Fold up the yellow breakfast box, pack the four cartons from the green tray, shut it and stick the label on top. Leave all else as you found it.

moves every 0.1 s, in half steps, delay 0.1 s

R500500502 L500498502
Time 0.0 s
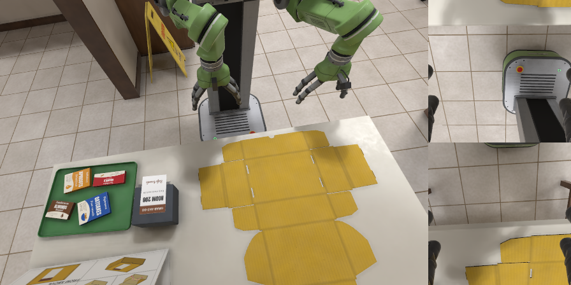C562 R492636362500600500600500510126t518426647i518574647m482574647r482426647e460588430 L580646370500600500400500490126t518574647i518426647m482426647r482574647e557598442

hold
L500500502
R500498502
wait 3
B500504500
B499514502
B499527504
B498538505
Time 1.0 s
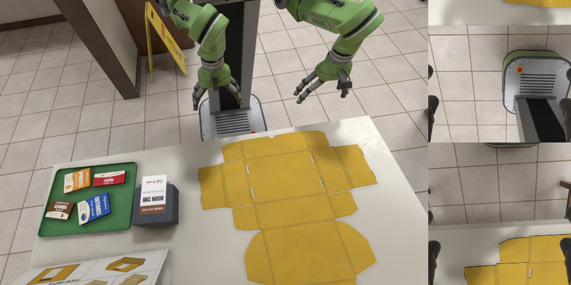C562 R496636362501600500599499510126t518426647i518574647m482574647r482426647e466588431 L584645371501600500401501490126t518574647i518426647m482426647r482574647e563598443

B498547505
B497552506
B497553507
B498549506
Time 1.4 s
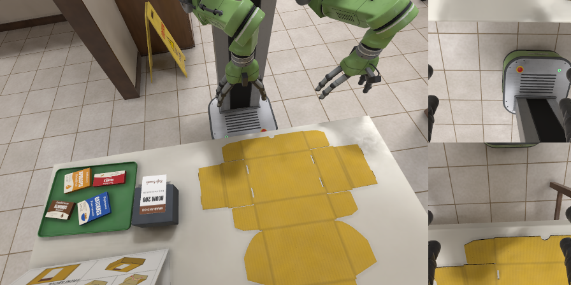C562 R519636365500600500599500512126t518426647i518574647m482574647r482426647e488588433 L607646376500600500401500488126t518574647i518426647m482426647r482574647e584598448

B498542505
B498532504
B499519503
hold
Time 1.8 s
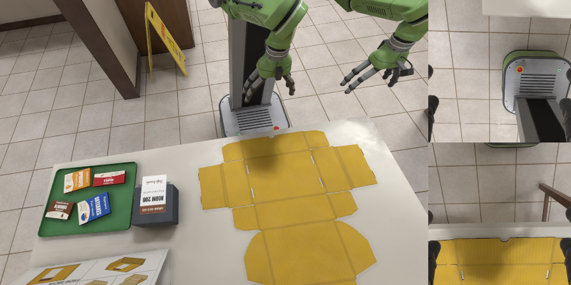C562 R537636368500600500599500513126t518426647i518574647m482574647r482426647e502588435 L625646380500600500401500487126t518574647i518426647m482426647r482574647e599598451

hold
B500500500
Lt500503499i500497499m500497499r500503499
Lt500511494i500489495m500489495r500511495
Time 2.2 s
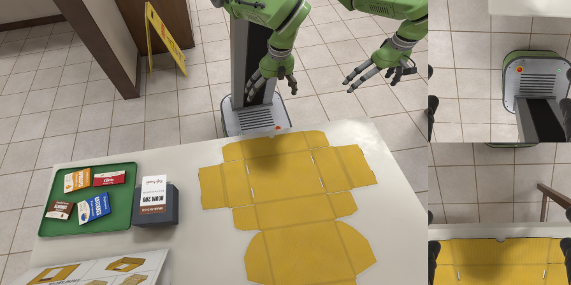C562 R536636368500600500599500513126t518426647i518574647m482574647r482426647e502588435 L624645380500600500401500487126t518574647i518426647m482426647r482574647e599598451

Lt500520487i500480488m500480488r500520488
Lt500522483i500477484m500477484r500523484
Lt500516486i500482486m500482486r500518486
Li500489492m500489492r500511492
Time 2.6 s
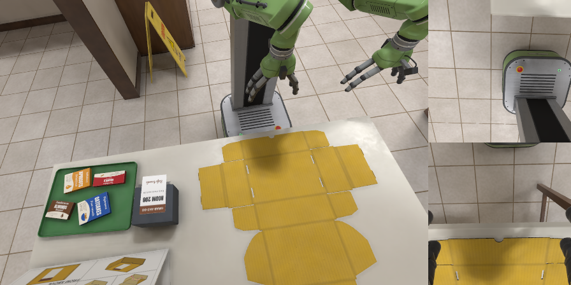C562 R538636368500600500599500513126t518426647i518574647m482574647r482426647e503588435 L625646380500600500401500487126t518596632i518405634m482405634r482595634e599598451

hold
hold
hold
Rt500497499i500503499m500503499r500497499
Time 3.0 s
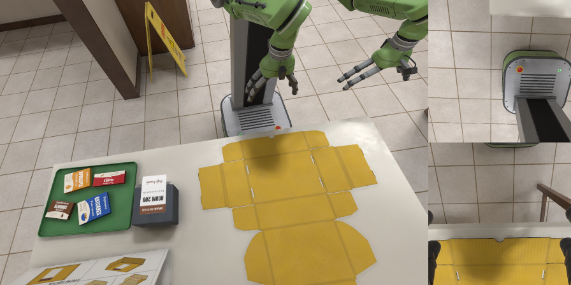C562 R537636368500600500599500513126t518426647i518574647m482574647r482426647e503588435 L625646380500600500401500487126t518600627i518397628m482397628r482603628e599598451

Rt500489494i500511494m500511494r500489494
Rt500480487i500521488m500521488r500479488
Rt500477483i500524484m500524484r500476484
Rt500483486i500519487m500519487r500481487
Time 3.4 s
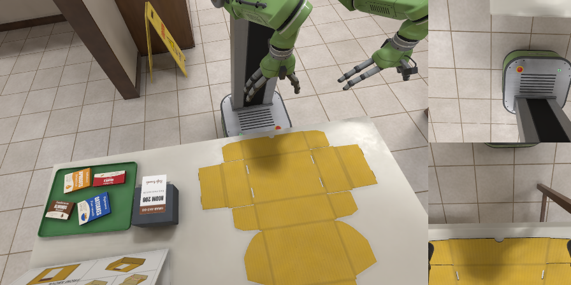C562 R537636368500600500599500513126t518411638i518588639m482588639r482412639e503588435 L625646380500600500401500487126t518600627i518397629m482397629r482603629e599598451

Rt500492492i500510492m500510492r500490492
hold
hold
R469498473488496510500t500501500i500499500m500499500r500501500 L498504502500502498500t500499502i500502501m500502501r500498501
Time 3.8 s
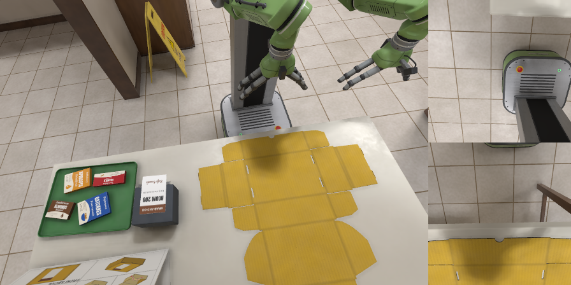C562 R537636368500600500599500513126t518399627i518602629m482602629r482398629e503588435 L625646380500600500401500487126t518600627i518397629m482397629r482603629e599598451

R441496442476490517500t500506505i500493504m500493504r500507504 L496508499498504498500t500493506i500508505m500508505r500492505
R435490432471488522500t500507506i500492505m500492505r500508505 L497510497498506498500t500488510i500513508m500513508r500487508
R437486431470488524500t500508506i500489507m500489507r500511507 L500510498500506498500t500489508i500512507m500512507r500488507
R441482432472488526500t500501501i500498501m500498501r500502501 L504510499500506498500t500488509i500511507m500511507r500489507
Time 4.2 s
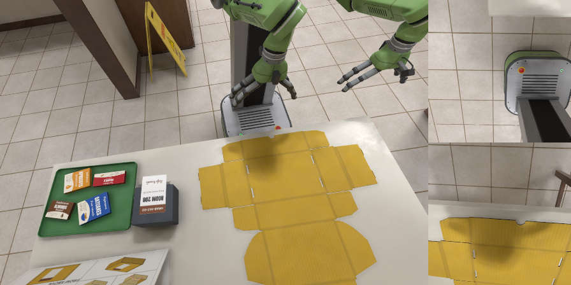C562 R526635356488598483597515519126t518405632i518595633m482595633r482405633e503590435 L624648379502600500401502490126t518592635i518407635m482407635r482593635e599600451

R443478434472488526500t500504503i500497502m500497502r500503502 L505510497500506498500t500489508i500510507m500510507r500490507
R444472436471488528500t500511507i500483508m500483508r500517508 L505510497500504498500t500490507i500512508m500512508r500488508
R444468438473488529500t500501501i500498501m500498501r500502501 L502510498500506498500t500490505i500513507m500513507r500487507
R447464441475486529500t500501501i500495503m500495503r500505503 L502508498498506498500t500491503i500513505m500513505r500487505
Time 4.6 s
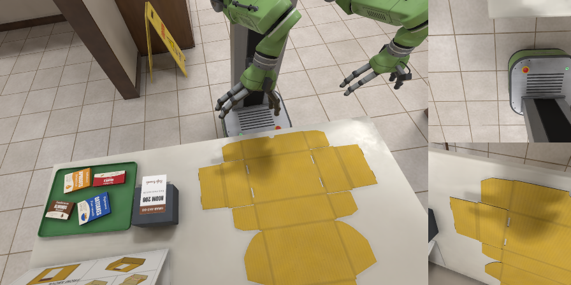C562 R513629340472588463590538523126t518413638i518584640m482584640r482416640e503592433 L626650379503600501400503494126t518578645i518420643m482420643r482580643e599601450

R449460442475486531500t500496498i500507496m500507496r500493496 L503506497498506498500t500492501i500513502m500513502r500487502
R453458445477486532500e501504496 L505504497500506498500i500511500m500511500r500489500
R458456448477486532500e501500496 L505502497500506498500t500497500i500511500m500511500r500489500
R460452448479486532500 L504500499500506498500t500496500i500511500m500511500r500489500
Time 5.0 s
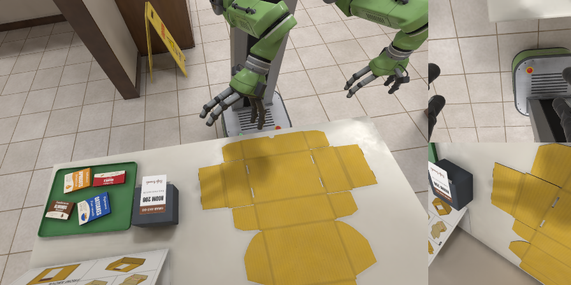C562 R501620326457570444574563523126t518410636i518589637m482589637r482411637e503592432 L627652377505600501400505499115t518568647i518438647m482438647r482562647e600602449

R464450451479486532500 L502498498500506498500t500491500i500512500m500512500r500488500
R467448454479486532500i500501500m500501500r500499500 L502498498500504498500t500490500i500512500m500512500r500488500
R471448457481486533500 L502498498500506498500t500490500i500512500m500512500r500488500
R475446458482486533500 L503496497500506498500t500491500i500512500m500512500r500488500
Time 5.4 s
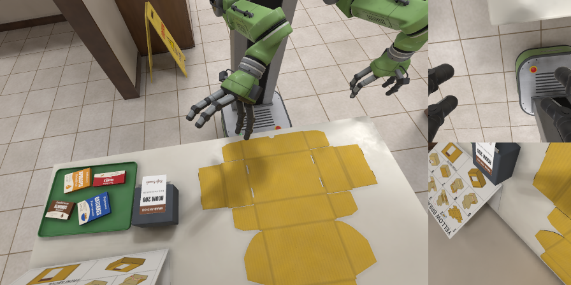C562 R494610316450553432557580520126t518410636i518590636m482590636r482410636e503594430 L627652377506600501400506503092t518558647i518450647m482450647r482550647e600602448

R480448461484484533500 L503496497498506498500t500491500i500505500m500505500r500495500
R486448462484484535500 L503496497498506498500t500491500i500505500m500505500r500495500
R488448462486486536500 L502496498500506498500t500490500i500504500m500504500r500496500
R493450466486486534500 L503496497500506498500t500490500
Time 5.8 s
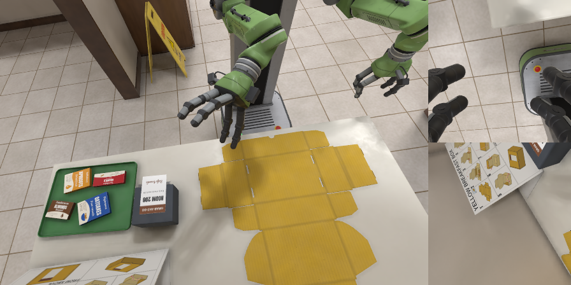C562 R490598306447531421532593516126t518410636i518590636m482590636r482410636e504595428 L628651376507600500401507508072t518547647i518459647m482459647r482541647e600602448

R497448469486484534500 L503496497500506498500t500497500i500508499m500508499r500492499
R501452469488484534500 L502496498500506498500t500487498i500523495m500523495r500477495
R505452470490486537500 L502496498498506498500t500498500i500502500m500502500r500498500
R510458474490486535500 L503496497498506498500i500493501m500493501r500507501
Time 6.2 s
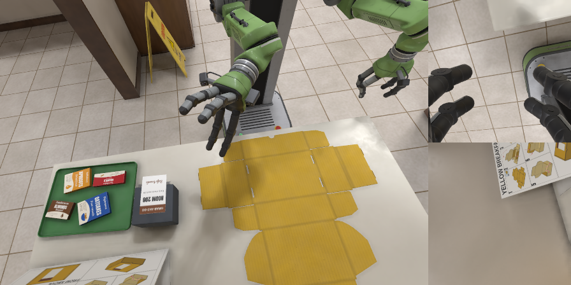C562 R490585297451509413501600509126t518410636i518590636m482590636r482410636e504596426 L629650375509600500401509513044t518534646i518475644m482475644r482525644e600602447

R512458474490484535500 L501496496498506498500
R516462475492484535500 L500496498498508498500
R518464475494486536500 L500496498500508498500
R522468476494486536500 L500496498500506498500
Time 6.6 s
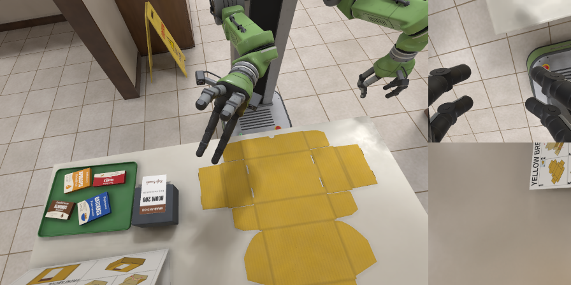C562 R493577292460494409478597503126t518410636i518590636m482590636r482410636e504596423 L629650374511599499402511518059t518538647i518463646m482463646r482537646e600602447

R526472477494484536500 L501496496498506498500
R527476479494484536500 L502496498498506498500
R529478480496484536500 L502496498499506496500
R531484480498484536500 L500496498499508496500
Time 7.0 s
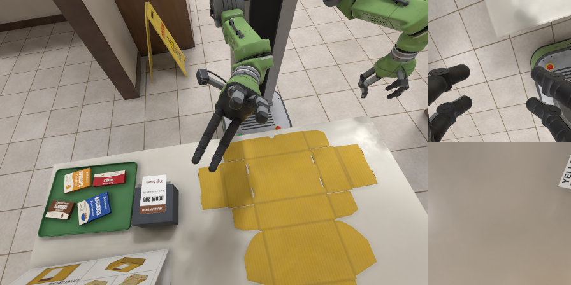C562 R500571285476480405449586495126t518410636i518590636m482590636r482410636e504597420 L630649373513599498403513523060t518538647i518463646m482463646r482537646e600603446

R531488480498484536500 L500496498498508498500
R533492483499484534500 L500496498498506498500
R534498483499484534500 L500496498498506498500
R536500483500484537500 L500496500498508498500
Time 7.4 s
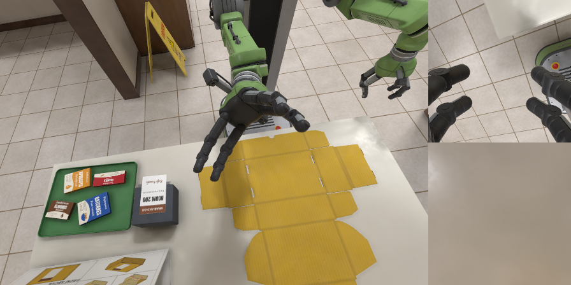C562 R507569281491476403431571489126t518410636i518590636m482590636r482410636e504597417 L630649372515599496405515527060t518538647i518463646m482463646r482537646e600603447

R534506483500486535500 L500496500499508496500
R534508485500484535500 L498496500499506496500
R536514485502484535500 L498496498498506498500
R534518487504484536500 L498496498497508497500
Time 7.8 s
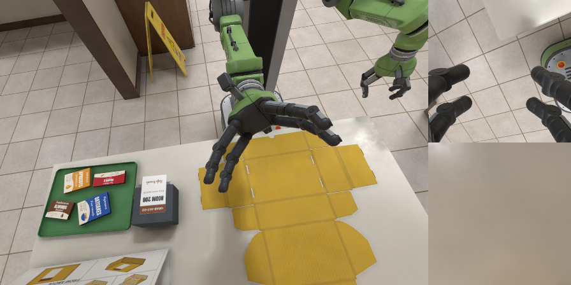C562 R515571277509476403416550480126t518410636i518590636m482590636r482410636e503595414 L630648371517598495407518532060t518538647i518463646m482463646r482537646e600603447

R532522487504484536500 L500496500497508497500
R529528488505484534500 L500496500499508496500
R529532490504484536500 L498494500499506496500
R527534490506484536500 L498494500497506497500
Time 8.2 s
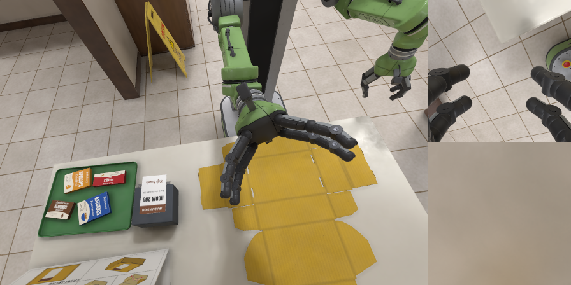C562 R524578273527485405408523470126t518410636i518590636m482590636r482410636e503593410 L630647370519598492410521538060t518538647i518463646m482463646r482537646e600604448

R525538491507484534500 L498496500497508497500
R522540495507484534500 L498496500499508496500
R520542494509484535500 L498494500497508495500
R515544495509484535500 L498494500497508497500
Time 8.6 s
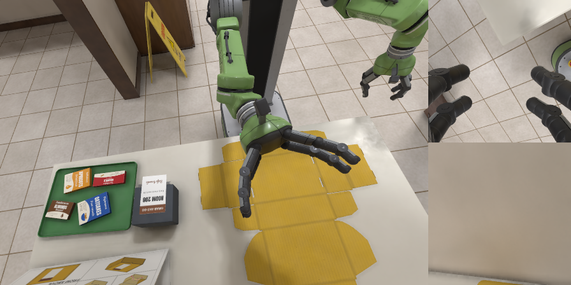C562 R529586272539497408408503461126t518410636i518590636m482590636r482410636e502590406 L630646370521597489412524542060t518538647i518463646m482463646r482537646e599604450

R513548497511484535500 L496496501497508497500
R508550500511484533500 L494496499497508495500
R506550501511484533500 L490496498497510495500
R502554502511484533500 L484496497497512495500
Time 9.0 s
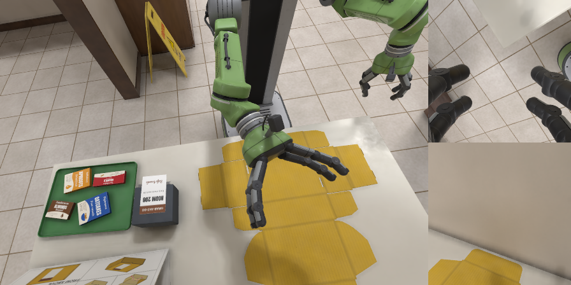C562 R532598271548515414415483450126t518410636i518590636m482590636r482410636e501588402 L629645369523596486416527547060t518538647i518463646m482463646r482537646e599605452

R497554503513482534500 L480496496497514495500
R492554507513482534500 L479496495497514497500
R490554508513484534500 L475494494497516497500
R487554512515484532500 L471494494497518497500
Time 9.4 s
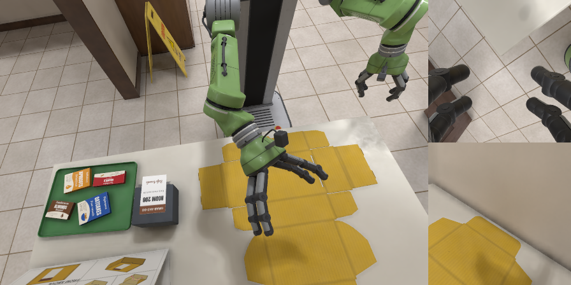C562 R531611272553535423429468437126t518410636i518590636m482590636r482410636e500586397 L624645368524595481422531555060t518538647i518463646m482463646r482537646e599605454

R483552513515484532500 L466496495497518495500
R479552514515484532500 L462496494497518495500
R474550517517484533500 L461496493497520497500
R469548518517484533500e497486485 L458496495497522497500e502510509
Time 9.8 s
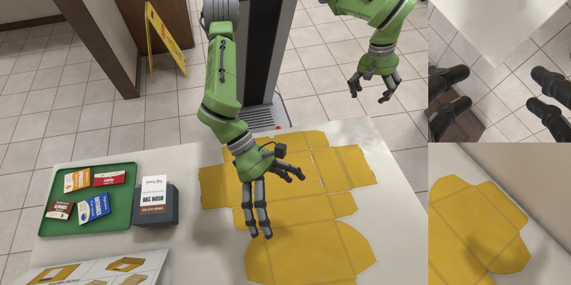C562 R526625275550558436449460424126t518410636i518590636m482590636r482410636e499583392 L615644365524594475433535566060t518538647i518463646m482463646r482537646e599605456

R465546521518482531500e493478474 L456494496495522497500
R462542522518482531500e492476472 L453494498495522497500
R460538524520484531500e494480472 L453496500495524497500e503498505
R455538527520484529500 L451498501497524497500
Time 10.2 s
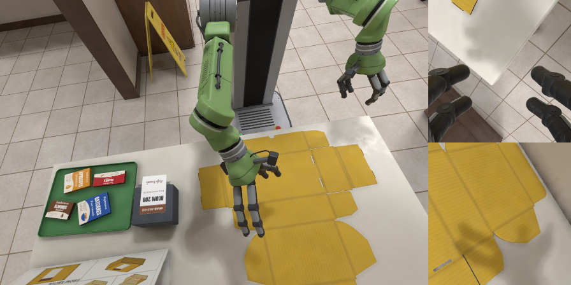C562 R519635279543575449467461414126t518410636i518590636m482590636r482410636e497579387 L606643364523592468445539574060t518538647i518463646m482463646r482537646e600606459

R453532526520484529500 L448496503494524499500
R450528530522484529500 L448496505494524499500
R448524531522484529500 L449496507495524497500
R446520531522482529500 L447494507495526497500
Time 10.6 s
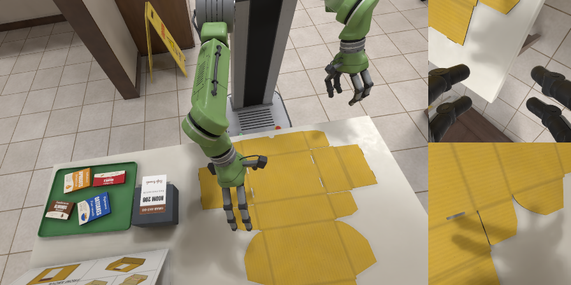C562 R508642285531589467486470406126t518410636i518590636m482590636r482410636e496575382 L595642365518590461460543581060t518538647i518463646m482463646r482537646e602607462

R444516533523482528500 L447494509496526499500
R439508534523484528500 L448494511496524499500
R439504536525486528500 L449492515494524499500
R438500538525484526500 L449488517494526499500
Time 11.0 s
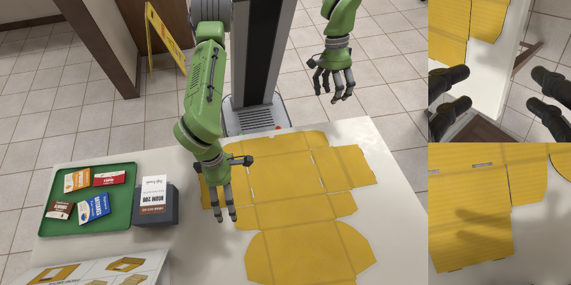C562 R494646293514598486503485401126t518410636i518590636m482590636r482410636e494571377 L583641366513588455477547585060t518538647i518463646m482463646r482537646e604606464

R441494534523486524500 L453488516494524499500
R465494521515492516500 L473492510496514499500
R490496508 L490496506
R502498502502500502500 L500498502
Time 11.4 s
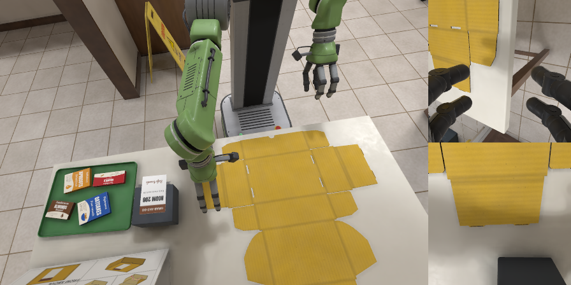C562 R484646299501600500513500401126t518410636i518590636m482590636r482410636e493568374 L575639369507586450489550586060t518538647i518463646m482463646r482537646e606606465

hold
R502498502
hold
hold
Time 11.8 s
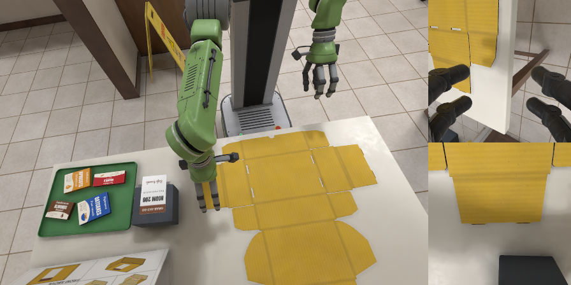C562 R484646299501600500512500401126t518410636i518590636m482590636r482410636e493567374 L575639368507587450489550586060t518538647i518463646m482463646r482537646e606606465

R502498502
R503498505 L501498504
hold
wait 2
L502500500
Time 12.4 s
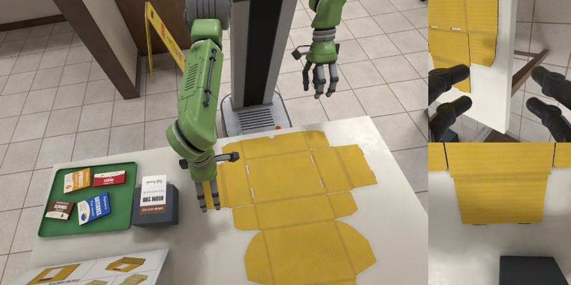C562 R484646299501600500512500401126t518410636i518590636m482590636r482410636e493568374 L575639369507587450489550586060t518538647i518463646m482463646r482537646e606606465

R500508502e500510498 L502510500e498510500
R500524502e500526498 L502526502e498528500
R502540502e500540498 L502540502e500540500
R502546500e500544498 L500546502e500544500
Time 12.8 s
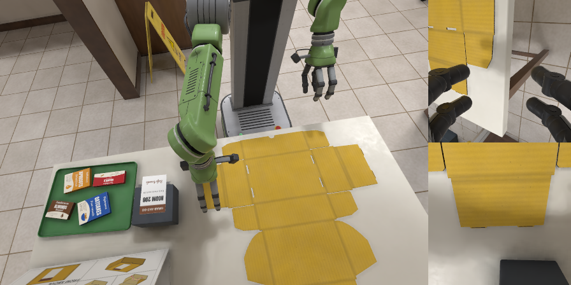C562 R484651299501600500512500401126t518410636i518590636m482590636r482410636e493573374 L575644369507587450489550586060t518538647i518463646m482463646r482537646e606611465

R502546500e500544498 L500546502e500544500
R500540502e500542500 L500540502e498544500
R499524504e500534502 L502526502e498536498
hold
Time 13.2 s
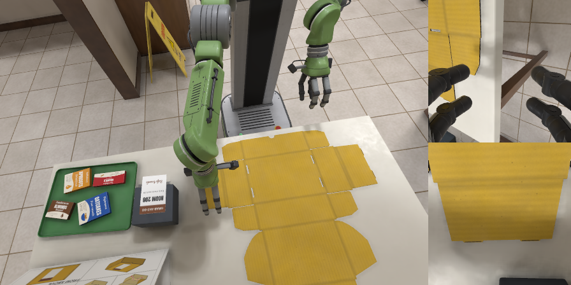C562 R484660299501600500512500401126t518410636i518590636m482590636r482410636e493582374 L575653369507587450489550586060t518538647i518463646m482463646r482537646e606620465

R502498502
L500500502
hold
hold
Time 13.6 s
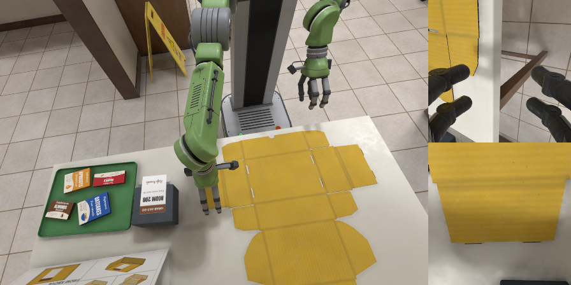C562 R484660299501600500512500401126t518410636i518590636m482590636r482410636e493582374 L575653369507587450489550586060t518538647i518463646m482463646r482537646e606620465

R504514501t500501501i500499500m500499500r500501500e502514498 Le498498500
R506528499i500499501m500499501r500501501e503528497 Le500496500
R506532499500498502500t500501501e505534497 Le500496500
R506528499e504530499 Le500496500
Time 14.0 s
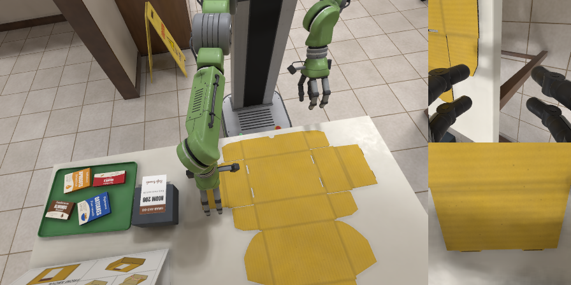C562 R485666298500600500513501401126t518411637i518589637m482589637r482411637e494587374 L575653369507587450489550586060t518538647i518463646m482463646r482537646e606620465

R506522501t500501501i500499501m500499501r500501501
R502514502t500501501
R500510502
R499510504i500499500m500499500r500501500
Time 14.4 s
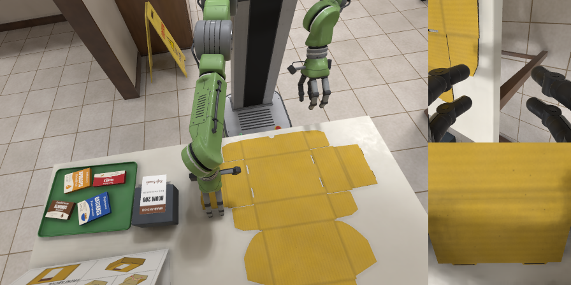C562 R485669298500600500513500401126t518411638i518589638m482589638r482411638e494589373 L575653369507587450489550586060t518538647i518463646m482463646r482537646e606619465

R502506502
Rt500501500
hold
Ri500499501m500499501
Rt500504502i500497502m500497502r500503502
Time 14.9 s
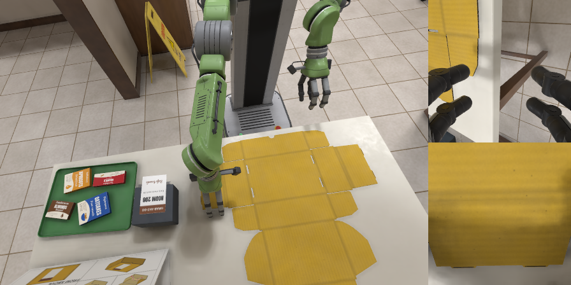C562 R485670298500600500513500401126t518411637i518589637m482589637r482411637e494590373 L575653369507587450489550586060t518538647i518463646m482463646r482537646e606619465

R500498502t500502501i500498501m500498501
R500496502t500505503i500493504m500493504r500508504
Rt500508504i500488506m500488506r500512506e501508504
R501498504t500508504i500487506m500487506r500513506
R509500514500500500500t500507503i500488505m500488505r500511505
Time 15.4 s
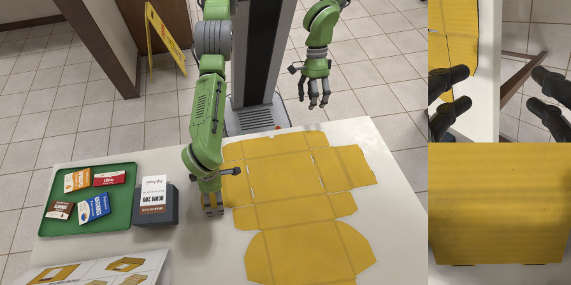C562 R485669298500600500513500401126t518417640i518582641m482582641r482418641e494590373 L575653369507587450489550586060t518538647i518463646m482463646r482537646e606619465

R523504528t500505503i500491504m500491504r500509504
R533506536t500510506i500487506m500488506r500513506
R536506539t500508505i500490506m500492505r500510506
R536508539500498498500i500491505r500509505
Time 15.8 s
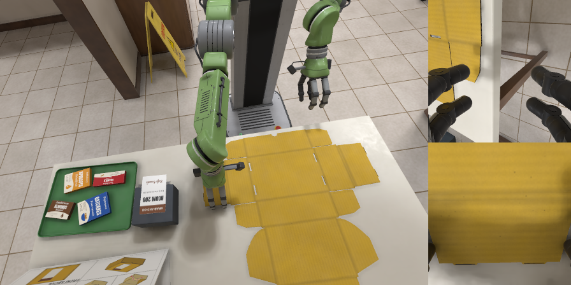C562 R490668303499600499513499401126t518422644i518577644m482576645r482424644e497593380 L575653369507587450489550586060t518538647i518463646m482463646r482537646e606619465

R536510541i500490504m500492503
R536512541502498500500m500491503r500508503
R536514541t500505502i500489504m500489504r500509503
R538516541502498498500t500506503i500490504r500509503
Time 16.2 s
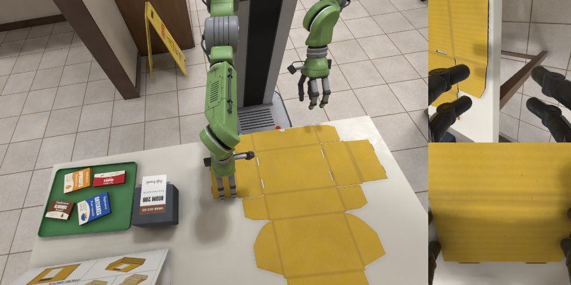C562 R497667310499600498514499401126t518427646i518574646m482572646r482428647e500596388 L575653369507587450489550586060t518538647i518463646m482463646r482537646e606619465

R538516543t501503501i500494502m500495502r500504501
R537518545t501500500i500499500m500500499r500499500
R538518543m500501499
R529518535m500501500
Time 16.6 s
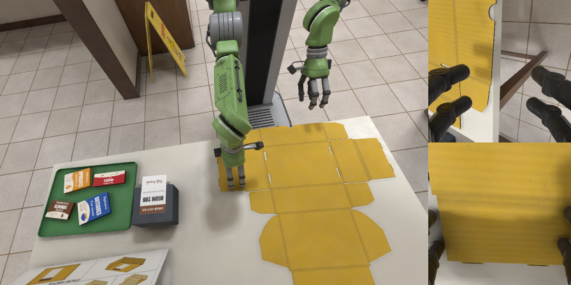C562 R506667318500600499515499401126t518428647i518573646m482572646r482428647e503598396 L575653369507587450489550586060t518538647i518463646m482463646r482537646e606620465

R516516520502498498500
R506516511
hold
hold
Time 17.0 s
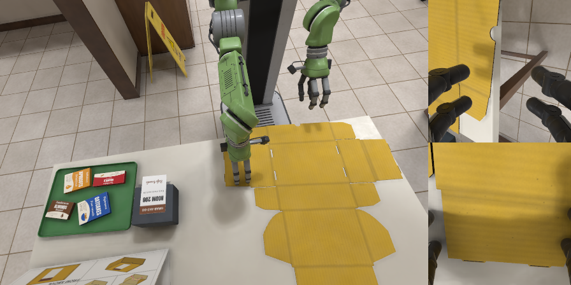C562 R507667320500600499516499401126t518428647i518574646m482574646r482428647e503598397 L575653369507587450489550586060t518538647i518463646m482463646r482537646e606619465

R504516517502492500500
R505516526502486500500
R504516529502482500500
R504516530502482498500
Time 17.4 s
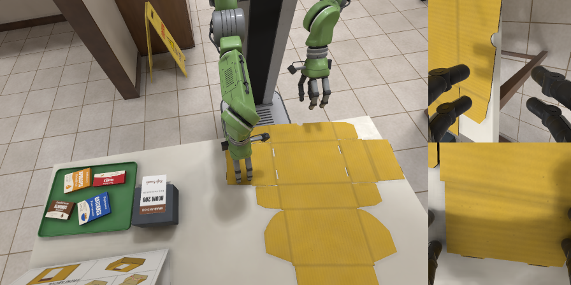C562 R508667322499600499524499403126t519428647i518575646m482574646r482428647e504599400 L575653369507587450489550586060t518538647i518463646m482463646r482537646e606620465

R501516523502488498500
hold
hold
hold
R494516509502492500500
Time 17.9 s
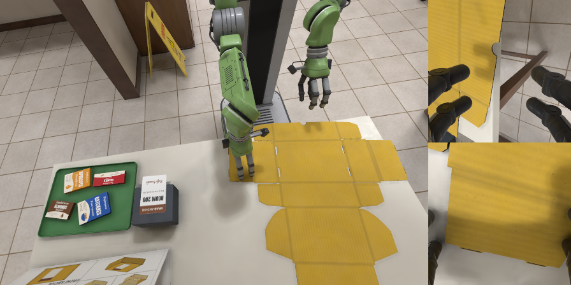C562 R508667324500600499528499404126t519428647i518575646m482575646r482428647e503599401 L575653369507587450489550586060t518538647i518463646m482463646r482537646e606619465

R490516510502486500500
R488516510502484500500
R488516508502482500500
R486516507502482500500
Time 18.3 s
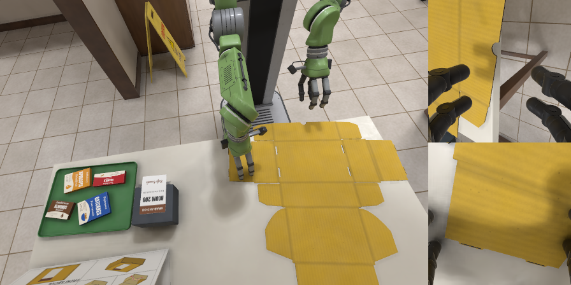C562 R507667324500600499536499407126t519427647i518576645m482576646r482427647e503600402 L575653369507587450489550586060t518538647i518463646m482463646r482537646e606619465

R488516508502484500500
R490516508502488500500m500495502r500502501
Rt499503501i500493503m500493503r500505502
Rt499507502i500487504m500487504r500511503
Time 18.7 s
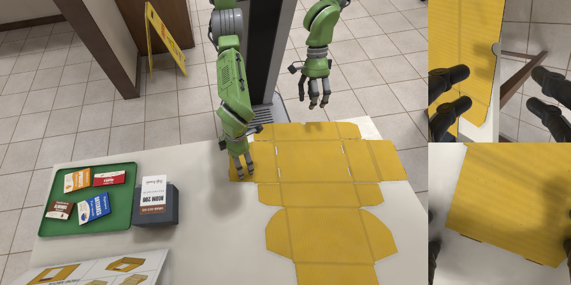C562 R505667324500600499544499410126t519427646i518576645m482576645r482426647e502600402 L575653369507587450489550586060t518538647i518463646m482463646r482537646e606619465

Rt499511504i500481506m500481506r500517505
R498516508i500481506m500481506
Rt500506502i500488504m500488504r500510503
Rt500502500i500494502m500495501r500504501
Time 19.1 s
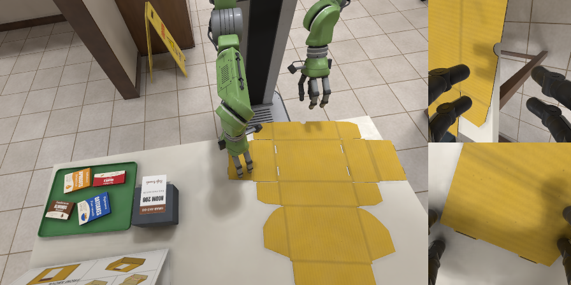C562 R505666325500600498544498410120t518432649i518568648m482568649r482433649e502600402 L575653369507586450489550586060t518538647i518463646m482463646r482537646e606619465

Rt500498499i500501500m500501499r500497499
Rt500494497i500505498m500505497r500494497
Rt500488495i500512495m500512495r500487494
R499520506t500484493i500515493m500515493r500484492
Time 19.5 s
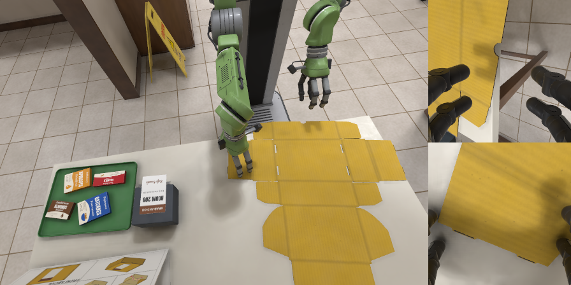C562 R505667325500600498545498410126t518426646i518573646m482573646r482427646e502601402 L575653369507586450489550586060t518538647i518463646m482463646r482537646e606620465

Rt500487493i500512493m500513493r500487493
Rt500491495i500509495m500509495r500490495
Rt500495496i500506496m500506496r500494496
Rt500501500m500503498r500496498
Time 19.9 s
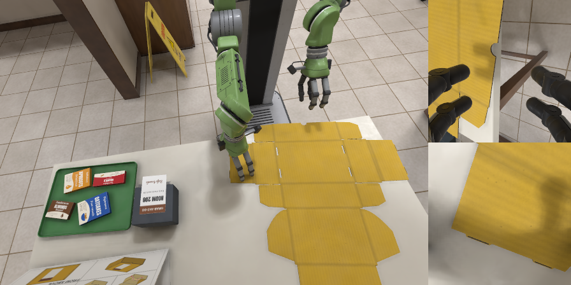C562 R505669325500600499545499411126t518412638i518587639m482587638r482413639e502601403 L575653369507587450489550586060t518538647i518463646m482463646r482537646e606620465

hold
Rt500503502i500500501m500499501r500501501
R502500502502502500500t500502501i500498501m500498501r500504502
R506494499502514500500t500503502i500496502m500496502r500506503
R509486496502528500500t500506503i500490504m500491504r500511505
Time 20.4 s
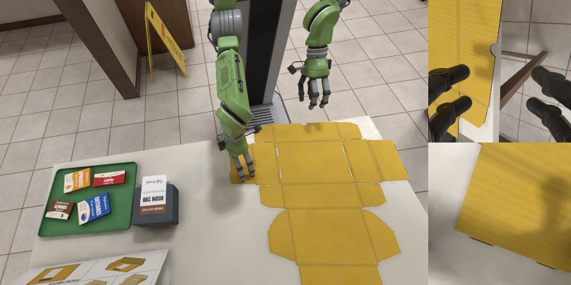C562 R505669325500600500541499409126t518415640i518587638m482587638r482415640e502601402 L575653369507587450489550586060t518538647i518463646m482463646r482537646e606620465

R511482494500534500500t500509504i500486506m500486506r500514506
R511480494500536500500t500505502i500493503m500493503r500508503
R511482496500536500500t500497499i500506498m500505498r500494498
R514480493500534500500i500507498m500507498r500491497
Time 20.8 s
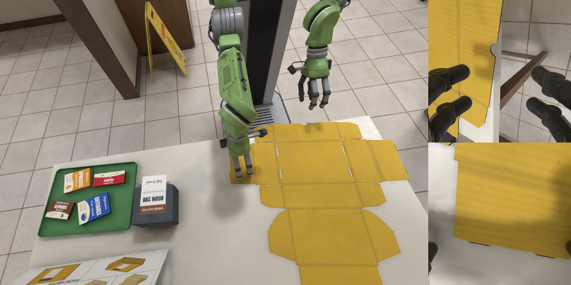C562 R508665323500600500515500401126t518421643i518579642m482579642r482424644e503597400 L575653369507587450489550586060t518538647i518463646m482463646r482537646e606619465

R525482489500530500500i500504499m500504499r500493498
R538486484500524500500t500503502m500501500r500501501
R550492478500514500500i500496503m500497503r500504503
R557496476t500506504i500496503m500497503r500506504
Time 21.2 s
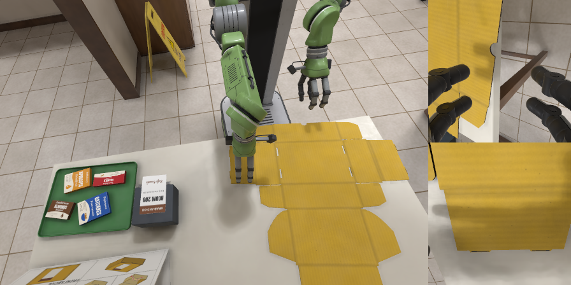C562 R514662320500600500497500400126t518419643i518583641m482583641r482418642e506594396 L575653369507587450489550586060t518538647i518463646m482463646r482537646e606619465

R559496476t500504502i500495503m500495503
R558496478t500501500m500495502r500506502
R558498478t500504501i500491504m500490504r500511504
R559498476t500501501i500495503m500495503r500506501
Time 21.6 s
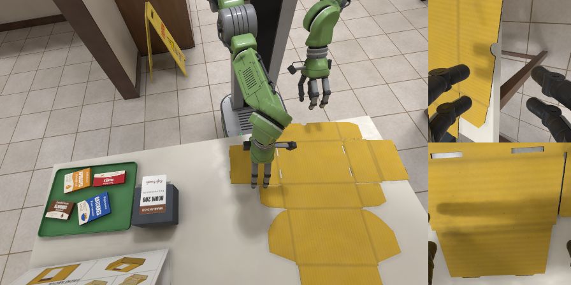C562 R527662315500600500496500400126t518424645i518578645m482578644r482425646e512591389 L575653369507587450489550586060t518538647i518463646m482463646r482537646e606619465

R559496476t500501502i500496502m500497502r500502500
R559496476t500502501i500495500m500495500r500502499
R559496476t500504500m500495500
R559498476t500505500m500496500r500504500
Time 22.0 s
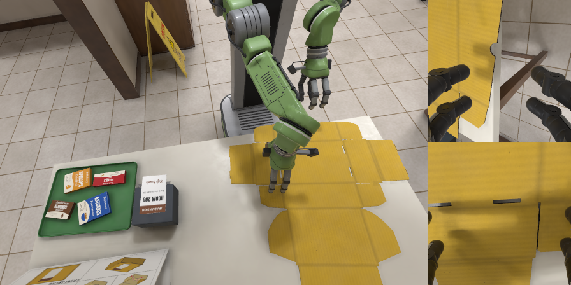C562 R540662309500600501497500400126t518427647i518570647m482570647r482431647e519587381 L575653369507587450489550586060t518538647i518463646m482463646r482537646e606619465

R559498476t500504500i500497500m500496500
R559496476t500504500i500496500m500496500r500504500
R557496476t500504500i500496500m500496500
R554496479t500504500i500497500m500497500
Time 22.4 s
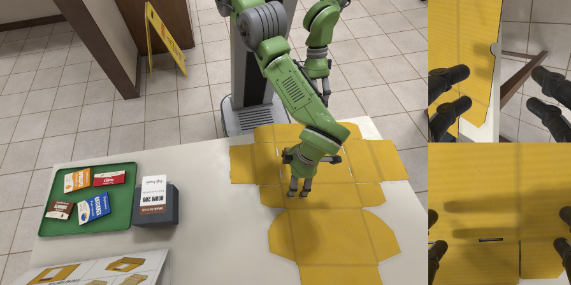C562 R553661303500600501497501400117t518433647i518565647m482565647r482436647e527581372 L575653369507587450489550586060t518538647i518463646m482463646r482537646e606619465

R534496487t500504500
Rt500502501i500495501m500496501r500505501
Rt500500499i500499500m500500499r500500499
Rt500501500i500497500m500497500r500503500
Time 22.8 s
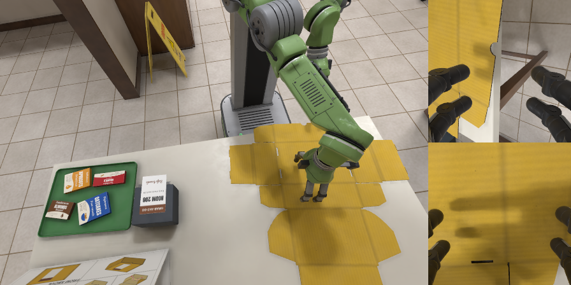C562 R559661301500600500497500400109t518437647i518562647m482562647r482439647e530579370 L575653369507587450489550586060t518538647i518463646m482463646r482537646e607619465

Rt500506501i500492501m500491501r500508501
Rt500501500i500502499m500502500r500498500
R498500502t500499499i500504499
Rt500497499
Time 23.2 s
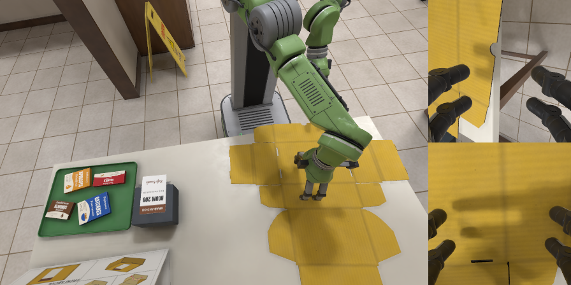C562 R559661301500600500497500400103t518439647i518559647m482559648r482441648e530579370 L575653369507587450489550586060t518538647i518463646m482463646r482537646e606619465

R497498503
hold
hold
hold
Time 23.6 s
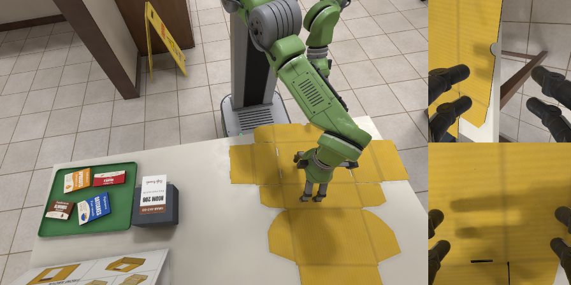C562 R559661301500600500497500400109t518437647i518563647m482563647r482437647e530579370 L575653369507587450489550586060t518538647i518463646m482463646r482537646e606619465

R507514495500496500500
R516528493500494500500
R511526496e511514488 Le498498498
R504518501498498500500e502522498 Le498496500
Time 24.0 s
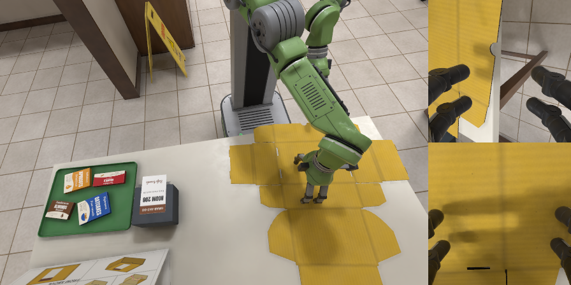C562 R561665300500600500499500400109t518437647i518563646m482563647r482437647e532579367 L575653369507587450489550586060t518538647i518463646m482463646r482537646e606619465

R500514502
R498516508500498500500
R496516518500494500500r500502500e494536517
R494518527500490500500m500499500 Le498508498
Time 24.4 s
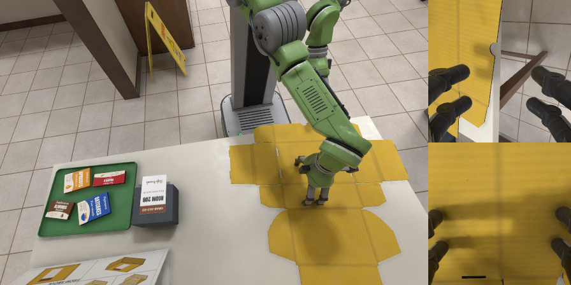C562 R561666299500600500501500400110t518437647i518563646m482564647r482437646e532582368 L575653369507586450489550586060t518538647i518463646m482463646r482537646e607618465

R492516535500490500500
R489516539500488500500m500498500
R491516539498488500500i500498501r500499501
R492516537500488500500i500498501m500497500
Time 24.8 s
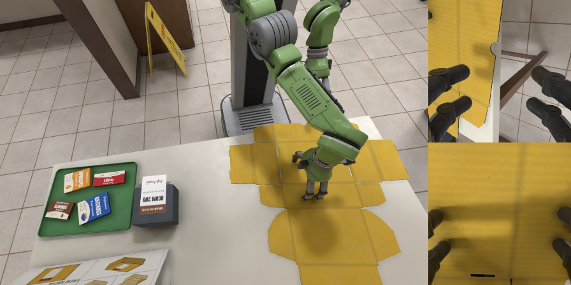C562 R560666306500600500510500400110t519437647i518564646m482564646r482440646e529591375 L575653369507587450489550586060t518538647i518463646m482463646r482537646e606620465

R492516527r500497501
Rm500500501r500495500
hold
R496518507m500501500r500495500
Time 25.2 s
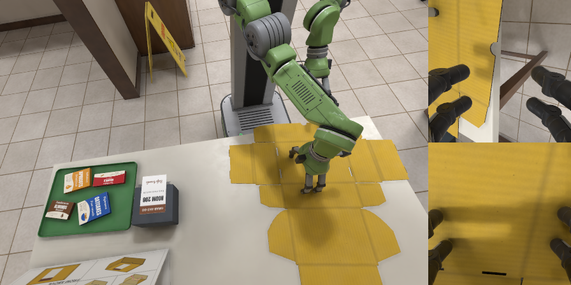C562 R560666308499600500513500401111t519437647i518565646m482562647r482440647e529593377 L575653369507587450489550586060t518538647i518463646m482463646r482537646e606620465

Ri500498500m500501500r500494500
Ri500499500
R496516507t500498500i500501500m500504500r500491499
R498510502498508498500r500491499
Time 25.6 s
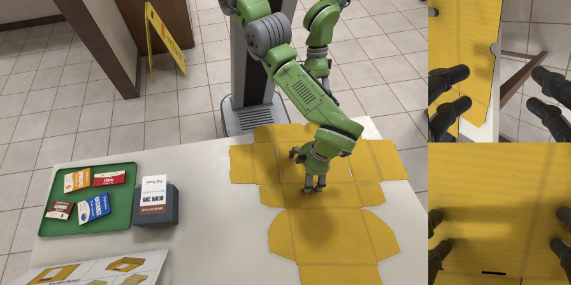C562 R560666308499600500513500401110t519437647i518563647m482562647r482439647e529592377 L575653369507587450489550586060t518538647i518463646m482463646r482537646e606620465

R499500496498516498500t500498500i500502500m500505499r500491498
R500492490500516500500t500497500i500504500m500507499r500495499
R501486486500514500500i500503500m500504500r500499500
R503488488500510500500t500496500i500504500m500504500r500499500
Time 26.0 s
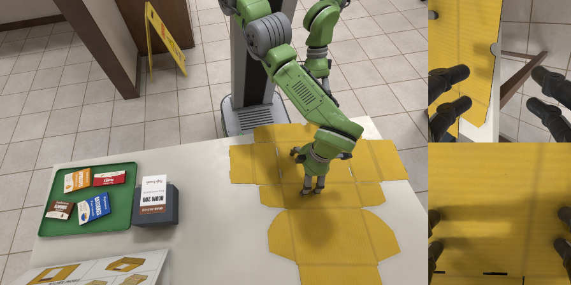C562 R560666306499600500503500400118t518433646i518567646m482568646r482429646e529590376 L575653369507587450489550586060t518538647i518463646m482463646r482537646e606620465

R502492492t500498500i500502500m500500501r500502501
R501496494t500495500i500505500m500503500r500498500
R499500496t500498500i500502500m500501500r500500501
R499498494t500495499i500505499m500505499r500495499
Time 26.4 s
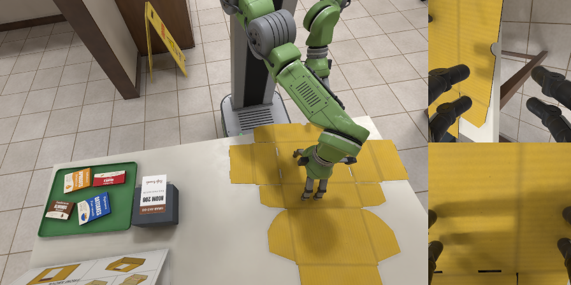C562 R561665304499600500500500400126t518428646i518572646m482572646r482428646e530588373 L575653369507587450489550586060t518538647i518463646m482463646r482537646e606620465

R499500494t500498500i500501500m500502500r500499500
R499500494t500494498i500506498m500506498r500494498
R499500494t500499500i500501500m500500501r500499500
R499498494t500495497i500505497m500505497r500494497
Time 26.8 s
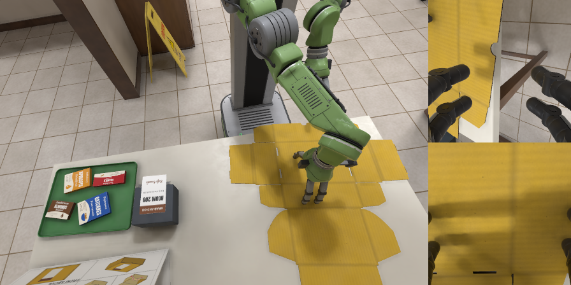C562 R561665302499600500500500400126t518424645i518576645m482576645r482424645e531586371 L575653369507587450489550586060t518538647i518463646m482463646r482537646e606620465

R499498494t500499499i500501499m500501499r500499499
R499498494t500494496i500507496m500506496r500493496
R499500496t500495497m500506497
R498506498i500505497m500505497
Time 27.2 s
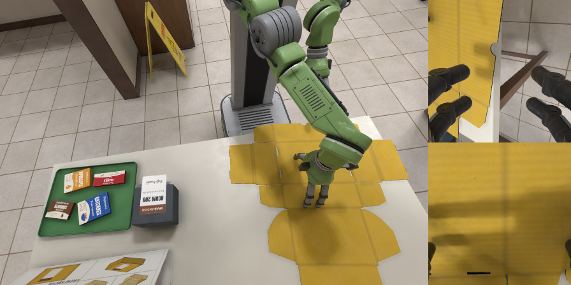C562 R561665300499600500500500400126t518419642i518580643m482580643r482420643e531583369 L575653369507587450489550586060t518538647i518463646m482463646r482537646e606620465

R498512500t500498499
R498514502
R499514504
R499508514498496498500
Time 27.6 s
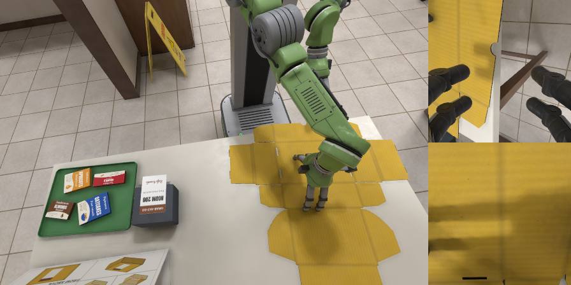C562 R561668300499600500500500400126t518416641i518584641m482584641r482416641e532582367 L575653369507587450489550586060t518538647i518463646m482463646r482537646e606620465

R496506528500490500500
R492506535500488500500
R492506537500488500500
R492506537500488500500
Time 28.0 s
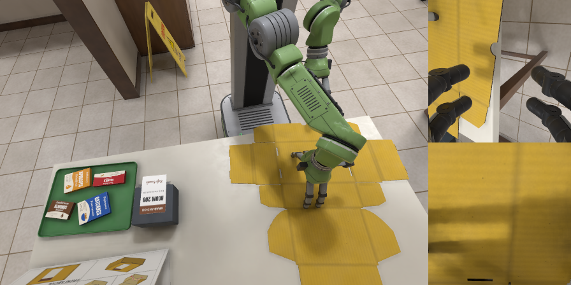C562 R560668304500600500507500400126t519416641i518584640m482584640r482416641e529590374 L575653369507587450489550586060t518538647i518463646m482463646r482537646e606620465

R493506533500490500500
R495506521500494500500
R497506512
hold
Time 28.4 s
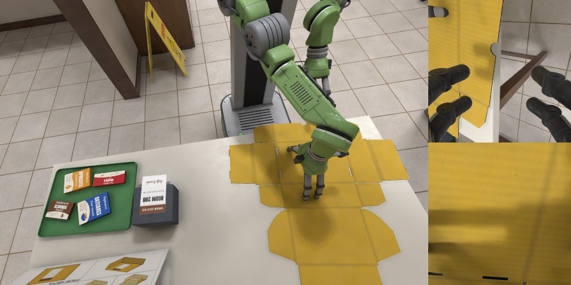C562 R559668309500600500512500401126t519416641i518584640m482585640r482416641e528593378 L575653369507587450489550586060t518538647i518463646m482463646r482537646e606620465

Rm500498501
Ri500499501
Rr500501500
R497504503t500502502i500497502m500497502r500502501 L496500501500500502500
R494494499500508500500t500505502i500493503m500493503r500508503 L477510491499500506500
R491484494500516500500t500512505i500483507m500482507r500518508 L460520479499500512500
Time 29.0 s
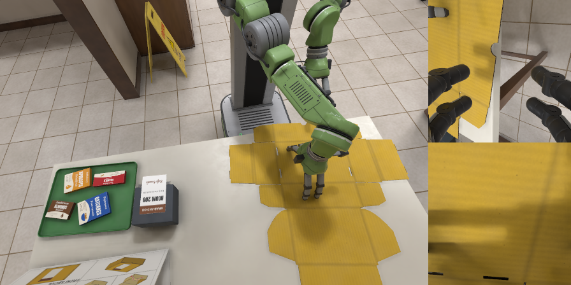C562 R559668309500600500512500401126t519416641i518584641m482584641r482416641e528593378 L574653368506587450488550586060t518538647i518463646m482463646r482537646e606620464

R485478484500518500500t500524508i500464510m500463510r500537510 L450526475499500514500
R477478474500514500500t500531508i500455508m500455508r500546508 L448526474497500516500
R470486471t500491497i500504499m500505499r500495499 L448524474497502516500
R467494472t500485497i500517496m500518496r500482496 L450524475498502516500
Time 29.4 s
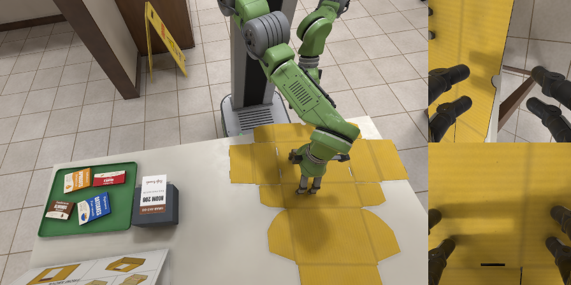C562 R556664304500600500501500400085t519444650i518545652m482545652r482456652e526589374 L564659362497586449483550585060t518538647i518463646m482463646r482537646e603622459

R478498481498502500500t500487497i500521495r500478495 L452524475499500514500
R488500491t500505500i500505497m500505497r500495497 L458526476497500512500
R492500498t500508500 L466526476
R494498499t500512501i500489502m500488502r500511502 L476526478
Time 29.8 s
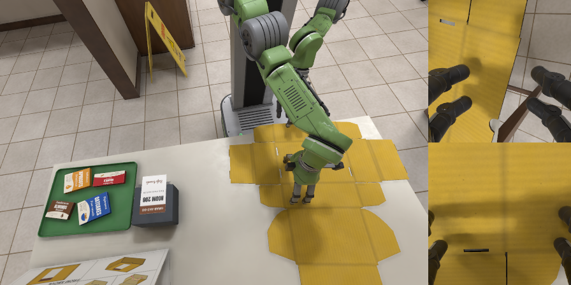C562 R551664300500600500500500400119t519431647i518566647m482566647r482434647e525588372 L554665356489585448479549585060t518538647i518463646m482463646r482537646e600624453

R494500501t500505500i500499500m500499500r500500499 L483520476
R496502501t500504501i500496501m500496501r500503501 L489512475
R498510502t500510501i500485502m500486502r500514502 L495504474
R498516502t500520501i500471501m500471501r500529501 L499498475500500502500
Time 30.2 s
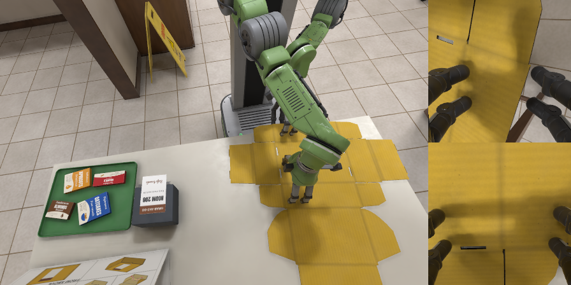C562 R550665300500600500500500400106t519439648i518561648m482561648r482439648e525588372 L550669351489585448479549585060t518538647i518463646m482463646r482537646e597624448

R500516502t500496498i500505498m500505498r500496498 L499498485
R499522506i500516497m500515497r500490497 L499496496t500499500
R499524506i500523496m500522496r500484497 L500490498
Ri500510497m500509497r500483497 L500480498
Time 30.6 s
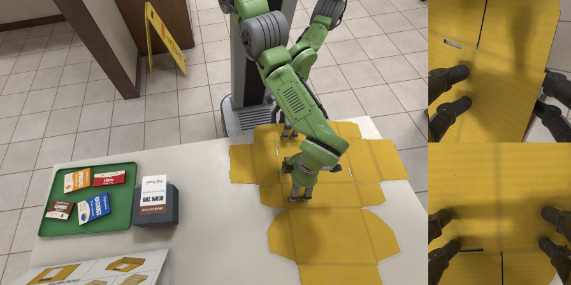C562 R550666299500600500500500400104t519439647i518559648m482560648r482448647e525586370 L550669348488585448479549585061t518540647i518463646m482463646r482537646e596624446

R498520510500500500500t500499500i500501499m500501499r500481497 L500474500t500497499
Rr500481497 L500472500
Ri500498501m500498501r500483497 L500472500t500495499
Ri500497501r500495499 L500472498500502500500t500495500
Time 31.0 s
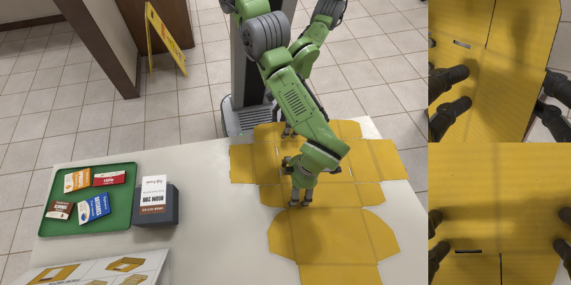C562 R550666299500600500500500400112t518437646i518565645m482565646r482431645e525586370 L550664348488585448479549585062t518540646i518463646m482463646r482537646e596623446

Rr500506502 L508476490500514500500
Ri500497501m500497501r500509503 L522480482500524500500t500495500
Rr500508502 L544482485501518496500
Rt500499501m500496501 L561484491501508494500t500493499
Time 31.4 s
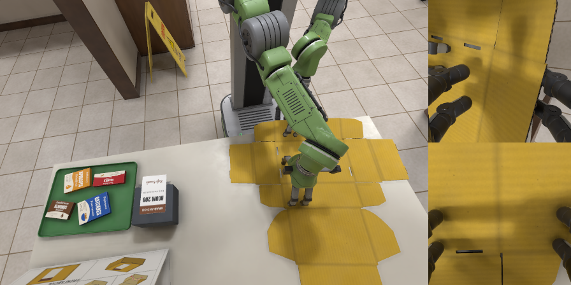C562 R550666299501600501500501400110t519437646i518564646m482565646r482433646e525586370 L553660346483585450489549586062t518540647i518463646m482463646r482537646e596623446

Ri500497501r500504501 L567486492500502492500
Rt500504502i500491502m500491502r500509503 L569488495500500492500
Rt500507502i500487502m500486502r500514503 L569486493500498490500t500494499
Ri500489502m500488502r500513502 L568482490501498488500t500494500
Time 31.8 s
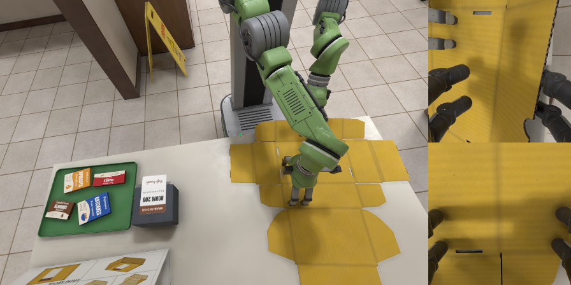C562 R551666299501600500499500400107t519438647i518561647m482562647r482436647e525586370 L568657344487586450493550587060t518539646i518463646m482463646r482537646e598622447

Rt499505500i500493501m500492501r500510501 L564480488501500486500t500494500
Rt499502500i500499501m500499501r500506501 L557478484501500486500
Rt499499500i500502500m500501500r500502501 L546472475501500486500
Rt500498500i500503500m500503500r500501501 L534470467501498488500
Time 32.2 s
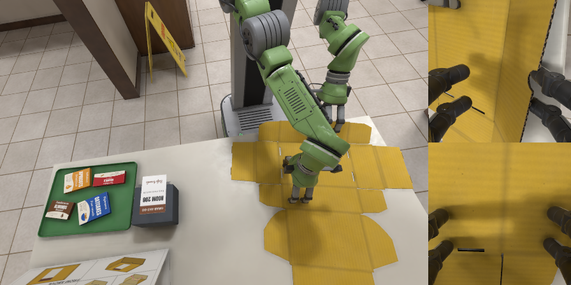C562 R551666299500600500499500400097t519443648i518556648m482555648r482441647e525587370 L581653342495587450498550587057t519536647i518463646m482463646r482541647e598621444

Rt500497499i500503499m500503499r500500501 L520472457500498492500
Rm500503499r500499500 L504478454t500501500r500494500
Rt500498500i500501500r500499500 L498488454t500504500r500490499
Rt500498500i500502500m500503500r500497500 L497498456t500505500r500487499
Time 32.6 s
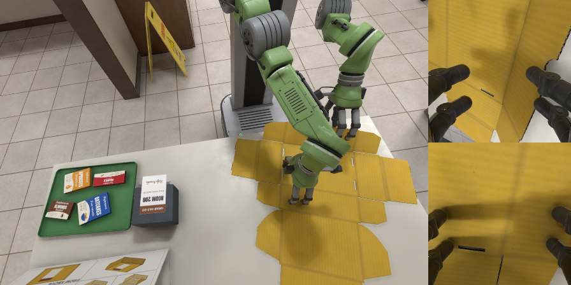C562 R551666299500600500499500400105t518440647i518561647m482559647r482441647e525586370 L585648333500587450500550587055t519534646i518463646m482463646r482547647e596619434

Rt500498500i500502500m500504500r500494500 L495504458r500486499
Ri500502500m500503500r500493500 L495506460r500486499
Rr500492500 L495504474r500486499
Rr500494499 L499504496r500487500
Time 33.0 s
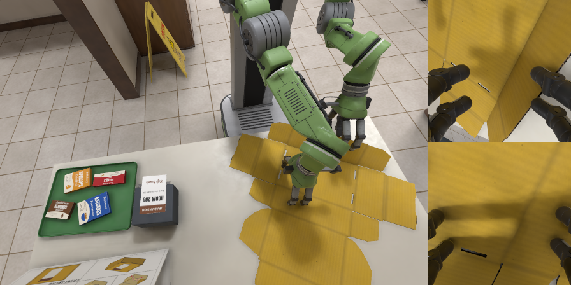C562 R550666299499600500500500400111t518438647i518565646m482564647r482438647e525586370 L585648324500587451500549587059t519538646i518463646m482463646r482541646e595617427

Rt500499500m500499500 L511504525r500487500
Ri500498500 L528504549
Ri500498500m500499500 L540504560r500495500
L547508557r500506500
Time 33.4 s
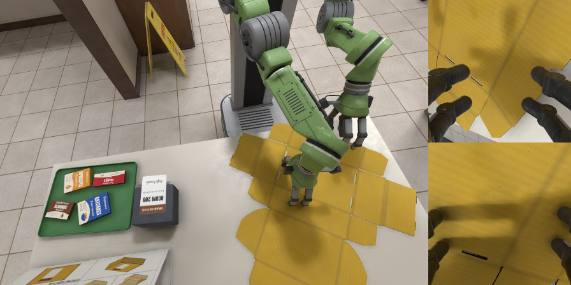C562 R550666299500600500500500400111t518437647i518564646m482564646r482435646e525587370 L589649331500587450500550587059t519538646i518463646m482463646r482529646e598619437

Ri500498500r500501500 L556512545r500508500
Rr500503500 L563516532r500507500
Rt500499500i500497501m500498501r500503501 L567518523e505510522
Rm500497501 L564516514e504510511
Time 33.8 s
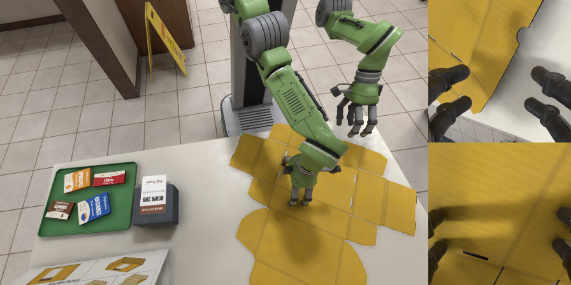C562 R550666299500600500500500400110t518438647i518564646m482564646r482436646e525587370 L602651340499586450500550586059t519538646i518463646m482463646r482537646e599621445

L557512494500500498500e506504489
Re501508504 L543506471e510502463
Rm500497501r500502501 L523502454
Rt500498500 L506500444
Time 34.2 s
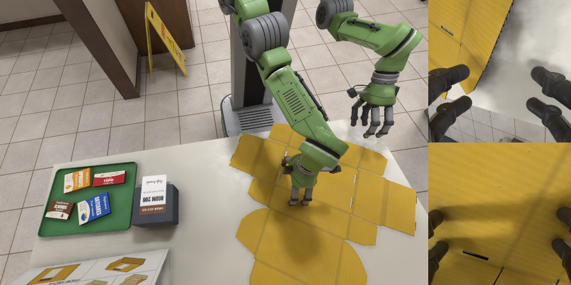C562 R550666299500600500500500400110t518437647i518563646m482564646r482436646e525587370 L614654335499587450500550587059t519538646i518463646m482463646r482537646e601622439

Rm500497501 L496498442
Rr500503501 L490498444
Rt501499499i500497500 L481498455
L475498466
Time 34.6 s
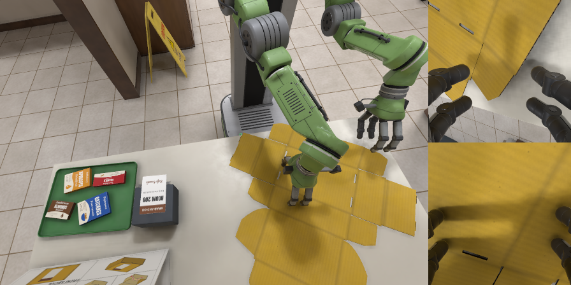C562 R550666299500600500500500400110t518437647i518563647m482563647r482435646e525587370 L612654324500587450500550587059t519538646i518463646m482463646r482537646e602620428

Rm500497501r500504501 L469498473
Rr500505501 L470500477
Rt499501501i500498501 L481500485
Rm500496501 L497498495
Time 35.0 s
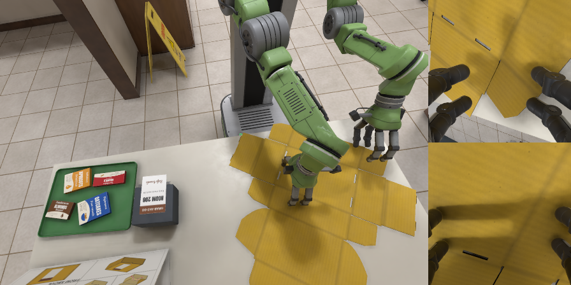C562 R550666299500600500500500400110t519436646i518563646m482564647r482436646e525587370 L606654318500587450500550587059t519538646i518463646m482463646r482537646e601619424

L520490500
Rr500505501 L538484502
Rm500495500 L547482502
R498514508r500506502 L549482503
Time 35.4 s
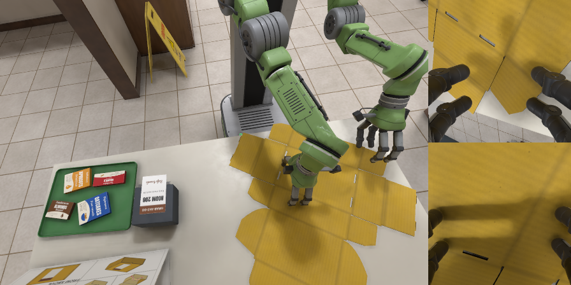C562 R550666299500600500500500400110t519436647i518563646m482564647r482436646e525587370 L612651318500587450500550587059t519538646i518463646m482463646r482537646e603618423

R498500508i500499501 L549482503
R500484510r500506502 L545482502
R514478521m500500501 L526488502
R529478537i500501500m500503500r500498499 L507494504
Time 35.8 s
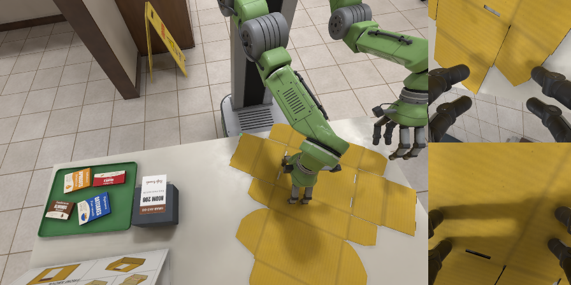C562 R551664300500600500500500400109t518437647i518562647m482559647r482441648e525588373 L622648318500587450500550587059t519538646i518463646m482463646r482537646e606616422

R539486547r500496499
R542492550i500501499e515520532 Le501498496
R544498551
R541498546m500501500
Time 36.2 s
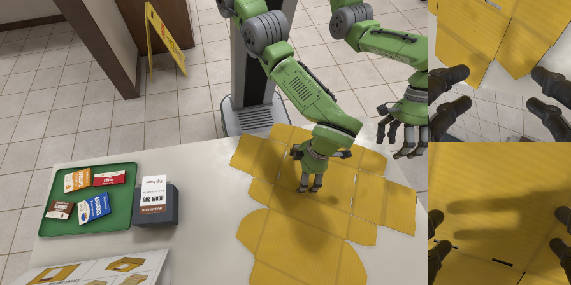C562 R560662310500600499500499400109t518437647i518563647m482562647r482438647e528593381 L622648318500587450500550587059t519538646i518463646m482463646r482537646e606616422

R525498528
R506498511
hold
hold
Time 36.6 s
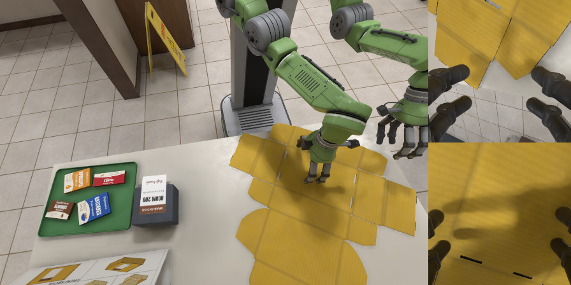C562 R564662315500600500500500400109t518437647i518563646m482563647r482438647e529594384 L622648318500587450500550587059t519538646i518463646m482463646r482537646e606616422

hold
hold
hold
L498498502
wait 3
R493500492500516500500e501482488 L484504515500516500500e499492514
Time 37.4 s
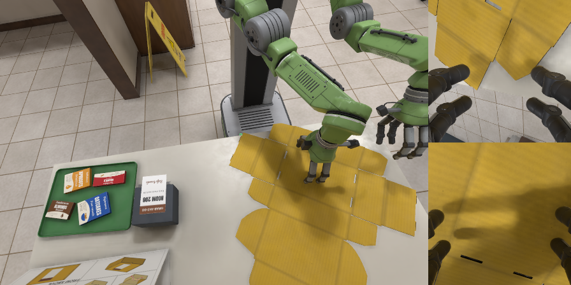C562 R564662315500600500500500400109t518437647i518563646m482563647r482438647e529593384 L622648318500587450500550587059t519538646i518463646m482463646r482537646e606616422

R487500483500530500500 L471508528500530500500e496496526
R484498478498536500500 L466510533500534500500e496504526
R484502480500536500500 L464512535500536500500e497510522
R484498478498536500500 L460512532500536500500e495508521
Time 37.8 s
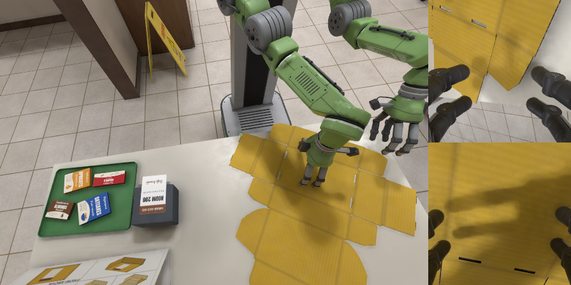C562 R562662311500600500478500402109t518437647i518563646m482563647r482438647e529589379 L616650324490587451518550585059t519538646i518463646m482463646r482537646e605617427

R484498478498536500500 L456518531500532500500e493508521
R486498479500536500500 L451526528502522500500
R484498478500536500500 L448532521502512502500
R484498478498536500500 L449534515
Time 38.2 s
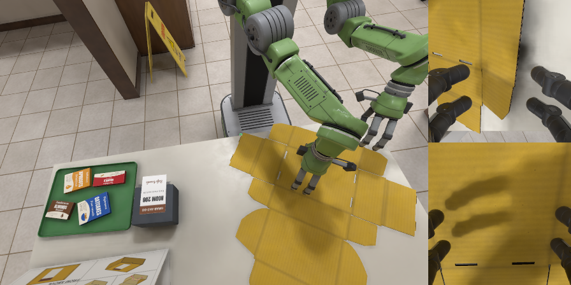C562 R559662305499600500452500412109t518437647i518563646m482563647r482438647e529585375 L606655330480587454535550579059t519538646i518463646m482463646r482537646e603619433

R486500480498536500500e496498481 L450534512e494504511
R486500480498534500500 L464526496
R486500480498532500500 L477516483
R491510486500524500500 L483506474
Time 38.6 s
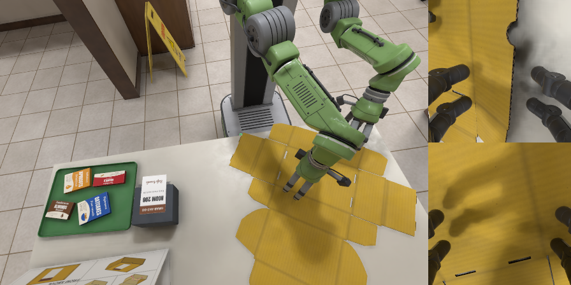C562 R556663300500600500430500428109t518437647i518563646m482563647r482438647e528583370 L597661330479587455536550579059t519538646i518463646m482463646r482537646e601620434

R493520494500512500500 L487500475
R496520499 L491498486
R498516502498502500500 L497498497
R499516504
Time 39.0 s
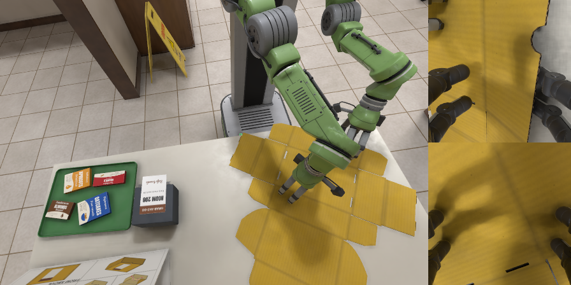C562 R555666298500600500425500434110t518437647i518563646m482563647r482436647e528582368 L595662326479587455536550579059t519538646i518463646m482463646r482537646e601619430

R499520506 L500496500
R499522506500500500500 L496488491
L492478482
L491466477
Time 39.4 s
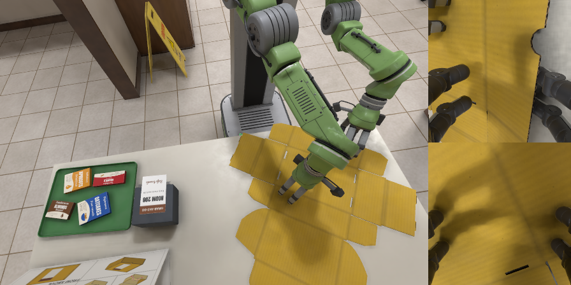C562 R555666298500600500424500435110t518437647i518563646m482563646r482436646e528581367 L594659324479587455536550579061t519540646i518463646m482463646r482537646e601618428

Rt501500500r500502501 L489460475t500498500
L486460470
L485464466t500497500r500499500
L484468462i500504500m500504500r500494500
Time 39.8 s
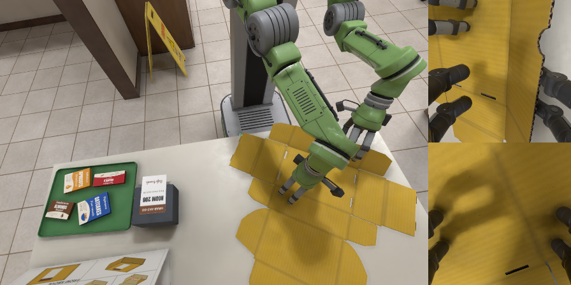C562 R555666298500600500424500435110t519437647i518563646m482563646r482436646e528581367 L592652320479587455536550579062t519541647i518463646m482463646r482541646e601615422

Ri500500501 L482474461t500492499i500510499m500510499r500488499
L487484475t500488498i500516497m500516497r500481497
hold
Rm500499501 Lt500491499i500508499m500508499r500487498
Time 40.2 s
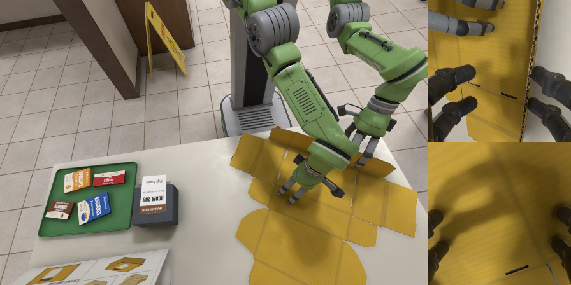C562 R555666298500600499424500435110t519437647i518563647m482563646r482436646e528581367 L589648314479587455536550579040t519532645i518476644m482476644r482531645e600612416

Rr500503502 L498498498i500502501m500502501r500492500
Lt500497501i500499502m500499502r500495500
Rt500500499i500499500 Lt500499501i500497501m500497501r500497500
Rr500503501 Lt500500501i500497501m500497501r500498500
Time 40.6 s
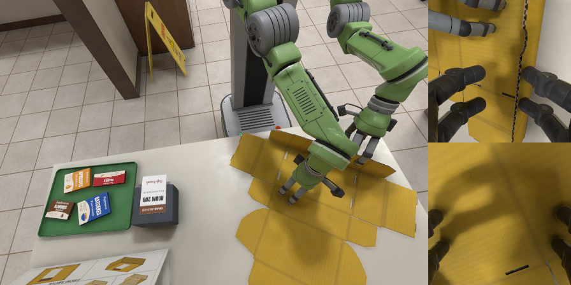C562 R555666298500600500424500435110t519437647i518563647m482564647r482437647e528581367 L589648313479587455536550579035t519529646i518477645m482477645r482528646e600612416

Rt499500500 L499500496i500497501m500497501r500499500
L493498484t500501500i500497501m500497501r500499500
L488498473r500499500
L485500468500502500500
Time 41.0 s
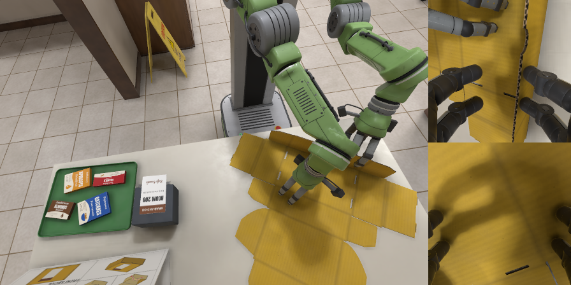C562 R555666298500600500424500435110t518437646i518564647m482564647r482437646e529581367 L588648310479587455535550579041t519531647i518474646m482474646r482531647e600611413

Rm500498500 L485502468i500499500m500499500
Ri500498500 L486502470i500499500m500499500r500498500
L488504473498500500500t500499500
Rm500498501 L491502484i500499500m500499500
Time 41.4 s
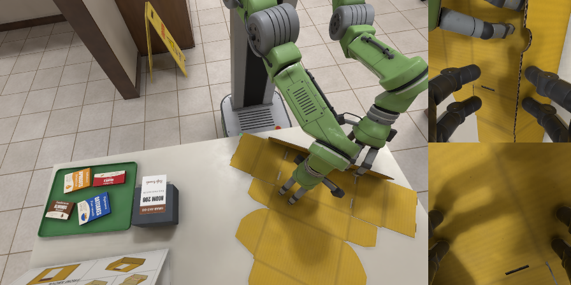C562 R555666298500600500424500435110t518437647i518563646m482564646r482436646e528581367 L585648305478587455536550579043t519532647i518473646m482473646r482533647e599609408

Rr500504502 L497502497r500496499
L504502509t500501500i500497500m500497500r500498499
Rm500497501 L508504518i500496500m500496500
L509504523i500495500m500495500r500501500
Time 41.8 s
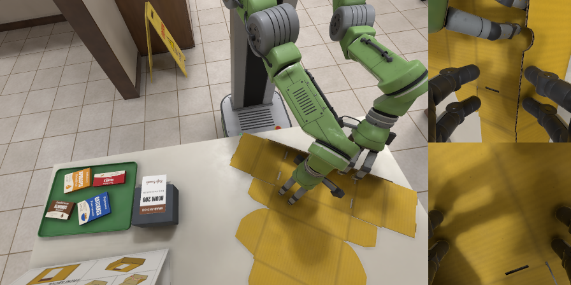C562 R555666298500600500424500435110t518437647i518563646m482563646r482436647e529581367 L585648305479586455536550579044t519532647i518471646m482471646r482532646e599609409

L509506523t500499500i500502500m500502500r500499500
Ri500499501 L511506523t500495499i500509499m500509499r500493499
Rr500505501 L511506523t500493499i500511498m500511498r500490499
L510508521502500498500t500494499i500509498m500509498
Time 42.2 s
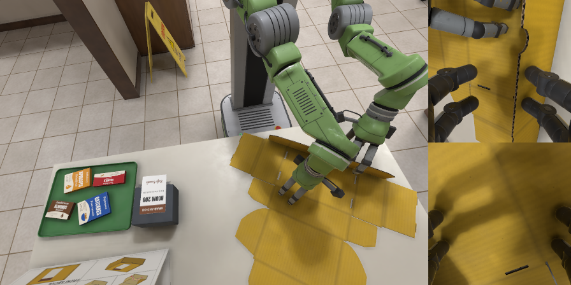C562 R555666298500600500424500435110t518437647i518563647m482563646r482436647e528581367 L588649310479586454536550578036t519528646i518476646m482476646r482528646e600611414

L508508518t500494499i500506499m500506499r500493499
L507510516502500498500t500495499i500505499m500505499r500494499
Rr500505502 L507512514504500499500t500496500i500504500m500504500r500494499
Ri500498501 L507510514505500497500t500496500i500504500m500504500
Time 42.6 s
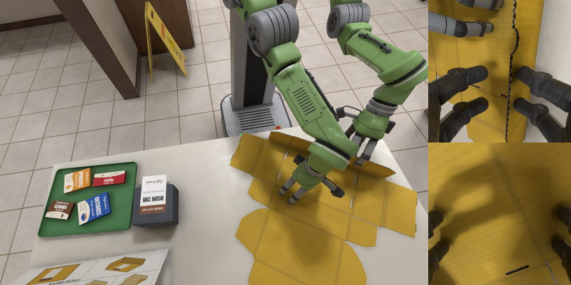C562 R555666298500600499424500435110t518437647i518563647m482564646r482436646e528581367 L589651314480587456537549579024t519522645i518482644m482482644r482521645e600612417

Rm500496501 L507512516505500497500i500504500m500504500r500496500
L505512513504500499500t500497500i500504500m500504500r500495500
Rr500506502 L505510513504500499500t500496499i500504499m500504499r500495499
L506510511505502497500t500495499i500505499m500505499r500493499
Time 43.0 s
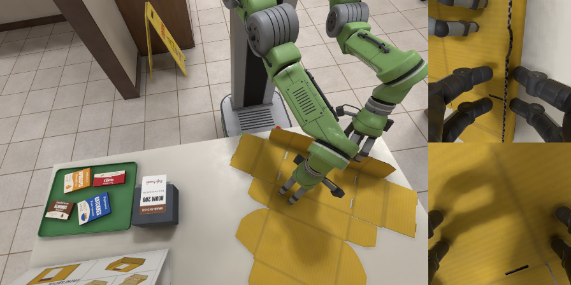C562 R555666298500600499424500435110t518437647i518563647m482563647r482436646e528581367 L591653318481589459537545581015t519518645i518487644m482487644r482516645e600613419

L506512511505502497500t500494499i500506498m500506498r500493498
Ri500499500 L504512509504500499500t500495499i500507498m500507498r500492498
L502510509t500494499i500508498m500508498r500492498
L502510509504500499500t500494499i500508498m500508498r500492498
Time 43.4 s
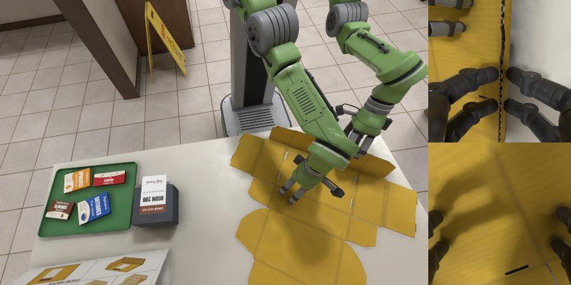C562 R555666298500600499424500435110t518437647i518563647m482563647r482436646e528581367 L592655320482590461538543582003t519512644i518493643m482493643r482510643e600614420

R498522510r500507502 L503510507t500494498i500508497m500508497r500490497
L501508504502500498500t500494498i500509497m500509497r500489496
Lt500493497i500510496m500510496r500488495
Lt500492497i500511495m500511495r500487494
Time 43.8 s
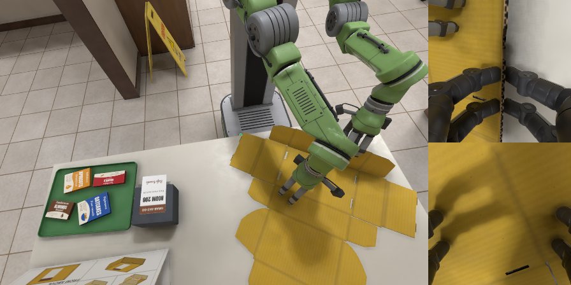C562 R555666298501600500424500435110t518437647i518563646m482564646r482437647e528581367 L593656321483591463538541583000t519510644i518495643m482495643r482509644e600614420

Rm500495502 Lt500492496i500512494m500512494r500485493
Lt500491495i500513493m500513493r500484492
Ri500498501 Lt500490496i500514493m500514493r500483492
Lt500489495i500515492m500515492r500482491
Li500516491m500516491r500481490
Rm500494501 Lt500488494i500517491m500517491r500480490
Lt500487494i500518490m500518490r500479489
R496520507 Lt500486493i500519489m500519489r500478488
R496508507e498516508 L498500500t500486492i500520488m500521488r500477487
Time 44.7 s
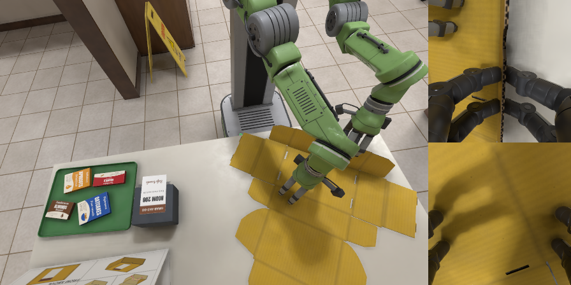C562 R555666298500600500424500435110t518437647i518563647m482563647r482437647e528581367 L593656321483591463539541583000t519509644i518496642m482496642r482509643e600614420

R497494505i500499500e495516511 L497496503t500485491i500522487m500522487r500476486
R495480503500500500500e496506509 L494494511500498500500e498514508
R498470502m500499500r500503500e496498507 L491494523500494500500t500484491i500524486m500524486r500474485
R497478505i500501500m500503499r500497499e500498502 L489496532500492500500t500483491i500524485m500524485r500473484
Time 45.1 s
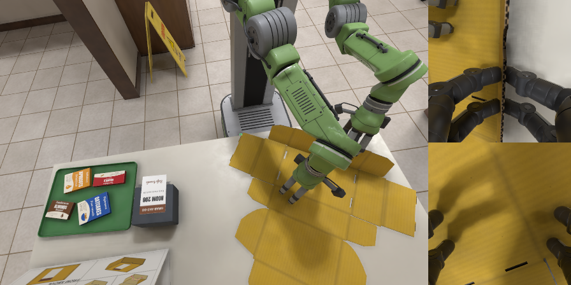C562 R555663298500600500424500435108t518437647i518562647m482559648r482443648e528583369 L592656323483591463537541584000t519509644i518496642m482496642r482509643e600615422

Rm500504499r500495499 L487496538500490500500t500482490i500525484m500525484r500472483
R499498506r500495499 L485500542500488500500t500481489i500526483m500526483r500471482
L485500542500488500500t500480489i500527482m500527482r500470481
Rm500501500 L484500544500488500500t500480488i500528481m500528481r500469480
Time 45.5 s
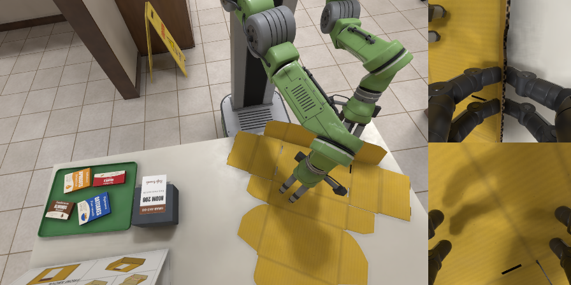C562 R555662298500600500424500435109t518437647i518563647m482562647r482438647e528583369 L589655332487591461529541586000t519509644i518496642m482496643r482508643e599617431

R499498506500496500500 L484500546500488500500t500479487i500529480m500529479
R499498522500482500500 L484500546500488500500t500478487i500530479m500530479r500468479
R502500537500470500500 L482500545500486500500t500478486i500530478m500531478r500467477
R500502545500464500500 L482498545500486500500t500477486i500531477m500532477r500466476
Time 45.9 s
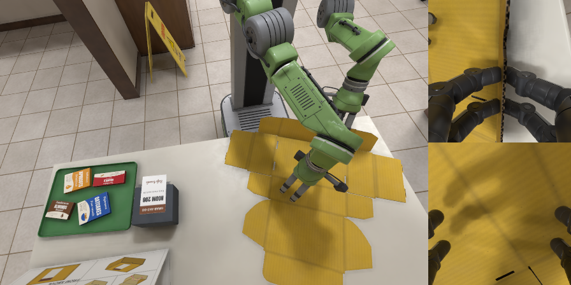C562 R555662302500600500432500426109t518437647i518563647m482563647r482437647e527587373 L586655341491591460521541589000t519509644i518496642m482496642r482508643e598618441

R500502545500462500500 L483500548502488500500t500476485i500532476m500532476r500465475
R503502544500462500500 L484500546502488500500i500533476m500533475e503506533
R503502542500464500500 L484500544500488500500t500475484i500534475m500534474r500464474
R501504541502464500500 L482500543500488500500
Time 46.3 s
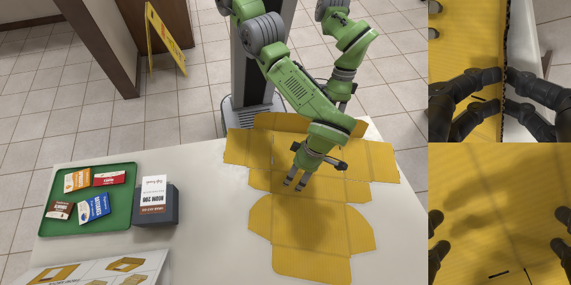C562 R556662311500600499456499410109t518437647i518563647m482563647r482437647e525595382 L582655351494591459512541590000t519508643i518496642m482496642r482508643e599619450

R501502541502464500500 L484500546500486500500
R503502544500464500500 L484500546500486500500
R503502544500462500500 L482500545500488500500
R501502543502462500500 L482498545502488500500
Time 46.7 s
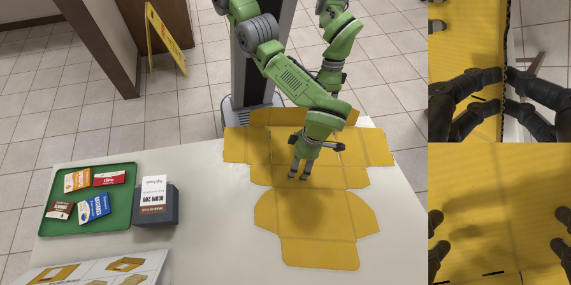C562 R556663321500600499487499401109t518437647i518563647m482563647r482437647e523600391 L578655362499591459502541591000t519508643i518496642m482496642r482508643e601618458

R501502541502464500500 L484500546502486500500
R503502542502464500500 L484500544500486500500
R502502537500468500500 L484500544500488500500
R499500522500482500500 L484500546500488500500
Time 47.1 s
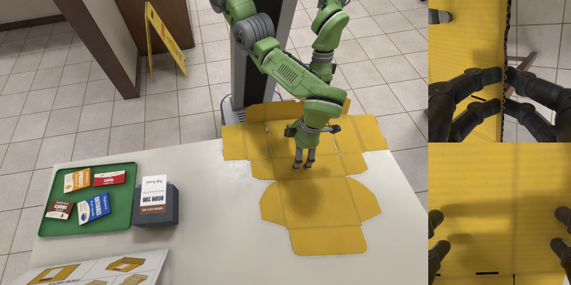C562 R557663329500600499510499401109t518437647i518563647m482563647r482437647e522604398 L576655370503591459494541591000t519508643i518496642m482496642r482508643e605616464

R500500508 L485500542500488500500
Re503506497 L490500525e509494506
hold
hold
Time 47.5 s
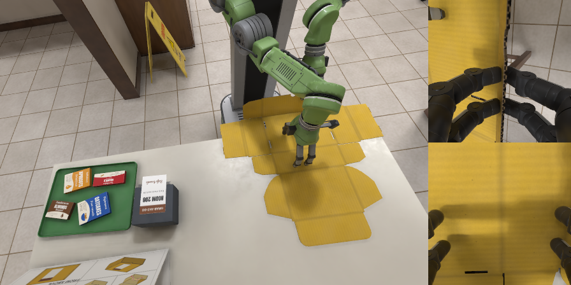C562 R557664329500600500512500401109t518437647i518563647m482563647r482437647e522605398 L574655376505591459489541591000t519508643i518496642m482496642r482508643e608615467

hold
hold
R498508502 Lt500476485i500532477m500532476r500465476
R498518502500500502500 Lt500480488i500528481m500528481r500469480
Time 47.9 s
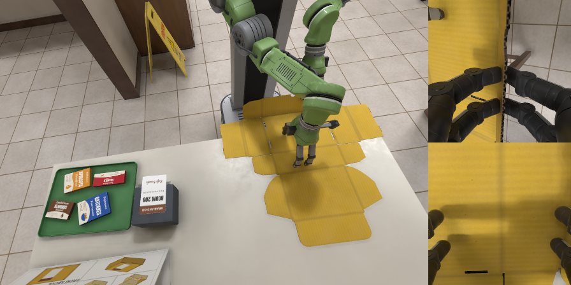C562 R557664329500600500512500401109t518437647i518563647m482563647r482437647e522605398 L574655376505591459489541591000t519508643i518496642m482496642r482508643e608615467

R498520500 Lt500485492i500520488m500521488r500477487
R500516500500502500500 Lt500491496i500513494m500513493r500485493
R499518504 Lt500497499i500505498m500505498r500494498
R497522505 Lt500500499i500501500m500501500r500499500
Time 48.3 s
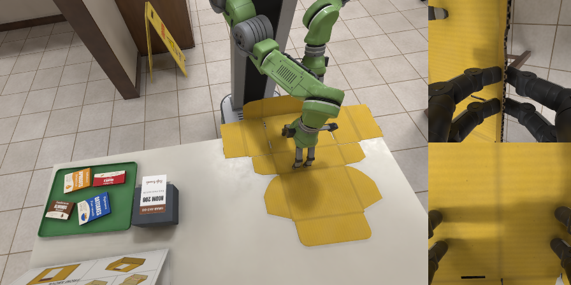C562 R557666329500600500512500401110t518436646i518562647m482563647r482435646e522606397 L574656376505591459489541591000t519510644i518496643m482495643r482509644e608615467

Ri500501500r500503501 Lt500500499i500500499m500500499r500500499
Rt501501501 Lt500501499i500499499m500499499r500500499
Rr500504501 Lt500501499i500498499m500498499r500501498
Lt500502500i500497500m500497500r500502499
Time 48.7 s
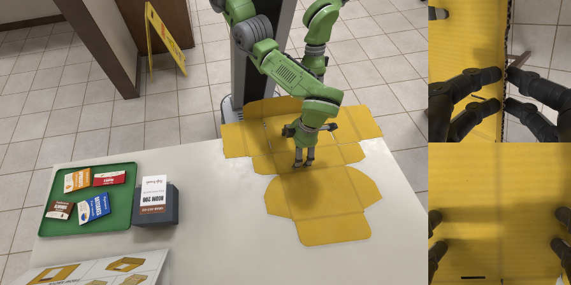C562 R557666329500600500512500401110t518436647i518562647m482563647r482435646e522606397 L574655376505591459489541590003t519512644i518494643m482493643r482512644e608615467

Rt501502500 Li500498500m500498500
Rr500505501 Lt500502500i500498500m500498500r500502500
Lt500505501i500491502m500491502r500506502
Ri500501500 L501500496t500505502i500490503m500491503
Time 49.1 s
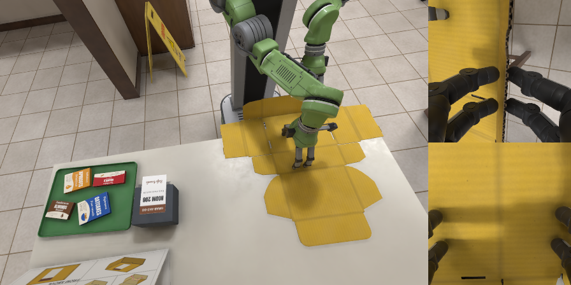C562 R557666329500600499512499401110t518437646i518563647m482563647r482435646e522606397 L574655376505591459489541590012t519516644i518488644m482488644r482516644e608615467

Rr500506502 L501502494498500500500t500508502i500487503m500487503r500509502
L503502495496500499500t500505502i500492502m500492502r500505502
L504502493494500499500t500508501i500491501m500491501r500508501
Rt501502501 L506502493494502499500t500503501i500496501m500496501r500503501
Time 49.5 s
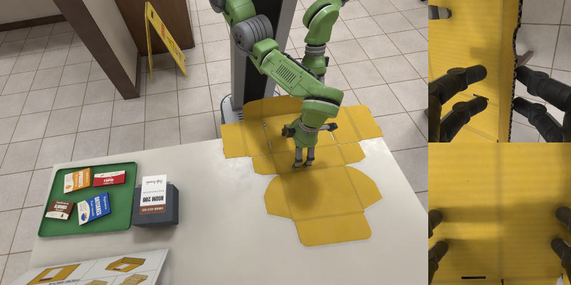C562 R557666329500600500512500401110t519437646i518563647m482563647r482436646e522606397 L574656375505590457489544589029t519523647i518478646m482478646r482523646e608616467

R497522503r500507502 L521500497496502499500t500507500i500492500m500492500r500507500
L538496502496500499500t500502500i500497500m500497500r500502500
L550494505496500499500t500507500i500493500m500493500r500507500
Rr500508502 L558494507496500499500t500502500i500498500m500498500r500503500
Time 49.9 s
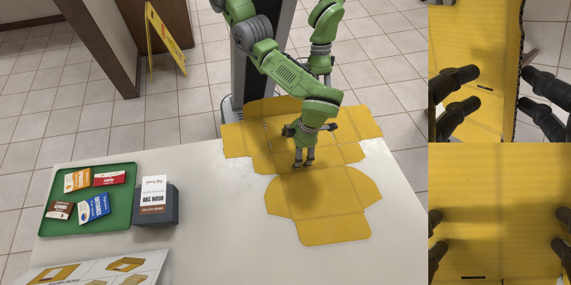C562 R557666329500600500512500401110t519437647i518563646m482563647r482436646e522606397 L583655376505588454490547588044t519530647i518470647m482470646r482529647e608615473

L562496508496500499500t500507500i500493500m500493500r500507500
Rm500499500 L560496505496500499500t500502500i500498500m500498500r500502500
Ri500501500 L561494503496498499500t500506500i500493500m500493500r500507500
Rr500509502 L560496499
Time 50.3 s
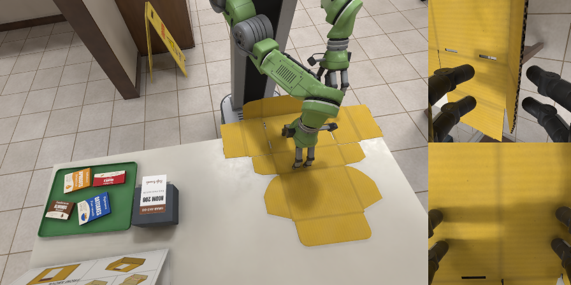C562 R557666329500600500512500401110t519437647i518563646m482563646r482436646e522606397 L595653377505587451490549586052t519534647i518467647m482467646r482533647e604613482

L552500487498500498500
L543502473
L528502457
L514500444
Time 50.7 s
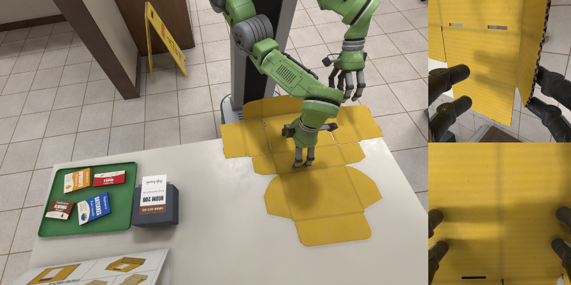C562 R557666329500600500512500401110t519437647i518563646m482564646r482436646e522606397 L605653372505587450490550586060t519538647i518462646m482462646r482538647e598615478

Rt500502500r500510502 L506500436
Rm500498501r500510503 L500500434
L490500444
L479500454
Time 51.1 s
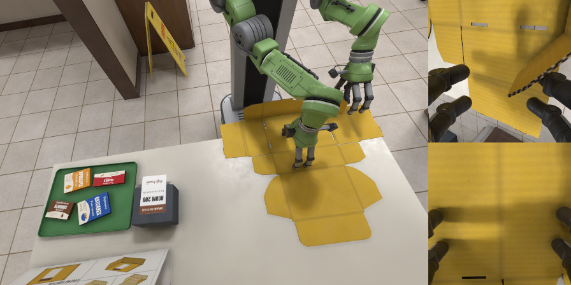C562 R557666329500600500512500401109t519438647i518563646m482564646r482436646e522606397 L605653359506587451490550586061t519539647i518462646m482462646r482538647e599618464

L472500461t500497499
Rm500498501r500511503 L470500467
L482500480
Rr500511502 L497500493
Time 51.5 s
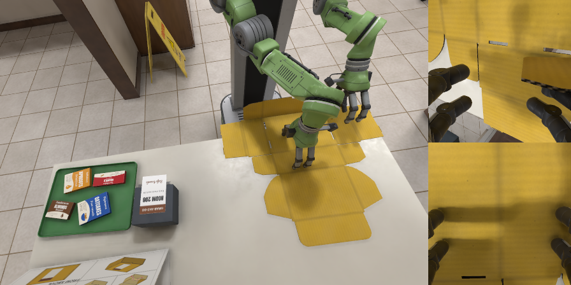C562 R557666329499600500512500401109t519438647i518563646m482563647r482436647e522606397 L600653353506587451490550586058t518537646i518462646m482462646r482538647e599618458

Rm500498500r500512502 L518494502
Rt500500501 L538486504
R497522503 L548482506
R497520503i500501501m500497501r500512502 L548482506
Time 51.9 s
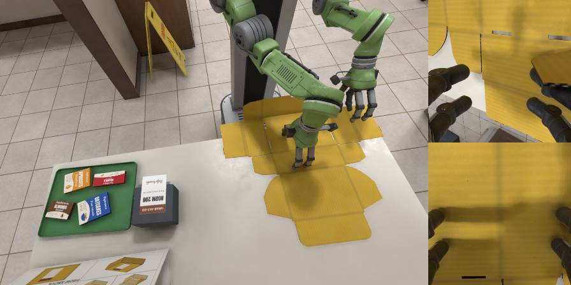C562 R557666329500600500512500401109t518438647i518563646m482563646r482437647e522606397 L608650354505587450490550586058t518537646i518462646m482462646r482538647e599618458

R497506503r500512502 L548484505t500501501
R498490508t500499500 L544484504
R500482518 L526488504
R500478535i500499500m500501500r500497500 L507494504
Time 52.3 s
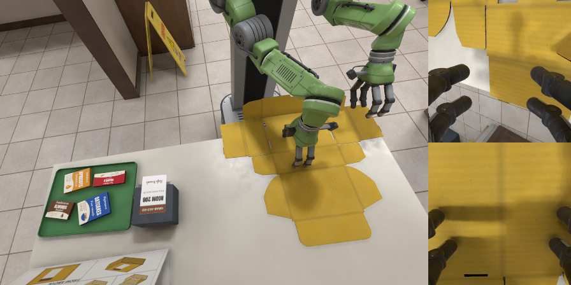C562 R557664331500600500512500401111t518437647i518564647m482561647r482447648e521605399 L615648354505587451490550586059t518538647i518462646m482462646r482538647e598617457

R503484552r500491498
R503494560t500500499m500502499r500491498
R503498560
R502500554i500500499
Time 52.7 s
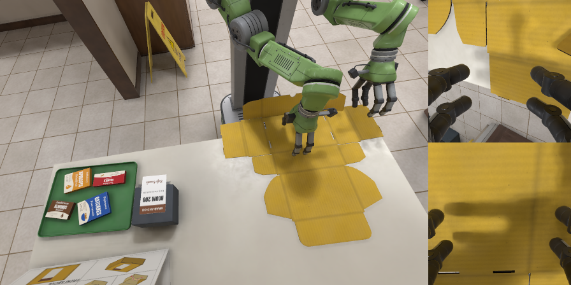C562 R558662342500600499512499401110t518437647i518563647m482562647r482439647e519607409 L615647355506587451490550586059t518538647i518462646m482462646r482538647e598617458

R503500533r500498500
hold
hold
hold
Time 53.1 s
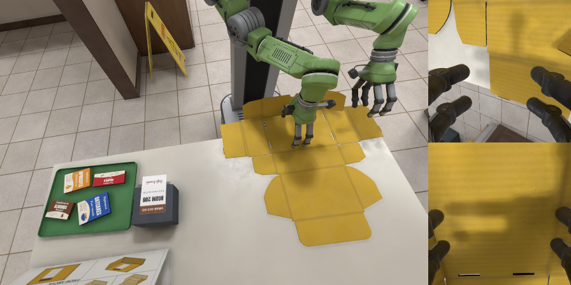C562 R558662346500600500511500401110t518437646i518563646m482563646r482437647e518608412 L615648354506587451490550586059t518538647i518462646m482462646r482538647e598617457

L501498496506488510500t500502500i500498500m500498500r500502500
L505496489513478517500t500503500i500497500m500497500r500503500
L505494487516474520500i500497500m500497500
L505494487516474520500t500502500r500502500
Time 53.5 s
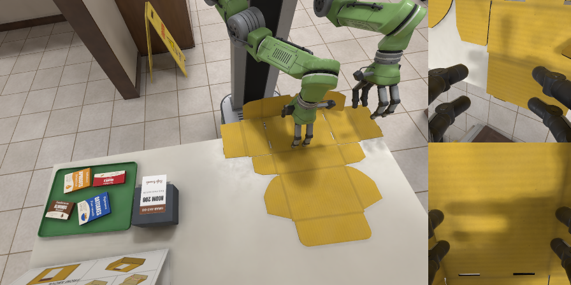C562 R558662346500600500511500401110t518437646i518563646m482563646r482437647e518608411 L616647353502591458474541587064t518540647i518460646m482460646r482540647e599615450

L505494487516474520500t500502500i500497500m500497500r500502500
R499500504 L505492487516474520500t500502500r500503500
R498508508 L505492487516476520500t500503500i500497500m500497500r500503500
R497516512 L505492487516476520500r500503500
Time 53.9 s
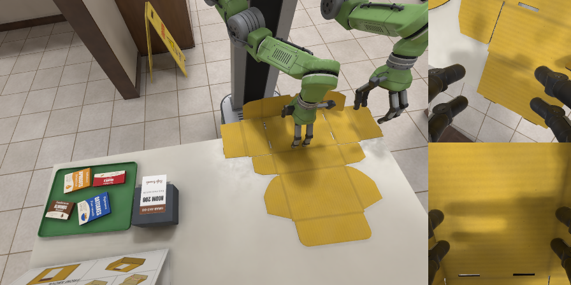C562 R558664347500600500512500401110t518437646i518563646m482563646r482437647e518608412 L617646349494596471449522583070t518543647i518457647m482457646r482543647e602610440

R498518510 L505492487514474520500t500503500i500497500m500497500r500503500
R499514506 L505494487514474520500i500497500m500497500
R499512504 L505494487516474520500t500503500i500497500m500497500r500503500
R500510502 L507494487516474520500i500497500m500497500r500503500
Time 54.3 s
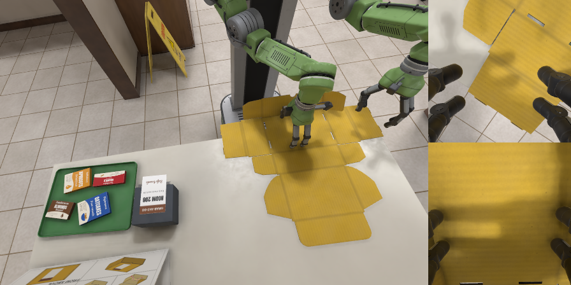C562 R558666348500600500511500401109t518437646i518563646m482563646r482436646e517609413 L618645346484597481432503573076t518546647i518454647m482454646r482546647e605604431

R499508504494500499500r500501500 L507494487514476520500t500503500r500503500
R499508506488500497500 L505494487514476520500i500497500m500497500r500503500
R499508506486500499500 L505496487516474520500t500502500
R499510506486500499500i500500501r500502501 L505496487516474520500t500502500i500497500m500497500r500502500
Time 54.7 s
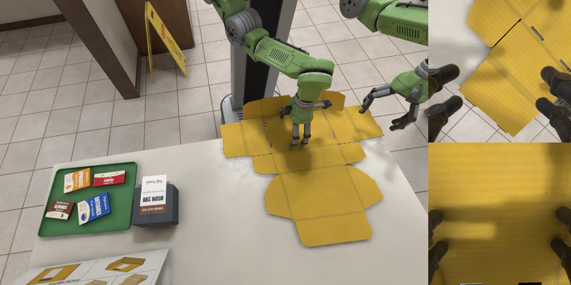C562 R558666348500600493512493401110t518437646i518563646m482563646r482435646e515611416 L619644344474596487421486560081t518549647i518452647m482452647r482549647e609598423

R499510506486500497500t500500501r500503501 L507494487514474520500t500503500i500497500m500497500r500503500
R497510505486500497500 L507496485514474520500r500502500
R499512506486500499500r500504501 L507496485516476520500t500503500i500497500m500497500r500503500
R499512506485500501500i500501500 L505496485516476520500i500498500m500498500
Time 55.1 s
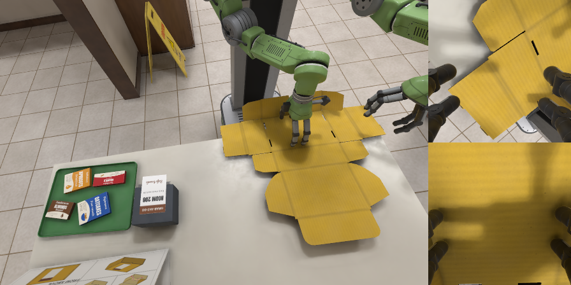C562 R558666349502599484512483402110t518437647i518563647m482563646r482435646e513613421 L620643341461592493415467541087t518552647i518449647m482449647r482551647e614593416

R497514505484500498500r500504501 L505498485514476521500t500502500i500497500m500497500r500503500
R497514505484500498500r500504501 L503498484514476521500i500498500m500498500
R497514505485500501500 L503500486514476521500t500502500i500497500m500497500r500503500
R497516503485500501500r500505502e493508515 L503500484513476523500m500498500e525500481
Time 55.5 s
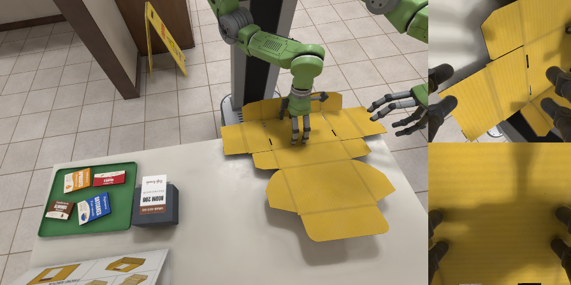C562 R558665349504596474511473404110t518437647i518563647m482563646r482436646e510616426 L621643337447585494416449520092t518554647i518446647m482446647r482554647e620588410

R498516502e493504513 L504500482511476523500t500503500i500497500m500497500r500503500e525510481
Re496502507 L504502482511476525500e524510483
Re497500503 L500506480510478527500t500503500i500498500m500497500r500503500e524510483
Rr500505501 L500508480510480527500i500498500
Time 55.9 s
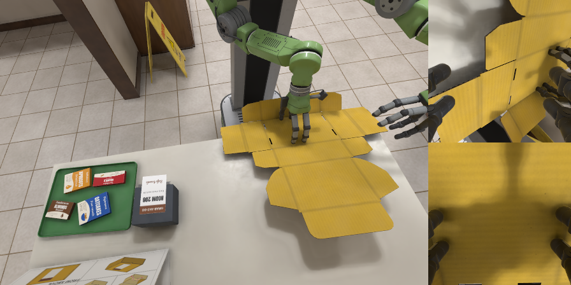C562 R558665349504595470511470405110t518437647i518563647m482563646r482436647e509615428 L621643333433574491426433501097t518557647i518443647m482443647r482557647e625590405

L497510477506480528500t500502500i500498500m500498500r500502500
Rr500506502 L495514474501482531500i500498500m500498500r500502500
L492520474499486533500
Rt501500500 L490522473495488534500t500502500i500498500
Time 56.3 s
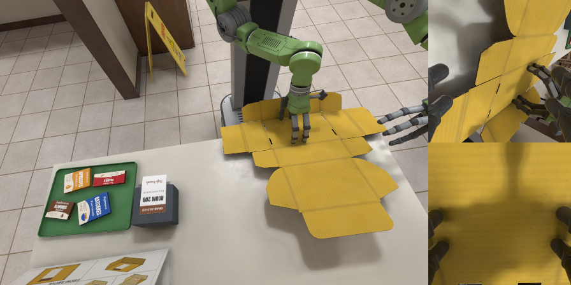C562 R558665349504595470511470405110t518437647i518563647m482563646r482436647e509615428 L620646328419557485444418490101t518559647i518441647m482441647r482559647e631591400

Rr500506501 L488524471493490533500
L488524473493490531500
Rt500500499 L492514482496492518500
Ri500499500 L497506493497496505500
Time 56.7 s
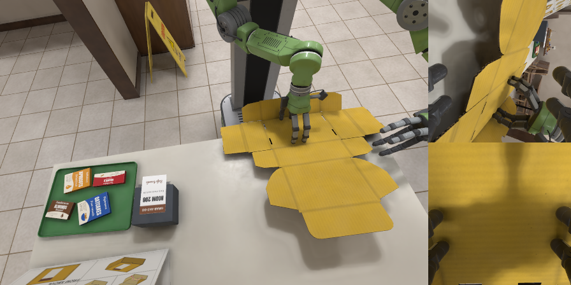C562 R558665349503596471511470405111t519437646i518563647m482563646r482436646e509615428 L618649322410537477464407490104t518560647i518440647m482441647r482559647e636592395

Rt500501500r500507502 L498502500498500500500
hold
hold
hold
hold
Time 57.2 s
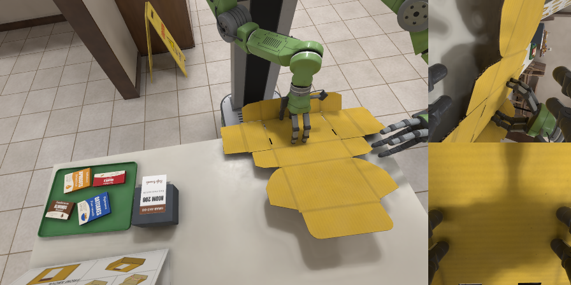C562 R558665349503595470511470405111t519437646i518564646m482563646r482436646e509615428 L618650322410537477464407491104t518560647i518440647m482441647r482559647e636592395

Rr500508503
Rt500501501 L498500498
Rm500500501
Rr500508502
Ri500498501
hold
L485504495499500506500
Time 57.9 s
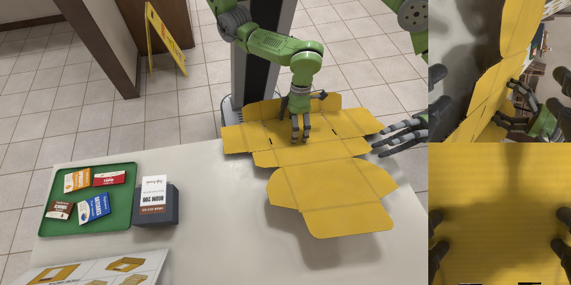C562 R558665349503595470511470405110t519437647i518563646m482563647r482436647e509615428 L618650322410537477464407491104t518560647i518440647m482441647r482559647e636592394

Rr500508502e497504503 L464508488497498516500e489526494
L452502487496498520500
L452488495496500520500
Rr500509502 L460470504497500516500
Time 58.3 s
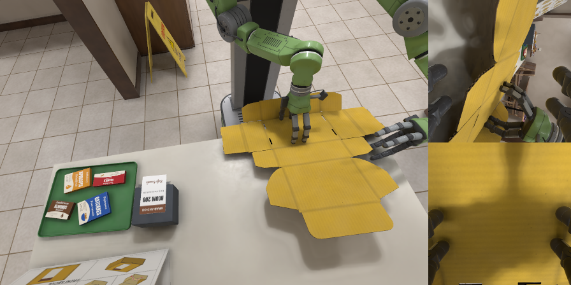C562 R558665349503595470511470405110t519437647i518563647m482563647r482436647e509615428 L610650320407527476474404493104t518560647i518440647m482441647r482559647e633596393

Rm500501500 L473458512498500510500
Rm500501499r500509501 L479450514499500506500
L477452511m500501500
Rt499500499r500510501 L472460508499500504500
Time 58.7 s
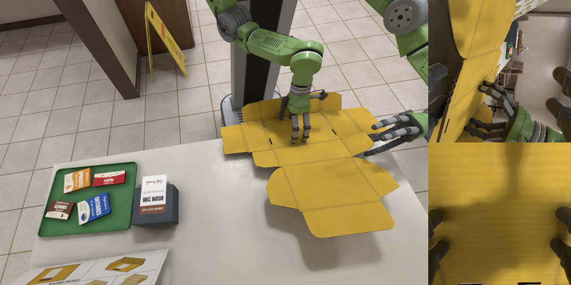C562 R558665349503595470511470405110t519437647i518563647m482563647r482437647e509615428 L604640323405521475480402494104t518560647i518440647m482438646r482559647e628595400

R498516500498500500500 L466468507m500504501
Rr500509502 L472478504m500505501
Ri500497501 L485490501m500506501
Rt501500501 L499510496
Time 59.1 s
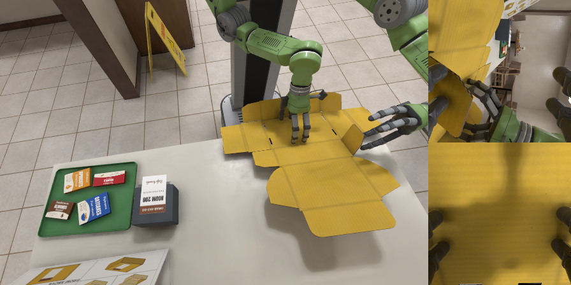C562 R558665349504595470511469405110t518437646i518564646m482563646r482437646e509615428 L599634324405520475481402495104t518560647i518440647m482438646r482559647e624595403

L510536490m500505501
L511552486
L508554483
Rr500509503 L495548485
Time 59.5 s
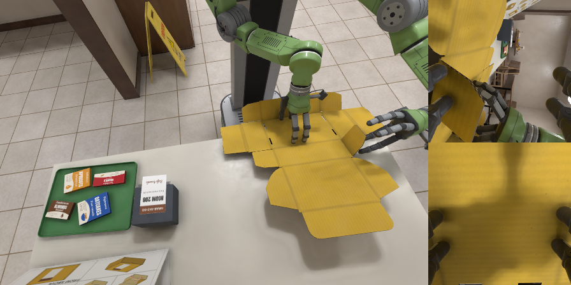C562 R558665349504595470511470405111t518437647i518564646m482563646r482437646e509615428 L600642322405519475482402495104t518560647i518440647m482442647r482559647e628596397

Ri500496501 L479538485m500499500
Rr500509503 L464526488m500498500
L457514490500500498500m500497500
R496518499502500500500 L464508498495502497500r500501500
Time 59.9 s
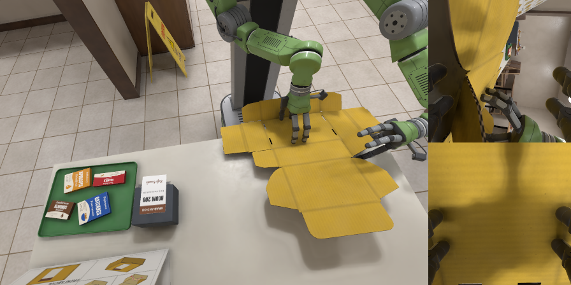C562 R558665349503595470511470405110t519437647i518563646m482563646r482437647e509615428 L595649319405519475482402495104t518560647i518440647m482442647r482559647e625599394

R497518497512500501500 L481504504482504496500
R497520495518500502500 L494504511477508495500i500499500m500499500r500502500
R497520495518500502500 L497504514475508494500
R497520497520500502500r500509502 L497504514473508494500t500501500i500499500m500498500
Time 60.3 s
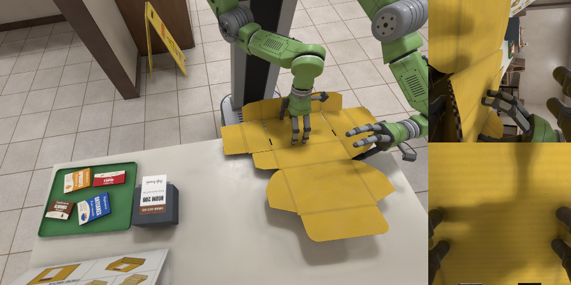C562 R558665349502598481512481402110t519437647i518563646m482564646r482437647e512612423 L591650321404519477478403511105t518560647i518439647m482439647r482561647e624601396

R497522497520500502500 L497502514473508494500
R495522497520500502500 L497500514473510494500i500499500
R494522499520500502500m500499501 L497500514473510494500t500501499i500501500m500500499
R494522501516500503500 L497492514477508495500t500503500i500501501m500499500r500503500
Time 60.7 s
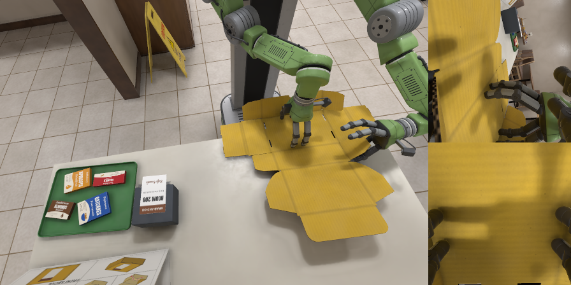C562 R558666348501600494512494401110t519437647i518563646m482564646r482437647e516609415 L591651324404518480476408530111t518561647i518434646m482436647r482561647e623604399

R493520503510500502500i500497502 L499476514484508497500t500503500
L498466516488510499500t500504500i500502502m500499501r500505500
L498464518490510500500i500504502
Rr500509501 L499468524492508500500t500504500i500502502m500505503r500504500
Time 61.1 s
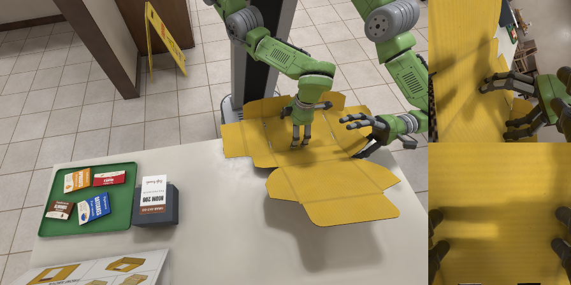C562 R558666348501600498512498401110t519437647i518563647m482563647r482437647e516608414 L590647327403517484477412542119t518566647i518431646m482426644r482566647e622604401

L498470528494506501500m500509504
Rr500509501 L497472532496506501500t500504500i500498501m500511505r500504500
L495474532498506502500m500514506
L496486518498506502500t500504500i500495500m500514508r500504500
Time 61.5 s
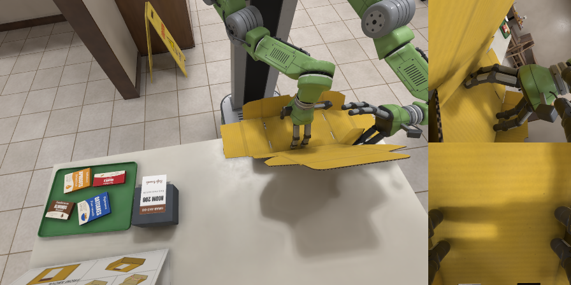C562 R558666348501600498513498401109t519437647i518562647m482563647r482437646e516608414 L591640334402516487480415548124t518571647i518430647m482418642r482571647e620603407

L498508489i500496499m500517508
L500524471t500504499i500495498m500514506r500504499
Ri500498500m500499500 L498528473504500501500
L496528481t500504498i500495498m500506502r500504498
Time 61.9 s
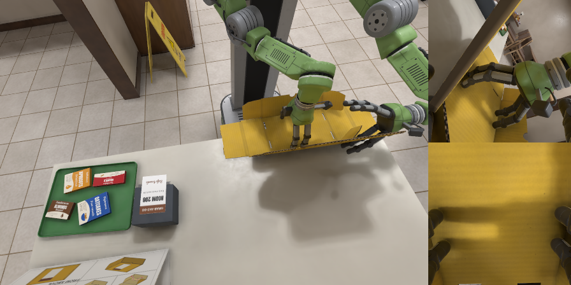C562 R558666348500600499513499401109t519436647i518562647m482563647r482437646e517608413 L591643330402515489481415549126t518575646i518425646m482428647r482575646e623602401

Ri500499500 L495526487m500503501
L496520491i500498499m500501500
Rr500509503 Lm500499499
Rt499501500 Lm500498499
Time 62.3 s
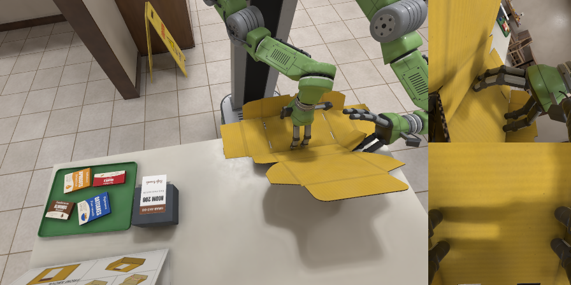C562 R558666348500600500513500401109t519437647i518562647m482563647r482437646e517608413 L591647327402515489481415549126t518578645i518422645m482428647r482578645e624602397

Ri500500501 Lm500497499
Lm500497499
Rr500508502 Lm500497499
R493514505502502500500t501498500i500502500m500502500r500506502 Lm500497499
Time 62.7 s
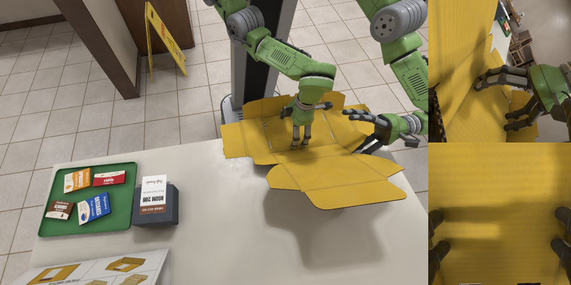C562 R558666348500600500513500401109t518438647i518562647m482563647r482438647e517608413 L591647328402515489481414548126t518578644i518421644m482425646r482578645e624602397

R492492508508502502500r500505502 Lm500497499
R492464510514500503500t500497500i500503500m500503500r500503502 Li500501500m500498499
R495440513516500502500t500497500i500503500m500503500r500494500
R496434520516500502500i500502500m500502500r500492498
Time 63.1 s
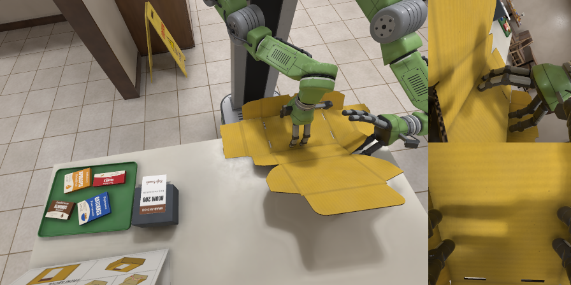C562 R557660350499600508512508401116t518434647i518566647m482566647r482440649e518603411 L591647327402516489481414548126t518578644i518422644m482422645r482578645e624602397

R494442525516500502500t500496500i500503500m500503500r500490498
R495452530516500503500t500498500i500501500m500501500r500494498
R495466534512500503500t500495500i500505500m500505500r500493499
R496480536508500502500t500499500i500501500m500501500r500498500e495488511
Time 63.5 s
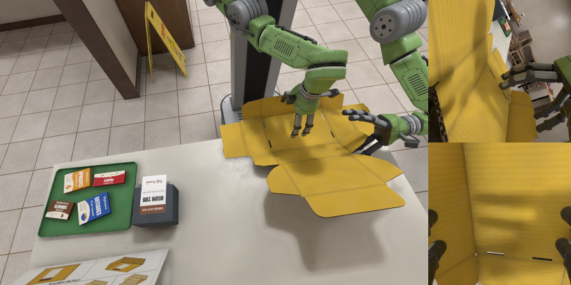C562 R557650355497598517512518402122t518431647i518569647m482569647r482432647e518594411 L591647327402515489481414548126t518578644i518422644m482422645r482578645e624602397

R496492538504500501500t500495499i500505499m500506499r500494499e492506519
R495500540500500500500t500499500i500501500m500502500r500498500e490514526
R496514538498500500500t500494498i500506498m500506498r500494498
R499532534496500499500t500499500i500501500m500500501r500499500 Li500500501
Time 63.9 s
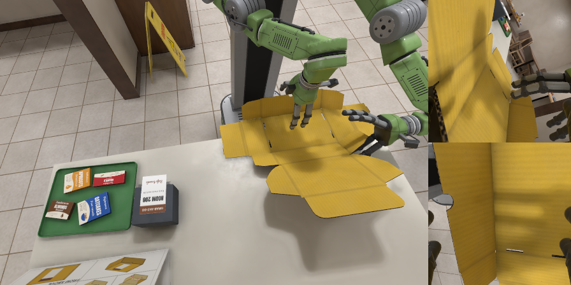C562 R556649363497598518512519403126t518427646i518573646m482574646r482426646e515597417 L591647327402516489481414548126t518578644i518422644m482422645r482578645e624603397

R497552522494500499500t500495498i500505498m500504498r500496498
R497564512494500499500 Li500501501
R497554503496500499500
R498538502
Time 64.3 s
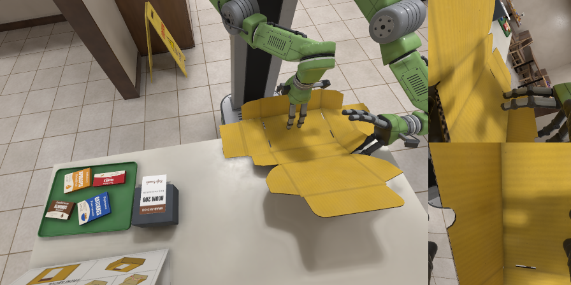C562 R556660367498599515512515402126t518422644i518578645m482577645r482422644e513605421 L591647327402516489481414548126t518578644i518422645m482422645r482578645e624603397

R500524502498500500500
R499516504 Li500501500
R497516503
R497518503
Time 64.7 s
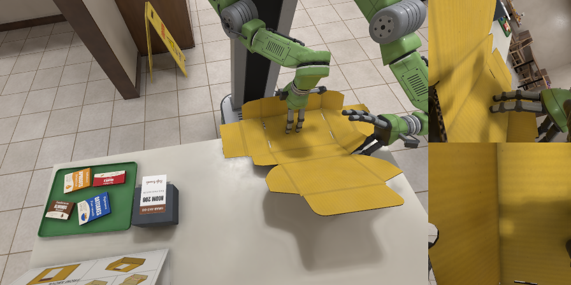C562 R556665367498599513512513402126t518421644i518579644m482579644r482422644e513607422 L591647327402516489481414548126t518578644i518422645m482422645r482578645e624602397

hold
hold
hold
hold
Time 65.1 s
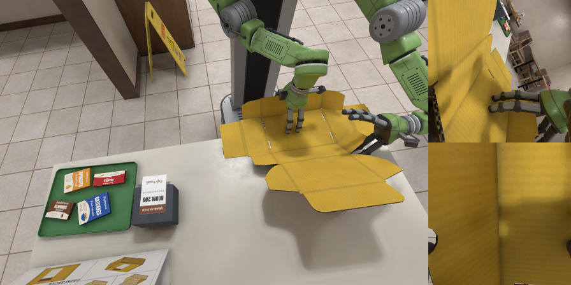C562 R556665367499599510512510401126t518421644i518579644m482579644r482422644e512607423 L591647327402515489481414548126t518578644i518422644m482422645r482578645e624602397

R496510499510500502500t500503501i500497502m500499501r500502501e510504482 L494498507498500500500t500502499i500499499m500498499r500502499
R497508495514500501500t500509503i500495502m500497501r500503501e514502474 L491496512496500499500
R497508495516500502500t500517506i500482506m500484506r500516506 L492496510494502499500t500506496i500494496m500494496r500506496e490514518
R497508495516498503500t500525506i500468507m500470507r500531507 L494496507494502499500t500501499i500498499m500499499r500501499e494516511
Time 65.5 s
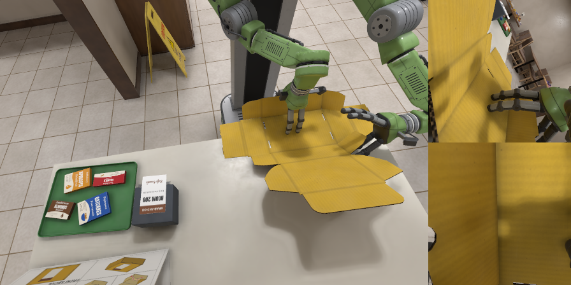C562 R556665366499599513512513402126t518427646i518577645m482576645r482424645e513608420 L590646329402516488480415550126t518580644i518420643m482419643r482579644e622604400

R497510495516498503500t500533504i500450506m500451506r500548505 L495496505494504501500t500505497i500494496m500495496r500506496e496510507
R496512499518500502500t500535500i500439501m500441501r500555499 L495496505494504501500t500501500i500499499m500499499r500501499
R495516505518500502500t500522499i500453499m500454499r500537497 L494494507494504499500t500506496i500494495m500493495r500507495
R495516505518500504500t500473496i500519495m500525495r500469495 L494494509494504499500t500501499i500498499m500499499r500502499
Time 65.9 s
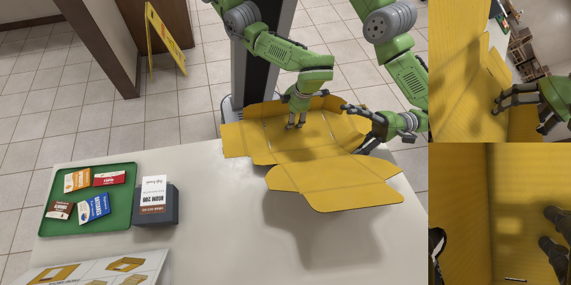C562 R557664363498598518512518402048t518467651i518532651m482528651r482473651e515606416 L589646330402515490482418554126t518584641i518415639m482416640r482583641e622606401

R499502496512500503500t500465496i500550494m500543497r500449493 L494494507494502499500t500506495i500494496m500494496r500507495
R497500493t500485497i500531495m500521497r500472494 L496496509492504500500t500502499i500499500m500499499r500502499
R497508493506500501500t500511497i500524493m500514495r500494494 L498498520484508498500t500507494i500495496m500493495r500507495
R499510487508500502500t500504499i500531492m500522495r500498497 L497500530477512495500t500501498i500500499m500498498r500502498
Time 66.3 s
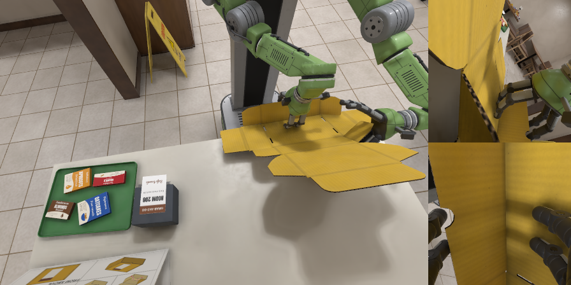C562 R557664364497597524512524404082t518443648i518542647m482541648r482438645e517604413 L589645333402516492483421559126t518589637i518410637m482411637r482589637e621606403

R499506487t500494499i500538492m500529496r500495499 L497500534473514494500t500506494i500494496m500493495r500507495
R497506487504500501500t500503499i500532495m500523497r500506501 L498500536472514496500t500501499i500498499m500498499r500502499
R497510487t500502500i500536494m500529497r500507502 L499506534472514496500t500506495i500493496m500493496r500507496
R497514485t500507500i500533495r500514503 L499512533470514495500t500503498i500496498m500496498r500504498
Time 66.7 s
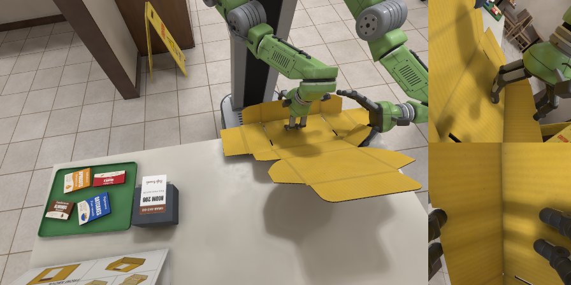C562 R557663363497596527513527405088t518443646i518547643m482545645r482435643e518603410 L588645342402519498487439578126t518594632i518405633m482405633r482595633e619609409

R497518485496502501500i500535495m500528497r500513503 L499516531470512497500t500505496i500494496m500495497r500505497
R497522485490502500500t500509500i500533496m500527498r500516503 L499520531470510497500i500496497m500497498r500503498
R496526489490500500500m500527497r500512502 L497520530470510497500t500504497i500495497m500496497r500504497
R495528493492500500500t500506500i500532495m500527497r500508501 L498522528470510497500i500496497
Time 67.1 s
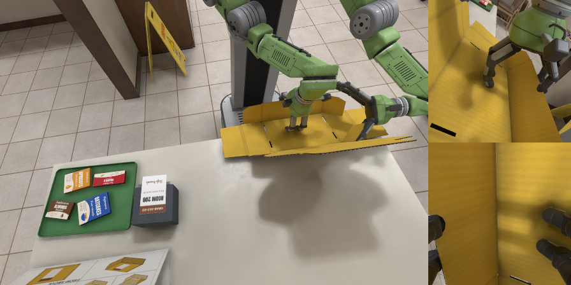C562 R557663361498598520512520403085t518449646i518550645m482548645r482447646e517605413 L589648349402522501491457590126t518599629i518398629m482398629r482600630e617612414

R495528495498500502500r500505501 L500526520467510499500
Ri500530496m500526497 L502532511467508503500i500505504
R495526493508500502500t500500501i500529496 L501536504465510502500i500506505
R495526495t500499501i500526496r500500501 L500534500465508502500t500497502i500505504m500502502r500497502
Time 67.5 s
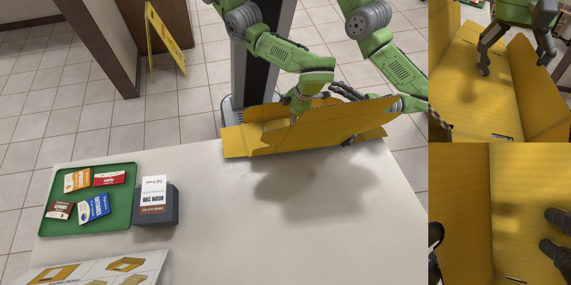C562 R557664360498599513513513402086t518453646i518555646m482554646r482452647e516607415 L590654353402521500496481598126t518601627i518393625m482396627r482602628e617616416

Rt500497500i500518496 L484526497473494502500i500509507m500507505r500495504
Rt500497500i500491502m500508499r500499500 L472518498483482504500t500496503i500509507m500508506r500493505
Ri500477505m500506500 L475512501491486504500i500509506r500495504
Ri500477504m500503501 L485508501498494502500
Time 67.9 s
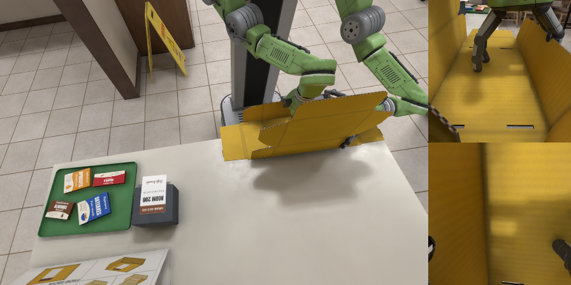C562 R557665359498599513512513402105t518450647i518571644m482565645r482450647e516607415 L588658352402518489489499599126t518598630i518397629m482401631r482597633e615621423

Ri500480503m500499501 Li500507505
Ri500481502m500497501 L496504501
Ri500484501m500495501r500501500 L500502502
Ri500484501m500494502
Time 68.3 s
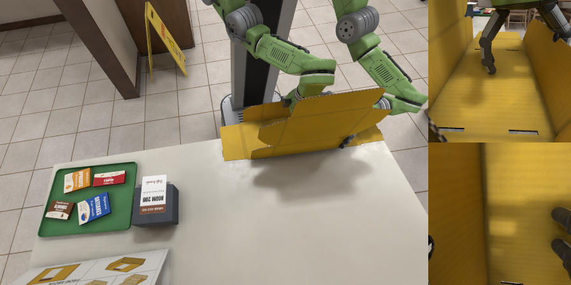C562 R557664359498599513512513402088t518449647i518553646m482562645r482449647e516607415 L588659352402517487487500599126t518597630i518400630m482402632r482595634e614621423

Ri500488501m500492502 L497502503
Rm500489502 L497502503i500505504
Ri500503500m500487502
Ri500507500m500485503
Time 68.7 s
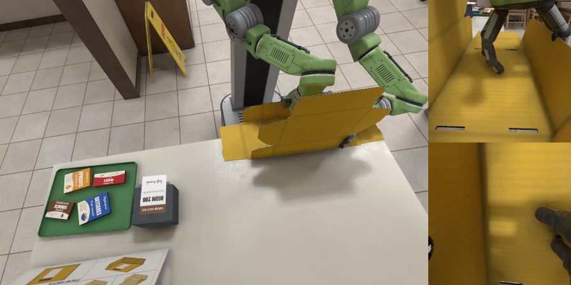C562 R557665359498599513513513402077t518449647i518542647m482562645r482449646e516607415 L588659352402517488488500599126t518597630i518400631m482402632r482595634e614621423

Ri500509500m500482503r500502500
Ri500510500m500480503
Ri500510500m500478503
Ri500510500m500476503
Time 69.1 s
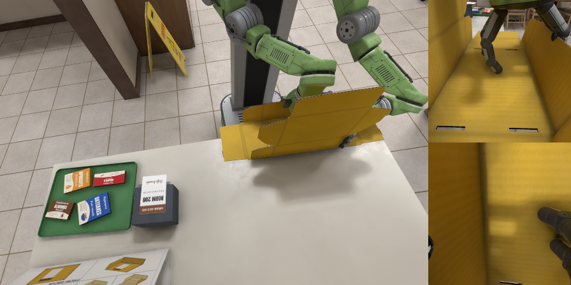C562 R557664359498599513513513402082t518449647i518548647m482559646r482449646e516607415 L588659352402517488488500599126t518597630i518400631m482402632r482595634e614621423

Ri500509500m500476502
Ri500509500m500477501
Rm500478501r500502501
Ri500508500m500485500
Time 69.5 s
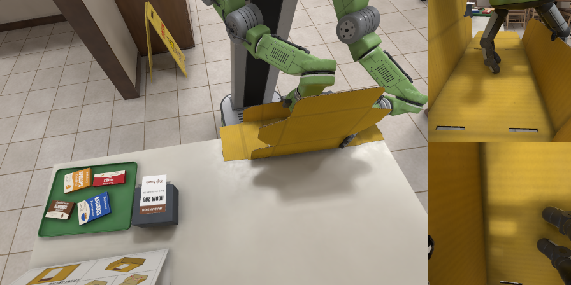C562 R557664359499599513513514402086t518449647i518551646m482537647r482450647e516607415 L588659352402517488488500599126t518597630i518400631m482402632r482595634e614621423

Rm500504500
Rm500513500
Rm500515500
Ri500506501m500512500
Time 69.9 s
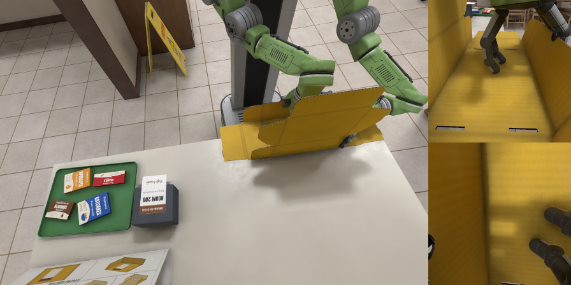C562 R557664359499599514513514402087t518449647i518552646m482542647r482450647e516607415 L588659352402517488488500599126t518597630i518400631m482402632r482595634e615621423

Ri500505501m500513499r500501500
Rm500513499
Rm500513499
Rm500511500 Lt500501499i500503502m500501501r500502499
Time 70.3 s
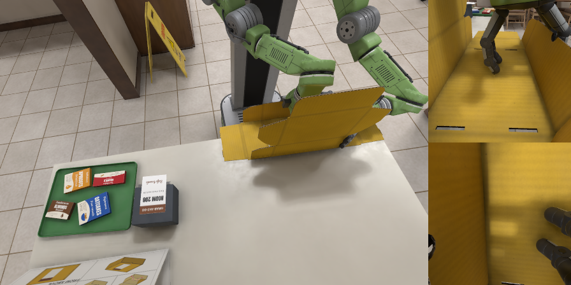C562 R557664359499599514513514402086t518449647i518552646m482549646r482450647e516607415 L588659352402517488488500599126t518597630i518400631m482402632r482595634e615621423

Rm500510500r500500501 Lt500503498i500500499m500498499r500505497
Rr500499500 Lt500504497i500498498m500496497r500506495
Ri500504502r500501500
Rr500501500 Li500498498m500498498r500503497
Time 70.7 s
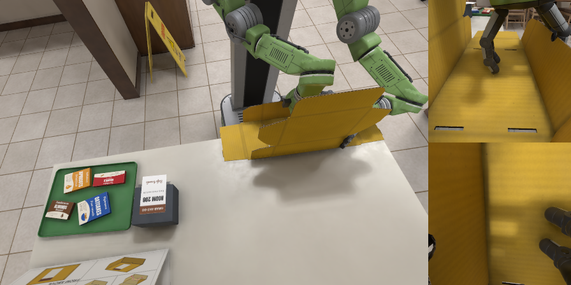C562 R557664359499599514513514402087t518449647i518552646m482551646r482449647e516607415 L588659352402517488488500599126t518600628i518398629m482399629r482600630e614621423

Rr500501500 Lt500497502i500501500m500502501r500499500
Ri500503501 L498500500500500500500t500491507i500501500m500509505r500491505
Rm500505500 Lt500488510m500513509r500487509
Rm500504500 Lt500492507i500501501m500500501r500493505
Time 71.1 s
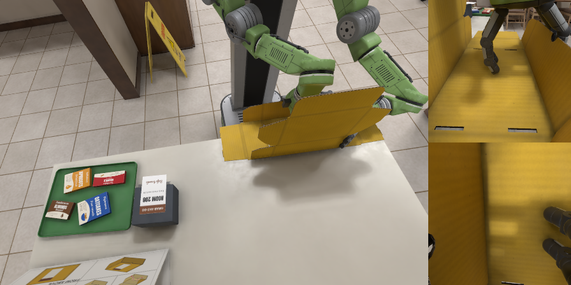C562 R557664359499599513513513402085t518449647i518551647m482554646r482449647e516607415 L588659352402517488488500599126t518593634i518401630m482403632r482594634e615621423

Rm500503501 Lt500499500i500507506m500507505r500496503
Lt500502497i500508506
Rm500502501 Lt500498501i500515509m500515508r500493503
Ri500504500m500502500r500499500 Lt500495503i500513507m500512506
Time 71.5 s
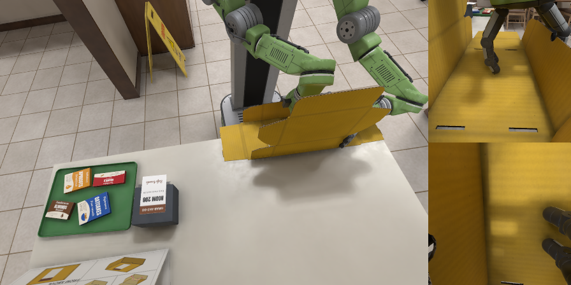C562 R557664359498599513513513402084t518449647i518550647m482553647r482449647e516607415 L588659352402517488487500599126t518591635i518404633m482406634r482587638e615621423

Rm500502500
Ri500506500m500502500 Lt500496503m500509505r500497501
Lt500496502i500508505m500510506r500497501
Lt500496503i500510506m500512507r500496502
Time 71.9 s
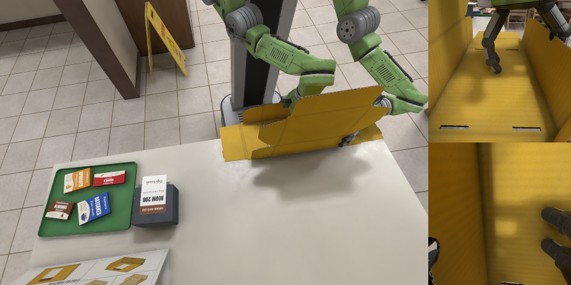C562 R557664359498599513513513402084t518449647i518549647m482552646r482449647e516607415 L588659352402517487487500599126t519588637i518407634m482407634r482583640e615621423

Ri500507500m500501501 Lt500497502i500509505m500511506r500496502
Lt500500501i500503502m500504502r500499500
Ri500508500 Lt500502498i500499499m500499499r500502499
Rm500500501 Lt500503498i500498499m500498499r500503498
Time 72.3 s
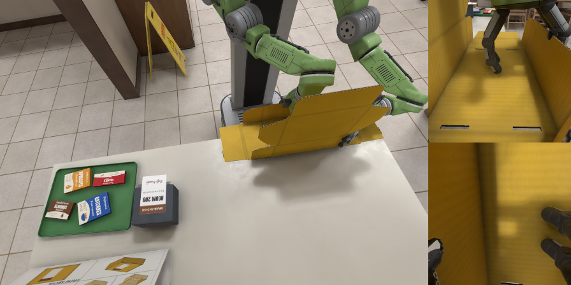C562 R557664359498599513513513402084t518449647i518549647m482552646r482449647e516607415 L588659352402517487487500599126t519588637i518407634m482407634r482582640e615621423

Lt500503497i500497498m500497498r500504498
Ri500509500 Lt500503497i500497498m500497498r500504498
Rm500499501 Lt500504496i500495497m500495497r500505497
Lt500504497i500495497m500495497r500503498
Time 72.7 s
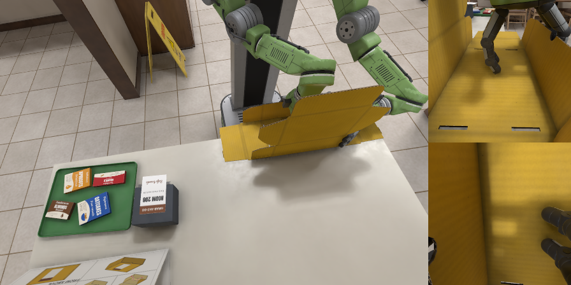C562 R557664359498599513513513402084t518449647i518549647m482553646r482449647e516607415 L588659352402517487487500599126t518592633i518403632m482404632r482587637e614621423

Ri500509500r500501500 Lm500496497r500502499
Ri500510500m500498501 Lt500500501i500499499m500498499
Lt500499501m500499500
Ri500510499m500497501 Lt500498503m500505503r500499502
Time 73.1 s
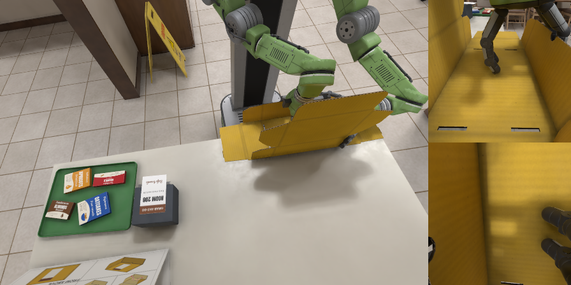C562 R557664359498599513513513402084t518449647i518550647m482553646r482449647e516607415 L588659352402517488488500599126t519594632i518399630m482400630r482589636e614621423

Lt500496504m500512508r500498503
Ri500511499 Lm500512507r500497503
Rm500496501 Lt500495503i500508506m500505504r500492504
Lm500504503
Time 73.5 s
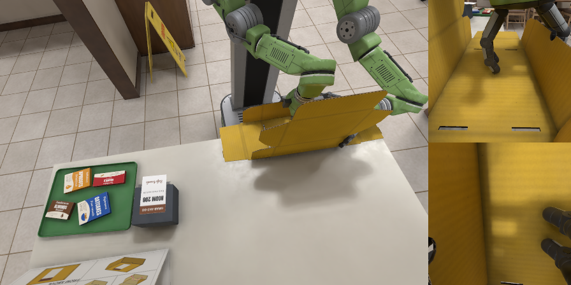C562 R557664359498599513513513402085t518449647i518550646m482552646r482449647e516607415 L588659352402517488488500599126t519592635i518400630m482404633r482585640e615621423

Lr500494502
Lt500498501i500507505m500506504
Rm500495502 Lt500498501i500507505m500508505r500496502
Lt500497501i500508506m500509506r500495502
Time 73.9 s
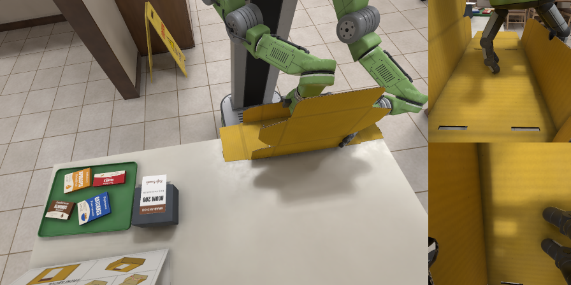C562 R557664359498599513513513402085t518449647i518550646m482552646r482449647e516607415 L588659352402517488488500599126t519589636i518403632m482405634r482582641e614621423

Li500508505m500510506r500493503
Rm500495501 Lt500497501i500508505m500511506r500491503
Ri500508500m500495501 Lt500495503i500511507m500511507r500491504
Lt500495503i500511507m500512507r500490504
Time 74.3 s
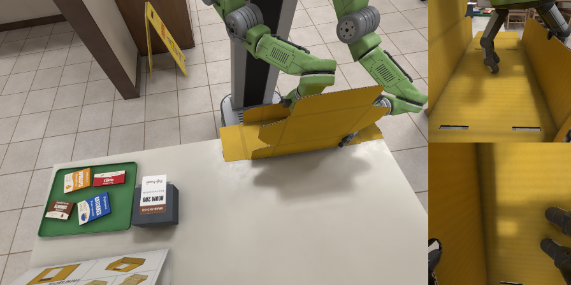C562 R557664359498599513513513402087t518449647i518553646m482552646r482449647e516607415 L588659352402517487487500599126t519585638i518406634m482407635r482579642e614621423

Rm500495501 Lt500495503i500512508m500513508r500489505
Ri500507500m500494501 Lt500496502i500513508m500514508r500488505
Lt500496501i500514508m500515508r500487504
Ri500507500 Lt500497501i500515508m500516508r500486504
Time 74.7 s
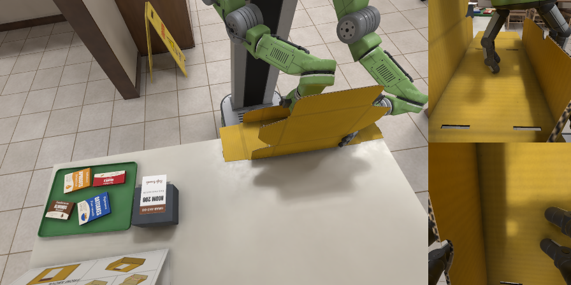C562 R557664359498599513513513402087t518449647i518552646m482551646r482449647e516607415 L588658352402517487487500599126t519579641i518408636m482409636r482576643e615621423

Lt500497501i500516508m500517508r500485504
Ri500506501 L491502502t500508498i500507503m500506503r500512495
L492504498i500507504m500506504r500514494
L492502498i500507504m500507504r500514494
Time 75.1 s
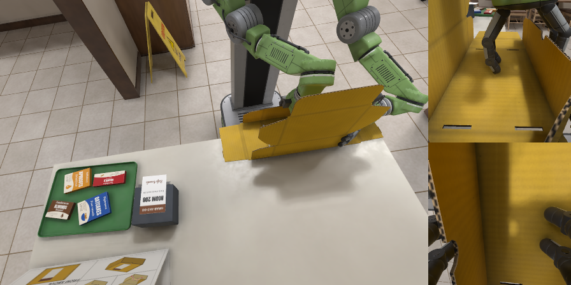C562 R557664359499599513513513402086t518449647i518552647m482551647r482449647e516607415 L588659351402517487487500599126t519586639i518410637m482410637r482587639e615621423

Ri500506500 Li500508504r500506497
L494502501i500508505m500508505r500499501
Li500508505m500508505r500496502
Ri500506500 Li500508505m500508505
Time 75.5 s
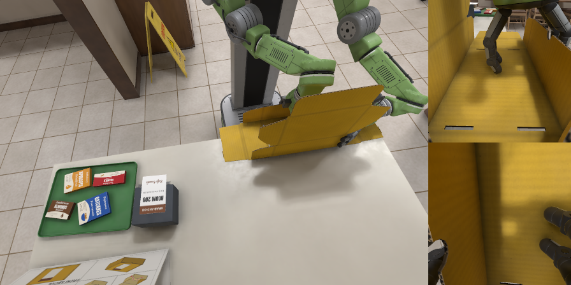C562 R557664359499599513513513402086t518449647i518552647m482551647r482449647e516607415 L588659351402517487487500599126t519588638i518412638m482411638r482588638e615621422

R498500502500500500500 L498500502500500500500t500498501m500509505
Ri500505500 Li500509505
R498500500i500502500m500499501 Lt500497501
Ri500496500m500503500 Lt500497502r500498501
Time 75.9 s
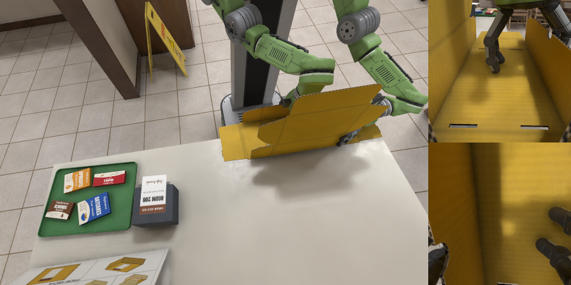C562 R557664359499599512513512402090t518449647i518556647m482546647r482449647e516607415 L588659351402517487486501599126t519587639i518416640m482416641r482587639e615621423

Ri500495500m500504499 Lm500505502
Rm500505499 Li500504502
Rm500505499 Li500503502m500503501r500498501
Rm500504499 Li500502501
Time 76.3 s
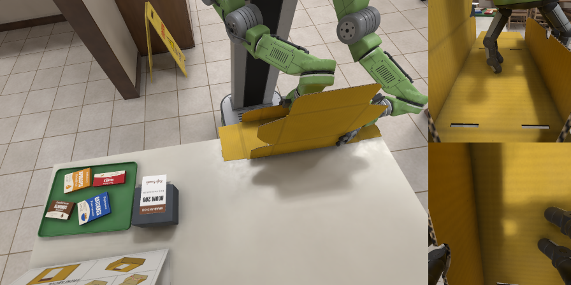C562 R557664359498599513513513402086t518449647i518552646m482550647r482449647e516607415 L588659351402517487487501599126t519586640i518417641m482417641r482587639e615621423

Ri500498500
Rm500500501 Li500501501m500501501r500497502
Rm500499501 L495500503502502498500m500501500r500497501
L496500501i500501500m500501500
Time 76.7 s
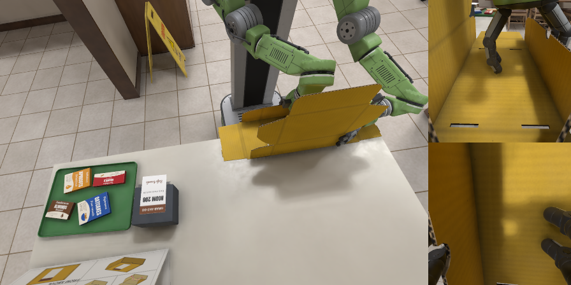C562 R557664359498599513513513402085t518449647i518550646m482552647r482449647e516607415 L588659351402518488487500599126t519586640i518414640m482415640r482586639e615621423

Rm500498500 L497500495500502500500t500499500i500502501m500501500
Ri500501500 L497498493
Li500502501r500497502
hold
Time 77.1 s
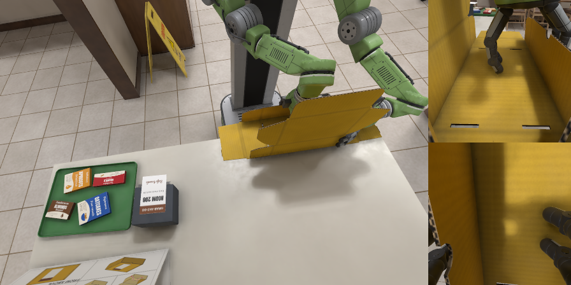C562 R557664359498599513513513402085t518449647i518551646m482551647r482449647e516607415 L588659350402517488488500599126t519586639i518414639m482415640r482587638e615621421

Lm500500501
Rm500499500 Lr500496503
hold
Lt499499501r500495503
Rm500499500 Lm500500499
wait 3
Ri500499500 Lr500495502
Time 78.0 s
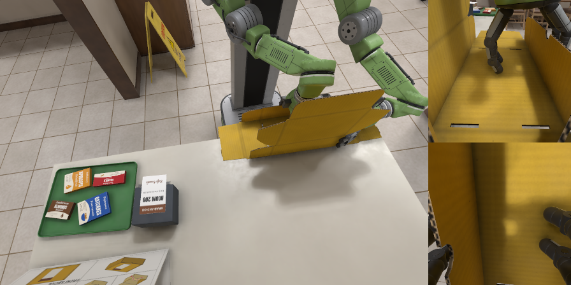C562 R557664359498599513513513402085t518449647i518551646m482551646r482449647e516607415 L588659350402517489488500599126t518586639i518413639m482414639r482586639e615621421

Lt501499500
Lr500495502
L500498502
Lt500499501i500504502r500495503
R498498502t500498500i500502500m500502500r500498500e500490500 Le503484497
R494492501t500497500i500503500m500503500r500497500
R490482500t500498500i500502500r500498500
R489466504498500500500t500496500i500505500m500505500r500495500
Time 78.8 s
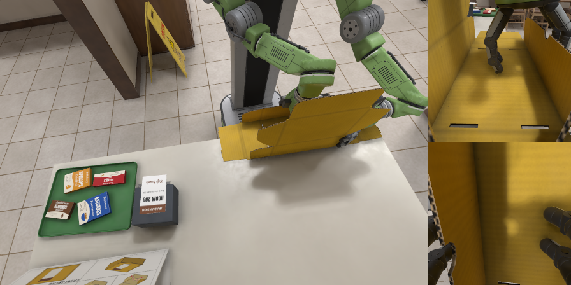C562 R556663358498599513513513402089t518447647i518553646m482553647r482447647e516605415 L588659350402517488488500599126t518585640i518414639m482414639r482586640e616619420

R490448508496500499500t500499500i500502500m500502500r500499500
R491436514494500499500t500494500i500506500m500506500r500494500
R492430517494500499500t500499500i500501500m500501500r500499500
R488432516495500493500t500494500i500506500m500506500r500494500e486482517 Lr500496502
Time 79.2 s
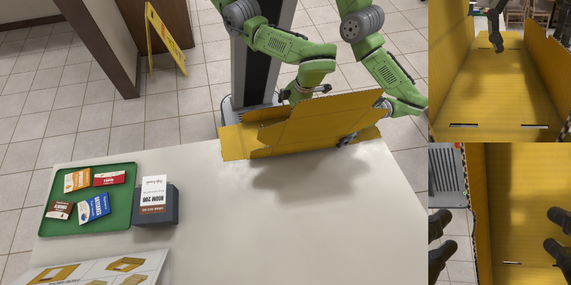C562 R555651360500600509513509401098t518443647i518557647m482557647r482443647e513600419 L588659350402517488488500599126t518585640i518414639m482414639r482586640e616619421

R480438508495500485500t500499500i500501500m500501500r500499500e480502518 L498498502t500500499e500500500
R466460497497500475500t500494500i500506500m500506500r500494500e488504508 Le500500502
R458482487499500467500t500499500i500501500m500501500r500499500
R454494484498502463500t500494500i500506500m500506500r500494500 Lt500501500
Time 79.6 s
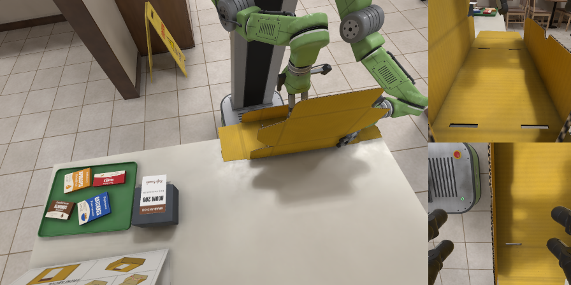C562 R549640360518598506514503401107t518438647i518561647m482561647r482439647e508601424 L588659350402517488488500599126t518585639i518414639m482414639r482586639e615619421

R455496482500502463500t500499500i500502500m500501500r500498500
R457498482500500463500t500494500i500507500m500506500r500493500
R457498482500500463500t500499500i500501500m500501500r500499500
R455502482500500465500t500494500i500506500m500506500r500494500
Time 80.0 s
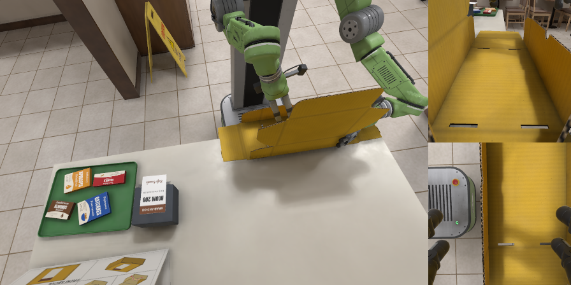C562 R540640356545589505513499401117t518433647i518567647m482566647r482433647e503604426 L588659350402517488488500599126t518587639i518414639m482414639r482586639e615619421

R455504482500500465500t500499500i500501500m500502500r500499500
R454506484501500466500t500494500i500506500m500507500r500494500
R454506486503500468500t500499500i500501500m500502500r500499500
R456508486503500470500t500494498i500506498m500506498r500494498 Lr500497502
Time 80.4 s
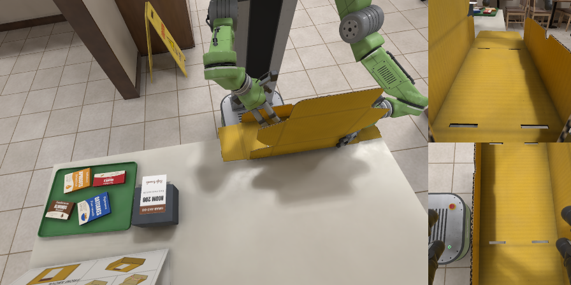C562 R532640352564576506513497401126t518429647i518571647m482572647r482429647e499605423 L588659350402517488488500599126t518587639i518414639m482414639r482586639e615619421

R460510487502500472500t500498500i500502500m500501500r500498500
R459512489502500474500t500493497i500508497m500507497r500492497
R459512489501500476500t500500501i500500501m500500501r500500501
R461512489503498476500t500496498i500504498m500505498r500496498 Lt500499501
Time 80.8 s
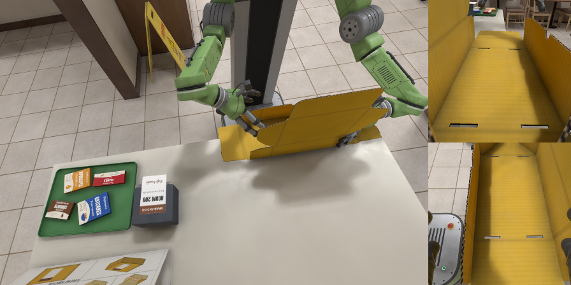C562 R523642349579561507513496401126t518424645i518576645m482576645r482424645e495605418 L588659350402517488488500599126t518587639i518414639m482414639r482586639e615619421

R461512489503498476500t500499500i500501500m500501500r500500499
R462512487503500476500t500494496i500506496m500506496r500494496 Lr500496502
R463512490503500476500t500501500i500499500m500499500r500500499 Lr500496501
R467514491503500478500t500496497i500504497m500504497r500495497 Lt500498500
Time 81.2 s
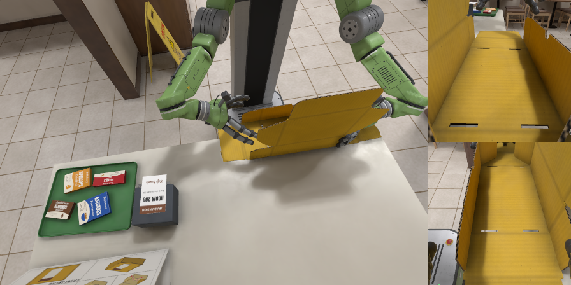C562 R515644346589544510513496401126t518420644i518579644m482580644r482421644e488603409 L588659350402517488488500599126t518587639i518414639m482414639r482586640e615619421

R475516490502500480500t500500499i500501500m500501500r500499500 Lr500496501
R486520491502500482500t500494496i500506496m500506496r500494496
R494524490502500484500t500499499i500501499m500501499r500499499 Lm500500501
R504528491501500486500t500494496i500506496m500506496r500494496
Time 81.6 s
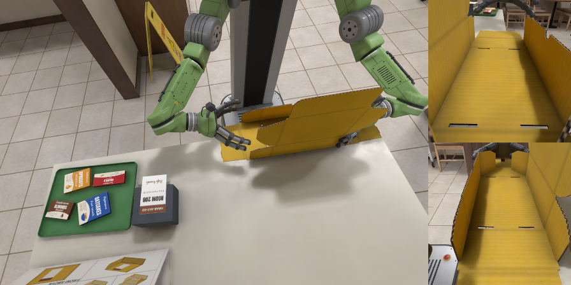C562 R511648344595529511513496401126t518417641i518582642m482583642r482418641e483604401 L588659350402517488488500599126t518585639i518414639m482414639r482585639e615619421

R512530490501500488500t500499499i500502499m500502499r500498499 Lt500500501
R516530493501500488500t500493495i500507495m500507495r500493495 Lr500497502
R516528493501500488500t500490493i500511493m500511493r500489493
R511520496t500489491i500512492m500512492r500488492 Lm500501500
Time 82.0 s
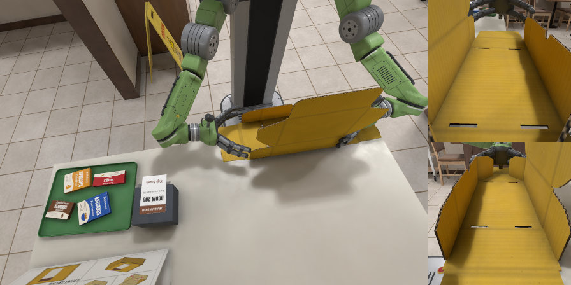C562 R513655341598518512513496401126t518412637i518587638m482588638r482412638e481608395 L588659350402517488488500599126t518586639i518414639m482413639r482585639e615619421

Rr500492495 Lr500497502
Rt500497497
Rm500501499 Lr500497502
hold
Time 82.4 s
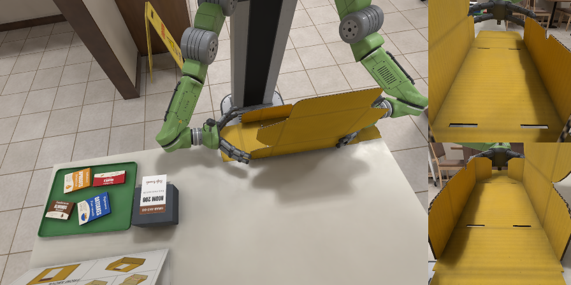C562 R514657341598517512513496401126t518403630i518597632m482598632r482403632e481608395 L588659350402517488488500599126t518586639i518414639m482414639r482586639e615619421

hold
hold
R502498500
hold
Lt500499500
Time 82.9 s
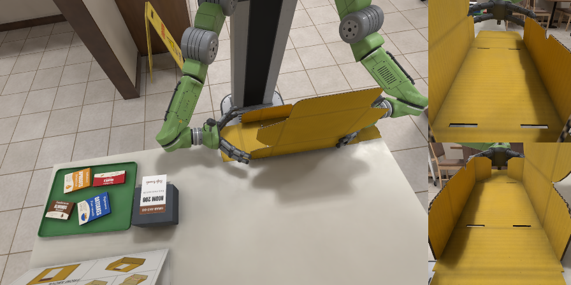C562 R514657340598517512513496401126t518403630i518597632m482597632r482402632e481608395 L588659350402517488488500599126t518586639i518414639m482414639r482586639e615619421

Lr500498501
hold
R503502503502500500500e498490491 Le503484495
R511512505508500500500e500496490 Le504482493
R521516505508500500500i500498502m500498502r500502502
R527510506504500501500t500503503i500493505m500493505r500506505 Li500503502
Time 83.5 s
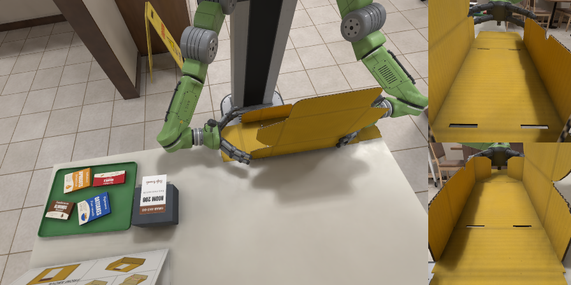C562 R517659341598516513513500401126t518403630i518597632m482597632r482403632e482608393 L588659350402517488488500599126t518586639i518414639m482414639r482586639e616617420

R523500505t500504504i500496502m500496502r500504502
Rt500506504i500491505m500491505r500509505 Lr500497502
Rt500501501i500502498m500502498r500497497
R498498502t500502502i500499500m500499500r500501500
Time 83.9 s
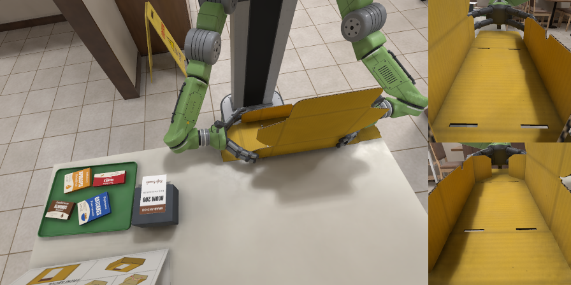C562 R520659341598517513513500401126t518408634i518590636m482590636r482410636e483609395 L588659350402517488488500599126t518586639i518414639m482414639r482586639e616617420

R496498501t500504502i500490505m500490505r500512506
Rt500501501i500497502m500497502r500501500
Rt500504503i500497503m500497503r500502502
R497496503t500502502i500499501m500499501r500501501 Lr500497501
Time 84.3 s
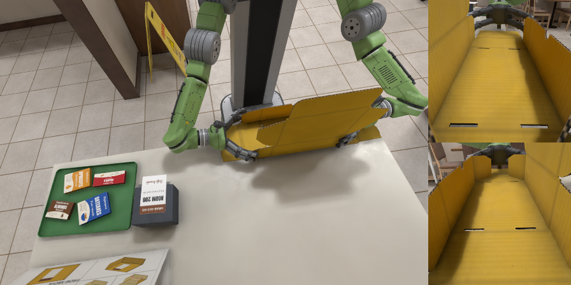C562 R519659341598517513513500401126t518410636i518587638m482587638r482412637e483609395 L588659350402517488488500599126t518586639i518414639m482414639r482586639e616617420

Rt500503503i500496503m500496503r500504503
Rt500503503i500496503m500496503r500505503
Rt500504503r500504503
Ri500497502m500496502r500503502 Li500504502
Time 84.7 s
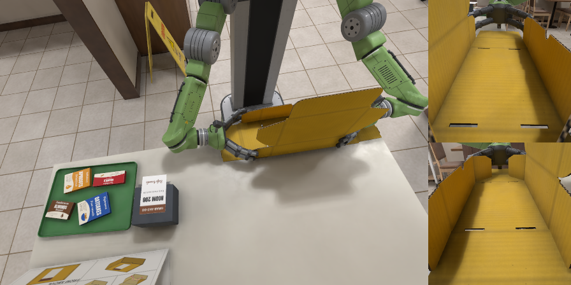C562 R519659341598517513513500401126t518415640i518583641m482584641r482416640e483609395 L588659350402517488488500599126t518586639i518414639m482414639r482586639e616617420

Rt500508503i500486505m500486505r500513505 Lt500500501
R500498502t500514506i500476508m500476508r500523508
Rt500518506i500470508m500471508r500529508 Lt500499501
Rt500499501i500507499m500507499r500495500
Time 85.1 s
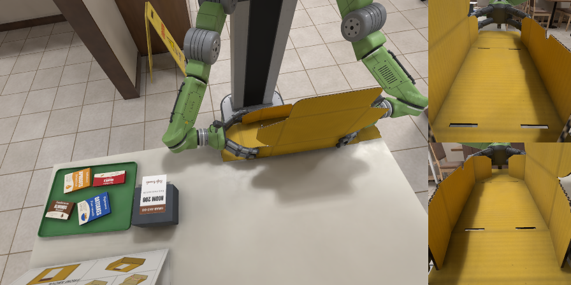C562 R519659341598517513513500401126t518426645i518568647m482567647r482430646e483609394 L588659350402517488488500599126t518587639i518415640m482414639r482586639e616617420

Rt500492498i500518494m500519494r500484495 Li500503501
Rt500490497i500523492m500524492r500480493
Ri500509496m500510495 Li500502501
Ri500501499m500501499r500499499
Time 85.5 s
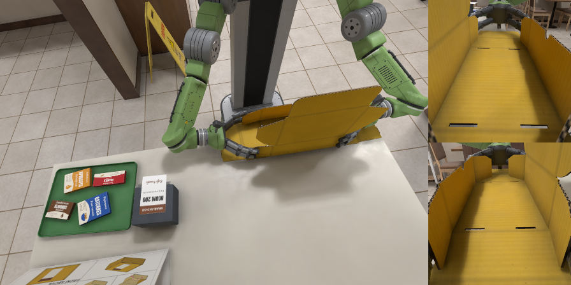C562 R519659341598517513513500401126t518421644i518583642m482583642r482417642e483609395 L588659350402517488488500599126t518586640i518415639m482414639r482586639e616617420

Ri500497501m500497501r500503501
Rm500497501 Li500502501
Rt500503502i500498501 Lt500499500
Rt500509504i500490504m500490504r500509504
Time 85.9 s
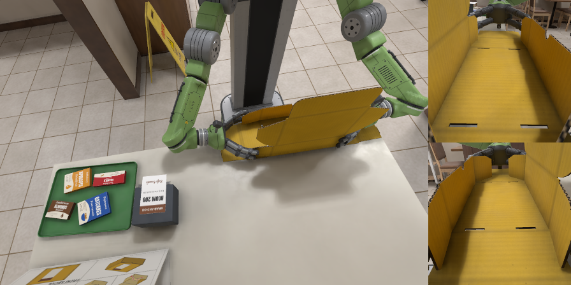C562 R519659341598517513513500401126t518421644i518580643m482580643r482420643e483609395 L588659350402517488488500599126t518586639i518414639m482414639r482586639e616617420

Rt500501500i500498501m500499501r500501501
Rt500501500i500495502m500497502r500504502 Lr500498501
Rt500510503i500483505m500484505r500517505
Rt500517505i500474507m500475507r500526507 Li500503502r500498502
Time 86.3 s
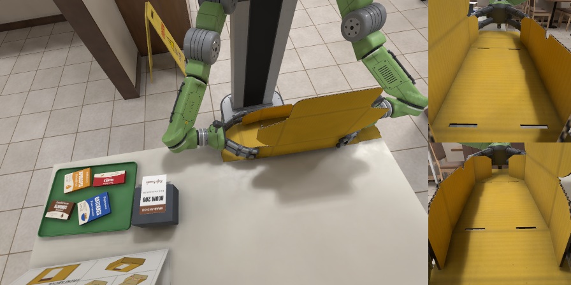C562 R519659341598517513513500401122t518430647i518568648m482568648r482432648e483609395 L588659350402517488488500599126t518586639i518414639m482414639r482586639e616617420

Rt500518505i500473506m500474506r500527506
Rt500506502i500489503m500491502r500510503
Rt500499500i500497501m500501500r500502501 Lt500505496i500497497m500495497r500504497
Rt500493498i500507498m500510498r500493498 Lt500506495i500495496r500505496
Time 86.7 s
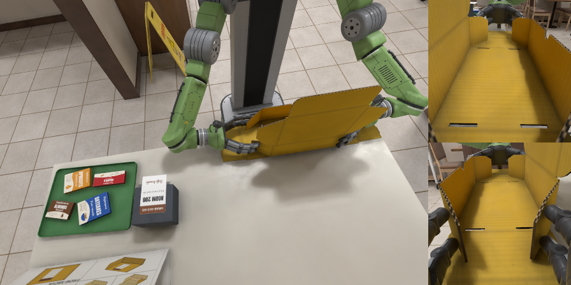C562 R519659341598517513513500401098t518440650i518555652m482553652r482444652e483609394 L588659350402517488488500599126t518587638i518414639m482413639r482587639e616617420

Rt500490497i500513496m500515496r500487496 Lt500505495i500495496m500496497r500505496
Rt500491497i500514496m500515496r500486496 Lt500503497i500496497r500503497
Rt500493498i500511496r500489496 Lt500501499
Ri500508497m500505498r500495498 Lt500502498m500502501r500498501
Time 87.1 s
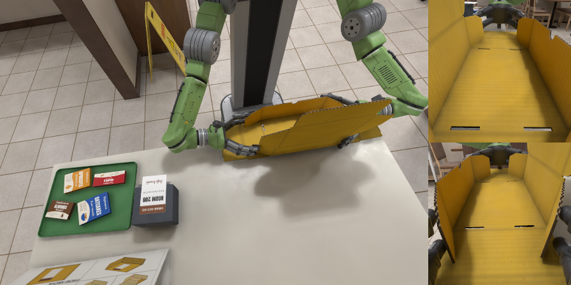C562 R519659341598517513513500401125t518429647i518570647m482569648r482430647e483609395 L588659350402517488488500599126t518593633i518408634m482409636r482592635e616617420

Rt500499499m500502499 Lt500496503i500508505m500509505r500489506
Ri500501500 Lt500490507i500517509m500518509r500480510
Rt500501500i500498501 Lt500483509i500527512m500527510r500472512
Ri500497501 Lt500488506i500522509m500522508r500476510
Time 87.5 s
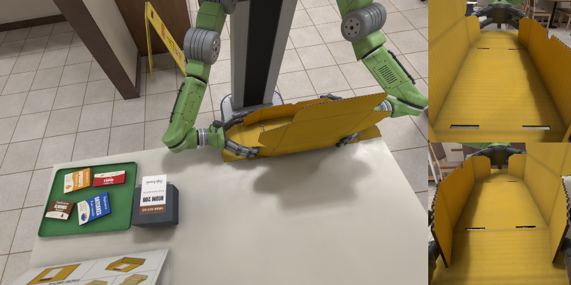C562 R519659341598517513513500401126t518428646i518573646m482571647r482428646e483609395 L588658350402517488488500599126t519582640i518423642m482421642r482584639e616617420

Rt500502501i500497501m500499500r500502501 Lt500507496i500487493m500488493r500507496
Rt500508502i500489503m500491502r500510503 Lt500512495i500480490m500484491r500509495
R500498500t500502500i500497500m500499500r500502500 Lt500512494i500480489m500484490r500510494
Rt500504501i500493502m500495502r500505502 Li500489493m500494496r500506496
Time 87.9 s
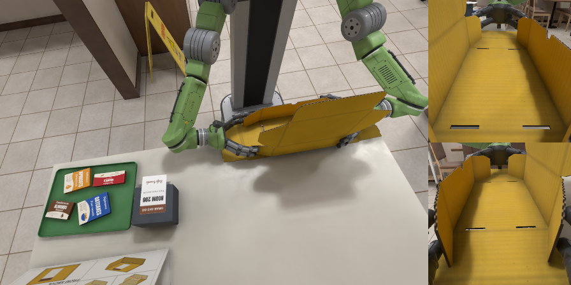C562 R519659341598517513513500401121t518431647i518568647m482567648r482433648e483609394 L588659350402517488488500599126t519594634i518405633m482407634r482593634e616617420

Rt500510503i500483504m500485503r500515503 Lm500501501r500500499
Rt500518504i500473505m500474504r500525504 Lt500499500i500498498r500498501
Rt500517503i500474504m500475503r500525503 Lt500497501i500500499
R502498502t500505501i500491501m500492501r500508501 Lt500497502i500501500m500501501r500499501
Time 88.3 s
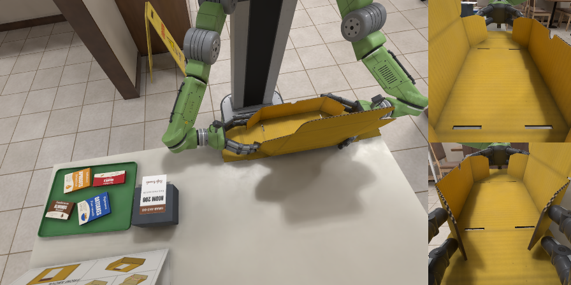C562 R519659341598517513513500401086t518447651i518549651m482545652r482453652e483609394 L588659350402517488488500599126t519594633i518404633m482408635r482592634e616617420

Rt500498498i500501498m500505498r500497498 Lt500497502i500501500
R503498503t500494497i500508497m500512497r500491497 Lt500497502i500501500
Rt500499497i500504497m500507497r500495497 Lt500496503i500502501
R505498503t500504499i500498498m500499498r500502498 Lr500499501
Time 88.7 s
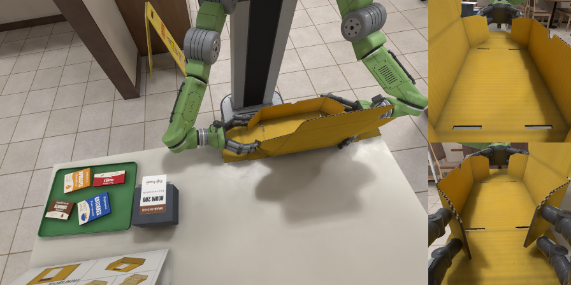C562 R519659341598517513513500401092t518444648i518552649m482551649r482448649e483609395 L588659350402517488488500599126t519592635i518406634m482409636r482592635e616617420

Rt500506499i500495498m500495498r500505498 Li500502501
R503498503t500503499i500497499m500498499r500502499 Lt500497502
R503498503t500500499i500502499m500504499r500497499 Li500503501
R503498503t500498499i500505499m500507499r500494499 Li500503502
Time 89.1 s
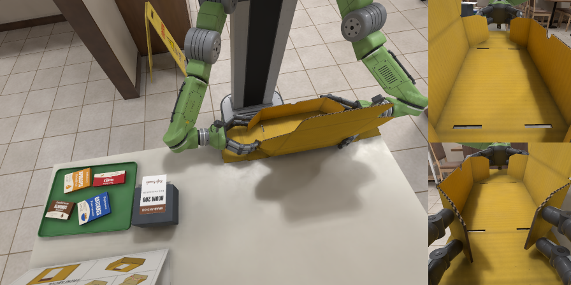C562 R520659341598517513513500401087t518448647i518550647m482548648r482451647e483609395 L588658350402517488488500599126t519591636i518408634m482409636r482591636e616617420

R503498503t500501500i500502499m500503499r500498499
R503498503m500501499
R505498503t500503500m500499500 Li500503502
Rt500506500i500494501m500496500r500504500
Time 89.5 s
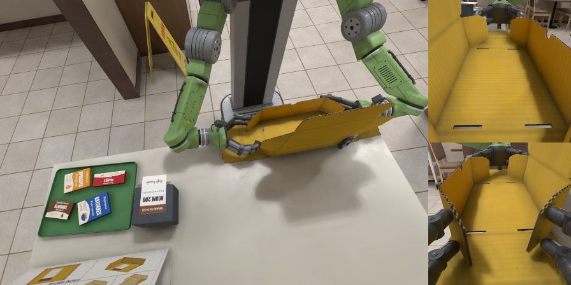C562 R520659341598517513513500401089t518448646i518553646m482551647r482449647e484609395 L588658350402517488488500599126t519591636i518407634m482409636r482591636e616617420

R505500503t500509500i500489501m500491500r500509500
R506498501 Li500504503
R508498502t500506500i500490500m500493500r500507500 Lt500498500i500504503
Rt500506500i500492500m500495500r500505500 Li500504503
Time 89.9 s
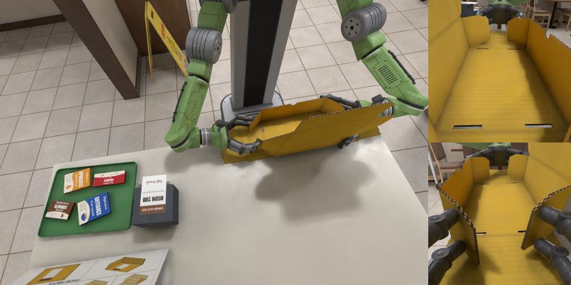C562 R522659341598517513513500401073t518455647i518544647m482542647r482458647e484609396 L588659350402517488488500599126t519589636i518408635m482409636r482591636e616617420

R505498503t500507500i500493500m500495500r500505500 Lt499499500
R507498504t500508500i500493500m500495500r500505500 Lt499500500i500504502
R507498504t500509499i500491499m500493499r500507499 Li500504502
R505498503t500509499i500491499m500493499r500507499 Lt500501500
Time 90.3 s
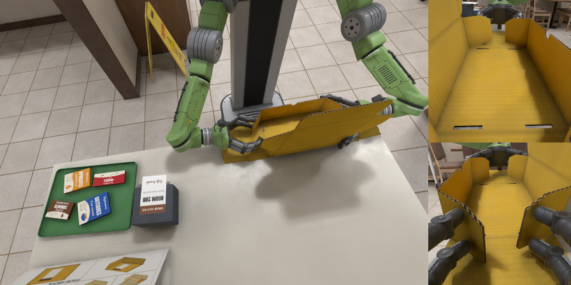C562 R523659342598517513513500401062t518461646i518539647m482537646r482463646e485610396 L588658350402517488488500599126t518590636i518410636m482409636r482591636e616617420

R505498503t500508499i500491499m500493499r500507499
R512500503t500508499i500491499m500494499r500507499
R518498504t500507500i500492499m500494500r500506500
R520498504t500507500i500493499m500494500r500506500 Li500502502
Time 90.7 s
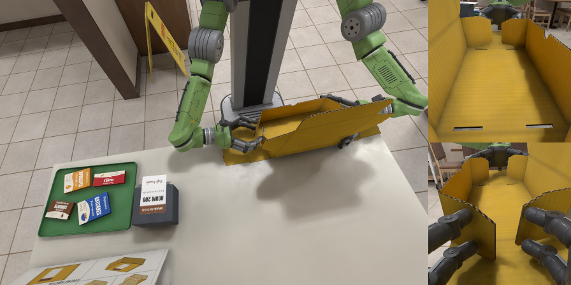C562 R525659342598517513513500401045t518469646i518530646m482529645r482471645e486610397 L588659350402517488488500599126t518591635i518410636m482409636r482591636e616617420

R520498504t500508499i500492499m500493499r500507499 Lt501500500
R520498504t500508499i500491499m500492499r500508499 Li500502502
R521498505t500507498i500490498m500491498r500508498
R523500505t500502500i500496500m500497500r500503500
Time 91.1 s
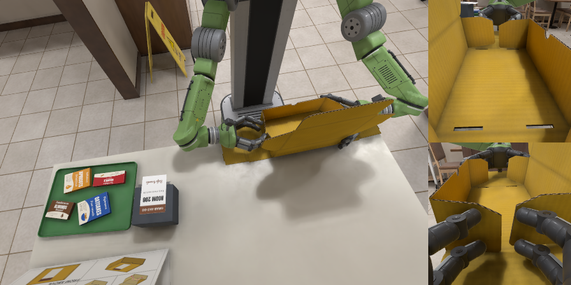C562 R529659342598517513513500401028t518477645i518521644m482520644r482480644e488611399 L588659350402517488488500599126t519591635i518409636m482409636r482592635e616617420

R527500506t500499500i500500501m500501500r500499500 Li500503501r500499500
R529500506t500497501i500504501m500504501r500496501
R529498506t500496502i500506502m500506502r500494502
R527498506t500491502i500512502m500512502r500488502 Lt500499501
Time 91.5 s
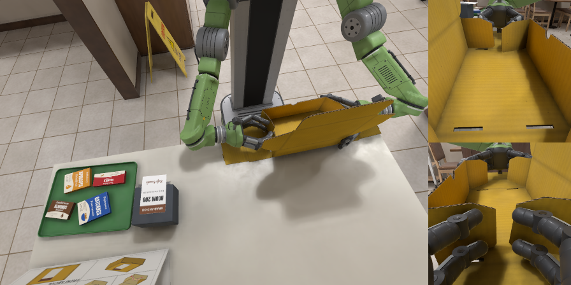C562 R535659343598517513513500401030t518476645i518522645m482522645r482478645e491613402 L588659350402517488488500599126t519592635i518409635m482409636r482592635e616617420

R525498506t500496501i500507501m500506501r500494501
R523498505t500491501i500512501m500509501r500491501 Lt500498501r500498501
R521500505t500495500i500507500m500502500r500498500
R520498504t500489500i500512500m500507500r500493500
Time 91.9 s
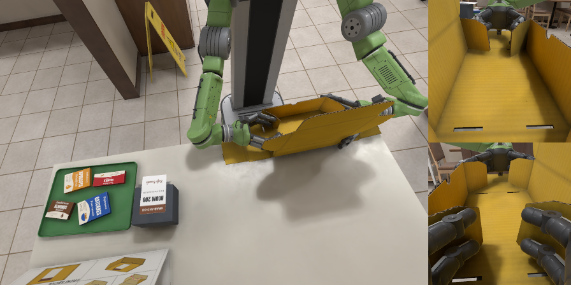C562 R541659344598517513513500401050t518467647i518533646m482532647r482468647e494613403 L588659350402517488488500599126t519592635i518409635m482409636r482591635e616617420

R517498506t500494500i500508500m500502500r500498500 Lt500498502
R513498505t500490500i500512500m500507500r500493500 Lt500497502
R508500502i500508500m500504500r500496500 Li500503503r500498502
R506500501t500488500i500512500m500509500r500491500
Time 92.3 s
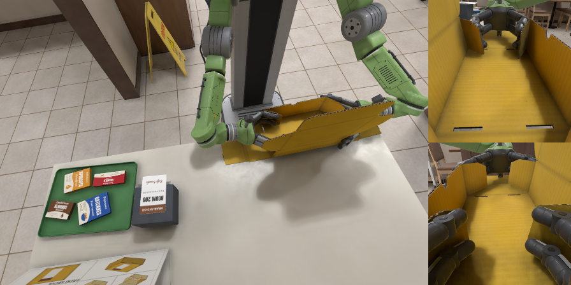C562 R543659344598517513513500401070t518457646i518543646m482538647r482462646e495614404 L588659350402517488488500599126t519591635i518408635m482409636r482591635e616617420

R505498503t500493500i500508500m500505500r500495500
R505498503t500491499i500510499m500508500r500492500
R505498503t501493499i500508499
R505498503t501492499i500509499m500506500r500493500 Lt499497502i500505503
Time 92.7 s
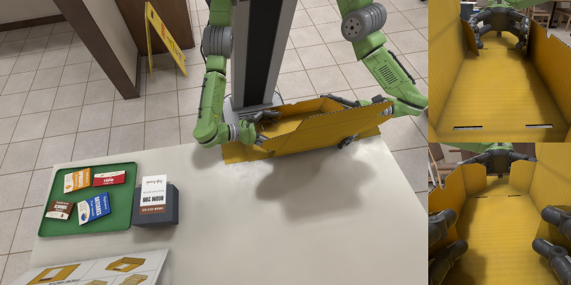C562 R545659345598517513513500401087t518448646i518551646m482545647r482455647e495614405 L588659350402517488488500599126t519591635i518408635m482409636r482591636e616617420

Rm500504500
R503498503t500495500i500507500m500505500r500495500 Lr500498501
Rt500497500i500504500
R503500503t499496500i500505500m500505500r500495500
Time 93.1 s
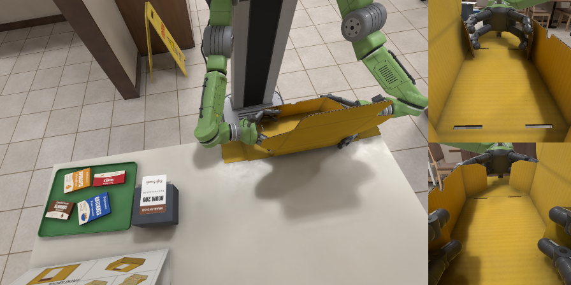C562 R545659345598517513513500401099t519443646i518558646m482550647r482449647e495614405 L588659350402517489488500599126t518591635i518409636m482409636r482591636e616617420

Rt499498500i500502500r500497500
R503498503t499496500i500505500m500506500r500494500 Lt500497502
R503498503i500504500m500504500r500493500
Ri500503500 Lt501497502i500504502
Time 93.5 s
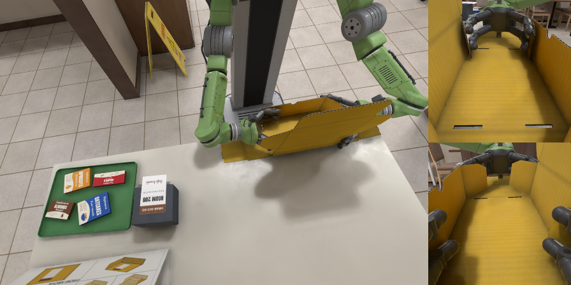C562 R546659345598517513513500401105t518440646i518561646m482556647r482445647e496614405 L588659350402517489488500599126t518591635i518409636m482409636r482591636e616617420

Rt500499500i500501500r500495499
Ri500499500 Li500504501
Rt501501501i500498501m500502500
Rt500505501i500496501m500497500r500502500 Lr500498501
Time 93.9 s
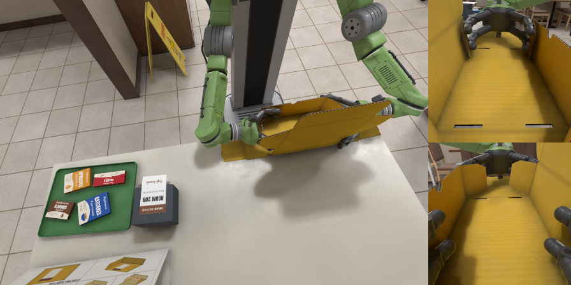C562 R546659345598517513513500401106t518439646i518561646m482556647r482443647e496614406 L588659350402517489489500599126t519592635i518411636m482409636r482591635e616617420

Rt500510501i500489502m500491501r500509501 Lt500496502i500502501
Rt500514501i500482502m500483501r500516501 L495498503500498500500
Rt500499499i500500499m500505499r500497499 L492498507
Rt500494499m500511498r500490498 L490498508500496500500i500502502
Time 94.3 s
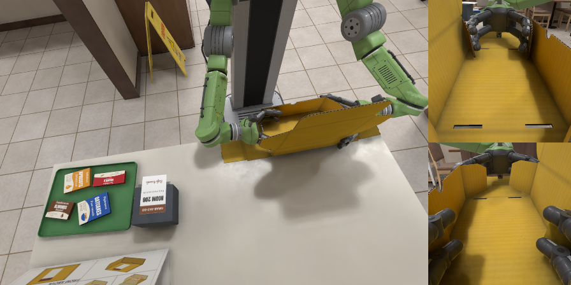C562 R546659345598517513513500401082t518451647i518549648m482545648r482454648e496614406 L587659350402517488488499599126t519590636i518410635m482409636r482590636e615617421

Rt500492499m500516498r500487498 L490498508t500498501i500502502
Rm500511498r500491499
Ri500501500m500508498r500493499
Lt500498501
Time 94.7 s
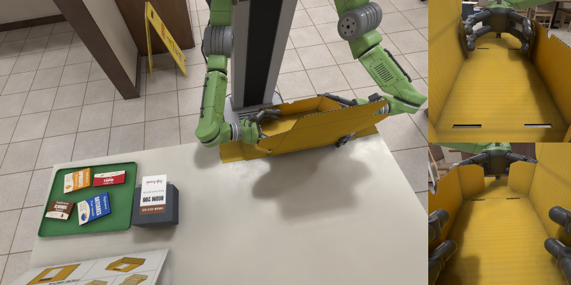C562 R546659345598517513513500401098t518443646i518557646m482556647r482444647e496614405 L586658351402517487487499599126t519591636i518408635m482409636r482590636e614618423

Lr500499500
Rt500502500i500498500m500505499r500496499 Lt500499501i500503502m500503502r500498501
L497498503t500492505i500513507m500515508r500487507
Rt500500501i500501500m500507499r500495499 L497500503498498500500t500484508i500524511m500526511r500476511
Rt500499500i500501500r500494499 L495500503t500487507i500520510m500519508r500481509
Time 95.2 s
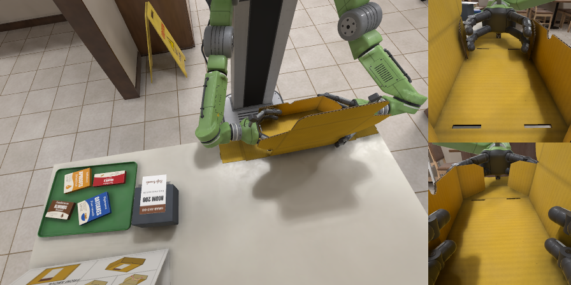C562 R546659345598517513513500401095t518444646i518556646m482556647r482445647e496614405 L586658351402517487487499599126t519589637i518410636m482415639r482588637e614618423

L493500503500498500500t500495502i500508504m500508503r500489505
R504500501r500490498 L493502503t500498500i500500501m500503501r500493503
Rt500498500i500504500m500510498r500490498 Lt500500499i500497499m500500499r500496502
Ri500504500m500510498r500490498 L495500503t500501500i500497499m500499500r500498502
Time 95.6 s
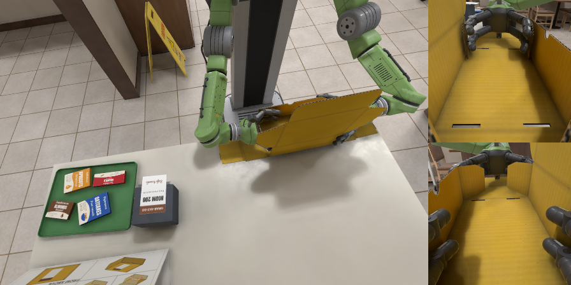C562 R546659345598517513513500401095t518444647i518555647m482555647r482446647e496614405 L586659351403517486486500599126t519587637i518413638m482417640r482587637e614618424

Ri500502500m500510498r500490498 Lt500499501i500502501m500501501r500496503
Ri500500499r500491498 Lt500494504i500510505m500507504r500490505
Ri500499500 L500500502t500491505i500513507m500511505r500488506
Rm500509497 Lt500486507i500521510m500519508r500479509
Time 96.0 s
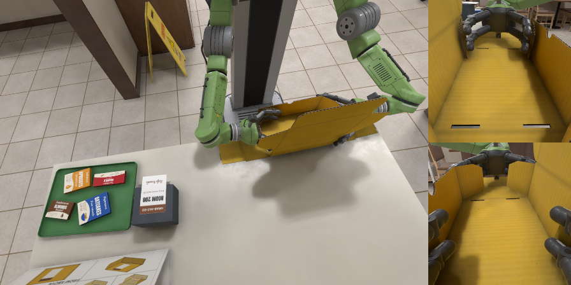C562 R546659345598517513513500401099t518442647i518557647m482556647r482444647e496614405 L585659352403517486486500599126t519589636i518410636m482415639r482588637e614618424

Rr500491498 L500500502m500519507
Rm500511497r500489498 Lt500491504i500515506m500516506r500482507
Rt500501500i500501499m500508498r500492498 Lt500493503i500509504m500512505r500485506
R487500501t500503500i500498500m500499500r500501500 Lt500495503i500505503m500510504r500487506
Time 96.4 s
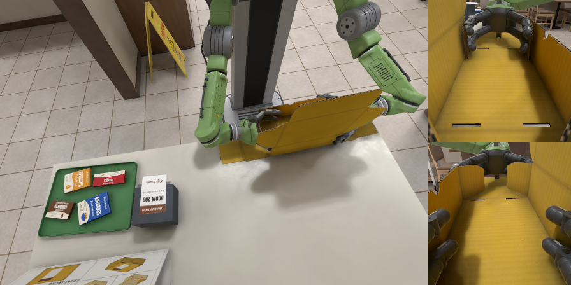C562 R546659345598517513513500401093t518444647i518553647m482553647r482446648e496614405 L586659352403517486486500599126t519585638i518416639m482418641r482586638e614618424

R464500498t500508500i500491500m500490500r500510500 Lt500495502i500504502m500509503
R446498496500498502500t500514499i500482499m500479499r500520499 Lt500496502i500503501m500508503r500489505
R440498495t500516499i500478498m500475498r500524498 Lt500498500i500499499m500505502r500492503
R442500495t500496499i500509499m500507499r500493499 Lt499500500i500496498m500504502r500493503
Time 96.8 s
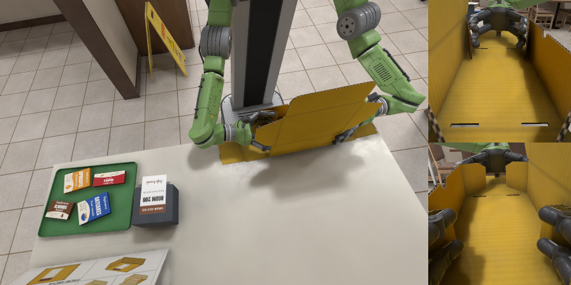C562 R536659344598517514514500401061t518459647i518536647m482535646r482464647e492612401 L585659352403517486486500599126t519584639i518418640m482418640r482585639e614618424

R444500496t500496500i500510500m500510500r500491500 Li500497499m500507503
R442498495500498500500t500492500i500514500m500515500r500486500 Lt500493504i500514506m500517507r500483507
R438498492t500501500i500502500m500503500r500497500 Lt500483507i500529510m500531509r500469510
R430498491t500501500r500499500e462486467 Lt500484506i500526508e500498498
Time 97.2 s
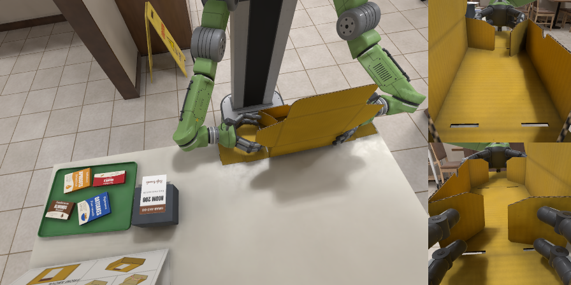C562 R522659342598517514514500401078t518453647i518547647m482547646r482453647e485609395 L586659351403517486485500599126t518583640i518420641m482419641r482584639e614618424

R425496489i500499500e458490468 Lt500487505i500521507m500527508r500472509e500496498
R445470482499500504500t500505500i500495500m500495500r500505500e471480475 Lt500489504i500517506m500523507r500476508
R480432469499500506500t500506500i500494500m500494500r500506500e494466489 Lt500490504i500515505m500521507r500478508e500504502
R502408464498498508500t500510500i500490500m500490500r500510500e506462491 Lt500491504i500514505m500520507r500479508
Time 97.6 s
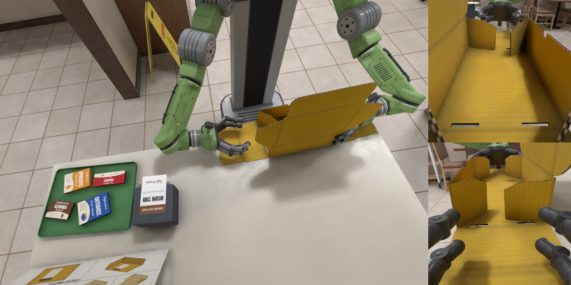C562 R511652337597519514514500401069t518458647i518543647m482543647r482457647e479604391 L585659351403518486485500599126t518583639i518420641m482420641r482584639e614618424

R508402465498498508500t500505500i500494500m500494500r500505500 Lr500478508
R509402467499500506500t500505500i500495500m500495500r500505500 Lt500492503i500514505m500519506r500479507
R511402470499500504500t500505500i500495500m500495500r500506500e508458492 Li500513505m500518506r500480507e500502498
R515400477499500504500i500495500m500495500 Lt500493503i500512505m500517506r500481507
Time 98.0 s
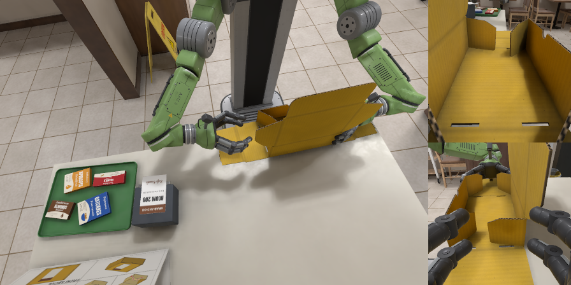C562 R512633330596524514514500401056t518464647i518537647m482537647r482463647e481595390 L585659351403517486485500599126t518583639i518420641m482419641r482585639e614618424

R518400482499500504500t500505500i500494500m500494500r500506500e511468496 Lt500492503i500513505m500518506r500479507
R524400485t500505500i500495500m500495500r500505500e511470496 Lt500491504i500515506m500520507r500478508e500504498
R527402488t500505500i500495500m500495500r500505500e512466492 Le500504498
R543414489500498492500t500505500i500494500m500495500r500506500 Li500517506m500521507r500477508
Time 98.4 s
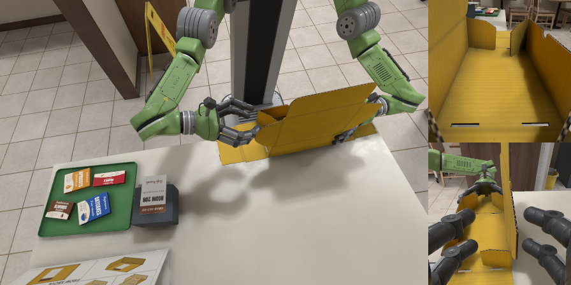C562 R517612326595527514514500401044t518471647i518530647m482530647r482470647e484587389 L585659351403517486485500599126t518583639i518420641m482419641r482584639e613618424

R564430490502498482500t500505500i500494500m500495500r500506500 Li500516506m500520507r500478508
R552456495502500482500t500504500i500495500m500495500r500505500
R523482499t500505499i500492498m500492498r500508498 Lt500492503i500515505m500519506r500479508
Rt500501500i500499500m500499500r500501500
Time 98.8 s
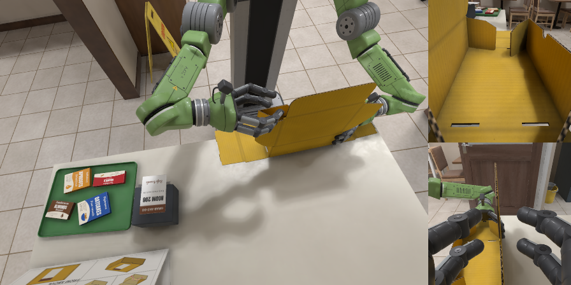C562 R527599324597518515515500401031t518477647i518524647m482524647r482476647e487587389 L585659351403517486485500599126t518583639i518420641m482420641r482585639e613618424

Rm500500501 Lt500493503i500514505m500518506r500480508
Ri500502501m500501501 Lt500491504i500516506m500519507r500478509
Rr500499500 Lt500490504i500518506m500521507r500476509
R501500504
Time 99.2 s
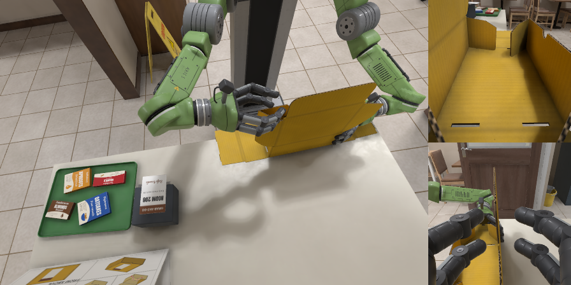C562 R527599324597517515515499401030t518477647i518523647m482523647r482477647e487587389 L585659351403517486485500599126t518584639i518420641m482420641r482585639e613618424

Lt500491504i500516506m500519506r500477508
hold
hold
R525504508496496499500t500501500i500498500m500498500r500502500 Lt500492503m500518506r500479507
R546510512492494498500t500505499i500492498m500492498r500507498
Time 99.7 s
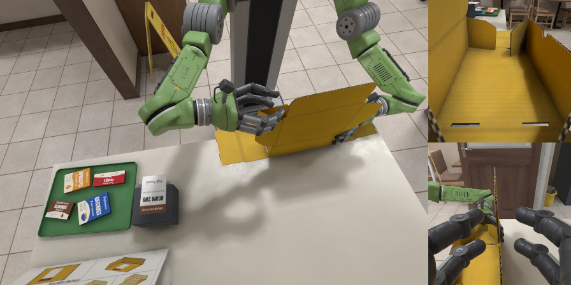C562 R528599324597517515515499401030t518477647i518523647m482523647r482477647e488588389 L585659351403518486485500599126t518584639i518420641m482420641r482585639e613618424

R546510512494494499500t500502500i500497500m500498500r500502500 Lt500493503i500515505m500517506r500480507
R539506511t500504499i500494498m500494498r500506498 Lt500492504i500516506m500518506r500478508
R533504509t500509497i500487496m500487496r500512496 Lt500491504i500519506m500520506r500476508
R527504508t500501500i500498500m500498500r500501500
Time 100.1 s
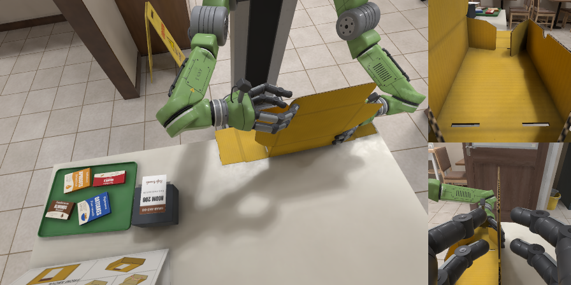C562 R537601326597517518519496402019t518482646i518517646m482517645r482483645e492591391 L585659351403517485485500599126t518584639i518420641m482420641r482585639e613618424

R515502505i500505502m500505502r500496502 Li500518506
Rt500495502 Lm500519506r500477508
hold
Rt500501500i500498500m500498500r500501500 Lt500492503
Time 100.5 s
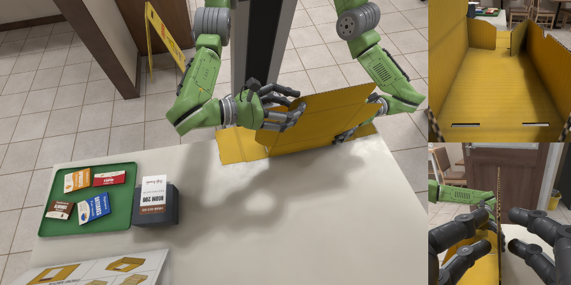C562 R540602327597517518519496402020t518482646i518518646m482518646r482482646e493592392 L585659351403517486485500599126t518584639i518421641m482420641r482585639e613618424

Rt500504500i500495500m500495500r500504500
hold
Rt500504500i500495500m500495500r500504500 Lt500491504i500519507m500520507r500475509
Rt500504500i500495500m500495500r500504500 Lt500490504i500521507m500522507r500474509
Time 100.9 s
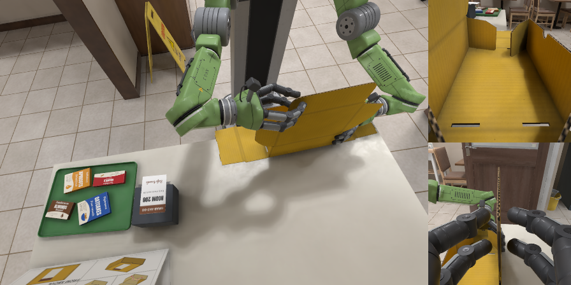C562 R540602327597517518519496402013t518485646i518514647m482514647r482485646e493592392 L585659351403517485485500599126t518584639i518421641m482420641r482585639e613618424

Rt500504500i500495500m500495500r500504500 Lr500473509
Rt500504500i500495500m500495500r500504500 Lr500474509
Rt500504500i500495500m500495500r500504500 Lm500521507
Rt500504500i500495500m500495500r500504500
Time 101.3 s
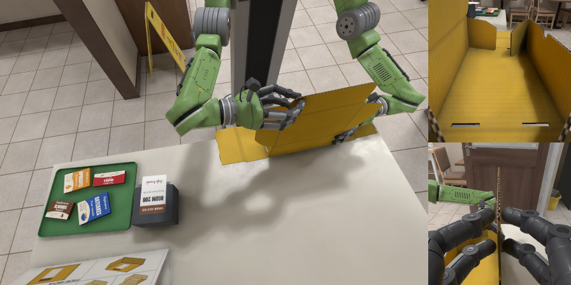C562 R540602327597517518519496402003t518490646i518509647m482509647r482489646e493592392 L585659351403517485485500599126t518584639i518421641m482420641r482585639e613618424

Rt500502500i500499500r500504500
Rt500505498i500491496m500491496r500508497
Rt500518490i500472483m500473483r500526485
Rt500529481i500459468m500459468r500540470
Rt500532478i500457464m500457464r500543465 Lt501491504i500520507m500520507r500475509
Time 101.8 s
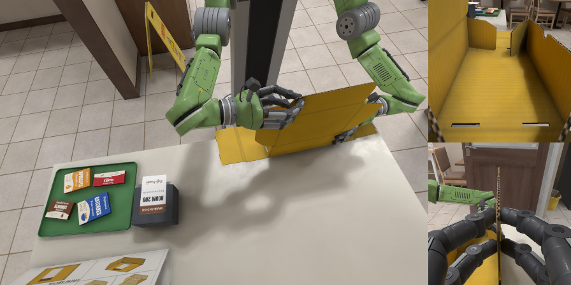C562 R540602327597517518519496402000t518492646i518505646m482505646r482492646e493592392 L585659351403517485485500599126t518584639i518421641m482420641r482585639e613618424

R500498502r500542466
hold
Rt500530479 Lt500492503m500519506
Li500519506m500518506r500476508
Lt500493503i500518506m500517506r500477508
hold
Lt500492504i500520507m500518506r500475509
hold
R498498502
Li500519506m500517506r500478508
Lt500493503i500517506m500515505r500479508
Lt500494503i500516506m500514505r500480508
Lt500495502
Lt500497501i500508503m500507502r500490504
Lt500499500i500501500m500500501r500499500
Lt500501499i500499499m500499499r500501499
Lt500502499i500499499m500499499r500501499
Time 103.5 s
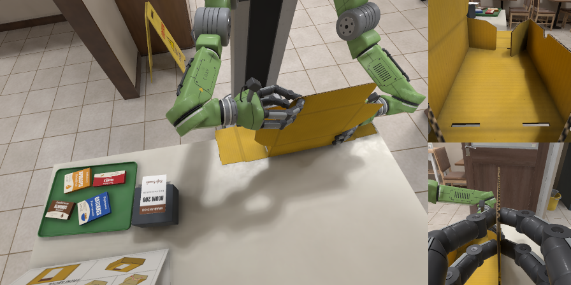C562 R540602326597517517518496402000t518493645i518505646m482505646r482493645e493592392 L585659351403517486485500599126t519586638i518419640m482418640r482587637e613619424

Lt500502499i500498499m500499499r500502499
Lt500502499i500498499m500498499r500502499
Lt500501499m500498499r500502499
Lt500500499m500499499r500500499
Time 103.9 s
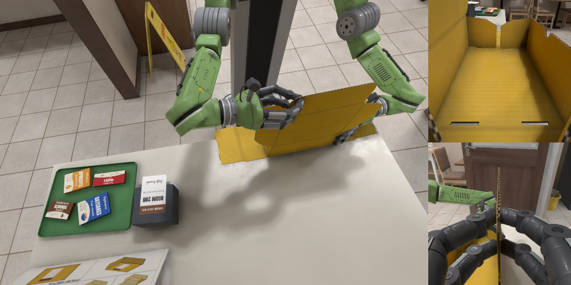C562 R540602326597517517518496402000t518493645i518505646m482505646r482493645e493592392 L585659352403518486485500599126t519589636i518416639m482416639r482589636e613619424

Lr500499500
Li500501500
hold
Lt500498501
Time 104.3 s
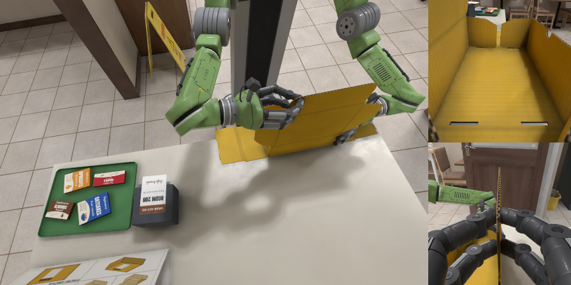C562 R540602326597517517518496402000t518493645i518505646m482505646r482493645e493592392 L585659352403517486485500599126t519589635i518416638m482415638r482588636e613619424

R502498500502502500500 L500498502m500501500
R502498498506504501500 L498498502500502500500i500502500
R505498497510506502500 L496498501i500502501
R507500497510508502500 L496498501500502500500t500503499i500495498m500494498r500502500
R504500499508506502500 L495500503t500500501i500499500m500499500r500497502
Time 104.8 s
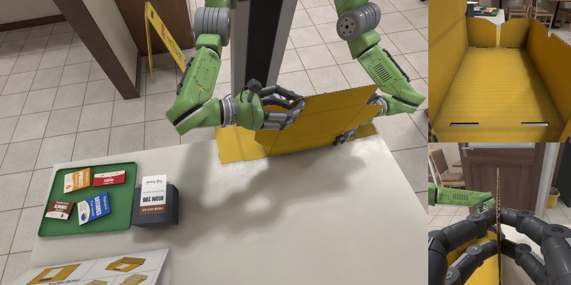C562 R541601325597517515515501401000t518493645i518505646m482505646r482493645e493592393 L585659351402517487486500599126t519589635i518415638m482415638r482588636e613618423

R502500500504504501500 Lt500497503i500506504m500506504r500492505
R502498502 Lt500495503m500507503r500493504
Lt500497502i500505504m500503502r500496503
Lt500501500i500501501m500499500r500499501
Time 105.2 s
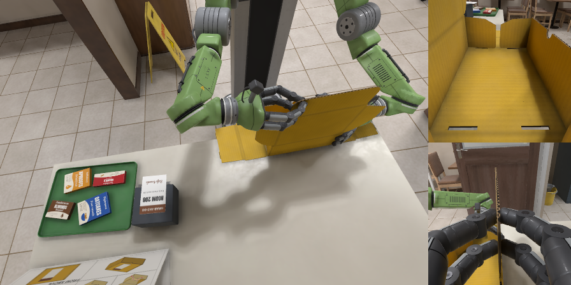C562 R541601325598518513513503401000t518493645i518505646m482505646r482493645e493592393 L585659352402517487487500599126t519589636i518415638m482416639r482587638e613618423

Lt500502499i500499500m500498499r500499500
L498498502m500498499r500500499
Lt500501499m500497498r500501499
Li500501500m500498499
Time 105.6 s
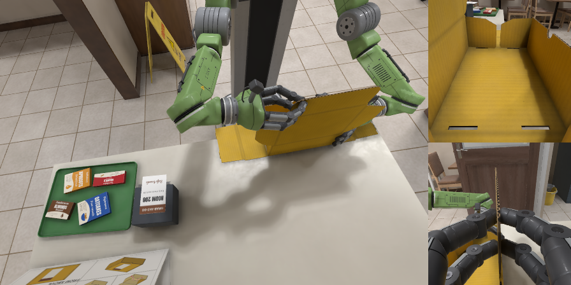C562 R541601325598518513513503401000t518493645i518505646m482505646r482493645e493592393 L585659352402517487487500599126t519591635i518412638m482413638r482589636e613618423

Li500500499r500501500
R502500500 Lt500499501i500502501m500501501r500499501
R502504492490500498500 Lt500496502i500507504m500506503r500493504
R504510482478500497500 Lt500492505i500513507m500512506r500487507
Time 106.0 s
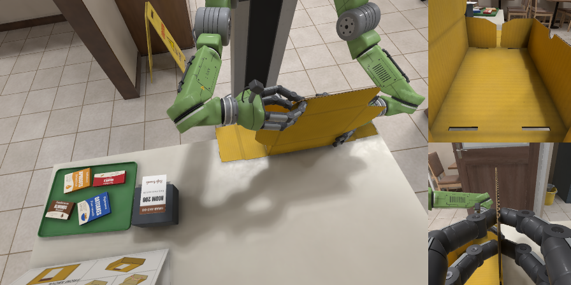C562 R541602324598517513513500401000t518493645i518505646m482505646r482493645e493593392 L584659352402517487487500599126t519591635i518412637m482413638r482589637e613618423

R505512477472500496500 Lt500492504i500515507m500511505r500487506
R506518475470500497500 L500500502498502500500t500496502i500512506m500507503r500490505
R504522474470500497500 Lt499500500i500504502m500503501r500494503
R504524474470500497500 Lt500502499i500499500m500500501r500497502
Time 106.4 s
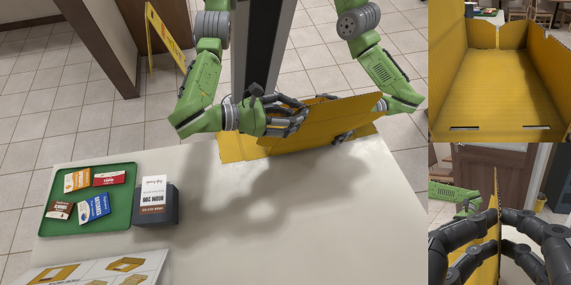C562 R542603319598516510513481403000t519494645i518506646m482505646r482493645e493594388 L585659352402517487487500599126t519586638i518416639m482417640r482586638e613618423

R504526474470502497500 Lt500503499i500499500m500499500r500498501
R503530478470502497500 Lt500503498i500500501m500498499r500499500
R502534484469500499500 Li500502501m500498498r500499500
R498540489471500500500 Lt500501499r500499501
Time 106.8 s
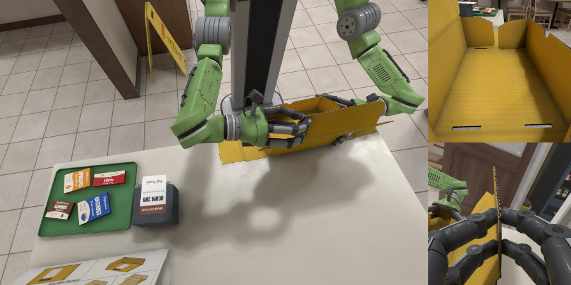C562 R543606313599515506511459409000t519494645i518506646m482505646r482494645e493596385 L585659352402517487487500599126t518590636i518409636m482414639r482590636e613618423

R498544491471502500500 Li500506503m500499499r500496502
R497546493474502498500 Lt500496503i500513507m500505503r500491505
R497544493474502498500 Lt500494504i500513507m500507504r500488506
R500542492473502500500 Lt500492505i500513507m500508504r500486508
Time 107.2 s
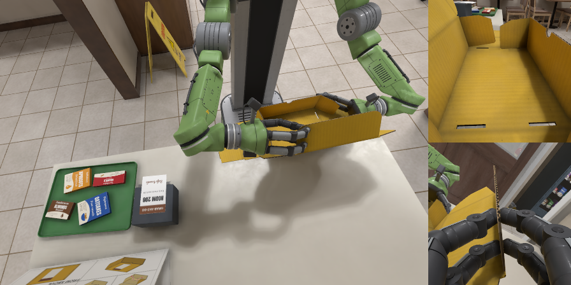C562 R543612310599512502509439421000t518494645i518505646m482508647r482496645e493599384 L585659352402517488488500599126t518593634i518411636m482415639r482592635e614618423

R502540492473500500500 Lt500491505i500510505m500507503r500484508
R502538492473500500500 Lm500506502r500484508
R502536490473500500500 Li500506503m500504502
R502534490474502498500 Lt500495503i500502501m500500501r500488506
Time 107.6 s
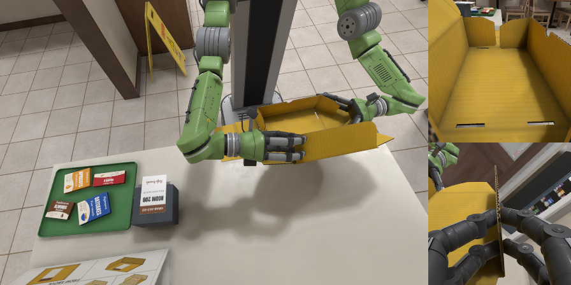C562 R543619307599510500508423436000t518494645i518506646m482507646r482496645e492601382 L585659352402517488488500599126t518590636i518417639m482421641r482590636e614618423

R501524496482502500500 Lt500496502i500499500m500498499r500490505
R502510502495500503500 Lt500498501i500498499m500497498r500492504
R501490513513500505500 Li500497499m500495498r500494504
R499472522529502506500 Lt500499500i500498499m500496498r500495503
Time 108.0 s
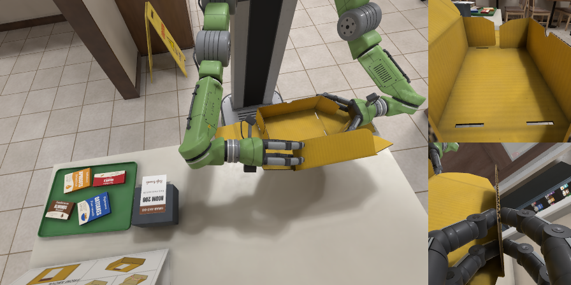C562 R543621306600509499507418444000t518494645i518505646m482507646r482496645e492602382 L585659352402518489488500599126t518590636i518413638m482418640r482590636e614618423

R498464528538502506500 Lt500498501i500501500m500499499r500493504
R499462531539500507500 Lt500498501i500503501r500494503
R500462529539498507500 Lt500496503i500506503m500504502r500490505
R500464527538498506500t500525485i500464474m500461473r500533476 Lt500492505i500509505m500508504r500485508
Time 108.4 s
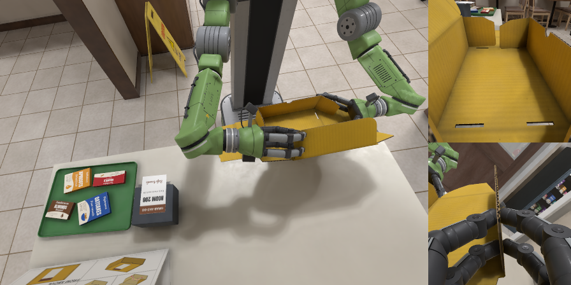C562 R543612311599513501509435424000t518494645i518505646m482507646r482496645e493600387 L585659352402518489488500599126t518590635i518414638m482416639r482590636e614618423

R502478519523500505500t500510495i500484492m500483492r500514492 L498498498t500491505i500511505m500510504r500482508
R502494509t500499500i500500501m500500501r500501500 Lt500494503i500507503m500505502r500487506
Rt500499500i500501500m500501500r500499500 Lt500499500i500500501m500501500r500493503
R502502502502500500500t500499500i500501500m500501500 Lt500502499i500495498m500498500r500497502
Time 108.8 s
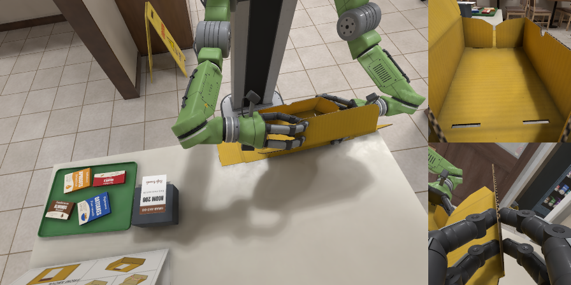C562 R542608314599515503511446416000t518492645i518508647m482510648r482494646e493599388 L585659352402518488487500599126t518586638i518418640m482418640r482585639e613618423

Rt500498500i500501499m500501499r500498499 Lt500503498i500495497m500497499r500499500
Rt500495500i500504499m500504499r500495500 Lt500503498i500497498m500497499r500499500
Rt500494501i500507500m500504499r500493501 Li500498499m500498499r500501500
Rm500504499r500494501 Lr500501500
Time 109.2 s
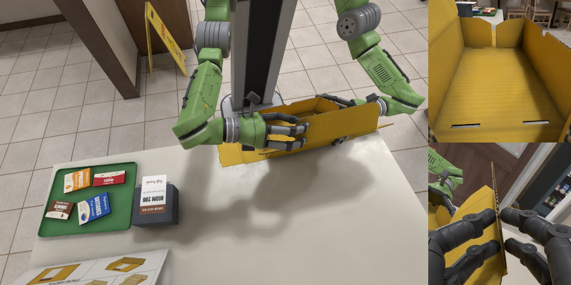C562 R543609313599515503511447416006t518488645i518510646m482513647r482491645e493599388 L584659351402517488487500599126t518589636i518411637m482414639r482587637e613618423

Rt500499501m500502500r500496501 Lt500498501i500504502m500503501r500497502
R495498503t500499500i500502500m500501500r500496501 Lt500496503i500507504r500494503
R475494503m500501500 Lt500495503i500509505m500504502r500493504
R449490501t500498500i500502500m500502500r500497500 Li500509505m500504502r500492504
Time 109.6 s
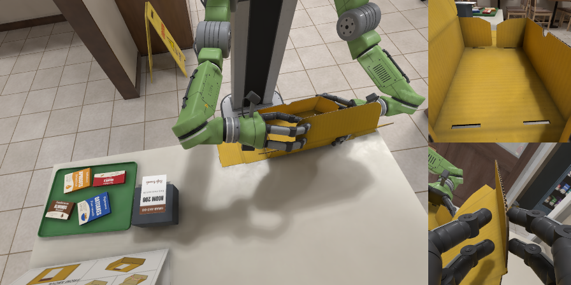C562 R542609314599515503511447416014t518485646i518515646m482516647r482485646e492599388 L584659352402517488487500599126t518589637i518412637m482416639r482587638e613618423

R434494500503500503500t500498500 Lt500498501i500504502m500502501r500495502
R430502503511500506500t500497500i500503500m500502500r500497500 Lt500501500i500500499m500499500r500498501
R425522508528500514500t500496500i500504500m500503500r500496500 Lt500502499i500497498m500497498r500500499
R419542513542502522500t500498500i500503500r500497500 Lt500502499m500496498r500501500
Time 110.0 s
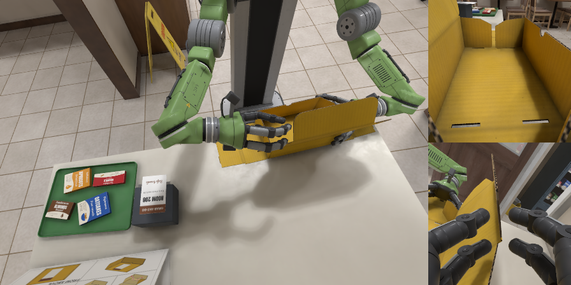C562 R527609314598518504512453413020t518482646i518518646m482518647r482482646e485594385 L584659352402517488487500599126t518588637i518414638m482416639r482586638e613618423

R417554514551502528500t500496500i500505500m500505500r500495500 Lt500502499i500498500m500497498r500501500
R420558517555504529500t500498500i500502500m500503500r500497500e465470472 Lt500500499i500502502m500499500
R438564529560512526500t500493500i500507500m500508500r500493500e477496495 Lt500499500i500502501
R458572544565522523500t500497500i500502500m500502500r500498500e489516520 Lt500499500i500502501r500499500e500502498
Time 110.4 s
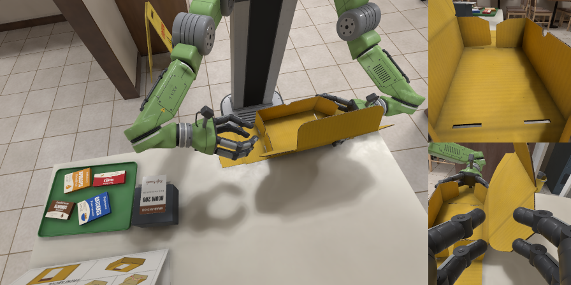C562 R508624318593534511512500401030t518477646i518523647m482523647r482477646e478590382 L584659351402518488487500599126t518591635i518410636m482413638r482589637e613619423

R470576551569528523500t500493500i500507500m500507500r500493500e497522532 Lt500497502i500506503m500503501r500496502e500504498
R472576553569528521500t500498500i500503500m500502500r500498500e497530530 Lt500494504i500512506m500508503r500491504
R469572555569530521500t500493500i500507500m500507500r500493500e495528530 Lt500492504i500515507m500510504r500489505
R468568554569532521500t500498500i500502500m500502500r500498500e497518530 Li500512506e501498496
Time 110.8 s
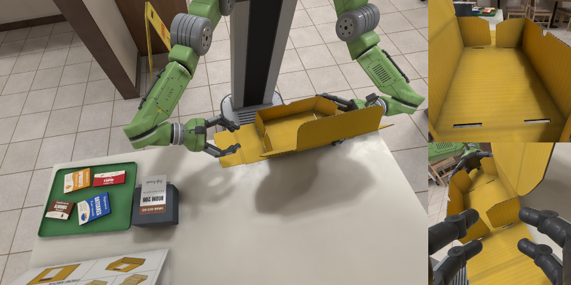C562 R502639328590542511491544411040t518472646i518528647m482528647r482472647e477595390 L584659352402517488487500599126t518588637i518414638m482418640r482586638e613619423

R466556562571536524500t500493500i500507500m500507500r500493500 Lt500496502i500505503m500503502r500495503
R466542572569538523500t500493500i500508500m500508500r500492500e505510552 Lt500496503i500501502m500502502r500495503e500502498
R464530578569540523500 Lt500495505i500504504m500503504r500495504
R465528576566540525500 Lt500504499i500491496m500491496r500508496
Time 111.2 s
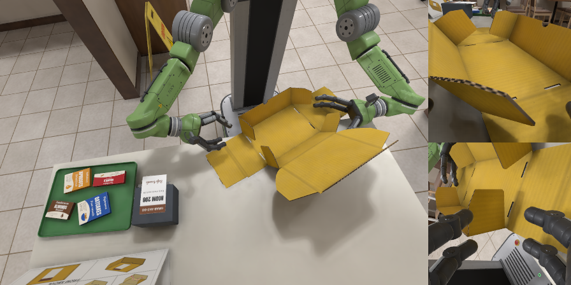C562 R493652344585552511456580459057t518463646i518536647m482536647r482464647e478597401 L584659351402517488488500599126t518581641i518421643m482423643r482577643e613619423

R471534559553532520500e505512534 Lt500509495i500486492m500487493r500513493
R485524530526514510500e501520515 Li500484490
R496508507508502502500 Li500489492
Li500494494
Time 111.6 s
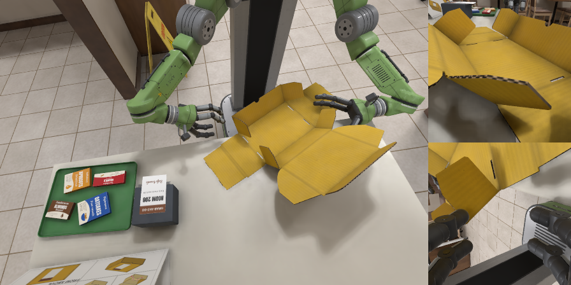C562 R489657352582557512445582486059t518462646i518538647m482538647r482462647e479598406 L584659352402517488487500599126t518590636i518407634m482411637r482589637e613621424

Li500497497
Li500498498
R501498504500500500500 Li500498498e503486495
R499504506502502500500 Li500498499
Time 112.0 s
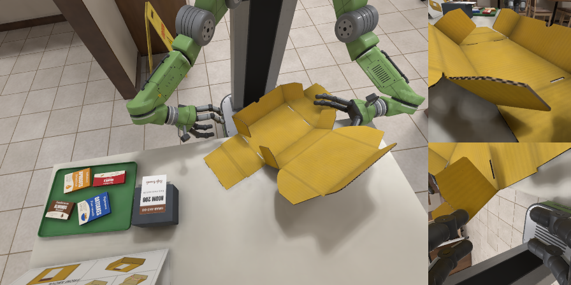C562 R489657352582556512445583487059t518462646i518538647m482538647r482462647e479598405 L584659352402517488487500599126t518590636i518408634m482410637r482590636e613619423

R496508507503504503500 L502498502i500499499
R496512509505504503500
R494514507505502503500 L502498502i500501500
R493528505504502501500
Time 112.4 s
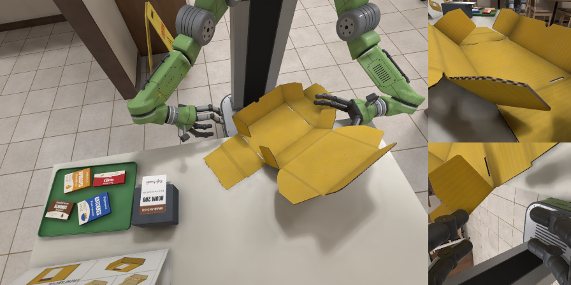C562 R488659353581557512443582491059t518462646i518538647m482538647r482462647e479599406 L585659352402517488487500599126t518590636i518408635m482410637r482590636e613619423

R491538502 Li500500501
R494524501
R498506502
Li500501501
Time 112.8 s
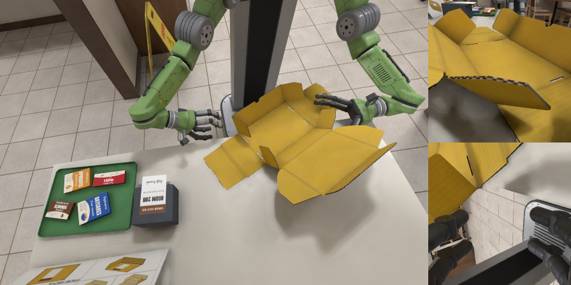C562 R487665353581557512444582492059t518462646i518538647m482538647r482462647e477602405 L584659352402518488487500599126t518590636i518408635m482410637r482590636e613619423

hold
Li500502501
hold
R502500500 L502498502
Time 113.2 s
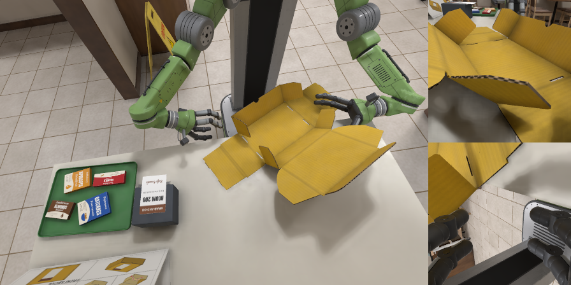C562 R487665353581557512443582492059t518462646i518538647m482538647r482462647e477602405 L585659352402517488487500599126t518590636i518410636m482410637r482590636e613619423

hold
hold
R500492502i500499500m500499500r500501500
R499462504496496501500t500503500i500496500m500496500r500504500
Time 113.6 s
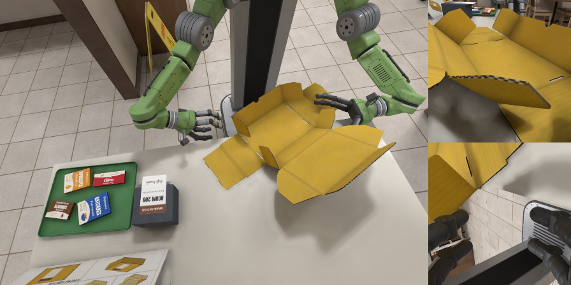C562 R487664353581557512443582492059t518462646i518538647m482538647r482462647e477602405 L585659352402517488487500599126t518590636i518410636m482410637r482590636e613619423

R497430503493492505500t500507499i500489498m500489498r500511498
R502416490485486513500t500501500i500499500m500499500r500501500
R510416474477478521500t500508499i500490498m500489498r500510498e524460501
R523428454468470534500t500500501i500501501m500501501r500498501e533476497
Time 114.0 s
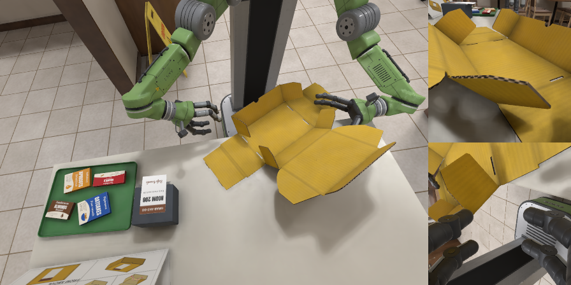C562 R487648350573567513437574476048t518467646i518531646m482531646r482469646e481592406 L585659352402517488487500599126t518590636i518410636m482410637r482590636e613619423

R533442442460462542500t500501501i500500501m500500501r500500501e542496495 Le500500500
R544454457458452542500t500499501m500503501
R556460480461444536500i500500501m500499500
R567470505468438532500t500502500i500499500m500499500r500501500 L502498502
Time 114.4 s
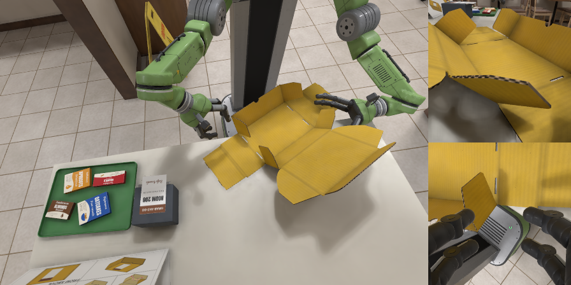C562 R495638341545589510435540435047t518469647i518531647m482531647r482469647e491593408 L585659352402517488487500599126t518590636i518410636m482410637r482590636e613619423

R571478522472434526500t500502500i500498500m500498500r500502500
R573484531474432525500t500504499i500494499m500494499r500506499
R572486534476430525500t500502500i500497500m500498500r500502500
R569488538476430523500t500503499i500496499m500496499r500504499
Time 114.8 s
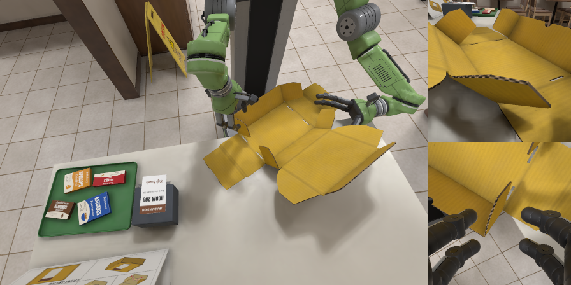C562 R511635346520598507472512405039t518472646i518527646m482527646r482472646e500597416 L585659352402517488487500599126t518590636i518410636m482410637r482590636e614619423

R564496543477432520500t501500500i500499500m500500501r500500501
R546510559477436513500t500501500r500501500
R527524574476442507500t500501500r500501500
R513532581477448501500t500503500i500495499m500494499r500505499e482540609
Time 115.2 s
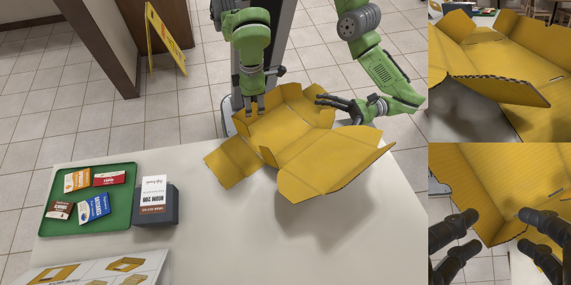C562 R521637358507600493520492402037t518473646i518526646m482527647r482473647e503607430 L585659352402517488487500599126t518590636i518410636m482410637r482590636e614619423

R507536581480452498500t500501500i500499500m500498499r500502500
R503538580478454497500t500502499i500496499m500495498r500504499
R504538573480456498500t500507498i500490497m500489497r500510497
R508536537490472500500t500500501i500499500m500499500r500501500
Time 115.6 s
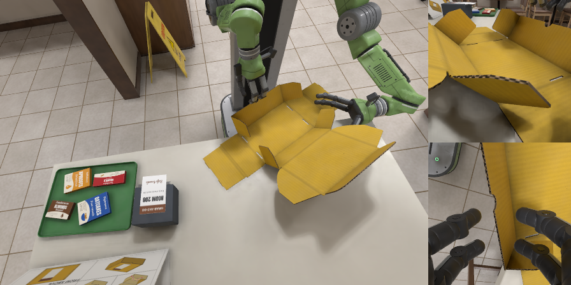C562 R523644375513597480552476418028t518477645i518521645m482520645r482479645e497615455 L585659352402517488487500599126t518590636i518410636m482410637r482590636e614618423

R513538499t500506499i500491498m500491498r500509498
R514538483t500499501i500502502m500503502r500498502
R512534482t500502499i500499500m500499500r500501500
R509530486t500509498i500489497m500489497r500511497
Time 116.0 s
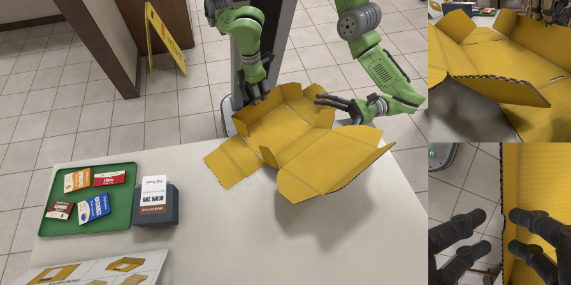C562 R526653373513597480556476420023t518479646i518518645m482518646r482482646e496619454 L585659352402517488487500599126t518590636i518410636m482410637r482590636e614618423

R509524488t500503501i500500501m500500501r500500501
R508522490t500503500i500495499m500495499r500505499
R508522492t500497502i500504503m500504503r500497503 Li500501499
R503514495498500500500t500503501i500499502m500498502r500501502
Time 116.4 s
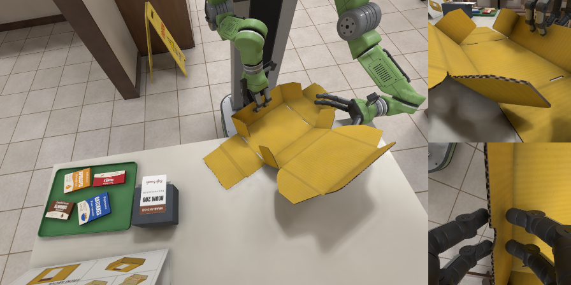C562 R528658370513597480556476420014t518484646i518513645m482513645r482486645e497620452 L585659352402517488487500599126t518590636i518411636m482410637r482590636e614618423

Ri500499502r500502502
Rt500505500i500496500m500495500r500505500 Li500499500
R500498502t500505500i500494500m500494500r500506500
Rt500505500i500494500m500494500r500506500 Li500499500
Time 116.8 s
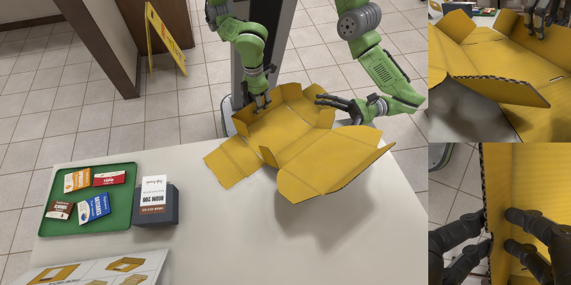C562 R528659370513597480556476421007t518488647i518511647m482510647r482490647e496621452 L585659352402517488487500599126t518590636i518410636m482410637r482590636e614618423

Rt500505500i500495500m500494500r500506500
Rt500505500i500495500m500499499r500501499
Rt500508496i500487494m500486493r500514493
Rt500520488i500470481m500468480r500532480
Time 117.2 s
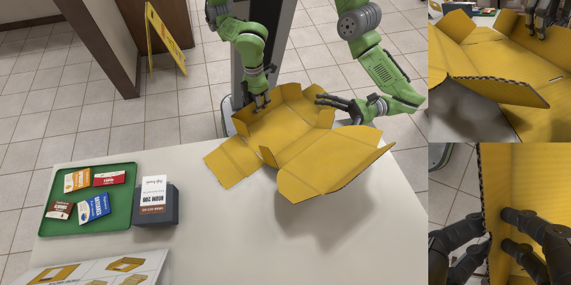C562 R528659369514597480556476421000t518492647i518508647m482508647r482492647e496621452 L585659352402517488487500599126t518590636i518410636m482410637r482590636e614618423

Rt500530478i500457465m500456465r500544465 Li500500501
Rt500531478i500457464m500456464r500545463
Ri500458465
hold
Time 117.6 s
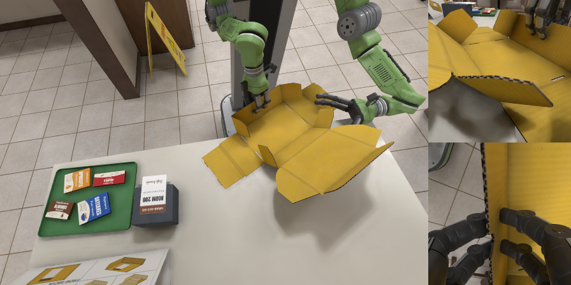C562 R528659369513597479556475421000t518494645i518506646m482506646r482494646e496621452 L585659352402517488487500599126t518590636i518410637m482410637r482590636e614618423

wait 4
R497500503
hold
Li500500499
hold
L502500502t500499500i500500499
L518500502
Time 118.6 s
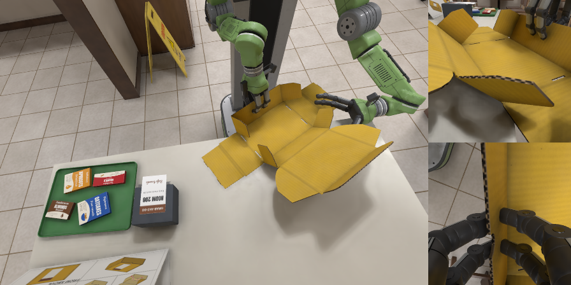C562 R528659370513597479556475421000t518494645i518506646m482506646r482494646e496621453 L585659352402517488487500599126t518590636i518410636m482410637r482590636e614618423

L536502502i500500501
L547502502
L549502503502498500500t500499501i500501501m500502501r500498501
L549498499508496500500i500503502m500505503r500496503
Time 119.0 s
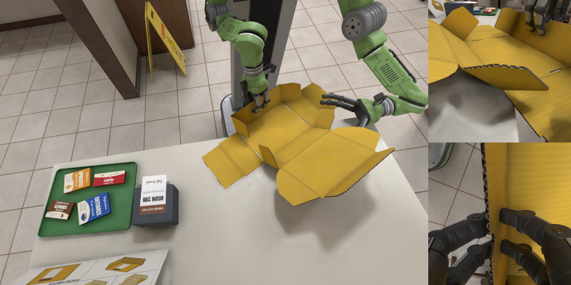C562 R527659370513597479556475421000t518494645i518506646m482506646r482494646e496621453 L593659352402517487487500599126t518589636i518410636m482410637r482590636e619616419

R502500502 L550492495515496499500t500494503i500511505m500513506r500488506
R507498504500504498500 L553486491520492500500t500498502i500503502m500502502r500498502e531484482
R515496505500508498500 L556484488525490499500t500495503i500509505m500508504r500492504e530482486
R523496505500510500500 L551482485529488500500t500502499i500497499m500496499r500503499e528480486
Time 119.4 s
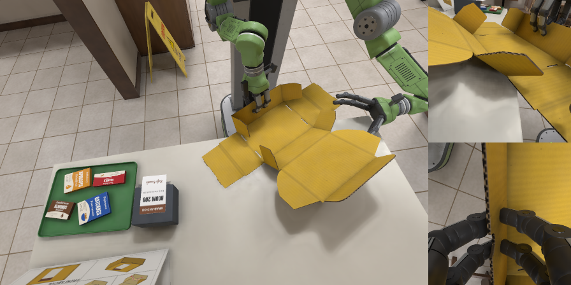C562 R529658370513597479553475419000t518494645i518506646m482506646r482494646e496621453 L607657350403519484481485597126t518585639i518417640m482417641r482583641e626612416

R530498505500514500500 L541480482531486501500t500501500i500499500m500500501r500499500
R532500505500514498500 L525484481533486499500t500495503i500507503m500508504r500491504
R532500505502514498500 L515486479533488499500t500499501i500500501m500501501r500500501
R532500505502514500500 L507486479531488501500t500498501i500501501m500503501r500501500
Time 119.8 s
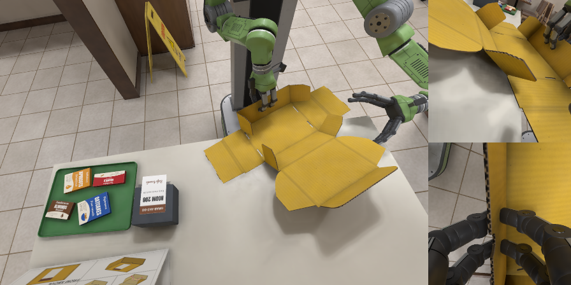C562 R535658371511597478546475415000t518494645i518506646m482506646r482494646e495620450 L613654345405523480473465589126t518583641i518420642m482421643r482578643e629608413

R534498505500514500500 L503486476531486501500t500493504i500509504m500510504r500494503
R533498507500514498500 L501486478533486501500t500500501i500501500m500501500r500499500
R532500505500514498500 L501486478531486501500t500496502i500508503m500507503r500492503
R532500505500514498500 L501486478531486499500t500501500i500496499m500494498r500504499
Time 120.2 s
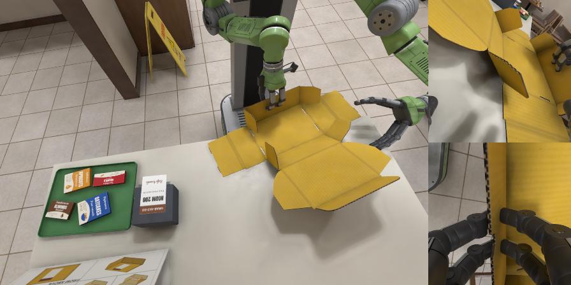C562 R544658371508597477535476409000t518494645i518506646m482506646r482494646e495620446 L614651339407528476464442573126t518580643i518423644m482425645r482576644e629606412

R532500505500514498500 L501486478533486499500t500499501i500498500m500496499r500503500
R532498505500514498500 L501486478533486501500
R532498505500514498500 L501486476531486501500t500498501i500501501m500499500r500499501
R532500505500514498500e515504481 L501486476531486501500
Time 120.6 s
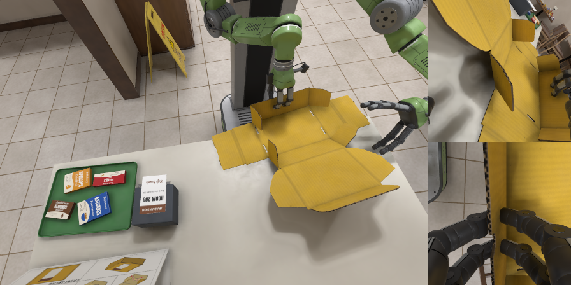C562 R550658372506597476525475406000t518494645i518506646m482506646r482494646e498619442 L615649335409533474458427555126t518580644i518421644m482422644r482580644e629602409

R532500505500516498500e516504481 L501486478529488500500r500499500
R532498505500516498500e518500482 L501490488518492500500
R529498506500512500500
R517500506500508498500
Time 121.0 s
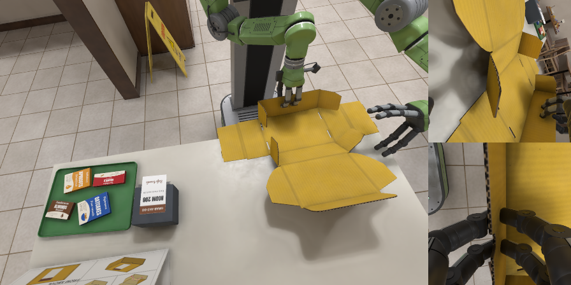C562 R557658373503597475514475404000t518494645i518506646m482506646r482494646e501620438 L616647330411537474455419538126t518578644i518422645m482422644r482578644e630600407

R505498503500502498500
hold
hold
hold
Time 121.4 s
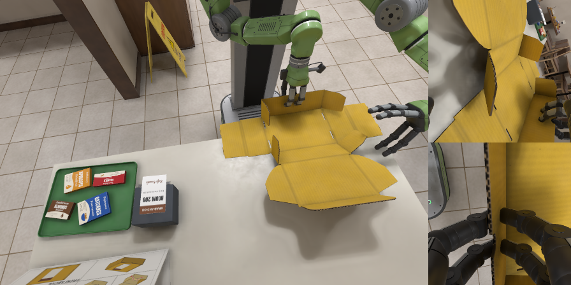C562 R559658373502597475512475404000t518494645i518506646m482506646r482494646e502619438 L616647331411537474455419538126t518578644i518422645m482422644r482578644e629600408

hold
L498498502
L496498501
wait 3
L474500505497502503500
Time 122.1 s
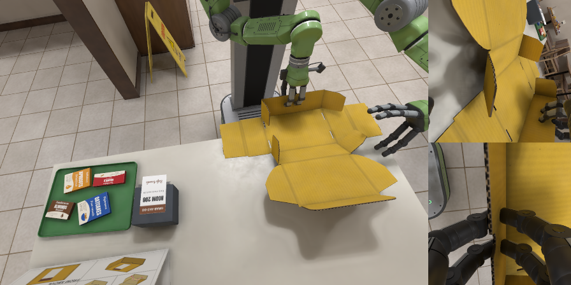C562 R559658373502597475512475404000t518494645i518506646m482506646r482494646e502619438 L615647330411537474455419538126t518578644i518422645m482422644r482578644e629600408

L449504507496502507500e475520513
L441504505497502514500e475522509
L444500502496506518500e484514497
L449498499494508517500
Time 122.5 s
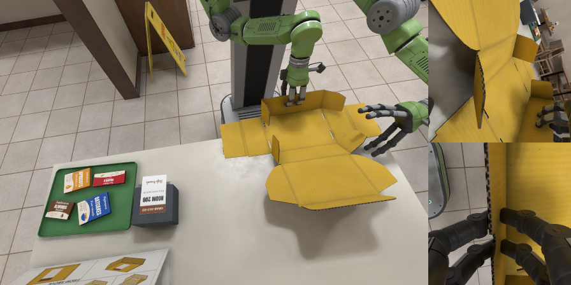C562 R559658373503597475512475404000t518494645i518506646m482506646r482494646e502620438 L605648331408530475462417541126t518578644i518422645m482422644r482578644e625604409

Rt500524485i500466476m500465476r500535476 L453498498495510515500
Rt500509496i500487494m500487494r500514494 L456498496497514512500
Rt500499500i500500501m500500501r500500501 L460498497498518510500
Rt500499500i500501500m500501500r500499500 L466498499498514508500
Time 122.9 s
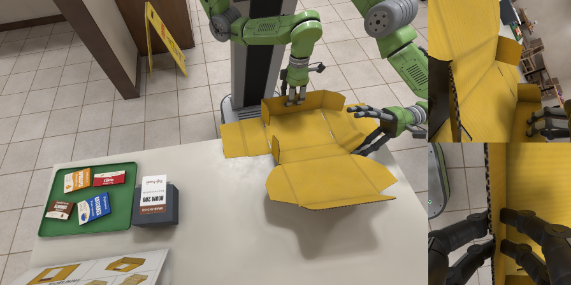C562 R559658373503597475512475404000t518492646i518507647m482507647r482492647e502620438 L594647330403518485477415547126t518578644i518422645m482422644r482578644e624603402

Rt500499499i500501499m500501499r500499499 L474500498499506506500
R498500502t500499499i500502499m500502499r500499499 L484500500
Rt500495499i500506499m500507499r500495499 L493498503500500500500
Rt500488500i500512500m500513500r500488499
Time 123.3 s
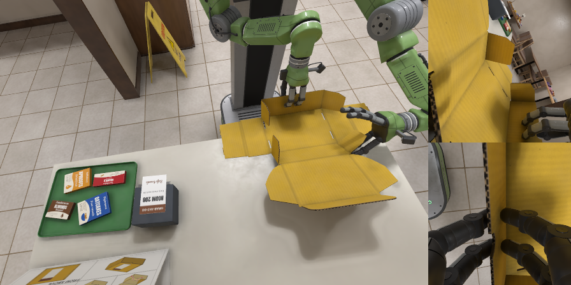C562 R559658373503597475512475404005t518489645i518510646m482510646r482489646e502620438 L591648330402516487480415548126t518578644i518422645m482421644r482578644e623603400

Rt500490501i500510501m500511501r500490500 L500498502
Rt500495501m500506501 Lm500501500
Rr500498501
hold
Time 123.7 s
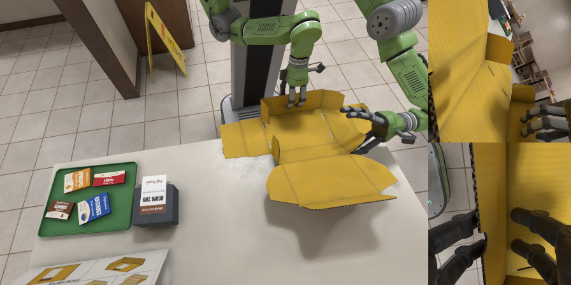C562 R559658373503597476512475404023t518480646i518519647m482520647r482480646e502620438 L591648330402516487480414548126t518578645i518422645m482422644r482578644e623602400

Rt500497500i500503500m500503500r500497500
R498500500502500500500
R497500497504500501500i500503500m500503500
R497498497504500499500t500497500i500504500m500504500r500496500
R497500497504500499500
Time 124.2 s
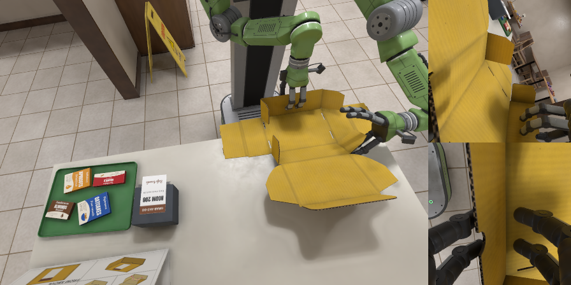C562 R559659373503597477513477403029t518477646i518522647m482523647r482477646e503620437 L591648330402516487480414548126t518578645i518422645m482422644r482578644e623602400

R497500497504500501500t500495500i500505500m500505500r500495500
R496500499504500501500t500497500i500503500m500503500r500498500
R496500499504500501500t500495500i500506500m500505500r500495500
R497500497504500501500t500497500i500503500m500503500r500497500
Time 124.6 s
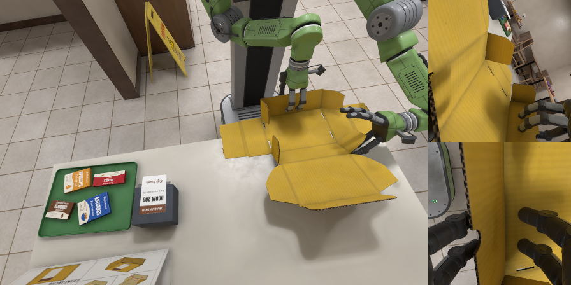C562 R558659372502598481513480403039t518472646i518527647m482527647r482473646e504619436 L591648330402516487480414548126t518578645i518422645m482422644r482578644e623602400

R497500497504500501500t500494500i500506500m500506500r500494500
R497498497504500499500t500498500i500502500m500503500r500497500
R495500497504500499500t500495500i500506500m500506500r500494500
R495500497504500501500t500498500i500503500m500503500r500497500
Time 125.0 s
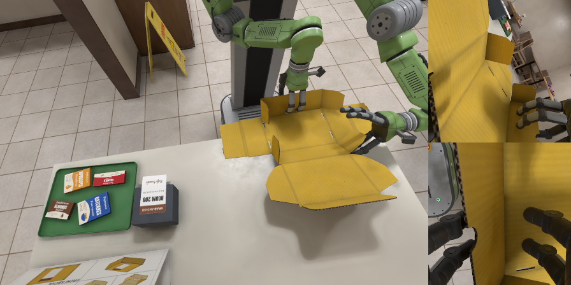C562 R557659371502599484513484402049t518467646i518533647m482533647r482467647e505619434 L591648330402516487480414548126t518578645i518422645m482422644r482578644e623602400

R496500499504500501500t500494500i500507500m500506500r500494500
R496500499504500501500t500497500i500503500m500502500r500498500
R497500497506500501500t500493500i500506500m500506500r500493500
R497500497t500498500i500502500m500503500r500497500
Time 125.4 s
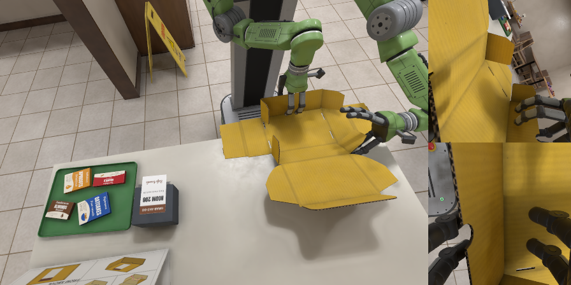C562 R557659370502599487513487402059t518462646i518537647m482537647r482463647e506618433 L591648330402516487480414548126t518578645i518422645m482422644r482578644e623602400

R497500497504500501500t500494500i500507500m500507500r500493500
R496500499504500501500t500498500i500503500m500503500r500497500
R498498498504500499500t500493500i500507500m500507500r500493500
R498500500506500499500t500498500i500502500m500503500r500498500
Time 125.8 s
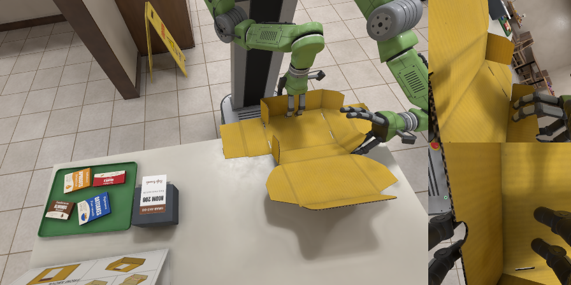C562 R556659370501600491513491401069t518457646i518543647m482543647r482457647e507617431 L591648330402516487480414548126t518578645i518422645m482422644r482578644e623602400

R498500500506500501500t500493500i500507500m500507500r500493500
R498500498504500501500t500498500i500503500m500503500r500497500
R498500498504500501500t500493500i500507500m500507500r500493500
R498500500506500501500t500498500i500502500m500502500r500498500
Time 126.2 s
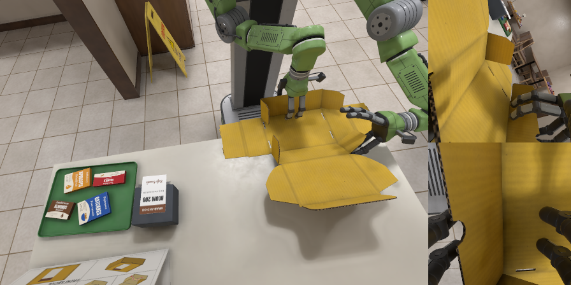C562 R556660369501600495513495401081t518452646i518548647m482548647r482452647e508616430 L591648330402516487480414548126t518578645i518422645m482422644r482578644e623602400

R498500500t500494500i500507500m500507500r500493500
R497500497504500499500t500499500i500502500m500502500r500498500
R496500499506500499500t500494500i500507500m500507500r500493500
R498500500506500501500t500498500i500501500m500501500r500499500
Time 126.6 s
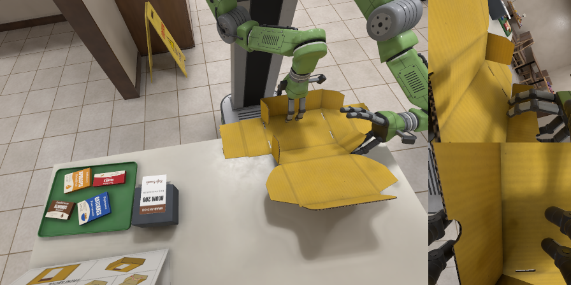C562 R556660368501600499513499401090t518447647i518553647m482554647r482446647e509615428 L591648330402516487480414548126t518578645i518422645m482422644r482578644e623602400

R498500500504500501500t500493500i500506500m500506500r500494500
R498500498504500501500t500498500i500502500m500501500r500498500
R498500498504500501500t500494500i500507500m500507500r500493500
R498500498504500501500t500499500i500502499m500502499r500498499
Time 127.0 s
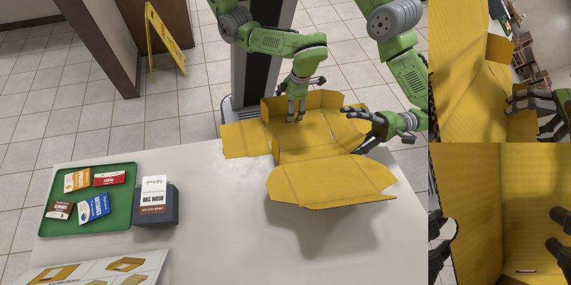C562 R556660368499600503513503401101t518441647i518558647m482558647r482442647e510614426 L591648330402516487480414548126t518578645i518422645m482422644r482578644e623602400

R498500500506500499500t500494500i500507499m500507499r500494499
R498500500t500498500i500502500m500502500r500498500
R498502500504500501500t500493500i500507500m500507500r500493500
R498504500504500501500t500499500i500501500m500501500r500499500
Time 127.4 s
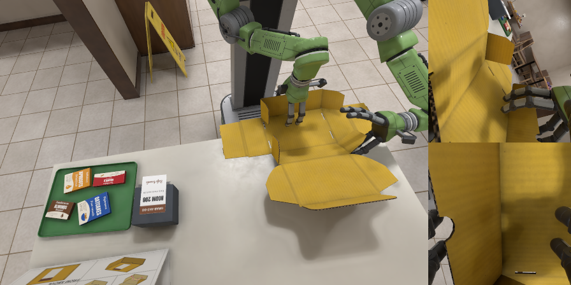C562 R556661368500600506513506401112t518436647i518564647m482564647r482436646e511613424 L591648330402516487480414548126t518578645i518422645m482422644r482578644e623602400

R498504500504500501500t500495500i500505500m500505500r500495500
R498502502504500501500t500499500i500501500m500501500r500499500
R498502500506500501500t500494500i500507500m500507500r500493500
R498502500t500499500i500501500m500501500r500498500
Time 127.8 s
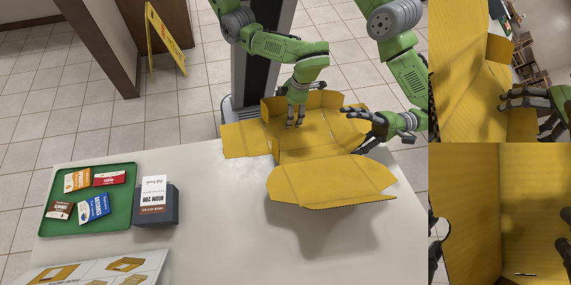C562 R556662367498599511513511401123t518431647i518569647m482569647r482431646e512612423 L591648330402516487480415548126t518578645i518422645m482422644r482578644e623602400

R496502499504500499500t500494499i500506499m500506499r500494499
R496504499504500499500t500498500i500501500m500501500r500499500
R498508500t500493498i500507498m500507498r500493498
R500514502502500500500i500505498m500505498
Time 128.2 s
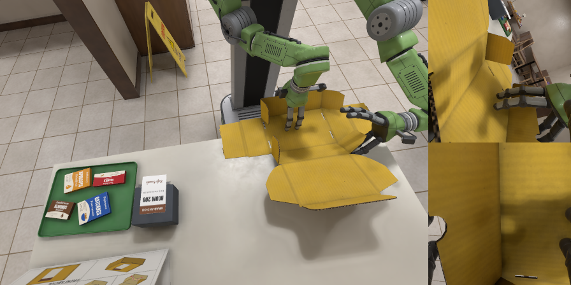C562 R555663367499599513513513402126t518425646i518574646m482574646r482426646e513612421 L591648330402516487480414548126t518578645i518422645m482422644r482578644e623602400

R500514502
R498512502t500499499
R498516502
R498518502m500502499
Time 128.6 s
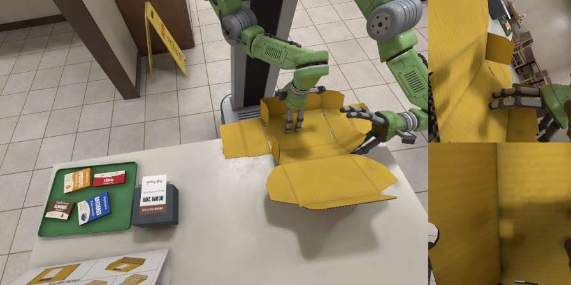C562 R556665367499599512513512402126t518422644i518578645m482578644r482422645e513613422 L591647330402516487480415548126t518578645i518422645m482422644r482578644e623602400

R497518503i500501499
Ri500501499
Ri500501499
Lm500501501
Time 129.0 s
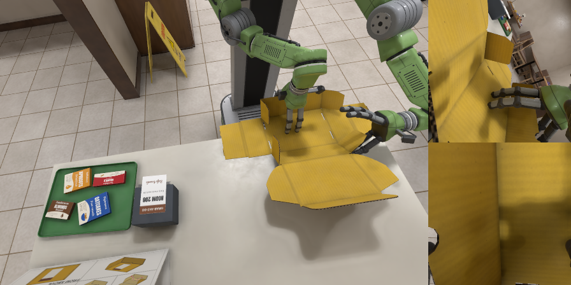C562 R556665367499599510513510401126t518422644i518578644m482578644r482422645e512614422 L591647330402516487480415548126t518578645i518422645m482421644r482578644e623602400

Rt500503502i500500501m500499501r500503501 Lt500503498i500497498m500498499r500502498
R496512499512500501500i500499501m500498501r500506502 L497496503498500500500t500505497i500495497m500496497r500504497
R497510495514500501500t500510504i500488505m500487505r500516506 L494494507494502499500t500502499i500498499m500498499r500502499
R497510493516498502500t500522505i500470507m500468507r500534507 L494494507494502501500t500505497i500495496m500495496r500505497
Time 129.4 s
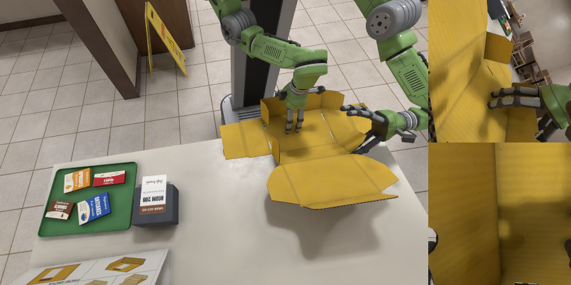C562 R556665366499599512512512401126t518426647i518576645m482576645r482428647e513614421 L590647331402516488480416550126t518581642i518419643m482418642r482581642e622603401

R497510493516498503500t500527506i500462507m500461508r500540506 L494496507494502501500t500502499i500498499m500498499r500502499
R498512498518500504500t500526503i500455505m500454505r500542501 L494496507494504499500t500505496i500493495m500494495r500506496
R495516503518500502500t500512501i500470503m500469503r500522500 L494494509492504498500t500501499i500497498m500498499r500502499
R495518505518500502500t500503498i500485500m500480500r500506497 L496494509492504500500t500506496i500494495m500495496r500506496
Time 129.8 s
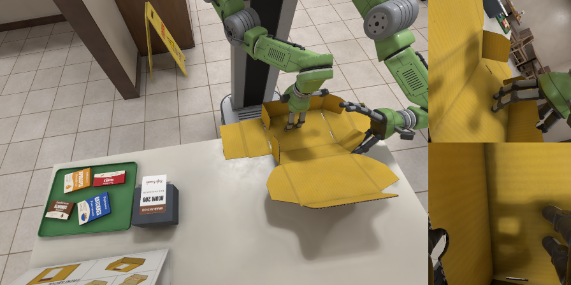C562 R556663363498599516513516402064t518457652i518537652m482551651r482470652e515611417 L589646332402516489481418554126t518585639i518414639m482413638r482585639e621603403

R495518505518500502500t500482495i500525495m500511495r500464493 L495494511492504500500t500503498i500497497m500499499r500503498
R495518505516500502500t500479495i500530495m500518494r500454491 L496496520484508497500t500506495i500492494m500495496r500507495
R495516503514500501500t500493497i500509495m500503495r500474492 L496496528477512495500t500502499i500496497m500498499r500502498
R494516499512500501500t500504499i500511496m500506496r500492495 L497498532475514494500t500506495i500491494m500493495r500507495
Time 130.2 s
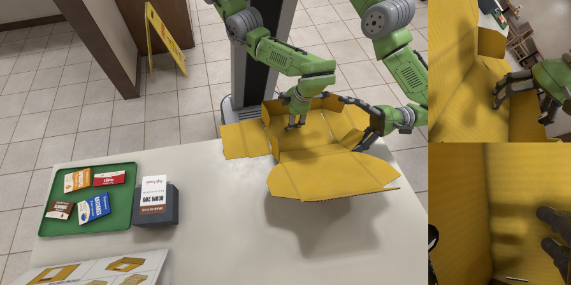C562 R556663363497597522513522403089t518441647i518546648m482555646r482434644e517609414 L589645338402517493483427567126t518591636i518408634m482408635r482591636e621604405

R495516495512500501500t500502499i500516496m500509496r500505500 L497500530472514496500t500503498i500497498m500497498r500503498
R497514495i500520498m500512499r500505503 L497502530472514496500t500506495i500492495m500493495r500507496
R497512495510502502500t500503499i500517498m500508500r500510503 L497504532470512495500t500502498i500495497m500495497r500502499
R497514497t500502500i500520498m500510500r500506502 L494510536470512495500t500504496i500491494m500492495r500506497
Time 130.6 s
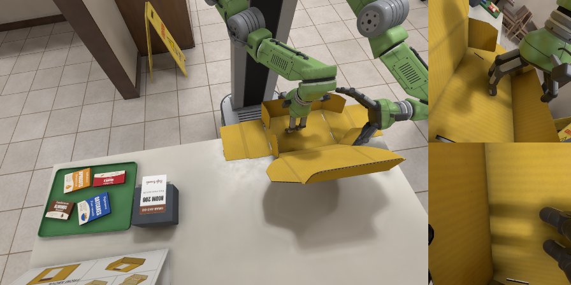C562 R557663361497597525512525404089t518443646i518548646m482554644r482439645e518608411 L589646344402519498487442581126t518596631i518402631m482402632r482597632e619606410

R495516495506500501500t500504500i500518498m500508500r500508501 L496514536468512495500t500502498i500495496m500495496r500502498
R495520497500500500500i500518499m500509501r500507501 L496516536466510497500t500504497i500493495m500494495r500505497
R496522499494500501500t500503501i500508501m500502502r500503501 L497516532470510497500i500495496
R496524501492500500500t500503501i500495501m500492502r500506501 L498510520482508498500t500502498
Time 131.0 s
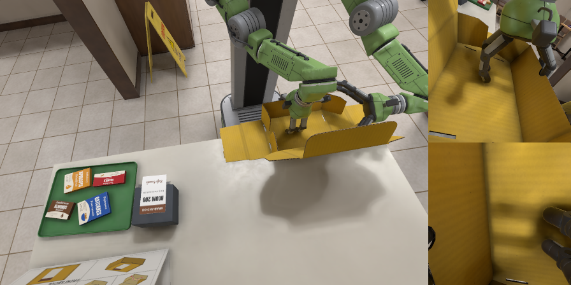C562 R557664360497598521512521403088t518447646i518550646m482551646r482445646e518609412 L589649352402522500491464593126t518600628i518392624m482395626r482602629e617610416

R496526499492500498500t500508501i500485500m500484501r500513501 Li500502502
Rt500512500i500480499m500480499r500520500 Li500504503m500499499
Rt500505500i500489500m500489501r500511501 Li500505504m500500499
Rt500495499i500512501m500507501r500496500 Li500505503m500501501
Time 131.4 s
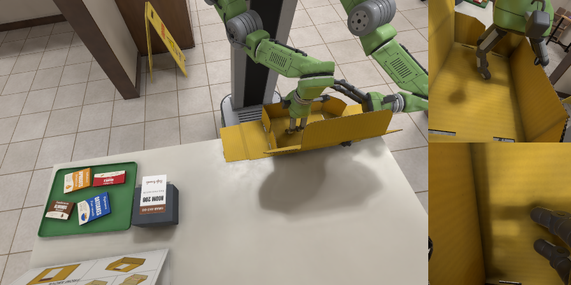C562 R557665358498599515513515402061t518456647i518533646m482539645r482457647e517612414 L589650352403523500492467594126t518601627i518395626m482397628r482603629e617610417

Ri500518501m500514502r500490500 Li500505502m500501501
Ri500520501m500516502r500490500 Li500505501
Rt500498500i500520500m500516501r500494499 Li500505500m500501501
Ri500519500m500516501 Li500502498m500502501
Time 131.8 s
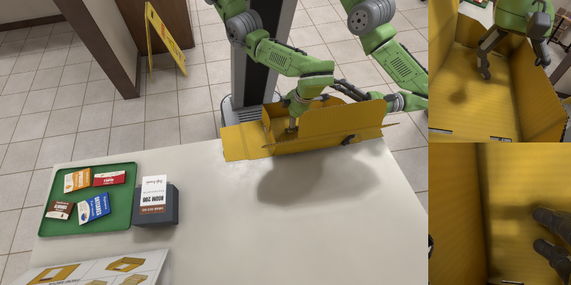C562 R557665360498599514512515402078t518449646i518543646m482545646r482446646e516612414 L589650353403522500492467594126t518601627i518397629m482396627r482603629e617610417

Ri500519499m500517500 Li500500495
Ri500519499m500518500 Li500497493m500502502
Ri500520499m500519500r500501501 Li500495491
Ri500519499m500520500r500502501 Li500494489m500502501
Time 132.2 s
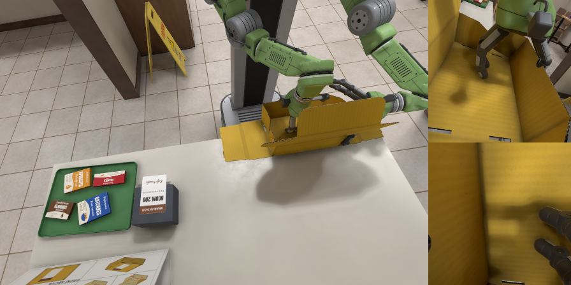C562 R557664360499599514512514402084t518449646i518549646m482545646r482445646e516612415 L589650353403523500492467594126t518601627i518395627m482396627r482603629e617610417

Ri500518499m500521499r500503501 L494500499i500494489
Rm500522498r500504500 Li500494489m500504503
Rm500522498 L497514497487502501500i500495489
Ri500512498r500503500 L498528498471504502500i500496490m500504503
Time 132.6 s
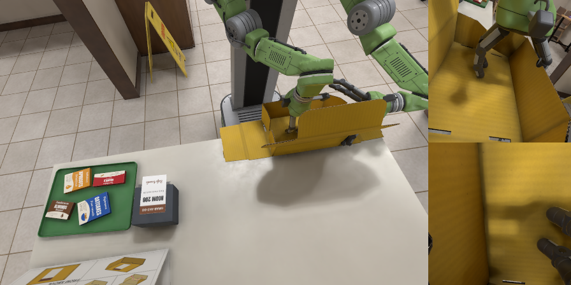C562 R557664360499599514512514402090t518449647i518555646m482550647r482448646e516612415 L589651353403523499493471595126t518601627i518390622m482397628r482603629e617611417

Rm500520497 L498534498465506502500i500501499
Ri500508499 L497534497467506503500t500498502i500506506m500502502r500497502
Ri500501500r500502500 L489528495473494502500t500497503i500511510m500504503r500496503
Ri500497501 L480522496483482504500t500495504i500513511m500506505r500493505
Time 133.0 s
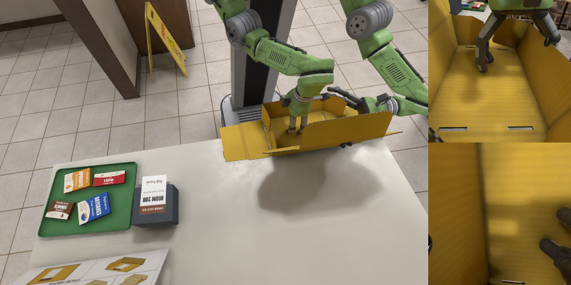C562 R557664359498599514512514402098t518449647i518563645m482552646r482449646e516612415 L589657352402519491491498600126t518599629i518395627m482400631r482600631e617615418

Ri500495501m500519498r500502501 L482514498491486504500i500510508
Ri500493501 L488508499498494502500t500496503i500505504
Ri500491502 L492504498t500497502i500502501m500502501
Ri500489502m500516499 Li500501500
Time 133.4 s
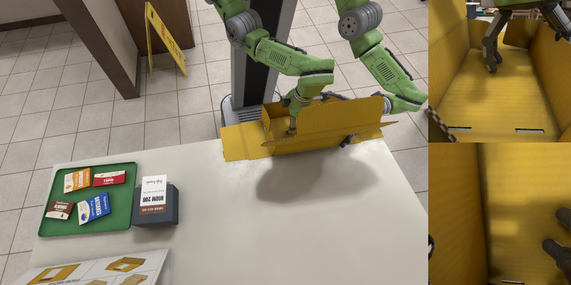C562 R557664359498599514512514402096t518449647i518561645m482553646r482450647e516612415 L588658352403517485485501599126t518597631i518400631m482405634r482595634e615618423

Ri500488502m500515499 L496502499
Ri500487502 L498502500i500500499
Ri500487501r500500499 Lt500498501i500500499
Ri500488501m500515499 Li500500499
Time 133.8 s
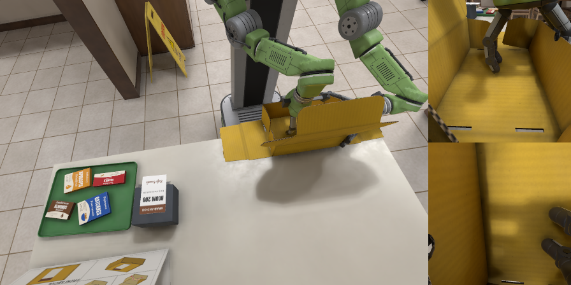C562 R557664359499599513512514402089t518449647i518554646m482553647r482450647e516612415 L588658352403517485485501599126t518595631i518400631m482406634r482595634e615618423

Ri500489501r500499500 Lt500495503i500503501m500503502r500496502
Rm500514499r500499500 Li500503501
Ri500503500 Lt500496503i500503501
Ri500505500m500513499 Li500503501
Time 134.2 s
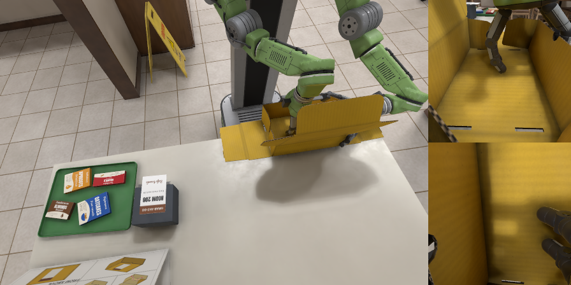C562 R557664359498599513512514402080t518449647i518545647m482553646r482449647e516612415 L589658352403517485485501599126t518592633i518401632m482407636r482591636e615618423

Ri500506499 Li500502500m500503501
Ri500507499m500512499 Lt500499501i500502500m500503502
Ri500507499 L495502497i500502500m500503502
Ri500505500 L495502493i500502500
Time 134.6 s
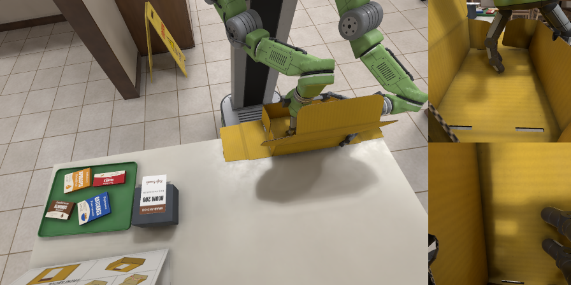C562 R557664359498599513512514402085t518449647i518550646m482553646r482449647e516612415 L589658351403517485485501599126t518593633i518402633m482409636r482591636e615618423

Ri500504500m500511500 L496502491502502500500i500502500m500503502
L495502493502504500500i500501499
Rm500510500 L495502495t500497501i500501499m500499499
Lt500498501i500501499m500500499
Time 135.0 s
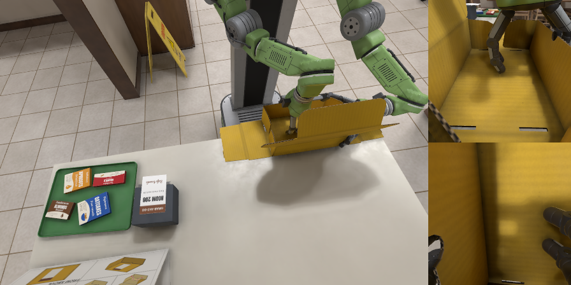C562 R557664359498599513512514402086t518449647i518551646m482553646r482449647e516612415 L589658350402517486486501599126t519592634i518402634m482410637r482591636e616618421

Rm500509500 Lt500498501i500501499m500498499
Li500501499
Ri500504501 Li500501499
Rm500508501 Li500501499
Li500501499
Li500501499
Rm500507500 Li500501499
Li500501499
hold
Ri500505500m500506500 Lt500499500
Lt500501500m500499500
Lt500502499m500498499r500502499
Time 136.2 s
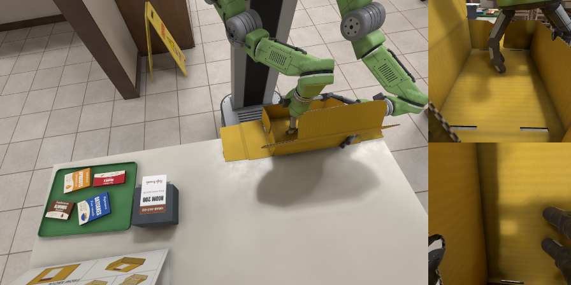C562 R557664359499599513512513402086t518449647i518550647m482553647r482449647e516612415 L589658350402517486486501599126t519592633i518402634m482408636r482591636e616618421

Lt500502498m500497498r500503498
Ri500506499m500505500 Lt500502498m500499499r500503498
Lt500502499i500496495m500496496
Lt500503499i500495495m500503501r500495503
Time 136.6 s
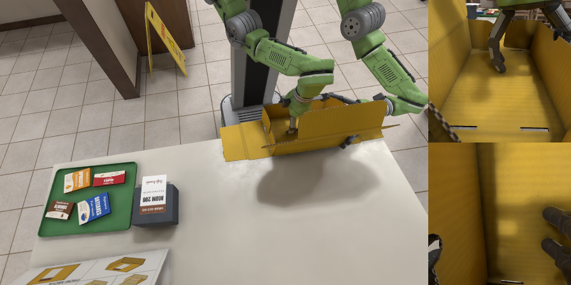C562 R557664359499599513512514402086t518449647i518550647m482553646r482449647e516612415 L589658350402517486486501599126t519595631i518402633m482406635r482594635e616618421

Lt500502499m500508505r500492505
Rm500504501 Lt500496503i500505503m500504503r500495503
Ri500506500 Lt500495503i500505503
hold
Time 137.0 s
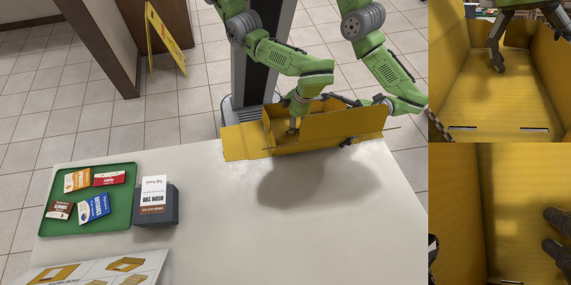C562 R557664359498599514512514402086t518449647i518551646m482553646r482449647e516612415 L589658350402517486486501599126t519596631i518401632m482410637r482591636e616617421

Rm500503501 Li500502500r500496502
Li500501500
Ri500507500 Li500501499
hold
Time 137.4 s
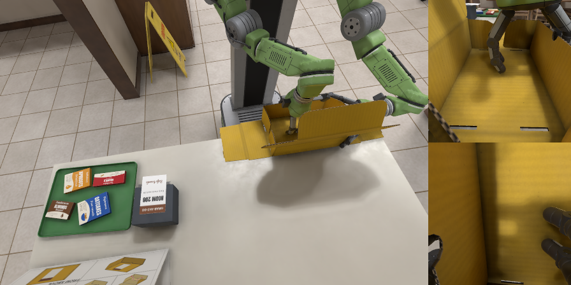C562 R557664359498599514512514402086t518449647i518551646m482553646r482449647e516612415 L589658350402517486486501599126t519594632i518402634m482410637r482590637e616618421

Rm500502502 L494502499
L498502500i500500499
Li500500499r500496502
Rm500502501 L500502500i500500499
Rm500502501 Lt500501500i500500498
Ri500504500 Lt500499501i500502501r500499501
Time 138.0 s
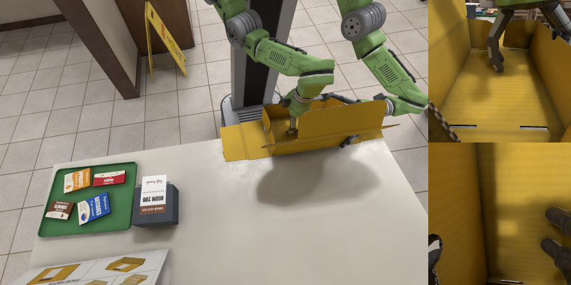C562 R557664359498599513513513402088t518449647i518553646m482552647r482449647e516612415 L589658350402517486486501599126t519593633i518403634m482410637r482588637e616617421

Rm500501501 Lt500495504i500507503m500505502r500495502
Ri500503500 Lt500494504i500508504m500506502
Lr500494503
Li500505503m500506503r500493503
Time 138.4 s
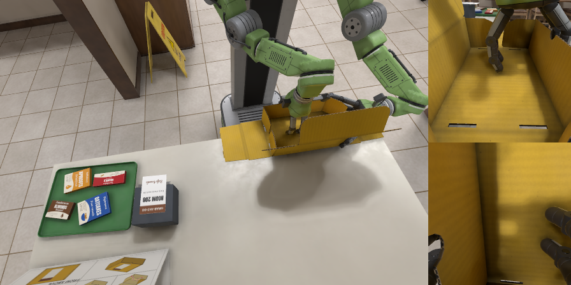C562 R557664359498599513513513402088t518449647i518553646m482552647r482449647e516612415 L589658350402517487487500599126t519590635i518407635m482412637r482587638e616617420

Ri500503500 Lt500497502i500505503m500507504r500492504
Ri500502500m500501501 Lt500497502i500506503m500509504r500490504
Lt500497502i500507504m500510505r500489505
Lt500495503i500509505
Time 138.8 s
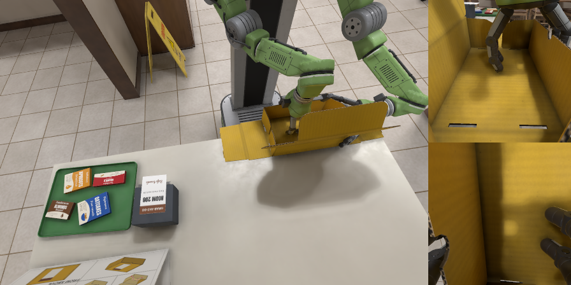C562 R557664359498599513513513402088t518449647i518553646m482552647r482449647e516612414 L590658350402517487487500599126t519587637i518410637m482414638r482585639e616617420

Ri500502501 Lt500495502i500509505m500510505r500489505
Ri500501501m500501501 Lt500495502i500510505m500511505r500488505
Lt500496501i500509504m500512505r500487505
R494520507t500499500i500502500m500502501r500499500 Lt500496502i500510505m500514506r500485506
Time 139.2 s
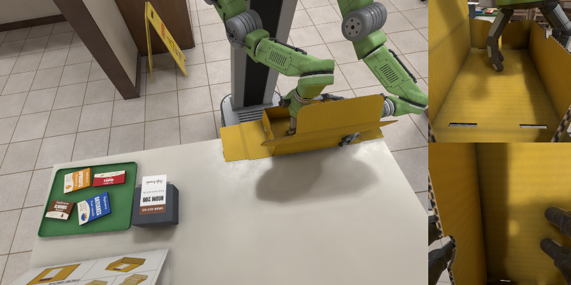C562 R557664359499599513512513402087t518449647i518552647m482551647r482449647e516612415 L590658350402517487487500599126t519582639i518415639m482416639r482583639e616617420

R493514505 Lt500495502i500511505m500515506r500484506
R493506503t500498500i500503500m500503501r500498500 Lt500494503i500512506m500516507r500482507
R492496500508498502500m500503501 Lt500493503i500513506m500518507r500481507
R492486498t500498500i500503500m500504500r500498500 Lt500492503i500515506m500519507r500479508
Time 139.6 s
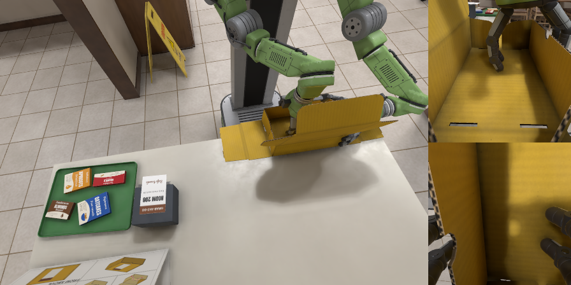C562 R556663359498599516514516402092t518447647i518555647m482554647r482448647e517611414 L590658350402517487486500599126t519582640i518416640m482417640r482583639e616617420

R494462501500500500500i500501500r500498500 Lt500491504i500516506m500520507r500477508
R496438507496500499500t500498500r500497500 Lt500490504i500517506m500521507r500475508
R495430511494500499500e493450513 Lt500489505i500517507m500523508r500473509e500502498
R494430511494502499500i500499500m500499500r500499500
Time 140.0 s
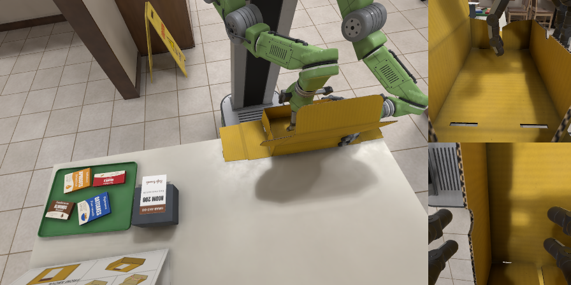C562 R555650360499599512513512402094t518445647i518555647m482556647r482445647e516604416 L589658350402517487487500599126t519582640i518417640m482417640r482583640e616617420

R474436498496510489500 Lt500490504m500522508
R449448482499520475500t500503500i500498500r500502500 Lt500491503i500515506m500520507r500477508
R424464465502530462500i500497500m500498500r500503500 Lt500493502i500513505m500518506r500480507
R408482455504536454500t500510501i500487501m500488501r500513501 Lt500494502i500511505m500516506r500482507
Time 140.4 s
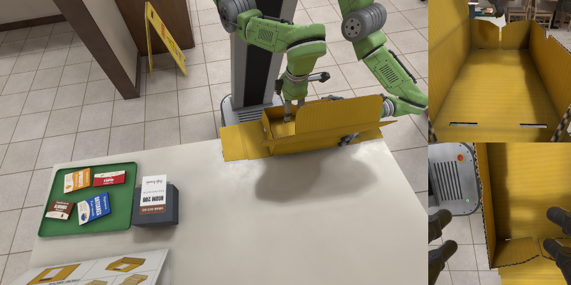C562 R546641356518598510501510401090t518447647i518554647m482555647r482446647e508599419 L589658350402517487487500599126t519582640i518417640m482417640r482583640e616617420

R403492458512542454500t500503500i500496500m500497500r500504500e458512497 Lr500481507
R405500465520548457500i500496500m500497500r500504500e463510484 Lt500492504i500515506m500520507r500476508
R414504471528548465500t500511499i500481498m500482498r500519498 Lt500491504i500516507m500521508
R420510480535546471500t500500499i500498500m500497500r500502500
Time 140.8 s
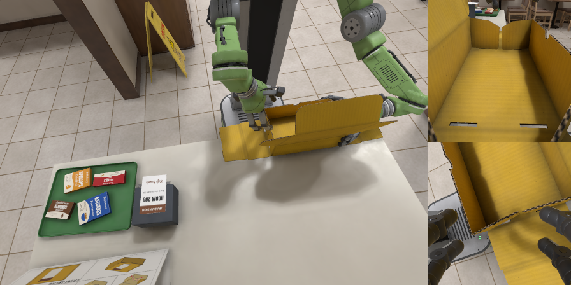C562 R525640347555583512470532410066t518457647i518538647m482541647r482461646e500600416 L589658350402517487487500599126t519582640i518417640m482417640r482583640e616618421

R423512485539546474500t500501500i500502500m500500499r500498500 Li500515506m500520507
R425512487540548476500t500500501i500506500m500504500r500495500 Lt500492503i500513506m500519507r500478508
R426514492542546478500t500503501r500499500 Lt500493502i500512505m500517506r500479507
R427520498543546481500t500501500i500498500m500498500r500502500 Li500511505
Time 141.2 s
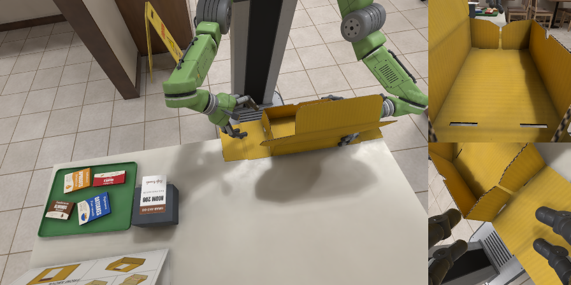C562 R511642344572568513454561435071t518456647i518543647m482544647r482457647e491594409 L589658350402517487487500599126t519582640i518416640m482417640r482583640e616618421

R429530515544544485500i500499500m500499500r500501500e462502485
R433540532545540492500t500507499i500489499m500490499r500510499e467514499 Lt500492504i500514506m500519507r500477508
R437546543546536498500t500501500i500498500m500498500r500501500e472514506 Lt500491504i500516506m500522507r500474508
R443546545545532502500t500501500i500498500m500498500r500502500e476514507 Lt500490505i500518507m500523508r500473509
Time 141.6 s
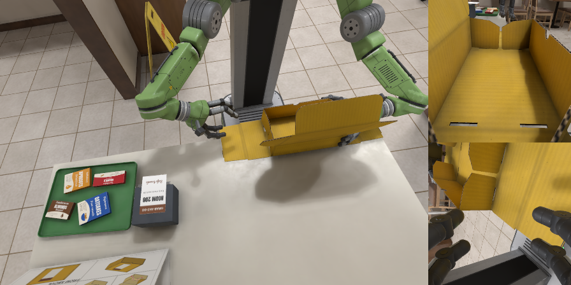C562 R496650350581558511446581477061t518460646i518537646m482538646r482463646e483595408 L589658350402517487487500599126t519582640i518417640m482417640r482583640e616618421

R465530529528520502500t500502500m500500501 Lt500490504i500517507m500522508e501496496
R489510512510506502500m500499500 Li500515506r500474508
Lt500491503i500514506m500520507r500477508
Lt500493503i500512506m500518507r500478508
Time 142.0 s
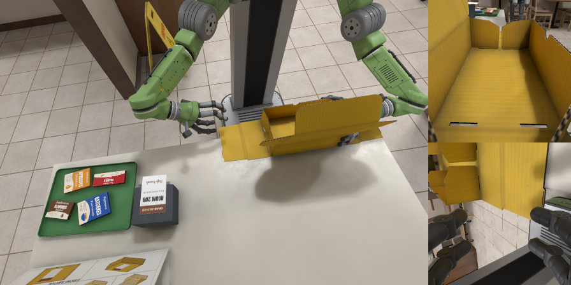C562 R491654354582557511444582493061t518462647i518538647m482538647r482461647e481596408 L589658350402517487487500599126t519582640i518417640m482417640r482583640e616618421

Li500511505
Lm500517507
Lt500494502m500517506r500480507
R500498500 Li500510504m500516506r500481507
Lt500495502i500509504m500515506r500482507
Lt500494503i500510505m500516506r500480507
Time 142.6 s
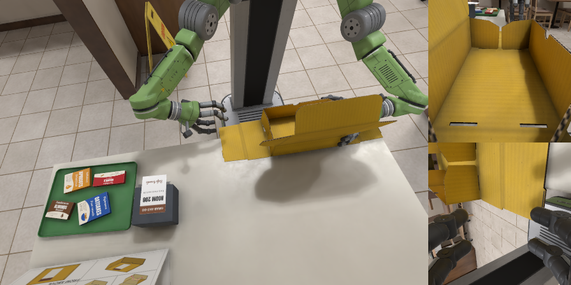C562 R491654353581557511443582492060t518462647i518538647m482538647r482461647e481596408 L589658350402517487487500599126t519582640i518416640m482417640r482583640e616618421

Lt500492504i500513506m500519507r500477508
hold
R500510502 Lt500493503i500512505m500518507r500478508
R496530501 Lt499494502i500510504m500516506r500481507
R494542501500502500500 Lt499496501i500508503m500514505r500483506
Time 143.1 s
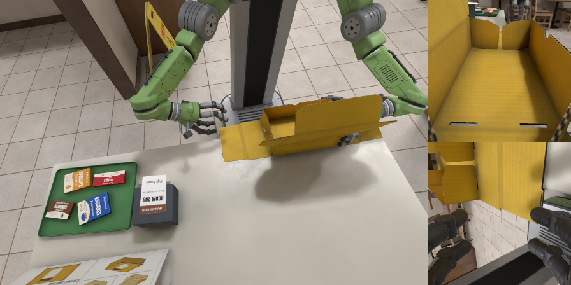C562 R491657353581557511443582492060t518462647i518538647m482538647r482461647e481598408 L589658350402517487487500599126t519582640i518416640m482417640r482583640e616618421

R496546499 Li500507503m500513505
R508538502 Lt500494502i500509504m500516506r500480507
R529518506e519526515 Lt500490504i500515506m500521507r500475508
R543504510 Lt500489504i500517507m500523508r500473508
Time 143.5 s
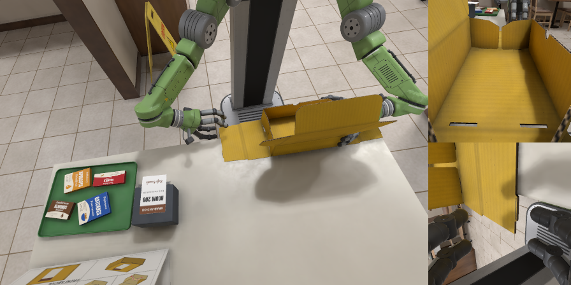C562 R493665354581557511444582493060t518462647i518538647m482538647r482461647e482604408 L589658350402518487487500599126t518582640i518416640m482417640r482583640e616618421

R547500508 Lm500523508r500472508
R540486505 Lt500489504i500517507m500524508
R526464502
R516448493498500500500
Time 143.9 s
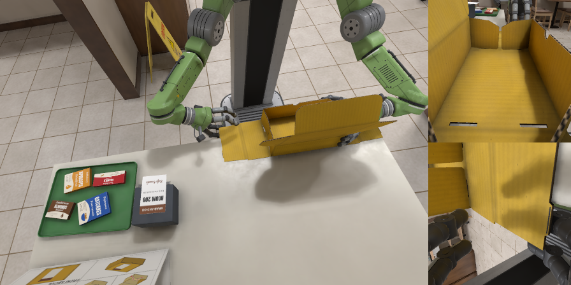C562 R502661354581558510443582493061t518462647i518539647m482538647r482461647e487604413 L589658350402517487487500599126t518581640i518417640m482417640r482582640e616618421

R516442483496500499500
R520442476494500499500i500499500
R521442470493500496500
R525444469493500496500e504486491
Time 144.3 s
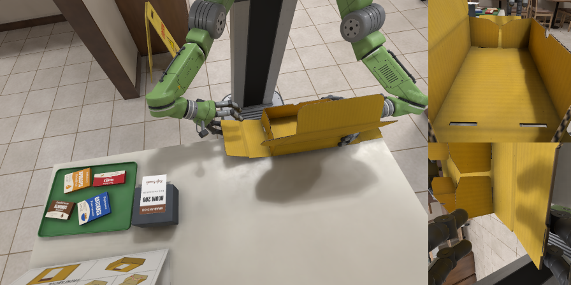C562 R506647348582557507443582489061t518462647i518539647m482538647r482461647e488598412 L589658350402517487487500599126t518581640i518417640m482417640r482582640e616618421

R533448470494500499500i500498500e508492492 Le501494496
R539452474496500499500
R542454475496500499500
R546458477i500497500
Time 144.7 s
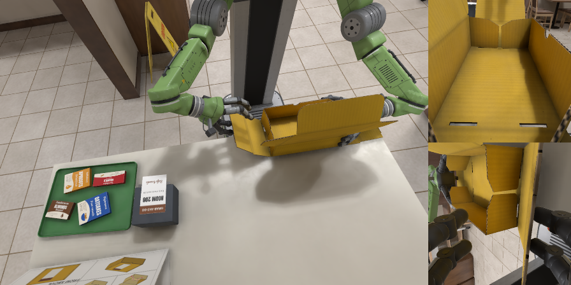C562 R514638343581558506443581486061t518462647i518539647m482538647r482461647e490595411 L589658350402517487486500599126t518581640i518417640m482417640r482582640e616618421

R551460481500500498500e512498492
R554464485e515506495
R559470495502500498500i500497500e516506500 Le500496498
R561476501e519506506
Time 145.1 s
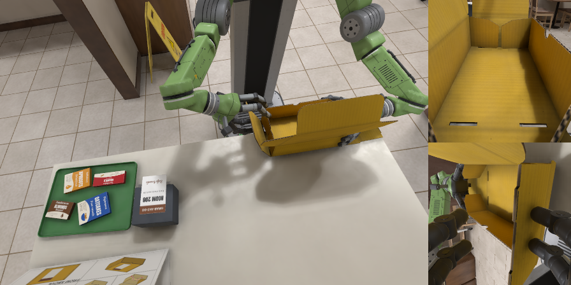C562 R526631339582557507444582487060t518462647i518538647m482538647r482461647e494596410 L589658350402517487486500599126t518581640i518416640m482417640r482582640e616618421

R562484508502500500500e519518508 Le501496496
R561492509502500500500e518522510 Lt500491504i500516507r500474508e501496496
R559502509502500498500
R557510509502500498500 Lt500492503i500515506m500522508r500476508
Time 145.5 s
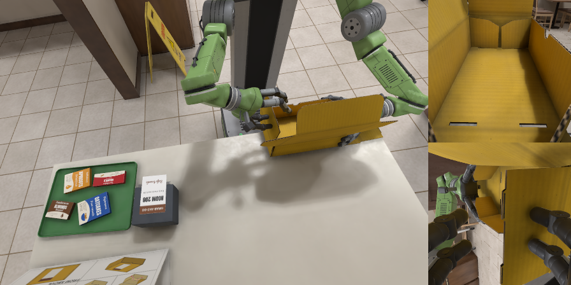C562 R539629341581558508443581489059t518462647i518537647m482538647r482461647e498599412 L589658350402517487487500599126t518581640i518416640m482417640r482582640e616617420

R557512511 Lt500493503i500513506m500520508r500478508
R547510508i500500499 Lt500494502i500512505m500519507r500479507
R523506505i500502500
R505502503m500498500
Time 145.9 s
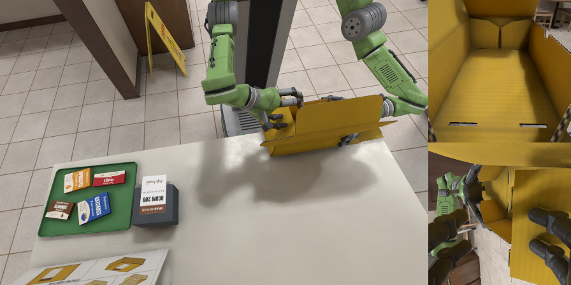C562 R548631342581558509443581489058t518462647i518536646m482539646r482461647e500601413 L589658350402517487487500599126t519582640i518416640m482417640r482582640e616617420

Lt500492503i500513506m500521507r500476508
Rm500499501 Lt500491504i500516507m500523508r500474508
Rm500499501 Lm500524508
R482498500e495488497 Le503486495
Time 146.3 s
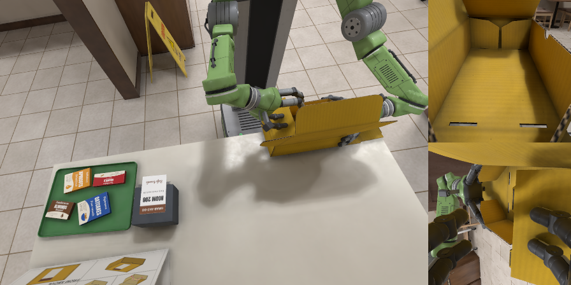C562 R548631342581558509443582489060t518462647i518538647m482538647r482461647e500601413 L589658350402517487487500599126t519581640i518416640m482417640r482582640e616617420

R442496493498500500500e485484493 Lm500523508
R410496488494500499500 Lt500492503i500514506m500522508r500475508
R400494488494500499500m500502500 Lt500493503i500513506m500521508r500477508
R400494488494500499500t500501500i500499500r500501500 Li500512505m500520507
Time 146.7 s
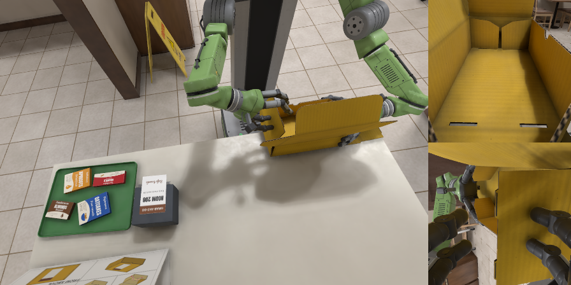C562 R529630339582557506444582486060t518462647i518538647m482537647r482461647e496597411 L589658350402517487487500599126t519582640i518416640m482417640r482582640e617615420

R400498488492500500500 Lt500494502m500519507r500478507
R400506490491500502500m500499500 Li500511505r500479507
R401518492491500504500t500505499i500492499m500492499r500508499 Lm500518507
R403526493491500504500t500502500i500498500m500498500r500502500e464504480 Lt500493503i500512505m500520507r500477508
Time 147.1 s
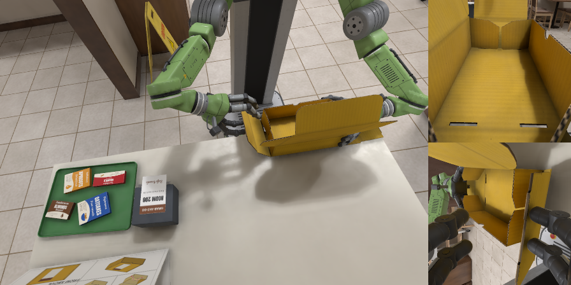C562 R507633337582558502444580481053t518465646i518534646m482534646r482465646e488594407 L589658350402517487487500599126t519582640i518416640m482417640r482583640e617615420

R405532493490500506500t500504499i500495499m500494499r500505499 Lt500492504i500514506m500522508r500475508
R425540496492502507500t500511498i500485497m500485497r500514497 Li500515506
R467554501498502508500t500500501i500499500m500499500r500501500
R503566505504500509500t500505500i500492499m500492499r500508499 Lt500493503i500513506m500521508r500477508
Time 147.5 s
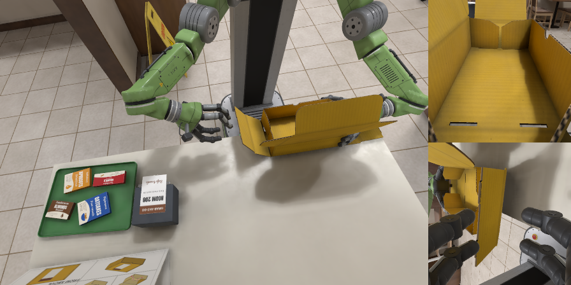C562 R495642336580560500441578479038t518472645i518525645m482525645r482473645e482597404 L589658350402517487487500599126t519582640i518417640m482417640r482582640e616616420

R525568506507500508500t500497502i500506502m500506502r500496502 Lt500494502i500511505m500519507r500479507
R537546508507502508500t500499500i500504501m500504501r500497501 Li500509504m500518506r500480507
R545502508507502508500e526512514 Lt500495502i500509504m500517506r500481507
R552468507506500510500e528496514 Lr500479507
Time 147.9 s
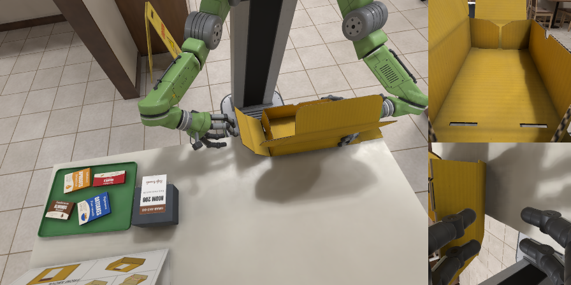C562 R502651337576564503437576484045t518469646i518530646m482530647r482470646e486603405 L589658350402517487487500599126t519582640i518416640m482417640r482583640e616616420

R554458506507500514500e530488515 Lt500493503i500512506m500520508r500477508
R556460504507502516500 Li500513506m500521508
R560470505505502515500
R562478508503500515500 Li500512505m500520507
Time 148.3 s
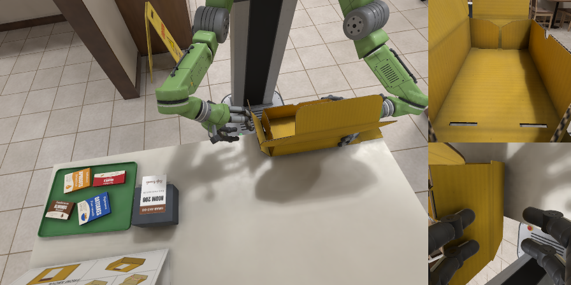C562 R515643338568573505428568488046t518469646i518531646m482531647r482470646e493600409 L589658350402517487487500599126t519582640i518416640m482417640r482583640e617615420

R564486508501500515500 Li500511505m500519507r500478508
R566492506499500514500 Lt500494503
R566500506499500514500 Lt500495502i500510504r500479507
R558504505497500516500t500500501 Lm500518507
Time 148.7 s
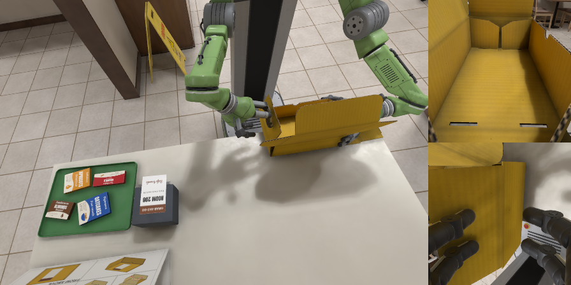C562 R529642339559580505421559488045t518469646i518531646m482531647r482469646e499601412 L589658350402517487487500599126t519582640i518416640m482417640r482583640e617615420

R542506503491502521500e520518513 Li500509504m500517506r500480507e500498498
R528508502489502524500
R520508504485502523500 Lt500494503i500511505m500519507r500478508
R516508503483504523500r500498501 Lt500493503i500512506m500521508r500477508
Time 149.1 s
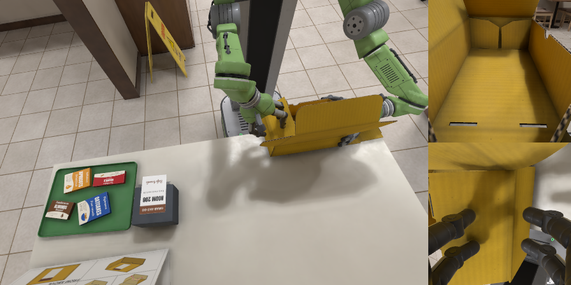C562 R536644340543590496411542484046t518469647i518531646m482531647r482471646e502604416 L589658350402517487487500599126t519582640i518416640m482417640r482583640e617615419

R514510503483504523500
R510508502485502519500 Li500512505m500520507
Rr500497501 Lt500495502i500511505m500519507r500479507
Li500509504m500518507r500480507
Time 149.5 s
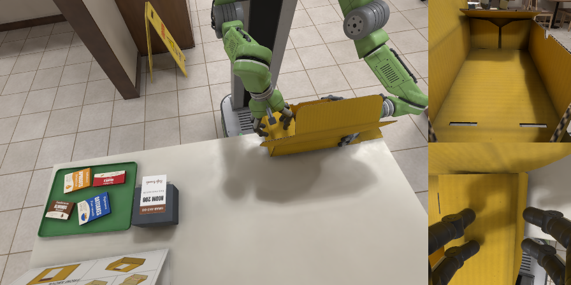C562 R537645340533594488406531482046t518469647i518531646m482531647r482470646e504606420 L589658350402517487487500599126t519582640i518416640m482417640r482582640e617615419

Rr500497501 Lt500496502m500517507r500481507
Li500508504
Lt500498501i500505502m500509504r500490504
Lt500499500i500501500m500501500r500499500
Rr500497501 Lt500501499i500499499m500499499r500501499
Lt500501499i500499499m500499499r500501499
Lt500502499i500498499m500498499r500502499
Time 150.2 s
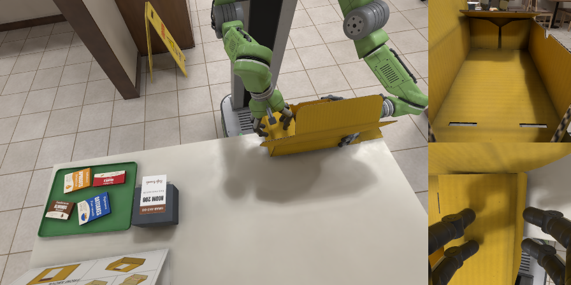C562 R537645339533594489407531482046t518469647i518531646m482531647r482469647e504606420 L589659350402517487487500599126t519584639i518414638m482414638r482585639e617615420

Lt500502498i500498499m500498499r500502499
hold
Lt500501499
R502504500495502505500 Li500501500
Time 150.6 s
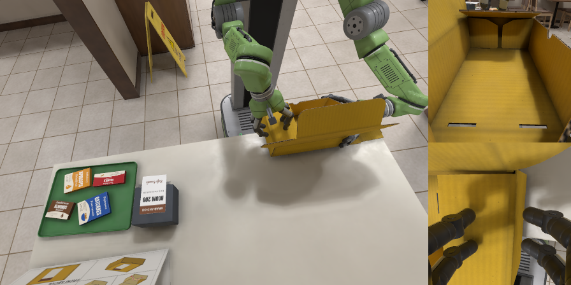C562 R537645339533594488406530482046t518469647i518531646m482531647r482468647e504606420 L589659350402517487487500599126t519587636i518410636m482412637r482587638e617615420

R506508501485504513500
R508512500477506520500 Lt500499501i500502501
R508516500475506521500r500501500 Lt500498501m500501500
R507518497473508519500 Li500503501
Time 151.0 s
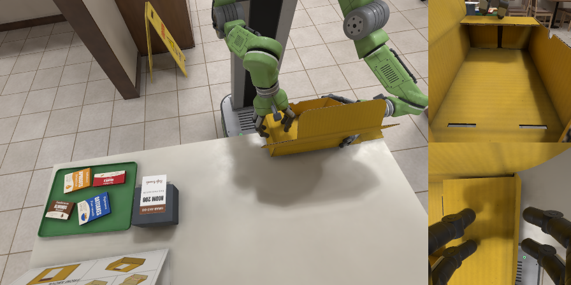C562 R538647339521594474403517482046t518469647i518531646m482531647r482467647e505610426 L589659350402517487487500599126t519587636i518410636m482412637r482587637e617615420

R503522497470508516500 Lt500498501i500503502
R501524494469506512500t500501500i500499500m500499500r500503500 Lt500498501i500504502
R499528494469506510500
R497532493468506507500r500501500 Lt500498501
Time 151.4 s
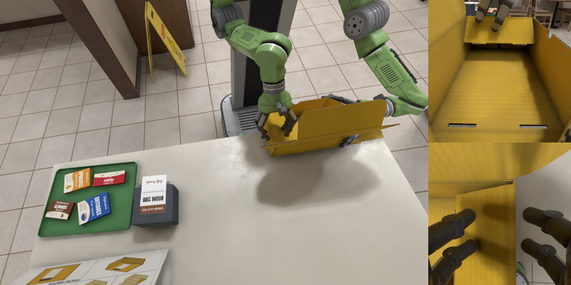C562 R539652337511588454401504485044t518470647i518530646m482530647r482468647e503616434 L589659350402517487487500599126t519587637i518411636m482412637r482587637e617615420

R497534493469504503500t500506498i500493498m500492498r500508498
R495528493471502502500t500507498i500491498m500491498r500510498 Lt500497501i500504502
R495522497480502500500t500506498m500492498r500510498
R495516497484500498500t500504500i500495500m500495500r500508499 Lt500497502i500504503
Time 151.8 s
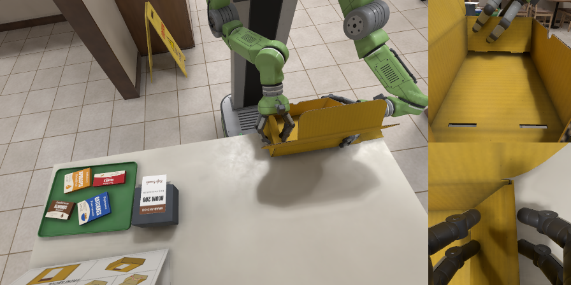C562 R539658335508578438401501487030t518476645i518523645m482522645r482474645e499619442 L589659350402517487487500599126t519586637i518411636m482412637r482587637e617615420

R493514496486500499500t500504500i500496500m500496500r500507499
R493512496488500499500t500505500i500495499m500494499r500508499
R492510498488500499500t500506499i500493498m500492498r500510498 Lr500499500
R492506498490500500500t500506499i500492498m500491498r500511498 Li500505503
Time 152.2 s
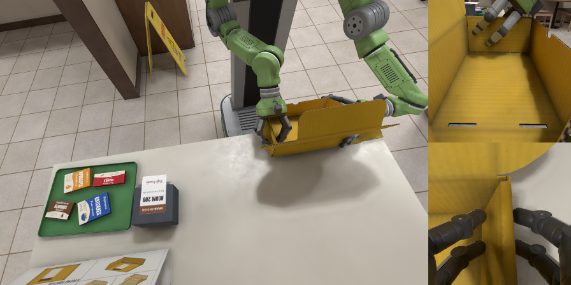C562 R538660333509571431401500487020t518482645i518518644m482518644r482478645e497621446 L589659350402517487487500599126t519586638i518411637m482412637r482586638e617615420

R492502498494500501500t500506498i500491498m500491497r500512497 Lt500498501
R490502498496500499500t500505499i500491498m500490498r500514497 Lm500501501
R490500498496500499500i500490497m500490497r500515496 Li500506503
R492500498t500505498i500490496m500489496r500517495
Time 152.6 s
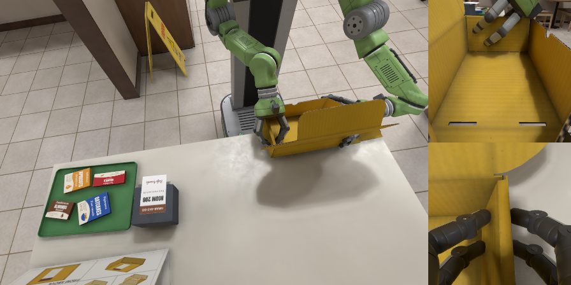C562 R537659333510569428401501487014t518485645i518515644m482515645r482478645e497621447 L589659350402517487487500599126t519586638i518412637m482413637r482586637e617615419

R494500499498502502500t500506497i500489495m500488495r500517494 Lt500498500
Rt500507497i500488495m500487495r500519494
Rt500508497i500486494m500486494r500520494
Ri500485493m500484493r500521493 Li500504502
Rt500509496i500484492m500483492r500522492
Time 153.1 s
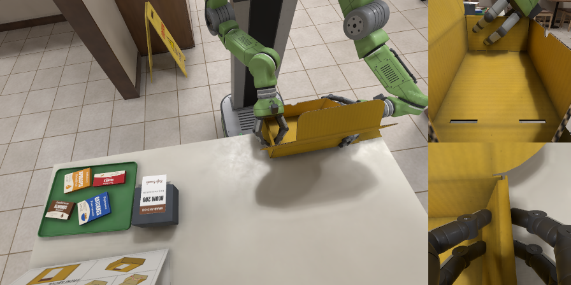C562 R536659333510569428401501487012t518486644i518515644m482515644r482479645e497621447 L589659350402517487487500599126t519586637i518413638m482413638r482586637e617615419

Ri500483492m500482492r500523492
Rt500510495i500482491m500481491r500524491
Rt500511495i500481491m500480491r500525490 Lt500499501
Rt500512495i500479490m500478490r500526490 Li500503501
Rt500512494i500478489m500477489r500527489
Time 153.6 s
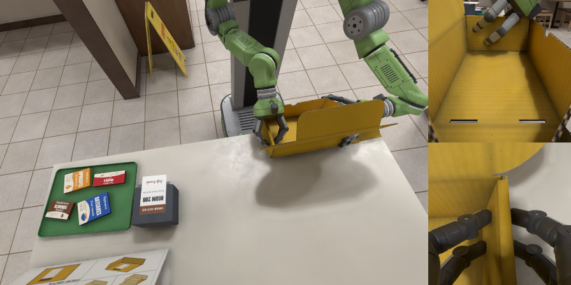C562 R536659333510569428401501487012t518487644i518515644m482515644r482480645e497621447 L589659350402517487487500599126t519586637i518413638m482413638r482586637e617615419

Rt500513494i500477489m500476488r500528488
Rt500514494i500476488m500475488r500528488
Rt500514493i500476487m500475487
Ri500476486m500475486 Li500502502
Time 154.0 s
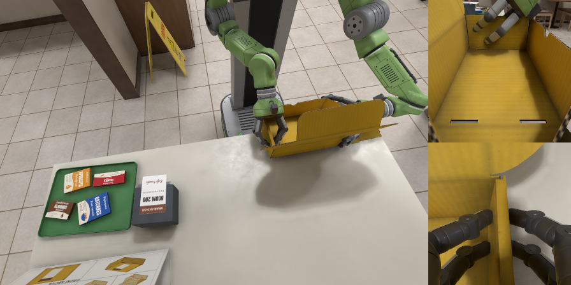C562 R536660333509569428401500488004t519489643i518510643m482511643r482489642e497621447 L589659350402517487487500599126t519586637i518413637m482413638r482586637e617615419

Rt500518492i500475486m500474486r500520491
Rt500517492
R503496497498496500500t500519491i500473485m500472484r500522489 Lt500497502
R504494493t500520489i500471482m500470482r500524487
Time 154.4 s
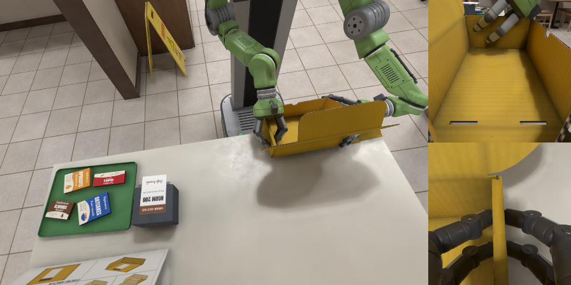C562 R536660333509568428401500487003t519490643i518509643m482510643r482491643e497621447 L589659350402517487487500599126t519586637i518411637m482413638r482586637e617615419

R503494495500498500500i500470481m500470481r500525486 Li500504502
Rt500521488m500469480r500526486
Rt500522487i500469479m500468479r500526485
Rt500523487i500468478m500467478r500527484
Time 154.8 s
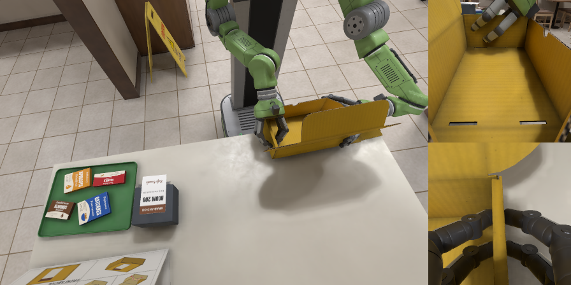C562 R537659331511568428401499485003t519490643i518509643m482510643r482491643e497621446 L589659350402517487487500599126t519586637i518411637m482413637r482586637e617615420

Rt500523486i500467477m500466477r500528483 Lt500497501i500505503m500501500
Rt500524485i500466476m500465476r500529482
hold
Rt500525484i500464474m500463474r500531481
Rt500521488i500470480m500469480r500526485
Rt500508496i500487494m500487494r500511495 Li500506503
R500500502500500498500t500499500i500500501m500500501r500500501
R500506498500498498500t500499500i500501500m500501500r500499500 Lt500498501
R500512492500496500500t500499500
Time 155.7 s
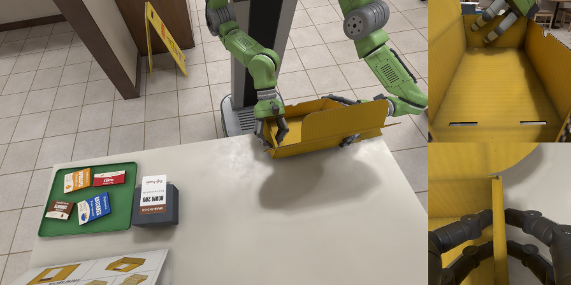C562 R537660331512568428401500484007t519488644i518511644m482512644r482489644e497621446 L589659350402517487486500599126t519585637i518412637m482413637r482586637e617615420

R499514494500496500500r500500499
R500514498
R500512500500498500500
hold
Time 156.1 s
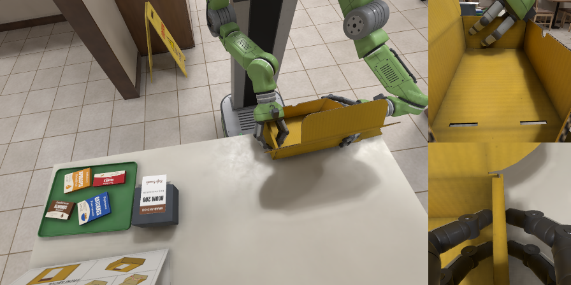C562 R537661330513568428402500482008t519488644i518512644m482513644r482489643e498622445 L589659350402517486486500599126t519585638i518413637m482413637r482586637e617615420

R498502500
R498492500i500498499m500498499r500501500 Lt500499500
Li500504502
R500494502 Li500503502
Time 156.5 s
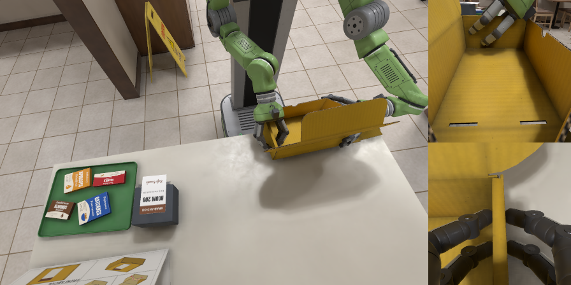C562 R537661330513569429402500482008t519488644i518512643m482512644r482489643e498621445 L589659350402517487486500599126t519585637i518413637m482413637r482586637e617615420

Ri500497499m500498499r500502499
Rt500501499
Li500503502
Rm500497499r500502499
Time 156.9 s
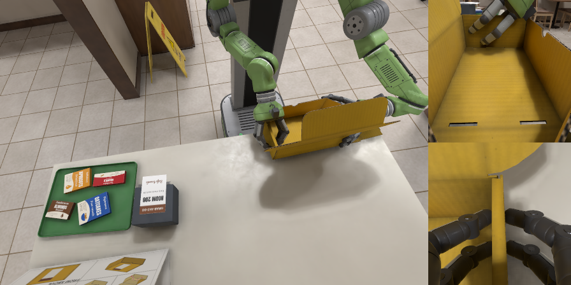C562 R537660330513568428402500482007t519488643i518512643m482512643r482489643e498621446 L589659350402517487486500599126t519586637i518413637m482413637r482586637e617615420

R500498500t500498502i500499501m500499501r500500502 Lt499505497i500497499m500495498r500505498
R500498498498498500500t500503500i500493498m500493498r500506499 Lt499508496i500494497m500493497r500507497
R500498498t500510496i500483493m500483493r500516493 Lt500511493i500491495m500491495r500510495
R500498498500498500500t500517492i500475487m500475487r500525487 L502500502t500507495i500492495m500493496
Rt500517491i500475485m500474485r500526485 L511500506500496500500t500503498i500496497m500497498
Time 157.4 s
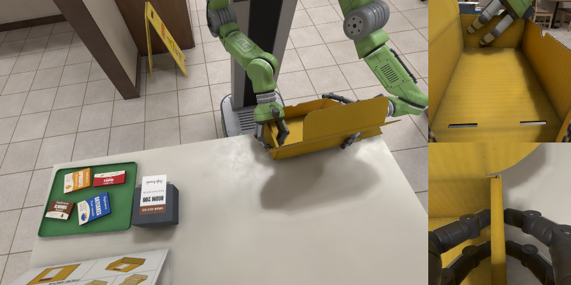C562 R537660329514568428402500481004t519489644i518509643m482509643r482490644e498621445 L590659350402517487486500599126t518596630i518403633m482404632r482596633e617615419

Rt500517491i500475485 L530502511500490500500i500499499m500499499
Rr500526485 L538504513500488500500m500501500r500499500
L535500510t500495503i500507505m500508505r500492505
L527498508t500498501i500502501m500502501r500498501
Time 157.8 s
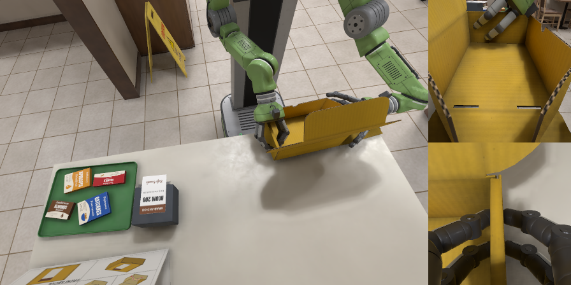C562 R537660329514568428402500481003t519489644i518509643m482509643r482490644e498621445 L597659352403517480480500598126t518595631i518404633m482406634r482594634e619615422

L525498506t500496504i500505503m500503502r500497502
R497500505 L525500506m500503502r500496502
R494498517500504500500 L525498508t500497503i500504502r500496503
R490498525500508500500 L521498507t500495504i500504503m500505504r500495504
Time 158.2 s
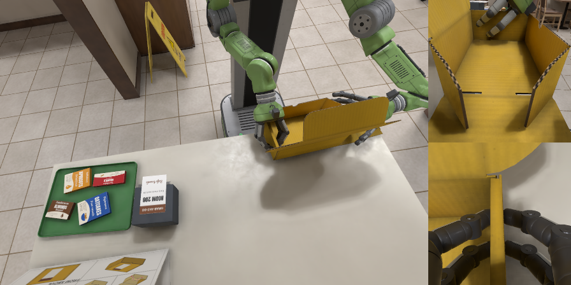C562 R537660330513568428402500482003t519489644i518509643m482509643r482490644e498621446 L603659353403517481480500598126t518591635i518409636m482411637r482590636e622614421

R490498526498510500500t500520489i500471482m500471482r500530481 L511496505500504498500t500495504i500506504m500504503r500496503
R493500523500508502500 Lt500495504m500505504r500494504
R497500512499504504500 L500498502500506500500t500495504i500505504m500505503
R499502504499500504500t500516492i500475486m500475486r500526485 L499500504500506500500t500495503i500505503m500506503r500495503
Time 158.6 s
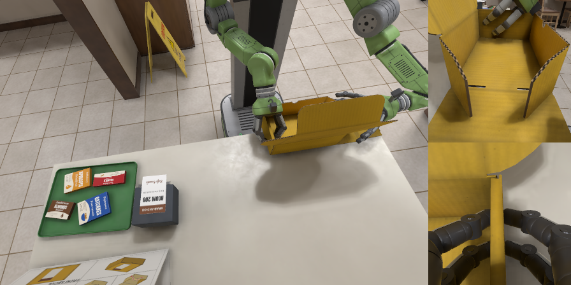C562 R535660335508568427401499487003t519490644i518509643m482509643r482490644e496621449 L604659354403517483483500599126t518585640i518415640m482416641r482584641e624613419

R502504502499500506500t500518491i500473484m500473484r500529483 L502498502500506500500t500495503i500505503m500504503r500496503
R502504502t500521488i500469480m500469480r500533479 Lt500495503i500506504m500504503r500496503
Rt500524486i500465475m500466476r500536475 L499498504500504500500i500504503m500504503r500495503
Rt500525485i500463473m500464474r500538473 Lt500497502i500505503m500506503r500494503
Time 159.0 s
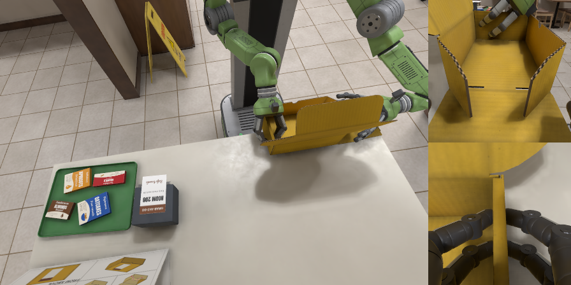C562 R536661335507568427401497487003t519490643i518509643m482509643r482490644e496621449 L604659354402517487487500599126t518579644i518421644m482421644r482579644e625611417

Lt500497502i500505503r500495503
Lt500496502i500504502
Lt500499500i500504501m500503501r500497501
Lt500493502i500514504m500514505r500487504
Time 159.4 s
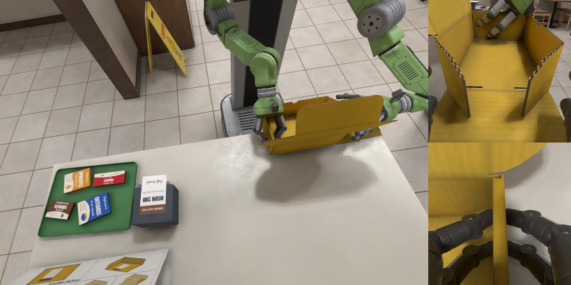C562 R536661335507568427401497487003t519490643i518509643m482509643r482490643e496621449 L604659354402517487487500599126t518575646i518426647m482425646r482574647e625611416

Lt500499500i500502501m500501501r500498501
Lt500493503i500510503m500509503r500489503
Lt500499500i500496498m500496498r500504498
L498498502t500493502i500507502m500508502r500493502
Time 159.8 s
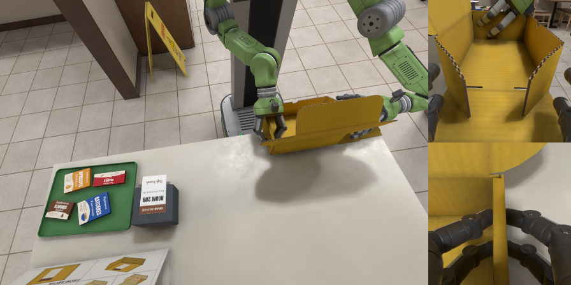C562 R536661335507568427401497487003t519490643i518509643m482509643r482490643e496621449 L604659354402517487487500599119t518570648i518434649m482433649r482566649e625611416

Lt500501499i500495498m500495498r500505498
Lt500497500i500503500m500503500r500498500
Lt500486502i500520503m500520503r500480503
Lt500500499i500498498m500499498r500502498
hold
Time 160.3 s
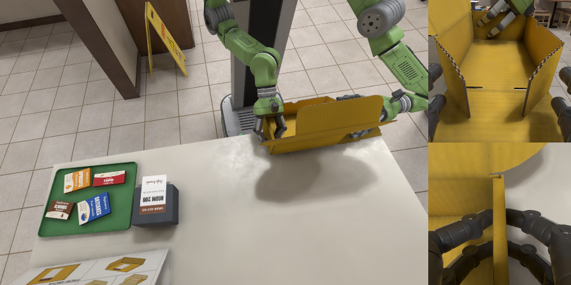C562 R536661335507568427401497487003t519490643i518509643m482509643r482490643e496621449 L604659354402517487487500599101t518560649i518443650m482443650r482557651e625611417

Lt500506498i500490496m500491496r500509496
L498498502t500497500i500501500m500501500r500499500
L496498501t500498499i500500499m500500499r500501499
L492498500t500495500i500504501m500504501r500497501
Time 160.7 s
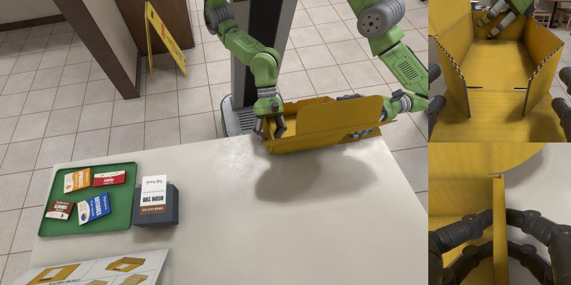C562 R536661335507568427401497487003t519490643i518509643m482509643r482490643e496621449 L604659354402517487487500599113t518565647i518435647m482436647r482565648e625611417

L490498500t500487501i500517502m500517502r500483502
L489498502t500497500i500503499m500503499r500497499
L489498502t500500499i500501498m500501498r500500498
L487498501t500502499i500492498m500497498r500503498e493508505
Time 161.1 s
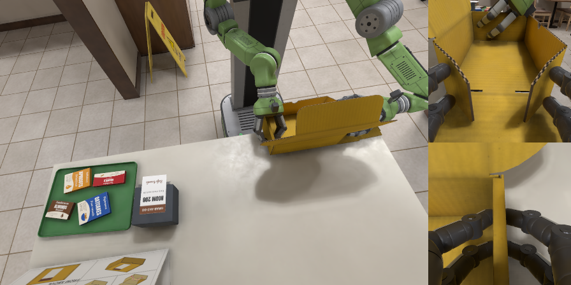C562 R536661335507568427401497487003t519490643i518509643m482509643r482490643e496621449 L602659354402517487487500599101t518559647i518442647m482443647r482558647e623612417

L486498499m500502499r500497499e490508506
L484498498t500497500i500502500m500502500r500498500e491506504
L482498500t500494501i500514501m500510501r500491501e489504504
L480500500t500493501i500515501m500510501r500491501e489506506
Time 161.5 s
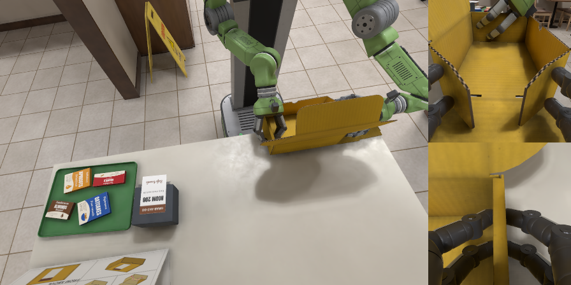C562 R536661335507568427401497487003t519490643i518509643m482509643r482490643e496621449 L599659353402517487487500599102t518557647i518439646m482444646r482557647e621613419

L478500499t500494501m500509501r500492501e489506506
L478500499t500494500i500511501m500507500r500493500e489506506
L473500500t500492500i500512501m500508500r500492500e486506507
L462500498t500490499i500513499m500510499r500490499e479508510
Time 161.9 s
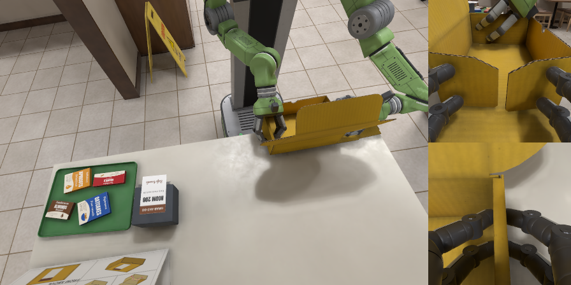C562 R535661335507568427401496487003t519491643i518509643m482509643r482490643e496621449 L595659353402517487487500599081t518550647i518453647m482457647r482545647e619615420

L452498495t500488500i500514499m500512499r500489499e475510511
L448498495t500488499i500513498m500511498r500488498e475512513
L452500495t500493499i500507499m500506499r500492499
L456500496t500501500i500497500m500497500r500501500
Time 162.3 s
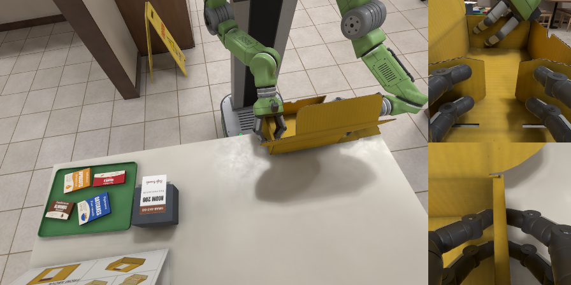C562 R535661335507568427401496487003t519490643i518509643m482509643r482490643e496621449 L584659352402517488487500599050t518535646i518469645m482469646r482532646e614617422

L464500498i500492501m500492501r500507501
L480498500t500511501i500484501m500485501r500515501
L492498500t500503500i500493501m500495500r500505500
L494498501t500507500i500490500m500493500r500507500
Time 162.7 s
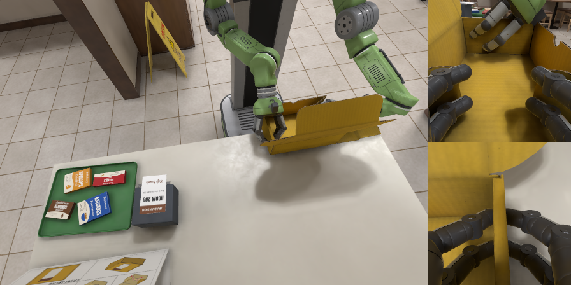C562 R536661335507568427401497487003t519490643i518509643m482509643r482490643e496621449 L579659351402517487487500599068t518543647i518459647m482458647r482541647e611618424

L494498501t500503500i500493500m500497500r500505500
L494500501t500508500i500486500m500491500r500512500
Rt499522487i500465475m500466477r500535476 L494500501t500503500i500492500m500496500r500508500
Rt499517491i500471482m500473484r500528483 L494498501t500507500i500488499m500492500r500512499
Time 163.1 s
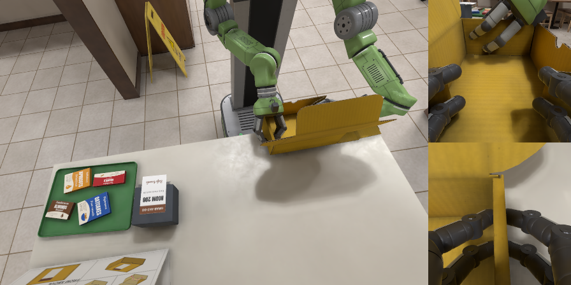C562 R536661335507568427401497487003t519490643i518509643m482509643r482490643e496621449 L578659351402517487487500599082t518548647i518450647m482453647r482547647e611618424

L496498501t500508500i500487498m500491500r500515498
Rt500520489i500468478m500470480r500532479 Li500487498r500514498
Rt500523486i500464474m500466476r500536475 L512498503t500501500i500492499m500498500r500508499
Rt500524485i500463472m500464474r500537473 L541498507i500495499
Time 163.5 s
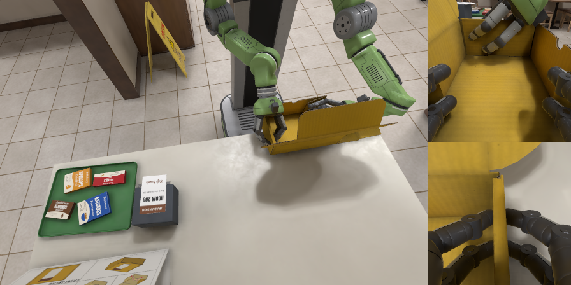C562 R536661335507568427401497487003t518490644i518509643m482509643r482490643e496621449 L578659351402517487487500599098t518556647i518442647m482445647r482556647e611618424

L565500510t500497500i500503500m500503500r500498500
L571500512i500505500r500495500
L569498511t500496500i500506500m500504500r500495500
L567498511t500498500i500505500r500495500
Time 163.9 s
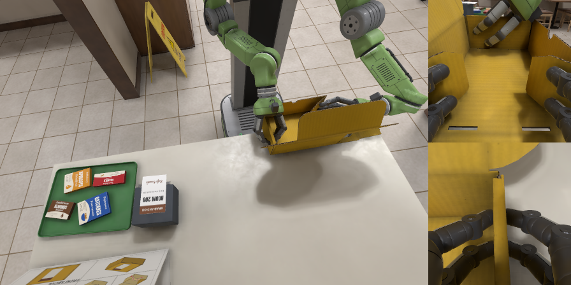C562 R536661335507568427401497487003t518490643i518509643m482509643r482490643e496621449 L593659353402517487487500599091t518552647i518445646m482448647r482555647e618615421

L570492516516496493500t500494500i500509500m500504500r500491500
L576480525551486481500t500493500i500506500m500504500r500495500
L578472536577478474500t500492500i500508500m500509500r500492500
L573470539585472476500t500494500m500510500
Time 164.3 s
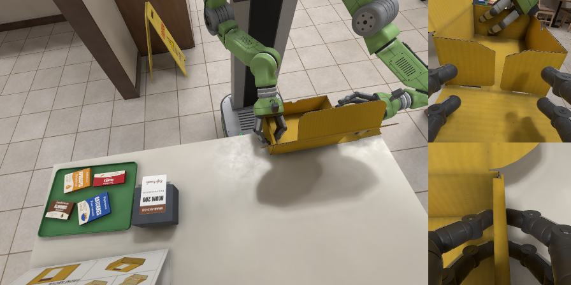C562 R536661335507568427401497487003t518490643i518509643m482509643r482490643e496621449 L608657357405529485478477595078t518546647i518452646m482452647r482548646e623608423

L566480537586466482500t500495500i500505500m500505500r500495500e509456514
Re500494500 L554490534587462488500t500495500i500505500m500505500r500495500e508464512
L543498536585458494500t500497500i500505500r500495500
L539504537583454496500m500503500
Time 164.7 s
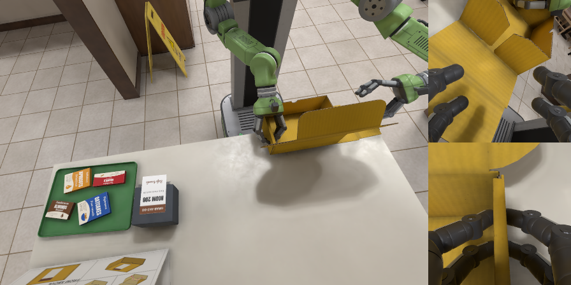C562 R536661335507568427401497488003t518490643i518509643m482509643r482490643e496621449 L622654364414549487452430553065t518539647i518458646m482460647r482542646e625600426

L535510534575458496500t500492499i500513499m500513498r500487499e507484508
L531522527560466499500t501500500i500502500m500501500r500498500e510500500
L525536518539478498500t500502500
L517546508519490498500t500504500
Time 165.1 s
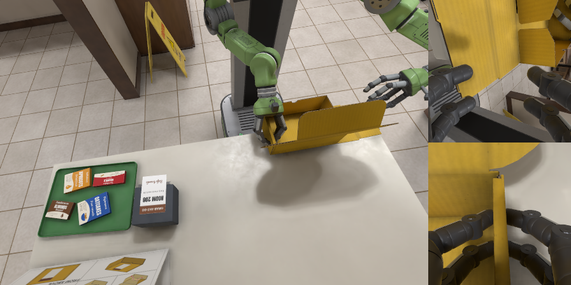C562 R536661335507568427401497487003t518490643i518509643m482509643r482490643e496621449 L630659371418557489443418495056t519537647i518464646m482465647r482536646e627598426

L509540504
L503520503
hold
hold
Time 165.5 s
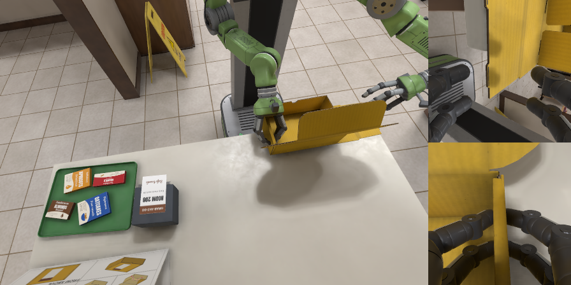C562 R536661335507568427401497487003t518490643i518509643m482509643r482490643e496621449 L632665372419557490443418492060t518538646i518463646m482463647r482537646e629601425

hold
hold
hold
R496500501
hold
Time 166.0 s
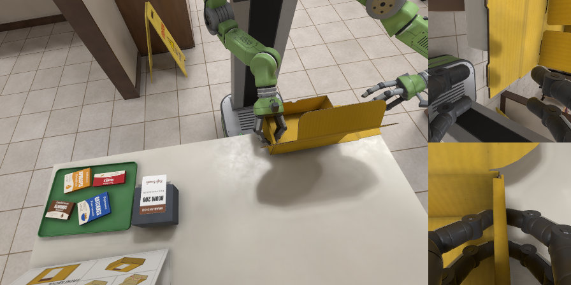C562 R536661335507568427401497487003t518490643i518509643m482509643r482490643e496621449 L632665372419558490443418493060t518538646i518463646m482463647r482537646e629601426

hold
hold
L478498499
L456498494500498500500
L448498495
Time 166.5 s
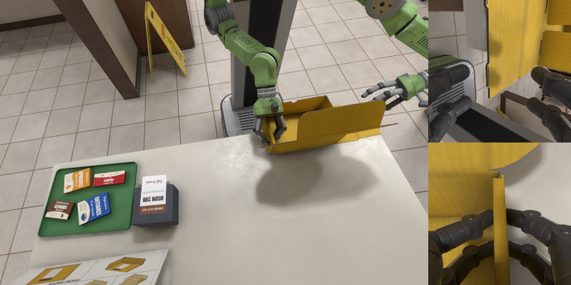C562 R535661335507568427401496488003t518490643i518509643m482509643r482490643e496621449 L629665371419558490443418492060t518538646i518463646m482462647r482537646e625602427

L450494495500498500500
L462478496e472502516
L475456492498498502500
L483440484496498501500
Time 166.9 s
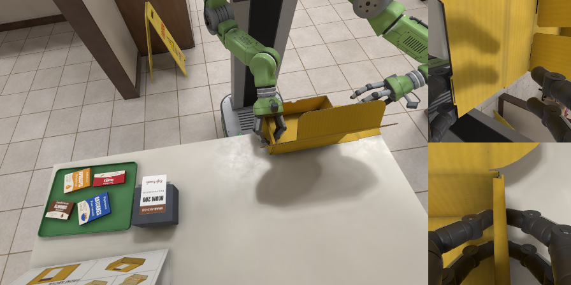C562 R535661335507568427401497488003t518490643i518509643m482509643r482490643e496621449 L620662370419558488442419492060t518538646i518462646m482462647r482537646e619601430

L485434476494500501500
L482434469492500500500
L477436466492500500500
Rt500523486i500462471r500537474e500498502 L471438463494500501500e491492494
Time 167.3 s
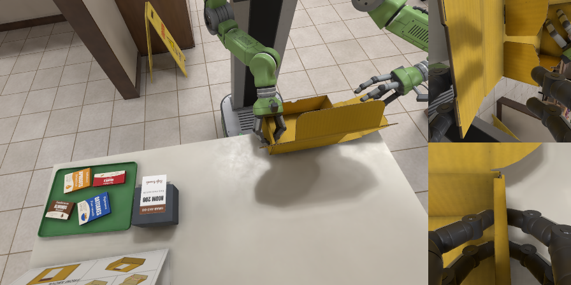C562 R535661335507568427401497488003t518491643i518509643m482509643r482490643e496621449 L615646363420558485442419496061t518538646i518461646m482462647r482537646e617595430

L465442464494500501500e489498494
Re500496502 L458448466e487504493
L450452468500500502500i500502500e487504493
Re500500502 L441458472502500502500m500500499e485510495
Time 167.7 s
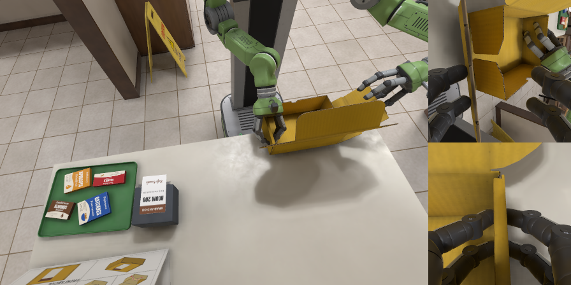C562 R535661335507568427401497488003t519491643i518509643m482509643r482490643e496621449 L608636355420558483442419498061t518538646i518461646m482462647r482537646e614596429

Re500498502 L438464476502500500500e482512496
L434474483502500500500
L429482488502500502500i500502500m500501500
L432494491502500502500
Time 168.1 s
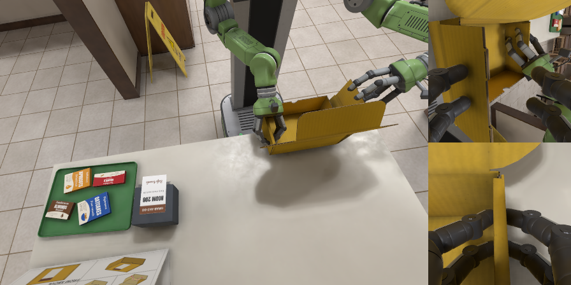C562 R535661335507568427401497488003t519491643i518509643m482509643r482490643e496620449 L594629350420558485442419496061t518538646i518461647m482461646r482537646e609597429

L436506492502500502500
L438514492502500500500
L450514495502500500500
L505504503498500502500i500499500m500502501
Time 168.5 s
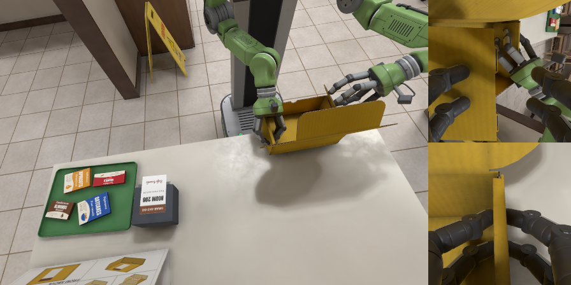C562 R535661335507568427401496488003t519490643i518509643m482509643r482490643e496620449 L579631348420558487442419495059t518538646i518463647m482461646r482537646e606599430

L567496513494498501500
L597494517494498501500
Re500498502 L600494518494500501500t500499500i500501500e531490490
L600496518492500498500i500501500m500501500e536490487
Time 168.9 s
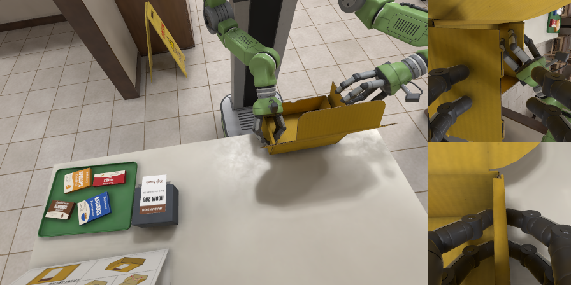C562 R535661335507568427401497487003t519490643i518509643m482509643r482490643e496620449 L594630351420557484443418497060t518538646i518462647m482462647r482537646e611597429

L600502518493500496500t500497500i500502500m500503500r500498500e538488488
L598514520493500494500t500496500i500506500m500507499r500494500e538492488
L596524521492500492500t500490499i500515498m500515497r500485498
L596530521492500492500t500482496i500526493m500526493r500474493
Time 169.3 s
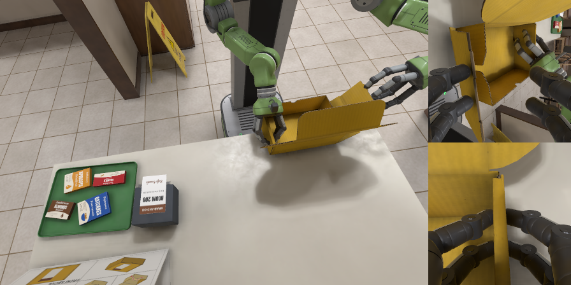C562 R535661335507568427401497487003t519490643i518509643m482509643r482490643e496619449 L616632354421558480441419502053t518535646i518466647m482467646r482534646e619596427

L585536521493500492500t500500501i500501500m500500501r500499500
L550550515500500492500t500506501i500491502m500490502r500509502
L511562506506498493500t500506502i500489503m500489503r500511503
L483568502508498493500t500501500i500495501m500495501r500505501
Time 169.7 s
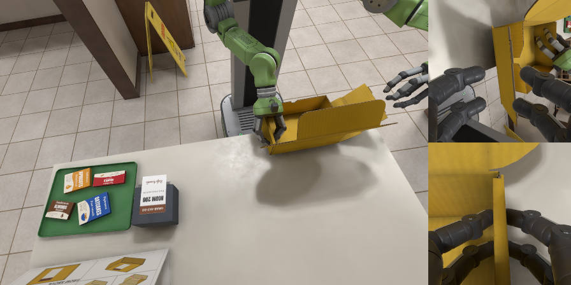C562 R535661335507568427401496487003t519490643i518509643m482509643r482490643e496619449 L630642357423561479437422504043t518531646i518472646m482472646r482528646e624599426

L467560499508500493500
L456520496508500493500
L450478493508498493500m500499500
L446460492508498490500
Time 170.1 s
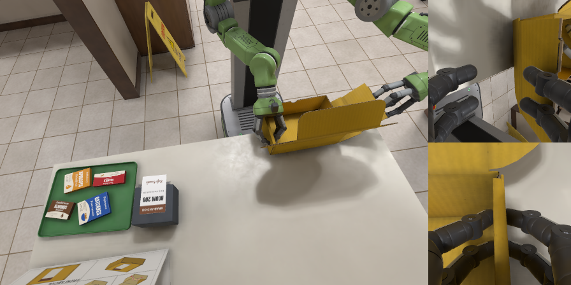C562 R535661335507568427401496487003t519490643i518509643m482509643r482490643e496619449 L623650356426565482434425499045t518530646i518470646m482470647r482530646e619602427

L445460490511498488500
L441464489509500488500e470494506
L439472489507500487500
L437482488507500487500r500501500
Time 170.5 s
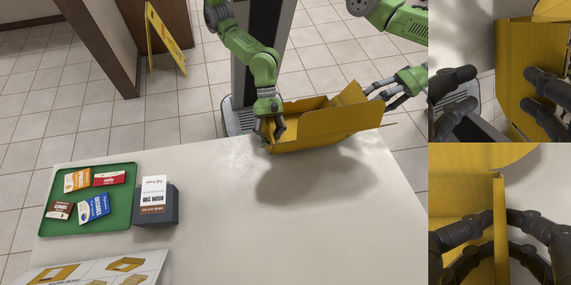C562 R535661335507568427401496487003t519490643i518509643m482509643r482490643e496620449 L609642354434574487426433492045t518530646i518470646m482469647r482530646e612601429

L435490488505500487500r500502501
L433498489503500484500
L435504490502498484500r500501500
L449508491499498477500
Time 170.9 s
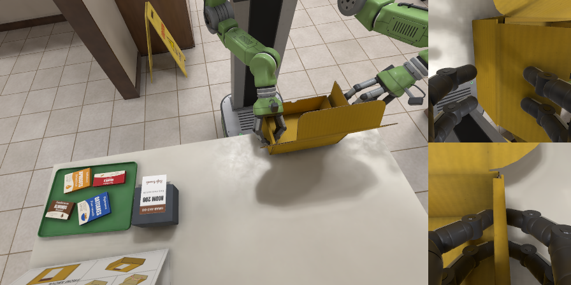C562 R535661335507568427401496487003t519490643i518509643m482509643r482490643e496620449 L597641351442581489420441490045t518530646i518470646m482469647r482531647e606601430

L464508494495498468500r500501500
L474508496491496465500
L480512498487496466500
L484514497485496468500r500503501
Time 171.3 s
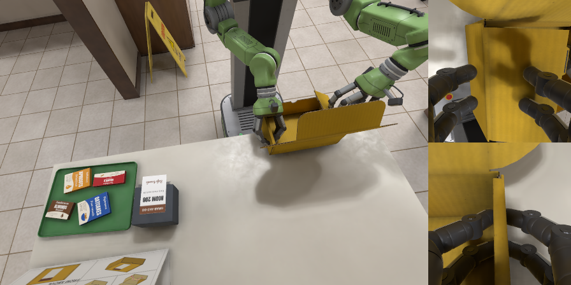C562 R535661335507568427401496488003t519490643i518509643m482509643r482490643e496620449 L590644349462591484409461490045t518530646i518470646m482469647r482529646e601604434

L488514497483494467500r500504501
L491514496482494469500
L491516496480494469500r500503501
L495520495477492472500r500502501
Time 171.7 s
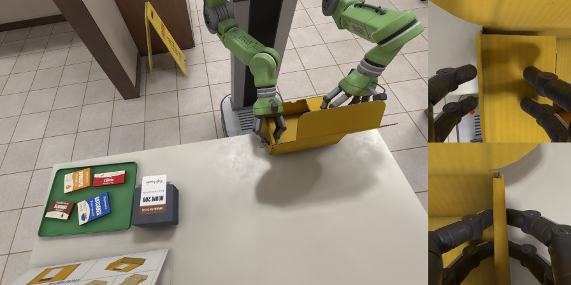C562 R535661335507568427401497488003t519490643i518509643m482509643r482490643e496620449 L588647348485595471402482490045t518530646i518470646m482469647r482532646e598609441

L499526494474492478500m500501500r500499501
L501530494471494481500t500497500i500505499m500505499r500494499
L501530494471494483500t500492498i500512497m500512497r500487497
L503534495470494485500t500490498i500515497m500515497r500483496
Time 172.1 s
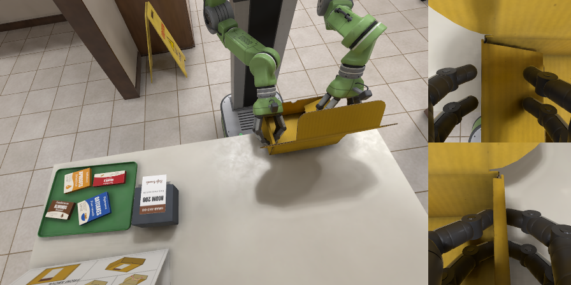C562 R535661335507568427401497488003t519490643i518509643m482509643r482490643e496620449 L588652346502588453401496487041t518529646i518472646m482472646r482531647e599614450

L505534495470496489500t500497500i500504500m500505500r500493499
L505530497475498492500i500502500m500503500r500496500
L503522497482500496500t500501500i500502500m500503499r500498500
L505518497486500497500t500493499i500510498m500510498r500490498
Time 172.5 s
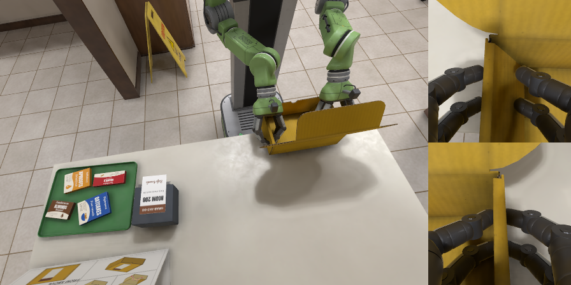C562 R535661335507568427401496488003t519491643i518509643m482509643r482490643e496620449 L589657344510577437401500485029t518523646i518478645m482478645r482524645e601618458

L506516499488500497500t500492498i500511497m500511497r500488497
L506514499490500500500t500493498i500511497m500511497r500488497
L506510499492500500500t500495499i500510497m500510497r500490498
L506510499494500499500t500497499i500511497m500511497r500488497
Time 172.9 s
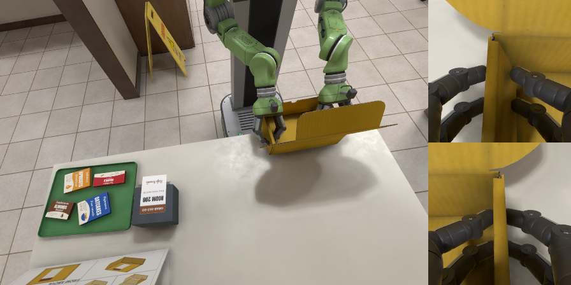C562 R535661335507568427401496488003t519491643i518509643m482509643r482490643e496620449 L590659343510571430401500485015t518515643i518483644m482483644r482520644e601619462

Rt500522487i500462470 L509508498496500499500t500497499i500511496m500511496r500487496
L511506498496500499500t500497499i500512496m500512496r500485496
L511506498497500497500t500496499i500512495m500513496r500483495
Lt500495498i500513494m500513495r500481494
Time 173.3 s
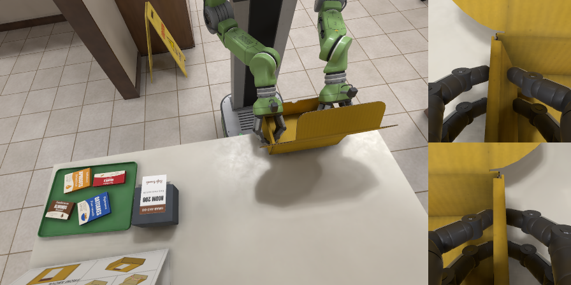C562 R535661335507568427401497488003t519490643i518509643m482509643r482490643e496620448 L591659343510569428401499486013t518514643i518485644m482485644r482521644e601619463

Lt500494497i500514494m500513495r500480493
Lt500493497m500514494r500479493
Lt500493497i500516493m500515494r500478492
Lt500492496i500517492m500517492r500477491
Li500518491m500518492r500475490
Lt500491496i500519491r500474490
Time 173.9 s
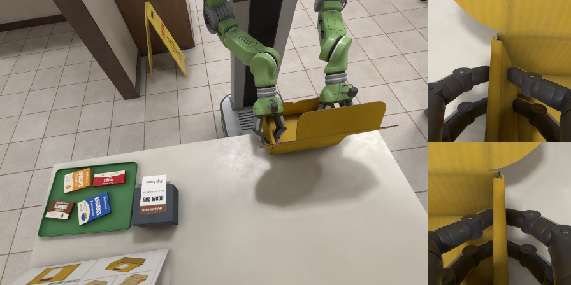C562 R535661335507568427401497488003t519490643i518509643m482508643r482490643e496620449 L591659343510568428401500486011t518513643i518486644m482486644r482520644e601619463

Lt500490496i500520490m500520491
Lt500489495i500521489m500521490r500472488
Li500522488m500522489
Lt500488494i500523488m500523489r500470487
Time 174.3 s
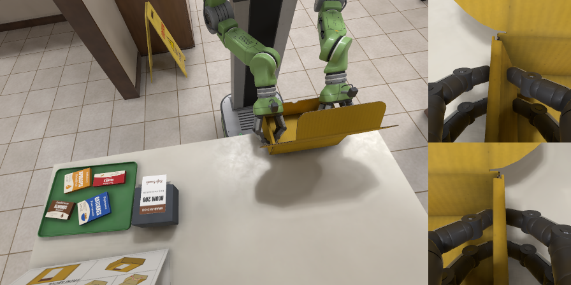C562 R535661335507568427401497488003t519490643i518509643m482508643r482490643e496620449 L592659343510568428401500486011t518513643i518486644m482486644r482520644e602619463

Lt500487494i500524487m500524488r500469486
Lt500486493i500525486m500525487r500468485
Li500526485m500526486r500467484
Lt500485492i500527485m500527485r500467484
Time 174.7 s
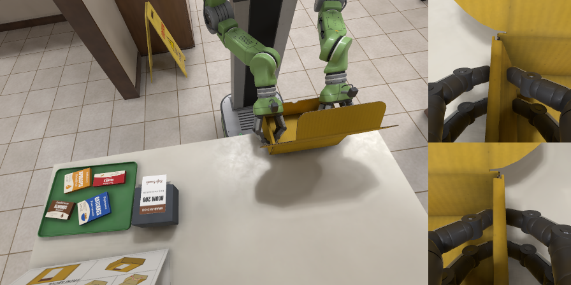C562 R535661335507568427401497488003t519490643i518509643m482508643r482490643e496620449 L592659343510568428401500486010t519512643i518486644m482486643r482519644e602619463

Lt500485492i500528484m500528485r500467484
L502504502t500485492i500528483m500528484r500471485
L500500502t500481491i500530482m500530483r500476488
L500498502t500480490i500531481m500531482r500474487
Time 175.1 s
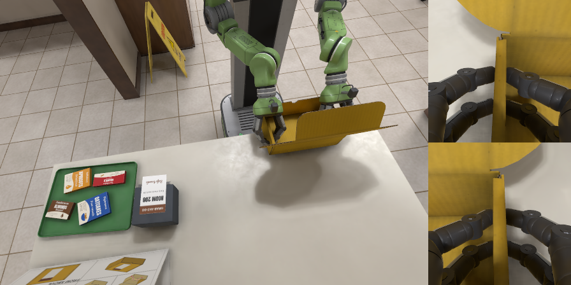C562 R535661335507568427401497488003t519490643i518509643m482509643r482490643e496620449 L592659343511568428401500485003t519510641i518490642m482490642r482509641e602619463

Li500532480m500532481r500473485
Lt499478488i500533478m500533479r500471483
Lt499479488i500532479m500532479r500472484
hold
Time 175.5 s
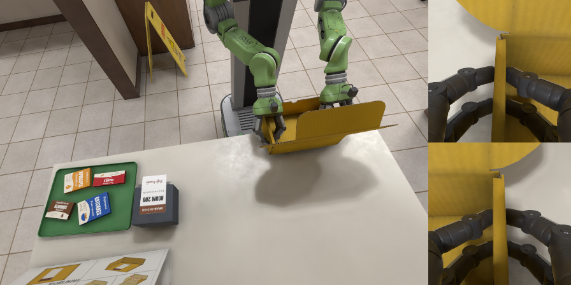C562 R535661335507568427401497488003t519490643i518509643m482509643r482490643e496620449 L592659343511568428401501486003t518509642i518490643m482490643r482509642e602619463

Lt500485493i500525486m500525486r500480491
Lt500482491i500529483m500528483r500477488
Lt500479488i500532479m500532479r500472484
Lt500476485i500536474m500536475r500468480
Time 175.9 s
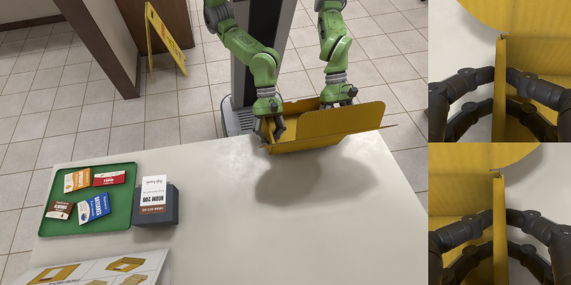C562 R535661335507568427401497488003t519490643i518509643m482509643r482490643e496620449 L592659343511568428401501486003t519509642i518490643m482490643r482509642e602619463

Lt500480489i500530481m500530482r500474485
Lt500492496i500513494m500512494r500489495
Lt500501500i500500501m500500501r500501500
Lt500501500i500499500m500499500r500501500
L500502498t500501500r500501500
L503508497i500500499
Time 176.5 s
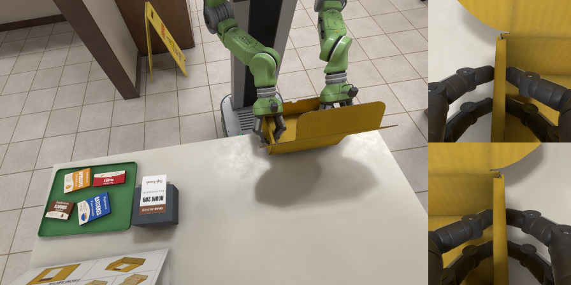C562 R535661335507568427401497488003t519490643i518509643m482509643r482490643e496620449 L592659343511568428401500485007t519511643i518488644m482488644r482511643e601619463

L504514493500502502500
L504516493
L501514496i500501500
L500510500
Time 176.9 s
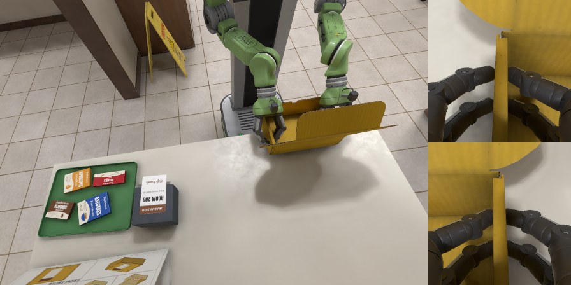C562 R535661335507568427401497488003t519490643i518509643m482509643r482490643e496620449 L592661341510568428401500486008t519512643i518488644m482488643r482512643e601620462

L502510502r500498500
L502502500
L502492500r500498499
L500490500
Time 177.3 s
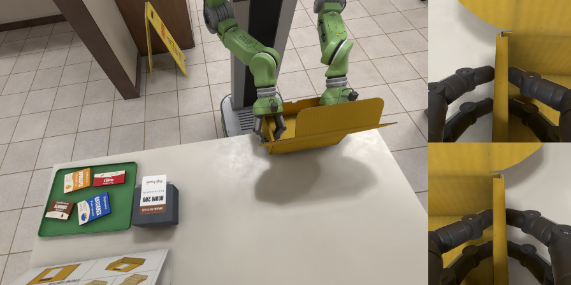C562 R535661335507568427401497488003t519490643i518509643m482509643r482490643e496620449 L592661342510569428401499486008t519512643i518488644m482488643r482512643e601620462

L500492500m500501499
Lt500498499i500502499r500498499
Lm500502499
Lt500505503i500497502m500496503r500505503
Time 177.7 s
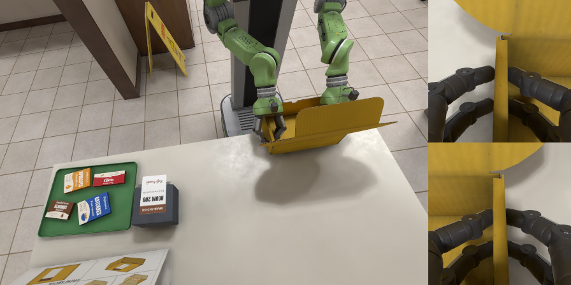C562 R535661335507568427401497488003t519490643i518509643m482508643r482490643e496620449 L592660342510568428401500486007t519512643i518488644m482488643r482512643e601620462

R500498500500500500500 Lt500502502i500502500m500501501r500500501
R500496498500500498500 L502498500t500497499i500508497m500507498r500493498
R501496496499498496500 L502498500500502500500t500487495i500519492m500519492r500481492
R501494496499498494500 Lt500484493i500524488m500523488r500476488
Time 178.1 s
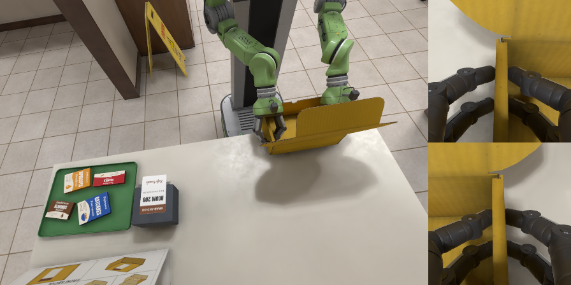C562 R535661334508568427401499487002t519490643i518509643m482509643r482490643e496620449 L593660341509568428401500487005t519511644i518490644m482490643r482511644e601620462

Rt500518491i500467476m500470480r500532480 Li500524488m500522489r500476488
Rt500515493i500471481m500473484r500528484 Lt500488495i500520490m500518491r500480490
Rt500519490i500467477m500469480r500532480 Lt500491496i500517492m500515493r500483492
Rt500522487i500464473m500466476r500535476 Lt500485492i500525486m500523487r500474486
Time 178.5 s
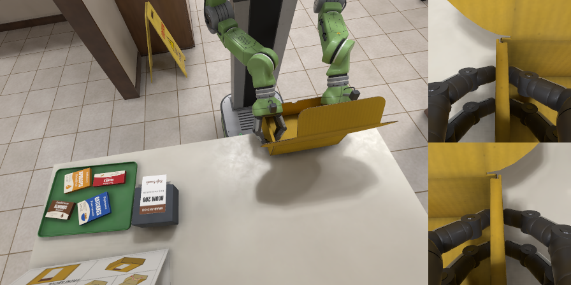C562 R535660334510568427401500487003t519489644i518508643m482509643r482490644e496620449 L593660341509568428401499487003t519510644i518491644m482492643r482510644e601620462

Rt500518491i500469479m500471482r500530482 Lt500483491i500526484m500524486r500473485
Lt500476486i500536475m500534477r500464476
Rt500521489i500466475m500468478r500534478 Lt500475484i500538472m500536474r500462473
Rt500524486i500463471m500464474r500537474 Lt500475484r500462473
Li500538472
R507498495 L507500495
R522498482 L520498482
R531500472 L531498472
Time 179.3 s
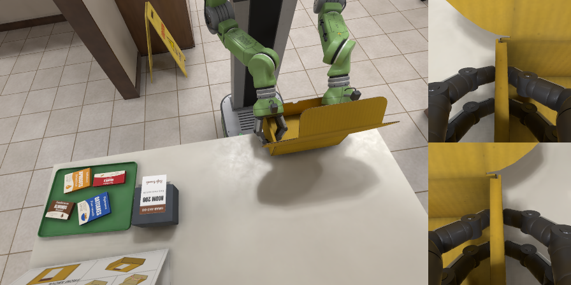C562 R538660332510568427401500487003t519490644i518508643m482509643r482490644e497620446 L595660339509568428401500487003t519510643i518491644m482491643r482510644e600620461

R534500469 L534498469
R535498471 L534500469
R535496471 L533498470t500478487i500535476m500533478r500465477
R533498470t500519490i500468477m500469480r500532480 L533496470t500475485i500539472m500536474r500462473
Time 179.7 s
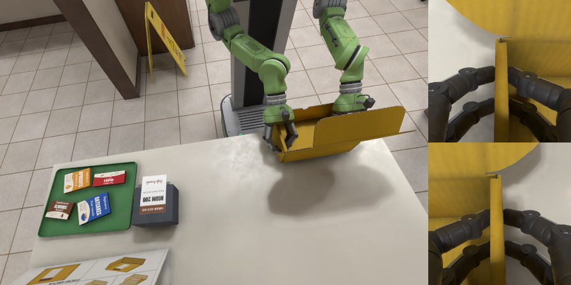C562 R546660324510568427401500487003t519489644i518508643m482509643r482490644e501621438 L603660331509568428401499487003t519510643i518491644m482491643r482510644e599620454

R533498470t500518491i500470480m500471482r500530482 L533496470
R528496477 L526498477498500498500
R512498490t500515493i500473483m500475485r500526485 L512498490
hold
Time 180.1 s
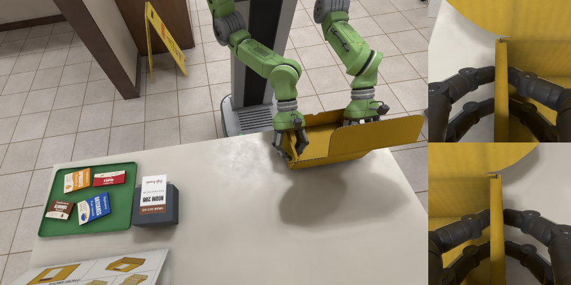C562 R551660320510568428401500487003t519489644i518508643m482509643r482490644e505621432 L608660327509568427401500487003t519510643i518491644m482492643r482510644e599621450

hold
R500496502
B500498500
B502491500
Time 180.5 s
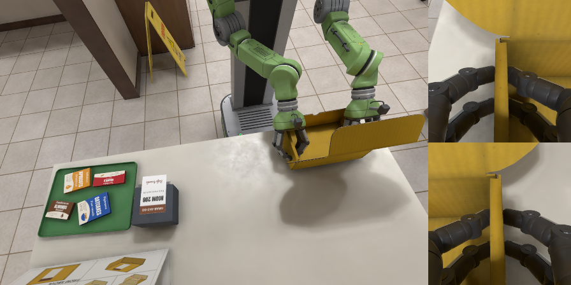C562 R550660320510568427401500487003t519489644i518508643m482509643r482490644e505621432 L608660327510568427401500487003t519510643i518491644m482492643r482510644e599621450

B504481499
B505471499
B507461498
B509453498
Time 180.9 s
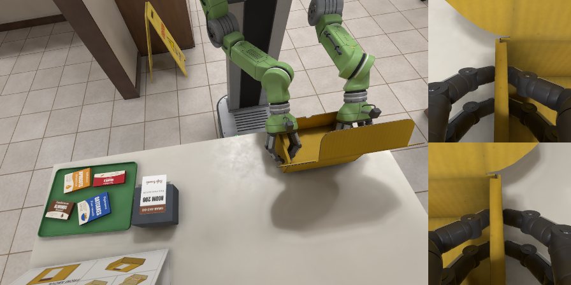C562 R539660316509568427401500487003t519489644i518508643m482509643r482490644e493621428 L596660323509568427401500487003t519510643i518491644m482492643r482510644e587621446

R496500501 B510446498
B510442498
B511439497
L500498502 B511438497
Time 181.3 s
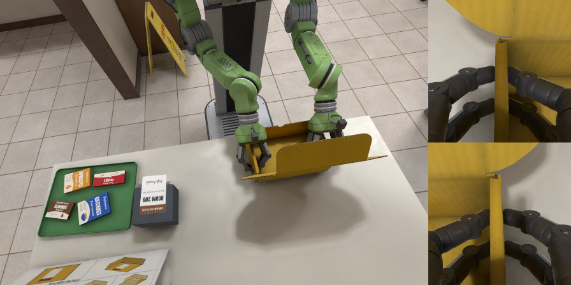C562 R510660307509568427401500488003t519489644i518508643m482509643r482490644e469621420 L567660314509568427401500488003t519510643i518491644m482492643r482510644e563621438

B511439498
B511441498
B510445497
R502498502 B508452498
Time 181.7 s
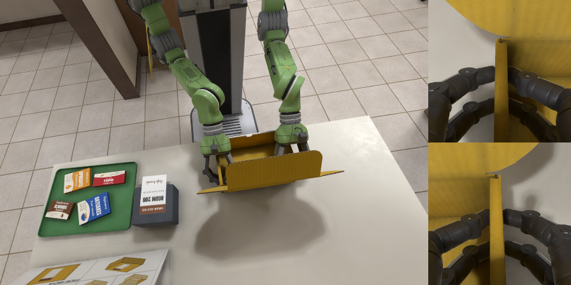C562 R486660300509568427401501489003t519489644i518508643m482509643r482490644e443621413 L544660306509568427401500489003t519510643i518491644m482492643r482510644e538621429

Rt500516492i500474484 B507460499
B506469499
B504479499
B502489499
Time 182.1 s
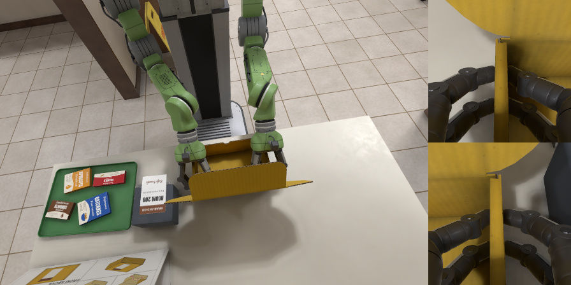C562 R472660296509568427401501489003t519489644i518508643m482509643r482490644e429621409 L529660302508568427401501489003t519510643i518491644m482492643r482510644e524621425

hold
hold
hold
hold
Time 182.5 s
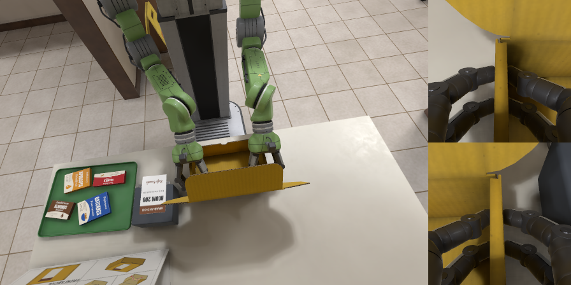C562 R472660296508568427401500489003t519489644i518508643m482509643r482490644e428621409 L529660302508568427401500489003t519510643i518491644m482492643r482510644e523621425

Li500539471
hold
hold
hold
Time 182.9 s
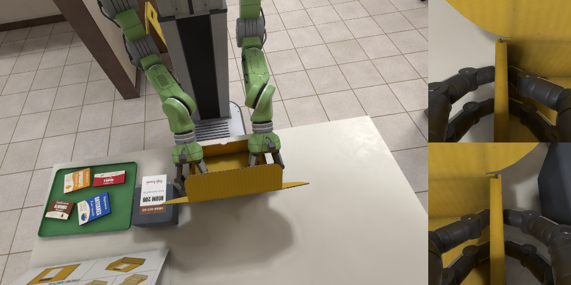C562 R471660296508568427401501489003t519489644i518508643m482509643r482490644e428621409 L529660302508568427401500489003t519510643i518491644m482492643r482510644e523621425

L502498502
R508498502 L507498504
R514498503 L514498503
R516498503 L516498503
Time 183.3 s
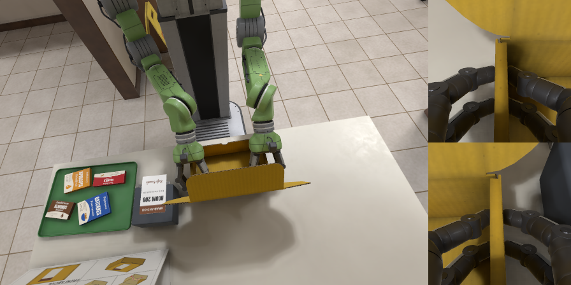C562 R473660296508568427401500489003t519489644i518508643m482509643r482490644e429621408 L531660302508568427401500489003t519510643i518491644m482492643r482510644e523621425

R514498503 L514498503500500500500
R510498502t500519490i500471481m500471482r500531481 L509500504
R504500501500498500500t500521488i500469479m500470480r500532479 Lt499478487i500536474m500534477r500464476
R502500500t500520489i500470480m500470481r500531480 L499498504500498500500t499481489i500533478m500530481r500468480
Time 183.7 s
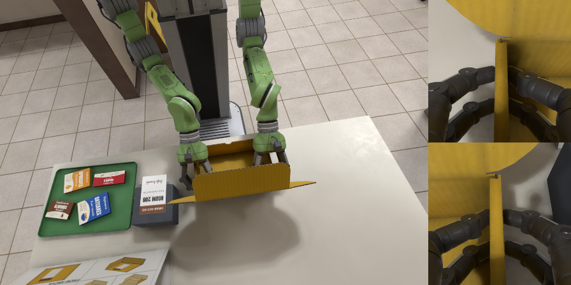C562 R475660296509568427401500488003t519489644i518508643m482509643r482490644e430621407 L533660302508568427401500489003t518510643i518491644m482492643r482510644e523621425

R500498498t500514493i500477487m500478488r500523487 Lt500486493i500525486m500522488r500476487
Rt500505498i500492496m500492496r500508496 Lt500495498i500509496m500508497r500491497
R502498500t500499500i500501500m500501500r500499500 L500500502t501500500i500499500m500499500r500501500
R502498500500498500500t500499500i500501500r500499500 Lt500501500
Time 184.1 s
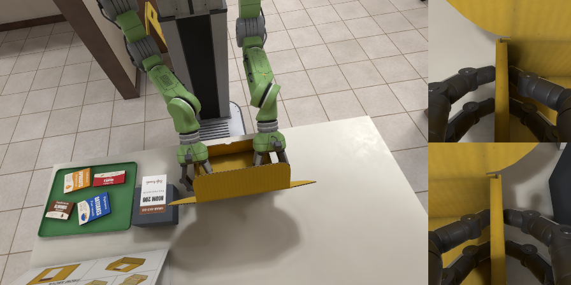C562 R475660296509568427401500488006t519488644i518510644m482511644r482489644e430621407 L533660302508568427401500488006t519511644i518489644m482490644r482511645e523621425

R502498500i500499500 L499498504500498500500t500499499i500501499m500501499r500499499
R504498501496500501500t500499500i500499500m500499500 L497496504496498499500t500500499i500502499m500501499r500499499
R505496503492500500500t500498500i500501500m500501500r500498500 L495496503492500498500t500502500i500500499m500499500r500501500
R505496505488500498500t500493501i500508500m500508500r500491501 L493496503488500498500t500509501i500492501m500492501r500508501
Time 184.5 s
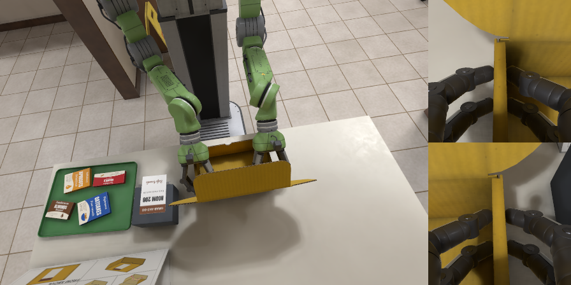C562 R476660295509566426401500487010t519487644i518513645m482513645r482488644e430621407 L533660303509566426401500487009t519512644i518487644m482488644r482512644e523621426

R505496505488500498500t500492502i500510501m500510501r500490502 L491498502488500498500t500509502i500489501m500489502r500511502
R504502503492500498500i500511502m500510502 L495502503492500498500t500507502i500489502m500488502r500509502
R500510502t500496501i500506501m500506501r500495501 L500510502t500504501i500494501m500493501
R500514502t500497501i500502501m500502501 L500516502t500503501i500498501m500498501r500502501
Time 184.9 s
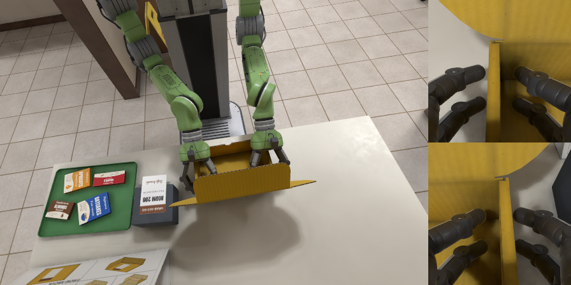C562 R477660296510562422401500487029t519479646i518524646m482524646r482478646e429622409 L532659302510562422401500487029t519521646i518476646m482476646r482522646e523622428

R498518502t500498500 L500520502
R498522500 L500524502r500501500
R496524499 L502526502
L502526500
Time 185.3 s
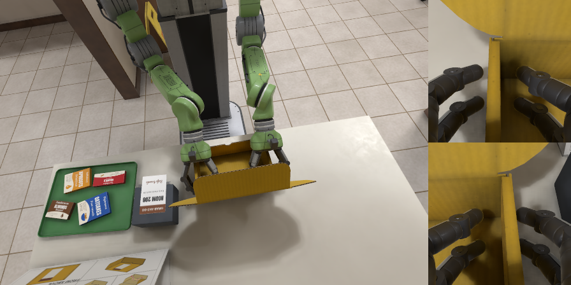C562 R478661296509563423401500488031t519477646i518523647m482524647r482477646e430622408 L532660303510563423401500487031t519523646i518476647m482476647r482523646e523621427

Rt500498500i500502500m500502500r500498500 L502522500t500502500i500499500m500498500r500502500
R494506499 L500512502
R494496499494496499500t500497500i500503500m500503500r500497500 L500502500t500503500i500498500m500497500r500503500
R494486499r500497500 L500492500i500498500
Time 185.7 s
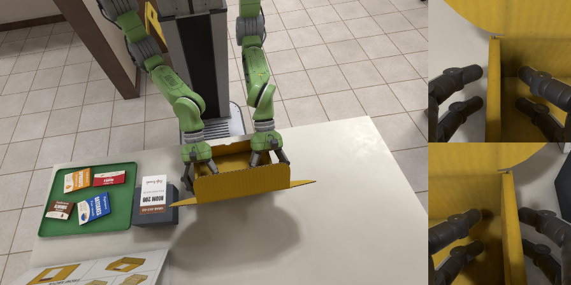C562 R478661296509563423401499488035t519475646i518525647m482526647r482475646e430622408 L532660303510564424401500487034t519525646i518475647m482474647r482525646e523621427

R494480501 L500484502i500498500
R496484501 L500486502
hold
hold
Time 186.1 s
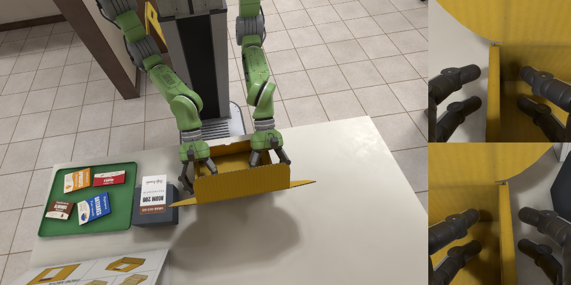C562 R477658295510562422401500487037t519473646i518527647m482527647r482473646e429622409 L531658303510562422401500487037t519527646i518473647m482473647r482527646e523621428

hold
L500498500
hold
hold
L500498502
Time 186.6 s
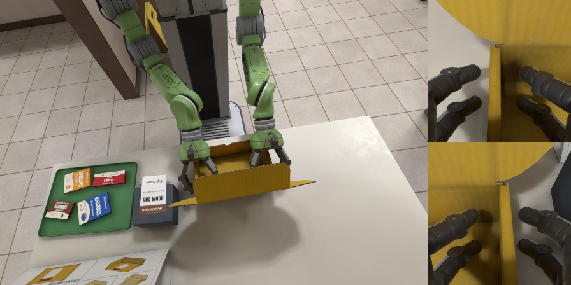C562 R477658295510561422401500487037t519473646i518527647m482527647r482473646e429622409 L532658303510562422401500487038t519527646i518473647m482473647r482527646e523621428

hold
L500498500
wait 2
R496492501514500503500t500499500i500501500m500501500r500499500 L504474511522498504500t500501500i500499500m500499500r500501500
R492482500528498503500t500498500i500502500m500502500r500498500 L506446520544496507500
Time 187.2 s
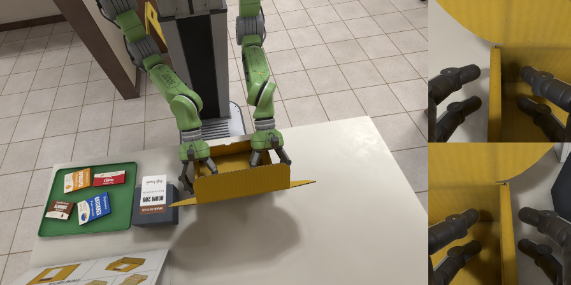C562 R477658296510565424401500487037t519473646i518527647m482527647r482473646e429621408 L532656303510566426401500487038t519527646i518473647m482473647r482527646e523620426

R493466505532496504500i500502500 L504430521546498507500r500501500
R496454511532498504500t500498500i500503500m500502500r500498500 L502428523540506504500
R497446518534500505500i500502500 L505438527540534496500
R497442518534500505500t500498500i500502500m500502500r500498500 L512456533539564487500t500499500i500502500m500502500r500499500
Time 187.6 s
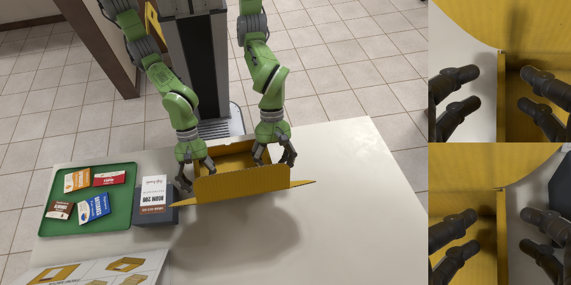C562 R476649298509581442401500485043t519471646i518530647m482529647r482471646e433615400 L533643309504586449400502496039t519528646i518472647m482472647r482528646e524612414

R497442518534500505500 L516474534534582484500i500501500m500501500
R493446517533494507500t500497500i500503500m500503500r500497500 L518484532532590484500t499500500r500499500
R473462515527464509500t500497500i500503500m500503500 L519490528527594485500t500499500
R451478513522434511500i500503500m500503500r500497500 L517490526525594485500i500501500m500502500
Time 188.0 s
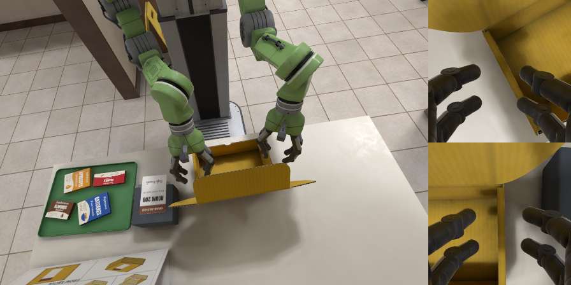C562 R475640302508591460402500480047t519468646i518531647m482531647r482469646e436607392 L536639315491595470414508551038t518527646i518473647m482473647r482527646e528605404

R440488513520418510500t500497500i500504500m500504500r500496500 L520490524517594485500m500501500r500499500e517480456
R439488510520414510500i500503500 L522488521511596488500e516490462
R437490510520416510500t500496500i500504500m500504500r500496500e493482472 L528490514502596490500t500499500i500501500r500499500e518490473
R432490505518416510500e491490474 L533488507491596494500i500501500m500501500r500499500e518486483
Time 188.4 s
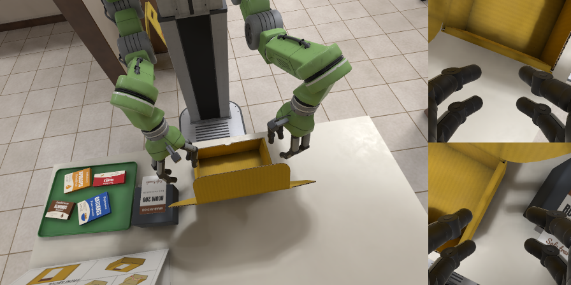C562 R462637305519597482431500427054t519465646i518535647m482535647r482465646e432602385 L540638320486598488471507595036t519526646i518474647m482474647r482526646e531602397

R419494496516420511500t500495500i500505500m500505500r500495500e492494470 L537490499482594500500t500497499i500505499m500506499r500495499e523488488
R409496484514428511500t500497500i500503500m500503500r500497500 L540488494476592508500t500499500i500501500m500501500r500498500
R403502475508446510500t500495500i500505500m500505500r500495500 L542488492474592509500t500497500i500504499m500504499r500496499
R402506468500464510500t500498500i500503500m500503500r500497500 L543488490471592511500t500500501i500500501m500499500r500500501e539482477
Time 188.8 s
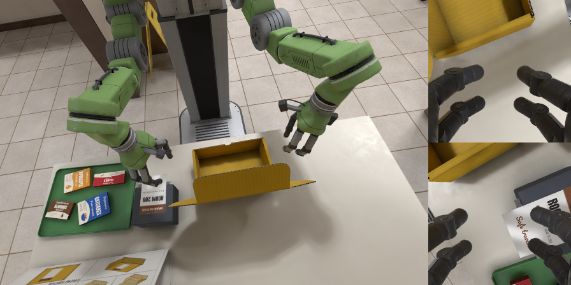C562 R442636302515599503485505401064t519460646i518540647m482540647r482460646e427598374 L550635319473595487547525585031t519523646i518477646m482477646r482523646e537600394

R403510466498472510500t500495500i500505500m500505500r500495500 L541488488469590510500e540466473
R403508465496472507500t500498500i500503500m500503500r500498500 L539486487469590510500t499500500i500500501m500500501e543456466
R403508466495472507500t500495500i500505500m500505500r500495500 L534482480467590510500t500499500m500500501e545452458
R403508466494472509500t500498500i500502500m500502500r500497500e482508480 L528476471462588509500r500499500e544448452
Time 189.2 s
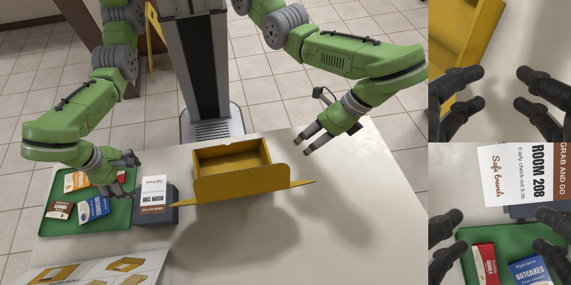C562 R420639294509600503507503400072t519456646i518544647m482544647r482456646e420599366 L558632315456589490585545529030t518523647i518477647m482477647r482523647e547591387

R405508465496474509500t500495500i500505500m500505500r500495500e485496485 L515468454456584508500e537452448
R403506465496474507500t500498500i500502500m500502500r500498500e465474469 L503458442452582507500t500499500m500501500
R403508465496472507500t500495500i500505500m500505500r500495500 L495456434450578506500
R407512465495474507500t500498500i500502500m500502500r500498500 L494454429448576506500i500502499m500502499r500498499
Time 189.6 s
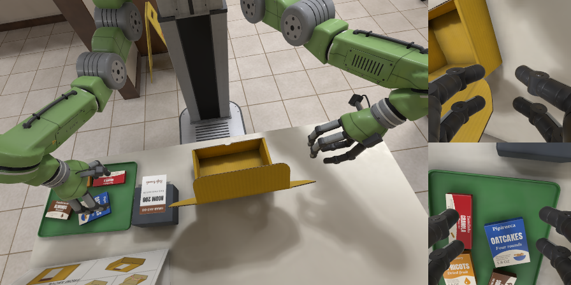C562 R402640287504600503525502403079t519452646i518548647m482548647r482452646e412595359 L560625305446583491581549467029t519522647i518478647m482478647r482522647e555581374

R429532476495480507500t500497500i500504500m500504500r500496500 L492452429448576506500i500501500r500499500
R454546485495486505500t500498500 L491454431448574506500i500501500m500501500
R479532494e495512497 L483470444454562507500e516456438
R496510501 L475488460464546505500
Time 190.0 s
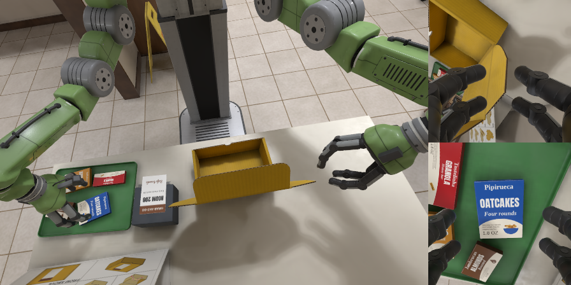C562 R388648282501600501538501408087t519448646i518551647m482551647r482449646e408596355 L558616289436577495543530415027t518522647i518479647m482479647r482522647e560571359

R501500504 L483496482480526500500
L493498496492508498500
hold
hold
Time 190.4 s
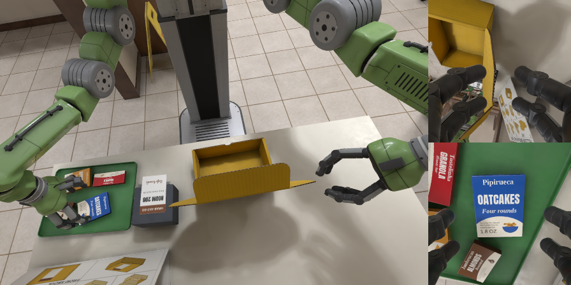C562 R388648282500600500538500408087t519448646i518552647m482552647r482448646e408597356 L555615285434575497527520406027t518522647i518479647m482479647r482522647e560569356

hold
hold
hold
R502498502 L496500507
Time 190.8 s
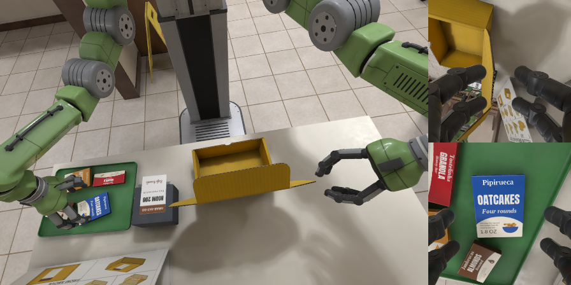C562 R388648282500600500538500408087t519448646i518552647m482552647r482448646e408597356 L555615285434575496528520406027t518522647i518479647m482479647r482522647e560569356

hold
hold
hold
hold
R499520504
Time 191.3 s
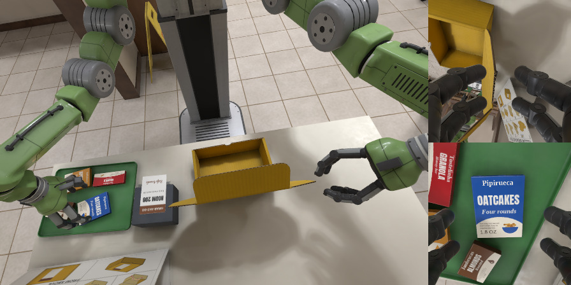C562 R388648282500600500538500408087t519448646i518552647m482552647r482448646e408597356 L555615285434575496528520406027t518522647i518479647m482479647r482522647e560570356

R499542504
R499552504
R499548504
R499540504
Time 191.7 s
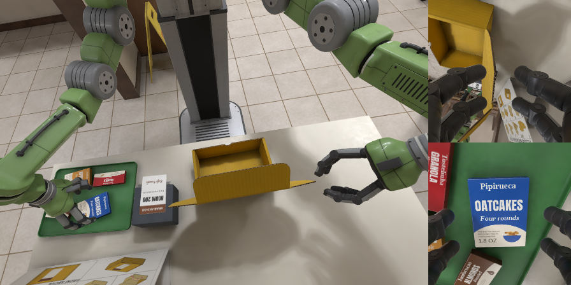C562 R388657282500600501538500407088t519448646i518552647m482552647r482448646e408601357 L555615285434575496528520406027t518522647i518479647m482479647r482522647e560570356

R500530502498500502500
R500524502
R502522502
R500512502
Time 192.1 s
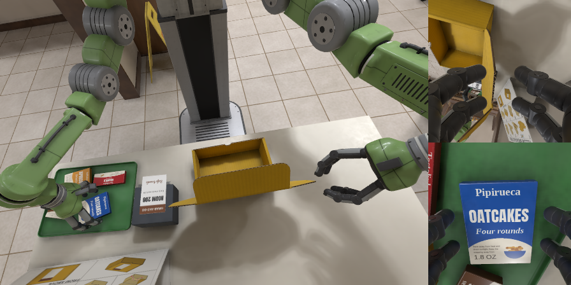C562 R388665282500600500538500408088t519448646i518552647m482552647r482448646e409603357 L555615285434575496528520406027t518522647i518479647m482479647r482522647e560570356

R500504502
hold
Rt500505500i500498500m500498500r500503500
Rt500510500i500492500m500492500r500509500
Rt500513500i500488500m500489500r500513500
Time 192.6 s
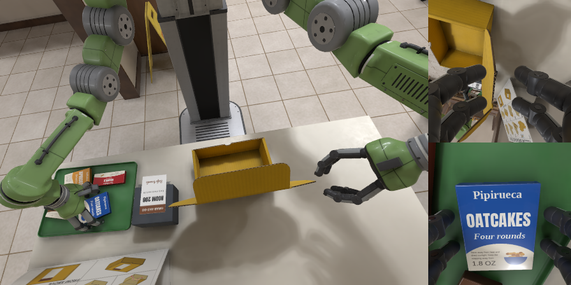C562 R388666282500600500538500408084t519451646i518551647m482551647r482450646e409603357 L555615285434575496528520406027t518522647i518479647m482479647r482522647e560570356

Rt500508500i500488500m500489500r500506500
Rt500498500i500496500m500496500r500504500
Rt500503499i500488499m500489499r500511499
Rt500511499i500481498m500482498r500520498
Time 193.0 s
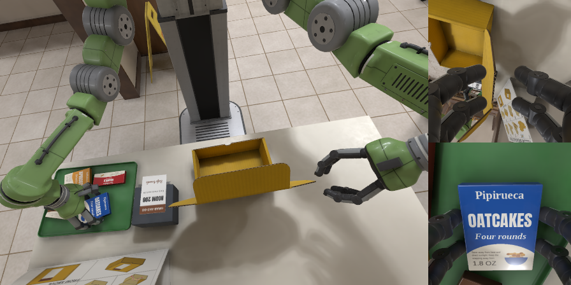C562 R388666282500600500538500408073t519456647i518545647m482544647r482456646e409603357 L555615285434575496528520406027t518522647i518479647m482479647r482522647e560570356

hold
hold
Rm500483498
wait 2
R500486502
R500470502
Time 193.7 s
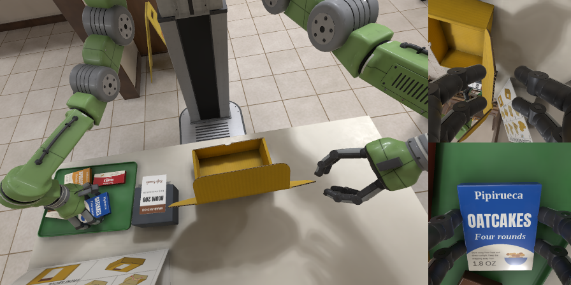C562 R388665282500600500538500408069t519458646i518543646m482543647r482458646e409603357 L555615285434575496528520406027t518522647i518479647m482479647r482522647e560570356

R500452502
R502438502
R501432504e498480489
R500434502e496478489
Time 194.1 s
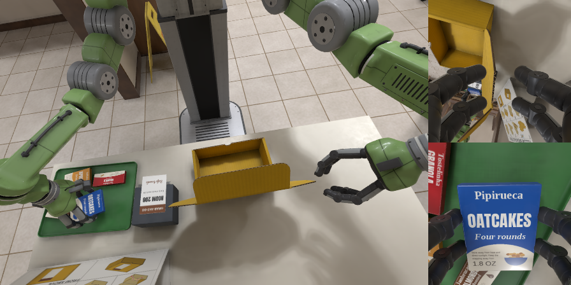C562 R388651282499600499538500408069t519458646i518543646m482543647r482458646e409600357 L555615285434575496528520406027t518522647i518479647m482479647r482522647e560570356

R500458502e496482489
Re498490491
hold
hold
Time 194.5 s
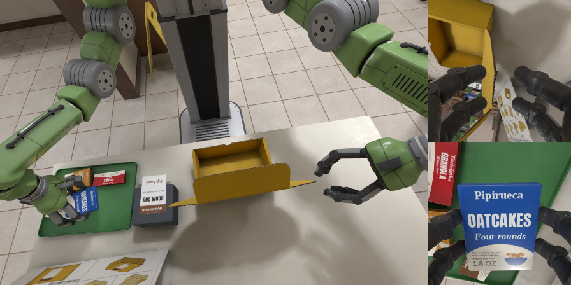C562 R388648282500600500538500408069t519458646i518543646m482543647r482458646e408598356 L555615285434575496528520406027t518522647i518479647m482479647r482522647e560570356

R533482511
R564466519500504500500
R575462521
R581468522502504498500
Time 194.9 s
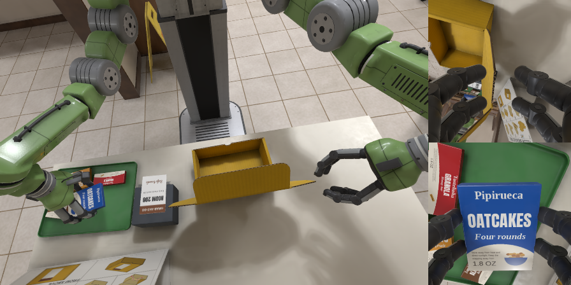C562 R399643285499600499536500407069t519458646i518543646m482543647r482458646e414598359 L555615285434575496528520406027t518522647i518479647m482479647r482522647e560570356

R587478523502506498500
R593486525500506500500
R599494526500506500500e543504521
R601498526502506498500e542506516
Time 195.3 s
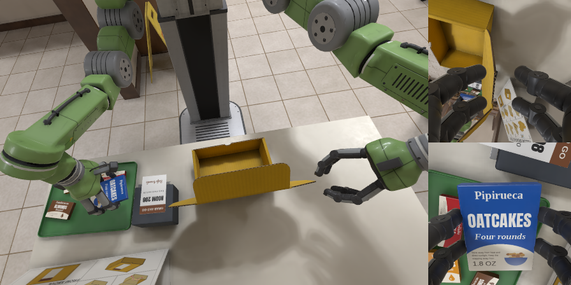C562 R419639289499600499532500405069t519458646i518543646m482543647r482458646e423598365 L555615285434575496528520406027t518522647i518479647m482479647r482522647e560570356

R601498526502506498500
R599498526500506498500
R599500528500506498500
R599500528500506498500
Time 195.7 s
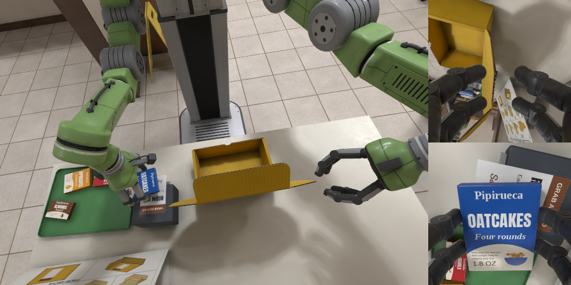C562 R444639296499600500527500404069t519458646i518543646m482543647r482458646e431598369 L555616285434575496528520406027t518522647i518479647m482479647r482522647e560570356

R597498525500506498500
R597498525502506498500e538494505
R597498525500506498500e540498502
R599500526500506498500e540496502
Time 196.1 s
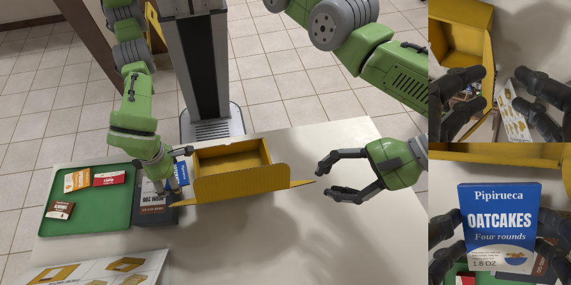C562 R463639300500600500523500403069t519458646i518543646m482543647r482458646e440597371 L555616285434575496528520406027t518522647i518479647m482479647r482522647e560570356

R597498527500506500500e541490500
R597496527500506500500e543488498
R597498527500506498500
R595500525500506498500
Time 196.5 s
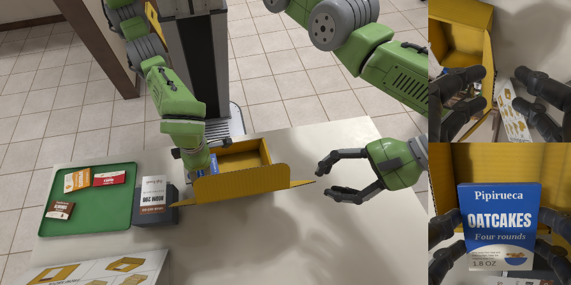C562 R488639306499600500518501402069t519458646i518543646m482543647r482458646e449594371 L555615285434575496528520406027t518522647i518479647m482479647r482522647e560570356

R591508522500506498500
R581520522498504498500
R552538516498502498500
R521556508
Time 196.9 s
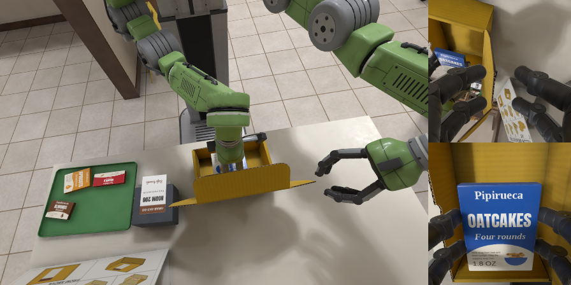C562 R503646310499600501515501401069t519458646i518543646m482543647r482458646e458594371 L555616285434575496528520406027t518522647i518479647m482479647r482522647e560570356

R504564503
R496566501
R496562501
R496556501
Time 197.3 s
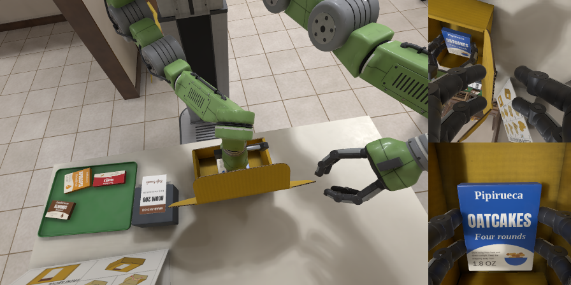C562 R504660310500600501515501401069t519458646i518543646m482543647r482458646e457599371 L555615285434575496528520406027t518522647i518479647m482479647r482522647e560570356

R497542504e498522502
R497526504t500508499i500487499m500487499r500514498e498518500 Le500498498
R498512502t500503500i500496500m500496500r500505500 L497496505
Rt500499500i500501500m500501500r500499500
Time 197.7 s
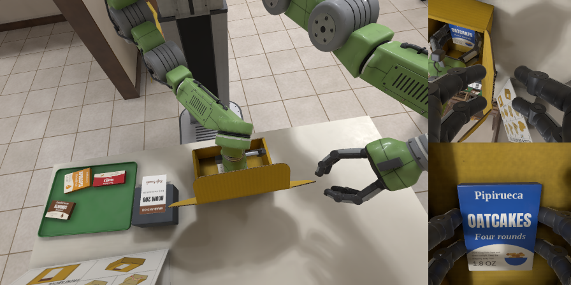C562 R504666310500600500515500401070t519458646i518544647m482543647r482457646e457603372 L555615285434575496528520406027t518522647i518479647m482479647r482522647e560570356

Rt500499500i500501500m500501500r500499500
Rt500498500i500501500m500501500r500498500
Rt500498500i500502500m500502500r500498500
Rt500494500i500505500m500505500r500495500
Ri500505500m500505500r500495500
Ri500503500
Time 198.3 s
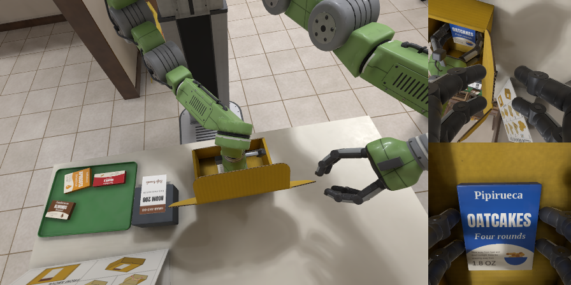C562 R503666310500600500515500401082t519451647i518549647m482549647r482452647e457603372 L555615285434575496528520406027t518522647i518479647m482479647r482522647e560570356

hold
hold
R498488502
R498474502
R497452504
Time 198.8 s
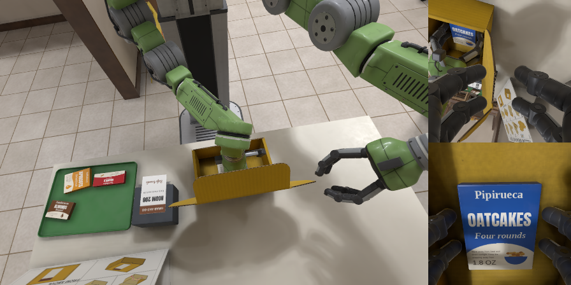C562 R503663309500600500515500401084t519450647i518550647m482550647r482450647e457602372 L555615285434575496528520406027t518522647i518479647m482479647r482522647e560570356

R497436504
R498428502
R498424502
R498424502
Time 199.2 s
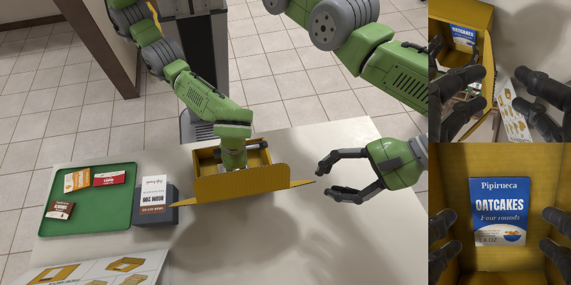C562 R503650310500600500515500401084t519450647i518550647m482550647r482450647e457596372 L555615285434575496528520406027t518522647i518479647m482479647r482522647e560570356

R491430502t500501500i500499500m500499500r500501500
R453456501500502500500e480490500
R411486499t500503500i500497500m500497500r500503500e455514511
R390500499502502500500t500505500i500495500m500495500r500505500e446518516
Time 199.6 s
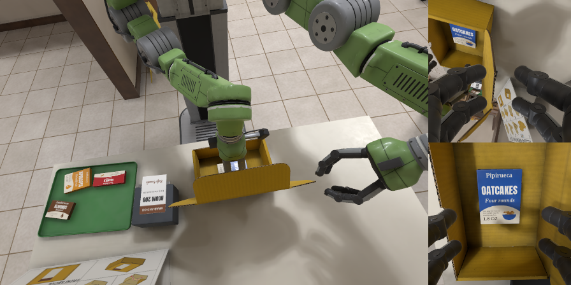C562 R494639309501600499515499401082t519451647i518549647m482549647r482451647e452594373 L555615285434575496528520406027t518522647i518479647m482479647r482522647e560570356

R386500498t500501500i500498500m500498500r500502500e448518514
R388502498t500501500i500496500m500497500r500504500
R390502499502502502500t500505500i500490500m500490500r500510500
R392502499t500502500i500499500m500499500r500501500
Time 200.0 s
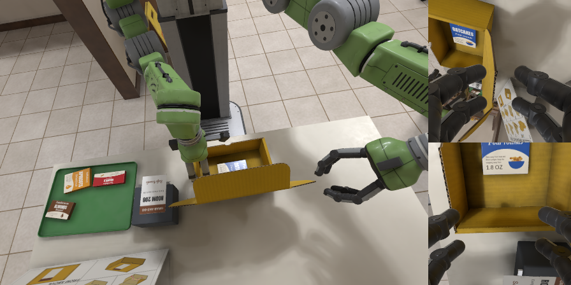C562 R473639309501600500514500401075t519454647i518545647m482546647r482455647e441597378 L555615285434575496528520406027t518522647i518479647m482479647r482522647e560569356

R390502499500502502500t500504500i500494500m500493500r500506500
R390502499t500499500i500503500m500502500r500497500e460496515 Le500502498
R390500499502502500500t500501500i500501500m500501500r500499500e461490511 Le500504498
R390500501m500502500
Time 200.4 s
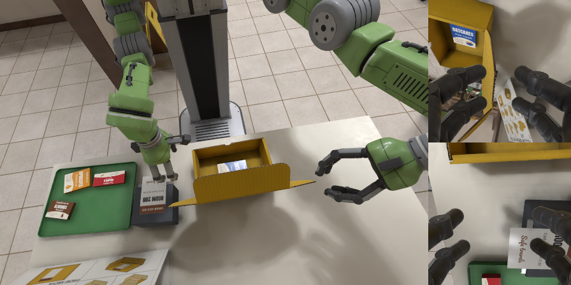C562 R450639308501600500513500401068t519457647i518541647m482541647r482459647e431597381 L555615285434575496528520406027t518522647i518479647m482479647r482522647e560570356

R390502499500502502500t500502500i500499500m500499500r500501500
R392502499t500504500i500494500m500494500r500506500
R392500499500502502500t500502500i500498500m500498500r500502500
R392500499t500503500i500495500m500495500r500505500
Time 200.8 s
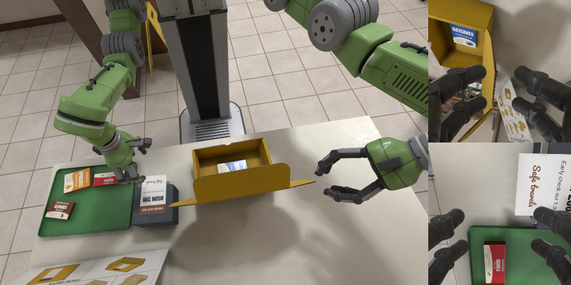C562 R426640308501600500512500401063t519460647i518539647m482539647r482461647e424598382 L555615285434575496528520406027t518522647i518479647m482479647r482522647e560570356

R392500499500502502500t500501500i500499500m500499500r500501500
R394502499t500501500m500500499
R400512501500502502500i500501500m500501500r500499500
R431534501
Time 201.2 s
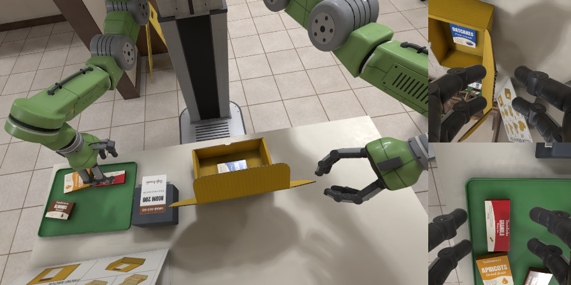C562 R402640307501600500510500401060t519461647i518538647m482538646r482462647e416598380 L555615285434575496528520406027t518522647i518479647m482479647r482522647e560570356

R465550501
R487536502
R498512502
hold
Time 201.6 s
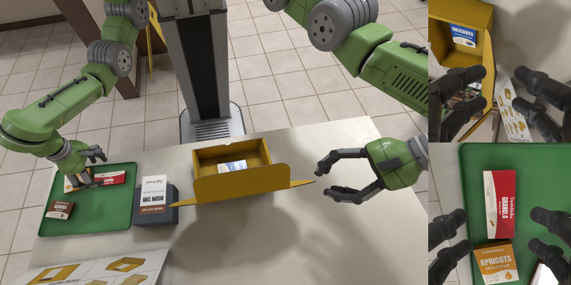C562 R395648307500600500510500400061t519461647i518538647m482538647r482462647e415602380 L555615285434575496528520406027t518522647i518479647m482479647r482522647e560570356

R502500502500500500500
hold
R500502502
R500520502
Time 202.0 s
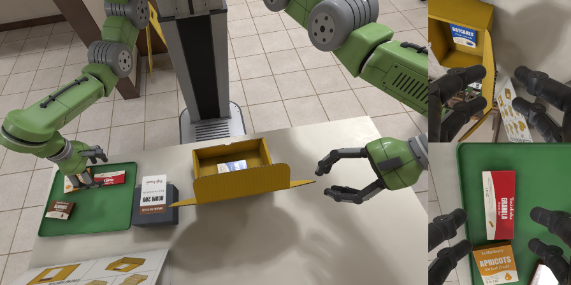C562 R395648307500600500510500400061t519461647i518538647m482538647r482462647e415603380 L555615285434575496528520406027t518522647i518479647m482479647r482522647e560570356

R502542502t500501500i500499500m500499500r500501500
R502550502i500499500
R500550502i500499500
R500540502i500501500
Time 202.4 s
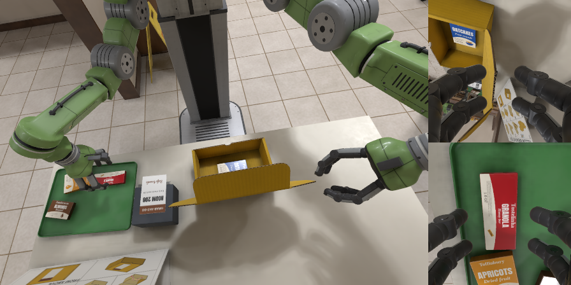C562 R395657307500600501510501400060t519462647i518538647m482538647r482462647e415607381 L555615285434575496528520406027t518522647i518479647m482479647r482522647e560570356

R500530502i500501500
R500526502
R500524502
R500514502
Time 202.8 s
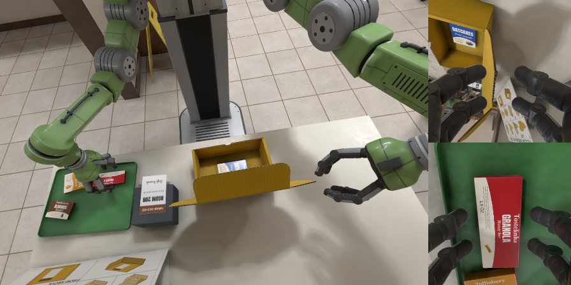C562 R395665307500600500510500400060t519462647i518538647m482538647r482462647e415610381 L555615285434575496528520406027t518522647i518479647m482479647r482522647e560570356

hold
hold
Rt500503500i500497500m500497500r500503500
Rt500508500i500491500m500492500r500508500
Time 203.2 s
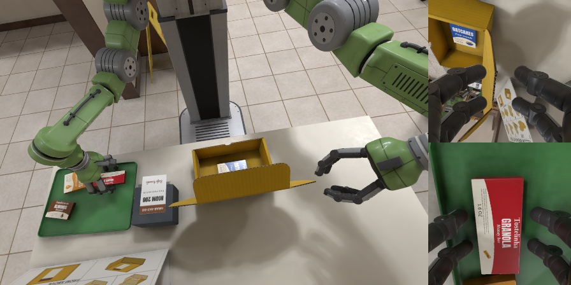C562 R395666307500600500510500400059t519462647i518538647m482537647r482463647e415610381 L555615285434575496528520406027t518522647i518479647m482479647r482522647e560570356

Rt500512500i500488500m500488500r500512500
Rt500511500i500488500m500489500r500511500
Rt500504499i500494499m500494499r500506499
Rt500507498i500488497m500488497r500512497
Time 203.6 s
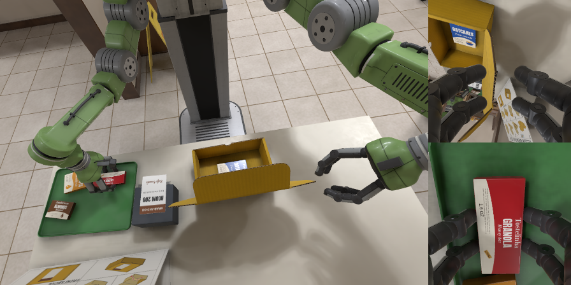C562 R395666307500600500510500400041t519472647i518529646m482528647r482472647e415610381 L555615285434575496528520406027t518522647i518479647m482479647r482522647e560570356

Rt500513496i500480494m500480494r500519494
Rt500514496i500480494m500480494r500520494
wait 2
R500488502
R500472502
R498452500
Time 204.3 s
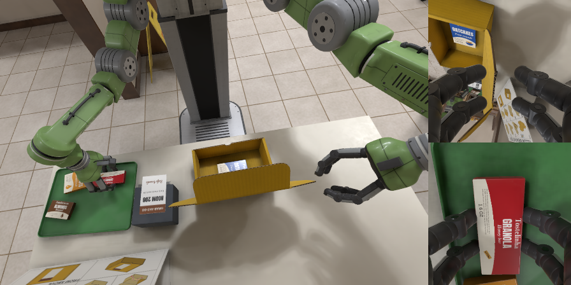C562 R395663307500600500510500400039t519473646i518528646m482528646r482472646e415609381 L555615285434575496528520406027t518522647i518479647m482479647r482522647e560570356

R500438502
R500432502
R500436502
R498460502
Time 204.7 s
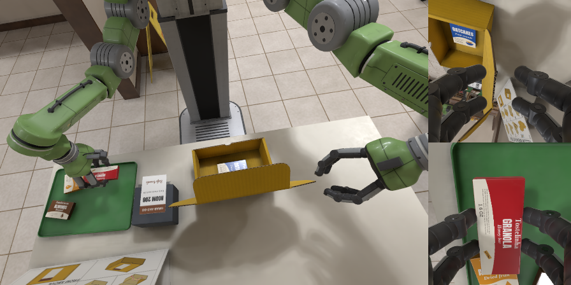C562 R395648307500600500510500400039t519473646i518528646m482528646r482472646e415603380 L555615285434575496528520406027t518522647i518479647m482479647r482522647e560570356

hold
R500498500
hold
R505494503
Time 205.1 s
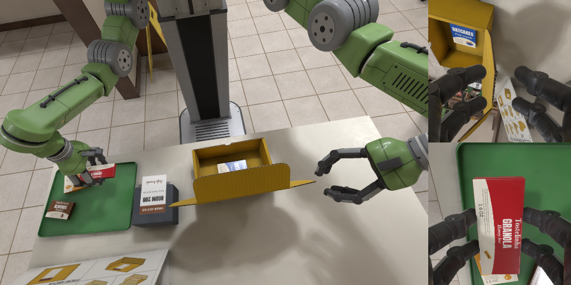C562 R396648307500600500510500400039t519473646i518528646m482528646r482472646e415602380 L555615285434575496528520406027t518522647i518479647m482479647r482522647e560570356

R534480505500498500500
R564468505
R581464504
R585468505e527488499
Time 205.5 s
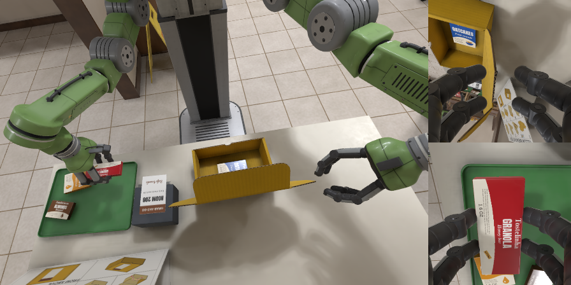C562 R407642307500600500511500401039t519473646i518528646m482528646r482472646e419599381 L555615285434575496528520406027t518522647i518479647m482479647r482522647e560570356

R593478504500498498500
R601488504
R607494505
R607498505500498498500
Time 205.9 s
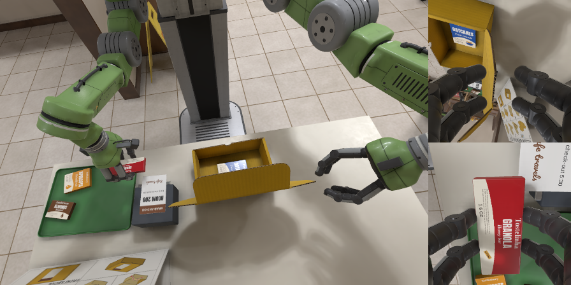C562 R429639307500600500512500401039t519473646i518528646m482528646r482472646e426597382 L555615285434575496528520406027t518522647i518479647m482479647r482522647e560570356

R605500506
R605498504
R605498504500498498500
R605498504e538494483
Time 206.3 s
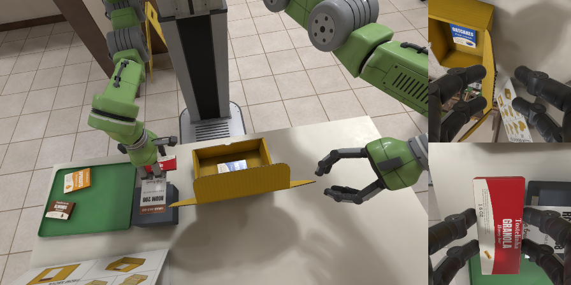C562 R453639308500600500513500401039t519473646i518528646m482528646r482472646e434594381 L555615285434575496528520406027t518522647i518479647m482479647r482522647e560570356

R605498504e540496481
R605498504500498498500e545492480
R605498504e547488479
R603498506e549486479
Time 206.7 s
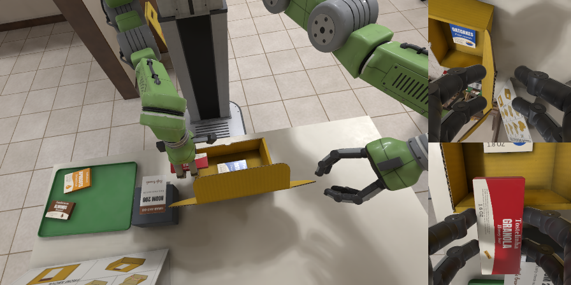C562 R477639309500600501514501401039t519473646i518528646m482528646r482472646e444592377 L555615285434575496528520406027t518522647i518479647m482479647r482522647e560571356

R603498504498498498500e552486476
R601500504
R585518505
R562538504
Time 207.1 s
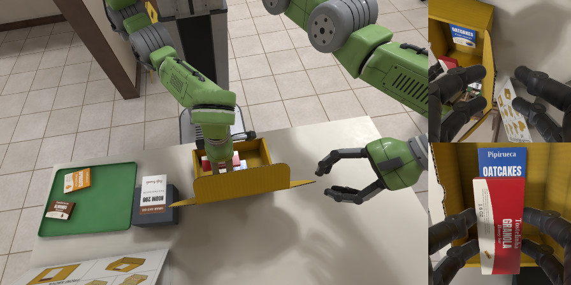C562 R500643310499600501515501401039t519473646i518528646m482528646r482472646e455589372 L555615285434575496528520406027t518522647i518479647m482479647r482522647e560571356

R532556502
R508566502
R496568501498498498500
R494562501
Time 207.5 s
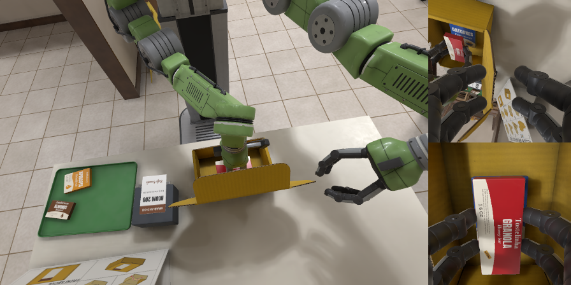C562 R504655310500600501515501401039t519473646i518528646m482528646r482472646e457594372 L555615285434575496528520406027t518522647i518479647m482479647r482522647e560571356

R496546501
R496530501498500500500t500510497i500486496m500485496r500515496
R498514502t500503499i500495499m500495499r500505499
Rt500499500i500501500m500501500r500499500
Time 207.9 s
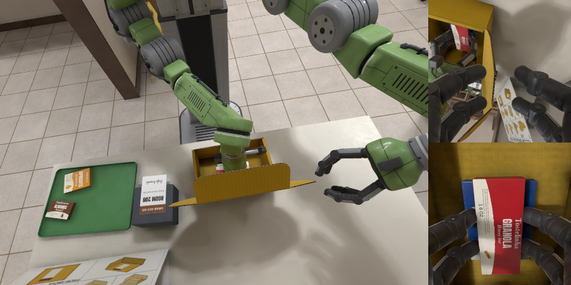C562 R503663310500600500515500401040t519472646i518529646m482528646r482472646e457598372 L555615285434575496528520406027t518522647i518479647m482479647r482522647e560571356

R498498502t500499500i500501500m500501500r500499500
Rt500498500i500502500m500502500r500498500
Rt500498500i500502500m500502500r500498500
Rt500494500i500505500m500505500r500495500
Rt500495500r500495500
hold
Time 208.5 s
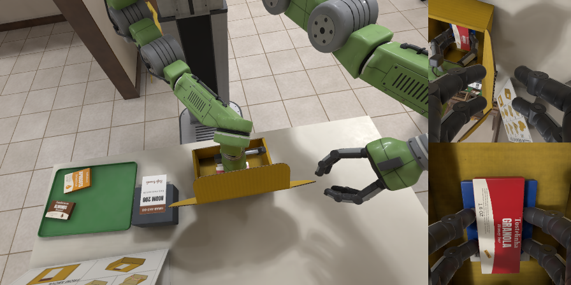C562 R503663309500600500516500401050t519467646i518533646m482533647r482467647e457598372 L555615285434575496528520406027t518522647i518479647m482479647r482522647e560571356

hold
R498496502
R498482502
R498464502
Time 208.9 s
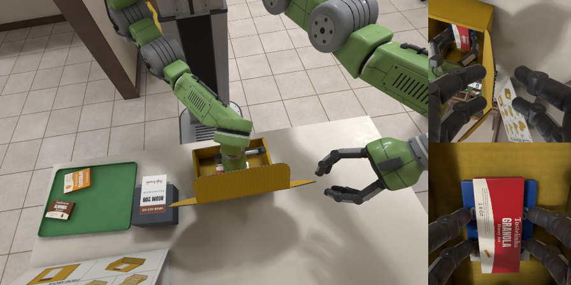C562 R503660309500600500516500401054t519465646i518535646m482535646r482465646e457597372 L555615285434575496528520406027t518522647i518479647m482479647r482522647e560571356

R497440504
R497420504
R498410502e506462491
R489416502502498500500t500498500i500502500m500503500r500498500e502466490
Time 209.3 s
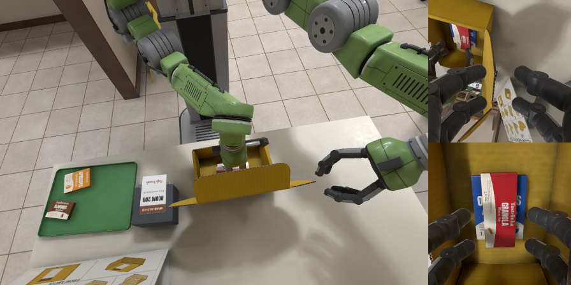C562 R503645310500600500516500401054t519465646i518535646m482535646r482465646e457591372 L555615285434575496528520406027t518522647i518479647m482479647r482522647e560571356

R453448499502486500500
R415482497500470500500t500497500i500503500m500503500r500497500
R396498500500464500500t500497500i500503500m500503500r500497500
R392500499502464502500i500503500r500497500
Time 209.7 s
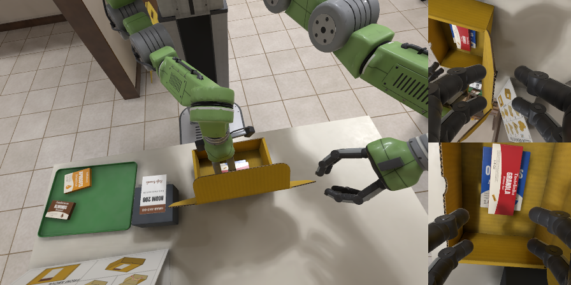C562 R488639309501600499533499406060t519462646i518538646m482538646r482462646e449592375 L555615285434575496528520406027t518522647i518479647m482479647r482522647e560570356

R394502499502464502500t500497500i500504500m500503500r500496500
R396502500502462502500r500497500
R394502499502462502500t500496500i500504500m500504500r500496500e459524510 Le500496498
R394500498500464500500t500498500i500502500m500503500r500498500e459520510
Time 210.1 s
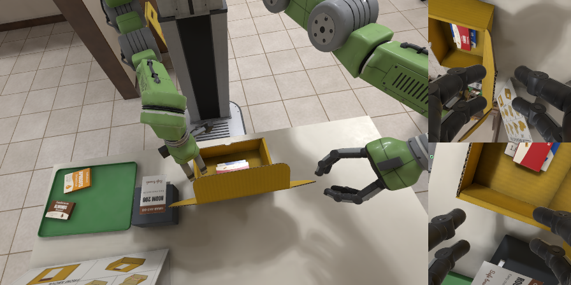C562 R463639308501600500561499421068t519458646i518542646m482542646r482458646e439596379 L555615285434575496528520406027t518522647i518479647m482479647r482522647e560570356

R394502497500464500500t500496500i500504500m500504500r500496500e462508509
R394500499502462502500t500498500i500502500r500498500
R394502499502464502500t500496500i500504500m500504500r500496500e467504504
R396502500500464502500t500498500e467502502
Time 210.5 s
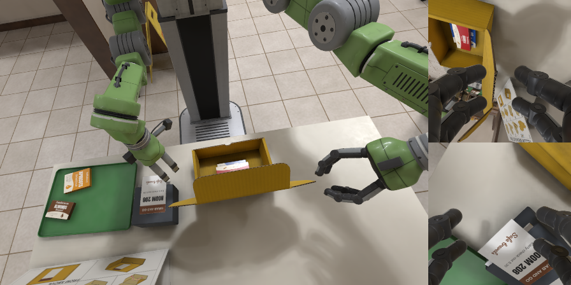C562 R443639308501600500578499438073t519455646i518545646m482545647r482455646e430598381 L555615285434575496528520406027t518522647i518479647m482479647r482522647e560570356

R396500498500464502500t500496500i500505500m500505500r500495500e469502500
R396500500500464502500t500498500i500502500m500502500r500498500e470498496
R396500500500464502500t500495500i500504500m500504500r500496500e469498494
R398500500500464502500t500498500i500502500m500502500r500498500e469500490
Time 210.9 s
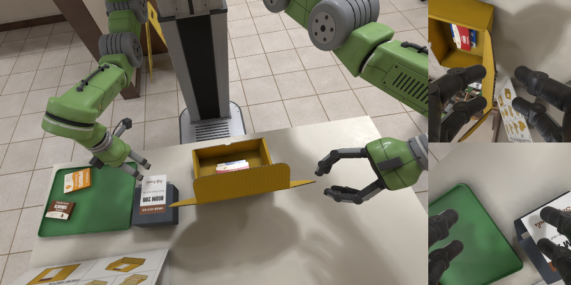C562 R418640307501600500594499465083t519450646i518549646m482549647r482451647e423598382 L555615285434575496528520406027t518522647i518479647m482479647r482522647e560570356

R398500498500464502500t500495500i500505500m500505500r500495500e468500488
R398500498500464502500t500499500i500502500m500502500r500498500e466498485
R398500498500464502500t500496500i500505500m500505500r500495500
R398500500500464502500t500499500i500501500m500501500r500499500
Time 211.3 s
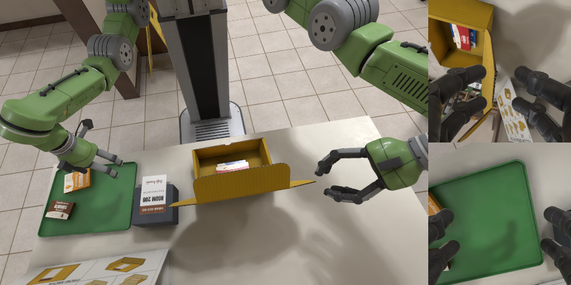C562 R398640307501600500599499489089t519448647i518552647m482552647r482448647e416598379 L555615285434575496528520406027t518522647i518479647m482479647r482522647e560570356

R396498500500462502500t500495500i500505500m500505500r500495500
R396500500500462502500t500499500i500501500m500501500r500499500
R398502498498464502500t500495500i500505500m500505500r500495500
R405510497498466502500i500504500r500496500
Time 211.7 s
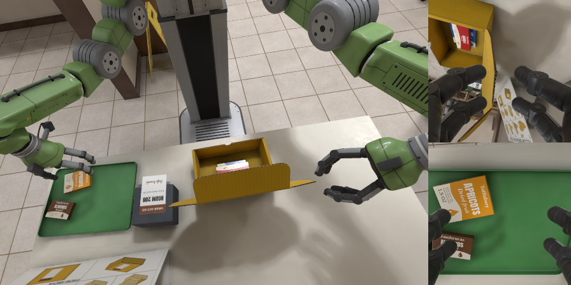C562 R373641306501600500598499520098t519443647i518557647m482557647r482443647e406598374 L555615285434575496528520406027t518522647i518479647m482479647r482522647e560570356

R435532499500476502500
R469550502500488502500
R489536502
R500512502
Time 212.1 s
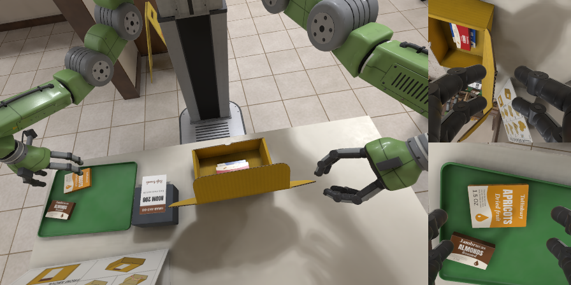C562 R366648306501600501596499529102t519441647i518559647m482559647r482441647e401602372 L555615285434575496528520406027t518522647i518479647m482479647r482522647e560570356

hold
hold
R502520502t500499500i500501500m500501500r500499500
R500544502
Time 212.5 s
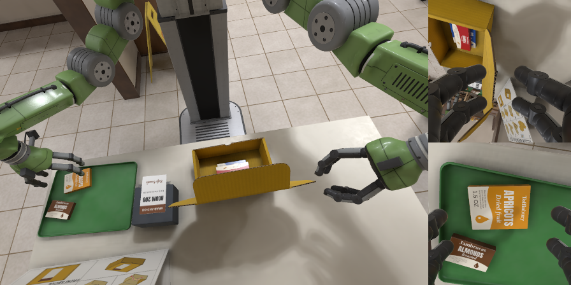C562 R366650306500600500596500528102t519441647i518559647m482559647r482441647e402603373 L555615285434575496528520406027t518522647i518479647m482479647r482522647e560570356

R500552502
R500548502498502502500
R499540504
R501530504
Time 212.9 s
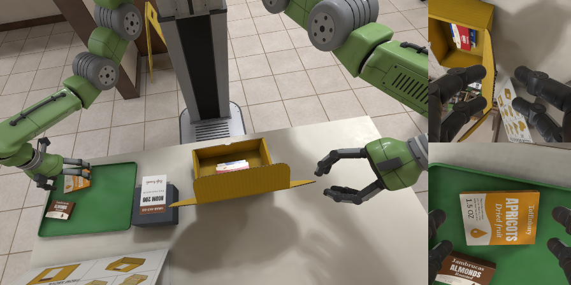C562 R366661306500600500596500528104t519440647i518560647m482559647r482440647e402608374 L555615285434575496528520406027t518522647i518479647m482479647r482522647e560570356

R502524502
R500522502
R500514502
hold
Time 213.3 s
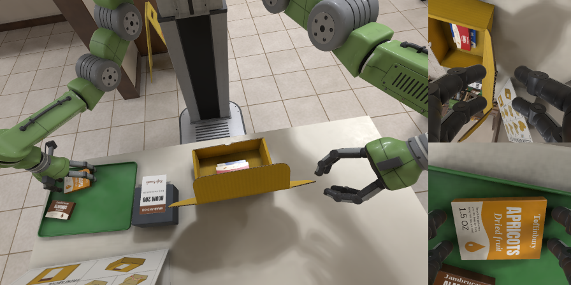C562 R366666306500600500596500528104t519440647i518560647m482560647r482440647e402610374 L555615285434575496528520406027t518522647i518479647m482479647r482522647e560570356

hold
Rt500504500i500498500m500498500r500502500
Rt500509500i500492500m500492500r500508500
Rt500512500i500488500m500488500r500511500
Rt500509500i500488500m500489500r500511500
Rt500506500i500495500m500495500r500504500
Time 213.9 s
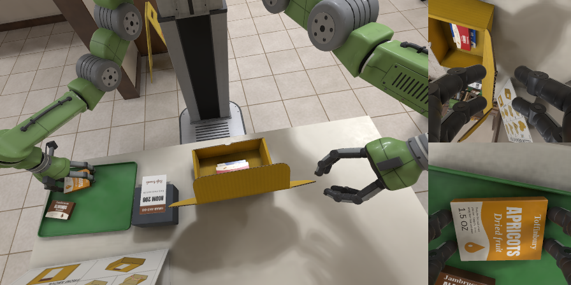C562 R366666306500600500596500528087t519449647i518552647m482552647r482448647e403610374 L555615285434575496528520406027t518522647i518479647m482479647r482522647e560570356

Rt500497500i500495500m500495500r500504500
Rt500502501i500487500m500487500r500513500
Rt500509500i500478499m500478499r500521499
Rt500512500r500523499
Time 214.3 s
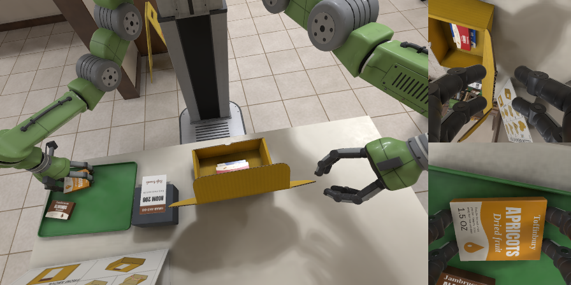C562 R366666306500600500596500527084t519449647i518549646m482549647r482449647e403610374 L555615285434575496528520406027t518522647i518479647m482479647r482522647e560570356

hold
hold
R500486502
R500470502
R500452502
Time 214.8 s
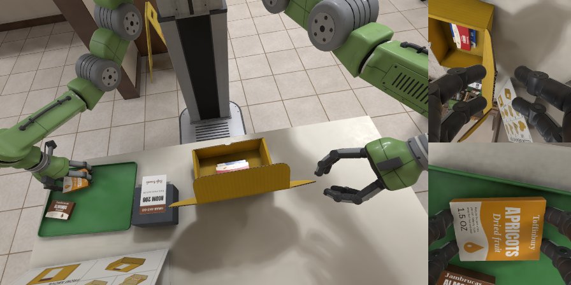C562 R366662306499600500596501528084t519449647i518549646m482549647r482449647e402609374 L555615285434575496528520406027t518522647i518479647m482479647r482522647e560570356

R499440504
R500432502
R500436502
R500460502
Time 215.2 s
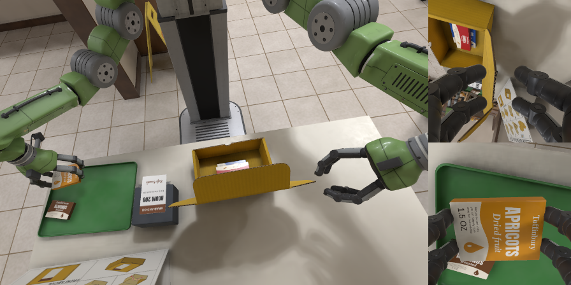C562 R366649306499600499596501527084t519449647i518549646m482549647r482449647e402603373 L555615285434575496528520406027t518522647i518479647m482479647r482522647e560570356

hold
hold
hold
R534482503500500498500e514500501
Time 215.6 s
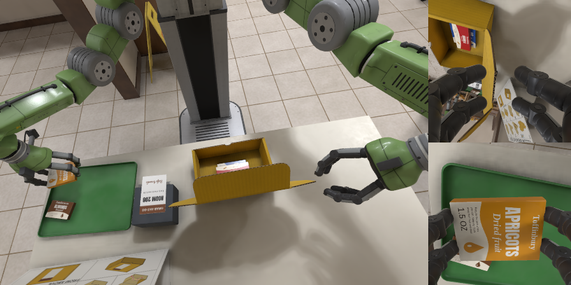C562 R366648306500600500596501527084t519449647i518549646m482549647r482449647e402602373 L555615285434575496528520406027t518522647i518479647m482479647r482522647e560570356

R571466504
R585462505500502500500
R589468505
R597478505502502498500
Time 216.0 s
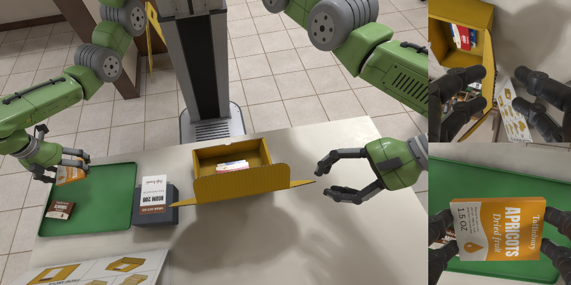C562 R385640307499600499596501526084t519449647i518549646m482549647r482449647e409601376 L555615285434575496528520406027t518522647i518479647m482479647r482522647e560570356

R605488504502504498500
R607494505
R607498505500502498500
R609500503500502498500
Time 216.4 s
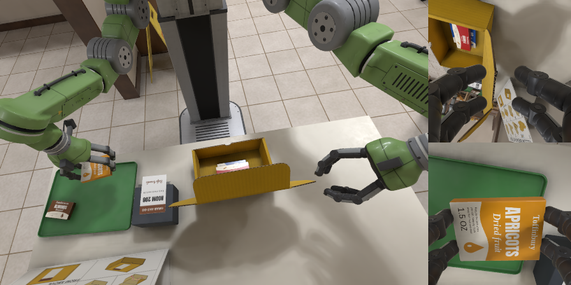C562 R406639307499600500597501524084t519449647i518549646m482549647r482449647e419599380 L555615285434575496528520406027t518522647i518479647m482479647r482522647e560570356

R609500505500504498500
R607498505
R607498505500502498500
R607500505500502498500
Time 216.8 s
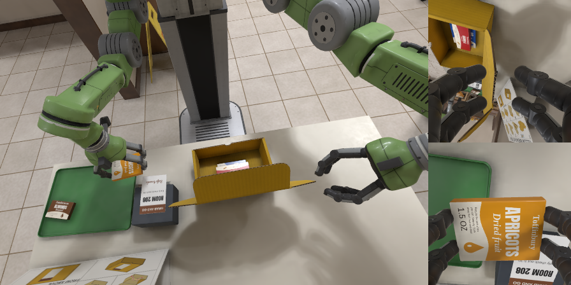C562 R429639308499600500597501522084t519449647i518549646m482549647r482449647e426597382 L555615285434575496528520406027t518522647i518479647m482479647r482522647e560570356

R607500505500504498500
R607498505
R607496505498502498500
R607498505498502498500
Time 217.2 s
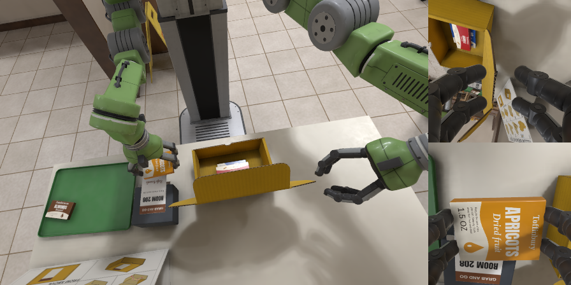C562 R454639308499600500598501520084t519449647i518549646m482549647r482449647e434595381 L555615285434575496528520406027t518522647i518479647m482479647r482522647e560570356

R605498504500504498500
R605498504
R605498504498502498500
R605498504498502498500
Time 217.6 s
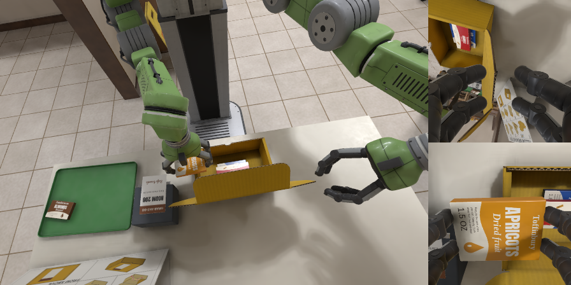C562 R477639309499600500598501518084t519449647i518549646m482549647r482449647e444592377 L555615285434575496528520406027t518522647i518479647m482479647r482522647e560570356

R603500504500502498500e552490474 Le500496498
R601506506500504498500
R591518504
R558538503
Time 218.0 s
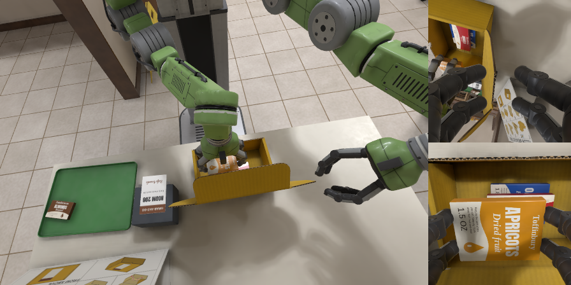C562 R500641309499600501599501515084t519449647i518549646m482549647r482449647e456589372 L555615285434575496528520406027t518522647i518479647m482479647r482522647e560569356

R524556503
R504564501
R496560501
R494548501
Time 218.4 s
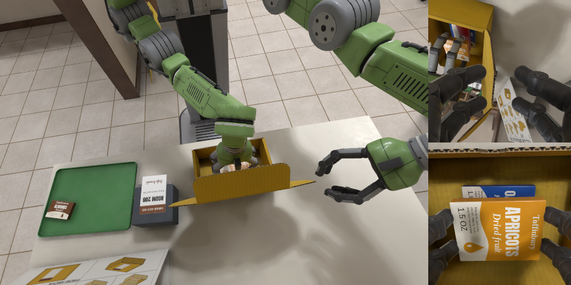C562 R503655310499600501599501516084t519449647i518549646m482549647r482449647e458594371 L555615285434575496528520406027t518522647i518479647m482479647r482522647e560569356

R496532501t500508501i500486500m500486500r500517500
R498514502t500503500i500495500m500495500r500506500
Rt500499500i500501500m500501500r500499500
Rt500499500i500501500m500501500r500499500
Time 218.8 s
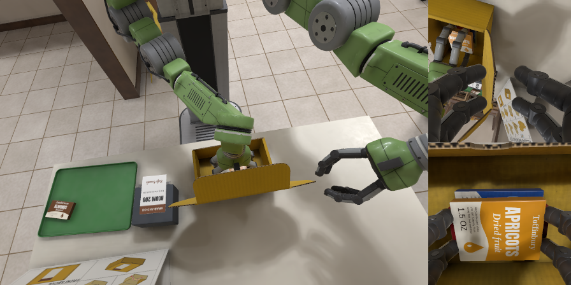C562 R503659309500600501599500516087t519447647i518551646m482551646r482447647e457596372 L555615285434575496528520406027t518522647i518479647m482479647r482522647e560569356

Rt500498500i500501500m500501500r500499500
Rt500498500i500502500m500502500r500498500
Rt500495500i500506500m500506500r500495500
Ri500506500m500506500r500494500
Rr500497500
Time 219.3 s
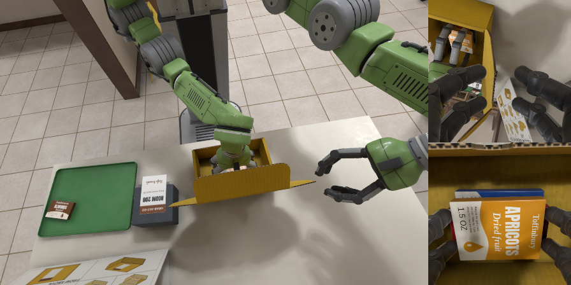C562 R503659309500600500599500516095t519443647i518555647m482555647r482444647e457596372 L555615285434575496528520406027t518522647i518479647m482479647r482522647e560569356

hold
R498496502t500501500r500501500
R498488502
R498472502
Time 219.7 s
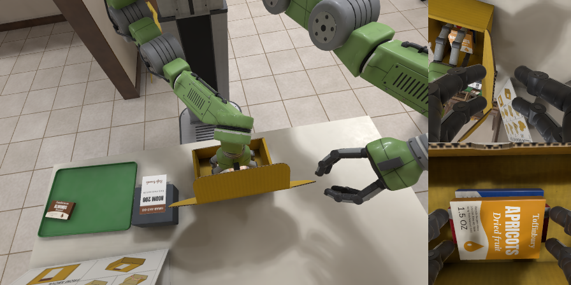C562 R503658309500600500599500516098t519443647i518557647m482557647r482442647e457596372 L555615285434575496528520406027t518522647i518479647m482479647r482522647e560569356

R498450502
R497430504
R497422504
R490426500500504500500i500499500m500499500
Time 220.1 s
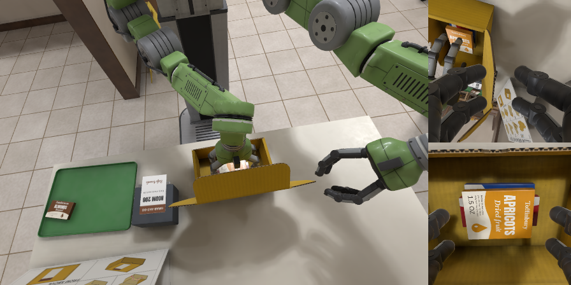C562 R503643309500600500599500515098t519443647i518557647m482557647r482442647e457590372 L555615285434575496528520406027t518522647i518479647m482479647r482522647e560569356

R454454493500516500500t500504500i500493501m500493501r500506501
R417484486500528500500t500502500i500498500m500498500r500502500
R400500482502536500500t500503500i500495500m500495500r500504500e452510505
R396500481502538500500t500507500i500490500m500490500r500510500e455510503
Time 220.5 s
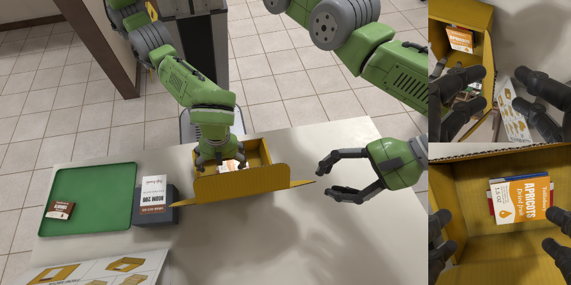C562 R486639306501600500600499493090t519446647i518552647m482552647r482446647e450589373 L555615285434575496528520406027t518522647i518479647m482479647r482522647e560569356

R398500482500536500500t500499500i500499500m500499500r500501500e457508502
R400500482500536502500t500504500i500494500m500494500r500507500e459504500
R401500485502536502500t500498500i500505500m500505500r500496500e462504495
R399500484502536500500t500501500i500503500m500503500r500498500e462504495
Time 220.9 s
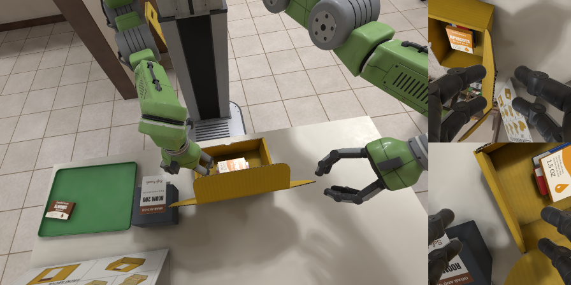C562 R464639302501600500594500466085t519449647i518549647m482549647r482450647e440590374 L555615285434575496528520406027t518522647i518479647m482479647r482522647e560569356

R400500482500536500500e463500493
R398500482500536502500i500500499m500500499r500500499
R400500482500536502500
R400500482500536502500t500502500i500498500m500498500r500501500
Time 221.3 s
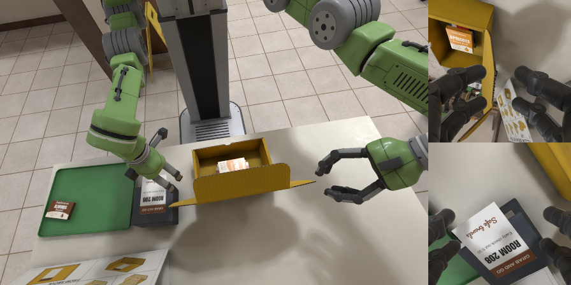C562 R445639298501600500583500444086t519449647i518551646m482551646r482449646e432590373 L555615285434575496528520406027t518522647i518479647m482479647r482522647e560569356

R400498482500536502500t500504499i500496500m500496500r500504500
R399500484500536500500t500503499i500498500m500498500r500502500
R400500482500536500500t500503500i500494500m500494500r500506500
R402500483500536502500t500500501i500499500m500499500r500501500
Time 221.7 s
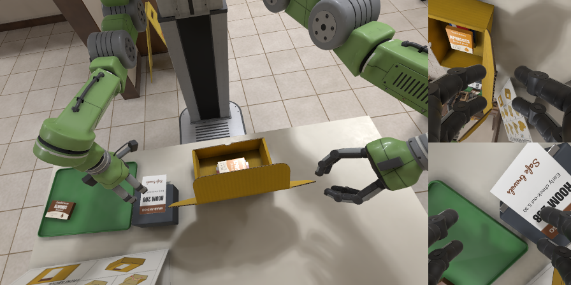C562 R423639294501600501565500424079t519452646i518547646m482547646r482452647e424588370 L555615285434575496528520406027t518522647i518479647m482479647r482522647e560569356

R400498482498536502500t500501500i500495500m500495500r500505500
R402498483498536502500i500501500m500501500r500500501
R402500483500536502500t500502500i500496500m500496500r500504500
R401500485500536502500i500501500m500501500r500499500
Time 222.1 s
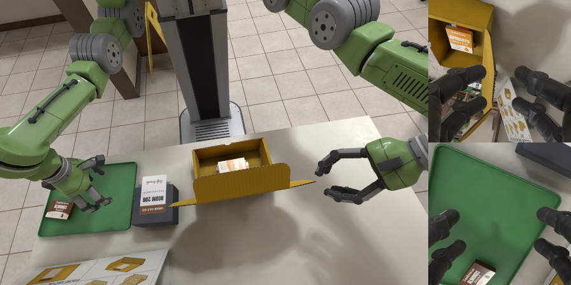C562 R398640289501600501538501407074t519454647i518544646m482544646r482456647e415586365 L555615285434575496528520406027t518522647i518479647m482479647r482522647e560569356

R400498482498536502500r500500499e455490469
R400498482498536502500t500502500i500500501m500500501r500500499e452490466 Le500500498
R402498483500536502500t500503500i500494500m500494500r500506500
R402498483498536502500t500502500i500498500m500498500r500502500
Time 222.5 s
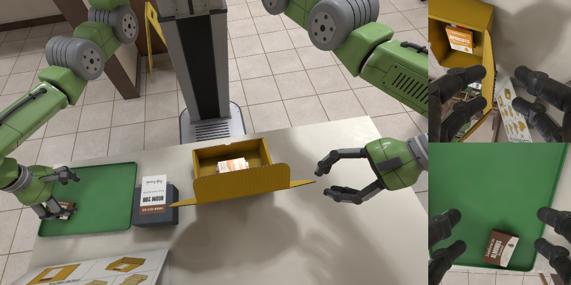C562 R379640285501600501514501401071t519456647i518544647m482544647r482457646e404582358 L555615285434575496528520406027t518522647i518479647m482479647r482522647e560569356

R402502483498536502500t500503500i500496500m500496500r500505501
R407510484498534502500t500501500i500501500m500501500r500499500
R437532488498524502500
R471550494498512502500t500499500
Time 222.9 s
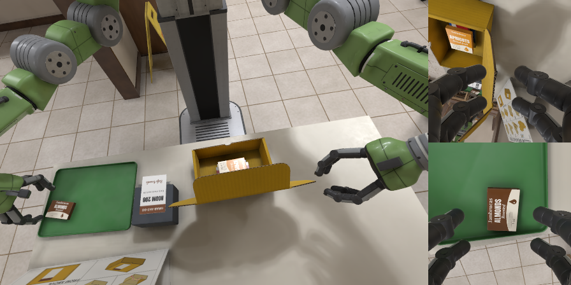C562 R360644281501600501490501400068t519458647i518542647m482542647r482459647e393577351 L555615285434575496528520406027t518522647i518479647m482479647r482522647e560569356

R492536500
R502512502i500501500
hold
hold
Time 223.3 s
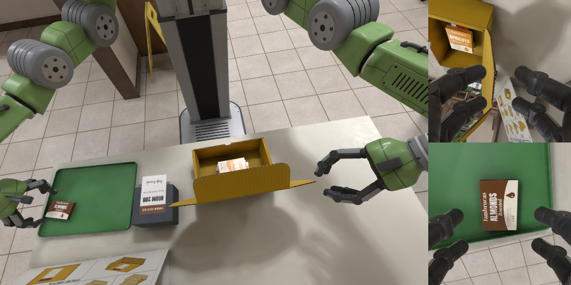C562 R358649281500600500489500401069t519457647i518542647m482542647r482458646e392579351 L555615285434575496528520406027t518522647i518479647m482479647r482522647e560569356

hold
hold
R504520501
R506542501
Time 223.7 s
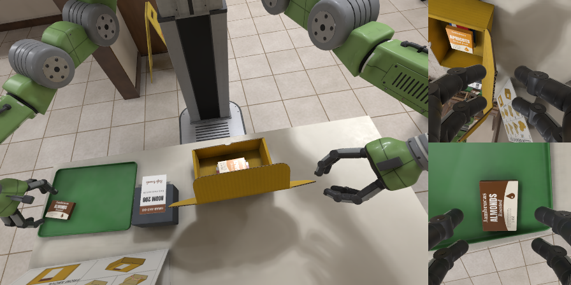C562 R359650281500600500489500401069t519457647i518543647m482542647r482458646e392579351 L555615285434575496528520406027t518522647i518479647m482479647r482522647e560569356

R506550501
R504548501
R504538503
R503530505
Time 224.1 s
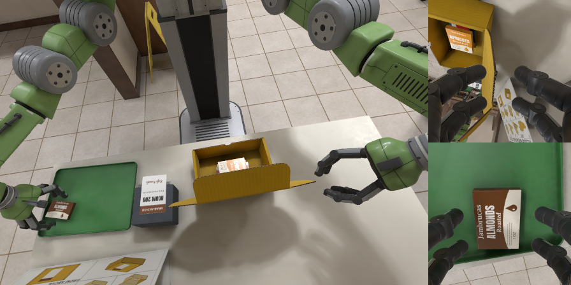C562 R359662281500600500489500401069t519457647i518543647m482542647r482458646e392583349 L555615285434575496528520406027t518522647i518479647m482479647r482522647e560569356

R501524504
R501522504
R501512504
hold
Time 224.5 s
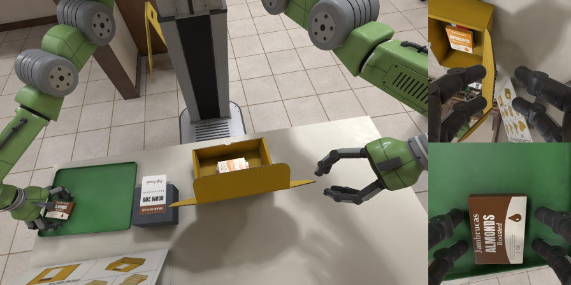C562 R359666281500600500489500401069t519457647i518543647m482542647r482458646e392584349 L555615285434575496528520406027t518522647i518479647m482479647r482522647e560569356

hold
Rt500503500i500497500m500497500r500503500
Rt500508500i500492500m500492500r500509500
Rt500512500i500488500m500488500r500512500
Rt500511500i500488500m500489500r500511500
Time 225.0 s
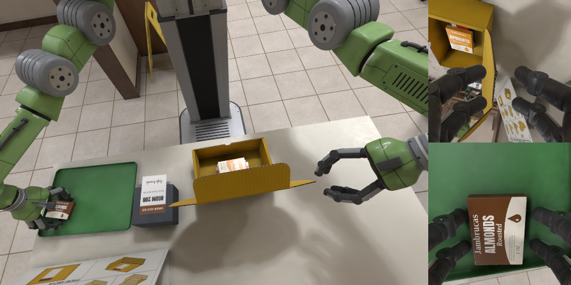C562 R359666281500600500489500401055t519465647i518536647m482536647r482464647e392584349 L555615285434575496528520406027t518522647i518479647m482479647r482522647e560569356

Rt500505499i500493499m500493499r500507499
Rt500509498i500486497m500486497r500513497
Rt500514496i500479494m500478494r500521494
Rm500479495r500520495
Ri500480495m500480495
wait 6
R501484504500502500500
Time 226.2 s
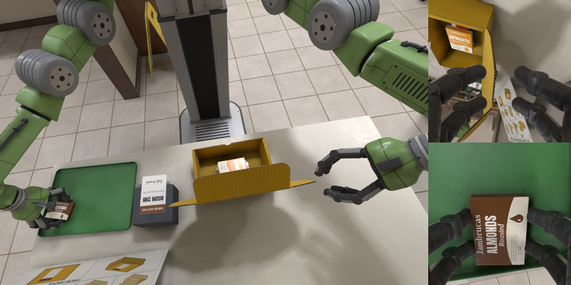C562 R359666281500600500489500401049t519468646i518533646m482533646r482468646e392584349 L555615285434575496528520406027t518522647i518479647m482479647r482522647e560569356

R501470504
R501452506e505496505
R503438507e505492505
R501430504e504484501
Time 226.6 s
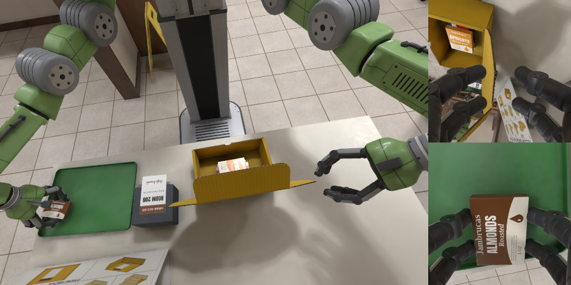C562 R359656281500600500488500401049t519468646i518533646m482533646r482468646e393583351 L555615285434575496528520406027t518522647i518479647m482479647r482522647e560569356

R502434502
R502460502
hold
hold
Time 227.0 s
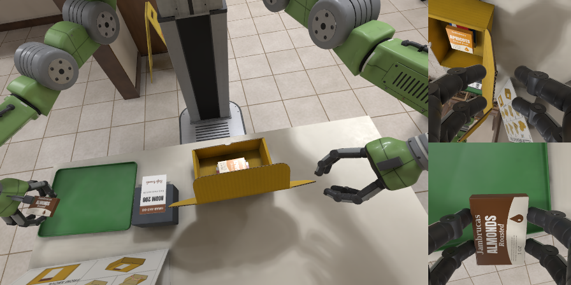C562 R360648281500600500488500401049t519468646i518533646m482533646r482468646e393581351 L555615285434575496528520406027t518522647i518479647m482479647r482522647e560569356

hold
hold
R535480511500488500500
R570464518500474500500
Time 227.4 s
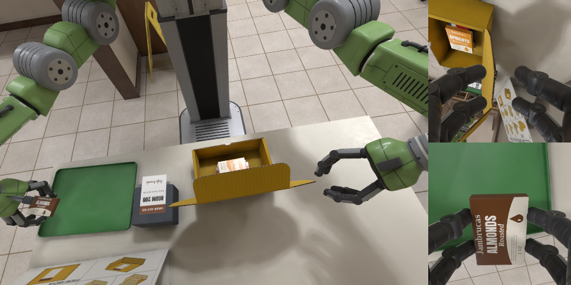C562 R360647281500600500489500401049t519468646i518533646m482533646r482468646e395582352 L555615285434575496528520406027t518522647i518479647m482479647r482522647e560569356

R584462521500470500500
R588468519500470500500
R594478521502466500500
R598488521502464498500
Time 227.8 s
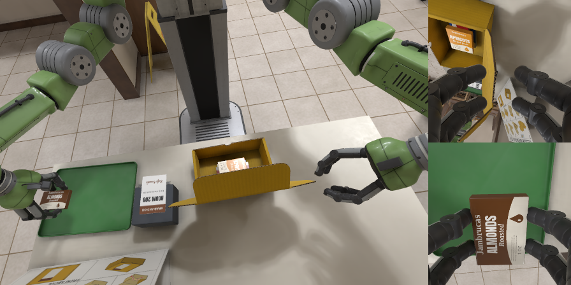C562 R379640285499600499512499401049t519468646i518533646m482533646r482468646e406585359 L555615285434575496528520406027t518522647i518479647m482479647r482522647e560569356

R600496522502462498500
R602498522502462498500
R602498522502464498500e544516523
R602500522500462498500e541516520
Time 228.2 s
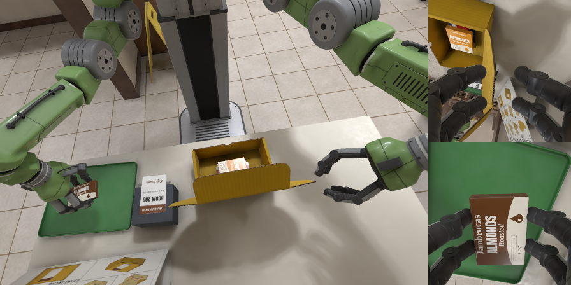C562 R400639289499600500539500408049t519468646i518533646m482533646r482468646e416589365 L555615285434575496528520406027t518522647i518479647m482479647r482522647e560569356

R602500522500462498500e541512520
R600498522502462498500e540508516
R600500522502464498500e538506514
R600500522502464498500e538506514
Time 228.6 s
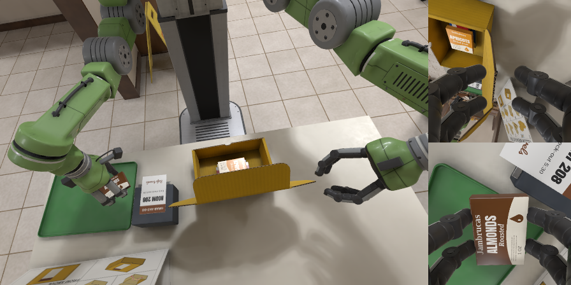C562 R422639293499600500563500422049t519468646i518533646m482533646r482468646e425592370 L555615285434575496528520406027t518522647i518479647m482479647r482522647e560569356

R600498522500464498500e537504511
R600498522500462500500e537504509
R597500523500462500500e536502505
R598500521500464498500e536500503
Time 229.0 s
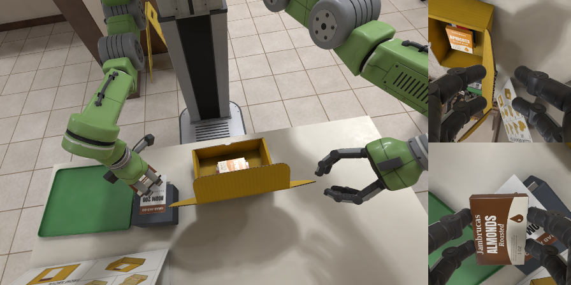C562 R445639298499600500582501443049t519468646i518533646m482533646r482468646e433593373 L555615285434575496528520406027t518522647i518479647m482479647r482522647e560569356

R598498521500464498500e537500497
R598498521502464498500e540502494 Le500498498
R598498521500464498500
R598498521500464498500
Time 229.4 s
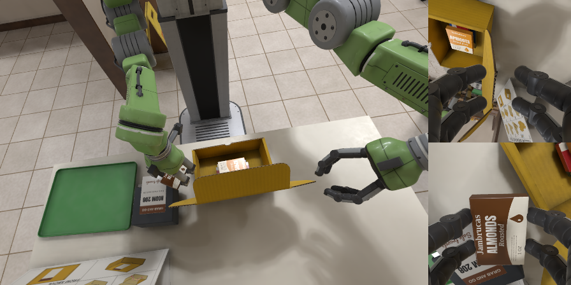C562 R470639302499600500596501471049t519468646i518533646m482533646r482468646e442593373 L555615285434575496528520406027t518522647i518479647m482479647r482522647e560569356

R595500523500464498500
R598498521500462498500
R598498521500462498500
R592502520498466498500
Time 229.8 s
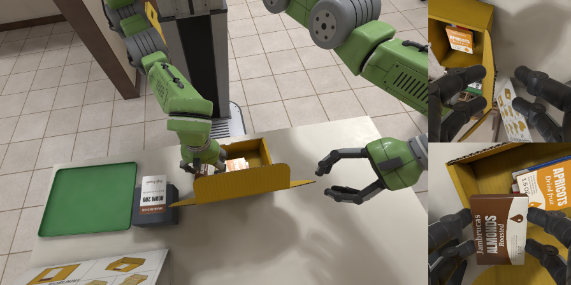C562 R489639306499600501600501496049t519468646i518533646m482533646r482468646e452591371 L555615285434575496528520406027t518522647i518479647m482479647r482522647e560569356

R572524518498474498500
R548546514500480498500
R523558507
R504558503
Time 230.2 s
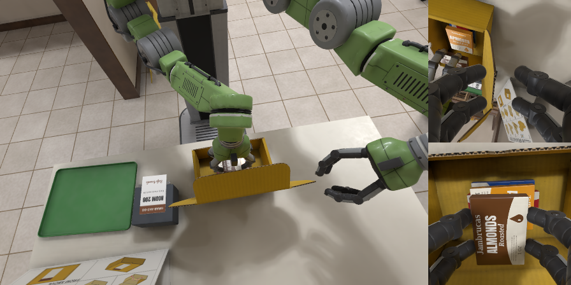C562 R504647309499600501599501515049t519468646i518533646m482533646r482468646e458594371 L555615285434575496528520406027t518522647i518479647m482479647r482522647e560569356

R496546501498500500500
R494532501t500510498i500485497m500485497r500515497
R497514504t500503499i500495499m500495499r500505499
Rt500499500i500501500m500501500r500499500
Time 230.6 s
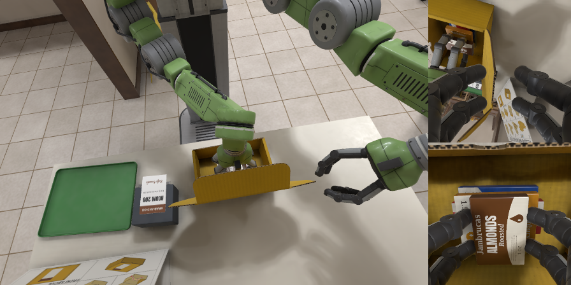C562 R504656309499600501599501515049t519468646i518533646m482533646r482467646e458597371 L555615285434575496528520406027t518522647i518479647m482479647r482522647e560569356

R498498502t500499500i500501500m500501500r500499500
Rt500499500i500501500m500502500r500499500
Rt500498500i500502500m500502500r500498500
Rt500494500i500505500m500505500r500495500
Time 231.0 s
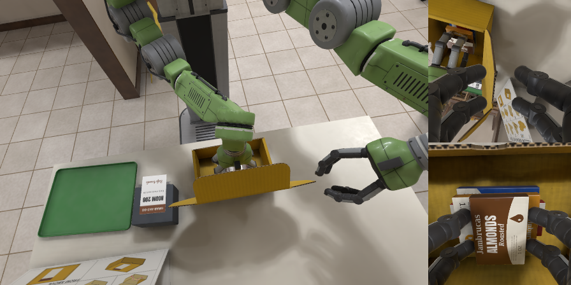C562 R504656309499600500599501515054t519465646i518535646m482536646r482465646e458597371 L555615285434575496528520406027t518522647i518479647m482479647r482522647e560569356

Rt500495500i500505500r500495500
Ri500503500
hold
hold
R497488504
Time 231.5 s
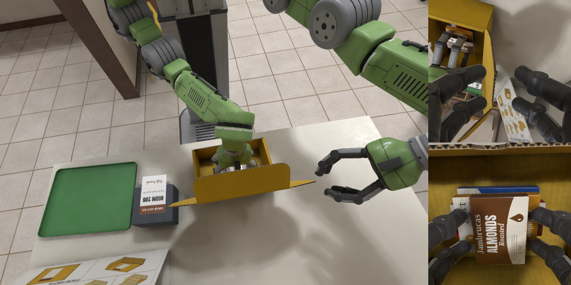C562 R504656309499600500599500515063t519460646i518539646m482540646r482460646e458597371 L555615285434575496528520406027t518522647i518479647m482479647r482522647e560569356

R497476504
R498458502
R498444502
R498434502
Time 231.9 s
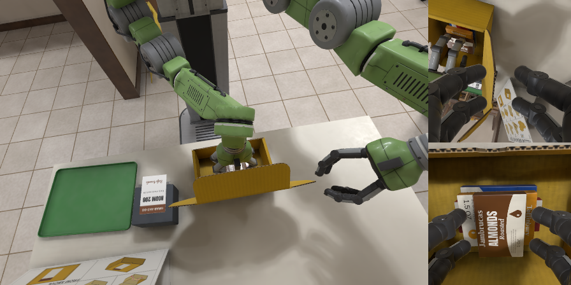C562 R504649309500600500599500515063t519460646i518539646m482540646r482460646e458594371 L555615285434575496528520406027t518522647i518479647m482479647r482522647e560568356

R490436500500500498500m500499500r500501500
R452454495502500488500t500504500i500494500m500494500r500506500
R411474488505500476500t500502500i500498500m500498500r500502500
R389484486506500471500t500503500i500496500m500496500r500504500
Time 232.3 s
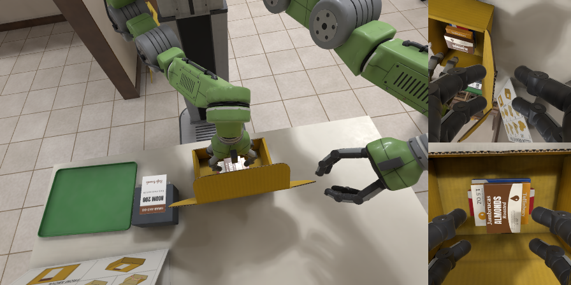C562 R497638308506600501599494515059t519462646i518537646m482537646r482463646e450592373 L555615285434575496528520406027t518522647i518479647m482479647r482522647e560568356

R385488485506500471500t500508499i500490499m500490499r500510499
R387488484506500471500t500501500i500498500m500498500r500502500
R391488485505500473500t500506499i500492499m500492499r500508499
R393488485505498473500t500499501i500502501m500503501r500498501
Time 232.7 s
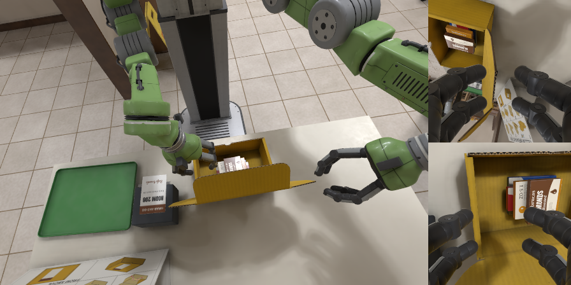C562 R473635305529596504595471514049t519466646i518531646m482531646r482469646e434594375 L555615285434575496528520406027t518522647i518479647m482479647r482522647e560568356

R398486482503496472500t500502501i500501501m500501501r500499501
R421482476496486477500
R452480472489476482500t500502500i500499500m500499500r500501500
R479480471484472487500
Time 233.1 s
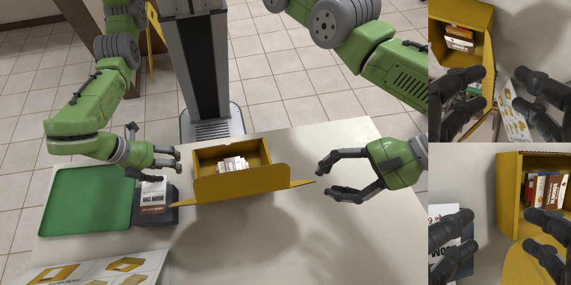C562 R455631300546589507586454522047t519468647i518532647m482532647r482468647e425592371 L555615285434575496528520406027t518522647i518479647m482479647r482522647e560568356

R496480471482470488500t500502500i500498500m500497500r500502500
R503480472482470490500t500504499i500494499m500494499r500505499
R505480473481470492500t500502500i500498500m500498500r500502500
R503480472481470492500t500503499i500496499m500496499r500504499
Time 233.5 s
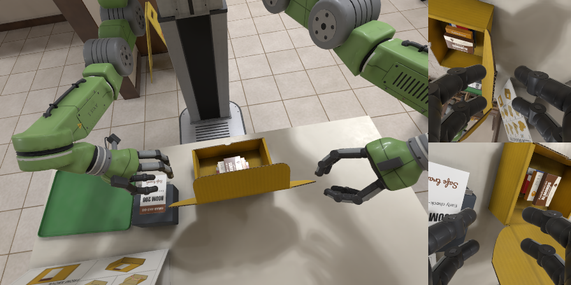C562 R455627293552585507574451547040t519471646i518528646m482528646r482472646e423590364 L555615285434575496528520406027t518522647i518479647m482479647r482522647e560569356

R503480472482470490500t500507499i500491498m500491498r500509498
R503478472482470490500t500501500i500498500m500498500r500502500
R503480472482472490500t500504499i500493499m500494499r500506499
R503480472480472490500t500498500i500503501m500503501r500497501
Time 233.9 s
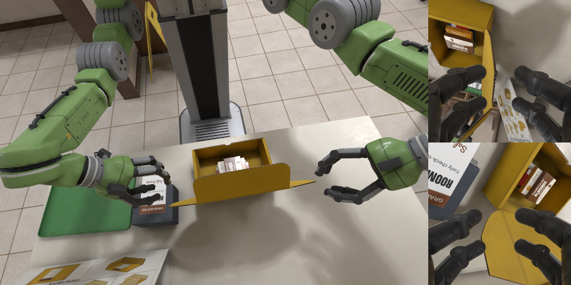C562 R456622285557582509554455571031t519475646i518523646m482523646r482477645e423586356 L555615285434575496528520406027t518522647i518479647m482479647r482522647e560569356

R503480474480470490500t500500501i500502501m500501501r500499501
R503478474481470492500t500502500i500498500m500497500r500502500
R503478472481470492500t500501501i500500501m500499501r500501501
R505480473482470490500t500502500i500497500m500497500r500503500
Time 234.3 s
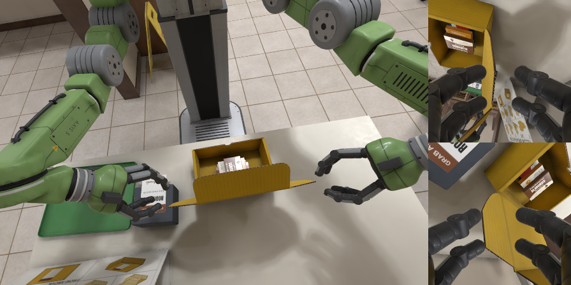C562 R457619280560579511536462585030t519477646i518522646m482522646r482477646e422582348 L555615285434575496528520406027t518522647i518479647m482479647r482522647e560569356

R505480473482472490500t500506499i500492498m500492498r500508498
R503480472482472490500t500501500i500498500m500498500r500502500
R505482474479472492500t500504499i500494499m500494499r500506499
R512492482481474492500t500499501i500503501m500504501r500497501
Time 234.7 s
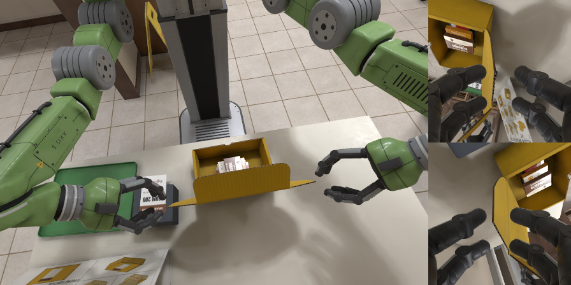C562 R458615273563576514512472595022t519480646i518518646m482518646r482482646e422575340 L555615285434575496528520406027t518522647i518479647m482479647r482522647e560569356

R520502494487480493500r500497501
R514504501493490496500
hold
hold
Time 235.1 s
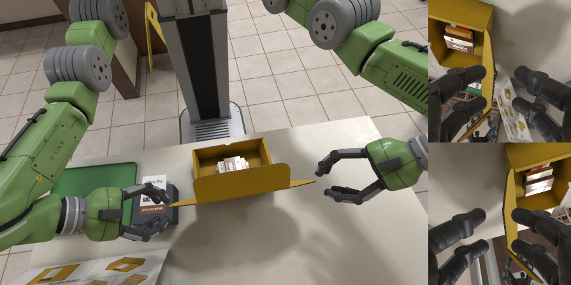C562 R462615270564575516499480598025t519479647i518520646m482521646r482479647e423574338 L555615285434575496528520406027t518522647i518479647m482479647r482522647e560569356

hold
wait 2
R497498504
hold
R497498505
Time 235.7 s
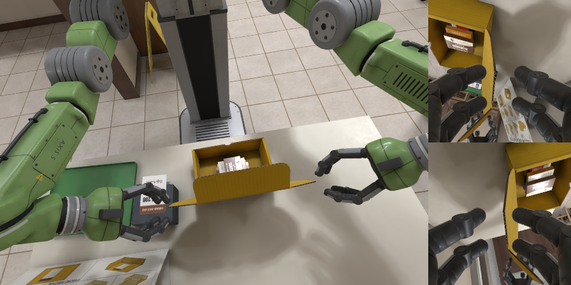C562 R461615270564575516499480598025t519479647i518520646m482521646r482479647e423574338 L555615285434575496528520406027t518522647i518479647m482479647r482522647e560569356

hold
hold
R510512510500498500500m500499500e506516499 L480512508t500499500i500502500m500502500r500498500e501496496
R521528516500496500500t500501500m500501500e506514499 L464526509i500501500m500501500r500499500e480538508
R527534520500496498500i500499500m500499500r500501500e515528507 L459532510t500496499i500506498m500506498r500494498e485538505
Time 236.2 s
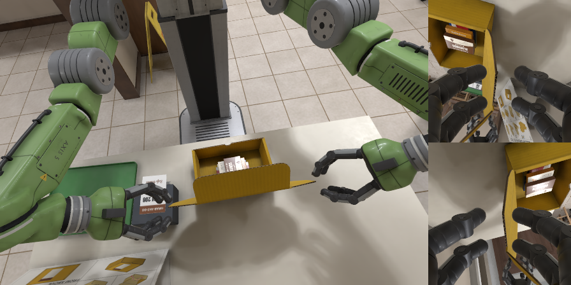C562 R463618272564575517498480598025t519479647i518520646m482521646r482479647e424577339 L551618285434575496528520406025t518521647i518480647m482480647r482520647e558572357

R525532519t500502500m500498500r500502500e508520502 L461530511t500498500i500501500m500501500r500498500e478546510
R521524516498498500500t500504499i500496499m500496499r500505499e511526508 L467522510t500497499i500505499m500505499r500495499e487530504
R517518516t500502500i500499500m500499500r500502500e505516503 L476518509t500499501i500499501m500499501r500500501e487528506
R515518515t500503499i500497499m500497499r500503499e509520506 L480516508t500497499i500504499m500504499r500496499e494514499
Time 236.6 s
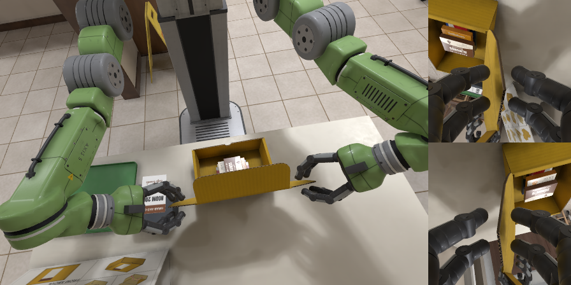C562 R469625275564575518496481598019t519483646i518518646m482518646r482482646e426583341 L544625287434575496528519406019t518518646i518483646m482483646r482517646e554580360

R514514513t500499501i500500501m500500501r500499501e504510501 L480516506t500500501i500499500m500498500r500502500e491520502
R508510510 L487508506t500501500
Li500498501
Lr500501501
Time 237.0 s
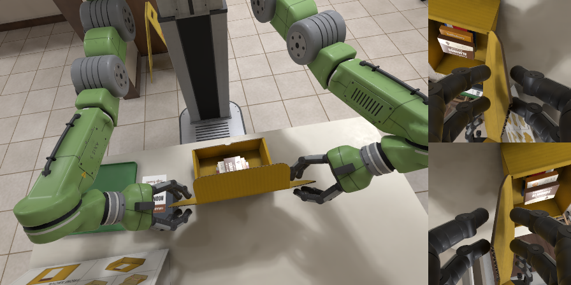C562 R471627276564575517496480598020t519482647i518518647m482518647r482481647e427585343 L542627287434575496528520406020t518518646i518483647m482482646r482518646e552583361

Rt500504500i500497500m500497500r500504500 Lt500497500i500502500m500502500r500498500
Rt500507500i500495500m500495500r500506500 Lt500495500i500505500m500504500r500496500
Ri500495500m500495500r500506500 Li500505500r500495500
Rt500507500i500495500m500494500r500506500 Lt500495500i500505500m500504500r500496500
Rt500506500i500494500m500494500r500506500 Lt500495500i500505500m500504500r500496500
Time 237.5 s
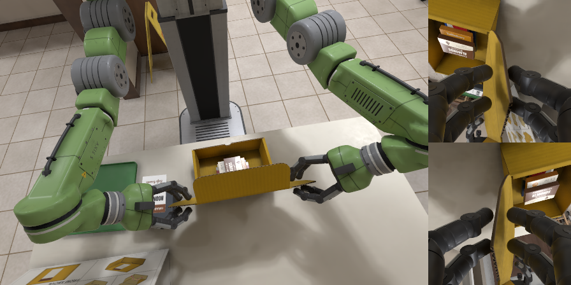C562 R471627276564575517496481598008t519489647i518513647m482513647r482488647e427585343 L542627287434575496528520406010t518513646i518487647m482486646r482514646e552582361

Rt500506500i500494500m500494500r500506500 Lt500495500i500505500m500504500r500495500
Rt500504500i500494500m500494500r500506500 Lt500495500i500505500m500504500
Rt500502499i500498499m500498499r500503499 Lt500495500i500505500m500504500r500495500
Rt500515492i500480490m500481490r500519490 Lt500501500i500501500m500504500r500495500
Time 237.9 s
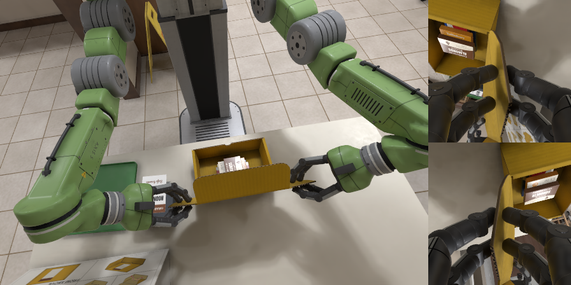C562 R470627276564575517496481598000t519493648i518510648m482509648r482492648e427585343 L542626287434575496528520406001t518508647i518491647m482490646r482509647e552582361

Rt500527483i500464476m500465476r500535475 Lm500504500r500498500
Rt500534475i500455463m500456463r500544463 Lt500499499i500503499m500499500
Ri500456464m500457465 Lt500484493i500521489m500518491r500481490
Rt500532477r500542465 Lt500472484i500537475m500534477r500464476
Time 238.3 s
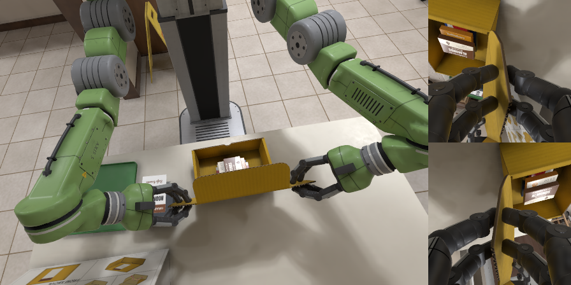C562 R471627276564575518496480598000t519496646i518508646m482507645r482495646e427585343 L542626287434575496528520406001t518509647i518492647m482491647r482508647e552582361

Lt500466476i500546461m500543464r500456463
R497498505500502500500 L499498504500496498500t500467477i500545462m500542465r500457464
R498496510499516504500e500528520 L498496508501484494500i500545463m500542466r500458465
R499494516498530510500e503552537 L495494515500472490500
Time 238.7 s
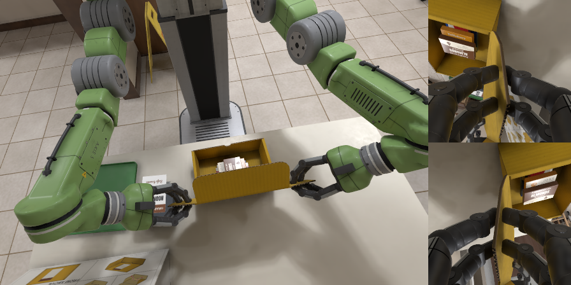C562 R471627276564575516498480598000t519496646i518508646m482507645r482495646e427587345 L542627287435576495530520407000t518506646i518494646m482494645r482506646e551584363

R498492520498534512500 L494492519500466488500
R500492520498534512500 L492492519502466488500
R501494516498536512500 L493494515502466488500
R504494513500536512500 L491494513502466488500
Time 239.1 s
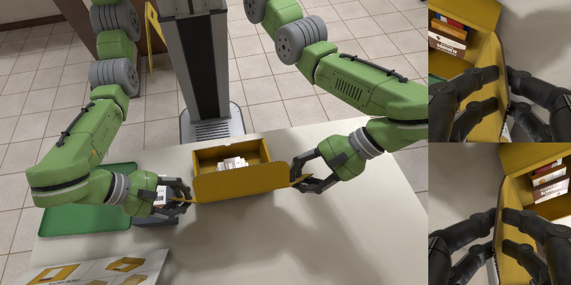C562 R471626279558581499525483595000t519496646i518508646m482507645r482495646e429598355 L541625290445582481554517418000t518506646i518494646m482494645r482506646e545593372

R504494513500536512500 L489494512502466488500
R505494515498536512500 L489494512500466488500
R505494515497534514500 L489494512500466488500
R505494515498534512500 L487492514502464488500
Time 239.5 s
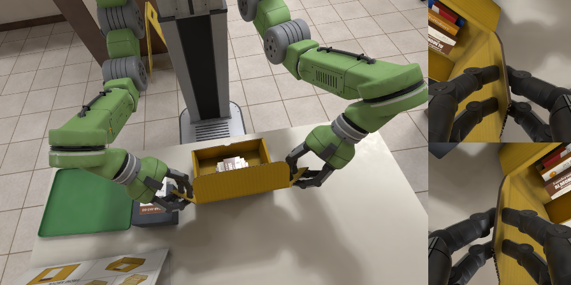C562 R472625281548586483551488585000t519496646i518508646m482507645r482495646e432603363 L540625292460586469575511435000t518506646i518494646m482494645r482506646e539599380

R506494522495536507500 L486494518498464491500m500541468
R507496528491536504500 L485496524493466493500
R508498530489536502500 L483496525491466494500
R508496530489534502500 L483496525489466496500
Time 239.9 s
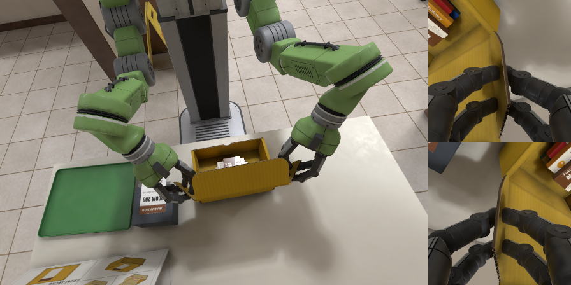C562 R473624285537587467572495569000t519496646i518508646m482507645r482495646e435609373 L538624295475587458590505457000t518506646i518494646m482494645r482506646e533605389

R509498528488534500500 L481500523488466498500
R509502526487536495500 L482502521488466500500
R511502525487536493500 L482502521487466502500
R511502525489534494500e503512525 L480502520485466501500e479532545
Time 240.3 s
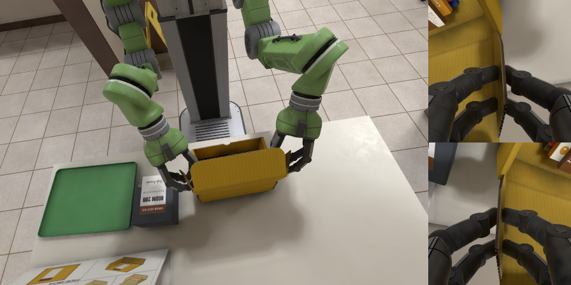C562 R475624291525582449590500544000t519496646i518508646m482507646r482495646e436615384 L534624300491583444599500485000t518506646i518494646m482493645r482505645e528611401

R512502523487534493500 L480504518485466503500
R512504523485534491500 L480504517485466505500
R512504521486532489500 L480504517483468505500
R513506519484532489500 L481506515482470507500t500468477m500542467r500459467
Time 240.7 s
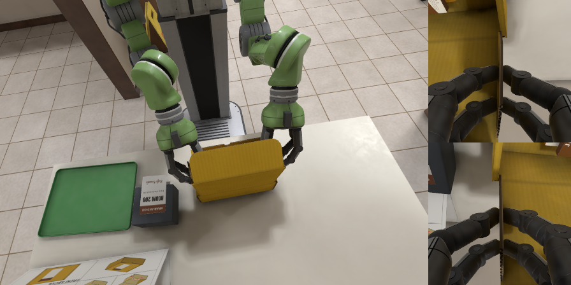C562 R476625295516577438597499523000t519496646i518508646m482507646r482495645e437619393 L531625303504577436600501507000t518506646i518494646m482493645r482505645e524617411

R512508521482530488500r500541467 L483508515480472506500
R512510523480524488500 L484512517477474504500
R505514527473514491500 L487516524471484502500
R500518533467504491500 L490520531465496499500
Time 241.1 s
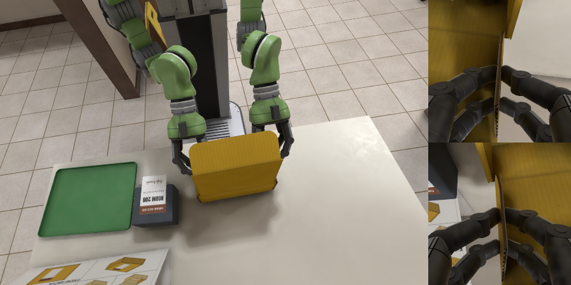C562 R478627299507564423600492503000t519496646i518508646m482507646r482495645e434624403 L528627307516564424596508527000t518505645i518494646m482493645r482505645e523621423

R497522534463500493500 L493524533462500495500
R496524532460500494500 L494526531462500495500
R496526530462498495500 L494528529462502495500
R497530526463498493500 L497532528462502495500
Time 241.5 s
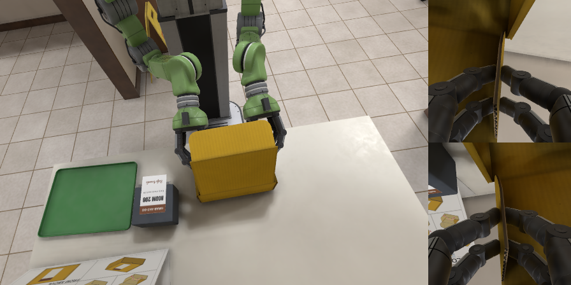C562 R477631306509540409599489505000t519496646i518508646m482507646r482496645e423628418 L527631313518540410596512525000t518505645i518494646m482493646r482505645e525624443

R497532524461500492500 L497534524460500494500
R496534522462500495500 L496536522462500495500i500545462m500543465r500460468
R497532518466498495500 L497532518466500495500
R499528516471498494500i500456464m500456465r500540468 L497530516470500496500
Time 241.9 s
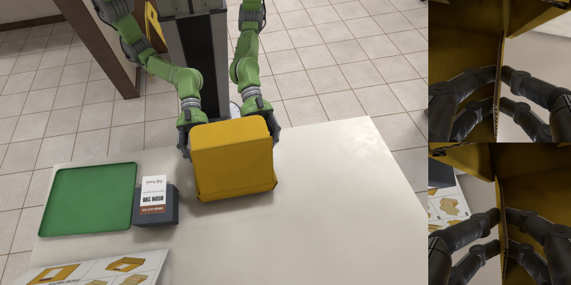C562 R476637310510514401599487508000t519496646i518508646m482508646r482496645e415630425 L527637318520513403597514521000t518505645i518493646m482493646r482505645e528626454

R500524512476498495500 L496526511476502495500
R500514508486498497500 L497516505486502497500
R502504502494500499500
hold
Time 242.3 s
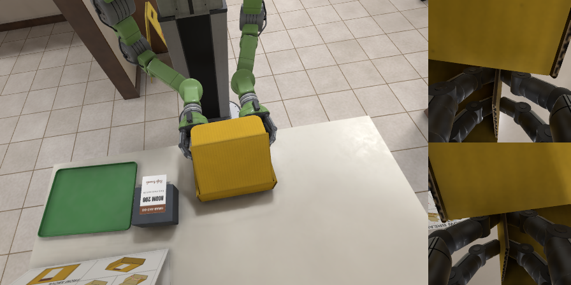C562 R476640312511503401598486511000t519496646i518508646m482507646r482495645e413631426 L526640319519502402597514519000t518505645i518493646m482493646r482505645e528628456

hold
Lt500477486i500535476m500533478r500469480
Lt500493497i500512495m500511495r500490496
Lt500501500i500499500m500499500r500501500
Lt500501500m500499500
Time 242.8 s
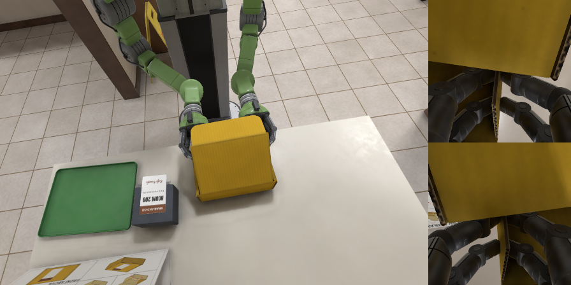C562 R476640311511502401598486510000t519496646i518508646m482507646r482495645e413631426 L526640319519502402597514519000t518506646i518493647m482493646r482506646e528628456

Lt500501499i500499499m500498499r500500499
Lt500501499i500498499r500500499
Lt500506499i500493499m500494500r500505499
Lt500508500i500493500m500494501r500507500
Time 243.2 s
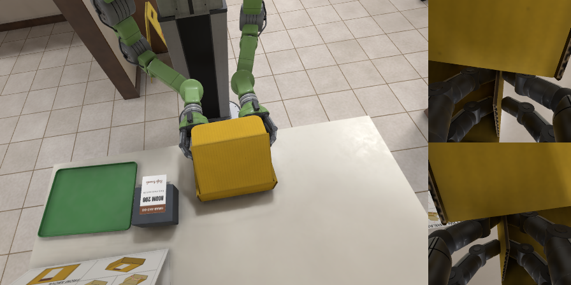C562 R477640311511502401598486511000t519496645i518508646m482508646r482496645e413631426 L526639319519502402597514519005t518511645i518489646m482490645r482510646e528628456

Lt500508501m500495501r500508500
Lt500505501r500505501
L501500506502500500500r500501501
L499502524509506496500m500499500
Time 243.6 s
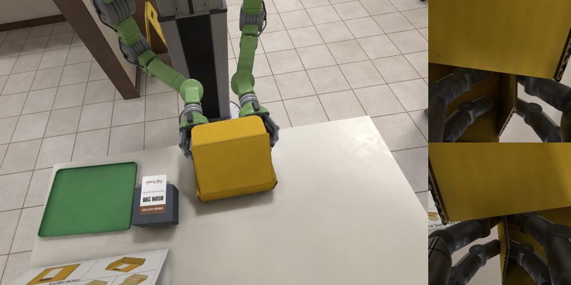C562 R477640311511503401598486510000t519496645i518508646m482508646r482496645e414631426 L526640319519503402597514519020t518520647i518484646m482485646r482517647e528627456

Rt500530478m500456463r500540469 L498500542516508493500i500502499m500502499r500498499
L498496551522504494500t500494498i500508497m500507497r500492497
L499494549525498495500t500490497i500513495m500513495r500487495
L506496540527490497500t500498500i500497501m500496501r500502501
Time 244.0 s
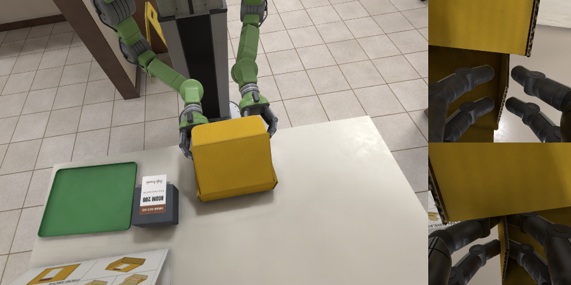C562 R477640311511502401598486510000t519496645i518508646m482508646r482496645e414631426 L526640330518520404598506519004t518513645i518493643m482493643r482508644e531621465

L520496531531486500500
L547494518532484502500m500491503
L566490507532484504500t500503501i500495501m500495501r500505501
Re500498500 L565480499532488504500e445508467
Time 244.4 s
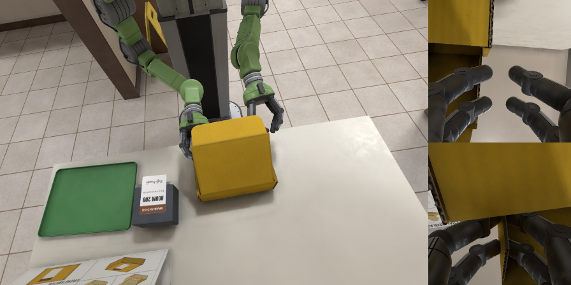C562 R477640311511503401599486510000t519496645i518508646m482508646r482496645e414631426 L536639334527539412595502530017t518517646i518484646m482484646r482516646e527618465

L553472492533492507500t500504500i500496500m500496500r500504500
L530462481535496509500i500496500r500504500
L511452476535500511500t500503500m500497500
L502448472534502513500t500504500i500495500m500495500r500505500
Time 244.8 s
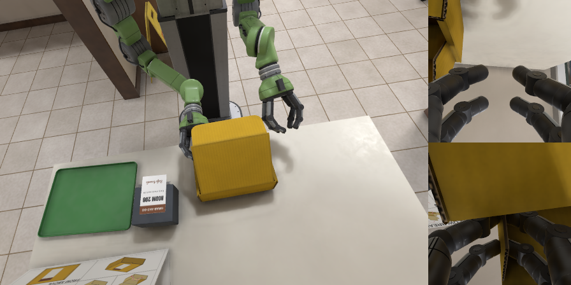C562 R477640311511503401599486510000t519496645i518508646m482508646r482496645e414631426 L543631330525564427594500533025t518521646i518480646m482480646r482521647e521621449

L500446471534502513500
L500446471535504511500t500505500i500494500m500494500r500506500
L498446471535504511500i500497500m500497500r500503500
Rt500530479i500455463r500539470 L490452469535502511500t500506500i500494500m500494500r500506500
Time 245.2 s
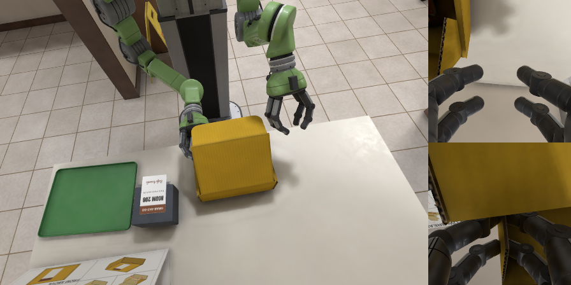C562 R477640311511503401599486510000t519496645i518508646m482508646r482496645e414631426 L543620324517582445595500530036t518526646i518474646m482474646r482526647e523616423

L480460467535504511500t500503500i500497500m500497500r500503500
L461476462535506511500t500506500i500494500m500494500r500506500
L441492458535508509500t500503500i500497500m500497500r500503500
L425504455533510507500t500506500i500494500m500494500r500506500e488442416
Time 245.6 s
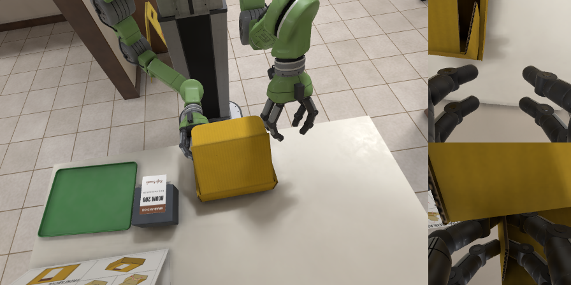C562 R477640311511503401599486510000t519496645i518508646m482508646r482496645e414631426 L533616316509594468597499525047t518532646i518469646m482469646r482531647e524601402

L418512451533510509500t500503500i500497500m500497500r500503500
L416516449533510509500t500506500i500493500m500493500r500507500
L417516455529510508500t500503500i500496500m500496500r500503500
Re500502500 L426514471523508507500t500505500i500495500m500495500r500505500e476446446
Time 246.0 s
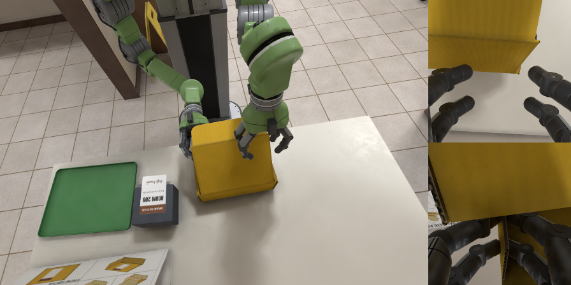C562 R477640311511503401599486510000t519496645i518508646m482508646r482496645e414630426 L516619306503599489598499519058t518537646i518463646m482463646r482537647e520588384

Re500504500 L437514488515506505500t500503500e480456469
L454514505507504504500
L466514518
L471512523m500499500
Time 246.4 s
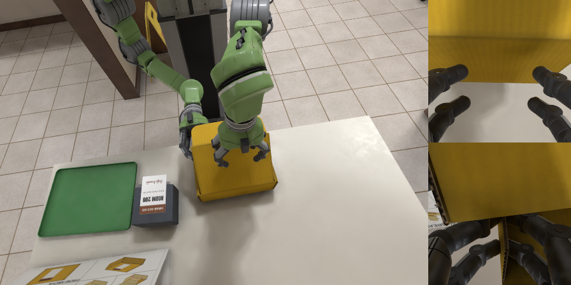C562 R477640311511503401599486510000t519496645i518508646m482508646r482496645e413630426 L505622306501600497599500515063t518540646i518461646m482461646r482539647e516582381

Rt500522487i500465476m500465476r500529481 L475510522
Rt500507497i500488495m500488495r500510496 L485508513
Rt500499500i500501500m500501500r500499500 L495502505
Rt500499500i500501500m500501500 Li500498501
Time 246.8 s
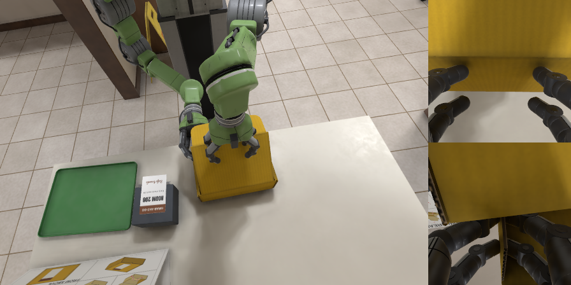C562 R476640311511503401598486510000t519495646i518509647m482509647r482494646e413630426 L502624309501600496599500516062t518540646i518462646m482460646r482539647e515584384

Rt500499499i500501499m500501499r500499499
Rt500499499i500502499m500501499r500499499 Li500497501
Rt500494500i500506500m500506500r500493500 Li500496501
Rt500491500i500507500m500507500r500491500
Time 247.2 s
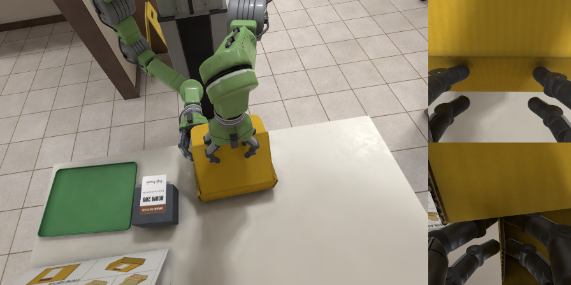C562 R476640311511502401598486510005t519491646i518512646m482512646r482491645e413630426 L502624309500600496599500516062t518540646i518462647m482460646r482539647e515583384

Rt500491501i500504501m500505501r500491501 Li500495500
R500498502t500493500m500502500r500496501 Li500496500
Li500496500
Rt500499500
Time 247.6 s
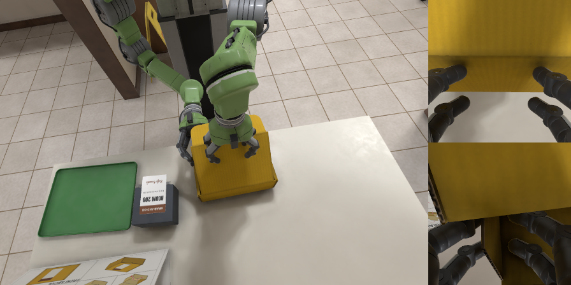C562 R477640311511502401598486510018t519482647i518516647m482516646r482484646e413630426 L502624309500600496599500516065t518540646i518459647m482460646r482539647e515584384

Rt500503500
hold
Rt500503500
Li500499500
Rt500502500
R502498500t500502500
R504500501t500503500
hold
Li500500501
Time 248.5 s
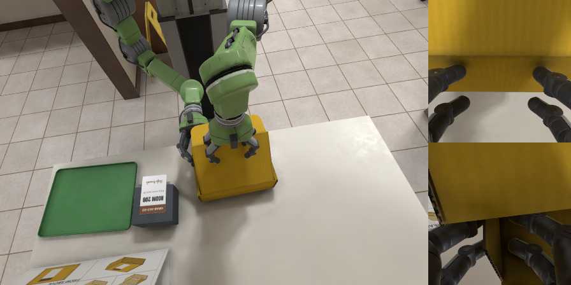C562 R477640311511502401598486510016t519484647i518516647m482516646r482484646e414630425 L502624309500600496599500516065t518540646i518459647m482460646r482539647e515584384

Rt500502499
hold
R495498513503494505500
R487498534510488510500 Li500500499
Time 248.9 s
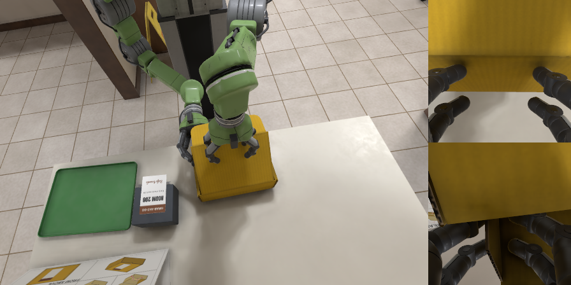C562 R476640313514505401598488513016t519484647i518516647m482516646r482484646e413630427 L502624309500600496599500516065t518540646i518459647m482460646r482539647e515584384

R480498547518488514500t499501499
R480496549522496512500 Li500501499
R480494541524506511500t500499500
R476496530526512511500
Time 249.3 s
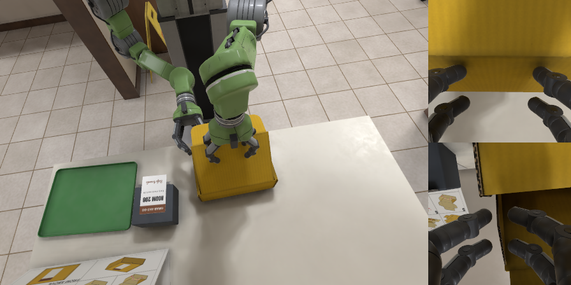C562 R472640322514520403599494514015t518485646i518516647m482516646r482484646e405626432 L502624309500600496599500516064t518540646i518460646m482460646r482539647e515584384

R459494510531516510500t501498501 L502500500
R439490490533516509500
R434480485533516507500 L501500504
R444468493534514505500 L500502508500498500500
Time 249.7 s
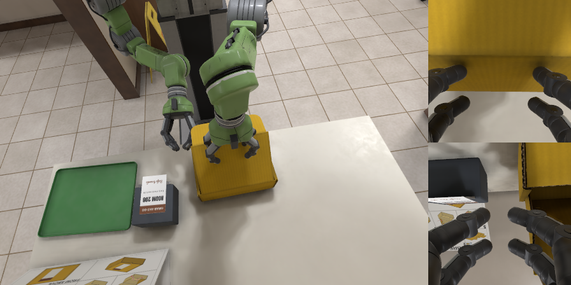C562 R458638321501546411600499501017t519483647i518516647m482516646r482484646e408624434 L502624309500600496599500516064t518540646i518460646m482460646r482539647e515584384

R470450506534508503500e542502472 L500504510
R496432522535504501500e547504448 L500506510i500500501
R518426532535500501500 L502508511
R536430536535498501500 L502508511500498500500
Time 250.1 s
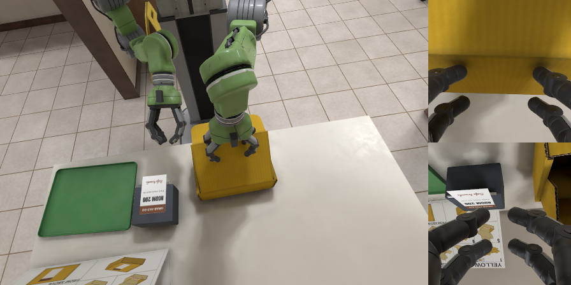C562 R459624327500567426600500500017t519483647i518516647m482516646r482484646e416624426 L502625311500600496599500517065t518540646i518459647m482460646r482539647e515585385

R556452536524494501500 L500506508
R575486531510490502500 Li500501500
R588508528502488500500
R593514526498486500500t500501500 Li500502500
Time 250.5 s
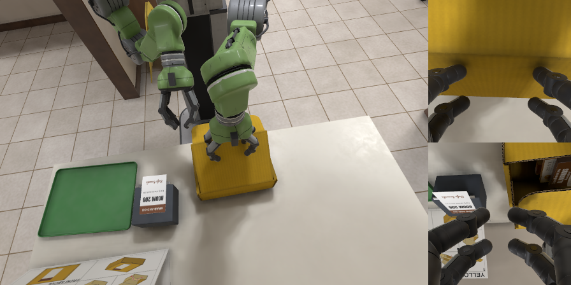C562 R476622333505572431600501508017t519483647i518516647m482516646r482484646e424622416 L502626311500600497598500517065t518540646i518459647m482460646r482539647e515585386

R590514528498486500500
R590514528498486498500
R575518521498488498500
R551522512
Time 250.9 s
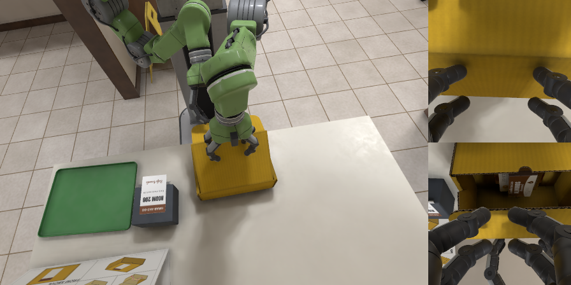C562 R492625338511571430599501516016t519484647i518516647m482516646r482484646e429623413 L502626311500600497598500517064t518540646i518460647m482460646r482539647e515585386

R531524506
R522524502500498498500
R512516502
R504506503 Lt500500501
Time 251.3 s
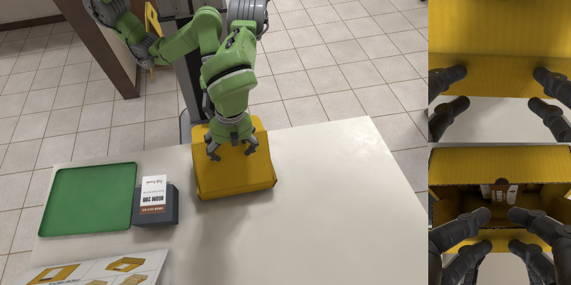C562 R497630338512571431599500517016t519484647i518516647m482516646r482484646e430623413 L502626311500600497598500517064t518540646i518460647m482460646r482539647e515585386

hold
hold
R500500500500498500500 Lt500500499i500500499
R494498501500492500500 Li500499500
R487496502498484500500
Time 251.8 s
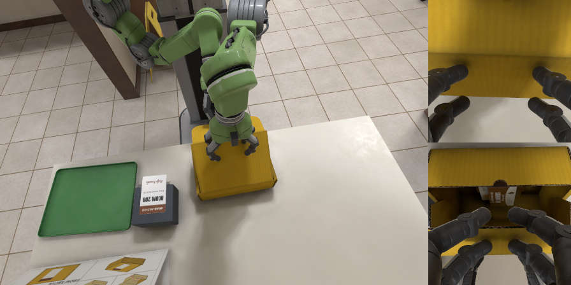C562 R497630338513571431598500519016t519484647i518516647m482516646r482484646e429623413 L502626311500600497598500517063t518540647i518461646m482460646r482539647e515585386

R485496503498482500500
R485498503500482500500 L500500502
R491508502 L502512490
R498520502 L504524478
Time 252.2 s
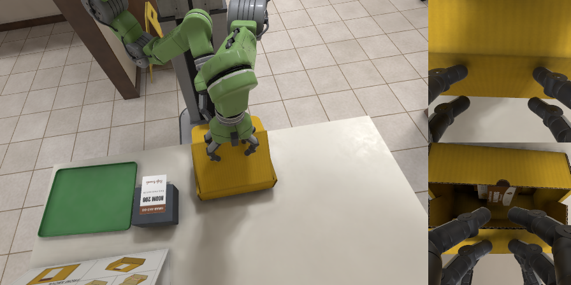C562 R494630338522571433595500531016t519484647i518516647m482516646r482484646e424624416 L502626311500600496598500517063t518540646i518460647m482460646r482539647e515586385

R500526500 L505530473i500499500
R500526498 L505530473
R500524498 L505530473
R500522498 L505530473
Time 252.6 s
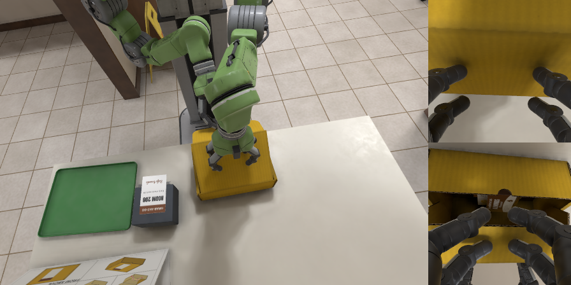C562 R494635338522571433595500531016t519484647i518516647m482516646r482484646e422625417 L503633305500600497598500517064t518540646i518460647m482460646r482539647e515588380

R502522492 L505528473
R503522486 L506526471
R504520480r500499501 L505524474
R504516478 L504522478
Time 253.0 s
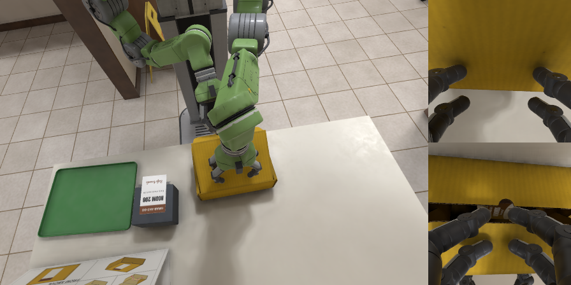C562 R495640336522571433595500531016t519484647i518516647m482516646r482485646e422625417 L504638298500600497598500517064t518540646i518460647m482460646r482539647e515589375

R507512477 L505518485
R507508477 L504512491t500500501
R503506484r500498501 L502508498
hold
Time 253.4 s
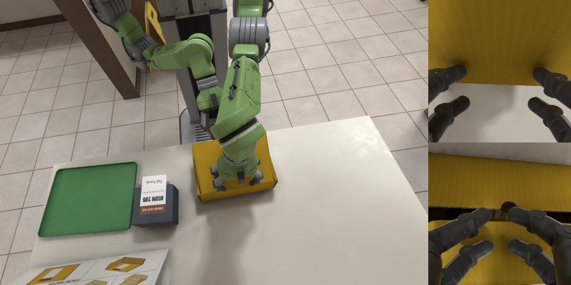C562 R496643331522571433595500531016t519484647i518516647m482516646r482486646e424626416 L505641295500600497598500517064t518540646i518460646m482460646r482539647e515589372

L499508504
Rr500496502 Li500501500
R502500498 Lt501501500
R503506496
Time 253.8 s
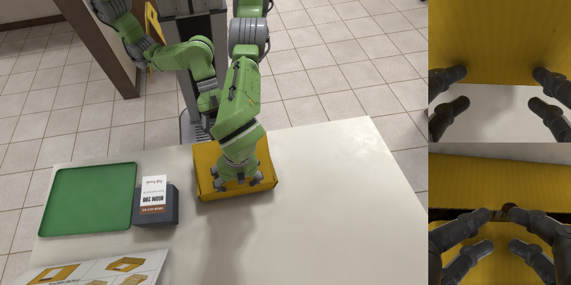C562 R496643330522571433595500531016t519484647i518516647m482516646r482485646e424626416 L505641295501600496598500517064t518540647i518460646m482460646r482539647e515589372

R505514497r500496502 L501510504
R502520500 L500510510
R501522506r500496501 L499510516
R498524510 L498510518
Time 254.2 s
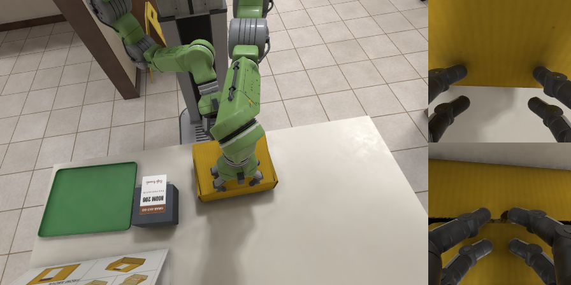C562 R496648331522571433595500531016t519484647i518516647m482516646r482484647e423626416 L505642296500600496598500517064t519540647i518460646m482460646r482539647e515590374

R500520512r500496501 L498510520
R498510508 L499510516
hold
R500498500 Li500500501
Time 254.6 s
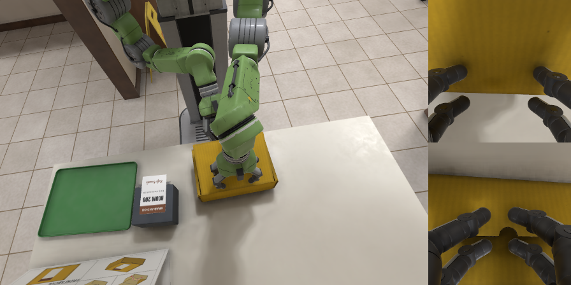C562 R496650332522571433595500531016t519484647i518516647m482516646r482484647e422626417 L504642297500600496598500517064t519540646i518460646m482460646r482539647e515591375

Lt500500501
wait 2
L498496520
L495486538
L491478553
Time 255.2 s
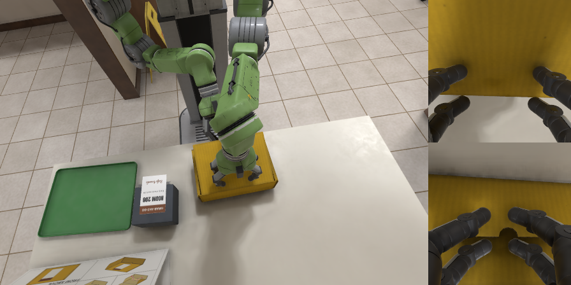C562 R496650332522571433595500531016t519484647i518516647m482516646r482483647e422627417 L504640301500600496598500518064t518540647i518460647m482460646r482539647e515591379

R499498504 L490478561t500500499
R486496518r500498500 L489492555
R472492529r500499500 L491508543
R458486528498502500500r500501500 L494522529
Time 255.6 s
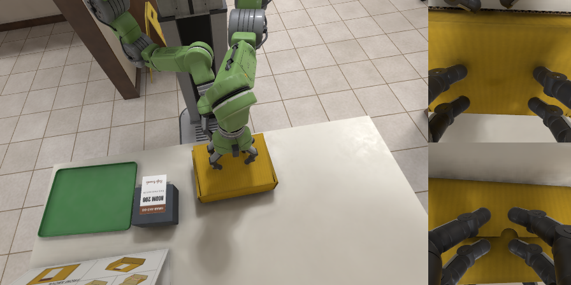C562 R493649335522571433595500531016t519484647i518516647m482516646r482481647e418626420 L502638312500600496598501518064t518540646i518460647m482460646r482539647e516593388

R444482517494504499500 L496530522
R427476500490506498500r500502500 L497530516
R415470487488510498500 L500528512i500500499
R410468482486512497500 L500528510
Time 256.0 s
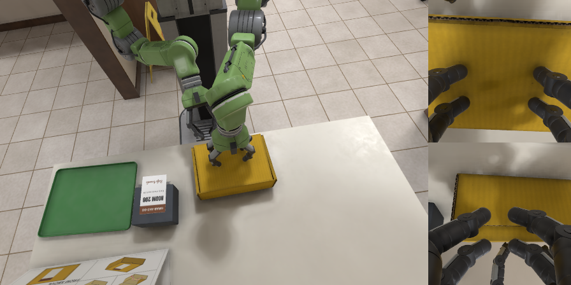C562 R475643335519565427597500525016t519484647i518516647m482516646r482483647e409624429 L501645315500600497598501518064t518540646i518460646m482460646r482539647e516596391

R410468482486512497500t500499500 L500526508
R410468482486512497500 L499516506
R414470481487512495500e495488534 L499502504e498510500
R443482489491514486500 L499486504r500501500
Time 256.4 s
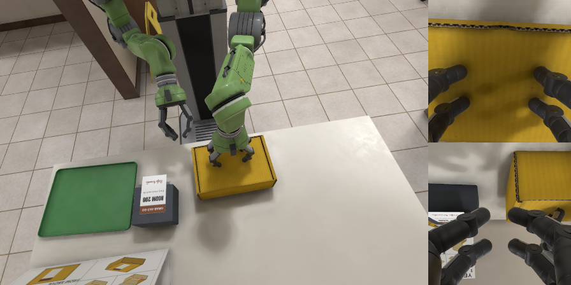C562 R458637331515559420598499518017t519483647i518516647m482516646r482484647e406621442 L501647316501600496598500517064t518540646i518460646m482460646r482540646e516598392

R472494497493514474500i500501500r500499500 L506470501t500497500i500502500m500502500r500498500
R486500499494516468500 L527462497t500495500i500507500m500507500r500493500
R488504500496516469500 L550468494t500488499i500517498m500517498r500483498
R490504500496516469500 L569476491t500497500i500503500m500503500r500497500
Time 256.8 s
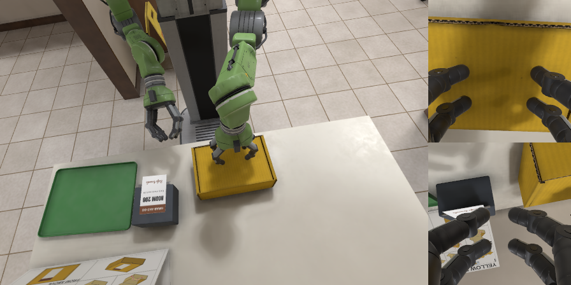C562 R453637330518552417597478507017t519483647i518517647m482516646r482483647e407619449 L507641315500600496598500517051t518534646i518467646m482467646r482533646e518596391

R490502500496516469500t500499500i500501500m500501501 L581480492t500492499i500510499m500510499r500490499
R488502500496514469500 L585482490t500485496i500519495m500519495r500480495
R488502500496514467500m500501500 L587484491t500496501i500502501m500502501r500498501
R488504500498516467500 L585484490t500500501i500500501m500500501r500499501
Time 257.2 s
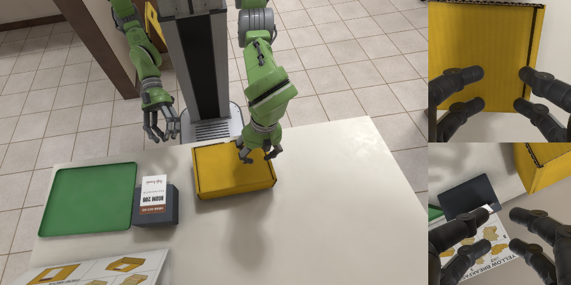C562 R451637329520545413589455497019t519482647i518518647m482517647r482483647e408618454 L525637312500600497598501517024t518522644i518482643m482482644r482518644e524594389

R490502500498516469500t500499500m500501500r500499500 L585484490t500503502i500495503m500495503r500505503
R490502500496514469500m500501500 L585484492t500499500i500501500m500502500r500498500
R488504500496514469500 L579484493t500492498i500511497m500511497r500489497
R487504502496516469500 L548488495t500499500i500501500m500501500r500499500
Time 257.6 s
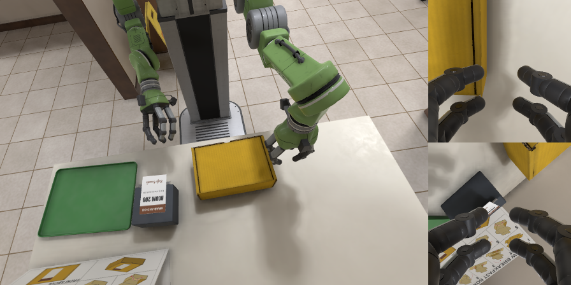C562 R448638329520539410575435489020t519482647i518518647m482518647r482482647e409617458 L544634310500600497598501517027t518523646i518480645m482480645r482519646e530591385

R487502502496516469500i500501500m500501500 Lt500494499i500508498m500508498r500492498
R488502500496516469500 L500498502t500502501i500494502m500494502r500506502
R486504497496516469500 Lt500502501i500495502
R488504498496514469500
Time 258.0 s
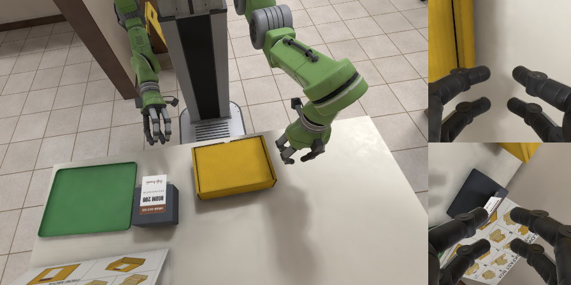C562 R446638328518532407555418483021t519482647i518519647m482519647r482482647e409617459 L546634310500600497598500517026t518521646i518479646m482480646r482520646e531591385

R488504498498514469500t500499500i500501500r500499500
R489504496498516469500
R489504496496516467500
R489506494496514467500
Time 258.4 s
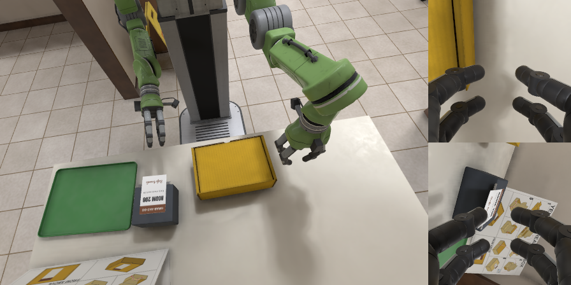C562 R443640327514525404528406479023t519481647i518519647m482519647r482481647e409617460 L546634310500600497598500517029t518523646i518477647m482477646r482522647e531591385

R489508492498516469500m500501500r500499500
R491510486498516469500
R490514478496514469500
R493526462498510479500
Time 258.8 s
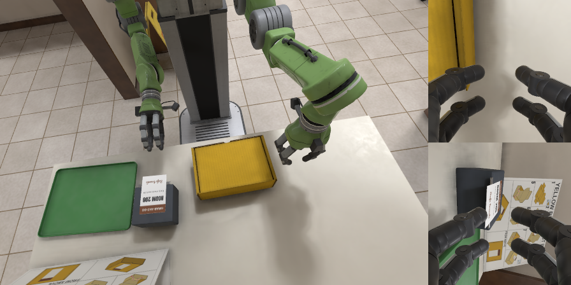C562 R441643322509521403504402480023t519481647i518519647m482520647r482480647e410620457 L545634310500600497598500517029t518523646i518477647m482477646r482522647e531591385

R499534451500506490500
R503522466
hold
R499500504
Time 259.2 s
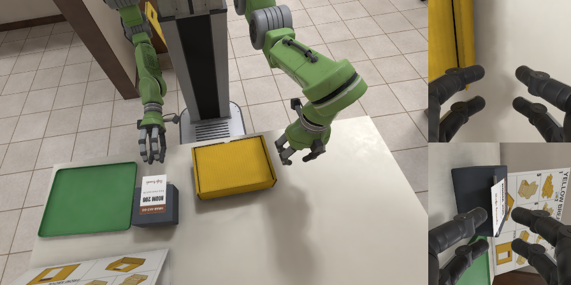C562 R441647316507521402501402479023t519481647i518519647m482520647r482480647e414624450 L546634309500600497598500517029t518523646i518477647m482477646r482522647e531591385

hold
hold
R502508482
R503518462t500501500i500499500m500499500r500501500
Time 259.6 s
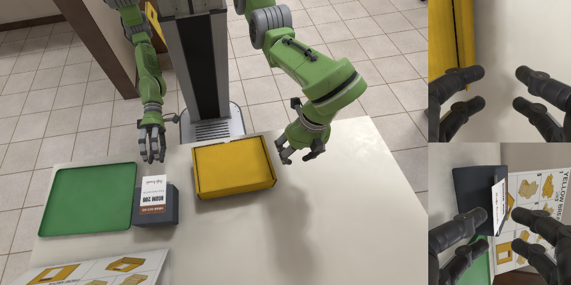C562 R441647315507521402501402479023t519481647i518519647m482520647r482480647e415625449 L545633310500600496598500517029t518523646i518477647m482477646r482522647e531591385

R504518458
R503516464500502500500t500502499i500498499m500498499r500503499
R502510472t500501500i500499500m500499500r500501500
R502504478i500499500r500502500
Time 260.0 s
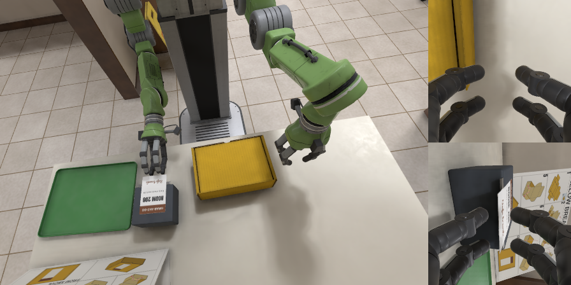C562 R442651305507520402501402480020t519482647i518518647m482518647r482482647e418628441 L546634309500600497598500517029t518523646i518477647m482477646r482522647e531591385

R502502480t500504499i500494498m500495498r500506498
R502504482t500501500i500499500m500499500r500501500
R500500488
Rm500501501
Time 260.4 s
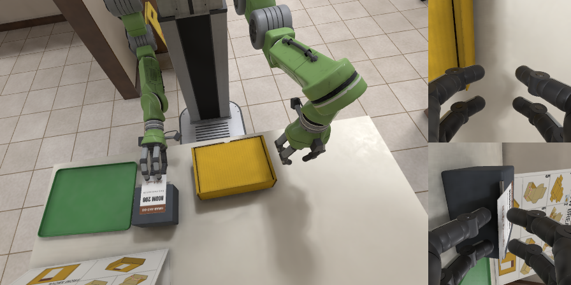C562 R442652302507521402501402480016t519484647i518516646m482517646r482484647e419630437 L546634310500600497598500517029t518523646i518477647m482477646r482522647e531591385

Rr500499500
Rt500503500i500497500m500498500r500504500
Rt500505500i500495500m500495500r500506500
Rt500505500i500495500
Rt500505500i500495500m500495500r500506500
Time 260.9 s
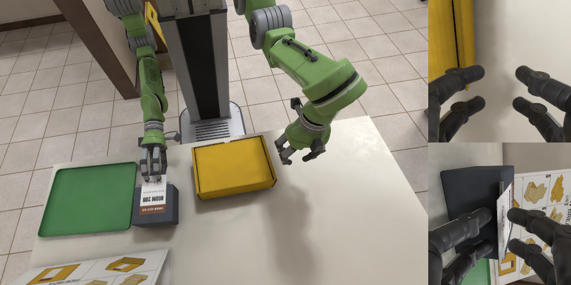C562 R442652302507521402501402479009t519488647i518513647m482514647r482488647e419629437 L546634310500600496598500517029t518523646i518477647m482477646r482522647e531591385

Rt500505500i500495500m500495500r500506500
Rt500505500i500495500m500495500r500506500
R499498504t500505500i500495500m500495500r500505500
R499498514i500499500m500495500
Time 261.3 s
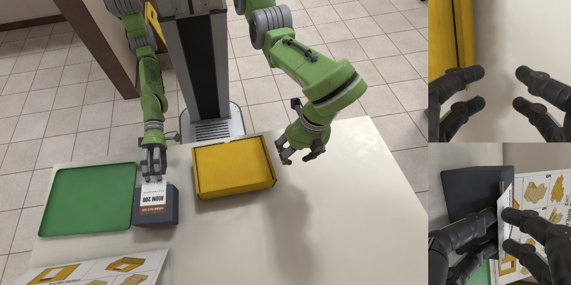C562 R442652302507521402501402479000t519493647i518509647m482509647r482493647e419629438 L546634310500600497598500517029t518523646i518477647m482477646r482522647e531591385

R499496524t500507496i500489495m500490495r500511494
R498492530t500519488i500471482m500472482r500529481
R497488534t500529479i500458467m500459467r500541466
R496482540t500528479i500459466m500460467r500541465
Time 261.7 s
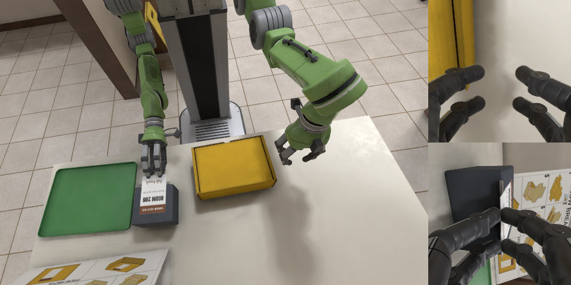C562 R442651307507521402501402479000t519498645i518504645m482505645r482498645e417628443 L546634309500600497598500517029t518523646i518477647m482477646r482522647e531591385

R496478542
R496476542
R498474542i500458465
R499460538r500542464
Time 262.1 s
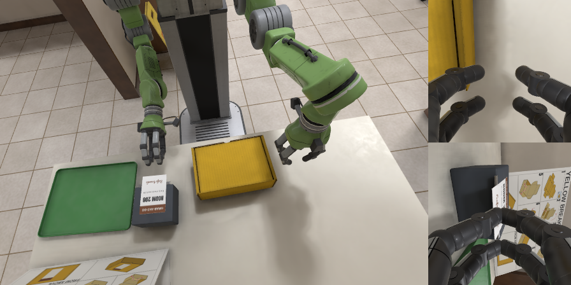C562 R441645317507521402501402479000t519498644i518505646m482505645r482497645e413624451 L546634310500600497598500517029t518523646i518477647m482477646r482522647e531591385

R498446532
R497436526t499526481i500460468m500462470r500539467
R498434520t499520487i500467477m500469478r500533476
R500458512t499514491i500475484m500477485r500524484
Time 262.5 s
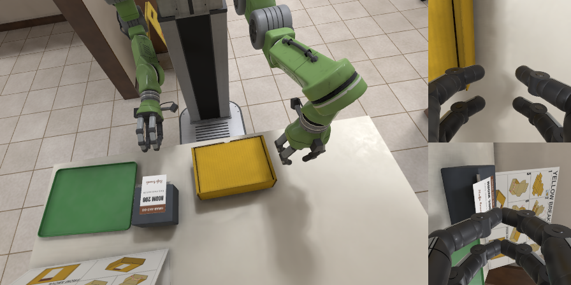C562 R441634322507521402501402479000t519497645i518506646m482505645r482497646e409620456 L545634310500600497598500517029t518523646i518477647m482477646r482522647e531591385

R499484504t499507495i500484491m500486492r500515491
Rt500500498i500495496m500496497r500505496
Rt500498500i500500499m500501500r500500499
R500502502t500498500
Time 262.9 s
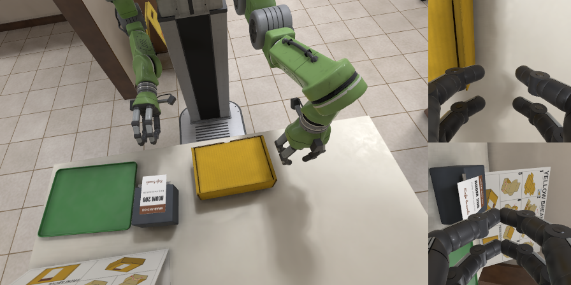C562 R440631323507521402501402479000t519494644i518506645m482507645r482495645e409620456 L546634309500600497598500517029t518523646i518477647m482477646r482522647e531591385

R499516494t500497501i500502501m500501500r500498500
R501530484t500494501i500506501m500505501r500493501
R502534480t500492501i500508501m500508501r500490501
R500536480t500493501i500508501m500508501r500490501
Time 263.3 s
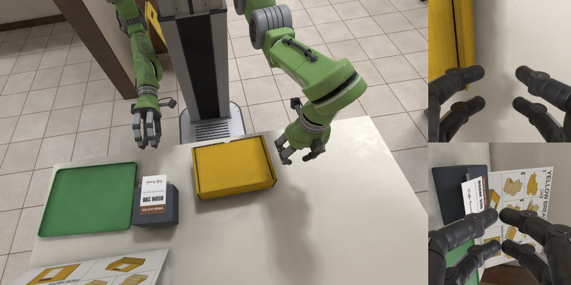C562 R441635321507521402501402479005t519489645i518510646m482511646r482491646e411622454 L546634310500600496598500517029t518523646i518477647m482477646r482522647e531591385

R500536480
R502536480500498500500t500497500i500504500m500503500r500496500
R502532480i500502500
R500528480t500498500i500502500m500501500
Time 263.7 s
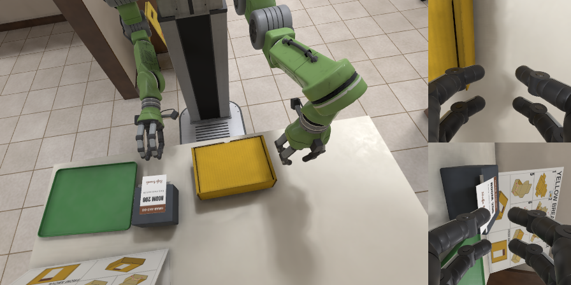C562 R441644315507520402501402480019t519483646i518517647m482518646r482482646e414624450 L546634310500600496598500517029t518523646i518477647m482477646r482522647e531591385

R502526480i500501500
R502524480m500501500r500499500
R502522480
R502518480
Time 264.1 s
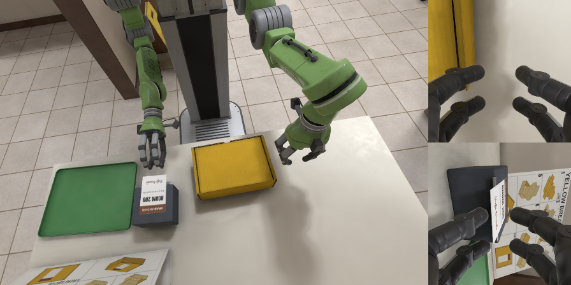C562 R441650310507520402501402480020t519482646i518518647m482518646r482481646e417627445 L546634310500600497598500517029t518523646i518477647m482477646r482522647e531591385

R502510478t500501500m500499500r500501500
R502504478i500499500
R502502480t500503499i500494498m500495498r500505498
R500502480t500500501i500499500m500499500r500501500
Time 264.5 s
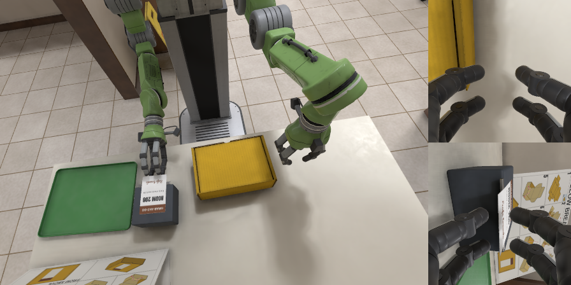C562 R442651305507520402501402480019t519482646i518518647m482518646r482482646e418629440 L546634310500600496598500517029t518523646i518477647m482477646r482522647e531591385

R500502478t500503500i500495499m500495499r500505499
R502502480t500499501i500502501m500502501r500498501
R502500488
hold
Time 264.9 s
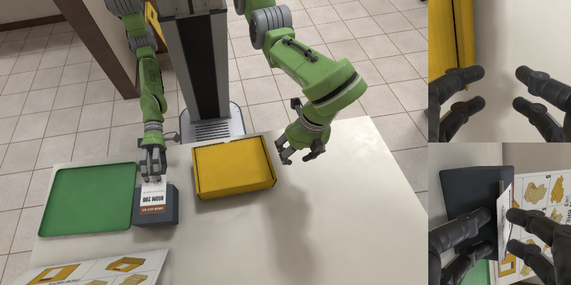C562 R442652300507520402501402480015t519484646i518515646m482515646r482485646e420630436 L546634310500600497598500517029t518523646i518477647m482477646r482522647e531591385

hold
Rt500503500i500497500m500498500r500502500
Rt500505500i500495500m500496500r500505500
R500498502t500505500i500495500
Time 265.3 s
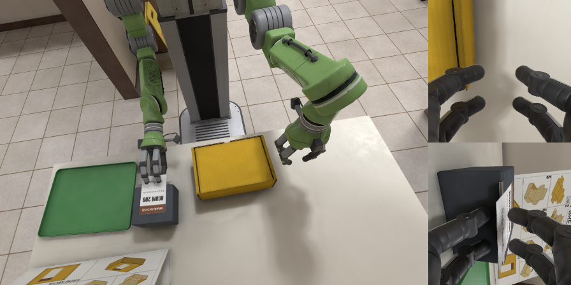C562 R442652300507521402501402479013t519485647i518514647m482516646r482484646e420630436 L546634310500600496598500517029t518523646i518477647m482477646r482522647e531591385

Rt500505500i500494500m500496500r500505500
Rt500505500i500494500m500496500r500505500
Rt500505500i500494500m500496500r500505500
Rt500505500i500499500m500496500r500505500
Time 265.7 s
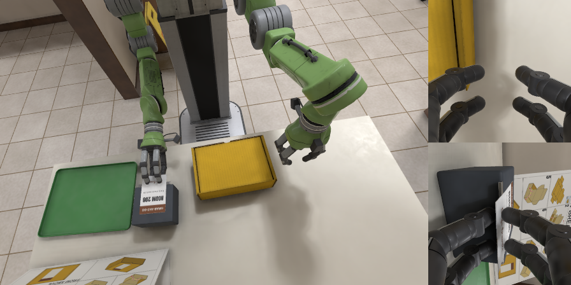C562 R442652300507521402501402479001t519492647i518509647m482511646r482490647e420630436 L546634310500600497598500517029t518523646i518477647m482477646r482522647e531591385

Rt500504500i500500499m500496500r500505500
Rm500496500r500504500
Rt500506497i500489496m500492497r500508497 L500498502
Rt500518489i500471484m500474485r500525485
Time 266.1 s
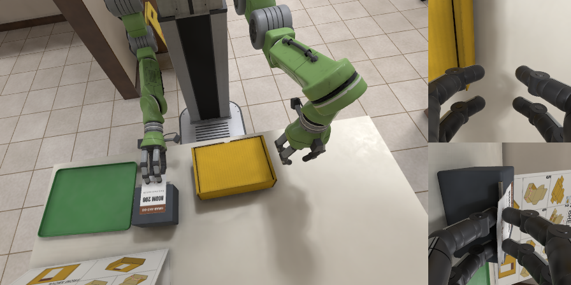C562 R442652300507521402501402479000t519495647i518509647m482509647r482495647e420630436 L546634310500600496598500517029t518523646i518477647m482477646r482522647e531591385

Rt499529480i500457469m500460470r500538470
Rt499532476i500455463m500457465r500541465
Ri500456464m500458466r500540466
R498500508
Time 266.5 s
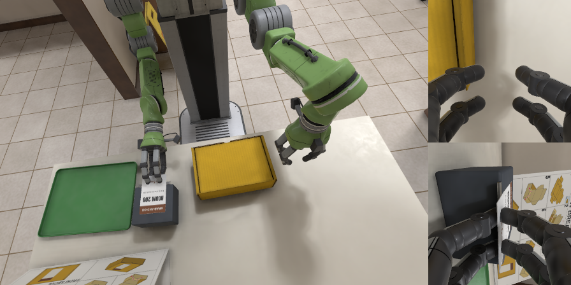C562 R442652300507520402501402480000t518497645i518507646m482507645r482497645e420630436 L546634310500600497598500517029t518523646i518477647m482477646r482522647e531591385

R500500510t500530478
R499500514
R498498518
R497496524
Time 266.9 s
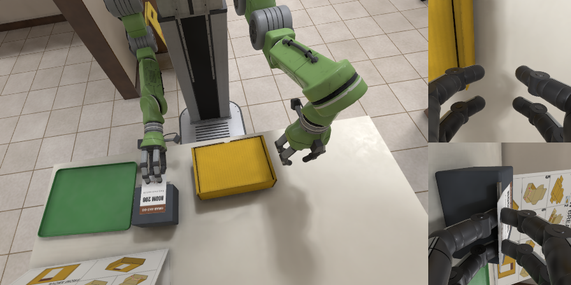C562 R442651301507520402501402480000t518497645i518507646m482507645r482497645e419629437 L546634309500600497598500517029t518523646i518477647m482477646r482522647e531591385

R497496524
R499494516
R500494512
R500494512
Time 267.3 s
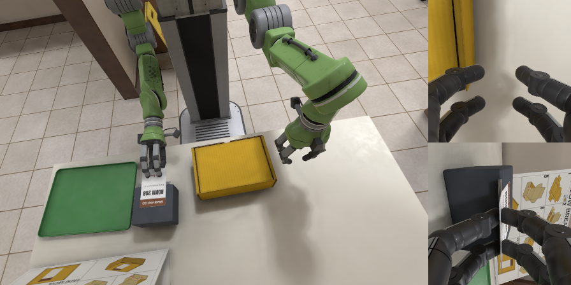C562 R441651305507521402502402479000t518497645i518507646m482506645r482497645e418628440 L546634310500600497598500517029t518523646i518477647m482477646r482522647e531591385

R499496514
R500496510
hold
hold
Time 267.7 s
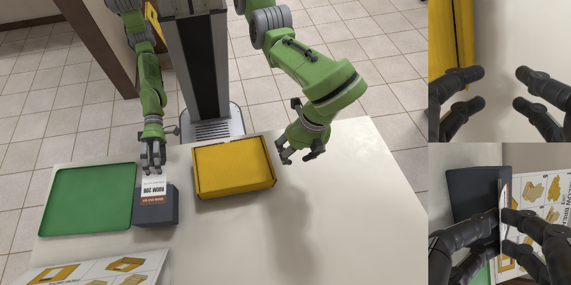C562 R442650307507521402501402479000t518497645i518507646m482506645r482497645e418628442 L546633310500600496598500517029t518523646i518477647m482477646r482522647e531591385

hold
hold
hold
R498492512
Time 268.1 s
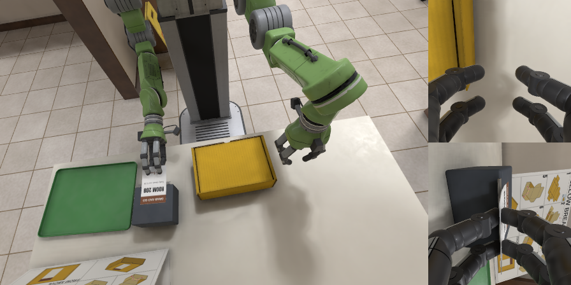C562 R442650307507521402501402479000t518497645i518506646m482506645r482497645e418628442 L546634310500600497598500517029t518523646i518477647m482477646r482522647e531591385

R498488522
R498486530
R498486530
R497486528
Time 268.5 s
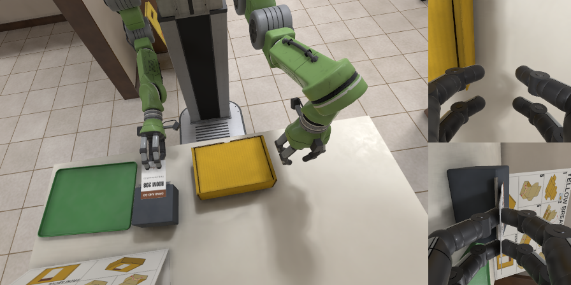C562 R441647313507521402501402479000t518497645i518507646m482506645r482497645e416626447 L546633310500600496598500517029t518523646i518477647m482477646r482522647e531591385

R497486526
R497482524
R499478524
R500462522
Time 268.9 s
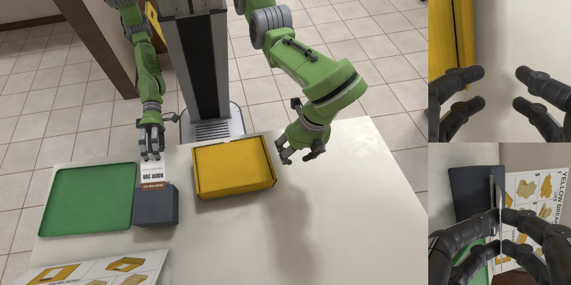C562 R441644317507521402501402479000t518497645i518507646m482506645r482497645e413623452 L546634310500600497598500517029t518523646i518477647m482477646r482522647e531591385

R498448522
R498442520500502502500t500529479i500456463m500459467r500539467
R499444516
R498466510
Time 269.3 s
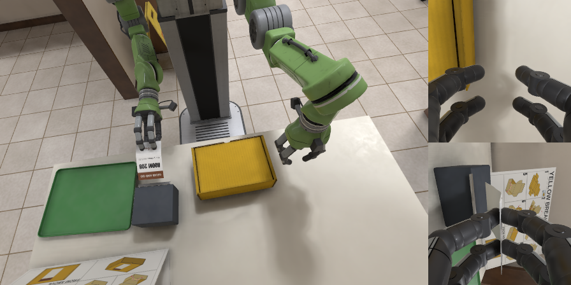C562 R441631322507521402502402479000t519497645i518506646m482506645r482497645e410620455 L546633310500600497598500517029t518523646i518477647m482477646r482522647e531591385

R499488504
hold
hold
R542498496502498498500
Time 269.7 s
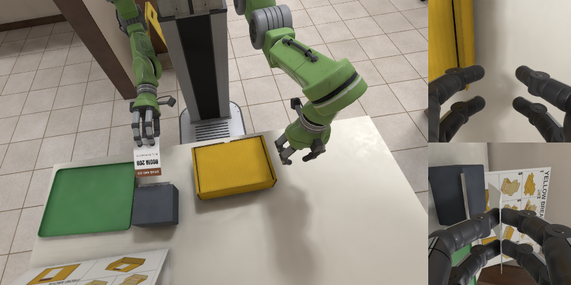C562 R441631322506521402502402479000t519497645i518506646m482506645r482497645e410620455 L546634310500600497598500517029t518523646i518477647m482477646r482522647e531591385

R585498492504496499500
R600496489504496501500
R602496490504496501500
R602496492504494501500
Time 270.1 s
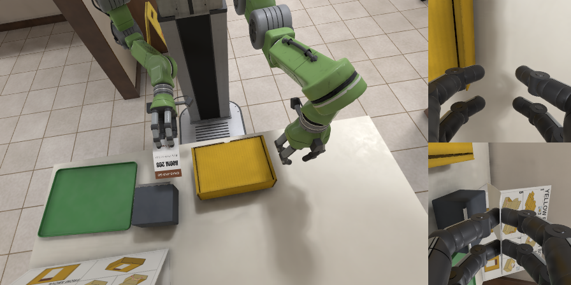C562 R461630319509523403503403477000t519497645i518506646m482506645r482497645e405626438 L545634309500600497598500517029t518523646i518477647m482477646r482522647e531591385

R601496493504494501500
R601496493506494499500
R602496492506494499500
R597500493506494501500
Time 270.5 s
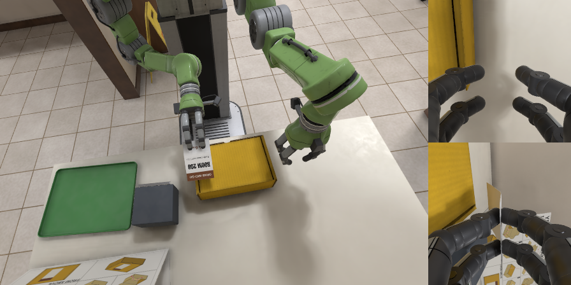C562 R486630317513527405504404473000t519497645i518506646m482506645r482497645e416630422 L546633310500600496598500517029t518523646i518477647m482477646r482522647e531591385

R587506495508494502500
R556520505510496500500m499459467r499539468
R522532514510498500500
R502524513
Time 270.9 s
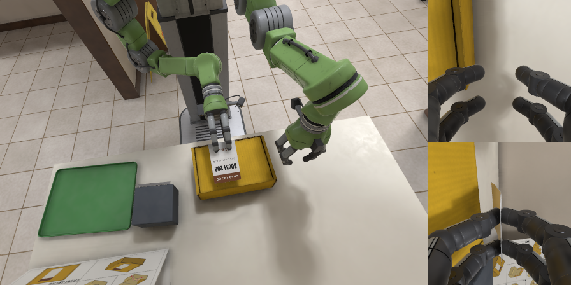C562 R496635317514533407505405468000t519497645i518506646m482506645r482497645e424631416 L546634310500600497598500517029t518523646i518477647m482477646r482522647e531591385

R499506506504498501500
hold
R498498500500500500500
hold
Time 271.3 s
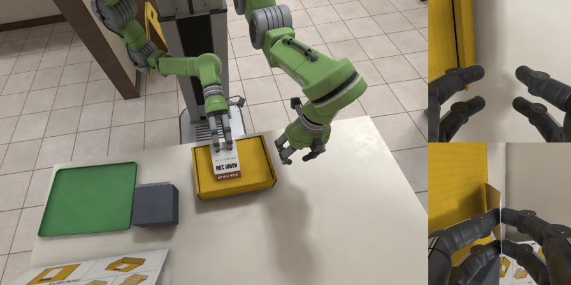C562 R496636318515534407506406466000t519497645i518506646m482506645r482497645e423631416 L546634310500600497598500517029t518523646i518477647m482477646r482522647e531591385

hold
hold
hold
hold
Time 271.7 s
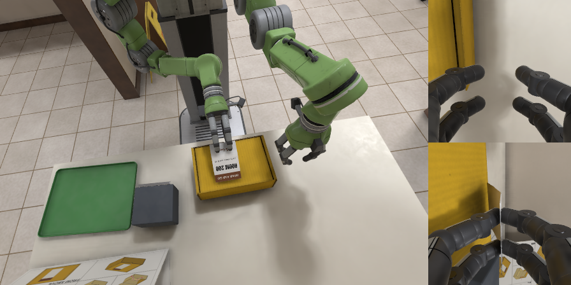C562 R496636318515534407506406467000t519497645i518506646m482506645r482497645e423631416 L546634310500600496598500517029t518523646i518477647m482477646r482522647e531591385

Rt501529479i499456462m499459467r499539468
R498500502
hold
hold
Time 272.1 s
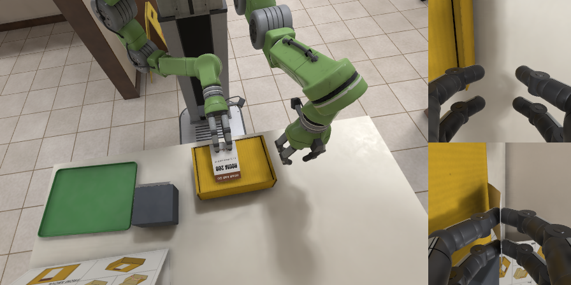C562 R496636318515534407506406467000t519497645i518506646m482506645r482497645e423631416 L546634310500600497598500517029t518523646i518477647m482477646r482522647e531591385

hold
R499508506510500500500
R498518508518500502500
R499522506522500502500
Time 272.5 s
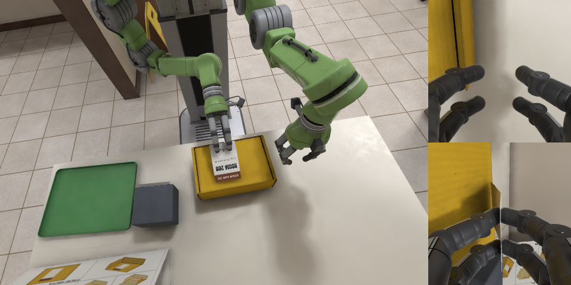C562 R496639319514542410506409458000t519497645i518506646m482506645r482497645e424631416 L546634310500600496598500517029t518523646i518477647m482477646r482522647e531591385

R499522506524500505500
R499520506526500505500
R499518506526500503500t500523486i499464474m499467478r499531479
R500506502516500501500t500508496i500486493m500487494r500512494
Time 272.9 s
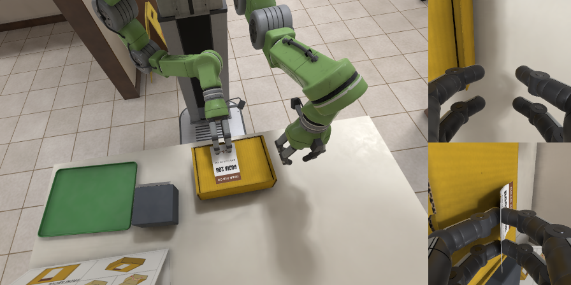C562 R496643320513556418509417444000t519497645i518506646m482507645r482497645e427630413 L546634310500600497598500517029t518523646i518477647m482477646r482522647e531591385

R498496500506500501500t500499500i500500501m500500501r500500501
R498492498t500499500i500501500m500501500r500499500
R499492496t500499499i500502499m500501499r500499499
R501492496t500498499i500502499m500502499r500498499
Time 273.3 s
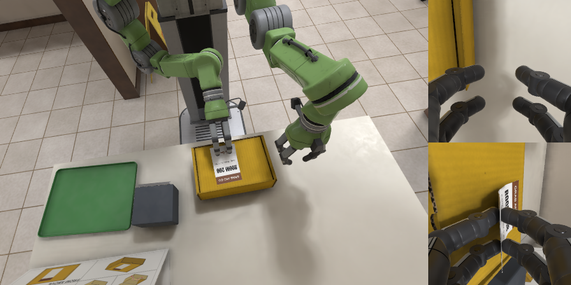C562 R496642319513559420509419442000t519495646i518508646m482509646r482495646e429630412 L546634310500600496598500517029t518523646i518477647m482477646r482522647e531591385

R501490496t500494500i500506500m500506500r500493500
R498490498t500485501i500511501m500512501r500485501
R498492498t499478501i500516501m500516501r500477501
R499492496t499473499i500518500m500518500r500472499
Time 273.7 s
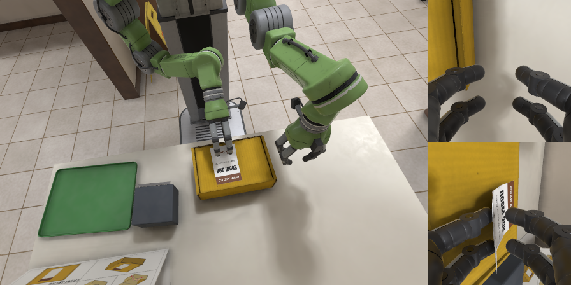C562 R496641318513559420509419442030t519475646i518521647m482522647r482477646e430630412 L546634310500600497598500517029t518523646i518477647m482477646r482522647e531591385

R501492496t499472498i500519500m500519500r500470498
R500492498t500472497i500519500m500519500r500470496
R498492498t500474496i500519500m500519500r500471495
R498494498t500477497i500515500m500515500r500475496
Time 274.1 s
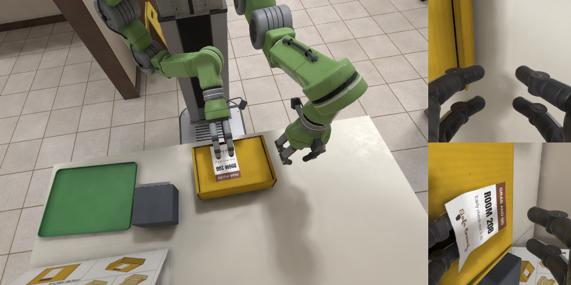C562 R496638316513558420509419442075t518450644i518541647m482542647r482449643e431629411 L546634310500600497598500517029t518523646i518477647m482477646r482522647e531591385

R498498498i500509500m500508500
R498500500t500486499r500486499
R498502500t500490500r500490500
R498502498t500493501r500494501
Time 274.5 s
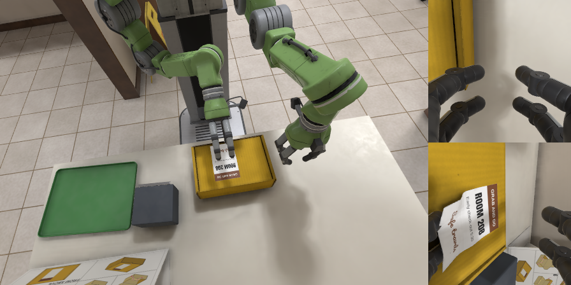C562 R496636315513558420509419442094t518440644i518550647m482550647r482439643e432629410 L546634310500600496598500517029t518523646i518477647m482477646r482522647e531591385

R498502498t500501502i500499500m500499500r500501502
R499502496t500514502i500491500m500491500r500516503
R499498494t500523502i500480499m500480499r500530502
R501492494t500530499i500468495m500468495r500541498
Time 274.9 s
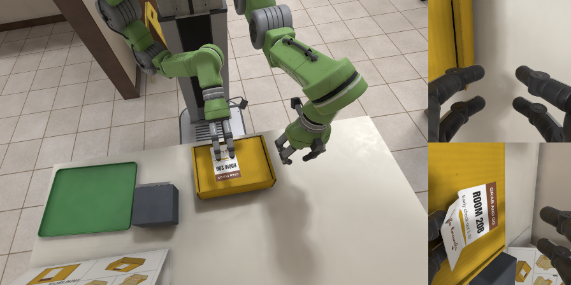C562 R497636314513559420509419442073t518452646i518541647m482541647r482451646e433629409 L546634310500600497598500517029t518523646i518477647m482477646r482522647e531591385

R500492498t500520498i500476496m500476496r500529497
R498492500i500489498m500489498r500515498
R498492500t500498501i500505502m500505502r500497501
Rt500505501i500500502m500500502r500500501
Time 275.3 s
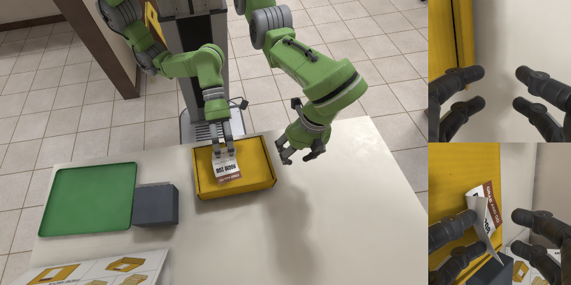C562 R497635313513559420509419442034t518471645i518521644m482521644r482477644e434628408 L546633310500600496598500517029t518523646i518477647m482477646r482522647e531591385

R500498500i500499501
Rt500505500i500498500m500498500r500502500
Ri500499500m500499500r500501500
Rr500500501
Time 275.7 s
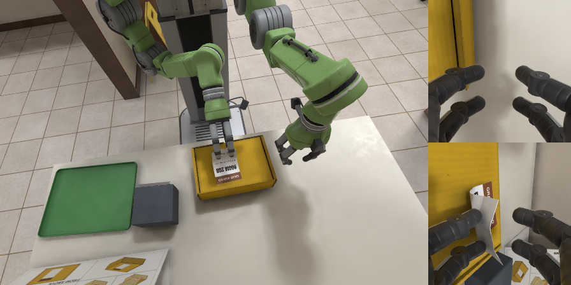C562 R497635313513559420509419442029t518476646i518521645m482520645r482477645e434628408 L546634310500600497598500517029t518523646i518477647m482477646r482522647e531591385

Rt500500501i500501501m500501501
Rt500499501r500499501
Ri500502501
Rm500501500r500499500
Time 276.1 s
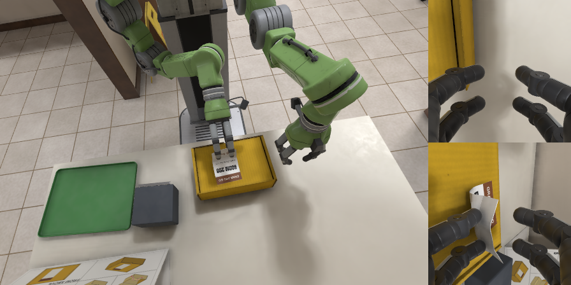C562 R497635313513559420509419442031t518475646i518522646m482521646r482477646e434628408 L546634310500600497598500517029t518523646i518477647m482477646r482522647e531591385

Rr500499500
Rm500501500
Ri500501500r500499500
R498498502
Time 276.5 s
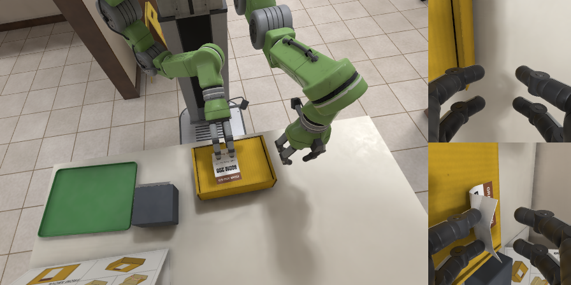C562 R497635313513559420509419442032t518475647i518523646m482522646r482476646e434628408 L546634310500600497598500517029t518523646i518477647m482477646r482522647e531591385

R498494498
R499492496
R500494498t500498500i500501500m500501500r500499500
Rt500497500i500502500m500503500r500498500
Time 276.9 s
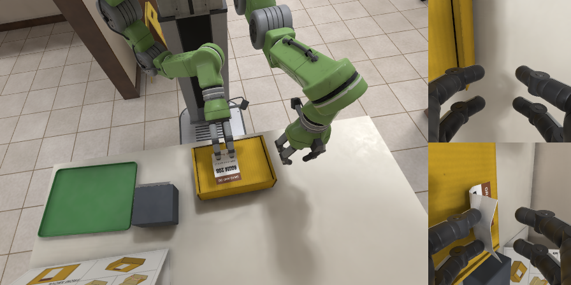C562 R497634312513559420509419442033t518475647i518523646m482522646r482475646e434628407 L546634310500600497598500517029t518523646i518477647m482477646r482522647e531591385

Rt500497500i500503500m500503500r500497500
Rt500494500i500507500m500507500r500493500
Rt500487500i500512500m500513500r500487500
Rt500481499i500516500m500517500r500480499
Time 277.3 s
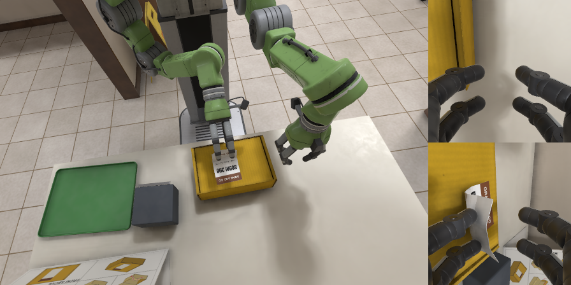C562 R497634312513559420509419442047t518467647i518530646m482530646r482468646e435628407 L546634310500600496598500517029t518523646i518477647m482477646r482522647e531591385

Rt500476499i500518500m500519501r500474499
Rt500474497i500519500m500519500r500472497
Rt500479497i500514500m500514500r500476497
Rt500487498
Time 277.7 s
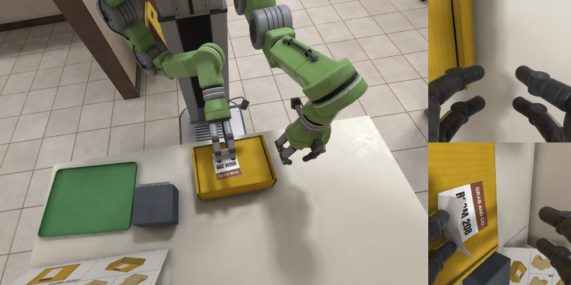C562 R497633312513558420509419442097t518438644i518552647m482552647r482439645e435628407 L546634310500600497598500517029t518523646i518477647m482477646r482522647e531591385

Rt500493499
R499504504t500497500r500495500
R498504508t500501501r500498501
R497504516t500505502r500503502
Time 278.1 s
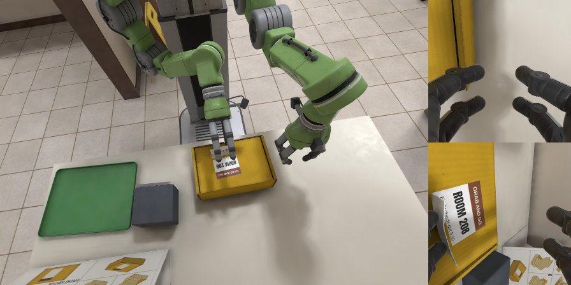C562 R497633313513559420509419442105t518433644i518554647m482555647r482435645e434628408 L546634310500600496598500517029t518523646i518477647m482477646r482522647e531591385

R498504520t500510502i500495500m500495500r500509502
R498500522t500514502i500490500m500490500r500515502
R496496522500502500500r500512502
R497498524t500509500i500491500m500491500r500511501
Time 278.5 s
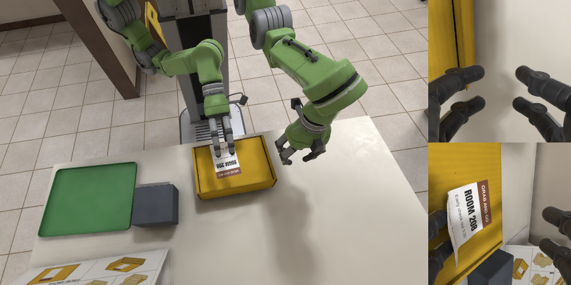C562 R496633317512559420509419442083t518447647i518547647m482547647r482447647e432628410 L546634310500600497598500517029t518523646i518477647m482477646r482522647e531591385

R496498530t500507500i500491500m500491500r500510500
R493494537t500509500i500490500m500490500r500511500 L494500501
R487488544t500510500i500489499m500489499r500511499 L462500497
R475486546500500502500t500505499i500495499m500494499r500505499 L429500490500502500500i500501500m500501500r500499500
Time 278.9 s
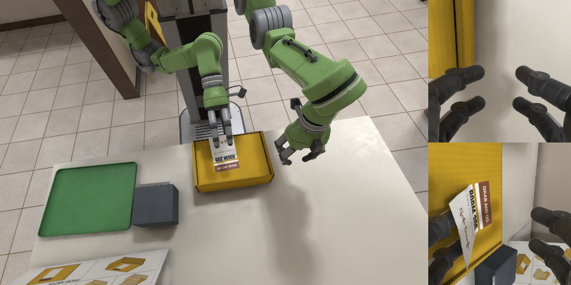C562 R495632325512559420509419442062t518457647i518536646m482536646r482459647e429629413 L543634309500600497598500517029t518523646i518477647m482477646r482522647e530591385

R440488533503498507500t500498500i500502500m500502500r500498500 L414498489t500499500r500499500
R409492515504498511500t500501500i500499501m500499501r500501501 L413500489t500501500
R398492502504498513500t500501500i500500501m500500501r500501500 L413500487500502500500t500499500
R394492497503496515500t500501500 L413500487
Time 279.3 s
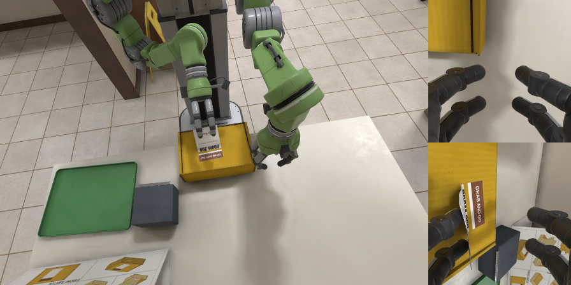C562 R478630329510561421515421441058t518460647i518534647m482534647r482459648e418628420 L524634306501600497599500516029t518523646i518478647m482478646r482522647e523590383

R395494496503496515500t500498500i500501500m500501500r500501500 L415500487
R396494498501498515500t500499500i500500499 L416500490500502500500r500499500
R396492498501498515500t500496500i500502500m500503500r500499500 L416500490t500497499i500506498m500506498r500494498
R404494499503498515500m500502500 L422500491t500501500i500501500m500501500r500499500
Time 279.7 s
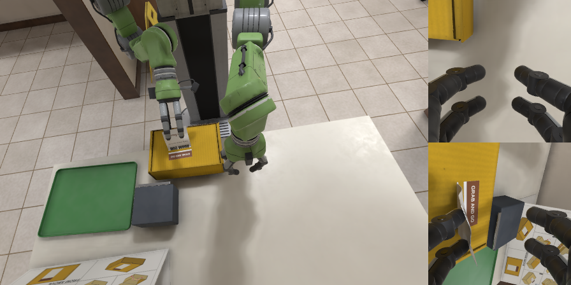C562 R455629328506564423525424440059t518459646i518534646m482535647r482458648e413625432 L505634303501600497599499515026t518521646i518479646m482479646r482520646e516587379

R441496501t500496500 L450498494t500500501r500501500
R482498500r500502499e503496507 Lt500501501e493510493
Rt500497501
hold
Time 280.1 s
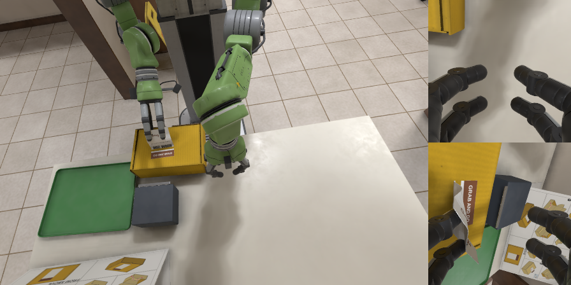C562 R448629328504565424528426439064t518456646i518536647m482536647r482456647e414624436 L499634302501600497599499515026t518521647i518480647m482480646r482521646e513588378

R502498502r500504500
Rt500499500
Rt500501500r500504500
Rt500504500
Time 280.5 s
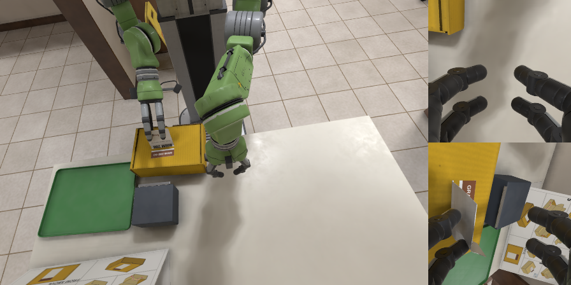C562 R448629328504565424528426439065t518455647i518536647m482536647r482459647e414624436 L499634302501600497599500515026t518521647i518480647m482479646r482521646e513588378

Rt500505500
Rt500505500 Lt500503500i500496500m500496500r500504500
Rt500503499r500501500 Lt500509500i500491500m500491500r500509500
Lt500514500i500486500m500486500r500514500
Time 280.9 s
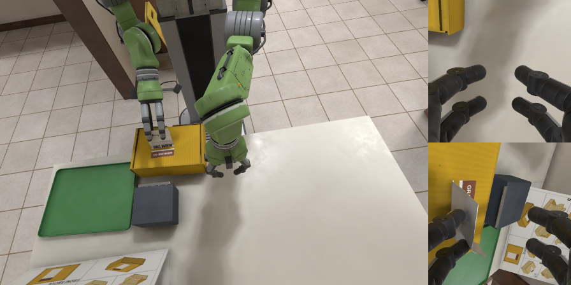C562 R448629328504565424528426439059t518461647i518536647m482536647r482459647e414624436 L499634302501600497599500515037t518527647i518474647m482474646r482526646e513588378

Lt500516500i500483500m500483500r500517500
Lt500517500i500482500m500482500r500518500
Lt500517500i500481500m500481500r500519500
Lt500517500i500481500m500481500r500519500
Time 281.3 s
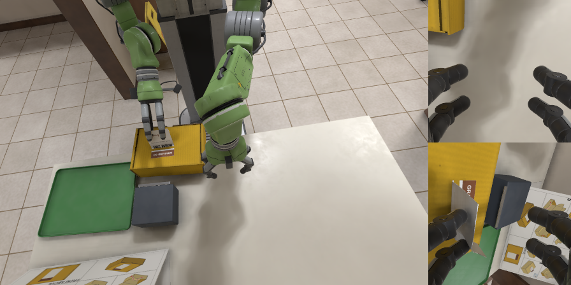C562 R448629328504565424528426439059t518461646i518536647m482536647r482459647e414624436 L499634302501600497599500515075t518546647i518455647m482455647r482545647e513588378

Lt500517500i500481500m500481500r500518500
Lt500519500i500482500m500482500r500518500
Rr500500499 Lt500516499i500482499m500482499r500518499
Lt500515497i500483496m500483496r500518496
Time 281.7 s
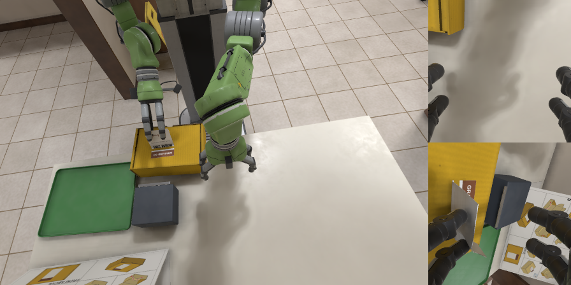C562 R448629328504565424528426439059t518461646i518536647m482536647r482459647e414624436 L499634302501600497599500515123t519570647i518431647m482431647r482569647e513588378

Lt500515493i500483492m500483492r500517492
Rr500501500 Lt500517489i500483489m500483489r500517489
Lt500518486i500481488m500481488r500519488
Rr500501501 Lt500517486i500482488m500482488r500518488
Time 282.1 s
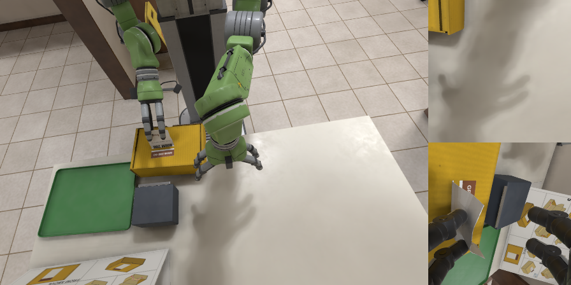C562 R448629328504565424528426439059t518461646i518536647m482536647r482458647e414624436 L499634302501600497599500515126t519590636i518410637m482410636r482590636e513588378

Lt500511491r500512492
hold
Lm500497498
hold
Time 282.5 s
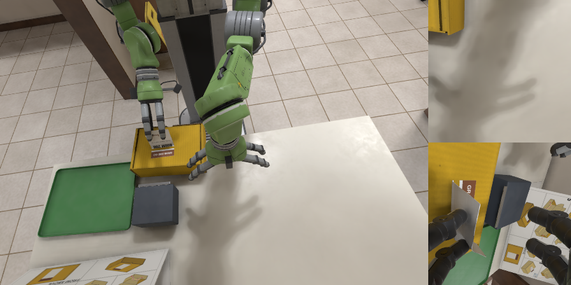C562 R448629328504565424528426439059t518461646i518536647m482536647r482459648e414624436 L499634302501600497599500515126t519601627i518399630m482400630r482602629e513588378

hold
hold
hold
hold
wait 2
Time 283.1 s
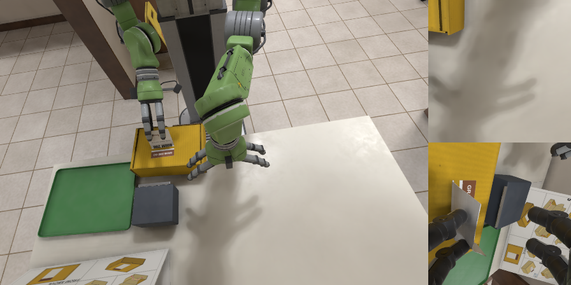C562 R448629328504565424528426439059t518461646i518536647m482536647r482459648e414624436 L499634302501600497599500515126t519601627i518399630m482398629r482602629e513588378

hold
hold
Rr500499500 L490504518497528504500
L479508535495556505500t500499500i500499499
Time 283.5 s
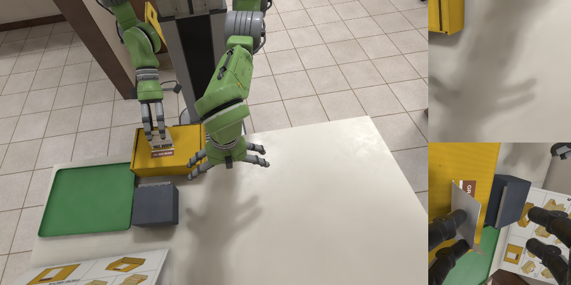C562 R448629328504565424528426439059t518461646i518536647m482536647r482459648e414624436 L498635303499600496600501506126t519601627i518399630m482398629r482602629e513589380

L475508542493566505500
L478506540493566505500
L478508540495566505500
L476510538495564505500t500500501i500499500m500501501r500499501
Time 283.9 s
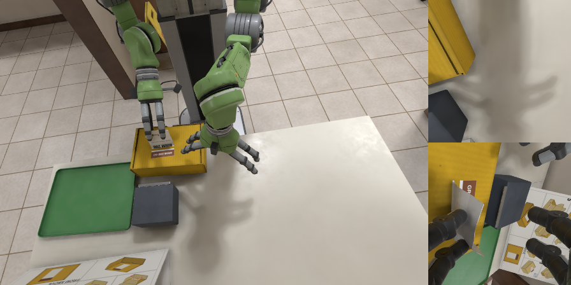C562 R448629328504565424528426439059t518461646i518536647m482536647r482458648e414624436 L492637313492599493587503451126t519600627i518399630m482398629r482602629e514596388

L476510538495564505500
L478510538495564505500
L478508540495564505500i500501500
L476508540495566505500t500501499i500500499m500500499r500501499
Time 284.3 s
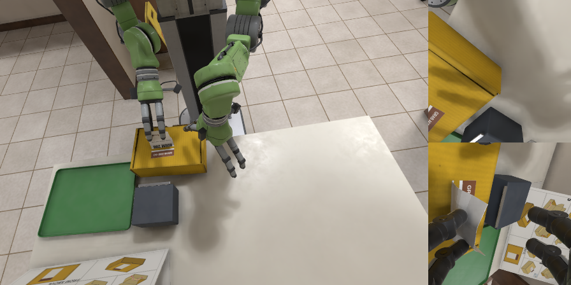C562 R448629328504565424528426439059t518461646i518536647m482536647r482458648e414624436 L487639320486599494559503419126t519600628i518399630m482399629r482601630e515601395

Rr500500499 L476510540495566505500t500498502i500503503m500503503r500497503
L476510538495562505500t500498501i500502501m500501501r500498501
L471516533497554505500i500505503m500504503r500497502
L464522526497544504500t500493504i500513508m500513508r500489507
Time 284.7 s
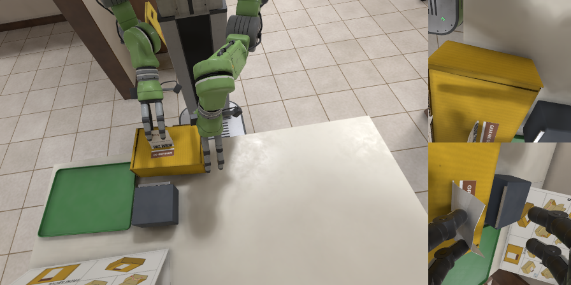C562 R448629328504565424528426439059t518461646i518536647m482536647r482458647e414624436 L481642328480598498516501401126t519598629i518402632m482401631r482599631e515605400

Rr500501500 L465526513498526502500t500499501i500501500m500502500r500499500
L469528504t500496503i500503502m500501501r500497502
Rr500501501 L479530502t500501500i500496497m500496497r500503498
L489528502t500500501i500498499m500499499r500501499
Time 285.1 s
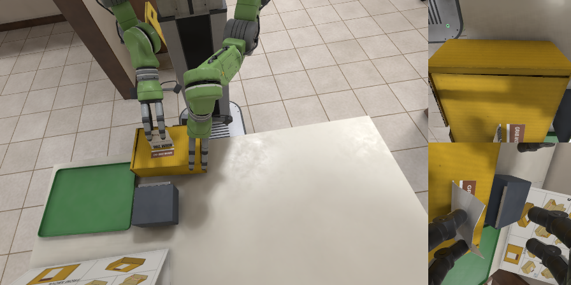C562 R448629328504565424528426439059t518461646i518536647m482536647r482458647e414624436 L474649330480598499504500400126t519595632i518406634m482405634r482595634e513608400

L494526501t500499501i500502502m500504502r500497502
L496524501t500499500i500499499m500500499r500500499
L498514502t500500499m500499499
Lt500501499
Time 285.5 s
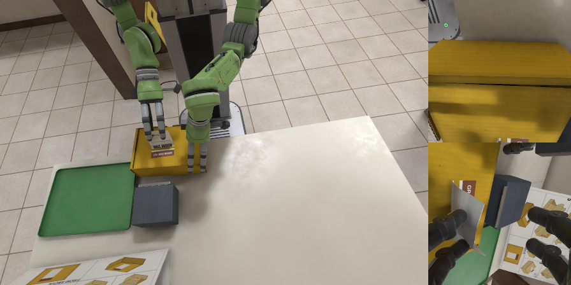C562 R448629328504565424528426439059t518461646i518536647m482536647r482459648e414624436 L473653330480598499504500400126t519594632i518405634m482406634r482594633e513611400

Lt500501500i500499499
hold
hold
hold
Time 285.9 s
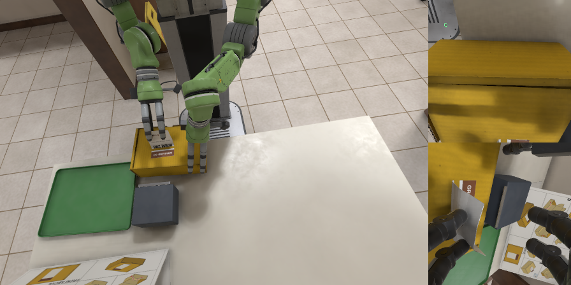C562 R448629328504565424528426439059t518461646i518536647m482536647r482459648e414624436 L473653330479598499504500400126t519595632i518404633m482405633r482594633e513611400

hold
hold
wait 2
Rr500500499
Lt500497502i500502501m500503501r500497501
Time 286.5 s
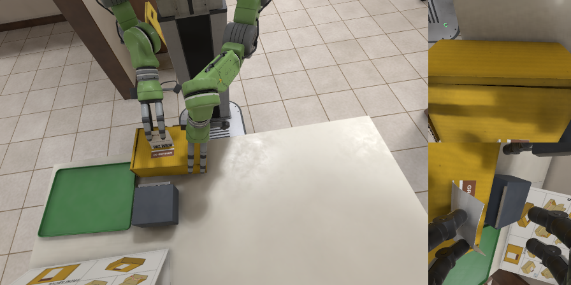C562 R448629328504565424528426439059t518461646i518536647m482536647r482459648e414624436 L473653330479598499504500400126t519595632i518404633m482405633r482594633e513611400

Lt500492507i500508506m500508506r500492506
Lt500491507i500509506m500508506r500495503
Lt500497502i500506503m500506503r500494504
Lt500491504i500515507m500515507r500484508
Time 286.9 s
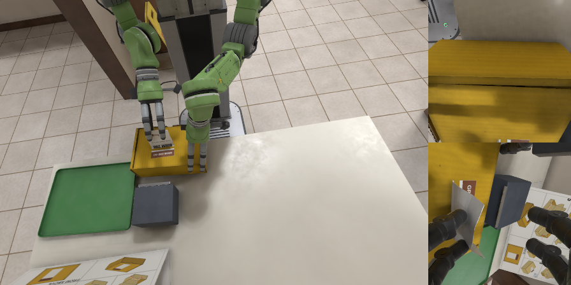C562 R448629328504565424528426439059t518461646i518536647m482536647r482458647e414624436 L473653330479598499504500400126t519587638i518412638m482414638r482587638e513611400

Rr500501501 Lt500486506i500523509m500523509r500476510
Lt500485506i500523509m500523509r500476509
hold
Lt500488505m500522508
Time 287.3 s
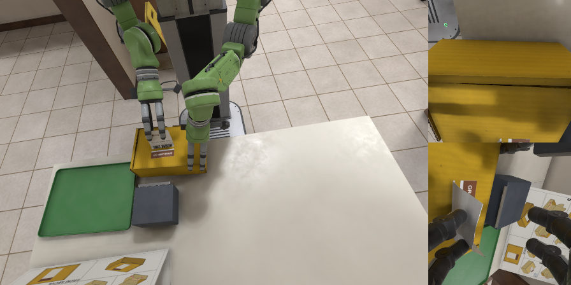C562 R448629328504565424528426439059t518461646i518536647m482536647r482458648e414624436 L473653330479598499504500400126t518584639i518415639m482416640r482584640e513610400

hold
hold
hold
hold
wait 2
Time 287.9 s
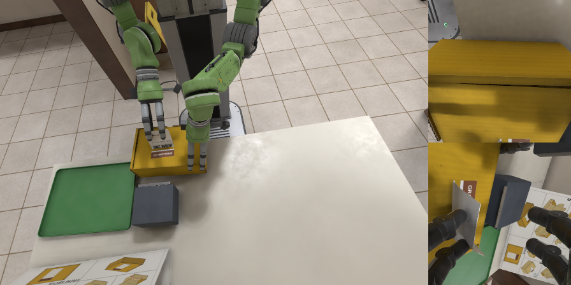C562 R448629328504565424528426439059t518461646i518536647m482536647r482459648e414624436 L473653330479598499504500400126t518584639i518415639m482416640r482584640e513610400

Rr500500499
hold
hold
hold
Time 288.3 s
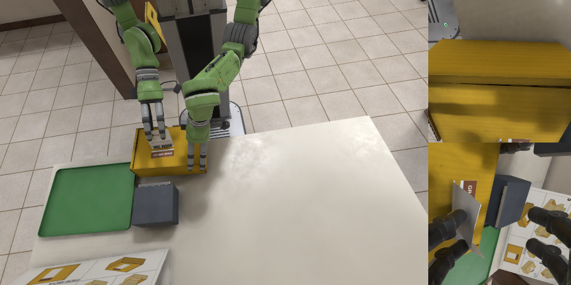C562 R448629328504565424528426439059t518461646i518536647m482536647r482458647e414624436 L473653330479598499504500400126t518584639i518415639m482416640r482584640e513610400

hold
Rr500501500
hold
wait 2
Rr500501501
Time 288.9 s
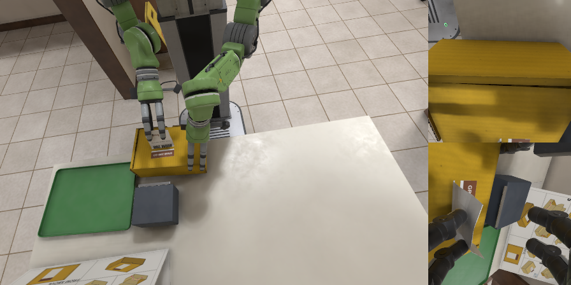C562 R448629328504565424528426439059t518461646i518536647m482536647r482458647e414624436 L473653330479598499504500400126t518584639i518415639m482416640r482584640e513610400

hold
hold
Rr500501500
hold
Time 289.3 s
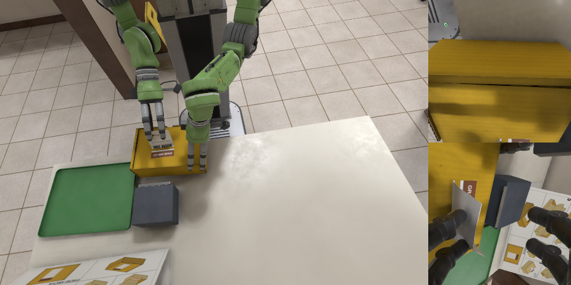C562 R448629328504565424528426439059t518461646i518536647m482536647r482459648e414624436 L473653330479598499504500400126t518584639i518415639m482416640r482584640e513610400

hold
hold
hold
hold
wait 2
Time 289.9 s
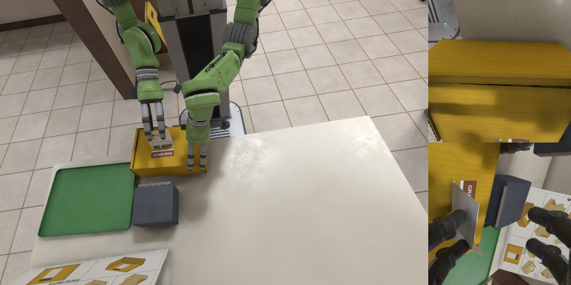C562 R448629328504565424528426439059t518461646i518536647m482536647r482459648e414624436 L473653330479598499504500400126t518584639i518415639m482416640r482584640e513610400

Lm500523508r500479508
hold
Rr500500499
hold
hold
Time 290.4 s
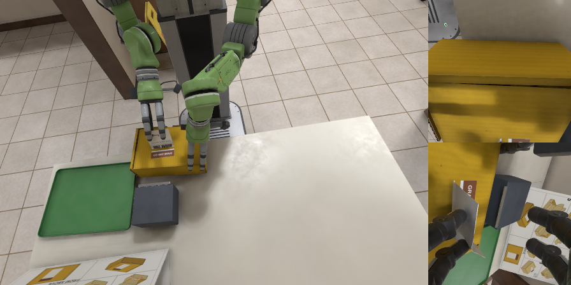C562 R448629328504565424528426439059t518461646i518536647m482536647r482458647e414624436 L473653330479598499504500400126t518584639i518415639m482416640r482584640e513610400

hold
hold
Rr500501500
hold
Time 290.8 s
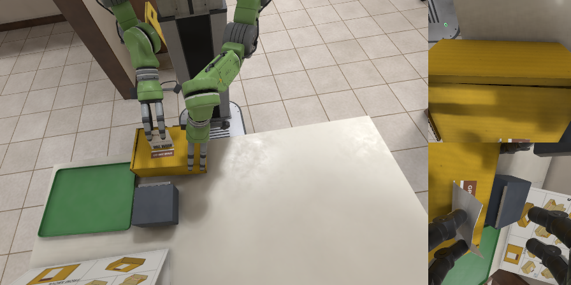C562 R448629328504565424528426439059t518461646i518536647m482536647r482458647e414624436 L473653330479598499504500400126t518584639i518415639m482416640r482584640e513610400

hold
hold
Rr500501501
hold
hold
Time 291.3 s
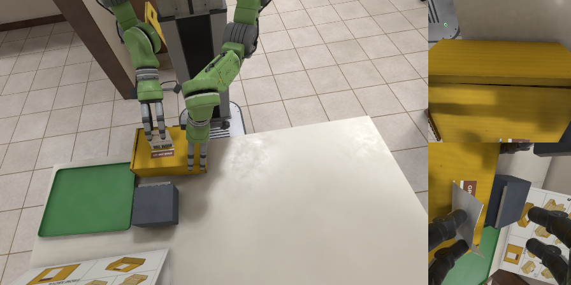C562 R448629328504565424528426439059t518461646i518536647m482536647r482458648e414624436 L473653330479598499504500400126t518584639i518415639m482416640r482584640e513610400

Rr500501500
hold
R510502502499504496500 L512500502
R522506502500510490500e496498497 L526500503e509514506
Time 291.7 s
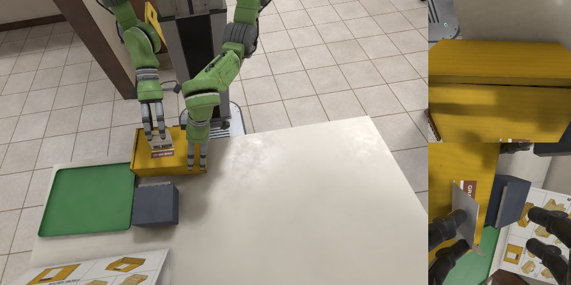C562 R448629328504564424527426439059t518461646i518536647m482536647r482459648e413624436 L474653330479598499504500400126t518584639i518415639m482416640r482584640e513610400

R532508502501514484500 L538500505500498500500
R540508502502514482500 L546502505
R547508501500512482500r500499500 L553502502500498500500
R549508499499512484500 L557502501
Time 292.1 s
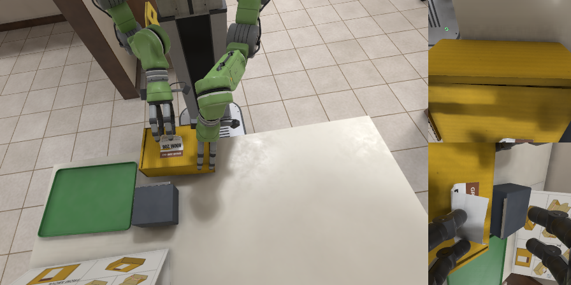C562 R456631328504564423511424436059t518461646i518536647m482536647r482460648e413624431 L483653330479598499506500400126t518584639i518415639m482416640r482584640e516612402

R552506496500508490500 L559502501500498500500
R556500495r500499500 L559502499
R556498495500498498500 L560502496500498500500
R556498493500496498500t500500501 L558502493
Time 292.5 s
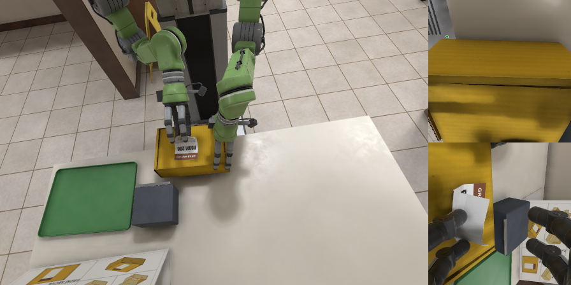C562 R468632327505564423505423436059t518461646i518536647m482536647r482459648e417626423 L496653329478598499507500400126t518584639i518415639m482416640r482584640e520613404

R553500490500496500500 L556502493500496498500
R549500487 L553502490
R546498485500496500500r500499499 L545502489t501487506
R542498484 L542502486500498500500
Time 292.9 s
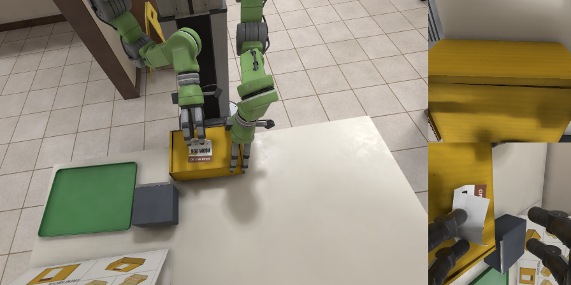C562 R479632323506564423506423436059t518461647i518536647m482536647r482459647e424626416 L507653327479598498508500400126t518584639i518415639m482416640r482584640e522612402

R536498483 L538502483500496500500
R531498480500496498500t500501499r500499500 L532502482
R527498479 L528502481500496498500
R520500480500498500500 L522502482
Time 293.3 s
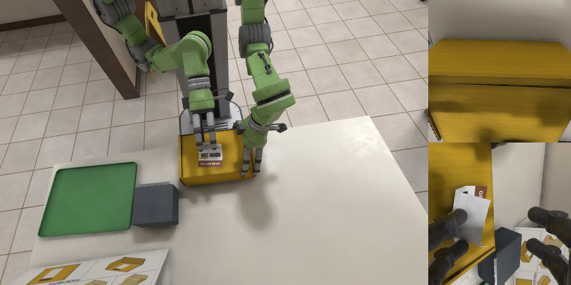C562 R487632318508564424507423436058t518462646i518536647m482536647r482458647e429626411 L514653322479598498511500401126t519584639i518415639m482416640r482584640e524611398

R516500481500498500500 L518502481
R514498482t500499500 L514502482500498500500
R509498484500498500500r500500501 L509502484
R507498485r500501501 L507502485500498500500
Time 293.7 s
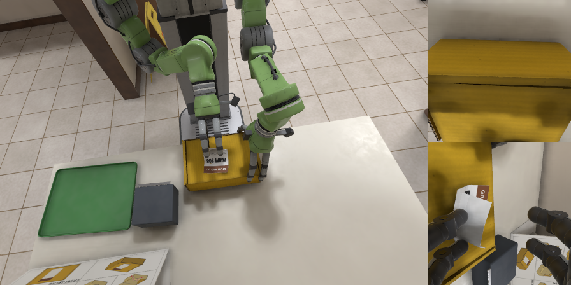C562 R490632314509564424508424436058t518461646i518536647m482536647r482457647e433626408 L517653318479598498512500401126t519584640i518415639m482416640r482584640e525611395

R504500491 L504502491
hold
hold
hold
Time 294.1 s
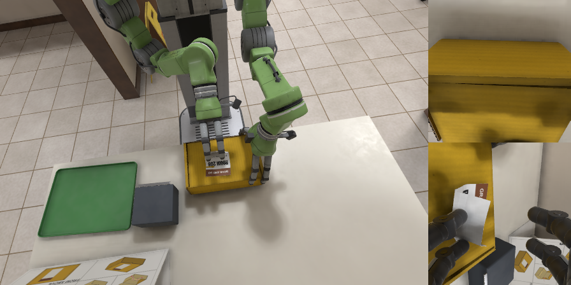C562 R490632313509564424508424436059t518461646i518536647m482536647r482458648e434625407 L518653317479598497512500401126t519584640i518415639m482416640r482584640e525610394

hold
hold
Lm499523508r499480507
hold
Rr500500499
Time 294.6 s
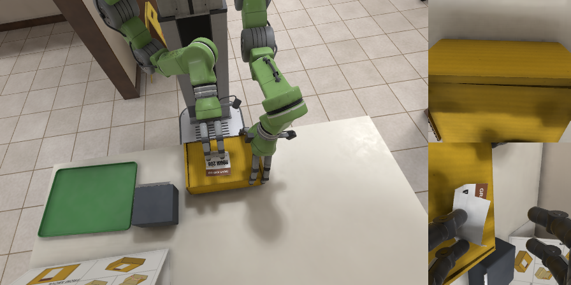C562 R490632313509564424508423436059t518461646i518536647m482536647r482458648e434625407 L518653317479598497512500401126t519584640i518415639m482416640r482584640e525610393

hold
hold
R500494498498500500500
R501486494
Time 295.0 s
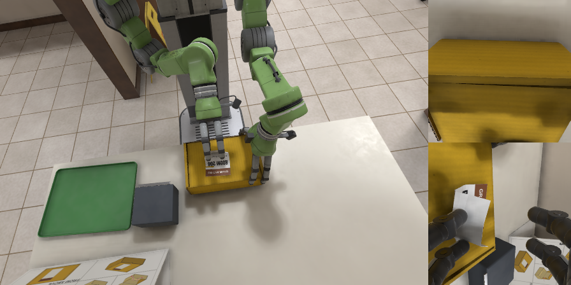C562 R490631313509564424508423437059t518461646i518536647m482536647r482458647e434625407 L518653317479598498512500401126t519584640i518415639m482416640r482584640e525610393

R502480490498500500500
R502480488496498499500t500499501
R500482490r500500501
R500480490496500499500
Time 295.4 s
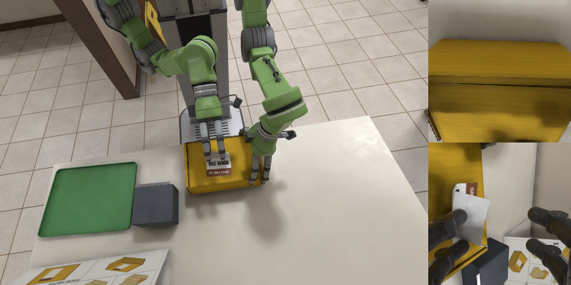C562 R491627310510562423508422438059t518460647i518536647m482536647r482458647e435625405 L518653317479598498512500401126t519584640i518415639m482416640r482584640e525610393

R502478488
R502478488496500499500
R503476486494500499500t500501499
R503474486492500498500
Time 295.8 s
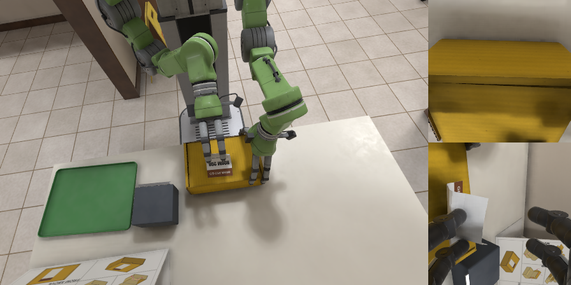C562 R491623308510560421508420440060t518460647i518536647m482536647r482458648e437624403 L518653317479598498512500401126t519584640i518415639m482416640r482584640e525610393

R502474488492500498500
R500476488494500499500
R500482490496500499500
Rr500500499
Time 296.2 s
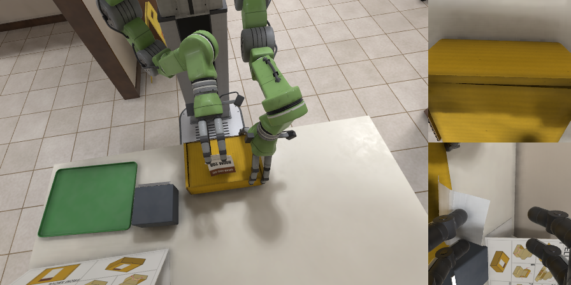C562 R492618304511556418507417444059t518461646i518536647m482536647r482458648e439623401 L518653317479598498512500401126t519584640i518415639m482416640r482584640e525610393

R500496500498500500500
R500498502
hold
hold
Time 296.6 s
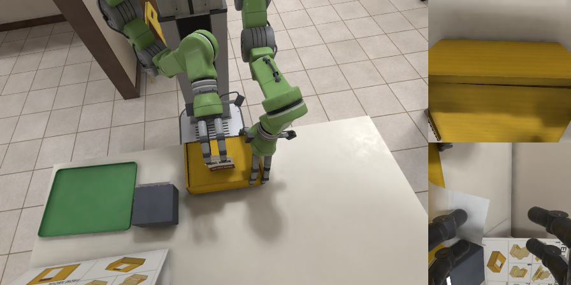C562 R492617304511556418507417445059t518461646i518536647m482536647r482459647e439623401 L518653317479598498512500401126t519584640i518415639m482416640r482584640e525610393

Rt501499500
hold
hold
Rt500500501r500500501
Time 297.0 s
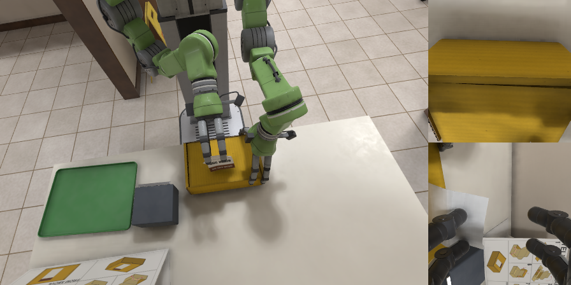C562 R492617304511556418507417445059t519461646i518536647m482536647r482459647e439623402 L518653317479598498512500401126t519584640i518415639m482416640r482584640e525610393

hold
hold
Rt499500500
Li500520508m500524508
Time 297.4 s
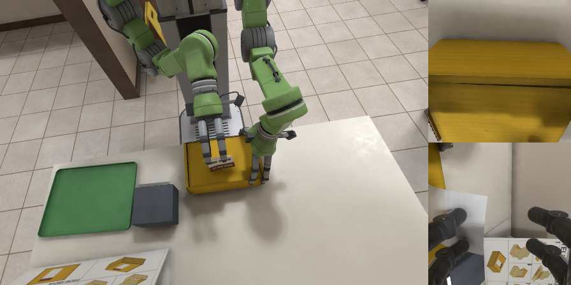C562 R492617304511556418507417445059t519461647i518536647m482536647r482458648e439623402 L518653317479598498512500401126t519584640i518415639m482416640r482584640e525610393

hold
hold
hold
hold
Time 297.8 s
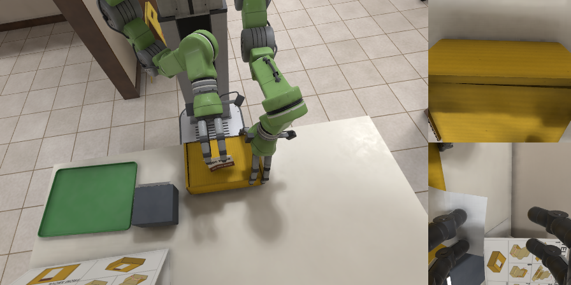C562 R492617304511556418507417445059t518460647i518536647m482536647r482458648e439623402 L518653317479598498512500401126t519584640i518415639m482416640r482584640e525610393

hold
hold
hold
Rt500500499
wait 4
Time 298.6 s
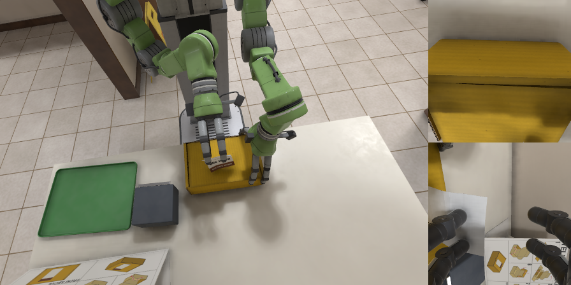C562 R492617304511556418507417445059t518460646i518536647m482536647r482458648e439623402 L518653317479598498512500401126t519584640i518415639m482416640r482584640e525610393

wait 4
Rt500500501
hold
hold
hold
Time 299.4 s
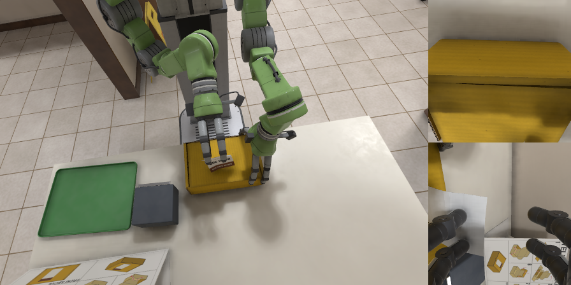C562 R492617304511556418507417445059t518460647i518536647m482536647r482458648e439623402 L518653317479598498512500401126t519584640i518415639m482416640r482584640e525610393

hold
hold
hold
Rt501500500
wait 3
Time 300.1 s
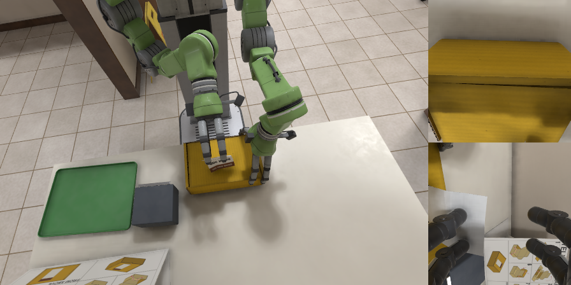C562 R492617304511556418507417445059t519460647i518536647m482536647r482458648e439623402 L518653317479598498512500401126t519584640i518415639m482416640r482584640e525610393

hold
hold
Rt499500499
hold
hold
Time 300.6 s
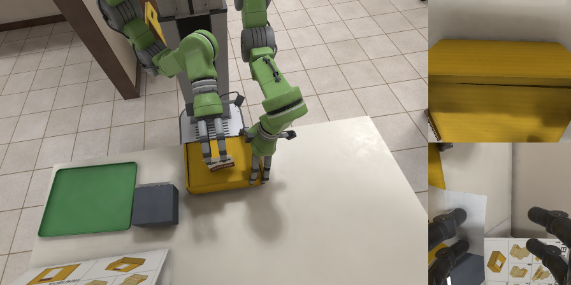C562 R492617304511556418507417445059t519461646i518536647m482536647r482458648e439623402 L518653317479598498512500401126t519584640i518415639m482416640r482584640e525610393

hold
hold
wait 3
Rt500500501
hold
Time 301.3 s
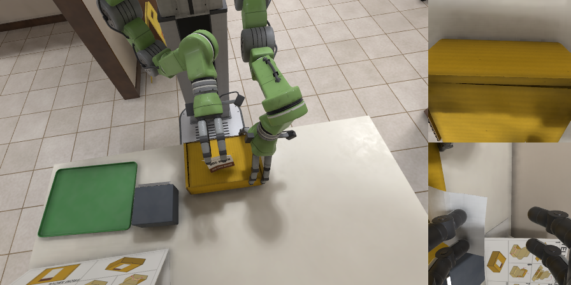C562 R492617304511556418507417445059t518461646i518536647m482536647r482458648e439623402 L518653317479598498512500401126t519584640i518415639m482416640r482584640e525610393

hold
hold
hold
R504492499496500509500
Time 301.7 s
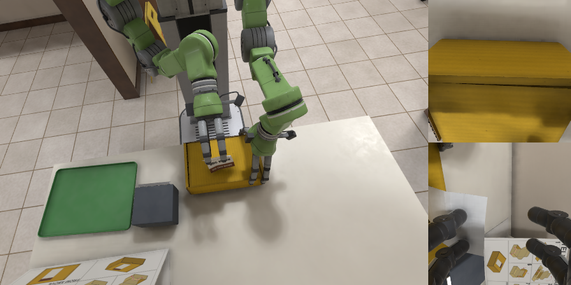C562 R492617304510556418508417445059t518461647i518536647m482536647r482458648e439623402 L518653317479598498512500401126t519584640i518415639m482416640r482584640e525610393

R507484497495500517500
R508486491495500513500
R505494487495500507500
R503498484495500503500
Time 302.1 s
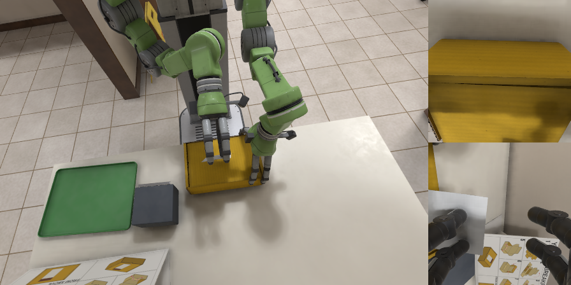C562 R493615302506553416515416448059t518461647i518536647m482536647r482458648e442622399 L518653317479598498512500401126t519584640i518415639m482416640r482584640e525610393

R501502486
R500506490t500500499
R500506492
hold
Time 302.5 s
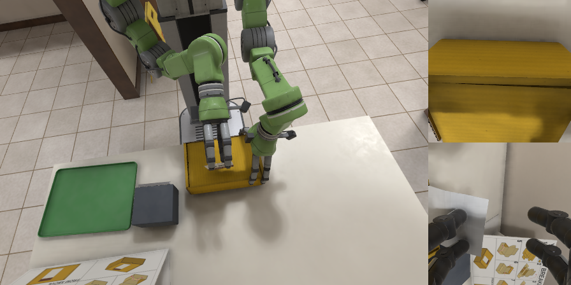C562 R494616299505553415516416449059t518461646i518536647m482536647r482458648e442622398 L518653317479598498512500401126t519584640i518415639m482416640r482584640e525610394

Rt501500500
Lt499487505m500525509
hold
hold
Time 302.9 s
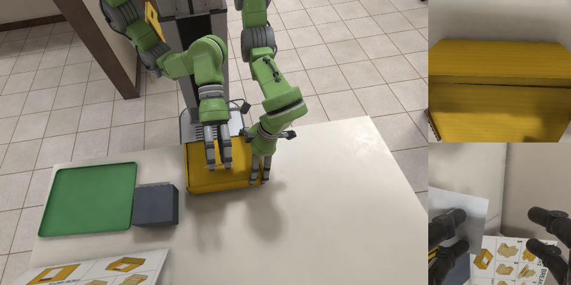C562 R494616299505553415515416449059t519461646i518536647m482536647r482458648e442622398 L518653317479598498512500401126t518584639i518415639m482416640r482584640e525610393

hold
hold
Rt499500501
hold
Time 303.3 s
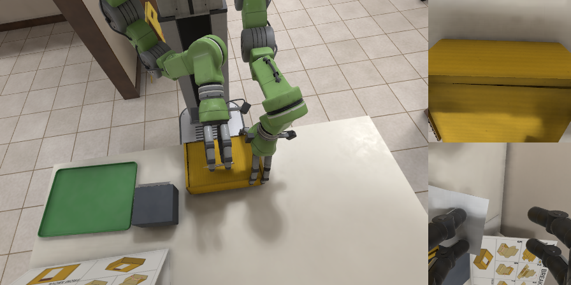C562 R494616299505553415515416449059t519460646i518536647m482536647r482458648e442622398 L518653317479598498512500401126t518584639i518415639m482416640r482584640e525610393

hold
hold
hold
hold
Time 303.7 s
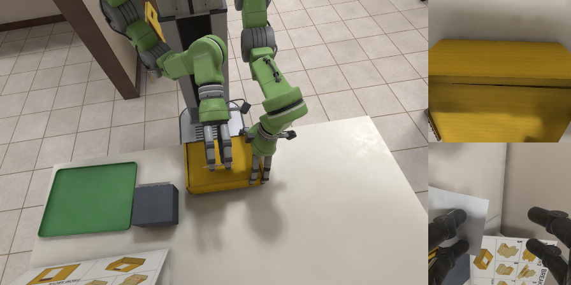C562 R494616299505553415515416449059t518461647i518536647m482536647r482458648e442622398 L518653317479598498512500401126t518584639i518415639m482416640r482584640e525610393

Rt500500499
hold
hold
hold
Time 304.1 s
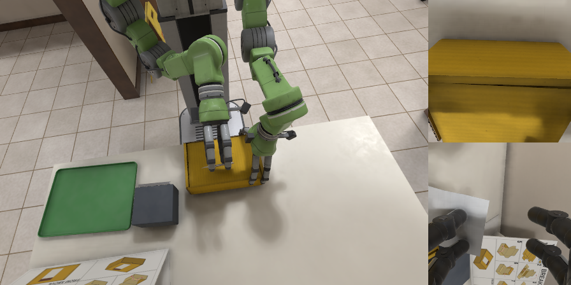C562 R494616299505553415515416449059t518461646i518536647m482536647r482458648e442622398 L518653317479598498512500401126t518584639i518415639m482416640r482584640e525610393

hold
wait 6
Rt500500501
hold
hold
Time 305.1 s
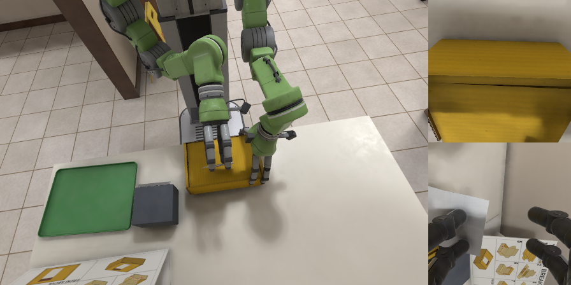C562 R494616299505553415515416449059t518460647i518536647m482536647r482458648e442622398 L518653317479598498512500401126t518584639i518415639m482416640r482584640e525610393

Lt501487506
hold
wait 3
Rt501500499
hold
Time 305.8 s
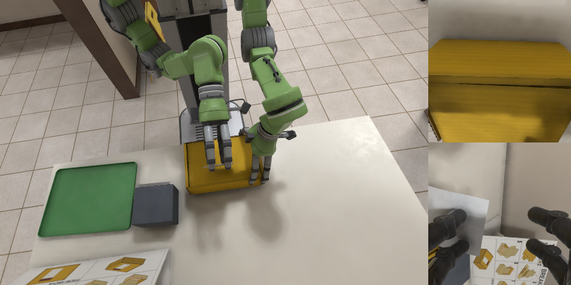C562 R494616299505553415515416449059t519461647i518536647m482536647r482458648e442622398 L518653317479598498512500401126t519584639i518415639m482416640r482584640e525610393

hold
R500496502498500500500
R500494500496500499500
R500492500494500501500t499500500
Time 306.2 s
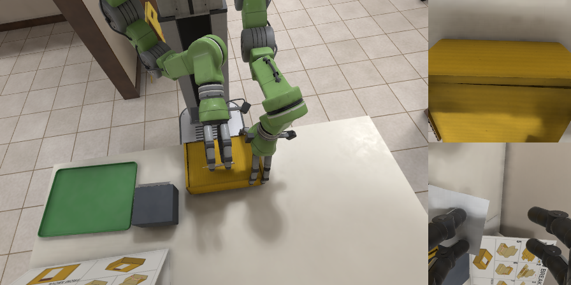C562 R494616298505551414515415450059t519460646i518536647m482536647r482458648e442622398 L518653317479598498512500401126t519584639i518415639m482416640r482584640e525610393

R498490502494500501500
R500490502494498499500
R500490500492498498500
R498492500
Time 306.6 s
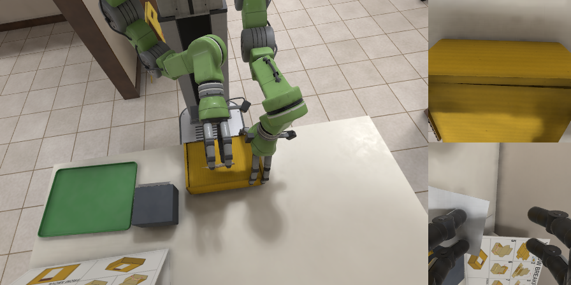C562 R494613298506547412516412455059t518460646i518536647m482536647r482458648e442623399 L518653317479598498512500401126t519584639i518415639m482416640r482584640e525610393

hold
hold
hold
Rt500500501
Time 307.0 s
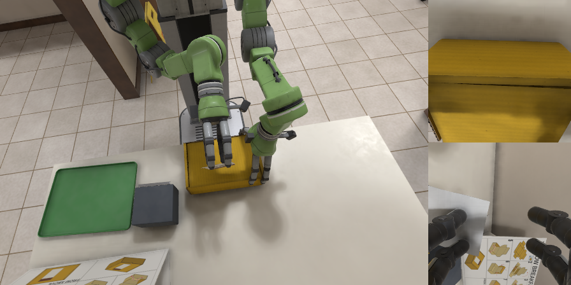C562 R494613298506547412516412455059t518460646i518536647m482536647r482458648e441623399 L518653317479598498512500401126t519584639i518415639m482416640r482584640e525610393

R500500502
hold
hold
R500500502
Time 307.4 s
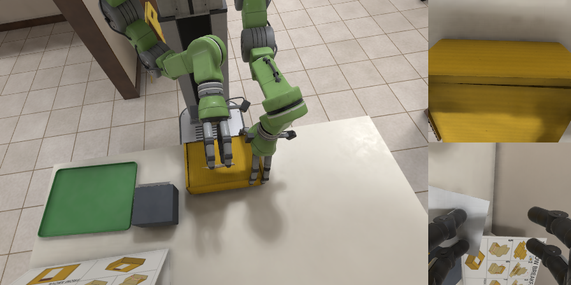C562 R494613298506547412515412455059t518460647i518536647m482536647r482458648e441623399 L518653317479598498512500401126t519584639i518415639m482416640r482584640e525610393

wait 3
Rt500500499
hold
hold
Rt501500500
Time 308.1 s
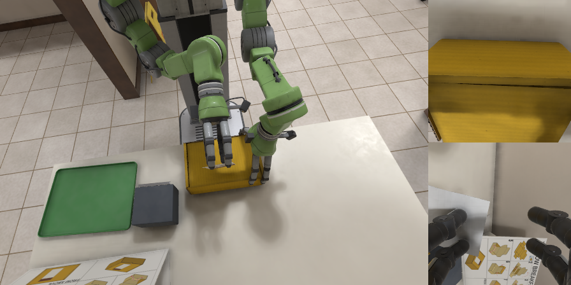C562 R494614298506547412516412455059t518461646i518536647m482536647r482458648e441623400 L518653317479598498512500401126t519584639i518415639m482416640r482584640e525610393

hold
hold
hold
hold
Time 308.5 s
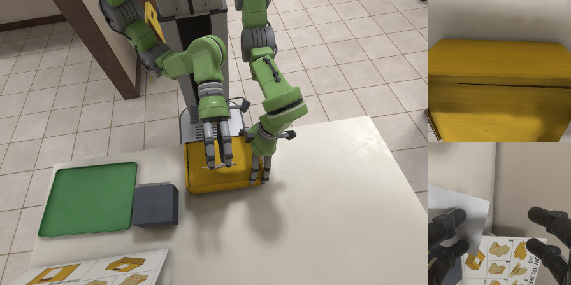C562 R494614298506547412516412455059t519461646i518536647m482536647r482458648e441623400 L518653317479598498512500401126t519584639i518415639m482416640r482584640e525610393

Rt499500500
hold
hold
hold
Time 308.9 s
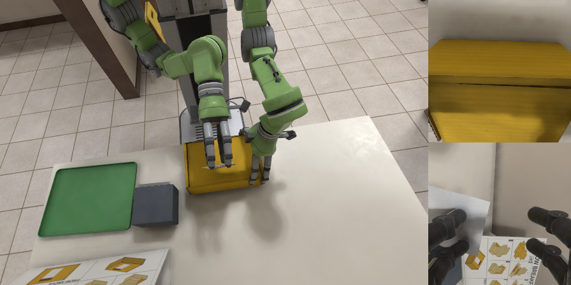C562 R494614298506547412516412455059t518461646i518536647m482536647r482458648e441623400 L518653317479598498512500401126t519584639i518415639m482416640r482584640e525610393

hold
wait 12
Rt501500501
hold
hold
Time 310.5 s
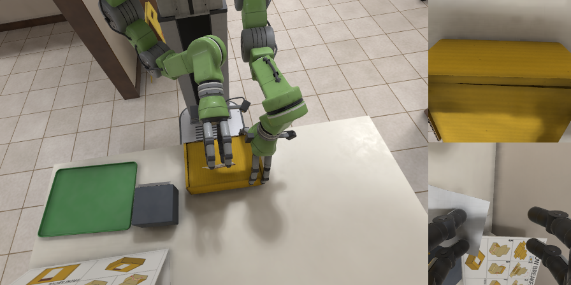C562 R494614298506547412516412455059t519460647i518536647m482536647r482458648e441623400 L518653317479598498512500401126t519584639i518415639m482416640r482584640e525610393

hold
hold
hold
Rt499500499
hold
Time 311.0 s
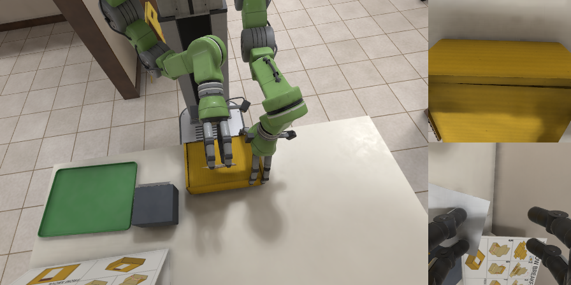C562 R494614298506547412516412455059t519461647i518536647m482536647r482458648e441623400 L518653317479598498512500401126t519584639i518415639m482416640r482584640e525610393

hold
hold
hold
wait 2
R501502504489498502500
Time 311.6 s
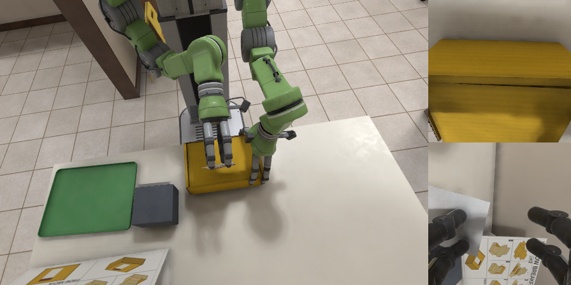C562 R494614298506547412516412455059t518460646i518536647m482536647r482458648e441623400 L518653317479598498512500401126t519584639i518415639m482416640r482584640e525610393

R500504508480496506500
R500506512476496508500
R500504512474496507500
R500506510476496508500
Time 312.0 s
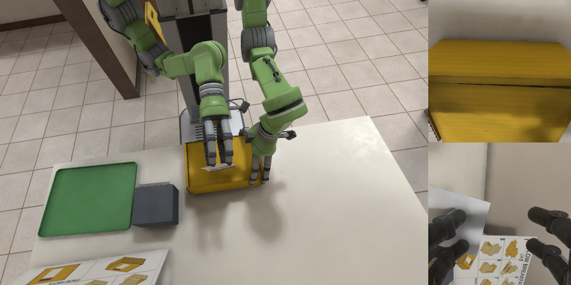C562 R494614300507532406521407470059t518460646i518536647m482536647r482458648e437626405 L518653317479598498512500401126t519584639i518415639m482416640r482584640e525610393

R502506511476496508500
R502506511474496507500
R500504510476496506500
R501502506485496503500
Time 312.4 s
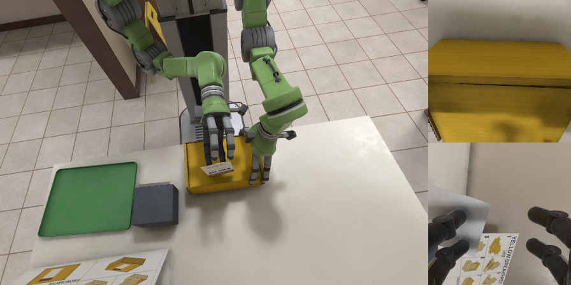C562 R494615301508517402526405485059t518460646i518536647m482536647r482458648e432629409 L518653317479598498512500401126t519584639i518415639m482416640r482584640e525610393

hold
hold
R498500502
hold
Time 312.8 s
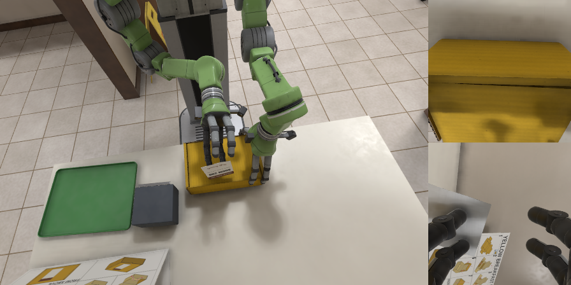C562 R494615302509513401527404490059t518460646i518536647m482536647r482458648e431629410 L518653317479598498512500401126t519584639i518415639m482416640r482584640e525610393

Rt501500501
Li500519508
hold
hold
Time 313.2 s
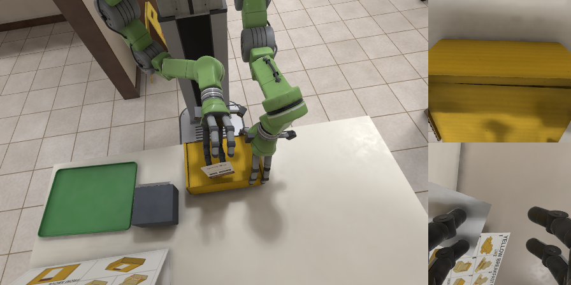C562 R494615302509513401527404490059t519460647i518536647m482536647r482458648e431629410 L518653317479598498512500401126t519584639i518415639m482416640r482584640e525610393

hold
Rt499500500
Rt499500499
hold
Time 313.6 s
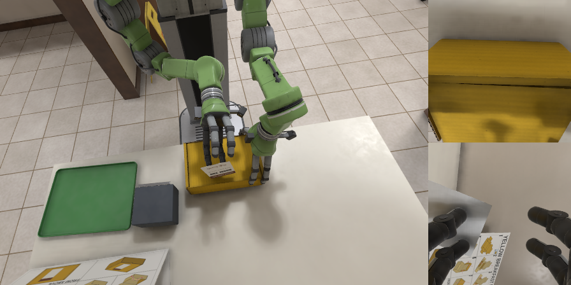C562 R494615302509513401527404490059t518460647i518536647m482536647r482458648e431629410 L518653317479598498512500401126t519584639i518415639m482416640r482584640e525610393

hold
hold
R500504502500504500500
R497508504500508500500
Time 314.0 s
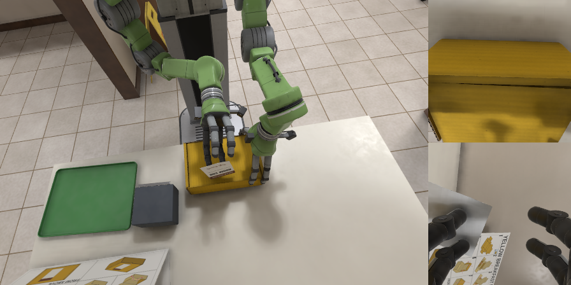C562 R494616302508513401527404490059t518460646i518536647m482536647r482458648e431629410 L518653317479598498512500401126t519584639i518415639m482416640r482584640e525610393

R496508507500508500500
R496508511500506498500
R497506514
R499506516500502498500
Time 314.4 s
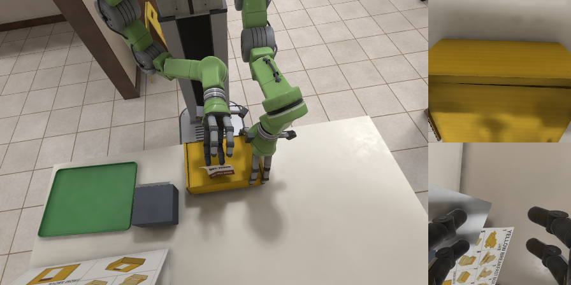C562 R494618304504513401526404488059t518461646i518536647m482536647r482458648e431629410 L518653317479598498512500401126t519584639i518415639m482416640r482584640e525610393

R498508520
R496510522503500496500
R495510524
R497512524503500496500
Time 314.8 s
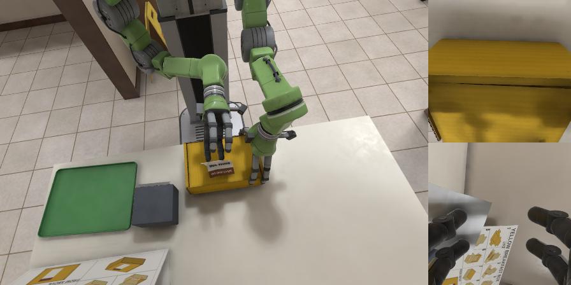C562 R493620308504515401524404487059t518461646i518536647m482536647r482458648e429629412 L518653317479598498512500401126t519584639i518415639m482416640r482584640e525610393

R499518524503502496500
R499520524502502498500
R500520522504500499500t501500501
R498522520504500499500
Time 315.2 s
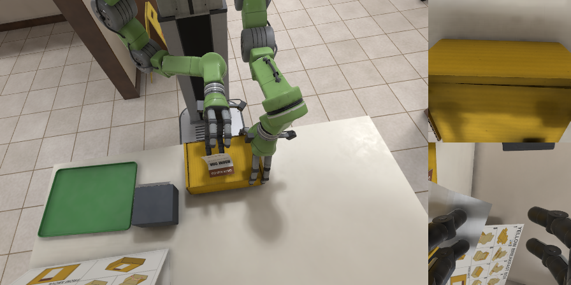C562 R493624313504517402522404484059t518460647i518536647m482536647r482458648e427630414 L518653317479598498512500401126t519584639i518415639m482416640r482584640e525610393

R498522518504502499500
R498522518506502501500
hold
R499502504t500500499
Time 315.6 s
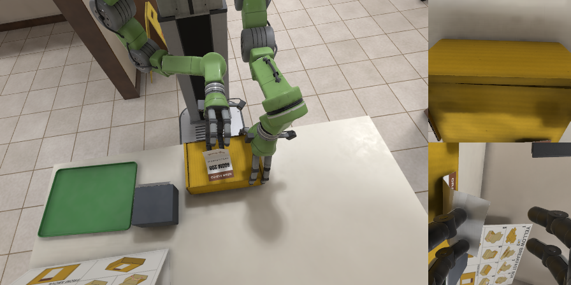C562 R493628316503520402522404481059t519461647i518536647m482536647r482458648e425630415 L518653317479598498512500401126t519584639i518415639m482416640r482584640e525610393

hold
Rt499500499
hold
R500500502
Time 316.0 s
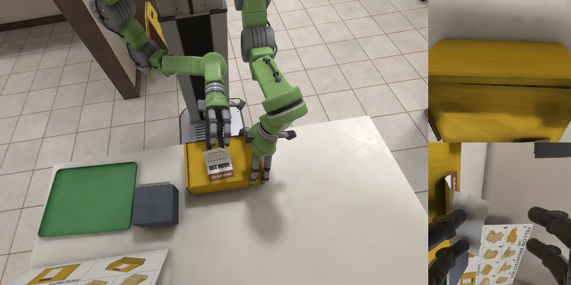C562 R493628316503520402522404481059t518461646i518536647m482536647r482458648e425630415 L518653317479598498512500401126t519584639i518415639m482416640r482584640e525610393

hold
hold
hold
hold
Rt500500501
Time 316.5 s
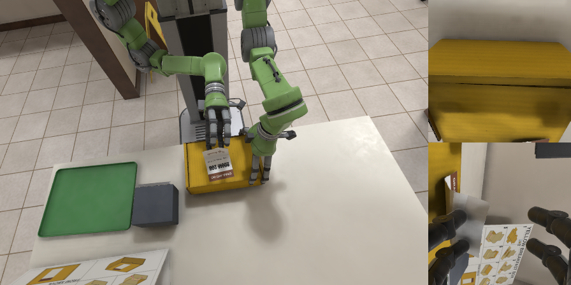C562 R493629316503520402522404481059t518461646i518536647m482536647r482458648e425630415 L518653317479598498512500401126t519584639i518415639m482416640r482584640e525610393

hold
hold
hold
hold
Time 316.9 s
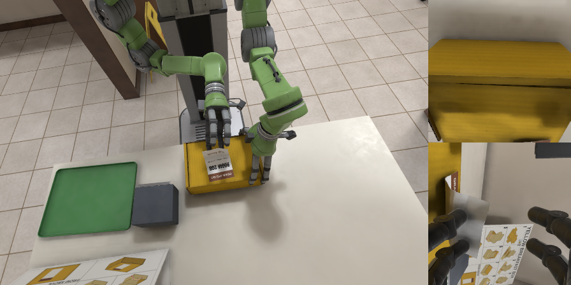C562 R493629316503520402522404481059t518461647i518536647m482536647r482458648e425630415 L518653317479598498512500401126t519584639i518415639m482416640r482584640e525610393

Rt500499500
R499500504
R498502510502502498500
R497506516502504498500
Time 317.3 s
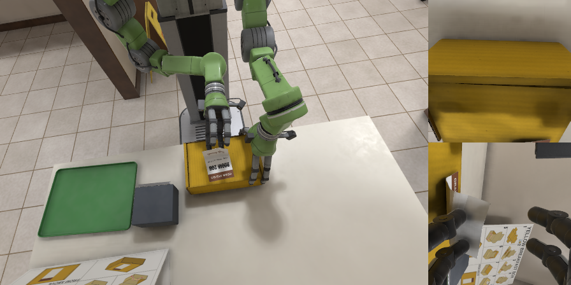C562 R493629317502521402522404480060t518460647i518536647m482536647r482458648e425630415 L518653317479598498512500401126t519584639i518415639m482416640r482584640e525610393

R497508516502504498500t501500500
R497510514502504498500t501500499
R497508514502504498500
R498508512502502498500t500500499
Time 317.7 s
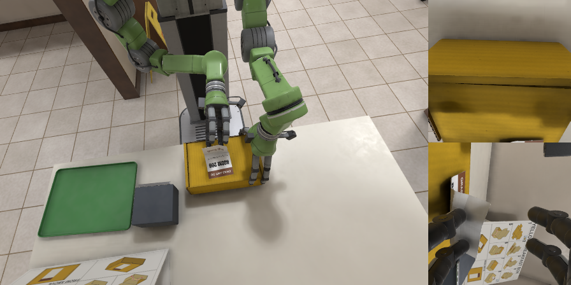C562 R492631320500523403520405478060t519460646i518536647m482536647r482458648e425630415 L518653317479598498512500401126t519584639i518415639m482416640r482584640e525610393

hold
hold
Lt500486506i500518507m500524509
hold
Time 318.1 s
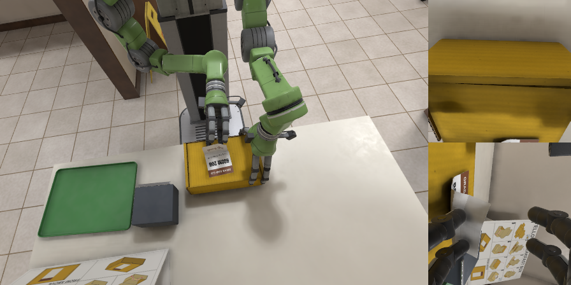C562 R492632321499523403520405477060t519460646i518536647m482536647r482458648e424630416 L518653317479598498512500401126t519584639i518415639m482416640r482584640e525610393

Rt499501501
hold
hold
hold
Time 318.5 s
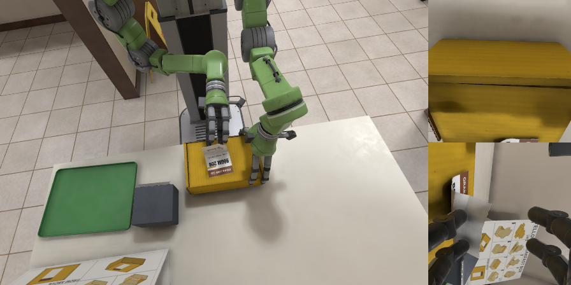C562 R492632321499523403520405477059t518461647i518536647m482536647r482458648e424630416 L518653317479598498512500401126t518584639i518415639m482416640r482584640e525610393

hold
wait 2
Rt500499500
hold
hold
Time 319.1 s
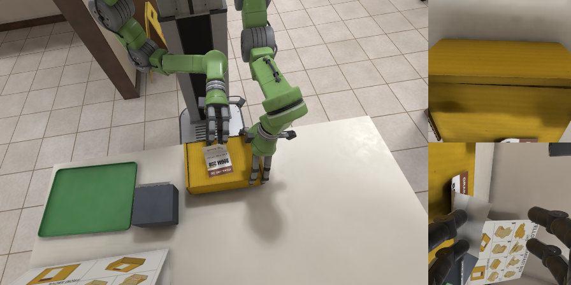C562 R492632321499523403520405477059t518461647i518536647m482536647r482458648e424630416 L518653317479598498512500401126t518584639i518415639m482416640r482584640e525610393

Rt501499500
hold
hold
hold
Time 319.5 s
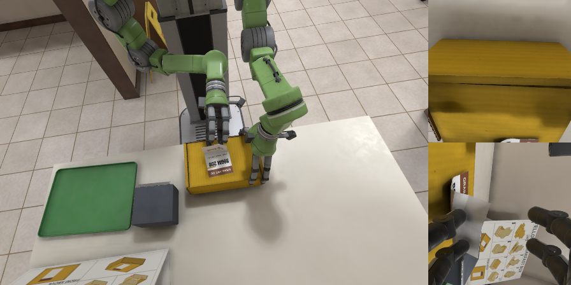C562 R492632321499523403520405477060t519460647i518536647m482536647r482458648e424630416 L518653317479598498512500401126t518584639i518415639m482416640r482584640e525610393

hold
hold
Rt500500499
hold
Rt499501500
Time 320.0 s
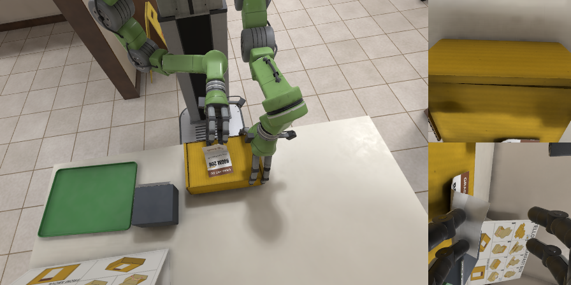C562 R492632321499523403520405477060t519460646i518536647m482536647r482458648e424630416 L518653317479598498512500401126t518584639i518415639m482416640r482584640e525610393

hold
hold
hold
hold
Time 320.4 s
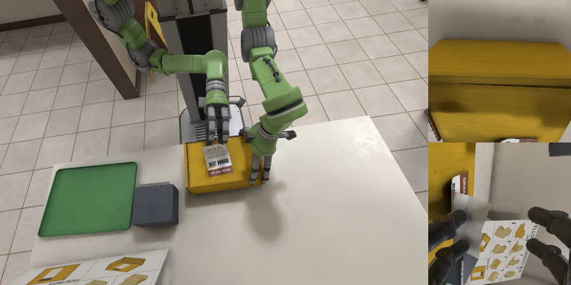C562 R492632321499523403520405477059t518461647i518536647m482536647r482458648e424630416 L518653317479598498512500401126t518584639i518415639m482416640r482584640e525610393

hold
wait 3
Rt501500500
hold
hold
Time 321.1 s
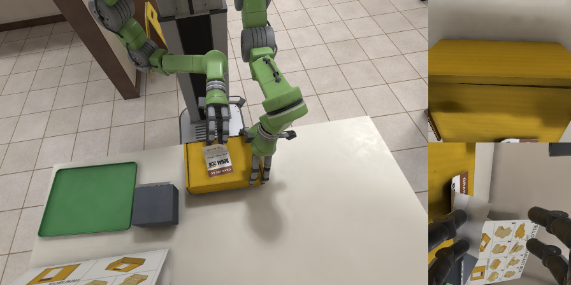C562 R492632321499523403520405477059t519461647i518536647m482536647r482458648e424630416 L518653317479598498512500401126t518584639i518415639m482416640r482584640e525610393

Rt500499500
hold
hold
hold
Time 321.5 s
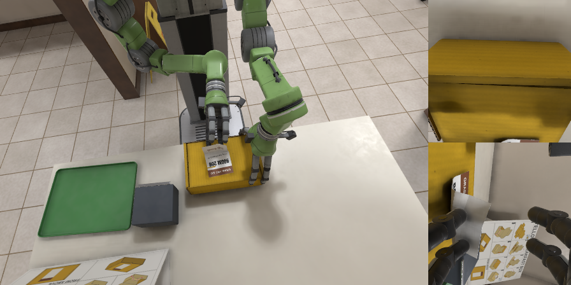C562 R492632321499523403520405477060t519460646i518536647m482536647r482458648e424630416 L518653317479598498512500401126t518584639i518415639m482416640r482584640e525610393

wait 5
Rt499500500
hold
hold
hold
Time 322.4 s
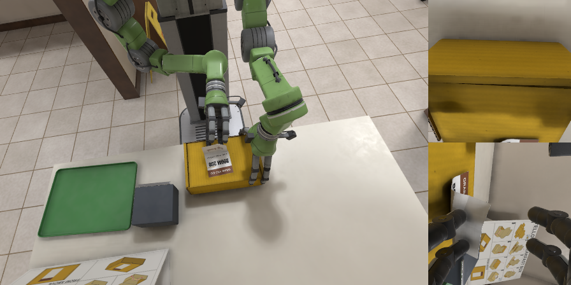C562 R492632321499523403520405477060t518460646i518536647m482536647r482458648e424630416 L518653317479598498512500401126t518584639i518415639m482416640r482584640e525610393

hold
hold
hold
Rt501501501
hold
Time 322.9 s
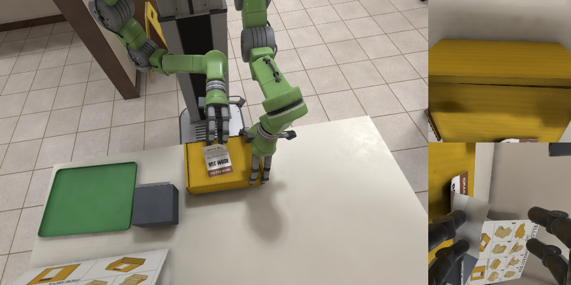C562 R492632321499523403520405477059t518460647i518536647m482536647r482458648e424630416 L518653317479598498512500401126t518584639i518415639m482416640r482584640e525610393

Rt501501500
hold
hold
Rt500499500
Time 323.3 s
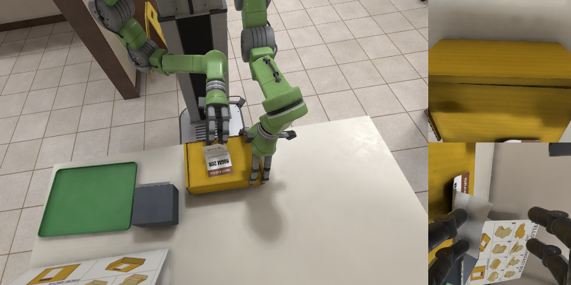C562 R492632321499523403520405477058t519461647i518536647m482536647r482458648e424630416 L518653317479598498512500401126t518584639i518415639m482416640r482584640e525610393

hold
hold
hold
hold
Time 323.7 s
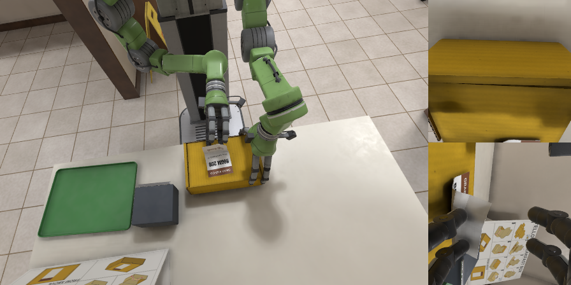C562 R492632321499523403520405477059t519461647i518536647m482536647r482458648e424630416 L518653317479598498512500401126t518584639i518415639m482416640r482584640e525610393

hold
hold
Rt499499500
Rt499499499
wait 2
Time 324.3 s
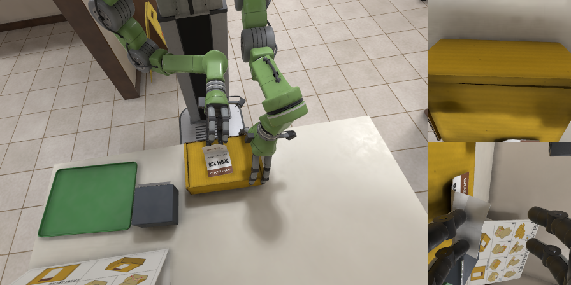C562 R492632321499523403520405477060t518460646i518536647m482536647r482458648e424630416 L518653317479598498512500401126t518584639i518415639m482416640r482584640e525610393

hold
Lm500523508r500480508
hold
hold
Rt500501501
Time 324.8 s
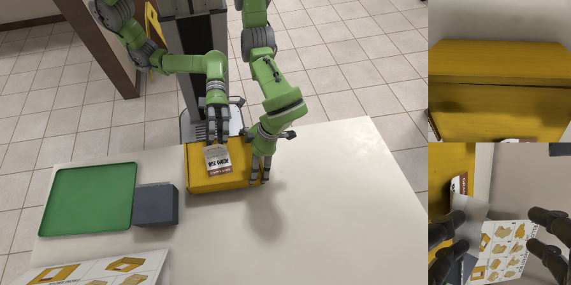C562 R492632321499523403520405477060t518460646i518536647m482536647r482458648e424630416 L518653317479598498512500401126t518584639i518415639m482416640r482584640e525610393

hold
Rt501501501
hold
hold
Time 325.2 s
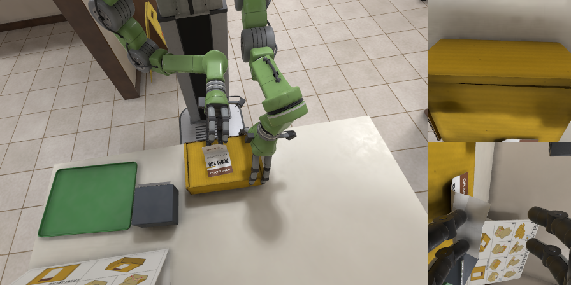C562 R492632321499523403520405477059t518461647i518536647m482536647r482458648e424630416 L518653317479598498512500401126t518584639i518415639m482416640r482584640e525610393

hold
hold
hold
hold
Rt500499499
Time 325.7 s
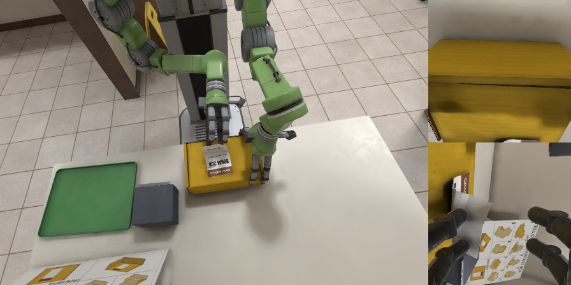C562 R492632321499523403520405477059t519461647i518536647m482536647r482458648e424630416 L518653317479598498512500401126t518584639i518415639m482416640r482584640e525610393

hold
Rt499499499
hold
hold
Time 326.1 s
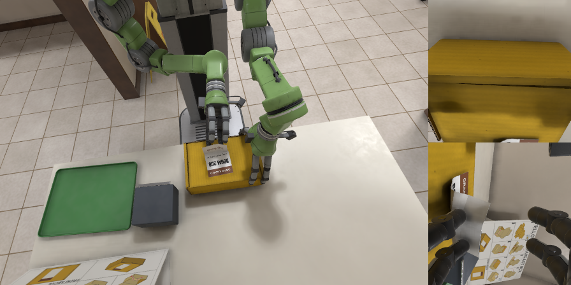C562 R492632321499523403520405477060t518460646i518536647m482536647r482458648e424630416 L518653317479598498512500401126t518584639i518415639m482416640r482584640e525610393

hold
hold
Rt500501501
hold
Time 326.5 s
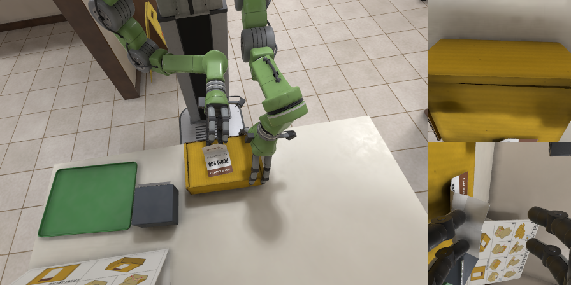C562 R492632321499523403520405477059t518460646i518536647m482536647r482458648e424630416 L518653317479598498512500401126t518584639i518415639m482416640r482584640e525610393

Rt501501501
hold
hold
R500500500502502502500 Lt500492504i500510505m500512506r500489505
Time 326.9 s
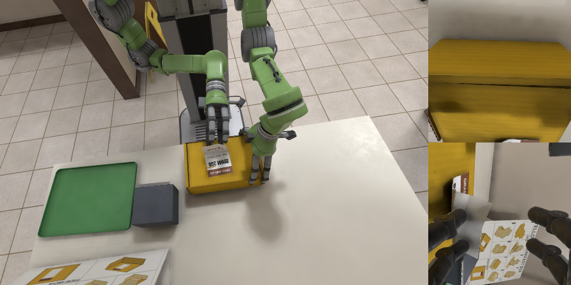C562 R492632321499524403520405477059t519461647i518536647m482536647r482458648e424630416 L518653317479598498512500401126t518584639i518415639m482416640r482584640e525610393

R501500496501504504500 L500498502t500499501i500501501m500501501r500499501
R501498496499504504500 L502482502t500501499i500499499m500499499r500501499
R501498496499504504500 L502462500t500499500i500501500m500501500r500499500
Rt500499499 L504450493t500500499i500501500m500500499r500500499
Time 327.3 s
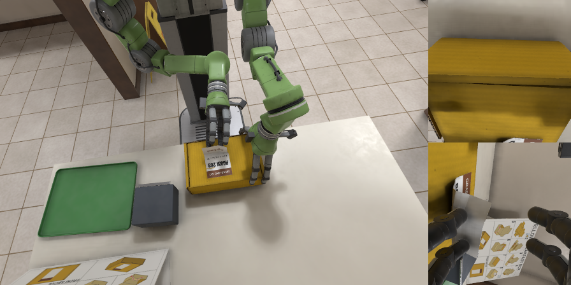C562 R492632319496524403522405476059t519461647i518536647m482536647r482458648e427630414 L518648317479598497512500401126t518585639i518415638m482416640r482584639e525608393

Rt499499499 L502454478502500498500t500501500r500501500
L503470445507500495500t500502499i500499500m500497499r500502499
L501486414509500494500t500501500i500498500m500499500r500501500
L493494401512500492500t500497502i500501501m500502502r500497502
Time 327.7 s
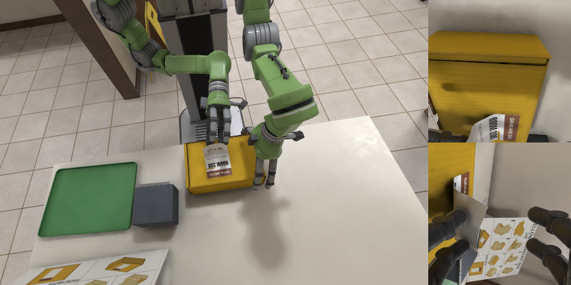C562 R492632320496524403522405476059t518461646i518536647m482536647r482458648e427630414 L519643303482598504512506401126t518586638i518413638m482414639r482586639e526600379

L482496405512500490500t500495504i500505504m500506504r500495504
L461496427511502488500t500490507i500510507m500511507r500490507
L441500450511502486500t500491506i500510506m500511506r500490506
L427504467511500484500t500491504i500512505m500511504r500488504
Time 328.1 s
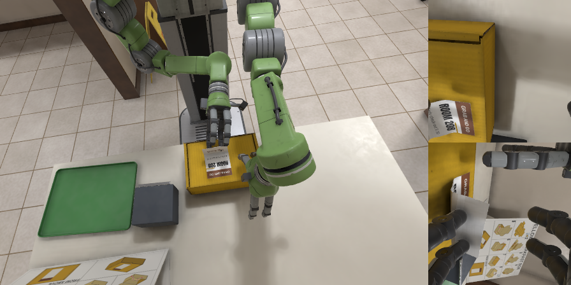C562 R492632319496524403522406476059t518461646i518536647m482536647r482458648e427630414 L512643289490598514512516402126t518577645i518421644m482423645r482578645e521586358

L427508477511500486500t500492502i500512503m500510502r500489502
L439512490506500491500t500494501r500496501
Rt500500501 L452512497503500496500t500496500i500505500m500504500r500496500
L461514502502500498500t500499500i500502501m500502501
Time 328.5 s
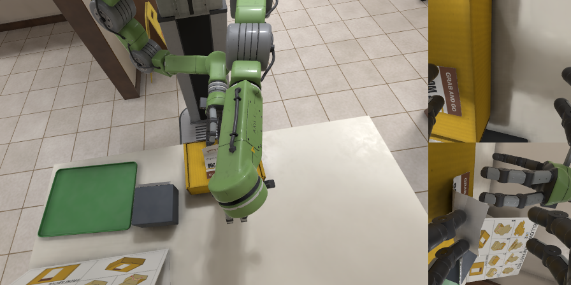C562 R492632319496524403522405476059t518461646i518536647m482536647r482458648e427630414 L499646286497598522513522403120t518569647i518433647m482433647r482569647e512577349

L467512504t500495503i500517503m500516503r500482503
Rt501500500 L480508506500500500500t500501500i500501500m500501500r500499500
Lt500496501i500505501m500506501r500494501
Lt500487501i500515501m500515501r500485501
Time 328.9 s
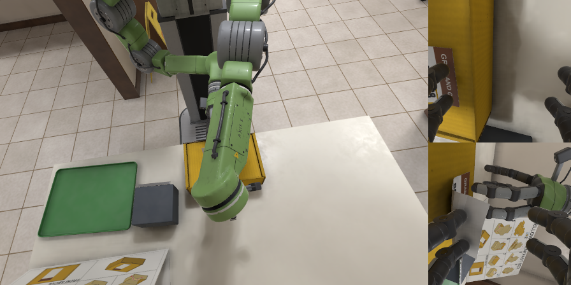C562 R492632320496524403522405476059t519461647i518536647m482536647r482458648e427630414 L494647287497597522513523403111t518567648i518439648m482439648r482561648e509575348

Lt500499499i500495499m500495499r500505499
Lt500504498m500490498r500510498
hold
hold
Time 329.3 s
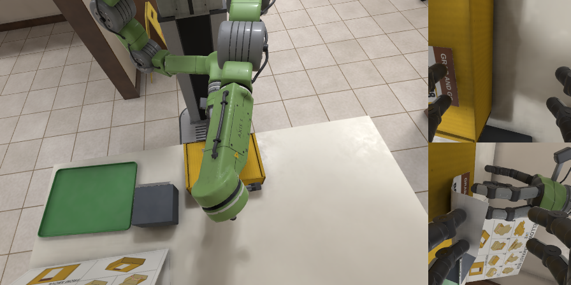C562 R492632319496524403522406476059t519460647i518536647m482536647r482458648e427630414 L494647287497597522513522403113t518565647i518436648m482436647r482564647e509575348

R502498502 Li500498499
Rt499500500
hold
R502500502
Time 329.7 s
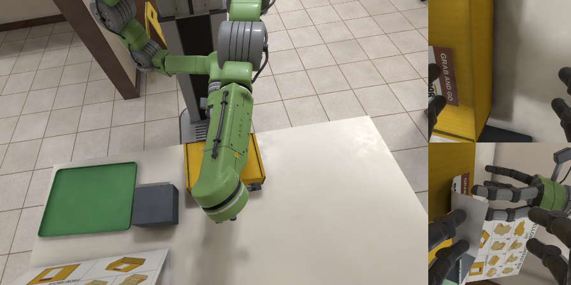C562 R492632319496524403522405476059t518460647i518536647m482536647r482458648e427630414 L494647287497597522513522403116t518566647i518434647m482434647r482566647e509575348

hold
hold
hold
hold
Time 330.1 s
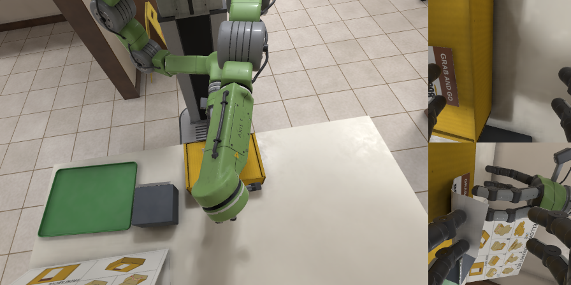C562 R492632320496524403522405476059t518460647i518536647m482536647r482458648e427630414 L494647287497597522513522403116t518566647i518434647m482434647r482566647e509575348

Rt501500499
hold
hold
hold
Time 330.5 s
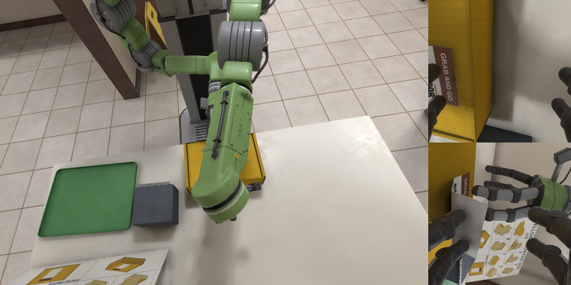C562 R492632320496524403522405476060t519460646i518536647m482536647r482458648e427630414 L494647287497597522513522403116t518566647i518434647m482434647r482566647e509575348

hold
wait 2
Rt500501501
hold
hold
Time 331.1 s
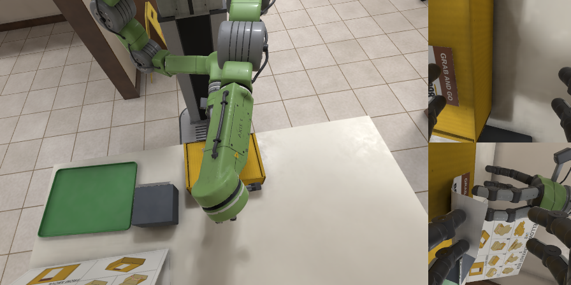C562 R492632320496524403522405476059t519461647i518536647m482536647r482458648e427630414 L494647287497597522513522403116t518566647i518434647m482434647r482566647e509575348

hold
L500506502
L498512502
L498514502
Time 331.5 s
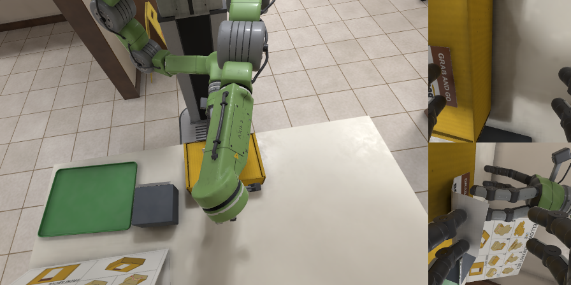C562 R492632320496524403522405476059t518461647i518536647m482536647r482458648e427630414 L494649286497597522513523403116t518566647i518434647m482434647r482566647e509575348

L500512502
L500510502
L500508502
hold
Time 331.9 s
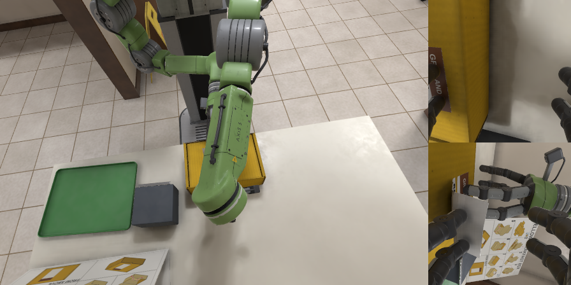C562 R492632320496524403522405476059t519461647i518536647m482536647r482458648e427630414 L494651286497597523513523404117t518566647i518433646m482433646r482566647e509572346

L501504504
L500504508i500502501m500502500
Rt499500499 L499504514
L498504520
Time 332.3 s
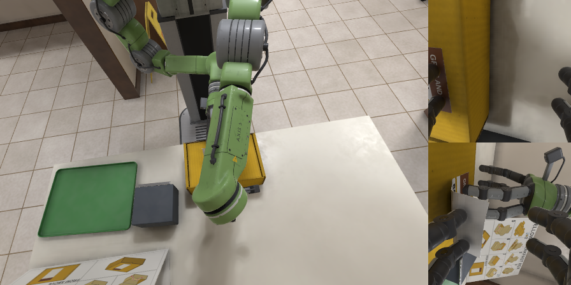C562 R492632319496524403522405476059t518461647i518536647m482536647r482458648e427630414 L494651287497597523513523404117t518566647i518433646m482434646r482566647e509575348

L498504522m500501501
Rt500499500 L498504520
L498504518i500502501
L498506520
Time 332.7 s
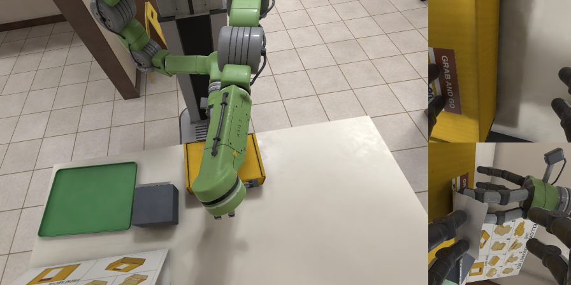C562 R492632320496524403522405476059t518461646i518536647m482536647r482458648e427630414 L493651291497597523513523404116t518566647i518434647m482434647r482566647e509581352

L498504520
Li500501500
L500504508498502500500i500501500
L499506506
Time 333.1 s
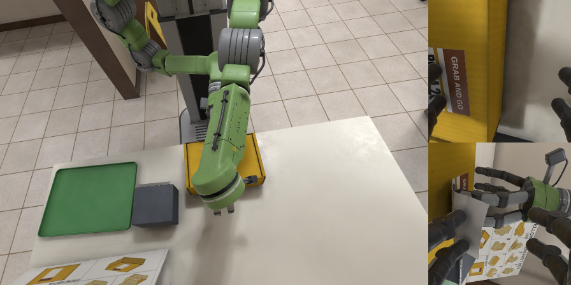C562 R492632320496524403522405476059t518461646i518536647m482536647r482458648e427630414 L493651292497597523513523403115t518566647i518435647m482435647r482566647e509583354

Rt501499501 Lm500499500
Li500499500
hold
Rt500501500
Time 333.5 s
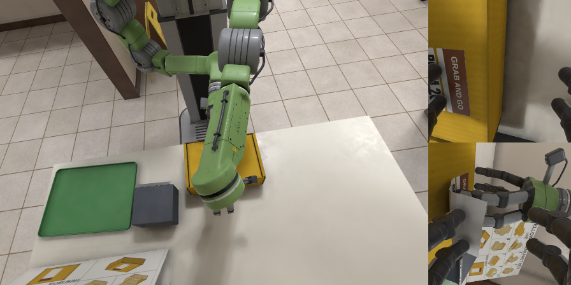C562 R492632320496524403522405476060t519459647i518536647m482536647r482458648e427630414 L493651292497597523512523403115t518566647i518435647m482435647r482566647e509583354

hold
hold
hold
Lm500499500
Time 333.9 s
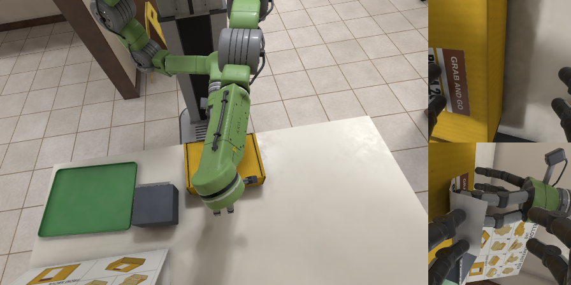C562 R492632320496524403522405476060t519460647i518536647m482536647r482458648e427630414 L493651292497597523512523403116t518566647i518434647m482435647r482566647e509583354

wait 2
Lm500499500
hold
Rt499501500 Li500499499
Lm500498499
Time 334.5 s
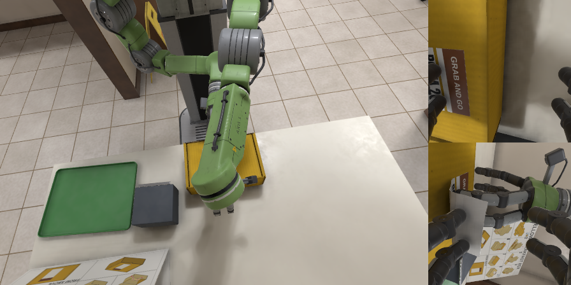C562 R492632320496524403522405476060t519460647i518536647m482536647r482458648e427630414 L493651292497597523512523403116t518566647i518434647m482434647r482566647e509583354

Rt499501499
hold
R499496506502498498500 Lm500499500
R496496511505498497500 Li500501501
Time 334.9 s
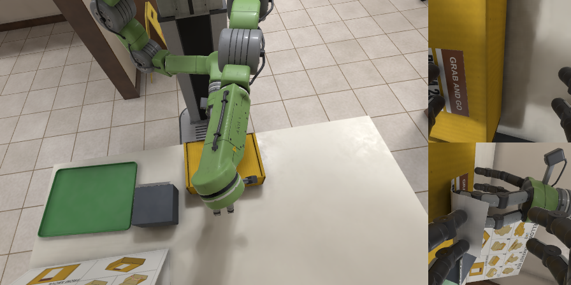C562 R492632320496525403522406475059t518461646i518536647m482536647r482458648e427630414 L493651292497597523513523403117t518566647i518433646m482433646r482566647e509583354

R495496513505498495500 Lm500500501
R495496513505498495500
R498496512505498497500t501500501 Li500503501m500502501
R498494512505498497500
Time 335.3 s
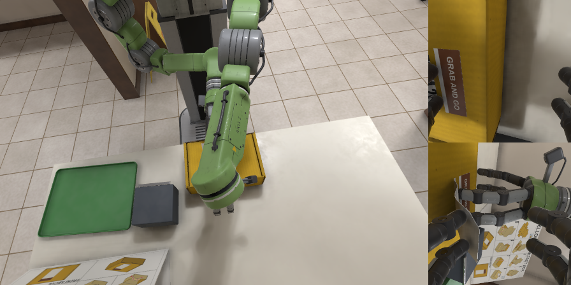C562 R491631322499528404519406472061t518459646i518536647m482536647r482458648e425630415 L493652293497597523512523403119t518566647i518431646m482430646r482566647e509584354

R497494514507498495500 Li500504501m500504501
R497496514507498495500 Li500505502m500505501
R497494514505498495500t500503499 Li500506502
R497496514505498495500 Lm500506502
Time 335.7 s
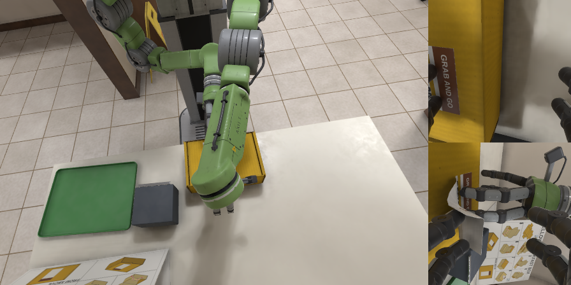C562 R491631324501532405517407469061t518459647i518536647m482536647r482458648e423629416 L493652293497597523512523403119t518566647i518431646m482431646r482566647e509584354

R498496510505498497500t500503499 Li500507502m500506502
Li500508502m500507502
Rt501503500 Lm500507502
Li500508502m500508502
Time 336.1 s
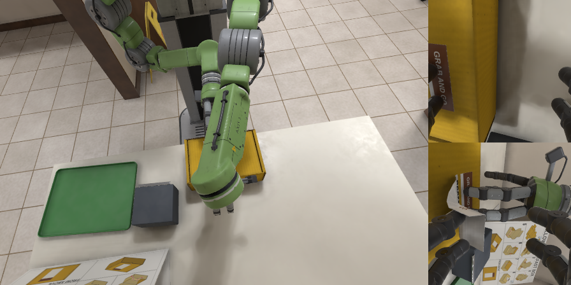C562 R490630325502534406516407467060t518460647i518536647m482536647r482458648e422629417 L493652293497597523512523403118t518566647i518432646m482432646r482566647e509583354

Rt500503500 Li500508502
Rt500503499 Li500508502m500508502
Li500509502
Rt500500499i500502500m500502500 Lm500508502
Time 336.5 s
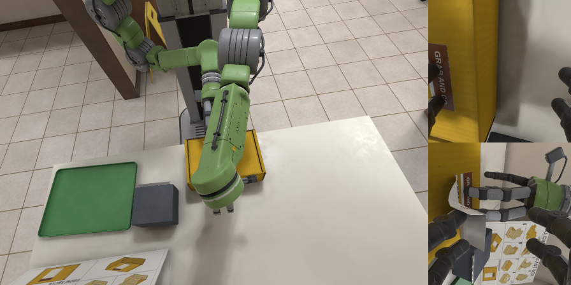C562 R490630325502534406516407467058t519462646i518536647m482536647r482458648e422629417 L493651293497597523512523403117t518566647i518433646m482433646r482566647e509583354

Rt500496500i500507500m500507500r500499499
Rt500495501
hold
hold
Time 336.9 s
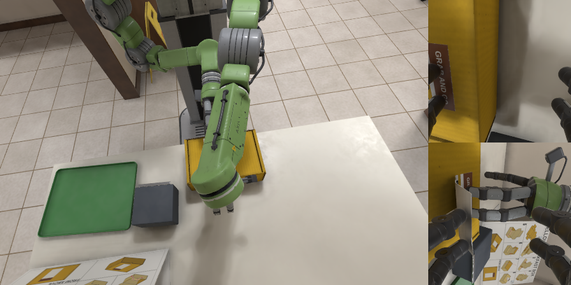C562 R490630326502534406516407467067t519459646i518542647m482542647r482458647e422629417 L493651293497597523512523404116t518566647i518434646m482434646r482566647e509583354

Rt500499500
Rr500499500 Lm500508502
R500498502498500500500t500497500i500503500m500503500r500497500
R500496500496500499500t500499500i500501500m500501500r500499500 Li500508502
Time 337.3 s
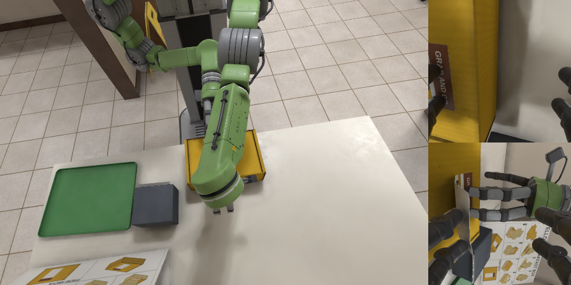C562 R490630326502534406516407467069t519457647i518543647m482543647r482457647e422629417 L493651293497597523512523404116t518566647i518434646m482434647r482566647e509583354

R500494500496498499500t500495500i500505500m500505500r500495500
R502494500496498499500t500499500i500501500m500501500r500499500
R500494502496500499500t500494500i500506500m500506500r500494500
R500494502496500499500t500499500i500501500m500501500r500499500
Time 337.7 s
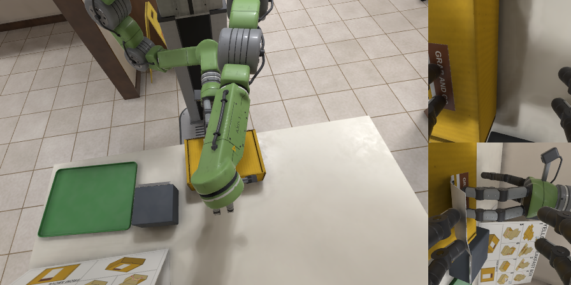C562 R491629325503531405515406470076t519454647i518546647m482546647r482454647e421629417 L493651293497597523512523404116t518566647i518434646m482434647r482566647e509583354

R500494500496498499500t500494500i500506500m500506500r500494500
R502496500496498497500t500498500i500501500m500501500r500499500
R500496500496500497500t500495500i500506500m500506500r500494500
R500494500496500499500i500501500m500501500r500500499 Li500507503
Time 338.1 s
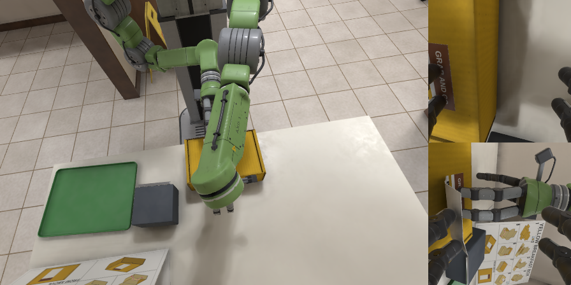C562 R491628325504529404514405472085t519449647i518550647m482550647r482450647e421629417 L493651293497597523512523404116t518566647i518434647m482434647r482566647e509583354

R502494500494498499500t500496500i500506500m500505500r500494500
R502494502t500497500i500501500m500501500r500498500 Li500507502
R500494502496500499500t500496500i500505500m500505500r500494500
R500494500496500499500t500496500i500503500m500503500r500498500 Lm500506501
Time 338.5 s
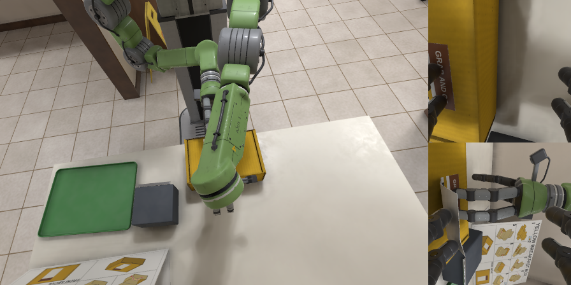C562 R491627325505526403513404475094t519444647i518554647m482554647r482446647e420629418 L493651293497597523512523404116t518566647i518434647m482435647r482566647e509583354

R502494500496498499500t500496500i500506500m500506500r500495500
R502494500496498499500t500496500m500504500 Li500506501
R500494500494500499500i500505500m500505500r500495500
R500494500494500499500t500495500m500504500r500496500 Lm500505501
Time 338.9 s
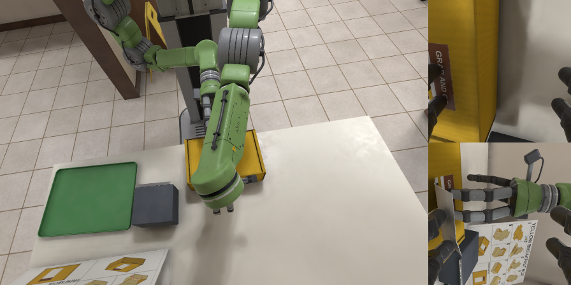C562 R491625325506522403513403479105t519439647i518560647m482560647r482440647e419629418 L493651293497597523512523404115t518566647i518434647m482435647r482566647e509583354

R502494500496498497500i500505499m500505499r500495499
R500494502496498497500t500494499i500508499m500508499r500492499
R500496502t500496500 Lm500505502
Ri500504500m500504500
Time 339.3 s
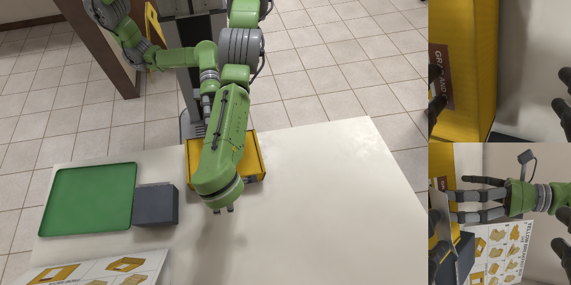C562 R491624325507520402512402481117t519433647i518567647m482567646r482434646e419629418 L493651293497597523512523404116t518566647i518434647m482435646r482566647e509583354

Lm500504502
hold
hold
Li500505501
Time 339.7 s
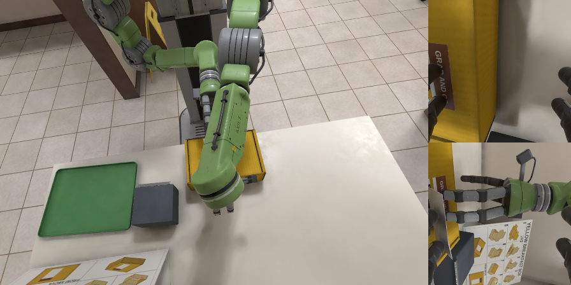C562 R491624325507519402512402481122t519431647i518569647m482569646r482431646e419629418 L493651293497597523512523404115t518566647i518434647m482434647r482566647e509583354

Lm500504501
hold
hold
R499500506
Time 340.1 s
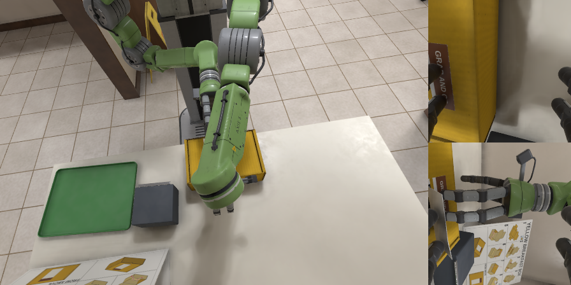C562 R491624325507519402512402482122t519431647i518569647m482569647r482431646e419629418 L493651293497597523512523404115t518566647i518435647m482434647r482566647e509583354

R498500510 Lm500504500
R500500512
R500500512
hold
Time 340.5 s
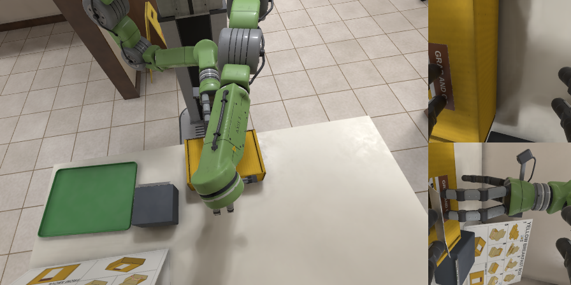C562 R491624327507519402512402482122t519431647i518569647m482569647r482431646e417629418 L493651293497597523512523404115t518566647i518434647m482435646r482566647e509583354

hold
Li500504501m500503501
hold
R500500502
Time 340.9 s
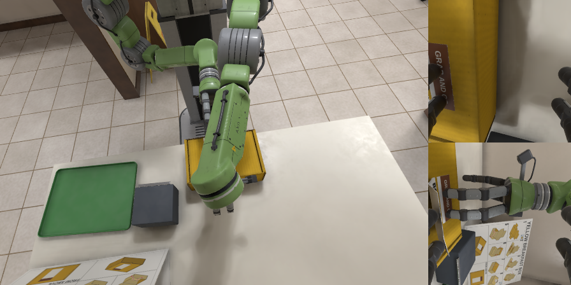C562 R491624327507519402512402481122t519431647i518569647m482569647r482431646e417629419 L493651293497597523512523404116t518566647i518434646m482434646r482566647e509583354

R498500510 Lm500503502
R498500518498500502500
R498500522
R498502520 Li500504502
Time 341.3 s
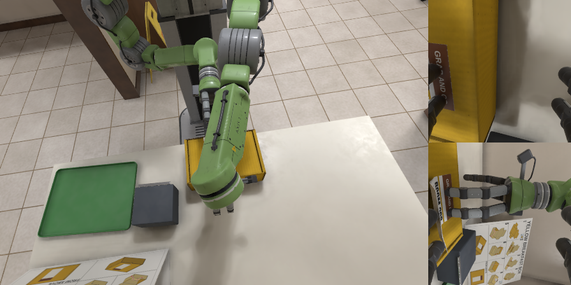C562 R490624330507518402512402482122t519431647i518569647m482569647r482431646e416629419 L493651293497597523512523403116t518566647i518434646m482434647r482566647e509583354

R498502520
R498502518
R498500512
hold
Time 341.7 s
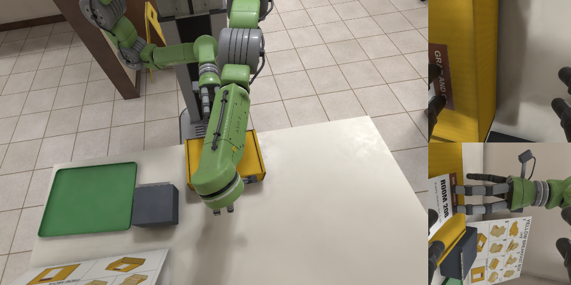C562 R490625334507519402512402482122t519431647i518569647m482569647r482431646e414629419 L493651293497597523512523403116t518566647i518434647m482434647r482566647e509583354

Lm500504500
hold
R499498504502500500500 Li500504501
R484492519504500501500 Lm500503501
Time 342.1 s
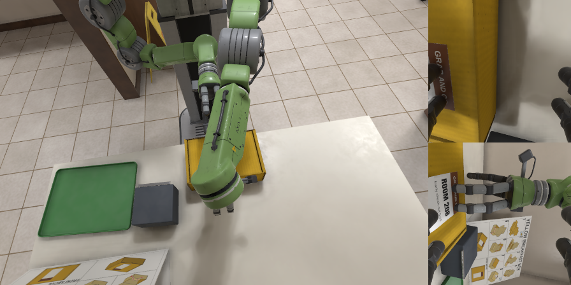C562 R489625334507520402512403481122t519431647i518569647m482569647r482431646e414629419 L493651293497597523512523404116t518566647i518434647m482434646r482566647e509583354

R463484531507500505500
R443488521509496516500
R428498502511492525500 Li500505501
R423504489511492529500
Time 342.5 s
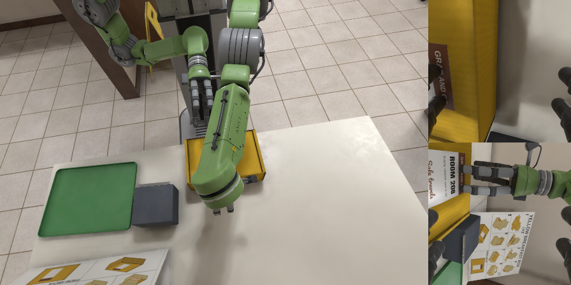C562 R478623338508527404524406476122t519431647i518569647m482569647r482431646e403626423 L493651293497597523512523404116t518566647i518434647m482434647r482566647e509583354

R426504483510492531500 L501504504i500504500
R428506484510490533500 L506504511494500499500
R427506486510490533500 L510502520490500500500
R427506486510490533500 L513502527488500500500m500502501
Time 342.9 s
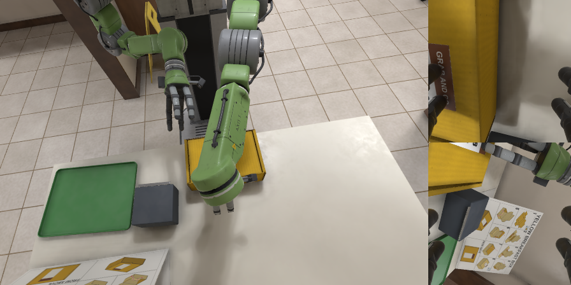C562 R461625334507537407547417471122t519431647i518569647m482569647r482431646e396621436 L493651294497598520512520403114t518566647i518436646m482435647r482566647e510587357

R427504486510490533500 L512502531486500497500i500502501
R430504484510490531500 L510504533486500497500
R428506484510490533500 L508502534486500497500i500501501m500501501
R428506484510490533500 L505502536484500497500i500501501
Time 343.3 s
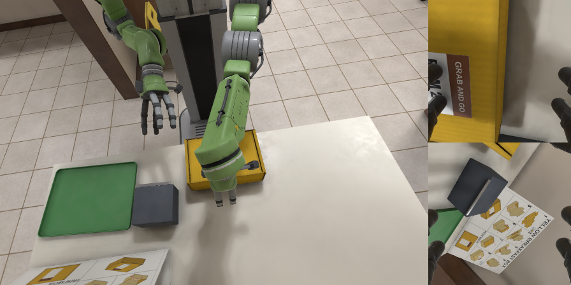C562 R445626330505545411567432469122t519431647i518569647m482569647r482431646e404617450 L495649299498599511513512402114t518566647i518436647m482435647r482566647e511594367

R432506484510492531500 L501502537482502497500i500500501
R459502492506496520500 L499502538482502497500
L499502538482500497500i500499501m500500499
L499504536484500497500i500499500
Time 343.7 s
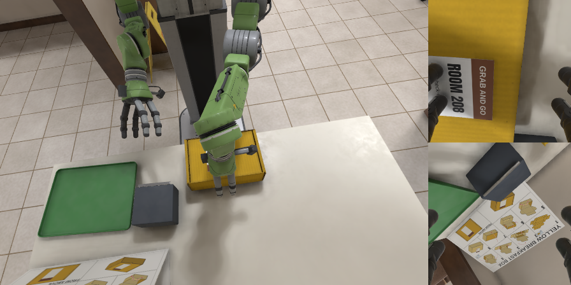C562 R436627328502550414577444469122t519431647i518569647m482569647r482431646e413616453 L495647306500600499513499401114t518566647i518436647m482436647r482566647e512601379

L497506536486500497500e504538552
R500500500 L497506534488500498500i500499500m500498500e503534547
L498508532490500500500i500498500e503528545
L498508532490500500500e505526546
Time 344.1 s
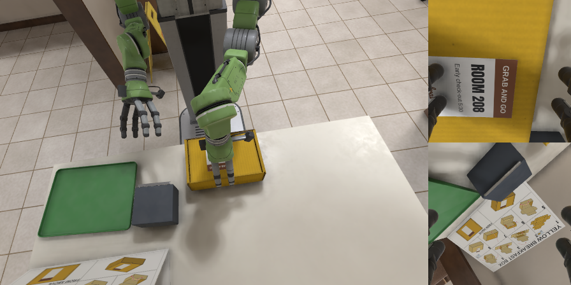C562 R435628328502550414577444469122t519431647i518569647m482569647r482431646e413617453 L494646312501600492513492401112t518566647i518438647m482434647r482566647e513606387

L498508532492500498500i500495500e504524542
L500510522i500494499e504520531
L500510512e502514519
L501510506496500501500i500494499
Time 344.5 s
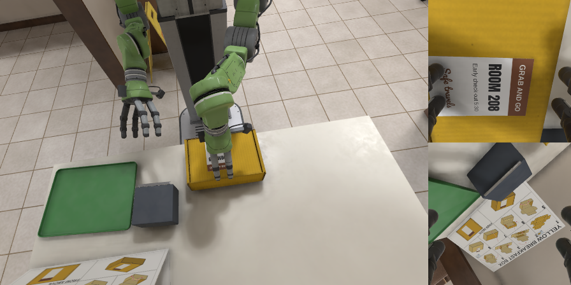C562 R435628328502550413577444469122t519431647i518569647m482569647r482431646e413617453 L494646315502600491513491401113t518566647i518437647m482434647r482566647e513608391

Li500493499
Li500493499
L499510506i500493498
L491510504i500492498
L483510505
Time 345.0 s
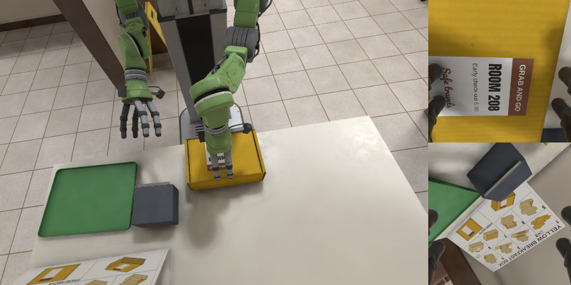C562 R436628328502550414577444469122t519431647i518569647m482569647r482431646e413617453 L493646315501600491512490401118t518566647i518432646m482433646r482566647e513608391

L477508502i500499500
L476508497i500504501m500503501
L484506489498498500500i500505501
L492506480i500506502m500506502
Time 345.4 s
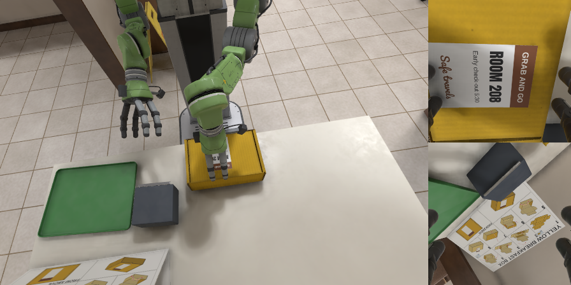C562 R436627328501550413577444469122t519431647i518569647m482569647r482431646e413617453 L489647314501600491512491401121t518566647i518429645m482430645r482566647e511607389

L500506471498498500500i500507502
L502506470m500508502
L506506469498500500500i500509502
L506506469498500500500i500509502m500509502
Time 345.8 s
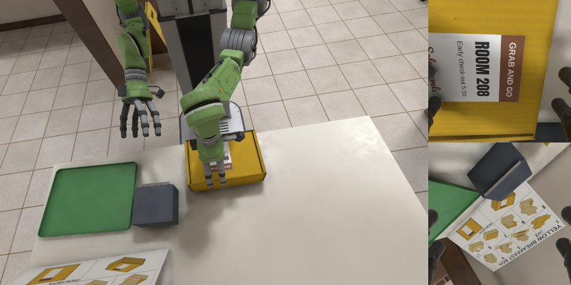C562 R435627328501550413577444469122t519431647i518569647m482569647r482431646e413617453 L489647308501600493513493401121t518566647i518430645m482430645r482566647e510604383

L506506469498500500500i500509502m500509503
L506506471498500500500i500509502
L506506471i500509502m500508503
L506506469498498500500i500508502m500509502
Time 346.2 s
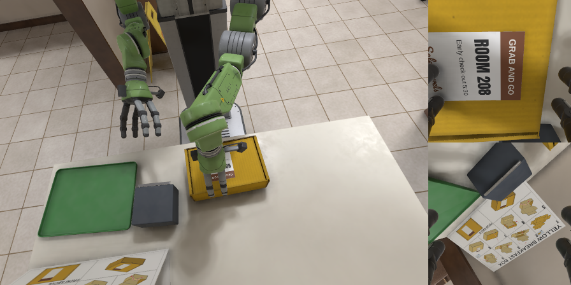C562 R435627328501550413577444469122t519431647i518569647m482569647r482431646e413617453 L490647302501600495513495401117t518566647i518433646m482432646r482566647e509601376

L508506469
L506506469498500500500i500507502m500509502
L508506471i500506502
L509506473498500500500
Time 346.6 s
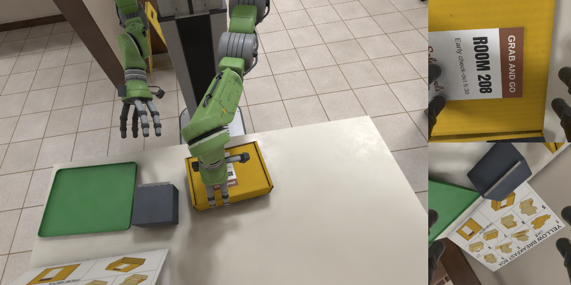C562 R435628328501550413577444469122t519431647i518569647m482569647r482431646e413617453 L490647295501600497513497401115t518566647i518435646m482435647r482566647e509597369

L516506483
L522506492
L526506501i500505502
R502498502 L526506505
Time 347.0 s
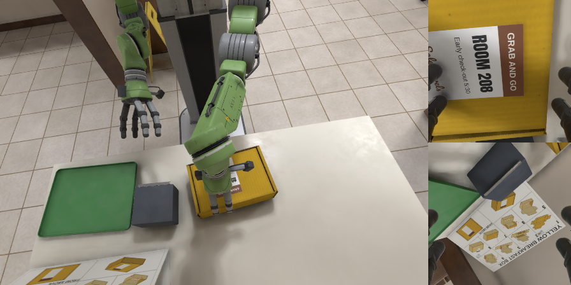C562 R435628328502550414577444469122t519431647i518569647m482569647r482431646e413617453 L493647291500600497514497401114t518566647i518436647m482436647r482566647e510596367

L519508506i500503501m500504501
Lm500503501
L505508503i500502501m500502501
Li500501501m500501501
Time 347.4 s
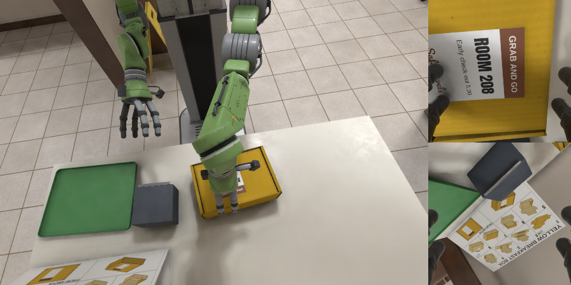C562 R435627328502550414577444469122t519431647i518569647m482569647r482431646e413617453 L496647291500600497514497401114t518566647i518436647m482438648r482566647e511596368

L505506503i500501500m500501500
L507494505i500501500m500500499
L507482507i500501500
L507470507i500499500m500497500
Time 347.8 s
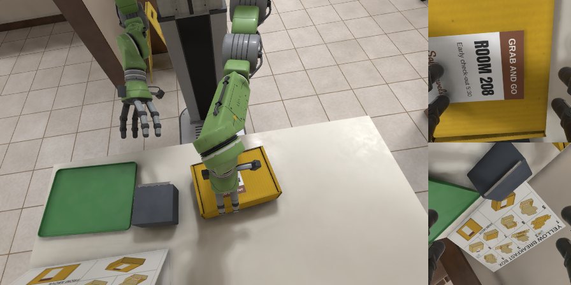C562 R435628328502550414577444469122t519431647i518569647m482569647r482431646e413617453 L497646292501600497514497401113t518566647i518437648m482438647r482566647e511596368

L513466509498502502500i500498499m500497500
L537464520499500504500i500497499m500497500
L561462530499500506500i500498499
L576464537500500508500
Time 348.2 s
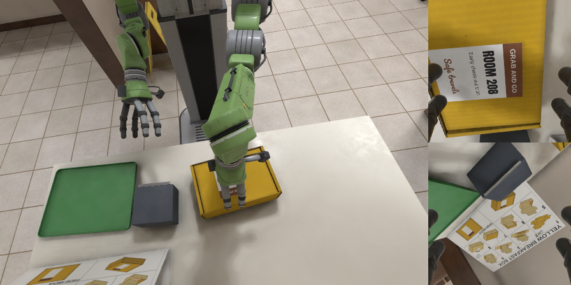C562 R435628328502550414577444469122t519431647i518569647m482569647r482431646e413617453 L504638295498600495513495401115t518566647i518434647m482434647r482566647e515596372

L582466541500500510500
L584466539500500510500
Re500502498 L584466539500500508500e540478532
Re500504498 L584466539500500508500e538464534
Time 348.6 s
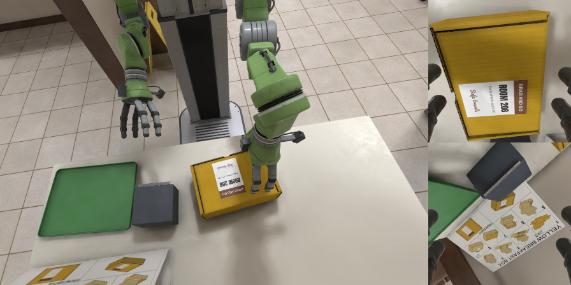C562 R436627328502550414577444469122t519431647i518569647m482569647r482431646e413617453 L524629305490599493514495401116t518566647i518434647m482434647r482566647e525594380

Re500504498 L582466541500500508500e537462532
L582468541500500508500
L576470537500500508500
L548480524
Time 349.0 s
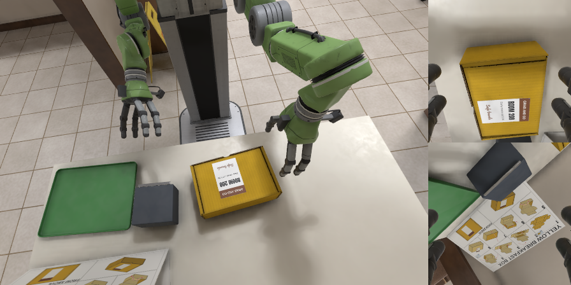C562 R435627328502550414577444469122t519431647i518569647m482569647r482431646e413617453 L539623312484598493514495401116t518566647i518434646m482434647r482566647e532588387

L516492509502500502500
hold
hold
hold
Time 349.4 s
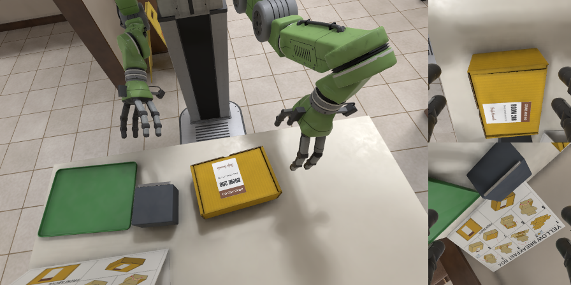C562 R435628328501550414577444469122t519431647i518569647m482569647r482431646e413617453 L541623313483598494514496401116t518566647i518434646m482434647r482566647e533587387

L500498502
L485504485498498498500
L458516455497496493500e482506468
L438524433498494489500e472502458
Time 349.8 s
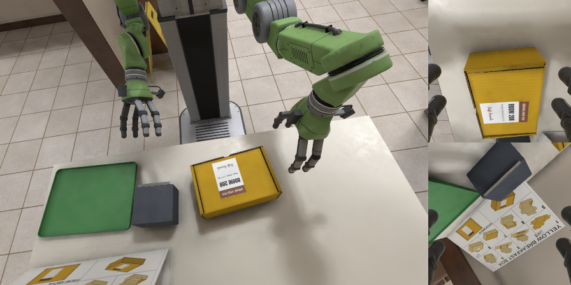C562 R436627328501550414577445469122t519431647i518569647m482569647r482431646e413618453 L537624308485599493515495401116t518566647i518434646m482434647r482566647e532587384

Re502498502 L433526426496494489500e469508449
L431526425496494489500
L433526428494492489500
L432524430494492489500
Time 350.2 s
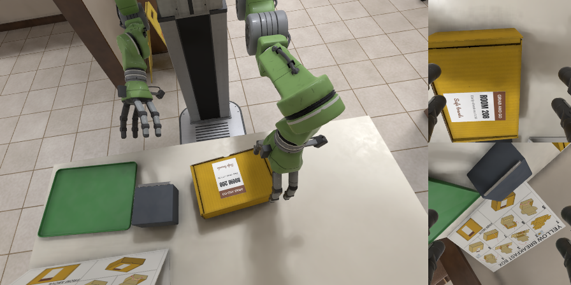C562 R435628328501550414577444469122t519431647i518569647m482569647r482431646e413617453 L521631289495599491520492402116t518566647i518434646m482434647r482566647e525588371

L435524428494492489500
L438526433494494491500
L440530441493496493500
L449532457493496495500
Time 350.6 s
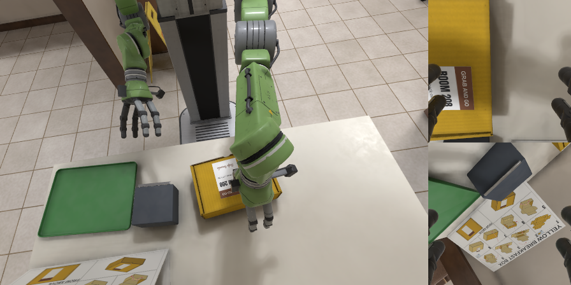C562 R435628328501550414577444469122t519431647i518569647m482569647r482431646e413617453 L510637276501599490524490403116t518566647i518434646m482434647r482566647e516583359

L464532477
L477530491
L486526497498500500500
L494522499
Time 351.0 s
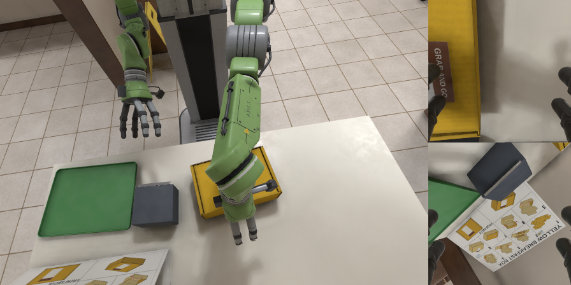C562 R435627328501550414577444469122t519431647i518569647m482569647r482431646e413617453 L503644273503599488524488404116t518566647i518434646m482434647r482566647e513584357

L498516500
L498512508
L495510524m500501500
L493512533
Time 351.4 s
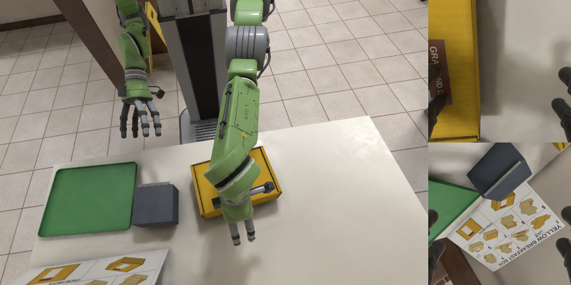C562 R435628328502550414577444469122t519431647i518569647m482569647r482431646e413617453 L503645274503599488524488404116t518566647i518434646m482436647r482566647e513585358

L493512535
L493512535m500496499
L495512536m500495499
L493512535m500494499
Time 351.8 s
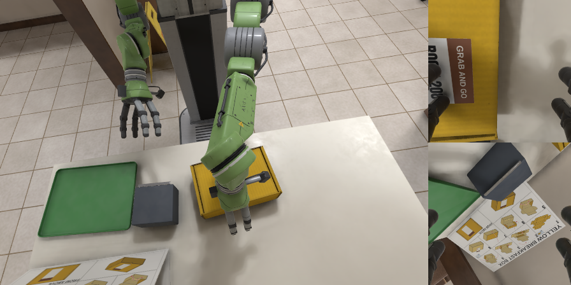C562 R435628328502550414577444469122t519431647i518569647m482569647r482431646e413617453 L501645281502599488525488404116t518566647i518434646m482436647r482566647e512590364

L493510535
L493510535m500499500
L493510535i500496500m500501500
L493510535i500495500
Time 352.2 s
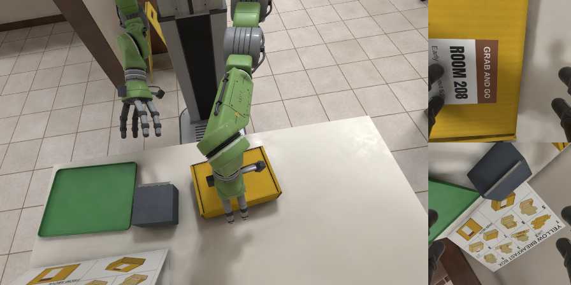C562 R435628328502550414577444469122t519431647i518569647m482569647r482431646e413617453 L500645287503599488524488404113t518566647i518437647m482433646r482566647e512593370

L493510535
L493510535i500495499m500501500
L493510535
L494510529
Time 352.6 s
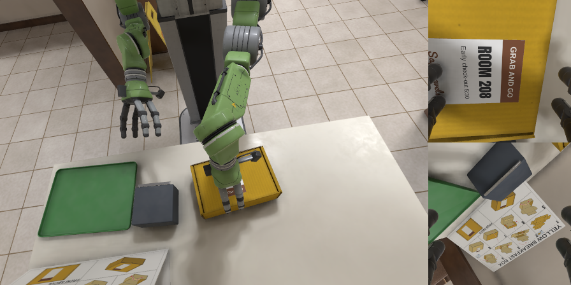C562 R435628328502550414577444469122t519431647i518569647m482569647r482431646e413617453 L498646294503599488524488404116t518566647i518434647m482434646r482566647e512596375

hold
hold
hold
L503492505m500498500
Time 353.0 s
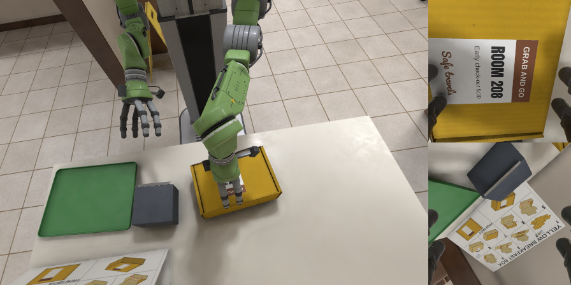C562 R435628328502550414577444469122t519431647i518569647m482569647r482431646e413617453 L498646295503599489524488404119t518566647i518431646m482435646r482566647e512597377

L505478505i500500501
L509464506i500502501
L520458510500500502500
L551458520501500506500i500503500m500501500
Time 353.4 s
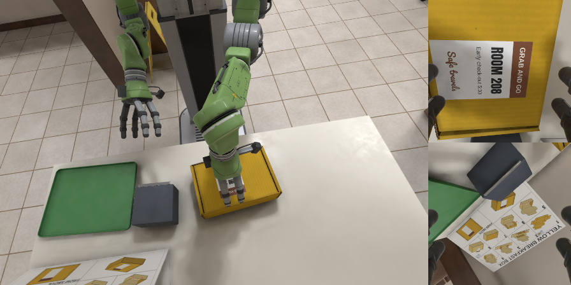C562 R435627328502550414577444469122t519431647i518569647m482569647r482431646e413617453 L500640296503599488524488404118t518566647i518432647m482433646r482566647e513595378

L581460532502500511500
L597464537504500513500
L599464538504502513500
L599462538504502511500
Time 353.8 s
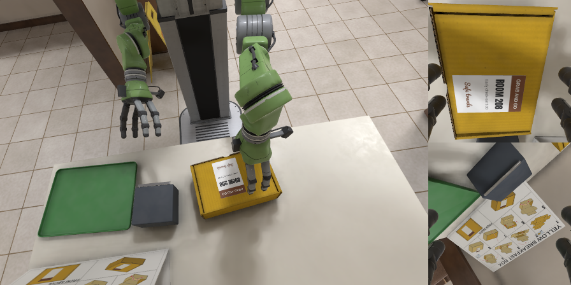C562 R436627328502550414577444469122t519431647i518569647m482569647r482431646e413617453 L519631304493599489525491404116t518566647i518434647m482434646r482566647e523593384

L599462538504500511500
L599464538504500511500
L591466534504500511500
L555478523
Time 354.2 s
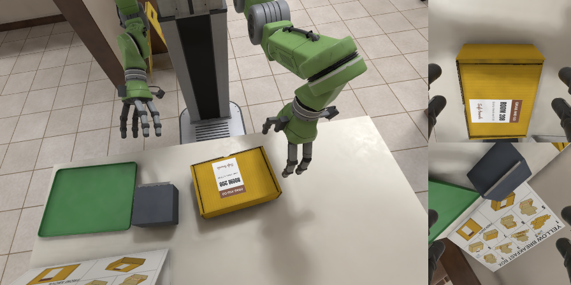C562 R435627328502550414577444469122t519431647i518569647m482569647r482431646e413617453 L539624311485598491525495403116t518566647i518434647m482434646r482566647e532588388

L519492508
L502500502
hold
hold
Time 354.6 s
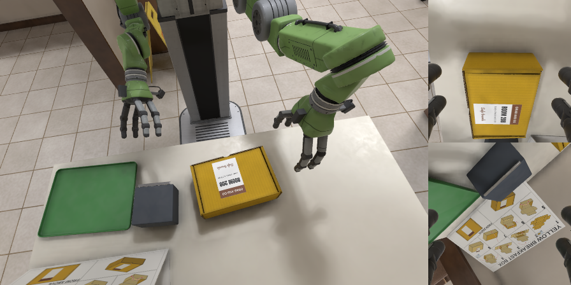C562 R435628328501550414577444469122t519431647i518569647m482569647r482431646e413617453 L542623312484598491525496403116t518566647i518434647m482434646r482566647e533587388

hold
hold
hold
hold
hold
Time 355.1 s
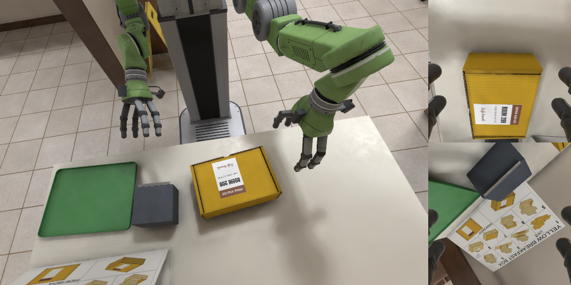C562 R436627328501550414577444469122t519431647i518569647m482569647r482431646e413617453 L542623312484598492525496403116t518566647i518434647m482434646r482566647e533587388

hold
hold
hold
hold
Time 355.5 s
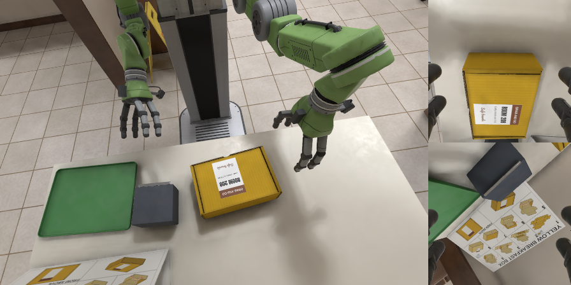C562 R436627328501550414577444469122t519431647i518569647m482569647r482431646e413617453 L542623312484598492525496403116t518566647i518434647m482434646r482566647e533587388

hold
hold
hold
hold
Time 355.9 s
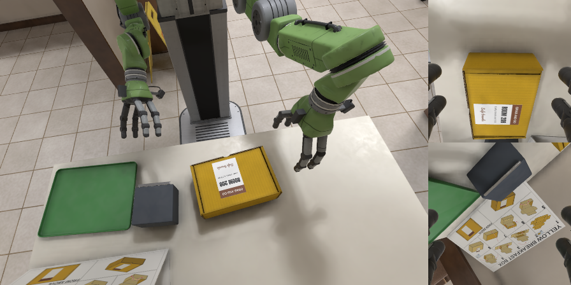C562 R436627328501550414577444469122t519431647i518569647m482569647r482431646e413617453 L542623312484598492525496403116t518566647i518434647m482434646r482566647e533587388

done
